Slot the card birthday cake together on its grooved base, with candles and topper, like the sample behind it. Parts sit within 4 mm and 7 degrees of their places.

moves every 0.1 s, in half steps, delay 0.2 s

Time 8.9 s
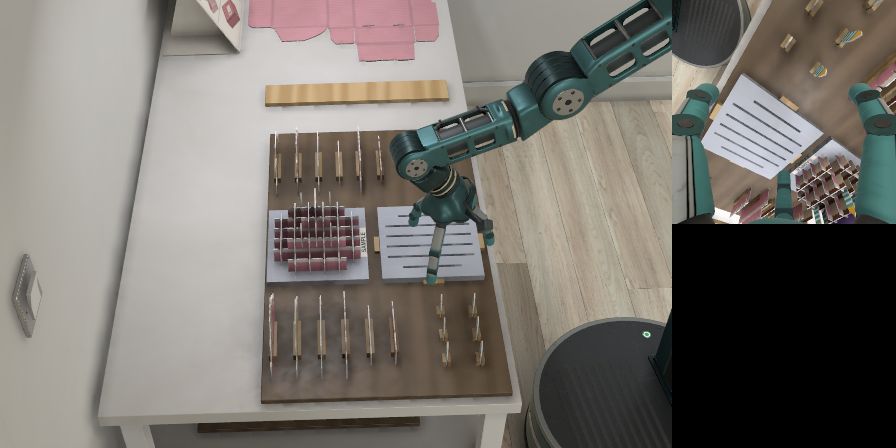C545 R542831566500600500401500483148t500416653i573542653m427542653e584748576

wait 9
R500500500500502500500
R495502497501508504500t500506500i495497500m505497500
R488504495502516508500t500512500i490494500m510494500
R486506494501526512500t500511500i490494500m510494500
R481504491502536514500t500509500i491495500m509495500
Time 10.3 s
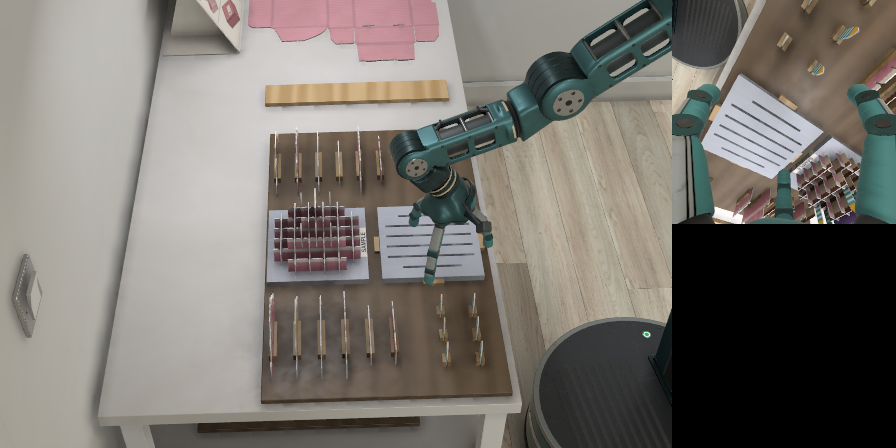C545 R541832566497600501401498489139t500422653i567539653m433539653e585749577

R482504488502544516500t500506500i491495500m509495500
R482502486500550516500t500505500i491495500m509495500
R490502486498556515500t500505500i491495500m509495500
R494496485495558512500t500507500i491495500m509495500
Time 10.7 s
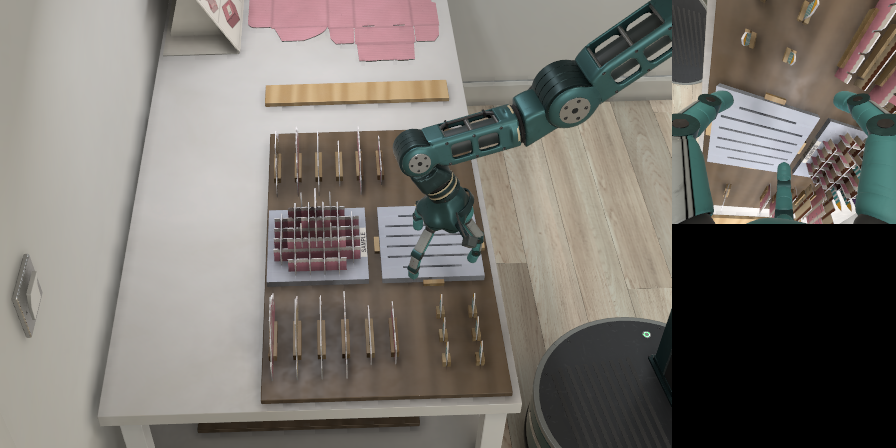C545 R537833563487599505403486521114t500432653i556532653m444532653e590755578

R502494485494558508500t500508500i491495500m509495500
R508492483491558505500t500508500i490494500m510494500
R515492479488556501500t500508500i490494500m510494500
R521494478487554497500t500508500i490494500m510494500
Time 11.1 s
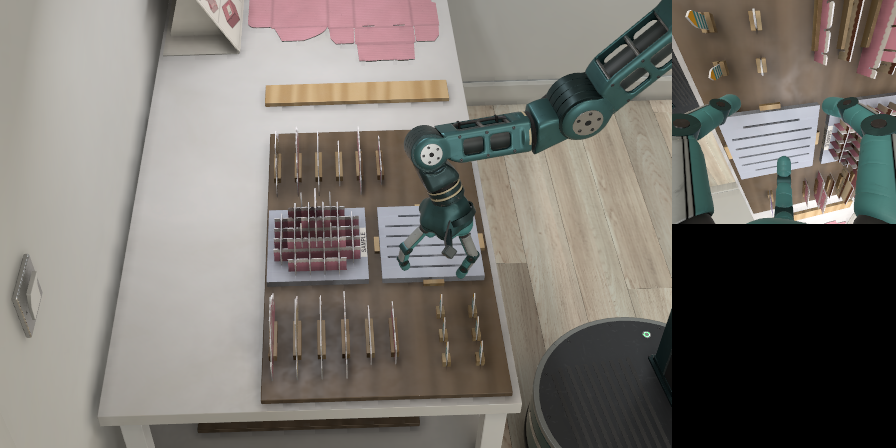C545 R537831560483598508423482561092t500441653i545526653m455526653e597763580

R523498479488546493500t500508500i490494500m510494500
R524504481488538493500t500509500i489494500m511494500
R520514484490530494500t500512500i489494500m511494500
R515522487493520496500t500512500i489493500m511493500
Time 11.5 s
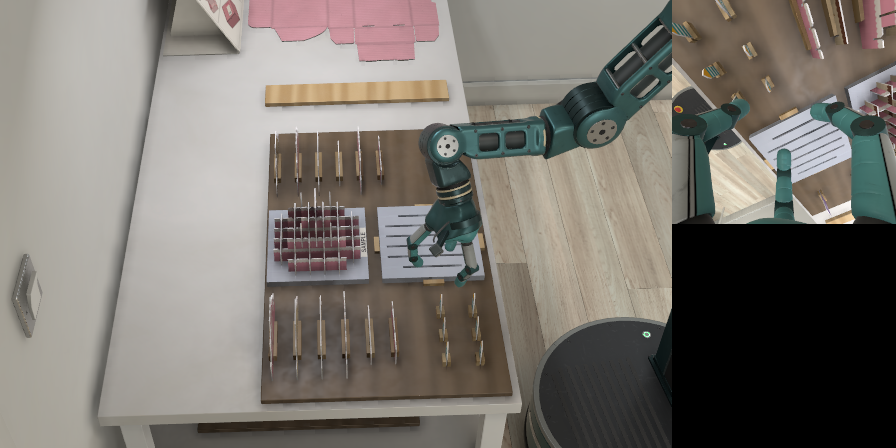C545 R542831555489599503449491585067t500451653i533519653m467519653e603769581

R507516494495510497500t500513500i489493500m511493500
R501506498t500513499i489494499m511494499
Rt500513499i494497499m506497499
R500500500t500513500i496498500m504498500
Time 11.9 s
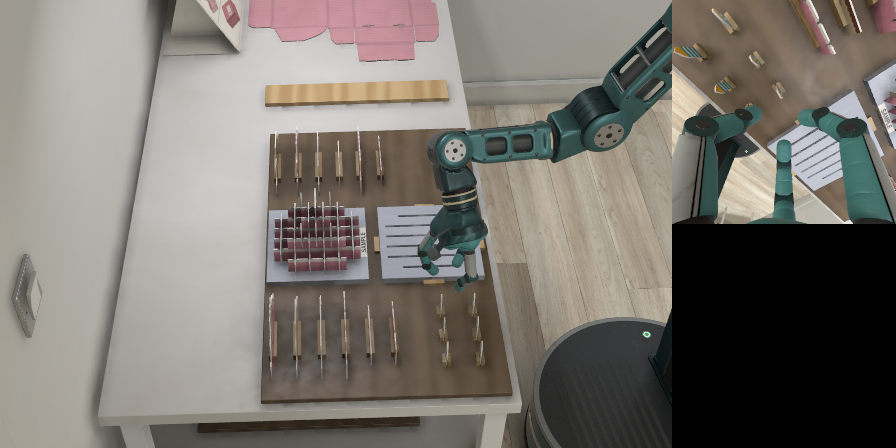C545 R544834553492600501457496590036t500467653i520512653m480512653e606770582

Rt500503499i495497498m505497498
Rt500499500i499500500m501500500
Rt500504500i499500500m501500500 B506500503
Rt500510497i490494495m510494495 B519500509
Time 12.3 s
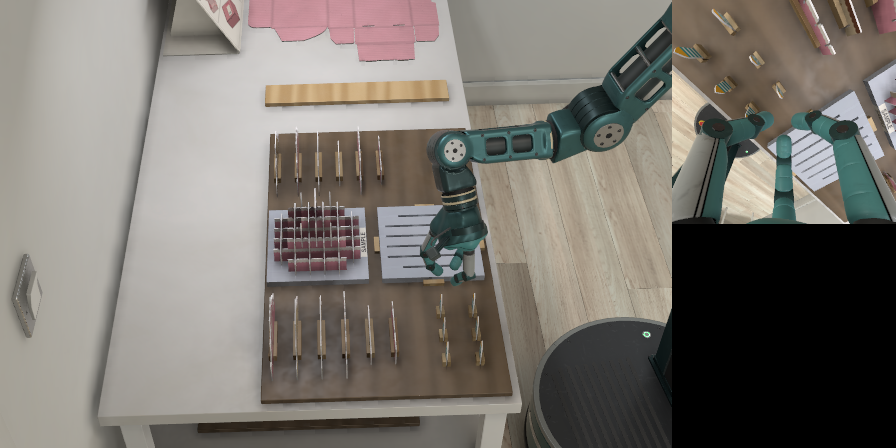C545 R544834553492600501457496590023t500476652i515509652m485509652e606770582

Rt500500501i500500501m500500501 B535501518
Rt500501501i502501501m498501501 B547501524
R488508495 B551501524
B548501523
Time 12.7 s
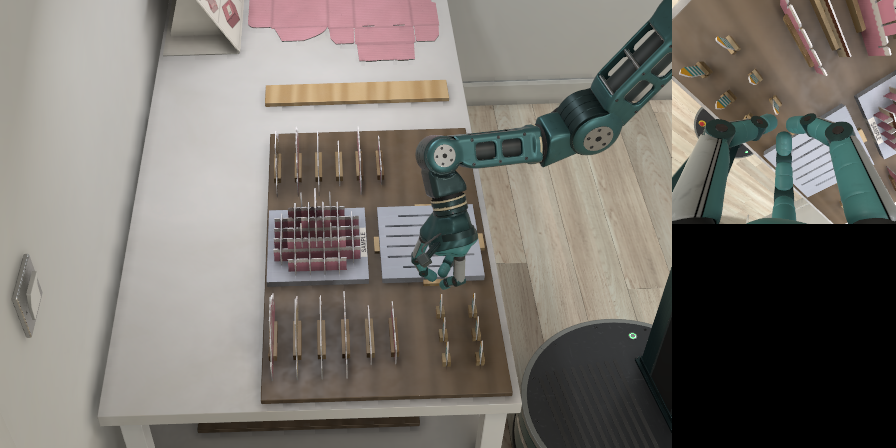C545 R534833545491600500453496588017t500480652i513508652m487508652e593771576

B538501519
R509494504 B523500511
hold
hold
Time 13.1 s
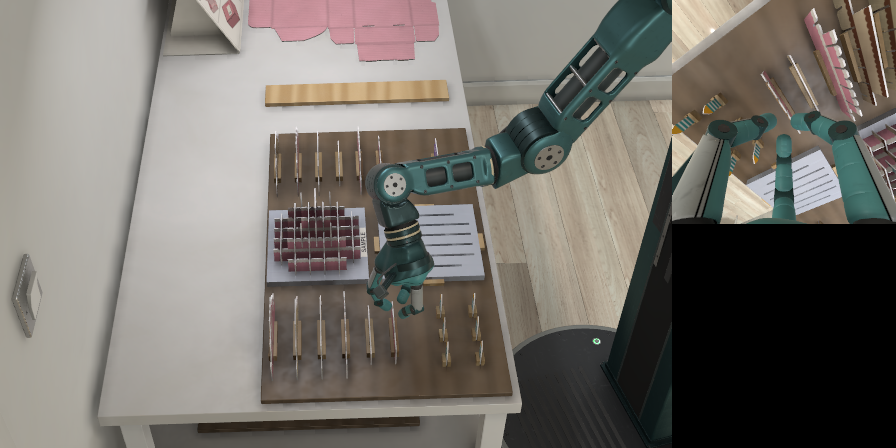C545 R518835533492600500448496585019t500482653i515509652m485509652e578770568

hold
R500500500
hold
hold
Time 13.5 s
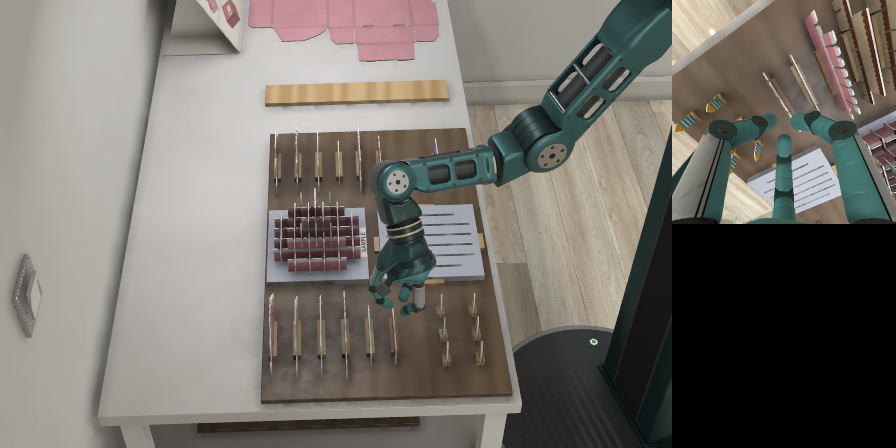C545 R520833534491600500448496585020t500482653i515509652m484509652e578770569

hold
hold
R504516501
R501538498
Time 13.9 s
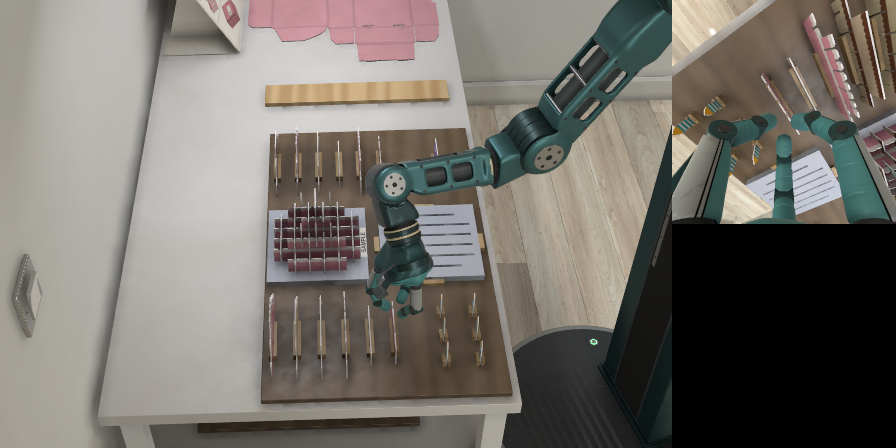C545 R519834534492600500448496585020t500482653i515509652m484509652e578770569

R499552496
R497556497
R499548498
R502534499
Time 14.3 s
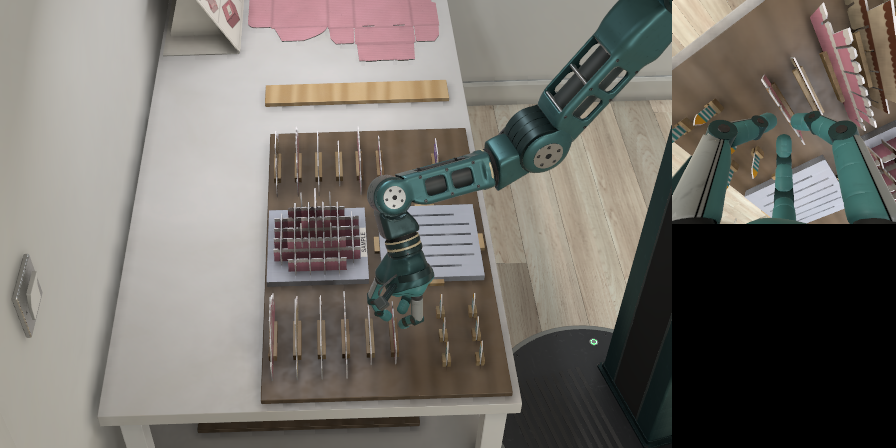C545 R520844533492600500448496585020t500482653i515509652m484509652e576769568

R501516502
R501504502
hold
hold
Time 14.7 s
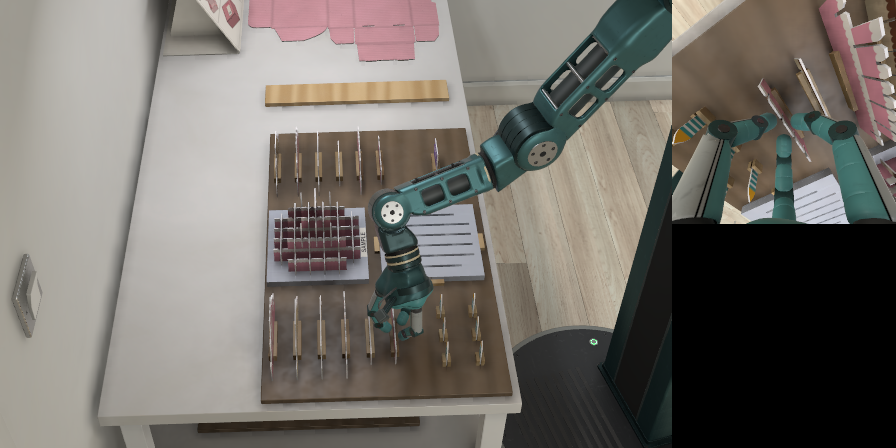C545 R520849533491600500448496585020t500482653i515509652m484509652e574767567

Rt500503500i498499500m502499500
Rt500506500i496498500m504498500
hold
Rt500506500i496498500m504498500
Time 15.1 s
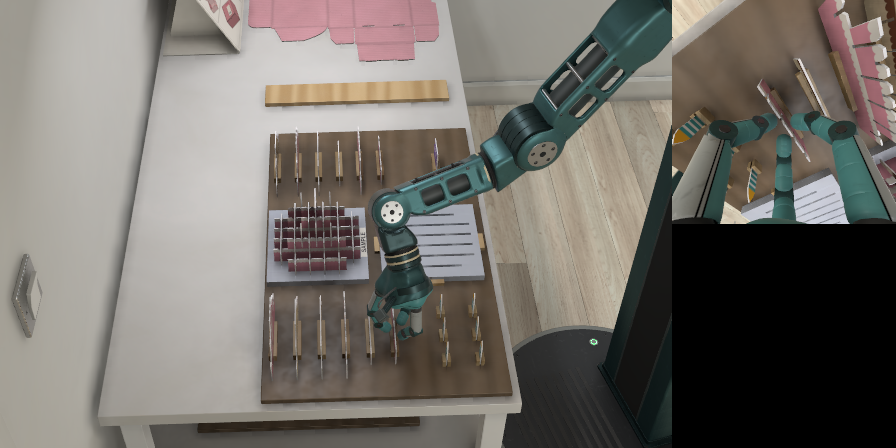C545 R520849533492600500448496585016t500484653i514508652m486508652e574768567

Rt500506500i496498500m504497500
Rt500506500i496498500m504498500
Rt500506500i495497500m505497500
Ri500500499m505497500
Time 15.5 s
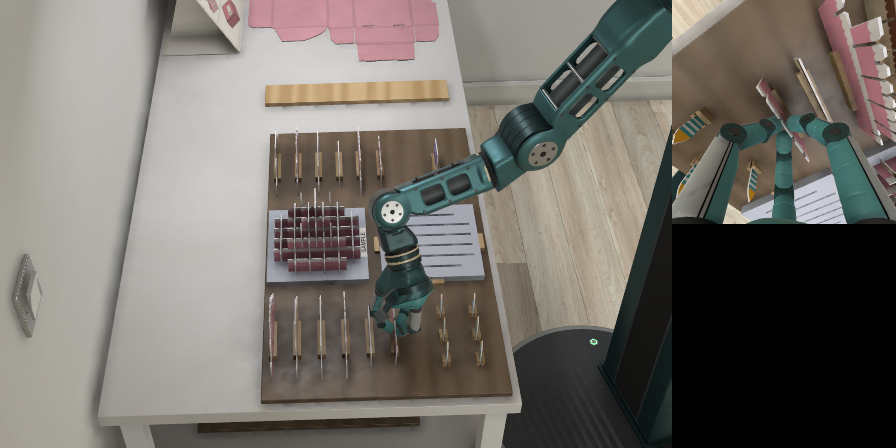C545 R520849533492600500448496585005t500491653i510506653m490506653e575768567

Ri500500499m505497500
Rt500507496i491495495m507496495
Rt500513492i483490490m514492489
Rt500517489i478487486m519489485
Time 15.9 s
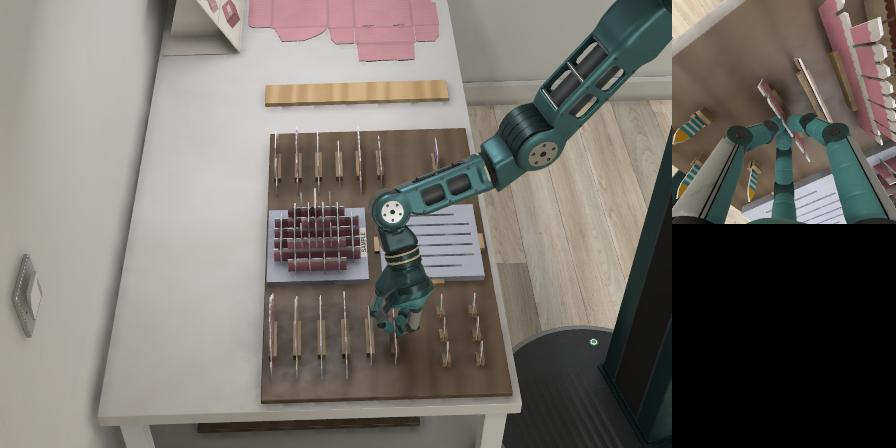C545 R520849533492600500448496585002t500493654i511506653m493504654e575768567

R500496500m518490487
R500482500
R501468502500502500500
R502454514502510501500
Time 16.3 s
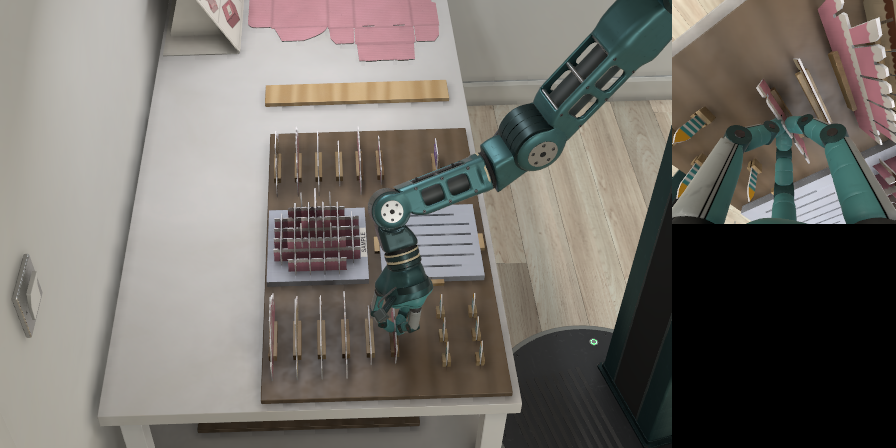C545 R520847533492600500448496585000t500494653i509505652m494504652e575768567

R504450528506522500500
R509466547510538499500
R511484563512552499500
R517498570510560499500
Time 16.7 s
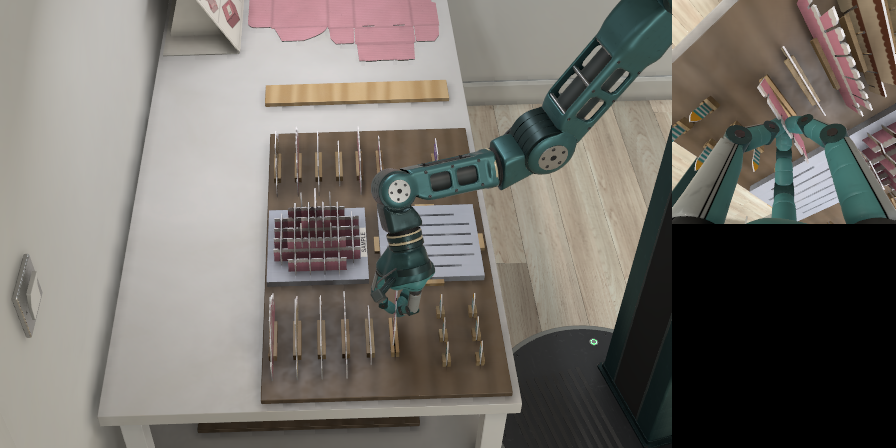C545 R521838539492599505463492592000t500494653i509505652m494504652e582773571

R521506567508562500500
R524510564506562500500
R527508559504562501500
R530508556501562502500
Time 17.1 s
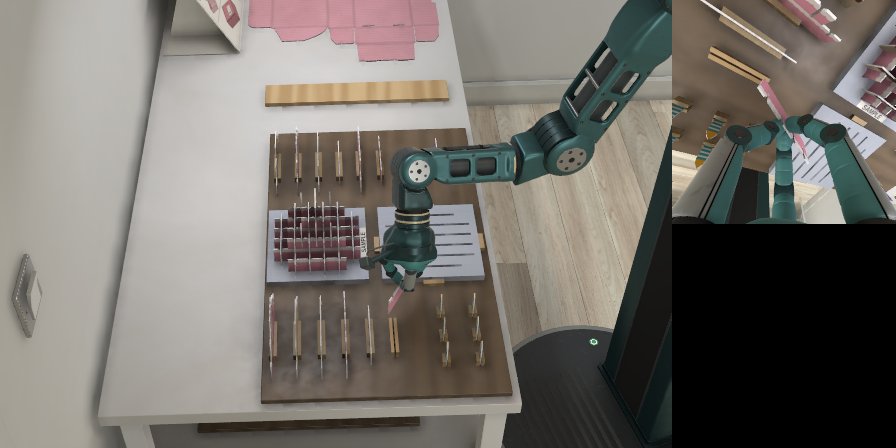C545 R525839554497599514507486599000t500494653i509505652m494504652e593779577

R531506552499560502500
R532502547497560505500
R531500543495560505500
R529498538493556506500
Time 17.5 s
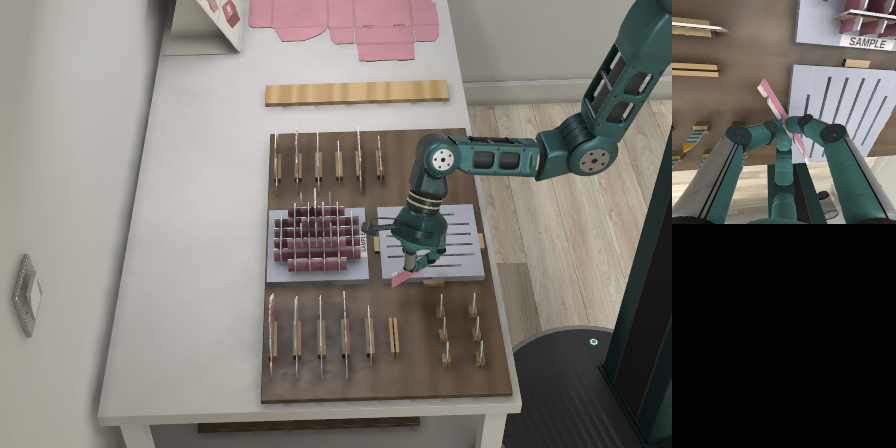C545 R532840566502599513551488585000t500494653i509505652m494504652e605784581

R525498530493550506500
R521504523493540506500
R517508518493532506500
R509516510495520505500
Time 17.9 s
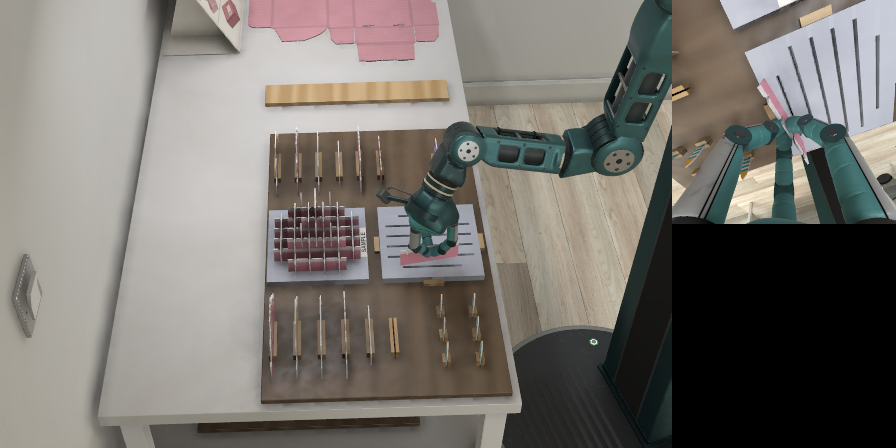C545 R537840573501600507580495560000t500494653i509505652m494504652e616786583

R505524505499508502500
R502518501
hold
hold
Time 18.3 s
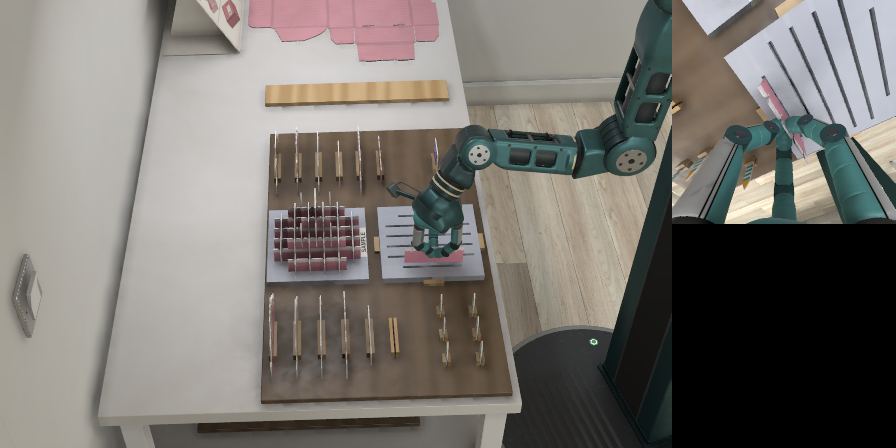C545 R539843574500600505585498553000t500494653i509505652m494504652e620786583

hold
R500500500499500502500
R498500501498498507500
R498500501498498509500
R500500500498498507500
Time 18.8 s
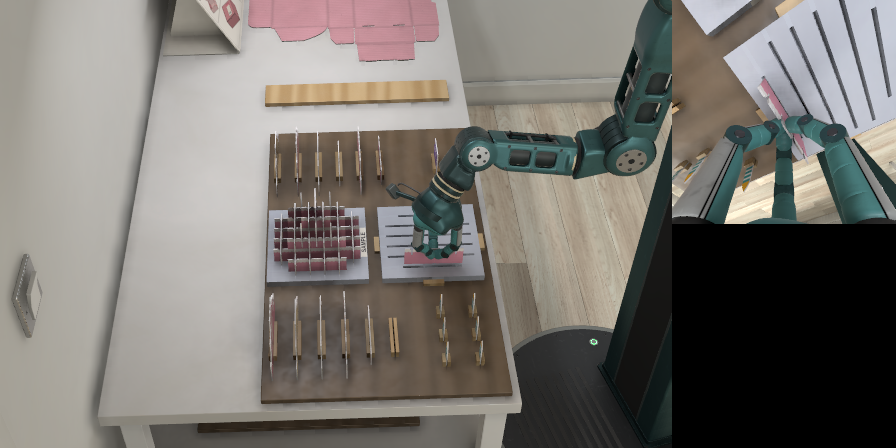C545 R539843574498600504585499553000t500494653i509505652m494504652e621786583

R500500500497498505500
hold
hold
R499502498
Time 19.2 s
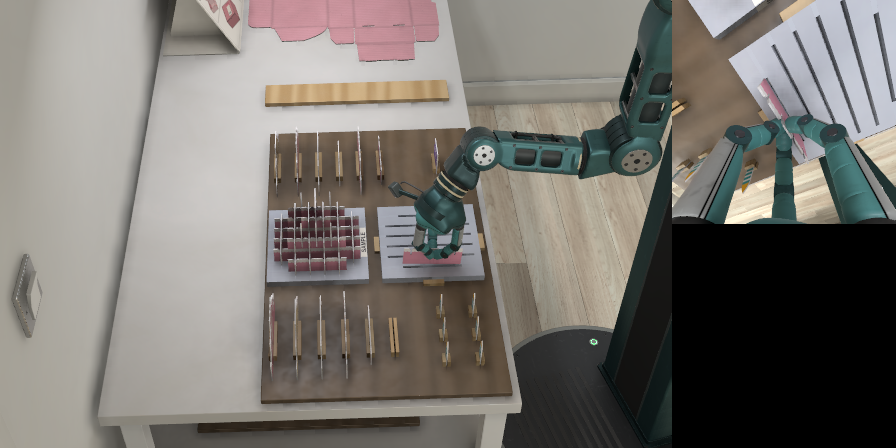C545 R538843574493600503584504554000t500494653i509505652m494504652e623786583

R499504498
R500506500
R502506499
R504506499
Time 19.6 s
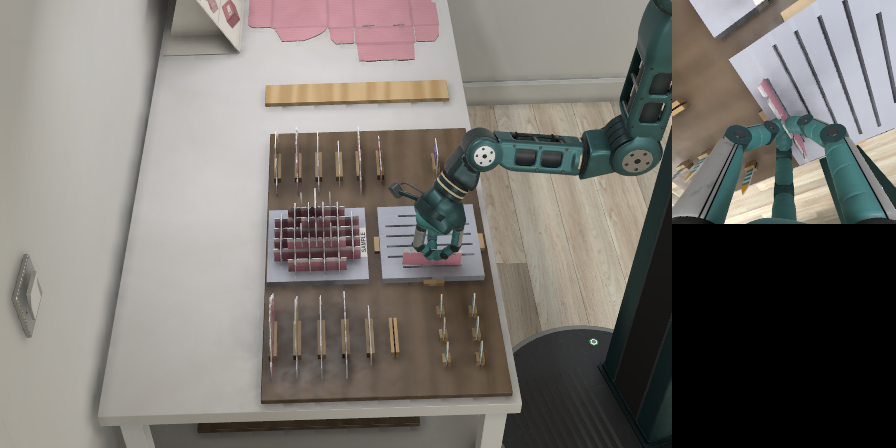C545 R538844574493600503584504554000t500494653i509505652m494504652e623786583

R504506501
R504504501
R504502501
R504504499501500498500
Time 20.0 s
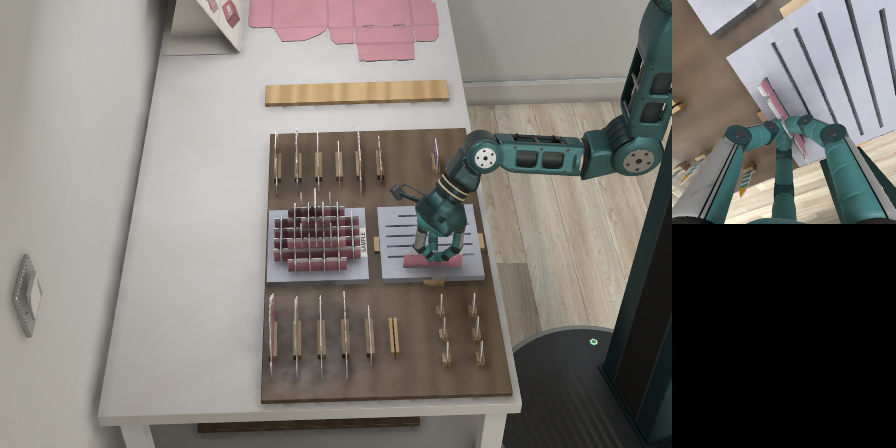C545 R539845574493600503584504554000t500494653i509505652m494504652e623786583

R500506500500500494500
R498510499500500494500
R498512499500500494500
R498514501
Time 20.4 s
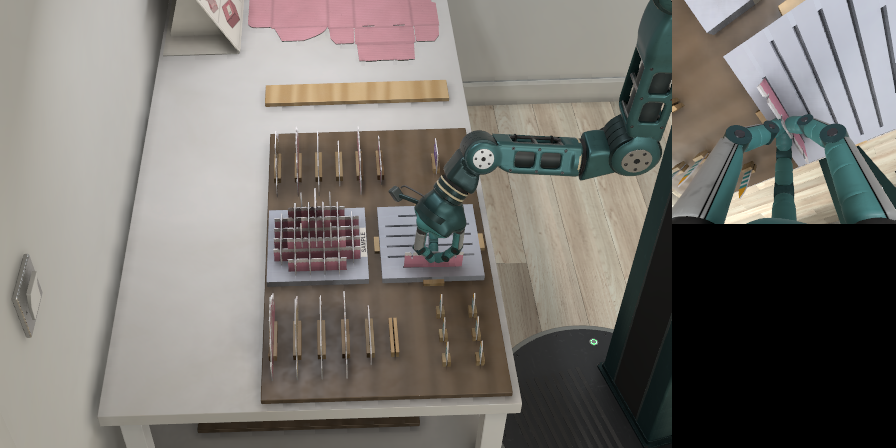C545 R539846574496600503584502554000t500494653i509505652m494504652e622786583

R498514501499500496500
hold
hold
hold
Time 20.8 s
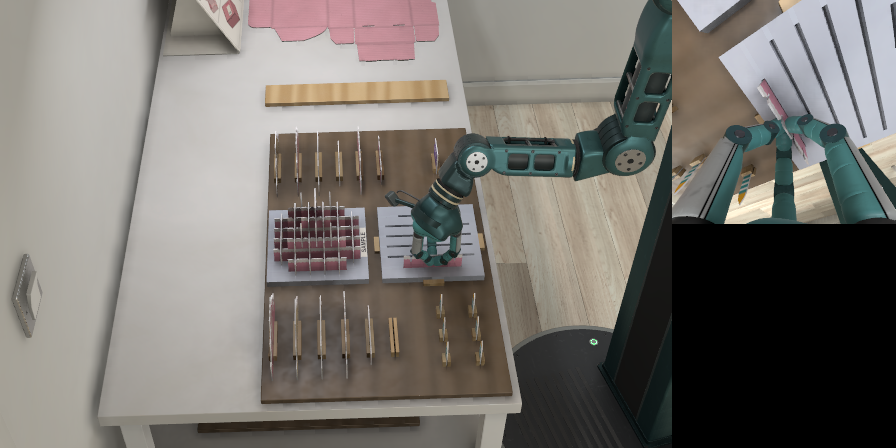C545 R538848574499600503584499554000t500494652i509505652m494504652e619786583

Rt500512493i485491491m513492491
R500504500t500504498i495497497m505497497
R500502500t500499500i501500500m499500500
R500496500t500499500
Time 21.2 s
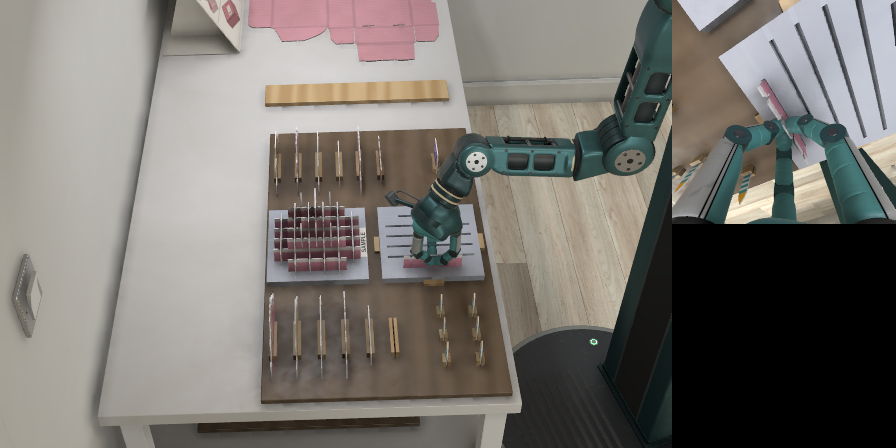C545 R538848574499600503584499554000t500494653i509505652m493504652e619786583

R498482501t500498500i501501500m499501500
R495464504t500498499i501501499m498501499
R478458519502504501500t500493499i504502499m496503499
R461462538502510501500t500490500i507504500m493504500
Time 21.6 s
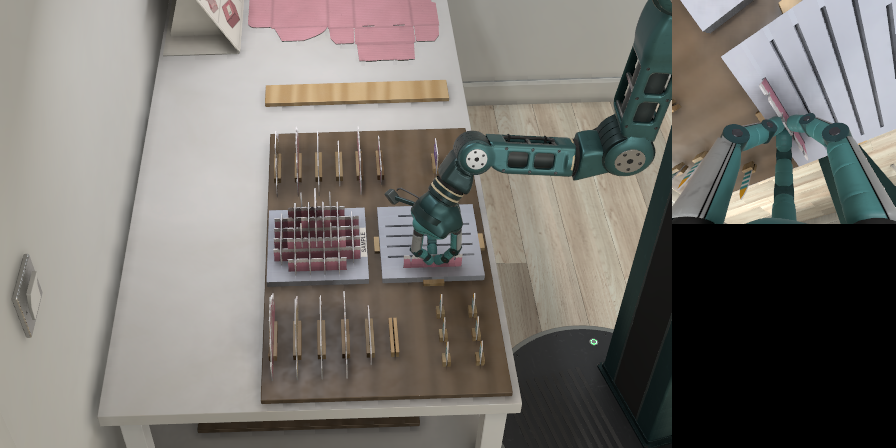C545 R538844574499600503584499554004t500491653i511506652m492505652e619786583

R441480562502518501500i505503500
R429496580505522503500t500496500i502501500
R428500593505522503500
R432498600505522503500
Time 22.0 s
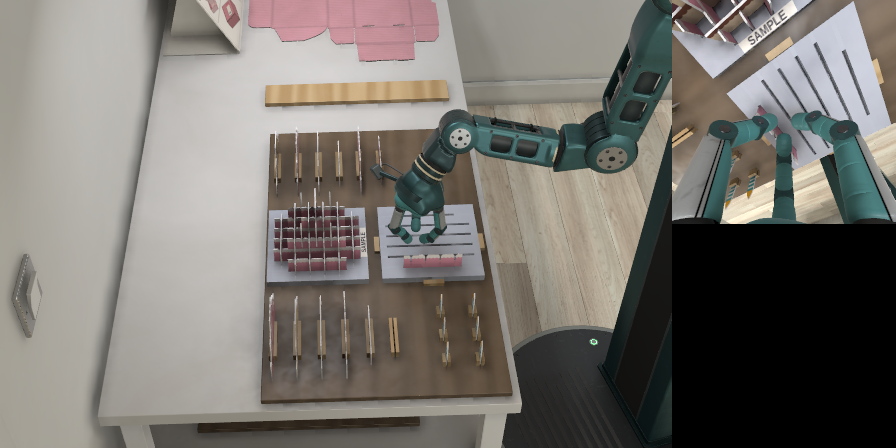C545 R526839587498600505590499544020t500482653i516509652m485509652e609784585

R443496601507522502500
R450494603507522504500
R457490607507522504500
R462488610507522502500
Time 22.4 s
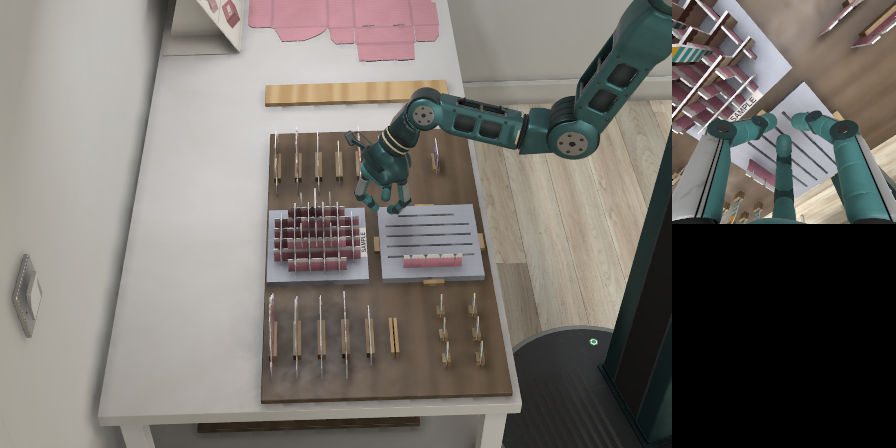C545 R513839609498600509596500528020t500482652i516509652m485509652e595780591

R469484612507520502500
R477484612507520502500
R486486606506518500500
R493492593506516500500
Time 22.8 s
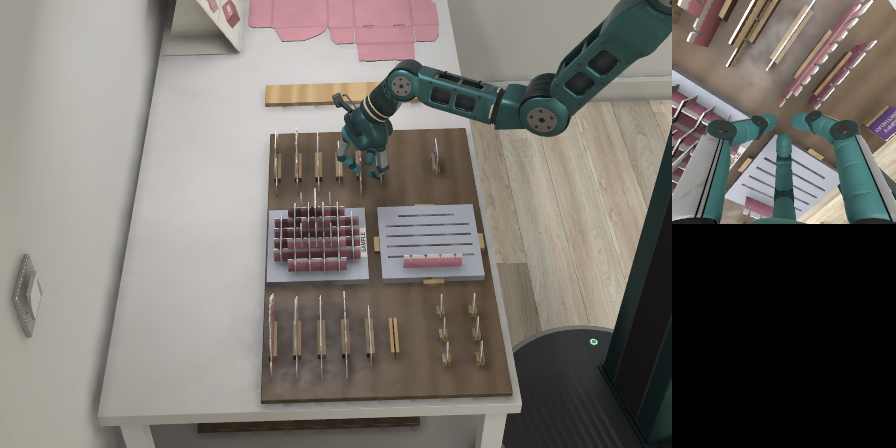C545 R506836633498599514599500513020t500482652i516509652m485509652e585774601

R497510569504512501500
R500528544502508501500
R499534519
R500530506
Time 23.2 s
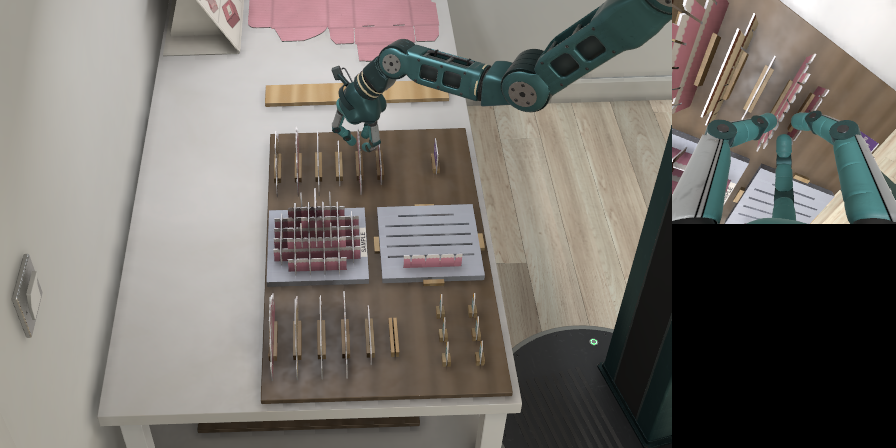C545 R505838649500599516600500503020t500482652i516509652m485509652e579768609

R499516498
R499504498
hold
hold
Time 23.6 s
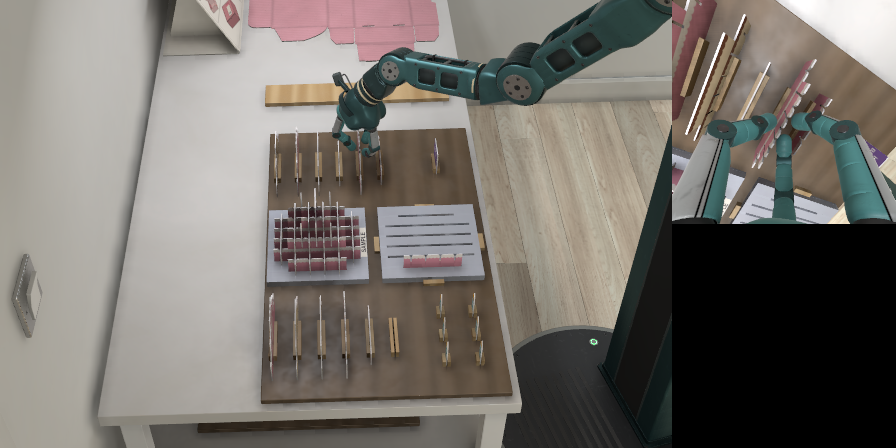C545 R505842650499599517600500503020t500482652i516509652m485509652e578767610

Rt500505500i497498500m504498500
hold
Ri497498500
Rt500505500i497498500m504498500
Ri497498500m504498500
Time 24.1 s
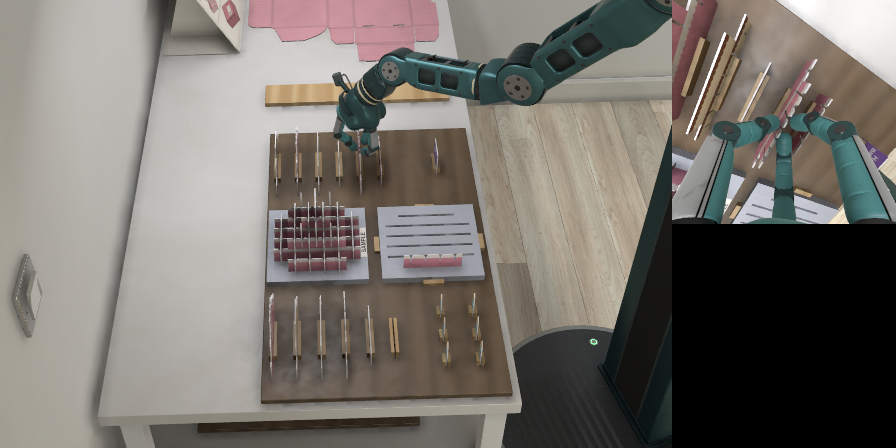C545 R505842650499599517600500503012t500486652i513508652m488507652e578767610

Rt500505500i497498500m504498500
Rt500499500i496498500m501500500
Rt500499500
Ri496498500
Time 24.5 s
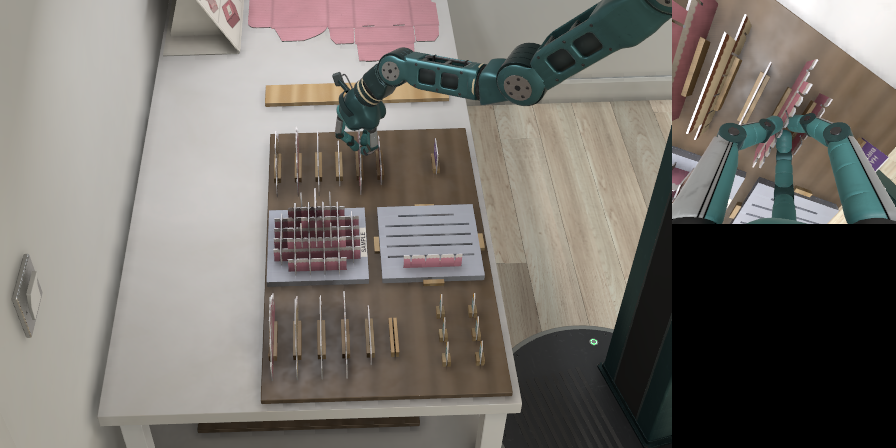C545 R505842650499599517600500503006t500489653i511506652m490506653e578767610

Ri496498500m499500500
Rt500504498i497498498m504498498
Rt500510496i491495494m511494494
Rt500515492i485491489m517490489
Rt500515492i483490488m517490489
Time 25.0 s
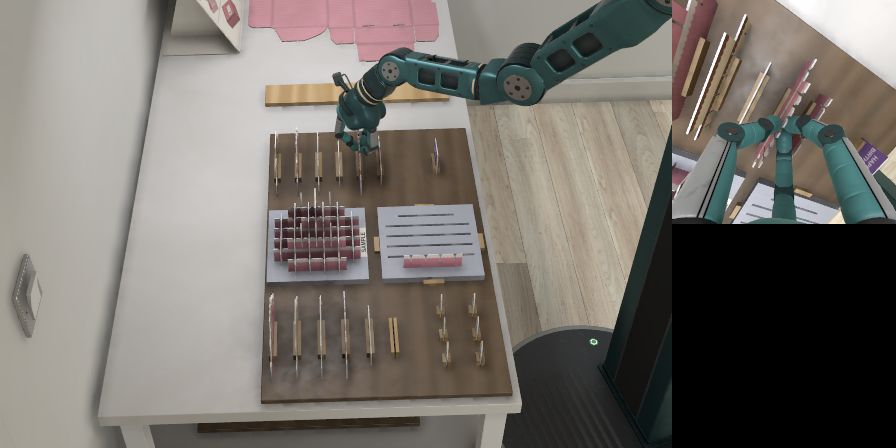C545 R505842650499599517600500503003t500489653i507504652m491505652e578767610

R500492500t500515491
R500474500i487492491m512493492
R504456493499496498500i487492491m512492492
R511444478501488496500i487492491m512492492
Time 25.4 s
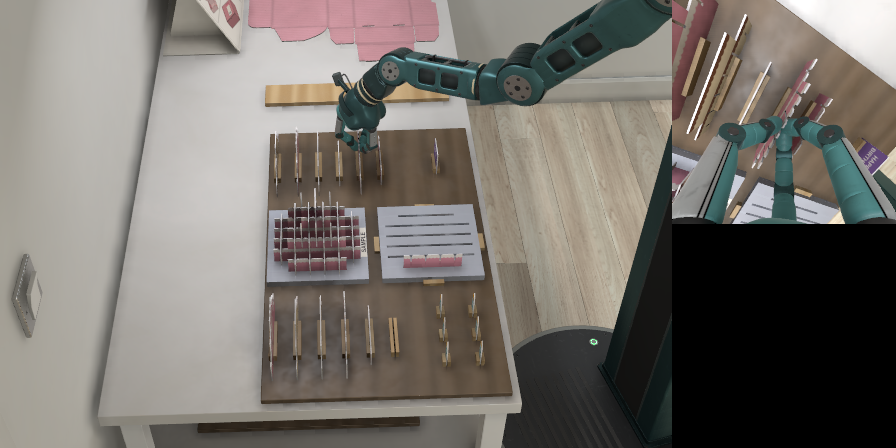C545 R505841650499599517600500503000t500489652i504503650m496503650e579768609

R518450451500474492500i488491491m512492492
R528472422497456488500i488491491m512492491
R535494403497444488500i488491491m512492491
R538508400497438490500t500516491i488491491m512491491
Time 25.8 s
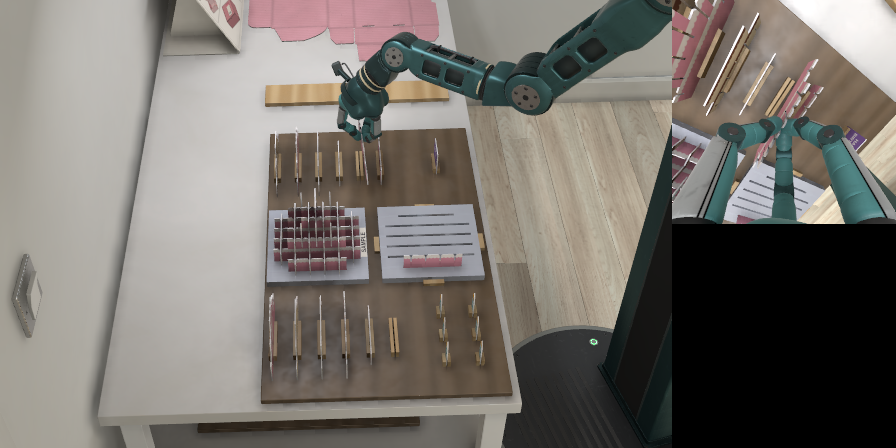C545 R508830643501599517598497517000t500489652i504503650m495503650e584773604

R541514401498438492500i488490491m511491492
R542514405496438495500i488490491m511491492
R543510407495436497500i489490491m511491492
R545506409494436500500i489490491m511491492
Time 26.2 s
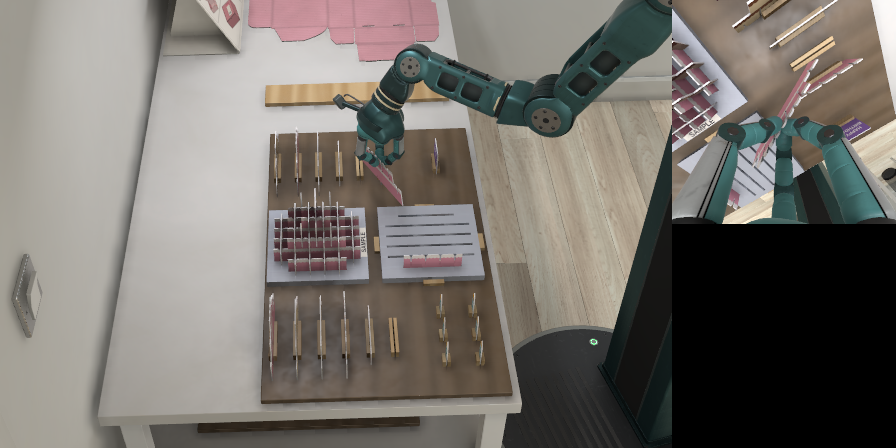C545 R516832621499599516580491559000t500489652i504503650m495503650e593779596

R548504412492438502500i489490491m511491492
R549502414491438505500i489489491m511490492
R548500418491440507500i489489492m511490492
R546498427491446507500i490489492m510490492
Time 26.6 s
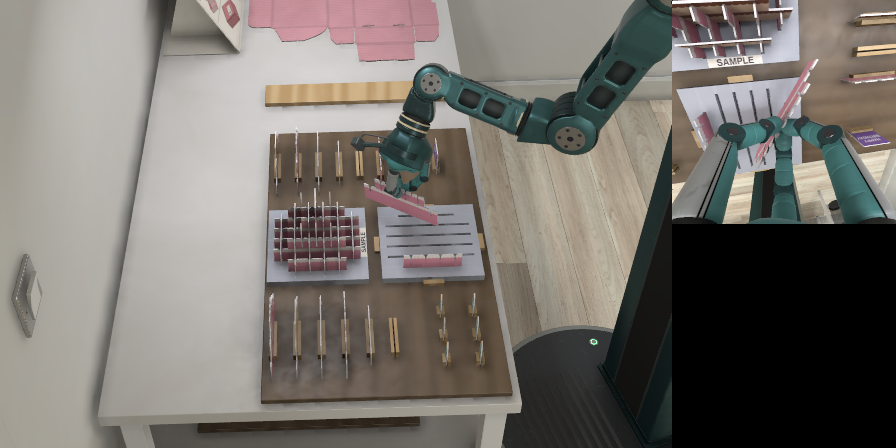C545 R526833602492599510544495590000t500489652i504503650m495503650e602783591

R540500437491454507500i490489492m510490492
R534506449493460506500t500517491i490489491m510490492
R524516466495472505500i490488491m510490491
R512524484496486501500i491488492m510489492
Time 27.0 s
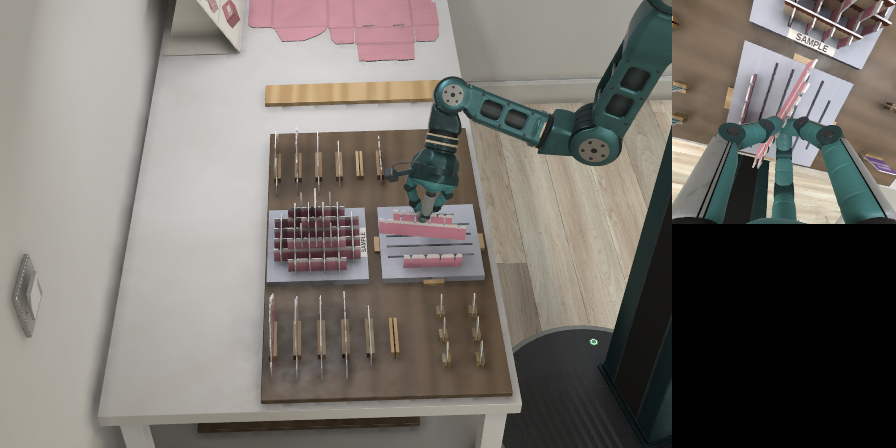C545 R536832586484599500507501600000t500489652i504502651m495503650e610785587

R505522495t500517490i491488491m510489492
Ri491488491m509489492
Ri491488491m509489492
Ri491488492m509489492
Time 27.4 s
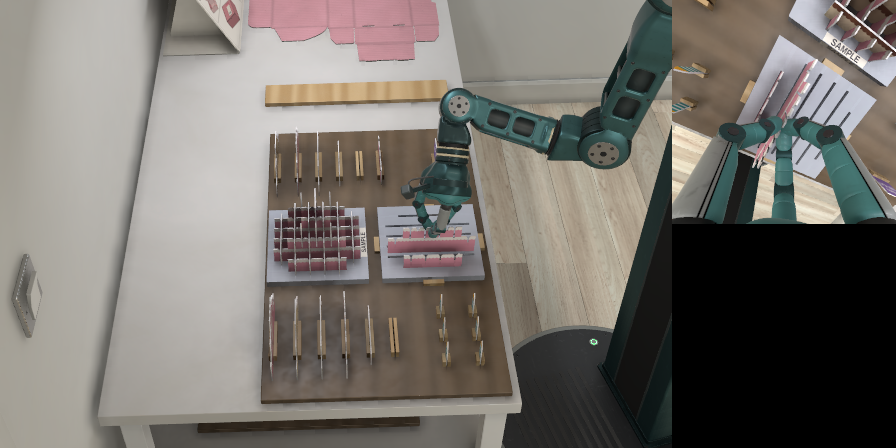C545 R538837583483598496497503600000t500489652i504502650m495503650e612785587

R500500500i491488492m509489492
R501500502499500502500i491488492m509489492
R499502504495500505500i492488492m509489493
Ri492488492m508489493
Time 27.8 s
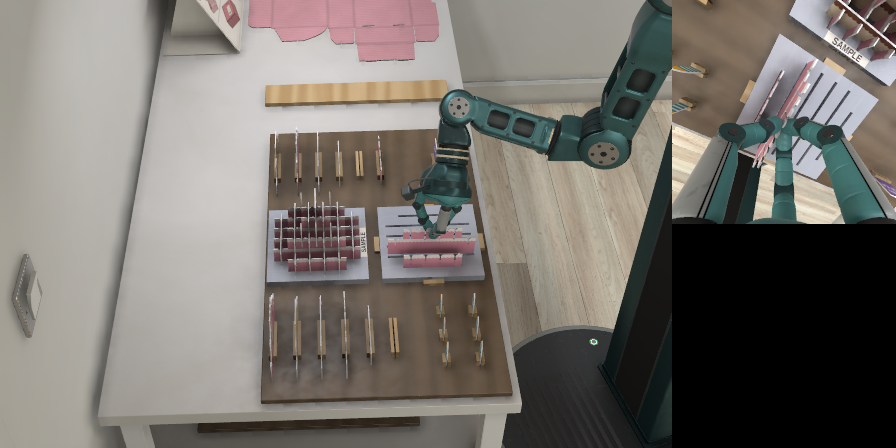C545 R538837583482598496497504600000t500490652i504503650m495503650e612785587

R501502502i492488492m508489493
Ri492487492m508489493
R500500500t500518490i492487493m508489493
Ri492487493m508489493
Ri493487493m507489493
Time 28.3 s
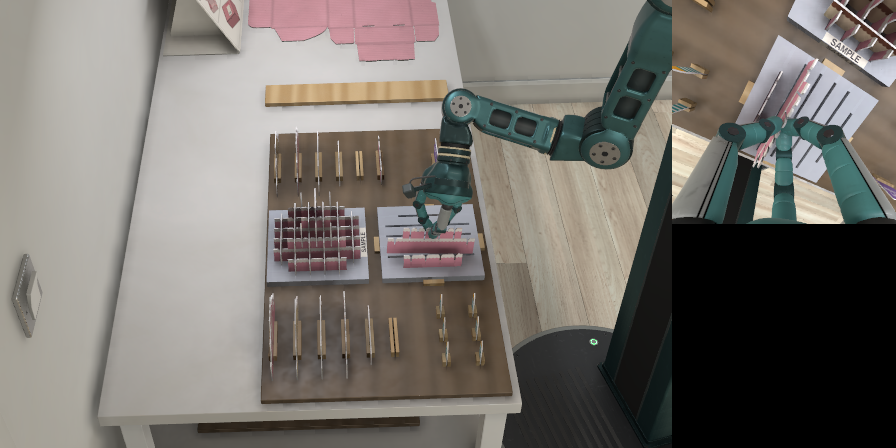C545 R538837583481598494497505600000t500490652i504503650m495503650e612785587

R500500500498500501500i493487492m507489493
R500502500498500499500i493487492m507489493
R500506500t500518489i493487492m507489493
R501506502i493487493m507489494
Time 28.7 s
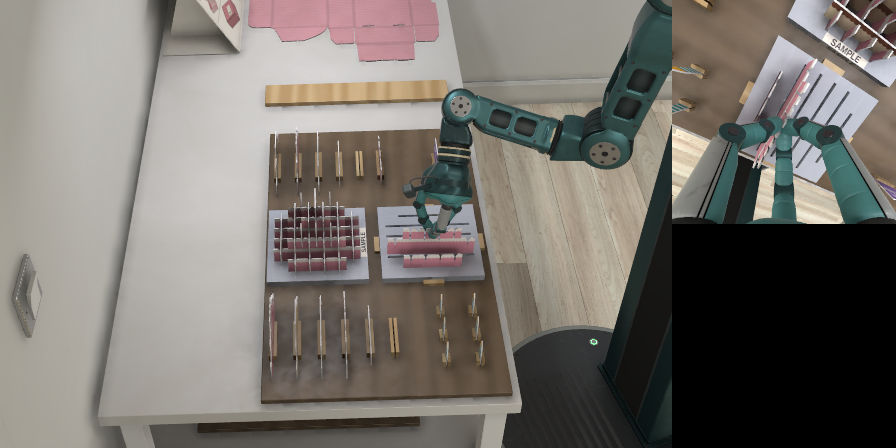C545 R538837583481598493497506600000t500490652i504502651m495503650e612785587

R504506501i494487493m506489494
R506504500i494487493m506489494
R506502500i494487493m506489494
R502502499i494487493m506489494
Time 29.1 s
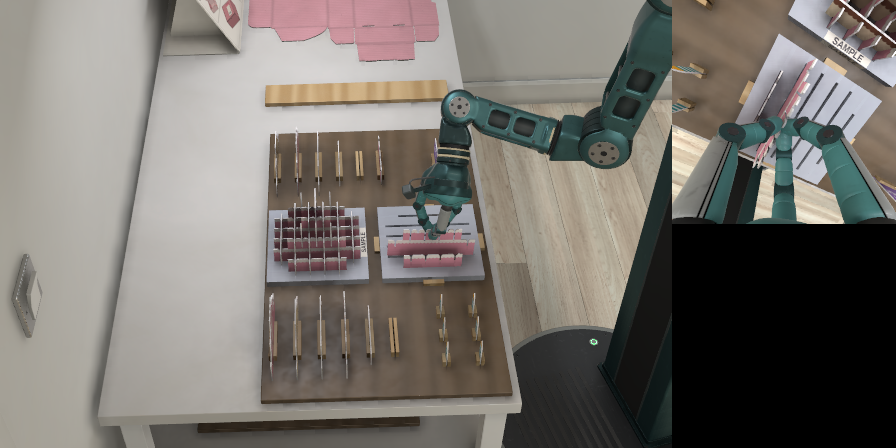C545 R539838583482598493497506600000t500490652i504502650m495503650e613785587

R500506500501500498500i494487493m506488494
R498508501501500496500i494487493m506488494
R498510499498500494500i494487493m505488494
R498512499499500496500i494487493m505488494
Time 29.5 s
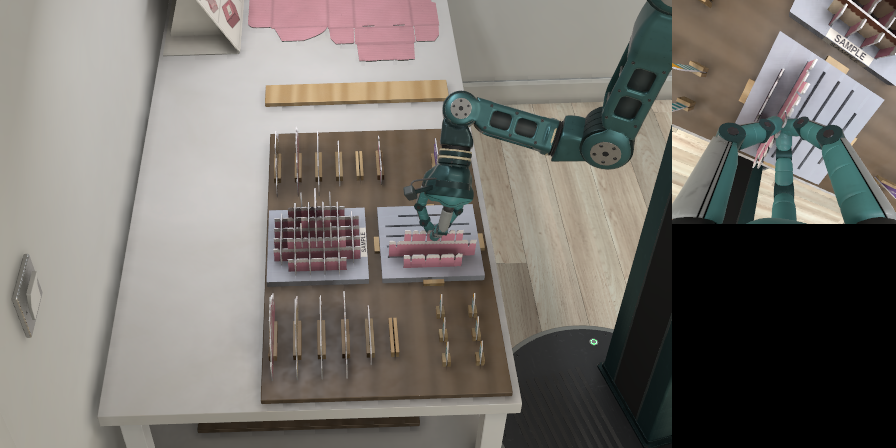C545 R539839583482598494497506600000t500490652i504503651m496503650e612785587

R498514499501500496500i494487493m505488494
R499512498i494488493m505488494
R500506500i494488493m505488494
Ri494488494m505488495
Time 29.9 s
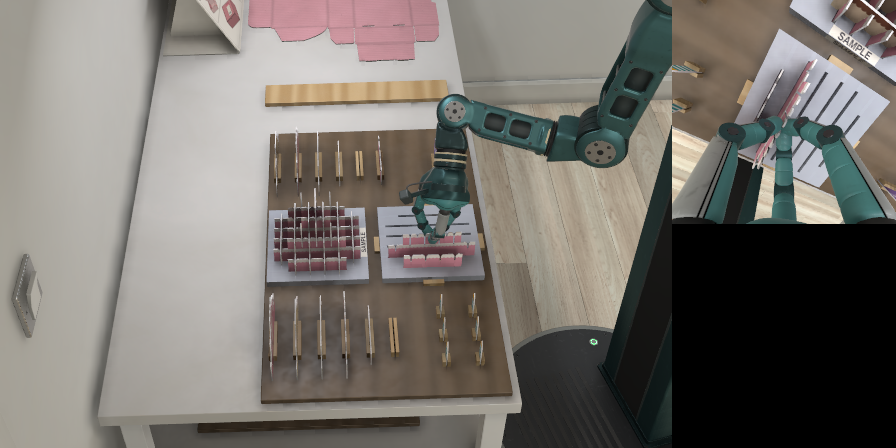C545 R538841583486599494497506600000t500490652i504502650m496503650e610785587

Ri494488494m504488495
Rt501519489i494488494m504488495
Rt500510495i497494497m503495498
Rt500499500i499500500m501500500
Ri501501500m499500500
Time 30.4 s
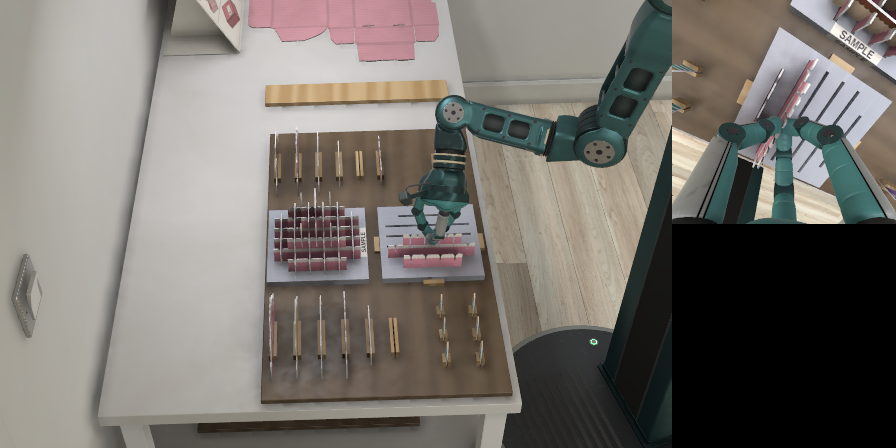C545 R538841583485599494497506600000t500489652i504503650m495503650e610785587

Rt500499500i502501500m498501500
Rt500499499i502501499m498501499
Rt500498499i502501499m498501499
Rt500494500i507504501m494504501
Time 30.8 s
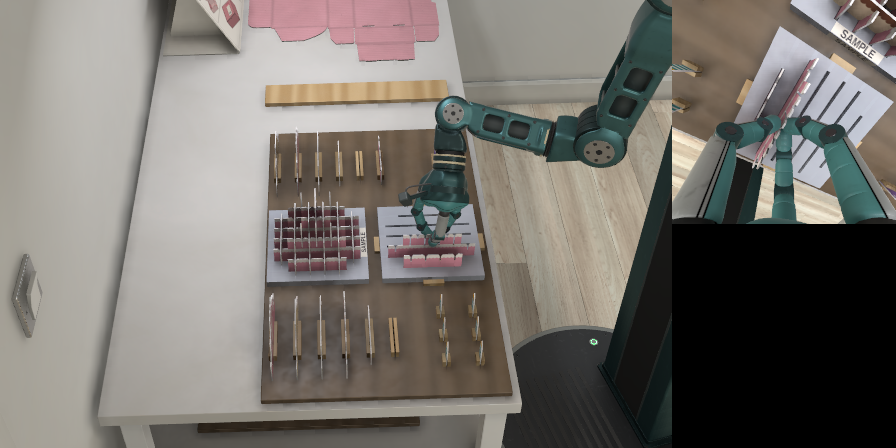C545 R538842583486599494497506600003t500487653i507504651m493504651e610785587

Rt500494500i507504501m493504501
Rt500497501i506504502m494504502
hold
R498498501t500501500i502501501m498501501
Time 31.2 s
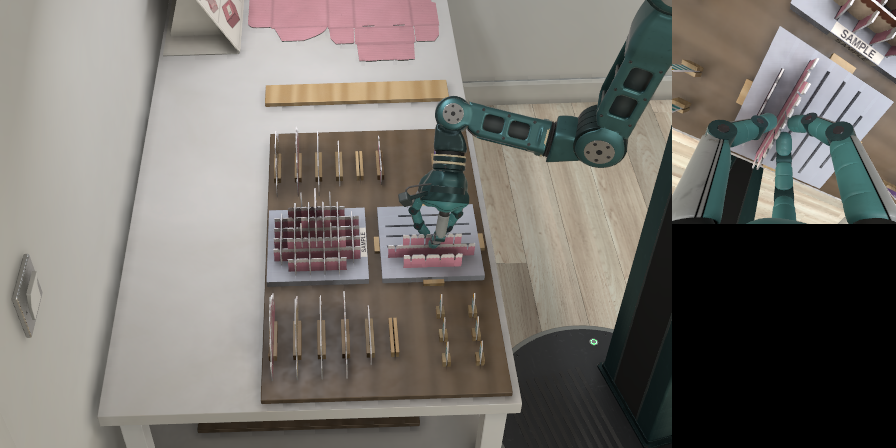C545 R539842583486599494497506600017t500481652i514508651m487508651e610785587

hold
R500486500
R502468499
R488458510501508498500
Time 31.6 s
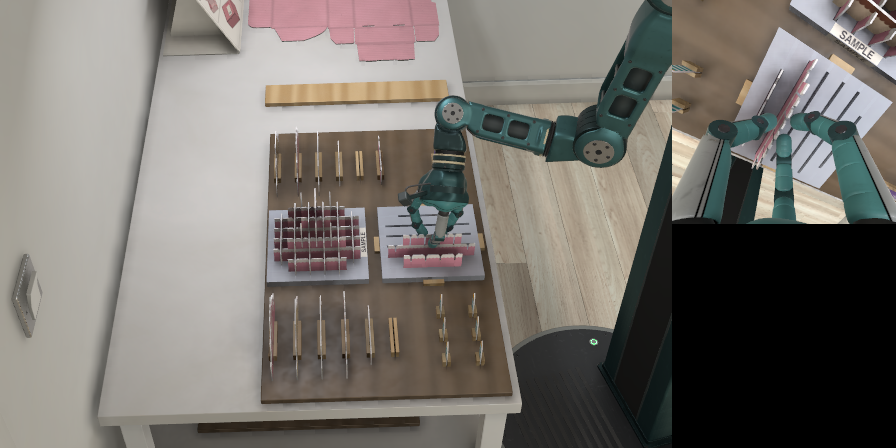C545 R538841583486599494497506600019t500482652i515509652m485509652e610785587

R463462531507522494500
R436472555512538490500
R419486573516552489500
R411490581518560489500
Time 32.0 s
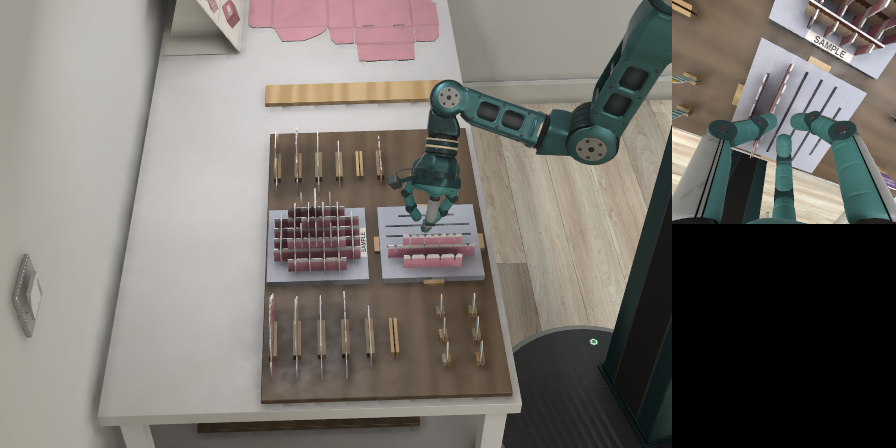C545 R529832592490599502518499598019t500482652i515509652m485509652e603783590

R410486585516560491500
R412476585517560495500
R415468584516560500500
R417460583516560504500
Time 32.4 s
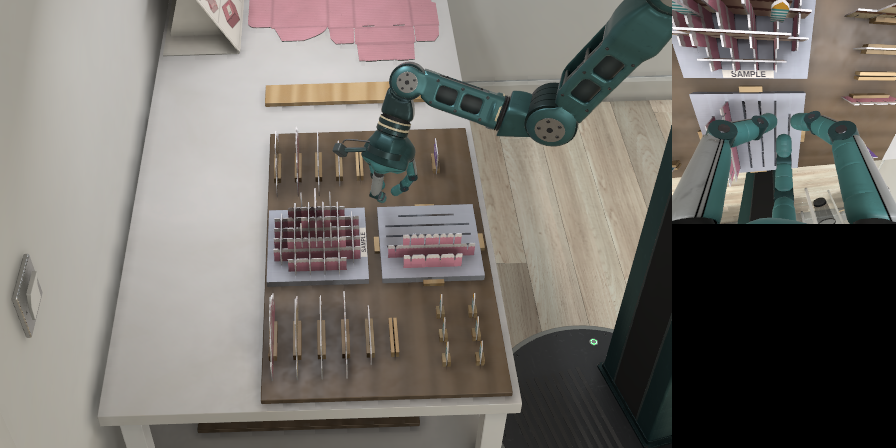C545 R510829611501599517559486579019t500482652i515509652m485509652e584775595

R417454583514558506500
R419446581515554510500
R424440577514552513500
R429434574513550515500
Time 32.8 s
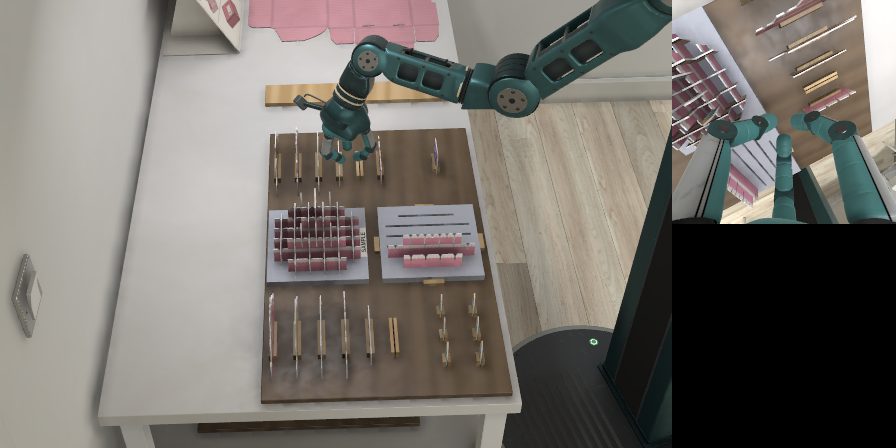C545 R494820626505597524585483550019t500482652i515509652m485509652e569762601

R433428571514546519500
R441432562512538520500
R450438551509530518500
R459446540506524515500
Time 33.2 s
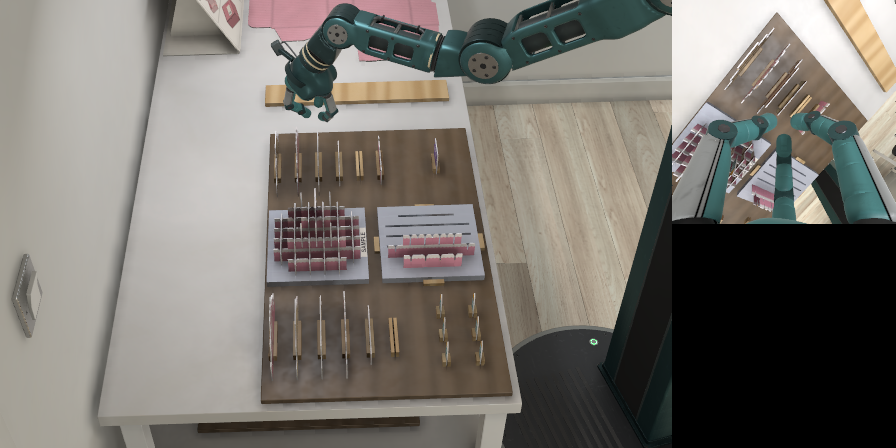C545 R479805642503595531598491517019t500482652i515509652m485509652e557747606

R469458529505516511500
R480472518505510509500
hold
R500498500
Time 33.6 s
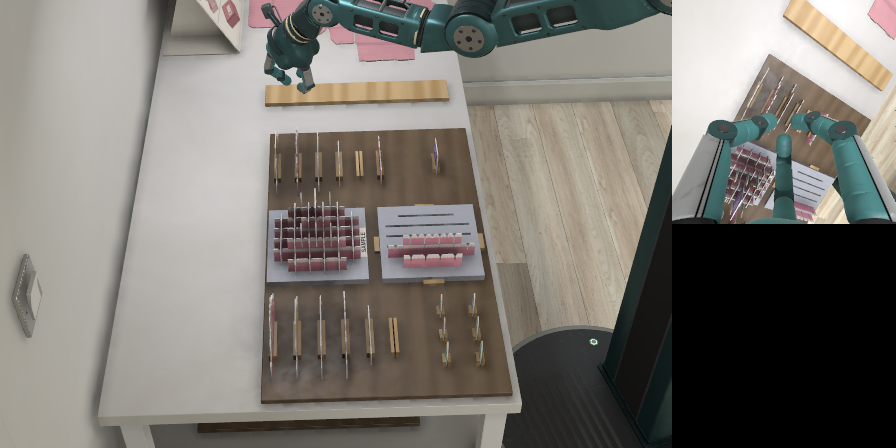C545 R472795649499594534600500503019t500482652i515509652m485509652e553739608

hold
hold
R500504500
R500512500e498510501
R500524500e500524500
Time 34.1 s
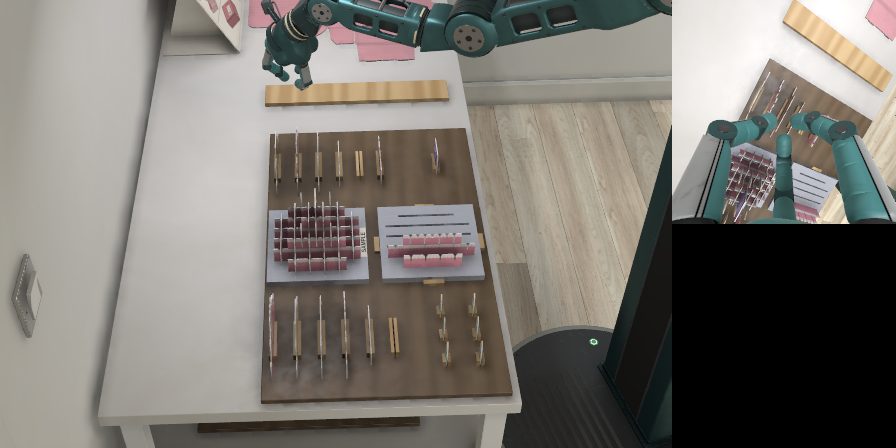C545 R472795649499594535600500503019t500482652i515509652m485509652e553739608

R500536500e500534500
R500546500e498536501
R500546500e498536501
R500540500e500536500
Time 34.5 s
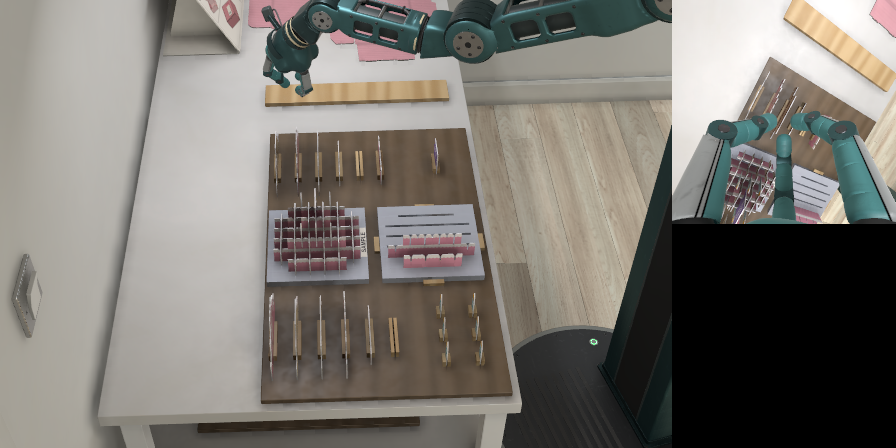C545 R472802649499594534600500503019t500482652i515509652m485509652e553745608

R500534500e500536500
R500534500e500536500
R500536500e500536500
R500536500e500538500
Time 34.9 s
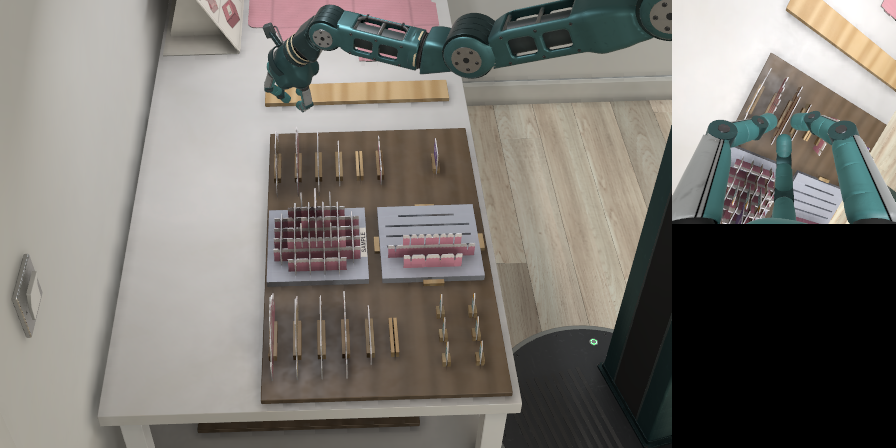C545 R472811649499594535600500503019t500482652i515509652m485509652e553753608

R499538498e500538500
R499538498e500538500
R500538500e500538500
R500536500e500538500
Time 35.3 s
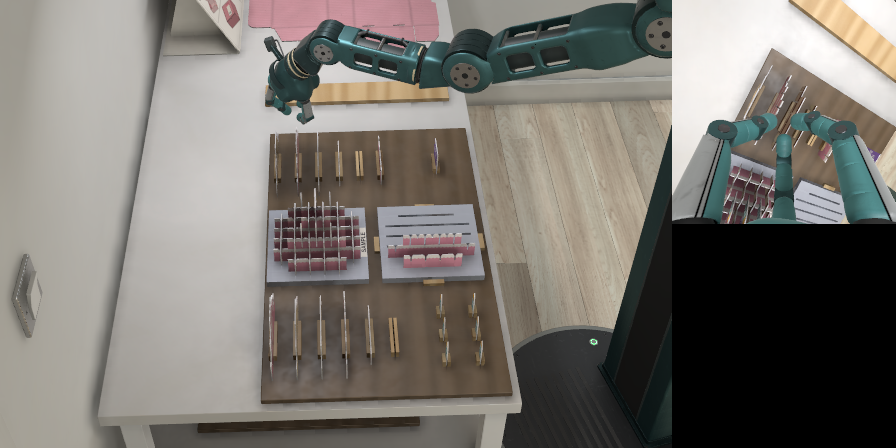C545 R472819649499594534600500503019t500482652i515509652m485509652e553761608

R500536500e500538500
R500536500e500538500
R500538500e500538500
R500536500e500540500
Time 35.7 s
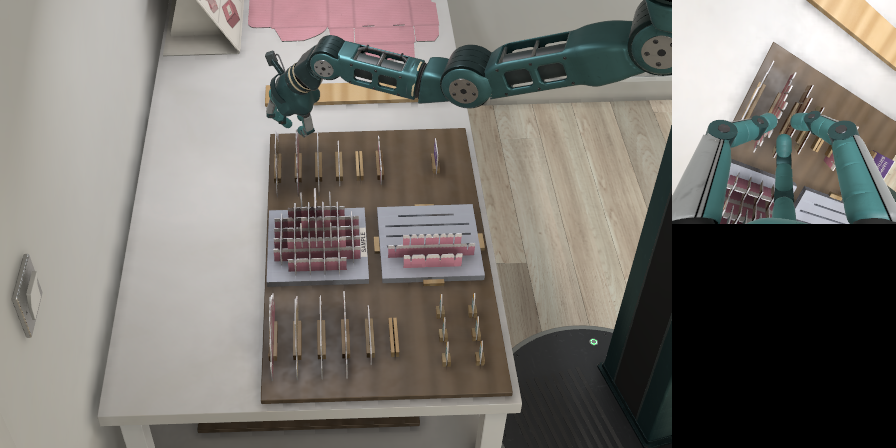C545 R472827649499594535600500503019t500482652i515509652m485509652e553770608

R500532500e500542500
R500524500e500536500
Re500518500
hold
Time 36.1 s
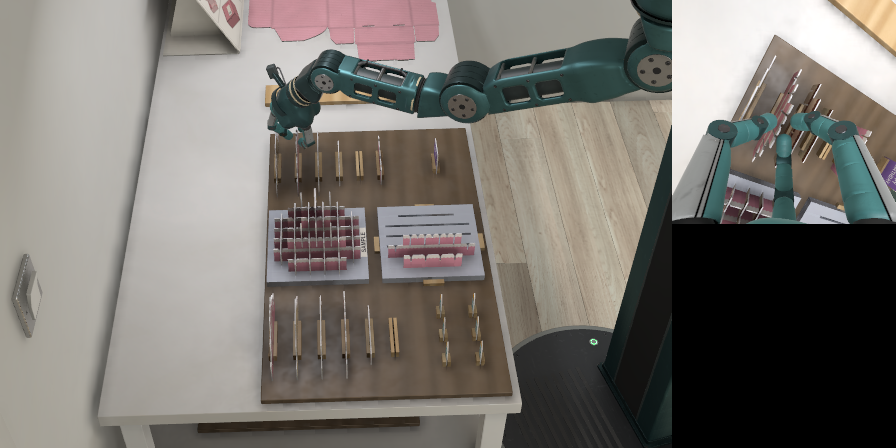C545 R472835649499594534600500503019t500482652i515509652m485509652e553778608

hold
hold
hold
Rt500502500i498499500m502499500
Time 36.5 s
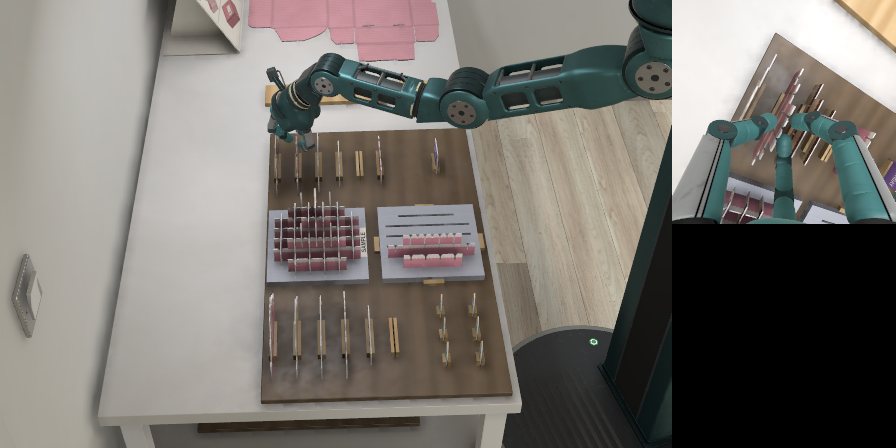C545 R472835649499594535600500503019t500482652i515509652m485509652e553779608

Rt500505500i496498500m504498500
hold
Rt500505500i496498500m504498500
Rt500505500i496498500m504497500
Rt500505500i496498500m504498500
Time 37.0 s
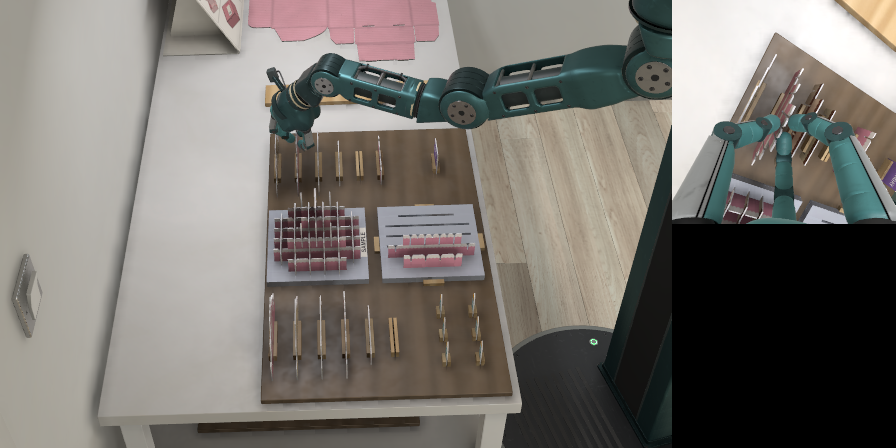C545 R472835649499594535600500503010t500487652i512507652m488507652e553779608

Rt500501500i495497500m505497500
Rt500499500i495497500m500500499
Ri494497499
Rt500509496i494496496m507496496
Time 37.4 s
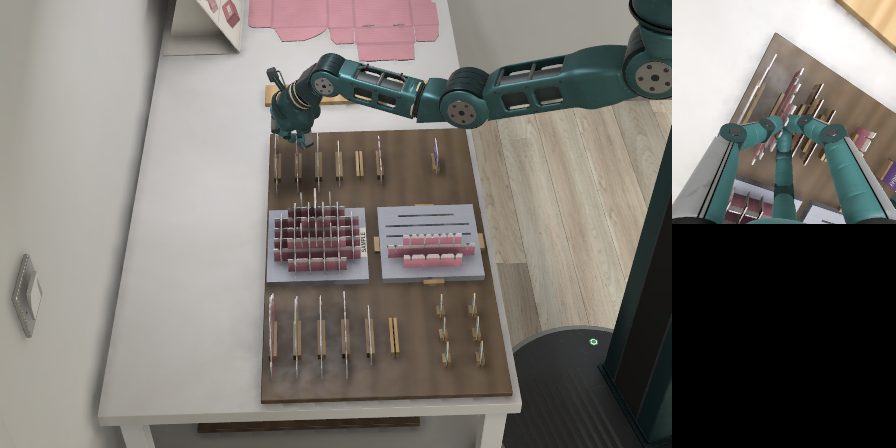C545 R472835649499594535600500503004t500488653i508505653m492505653e553779608

Rt500515493i488493491m515491492
Rt500519490i484490487m520489488
Ri484490487
Rt500517491i487491490m514492490
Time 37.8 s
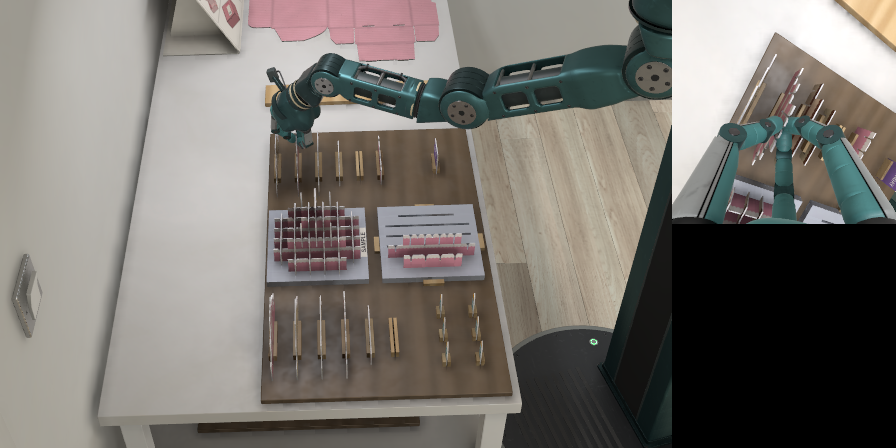C545 R472835649499594535600500503000t500490653i504503651m496503651e553779608

R502500499i487491491
Ri487491491
Ri488491491m513491490
Rt500517490i488491490m513491490
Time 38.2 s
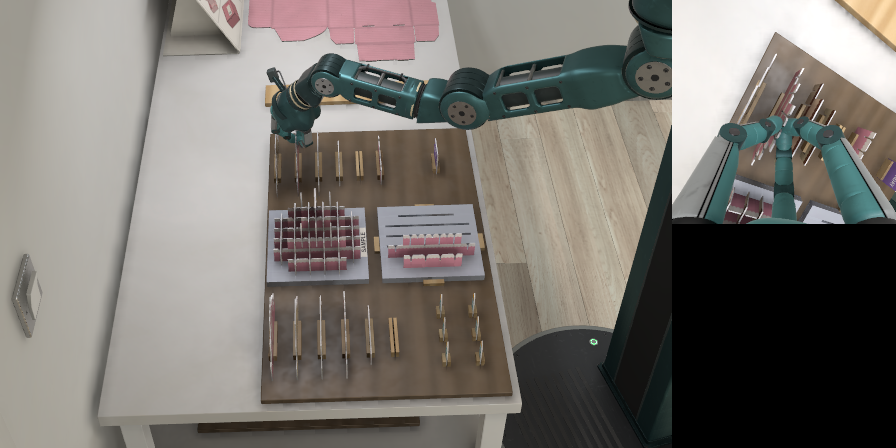C545 R472835649499594535600500503000t500489653i504502651m496502651e553779608

R500494500i488491491m513491490
R500482500i489490491m513490490e498480501
R500468500t500517491i485491489m515491489e498464501
R500458500e500456500
R502452499e500458500
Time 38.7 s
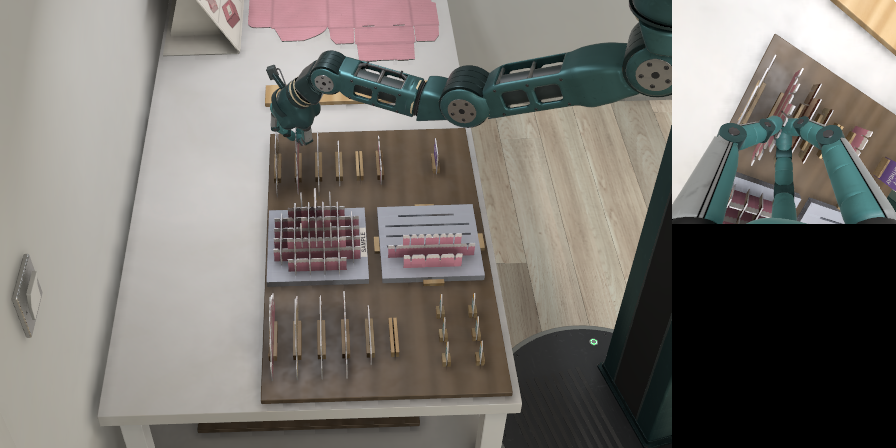C545 R472831649499594535600500503000t500490653i505503651m496502651e553775608

R502446499e500458500
R500452500e500456500
R500454500e498456501
R500456500e500456500
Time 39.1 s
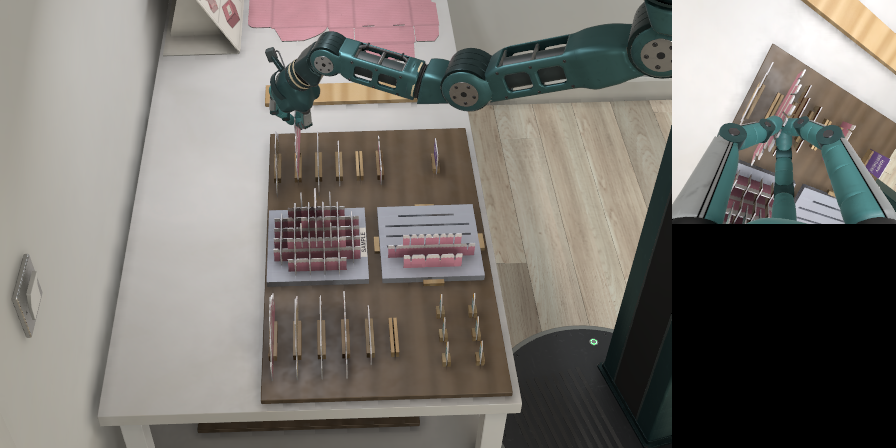C545 R472820649499594535600500503000t500489653i505503651m496503651e553766608

R500458500e500456500
R499460498e500456500
R499456498e500458500
R500458500e500458500
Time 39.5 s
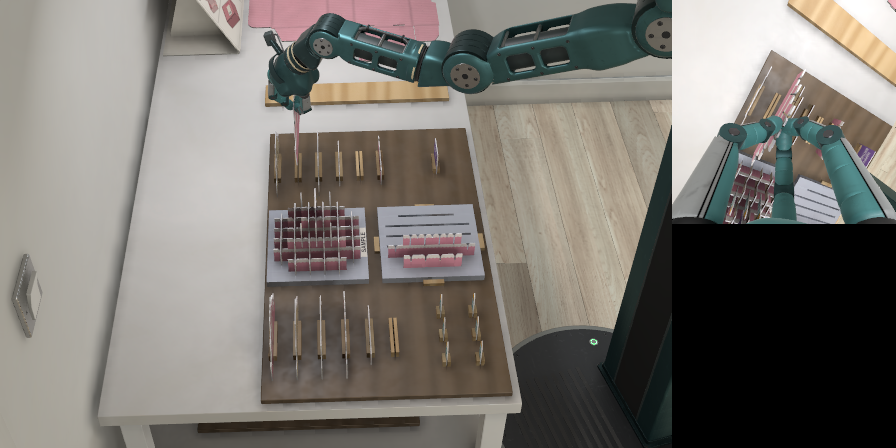C545 R472811649499594534600500503000t500489653i505503651m496503651e553756608

R500460500e500458500
R502460499e500458500
R500456500e500456500
R500460500e500456500
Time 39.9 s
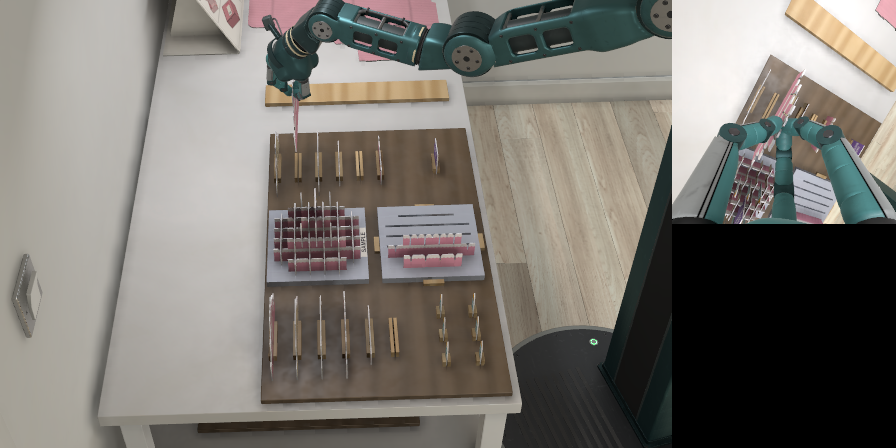C545 R472802649499594535600500503000t500489653i505503651m496503651e553747608

R500470500e500456500
R500484500e500472500
hold
hold
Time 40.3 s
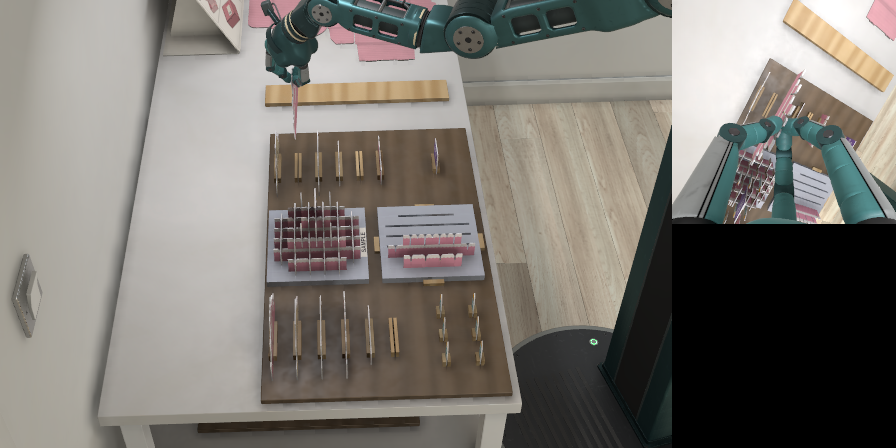C545 R472795649499594535600500503000t500490653i505503651m496503651e553738608

R500498500
hold
hold
R514514490499494496500
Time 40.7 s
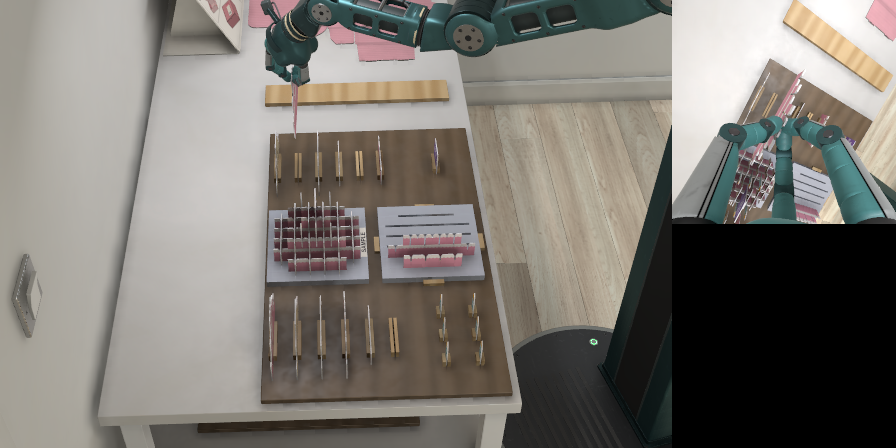C545 R472795649499594535600500503000t500490653i505503651m496503651e553739608

R528532480495486491500
R543548467494476487500
R555554458494468487500
R568562448492458486500
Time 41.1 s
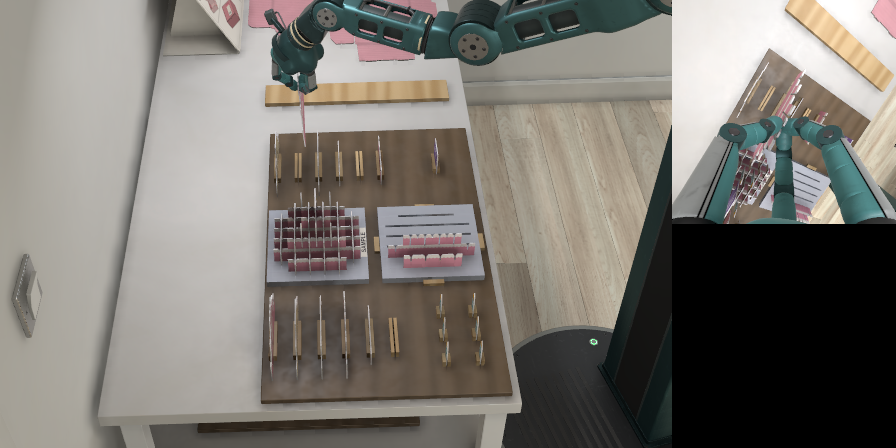C545 R477801645501595532599495513000t500489653i505503651m496503651e557746607

R575558440490452486500
R579552434491448490500
R582546429490444494500
R585538426491442498500
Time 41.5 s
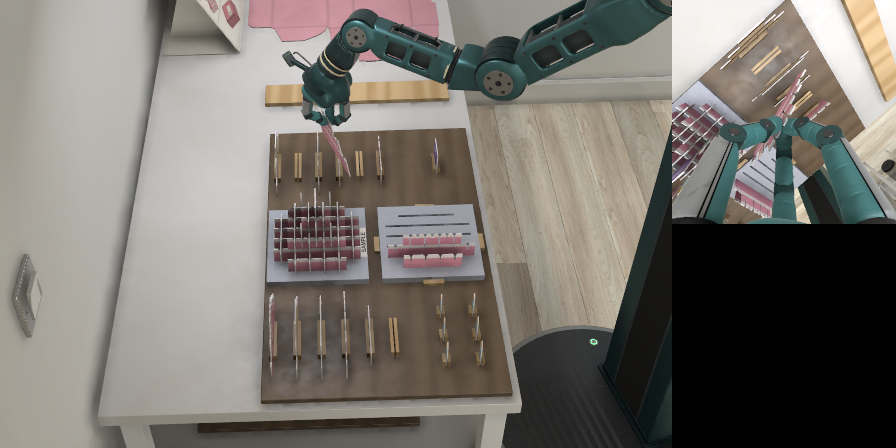C545 R493814632499596527588488547000t500489653i505503651m496503651e571764603

R587528424492440500500
R586518422493438504500
R586510422492438508500
R586504422493440510500
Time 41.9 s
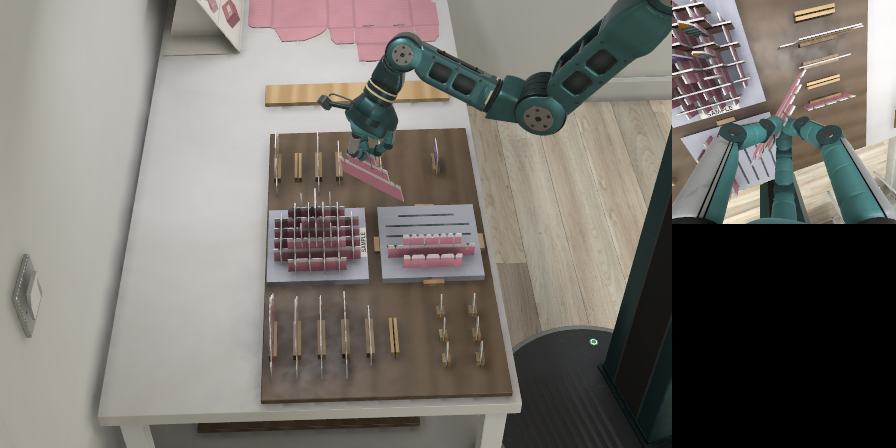C545 R512820615487597518558492581000t500489653i505503651m496503651e590777596

R584502422493442512500
R579504426493446512500
R571512434495452512500
R555524451495462512500
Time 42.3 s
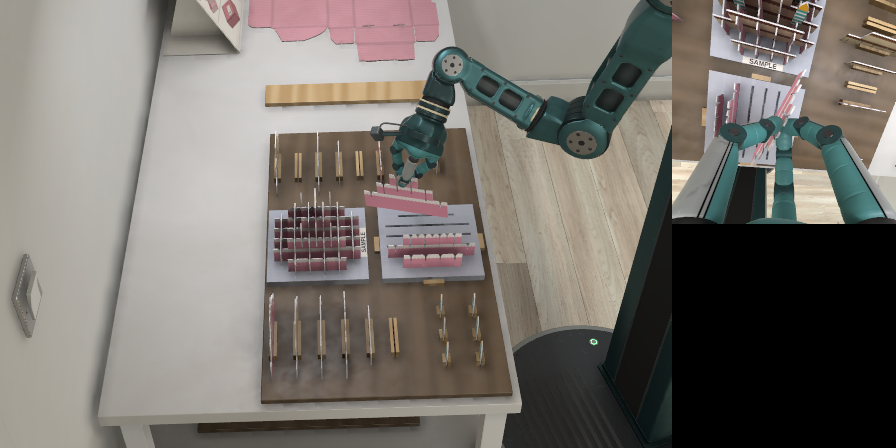C545 R530821598472596505518500598000t500489653i505503651m496503651e608784590

R536536467496474507500
R518538483499488502500
R505532495
R500518500
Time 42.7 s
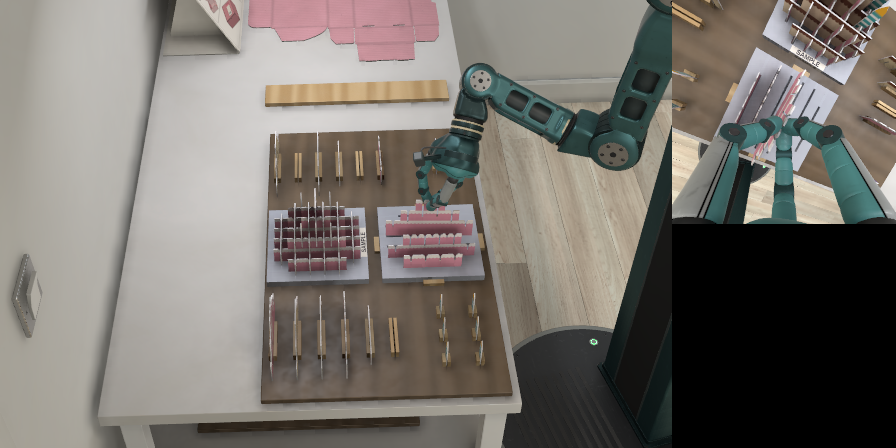C545 R538828590466594497497503600000t500489653i504503651m496503651e618786586

hold
hold
hold
R499500502498498499500
R499500504497496497500
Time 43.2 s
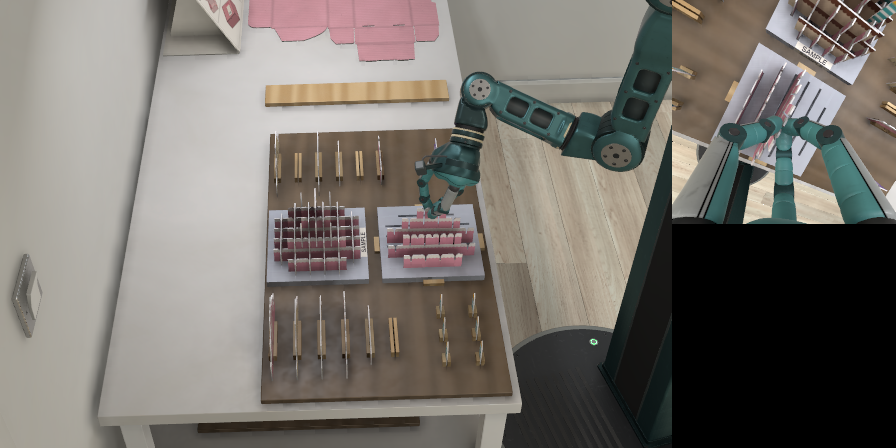C545 R538830590466594497498503600000t500489653i505503651m496503651e618786586

R497500505496496495500
R499500502496496495500
hold
hold
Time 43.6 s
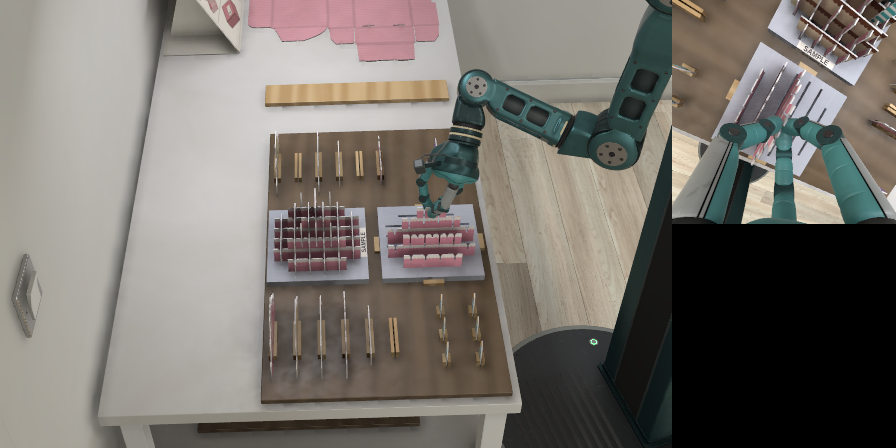C545 R538830590469595493495505600000t500489653i505503651m496503651e615785587

R500500500499500498500
hold
hold
R500504500
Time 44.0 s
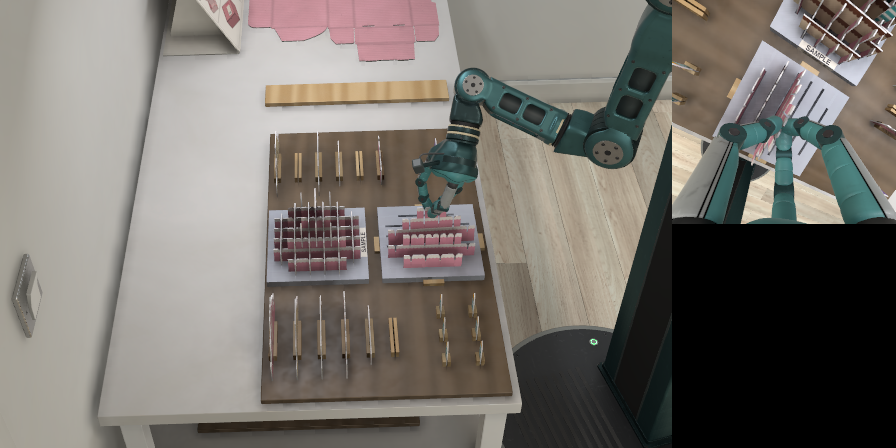C545 R538830590470595493494506600000t500489653i505503651m496503651e615785588

R500508500
R498510499
R496506499
R494502500
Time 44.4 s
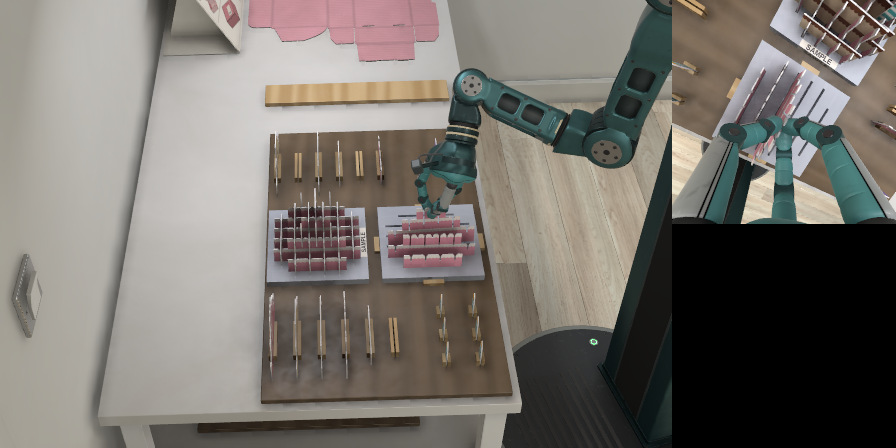C545 R538831590470595492494506600000t500489653i505503651m496503651e615785587

R496502501501500502500
R498504501
R502508499501500504500
R504510501499500504500
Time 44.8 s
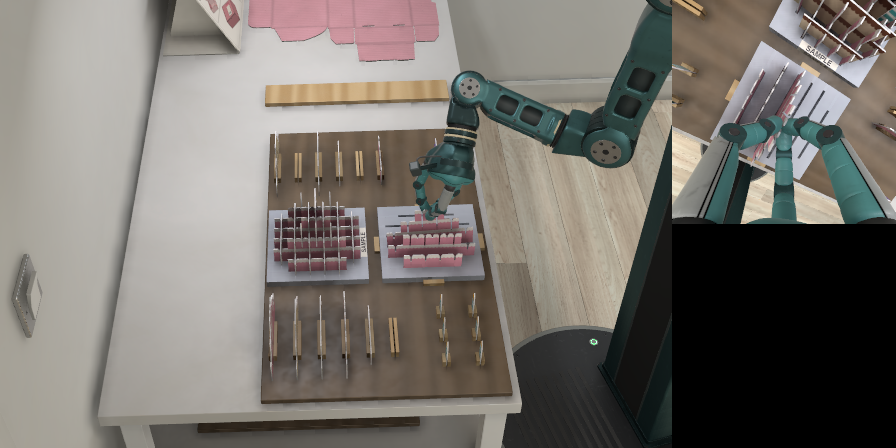C545 R537832590470595493494506600000t500490653i505503651m496503651e614785588

R506512500499500504500
R504514501
R504514499501500502500
R502510499
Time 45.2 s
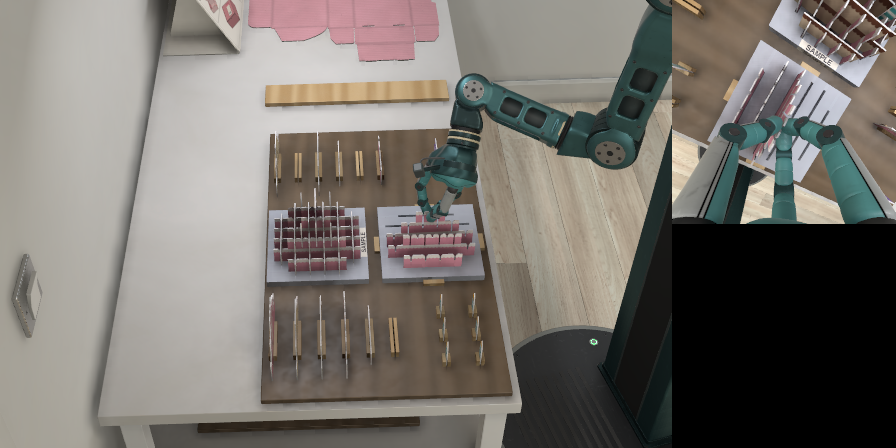C545 R538834590467594492494506600000t500490653i505503651m496503651e617785587

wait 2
Rt500513493i488493492m512493492
R500502500t500505498i496498498m504498498
Rt500499500i501500500m499500500
R500498500t500499500m499501500
R500482500t500499500i501501500m498501500
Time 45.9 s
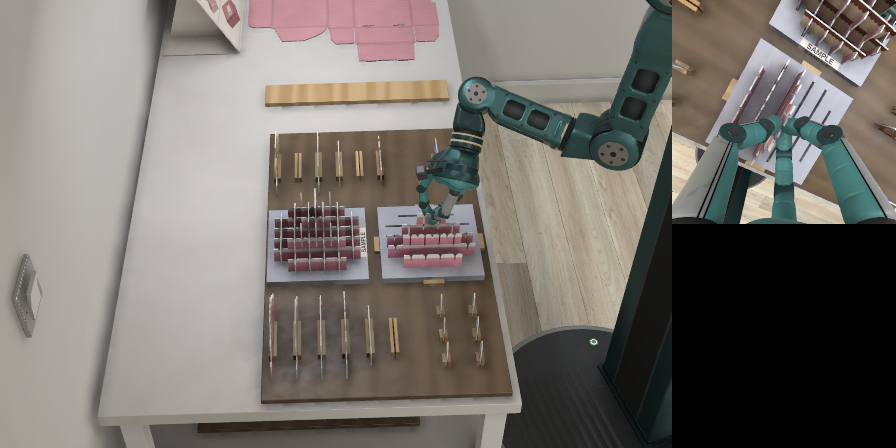C545 R538834590466594493494506600000t500488653i505503651m495503651e617786587

R499466502t500498499i501501499m498501499
R488460516506500500500t500495499i505503500m495503500
R475466536512500499500t500494499i507504500m493504501
R459490561519500495500t500496500i507504501m493504502
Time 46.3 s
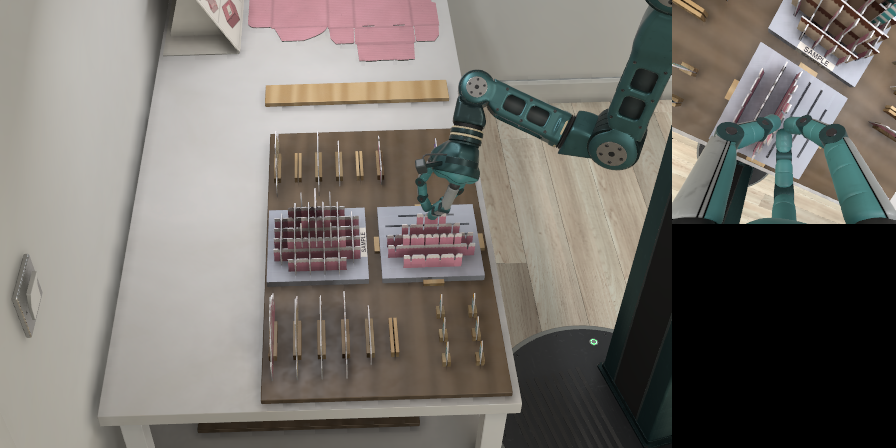C545 R538829592466594494494504600006t500485653i508505651m492505651e616785587

R450518580527498492500i505503501m495503501
R449534591533496491500
R454538594533492491500
R459534597534488488500
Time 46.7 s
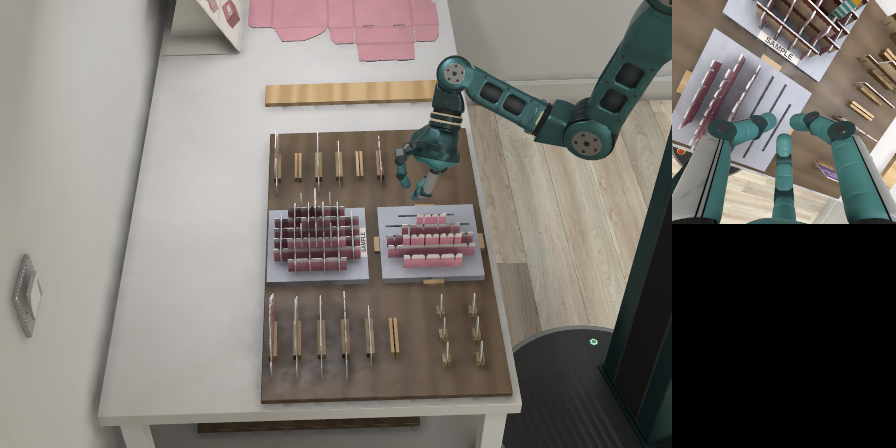C545 R528831608471595511492486599019t500481653i515509652m485509652e603783593

R463528600536486486500
R466520603537480483500
R471516604538476479500
R479518595533474478500
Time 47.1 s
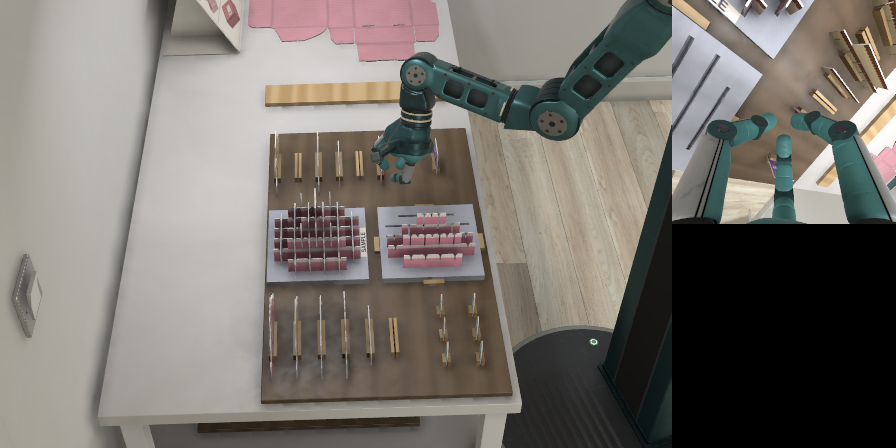C545 R520837631478592533478462590020t500481653i515509652m484509652e588776600

R485524581530476479500
R492538554519482486500
R496548524509490493500
R500544506
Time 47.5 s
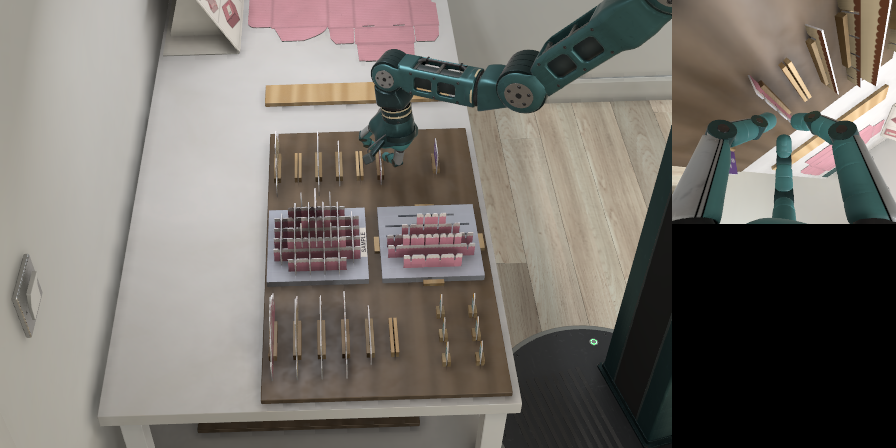C545 R516843649483586548458450575020t500481653i515509652m484509652e575766607

R500532500502500499500
R502516499
hold
hold
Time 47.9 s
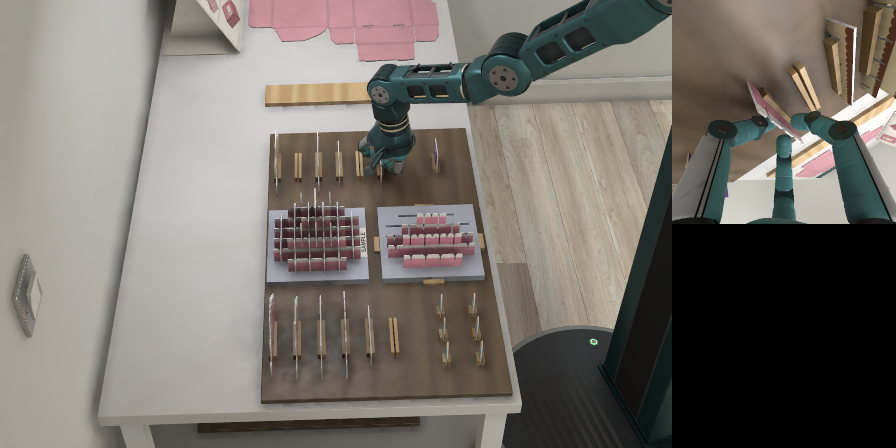C545 R516850650483585550456449573019t500483652i515509652m484509652e570761609

Rt500504500i496498500m504498500
hold
R500502500t500504500i496498500m504498500
Rt500504500i496498500m504498500
Rt500504500i496498500m504498500
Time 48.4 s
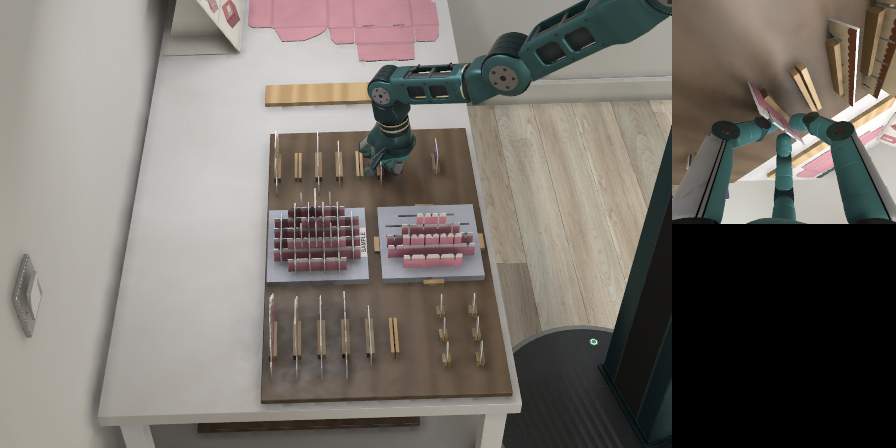C545 R516850650484585549456449574011t500487652i512507652m488507652e570761609

Rt500504500i496497500m504498500
Rt500504500i500500499m504498500
Rt500505500i500500499m504498500
Rt500506500m504497500
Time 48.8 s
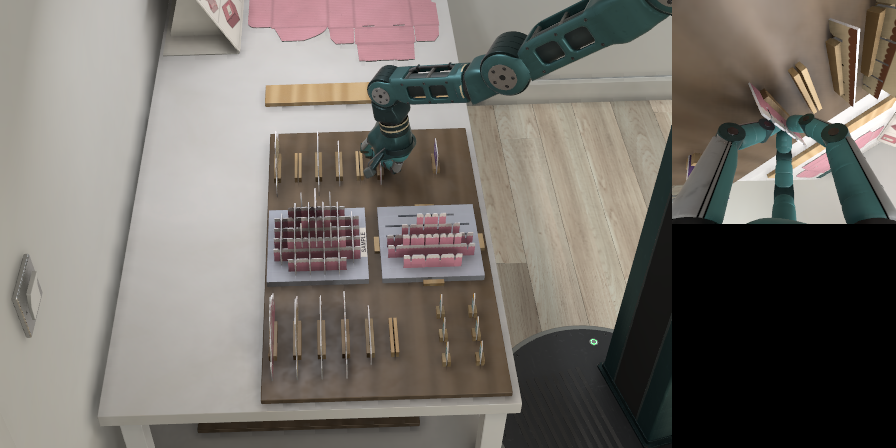C545 R516850650484585550456449574005t500490653i510506653m491505652e570761609

Rt500505497i491495496m506497496
Rt500509494i485491492m511493492
Rt500506495i489493494m508496494
R498492501t500508495i488493494m509495494
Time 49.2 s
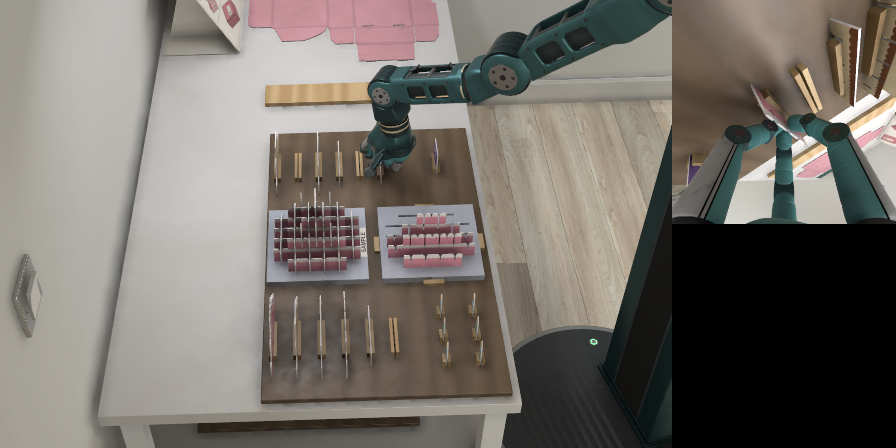C545 R516850650484585549456449574001t500492653i510506652m494504652e570761609

R498476501t500509495i487492493m511494493
R499466496501492502500t500510494i486492491m511493492
R497466488501480502500t500511494i485491491m512493492
R498476478503466503500t500512493i483490489m514492490
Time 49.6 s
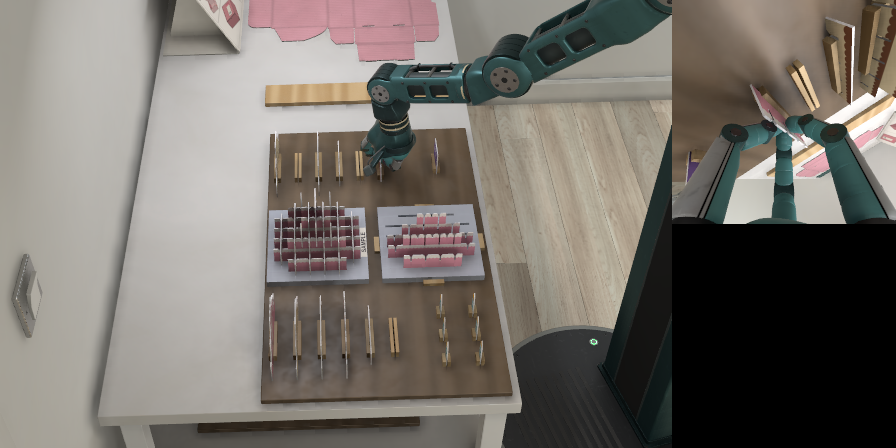C545 R516847650483585549456449573000t500492652i509505652m494503652e574765608

R497488468505452503500t500510495i485491491m512493492
R501498458505444503500t500511493i483490489m514492490
R506500455505440503500t500509495i486492492m511493493
R513502451504440501500
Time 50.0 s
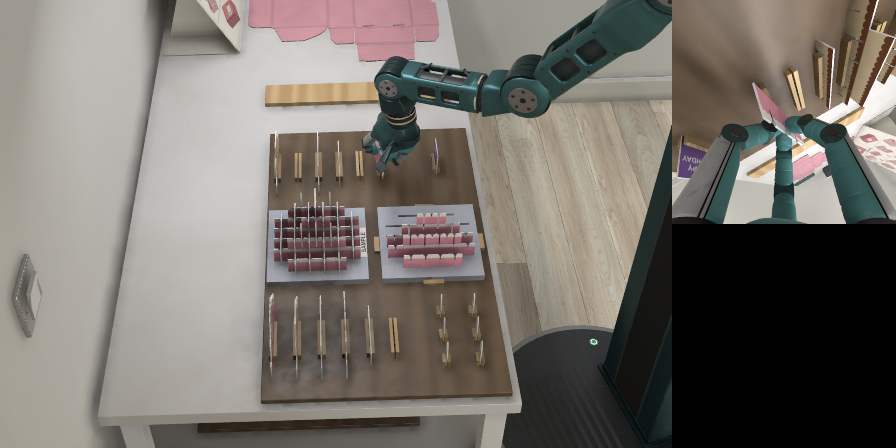C545 R515842644467584544437446556000t500492652i509505652m494503651e583772602

R519502449506440500500
R525500447506440498500
R532496443505440496500
R538494444507440496500t500510495i485491491m512493492
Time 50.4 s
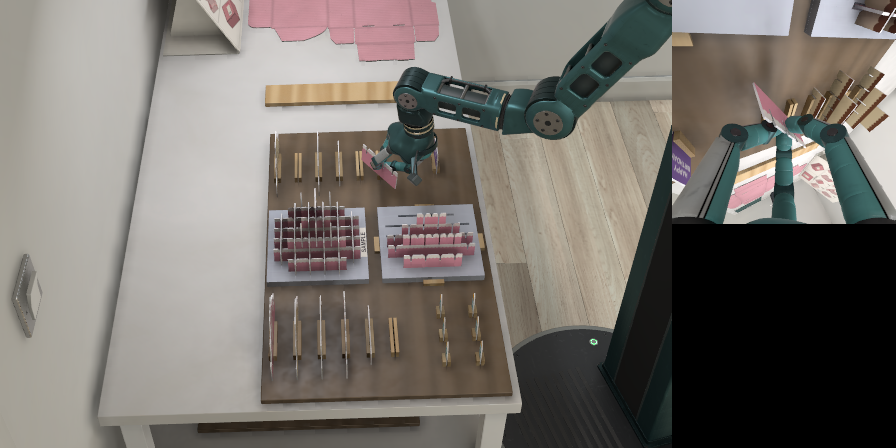C545 R517842633450582528420444521000t500492652i509505652m494503651e594779595

R546494443507440494500t500509495i486492491m511493492
R549494447507442494500i486492492
R551496452506448492500
R549500459504456493500
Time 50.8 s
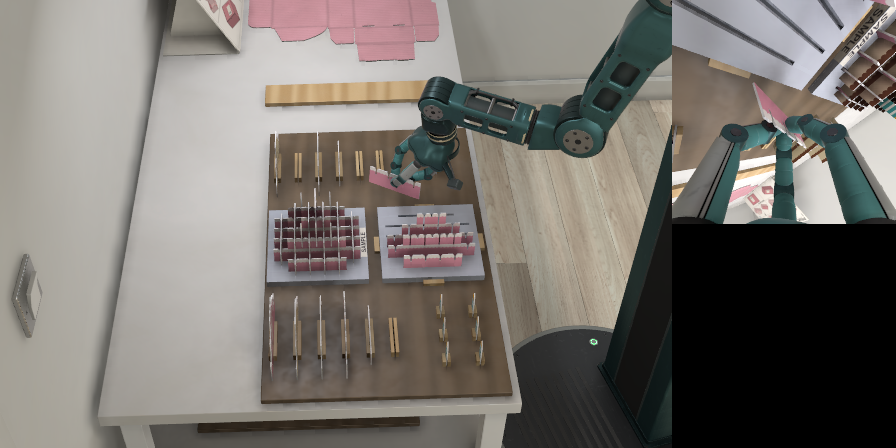C545 R526841620445583507417447481000t500492652i509505652m494503651e607784590

R543506467504462493500
R531512477503474495500
R515520487501488498500
R505520496500496500500
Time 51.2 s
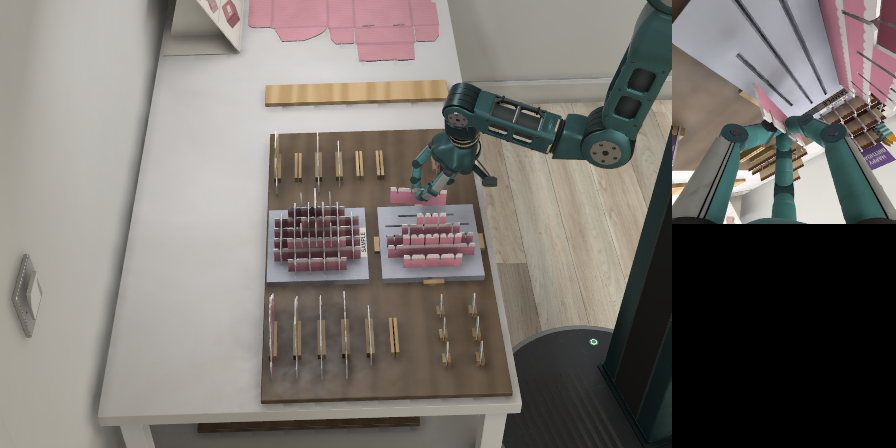C545 R537841612450586494425453454000t500492652i509505652m494503651e616785586

R500512500
hold
hold
hold
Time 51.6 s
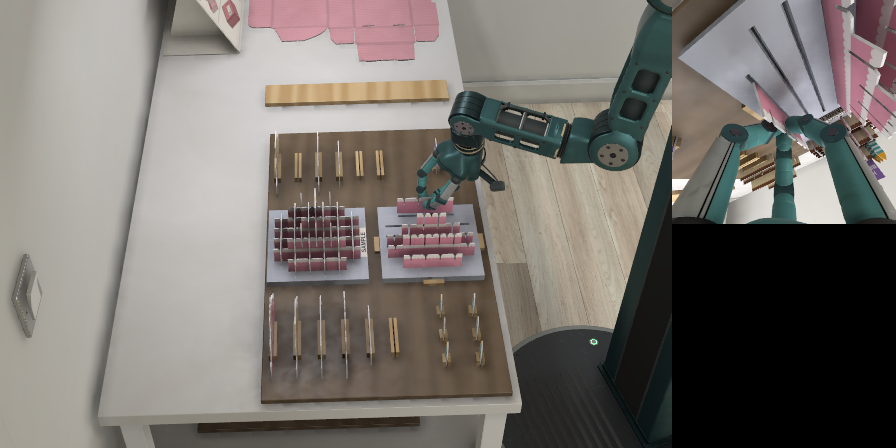C545 R538845611450586492426453451000t500492652i509505652m494503651e616785586

R502500501499498496500
R503500503498498494500
R503500503498498492500
R503500503498498492500
R502500501
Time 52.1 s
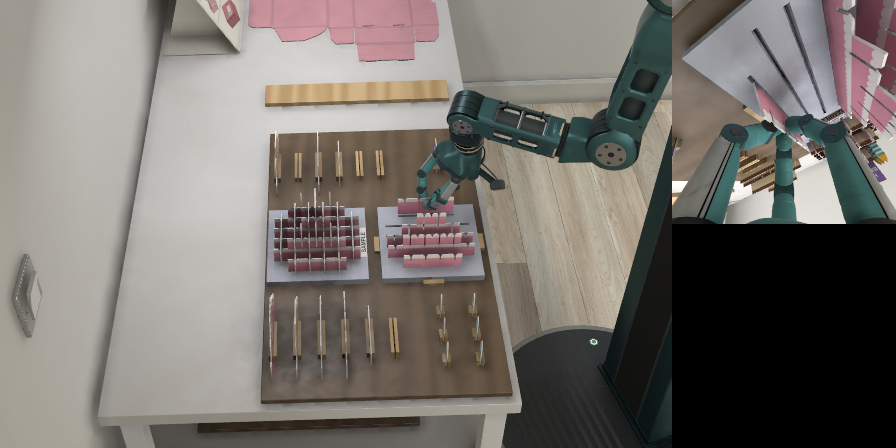C545 R538845611453588491426455451000t500492652i509505652m494503651e615785587

hold
hold
R501502498
R501504498499500498500
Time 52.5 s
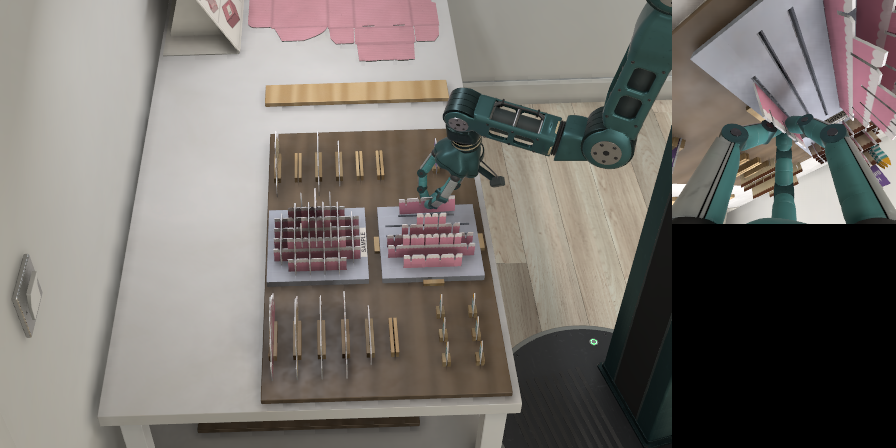C545 R539845611455589490425456451000t500492652i509505652m494503651e614785587

R500506500
R498506501
R498506501
R496504499
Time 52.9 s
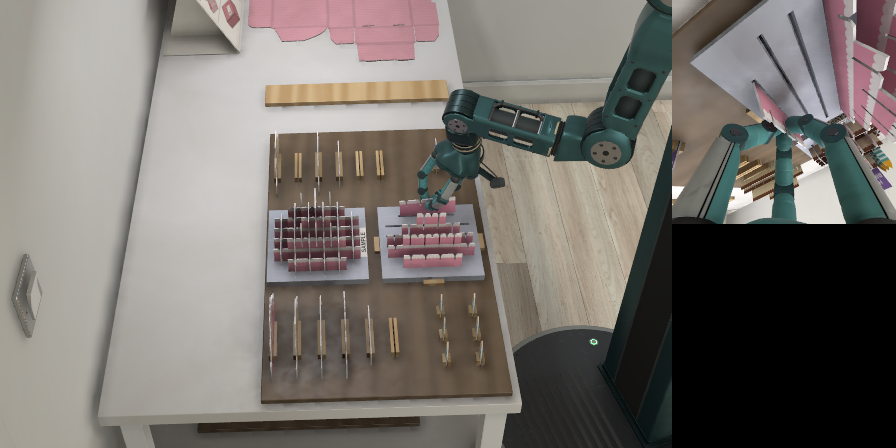C545 R539846611456589490424457451000t500492652i509505652m494503651e613785587

R494502500
R494502500
R498504501501500504500
R500508500500500506500
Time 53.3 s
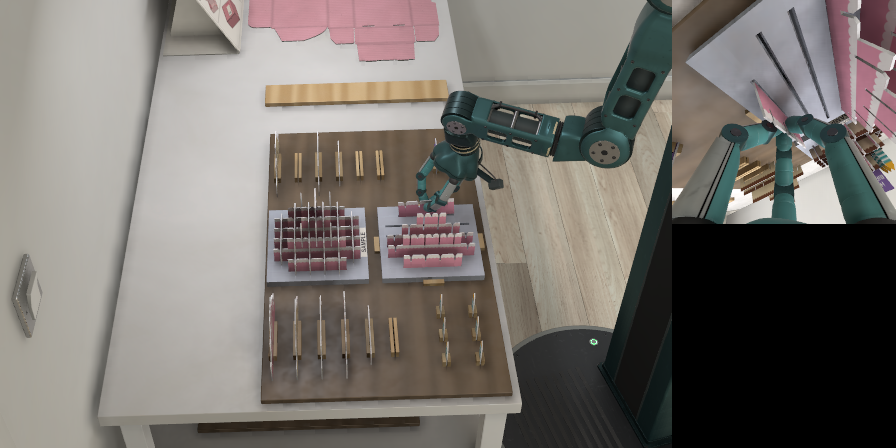C545 R538847611456589490424457451000t500492652i509505652m494503651e613785587

R504510499500500506500
R504512499500500506500t500510495i485491491m512493492
R504514499499500504500t500512494i483490490m514492491
R502514499499500504500t500509495i486492492m511493493
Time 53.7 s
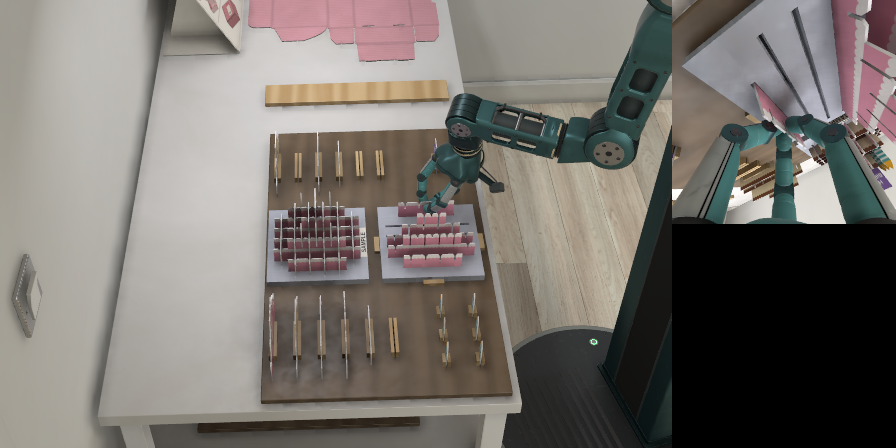C545 R539848611452587490426453451000t500492652i509505652m494503651e615785587

R500510500501500502500t500511494i484491490m513492491
R502506499t500512493i483490489m515491490
Rt500513492i481489487m517490488
hold
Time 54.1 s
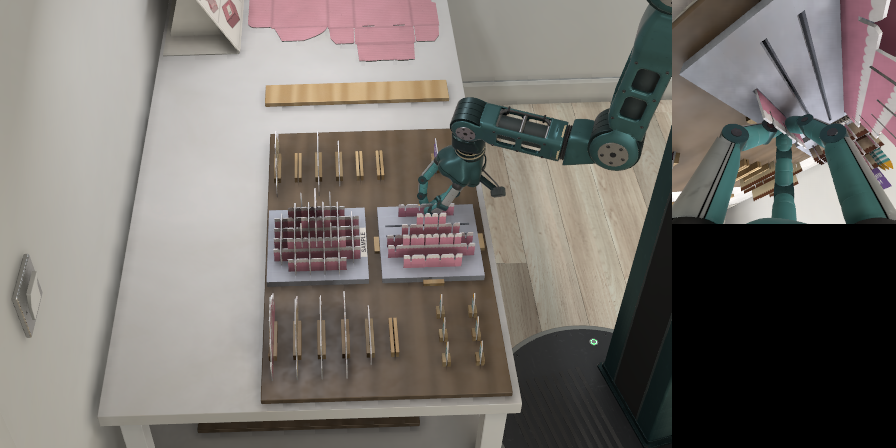C545 R539850611450586490427452451000t500493651i509505652m494503651e617785586

Rm516491489
R502504499t500507495i487493491m510494492
Rt500497499i498499497m499501498
R502502499t500490501i506504500m491505501
R502496499t500489502i507504501m490506502
R502478499t500489502i507504502m489506503
R499458498500498500500t500496500i504502501m495503501
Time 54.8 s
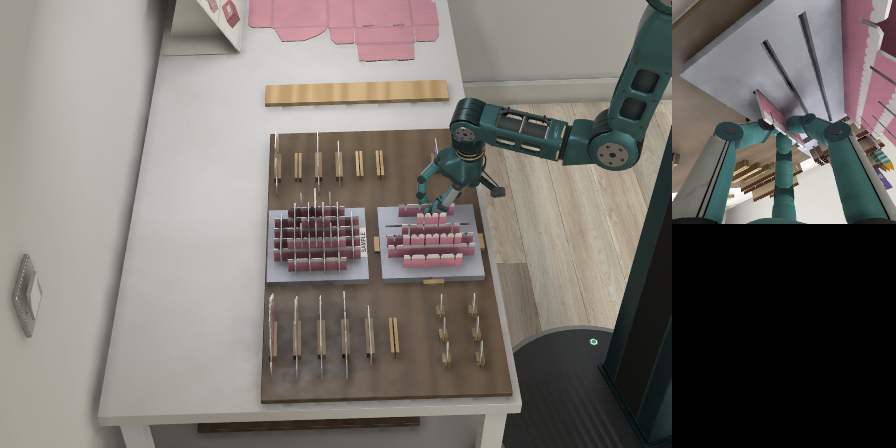C545 R539849611450586490427452451016t500483652i514508652m486508652e617786586

R490436493500490500500i501501500m499501500
R477422484502480501500t500502500
R457432466504462501500
R440452448504444501500
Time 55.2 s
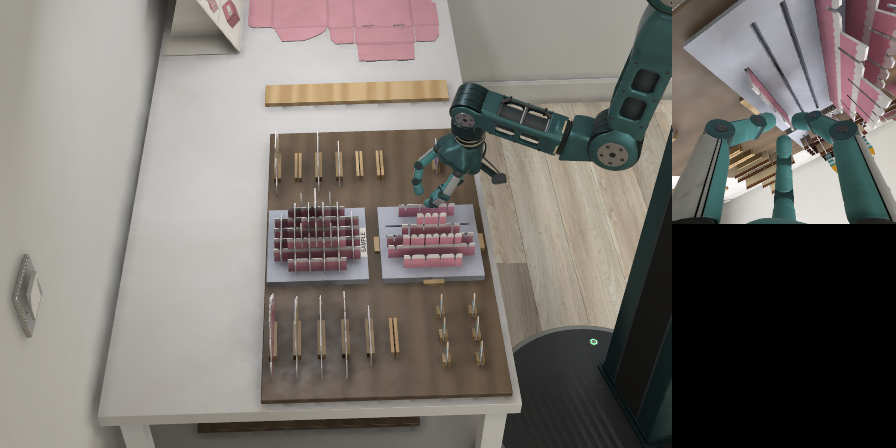C545 R537837609451586487431452445022t500481652i516509652m483510652e615785587

R435472439506434500500
R441486438509432502500
R447494436509434502500
R451500435509436502500
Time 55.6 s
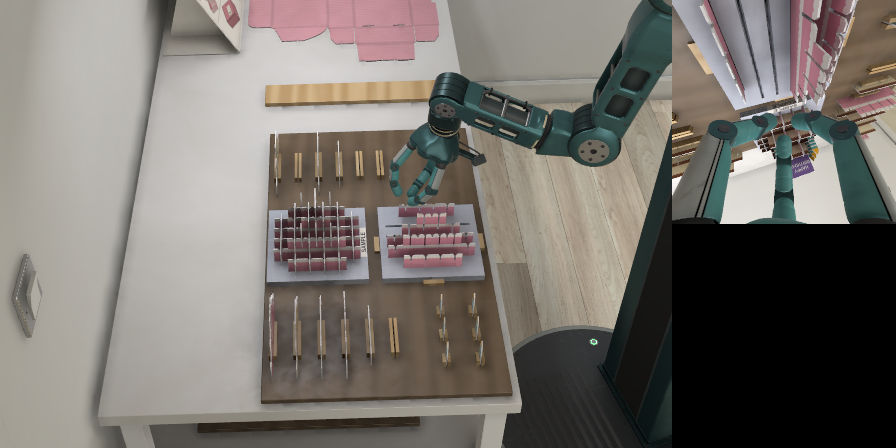C545 R524829596461587470464456418021t500482653i516509652m483510652e604783587

R456504433511436501500
R460508432513436501500
R462510432513434503500
R465510433513434503500
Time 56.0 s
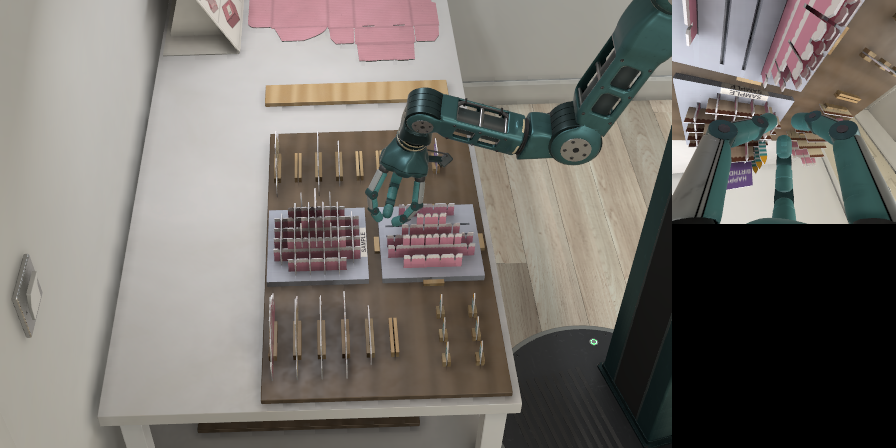C545 R515830581477590462508463407021t500482653i516509652m483510652e595780584

R467508434513436503500
R469508432516438504500
R472506431518438505500
R472504431518436505500
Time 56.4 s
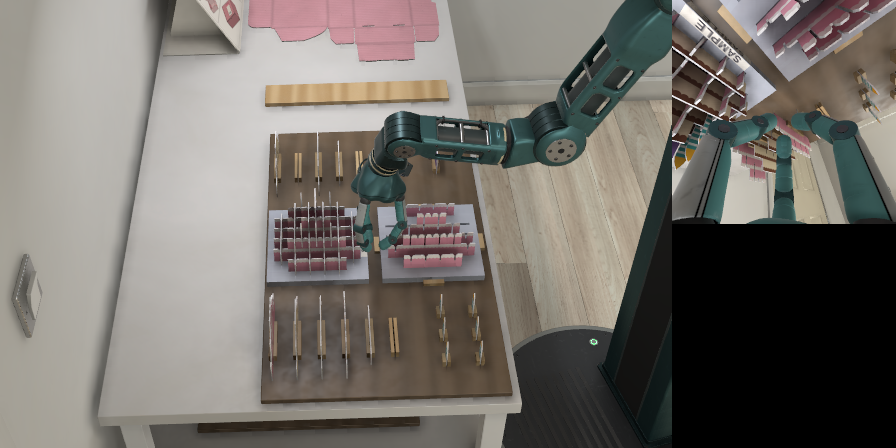C545 R508833567494594465552473419021t500482653i516509652m483510652e586776579

R474504430519436507500
R476502430519438507500
R478500429519438509500
R478498429519440509500
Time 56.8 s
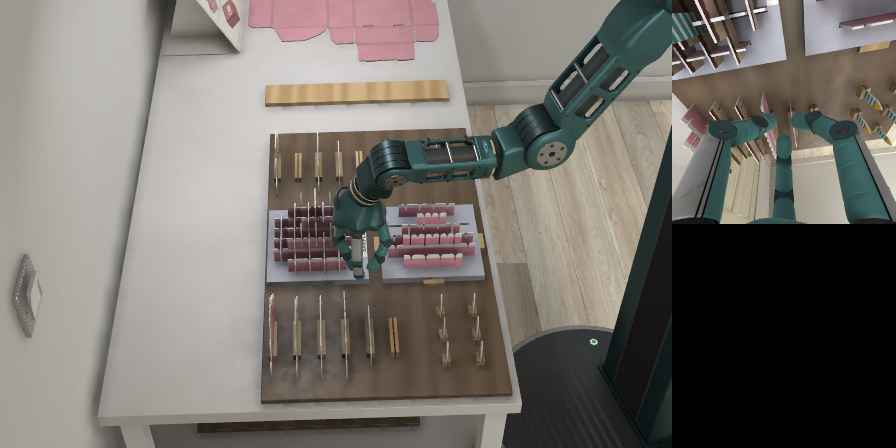C545 R503834552504598479586486450021t500482653i516509652m483510652e579772571

R481500431519442509500
R482504435517448510500
R486518450513460509500
R490530465508474508500
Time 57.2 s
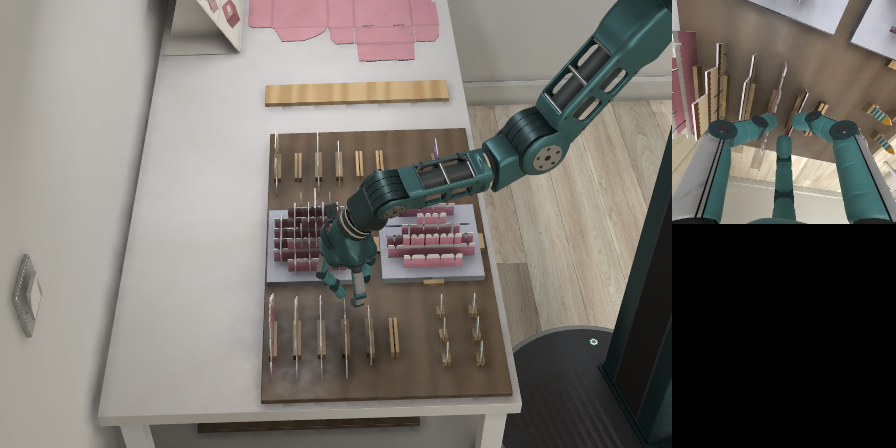C545 R498834537503600496599496490021t500482653i516509652m483510652e575766563

R495536483504486505500
R498532494501496502500
R501520502
hold
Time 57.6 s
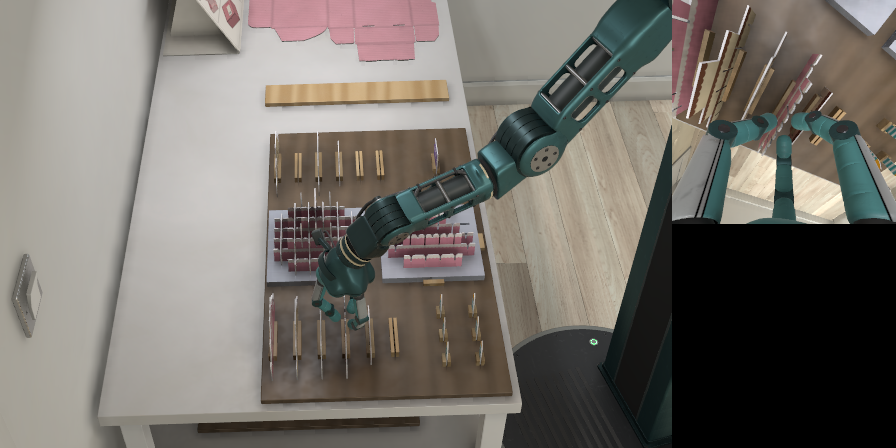C545 R497841532500600500600500503021t500482653i516509652m483510652e572763559

hold
hold
Rt500505500i496498500m504498500
hold
Rt500505500i496498500m504498500
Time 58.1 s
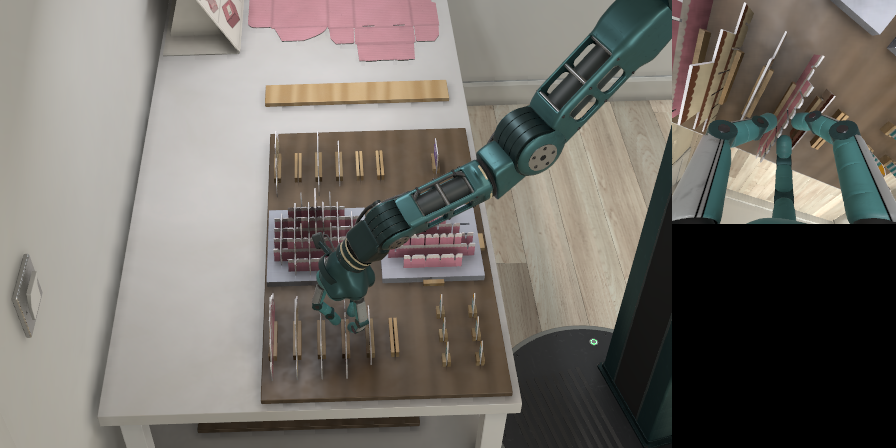C545 R497842533500600500600500503020t500482653i516509652m484509652e572763559

Rt500505500i496498500m504498500
Rt500505500i496498500m504498500
Rt500505500i496498500m504498500
Rt500500499i499500500m505497500
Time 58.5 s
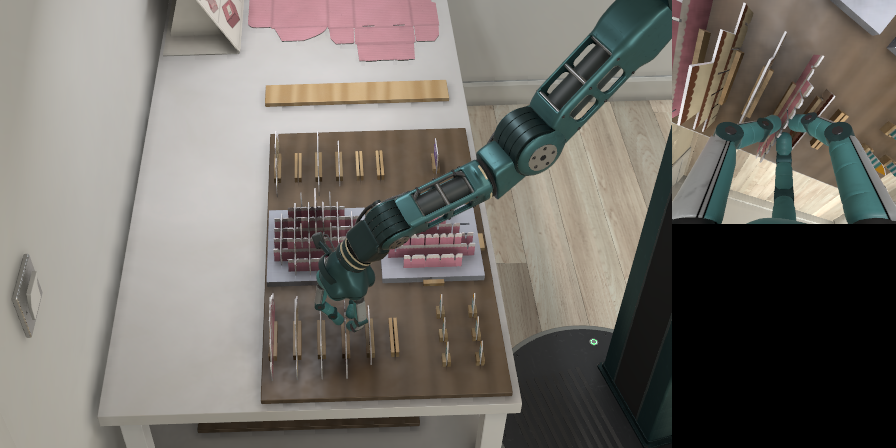C545 R497842533500600500600500503009t500489653i511507653m488507652e572763559

Rt500500499
hold
Rt500509497i492495496m506496496
Rt500515493i485491491m513492491
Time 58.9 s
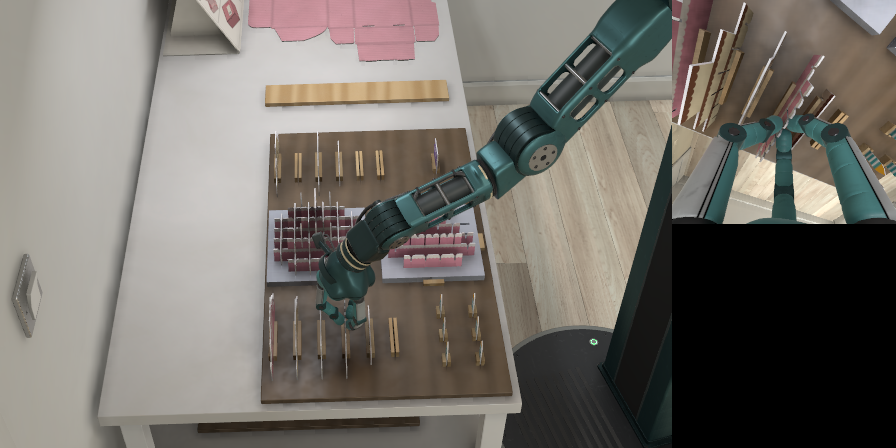C545 R497842533500600500600500503005t500489653i510506653m492505653e572763559

Rt500518491i481489488m518490487
R500490500i484490489
R500474500i485491490m516490489
R500458508500504500500i485491489m516491488
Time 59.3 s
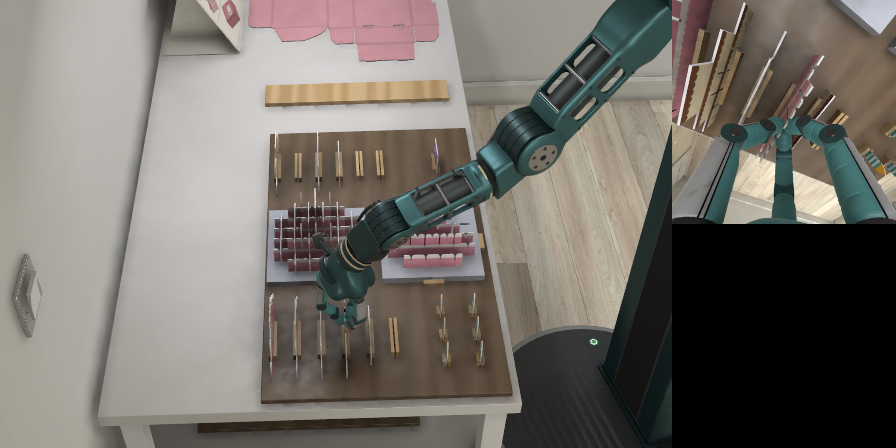C545 R497842533500600500600500503000t500491653i506504651m494504652e572763559

R503444524501510498500m514492489
R510444551503522495500
R515452583505536495500
R523464604507546496500
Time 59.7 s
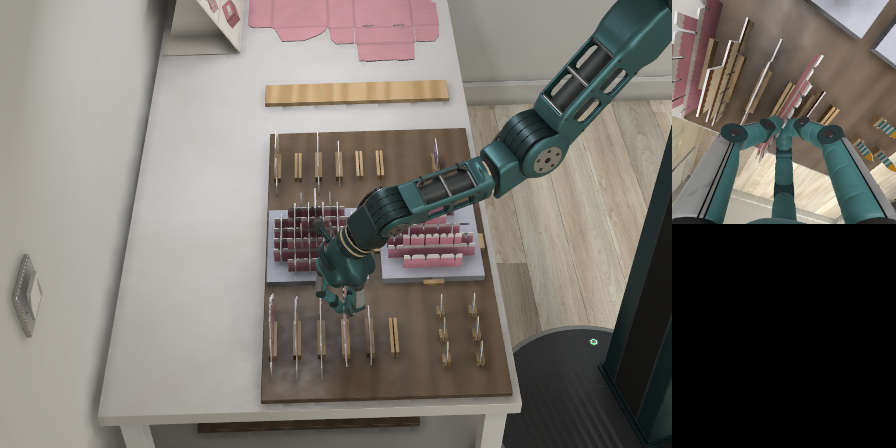C545 R497832536500600500600500497000t500490653i504502650m496502650e575767562

R528472608507550496500
R536476608505554496500
R542476607506558498500
R549476602506560498500
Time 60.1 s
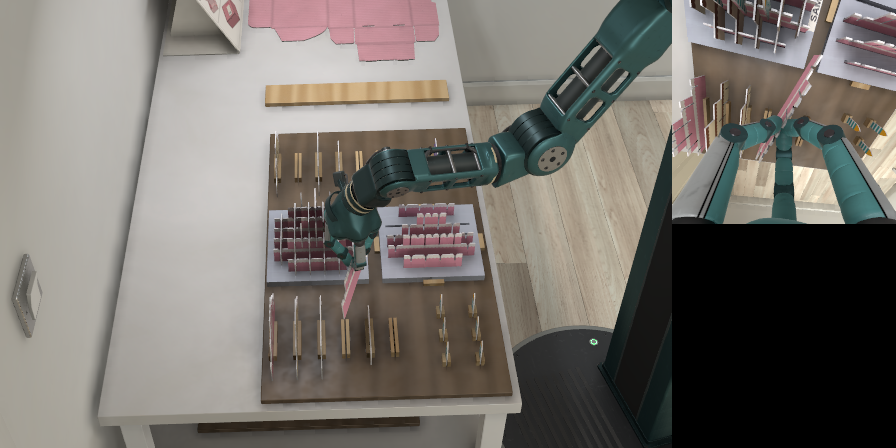C545 R503824558504600503593498463000t500490653i504502650m496502650e580772570

R557476598504562501500
R563478592505564503500
R567484585503564503500t500518490
R569496576503562503500
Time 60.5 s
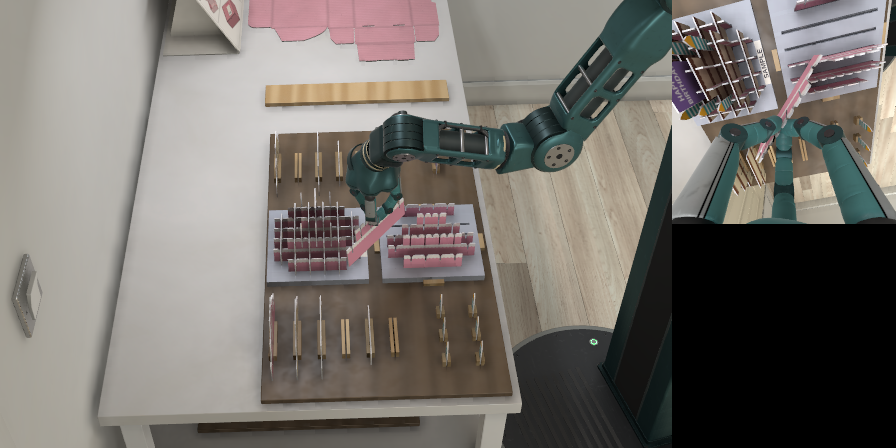C545 R514819580505600504567499426000t500490653i504502650m496502650e587777577

R571508569503562503500
R569528560502558506500
R559550548502550506500
R544562531501538504500
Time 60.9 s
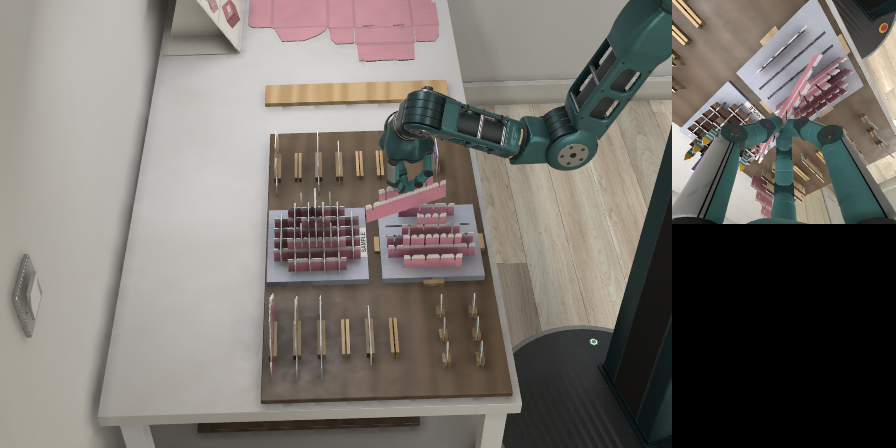C545 R529818596502600503527502404000t500490653i504502650m496502650e597781582

R525564516502522501500
R510556507502508499500
R502542501500502500500
R500526500
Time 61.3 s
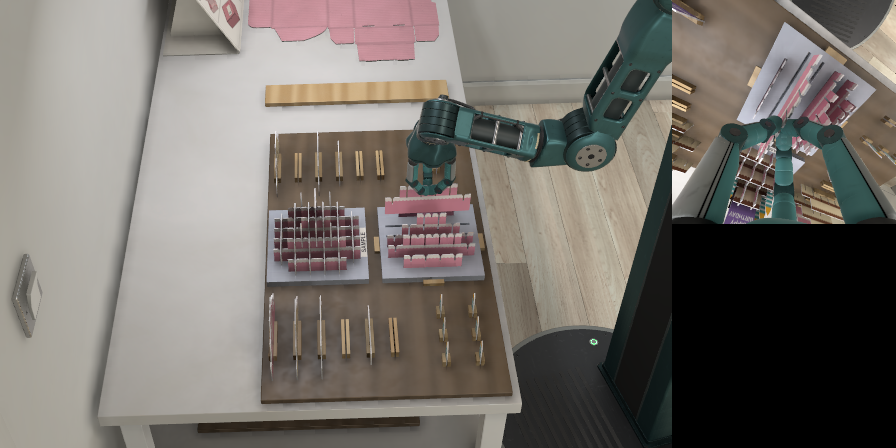C545 R537831602500600503503503400000t500490653i504502650m496502650e603783583

hold
hold
hold
R500502500502500501500
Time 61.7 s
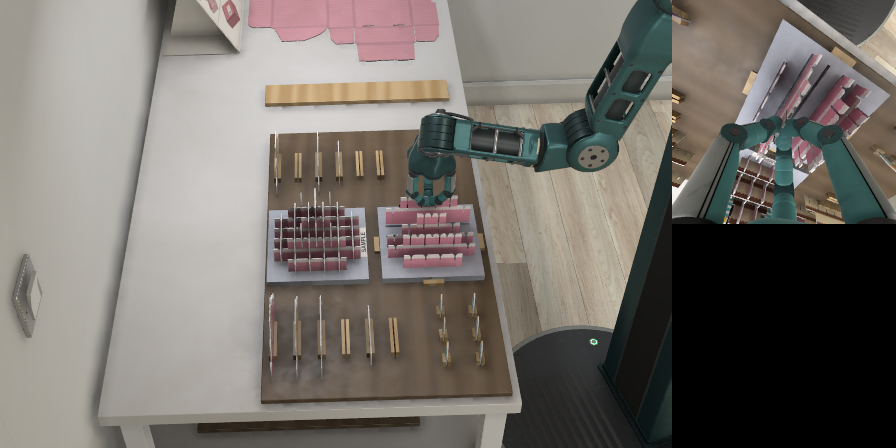C545 R537836602500600503503503400000t500490653i504502650m496502650e604783583

R499502498505502505500
R501502498505502505500
R501502498505502505500
hold
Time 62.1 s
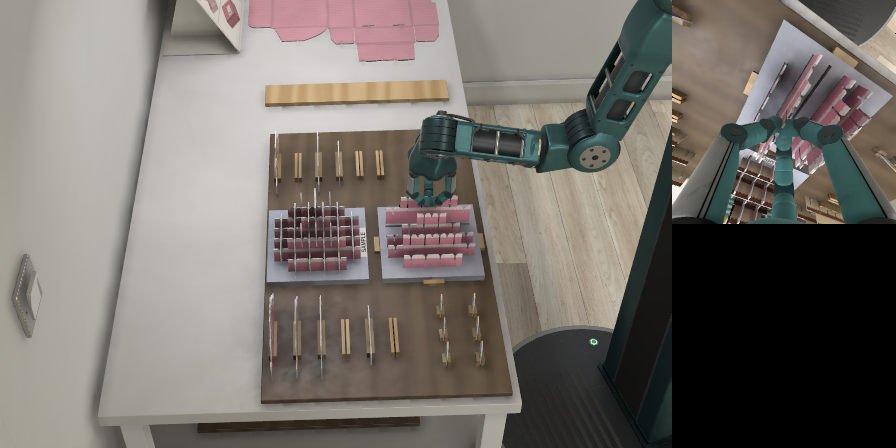C545 R537836602498600505502505400000t500490653i504502650m496502650e605784583

hold
R498502501
R499504502498500499500
R501506502
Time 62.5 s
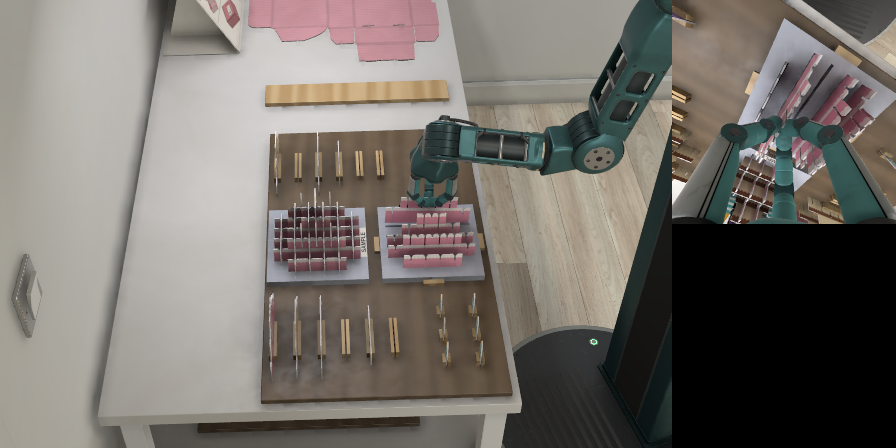C545 R538837602497600507501507400000t500490653i504502650m496502650e605784583

R500506500
R502504499
R504502499
R506502500
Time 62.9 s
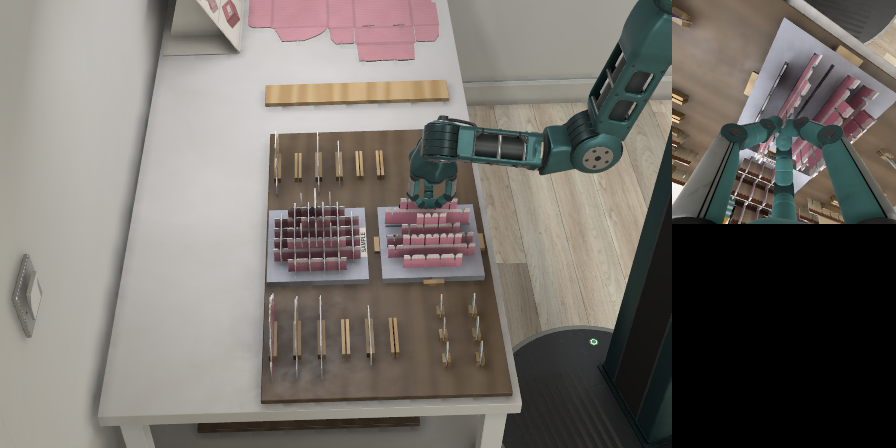C545 R537838602497600506501506400000t500489653i504502650m496502650e605784583

R504504501
hold
R500506500501500496500
R498510501
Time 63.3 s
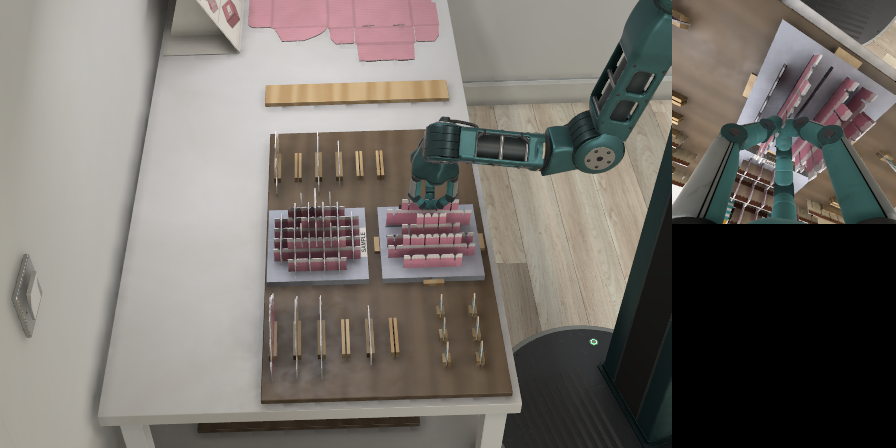C545 R538839602497600506501506400000t500489653i504502650m496502650e606784583

R496512499501500496500
R496514499
R498512501499500498500
R500508500
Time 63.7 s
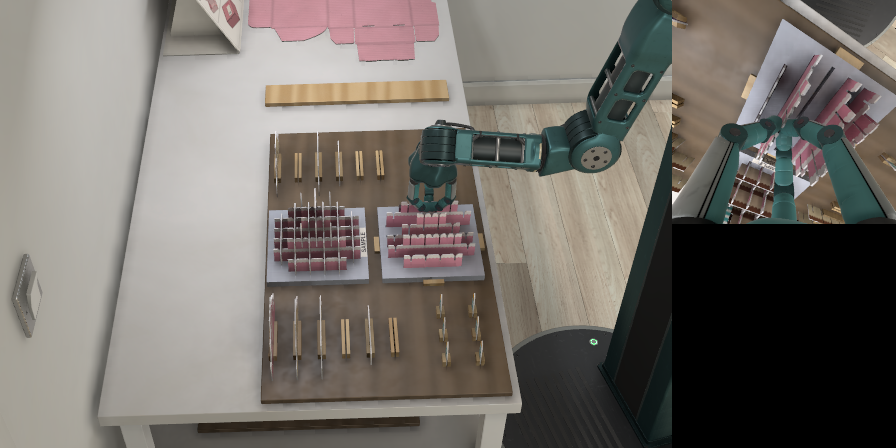C545 R538840602500600507501507400000t500489653i504502650m496502650e603783583

hold
hold
Rt500509496i493496496m507496496
R500502500t500501500i500500501m500500501
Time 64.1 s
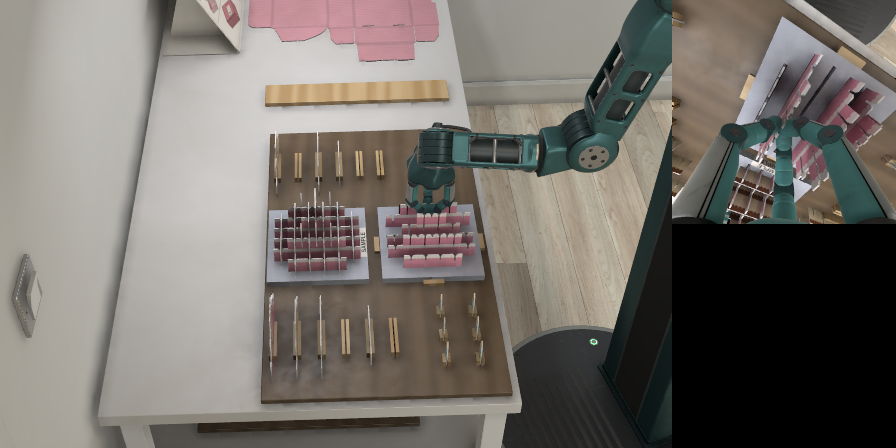C545 R537841602500600507501507400000t500489654i504502649m496502650e603783583

Rt500499500i501501500m499501500
R500496500t500499499i502501500m498501500
R500482500t500499499i502501500m498501500
R496464499t500498499i502501499m498501499
R483450492498492499500t500493499i507504501m494504500
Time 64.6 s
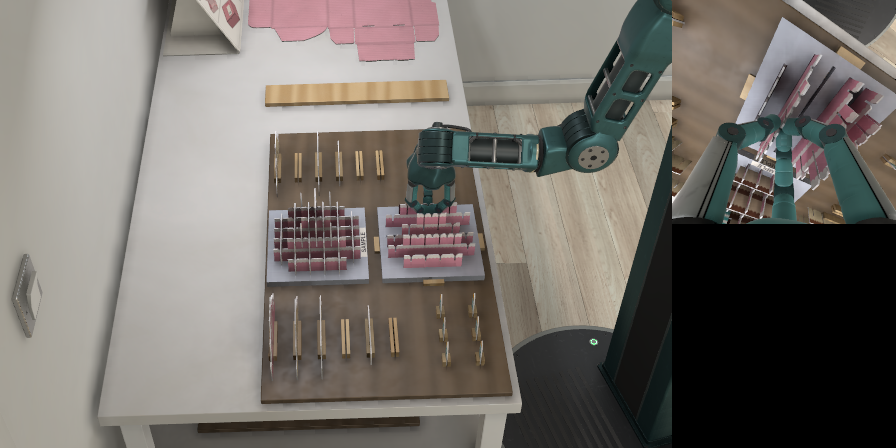C545 R537840602501600507501507400003t500486654i506504650m493504651e603783583

R465444481493482496500t500495499m493504501
R440452463488468493500i507504502
R417468448484456494500m496502502
R406476439482450495500
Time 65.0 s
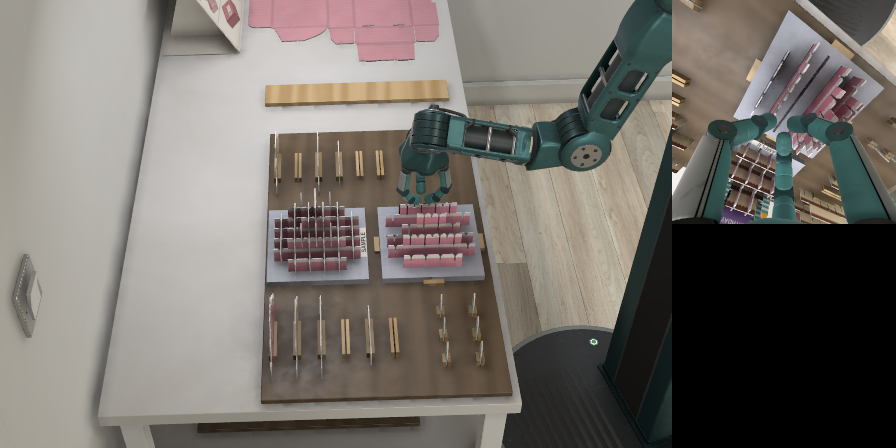C545 R530829597503600502515501401016t500481653i513507651m487508651e596781582

R405478435481448497500
R409474434481448499500i501501501
R413470433482450501500
R417464432483452505500
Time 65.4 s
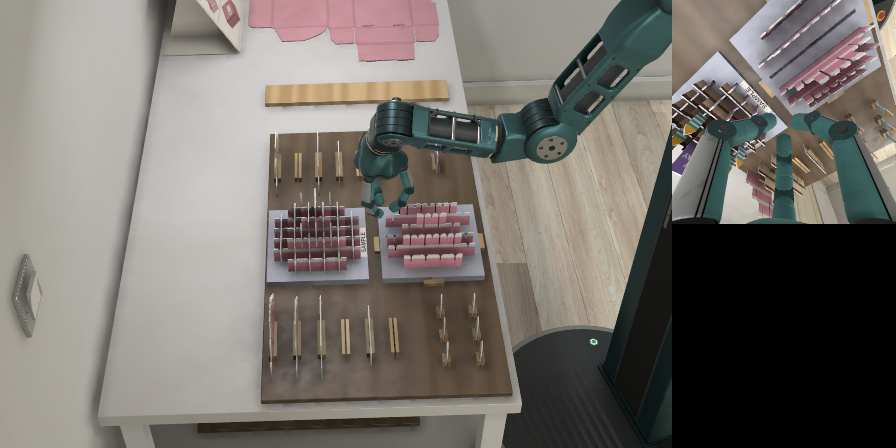C545 R510824583508599490551487415019t500481652i515509652m485509653e580773579

R420458431485452506500
R422454428486452508500
R426448427484454511500
R431444430485458513500
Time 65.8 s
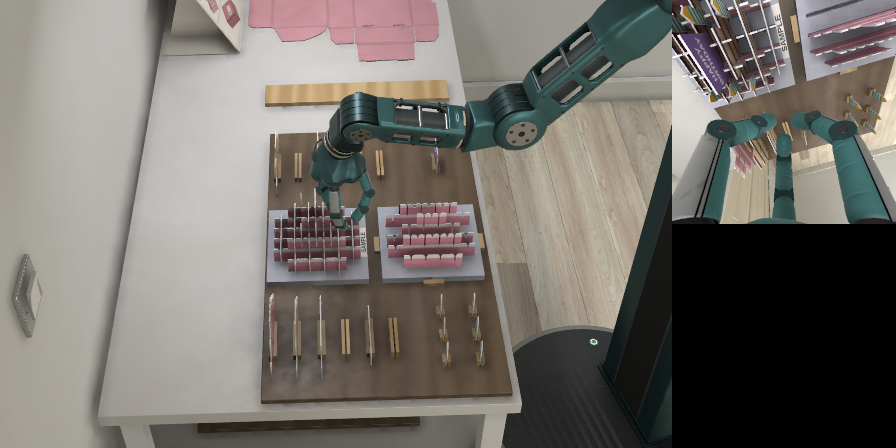C545 R492815568511598482578481441020t500481652i516509653m485509653e565761576

R435440431487460512500
R439436430487460514500
R443432429488462516500
R448432433488466516500
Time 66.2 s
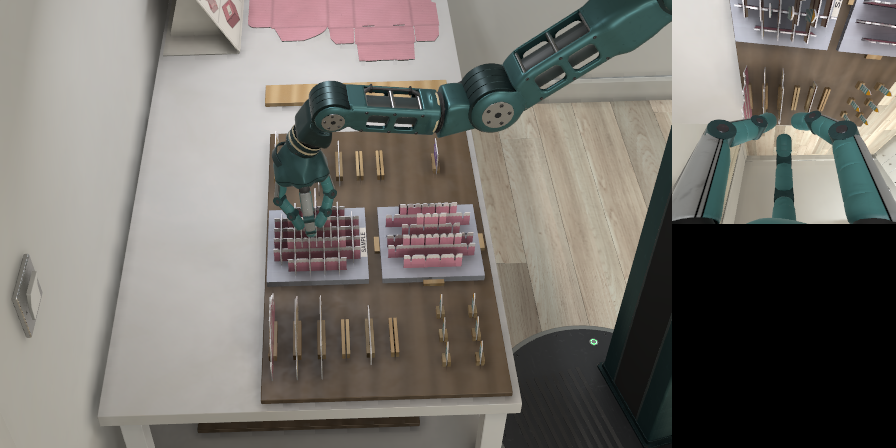C545 R478802552509596475594484471020t500481652i516509653m485509653e554747571

R454432438488470518500
R462438446490476515500
R471446454491480513500
R478456465493486512500
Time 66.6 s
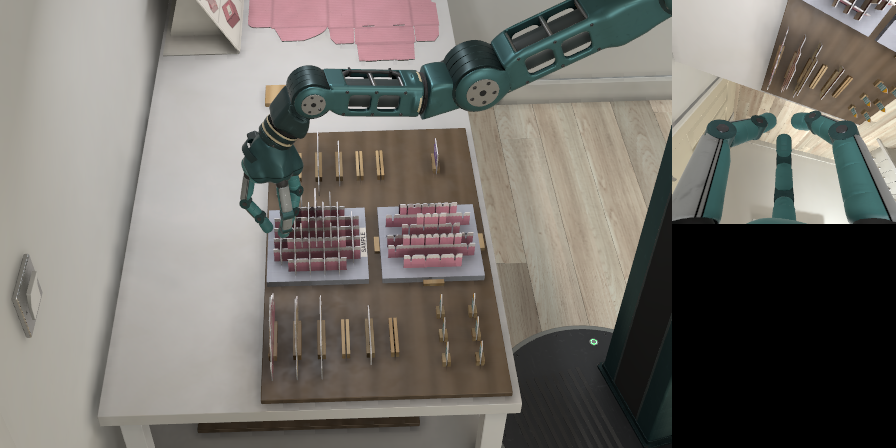C545 R468788538504595469600494494020t500481652i516509653m485509653e548734568

R485468475496490509500
R492482488
R497494497498498501500
hold
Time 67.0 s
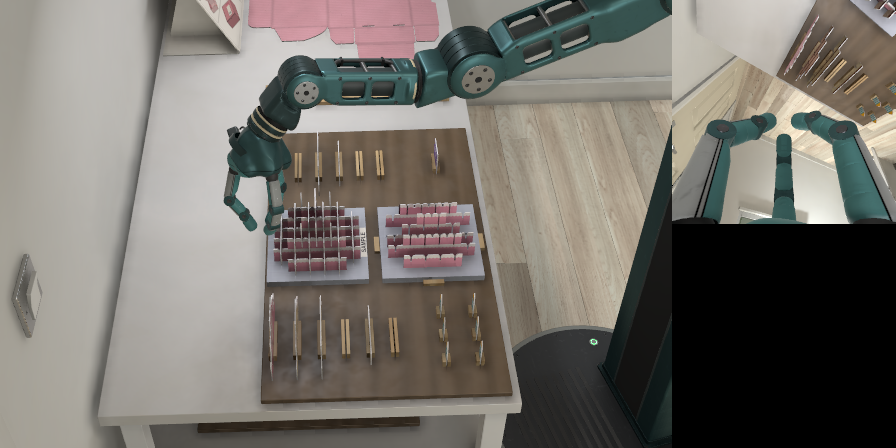C545 R464780532501594467600500503020t500481652i516509653m485509653e546728566

hold
hold
hold
R500504500
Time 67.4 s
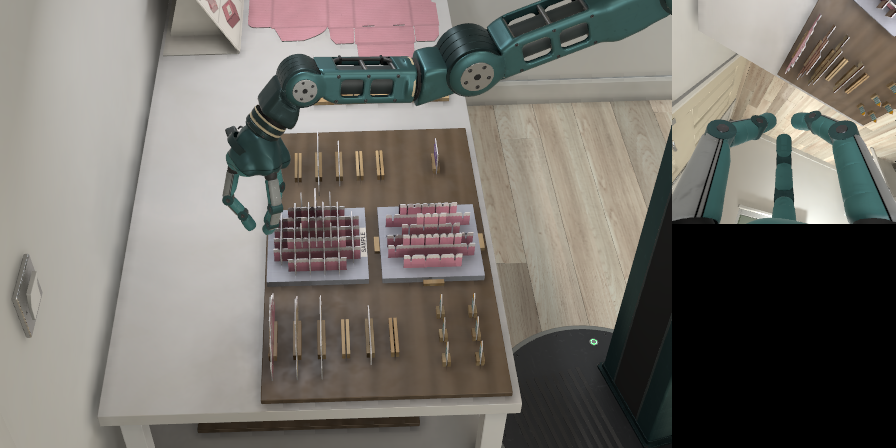C545 R464780532501594466600500503020t500481652i516509653m485509653e546727566

R500510500e502514499
R500518500e502526499
R500530500e502534499
R500538500e500538500
R500548500e500544500
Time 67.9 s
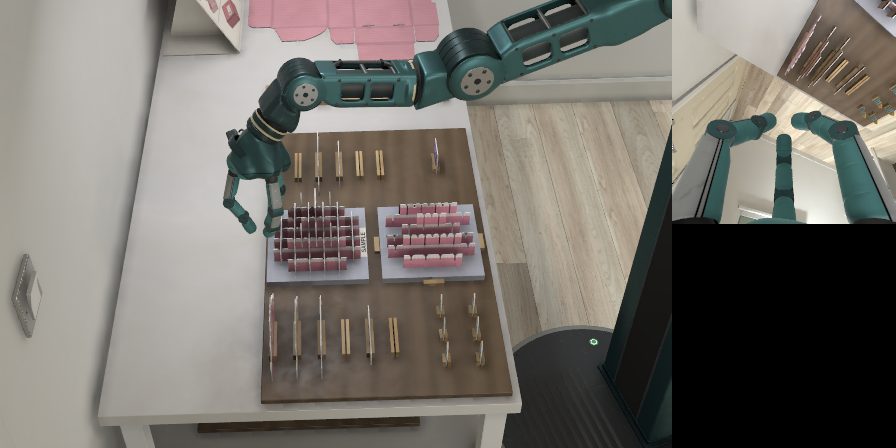C545 R464783532501594466600500503020t500481652i516509653m485509653e546732566

R500554500e500546500
R500554500e500546500
R500548500e500546500
R500544500e500544500
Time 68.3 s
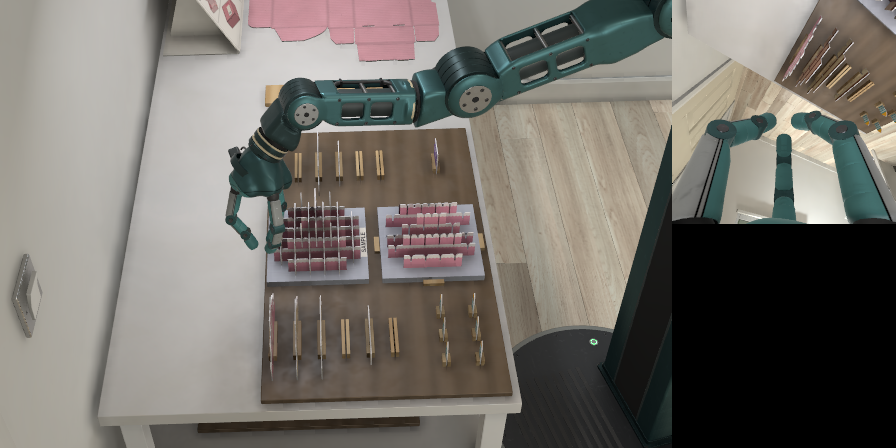C545 R464794532501594466600500503020t500481652i516509653m485509653e546742566

R500544500e500544500
R500544500e500544500
R500544500e500546500
R500542500e500546500
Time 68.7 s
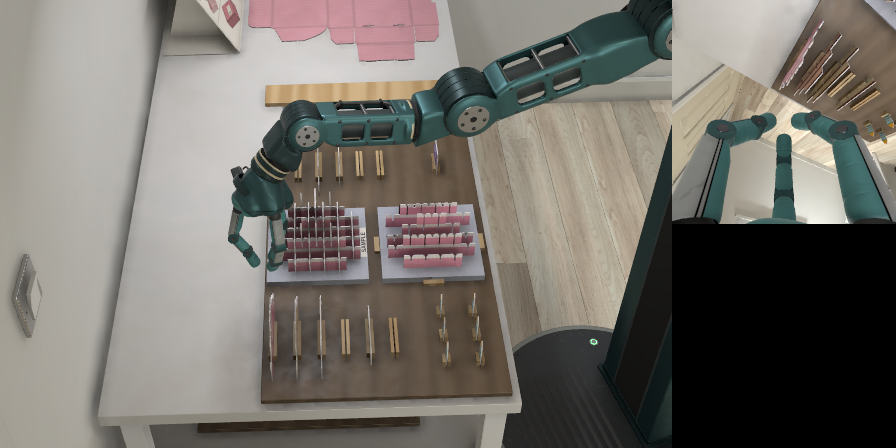C545 R464805532501594466600500503020t500481652i516509653m485509653e546752566

R500546500e500546500
R500546500e500544500
R500542500e500544500
R500542500e500544500
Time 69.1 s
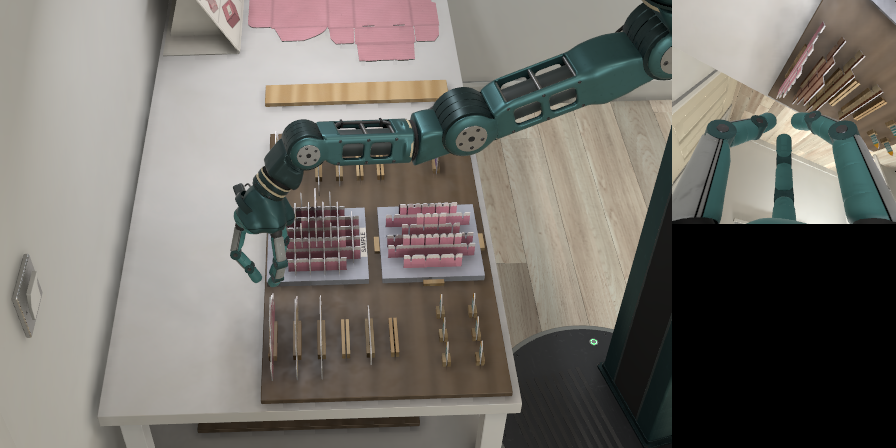C545 R464815532501594466600500503020t500481652i516509653m485509653e546762566

R500544500e500544500
R500546500e500544500
R500542500e500546500
R500542500e502546499
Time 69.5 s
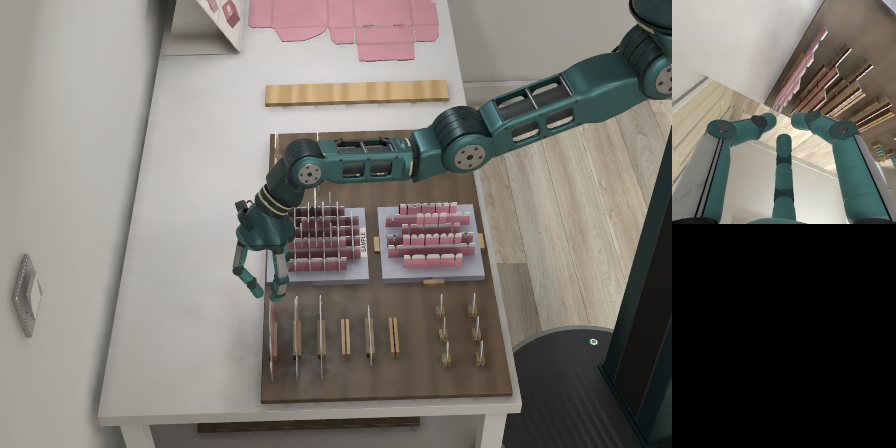C545 R464824532501594466600500503020t500481652i516509653m485509653e546771566

R500540500e500544500
R500532500e500544500
R500520500e500530500
R500510500
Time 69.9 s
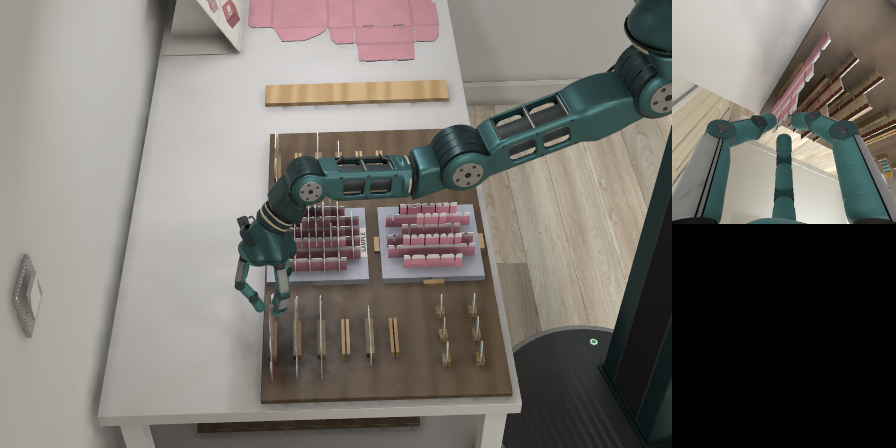C545 R464833532501594466600500503020t500481652i516509653m485509653e546781566

hold
hold
hold
hold
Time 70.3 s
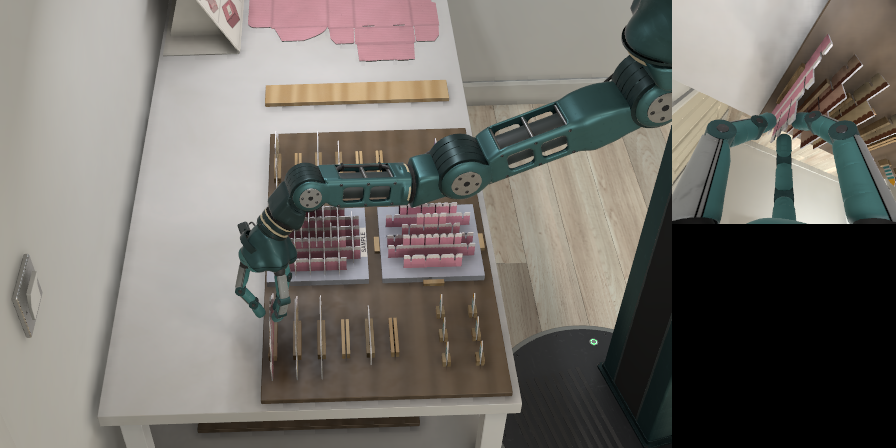C545 R464835532501594466600500503020t500481652i516509653m485509653e546782566

Rt500503500i497498500m503498500
Rt500505500i495497500m505497500
Rt500505500
Rt500505500i495497500m505497500
Rt500505500i495497500m505497500
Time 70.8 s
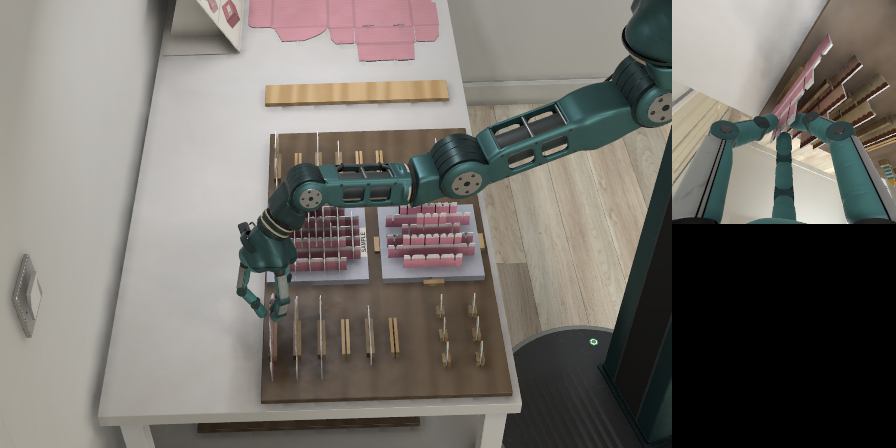C545 R464835532501594466600500503011t500485652i512507653m489507653e546782566

Rt500505500i495497500m505497500
Rt500501500i495497500
Rt500504498i495497497m505497497
Rt500510495i489494493m512493492
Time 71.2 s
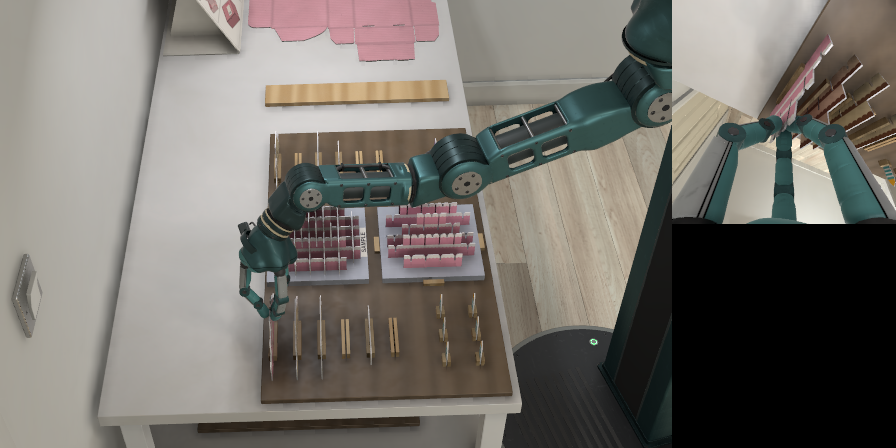C545 R464835532501594466600500503003t500488653i508504654m492504654e546782566

Rt500516491i483490487m518490487
Rt500516491i482489487m518489487
Rt500516491m518489487
hold
Ri487492490m514491490
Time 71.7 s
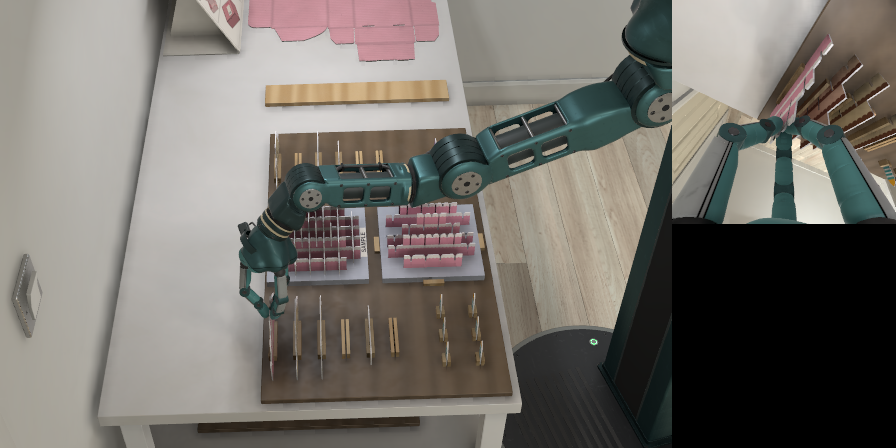C545 R464835532501594466600500503000t500489653i504502651m496502651e546782566

Ri487492490m514491490
hold
R500494500i487491491m514491490
R500484500i487491491m513490490e500488500
R500472500i488491491m513490491e500474500
R500464500i488491490m513490490e502466499
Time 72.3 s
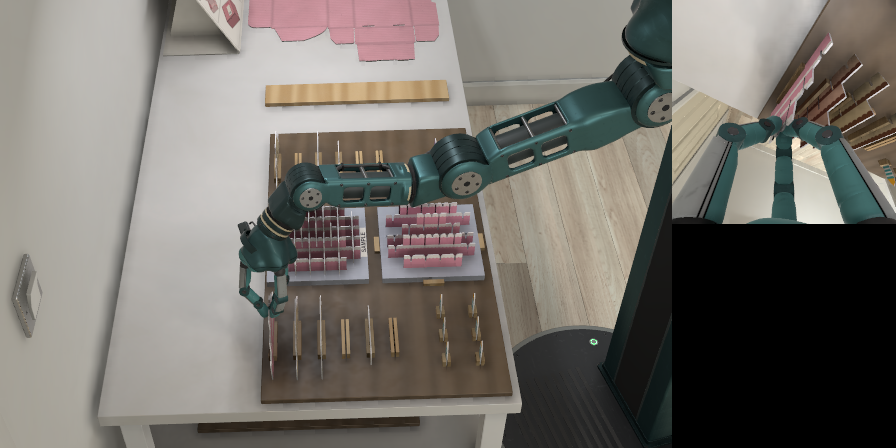C545 R464833532501594466600500503000t500489653i503502650m496502651e546782566

R502456499i488491490m513490490e500464500
R502456499i488490490m512490490e500464500
R500460500i489490491m512490490e500464500
R500468500t500518490i489490491m512489490e500466500
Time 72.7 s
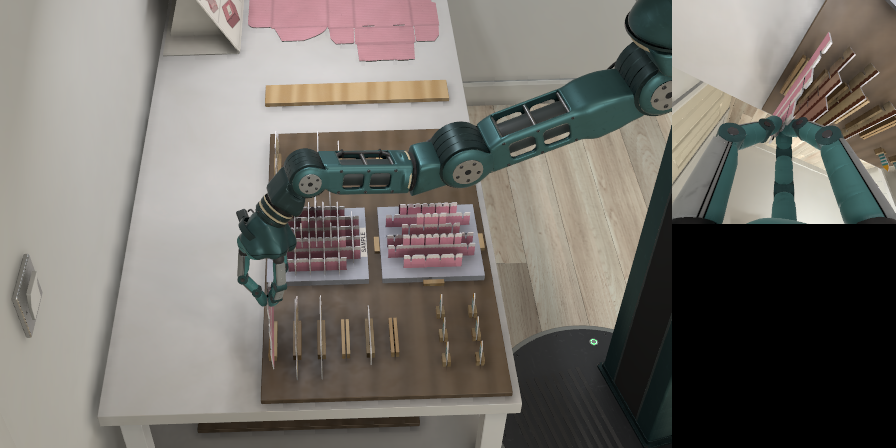C545 R464824532501594466600500503000t500489653i503502650m497502651e546774566

R500468500i486492490m516491488e500466500
R500468500e502466499
R500466500e500466500
R500464500e500466500
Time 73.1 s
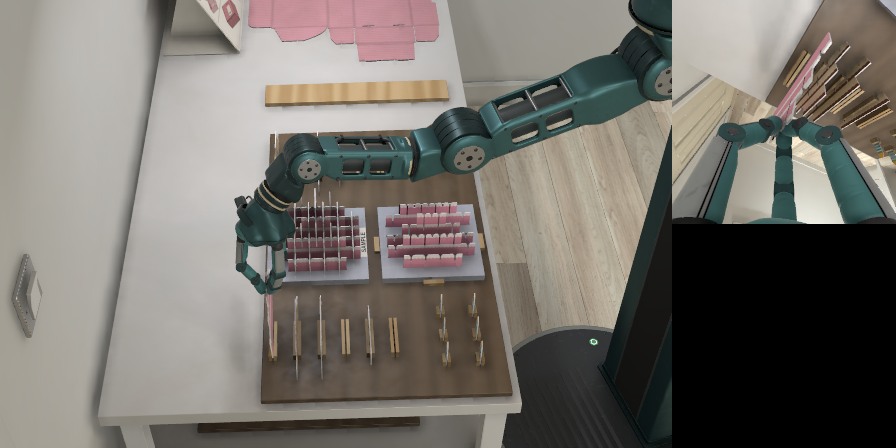C545 R464817532501594466600500503000t500489653i503502650m497502651e546766566

R500466500e500466500
R500466500i485492489e502466499
R500466500e502466499
R500468500e500466500
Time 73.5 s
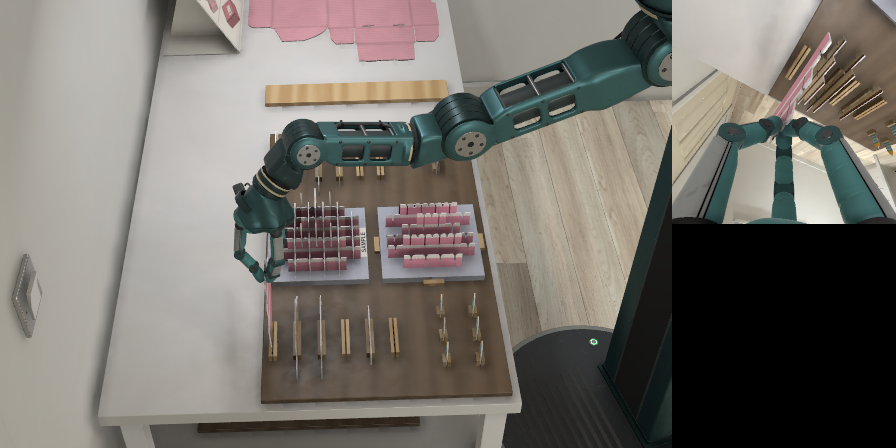C545 R464810532501594466600500503000t500489653i503502650m497502651e546759566

R500466500e500466500
R500468500e502468499
R500466500e502468499
R500466500e502466499
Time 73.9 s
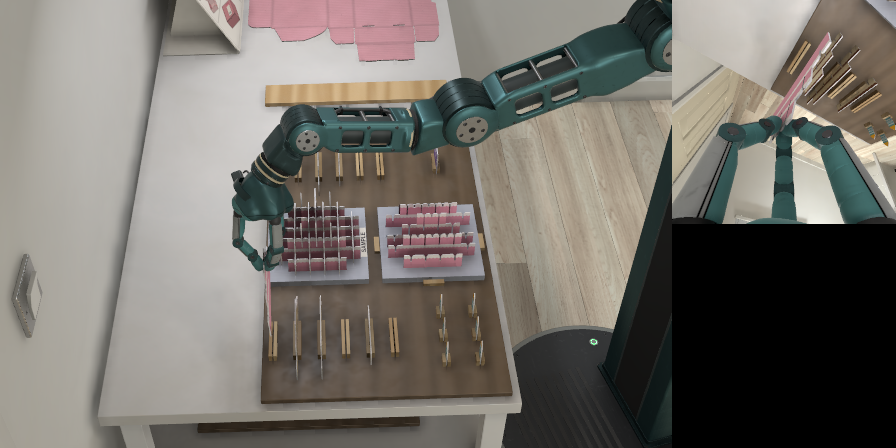C545 R464802532501594466600500503000t500489653i503502650m497502651e545751566

R500466500e500466500
R500466500e502466501
R500468500e502466499
R500466500e502466499
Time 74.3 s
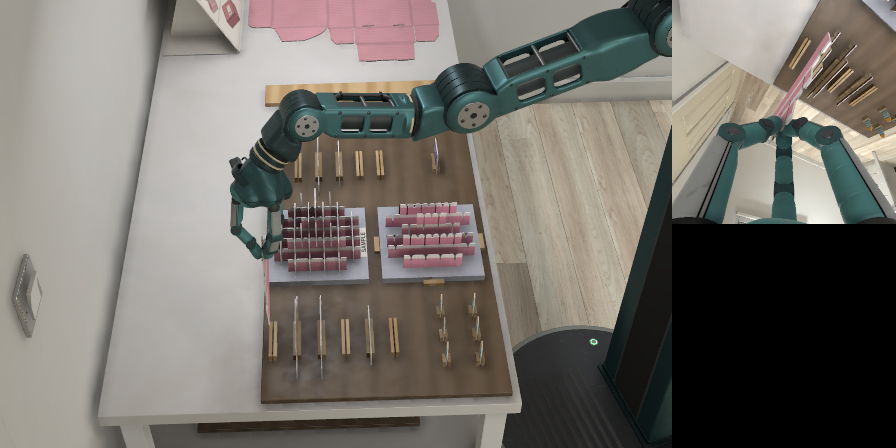C545 R464795532501594466600500503000t500489653i503502650m497502651e546744566

R501466502e502468499
R500466500e502466499
R500468500e502466499
R500468500e502466499
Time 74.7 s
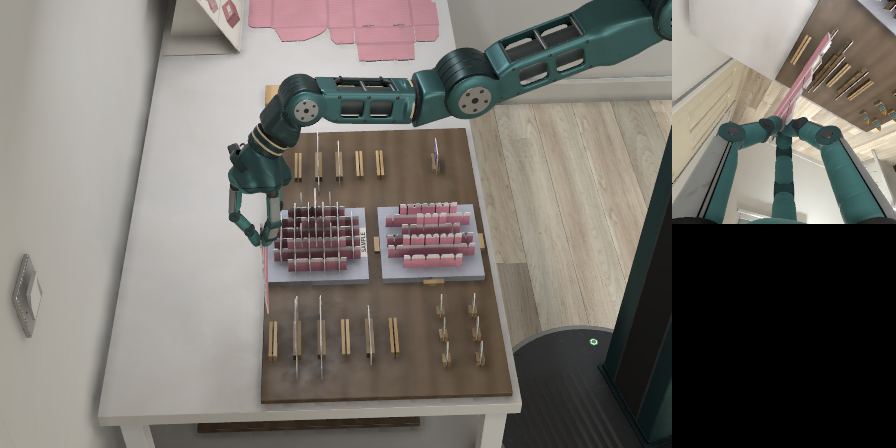C545 R464788532501594466600500503000t500489653i503502650m497502651e546737566

R500468500e502466499
R500474500e502466499
R500484500e502476499
Re502488501
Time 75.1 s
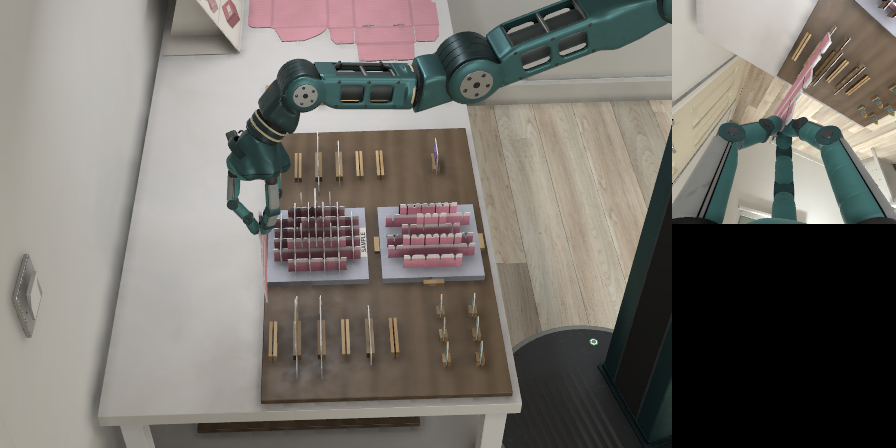C545 R464781532501594466600500503000t500489653i503502650m497502651e546729566

hold
hold
hold
hold
R509508516504508499500
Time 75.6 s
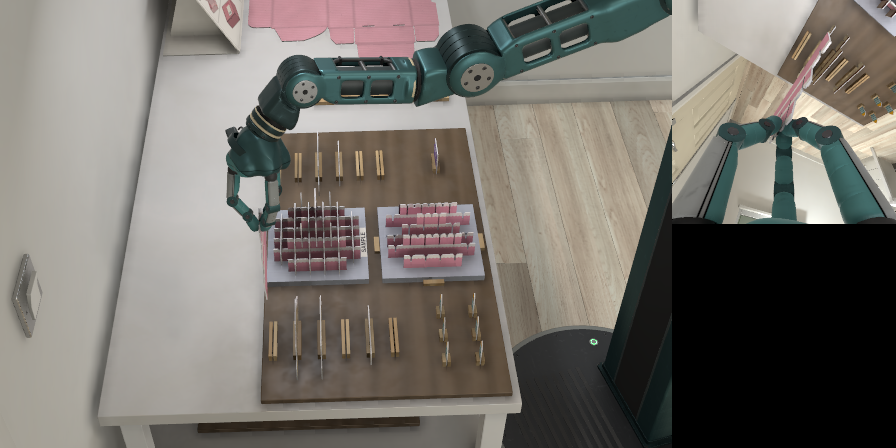C545 R464781532501594466600500503000t500489653i503502650m497502651e546728566

R517518537509514495500
R528528556513522494500
R538530568513530494500
R551534579515538494500
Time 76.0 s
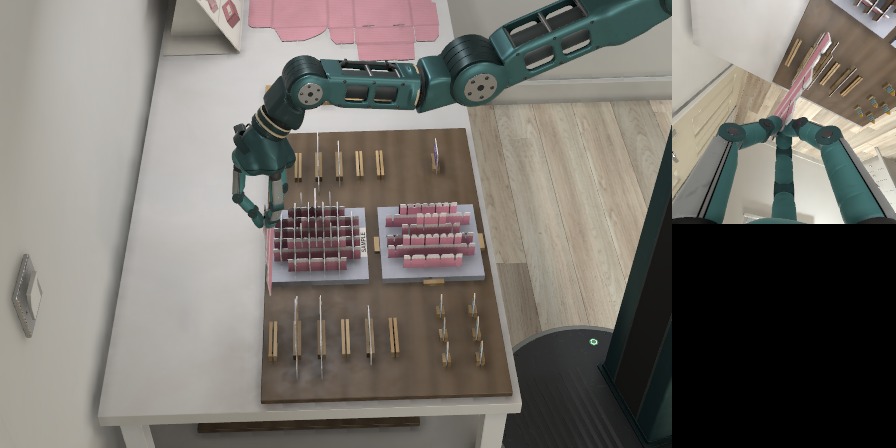C545 R467784539500596471600498493000t500489653i503502650m497502651e549737568

R561530585515544496500
R569524584514548498500
R577518582510550499500
R582512579508552500500
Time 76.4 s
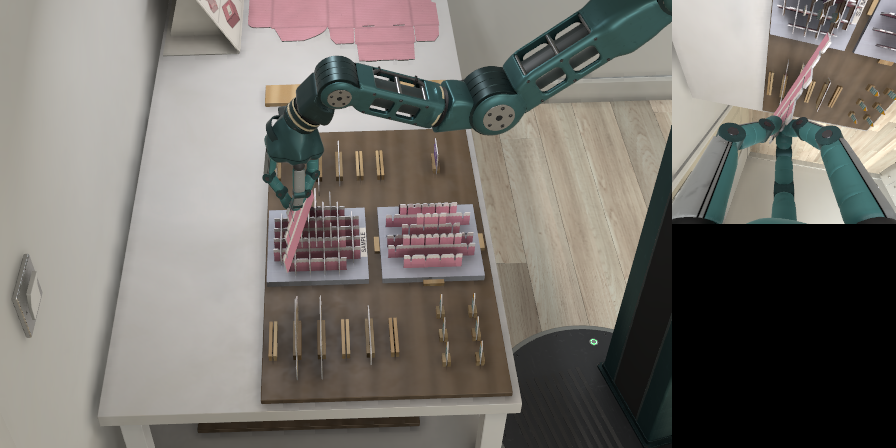C545 R480791557495598482592498461000t500489653i503502650m497502651e560756572

R587510575507554502500
R593510572504554505500
R595514565502554506500t500517490
R598518560500554508500
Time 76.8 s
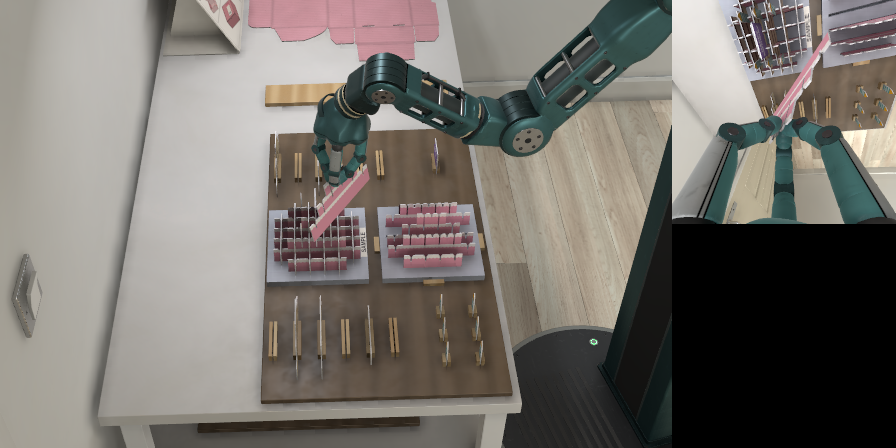C545 R498793574486598489570503429000t500489653i503502650m497502651e575770576

R599522556498552509500
R599534549498552509500
R595546544497550511500
R587562538497544511500
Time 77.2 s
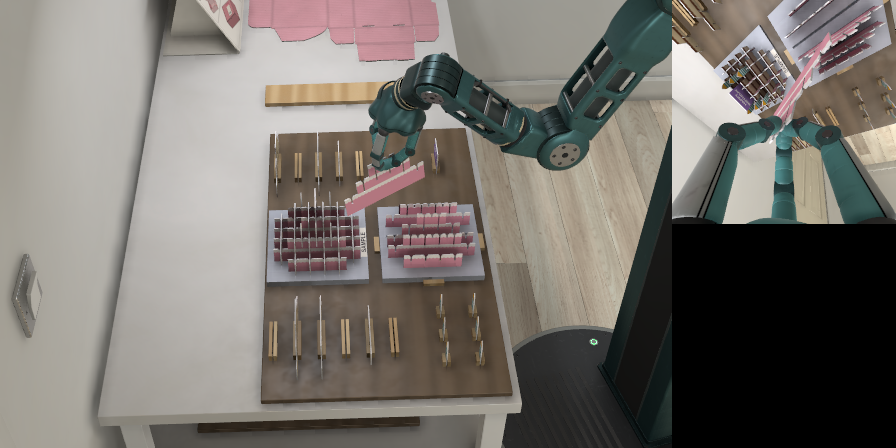C545 R519798587475597496536505407000t500489653i503502650m496502651e594780579

R575574531496538509500
R556582522496528507500
R537584515497518505500
R521576507499510502500
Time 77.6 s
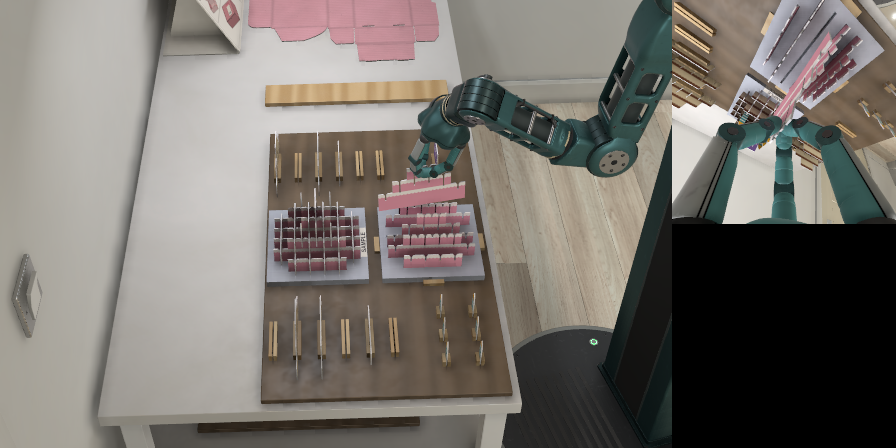C545 R535813594467594501508504400000t500489653i503502650m496502651e616786582

R509564502
R502548501500502500500
R502534499
R502518499
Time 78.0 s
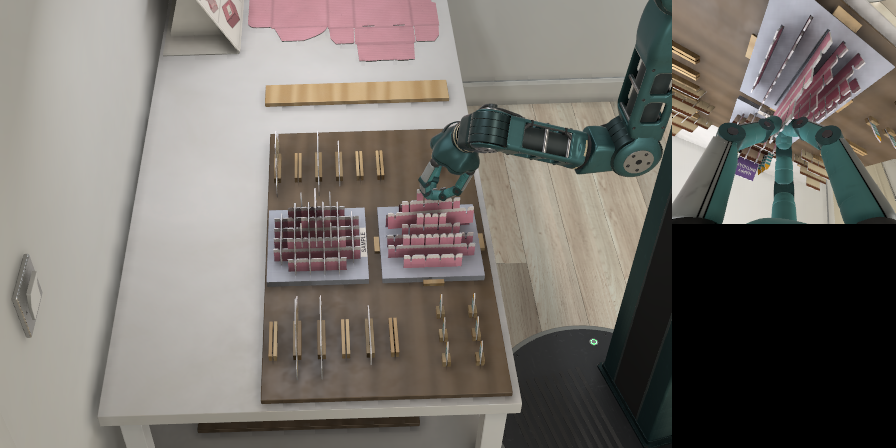C545 R538827595466594502503503400000t500489653i503502650m496502651e623786583

hold
hold
hold
R495502497501504498500
R493502496503508497500
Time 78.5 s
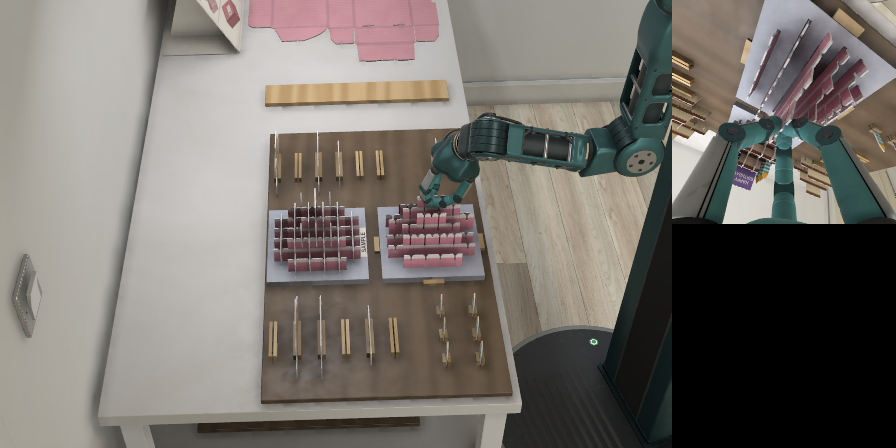C545 R538830595466594502503503400000t500489653i503502650m496502651e623786583

hold
R498500501
hold
hold
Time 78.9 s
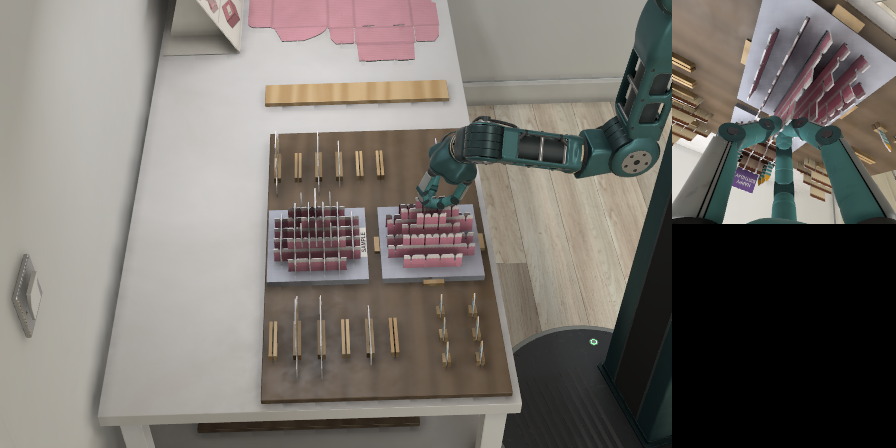C545 R537830595467594505499505400000t500489653i503502650m496502651e621786583

R502502501
R502504501
R502506501
R500508500
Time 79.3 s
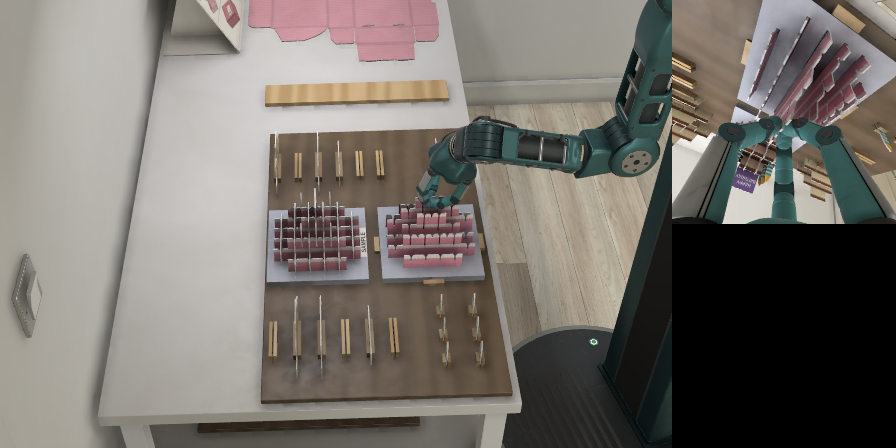C545 R538830595467594505499505400000t500489653i503502650m496502651e621786583

R498506499
R496504499
R494502500
hold
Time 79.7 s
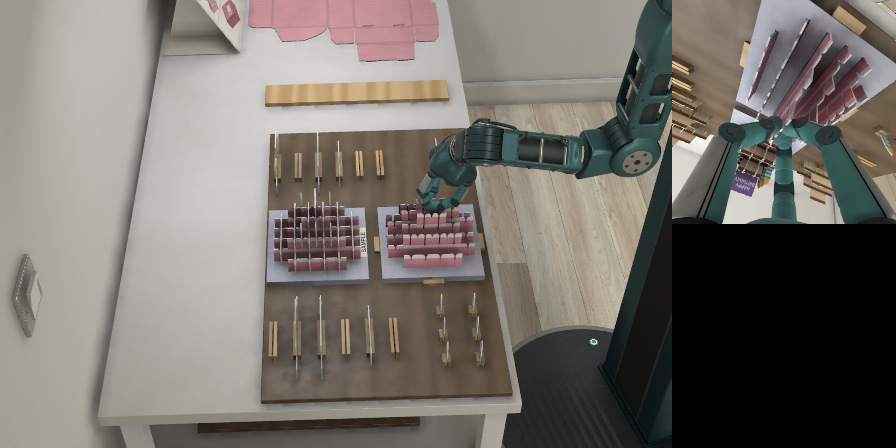C545 R537832595467594505499505400000t500489653i503502650m496502651e621786583

R498504501501500502500
R502508501499500504500
R506510500499500504500t500517491
R506512500
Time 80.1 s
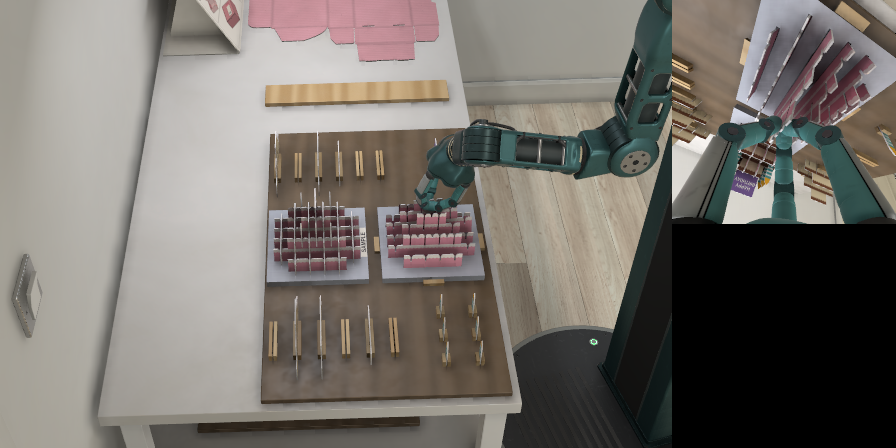C545 R537832595466594505499505400000t500489653i503502650m496502651e622786583

R506514498501500502500
R504514499501500504500
hold
hold
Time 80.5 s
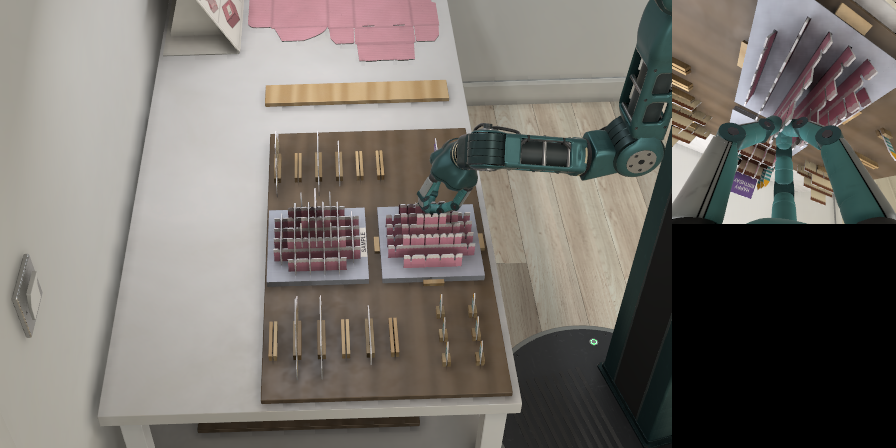C545 R538835595464593505499505400000t500489653i503502650m496502651e624786583

hold
R501504502t500513493i489493492m513493491
Rt500505498i496498498m505497498
R502500499t500499500i501500500m499500500
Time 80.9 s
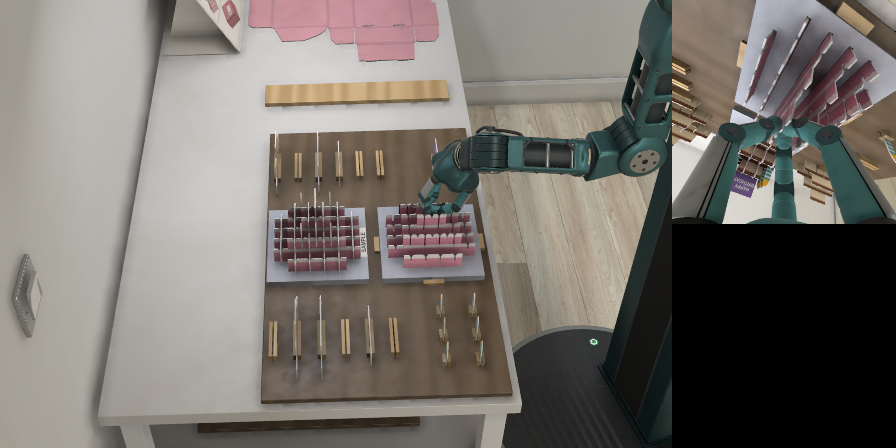C545 R538835595463593505499505400000t500489653i503502650m496502651e624786583

R502496499t500499500i501501500m499501500
R500482500t500499500i502501500m498501500
R496464501t500498499i501501499m499501499
R483448505501496496500t500495499i505503500m495503499
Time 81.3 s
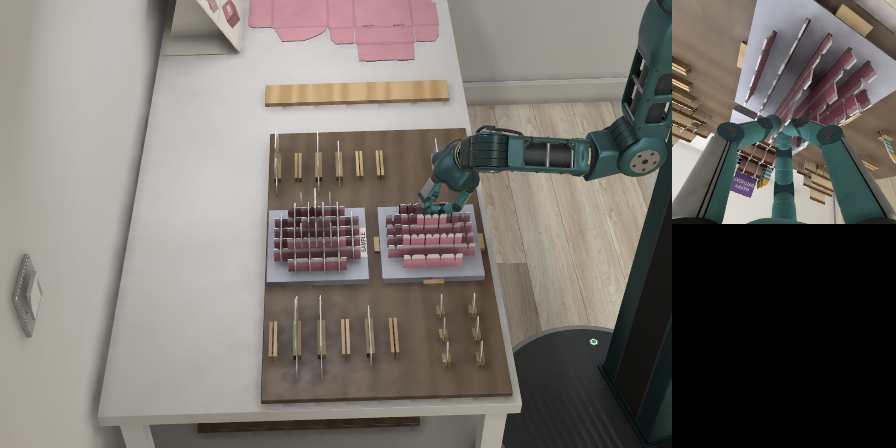C545 R538834595463593505499505400002t500487653i506503651m493504653e624786583

R466446512502492491500t500494500i508505501m492504500
R434468525503484487500t500497500
R407496540503478482500i506503502m495503501
R399512553505476480500i503502501
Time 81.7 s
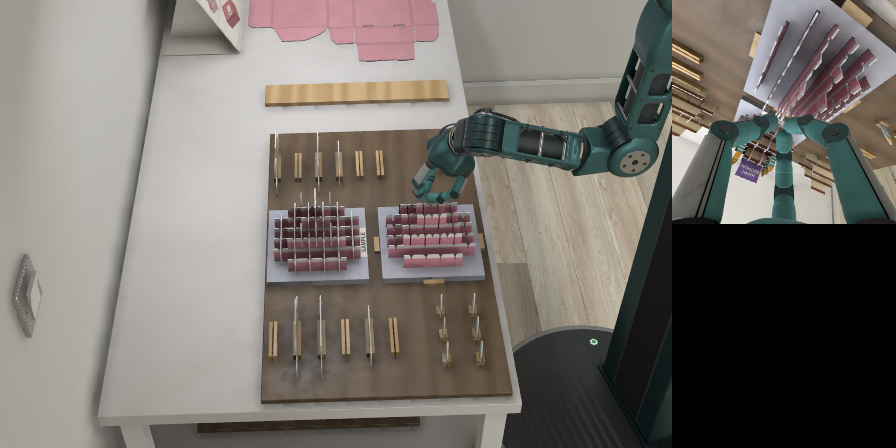C545 R533824597467594504504506400014t500481653i511507651m488507652e614786582

R401516563505474480500
R411514575503474481500
R419508583501476483500
R430500590502478485500
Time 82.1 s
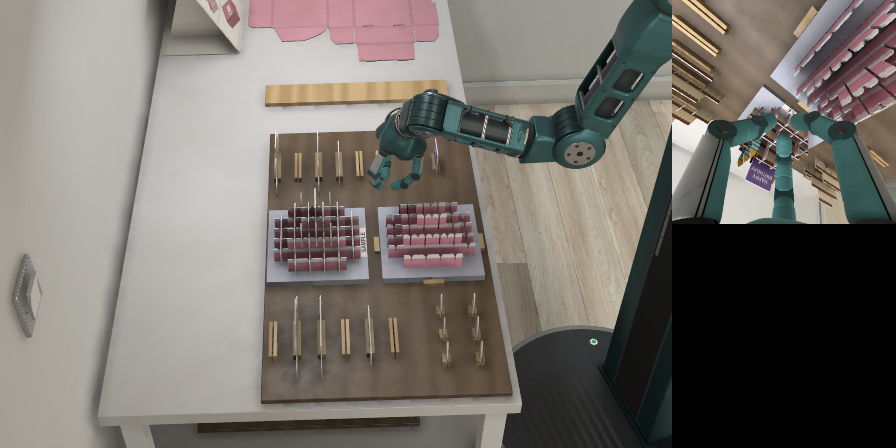C545 R512826609481598502523506403020t500481653i515509652m485509653e589778587

R439494594503478487500
R450488597501478489500
R460484596499480490500
R474482586500484492500
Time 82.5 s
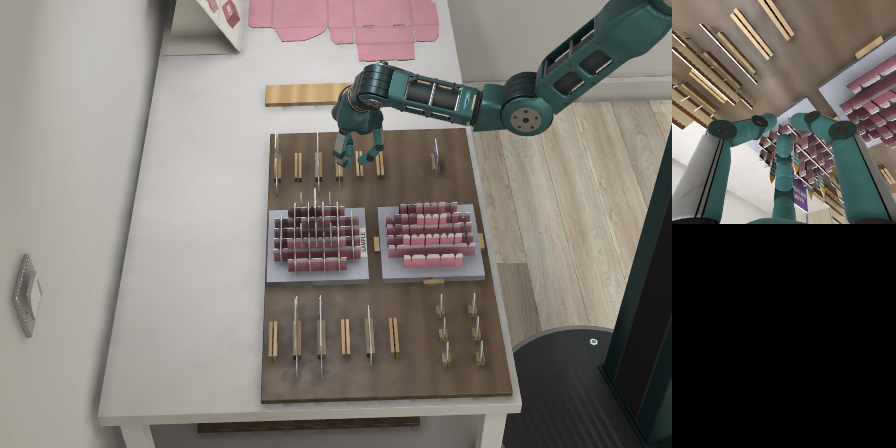C545 R498826628493600500540503408020t500481653i516509652m484509653e571765598

R484480571501488496500
R492482554501492498500
R495486541501494498500
R498492521
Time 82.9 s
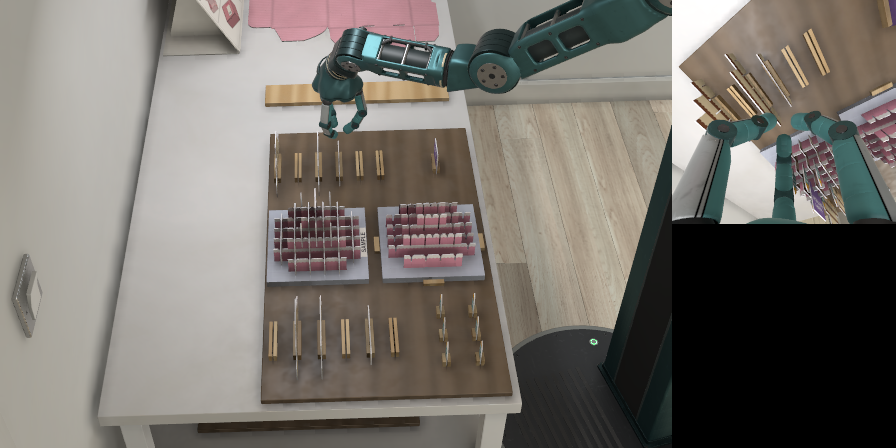C545 R492822646499600499550500414020t500481653i516509652m484509653e562753608

hold
hold
hold
hold
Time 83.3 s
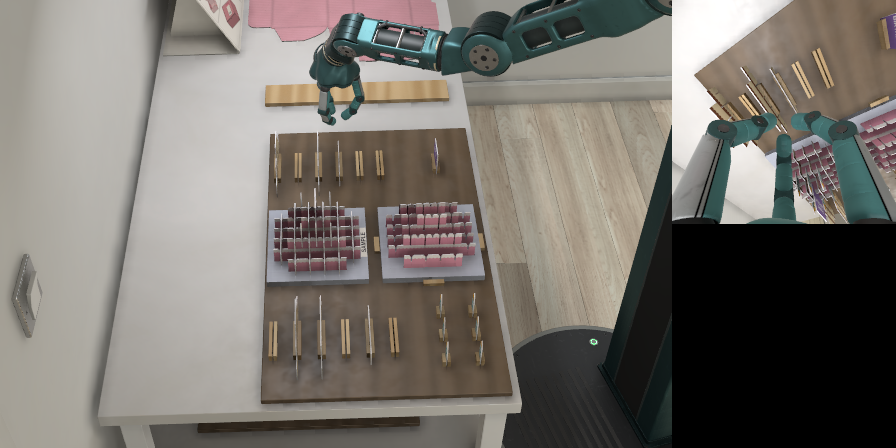C545 R492821650500600500552500415020t500481653i516509652m484509653e561751610

R500500500
R500504500
R500514500e500512500
R500528500e500530500
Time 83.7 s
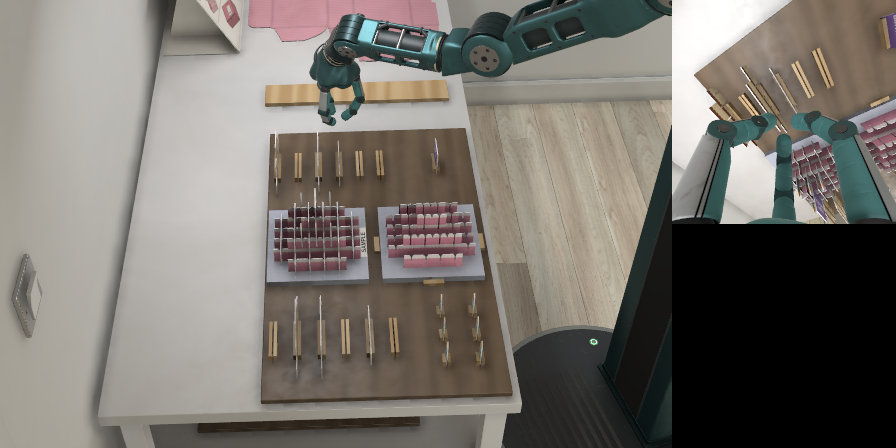C545 R492821650500600500552500415020t500481653i516509652m484509653e561751610

R500542500e500542500
R498550501e498542501
R498554501e498540501
R500548500e500542500
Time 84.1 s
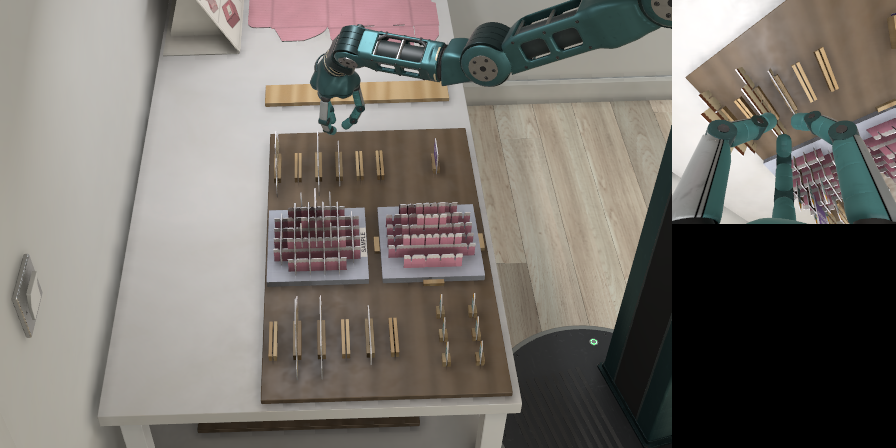C545 R492830650500600500552500415020t500481653i516509652m484509653e561759610

R500544500e502544499
R500544500e502544499
R500542500e502544499
R500542500e502544499
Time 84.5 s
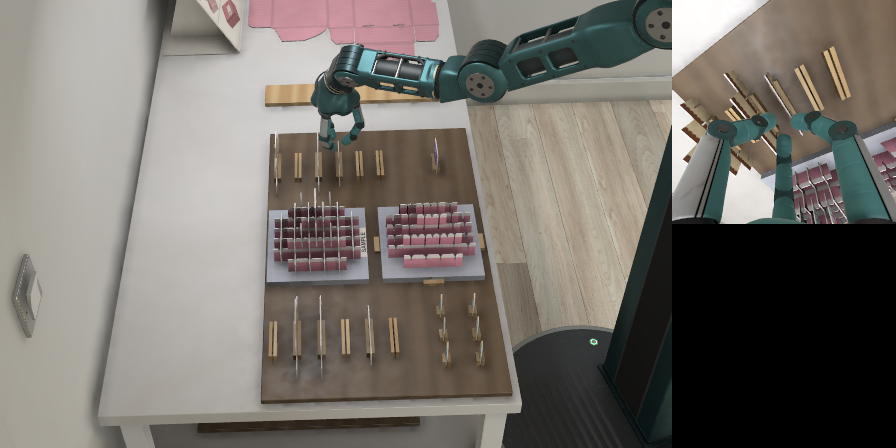C545 R492840650500600500552500415020t500481653i516509652m484509653e561768610

R500544500e502544499
R500538500e502546499
R500526500e504546499
hold
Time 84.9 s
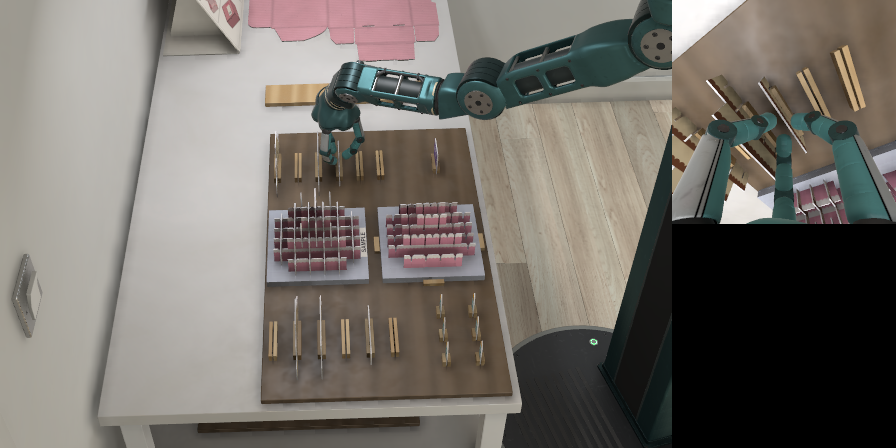C545 R492849650500600500552500415020t500481653i516509652m484509653e561778610

hold
hold
hold
hold
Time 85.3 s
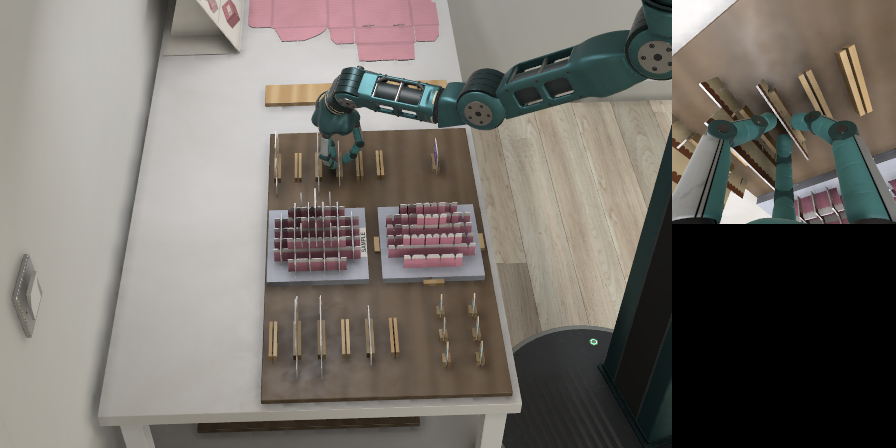C545 R492851650500600500552500415020t500481653i516509652m484509653e561781610

Rt500503500i498499500m502499500
Rt500506500i496498500m505497500
hold
Rt500506500i496497500m505497500
Rt500505500i496497500m505497500
Rt500505500i496497500m505497500
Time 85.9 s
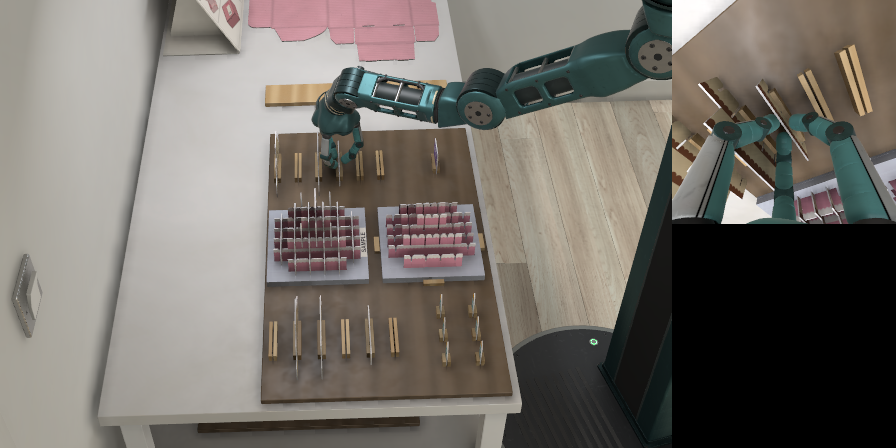C545 R492851650500600500552500415011t500487653i512507652m489507653e561781610

Rt500506500i495497500m505497500
Rt500503498i496498497m504498497
Rt500508495i488493492m511494492
Rt500513491i482490487m517490487
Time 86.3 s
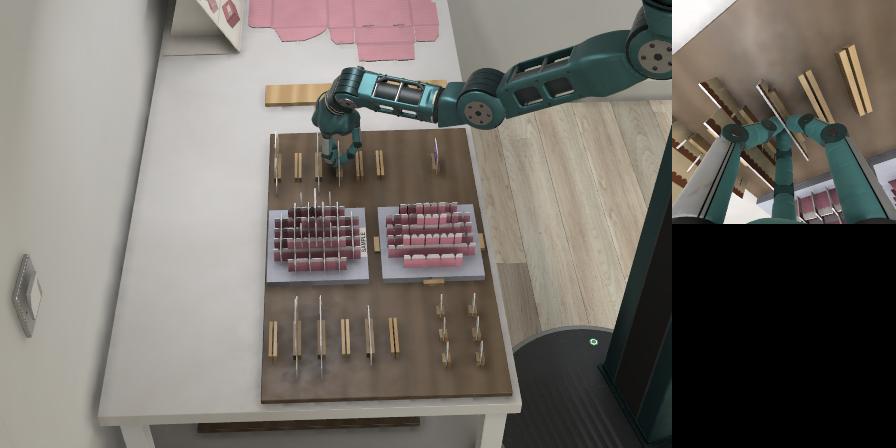C545 R492850650500600500552500415002t500492654i510506654m492504654e561781610

Rt500514491i481489487m518489487
hold
hold
R500498500
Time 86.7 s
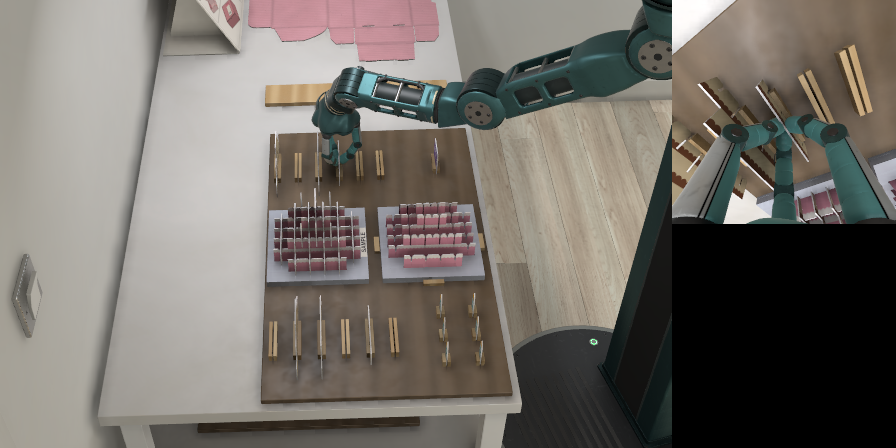C545 R492851650500600500552500415000t500493651i509505652m494503651e561781610

R500488500e500488500
R500474500e500472500
R500460500e502464499
R500450500e504464499
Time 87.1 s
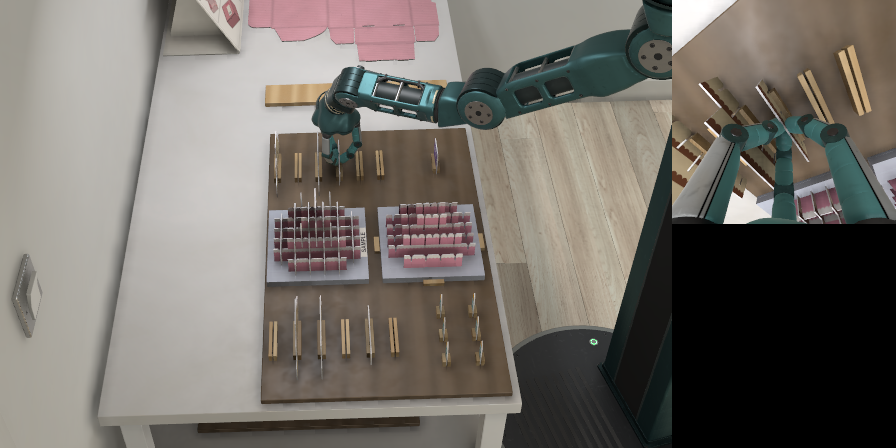C545 R492849650500600500552500415000t500493651i509505652m494503651e561778610

R501452498e502464499
R499456498e502462499
R500464500e500462500
R500464500e500462500
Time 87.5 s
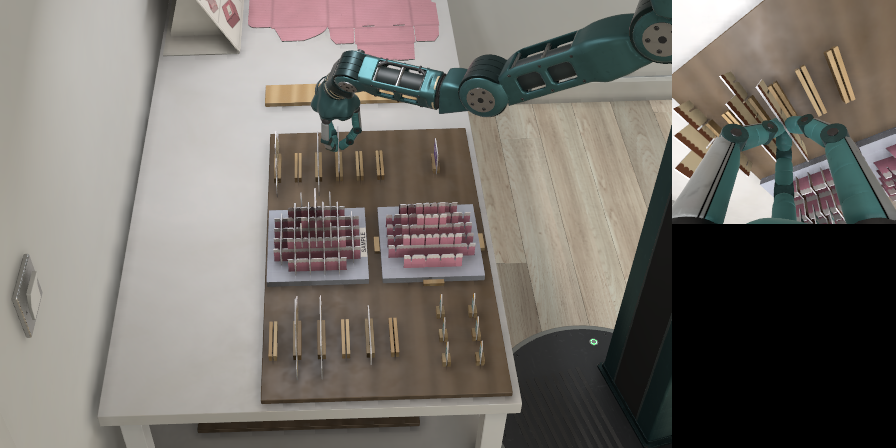C545 R492839650500600500552500415000t500493651i509505652m494503651e561770610

R500462500e500460500
R500460500e500460500
R500460500e500460500
R500462500e500460500
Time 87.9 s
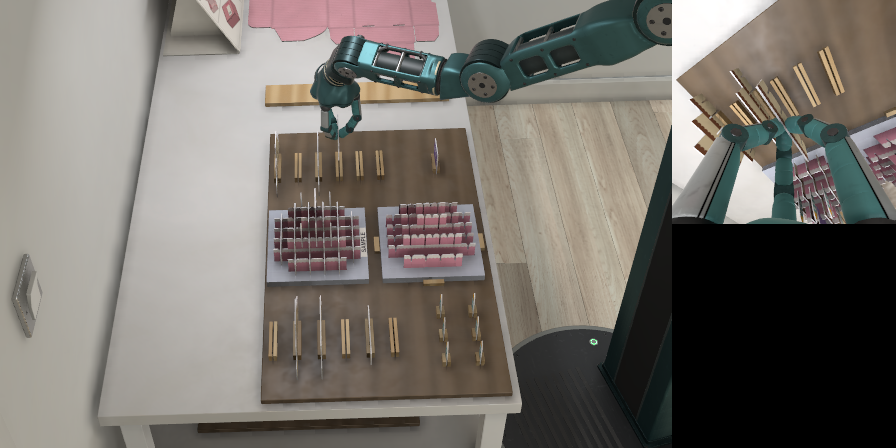C545 R492830650500600500552500415000t500493651i509505652m494503651e561762610

R500464500e500460500
R500470500e500460500
R500482500e498468501
Re498486501
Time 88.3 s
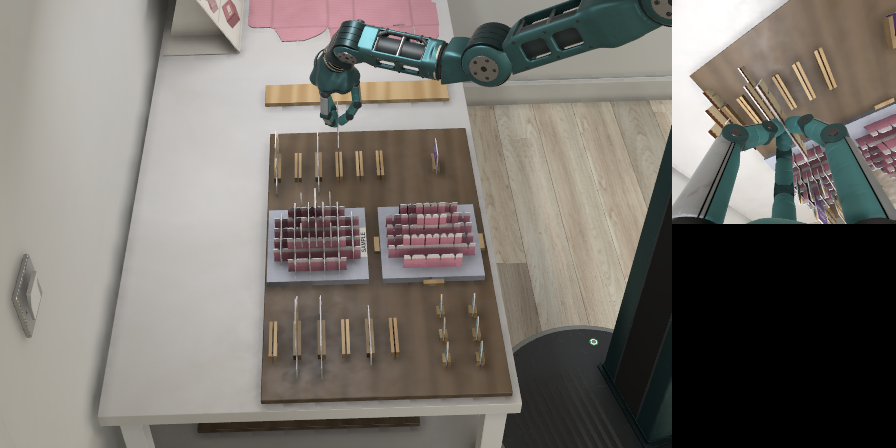C545 R492822650500600500552500415000t500493651i509505652m494503651e561753610

hold
hold
R500500500
hold
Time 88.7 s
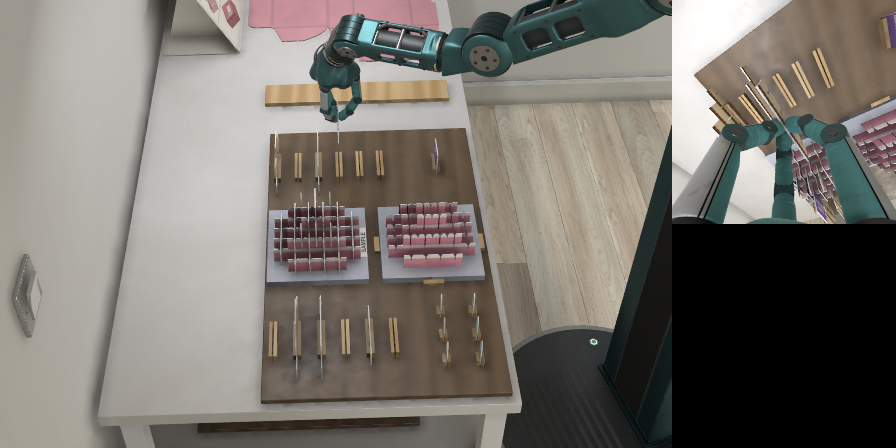C545 R492821650500600500552500415000t500493651i509505652m494503651e561751610

R501502487
R502508468500498500500
R505514445499498498500
R511520426
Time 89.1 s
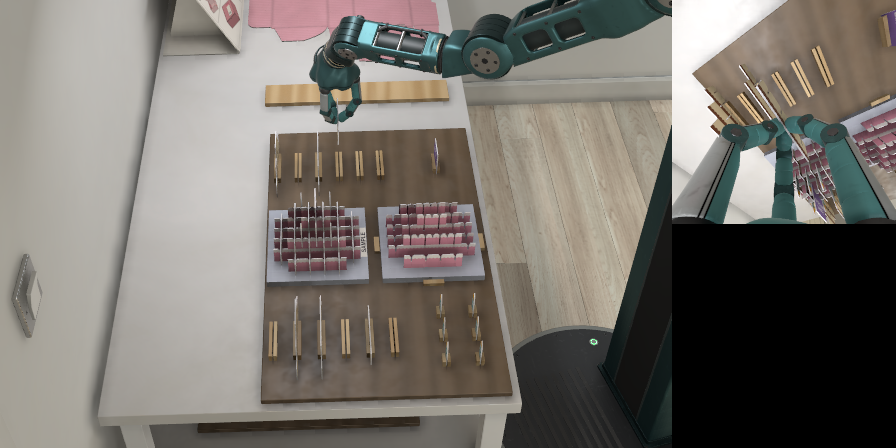C545 R492822647500600500553500415000t500493651i509505652m494503651e562753608

R516522410501500498500
R524524402501498498500
R534524397499498498500
R540522399
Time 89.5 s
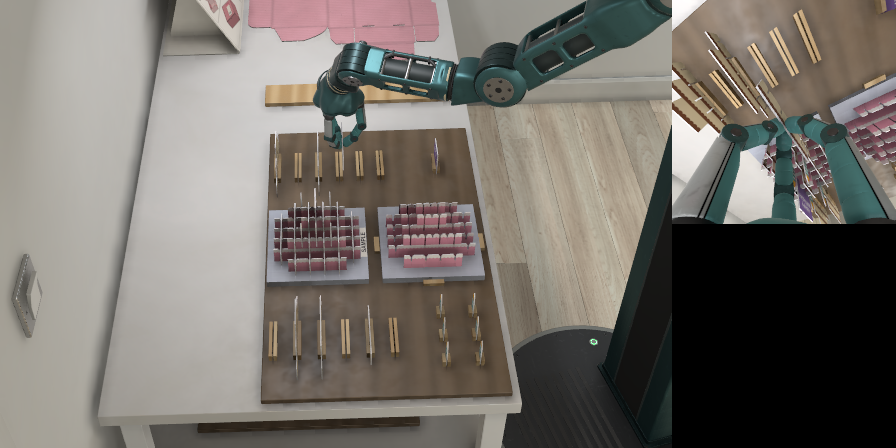C545 R496826628502600501553500415000t500493651i509505652m494503651e568763597

R548518404499500498500
R557514405
R559512415499502498500
R558510426
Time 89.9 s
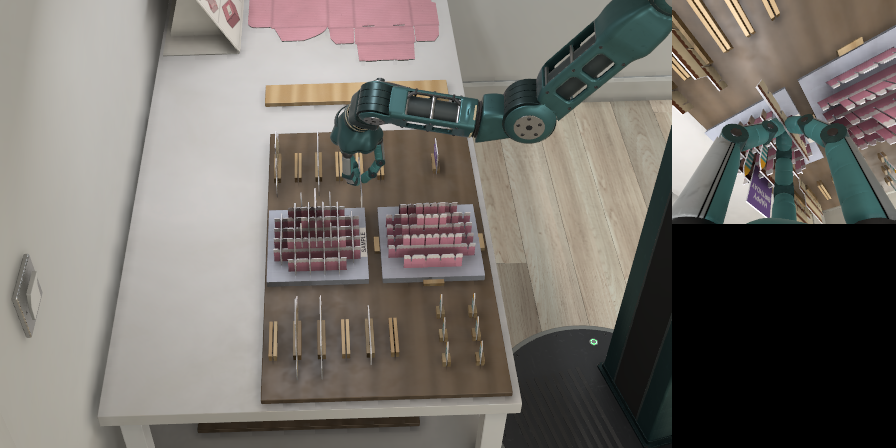C545 R508831604502600501553499415000t500493651i509505652m494503651e580774587

R552512440
R543518455
R528524474
R513526488
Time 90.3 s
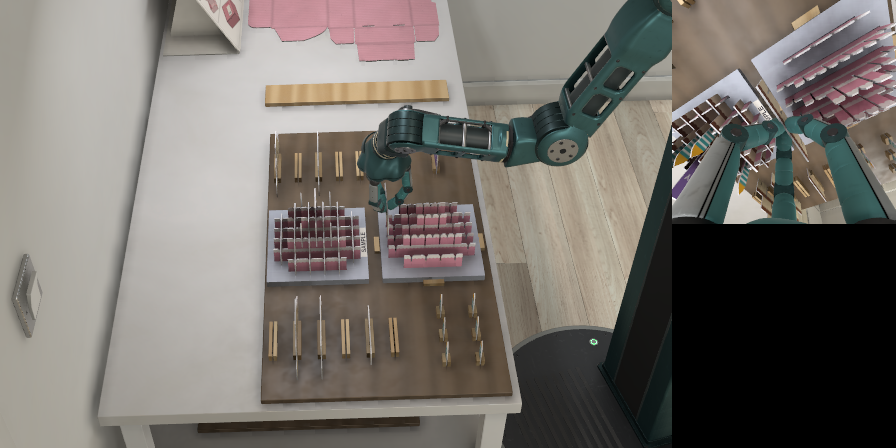C545 R518833593502600501553499415000t500493651i509505652m494503651e591780581

R503520497
R500510500
hold
hold
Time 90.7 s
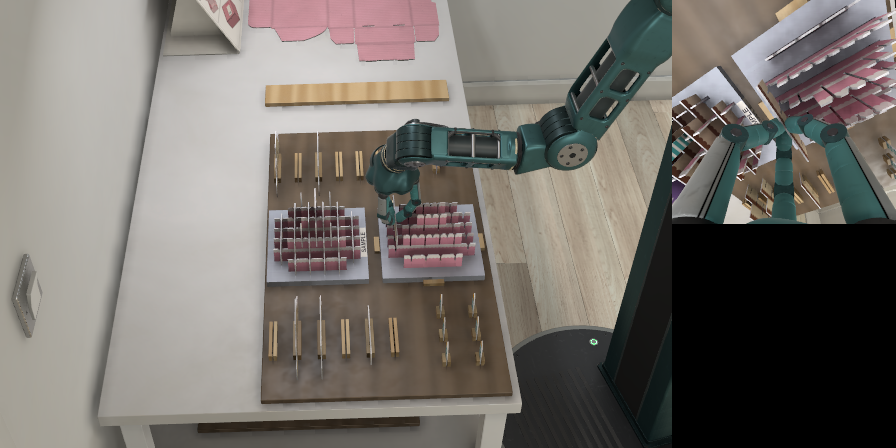C545 R520837592503600501553499415000t500493651i509505652m494503651e593780581

hold
R498502501
R499504502500502500500
R501504502
R500506500
R500508500498500501500
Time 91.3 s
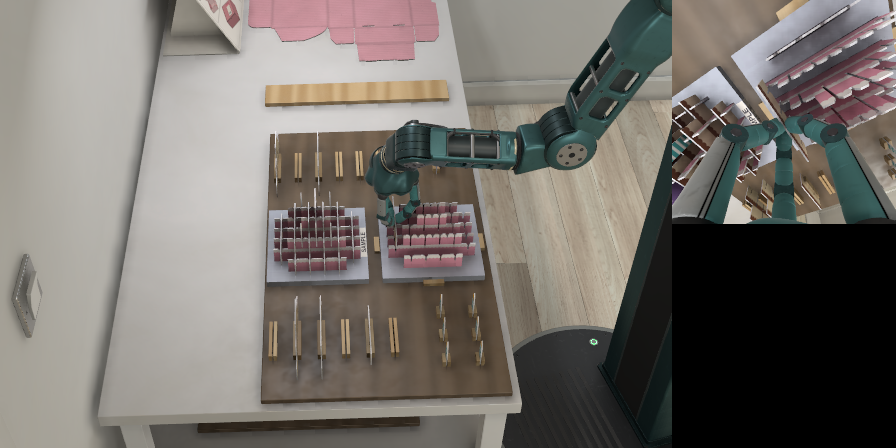C545 R519838592503600500552499415000t500493651i509505652m494503651e593780581

R500508500
R501510502
R500512500
R500512500
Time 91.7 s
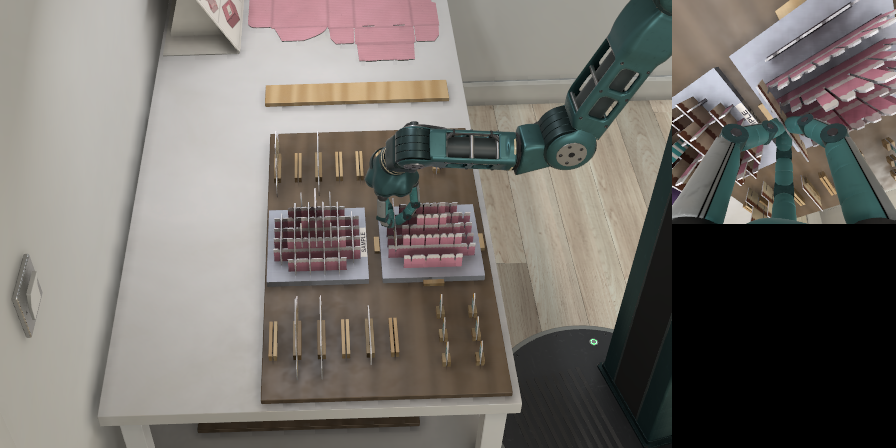C545 R519840592503600500552498415000t500493651i509505652m494503651e593780581

R500510500
hold
hold
Rt500513493
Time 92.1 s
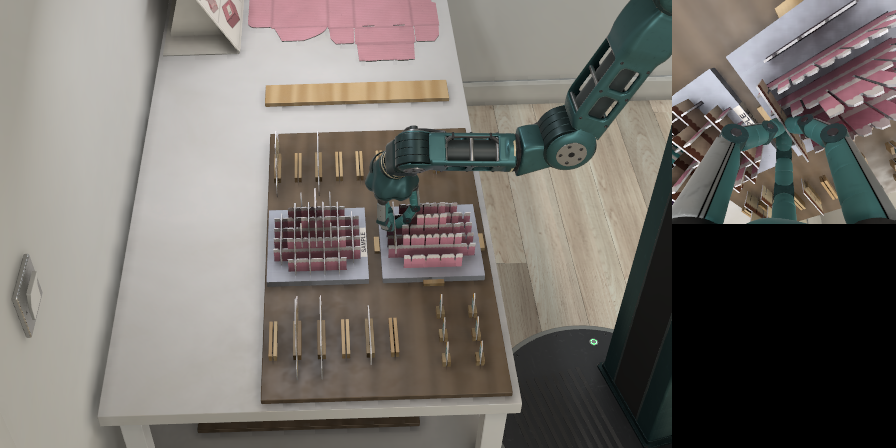C545 R520842592503600500552498415000t500493651i509505652m494503651e593780581

hold
Ri482490488m517490488
Rt500508495i487493492m511493492
Rt500499499i497498498m501499498
Rt500493501i503502501m494503501
Rt500493501i504502500m493504501
Rt500493501i504502500m493504501
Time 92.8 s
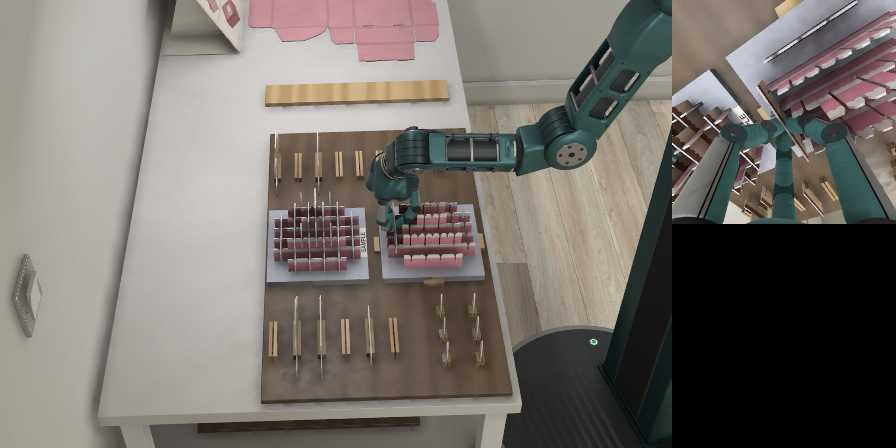C545 R520842592503600500552498415003t500491651i510506652m493504651e593780581

Rt500497501
Rt500499500i501500500m499501500
hold
hold
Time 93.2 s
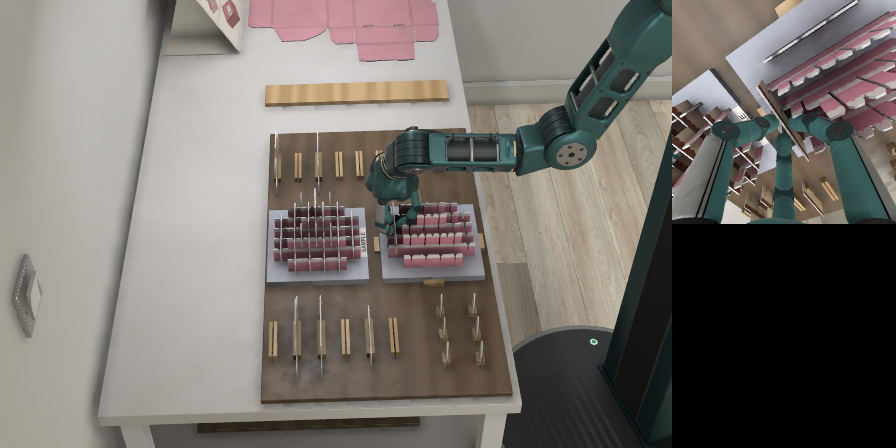C545 R520842592503600500552498415014t500485652i513508652m486508652e593780581

R500496500
R500486500
R500478500
R502480499501500502500
R504486499502500506500
hold
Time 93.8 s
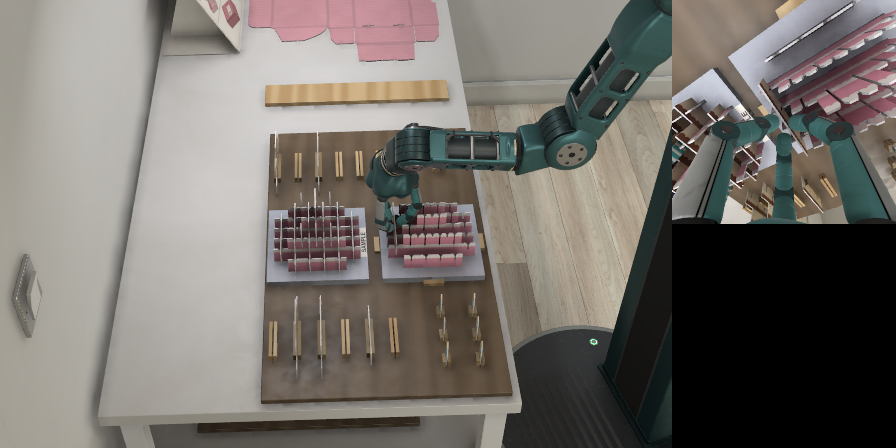C545 R519839592502600500552498415014t500485652i513508652m487508652e593780581

hold
hold
Rt500502500i498499500m502499500
Rt500505500i496498500m504498500
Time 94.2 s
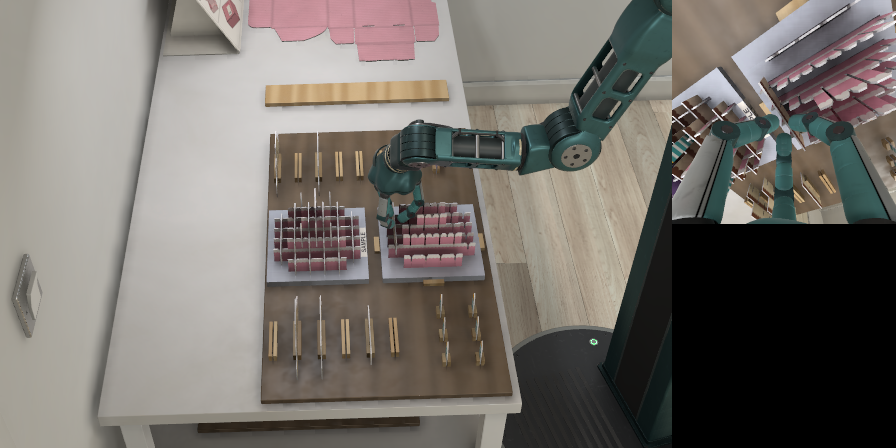C545 R520838592500600500552500415014t500485652i513508652m487508652e595781581

R500498500
Rt500505500i496498500m504498500
Rt500505500i496498500m504498500
Rt500505500i496498500m504498500
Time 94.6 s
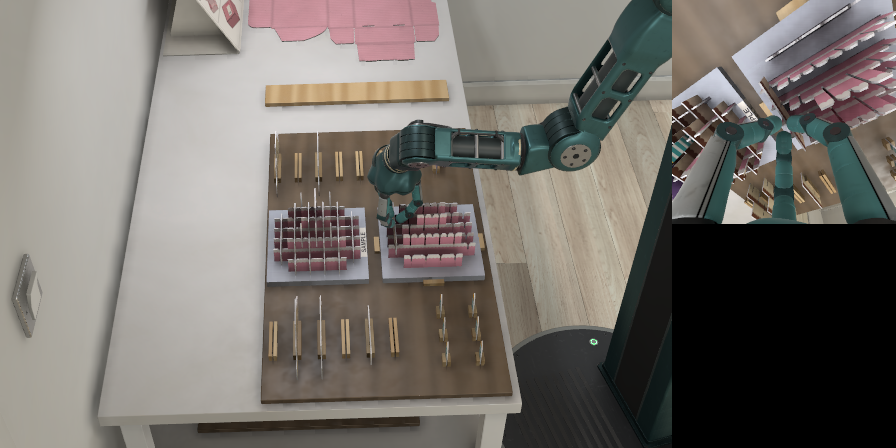C545 R520837592500600500552500415005t500490652i510506652m490506652e595781581

R500502500t500504500i496498500m504498500
R500506500t500502499i498499499m502499499
R500510500t500505498i494497497m506497497
R500510500
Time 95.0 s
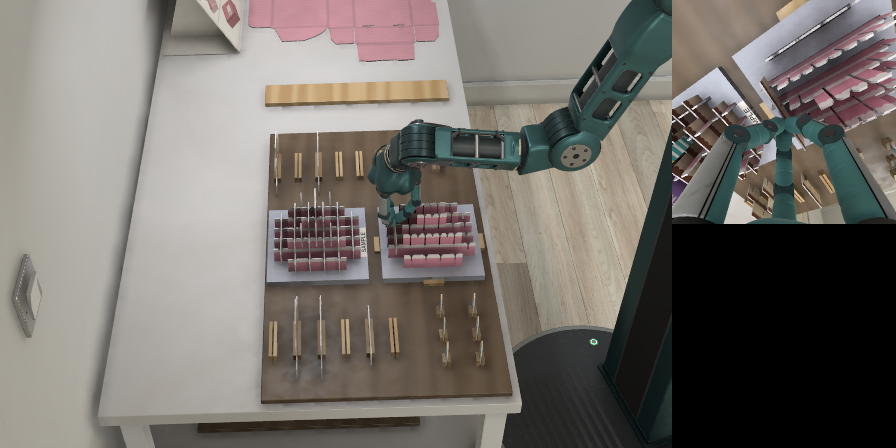C545 R520838592500600500552500415000t500493653i508504653m492505653e595781581

R500510500
R500512500t500507496i492495495m509495495
R500514500i492496496
R499514498
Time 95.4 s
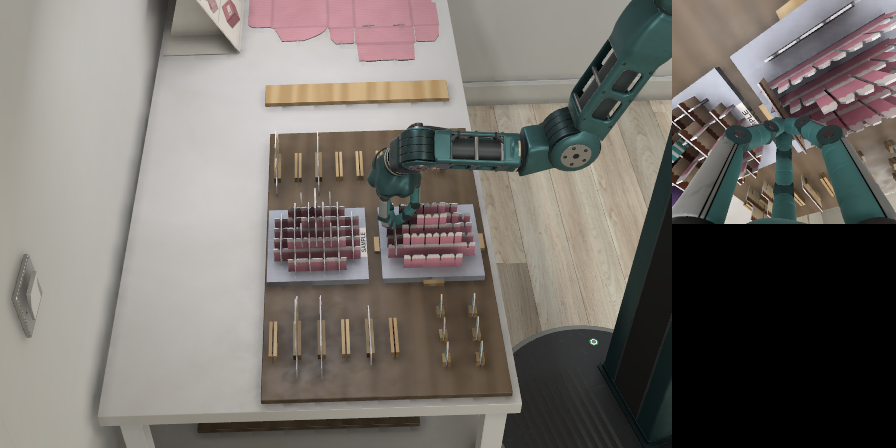C545 R520840592500600500552500415000t500494653i506503652m493504653e595781581

R500516500i492495496
R500518500i492496496
R500516500
Rt500507497
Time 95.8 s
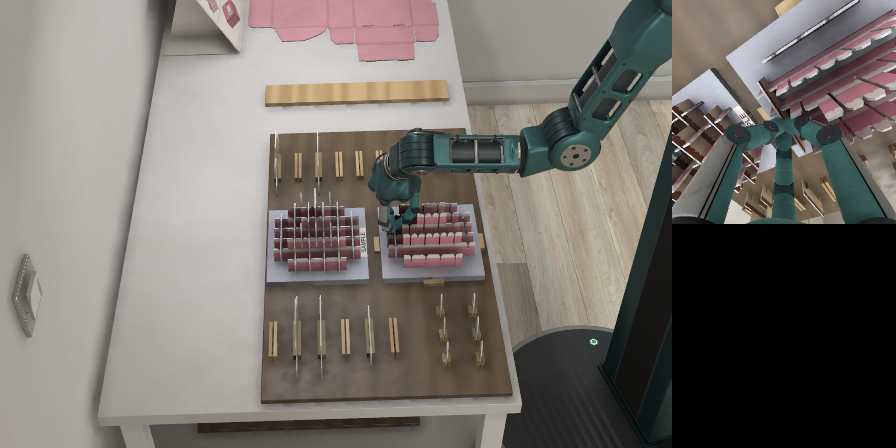C545 R520843592500600500552500415000t500493653i506504653m493504653e594781581

R500504500t500507497
hold
Rt500507497
R500500500t500507497i493496496m508496496
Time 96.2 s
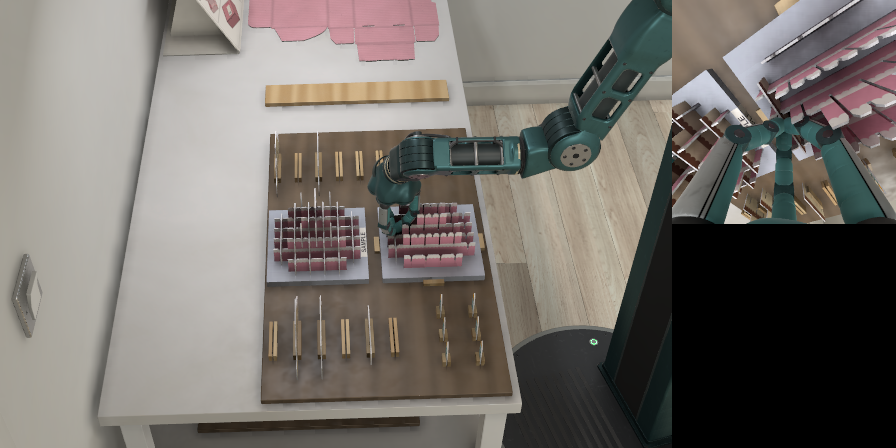C545 R520844592500600500552500415000t500494653i506503653m493504653e594781581

R500484500t500502498i497498497m504498497
R497462497500498500500t500494499i504502499m497502499
R490444480500488500500t500489500i509505500m492505500
R480440458499474498500t500490500i509505500
R467462426499456496500
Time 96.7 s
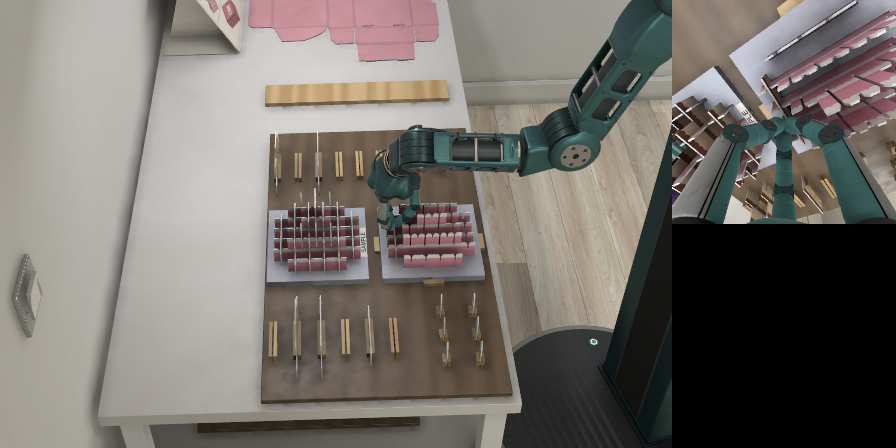C545 R519837590500600500555500417006t500488652i509505652m490506652e594781581

R459492399499442496500
R461516384499436498500
R467526383499438498500
R477526380498440501500
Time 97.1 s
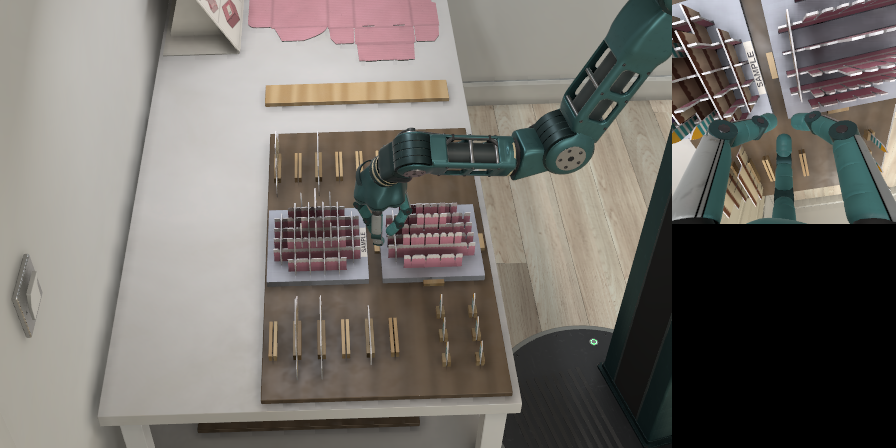C545 R511835567503600501586498450019t500482653i516509652m485509653e589778575

R483526380497442503500
R493528386497446503500
R498528397497454503500
R501536423497468505500
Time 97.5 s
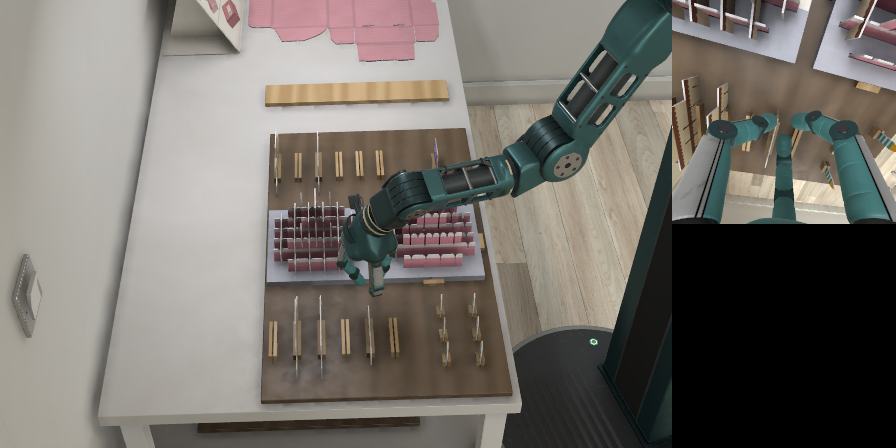C545 R508840545502600501599498485020t500482653i516509652m485509653e585774567

R502546454499480502500
R500544479498490501500
R500534494
R501520502
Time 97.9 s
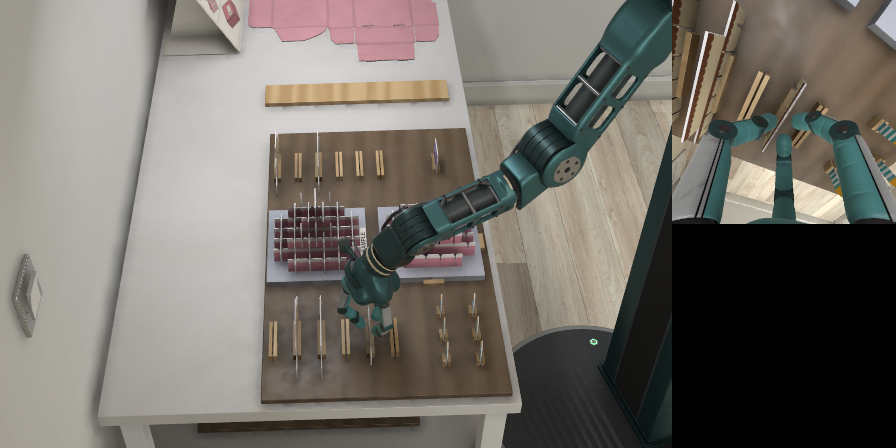C545 R508848533501600501600499503020t500482653i516509652m485509653e582771561

hold
R500500500
hold
Rt500503500i498499500m503498500
Rt500505500i496498500m505497500
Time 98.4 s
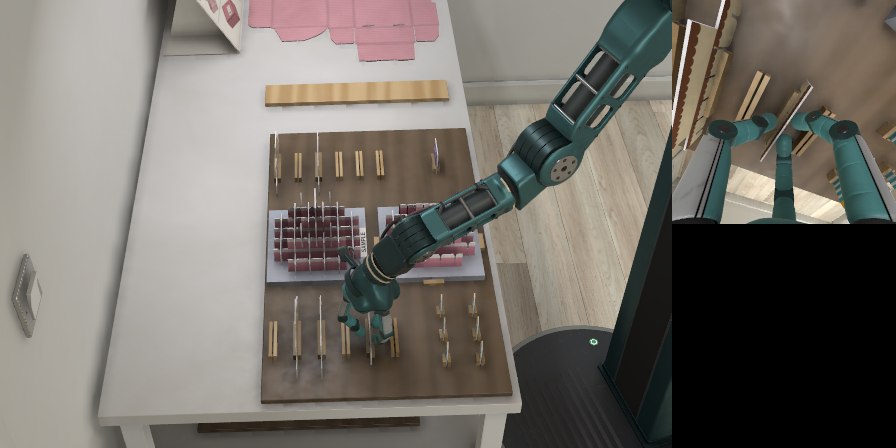C545 R508851533500600500600500503020t500482653i516509652m485509653e581771561

Rt500505500
Rt500505500i496498500m505497499
Rt500505500i496498500m505497499
Rt500505500i496498500m505497500
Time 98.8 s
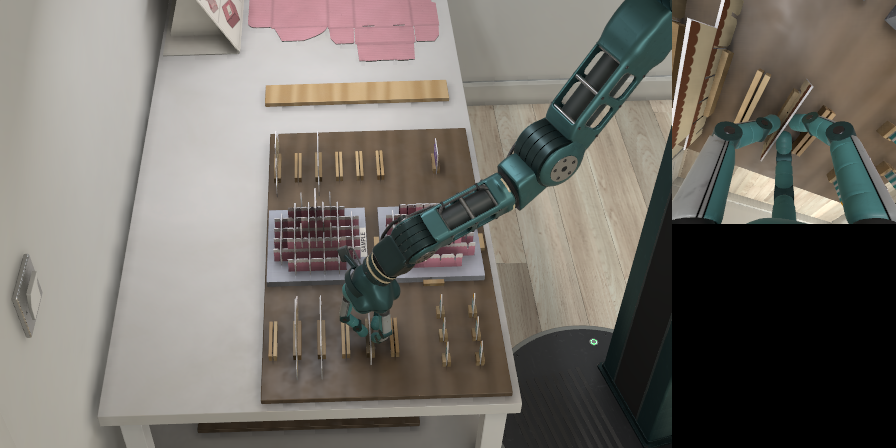C545 R508851533500600500600500503009t500488653i512507652m489506653e581771561

Rt500500499i496498500m501500500
Rt500500499i496497500
Ri495497500
Rt500504499i497498499m504497498
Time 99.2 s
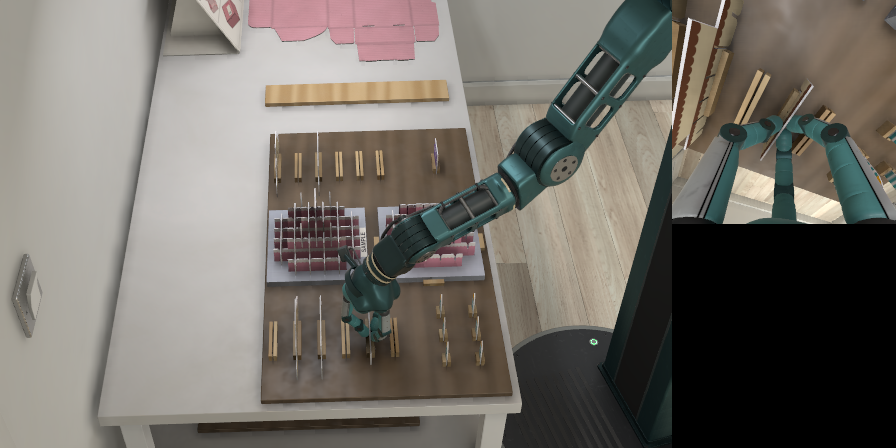C545 R508851533500600500600500503005t500488653i509505653m491505653e581771561

Rt500509496i491495494m512493494
Rt500515492i485491488m518490488
R500496500t500516491i483490487m518489488
R500480500t500516491i483490487
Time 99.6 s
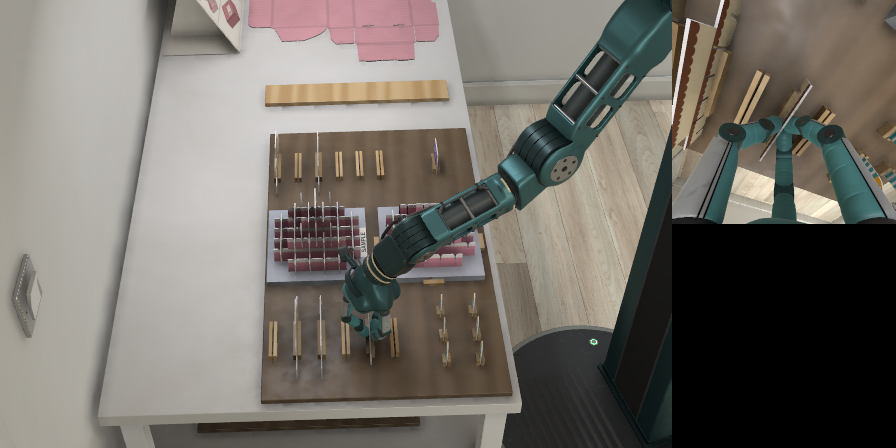C545 R508851533500600500600500503000t500490652i506504652m494504652e581771561

R500466500498502501500i483490488m518490488
R501462496490514501500
R502466491477528500500
R499474490468540498500
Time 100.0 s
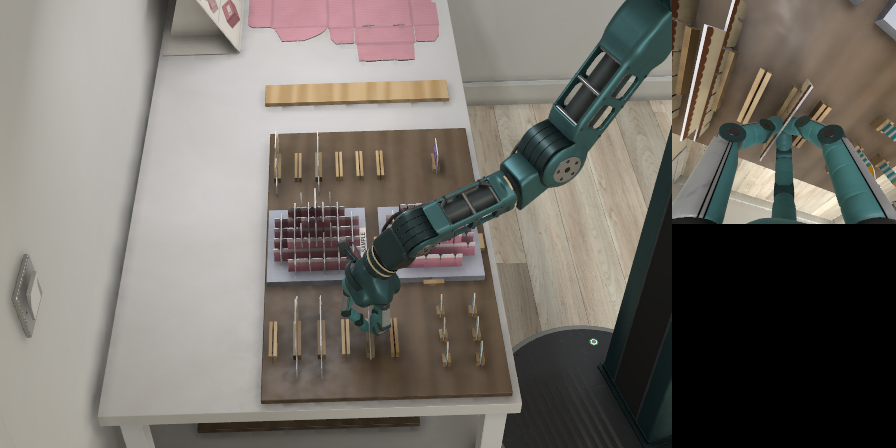C545 R508845532500600496600500498000t500490652i506503651m494503652e584773563

R494480487462548498500
R490480488460550497500
R489480489458550497500
R485476492458552499500
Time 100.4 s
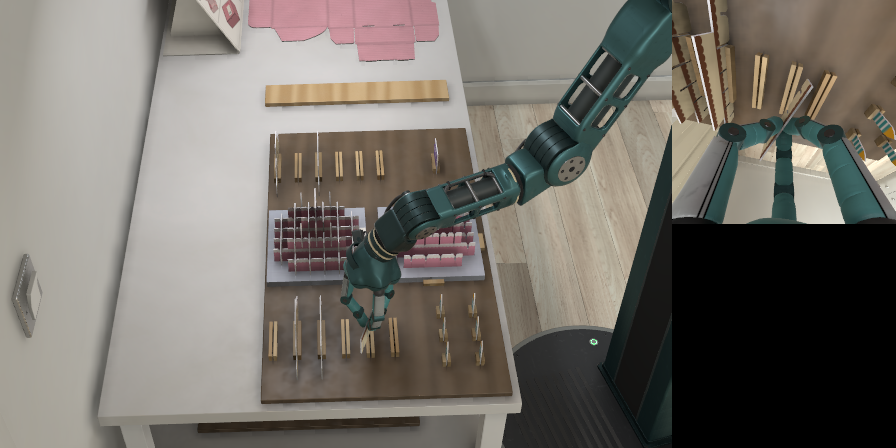C545 R507840529495595471594494466000t500490652i506503651m494503652e586775566

R484474496460552499500
R479470500458552499500
R476472505458552499500
R474470509461550501500
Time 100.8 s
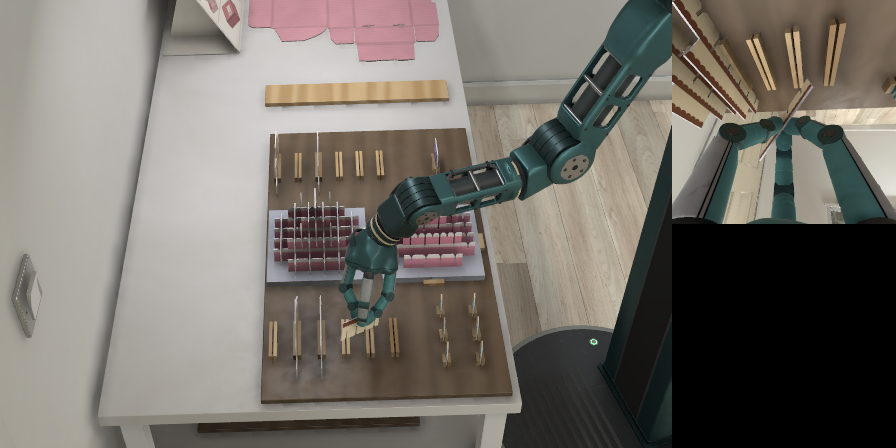C545 R503833527480582447574477437000t500490652i506503651m494503652e589777570

R473466514459552501500
R474464520458552499500
R474464526458552499500
R474464532459552501500
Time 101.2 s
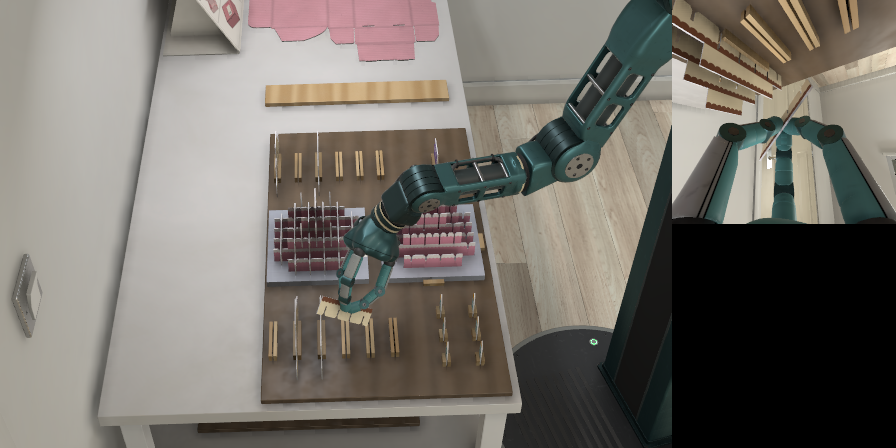C545 R496826530456564437546455423000t500490652i506503651m494503652e593779573

R475464536459550501500
R476466542458552499500
R480466547458552499500
R483466552459552501500
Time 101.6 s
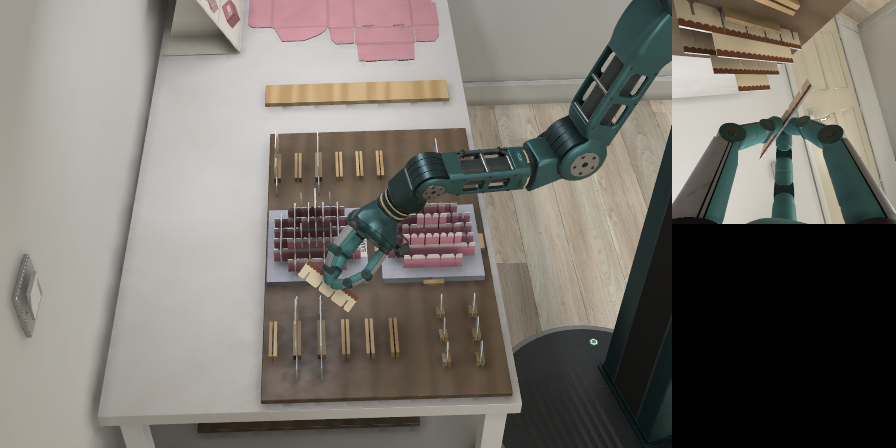C545 R490817538432544442516431429000t500490652i506503651m494503652e596781576

R485468558459552501500
R490470561459552501500
R494474566459552501500
R498478567459552501500
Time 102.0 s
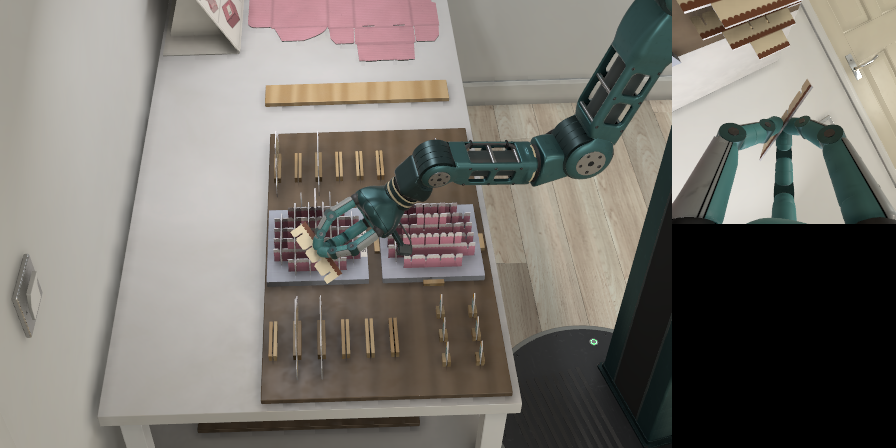C545 R486810551412529461492412452000t500490652i506503651m494503652e600783578

R503480570459550501500
R509482570459552501500
R514486571459552501500
R520490571459552501500
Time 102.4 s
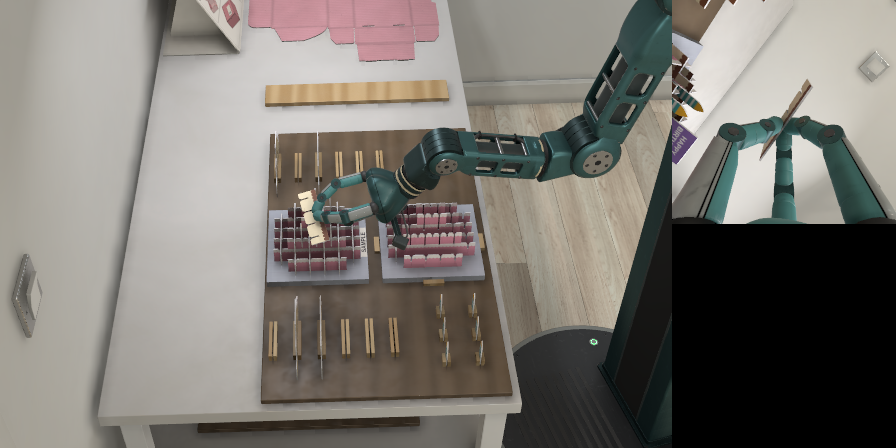C545 R487805567403521490481403487000t500490652i506503651m494503652e604784580

R524492570459552501500
R530498571457552502500
R533500567457552504500
R539504564459552501500
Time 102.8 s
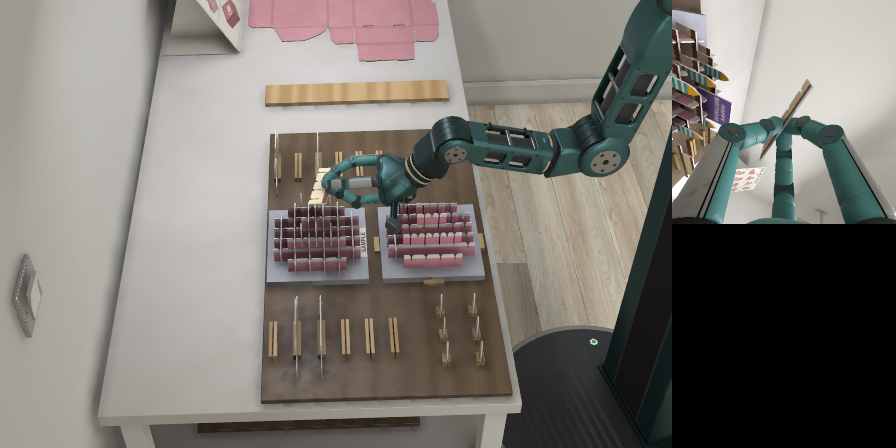C545 R492804583405522522484405526000t500490652i506503651m494503652e609785582

R543506558459550501500
R549510555459550501500
R551514550459552501500
R554516545457552502500
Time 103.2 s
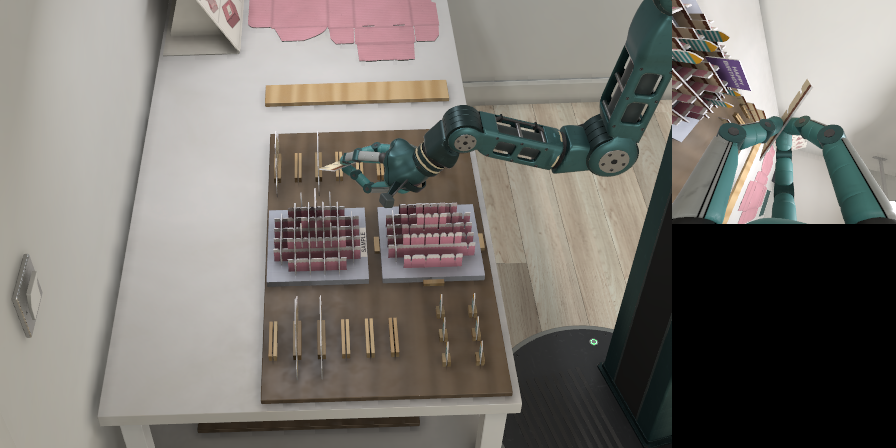C545 R502805597418533548501418557000t500490652i506503651m494503652e613786583

R557518540457552502500
R559520533459552501500
R561522526459550501500
R561522518457550502500
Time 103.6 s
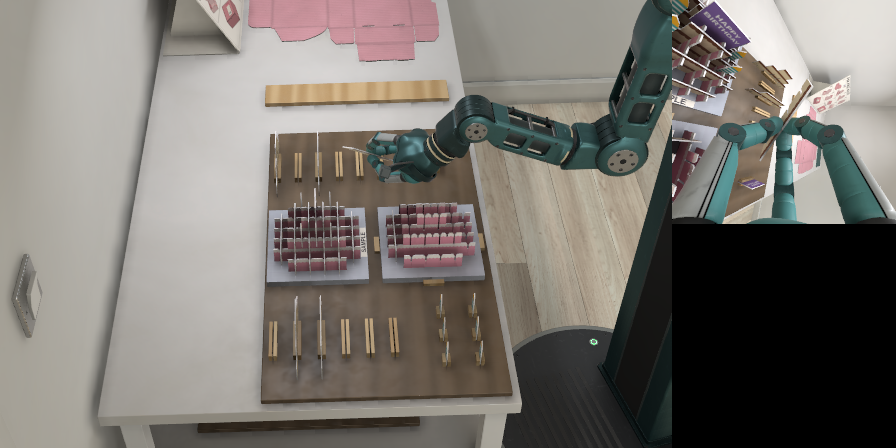C545 R515810607440550562528440575000t500490652i506503651m494503652e618786583

R561524512457552502500
R562524506457552502500
R560524500456550500500
R558524492456550500500
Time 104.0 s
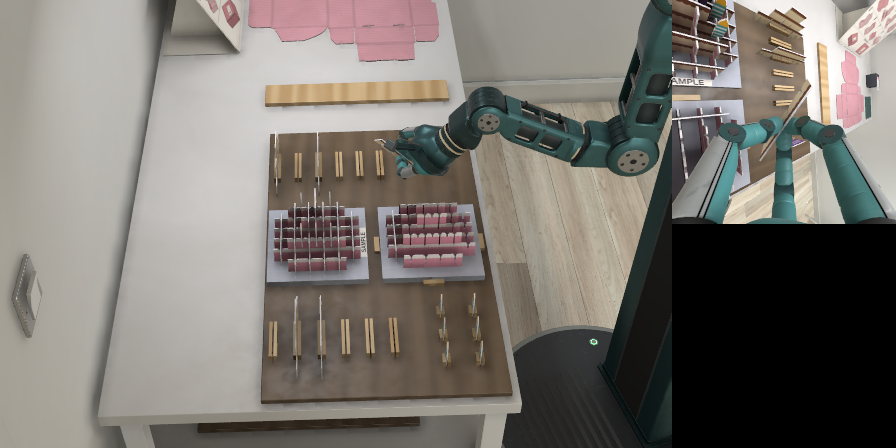C545 R529815609464570561557465574000t500490652i506503651m494503652e623786583

R556524486457550502500
R555522481459550501500
R553522475456550500500
R548522470456550500500
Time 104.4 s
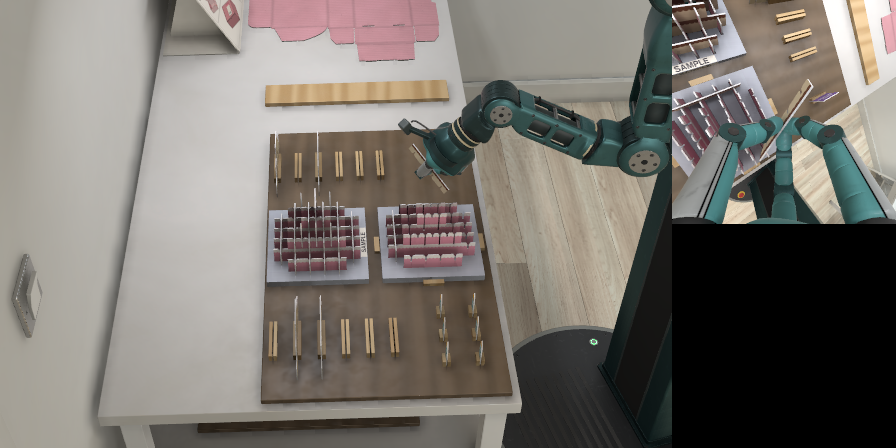C545 R543822606486590542585489552000t500490652i506503651m494503652e629786583

R545524467457550502500
R538526465459548501500
R532528466463542500500
R525536470469534500500
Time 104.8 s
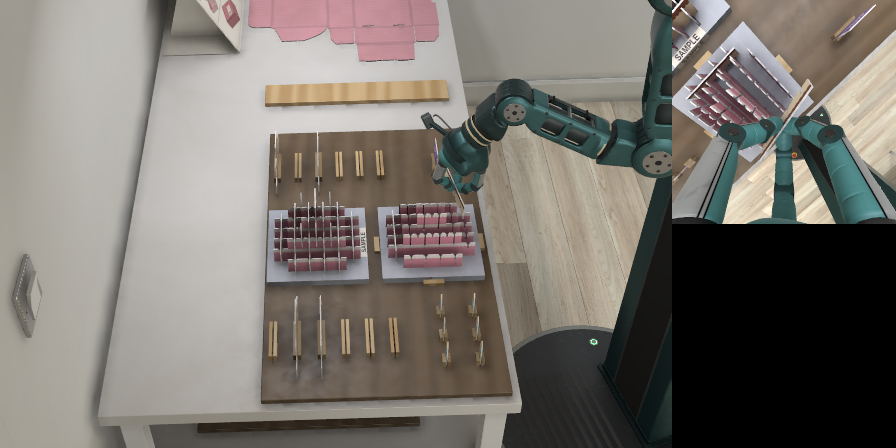C545 R552826599495598518597501523000t500490652i506503651m494503652e635786582

R516544477475526501500
R509542487485516500500
R503534495
R502520499
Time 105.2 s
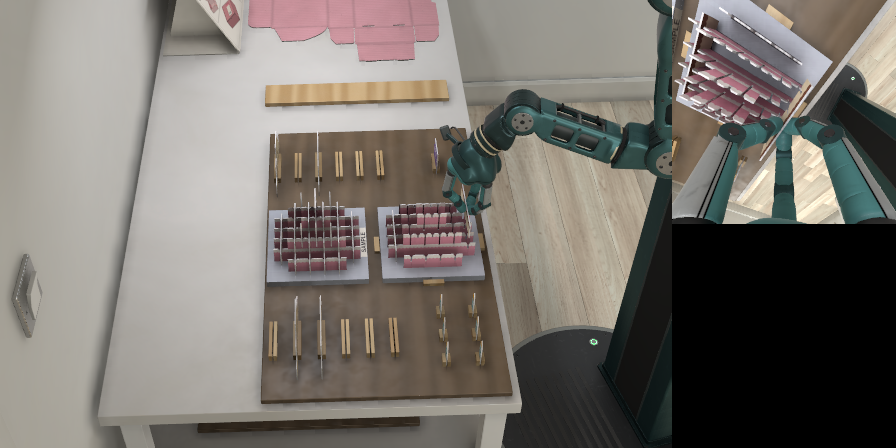C545 R556835593497600500600503503000t500490652i506503651m494503652e640785580

R500506500
hold
hold
R502502499498500501500
R502504501496500501500
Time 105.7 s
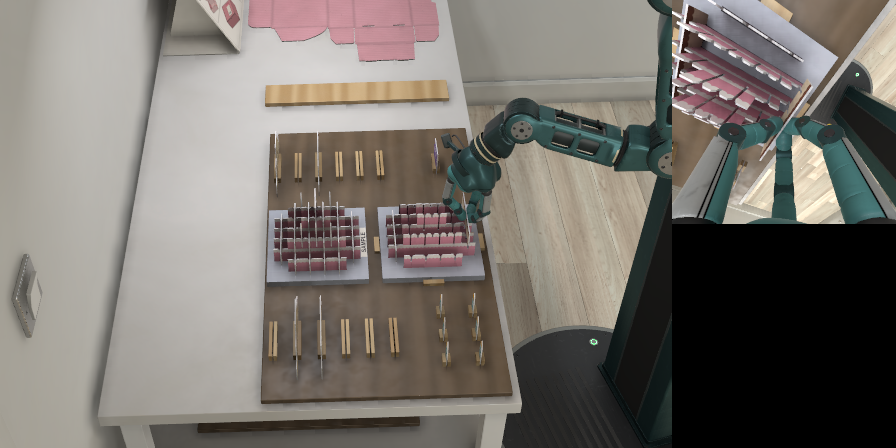C545 R556837593497600500600503503000t500490652i506503651m494503652e640785580

R502506501497500503500
R502506499497500503500
R502508499
R500510500
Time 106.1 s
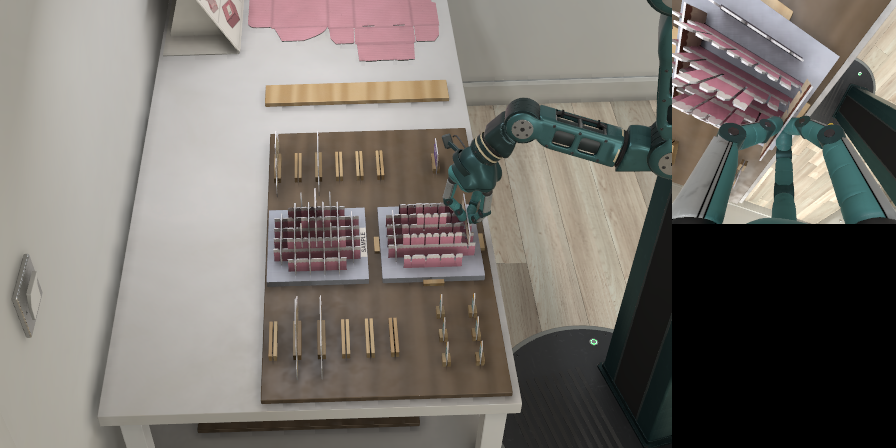C545 R556838593496600498600505503000t500490652i506503651m494503652e641785579

R500510500
R500510500
R500510500
R500510500
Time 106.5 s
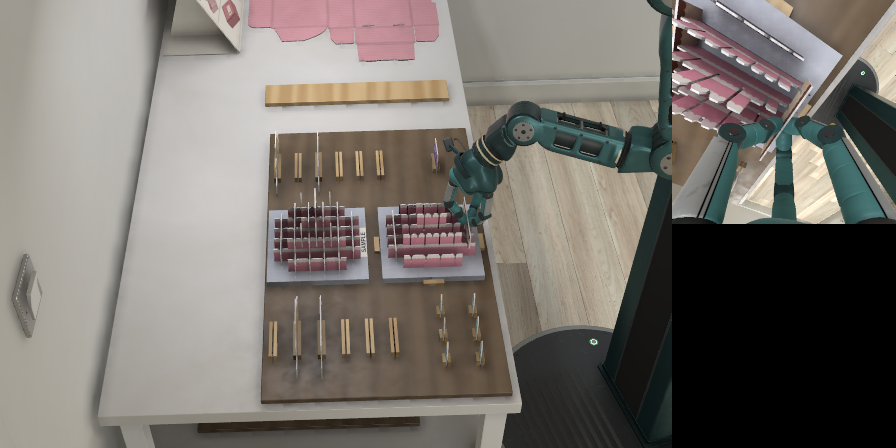C545 R557840593495600497600505503000t500490652i506503651m494503652e641785579

R500508500
hold
hold
hold
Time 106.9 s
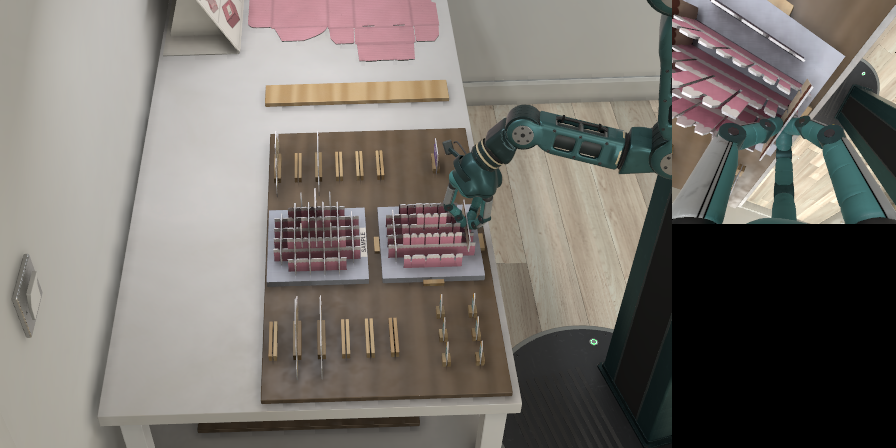C545 R557842593495600497600505503000t500490652i506503651m494503652e641785579

Rt500508496i491495494m509495494
Rt500500499i499500500m501500500
Rt500499500i501500500m499500500
Rt500499500i501501500m499501500
Rt500499500i502501500m498501500
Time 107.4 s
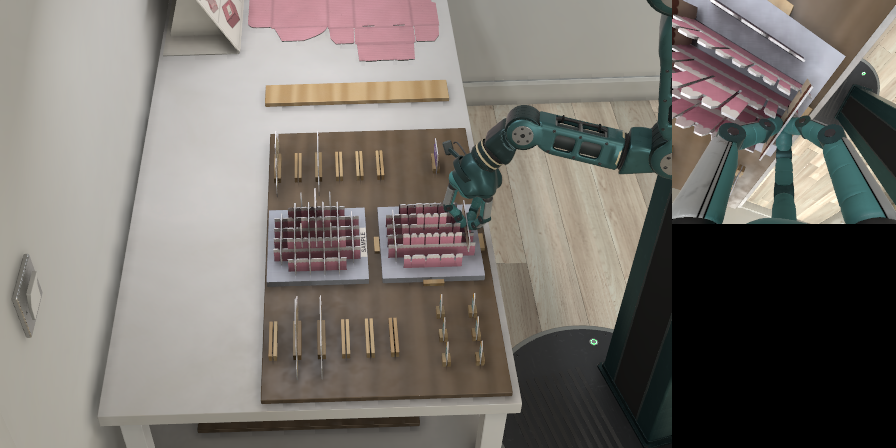C545 R557842593495600497600505503002t500488652i507504652m493504652e641785579

Rt500498499i502501499m498501499
Rt500497499i503502499m497502499
R500498500i502501500m498501500
Rt500500501i502501501m497502501
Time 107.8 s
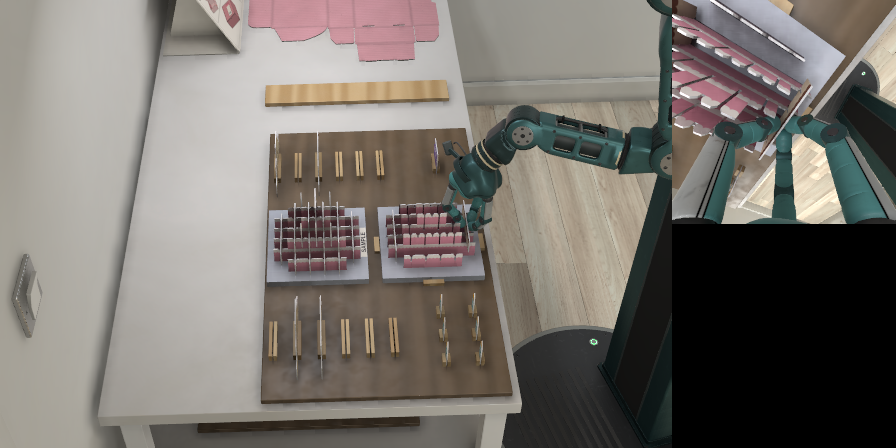C545 R557842593495600497600505503007t500486652i509505651m491505651e641785579

Ri502501501
Rm498501501
hold
R500492500i501501500m499501500
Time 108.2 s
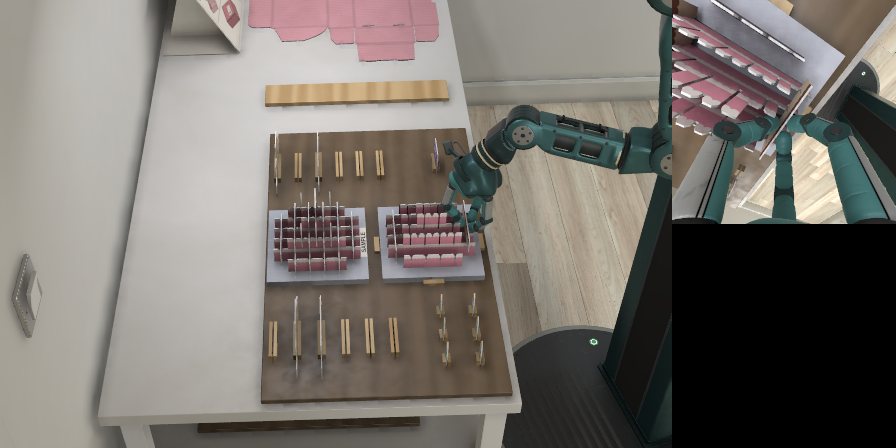C545 R557842593495600497600505503011t500486653i512507652m488507652e641785579

R500480500
R498478501501500498500
R494482500504500493500
R494490500506500490500
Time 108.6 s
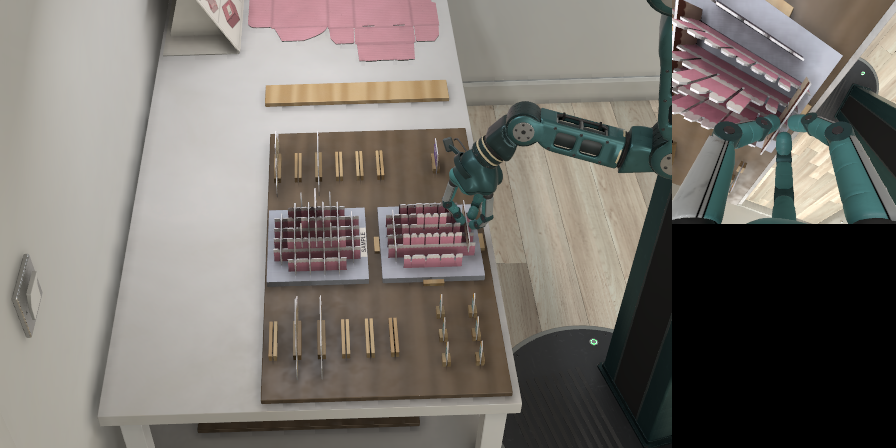C545 R556839593496600498600504503012t500486653i512507652m488507652e641785580

hold
hold
hold
Rt500504499i498499500m502499500
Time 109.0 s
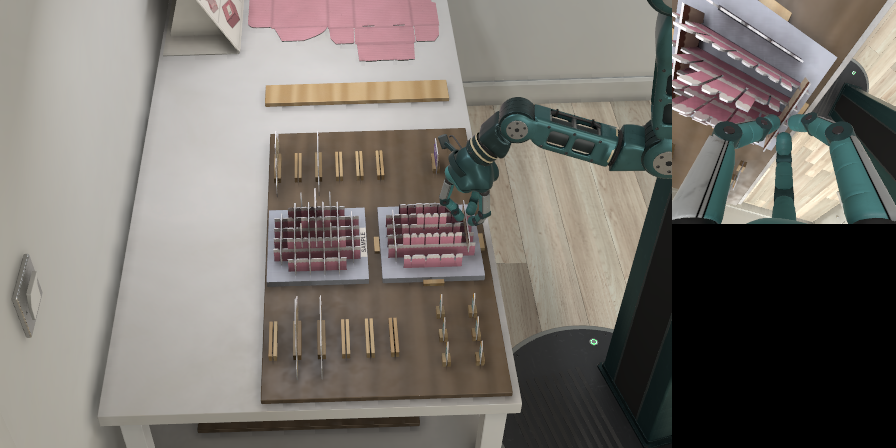C545 R556838593500600500600500503012t500486653i513507652m487507652e638785581

Rt500506499i496498500m504498500
Rt500505500
Rt500504500i496498500m504498500
Rt500504500i496498500m504498500
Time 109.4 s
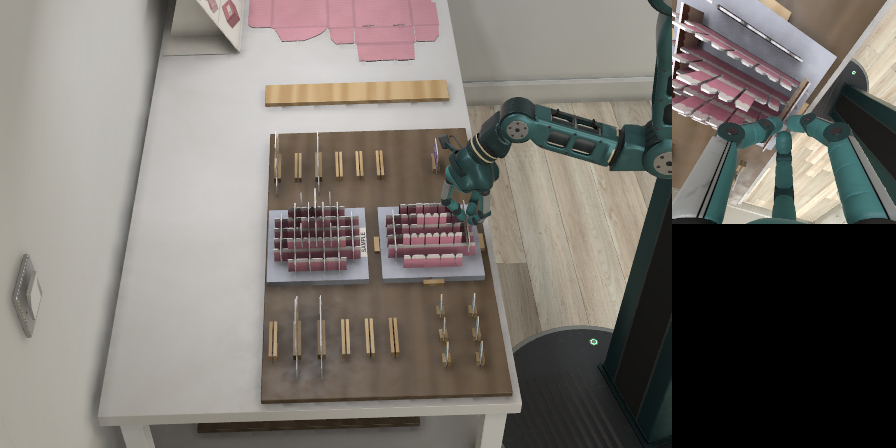C545 R556838593500600500600500503005t500491652i510506652m490506652e638785581

Rt500504500i496498500m504498500
Ri496497500m505497500
R500504500t500504498i495497497m505497497
R500508500t500506497i494496496m506496496
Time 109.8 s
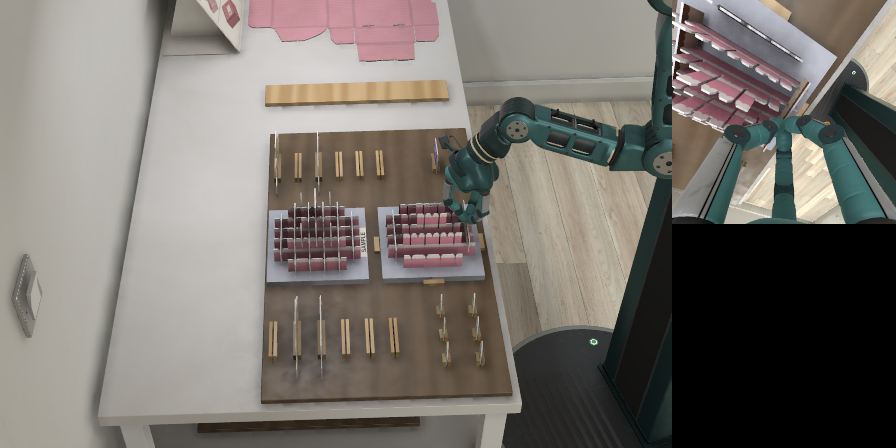C545 R556838593500600500600500503000t500493654i508504653m492504654e638785581

R500512500
R500512500
R500512500t500508496i491495495m509495495
R500512500
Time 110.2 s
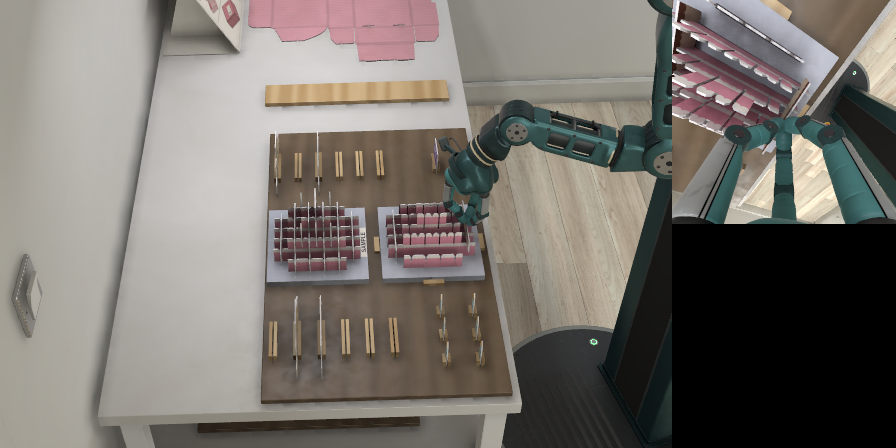C545 R556840593500600500600500503000t500493653i507504653m493504653e638785581

R500514500
R500518500t500508496i491495495m509495495
R499518498t500508496i491495495m509495495
R499516498t500509496i490494494m510494494
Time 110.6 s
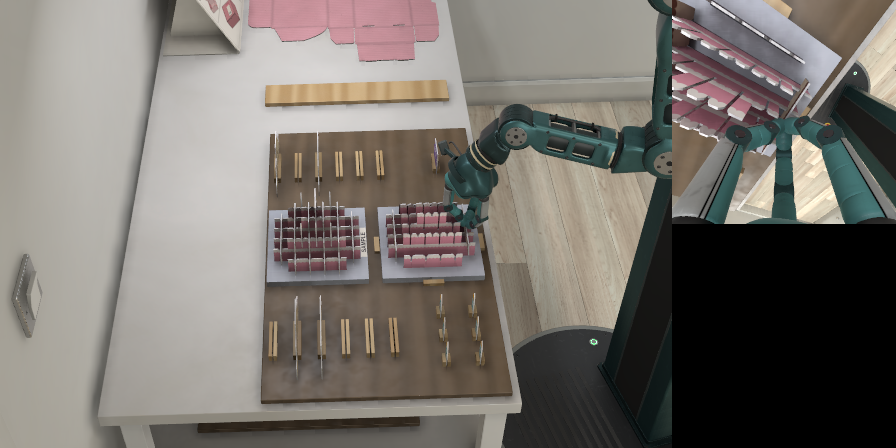C545 R556843593500600500600500503000t500495652i506503652m494503652e638785581

Rt500510495i489493493m511493493
Ri487493492m513493492
R500506500t500512494i486492491m514492491
Rt500513493i485491490m515491490
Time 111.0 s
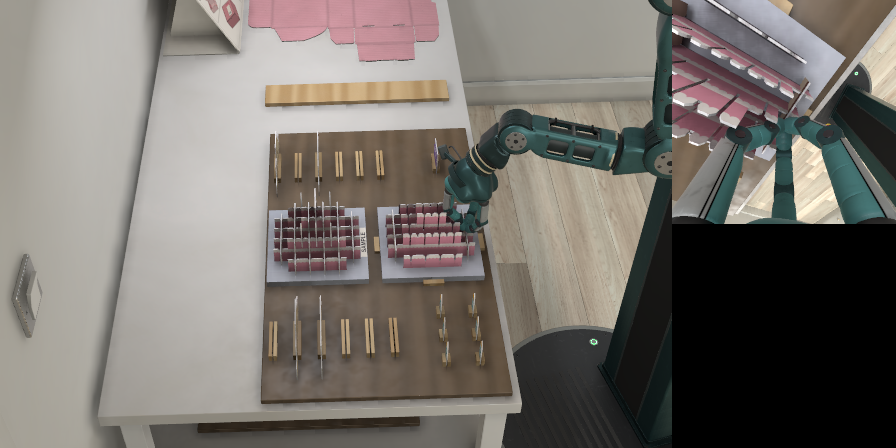C545 R556844593500600500600500503000t500494653i506504653m494504653e638785581

R500502500
R500486500t500507495i490494493m510494493
R498466501t500496498i501501498m499501498
R494442502t500489500i509505500m491505500
R489424505t500489500i509505500m491505500
R470416511
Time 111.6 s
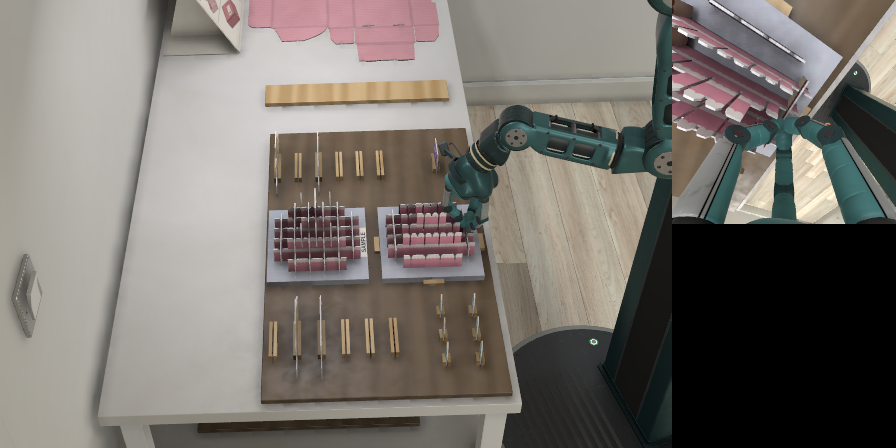C545 R556839593500600500600500503001t500491652i507504652m493504652e638786581

R447414519498498499500
R425426529497496497500
R408444536497496497500
R400458543497498497500
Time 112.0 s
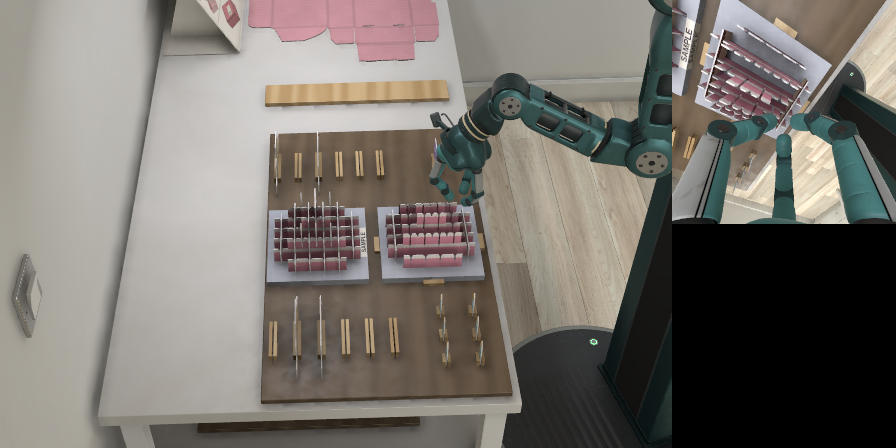C545 R547821596500600499600500504019t500482652i515509652m485509652e622786584

R399466549495498497500
R403470554496498499500
R406472557496498501500
R407470559496500501500
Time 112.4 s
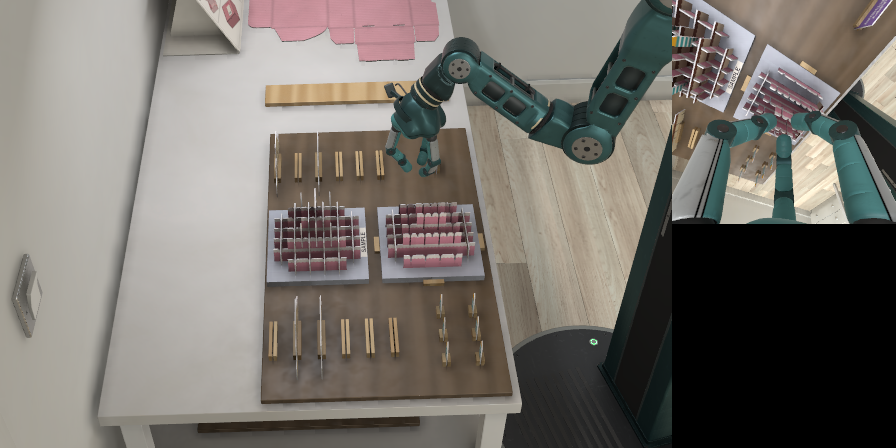C545 R526812605503600496600497506020t500482652i516509652m484509652e596781592

R410470565496500499500
R414466570494500502500
R419460573494500502500
R427452574494502502500
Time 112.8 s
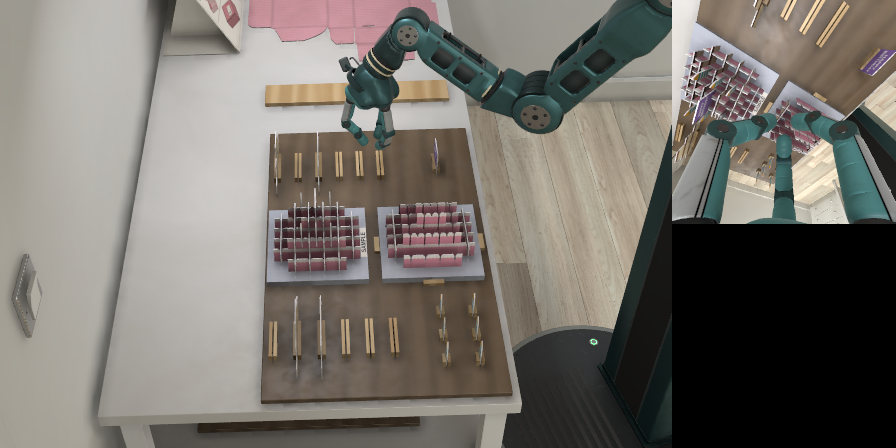C545 R506806619504600492600497507020t500482652i516509652m484509652e577769603

R436444576495502504500
R448440573495502504500
R457438570494502502500
R470440562494504502500
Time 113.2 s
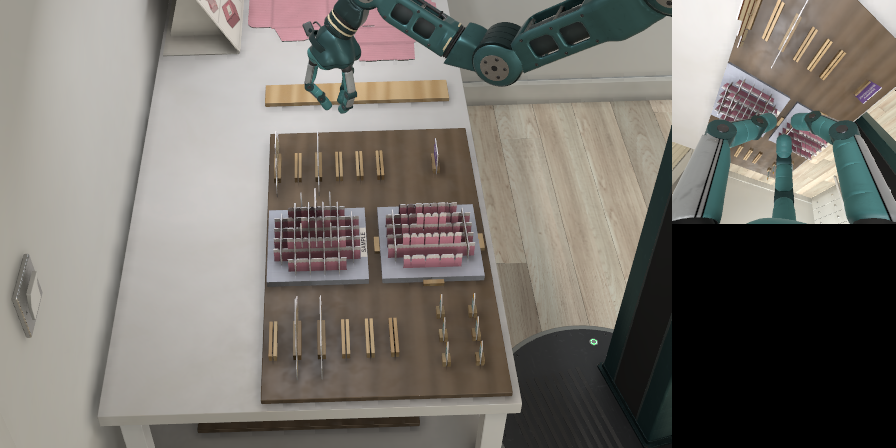C545 R490795635503599488600498506020t500482652i516509652m484509652e562750616

R479446552495504504500
R488456539
R493466527499502502500
R497482513
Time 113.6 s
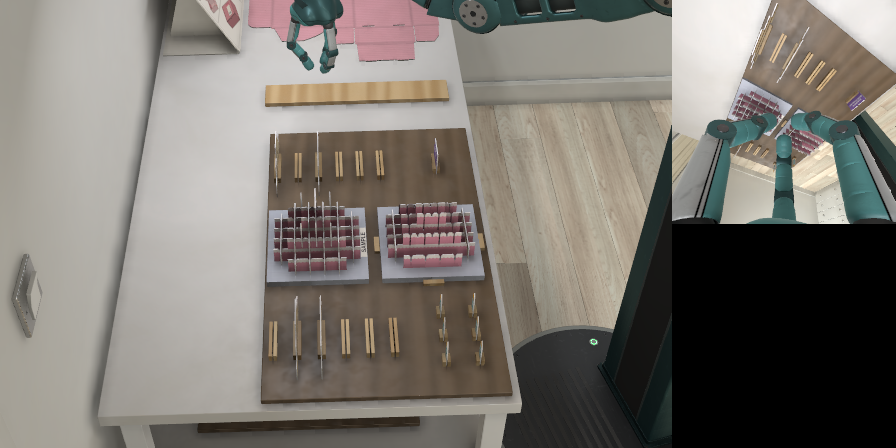C545 R484782647501599483600500503020t500482652i516509652m484509652e557732625

hold
hold
hold
hold
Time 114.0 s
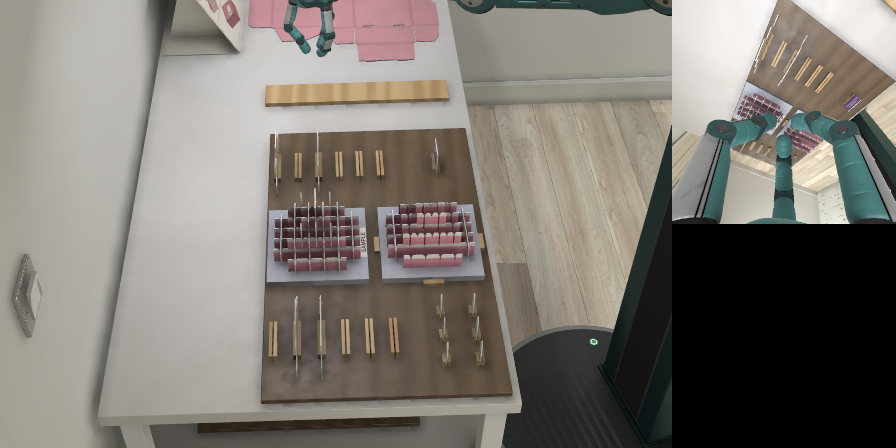C545 R483779650500598483600500503020t500482652i516509652m484509652e556730626

hold
R500504500
R500512500e498506501
R500522500e498518501
R500532500e498528501
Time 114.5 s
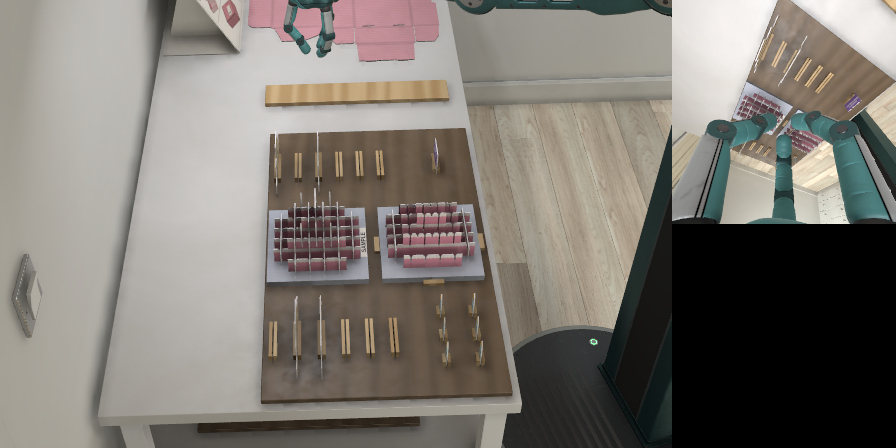C545 R483780650500599483600500503020t500482652i516509652m484509652e556730626

R500540500e500534500
R500540500e500534500
R499536498e498534501
R499534498e498534501
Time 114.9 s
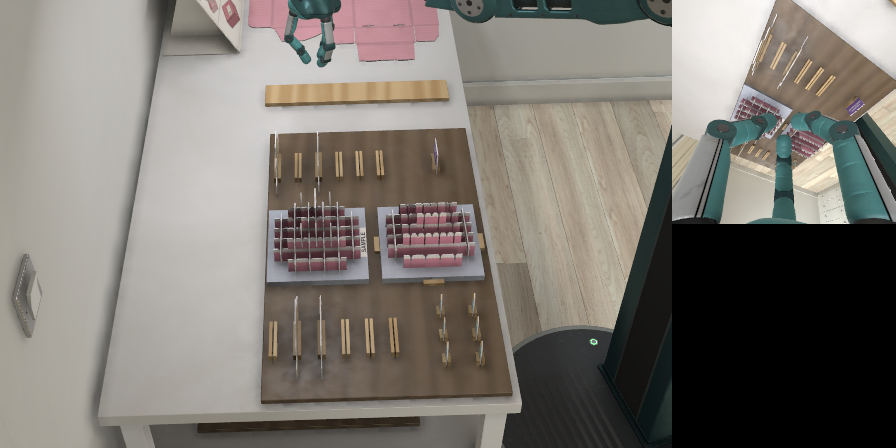C545 R483787650500599483600500503020t500482652i516509652m484509652e557737626

R500532500e498534501
R500534500e498534501
R500534500e498534501
R500534500e500534500
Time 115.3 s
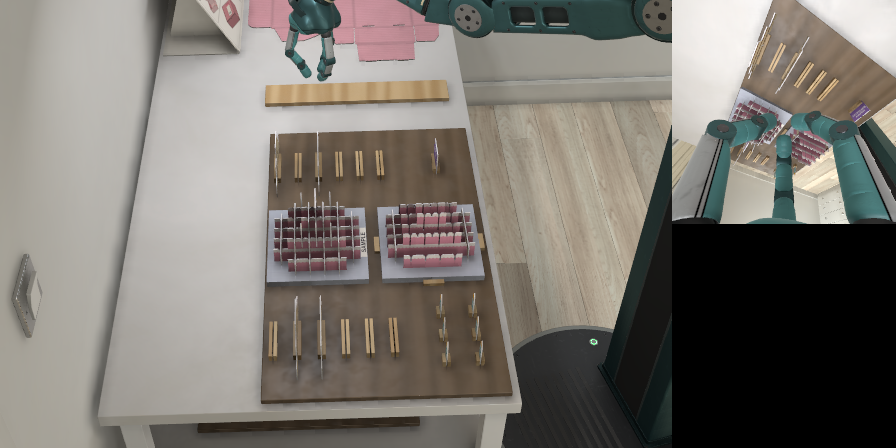C545 R483795650500599483600500503020t500482652i516509652m484509652e556745626

R500532500e500534500
R500532500e498534501
R500534500e498536501
R500536500e500538500
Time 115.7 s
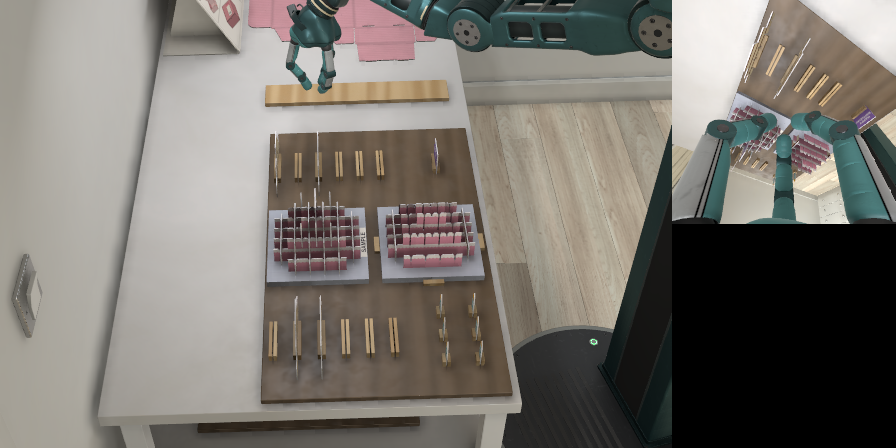C545 R483803650500599483600500503020t500482652i516509652m484509652e556752626

R500540500e500538500
R500536500e500536500
R502534499e500536500
R500532500e500534500
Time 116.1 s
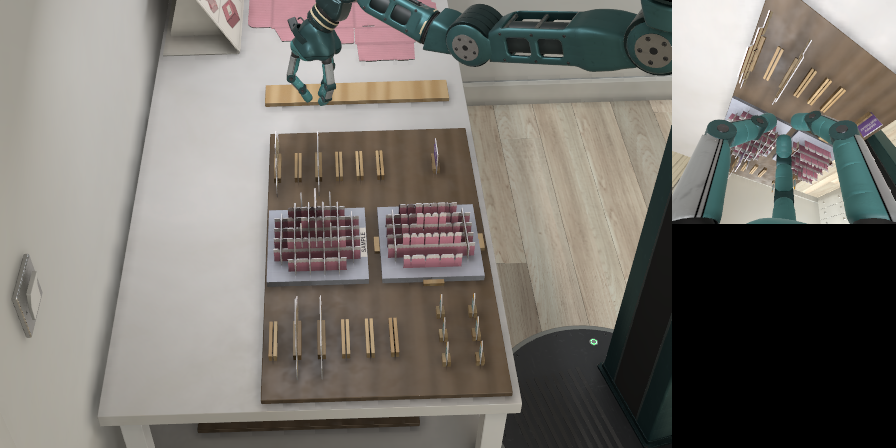C545 R483811650500599483600500503020t500482652i516509652m484509652e556760626

R500534500e498534501
R500536500e498536501
R499536498e500538500
R499538498e500538500
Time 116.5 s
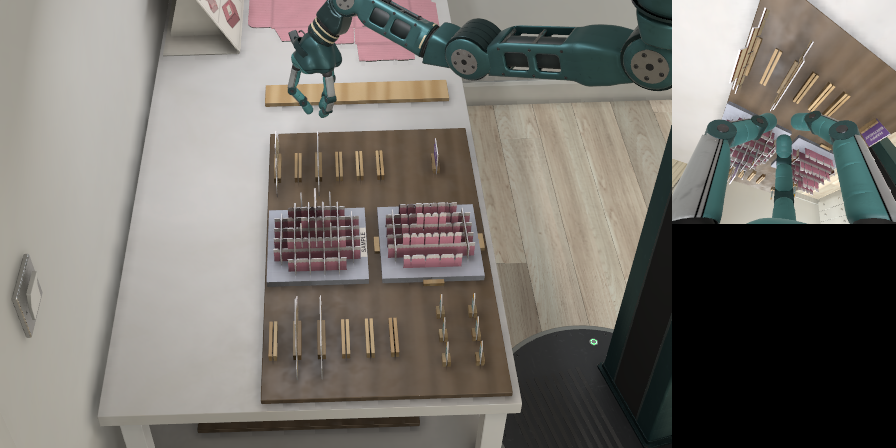C545 R483818650500599483600500503020t500482652i516509652m484509652e556768626

R500538500e500536500
R502536499e500536500
R500532500e500534500
R500532500e498534501
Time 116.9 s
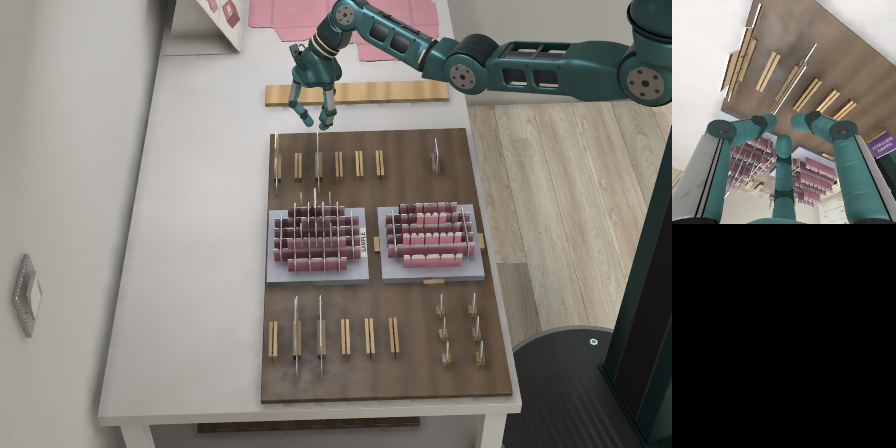C545 R483827650500599483600500503020t500482652i516509652m484509652e557776626

R500536500e498536501
R500536500e500536500
R500534500e500534500
R500532500e500534500
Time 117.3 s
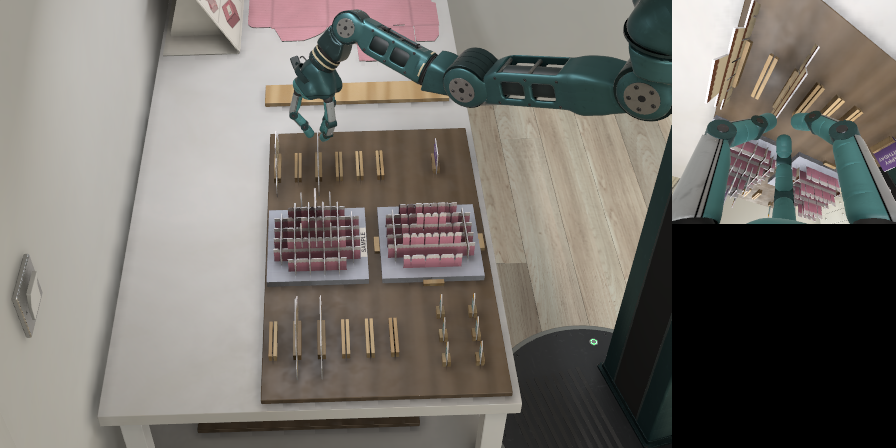C545 R483835650500599483600500503020t500482652i516509652m484509652e556784626

R500532500e500534500
R500530500e498534501
R500524500e498532501
R502514499e496524501
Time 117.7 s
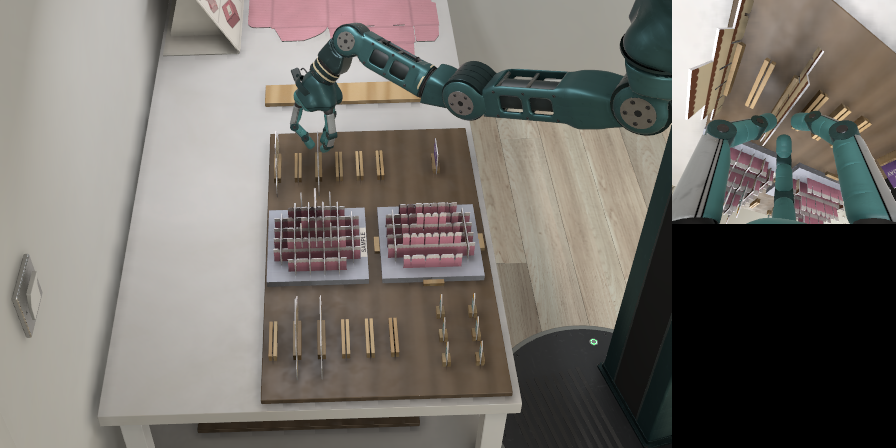C545 R483842650500599483600500503020t500482652i516509652m484509652e556791626

hold
hold
hold
hold
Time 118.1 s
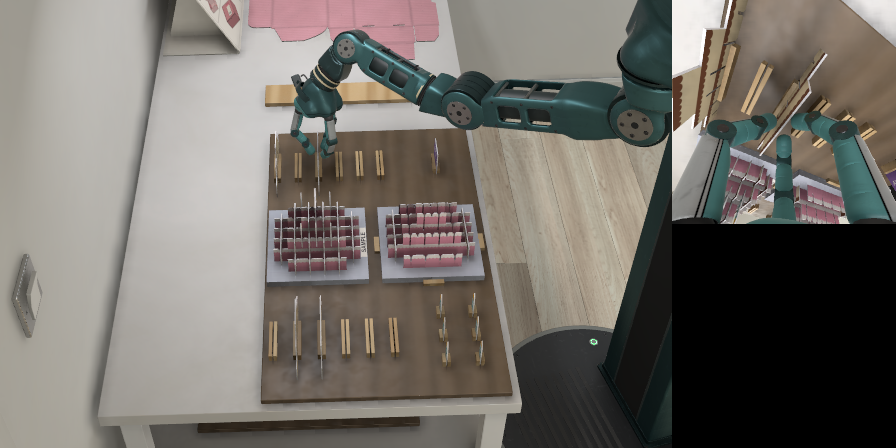C545 R483844650500598483600500503020t500482652i516509652m484509652e556794626

Rt500501500
Rt500505500i496498500m504498500
hold
Rt500505500
Rt500505500i496498500m504498500
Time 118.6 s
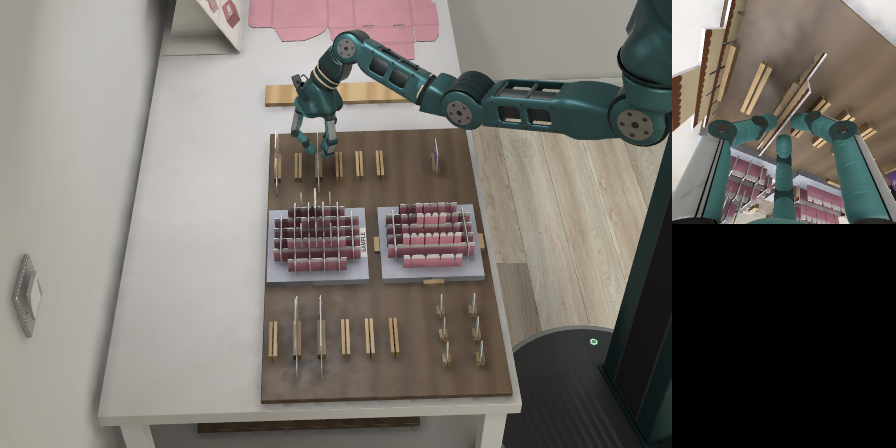C545 R483844650500598483600500503016t500484652i514508652m486508652e556794626

Rt500505500i496498500m504498500
Rt500505500i496498500m504498500
R500500500t500499500i496498500m504498500
Ri500500499m505497500
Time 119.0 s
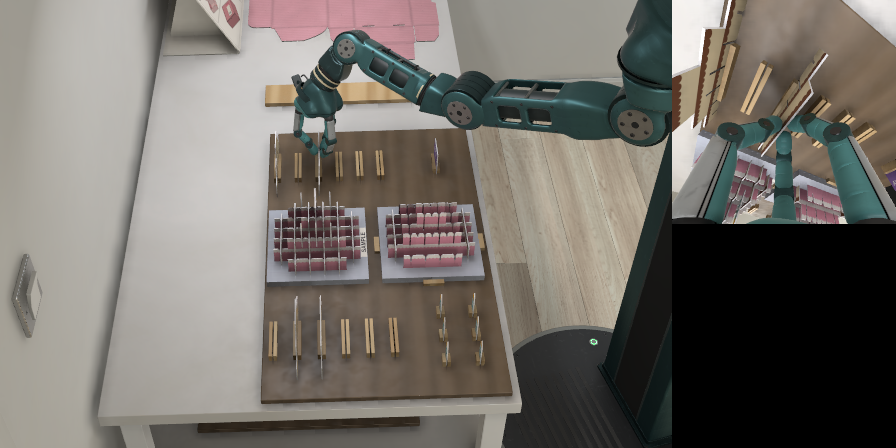C545 R483844650500598483600500503006t500489653i510506653m490506653e556794626

Ri501500499
Rt500506498i495497498m505497497
Rt500512495i488493494m511494492
Rt500517492i482489489m517490487
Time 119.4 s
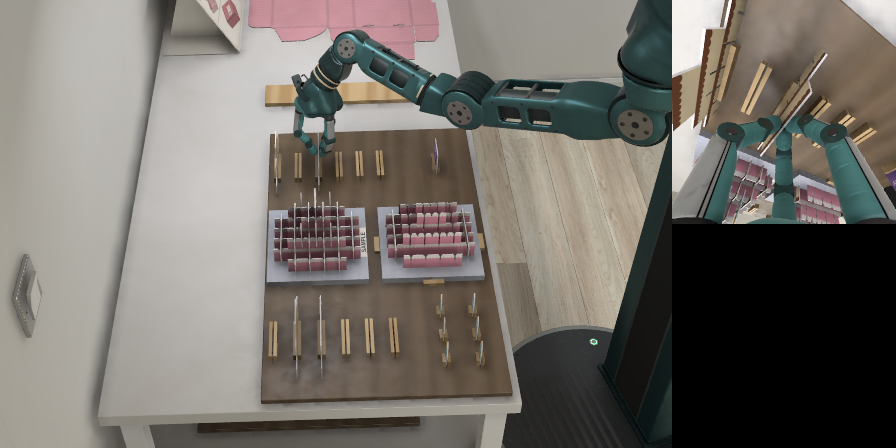C545 R483844650500599483600500503004t500487653i509505652m493504653e556794626

Rt500516491i482490488m518490487
Rt500516491
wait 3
R500494500e498490501
R500484500e498482501
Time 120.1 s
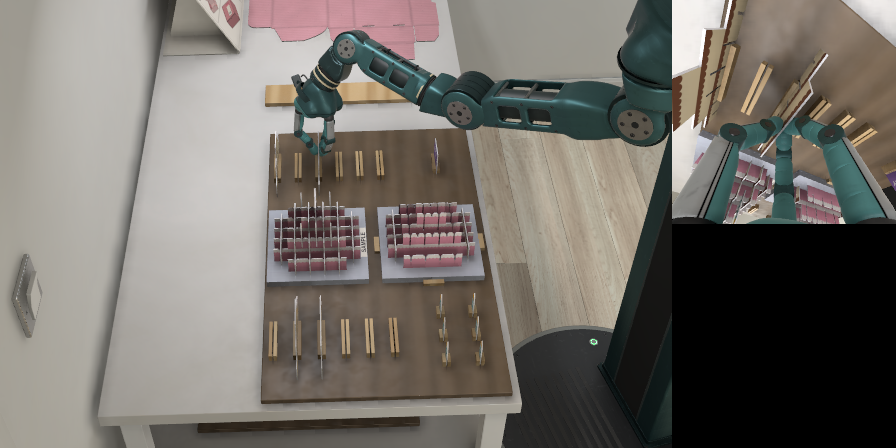C545 R483844650500599483600500503000t500490652i506503651m494503652e556794626

R500474500e500474500
R501468498e500468500
R501460498e500458500
R500452500e500452500
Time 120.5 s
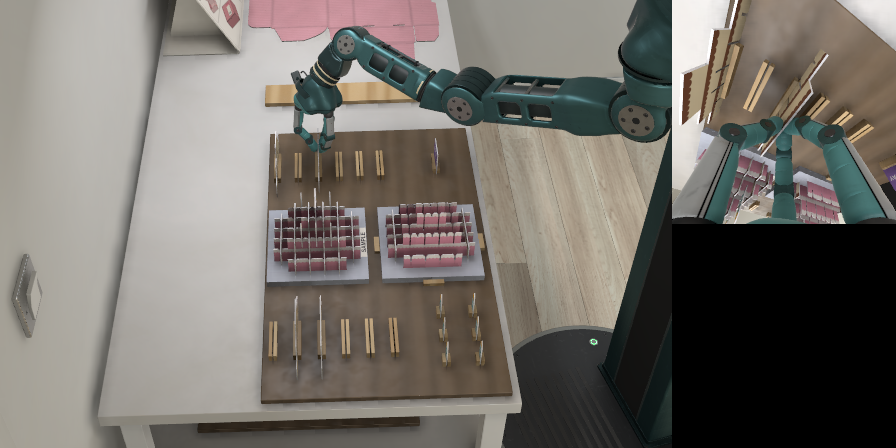C545 R483840650500599483600500503000t500490652i506503651m494503652e556789626

R500444500e498450501
R500442500e498452501
R500450500e498454501
R502456499e500456500
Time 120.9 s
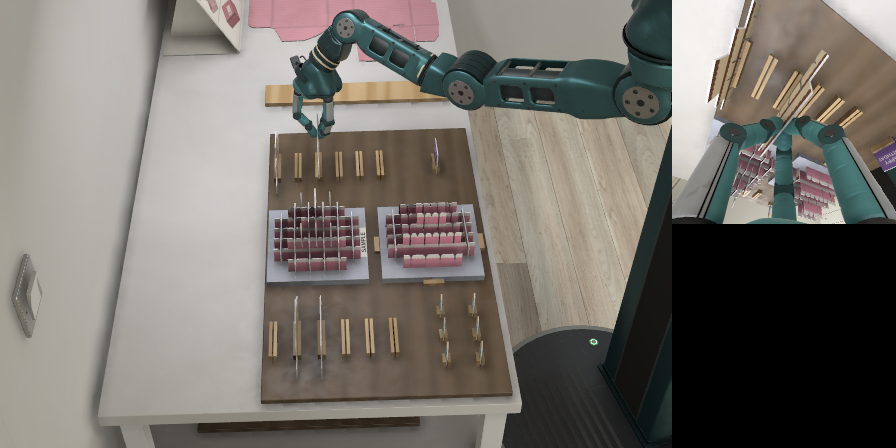C545 R483829650500599483600500503000t500490652i506503651m494503652e556778626

R502458499e500456500
R500458500i482491488m517491488e500454500
R500454500e498454501
R500456500e500456500
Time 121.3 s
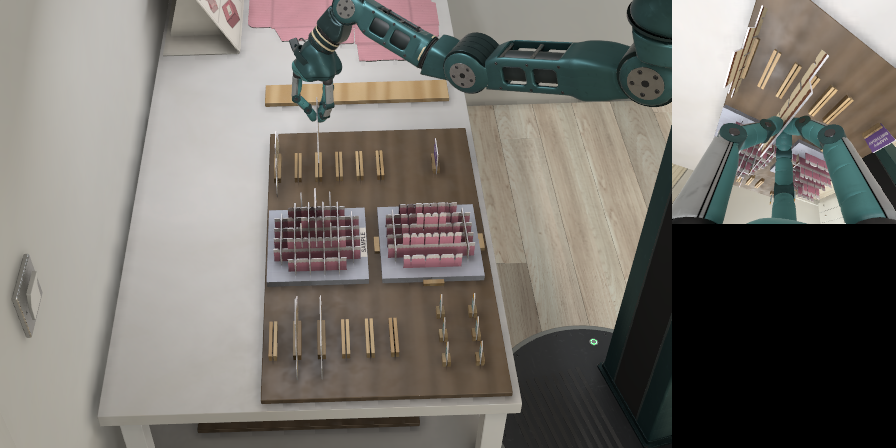C545 R483819650500599483600500503000t500490652i506503651m494503652e556769626

R500456500e500456500
R499456498e500456500
R499456498e500456500
R500456500e500454500
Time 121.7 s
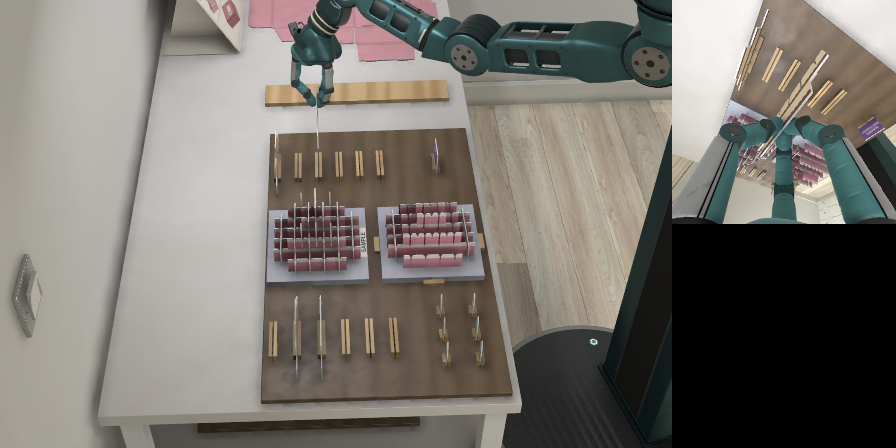C545 R483809650500599483600500503000t500490652i506503651m494503652e556759626

R502454499e500454500
R502454499i482491487e500454500
R500456500i482491487e500454500
R500456500i482491487e500454500
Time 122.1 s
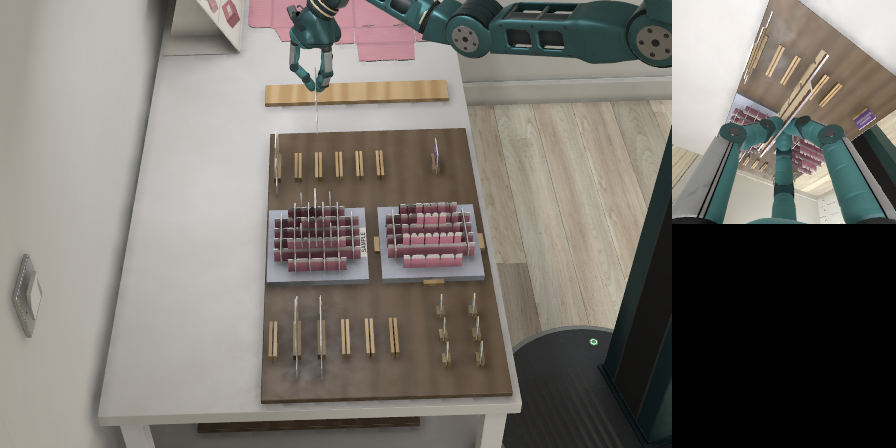C545 R483799650500599483600500503000t500490652i506503651m494503652e556749626

R500454500i483490488e500454500
R500454500e500454500
R500454500e498454501
R500458500e500456500
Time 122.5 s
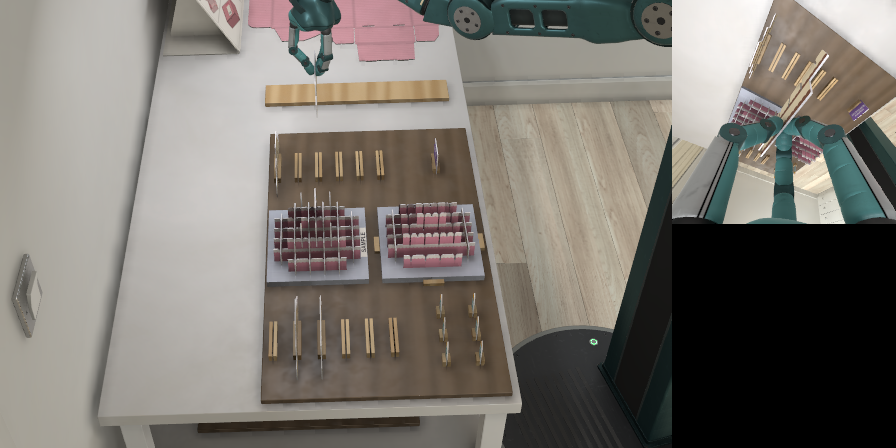C545 R483788650500599483600500503000t500490652i506503651m494503652e556739626

R500464500e500458500
R500474500e500464500
R501484498e498480501
hold
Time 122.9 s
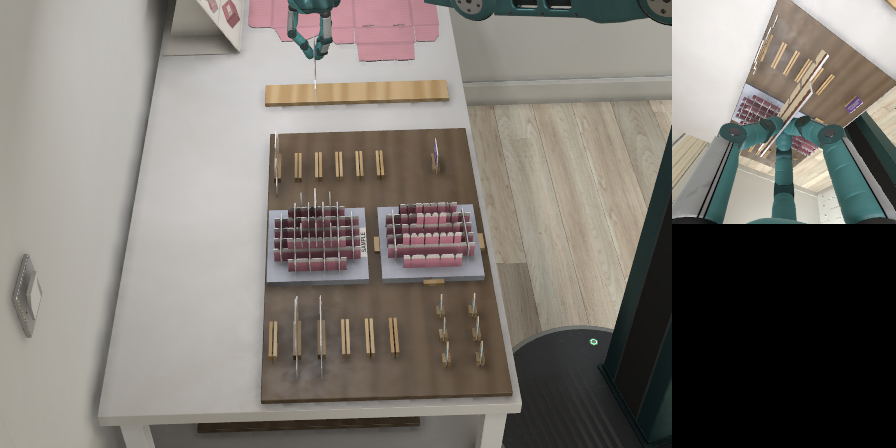C545 R483781650500599483600500503000t500490652i506503651m494503652e556730626

R500498500
hold
hold
hold
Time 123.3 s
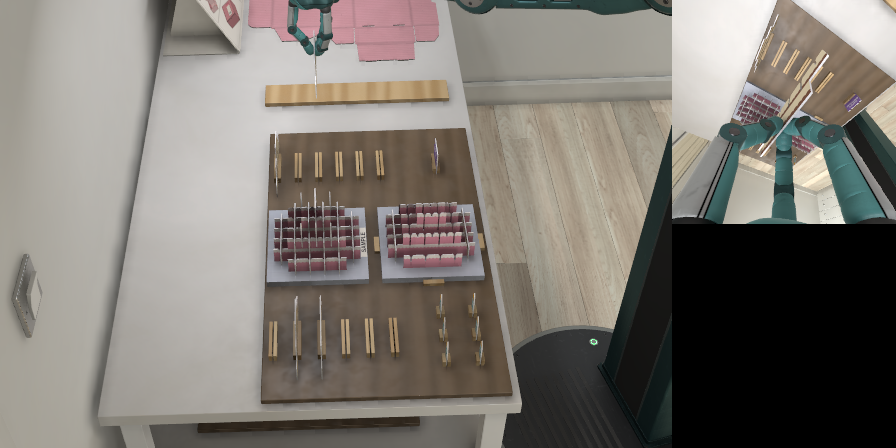C545 R483779650500599483600500503000t500490652i506503651m494503652e556729626

R506516486
R512536470
R521554450500498500500
R533562439
R548568428
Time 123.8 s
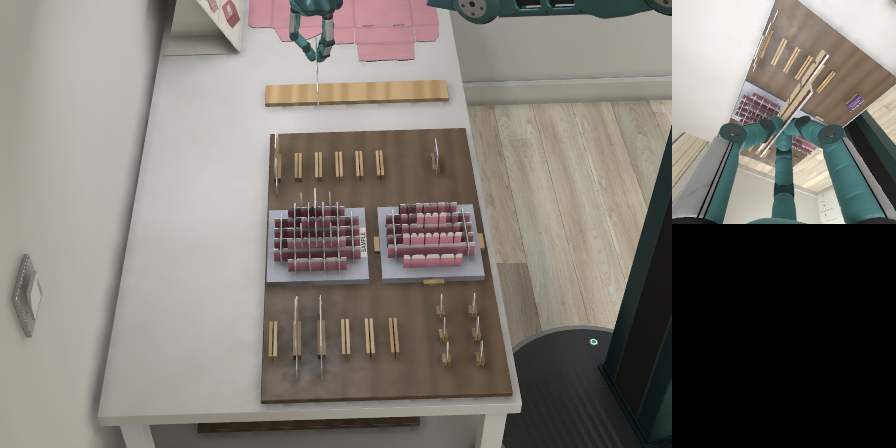C545 R485785646500599483600501503000t500490652i506503651m494503652e559740622

R561566423
R572558422
R578548422499498502500
R582538423
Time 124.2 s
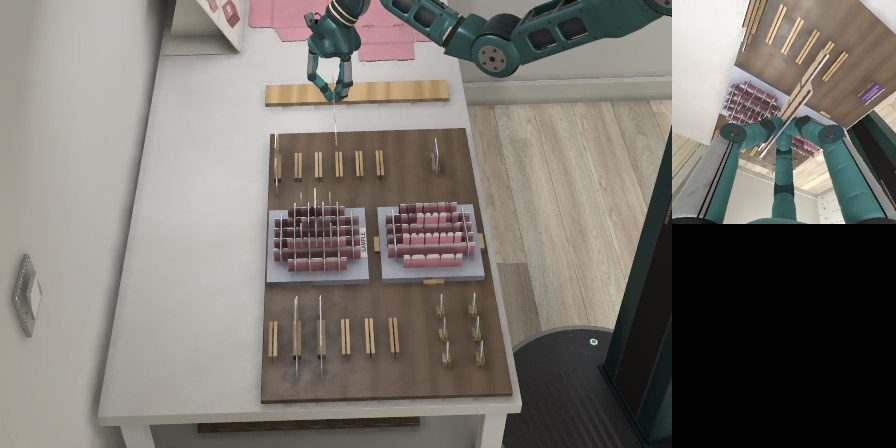C545 R498801628500599483600501504000t500490652i506503651m494503652e573763610

R589530423
R592522429
R597518431
R598516433500502500500
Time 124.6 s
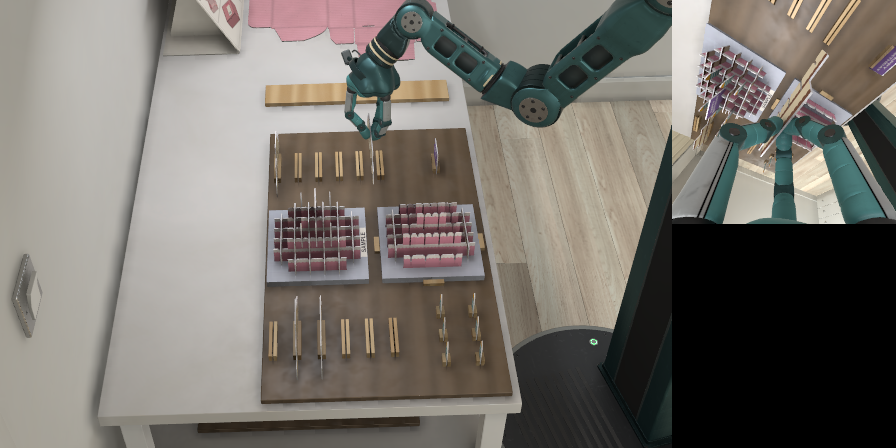C545 R515807614498598483600502504000t500490652i506503651m494503652e591778598

R599518437
R595524444
R585530454498500501500
R561540466
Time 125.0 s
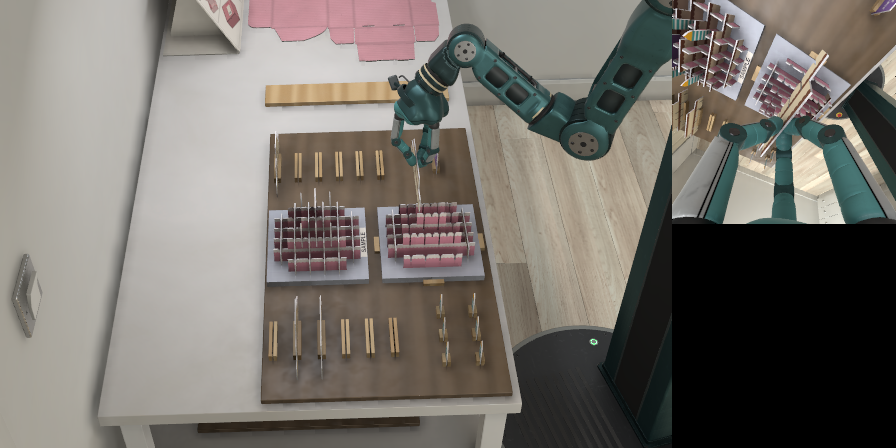C545 R537811600498599483600503503000t500490652i506503651m494503652e613785588

R538548479
R518546491
R505536496
R500518500
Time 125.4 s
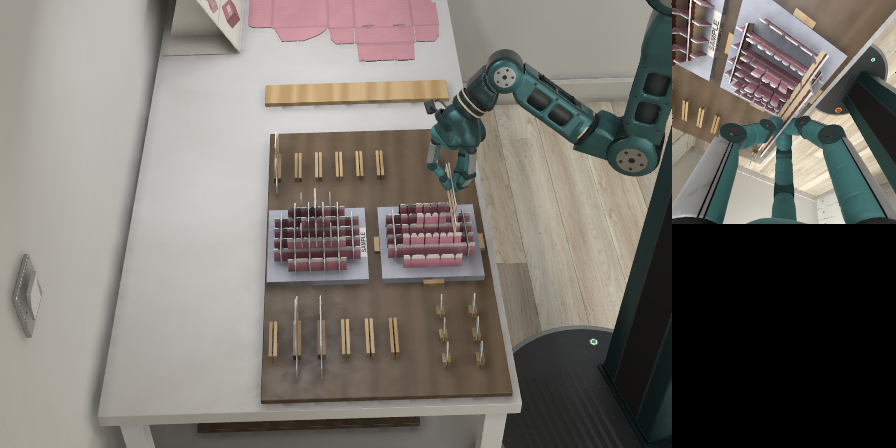C545 R549820593497598482600503503000t500490652i506503651m494503652e627786583

hold
hold
hold
R498502501500502500500
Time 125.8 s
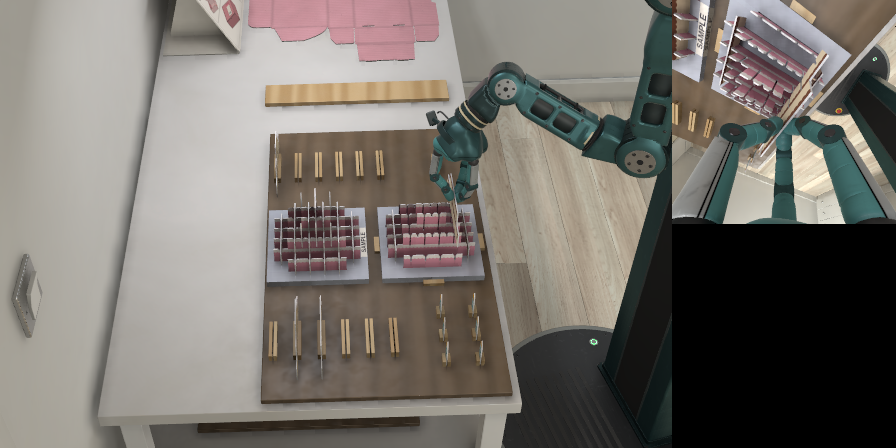C545 R549824593497598482600503503000t500490652i506503651m494503652e628786582

R499504502
R501504502
R501504502502502499500
R501506502
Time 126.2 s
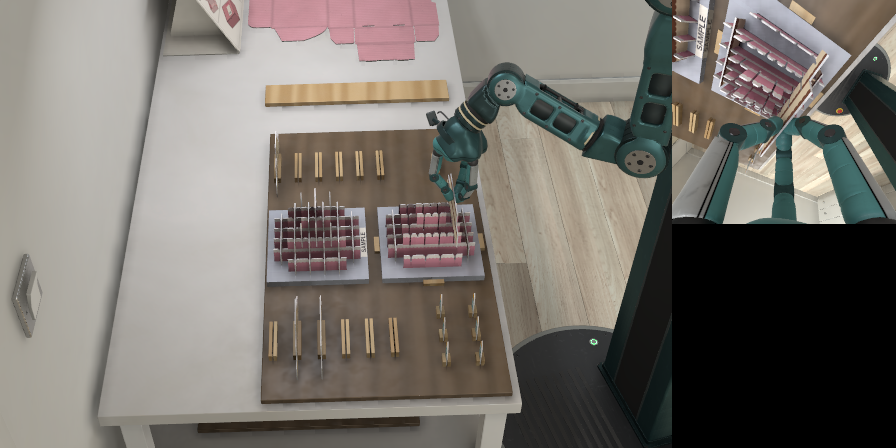C545 R549824593497598482600503502000t500490652i506503651m494503652e628786582

R500510500
R500510500
R500510500
R500514500
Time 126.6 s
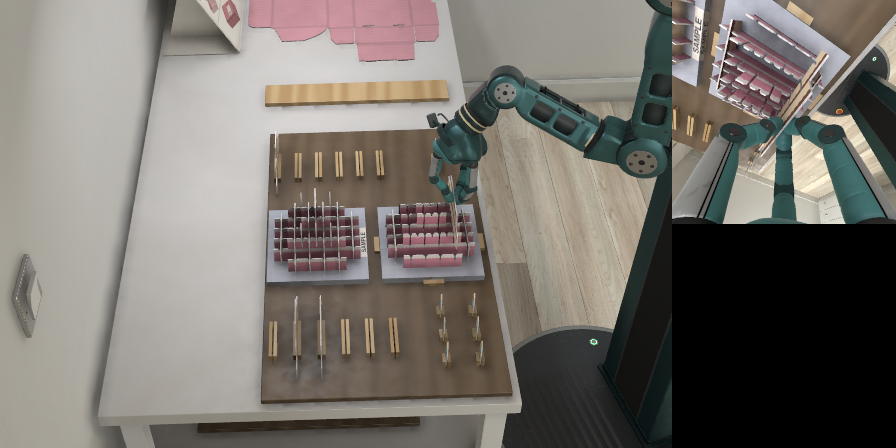C545 R549826593497599483600503501000t500490652i506503651m494503652e628786582

R500518500
R500520500
R502522499
R500522500
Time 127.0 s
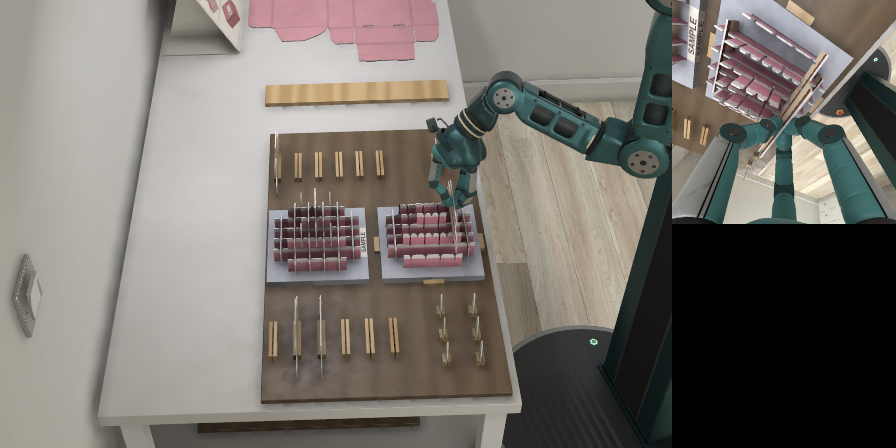C545 R549830594497599483600503502000t500490652i506503651m494503652e629786582

R500520500
R500520500
R501520498
R502514499
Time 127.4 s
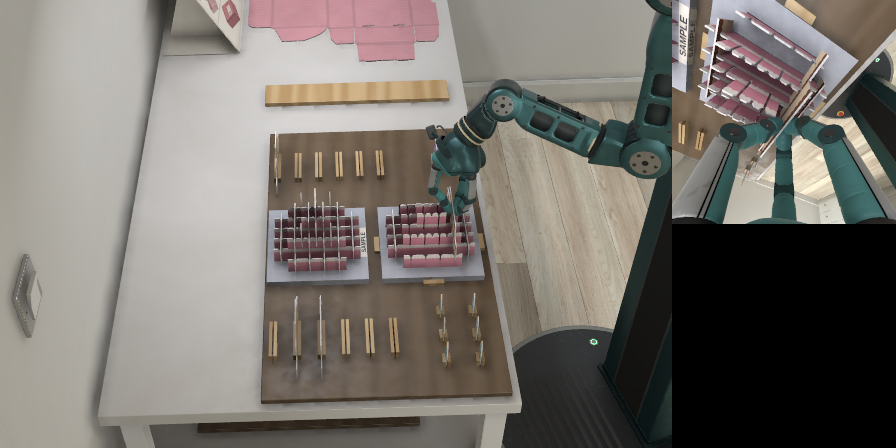C545 R549834593497599483600503502000t500490652i506503651m494503652e630786582

hold
hold
hold
Rt500508496i491495495m509495494
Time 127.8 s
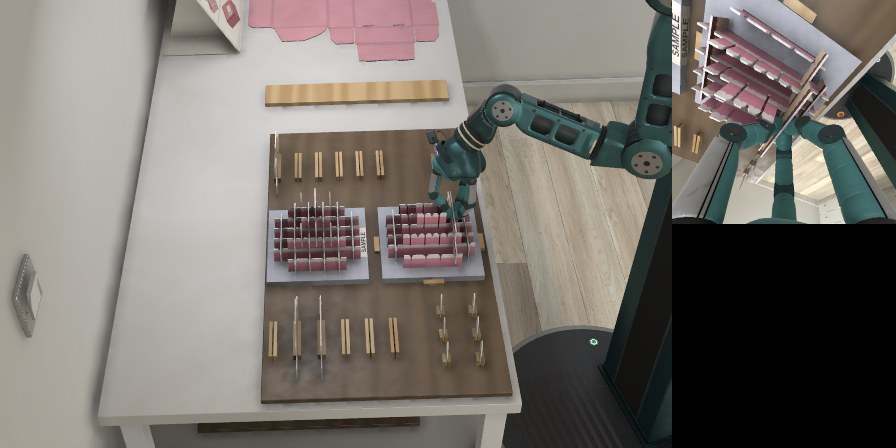C545 R549836593497599483600503502000t500490653i506503651m494503652e630786581

Rt500501500i499500500m501500500
R498498499t500499500i501500500m499500500
Rt500499500i501501500m499501500
Rt500499499i502501499m498501499
R500500500t500498499i502501499m498501499
Rt500497499i503502499m497502499
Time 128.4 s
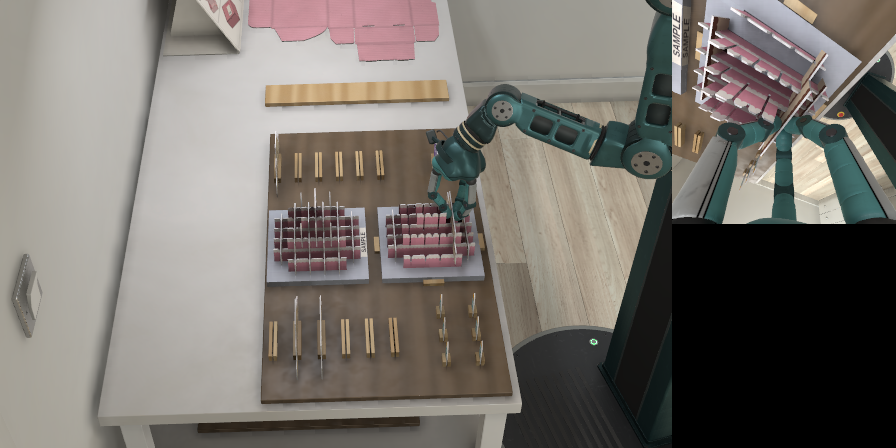C545 R549836593497599483600503502004t500487653i508505652m492505652e630786581

hold
Rt500499500i501501500m498501500
Ri502501501m498501501
Rm498501501
Ri502501501
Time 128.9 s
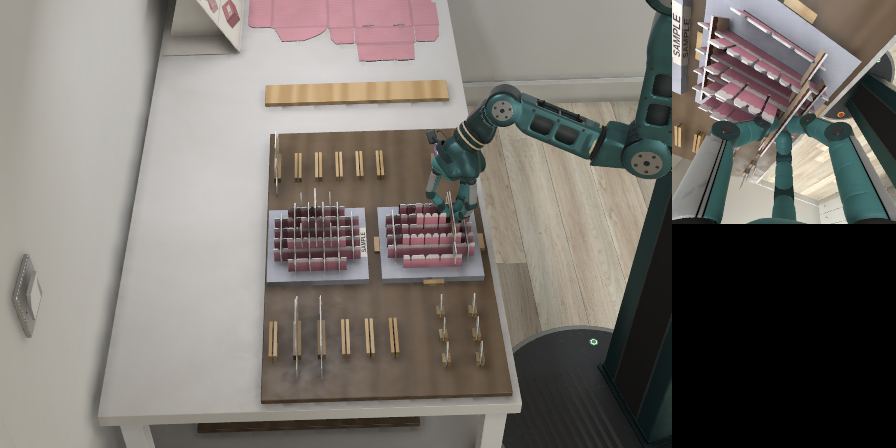C545 R549836593497599483600503502012t500485652i511507651m488507652e630786581

R500492500i501501501
R500480500
R498476501499500498500
R498482499498498494500
R497490497
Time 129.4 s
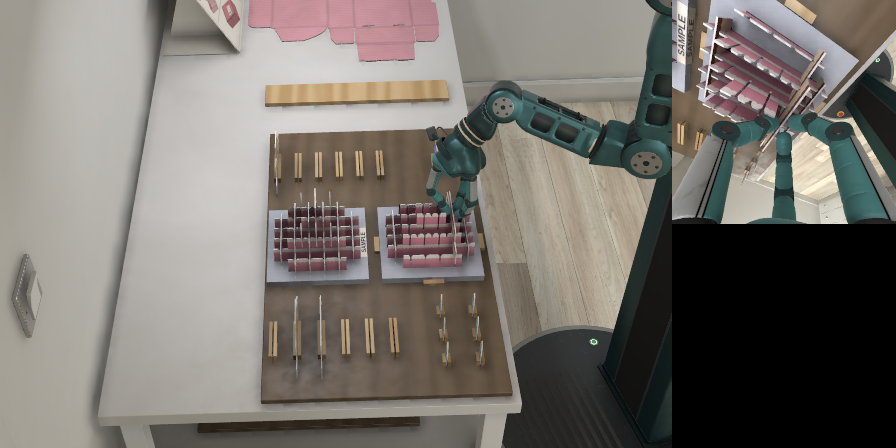C545 R549832593498599483600503501013t500485652i513507652m488507652e630786582

R498496499
R498498501499500498500
hold
hold
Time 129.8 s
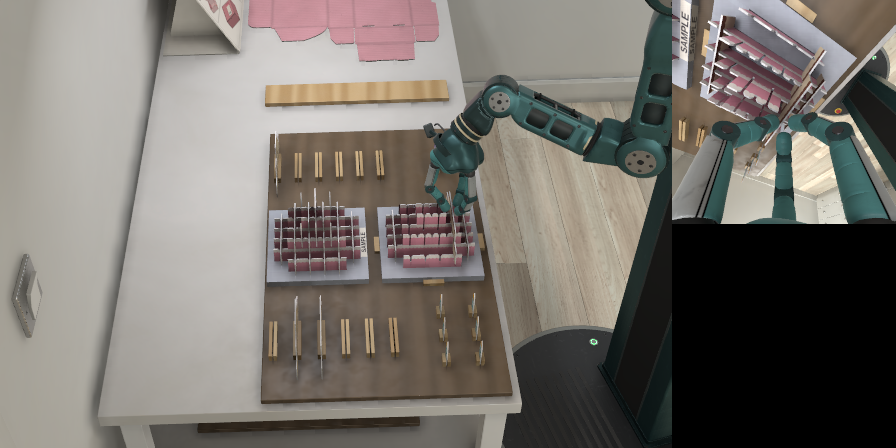C545 R549831593500598483600500502013t500485652i513507652m488507652e627786582

Rt500505500i496498500m504498500
hold
Rt500505500i496498500m504498500
Rt500505500i496498500m504498500
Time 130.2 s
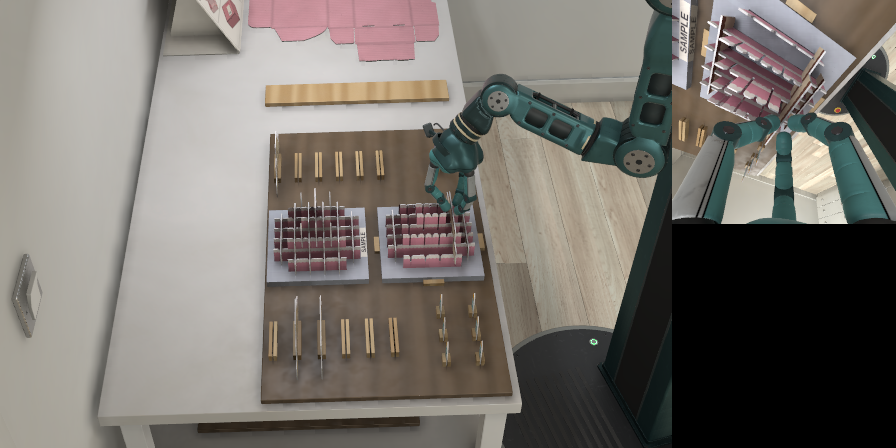C545 R549831593501598482600500502007t500488652i510506652m490506652e627786583

Rt500505500i496498500m504498500
Rt500505500i496498500m504498500
R500502500t500503498i497498498m503498498
R500508500t500505498i494496497m506496497
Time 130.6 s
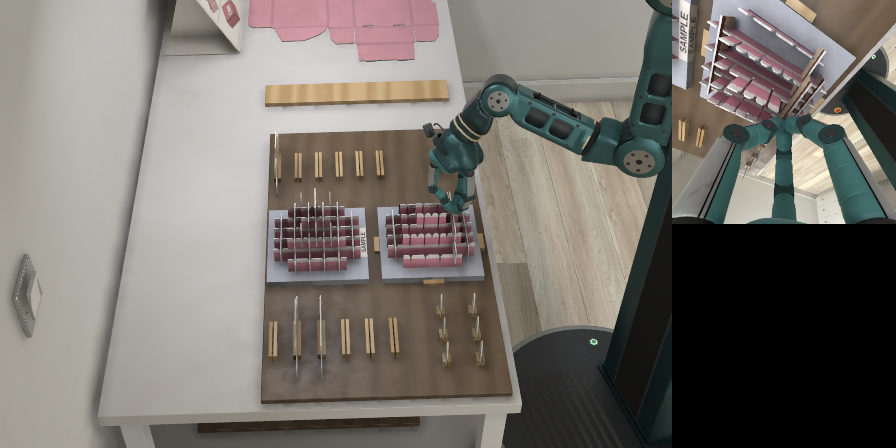C545 R549831593501598482600500502000t500492653i508504653m492504653e627786583

R500510500
R500510500t500506498
R500510500t500508496i491495495m509495495
R500510500
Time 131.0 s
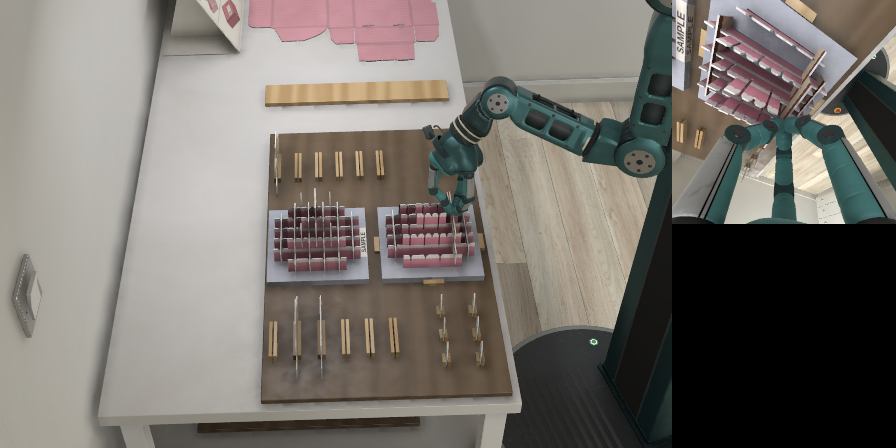C545 R549833593501598482600500502000t500493653i507504653m493504653e628786582

R500512500
R500514500t500508496i490494494m510494494
R500516500
R500516500
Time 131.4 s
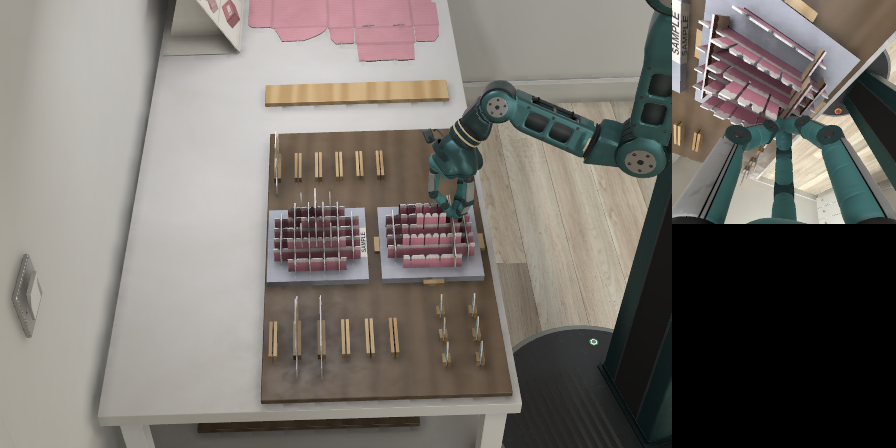C545 R549835593501598482600500502000t500493653i507504653m493504653e628786582

R500512500
R500508500
Rt500507496i492495495m508495495
hold
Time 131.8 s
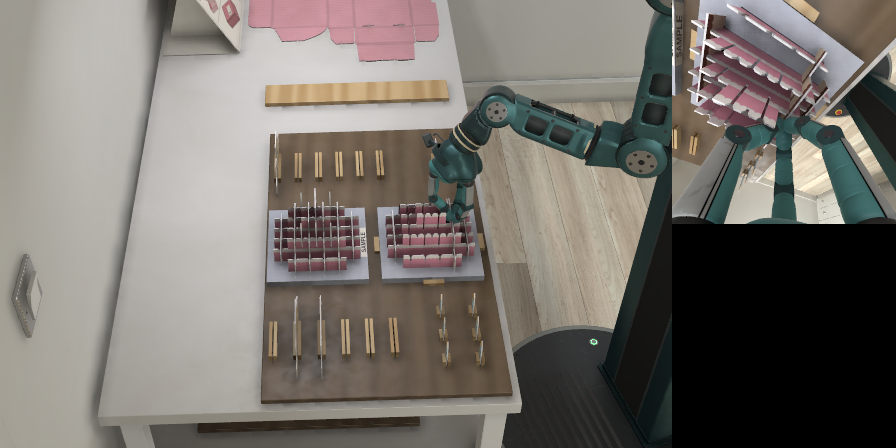C545 R549837593500598482600500502000t500493653i506504653m493504653e628786582

hold
R499484498t500505497i494496496m507496496
R498464499500498500500t500498499i500500499m501500498
R478446496502492501500t500491500i507504500m493504499
R456442492502486499500t500489500i509505500m491505500
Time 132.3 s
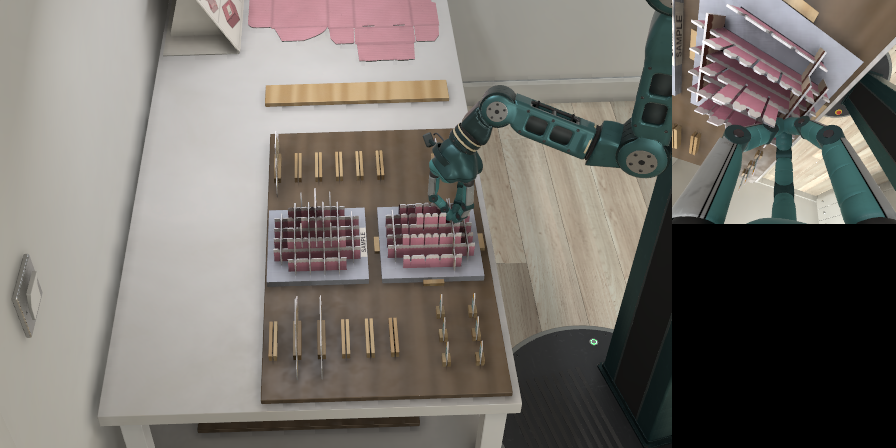C545 R549835593501598482600500502000t500493653i506504652m493504653e628786582

R424460482504474499500
R399486472504464501500t500496500
R387502459507460502500
R388508450507462502500
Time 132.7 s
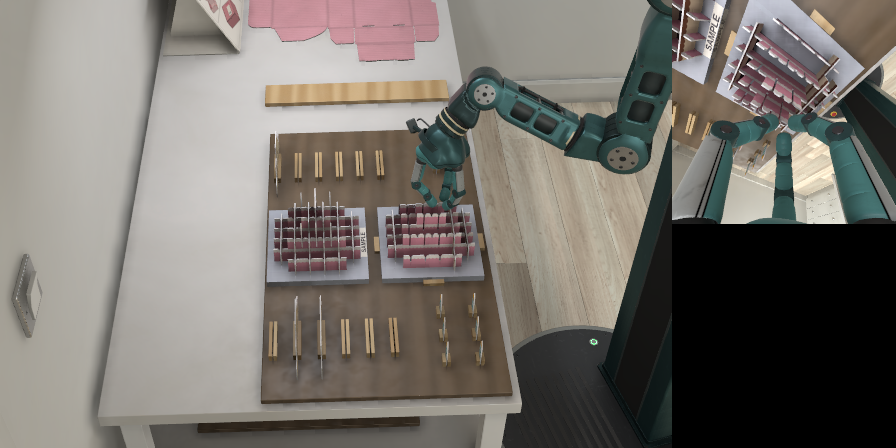C545 R537826590503599486598500518018t500482653i514508652m485509652e611785587

R394504440505462503500
R400498432504462505500
R406492424504462505500
R412488417505462505500
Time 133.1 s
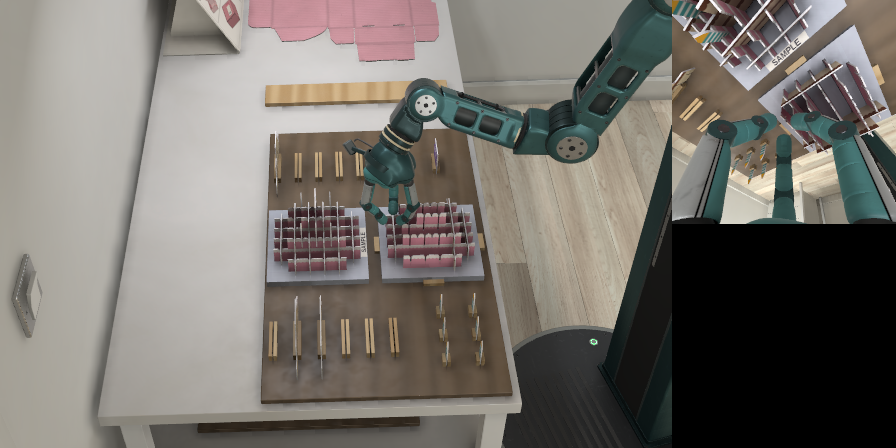C545 R513827579505599491589499545020t500482652i515509652m484509653e588778586

R423482409504464505500
R431478403504464505500
R443472402504466505500
R453468405502468508500
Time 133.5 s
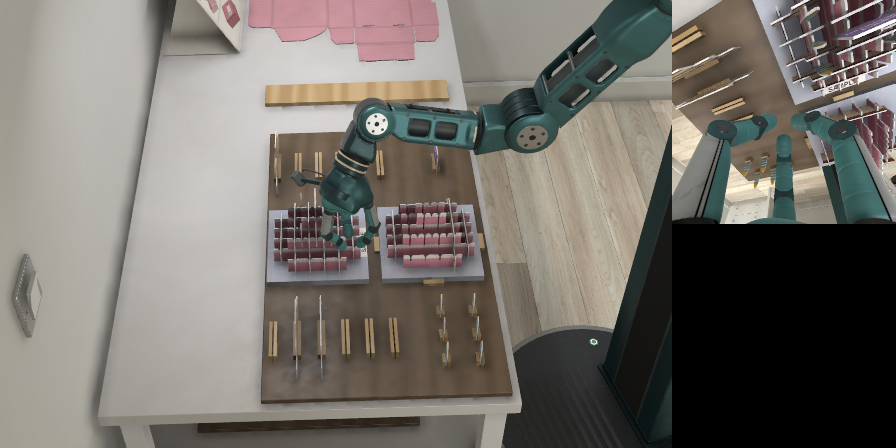C545 R495824560505600496573499569020t500482652i515509652m484509653e569765578

R466468414502472506500
R477472425501476504500
R486476442501482504500
R490482457501486504500
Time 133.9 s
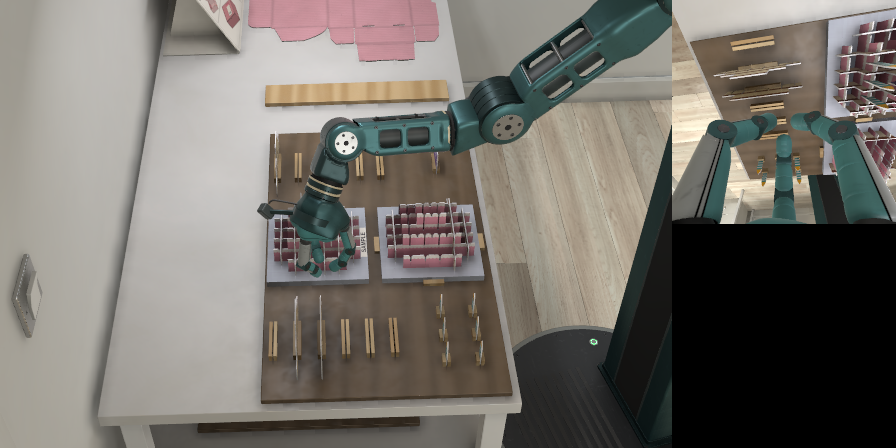C545 R486817540502600499555500583020t500482652i515509652m484509653e558752568

R495490476
hold
hold
hold
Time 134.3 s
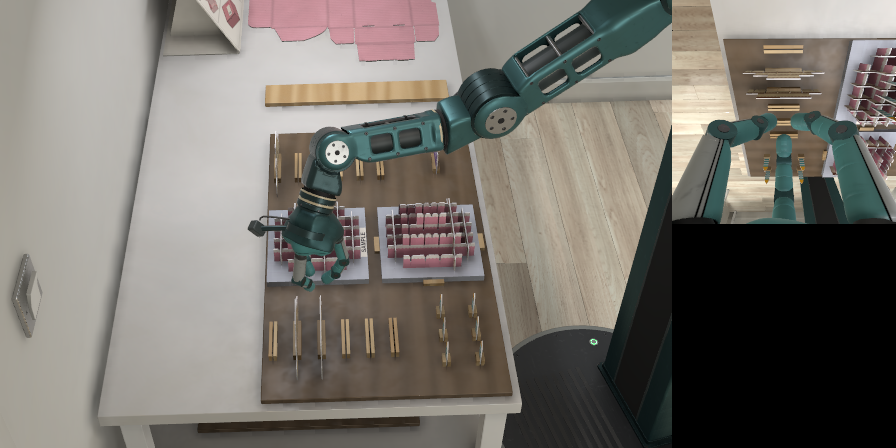C545 R484814532500600500548500588020t500482652i515509652m484509653e556747565

hold
hold
R500508500e500506500
R500520500e500520500
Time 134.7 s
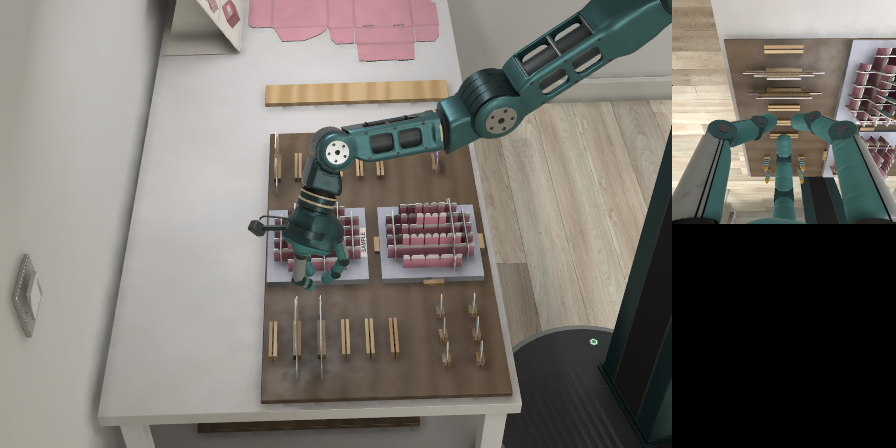C545 R484814532500600500548500588020t500482652i515509652m484509653e556748565

R500534500e498534501
R500546500e498538501
R500550500e498536499
R500540500e498536501
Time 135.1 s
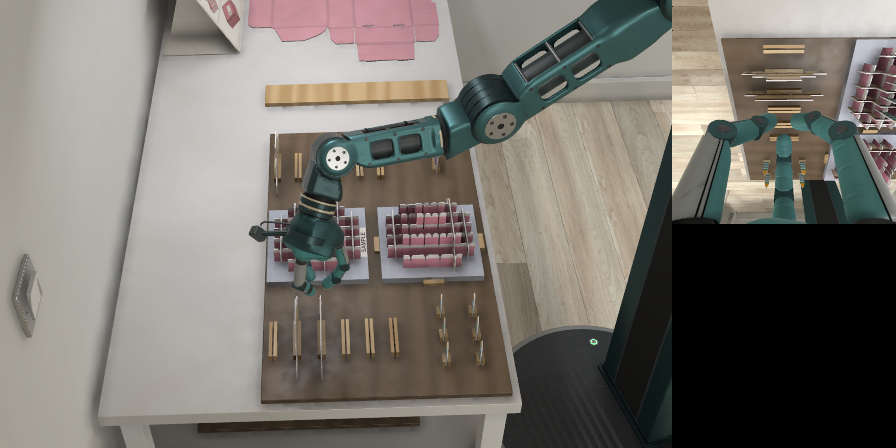C545 R484820532500600500548500588020t500482652i515509652m484509653e556754565

R500536500e498536501
R500538500e498536501
R500538500e498538501
R500538500e500540500
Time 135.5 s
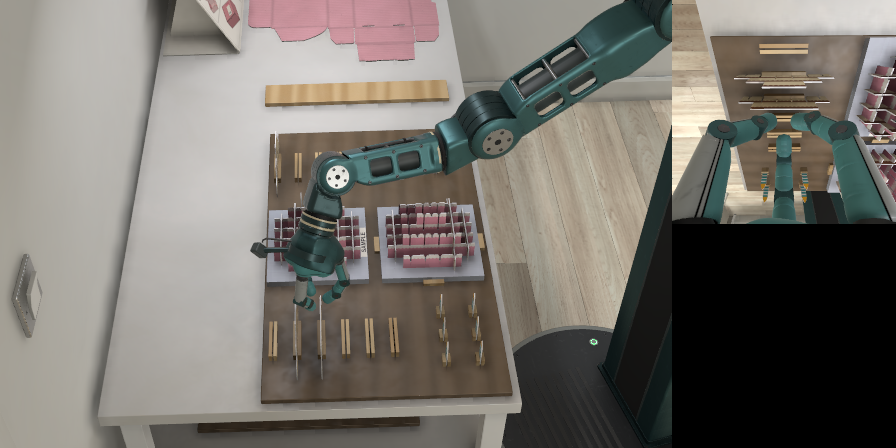C545 R484830532500600500548500588020t500482652i515509652m484509653e555761565

R500536500e500540500
R500536500e500538500
R500538500e498538501
R500534500e500540500
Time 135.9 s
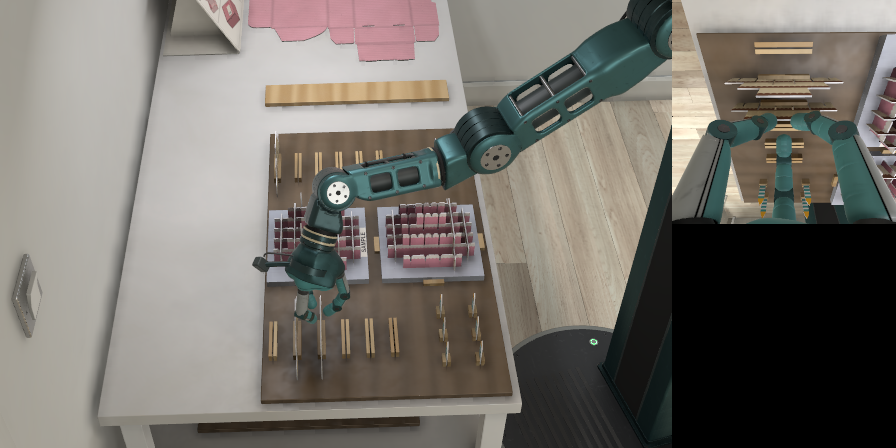C545 R484837532500600500548500588020t500482652i515509652m484509653e556770565

R500524500e502544501
R500512500e502526501
Re500506500
hold
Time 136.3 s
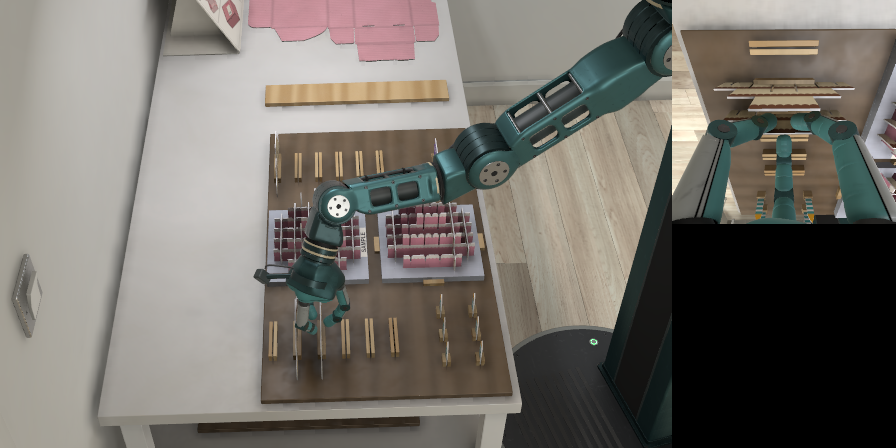C545 R484844532500600500548500588020t500482652i515509652m484509653e556778565

hold
hold
Rt500502500i498499500m502499500
Rt500505500i496498500m505497500
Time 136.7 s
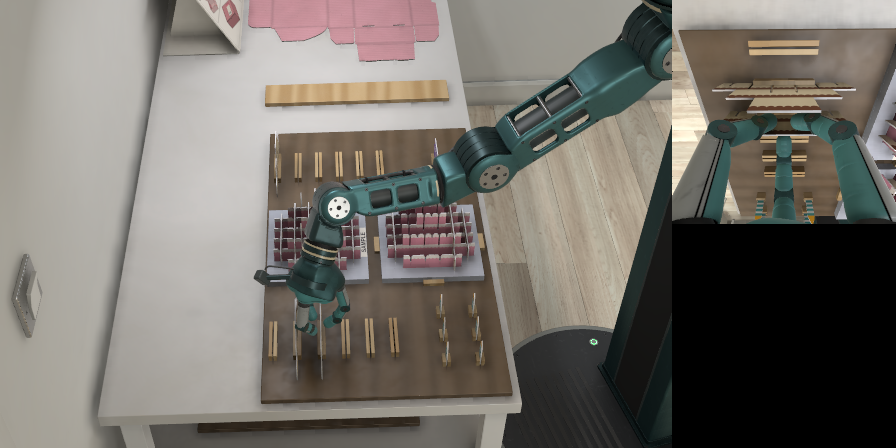C545 R484844532500600500548500588020t500482652i515509652m484509653e556778565

Rt500505500
Rt500505500i496498500m505497500
Rt500505500i496498500m505497500
Rt500505500i496498500m505497500
Rt500505500i496497500m501499499
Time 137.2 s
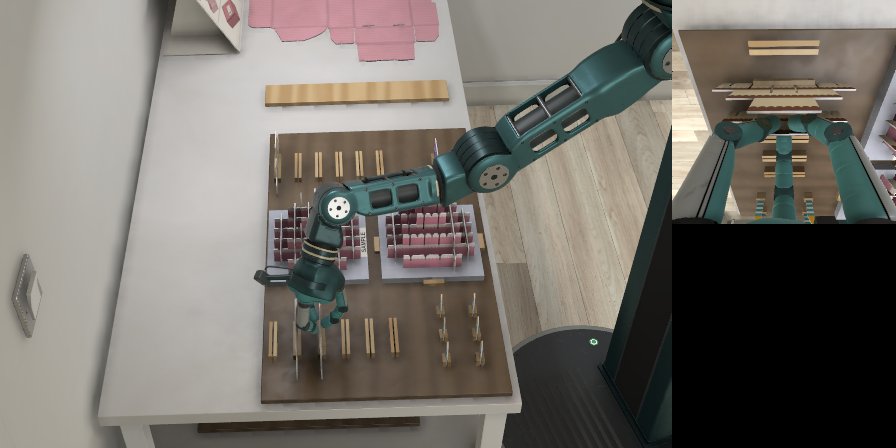C545 R484844532500600500548500588009t500488652i511507652m489506653e556778565

Rt500500499i495497500
Ri495497500
Rt500506497i494497496m509495495
Rt500512495i488493491m516491491
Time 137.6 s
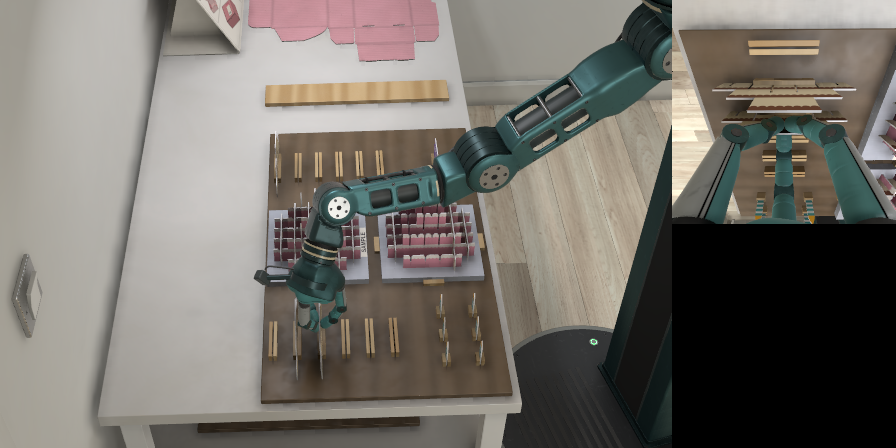C545 R484844532500600500548500588004t500491653i508504653m489506653e556778565

Rt500517492i482490486m522487486
hold
hold
R500498500
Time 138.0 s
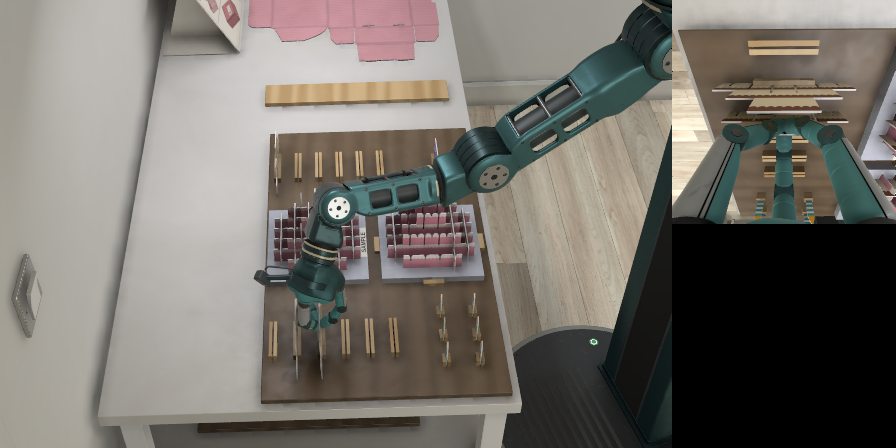C545 R484844532500600500548500588000t500494652i506504652m491505652e556778565

R500488500e500488500
R500474500e498472501
R500458500e500460500
R502450499e500458500
R502444499e501458502
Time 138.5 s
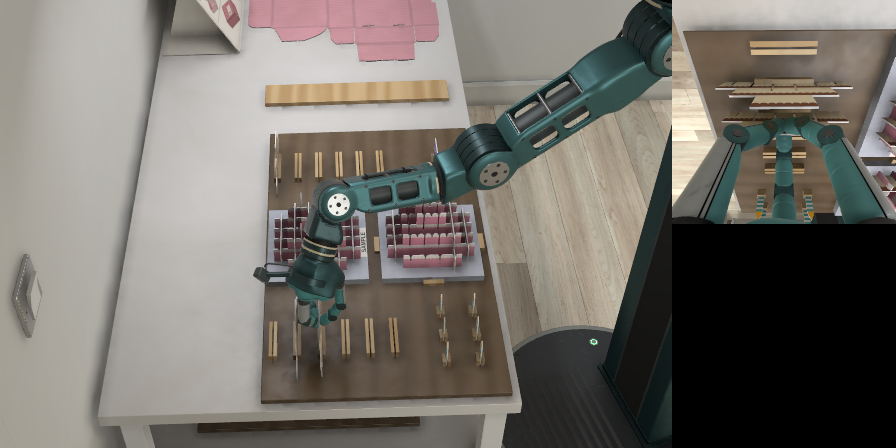C545 R484840532500600500548500588000t500494652i506504652m491505652e556773565

R502450499e500458500
R500458500e498456501
R500460500e498456501
R500458500e498456501
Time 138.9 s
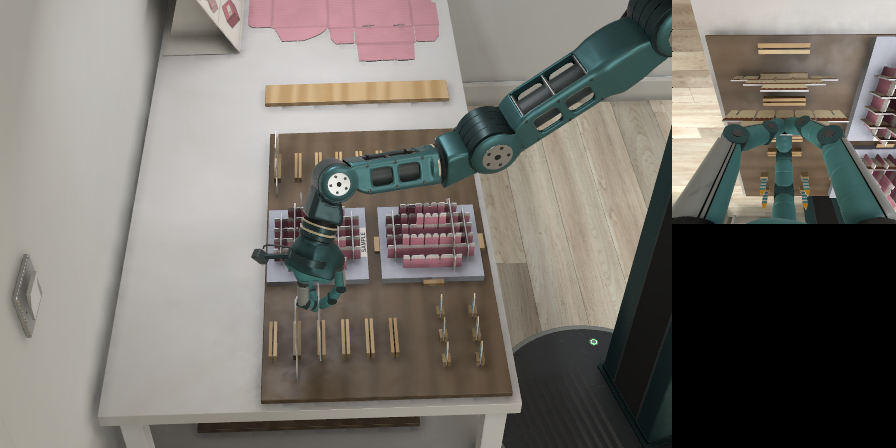C545 R484828532500600500548500588000t500494652i506504652m491505652e556763565

R500456500e498456501
R500458500e498456501
R500462500e498458501
R500470500e498456501
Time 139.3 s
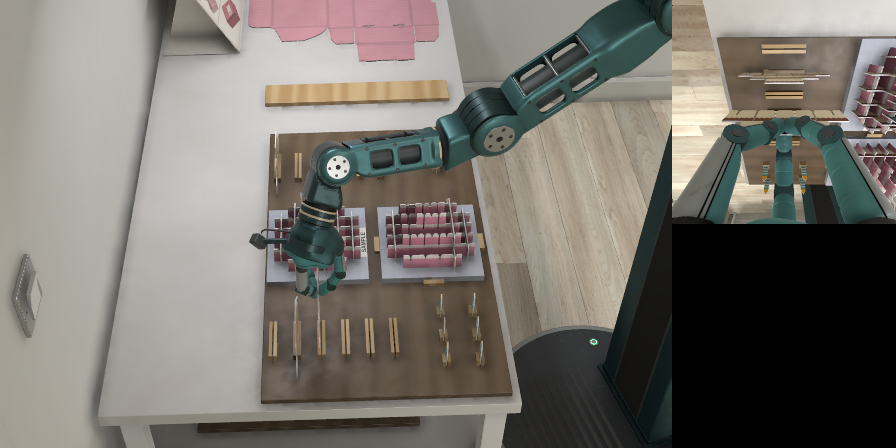C545 R484819532500600500548500588000t500494652i506504652m491505652e556753565

R500484500e498472501
hold
hold
hold
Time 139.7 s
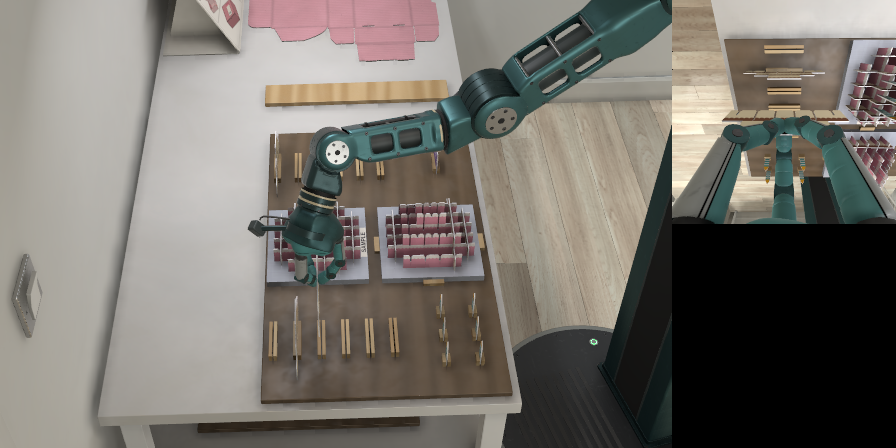C545 R484814532500600500548500588000t500494652i506504652m491505652e556747565

hold
R503490518
R508480537499500498500
R515486560497502497500
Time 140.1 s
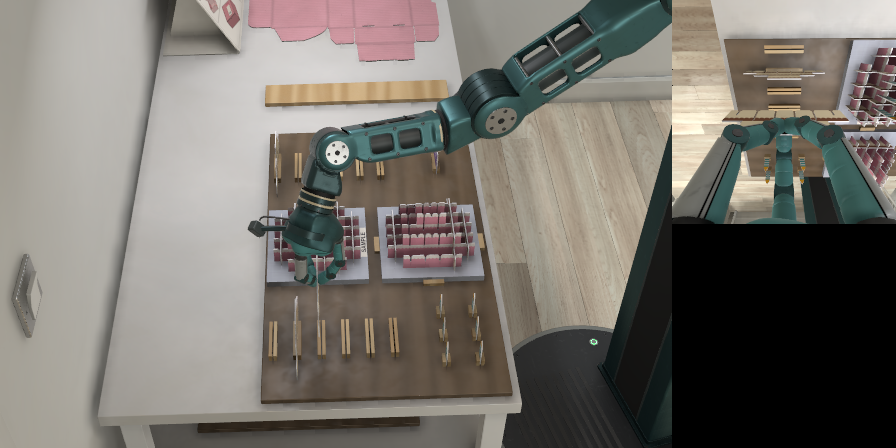C545 R484814532500600500548500588000t500494652i506504652m491505652e556749565

R522496579
R533504595497500497500
R541504601
R551504600499500498500
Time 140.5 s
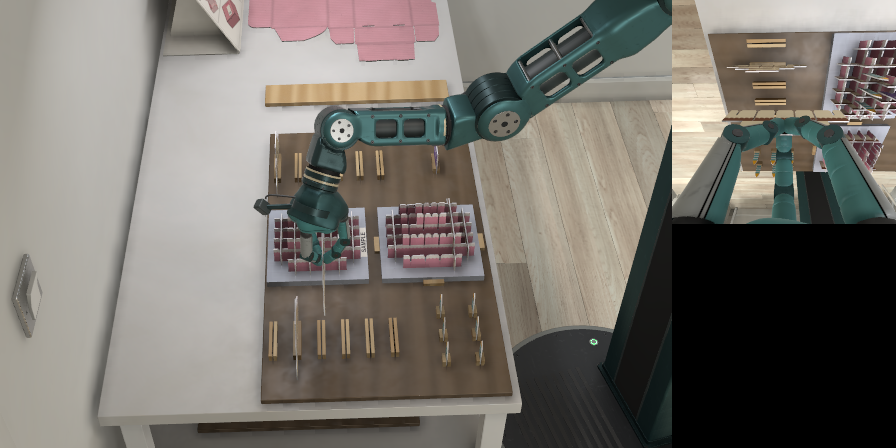C545 R488812547501600498549501587000t500494652i506504652m491505652e562758575

R560502595
R567500589501500498500
R572498586
R576500580
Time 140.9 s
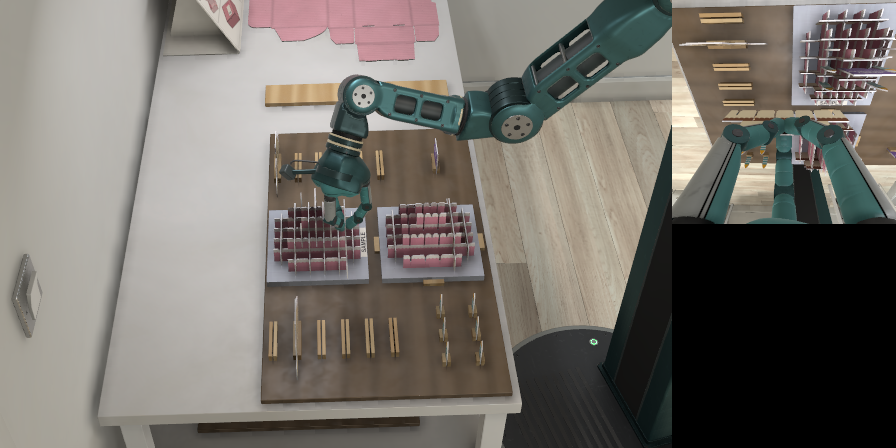C545 R499812568502600497549501587000t500494652i506504652m491505652e573769585

R581504573501500498500
R577514561503498497500
R570524549
R551536534
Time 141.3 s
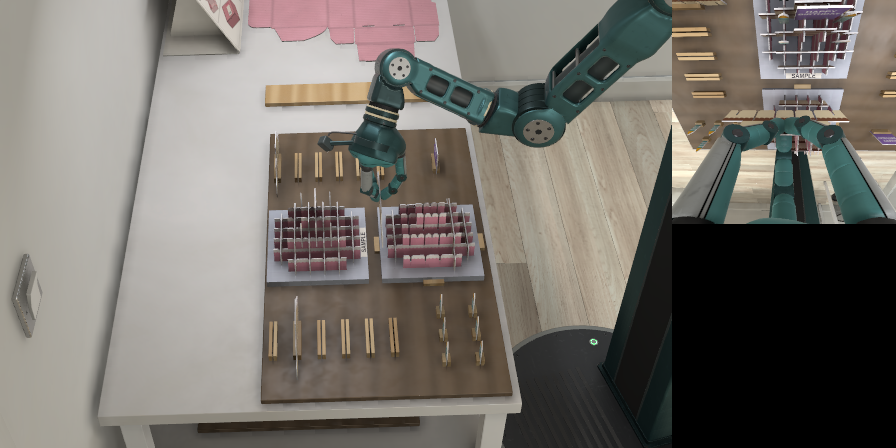C545 R518813587502600498548500588000t500494652i506504652m492505652e587777591

R533544520
R515540508502500499500
R503530503502500499500t500515491m520489487
R500516500
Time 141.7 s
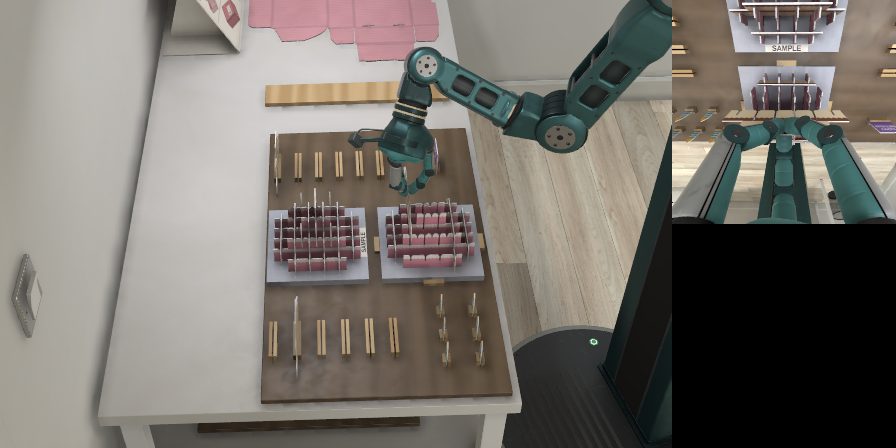C545 R526821592503600499548499588000t500494652i506504652m491505652e595780591

R500506500
hold
hold
R500500500501500502500
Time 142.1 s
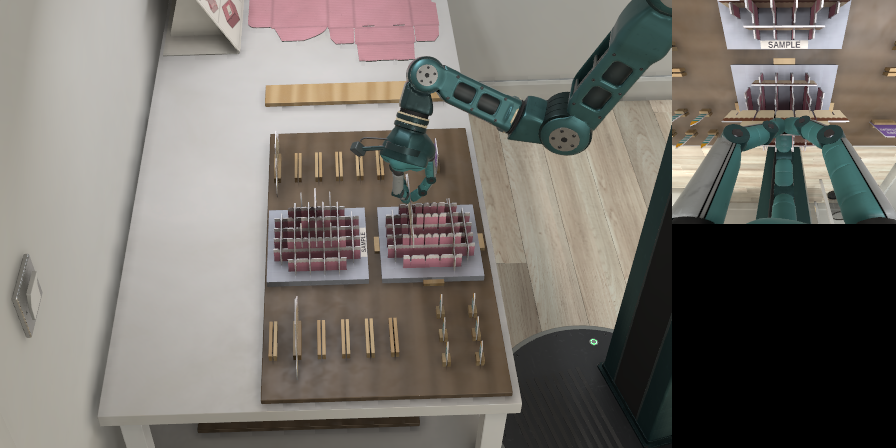C545 R526824592503600500548499588000t500494652i506504652m491505652e595781591

R500502500499502504500
R500504500497502505500
R500504500
R500506500499500502500
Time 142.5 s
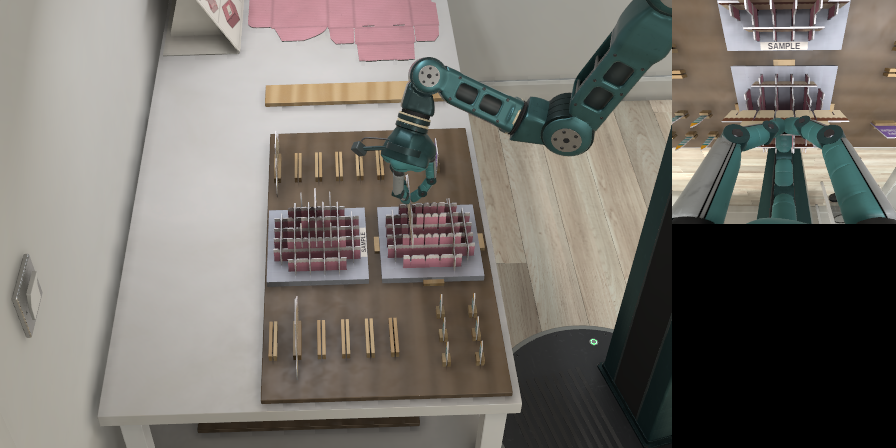C545 R526824592501600499549501587000t500494652i506504652m491505652e596781591

R500510500
R502510499
R502510499
R500514500
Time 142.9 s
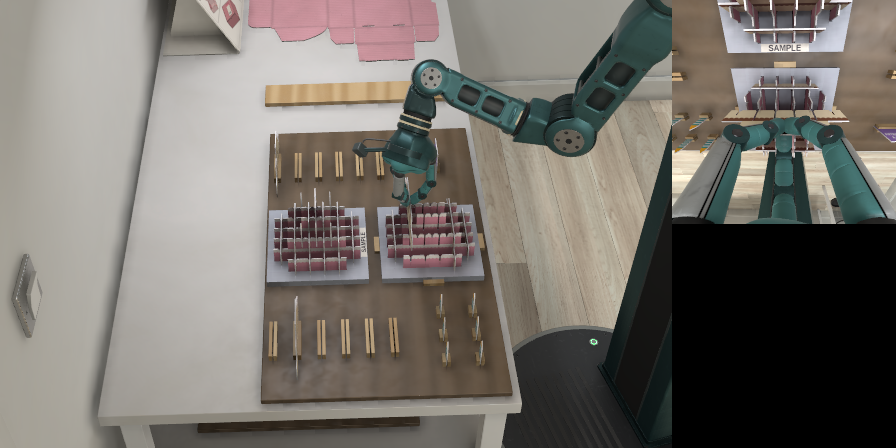C545 R526826592500600498549502587000t500494652i506504652m491505652e597781591

R500518500
R500520500
R500520500
R500520500
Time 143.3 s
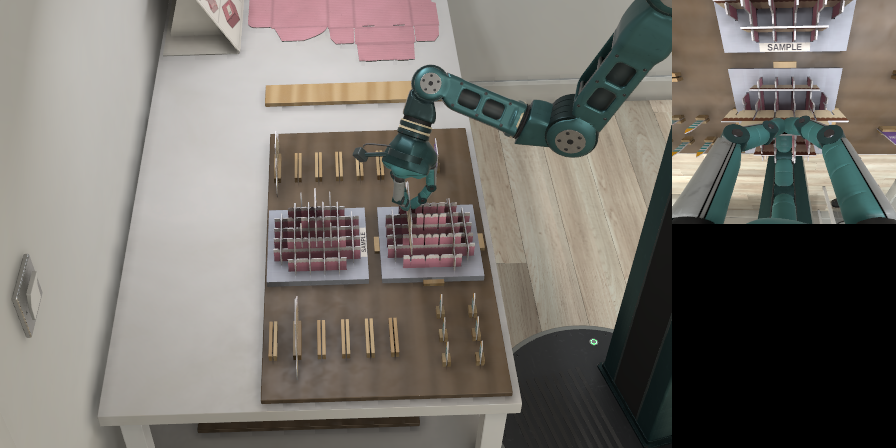C545 R526830592500600498549502587000t500494652i506504652m491505652e598782591

R500520500
R500522500
R499520498t500514492
R499520498
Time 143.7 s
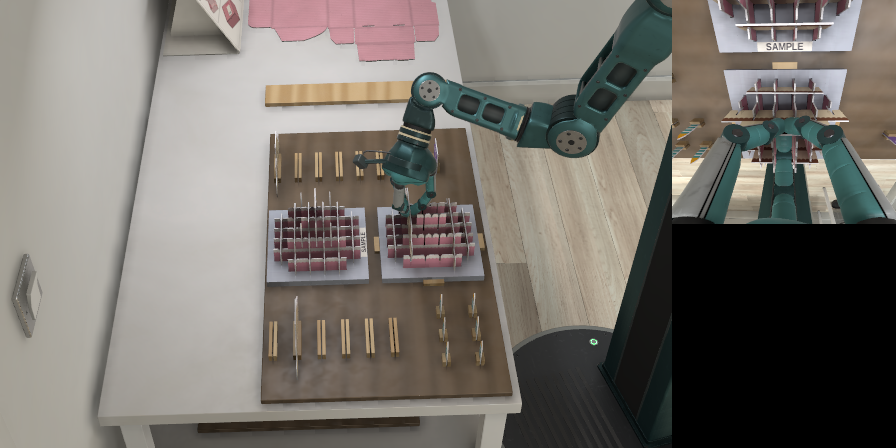C545 R526834592500600498549502587000t500494652i506504652m491505652e598782591

R499518498m519489488
R499512498
hold
hold
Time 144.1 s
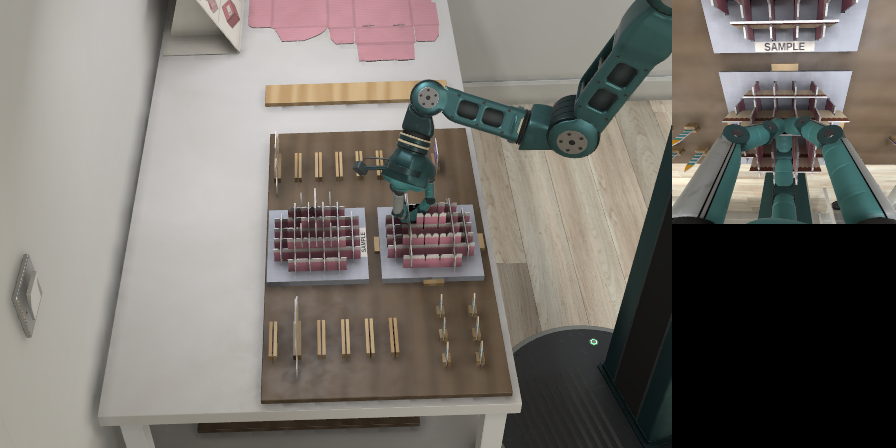C545 R526837592500600498549502587000t500494652i506504652m491505653e598782591

hold
Rt500507496i491495494m510494494
Rt500501500i499500500m501500500
Rt500499500i501500500m499500500
Rt500498500i501501500m499501500
Rt500498499i502501499m499501499
Rt500497499i502501499m498501499
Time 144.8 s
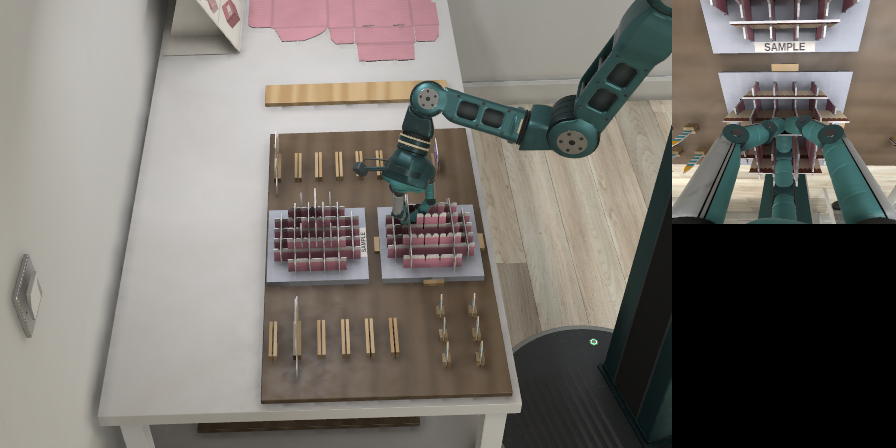C545 R526837592500600498549502587003t500492652i508505653m489506653e598782591

Rt500494500i504502500m497502499
Rt500493502
Rt500492502i503502501m499500500
R500500500t500492502i503502501
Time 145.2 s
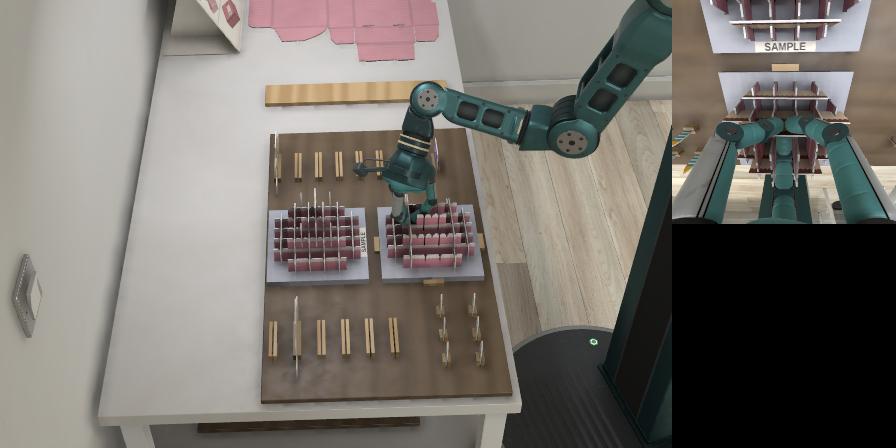C545 R526837592500600498549502587009t500489651i510506652m487508652e598782591

Rt500492502i504502501
R499500498t500493503
R500494500i504502501
R500484500
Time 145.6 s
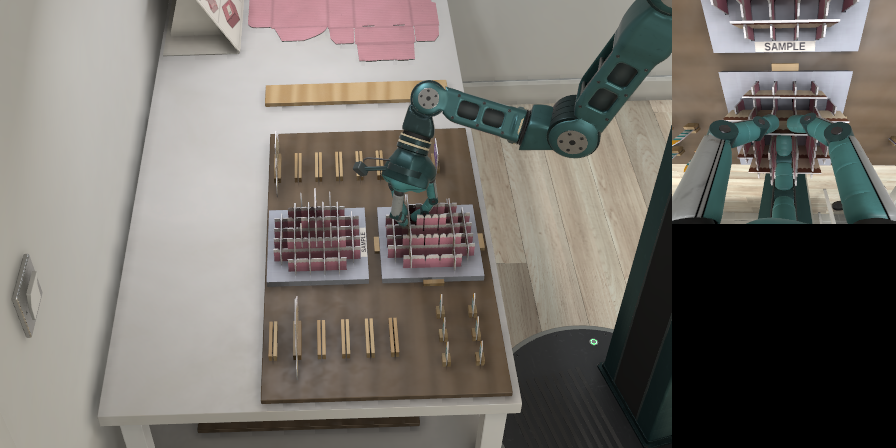C545 R526837592500600498549502587014t500483652i512507652m487508652e599782591

R500478500502500499500t500502500i500500501
R502480499504498499500t500504499i499499500
R502488501t500504499
hold
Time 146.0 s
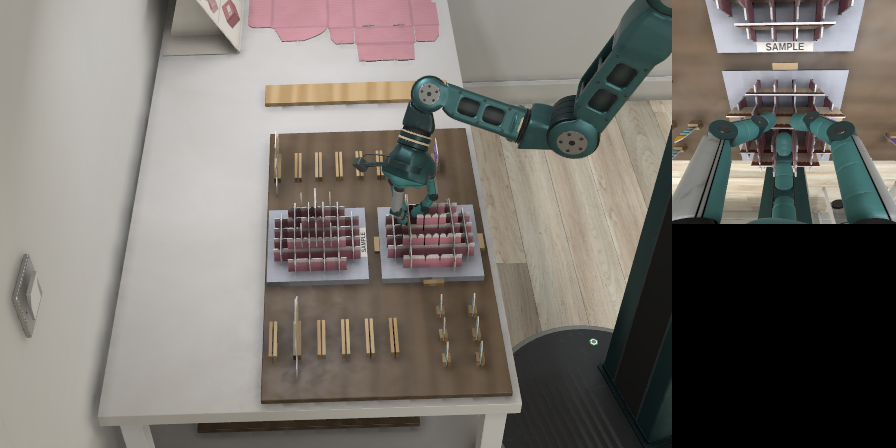C545 R527833592500600499548500588016t500482653i514508653m487508652e598782590

hold
Rt500501500
hold
Rt500505500i495497500m504498500
Rt500505500
Rt500506500i495497500m504498500
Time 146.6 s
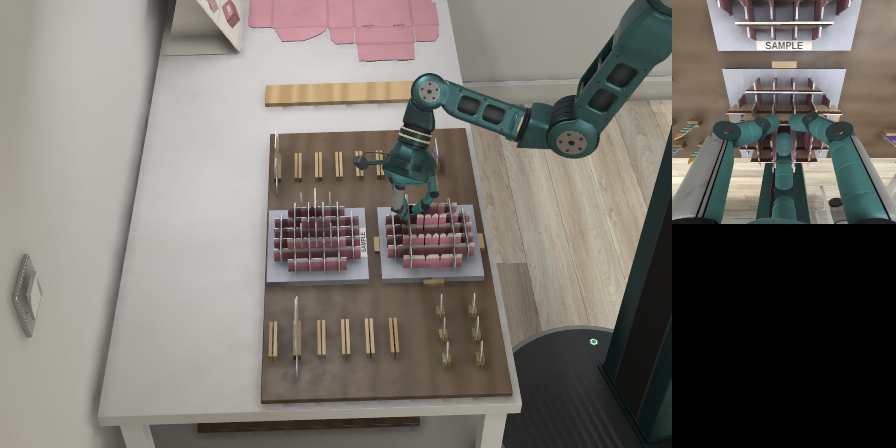C545 R527832592500600500548500588014t500485653i513508653m487507652e598782591

Rt500506500i495497500m504498500
Rt500506500i495497500m504498500
Rm504498500
R500502500t500503498i496498498m502499499
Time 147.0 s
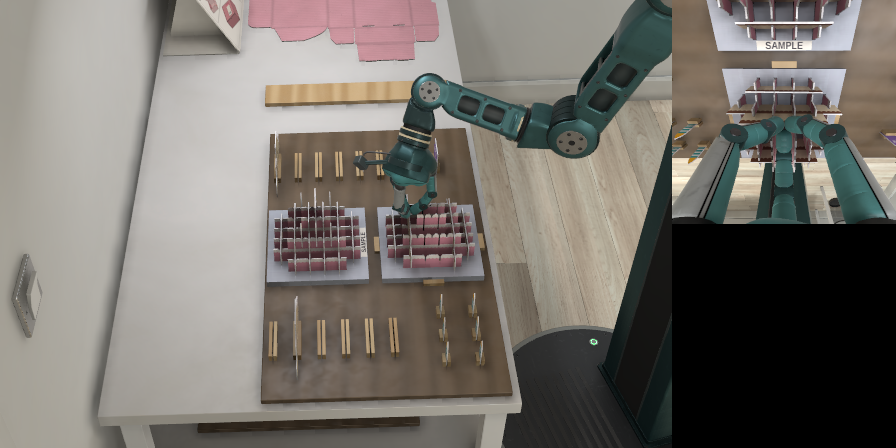C545 R527832592500600500548500588001t500492653i508505653m491505653e598782591

R499506498t500506497i493496496m506497497
R499510498i492496496
R500512500
R500514500t500506497
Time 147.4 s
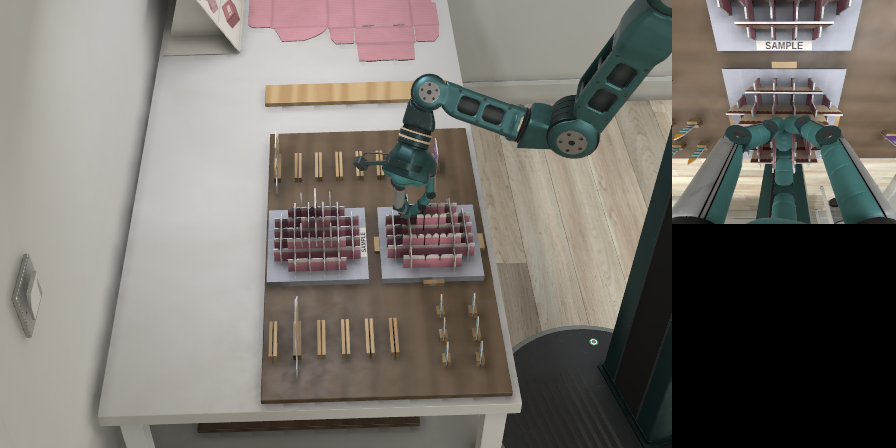C545 R527833592500600500548500588000t500493653i507504654m492504653e598782590

R502514499t500509495i489494493m508495495
R502514499t500510495i488493493m509495495
R500514500i487492492m510494494
R500512500t500511494i486492491m511493493
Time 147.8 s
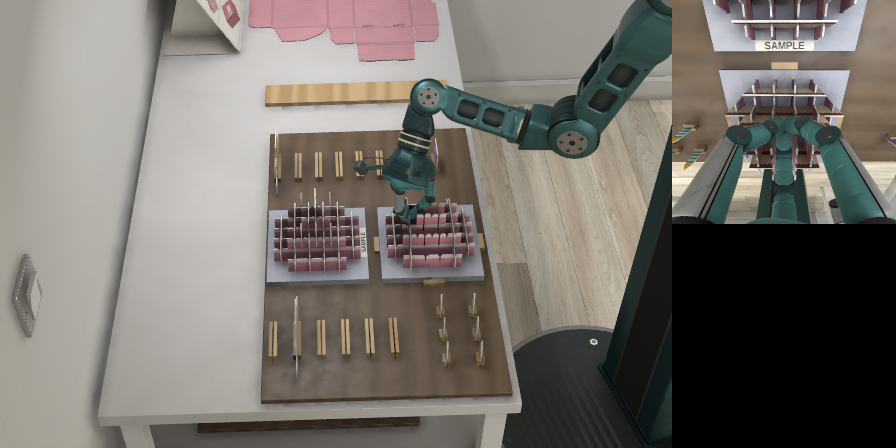C545 R527836592500600500548500588000t500494653i507504654m494504652e599782590

Rt500512493i485491490m513493492
Rt500513493i484491490m514492492
R500504500t500514493i483490489m515492491
Rt500515492i482490488m516491490
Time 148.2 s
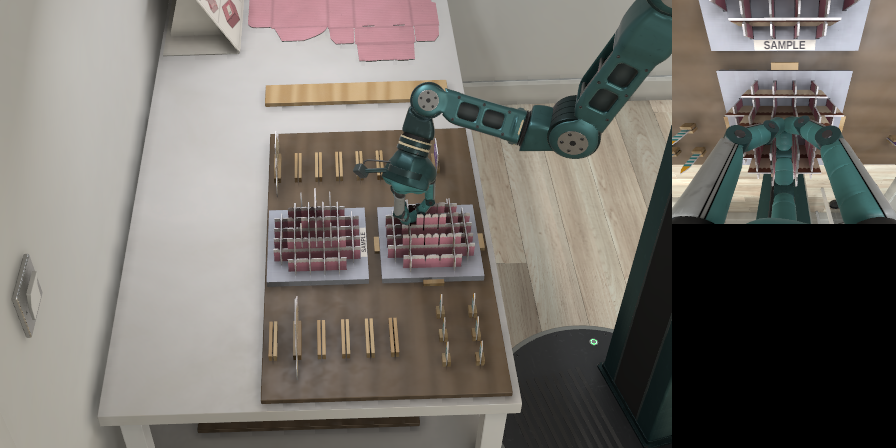C545 R527837592500600500548500588000t500494653i506504653m494504652e599782590

R500494500t500512493i484491489m513492491
R500474500t500503496i494497494m504497495
R494460500505492503500t500492498i505503498m494503499
R485456500513480509500t500489500i510506500m490506501
R477466498522466512500t500490501i509505501m491505502
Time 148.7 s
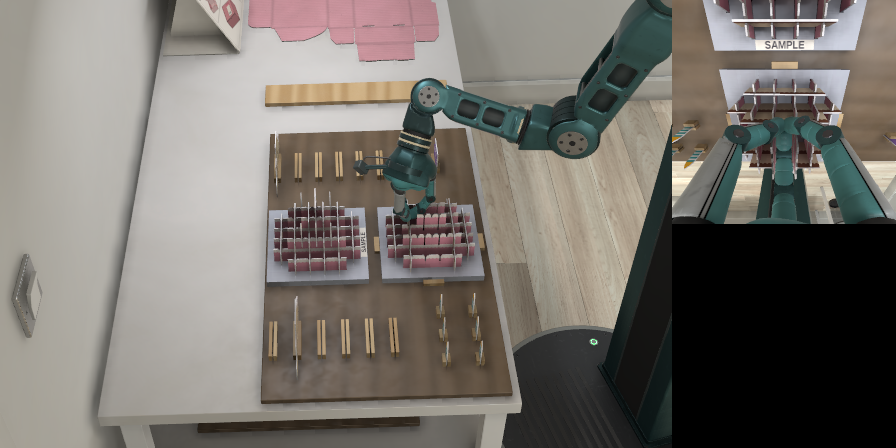C545 R526833592499600501546499589000t500492652i507504652m493504651e598782590

R469480494529456515500
R464490489530448517500
R463496485530446517500
R464498481530446517500
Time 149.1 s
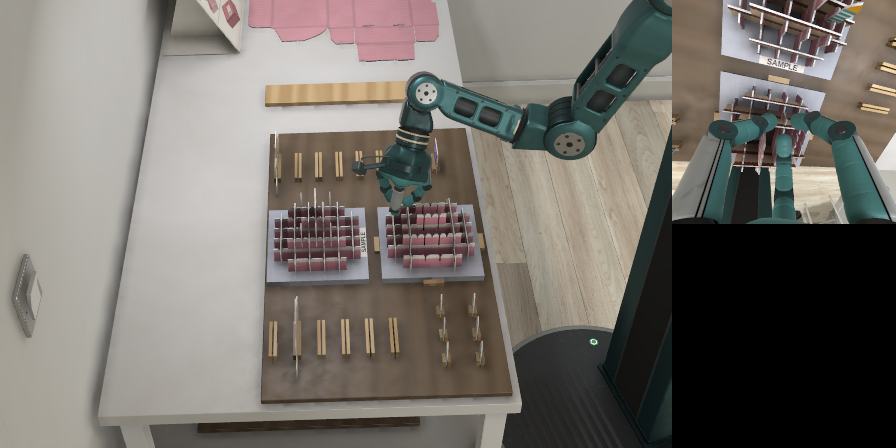C545 R520827591485597518517485597020t500482653i516509653m484509653e595781588

R464496477529444515500
R465496472528442513500
R466498466527442513500
R468498459526442511500
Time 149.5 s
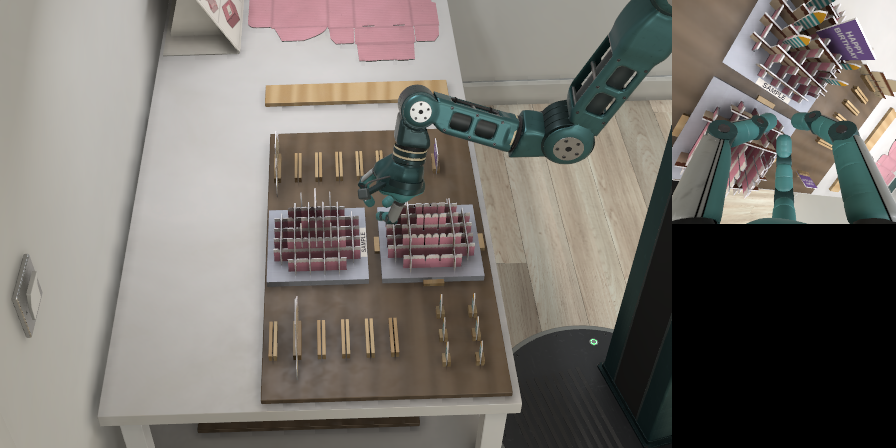C545 R511827587464589528479463591020t500482653i516509653m484509653e593780584

R471498456525442509500
R474496451524440510500
R479496446523440508500
R482498445522440506500
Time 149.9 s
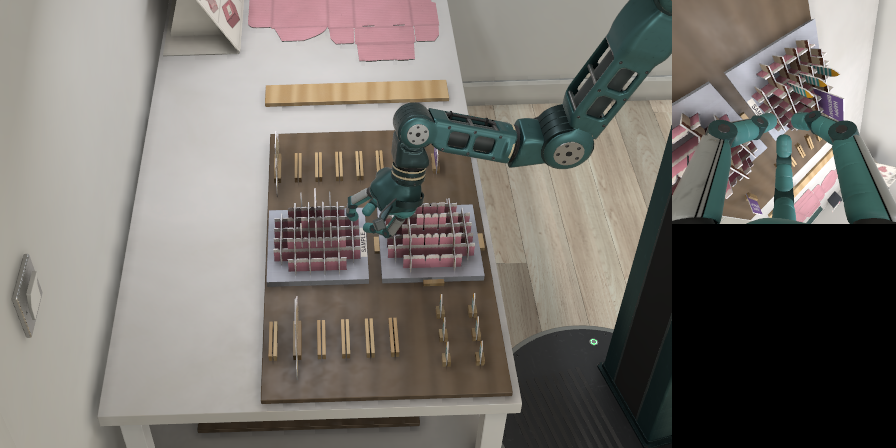C545 R504826577445580524448445565020t500482653i516509653m484509653e592780580

R486500442522440506500
R491502438524440504500
R497502437523440502500
R501502435521440502500
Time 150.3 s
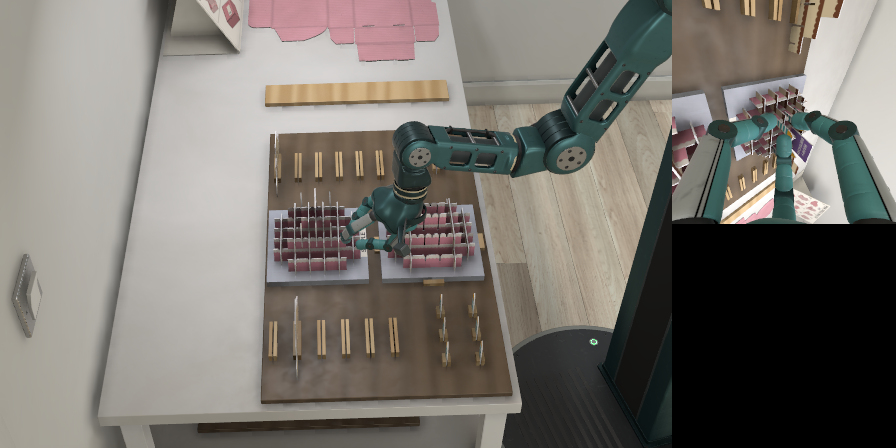C545 R501826564434575510429434525020t500482653i516509653m484509653e590779576

R505504436521440500500
R511504437523438500500
R518506437522438498500
R522510438522440496500
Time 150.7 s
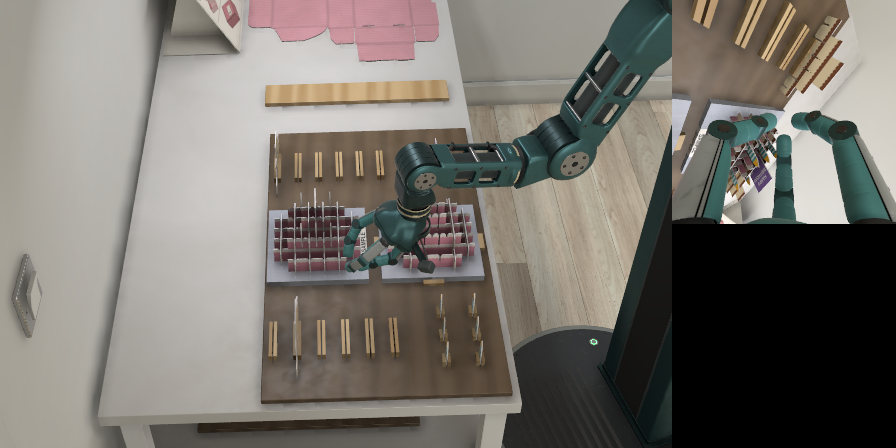C545 R502826549433574491428433480020t500482653i516509653m484509653e590778572

R525510441524440495500
R530510444524440495500
R535510447523440494500
R538512450525442491500
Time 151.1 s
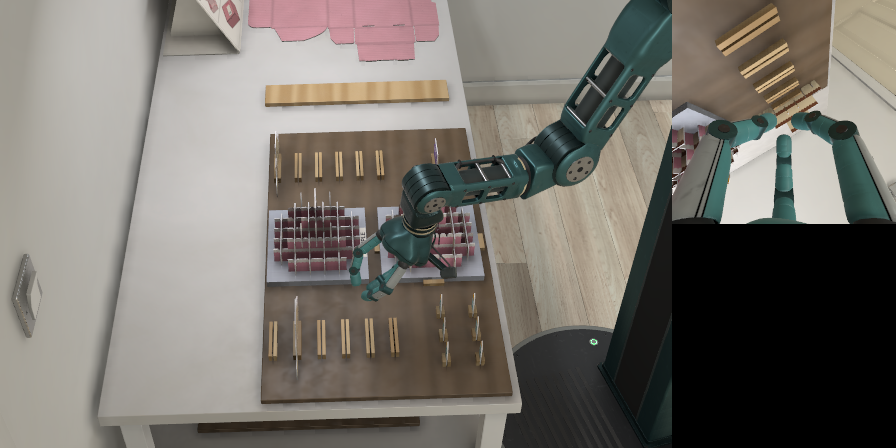C545 R508829536443579476445442439020t500482653i516509653m484509653e590777567

R541512455526442491500
R543512461526442489500
R546512464526442489500
R548512470526442489500
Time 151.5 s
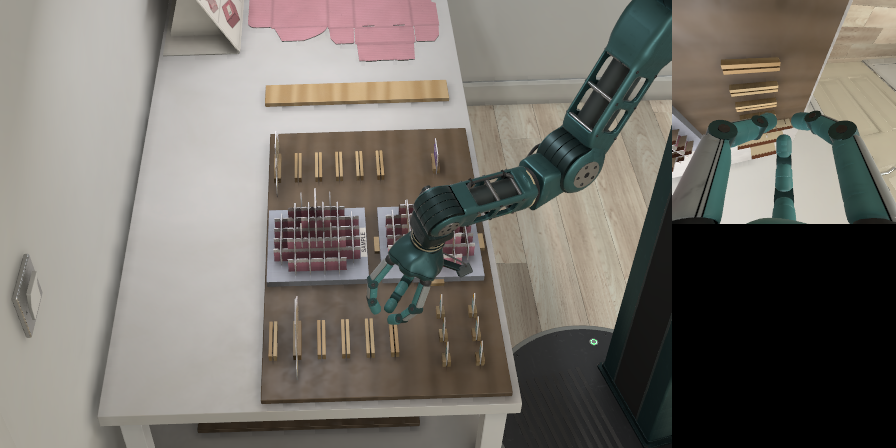C545 R517832526462588471475460412020t500482653i516509653m484509653e591776562

R549512474527444486500
R548512480529444486500
R548512485531444485500
R547514491531448485500
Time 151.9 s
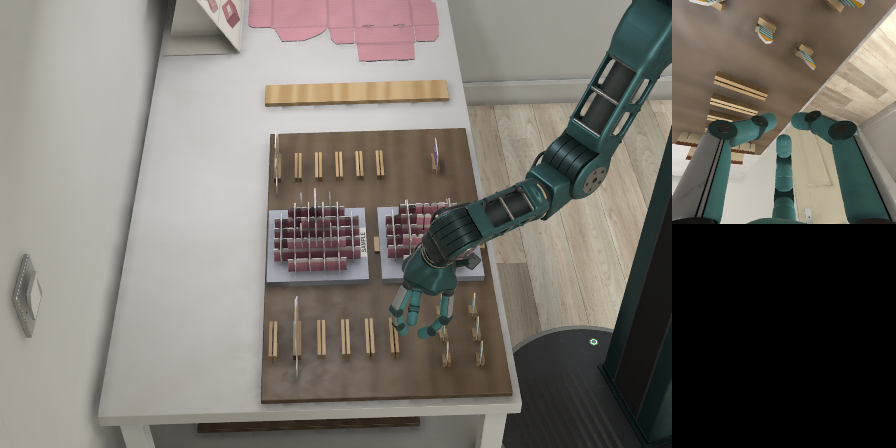C545 R529834521482596478513480403020t500482653i516509653m484509653e593776557

R544516494529452486500
R534524497523460487500
R523536500516472491500
R513542501509484495500
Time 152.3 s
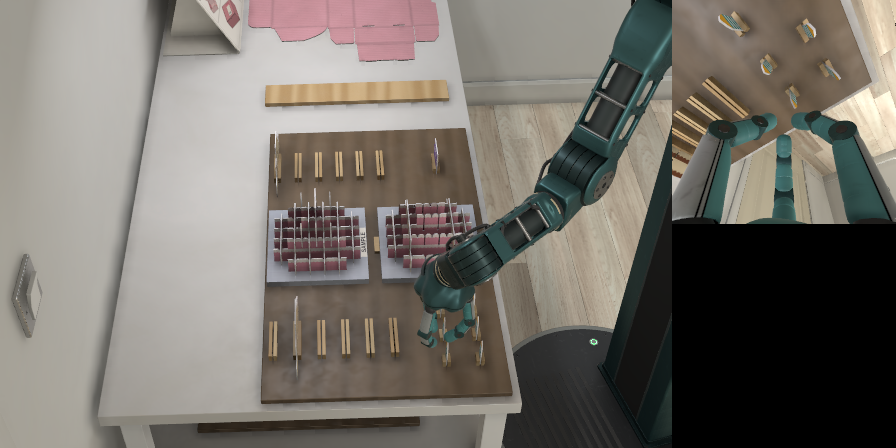C545 R538839520498600496546497411020t500482653i516509653m484509653e594775553

R504538501
R502526499
hold
R500502500
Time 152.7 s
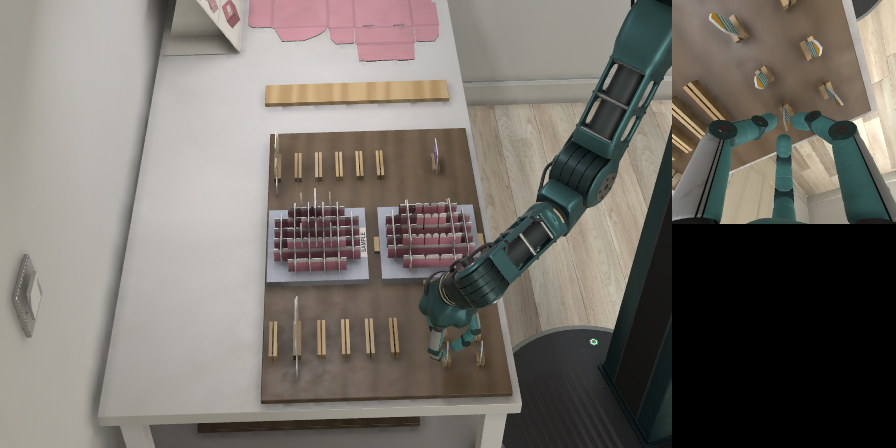C545 R540847520500600500553500415020t500482653i516509653m484509653e594774551

hold
hold
R499500502t500506500i495497500m505497500
R499500504
Rt500506500i495497500m505497500
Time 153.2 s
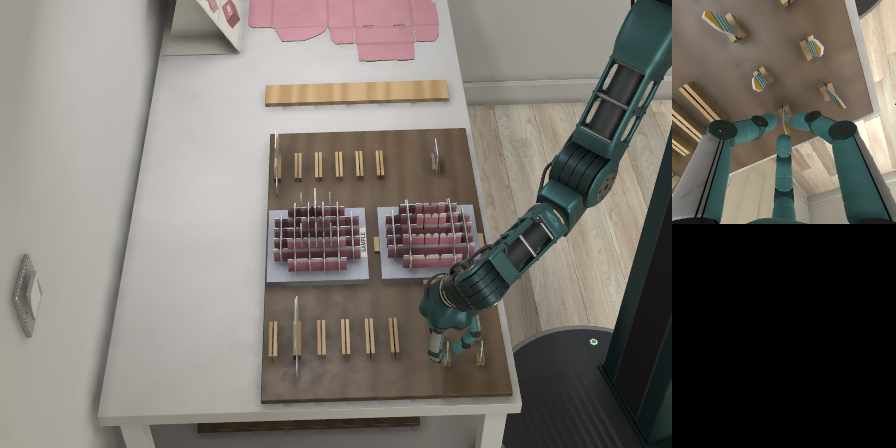C545 R540847520500600500552500415019t500483653i515509653m485509653e594774551

Rt500506500i494497500m505497500
Rt500506500i495497500m505497500
Rt500506499i494497499m505497499
Rt500502499i497498498m502499499
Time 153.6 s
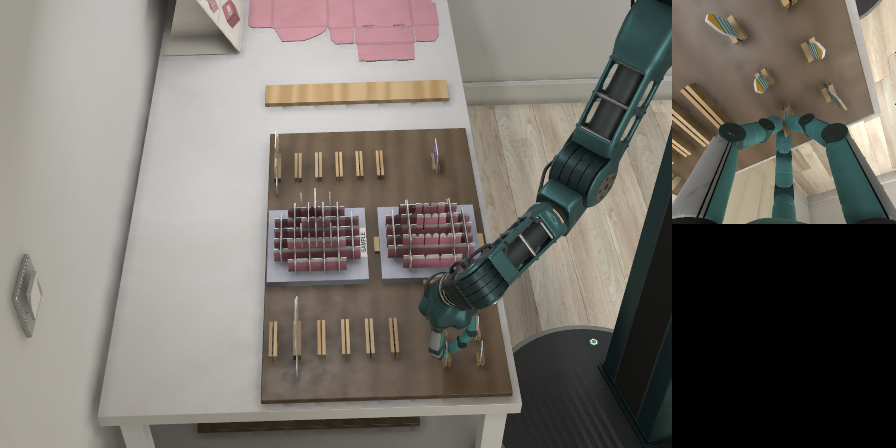C545 R540847520500600500552500415004t500491653i510506654m491505653e594774552

R500498500t500509494i486492491m512493492
R500482500t500517489i476486482m521488484
R499464502t500523485i470482475m528484477
R488454522499500498500m526485479
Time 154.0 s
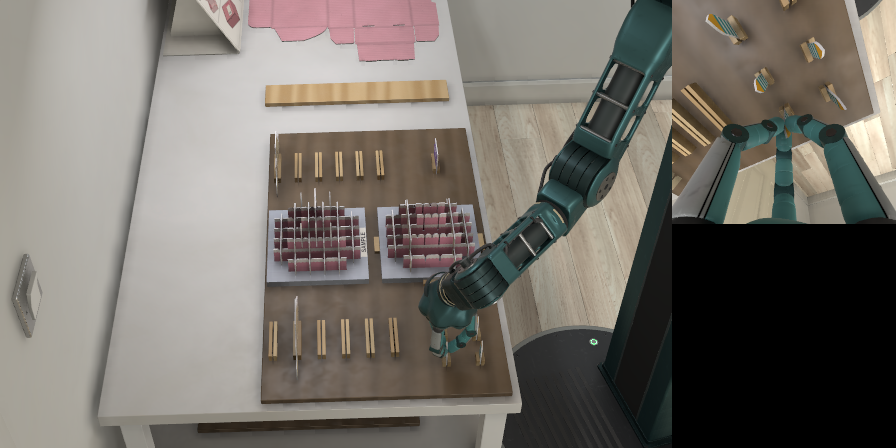C545 R540845520500600500552500415000t500493652i509505653m494504652e595774552

R476450546499500496500t500518488
R465456576498500494500
R462466600498500494500
R465470612497500497500
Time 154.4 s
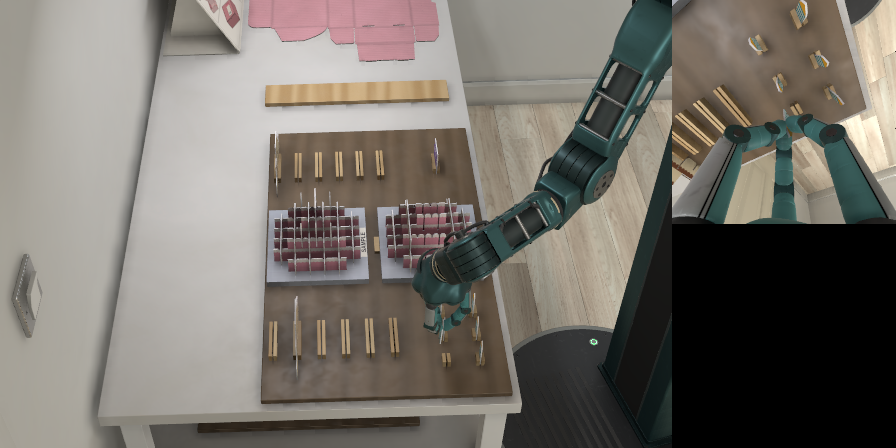C545 R535835530502600499552498415000t500497650i509505653m497502650e594776558

R472470616499500498500
R482468615501500498500
R490468613
R497470609502500499500
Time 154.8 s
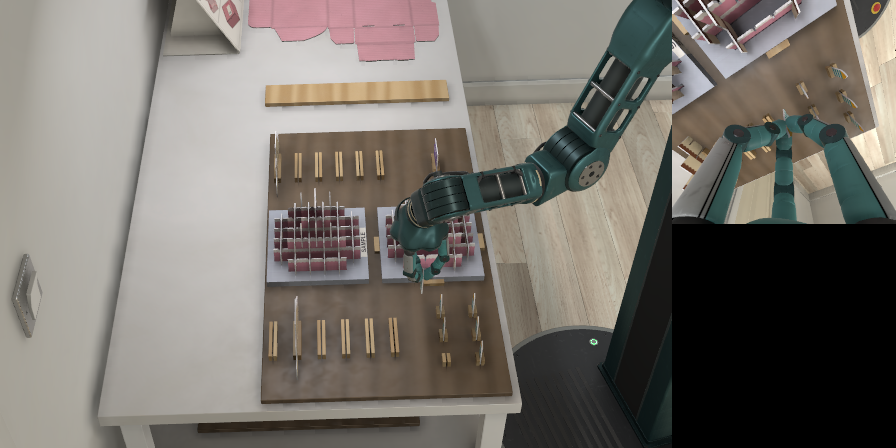C545 R529828555505600497552495415000t500496650i509505653m497502650e594779569

R503474601504500499500
R507486585
R508498566504500501500
R506512538
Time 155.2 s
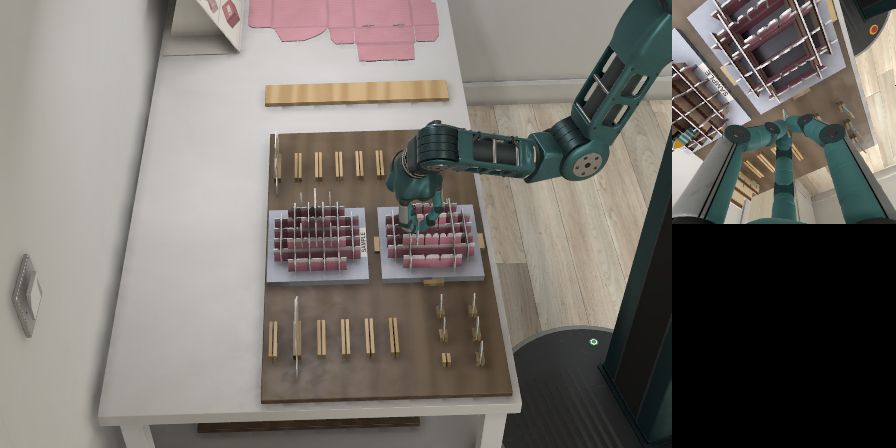C545 R529823576506600498552496415000t500496650i509505653m497502650e597782577

R504522515
R501518504
hold
hold
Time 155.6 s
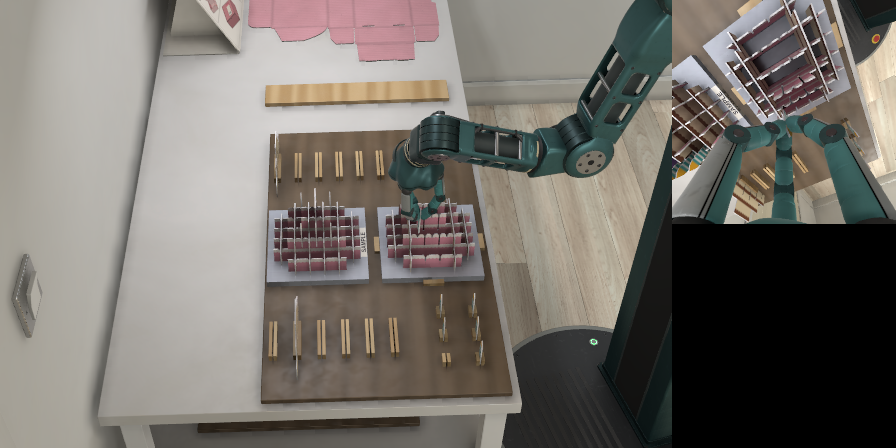C545 R530826582505600500552497415000t500496650i509505653m497502650e600782579

hold
R500502500501502498500
R498506501503504495500
R496508501503504495500
R496508501503504495500
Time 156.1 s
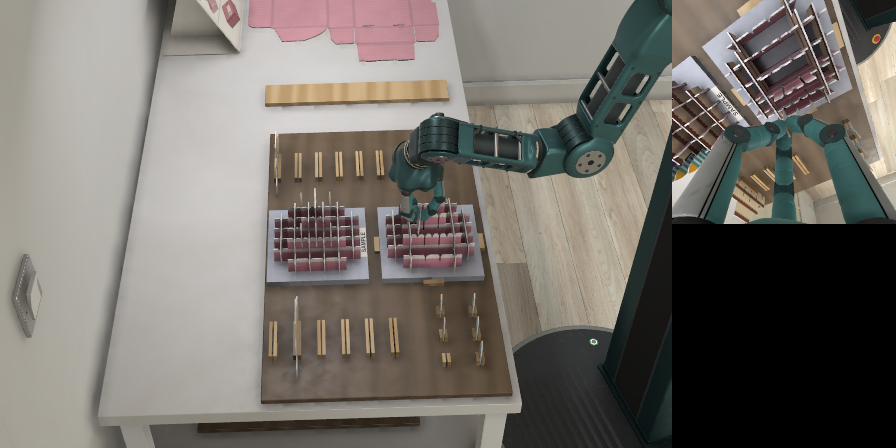C545 R530826582506600500551497414000t500496650i509505653m497502650e598782578

R498508501
R500510500
R502510499
R502510499
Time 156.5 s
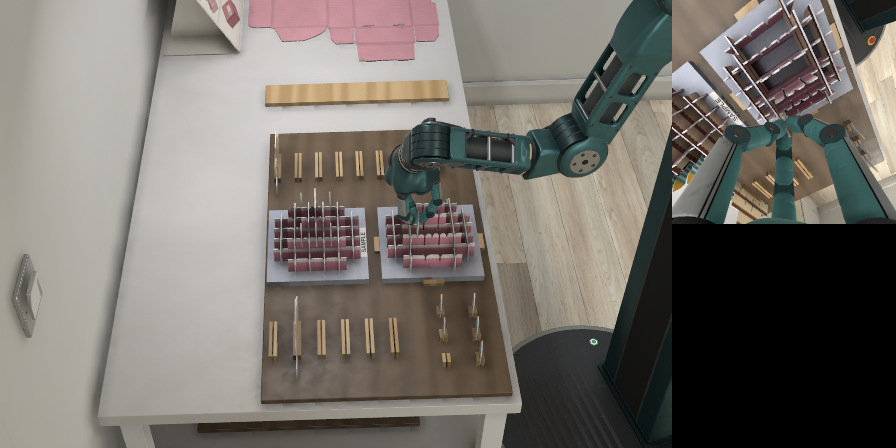C545 R529828582509600502549497413000t500496650i509505653m497502650e597781578

R500512500
R500512500
R500512500
R500514500
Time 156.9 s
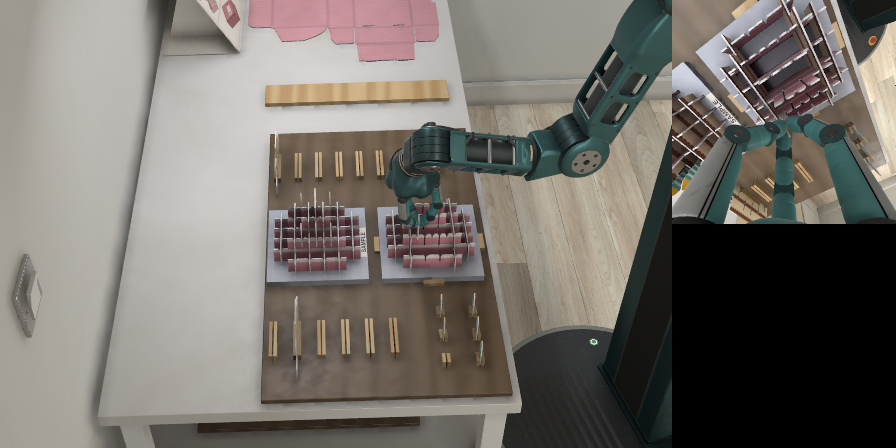C545 R530831582509600502549497413000t500496650i509505653m497502650e597782578

R500514500
R502514499
R502510499
R500506500
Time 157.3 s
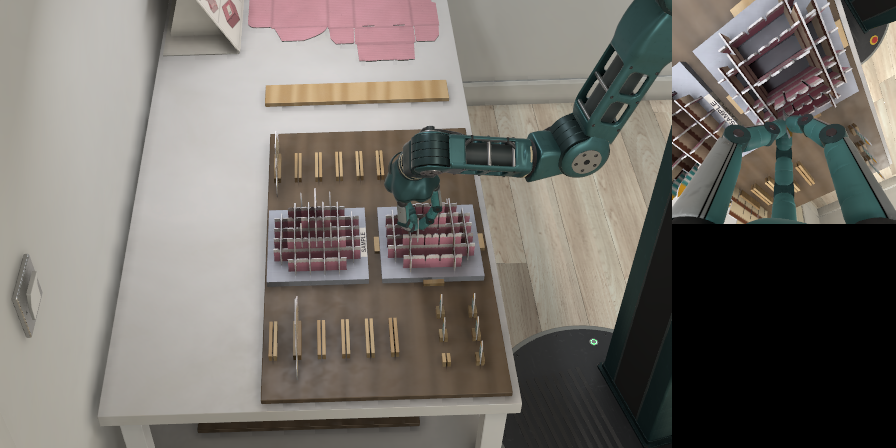C545 R530833582509600502549497413000t500496650i509505653m497502650e598782578

hold
hold
hold
Ri470483476
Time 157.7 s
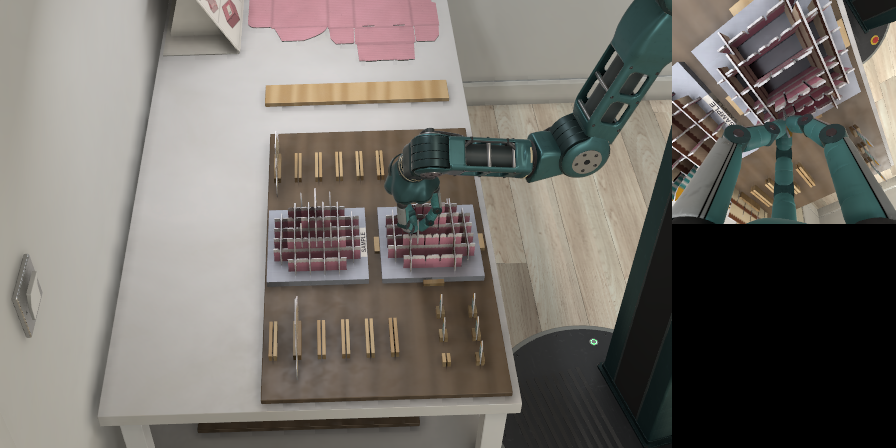C545 R530833582509600502549497413000t500496650i509505653m497502650e597782578

Rt500511492i477487483m516491488
Rt500498499i492496494m501499498
Rt500489502i504502499m490506502
Rt500488503i505503500m489506503
Rt500491502i505503500m490506503
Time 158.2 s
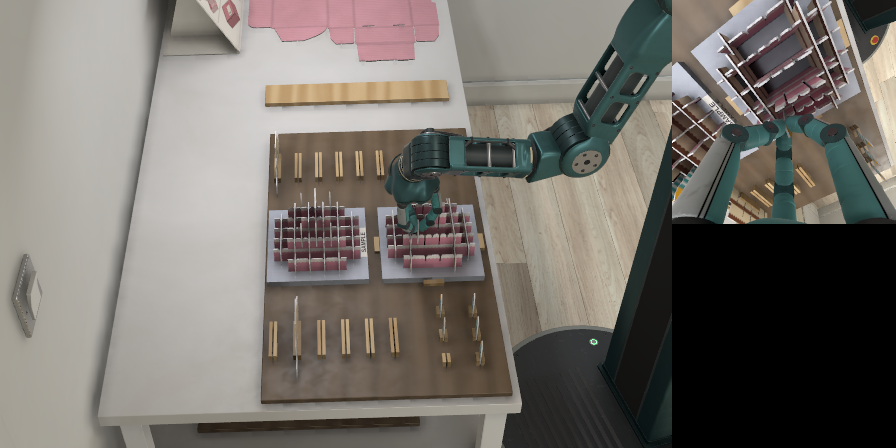C545 R530834582509600502549497413001t500492650i510506652m495503650e598782578

hold
Rt500499500i501501500m498501501
hold
R500494500
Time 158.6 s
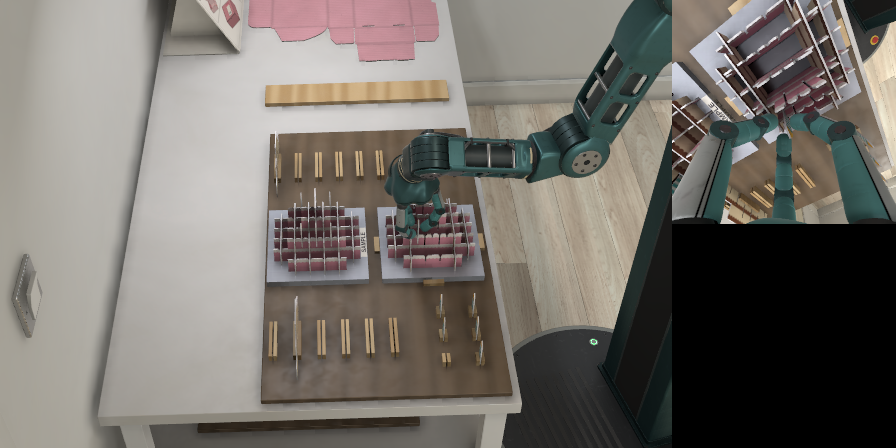C545 R530834582509600502549497413018t500483652i515509652m485509652e598782578

R498488501
R498482501
R500478500
R500476500
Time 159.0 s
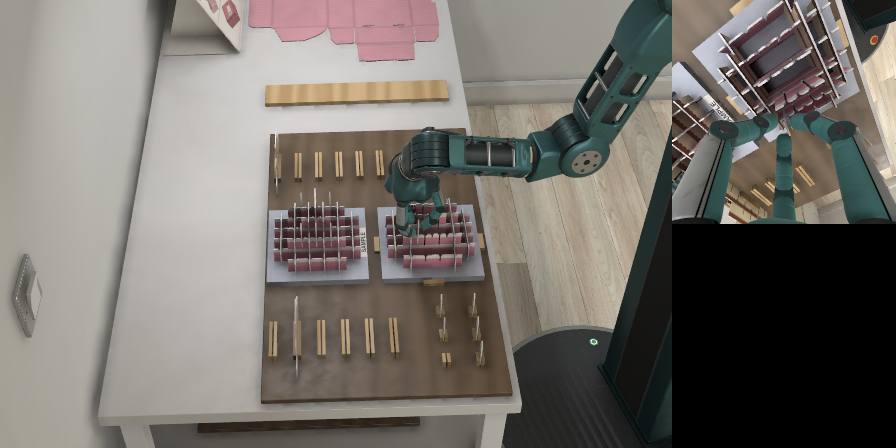C545 R530832582509600502549497413018t500483653i515509652m485509653e597782578

R500474500
R500474500
R500476500
R500476500
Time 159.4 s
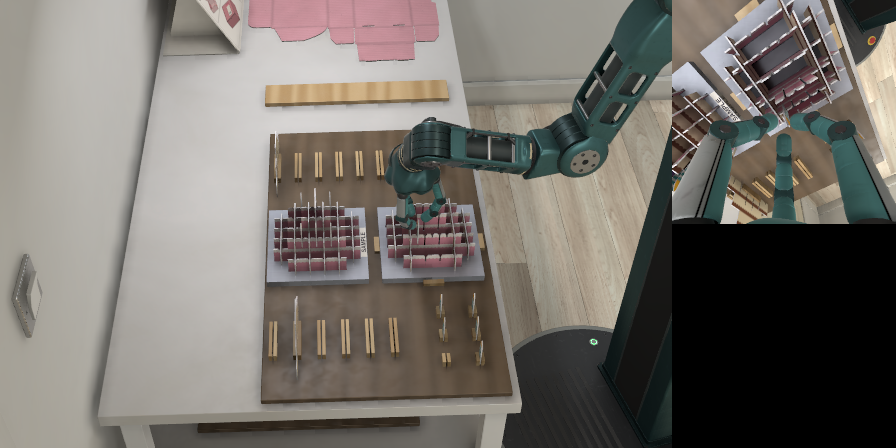C545 R530826582509600502549497413018t500483653i515509652m485509653e597781578

R500476500
R500486500
hold
hold
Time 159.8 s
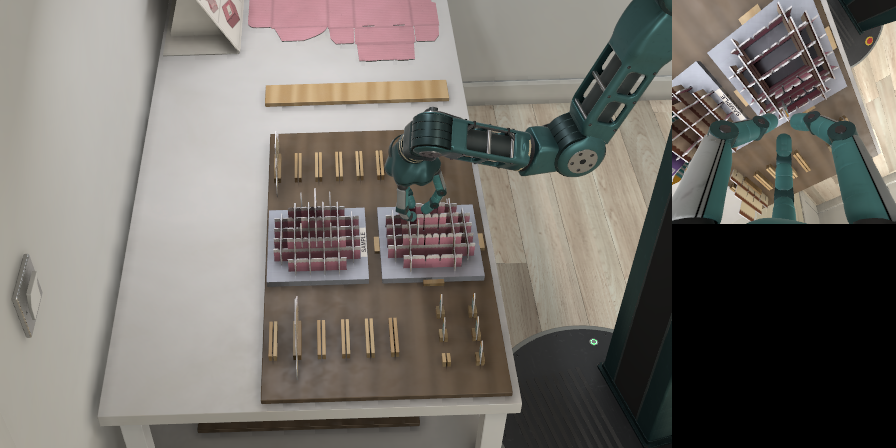C545 R529822582509600502549497413018t500483653i515509652m485509653e596781578

R501496483t500499500i501501500m499501500
R502496464501500502500
R505510445499498504500
R511528426497498505500
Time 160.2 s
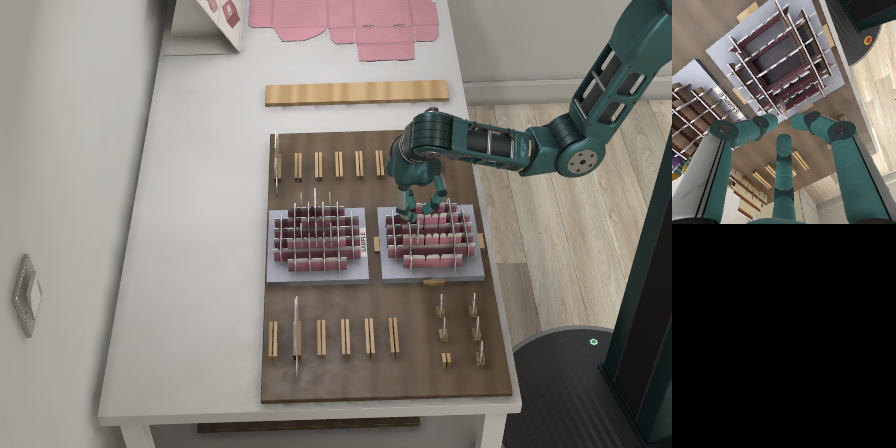C545 R530821579508600502549498413019t500482653i515509652m485509653e595781576

R521542411497498505500
R527552403498498507500
R530556408498498507500
R532556422498498507500
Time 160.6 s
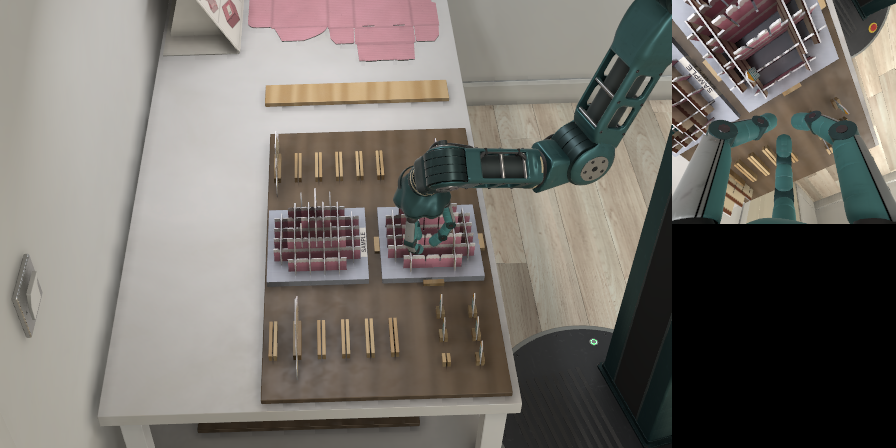C545 R534830560504600501551499414020t500482653i516509652m484509653e600782572

R525556447499498504500
R517554470499498502500
R507546488
R501534498
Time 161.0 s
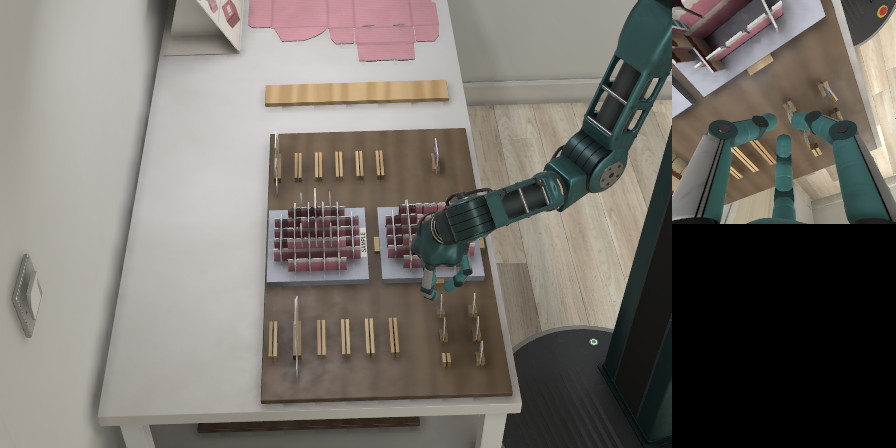C545 R539843547500600501552500415020t500482653i516509652m484509653e603782569

R500518500
hold
R500500500
hold
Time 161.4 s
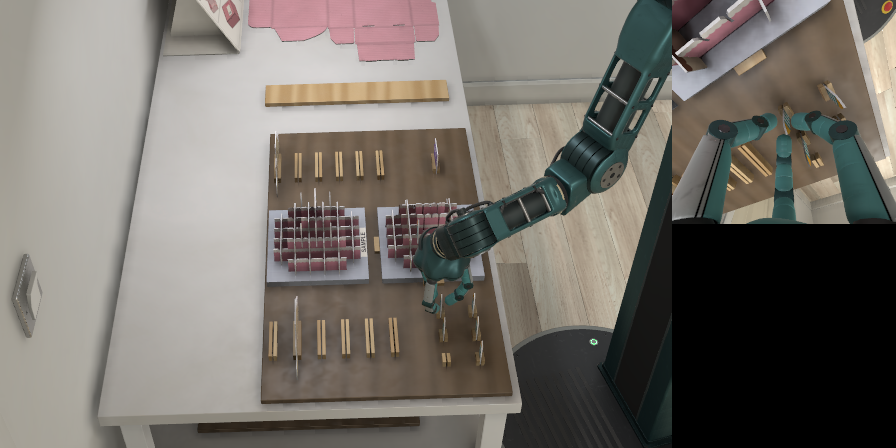C545 R539847547500600500552500415020t500482653i516509652m484509653e603782569

Rt500503500i498499500m503498500
R501500502t500505500i496497500m505497500
Rt500505500
R501500502t500505500i495497500m505497500
Rt500505500i495497500m505497500
Rt500505500i495497500m505497500
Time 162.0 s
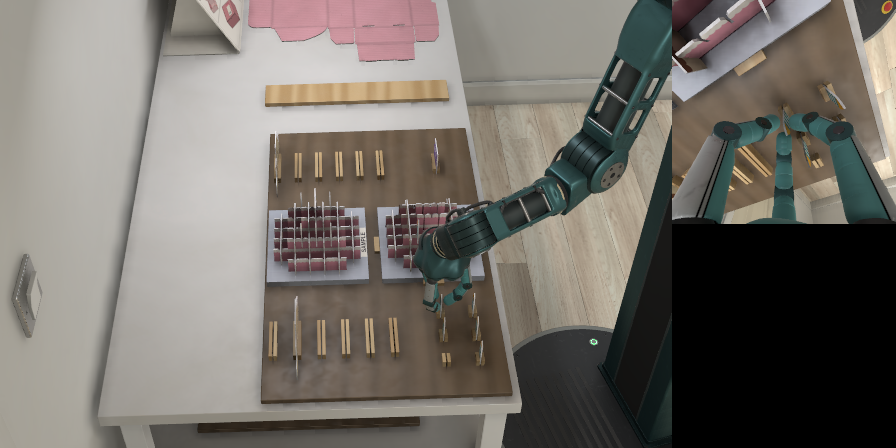C545 R539847548500600500552500415011t500487653i512507653m488507653e603782569

Rt500505500i495497500m506497499
Rt500504497i493496496m507496496
R500496500t500512492i482490487m517490488
R500482500t500520486i473484477m526485478
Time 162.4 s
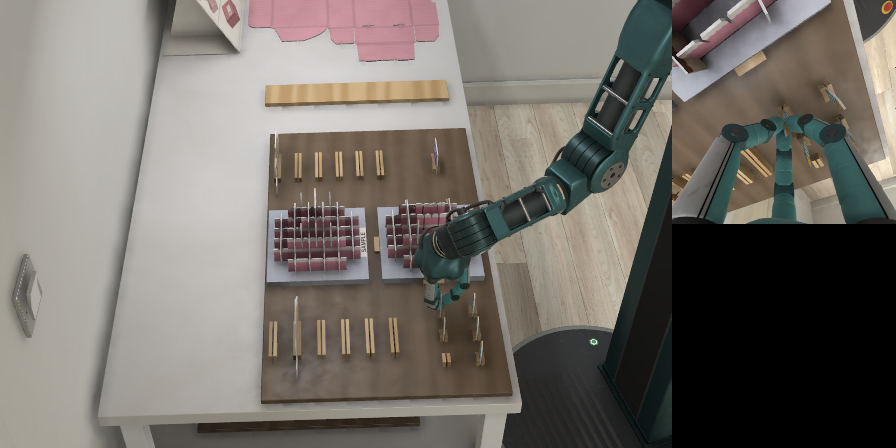C545 R539847548500600500552500415003t500491653i510506654m492504654e603782569

R499466504t500521486i471483476m527485477
R493450521t500518488i472484477
R489440543499500498500m523487480
R486440570499500496500
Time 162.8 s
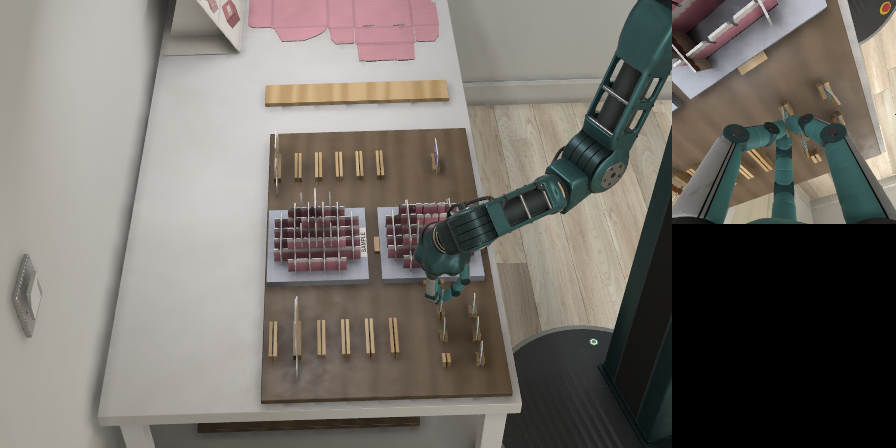C545 R539841548500600500552500415000t500497649i509505653m497502650e604783570

R487444593498500494500
R491452600500500494500
R497458594
R504470580
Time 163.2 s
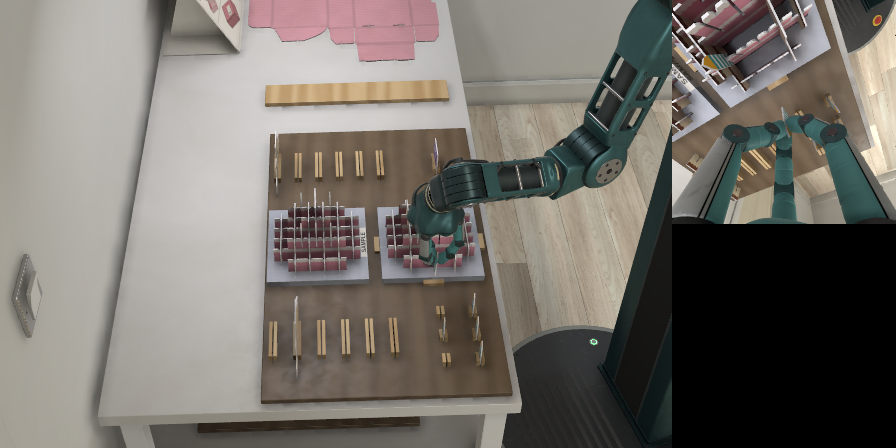C545 R536829565503600499552497415000t500497649i509505653m497502650e604783575

R507486562502500499500
R504504538
R500518516502500499500
R501516504
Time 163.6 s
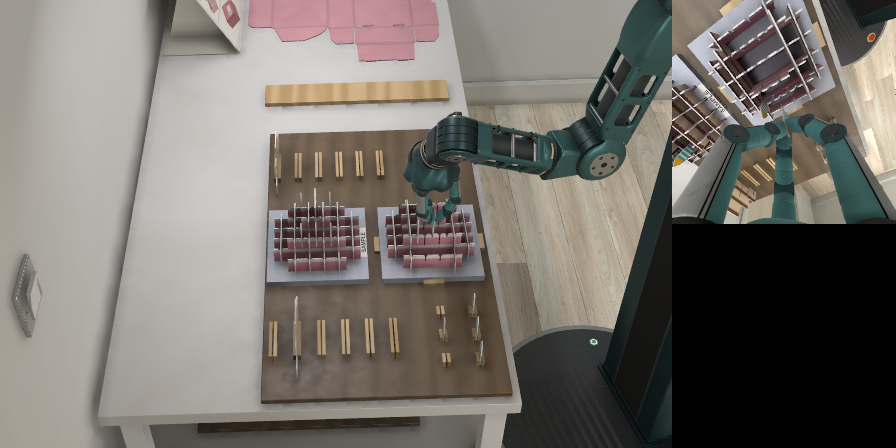C545 R537823581505600499552497415000t500497649i509505653m497502650e605784579

R500508500
hold
hold
R500502500498502499500
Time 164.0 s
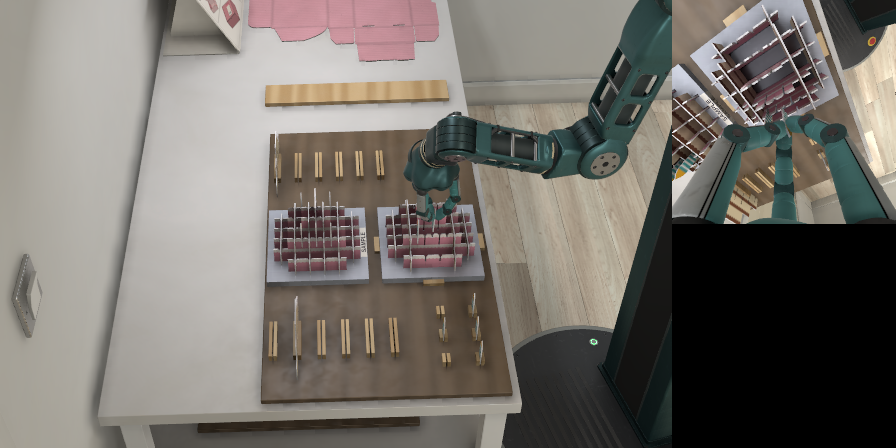C545 R537826582505600500552497415000t500497649i509505653m497502650e606784579

R501504502495502497500
R499504502495502497500
R498506501495504497500
R498506501495504497500
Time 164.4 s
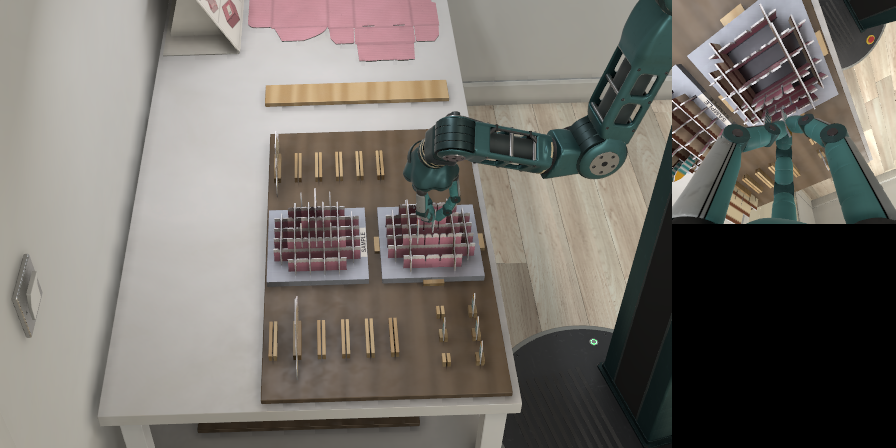C545 R537827582506600498551495414000t500497649i509505653m497502650e605784580

R499506502495502497500
R498506501
R500508500
R500510500
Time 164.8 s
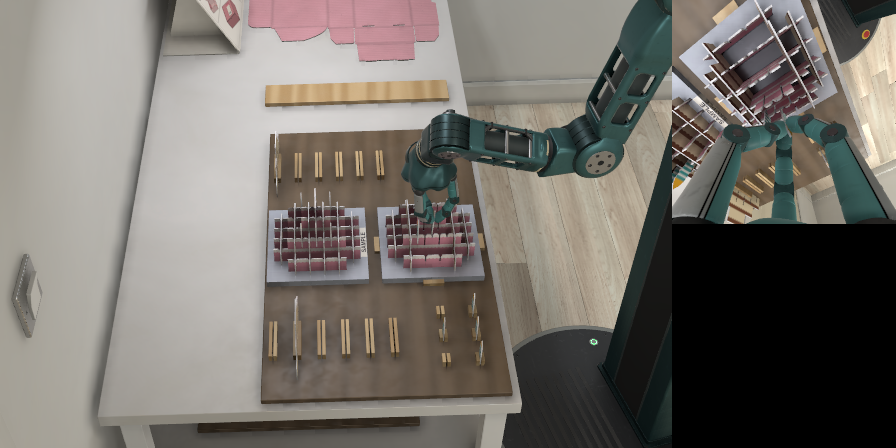C545 R537828582508599494549491414000t500497649i509505653m497502650e604784580

R500512500499500498500
R500512500
R500512500
R502512499t500515490
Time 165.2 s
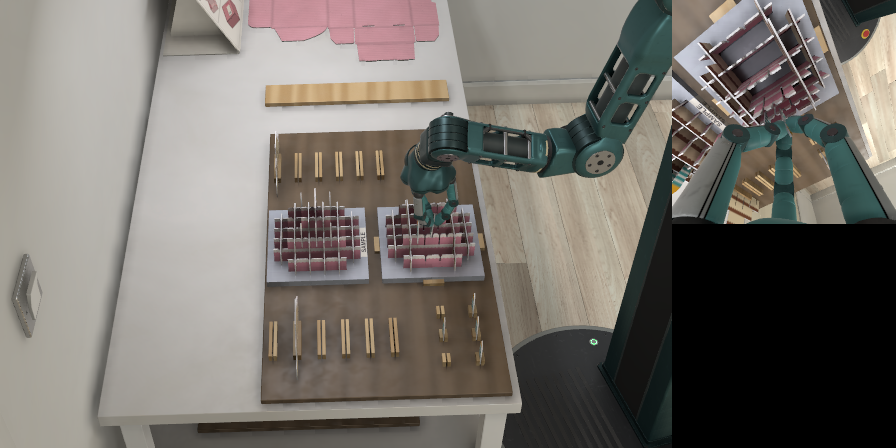C545 R537830582509599494549490414000t500497649i509505653m497502650e604784580

R500512500
R500512500
R500510500
R500508500
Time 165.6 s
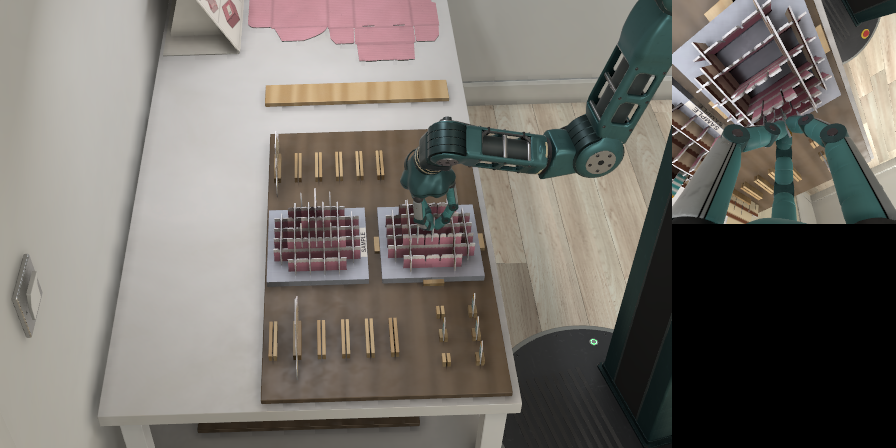C545 R537833582509599494549490414000t500497649i509505653m497502650e605784580

hold
hold
R500504500
Rt500509494i479488484m516491487
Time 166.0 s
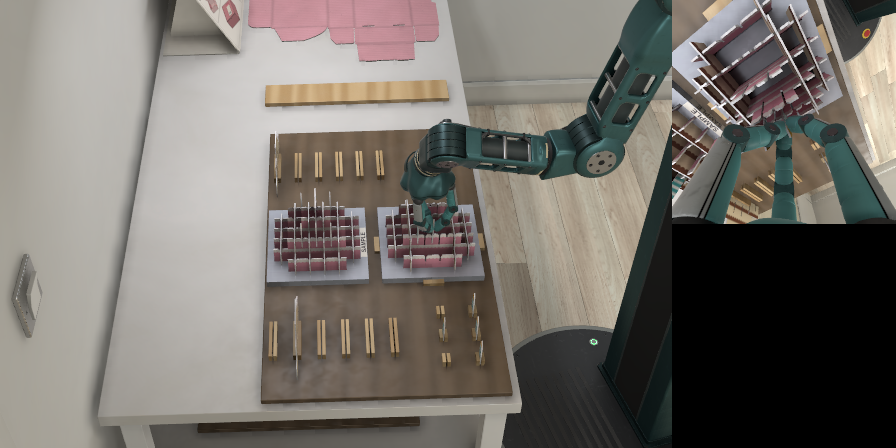C545 R537834582509599494549490414000t500497649i509505652m497502650e605784580

Rt500496500i493496494m501499497
Rt500488504i504502500m490505502
Rt500486504i505503500m488507503
Rt500489503i505503501m490506503
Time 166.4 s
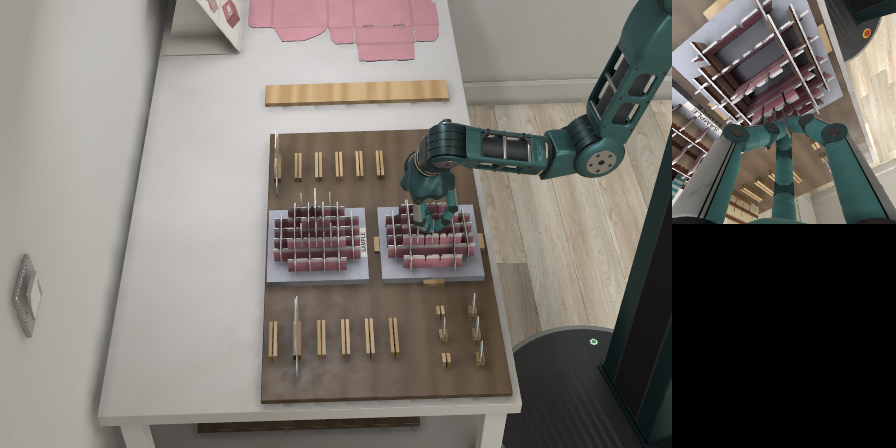C545 R537834582509599494549490414000t500496648i511506652m497502649e605784580

Ri503502501
Rt500496501i501500500m499501500
hold
R499496502t500497501
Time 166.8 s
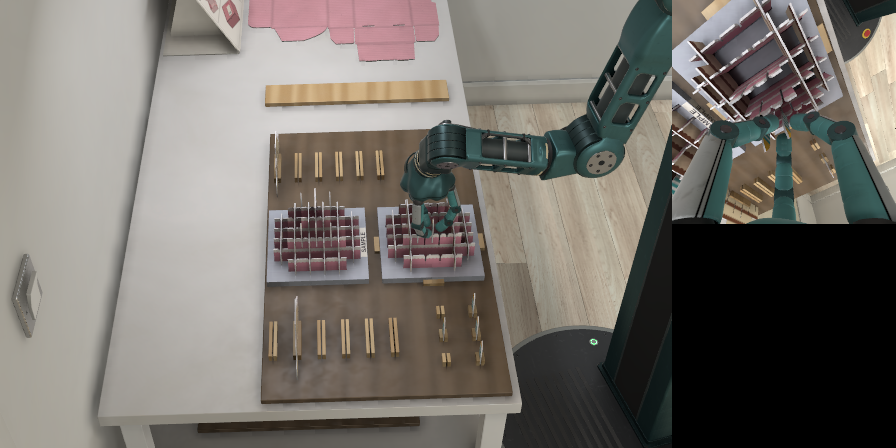C545 R537834582509599494549490414017t500484652i515509652m485509653e605784580

R499490502
R498482501
R498476501t500499501
R500474500t500502500
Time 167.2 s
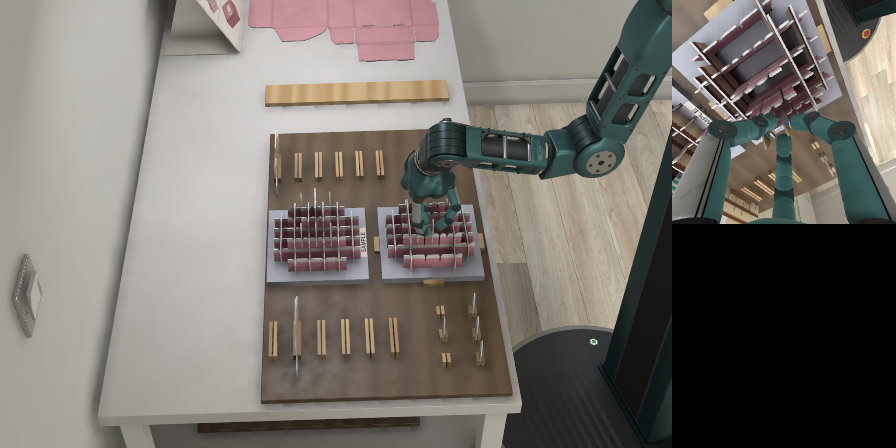C545 R537832582509599494549490414019t500481653i515508652m485508652e605784580

R500476500
R500476500
R500474500
R500474500
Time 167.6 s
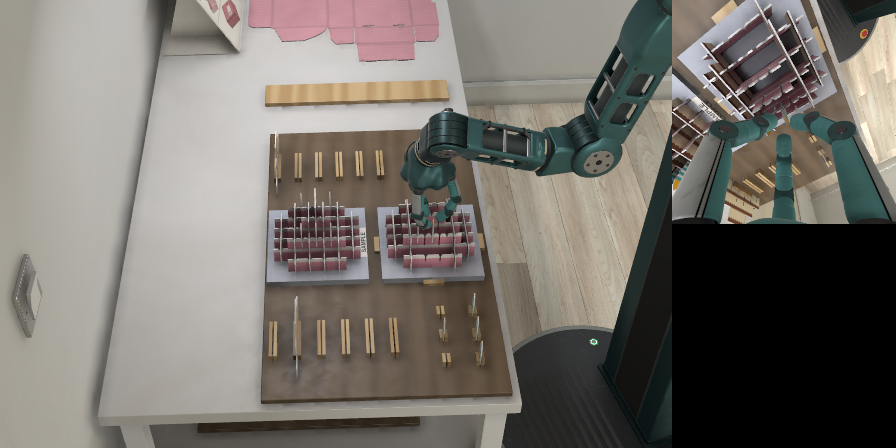C545 R537826582509599494549490414017t500483653i515508652m485508652e603784580

R500478500
R500486500
hold
hold
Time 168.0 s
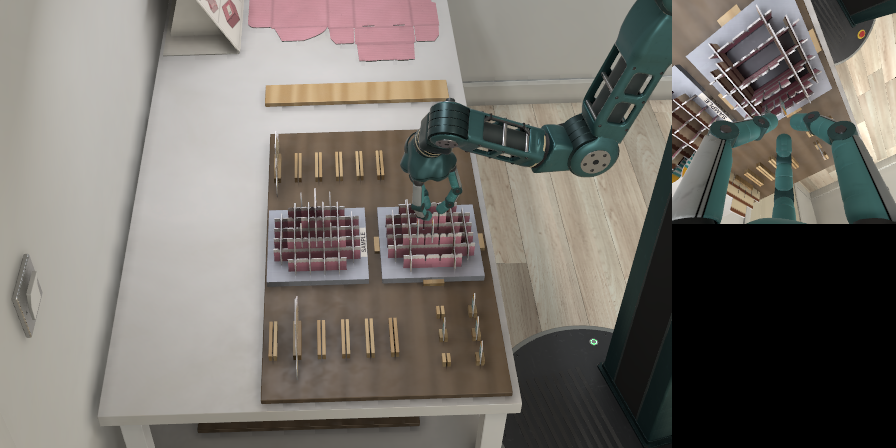C545 R537822582509599494549490414017t500483653i515508652m485508652e602783580

hold
R503496482t500499499i501501500m499501500
R509494464501500502500
R517508441t500499500
R526528422502500501500
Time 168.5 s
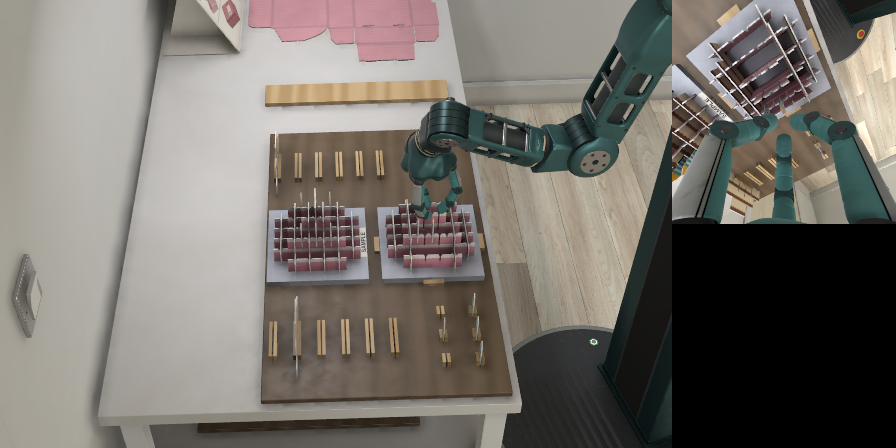C545 R537821580509599494549490414018t500483652i515509652m485509652e603783579

R537544409503500503500
R546552404504498507500
R552554413505496509500
R554556425504496507500
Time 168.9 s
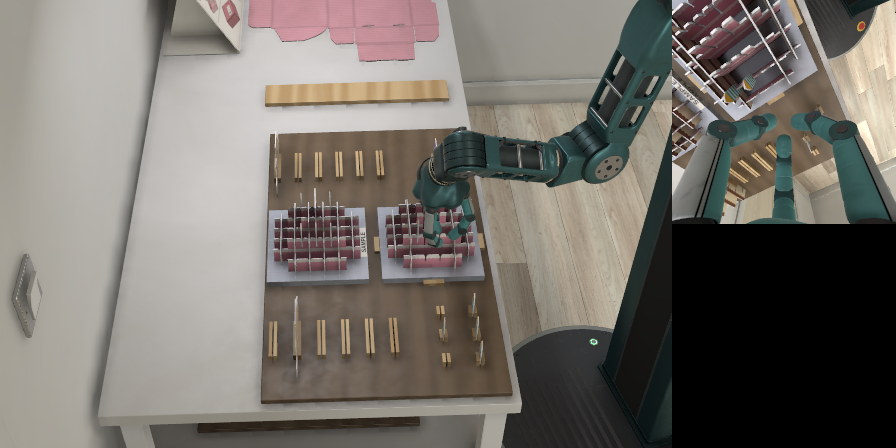C545 R544828563506600496550494413020t500482653i516509652m484509652e609784575

R540556449504498505500
R525556470501498504500
R511548487
R503536497
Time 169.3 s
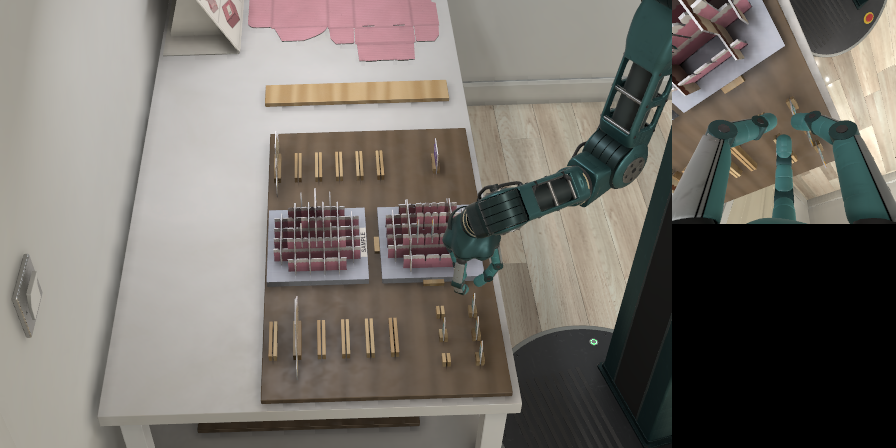C545 R553840549500600501552500415020t500482653i516509652m484509652e614785574

R500518500
hold
R500500500
hold
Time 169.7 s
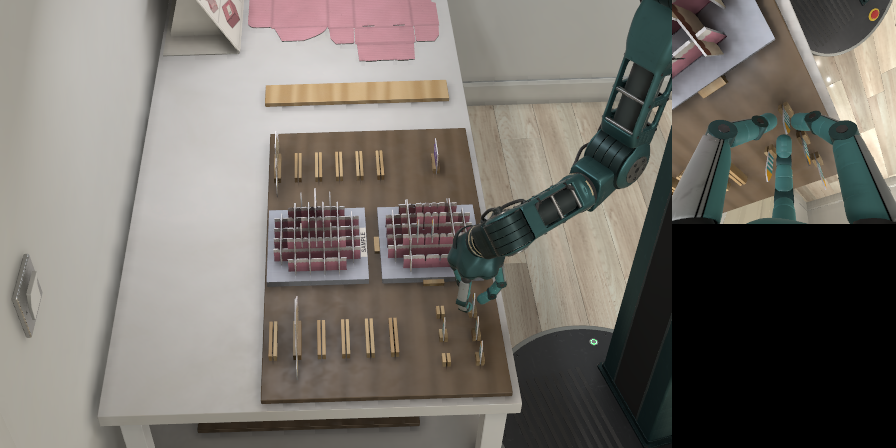C545 R554847548500600500552500415020t500482653i516509652m484509652e614785574

R501500502t500503500i498499500m502499500
Rt500505500i496498500m504498500
R499500504t500505500
Rt500505500i496498500m504498500
Rt500505500i496498500m504498500
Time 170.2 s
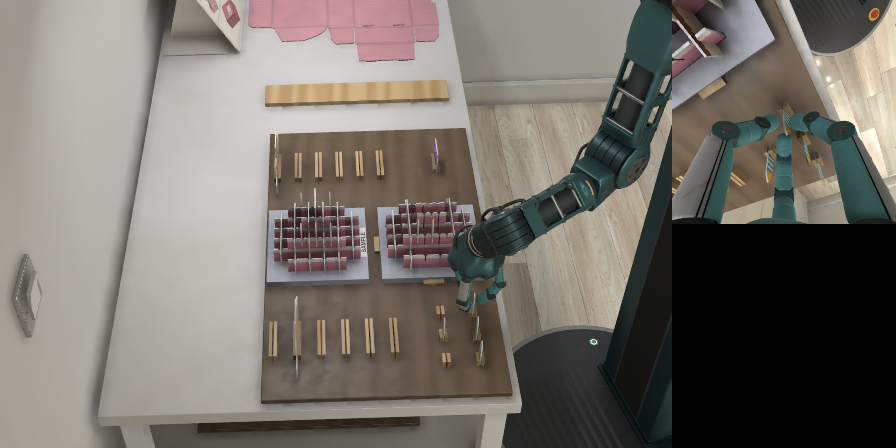C545 R554847548500600500552500415013t500486653i513507652m487508652e614785575

Rt500505500i496498500m504498500
Rt500505500i496498500m504498500
Rt500501500i499500500m504497500
R500498500m505497500
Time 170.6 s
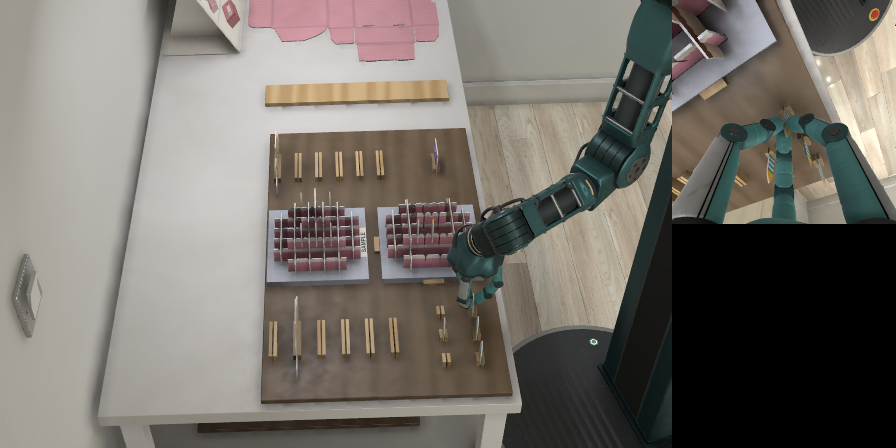C545 R554847548500600500552500415004t500492653i510506653m491505653e614785575

R500482500t500506497i493496496m506497497
R499464502t500515492i481489488m515491489
R491448519t500523486i473484479m524486479
R478440541499500498500t500523485i471483477m526485477
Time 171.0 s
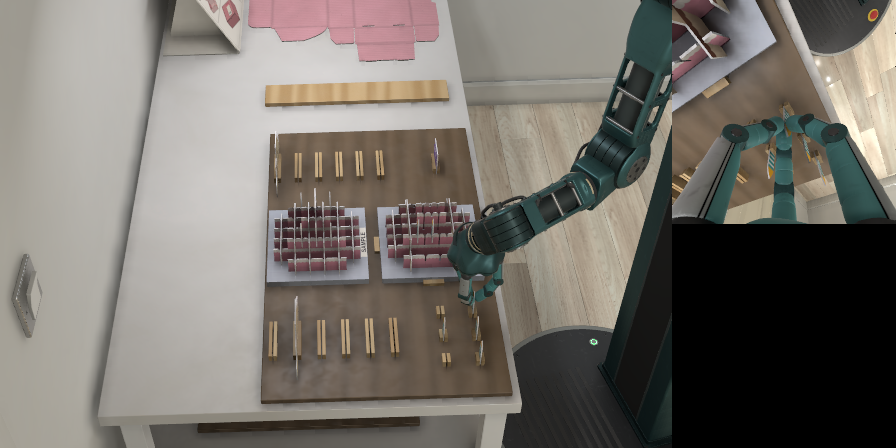C545 R554843548500600500552500415000t500493652i509505652m494504652e615785575

R469440569498500494500m523487480
R463444589498500494500
R469450596501500496500
R476458592503500497500
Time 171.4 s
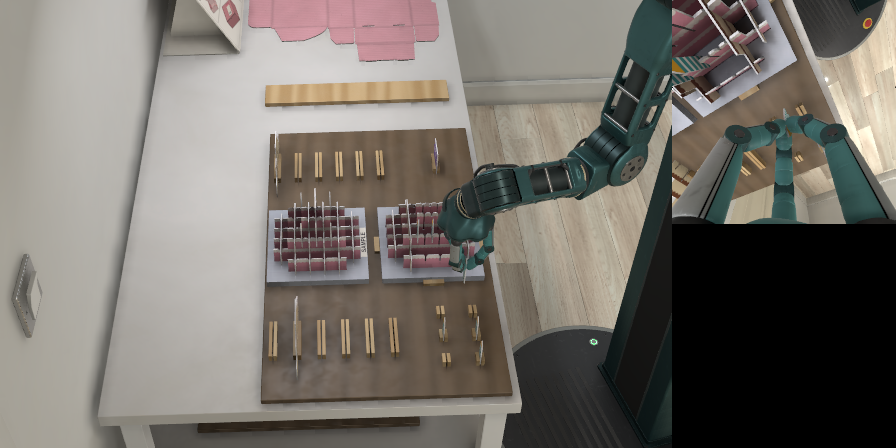C545 R548830562503600498552497415000t500496651i509505652m496502650e613785577

R485472581
R494486566504500499500
R499506540
R499520517
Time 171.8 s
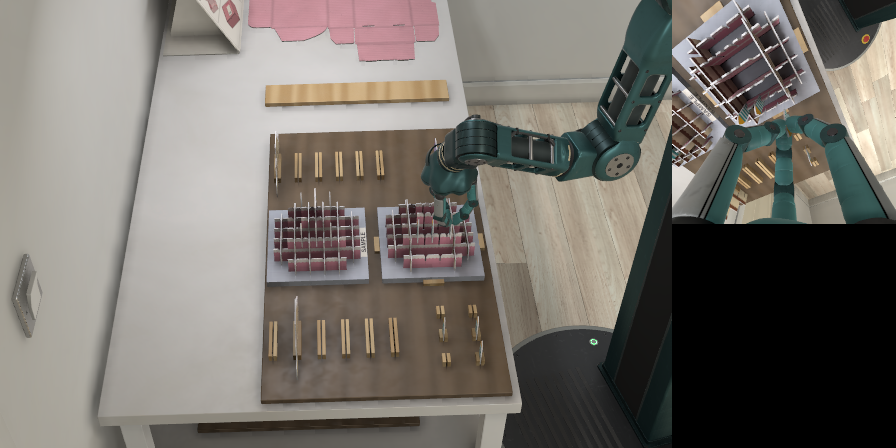C545 R544823580505600500552497415000t500496651i509505652m497502650e612785580

R499516504
hold
hold
hold
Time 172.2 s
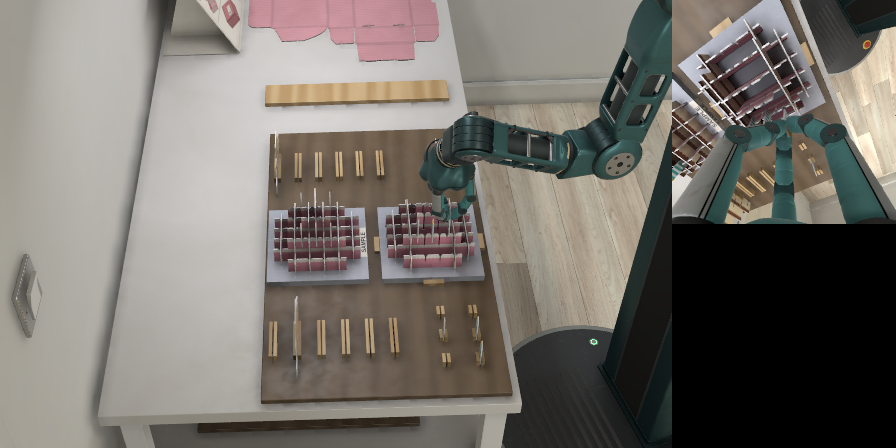C545 R544826582505600500552497415000t500496651i509505652m497502650e612785580

R500502500502500501500
R498504501502502501500
R498506501502502501500
R498506501502502501500
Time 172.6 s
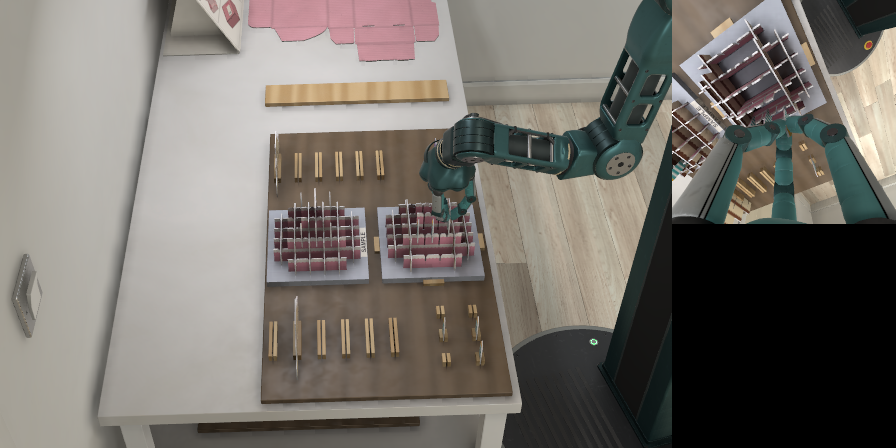C545 R544827582504600502552499414000t500496651i509505652m497502650e613785580

R501506502504502501500
R501506502
R500508500
R500510500
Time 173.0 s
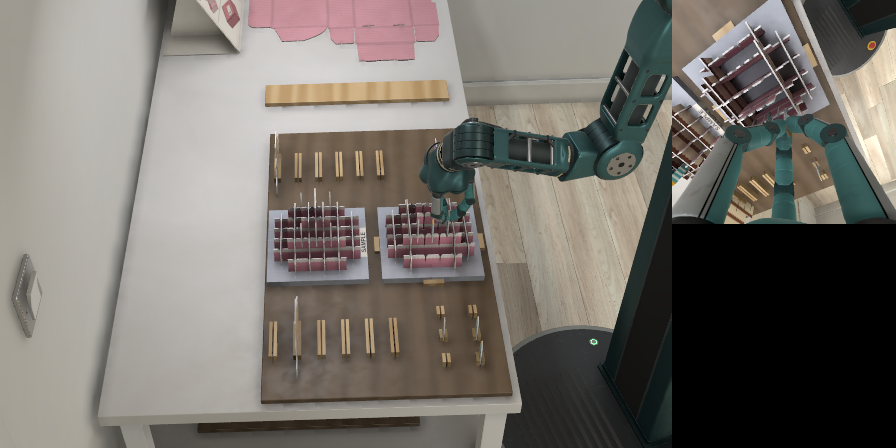C545 R544828583504600504551501414000t500496651i509505652m497502650e613786580

R500510500
R500510500
R500512500
R500512500
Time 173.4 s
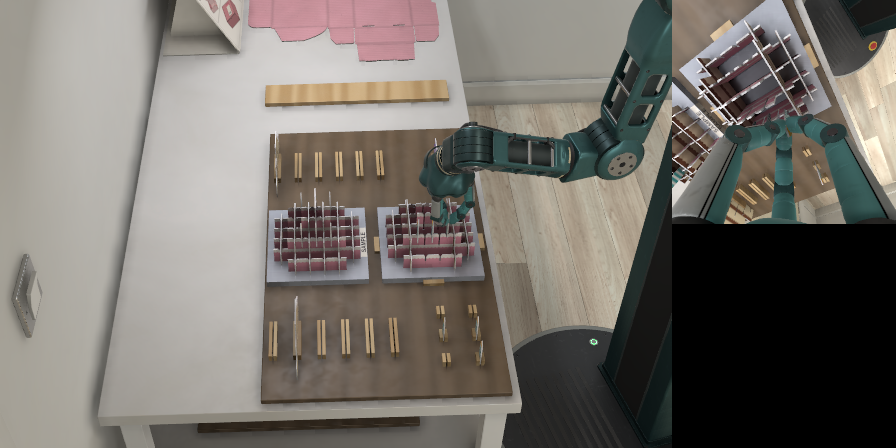C545 R544830583504600504551501414000t500496651i509505652m497502650e613786580

R500512500
R500516500
R500518500
R500518500
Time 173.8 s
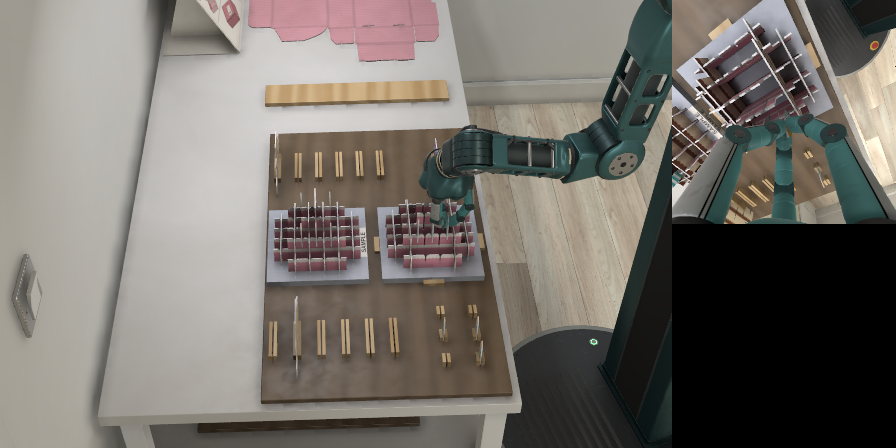C545 R544832583504600504551501414000t500496651i509505652m497502649e613786580

R502516499
hold
hold
hold
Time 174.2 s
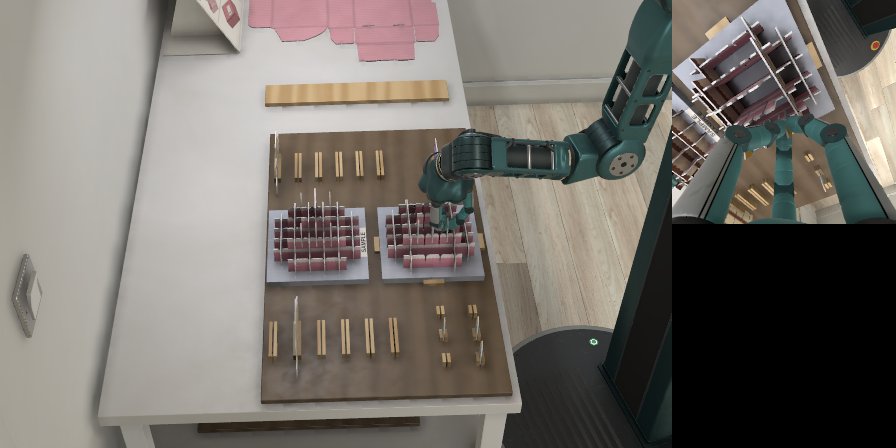C545 R544833583504600504551501414000t500496651i509505652m497502649e614786581

hold
Rt500519487m522487482
Rt500512491i478488484m515491488
Rt500498498i493496495m501500498
Rt500489502i504502500m490506503
Rt500488502i505503500m489507503
Ri505503501m489506504
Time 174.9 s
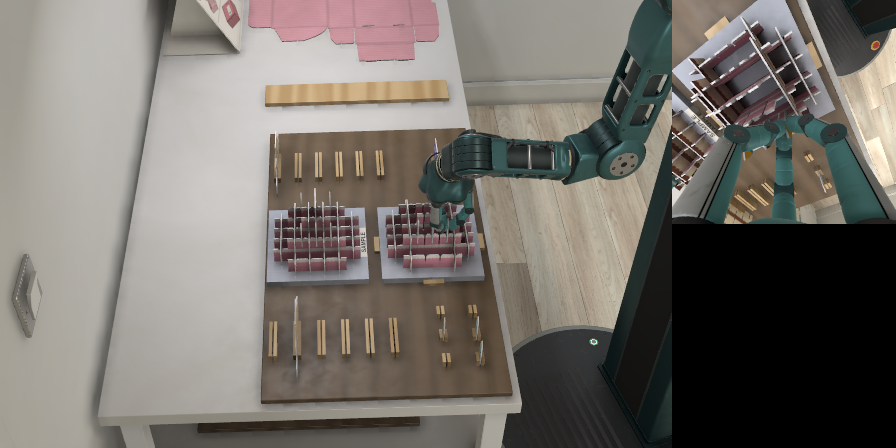C545 R544834583504600504551501414000t500495650i510506652m496502649e614786581

Rt500496501
Ri501501500m498501500
R500498500
R498494501
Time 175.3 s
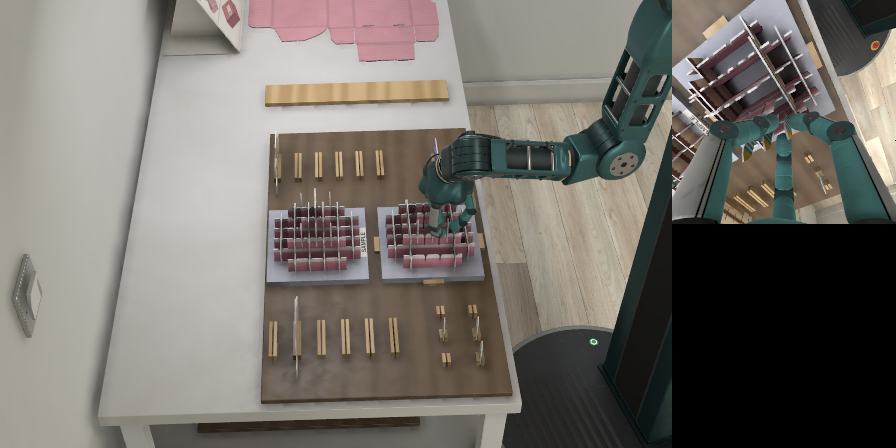C545 R544834583504600504551501414017t500484652i515509653m485509653e614786581

R498488501
R498482501
R500478500m500500501
R500476500
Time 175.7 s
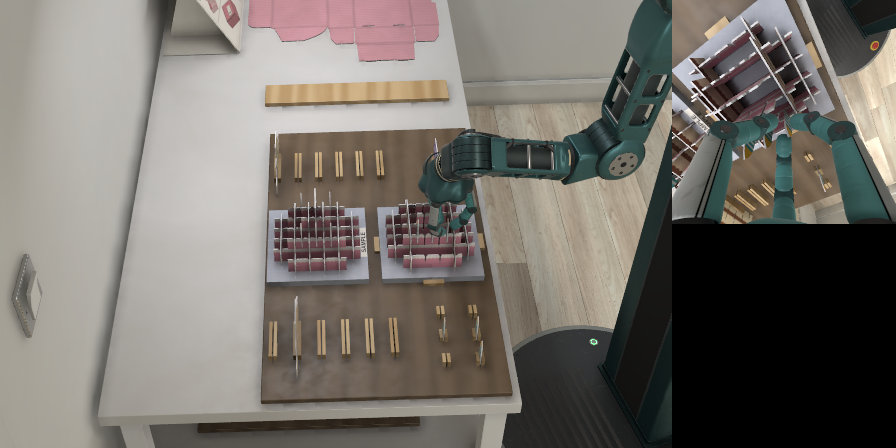C545 R544832583504600504551501414017t500483653i515509652m485509652e613786580

R500474500
R500474500
R500476500
R500476500
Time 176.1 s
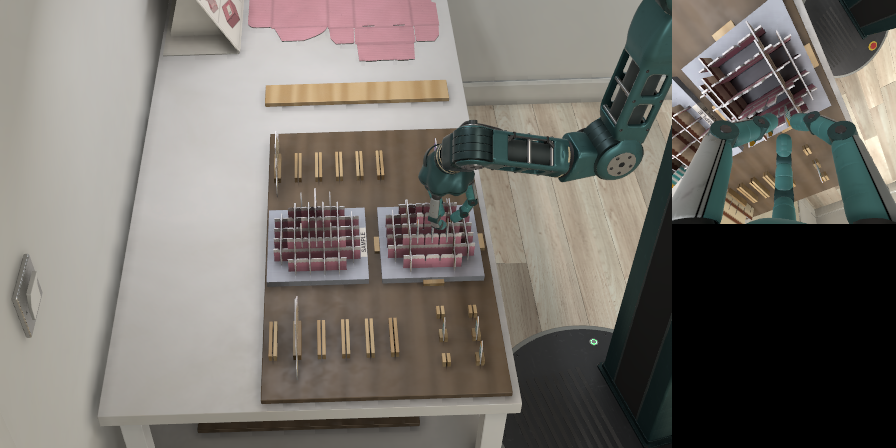C545 R544827583504600504551501414018t500483653i515509652m485509653e612785580

R500476500
R500486500
hold
R500500500
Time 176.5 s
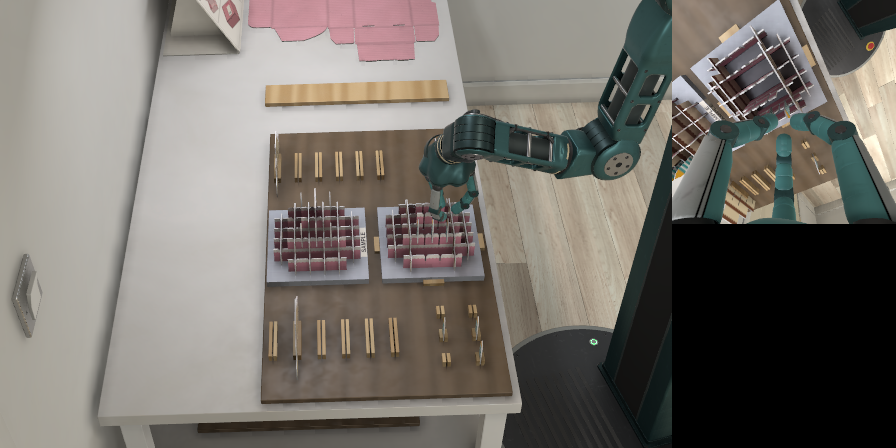C545 R544822583504600504551501414018t500483653i515509652m485509653e611785580

hold
R499500498t500499500i501501500m499501500
R494496485
R488492470498500501500t500499500
R481504447
R476520428496500501500
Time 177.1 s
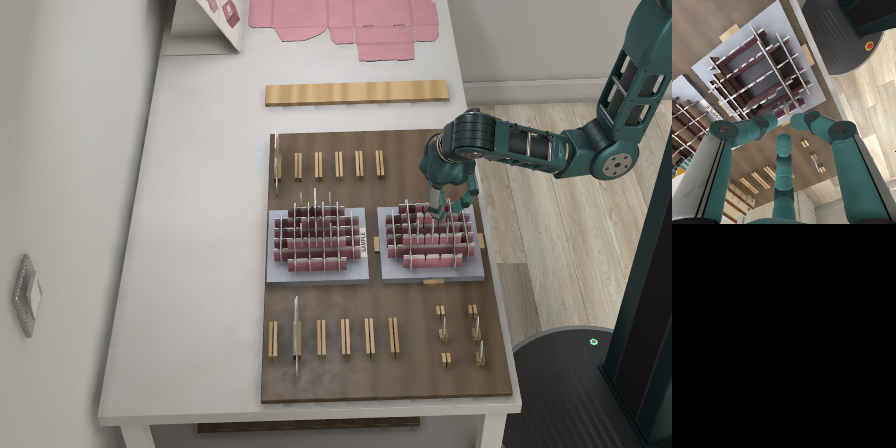C545 R543821580504600504551501414019t500482653i516509652m484509653e609785579

R477532409
R482540397496498501500
R488542391497498503500
R497542391
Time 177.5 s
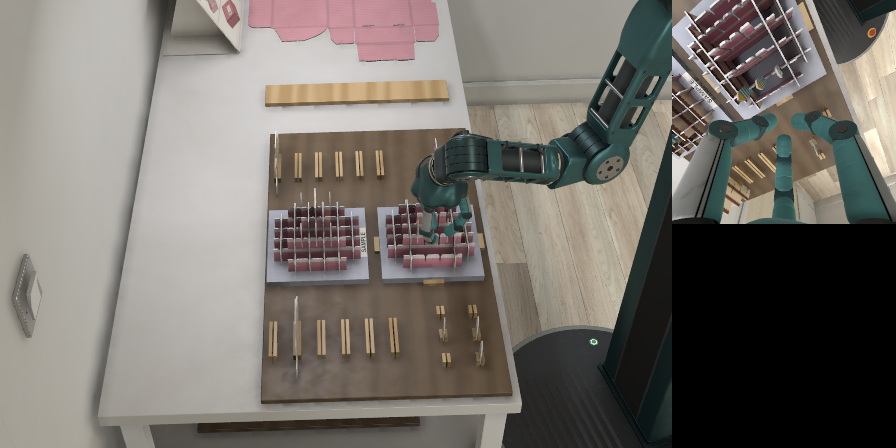C545 R538826563503600502551500414020t500482653i516509652m484509653e603783573

R505542399497498503500
R511542412497498505500
R512546439
R507548465
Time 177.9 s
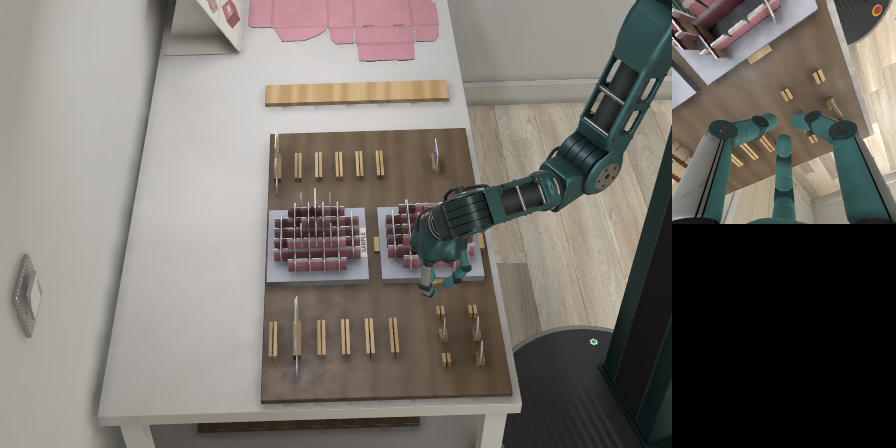C545 R538836541501600501552500415020t500482653i516509652m484509653e600780564

R502542485
R501532496
R500518500
R500506500
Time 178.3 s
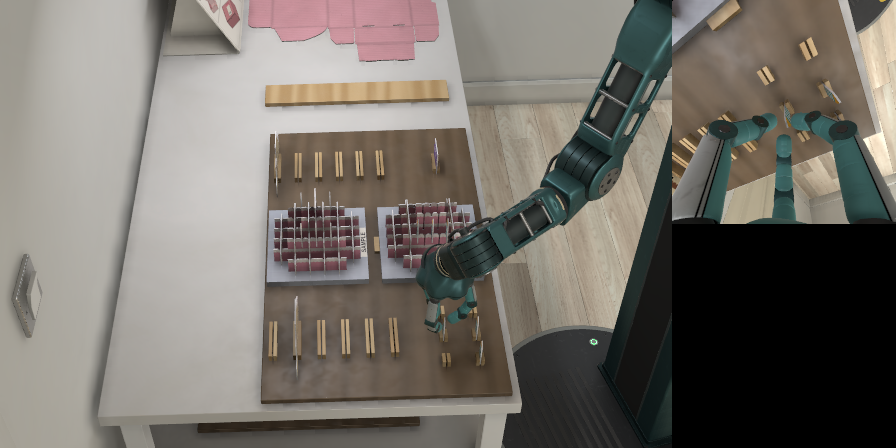C545 R539845534500600500552500415020t500482653i516509652m484509653e598779561

hold
hold
R501500502t500506500i496498500m505497500
R501500504
Rt500506499i496498500m505497499
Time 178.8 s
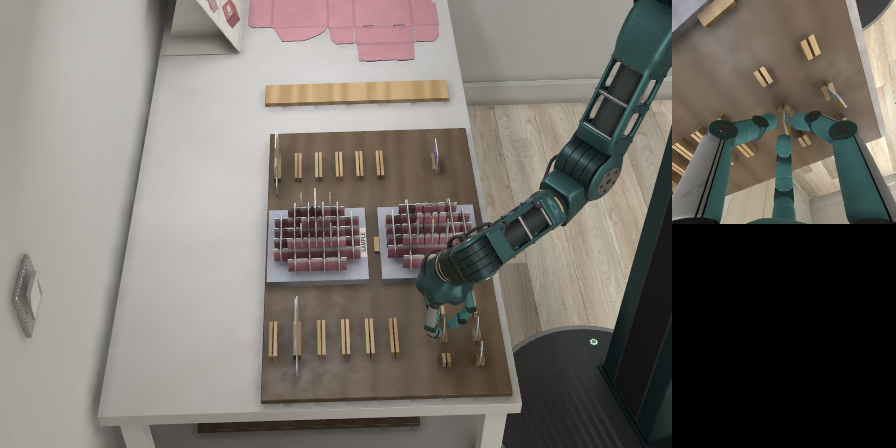C545 R539847534500600500552500415020t500482653i516509652m484509653e598779561

Rt500506499i496497500m506497499
Rt500505500i496498500m505497500
Rt500504500i496497500
Rt500499500i499500500m505497500
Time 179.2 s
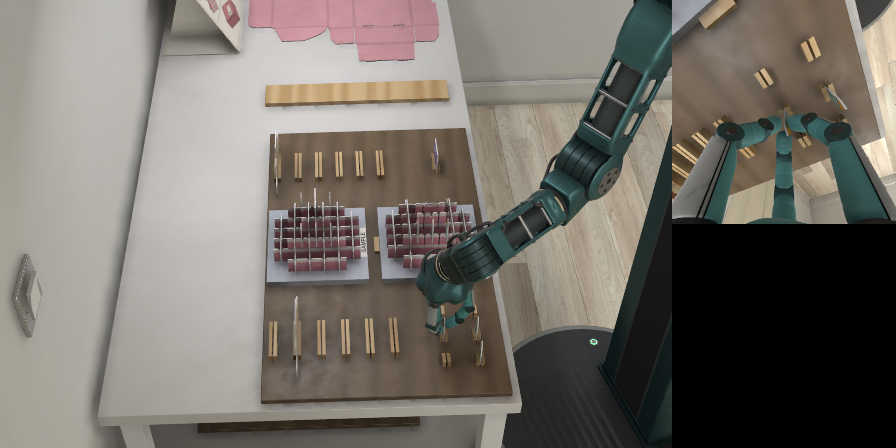C545 R540847534500600500552500415006t500490652i511506653m490506652e599779561

R500498500t500504497i493496496m506496496
R500484500t500514492i482490488m517490488
R499468502t500521487i473484479m525486479
R489452513t500522486i472484477m526485477
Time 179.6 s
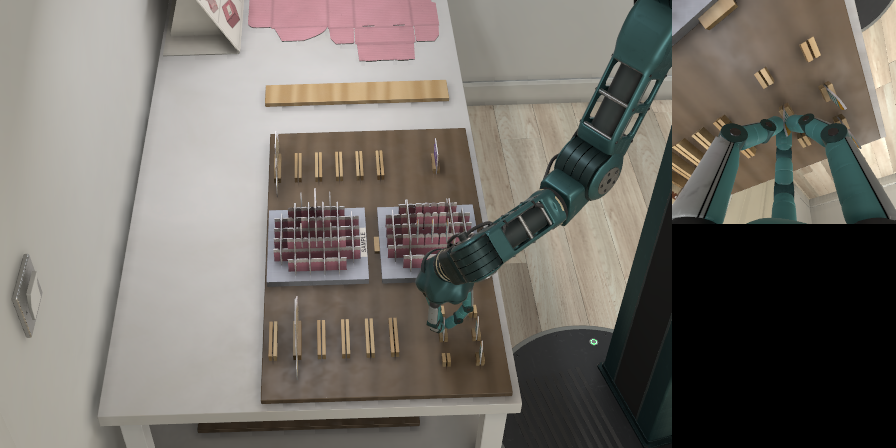C545 R540846534500600500552500415001t500492652i510506653m494504653e599779561

R481444530499502498500t500518488m523487480
R470442556496502495500
R461446577496500493500i472484478
R461450590496500495500
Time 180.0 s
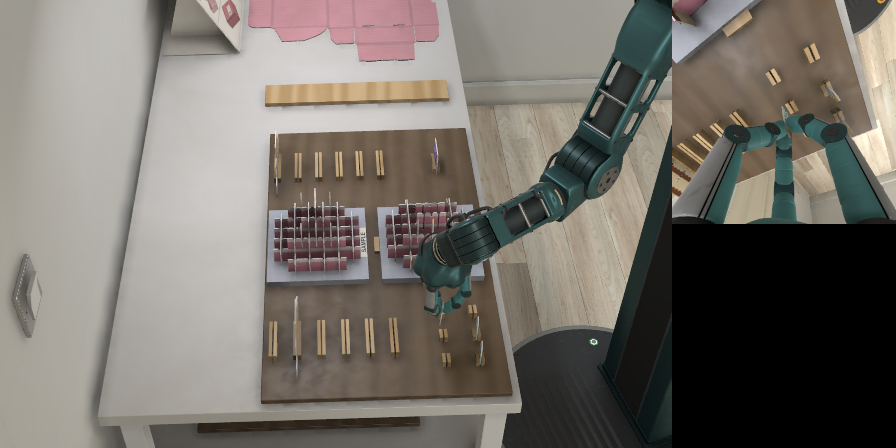C545 R537835539501600499552499414000t500497649i510506652m497502650e598780564

R464450595497502497500
R474450599
R480452601499500498500
R487456603502498499500
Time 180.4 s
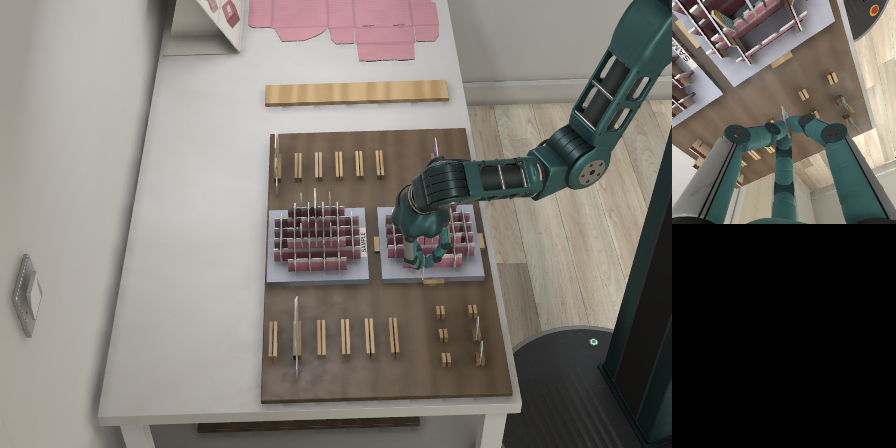C545 R529824558505600496551494414000t500497649i510506652m497502650e594780571

R494462604
R503472607504500499500
R509482607504500499500
R514504596504498501500
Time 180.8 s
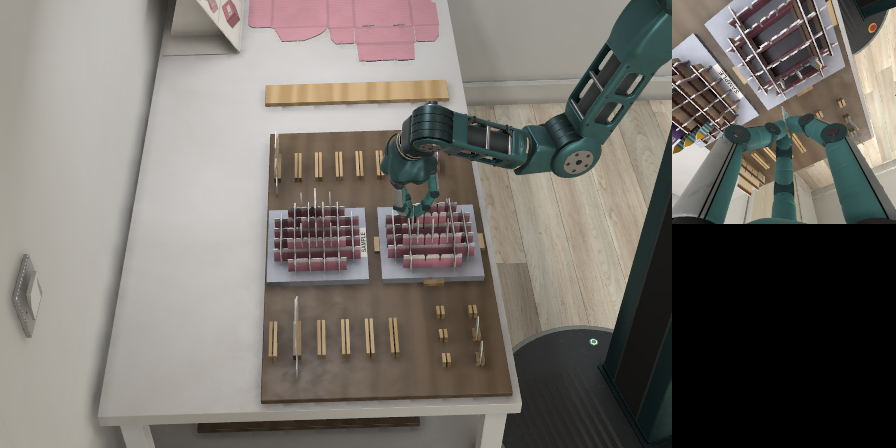C545 R527814584506600497551494414000t500497649i510506652m497502650e593780579

R516526579506498500500
R513542553
R508550527502500501500
R503544510
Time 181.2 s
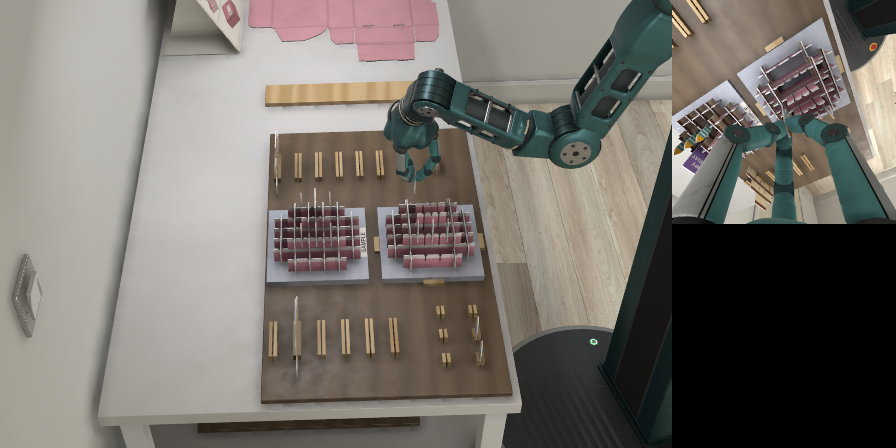C545 R529819601506600499552496415000t500497649i510506652m497502650e598782584

R501532502
R498516501
hold
hold
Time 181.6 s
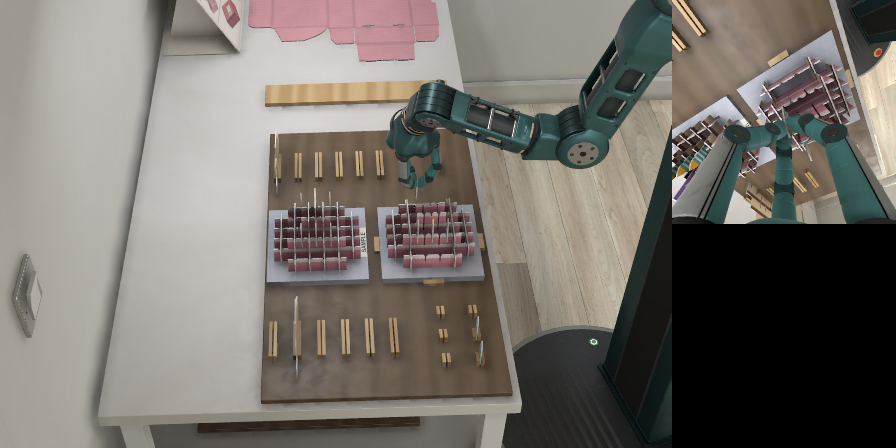C545 R530826603505600500552497415000t500497649i510506652m497502650e600783585

hold
R499502498498502501500
R498506499496502499500
R498506501494502500500
R499504502494502500500
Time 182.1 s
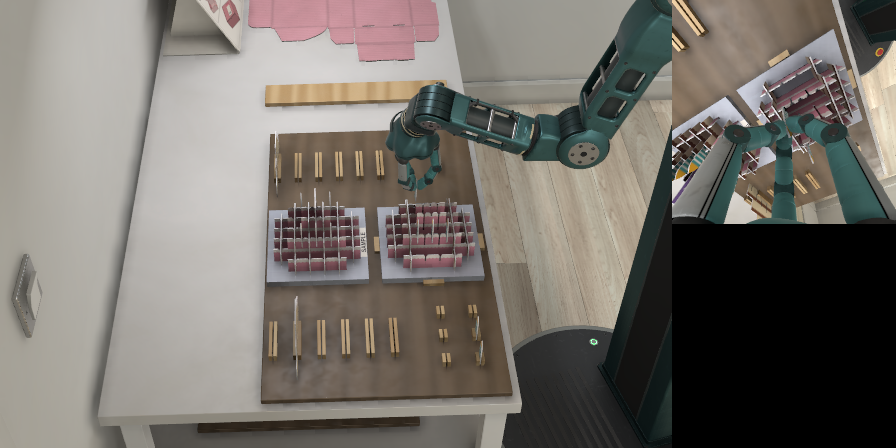C545 R530826603505600499552496414000t500497649i510506652m497502650e600783585

R499506502494502500500
R498506501494502500500
R498508499
R500510500
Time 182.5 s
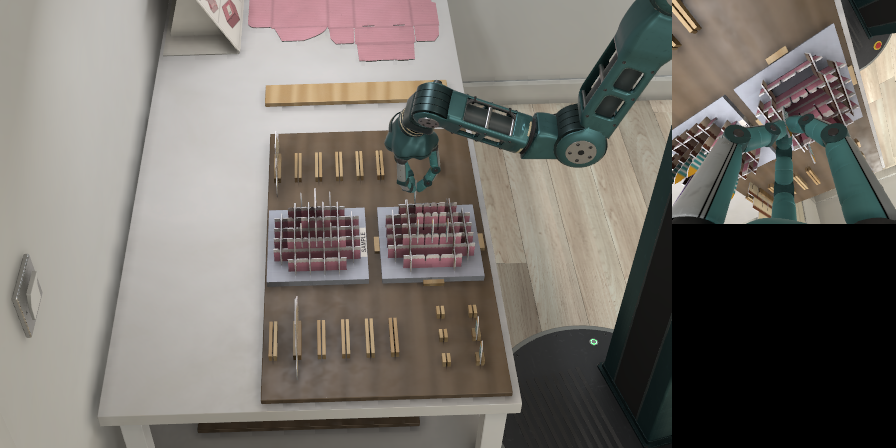C545 R529828603505600494550492414000t500497649i510506652m497502650e599782586

R500510500
R500510500
R500510500
R500512500
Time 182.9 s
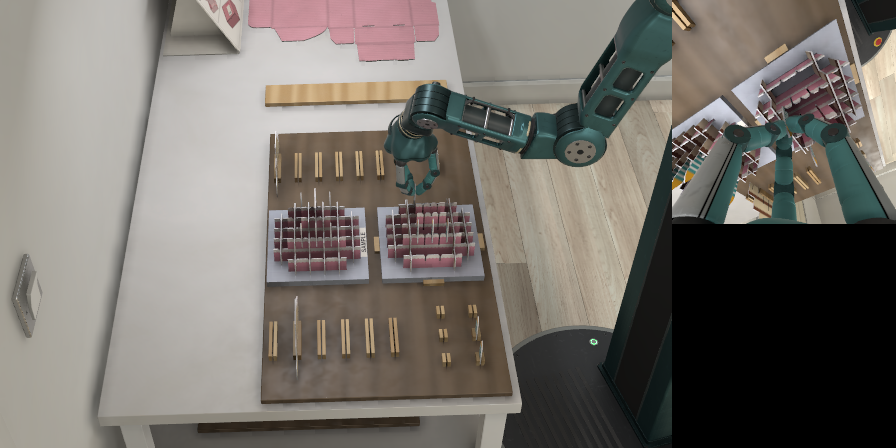C545 R529830603505600493550491414000t500497649i510506652m497502650e599782586

R500512500
R502514499
R500518500
R500518500
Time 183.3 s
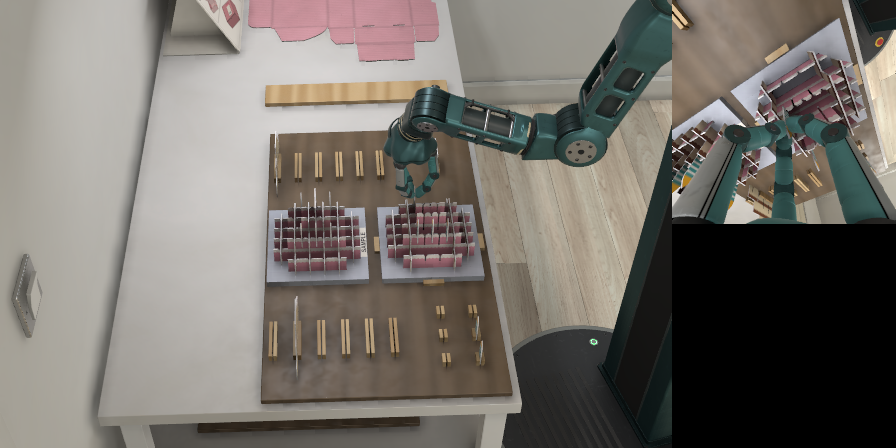C545 R529831603505600493550491414000t500497649i510506652m497502650e600782586

R500514500
hold
hold
hold
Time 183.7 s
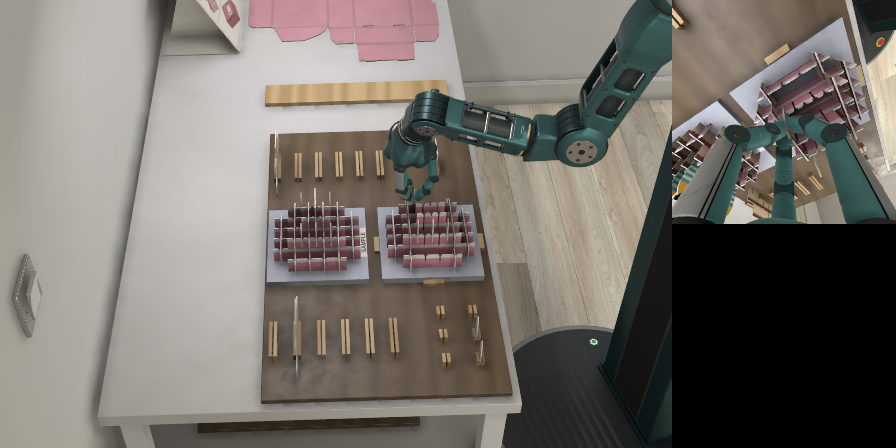C545 R529833603505600493550491414000t500497649i510506652m497502650e600783586

Rt500514491i474485481m520489483
Rt500503497i486492490m508495493
Rt500491502i499500498m494504500
Rt500486503i504503500m488507502
Rt500485504i505503501m487508504
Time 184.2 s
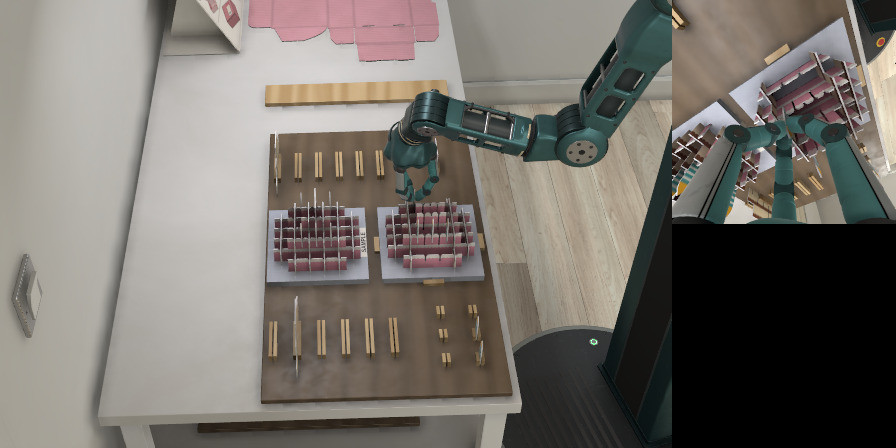C545 R529833603505600493550491414000t500497649i510506652m497502650e600783586

Rt500493502
Rt500499501i502501501m497502501
Rt500501500
R500496500m501499500
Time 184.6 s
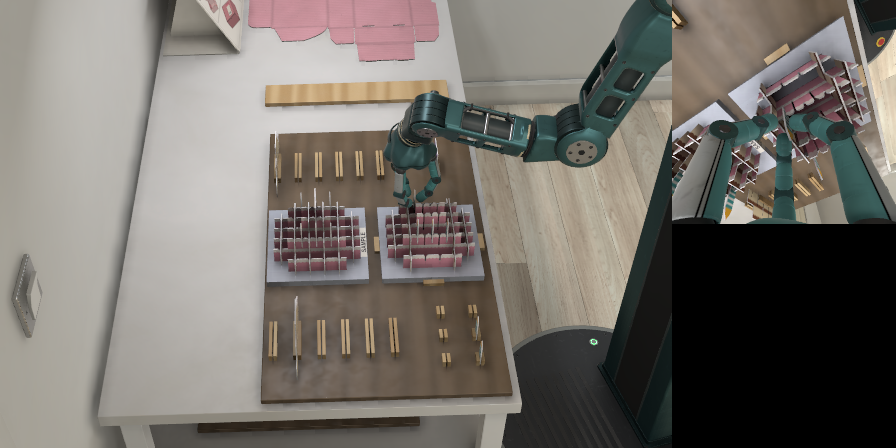C545 R529834603505600493550491414019t500482653i515509653m485509653e600783586

R500492500
R498484501
R498478501
R500476500
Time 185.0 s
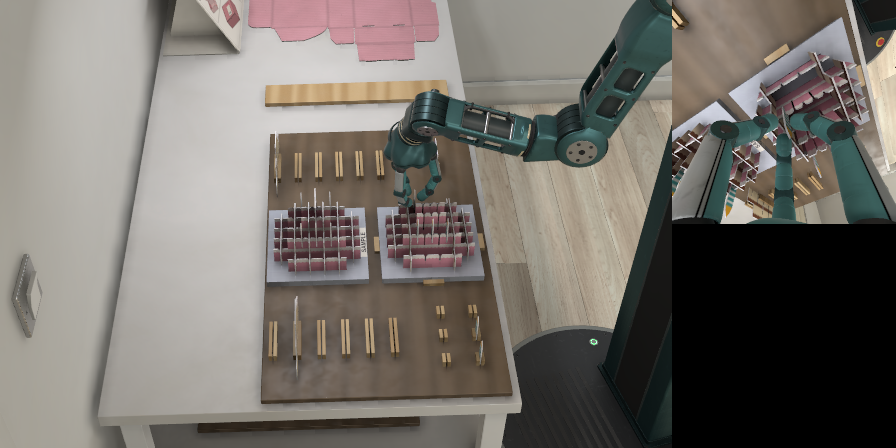C545 R529832603505600493550491414017t500483653i515509653m486508653e600783586

R500476500
R500474500
R500474500
R500476500
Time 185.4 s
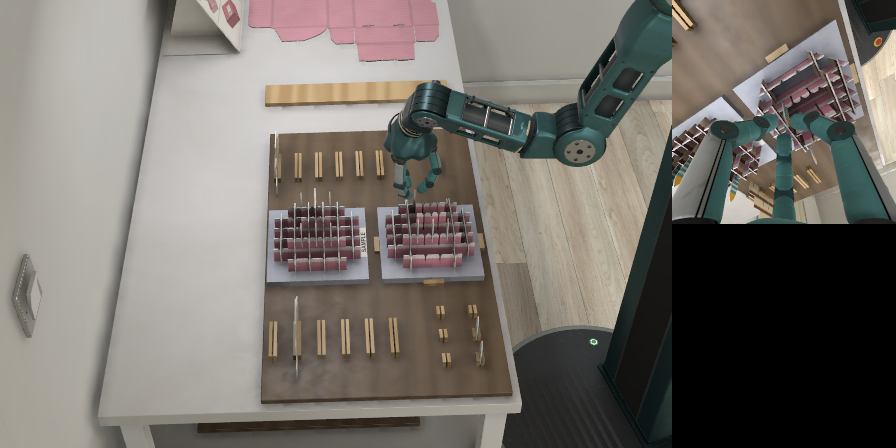C545 R529827603505600493550491414017t500483653i515509653m486508653e599782586

R500476500
R500480500
hold
hold
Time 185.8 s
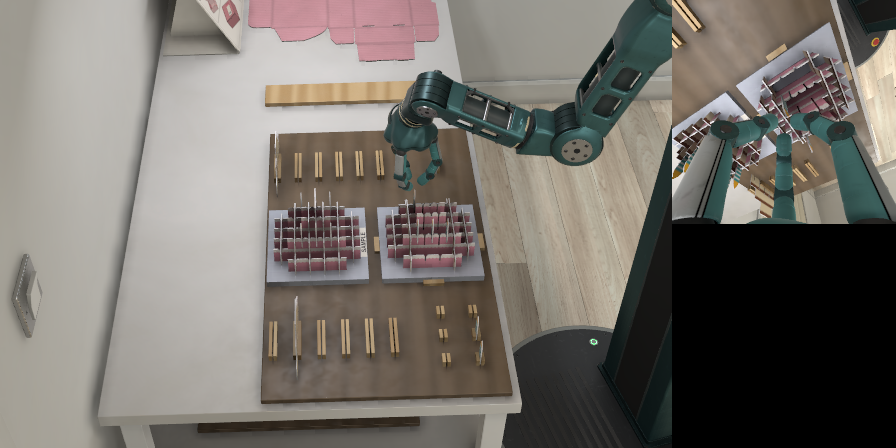C545 R529822603505600493550491414017t500483653i515509653m486508653e598782586

hold
R498492484t500498500i501501500m498501500
R495486466498500501500
R495494443496500499500
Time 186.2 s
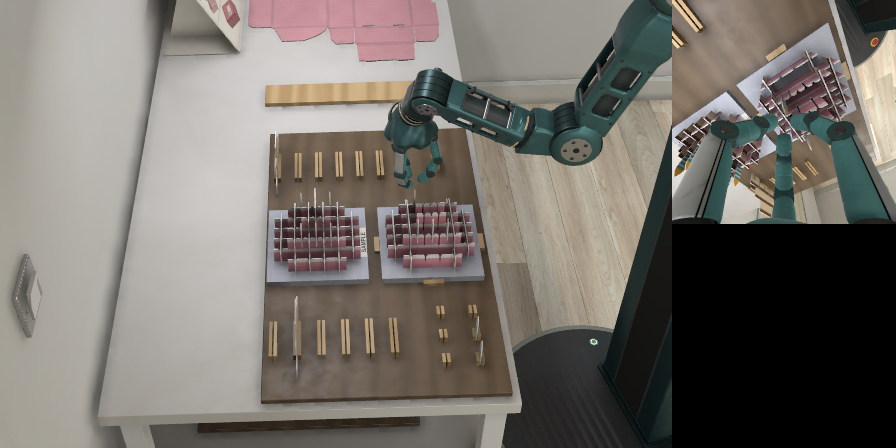C545 R529821602505600493550491414018t500483653i515509653m485508653e597782585

R495506422494500500500
R498514403492498502500
R503520391492498502500
R512524387494500500500
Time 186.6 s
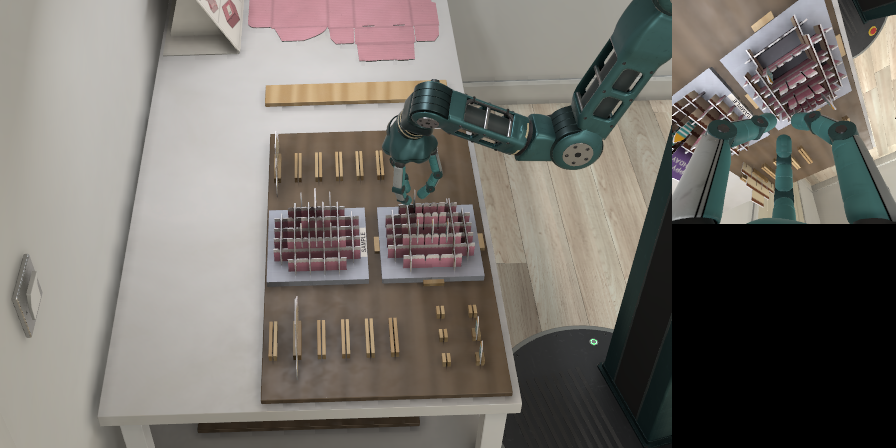C545 R528822585505599489551488415021t500481653i516509653m484509653e597782581

R518526387494500500500
R525526387494500500500
R531524389494500502500
R538524392
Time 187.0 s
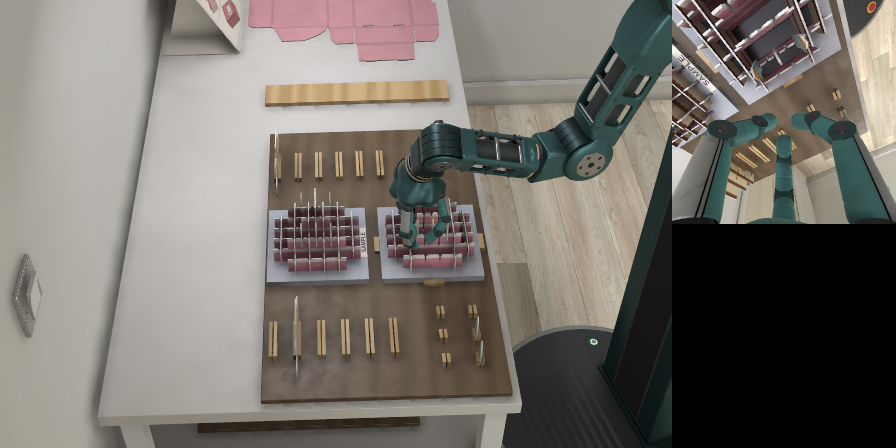C545 R532828558505599485551485415021t500481653i516509653m484509653e599782575

R548526395496500501500
R554526398496498501500
R560526404497498503500
R559526415
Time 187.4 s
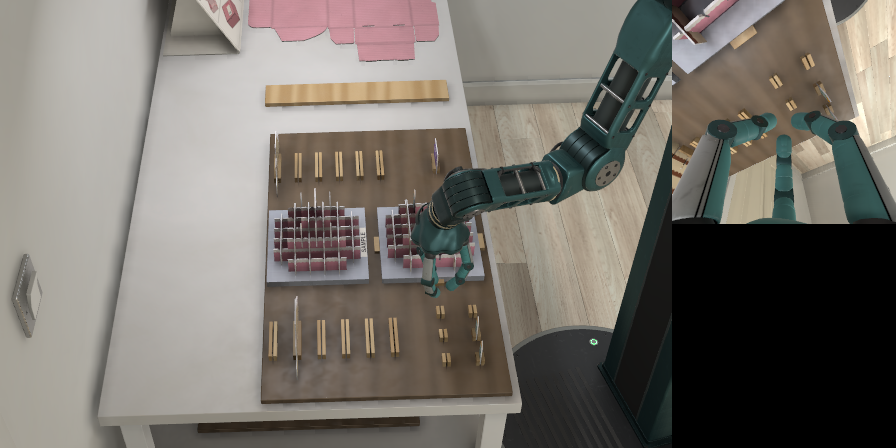C545 R542833537503599483552484416021t500481653i516509653m484509653e603782569

R557530428499500502500
R542538451499500502500
R525546472
R511542489
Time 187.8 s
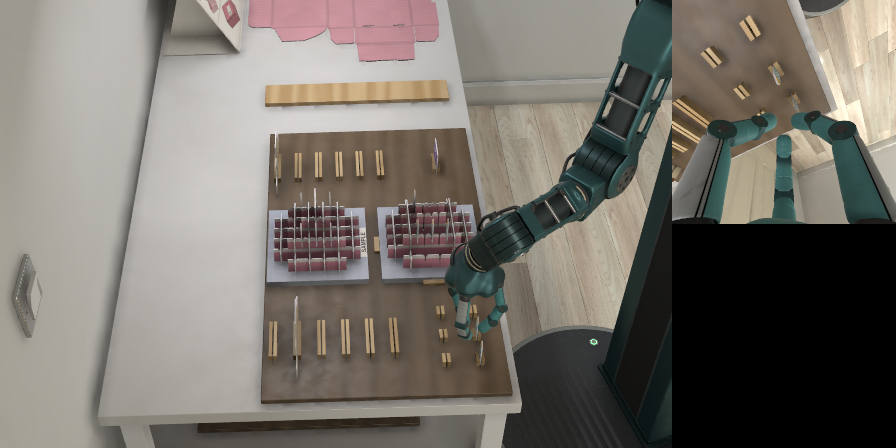C545 R554840522501599483552485416021t500481653i516509653m484509653e608783565

R501532498
R498516501
R500504500
R500500500
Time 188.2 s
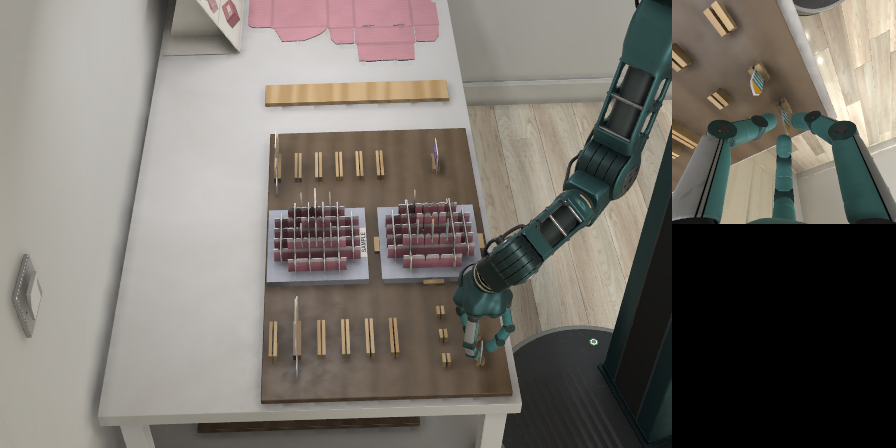C545 R555847521501598483552485416021t500481653i516509653m484509653e608783564

hold
Rt500503500i497498500m503498500
R499500502t500505500i495497500m505497500
R499500504t500505500i495497500
Rt500505500i494497500m505497500
Rt500505500i494497500m505497500
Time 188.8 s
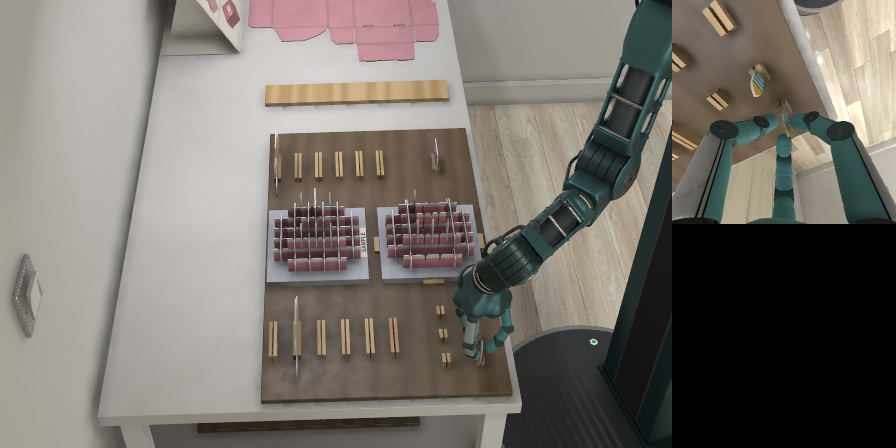C545 R555847521501598483552485416014t500485653i513507653m487508653e608783565

Rt500505500i494497500m505497500
Rt500505500i499499499m506497500
Rt500504498i492495496m506497497
R500498500t500511493i481489488m516491489
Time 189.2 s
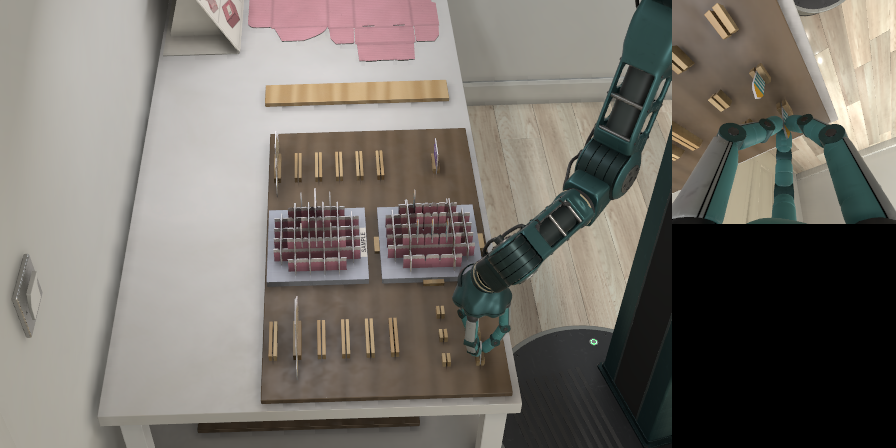C545 R555847521501598483552485416004t500490653i509505655m491505654e608783565

R500484500t500516490i475485482m521488484
R498466501t500515491m519489485
R493448510i476486483
R482438524499500498500i475485482m518490486
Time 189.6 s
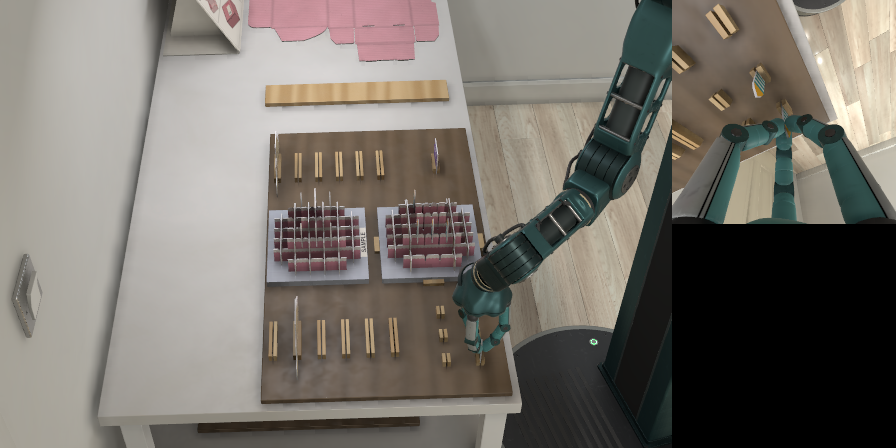C545 R555844521501598483552485416000t500495651i509505654m496503651e608783565

R464442550498502494500
R449448570496502493500t500513491i472484478m519489484
R446456588496500493500t500511492i473485480m518490485
R448464596496500495500t500509494i476486483m515491488
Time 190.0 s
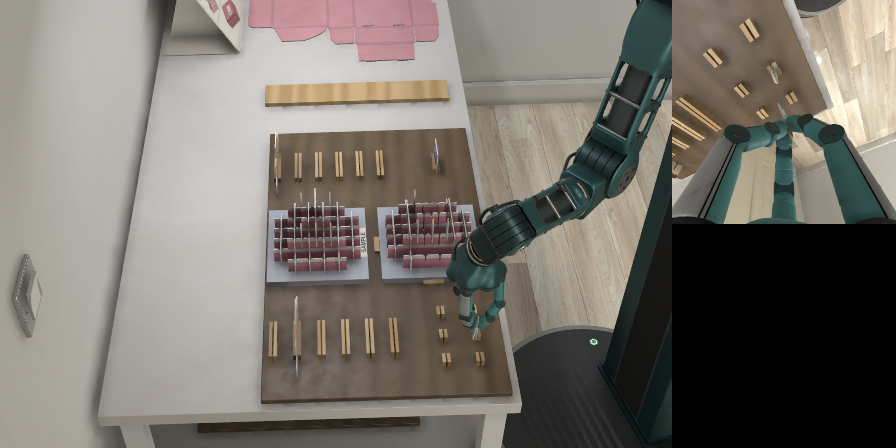C545 R549832529503598481551482416000t500497649i510506654m497502650e605783567

R455468600t500511493i473484480m518490486
R463468604499500498500t500510494i474485482m516491487
R471468606t500511493i473484480m518490486
R478468606500500500500t500513491i470483477m520488483
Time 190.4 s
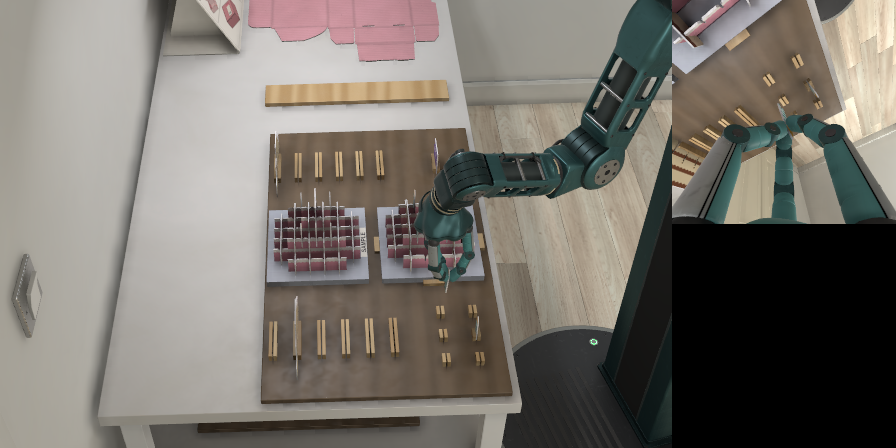C545 R538824550507597478550478416000t500497649i510506654m497502650e601782574

R485470608t500515490i468482474m523487480
R491474610502500501500t500510494i474485481m517490487
R498480611505498503500
R505490609t500511493i472484479m519489484
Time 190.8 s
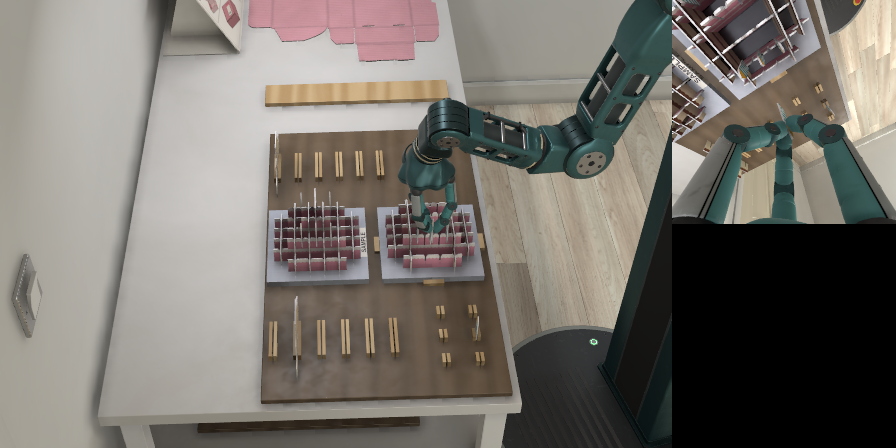C545 R534817573507597478550477417000t500498648i510506654m497502650e599782580

R512504601504500501500t500514491i469482475m522487481
R514520586506500500500t500515490i468482474m523487480
R510536559506500500500
R508546535504500501500
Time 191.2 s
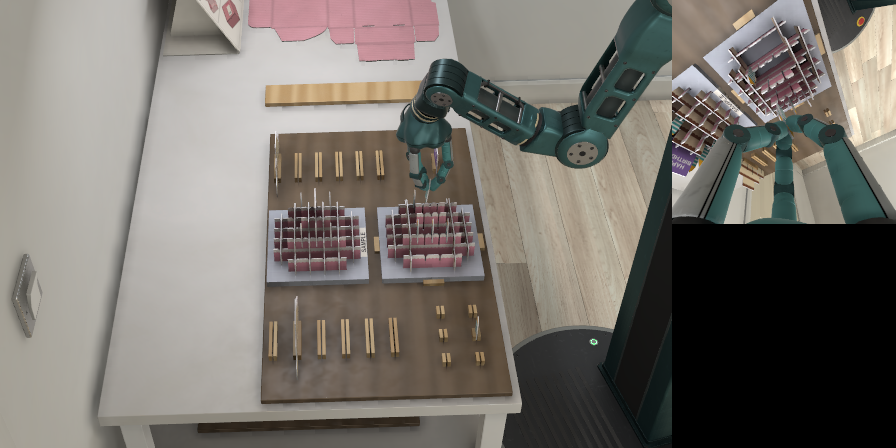C545 R535816596506598480551480416000t500498649i510506654m497502650e601783586

R504542515t500512492i471483478m520488483
R501532504t500508495i476486483m516491488
R500516500
hold
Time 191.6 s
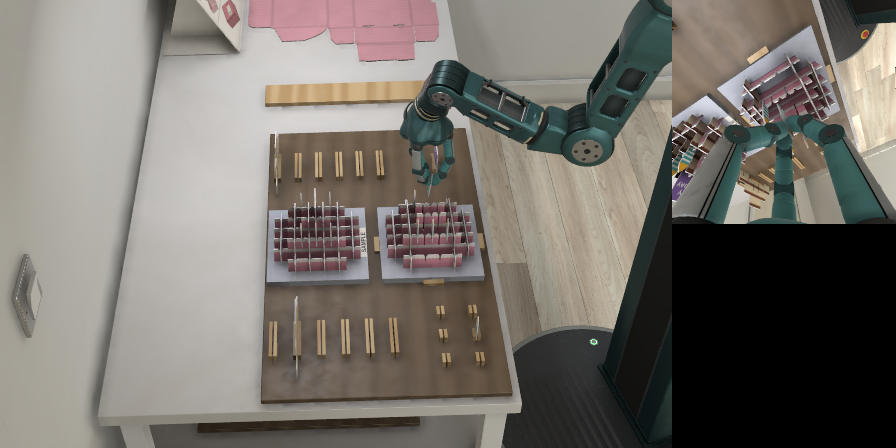C545 R537825603506598482551482416000t500498649i510506654m497502650e604784587

hold
R500502500498502499500
R500504500495502497500
R498504501495502495500
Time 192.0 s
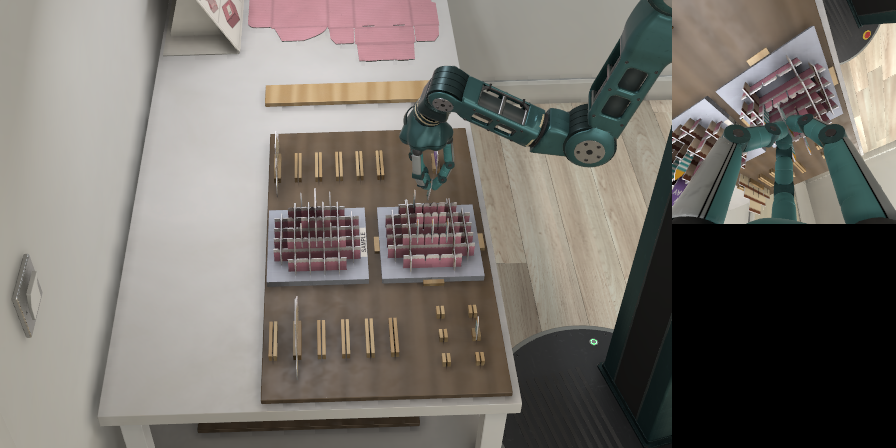C545 R537826603506598482551481416000t500498648i510506654m497502650e604784587

R498502501493502496500
R498504501493502496500
R498504501495502495500
R498504501494502493500
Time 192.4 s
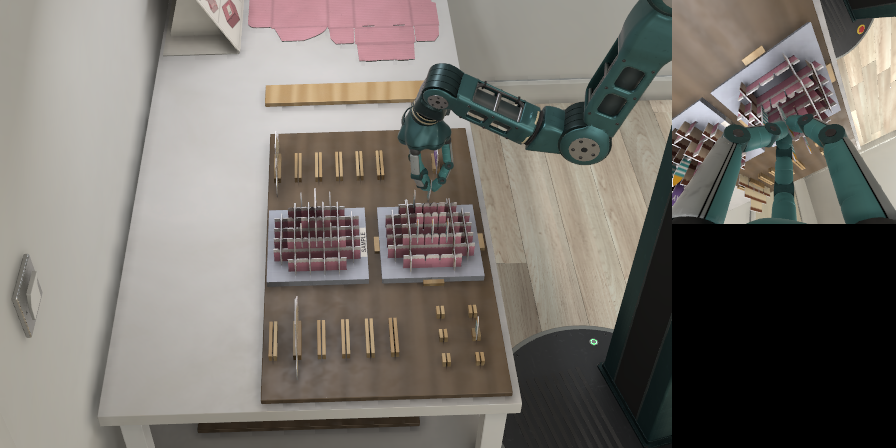C545 R536827603509597477549476416000t500498648i510506654m497502650e602783588

R499504502492502494500
R499504502493502496500
R498504501495502495500
R500506500497502497500
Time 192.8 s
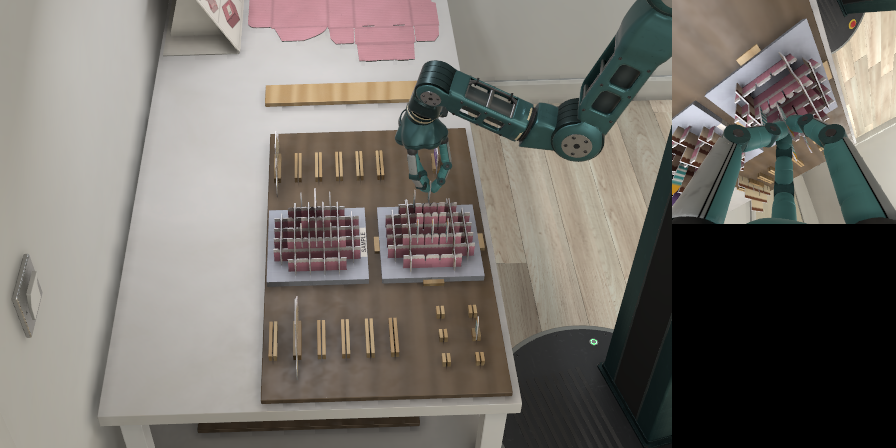C545 R536828603513595472547469417000t500498648i510506654m497502650e599782590

R500508500
R500512500
R500512500
R502512499
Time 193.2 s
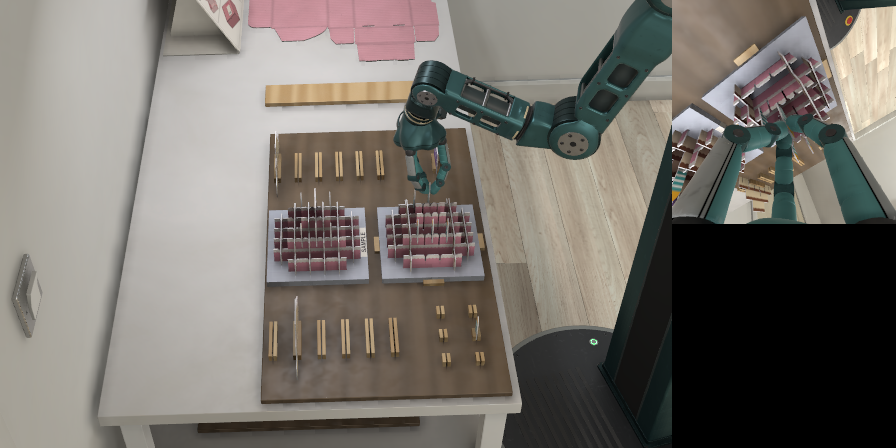C545 R536830603514595470545467417000t500498648i510506654m497501650e599782590

R500512500
R500512500
R500512500t500509494i474485481m517490486
R500512500t500508495i475486483m515491488
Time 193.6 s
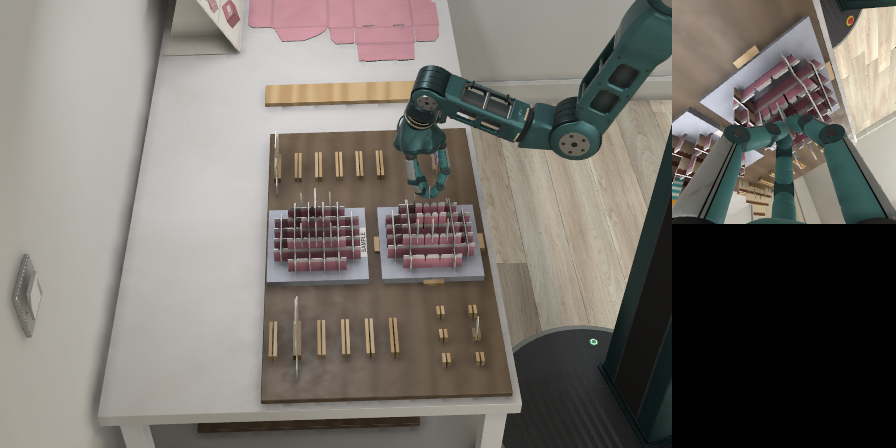C545 R536832603514595470545467417000t500498648i510506654m497502650e599782590

R500512500t500510494i473484480m518490486
R499510498t500512492i470483477m520488483
Rt500514491i468481474m523487480
hold
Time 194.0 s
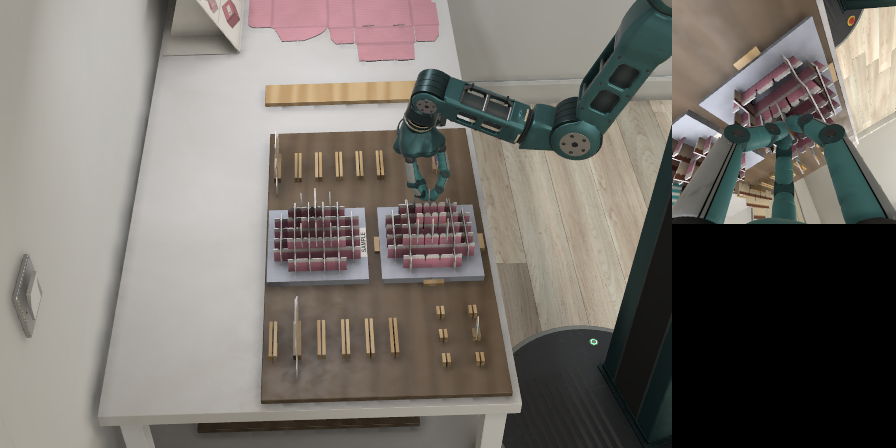C545 R536834603514595470545468417000t500498648i510506654m497502650e599782590

hold
Rt500512492i471484477m523487481
Rt500502498i484491488m511494491
Rt500490503i499500497m497502499
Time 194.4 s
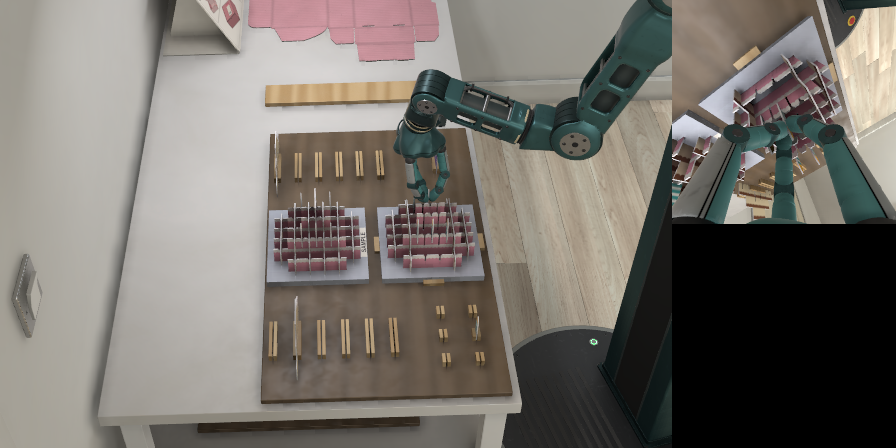C545 R536834603514595470545468417000t500497648i509505654m494503652e599782590

Rt500487504i505503499m492505500
R500504500t500487504i506503499
Ri506503500
Rt500498501i503502501
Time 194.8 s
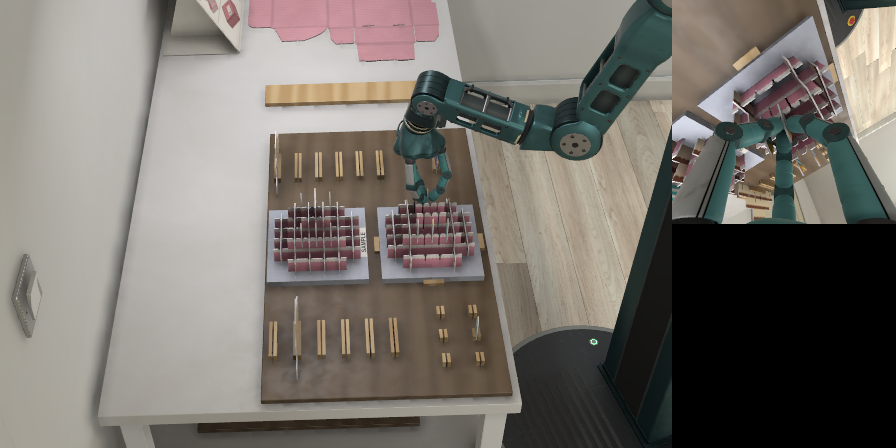C545 R536834603514595470545467417012t500485652i512507652m488507652e599782590

Ri500500501
R500496500
R498492501
R498486501
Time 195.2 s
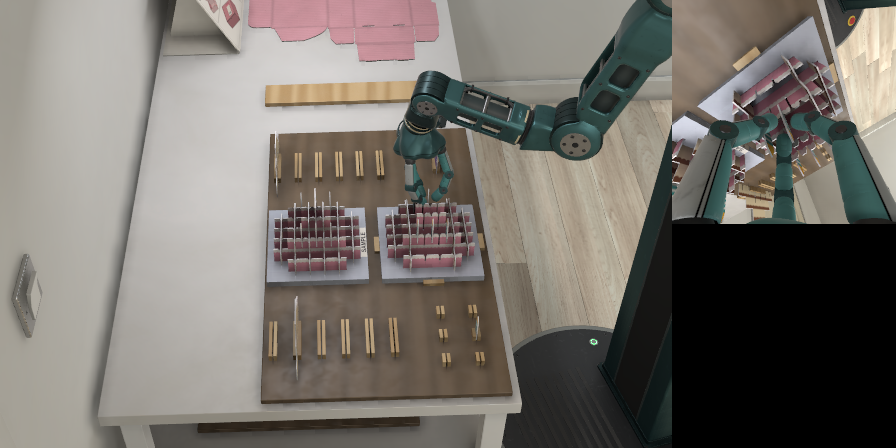C545 R536834603514595470545467417017t500483653i515509653m486508652e599782590

R500480500
R500474500
R500474500
R500474500
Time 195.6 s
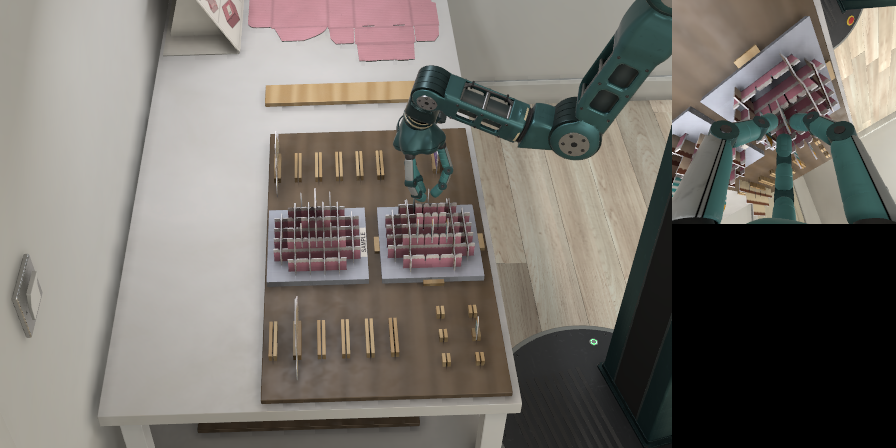C545 R536830603514595470545468417017t500483653i514508653m486508652e599782590

R500474500
R500474500
R500474500
R500480500
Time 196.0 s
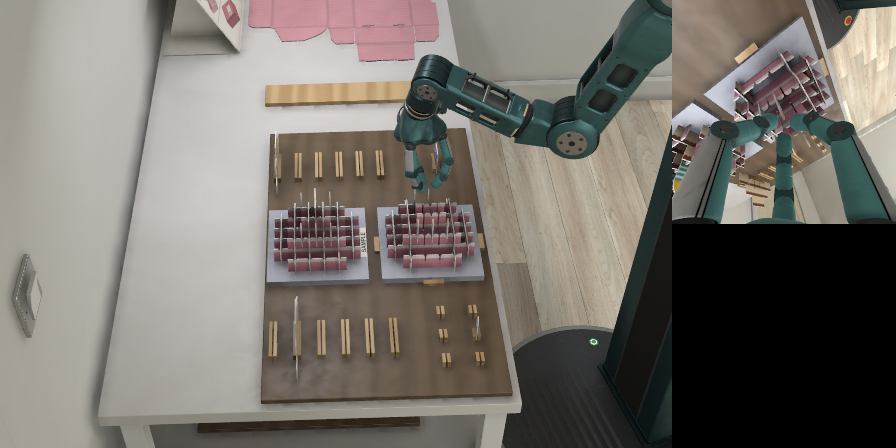C545 R536824603514595470545468417017t500483653i514508653m486508652e598782590

hold
hold
hold
R502504499508504506500
R503510497514510513500
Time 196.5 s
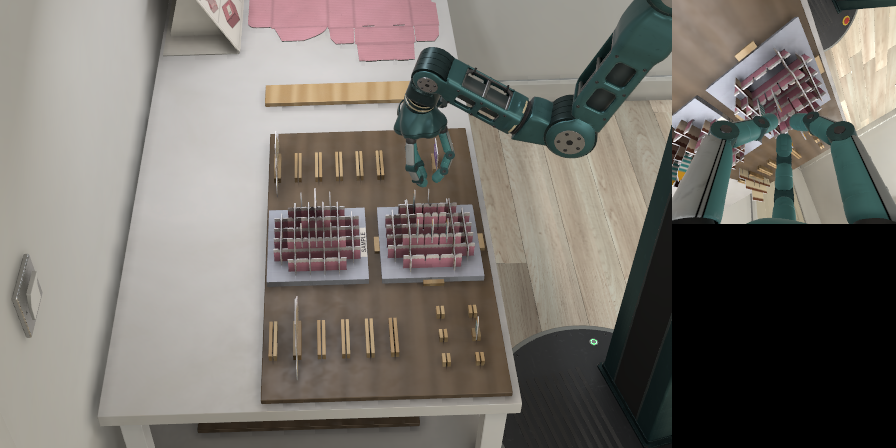C545 R536822603514595470545467417017t500483653i514508653m486508652e597781590

R505514496517510516500
R503512497517510516500
R501506498511506509500
hold
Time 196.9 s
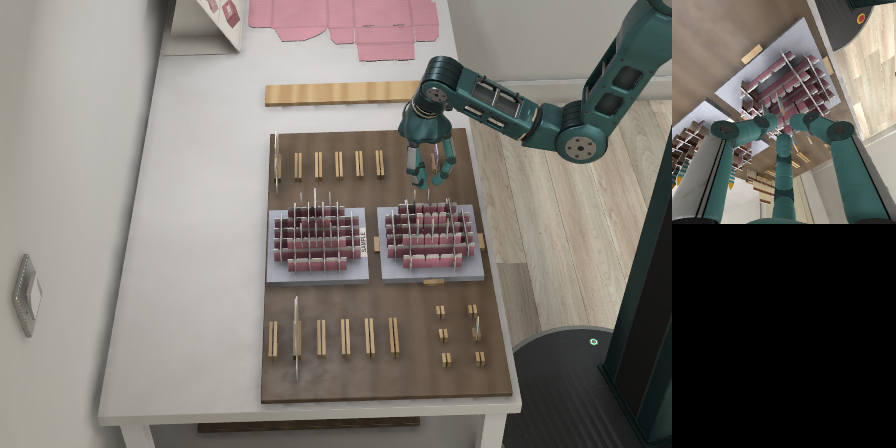C545 R536824603503598480543480412017t500483653i514508653m486508652e605784587

hold
hold
hold
R502506499
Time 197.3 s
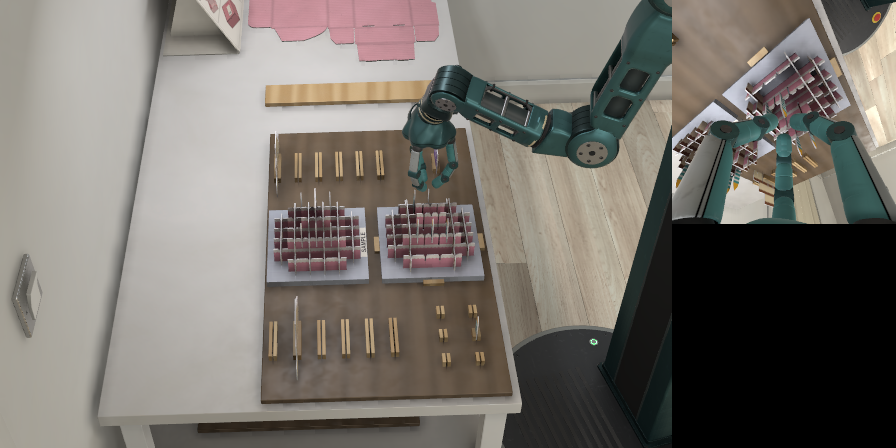C545 R536825603500599483541484410017t500483653i514508653m486508652e605784587

R502512499
R500514500
R500514500
R500514500
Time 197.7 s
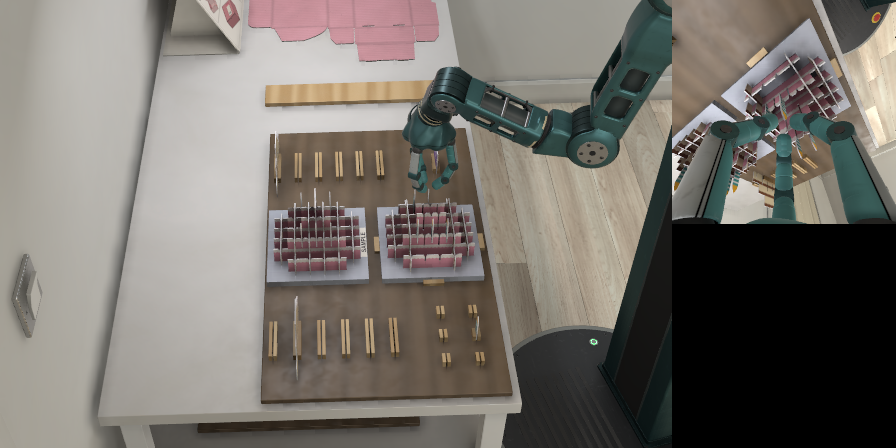C545 R536826603500598483541484410017t500483653i514508653m486508652e606784587

R500512500
R500508500
hold
hold
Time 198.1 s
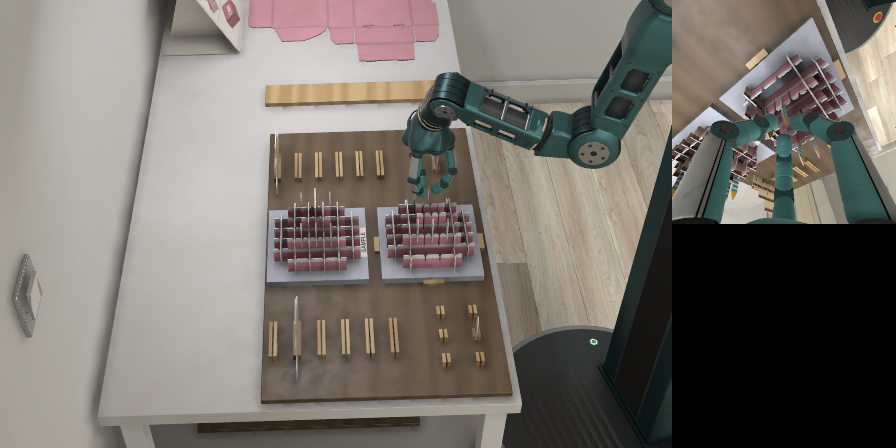C545 R536829603500598483541484410017t500483653i514508653m486508652e607784586

hold
R500506500
R500514500
R500518500
R500516500500502500500
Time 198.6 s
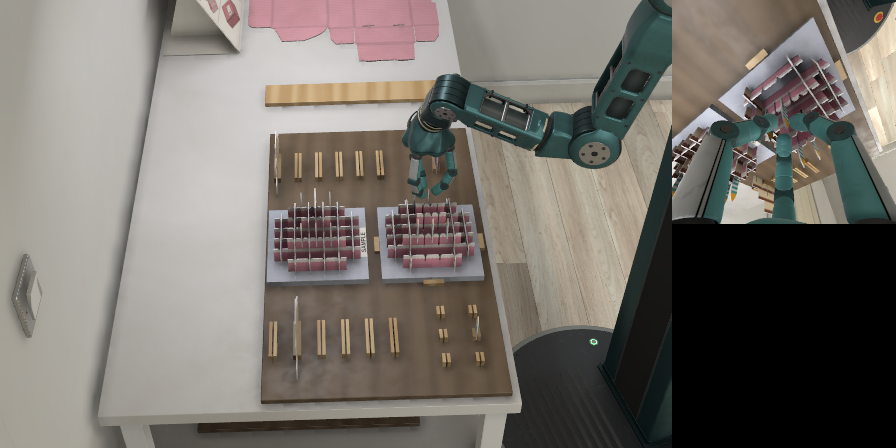C545 R536830603500598483541484410017t500483653i514508653m486508652e607784586

hold
hold
hold
Rt500506500i495497500m504498500
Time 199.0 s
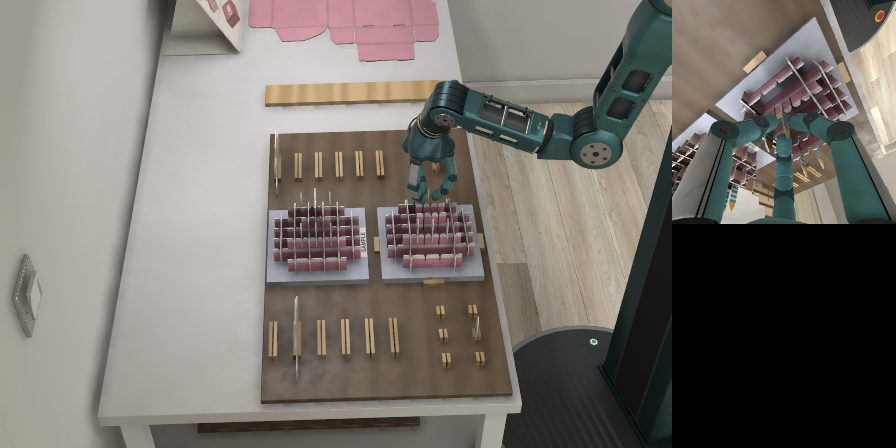C545 R536833603500598483541484410017t500483653i514508653m486508652e607784586

hold
Rt500506500i495497500
Rt500506500i495497500m504498500
Rt500506499i495497499m504498500
Rt500501499i499500499m504498500
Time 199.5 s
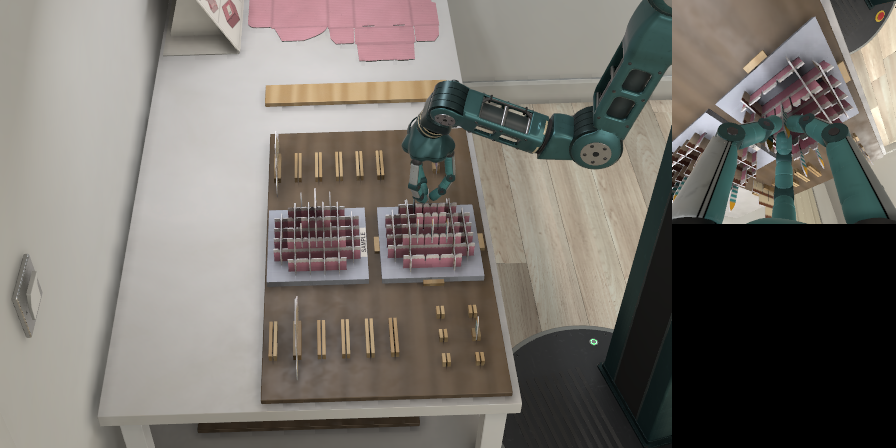C545 R536833603500598483541484410007t500489653i510506653m489506652e607784586

Rt500504497i493496496m504498497
Rt500511494i484491490m513493492
Rt500518490i476486483m520489485
Rt500519489i474485480m522488484
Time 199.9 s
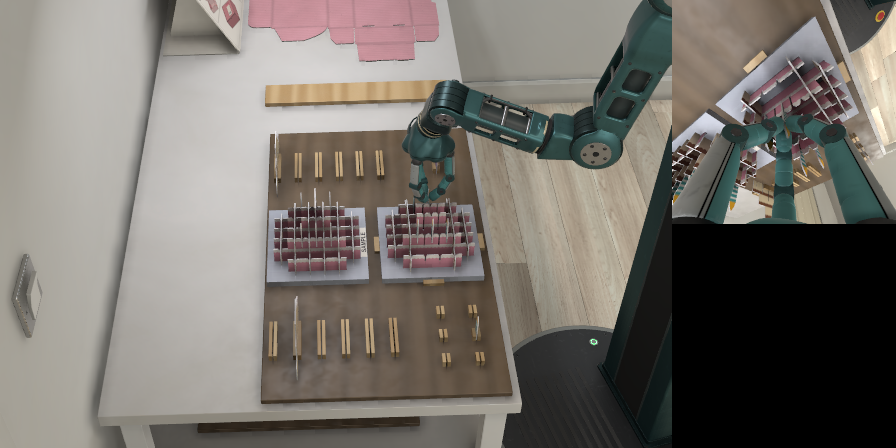C545 R536833603500598483541484410002t500492652i509505653m492505652e607785586

R500500500500496500500
R500500500501488502500t500517490
R500500500501484504500t500516490i475485481
R500500500499484504500
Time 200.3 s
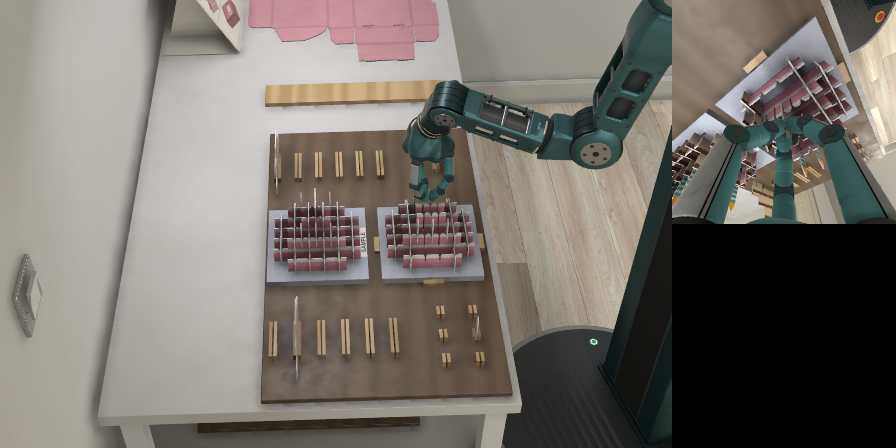C545 R536833603501598483543484411000t500495651i508505653m493504651e608785586

R500500500499488502500
R500504500
R500506500
hold
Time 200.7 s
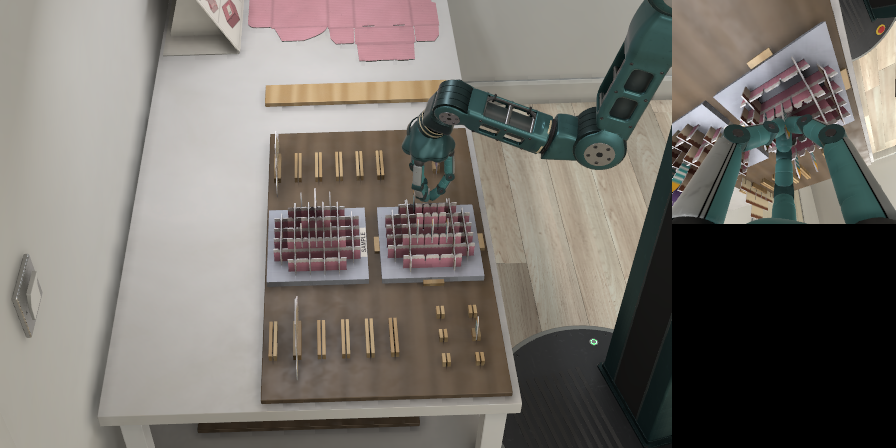C545 R536833603500598483552485416000t500495651i508505653m493504651e609785586

hold
Rt500508496i486492492m511494493
Rt500501500i499500500m501500500
Rt500499500i501500500m499500500
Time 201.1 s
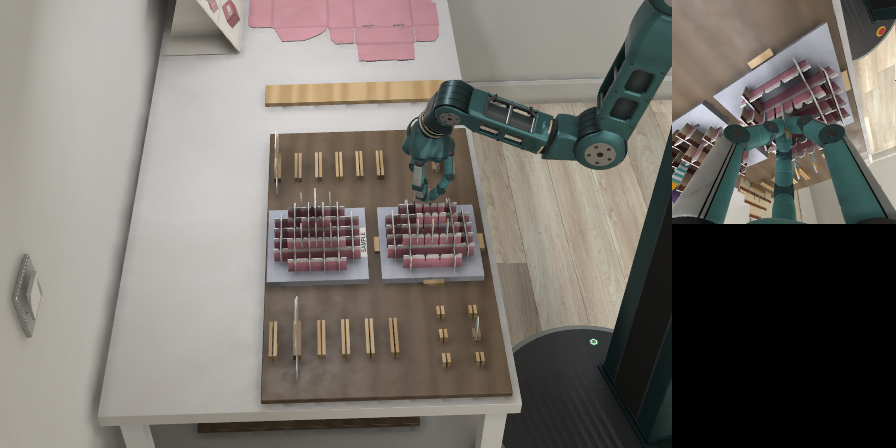C545 R536833603500598483552485416000t500494651i508505653m493504651e609785586

Rt500498500i501501500m499501500
Rt500498499i501501499m499501499
Rt500498499i501501499m498501499
Rt500492500i504503499m495503500
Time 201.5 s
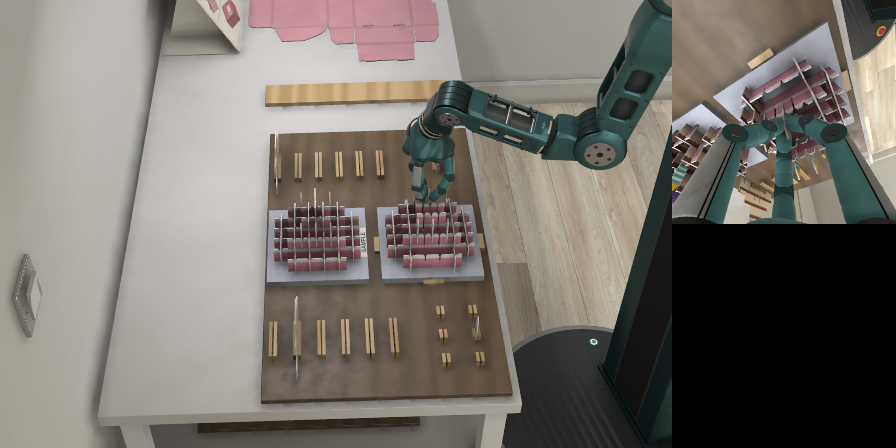C545 R536834603500598483552485416004t500492652i511506653m491505651e609785586

Rt500491501
Rt500494501m496502501
Ri501501500m498501501
R500498500
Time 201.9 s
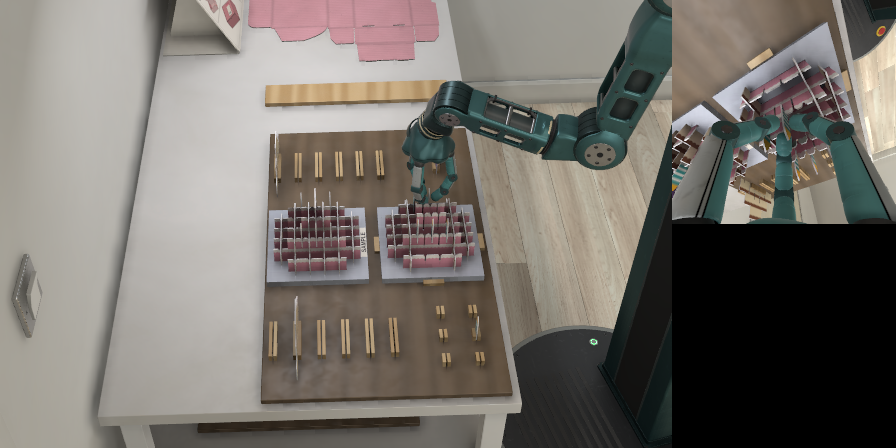C545 R536834603500598483552485416016t500483652i515509652m486508652e609785586

R498494501
R498486501
R500480500
R500476500
R500476500
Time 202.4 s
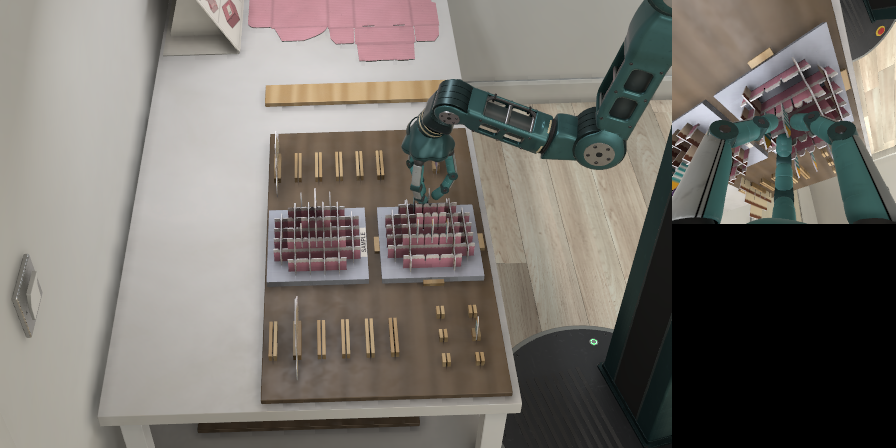C545 R536832603500598483552485416017t500483652i515509652m486508652e609785586

R500476500
R500476500
R500474500
R500474500
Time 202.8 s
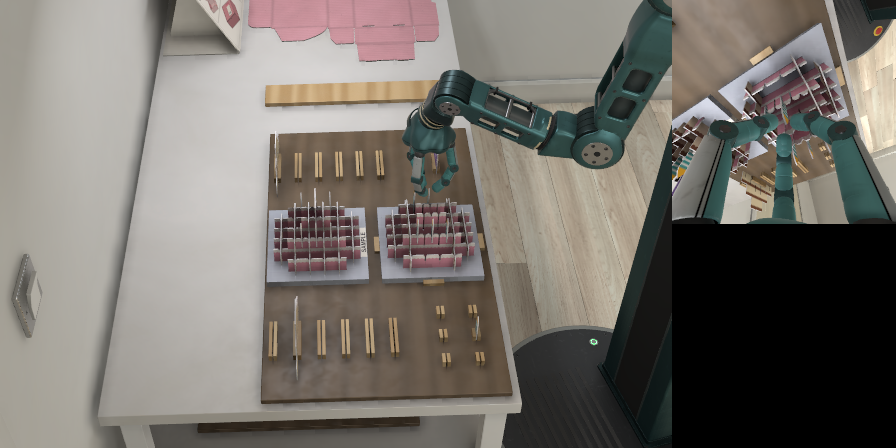C545 R536827603500598483552485416017t500483652i515509652m486508652e608785587

R500480500
hold
hold
hold
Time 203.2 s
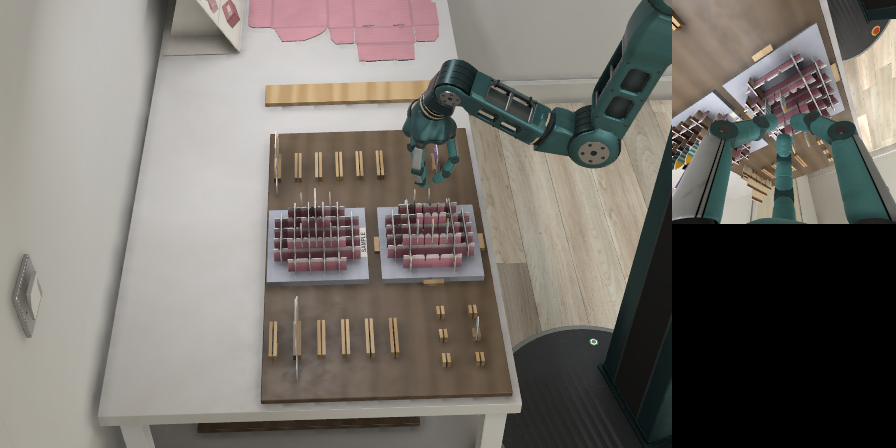C545 R536822603500598483552485416017t500483652i515509652m486508652e606784587

R497486490t500498500i501501500m498501500
R495474474498500499500
R494482450
R494496427495500497500
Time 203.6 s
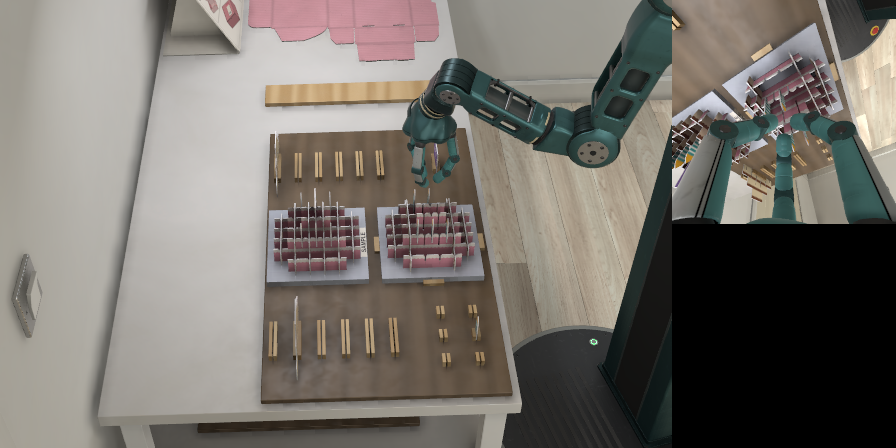C545 R536820602500598482552485416018t500482652i515509652m485509652e605784586

R498510405495500497500
R503522391495500497500
R510532387497500497500
R517534389497500497500
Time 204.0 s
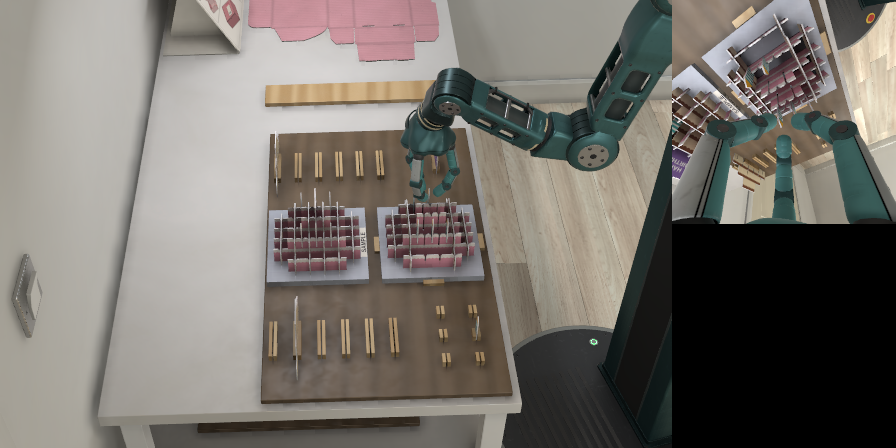C545 R535820584502598480552481416020t500481652i516509652m484509652e605784582

R526534391
R532536393500500500500
R542536397
R547536402502500501500
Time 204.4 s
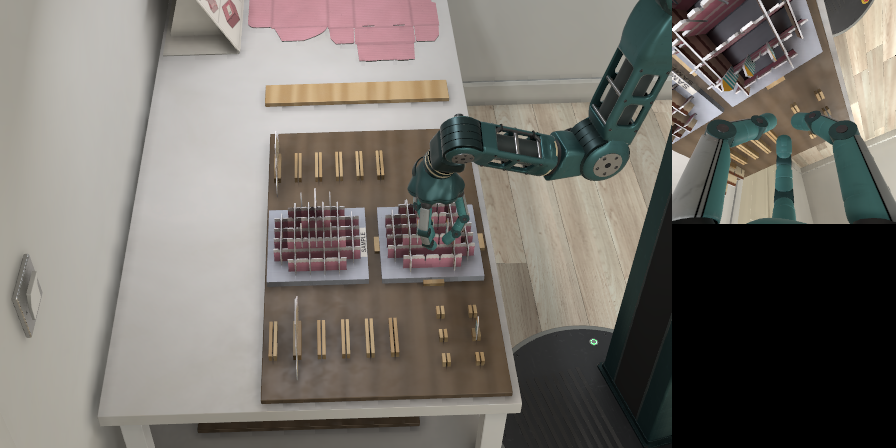C545 R540827560504598479551480416020t500481652i516509652m484509652e608784577

R550538411503500503500
R548540426503500503500
R536544450501498504500
R522548473501498502500
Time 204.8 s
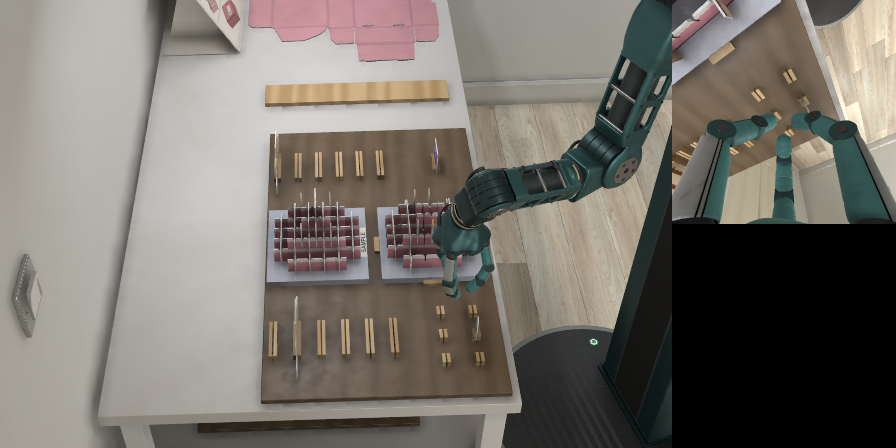C545 R550836540502598482552484416020t500481652i516509652m484509652e612785573

R509544489
R501532496
R500516500
hold
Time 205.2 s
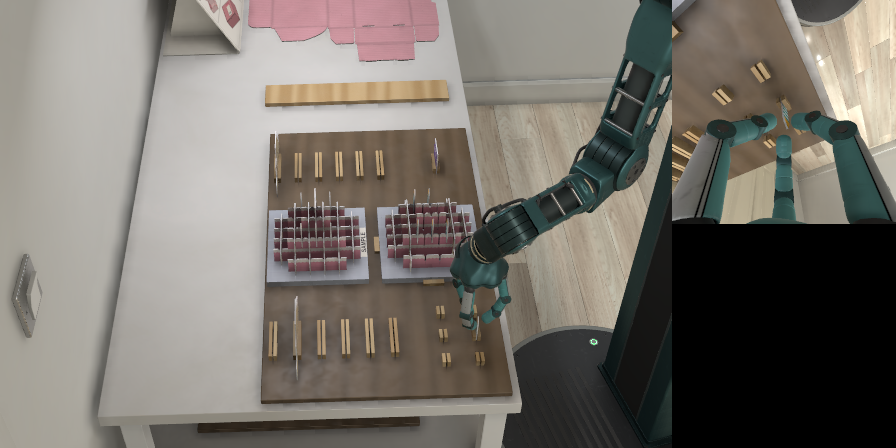C545 R555845534501599483553485416020t500481652i516509652m484509652e613785573

hold
R498500501
hold
Rt500502500i498499500m502499500
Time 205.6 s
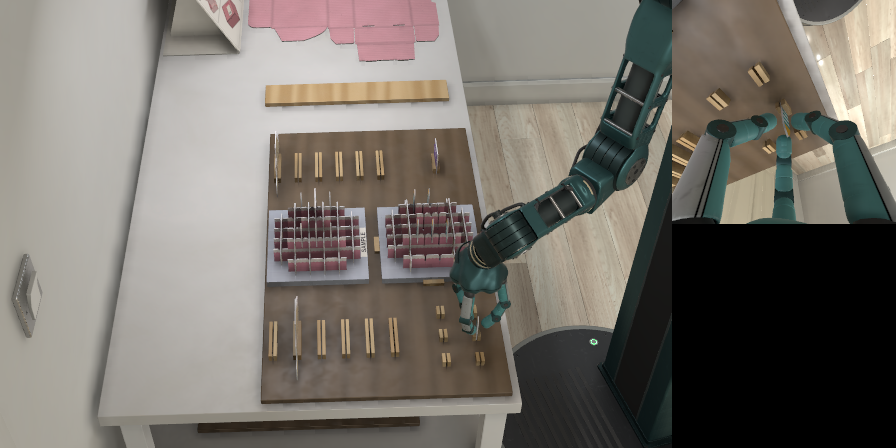C545 R555847534501598482552485416020t500481652i516509652m484509652e613785573

Rt500504500i496498500m504498500
R501500502t500504500
Rt500504500i496498500m504498500
Rt500504500i496497500m504498500
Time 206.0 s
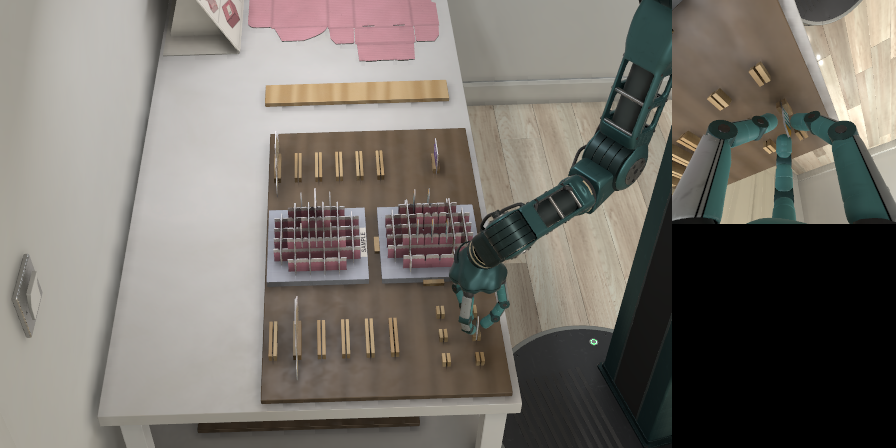C545 R554847534501598482553485416015t500484652i514508653m486508652e613785573

Rt500504500i496497500m504498500
Rt500504500i495497500m504498500
Rt500504500i499500500m504498500
R500496500t500501500m504497500
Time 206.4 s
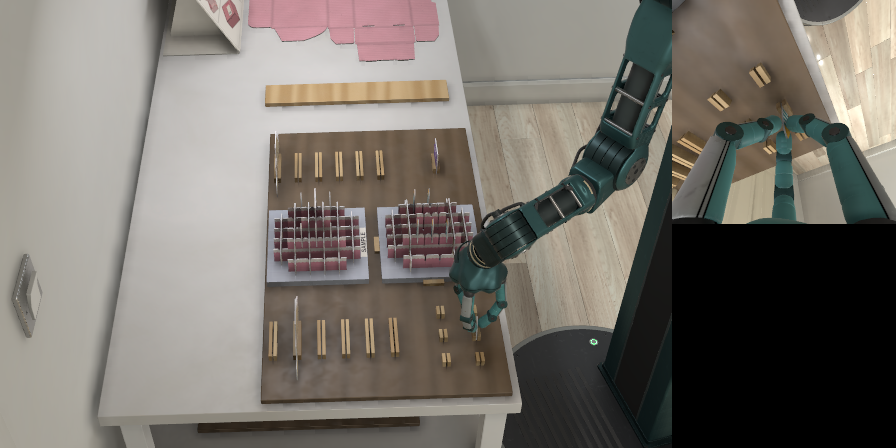C545 R555847535501598482553485416006t500489652i510506653m490506652e613785573

R500484500t500504497i492495495m506496496
R499468502t500512493i480488487m516491489
R496448507t500519488i472484479m523487481
R490434517499500498500i474485481
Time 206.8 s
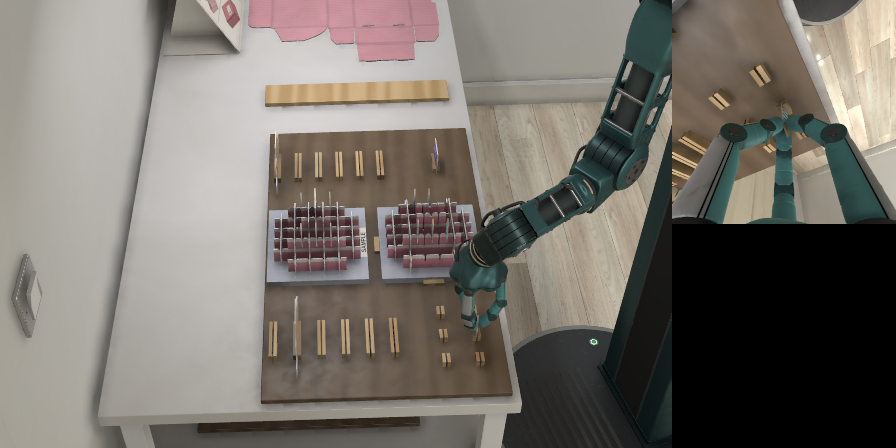C545 R555844535501598483553485416002t500491652i509505653m493504652e613785573

R476430542499502496500i473484479
R464434566496502495500t500515490i472484478m521488482
R459444584496500493500t500516490i471483477m522487481
R460454596498500494500
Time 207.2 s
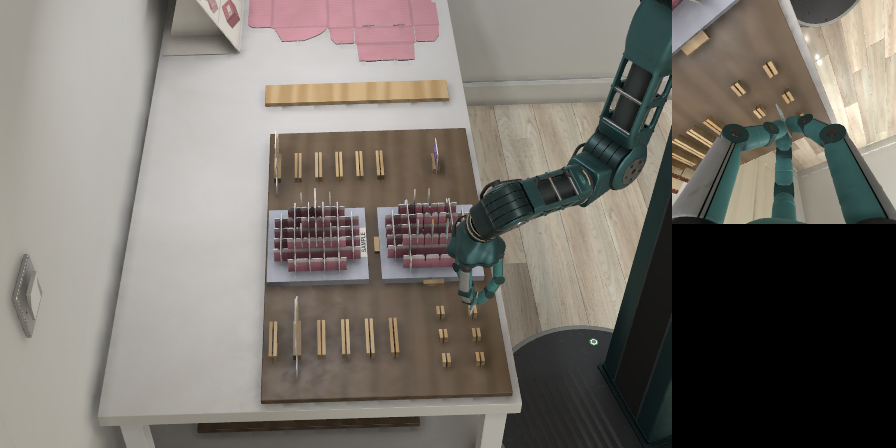C545 R550829543503598481551482416000t500496649i509505653m496502650e611785574

R466464601499500496500
R473468605
R482470607t500516489
R491472608
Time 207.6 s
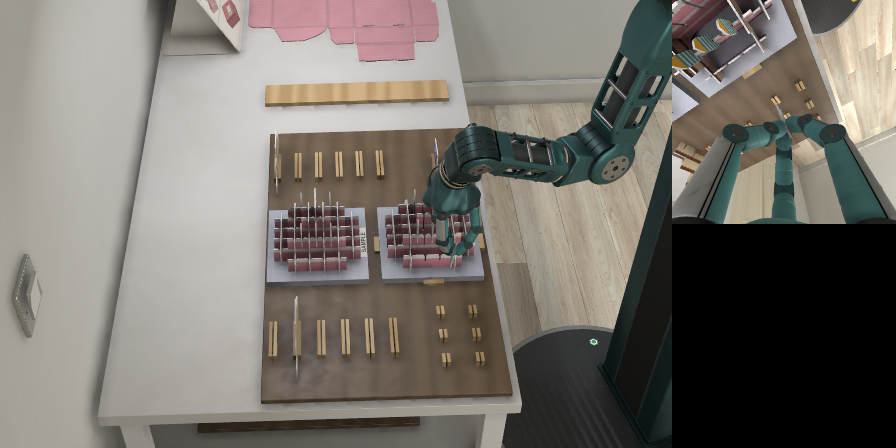C545 R543821562506598479551479417000t500496649i509505653m496502650e607784578

R497478609
R503488609504500501500
R509504599506500500500
R513520584506498500500
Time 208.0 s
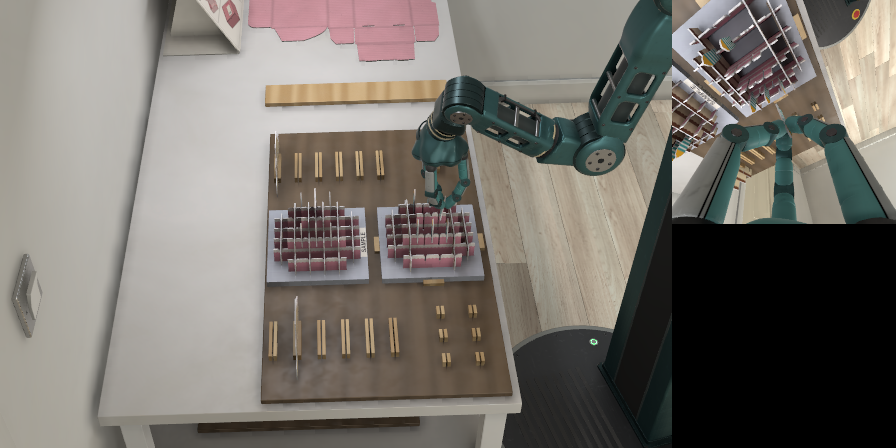C545 R541815586506598479551479417000t500496649i509505653m496502650e606784584

R512536559
R508544535
R504540515
R501532504502500501500
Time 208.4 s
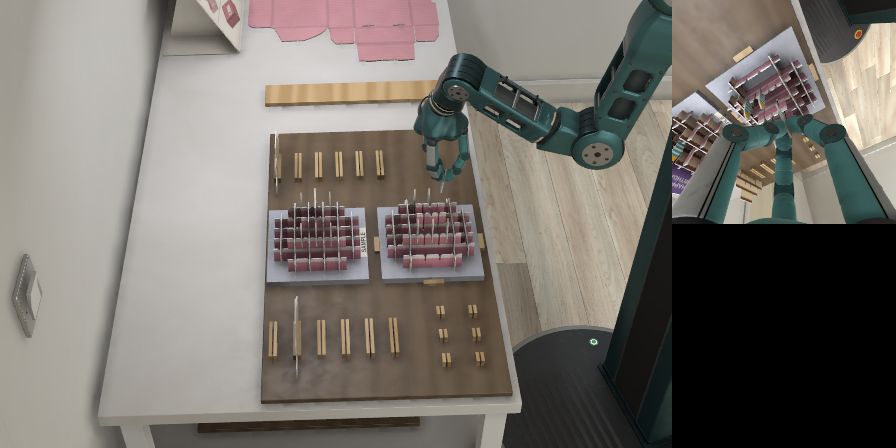C545 R543821602506598482552481416000t500496649i509505653m496502650e609785586

R499518498
hold
hold
hold
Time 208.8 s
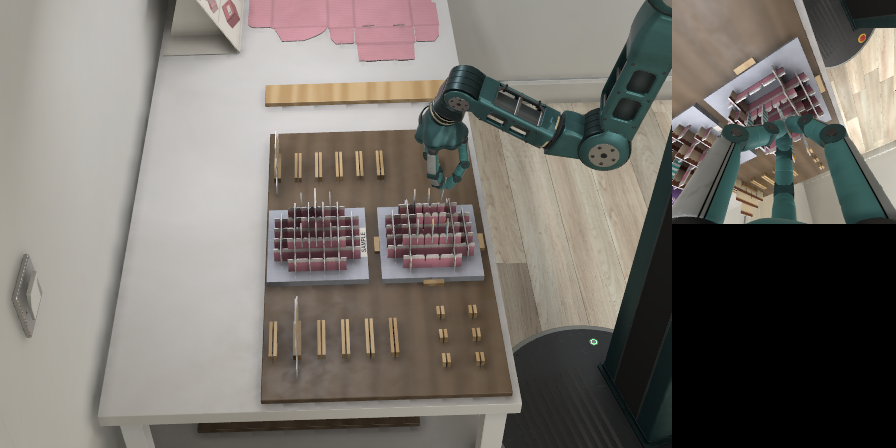C545 R543826603506598483552482416000t500496649i509505653m496502650e611785586

R498502501497500497500
R498502501496500493500
R498502501496498493500
R498504501496498493500
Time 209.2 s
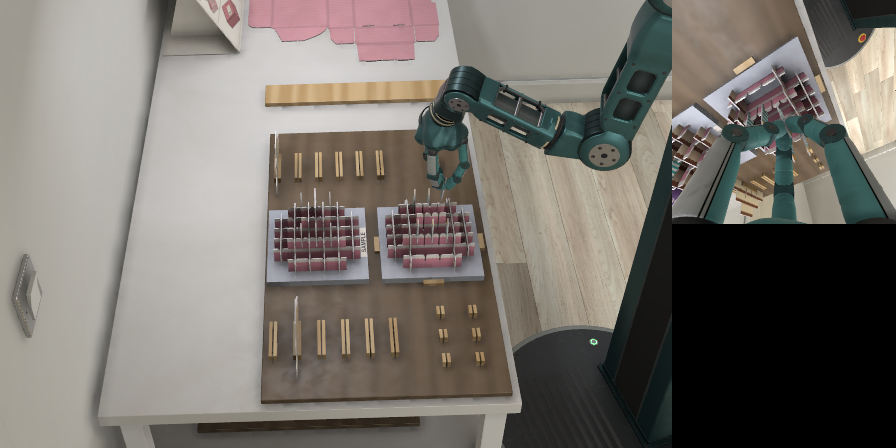C545 R544826603507598481552480417000t500496649i509505653m496502650e610785586

R498504501494498493500
R498504501494498493500
R499504502496498493500
R499504502496500493500
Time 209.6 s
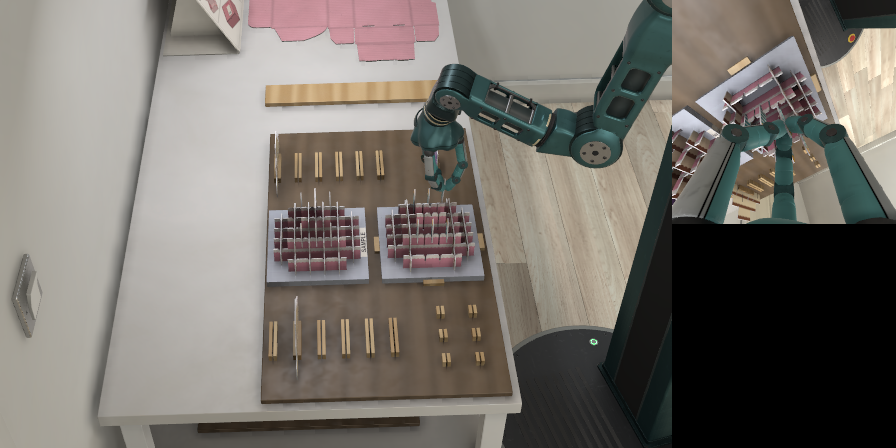C545 R543827603513597478552474418000t500496649i509505653m496502650e606784588

R500506500496500495500
R499508498
R499510498
R500512500
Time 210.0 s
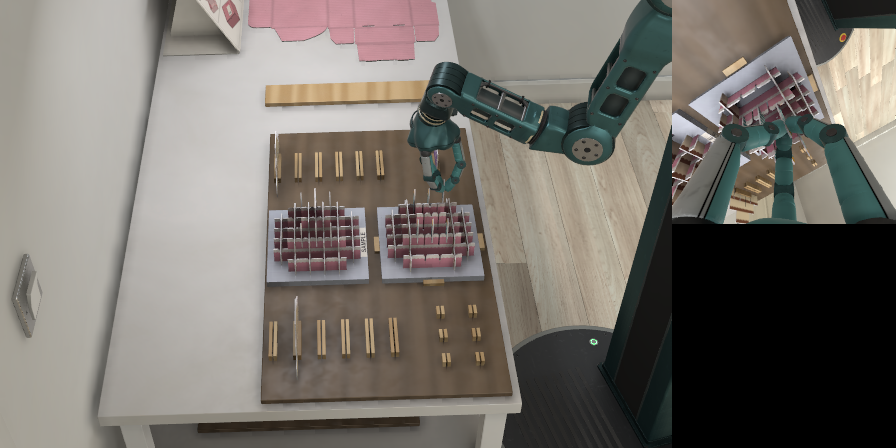C545 R543828603517595475551470419000t500496649i509505653m496502650e604784588

R500512500
R500512500
R500512500
R500512500
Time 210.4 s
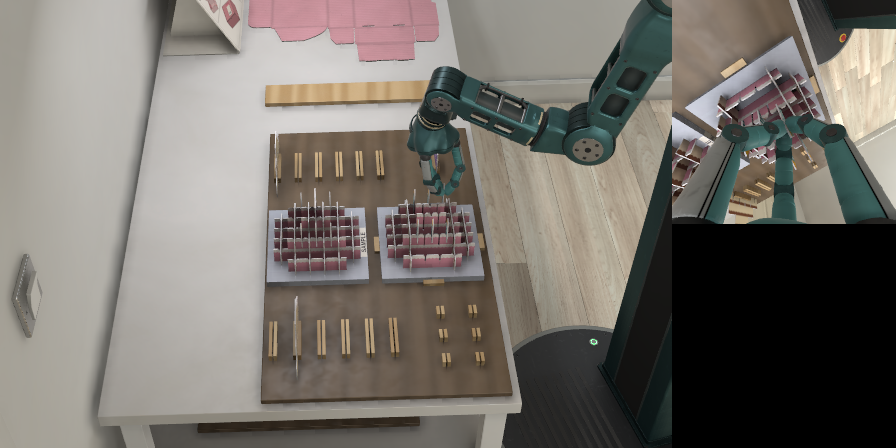C545 R543831603517595476551470419000t500496649i509505653m496502650e605784588

R500512500t500514491i473485480m520488484
R500514500t500515490i472484478m521488482
Ri471483477m523487481
R500508500t500516490
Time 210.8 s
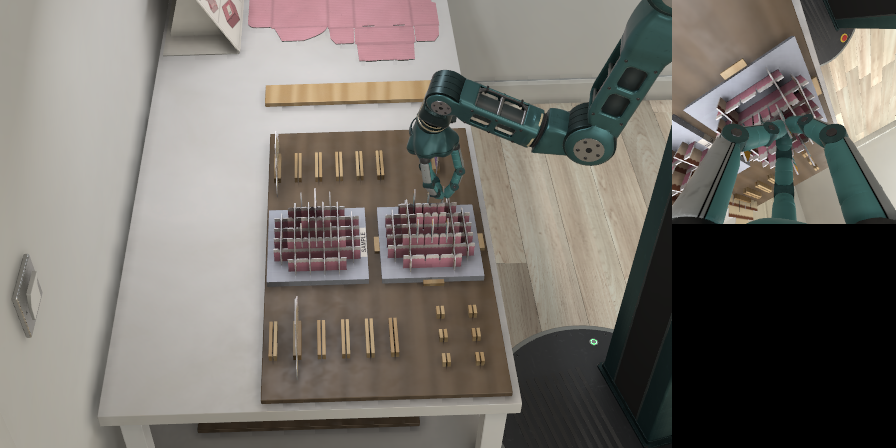C545 R543833603517595476551470419000t500496649i509505653m496502650e605784588

hold
hold
Rt500512492i477487483m518490486
Rt500504498i492495496m506496496
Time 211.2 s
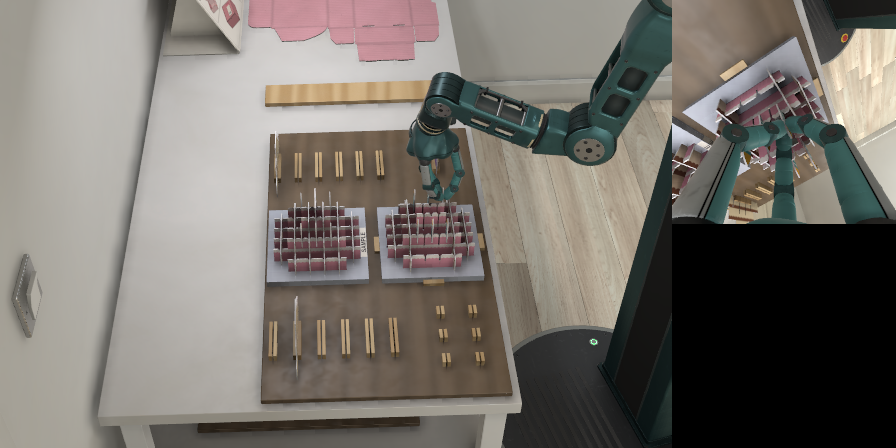C545 R543834603517595476551470419000t500496649i509505653m496502650e605784588

Rt500499500i501500500m499500500
Rm499501500
Rt500498500i501500499m498501500
Rt500498499i501501499m499501499
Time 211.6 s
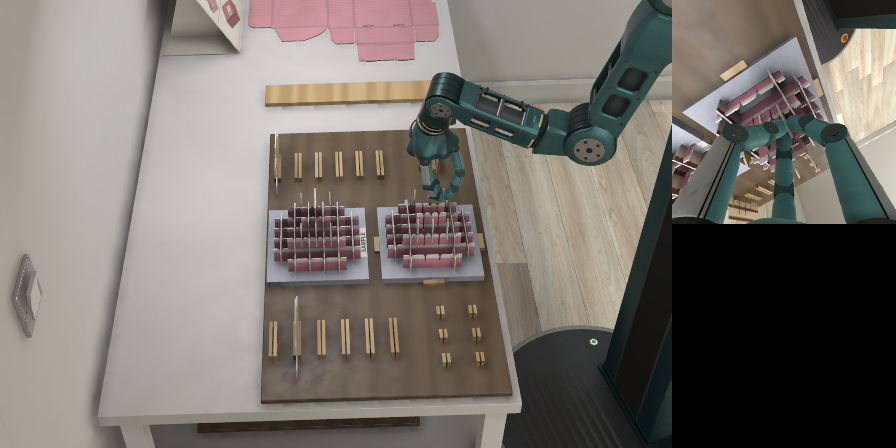C545 R543834603517595476551470419001t500494650i511506653m494504651e605784588

Rt500495500i504502499m496502500
Rt500494502m495503501
Rt500494502m495503501
Rt500495502i501500500m496502501
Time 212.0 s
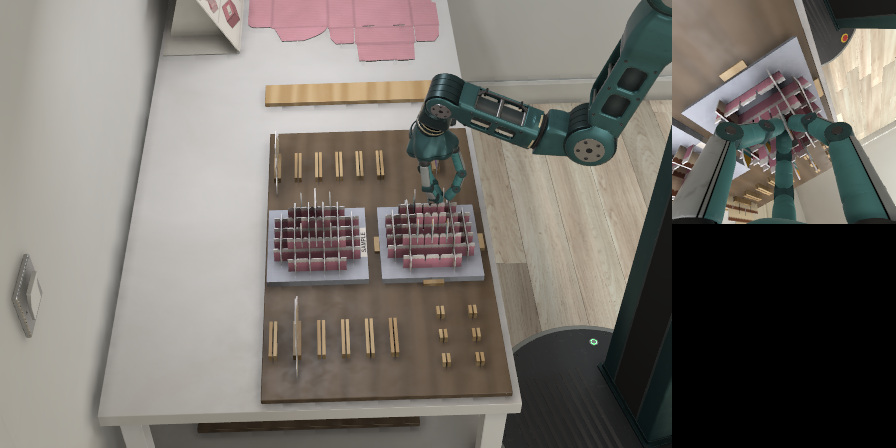C545 R543834603517595476551470419009t500489650i514508652m490506651e605784588

R500498500
R500494500t500498501m498501501
R499490498
R498484499
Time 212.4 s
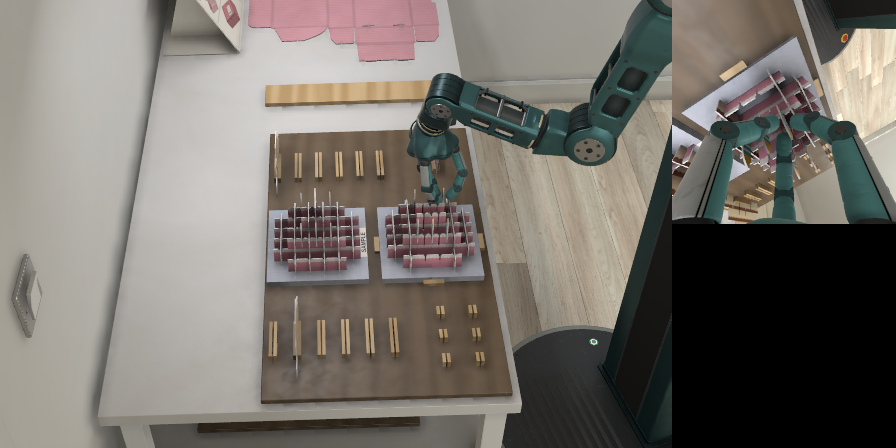C545 R543834603517595476551470419015t500485652i515508652m487508652e605784588

R500478500t500499500
R500474500
R500474500
R500474500
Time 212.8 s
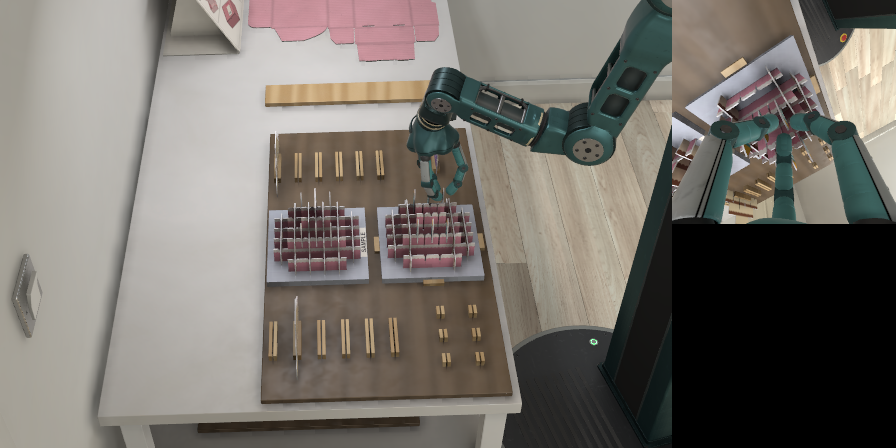C545 R543829603517595476551470419017t500484652i515508652m486508652e605784588

R500474500
R500476500
R500478500
R500486500
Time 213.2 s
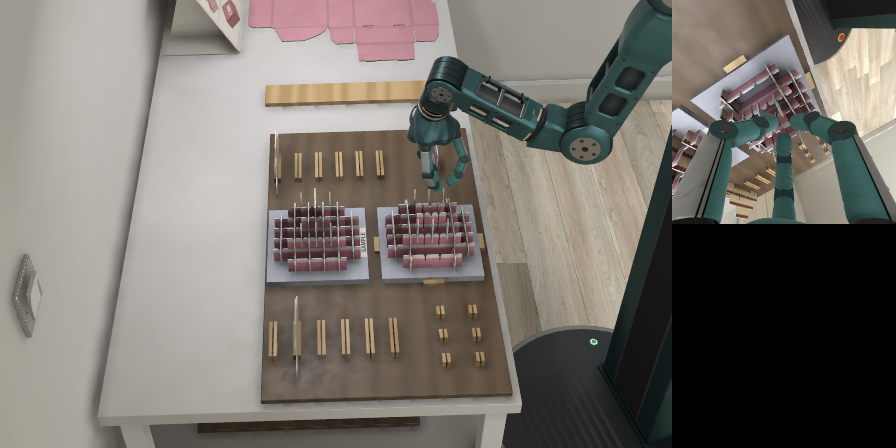C545 R543824603517595476551470419017t500483652i515508652m486508652e603783588

hold
hold
hold
R483498507501500502500t500498500i501501500m498501500
R463496517504502505500
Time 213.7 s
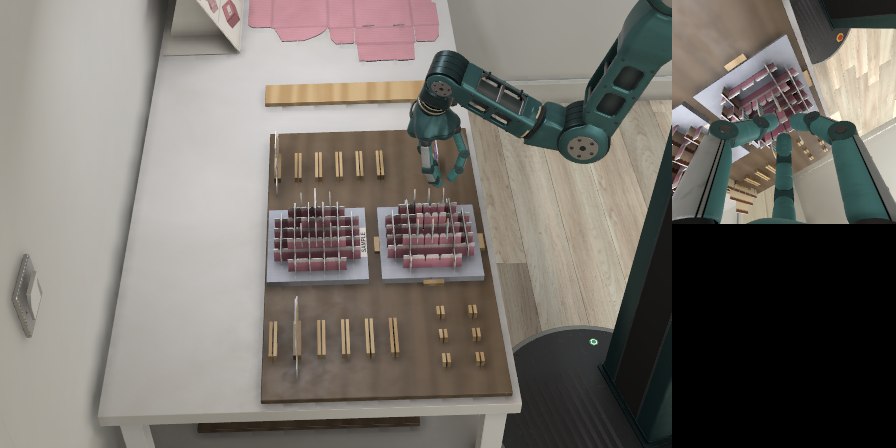C545 R543822603517595476551470419017t500483652i515508652m486508652e603783589

R441494527505502509500
R422492534505502511500
R408486542508504512500
R398480549509504516500
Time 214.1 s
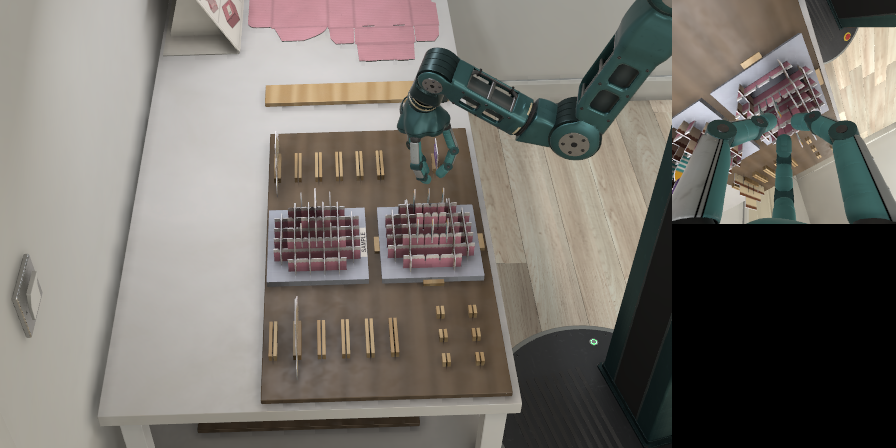C545 R533821607513597478551474418020t500481652i516509652m484509652e594780591

R396472552509504518500
R396466552509504518500
R399460553509502516500
R403456554509502516500
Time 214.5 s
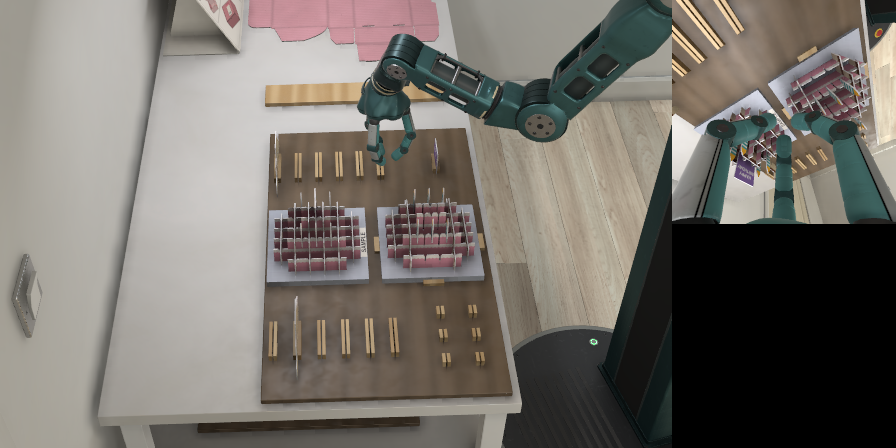C545 R511816618501599483551485415020t500481652i516509652m484509652e579772596

R405450554509502518500
R407444553510502520500
R411436554510502520500
R415432553507502519500
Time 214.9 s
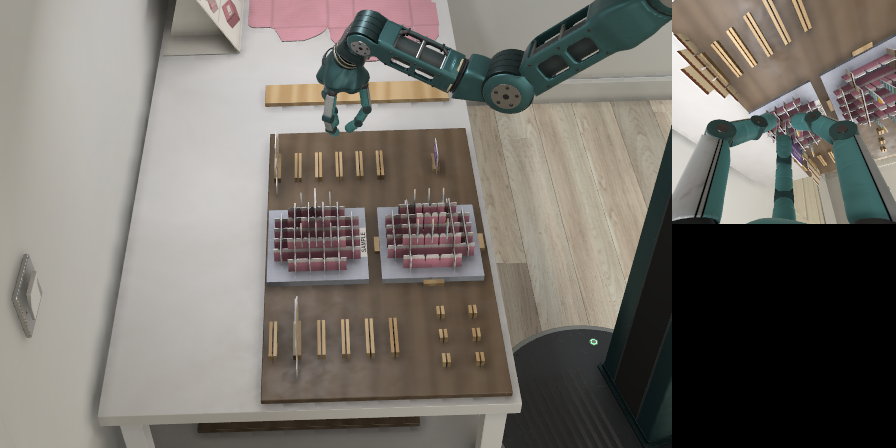C545 R489806630489599489551496414020t500481652i516509652m484509652e565759602

R423428551507500519500
R430426549509500518500
R441430541509500516500
R453438534506500513500
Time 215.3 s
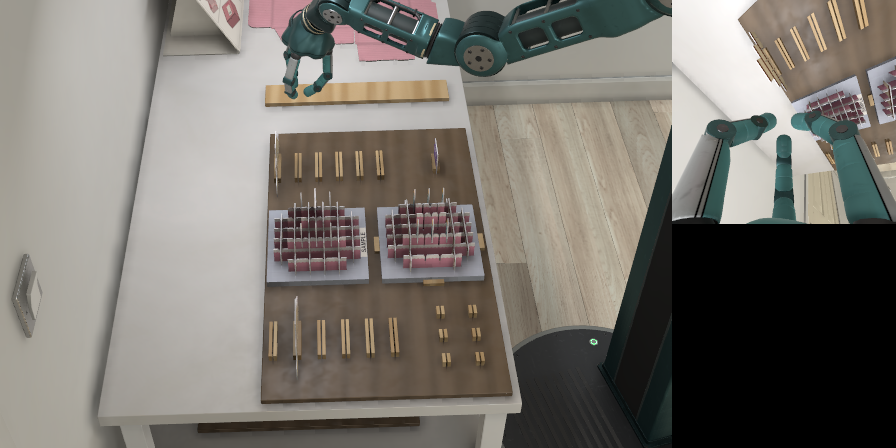C545 R470791641476597495551508414020t500481652i516509652m484509652e554742608

R466452526505500511500
R476464519505500509500
R486480510
hold
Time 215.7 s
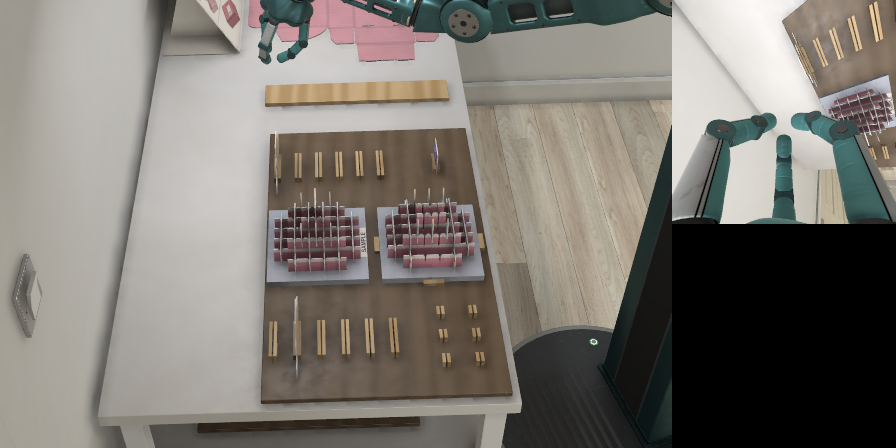C545 R461779648467594499550516415020t500481652i516509652m484509652e550731611

hold
hold
hold
hold
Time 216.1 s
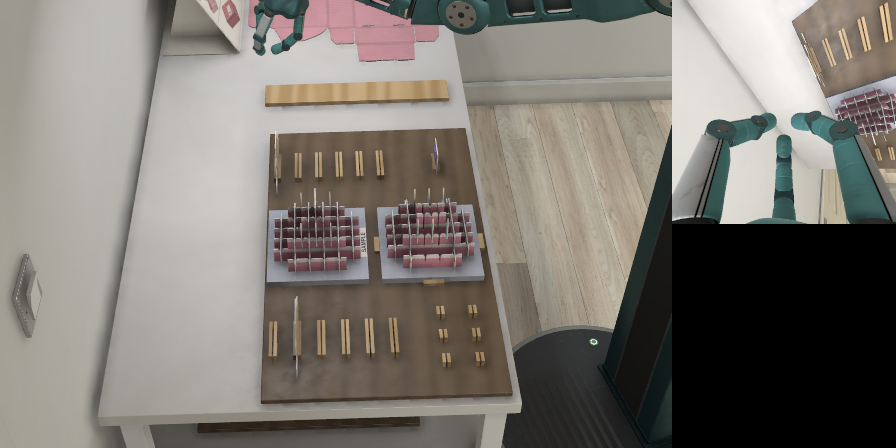C545 R459777649466594499549517415020t500481652i516509652m484509652e550730611

R500504500
R500514500e500514500
R500524500e500528500
R499532498e500536500
R499538498e500538500
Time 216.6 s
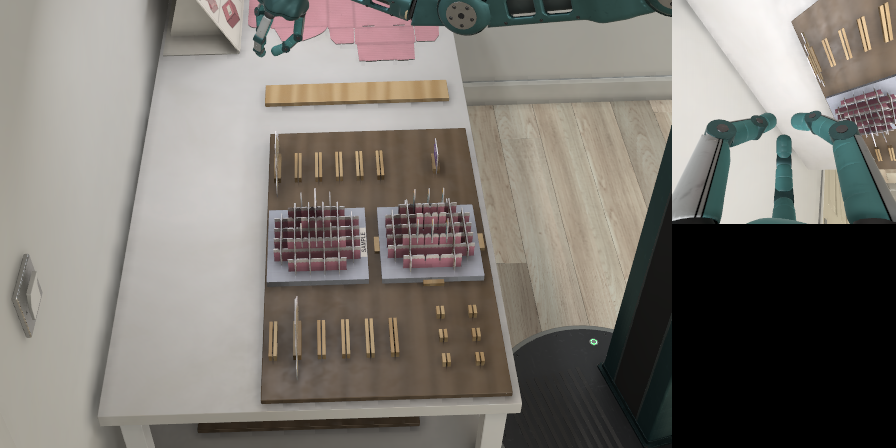C545 R460780649466594499549517415020t500481652i516509652m484509652e550733611

R500548500e500540500
R500550500e500540500
R500544500e500540500
R500538500e500540500
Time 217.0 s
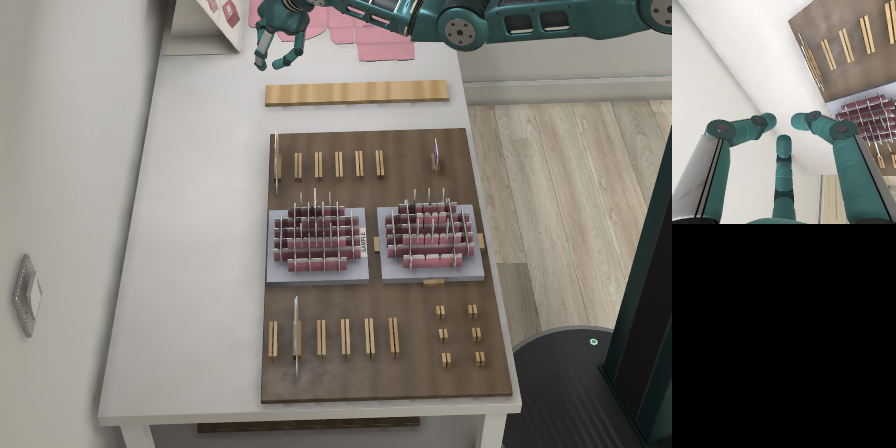C545 R460789649466594499549517415020t500481652i516509652m484509652e550742611

R500540500e500540500
R500538500e500540500
R500538500e500540500
R500538500e500540500
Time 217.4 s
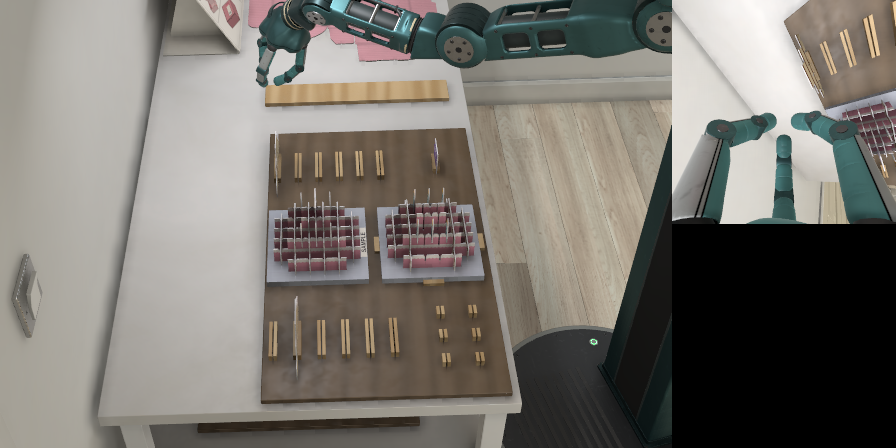C545 R459798649466594499549517415020t500481652i516509652m484509652e550751611

R500540500e500540500
R500538500e500540500
R500540500e500542500
R500542500e500542500
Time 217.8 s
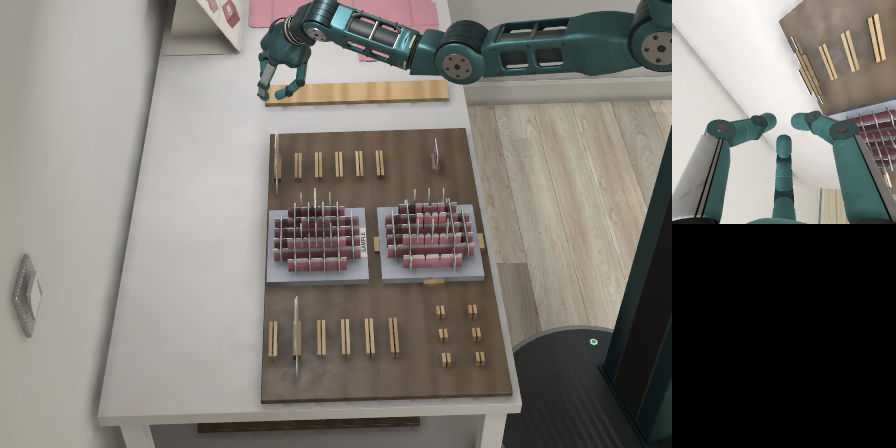C545 R459807649466594499549517415020t500481652i516509652m484509652e550759611

R500540500e500542500
R500542500e500542500
R500544500e500542500
R502542499e500542500
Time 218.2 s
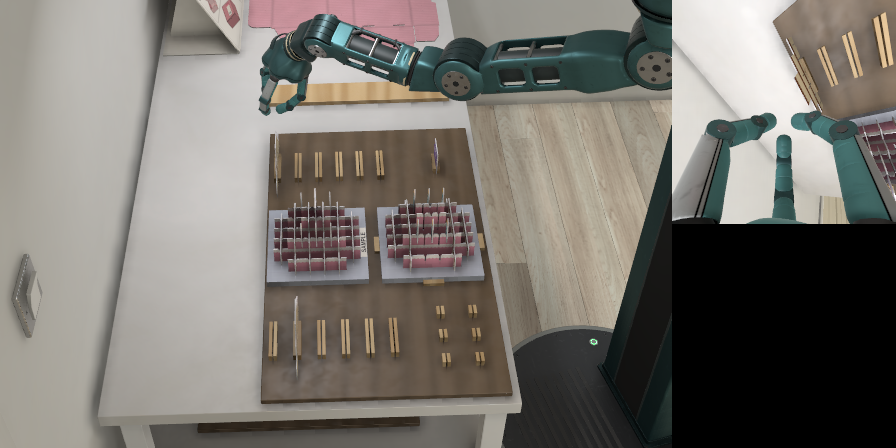C545 R459816649466594499549517415020t500481652i516509652m484509652e550769611

R502536499e500538500
R500534500e500534500
R500536500e500536500
R500536500e500538500
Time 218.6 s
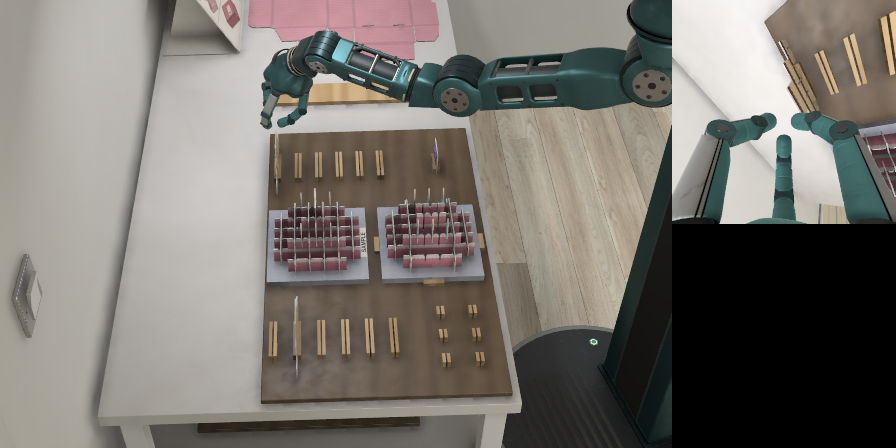C545 R460825649466594499549517415020t500481652i516509652m484509652e550777611

R500536500e500538500
R499536498e500538500
R499530498e500536500
R500524500e498534501
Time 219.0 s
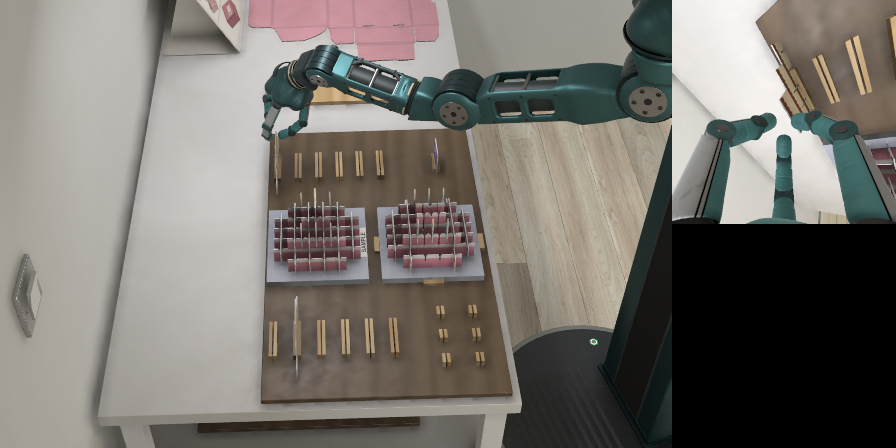C545 R460833649466594499549517415020t500481652i516509652m484509652e550785611

R500514500e498522501
hold
hold
hold
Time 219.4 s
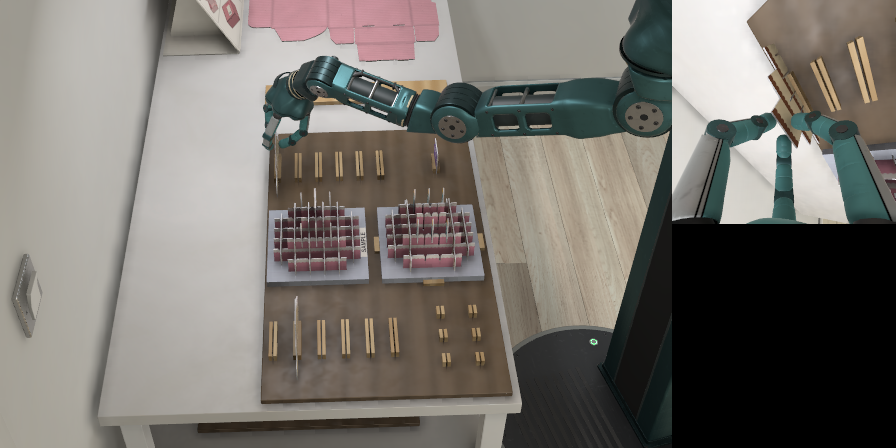C545 R459837649466594499549517415020t500481652i516509652m484509652e550790611

hold
Rt500504500i497498500m503498500
Rt500505500i496498500m504498500
Rm504498500
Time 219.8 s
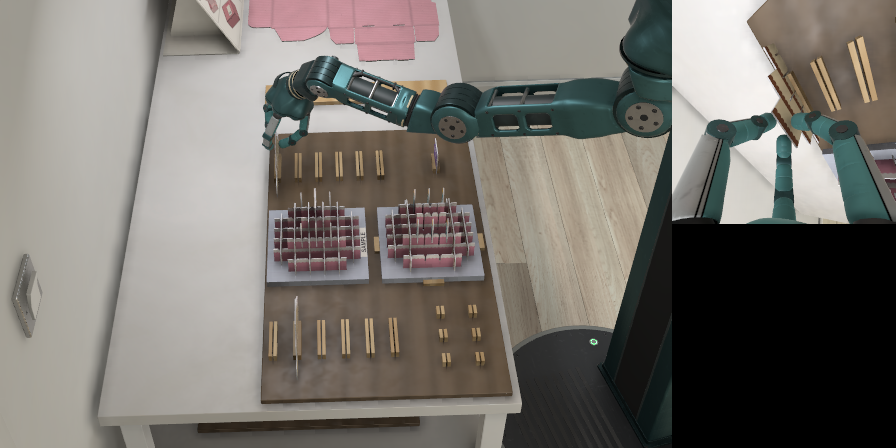C545 R459837649466594499549517415019t500482652i515509652m485509652e550790611

Rt500505500i496498500m504498500
Rt500505500i496498500m504498500
Rt500505500i496498500m504498500
Rt500505500i499500500m504497500
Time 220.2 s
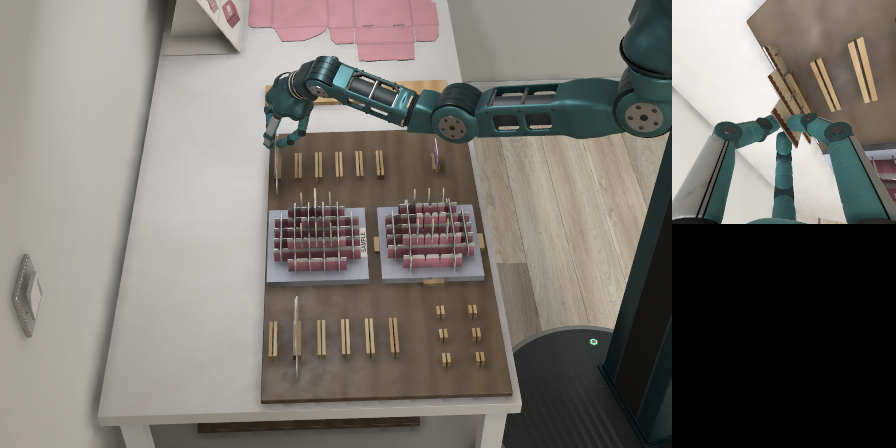C545 R459837649466594499549517415008t500488652i511506653m489506653e550790611

Rt500505500m505497500
Rt500505500m505497500
Rt500504497i493496496m505497496
Rt500509494i486492492m512493491
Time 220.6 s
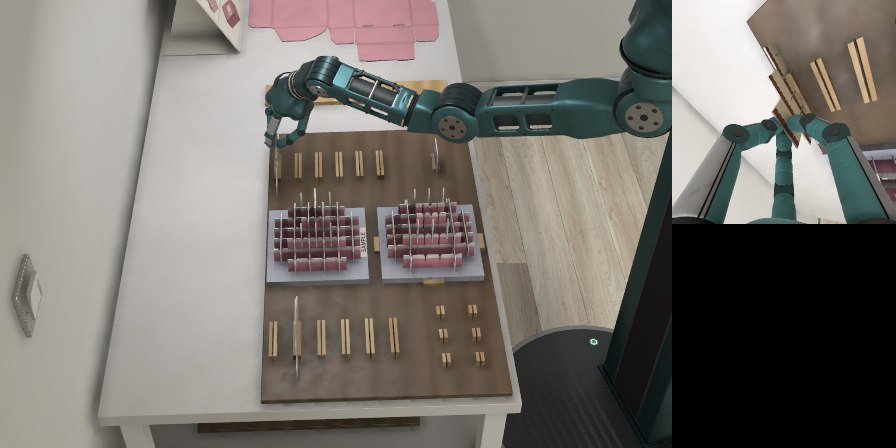C545 R459837649466594499549517415003t500492654i511507653m493504654e550790611

Rt500515490i480488487m518490486
Ri480489487
hold
Ri481489488
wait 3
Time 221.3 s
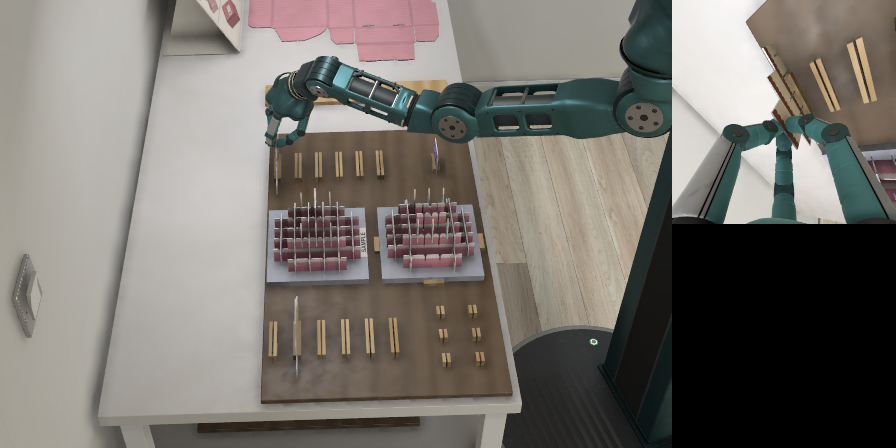C545 R460837649466594499549517415000t500493652i509505652m494503652e550790611

R500494500
R500484500e500486500
R500474500e500472500
R498464501e500462500
R500458500e500462500
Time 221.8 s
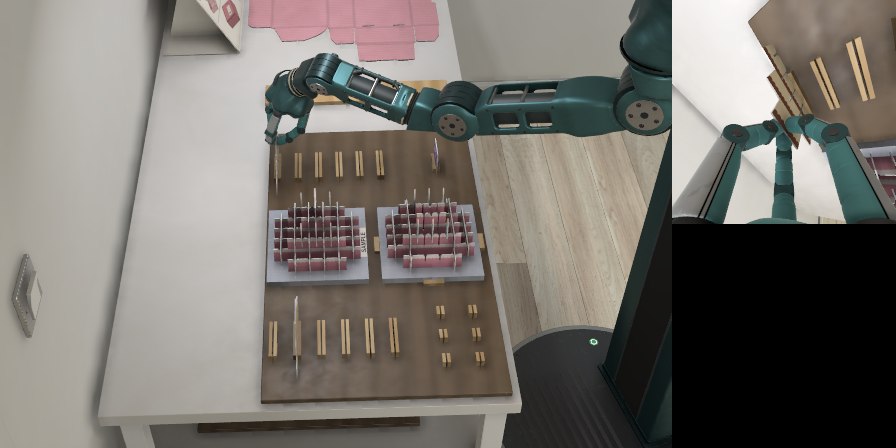C545 R459834649466594499549517415000t500493652i509505652m494503652e550787611

R500452500e500460500
R502452499e500460500
R500454500e500458500
R500458500e500458500
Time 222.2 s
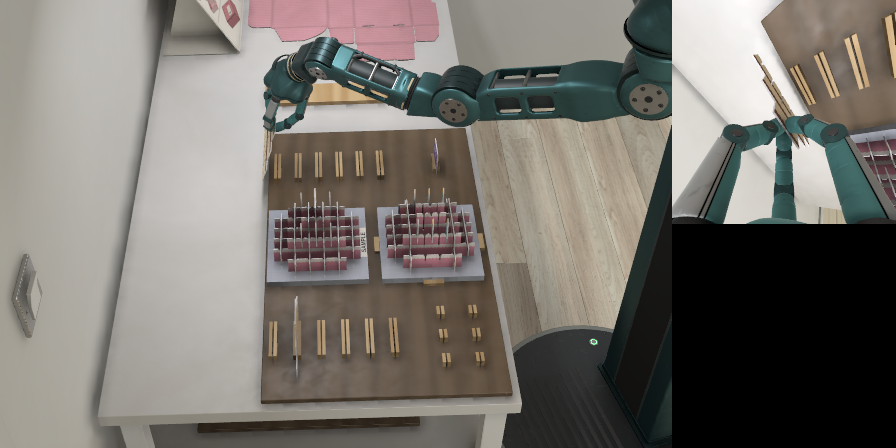C545 R459822649466594499549517415000t500494652i509505652m494503651e549778611

R500460500e500460500
R500462500e500462500
R502464499e500462500
R500460500e500460500
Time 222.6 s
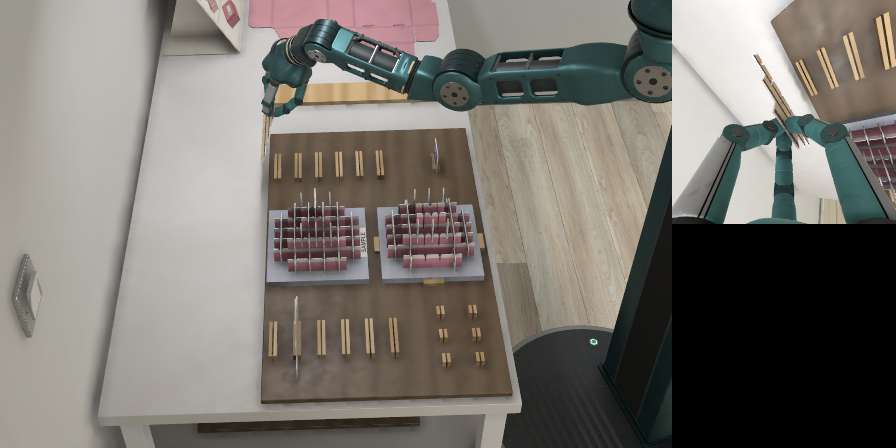C545 R459814649466594499549517415000t500494652i509505652m494503651e549769611

R500460500e500460500
R500462500e500460500
R502460499e500460500
R500458500e500458500
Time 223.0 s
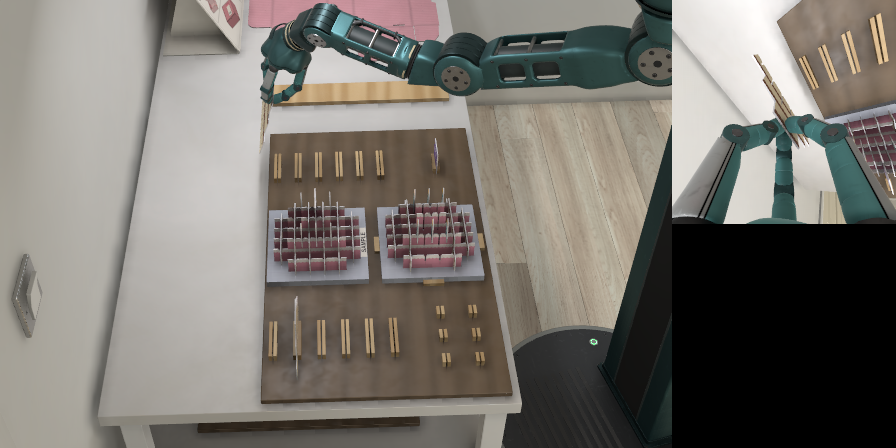C545 R459806649466594499549517415000t500494652i509505652m494503651e549760611

R500460500e500458500
R500458500e500458500
R500458500e500458500
R499458498e500458500
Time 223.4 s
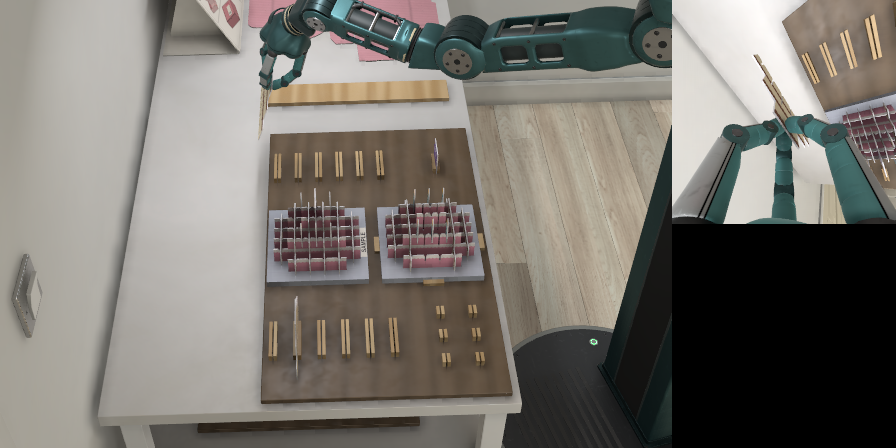C545 R459797649466594499549517415000t500494652i509505652m494503651e549751611

R499458498e500458500
R500458500e500460500
R500460500e500460500
R500462500e500460500
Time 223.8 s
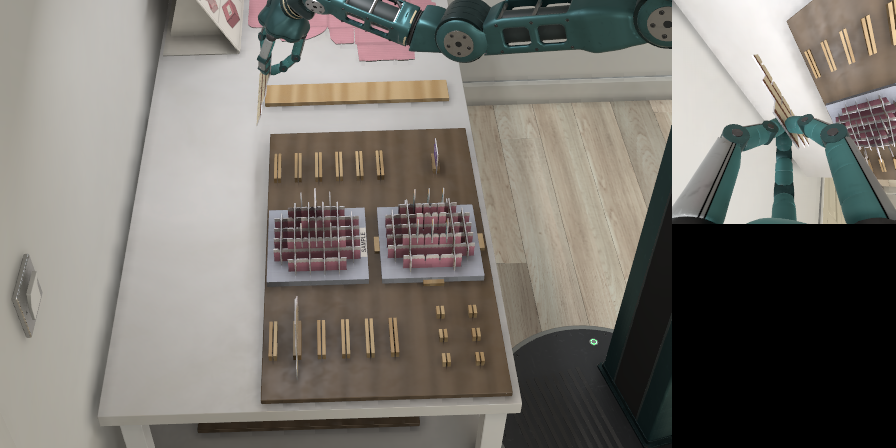C545 R459788649466594499549517415000t500494652i509505652m494503651e549742611

R502462499e500460500
R502464499e500460500
R500472500e500462500
R500484500e500476500
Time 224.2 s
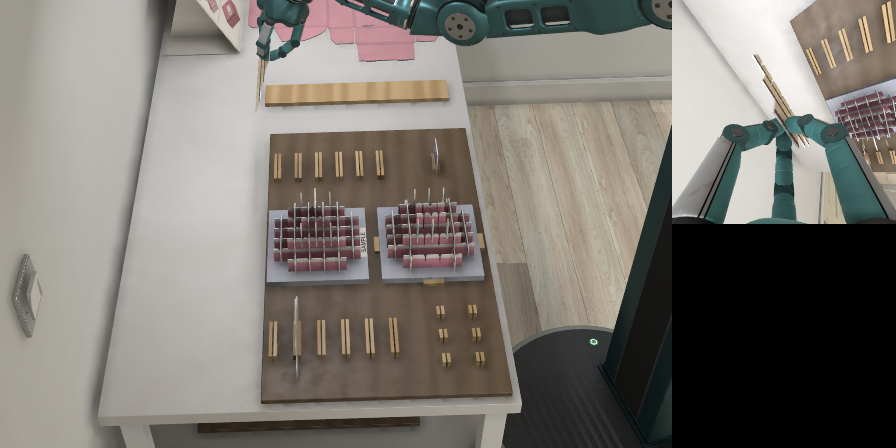C545 R459779649466594499549517415000t500494652i509505652m494503651e550733611

R500492500
hold
hold
hold
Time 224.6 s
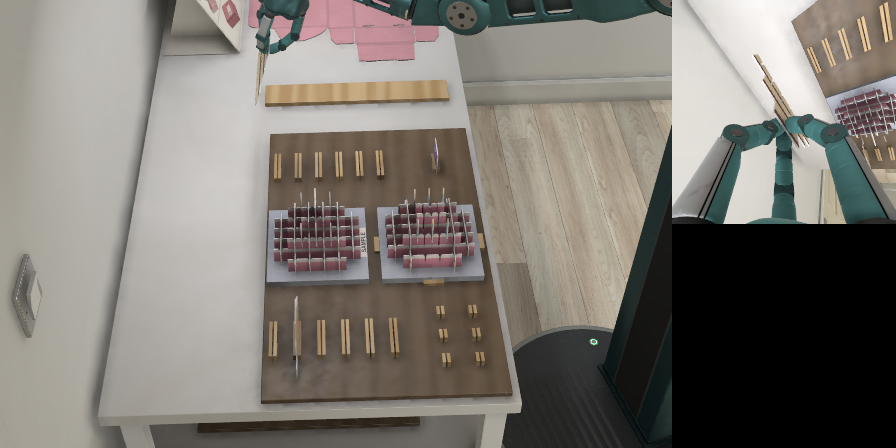C545 R460777649466594499549517415000t500494652i509505652m494503651e550730611

hold
R508508483499500498500
R517520464500498494500
R528534444504498491500
R537540433505498488500
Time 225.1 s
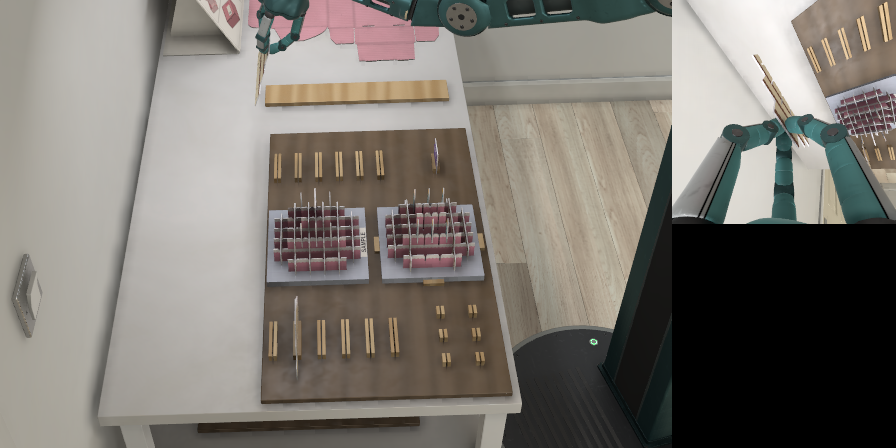C545 R461779647467594499550517415000t500494652i509505652m494503651e551735609

R551544423503498487500
R561542421503498487500
R572540422503500487500
R579536426503500489500
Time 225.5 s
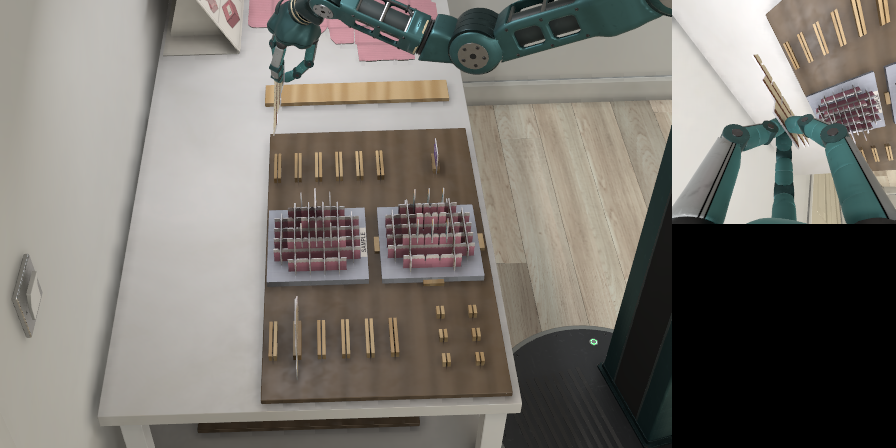C545 R470788632475597501552515416000t500494652i509505652m494503651e558751599

R584532429501500489500
R589528432501500487500
R592522437499502488500
R596520442499502490500
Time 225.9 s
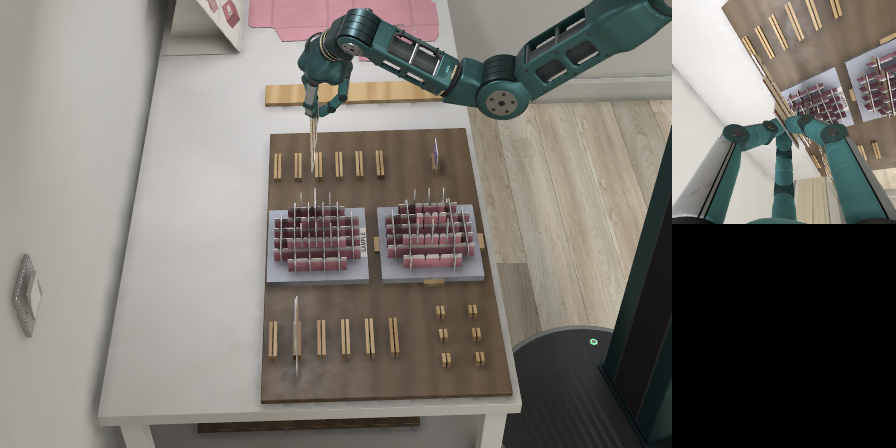C545 R488795616483598503553512416000t500494652i509505652m494503651e570766590

R599516447499500490500
R600512449497500490500
R603510453495502491500
R602510457497502490500
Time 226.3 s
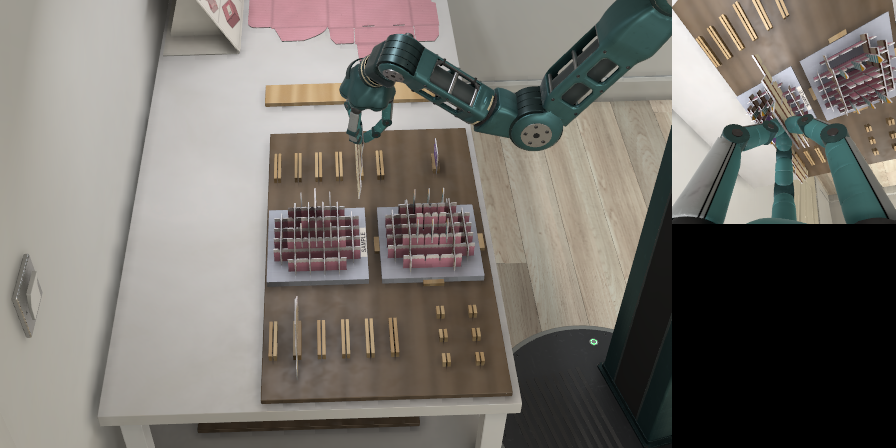C545 R510799604489599503553509416000t500494652i509505652m494503651e585776584

R596512463497502490500
R585516470496502493500
R567526479496500495500
R548534487496500495500
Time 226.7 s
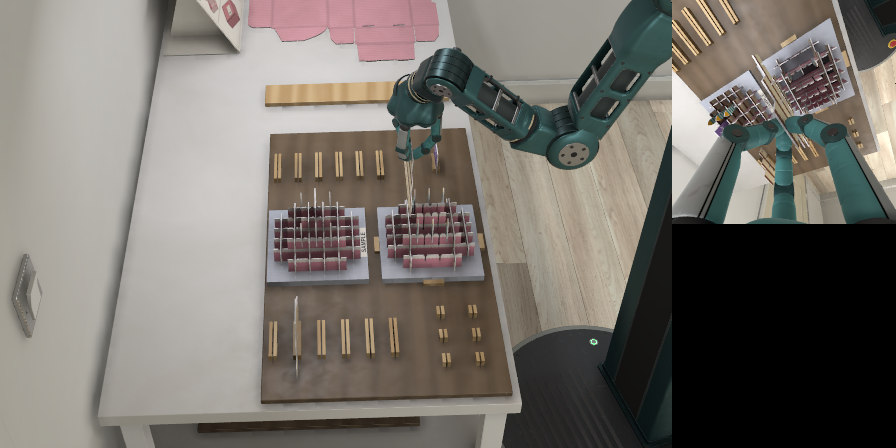C545 R531801595495600502552504415000t500494652i509505652m494503651e600783582

R525534493
R507530496499500498500
R499518498
hold
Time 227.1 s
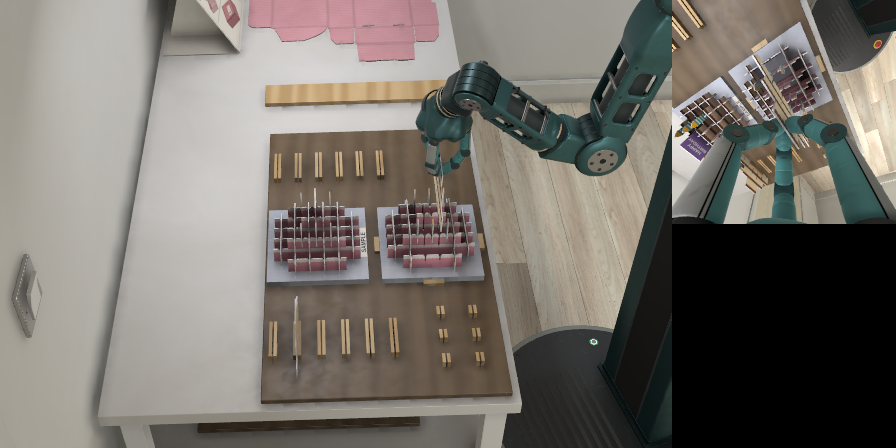C545 R541808592497600500552501415000t500494652i509505652m494503651e608785582

hold
hold
R501502502499500498500
R499504502501500496500
R499506502501498496500
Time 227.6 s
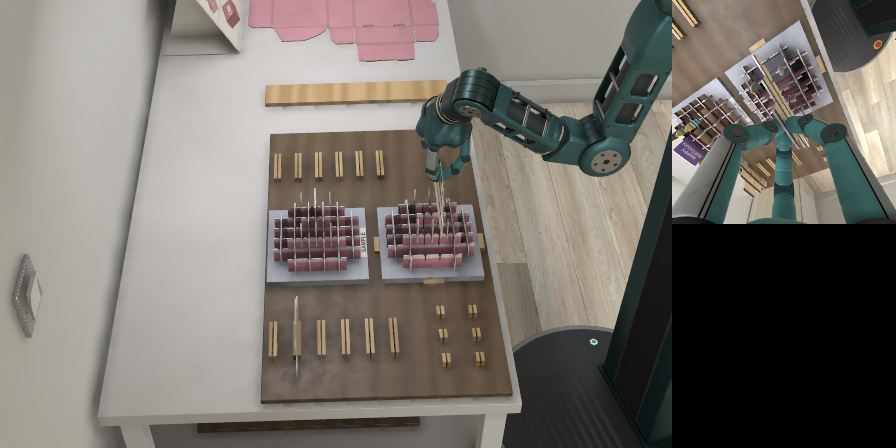C545 R541810592498600500552501415000t500494652i509505652m494503651e608785582

R499506502501498496500
R499508502
R500508500
R502510499
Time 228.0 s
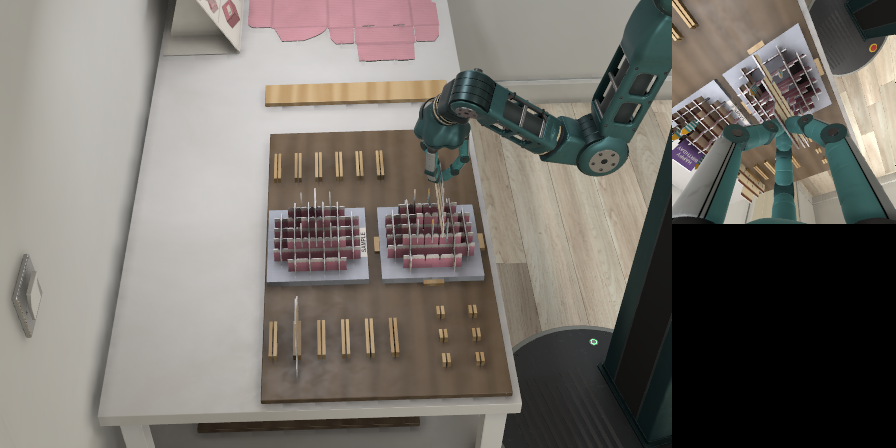C545 R540811593501600500553500415000t500494652i509505652m494503651e607785582

R500512500
R500520500
R500526500
R500530500
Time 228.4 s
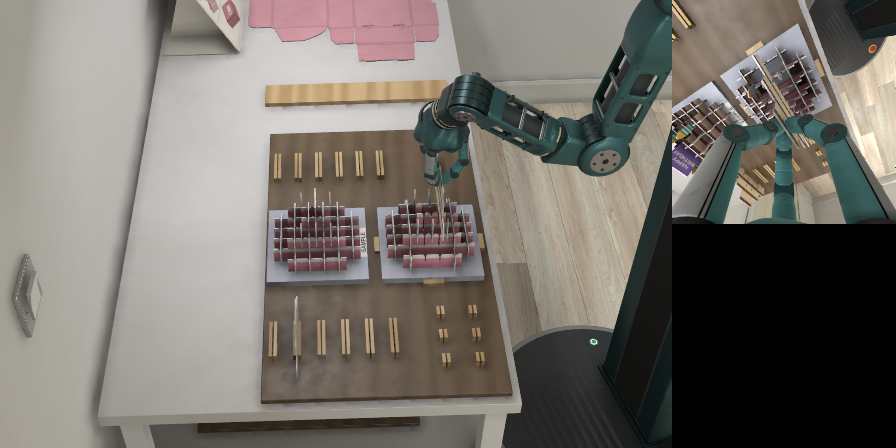C545 R540814593501600500553500415000t500494652i509505652m494503651e609785582

R500532500
R500534500
R500534500
R499532498
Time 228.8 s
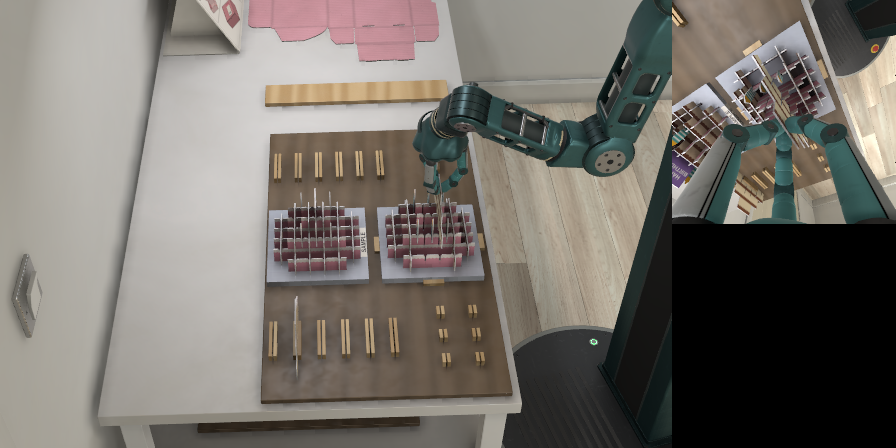C545 R540820593501600500553500415000t500494652i509505652m494503651e611785582

R501532498
R501532498
R500530500
R500520500
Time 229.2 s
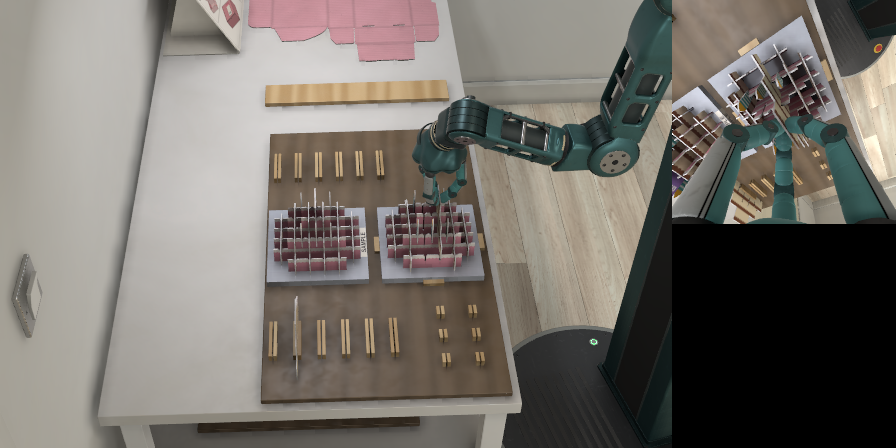C545 R540828592501600500553500415000t500494652i509505652m494503651e613786582

hold
hold
hold
Rt500507496i490494494m509495494
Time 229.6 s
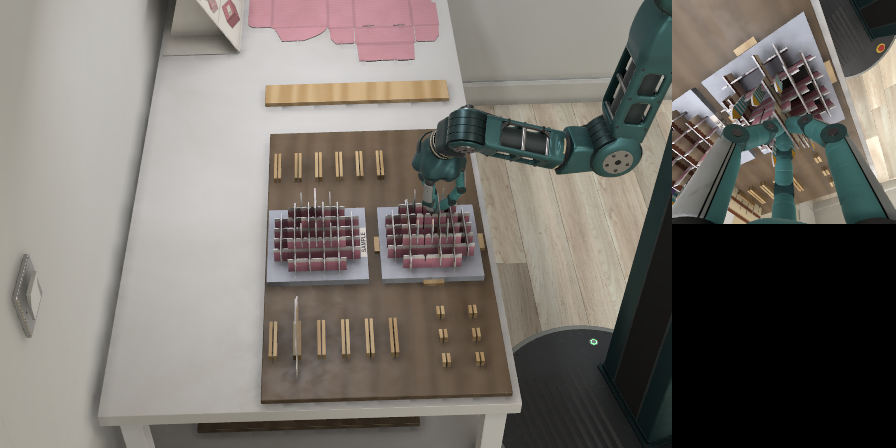C545 R540830593501600500553500415001t500493652i510506653m493504652e614786582

Rt500501500i499500500m501500500
Rt500499500i501500500m499500500
Rt500498500i501501500m499501500
Rt500498499i501501499m499501499
Rt500498499i502501499m498501499
Rt500496500i503502500m496502500
hold
Ri500500501m496502500
Rt500497501i499499500m497502501
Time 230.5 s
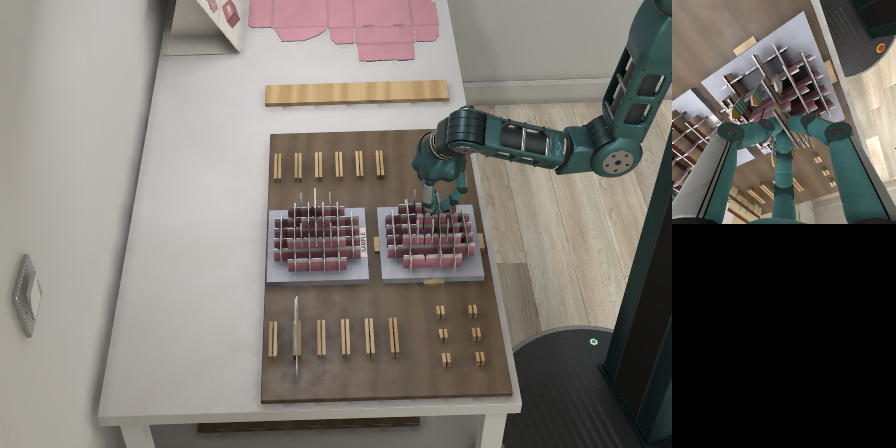C545 R540830592501600500553500415007t500489651i513507652m491505651e614786582

hold
R500498500
R500492500
R498482501
R500476500
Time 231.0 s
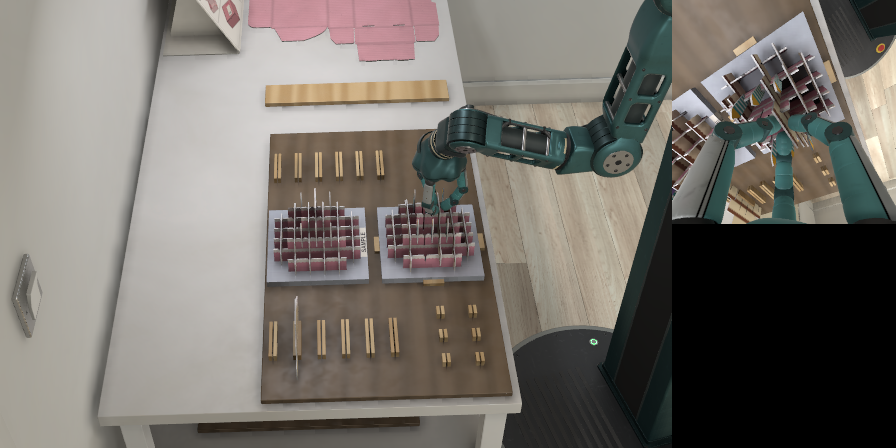C545 R541830592501600500553500415010t500487652i512507652m489506651e614786582

R502478499499502502500
R502484499
Ri501500500
Rt500499500m499500501
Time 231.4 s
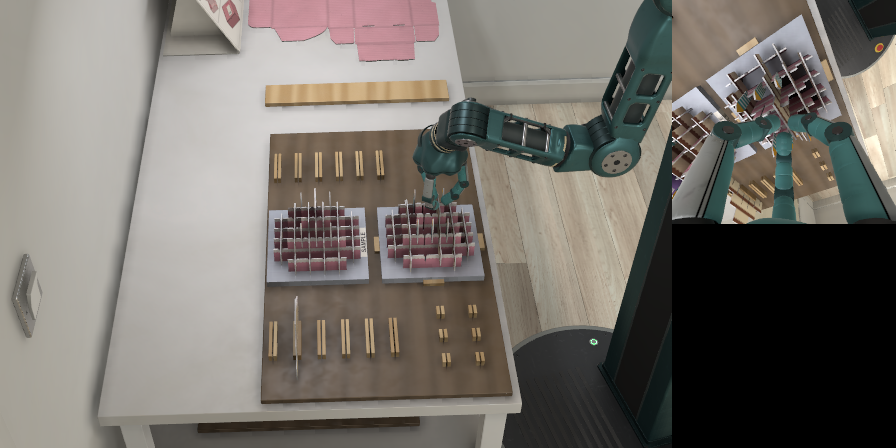C545 R541825592500600500552500415012t500486652i512507652m488507652e613786582

hold
hold
Rt500504500i496498500m504498500
hold
Rt500504500i496498500m505497500
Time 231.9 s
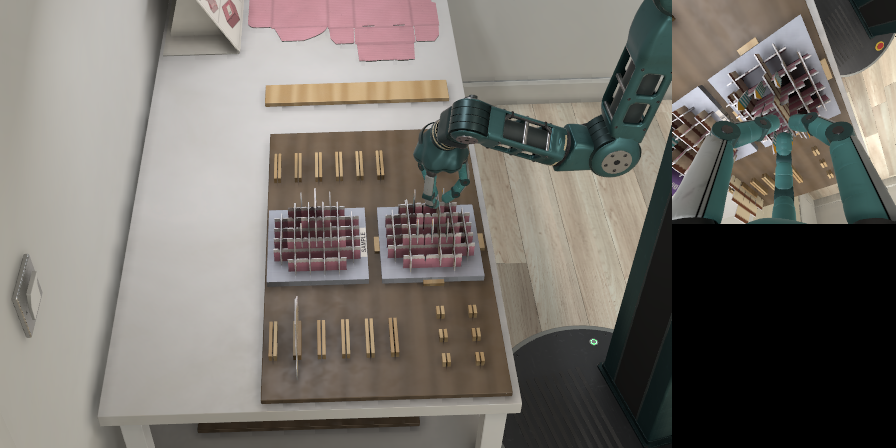C545 R541825592500600500552500415012t500486652i512507652m488507653e613786582

Rt500504500i496498500m505497500
Rt500504500i496498500m505497500
Rt500504500i496497500m504497500
R500502500t500501500i499499499m502499499
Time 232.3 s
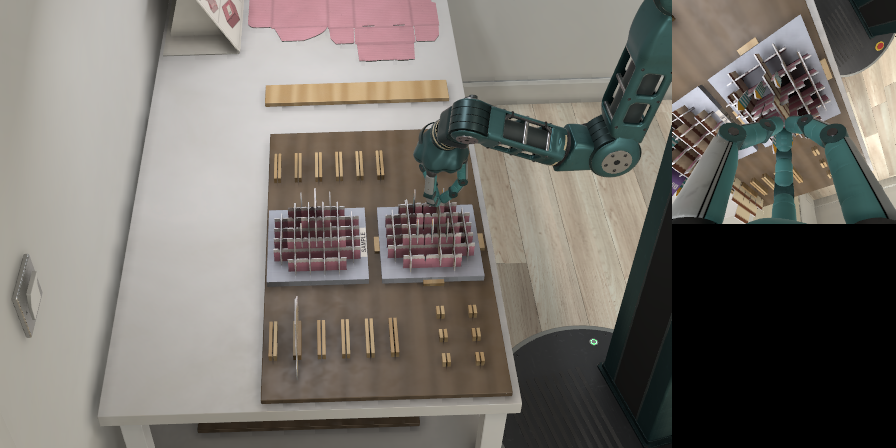C545 R541825592500600500552500415001t500491652i508505653m493504653e613786582

R500508500t500504498i494497497m507496496
R500512500t500505498
R500512500
R502512499
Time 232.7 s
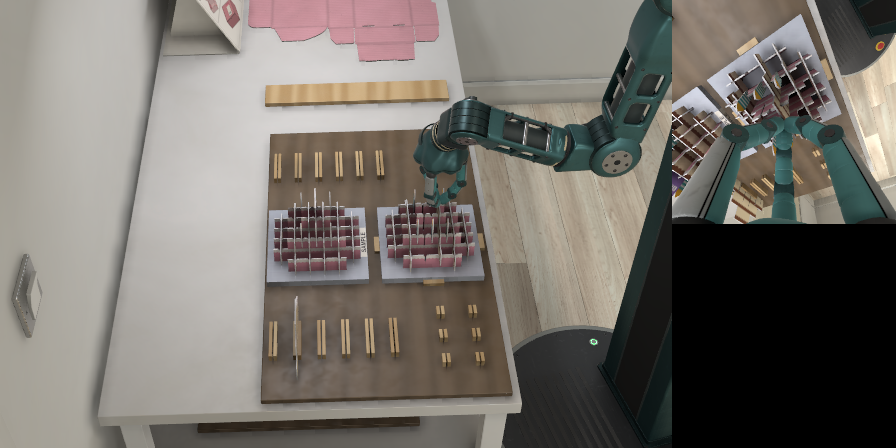C545 R541826592500600500552500415000t500492653i507504653m494504653e613786582

R502516499t500507497i492495496m509495495
R500516500
R500516500
R500514500
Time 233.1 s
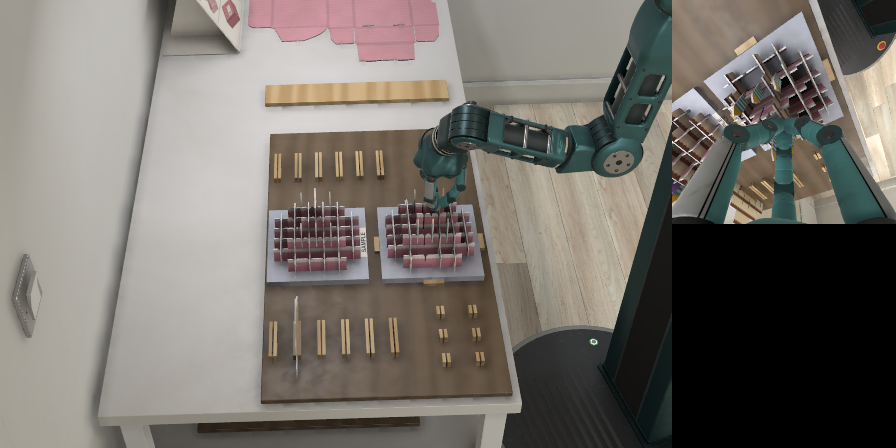C545 R541829592500600500552500415000t500492653i506504653m494503653e614786582

hold
hold
R500484500
R495466497t500502498i496498497m504497497
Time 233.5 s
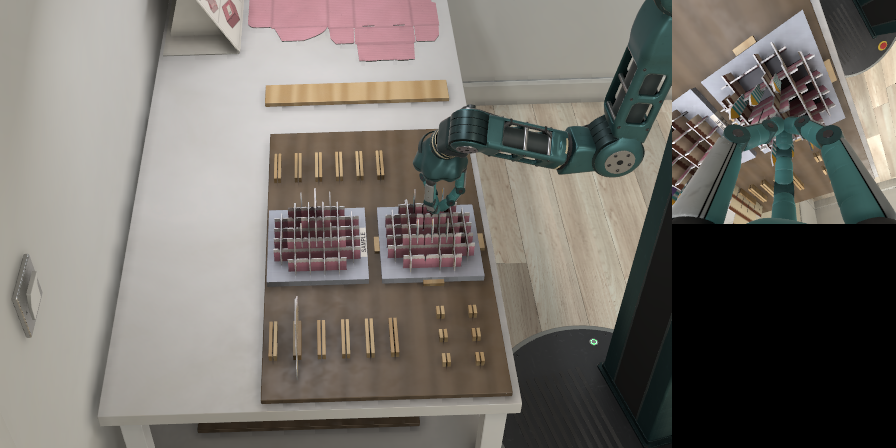C545 R541830592500600500552500415000t500492653i507504653m494503653e614786582

R472460489t500495499i504502498m497502498
R446464478499500502500t500490499i509505499m491505499
R419478464497500505500t500491500m491505500
R400492455495500505500
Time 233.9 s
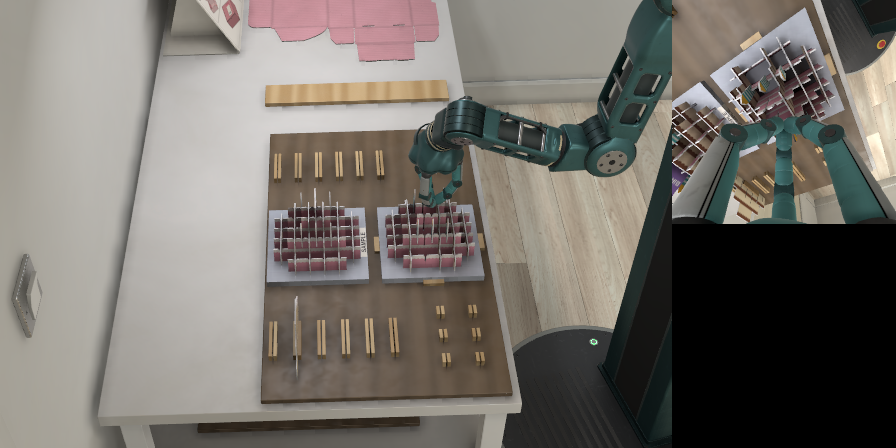C545 R535823590499600499552500415006t500488652i509505651m491505652e607785581

R394494447496498507500
R396490442496498507500
R401484434494500508500
R406478431494500508500
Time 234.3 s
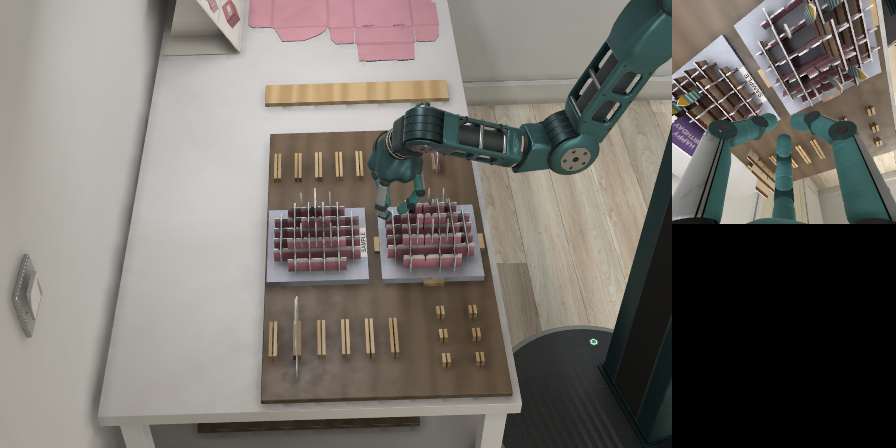C545 R513821579495600496553500415019t500482652i515509652m484509653e588778577

R411474427494500508500
R414468424494500508500
R420462421491498507500
R427458419491498507500
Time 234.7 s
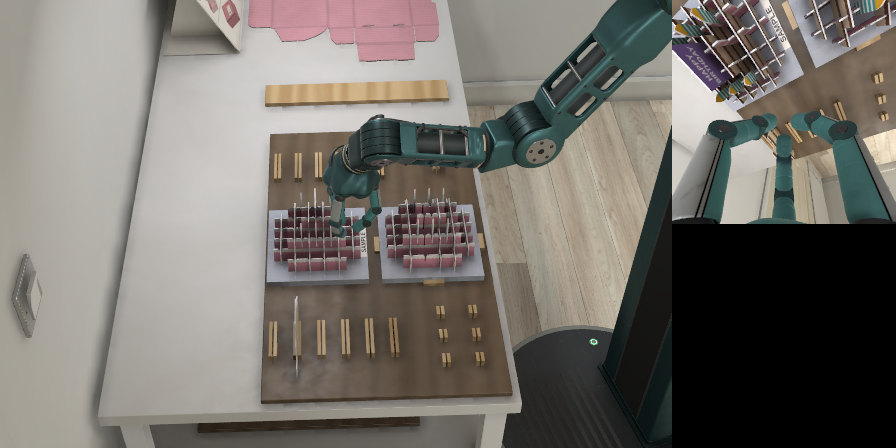C545 R493815562490599492553499415019t500482652i515509652m484509653e571766569

R439452417493500506500
R448450419493500506500
R459452426493500506500
R470458438493500504500
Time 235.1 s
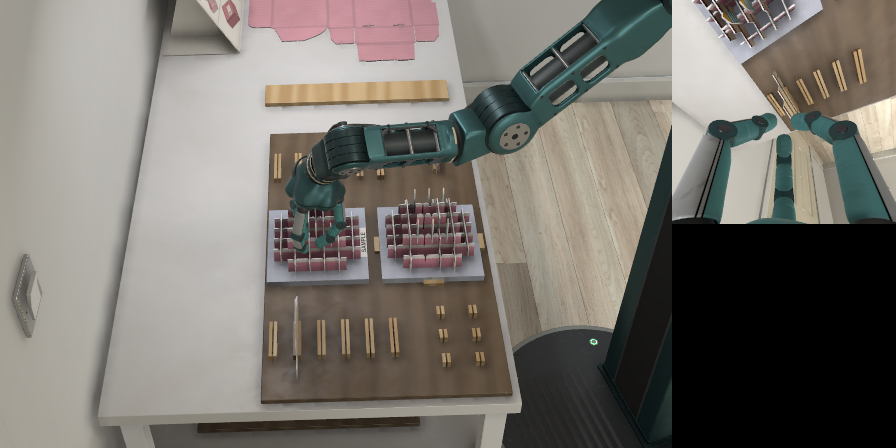C545 R479805544486598486554496416019t500482652i515509652m484509653e558749559

R480466452495500504500
R488474464497498503500
R495486481
R498494494498500501500
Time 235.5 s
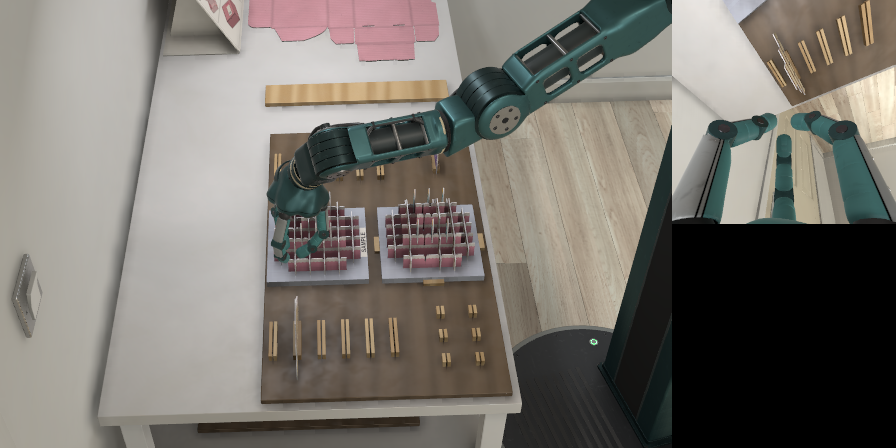C545 R474798533483597483554494416019t500482652i515509652m484509653e554738553

hold
hold
hold
hold
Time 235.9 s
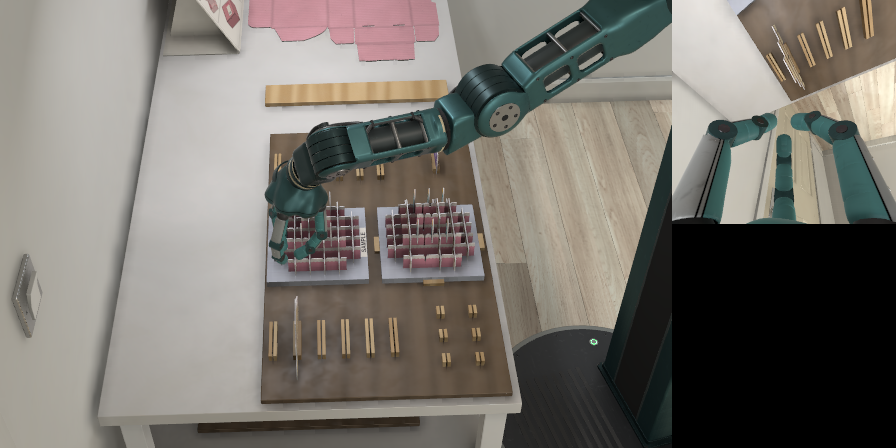C545 R473797532483597482554494416019t500482652i515509652m484509653e553737553

R500504500
R500512500e500510500
R500524500e500524500
R500536500e500534500
R500546500e498536501
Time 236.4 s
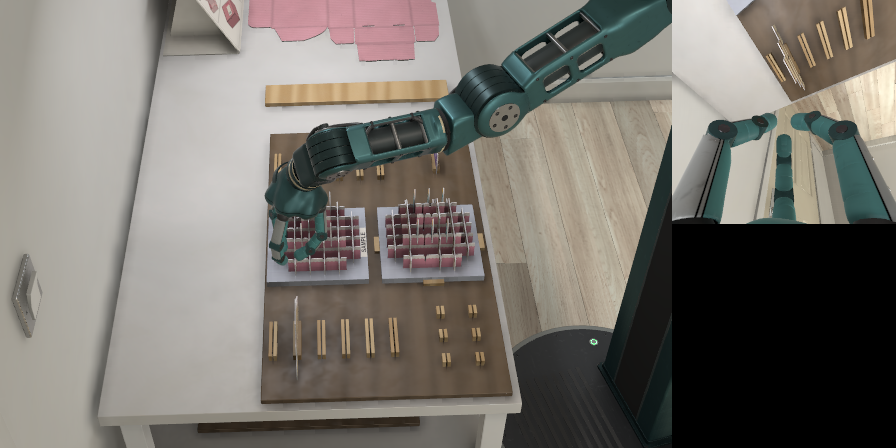C545 R474800532483597482554494416019t500482652i515509652m484509653e553739553

R500546500e498536501
R500540500e498536501
R500534500e500536500
R500534500e500536500
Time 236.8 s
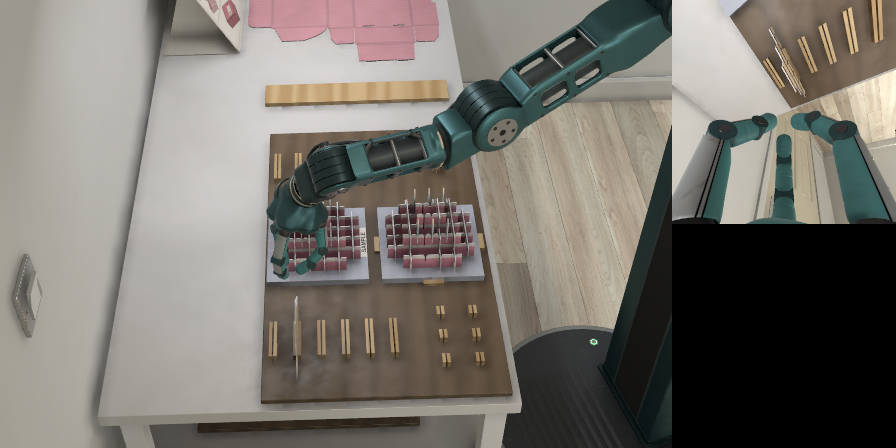C545 R473809532483597482554494416019t500482652i515509652m484509653e553747553

R500538500e500536500
R500538500e500538500
R500538500e500538500
R500536500e500538500
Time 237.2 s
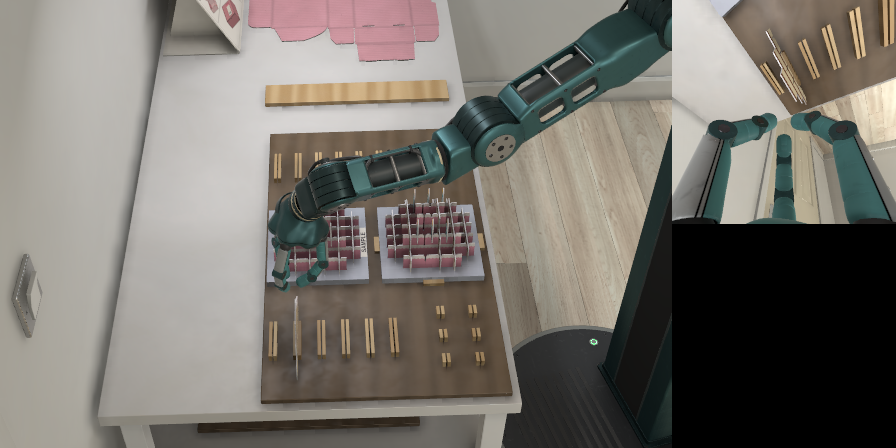C545 R474817532483597482554494416019t500482652i515509652m484509653e553755553

R500536500e500538500
R500536500e500538500
R500538500e500538500
R500538500e500538500
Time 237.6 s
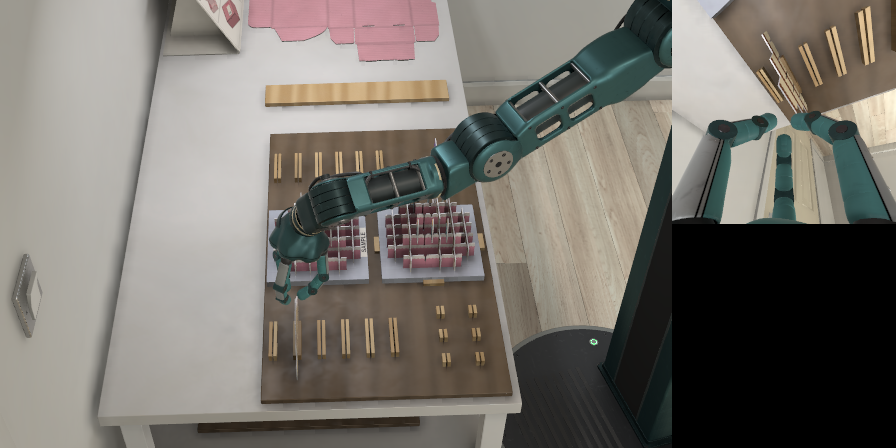C545 R473825532483597482554494416019t500482652i515509652m484509653e553764553

R500538500e500538500
R500536500e500538500
R500532500e500540500
R500522500e500536500
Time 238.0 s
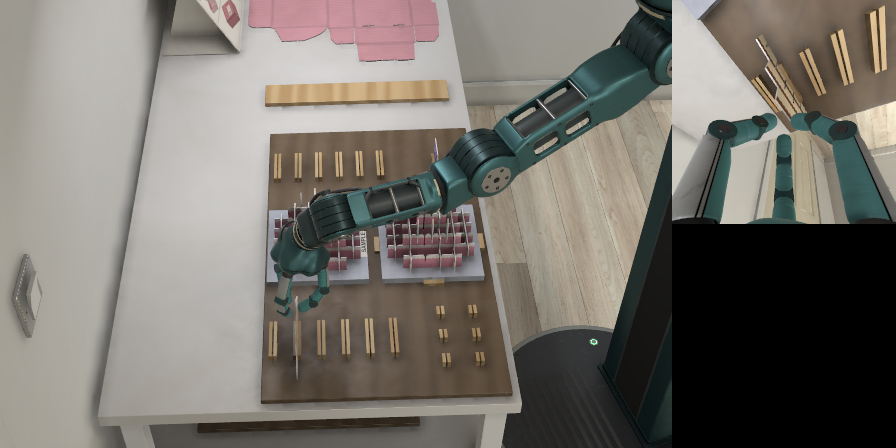C545 R473833532483597482554494416019t500482652i515509652m484509653e553772553

Re500520500
hold
hold
hold
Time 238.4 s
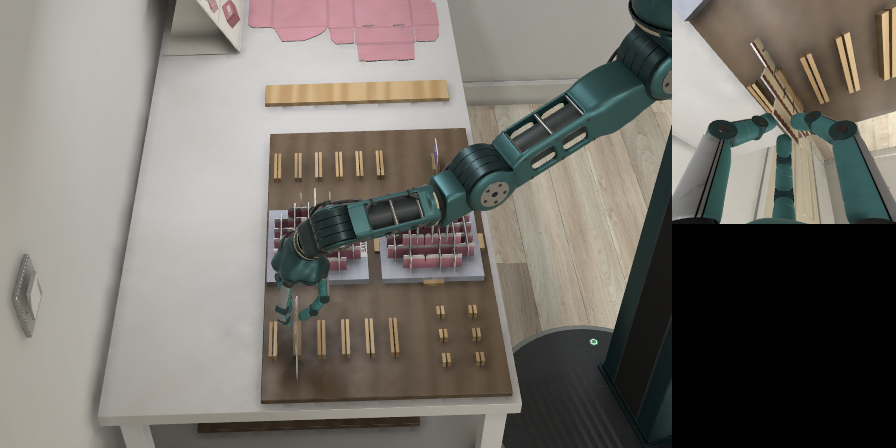C545 R473837532483597482554494416019t500482652i515509652m484509653e553777553

hold
Rt500505500i496498500m505497500
hold
Rt500505500m505497500
Rt500505500i496498500m505497499
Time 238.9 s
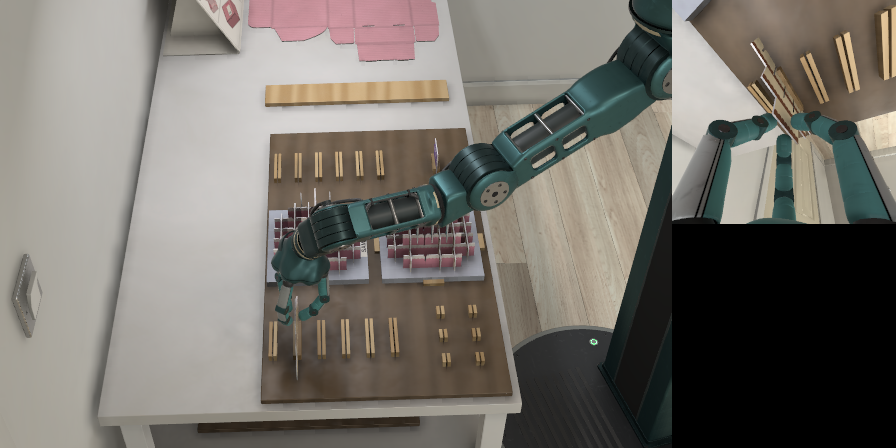C545 R473837532483597482554494416015t500484653i514508652m486508653e553777553

Rt500505500i496498500m505497499
Rt500505500i496498500m505497500
Rt500505500i501500500m504497500
Rt500502499i497498499m503498499
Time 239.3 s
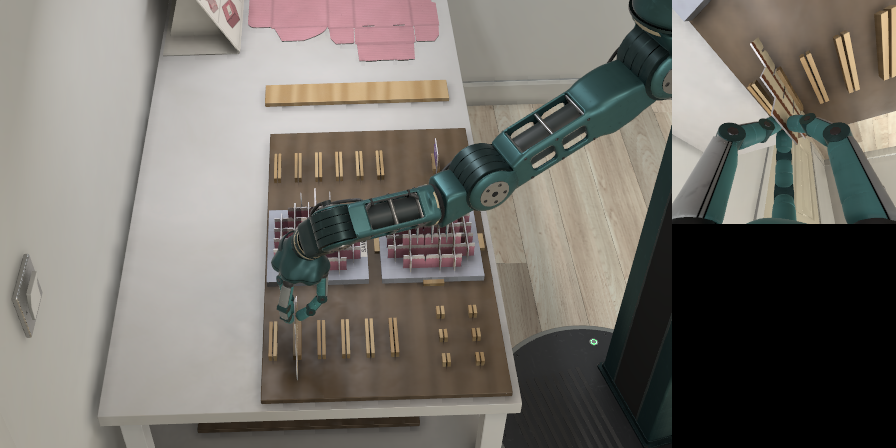C545 R473837532483597482554494416004t500490653i511506653m491505653e553777553

Rt500507495i489494493m509495493
Rt500512492i482490489m516491488
Rt500515491i481489487m518489486
Rt500514492
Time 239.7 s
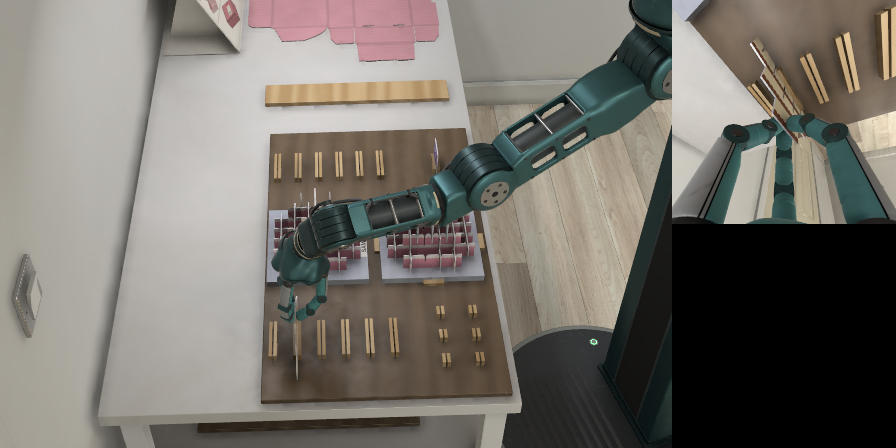C545 R473837532483597482554494416001t500493652i509505652m493504652e553777553

hold
Rm517490488
hold
R500498500
R500490500e500490500
R500478500e500476500
R500464500e500464500
R500454500e500458500
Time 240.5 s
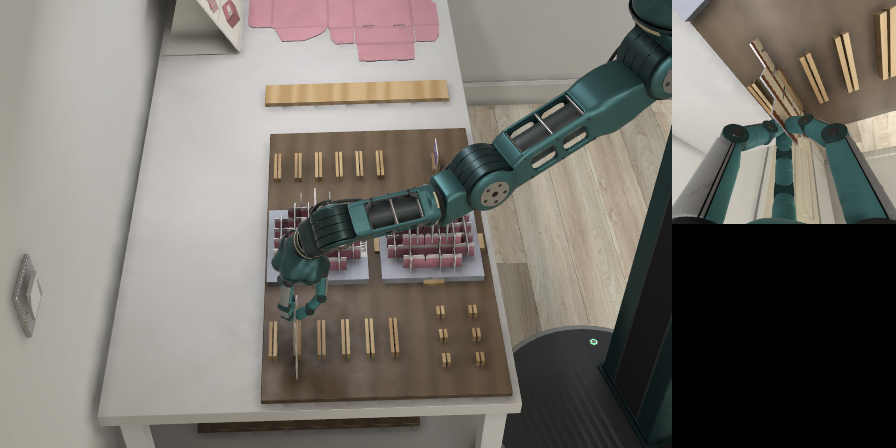C545 R473835532483597482554494416000t500493651i509505652m494504652e553774553

R500446500e500458500
R500448500e500460500
R501456502e500460500
R502460501e500458500
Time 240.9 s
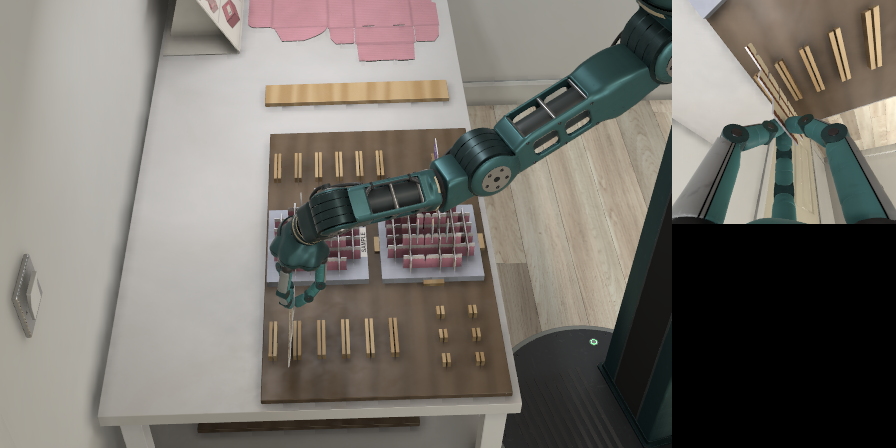C545 R473825532483597482554494416000t500494651i509505652m494503652e553765553

R500460500e500456500
R500460500e500456500
R500456500e500456500
R500454500e500456500
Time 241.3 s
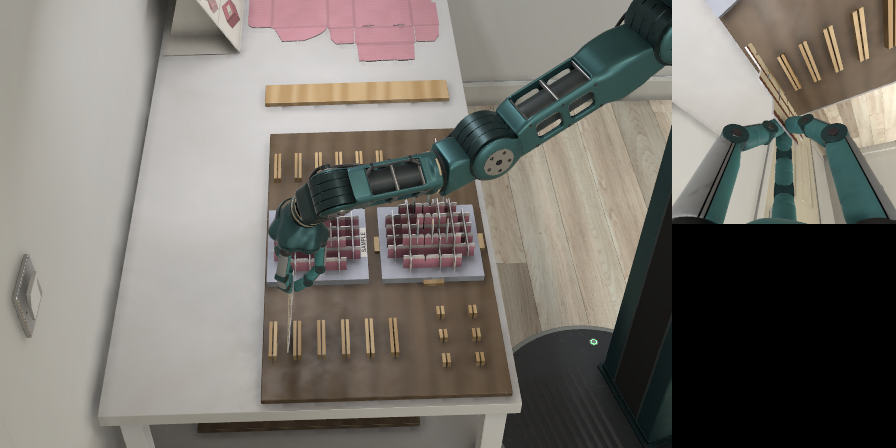C545 R473816532483597482554494416000t500494651i509505652m494503652e553756553

R500458500e500458500
R502462499e500460500
R502460499e500458500
R500458500e500456500
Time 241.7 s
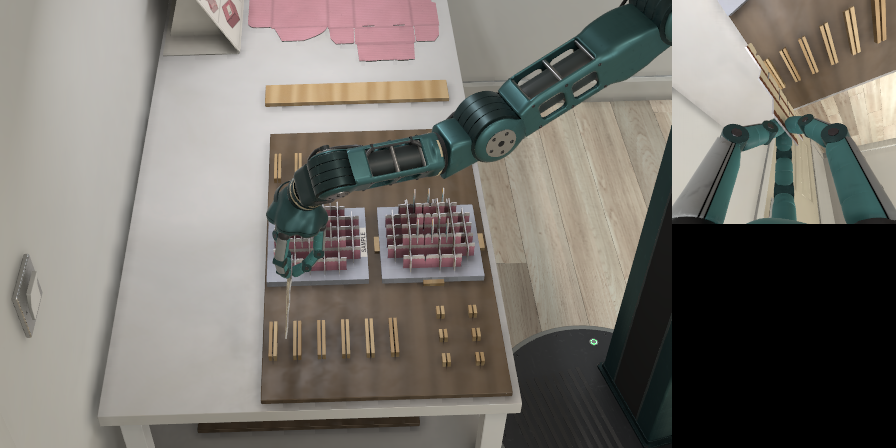C545 R473806532483597482554494416000t500494651i509505652m494503652e553747553

R500464500e498456501
R500476500e498462501
R500488500
hold
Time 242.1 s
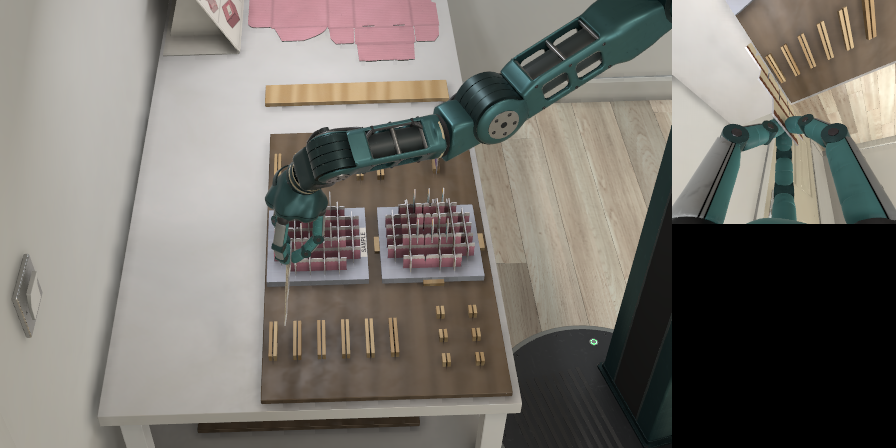C545 R474798532483597482554494416000t500494651i509505652m494503652e553737553

hold
hold
hold
R504490522
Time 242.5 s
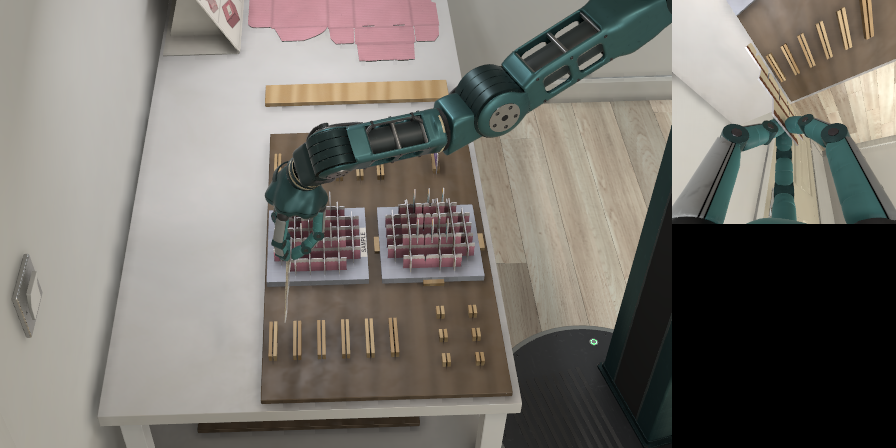C545 R473797532483597482554494416000t500494651i509505652m494503652e553737553

R509486545499502498500
R520498571501504496500
R532512591501504496500
R547522601500502494500
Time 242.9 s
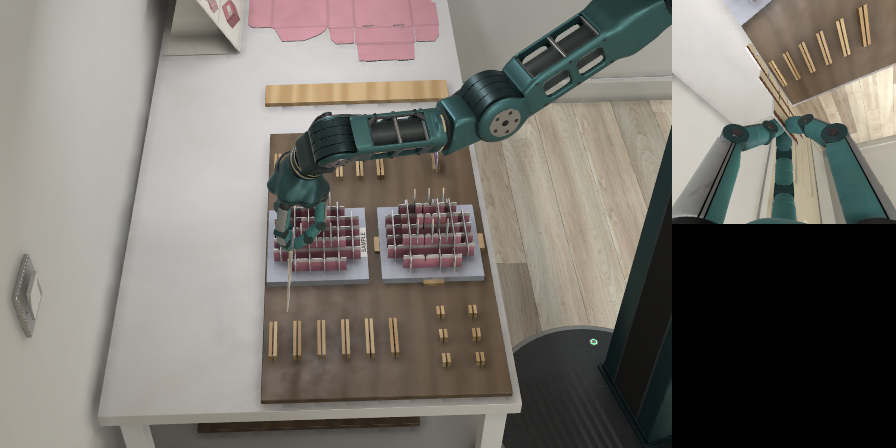C545 R475796541484597483553493415000t500494651i509505652m494503652e556745558

R558522604500502494500
R570518601501502496500
R580514594499500496500
R588508585499500496500
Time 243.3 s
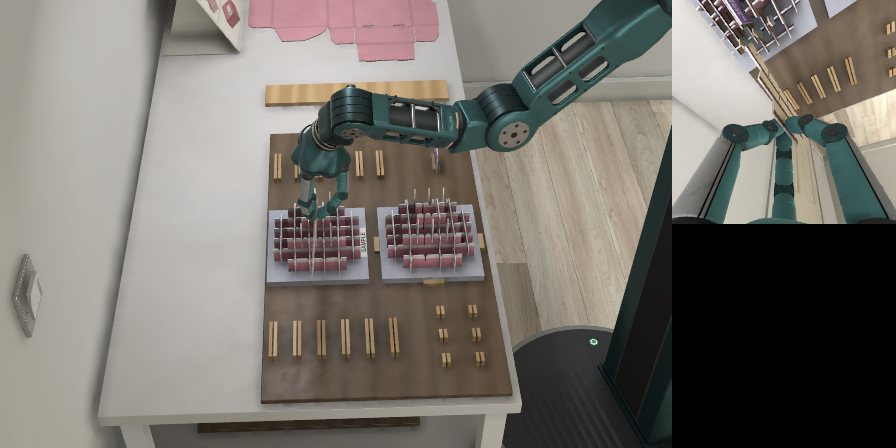C545 R488801563488598483551491414000t500494651i509505652m494503652e566762571

R594504577501500496500
R601502571501498496500
R603500565
R602500554499498496500
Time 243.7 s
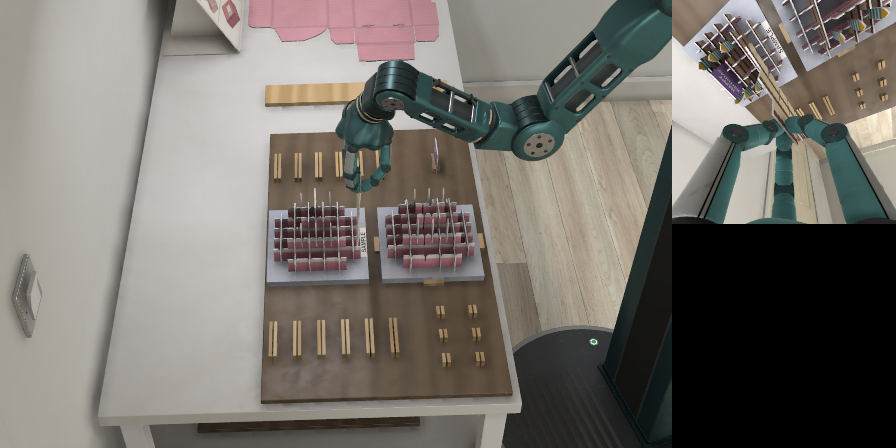C545 R509802581490598482551490415000t500494651i509505652m494503652e581775580

R597504543501496496500
R579516532
R558528521501498498500
R532532510
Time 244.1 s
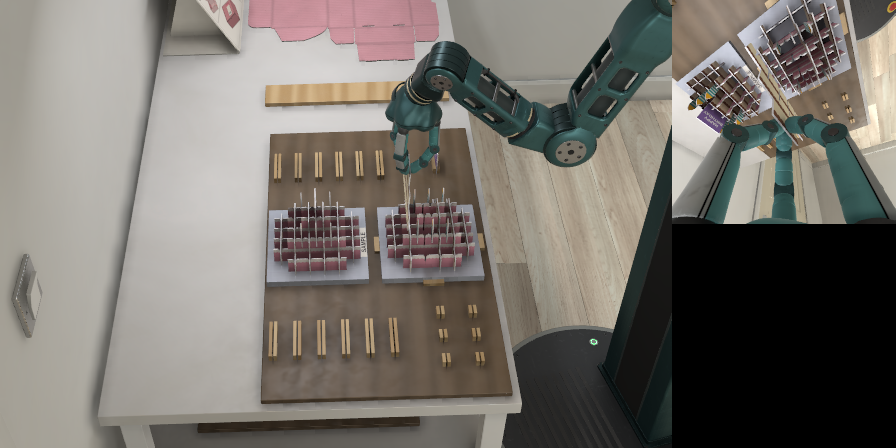C545 R529804591492598482553489416000t500494651i509505652m494503652e598782584

R511530503
R500520500
R498508501
hold
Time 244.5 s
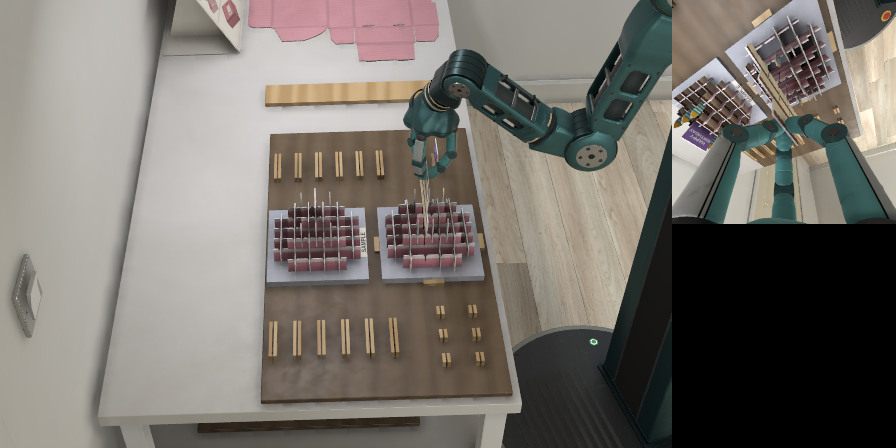C545 R534810592493598482553489416000t500494651i509505652m494503652e604784584

hold
R500500500499500498500
R498504499501498496500
R498506499500498494500
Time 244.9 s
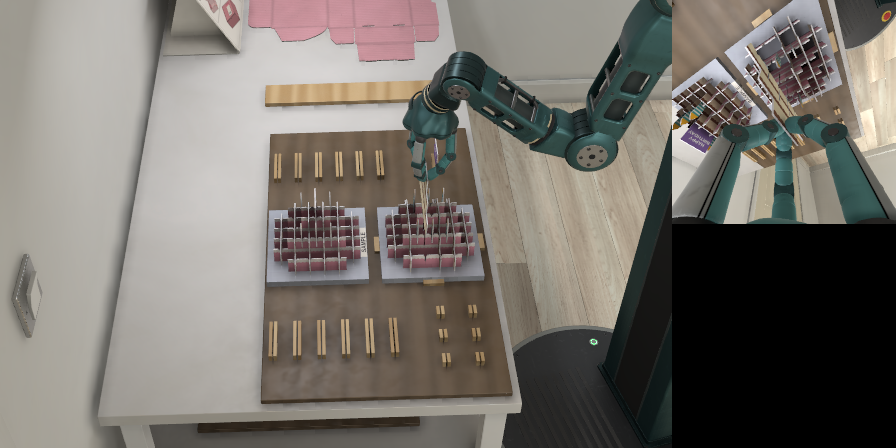C545 R534810592494598482553488416000t500494651i509505652m494503652e604784584

R498506499500498494500
R498506501
R500508500
R500510500
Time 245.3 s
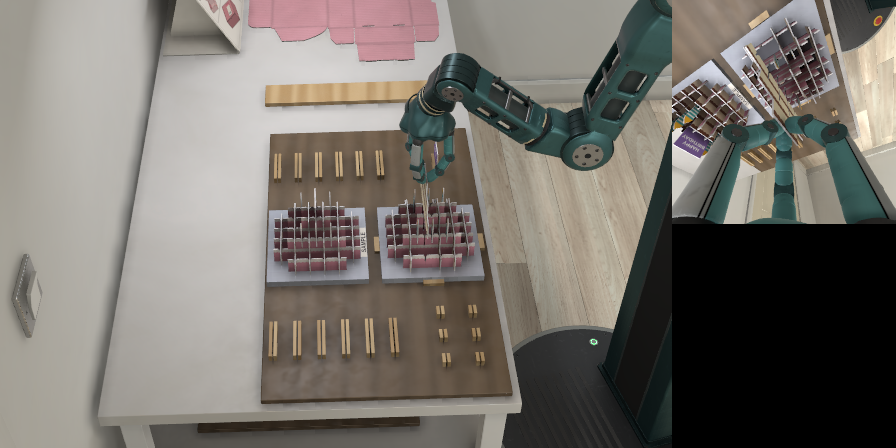C545 R533811592498598483554487417000t500494651i509505652m494503652e602784585

R500512500
R500520500
R500528500
R502532499
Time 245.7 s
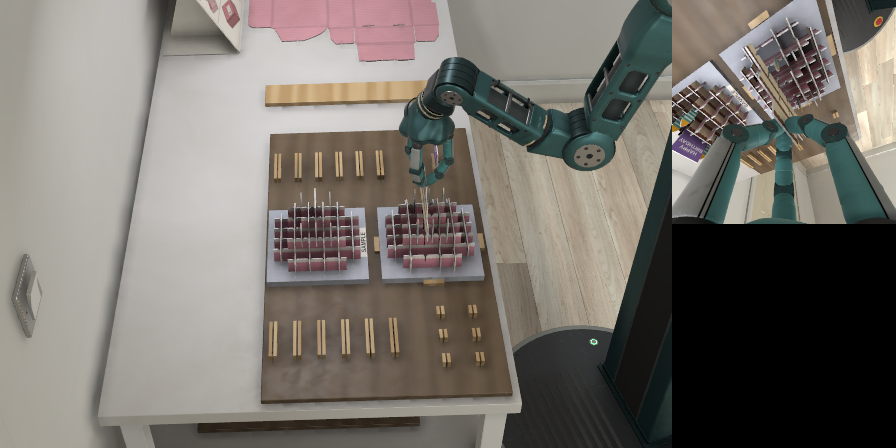C545 R533814592497598483554487417000t500494651i509505652m494503652e603784584

R502534499
R500534500
R499534498
R499534498
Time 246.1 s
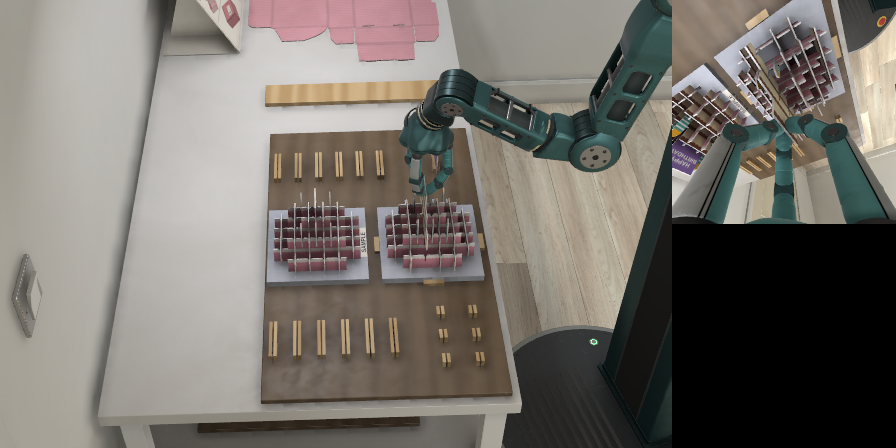C545 R533821592497598483554487417000t500494651i509505652m494503652e606785584

R499534498
R502536499
R502532499
R500520500
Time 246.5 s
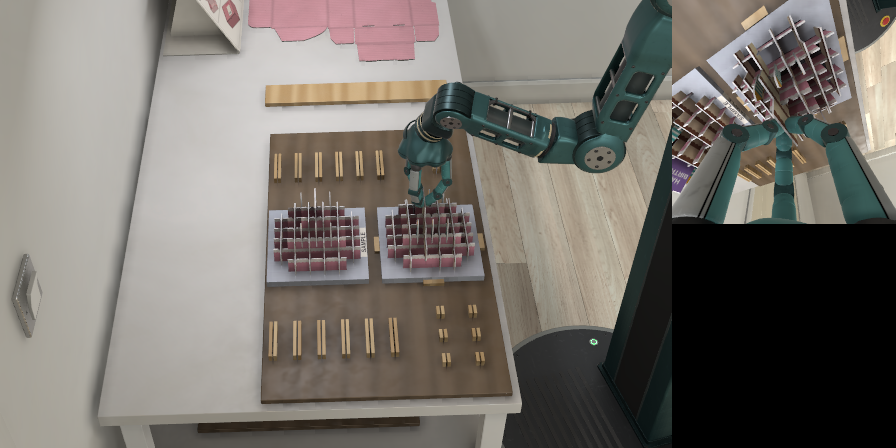C545 R533828592498598483554487417000t500494651i509505651m494503651e608785584

R500510500
hold
hold
Rt500510495i486492492m513492492
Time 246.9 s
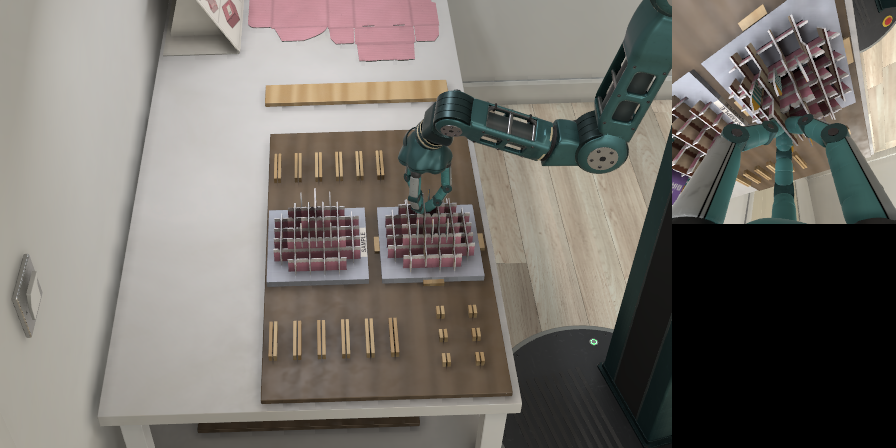C545 R533830592497598483554487417000t500493652i509505652m494504652e609785584

Rt500503498i495497497m505497497
R500500500t500499500i501500500m499500500
Rt500499500m499501500
Rt500498500i501501500m498501500
Rt500498500i501501500m498501500
Rt500496500i503502500m497502500
Rt500496500i502501499m497502500
Rt500496500m497502500
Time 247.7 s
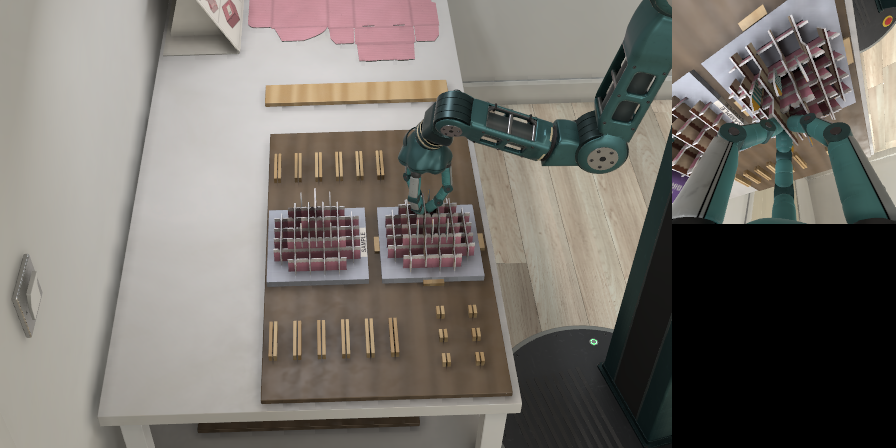C545 R533830592497598483554487417005t500491651i512507652m492505651e609785584

Ri499499500m497502501
Rt500497501m497502501
hold
R500498500
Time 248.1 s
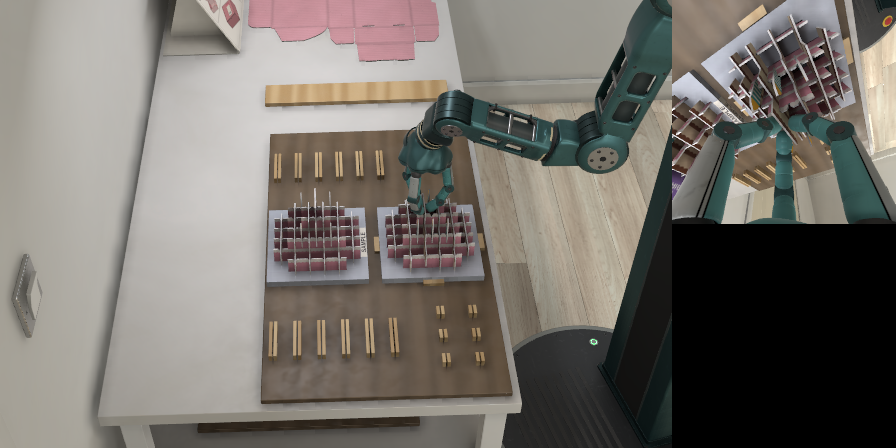C545 R533830592497598483554487417009t500488651i512507652m489506651e609785584

R500488500
R500476500m501500500
R500476500499502496500m500500501
R501482502500502494500i501500500
R501490502t500499501
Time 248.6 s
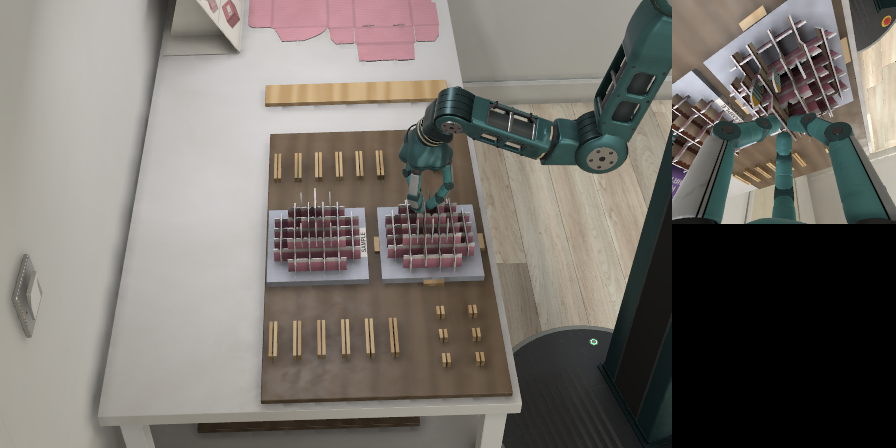C545 R534826592498598482553486416010t500486652i512507652m488507652e607785584

R500496500499500498500m499500500
hold
Ri501500501
Rt500503500i499499501m503498500
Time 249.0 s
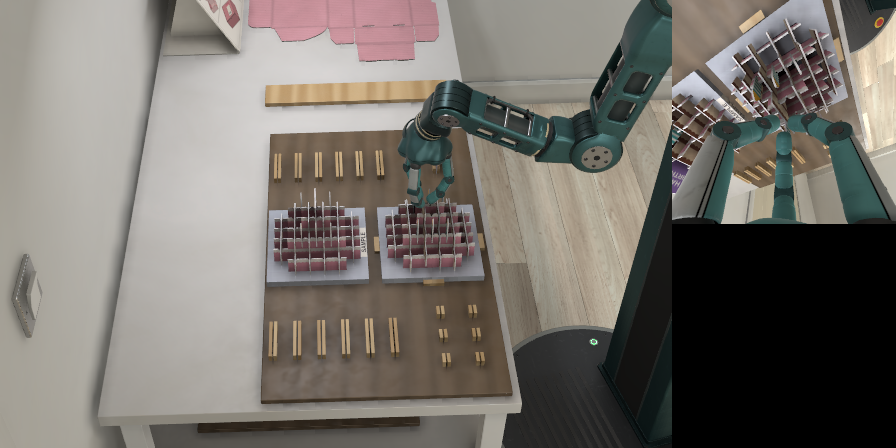C545 R534825592500598483553485416012t500486652i512507652m488507653e606785584

Rt500505500i497498500m504498500
Rt500505500i495497500m504497500
Rt500505500i495497500m505497500
Rt500505500i496497500m505497500
Rt500505500i495497500
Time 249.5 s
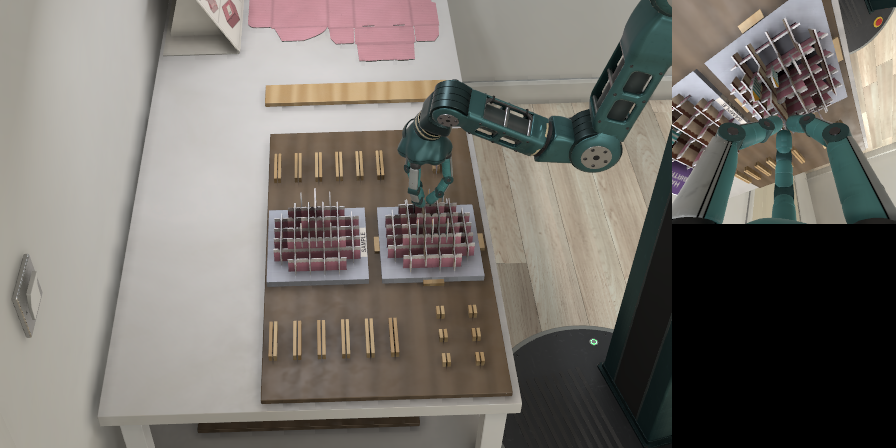C545 R534825592500598482553485416004t500490653i509505653m491505653e606785584

Rt500505498i494497497m506497497
R500506500t500506497i493496496m507496496
R500510500i493496496
R500512500
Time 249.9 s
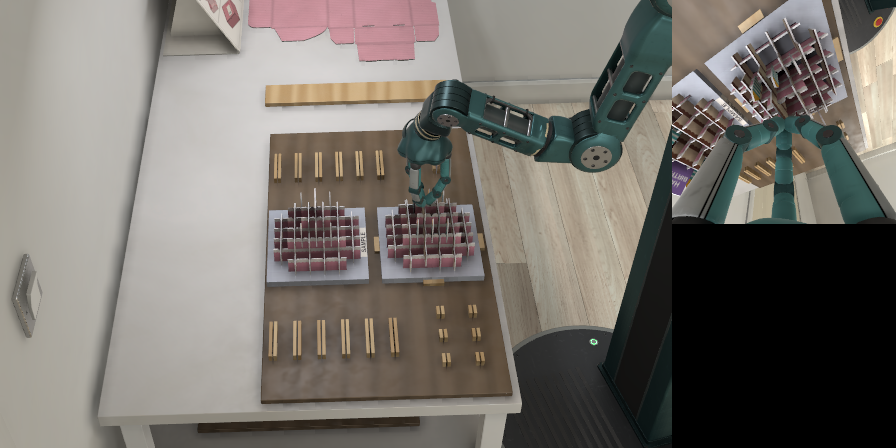C545 R534825592500598482553485416000t500493653i507504653m493504654e606785584

R500512500
R500514500t500507496i491495495m510494494
R500516500
R500516500t500507497
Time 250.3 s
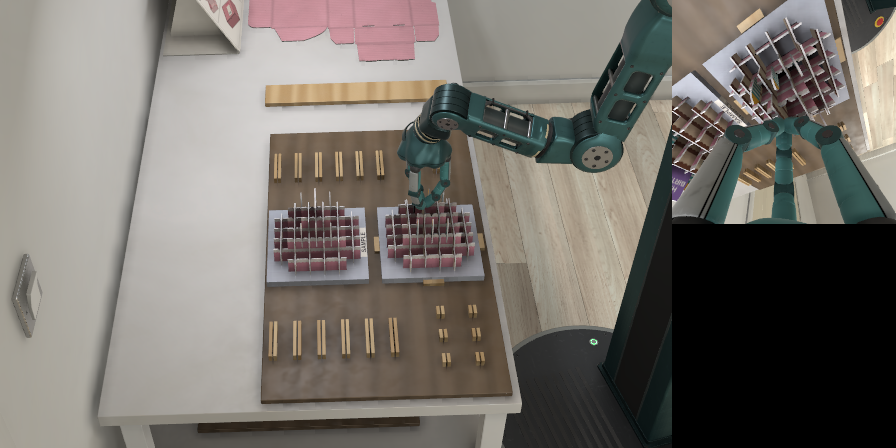C545 R534828592500598482553485416000t500494653i506503653m493504653e606785584

R500514500m510494495
hold
hold
R500484500t500508496i491495495m511494494
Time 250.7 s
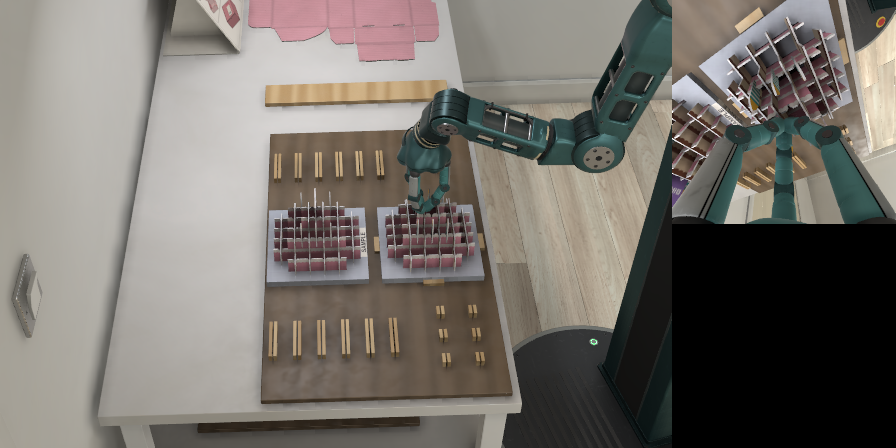C545 R534830592500598482553485416000t500494653i506503653m493504653e607785584

R499464504t500503497i495497496m506497495
R495454528502500501500t500495499i503502499m497501498
R495458555504498501500t500489499i509505499m492505499
R497484586508498500500t500490500i509505500m491505500
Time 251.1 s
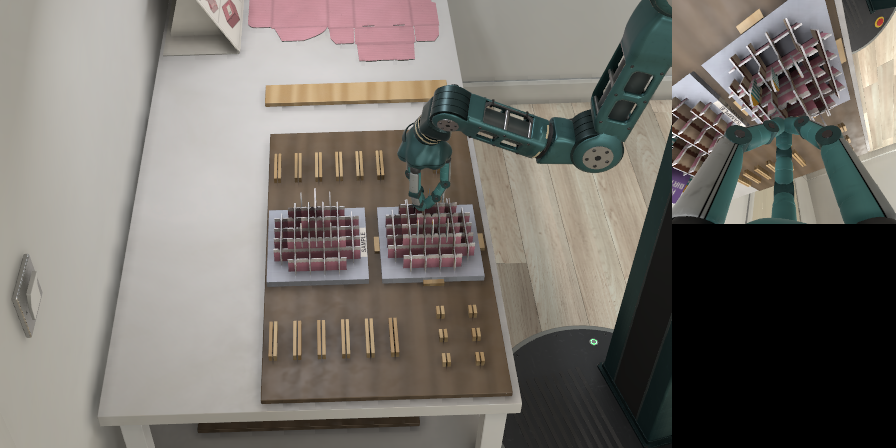C545 R533825593500598483553485416000t500493653i507504653m493504653e605785585

R499514608508498500500
R508532616508500500500
R514536618511500501500
R524538616513500501500
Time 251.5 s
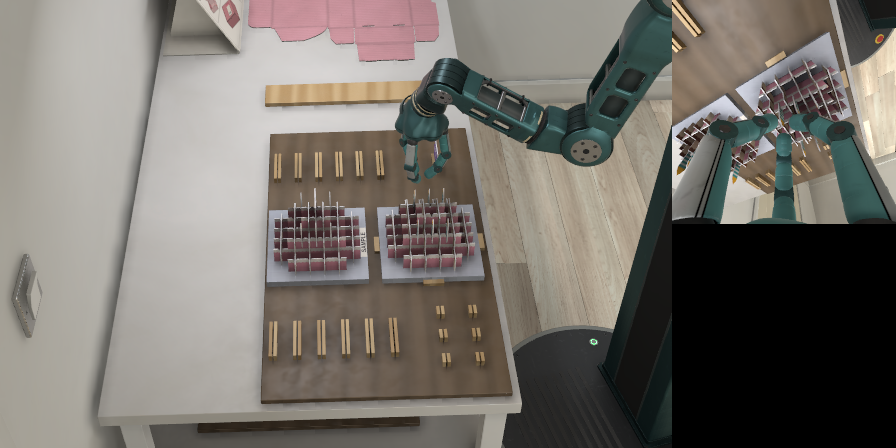C545 R533824613500599488554489416019t500482652i515509652m485509652e603784590

R531536612513500501500
R535536602511502501500
R535538590511502501500
R528544565
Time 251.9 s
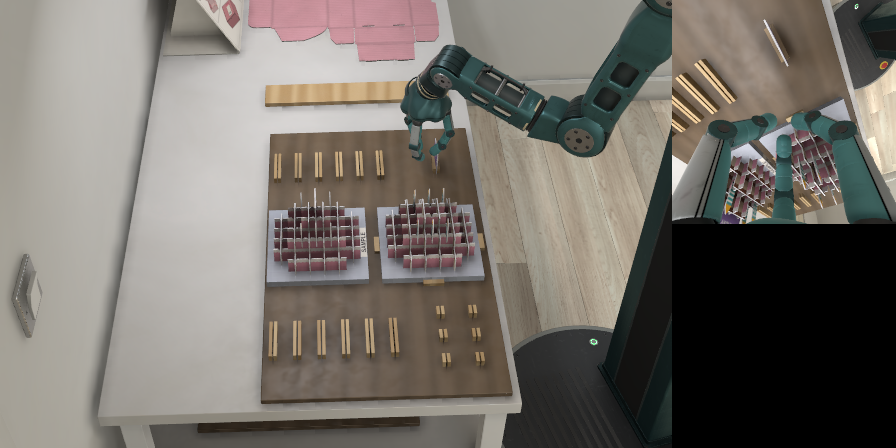C545 R538832638500600495553496416020t500482652i516509653m484509653e605784595

R519550538506502500500
R509544518
R503534503
R499518498
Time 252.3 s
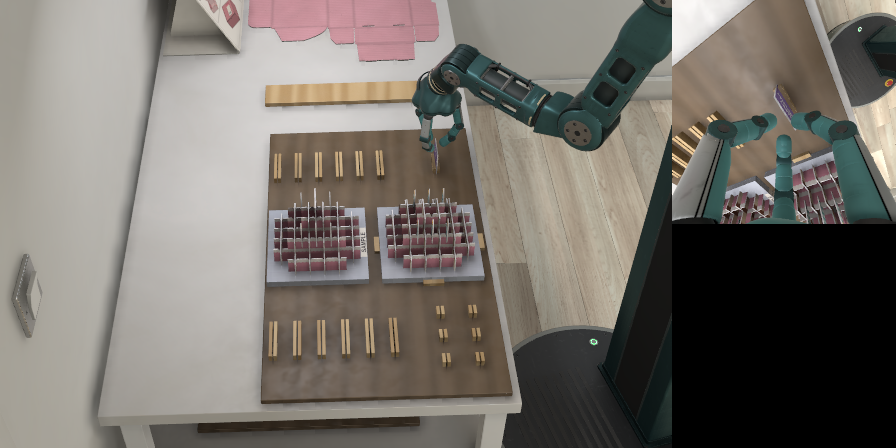C545 R544842651500600500552500415020t500482652i516509653m484509653e606784597

R499506498
R500502500
hold
Rt500503500i497498500m503498500
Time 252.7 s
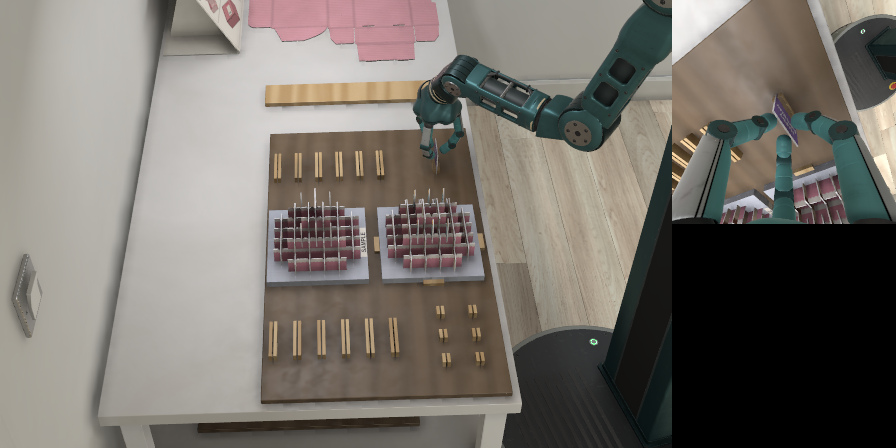C545 R544845651500600500552500415020t500482652i516509653m484509653e606784597

Rt500505500i495497500m505497500
Rt500505500
Rt500505500i495497500m505497500
Rt500505500i495497500m505497500
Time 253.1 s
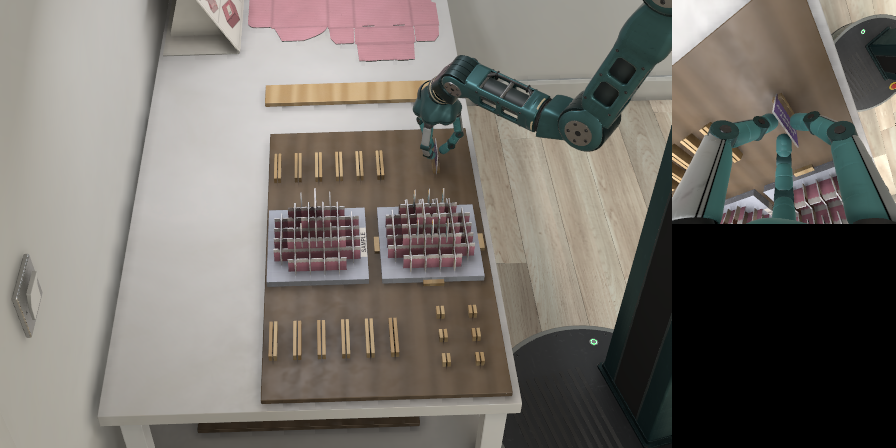C545 R544846651500600500552500415013t500485653i513507653m487508653e606784597

Rt500505500i495497500m505497500
Rt500503500i499499500m505497500
Rt500503498i494497497m505497497
Rt500510494i485491490m513492491
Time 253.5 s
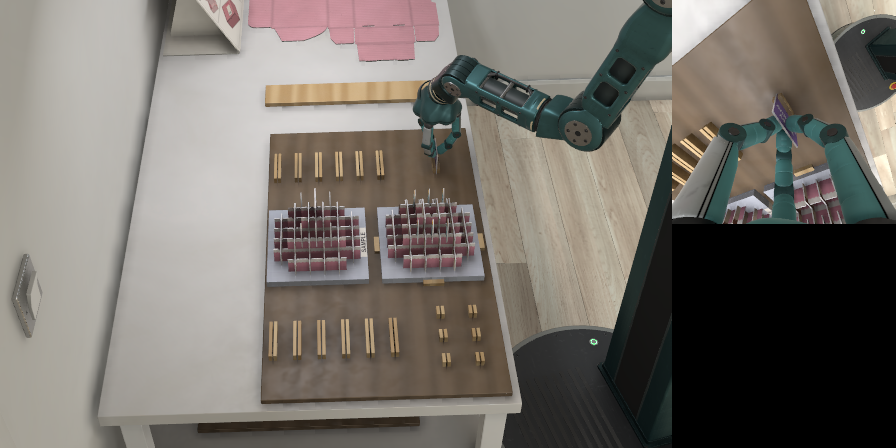C545 R544845651500600500552500415004t500490653i510506654m491505654e606784597

Rt500517490i477487484m521488484
R500496500t500518489i475485481m523487482
R500482500
R498466499
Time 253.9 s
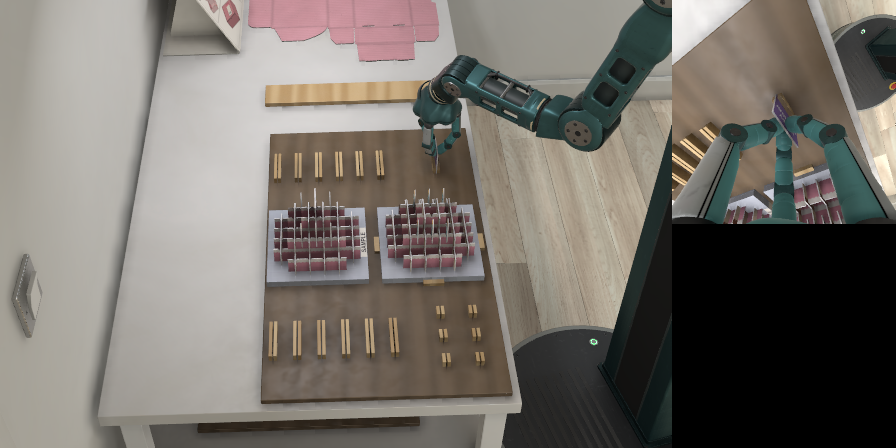C545 R544845651500600500552500415000t500493651i508505653m494503652e606784597

R490450486499498498500
R481440468501496498500
R472436445501496496500
R466436424502496493500
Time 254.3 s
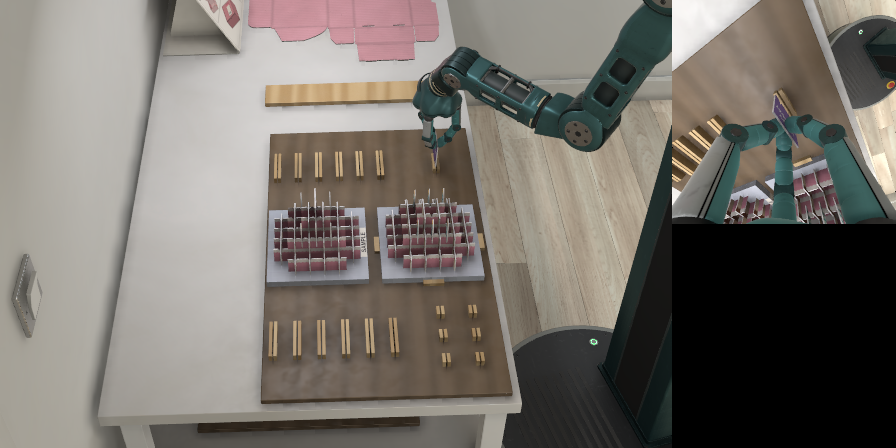C545 R543837649501600500553500415000t500493651i508505653m494503652e606784596

R467438412502496493500
R472440406501496496500
R479440404
R487444402499500498500
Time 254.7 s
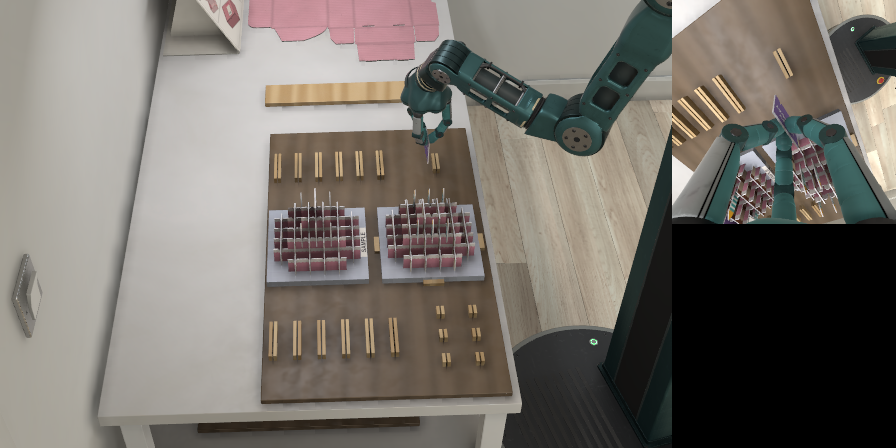C545 R536823632504600503556500417000t500493651i508505653m494503652e602783592

R496450397499502498500
R502458396498504501500
R507476400496504501500
R513496411494504502500
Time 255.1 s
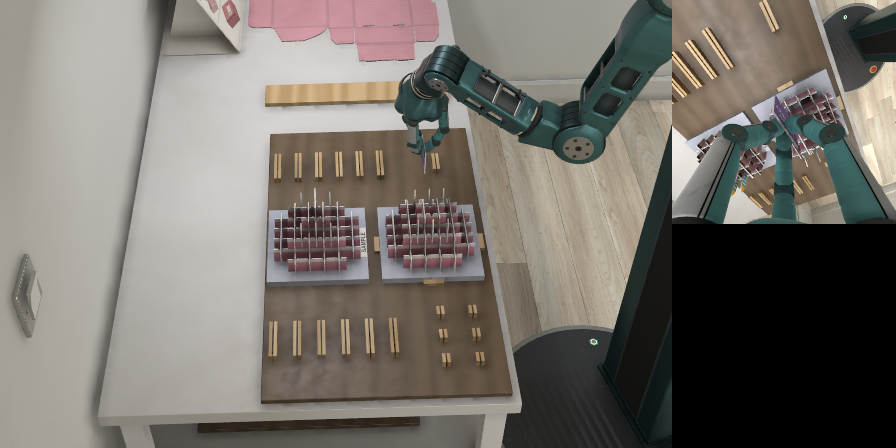C545 R534811611505600503555500417000t500493651i508505653m494503652e600783586

R513520436496504501500
R510540462496502501500
R505542482
R503532495
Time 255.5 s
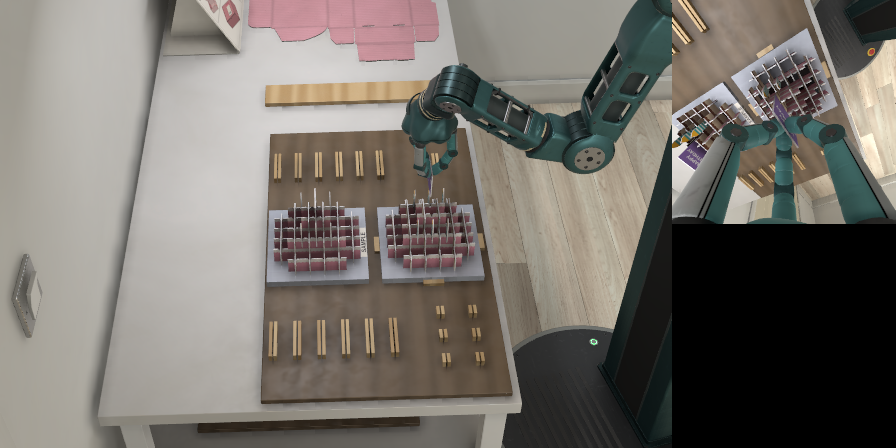C545 R537812594503600501553499415000t500493651i508505653m494503652e604784582

R500516500
hold
hold
R500500500
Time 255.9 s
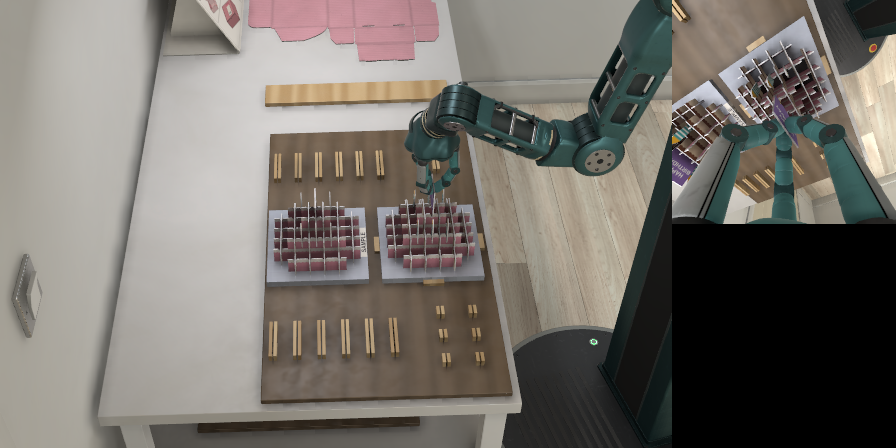C545 R537818592503600500553498415000t500493651i508505653m494503652e606785582

hold
R500504500502502499500
R500506500
R498506499
R499506498501502498500
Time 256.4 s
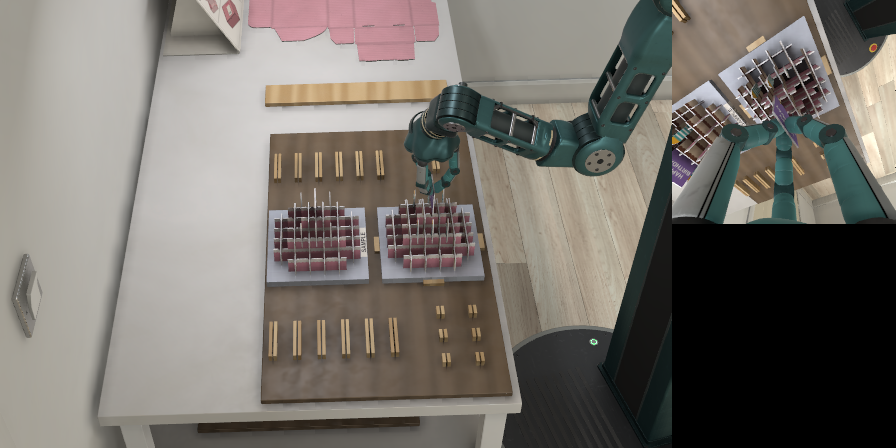C545 R537819592503600501552499415000t500493651i508505653m494503652e606785582

R500508500
R500510500500500500500
R500510500
R500512500
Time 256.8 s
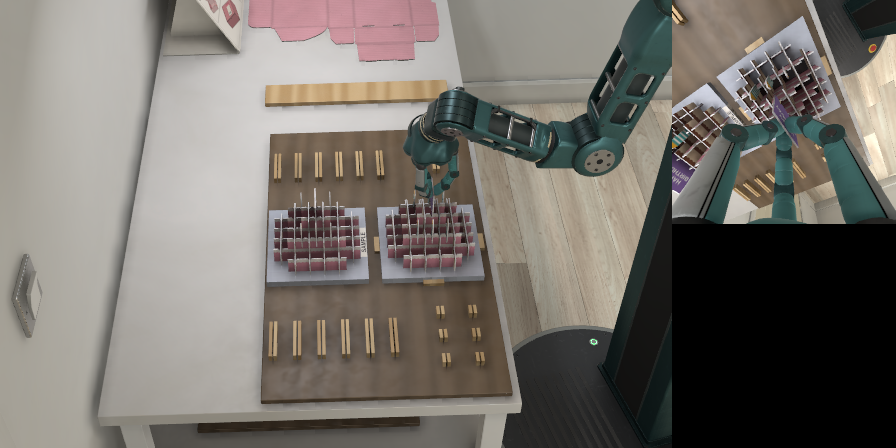C545 R537820592504600501551499414000t500493651i508505653m494503652e606785582

R500512500
R500512500
R500512500
R500512500
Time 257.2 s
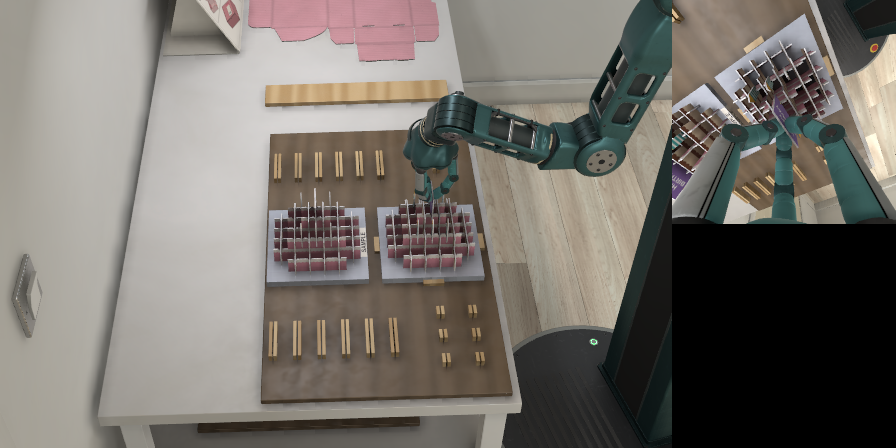C545 R537823592504600501551499414000t500493651i508505652m494503652e606785582

R500512500
R500514500
hold
hold
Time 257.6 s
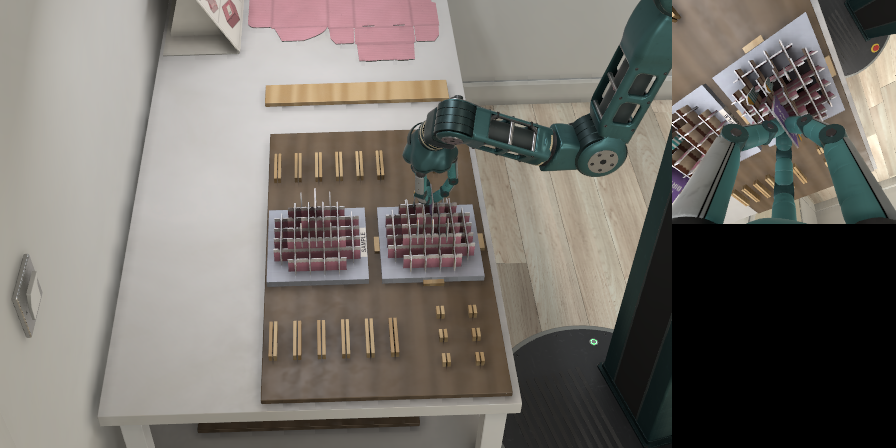C545 R537825592504600501551499414000t500493651i508505652m494503652e607785582

Rt500515490m521488483
Rt500509494i483490488m514492489
Rt500496499i498499496m499500497
Rt500487502i508505500m489506501
Rt500486502i510506501m487507502
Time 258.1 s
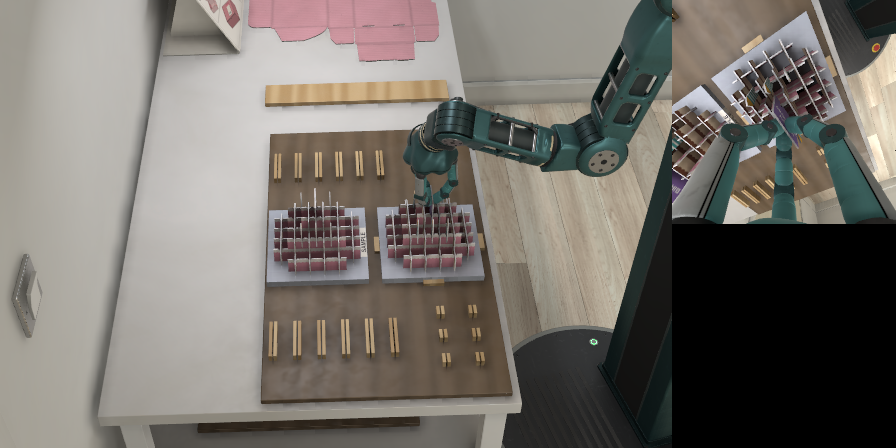C545 R537825592504600501551499414000t500492650i509505652m494504651e607785582

Rt500487502i510506502m487508503
Rt500496501i505503501m494503502
Ri501501500m499501500
R500496500
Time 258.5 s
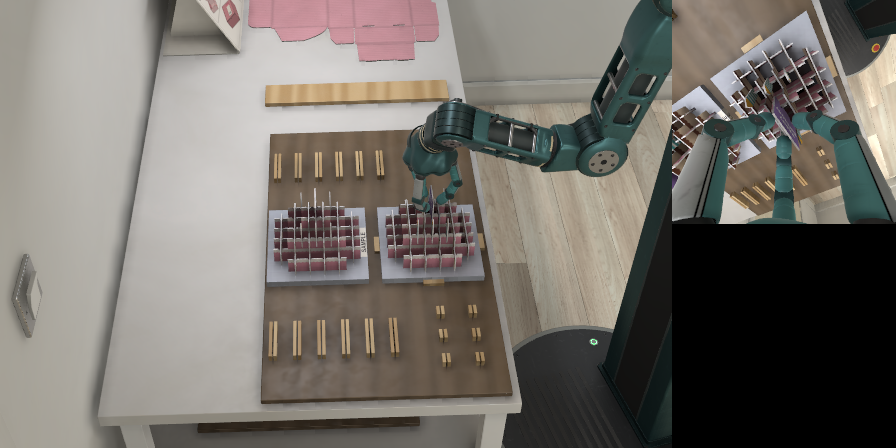C545 R537826592504600501551499414028t500478653i519511653m481511653e607785582

R500480500
R501462504
R515452517
R534456532498500501500
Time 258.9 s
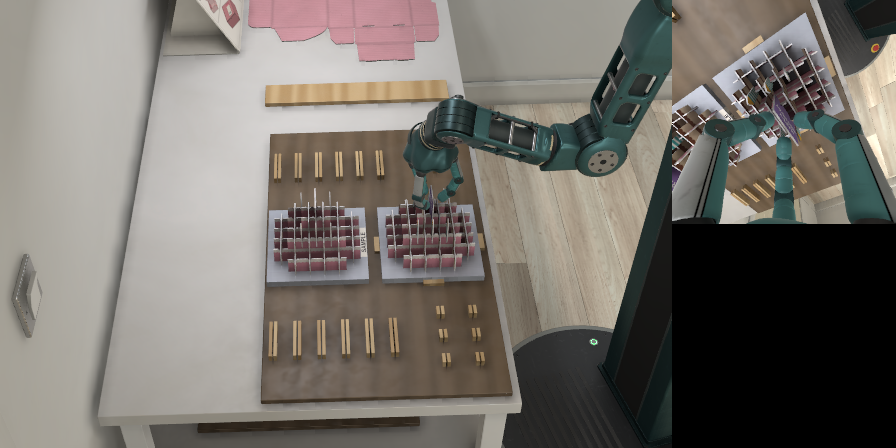C545 R537822593504600501552499414026t500479653i519511653m482511652e606785582

R563474553
R583494566498498501500
R590500562499498502500
R587498550
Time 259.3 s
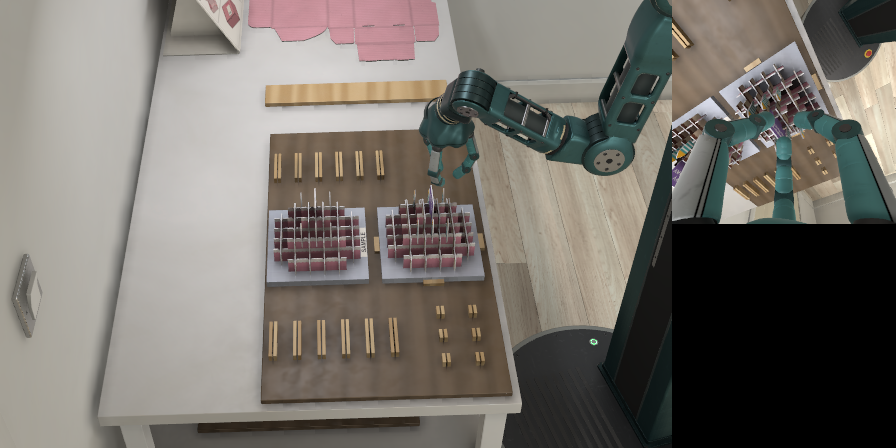C545 R549816603503600500552498415026t500479653i519511653m482511652e616786584

R575496537501500502500
R561494525501500504500
R544494517
R530496510502500499500
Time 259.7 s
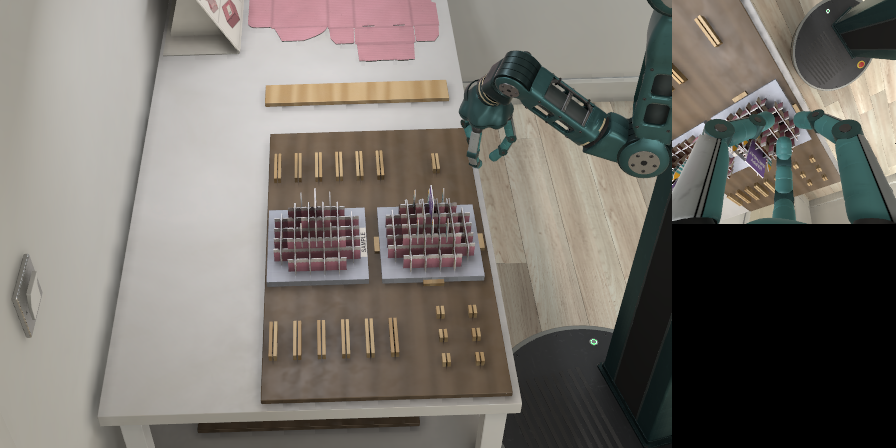C545 R566815612500600499552499415026t500479653i519511653m482511652e631787582

R516498506502500499500
hold
hold
hold
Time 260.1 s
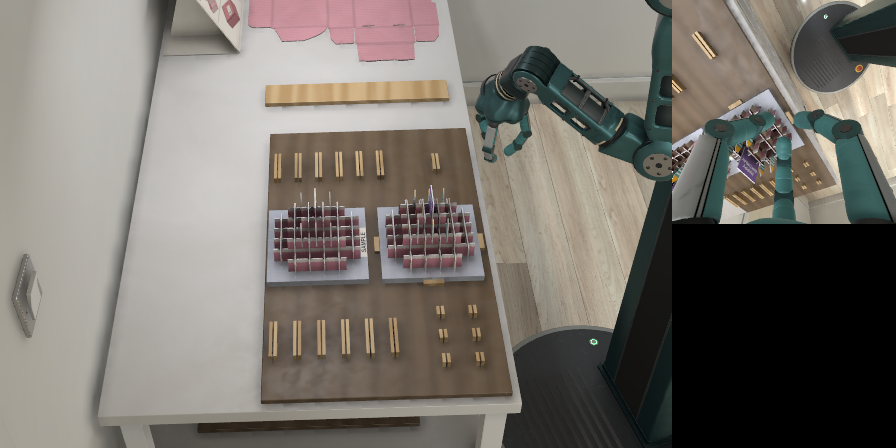C545 R570814613500600500552500415026t500479653i519511653m482511652e635786580

hold
hold
hold
hold
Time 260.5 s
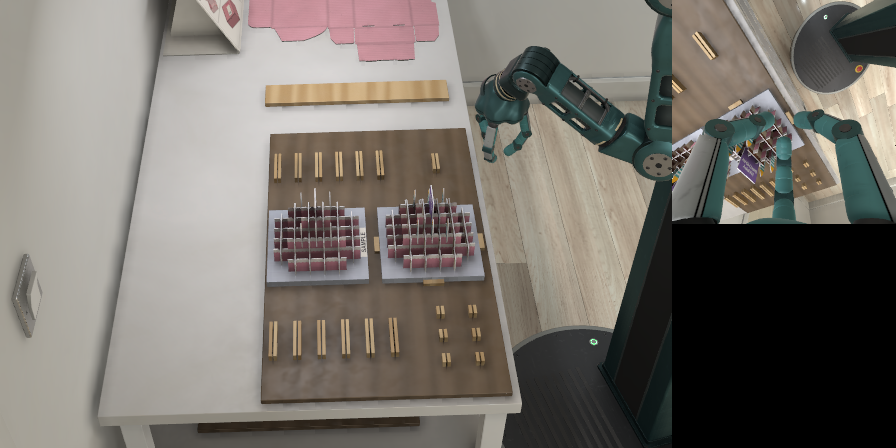C545 R570814613500600500552500415026t500479653i519511653m482511652e635786580

hold
hold
hold
hold
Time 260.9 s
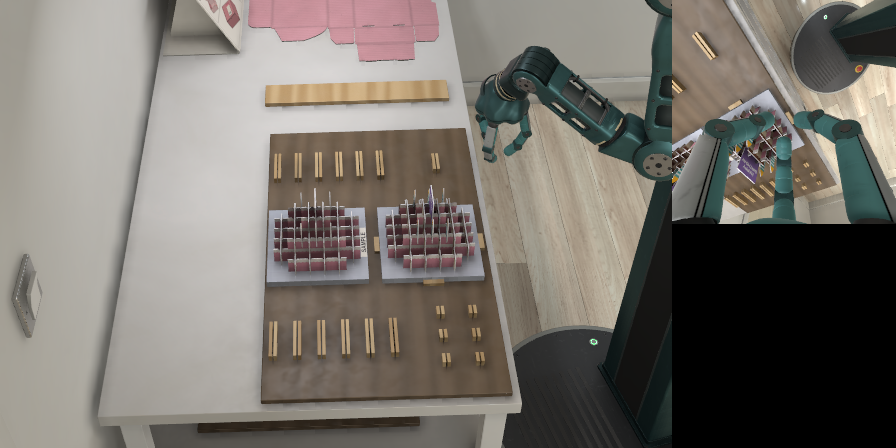C545 R570814613500600500552500415026t500479653i519511653m482511652e635786580

hold
hold
hold
hold
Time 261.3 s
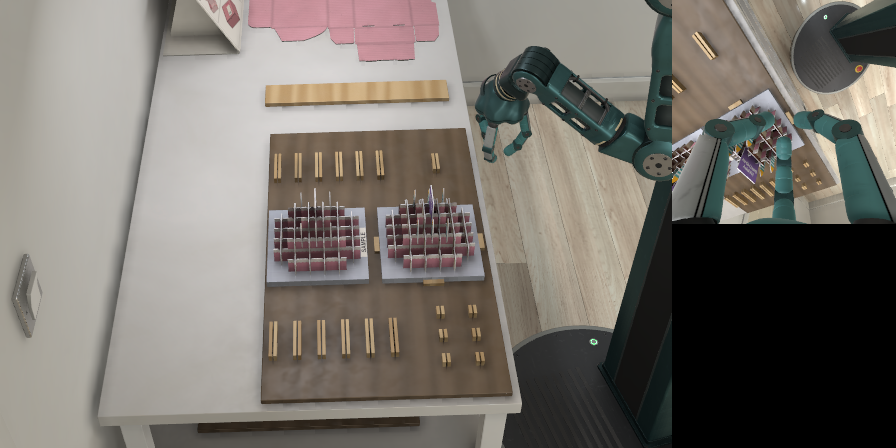C545 R570814613500600500552500415026t500479653i519511653m482511652e635786580

done
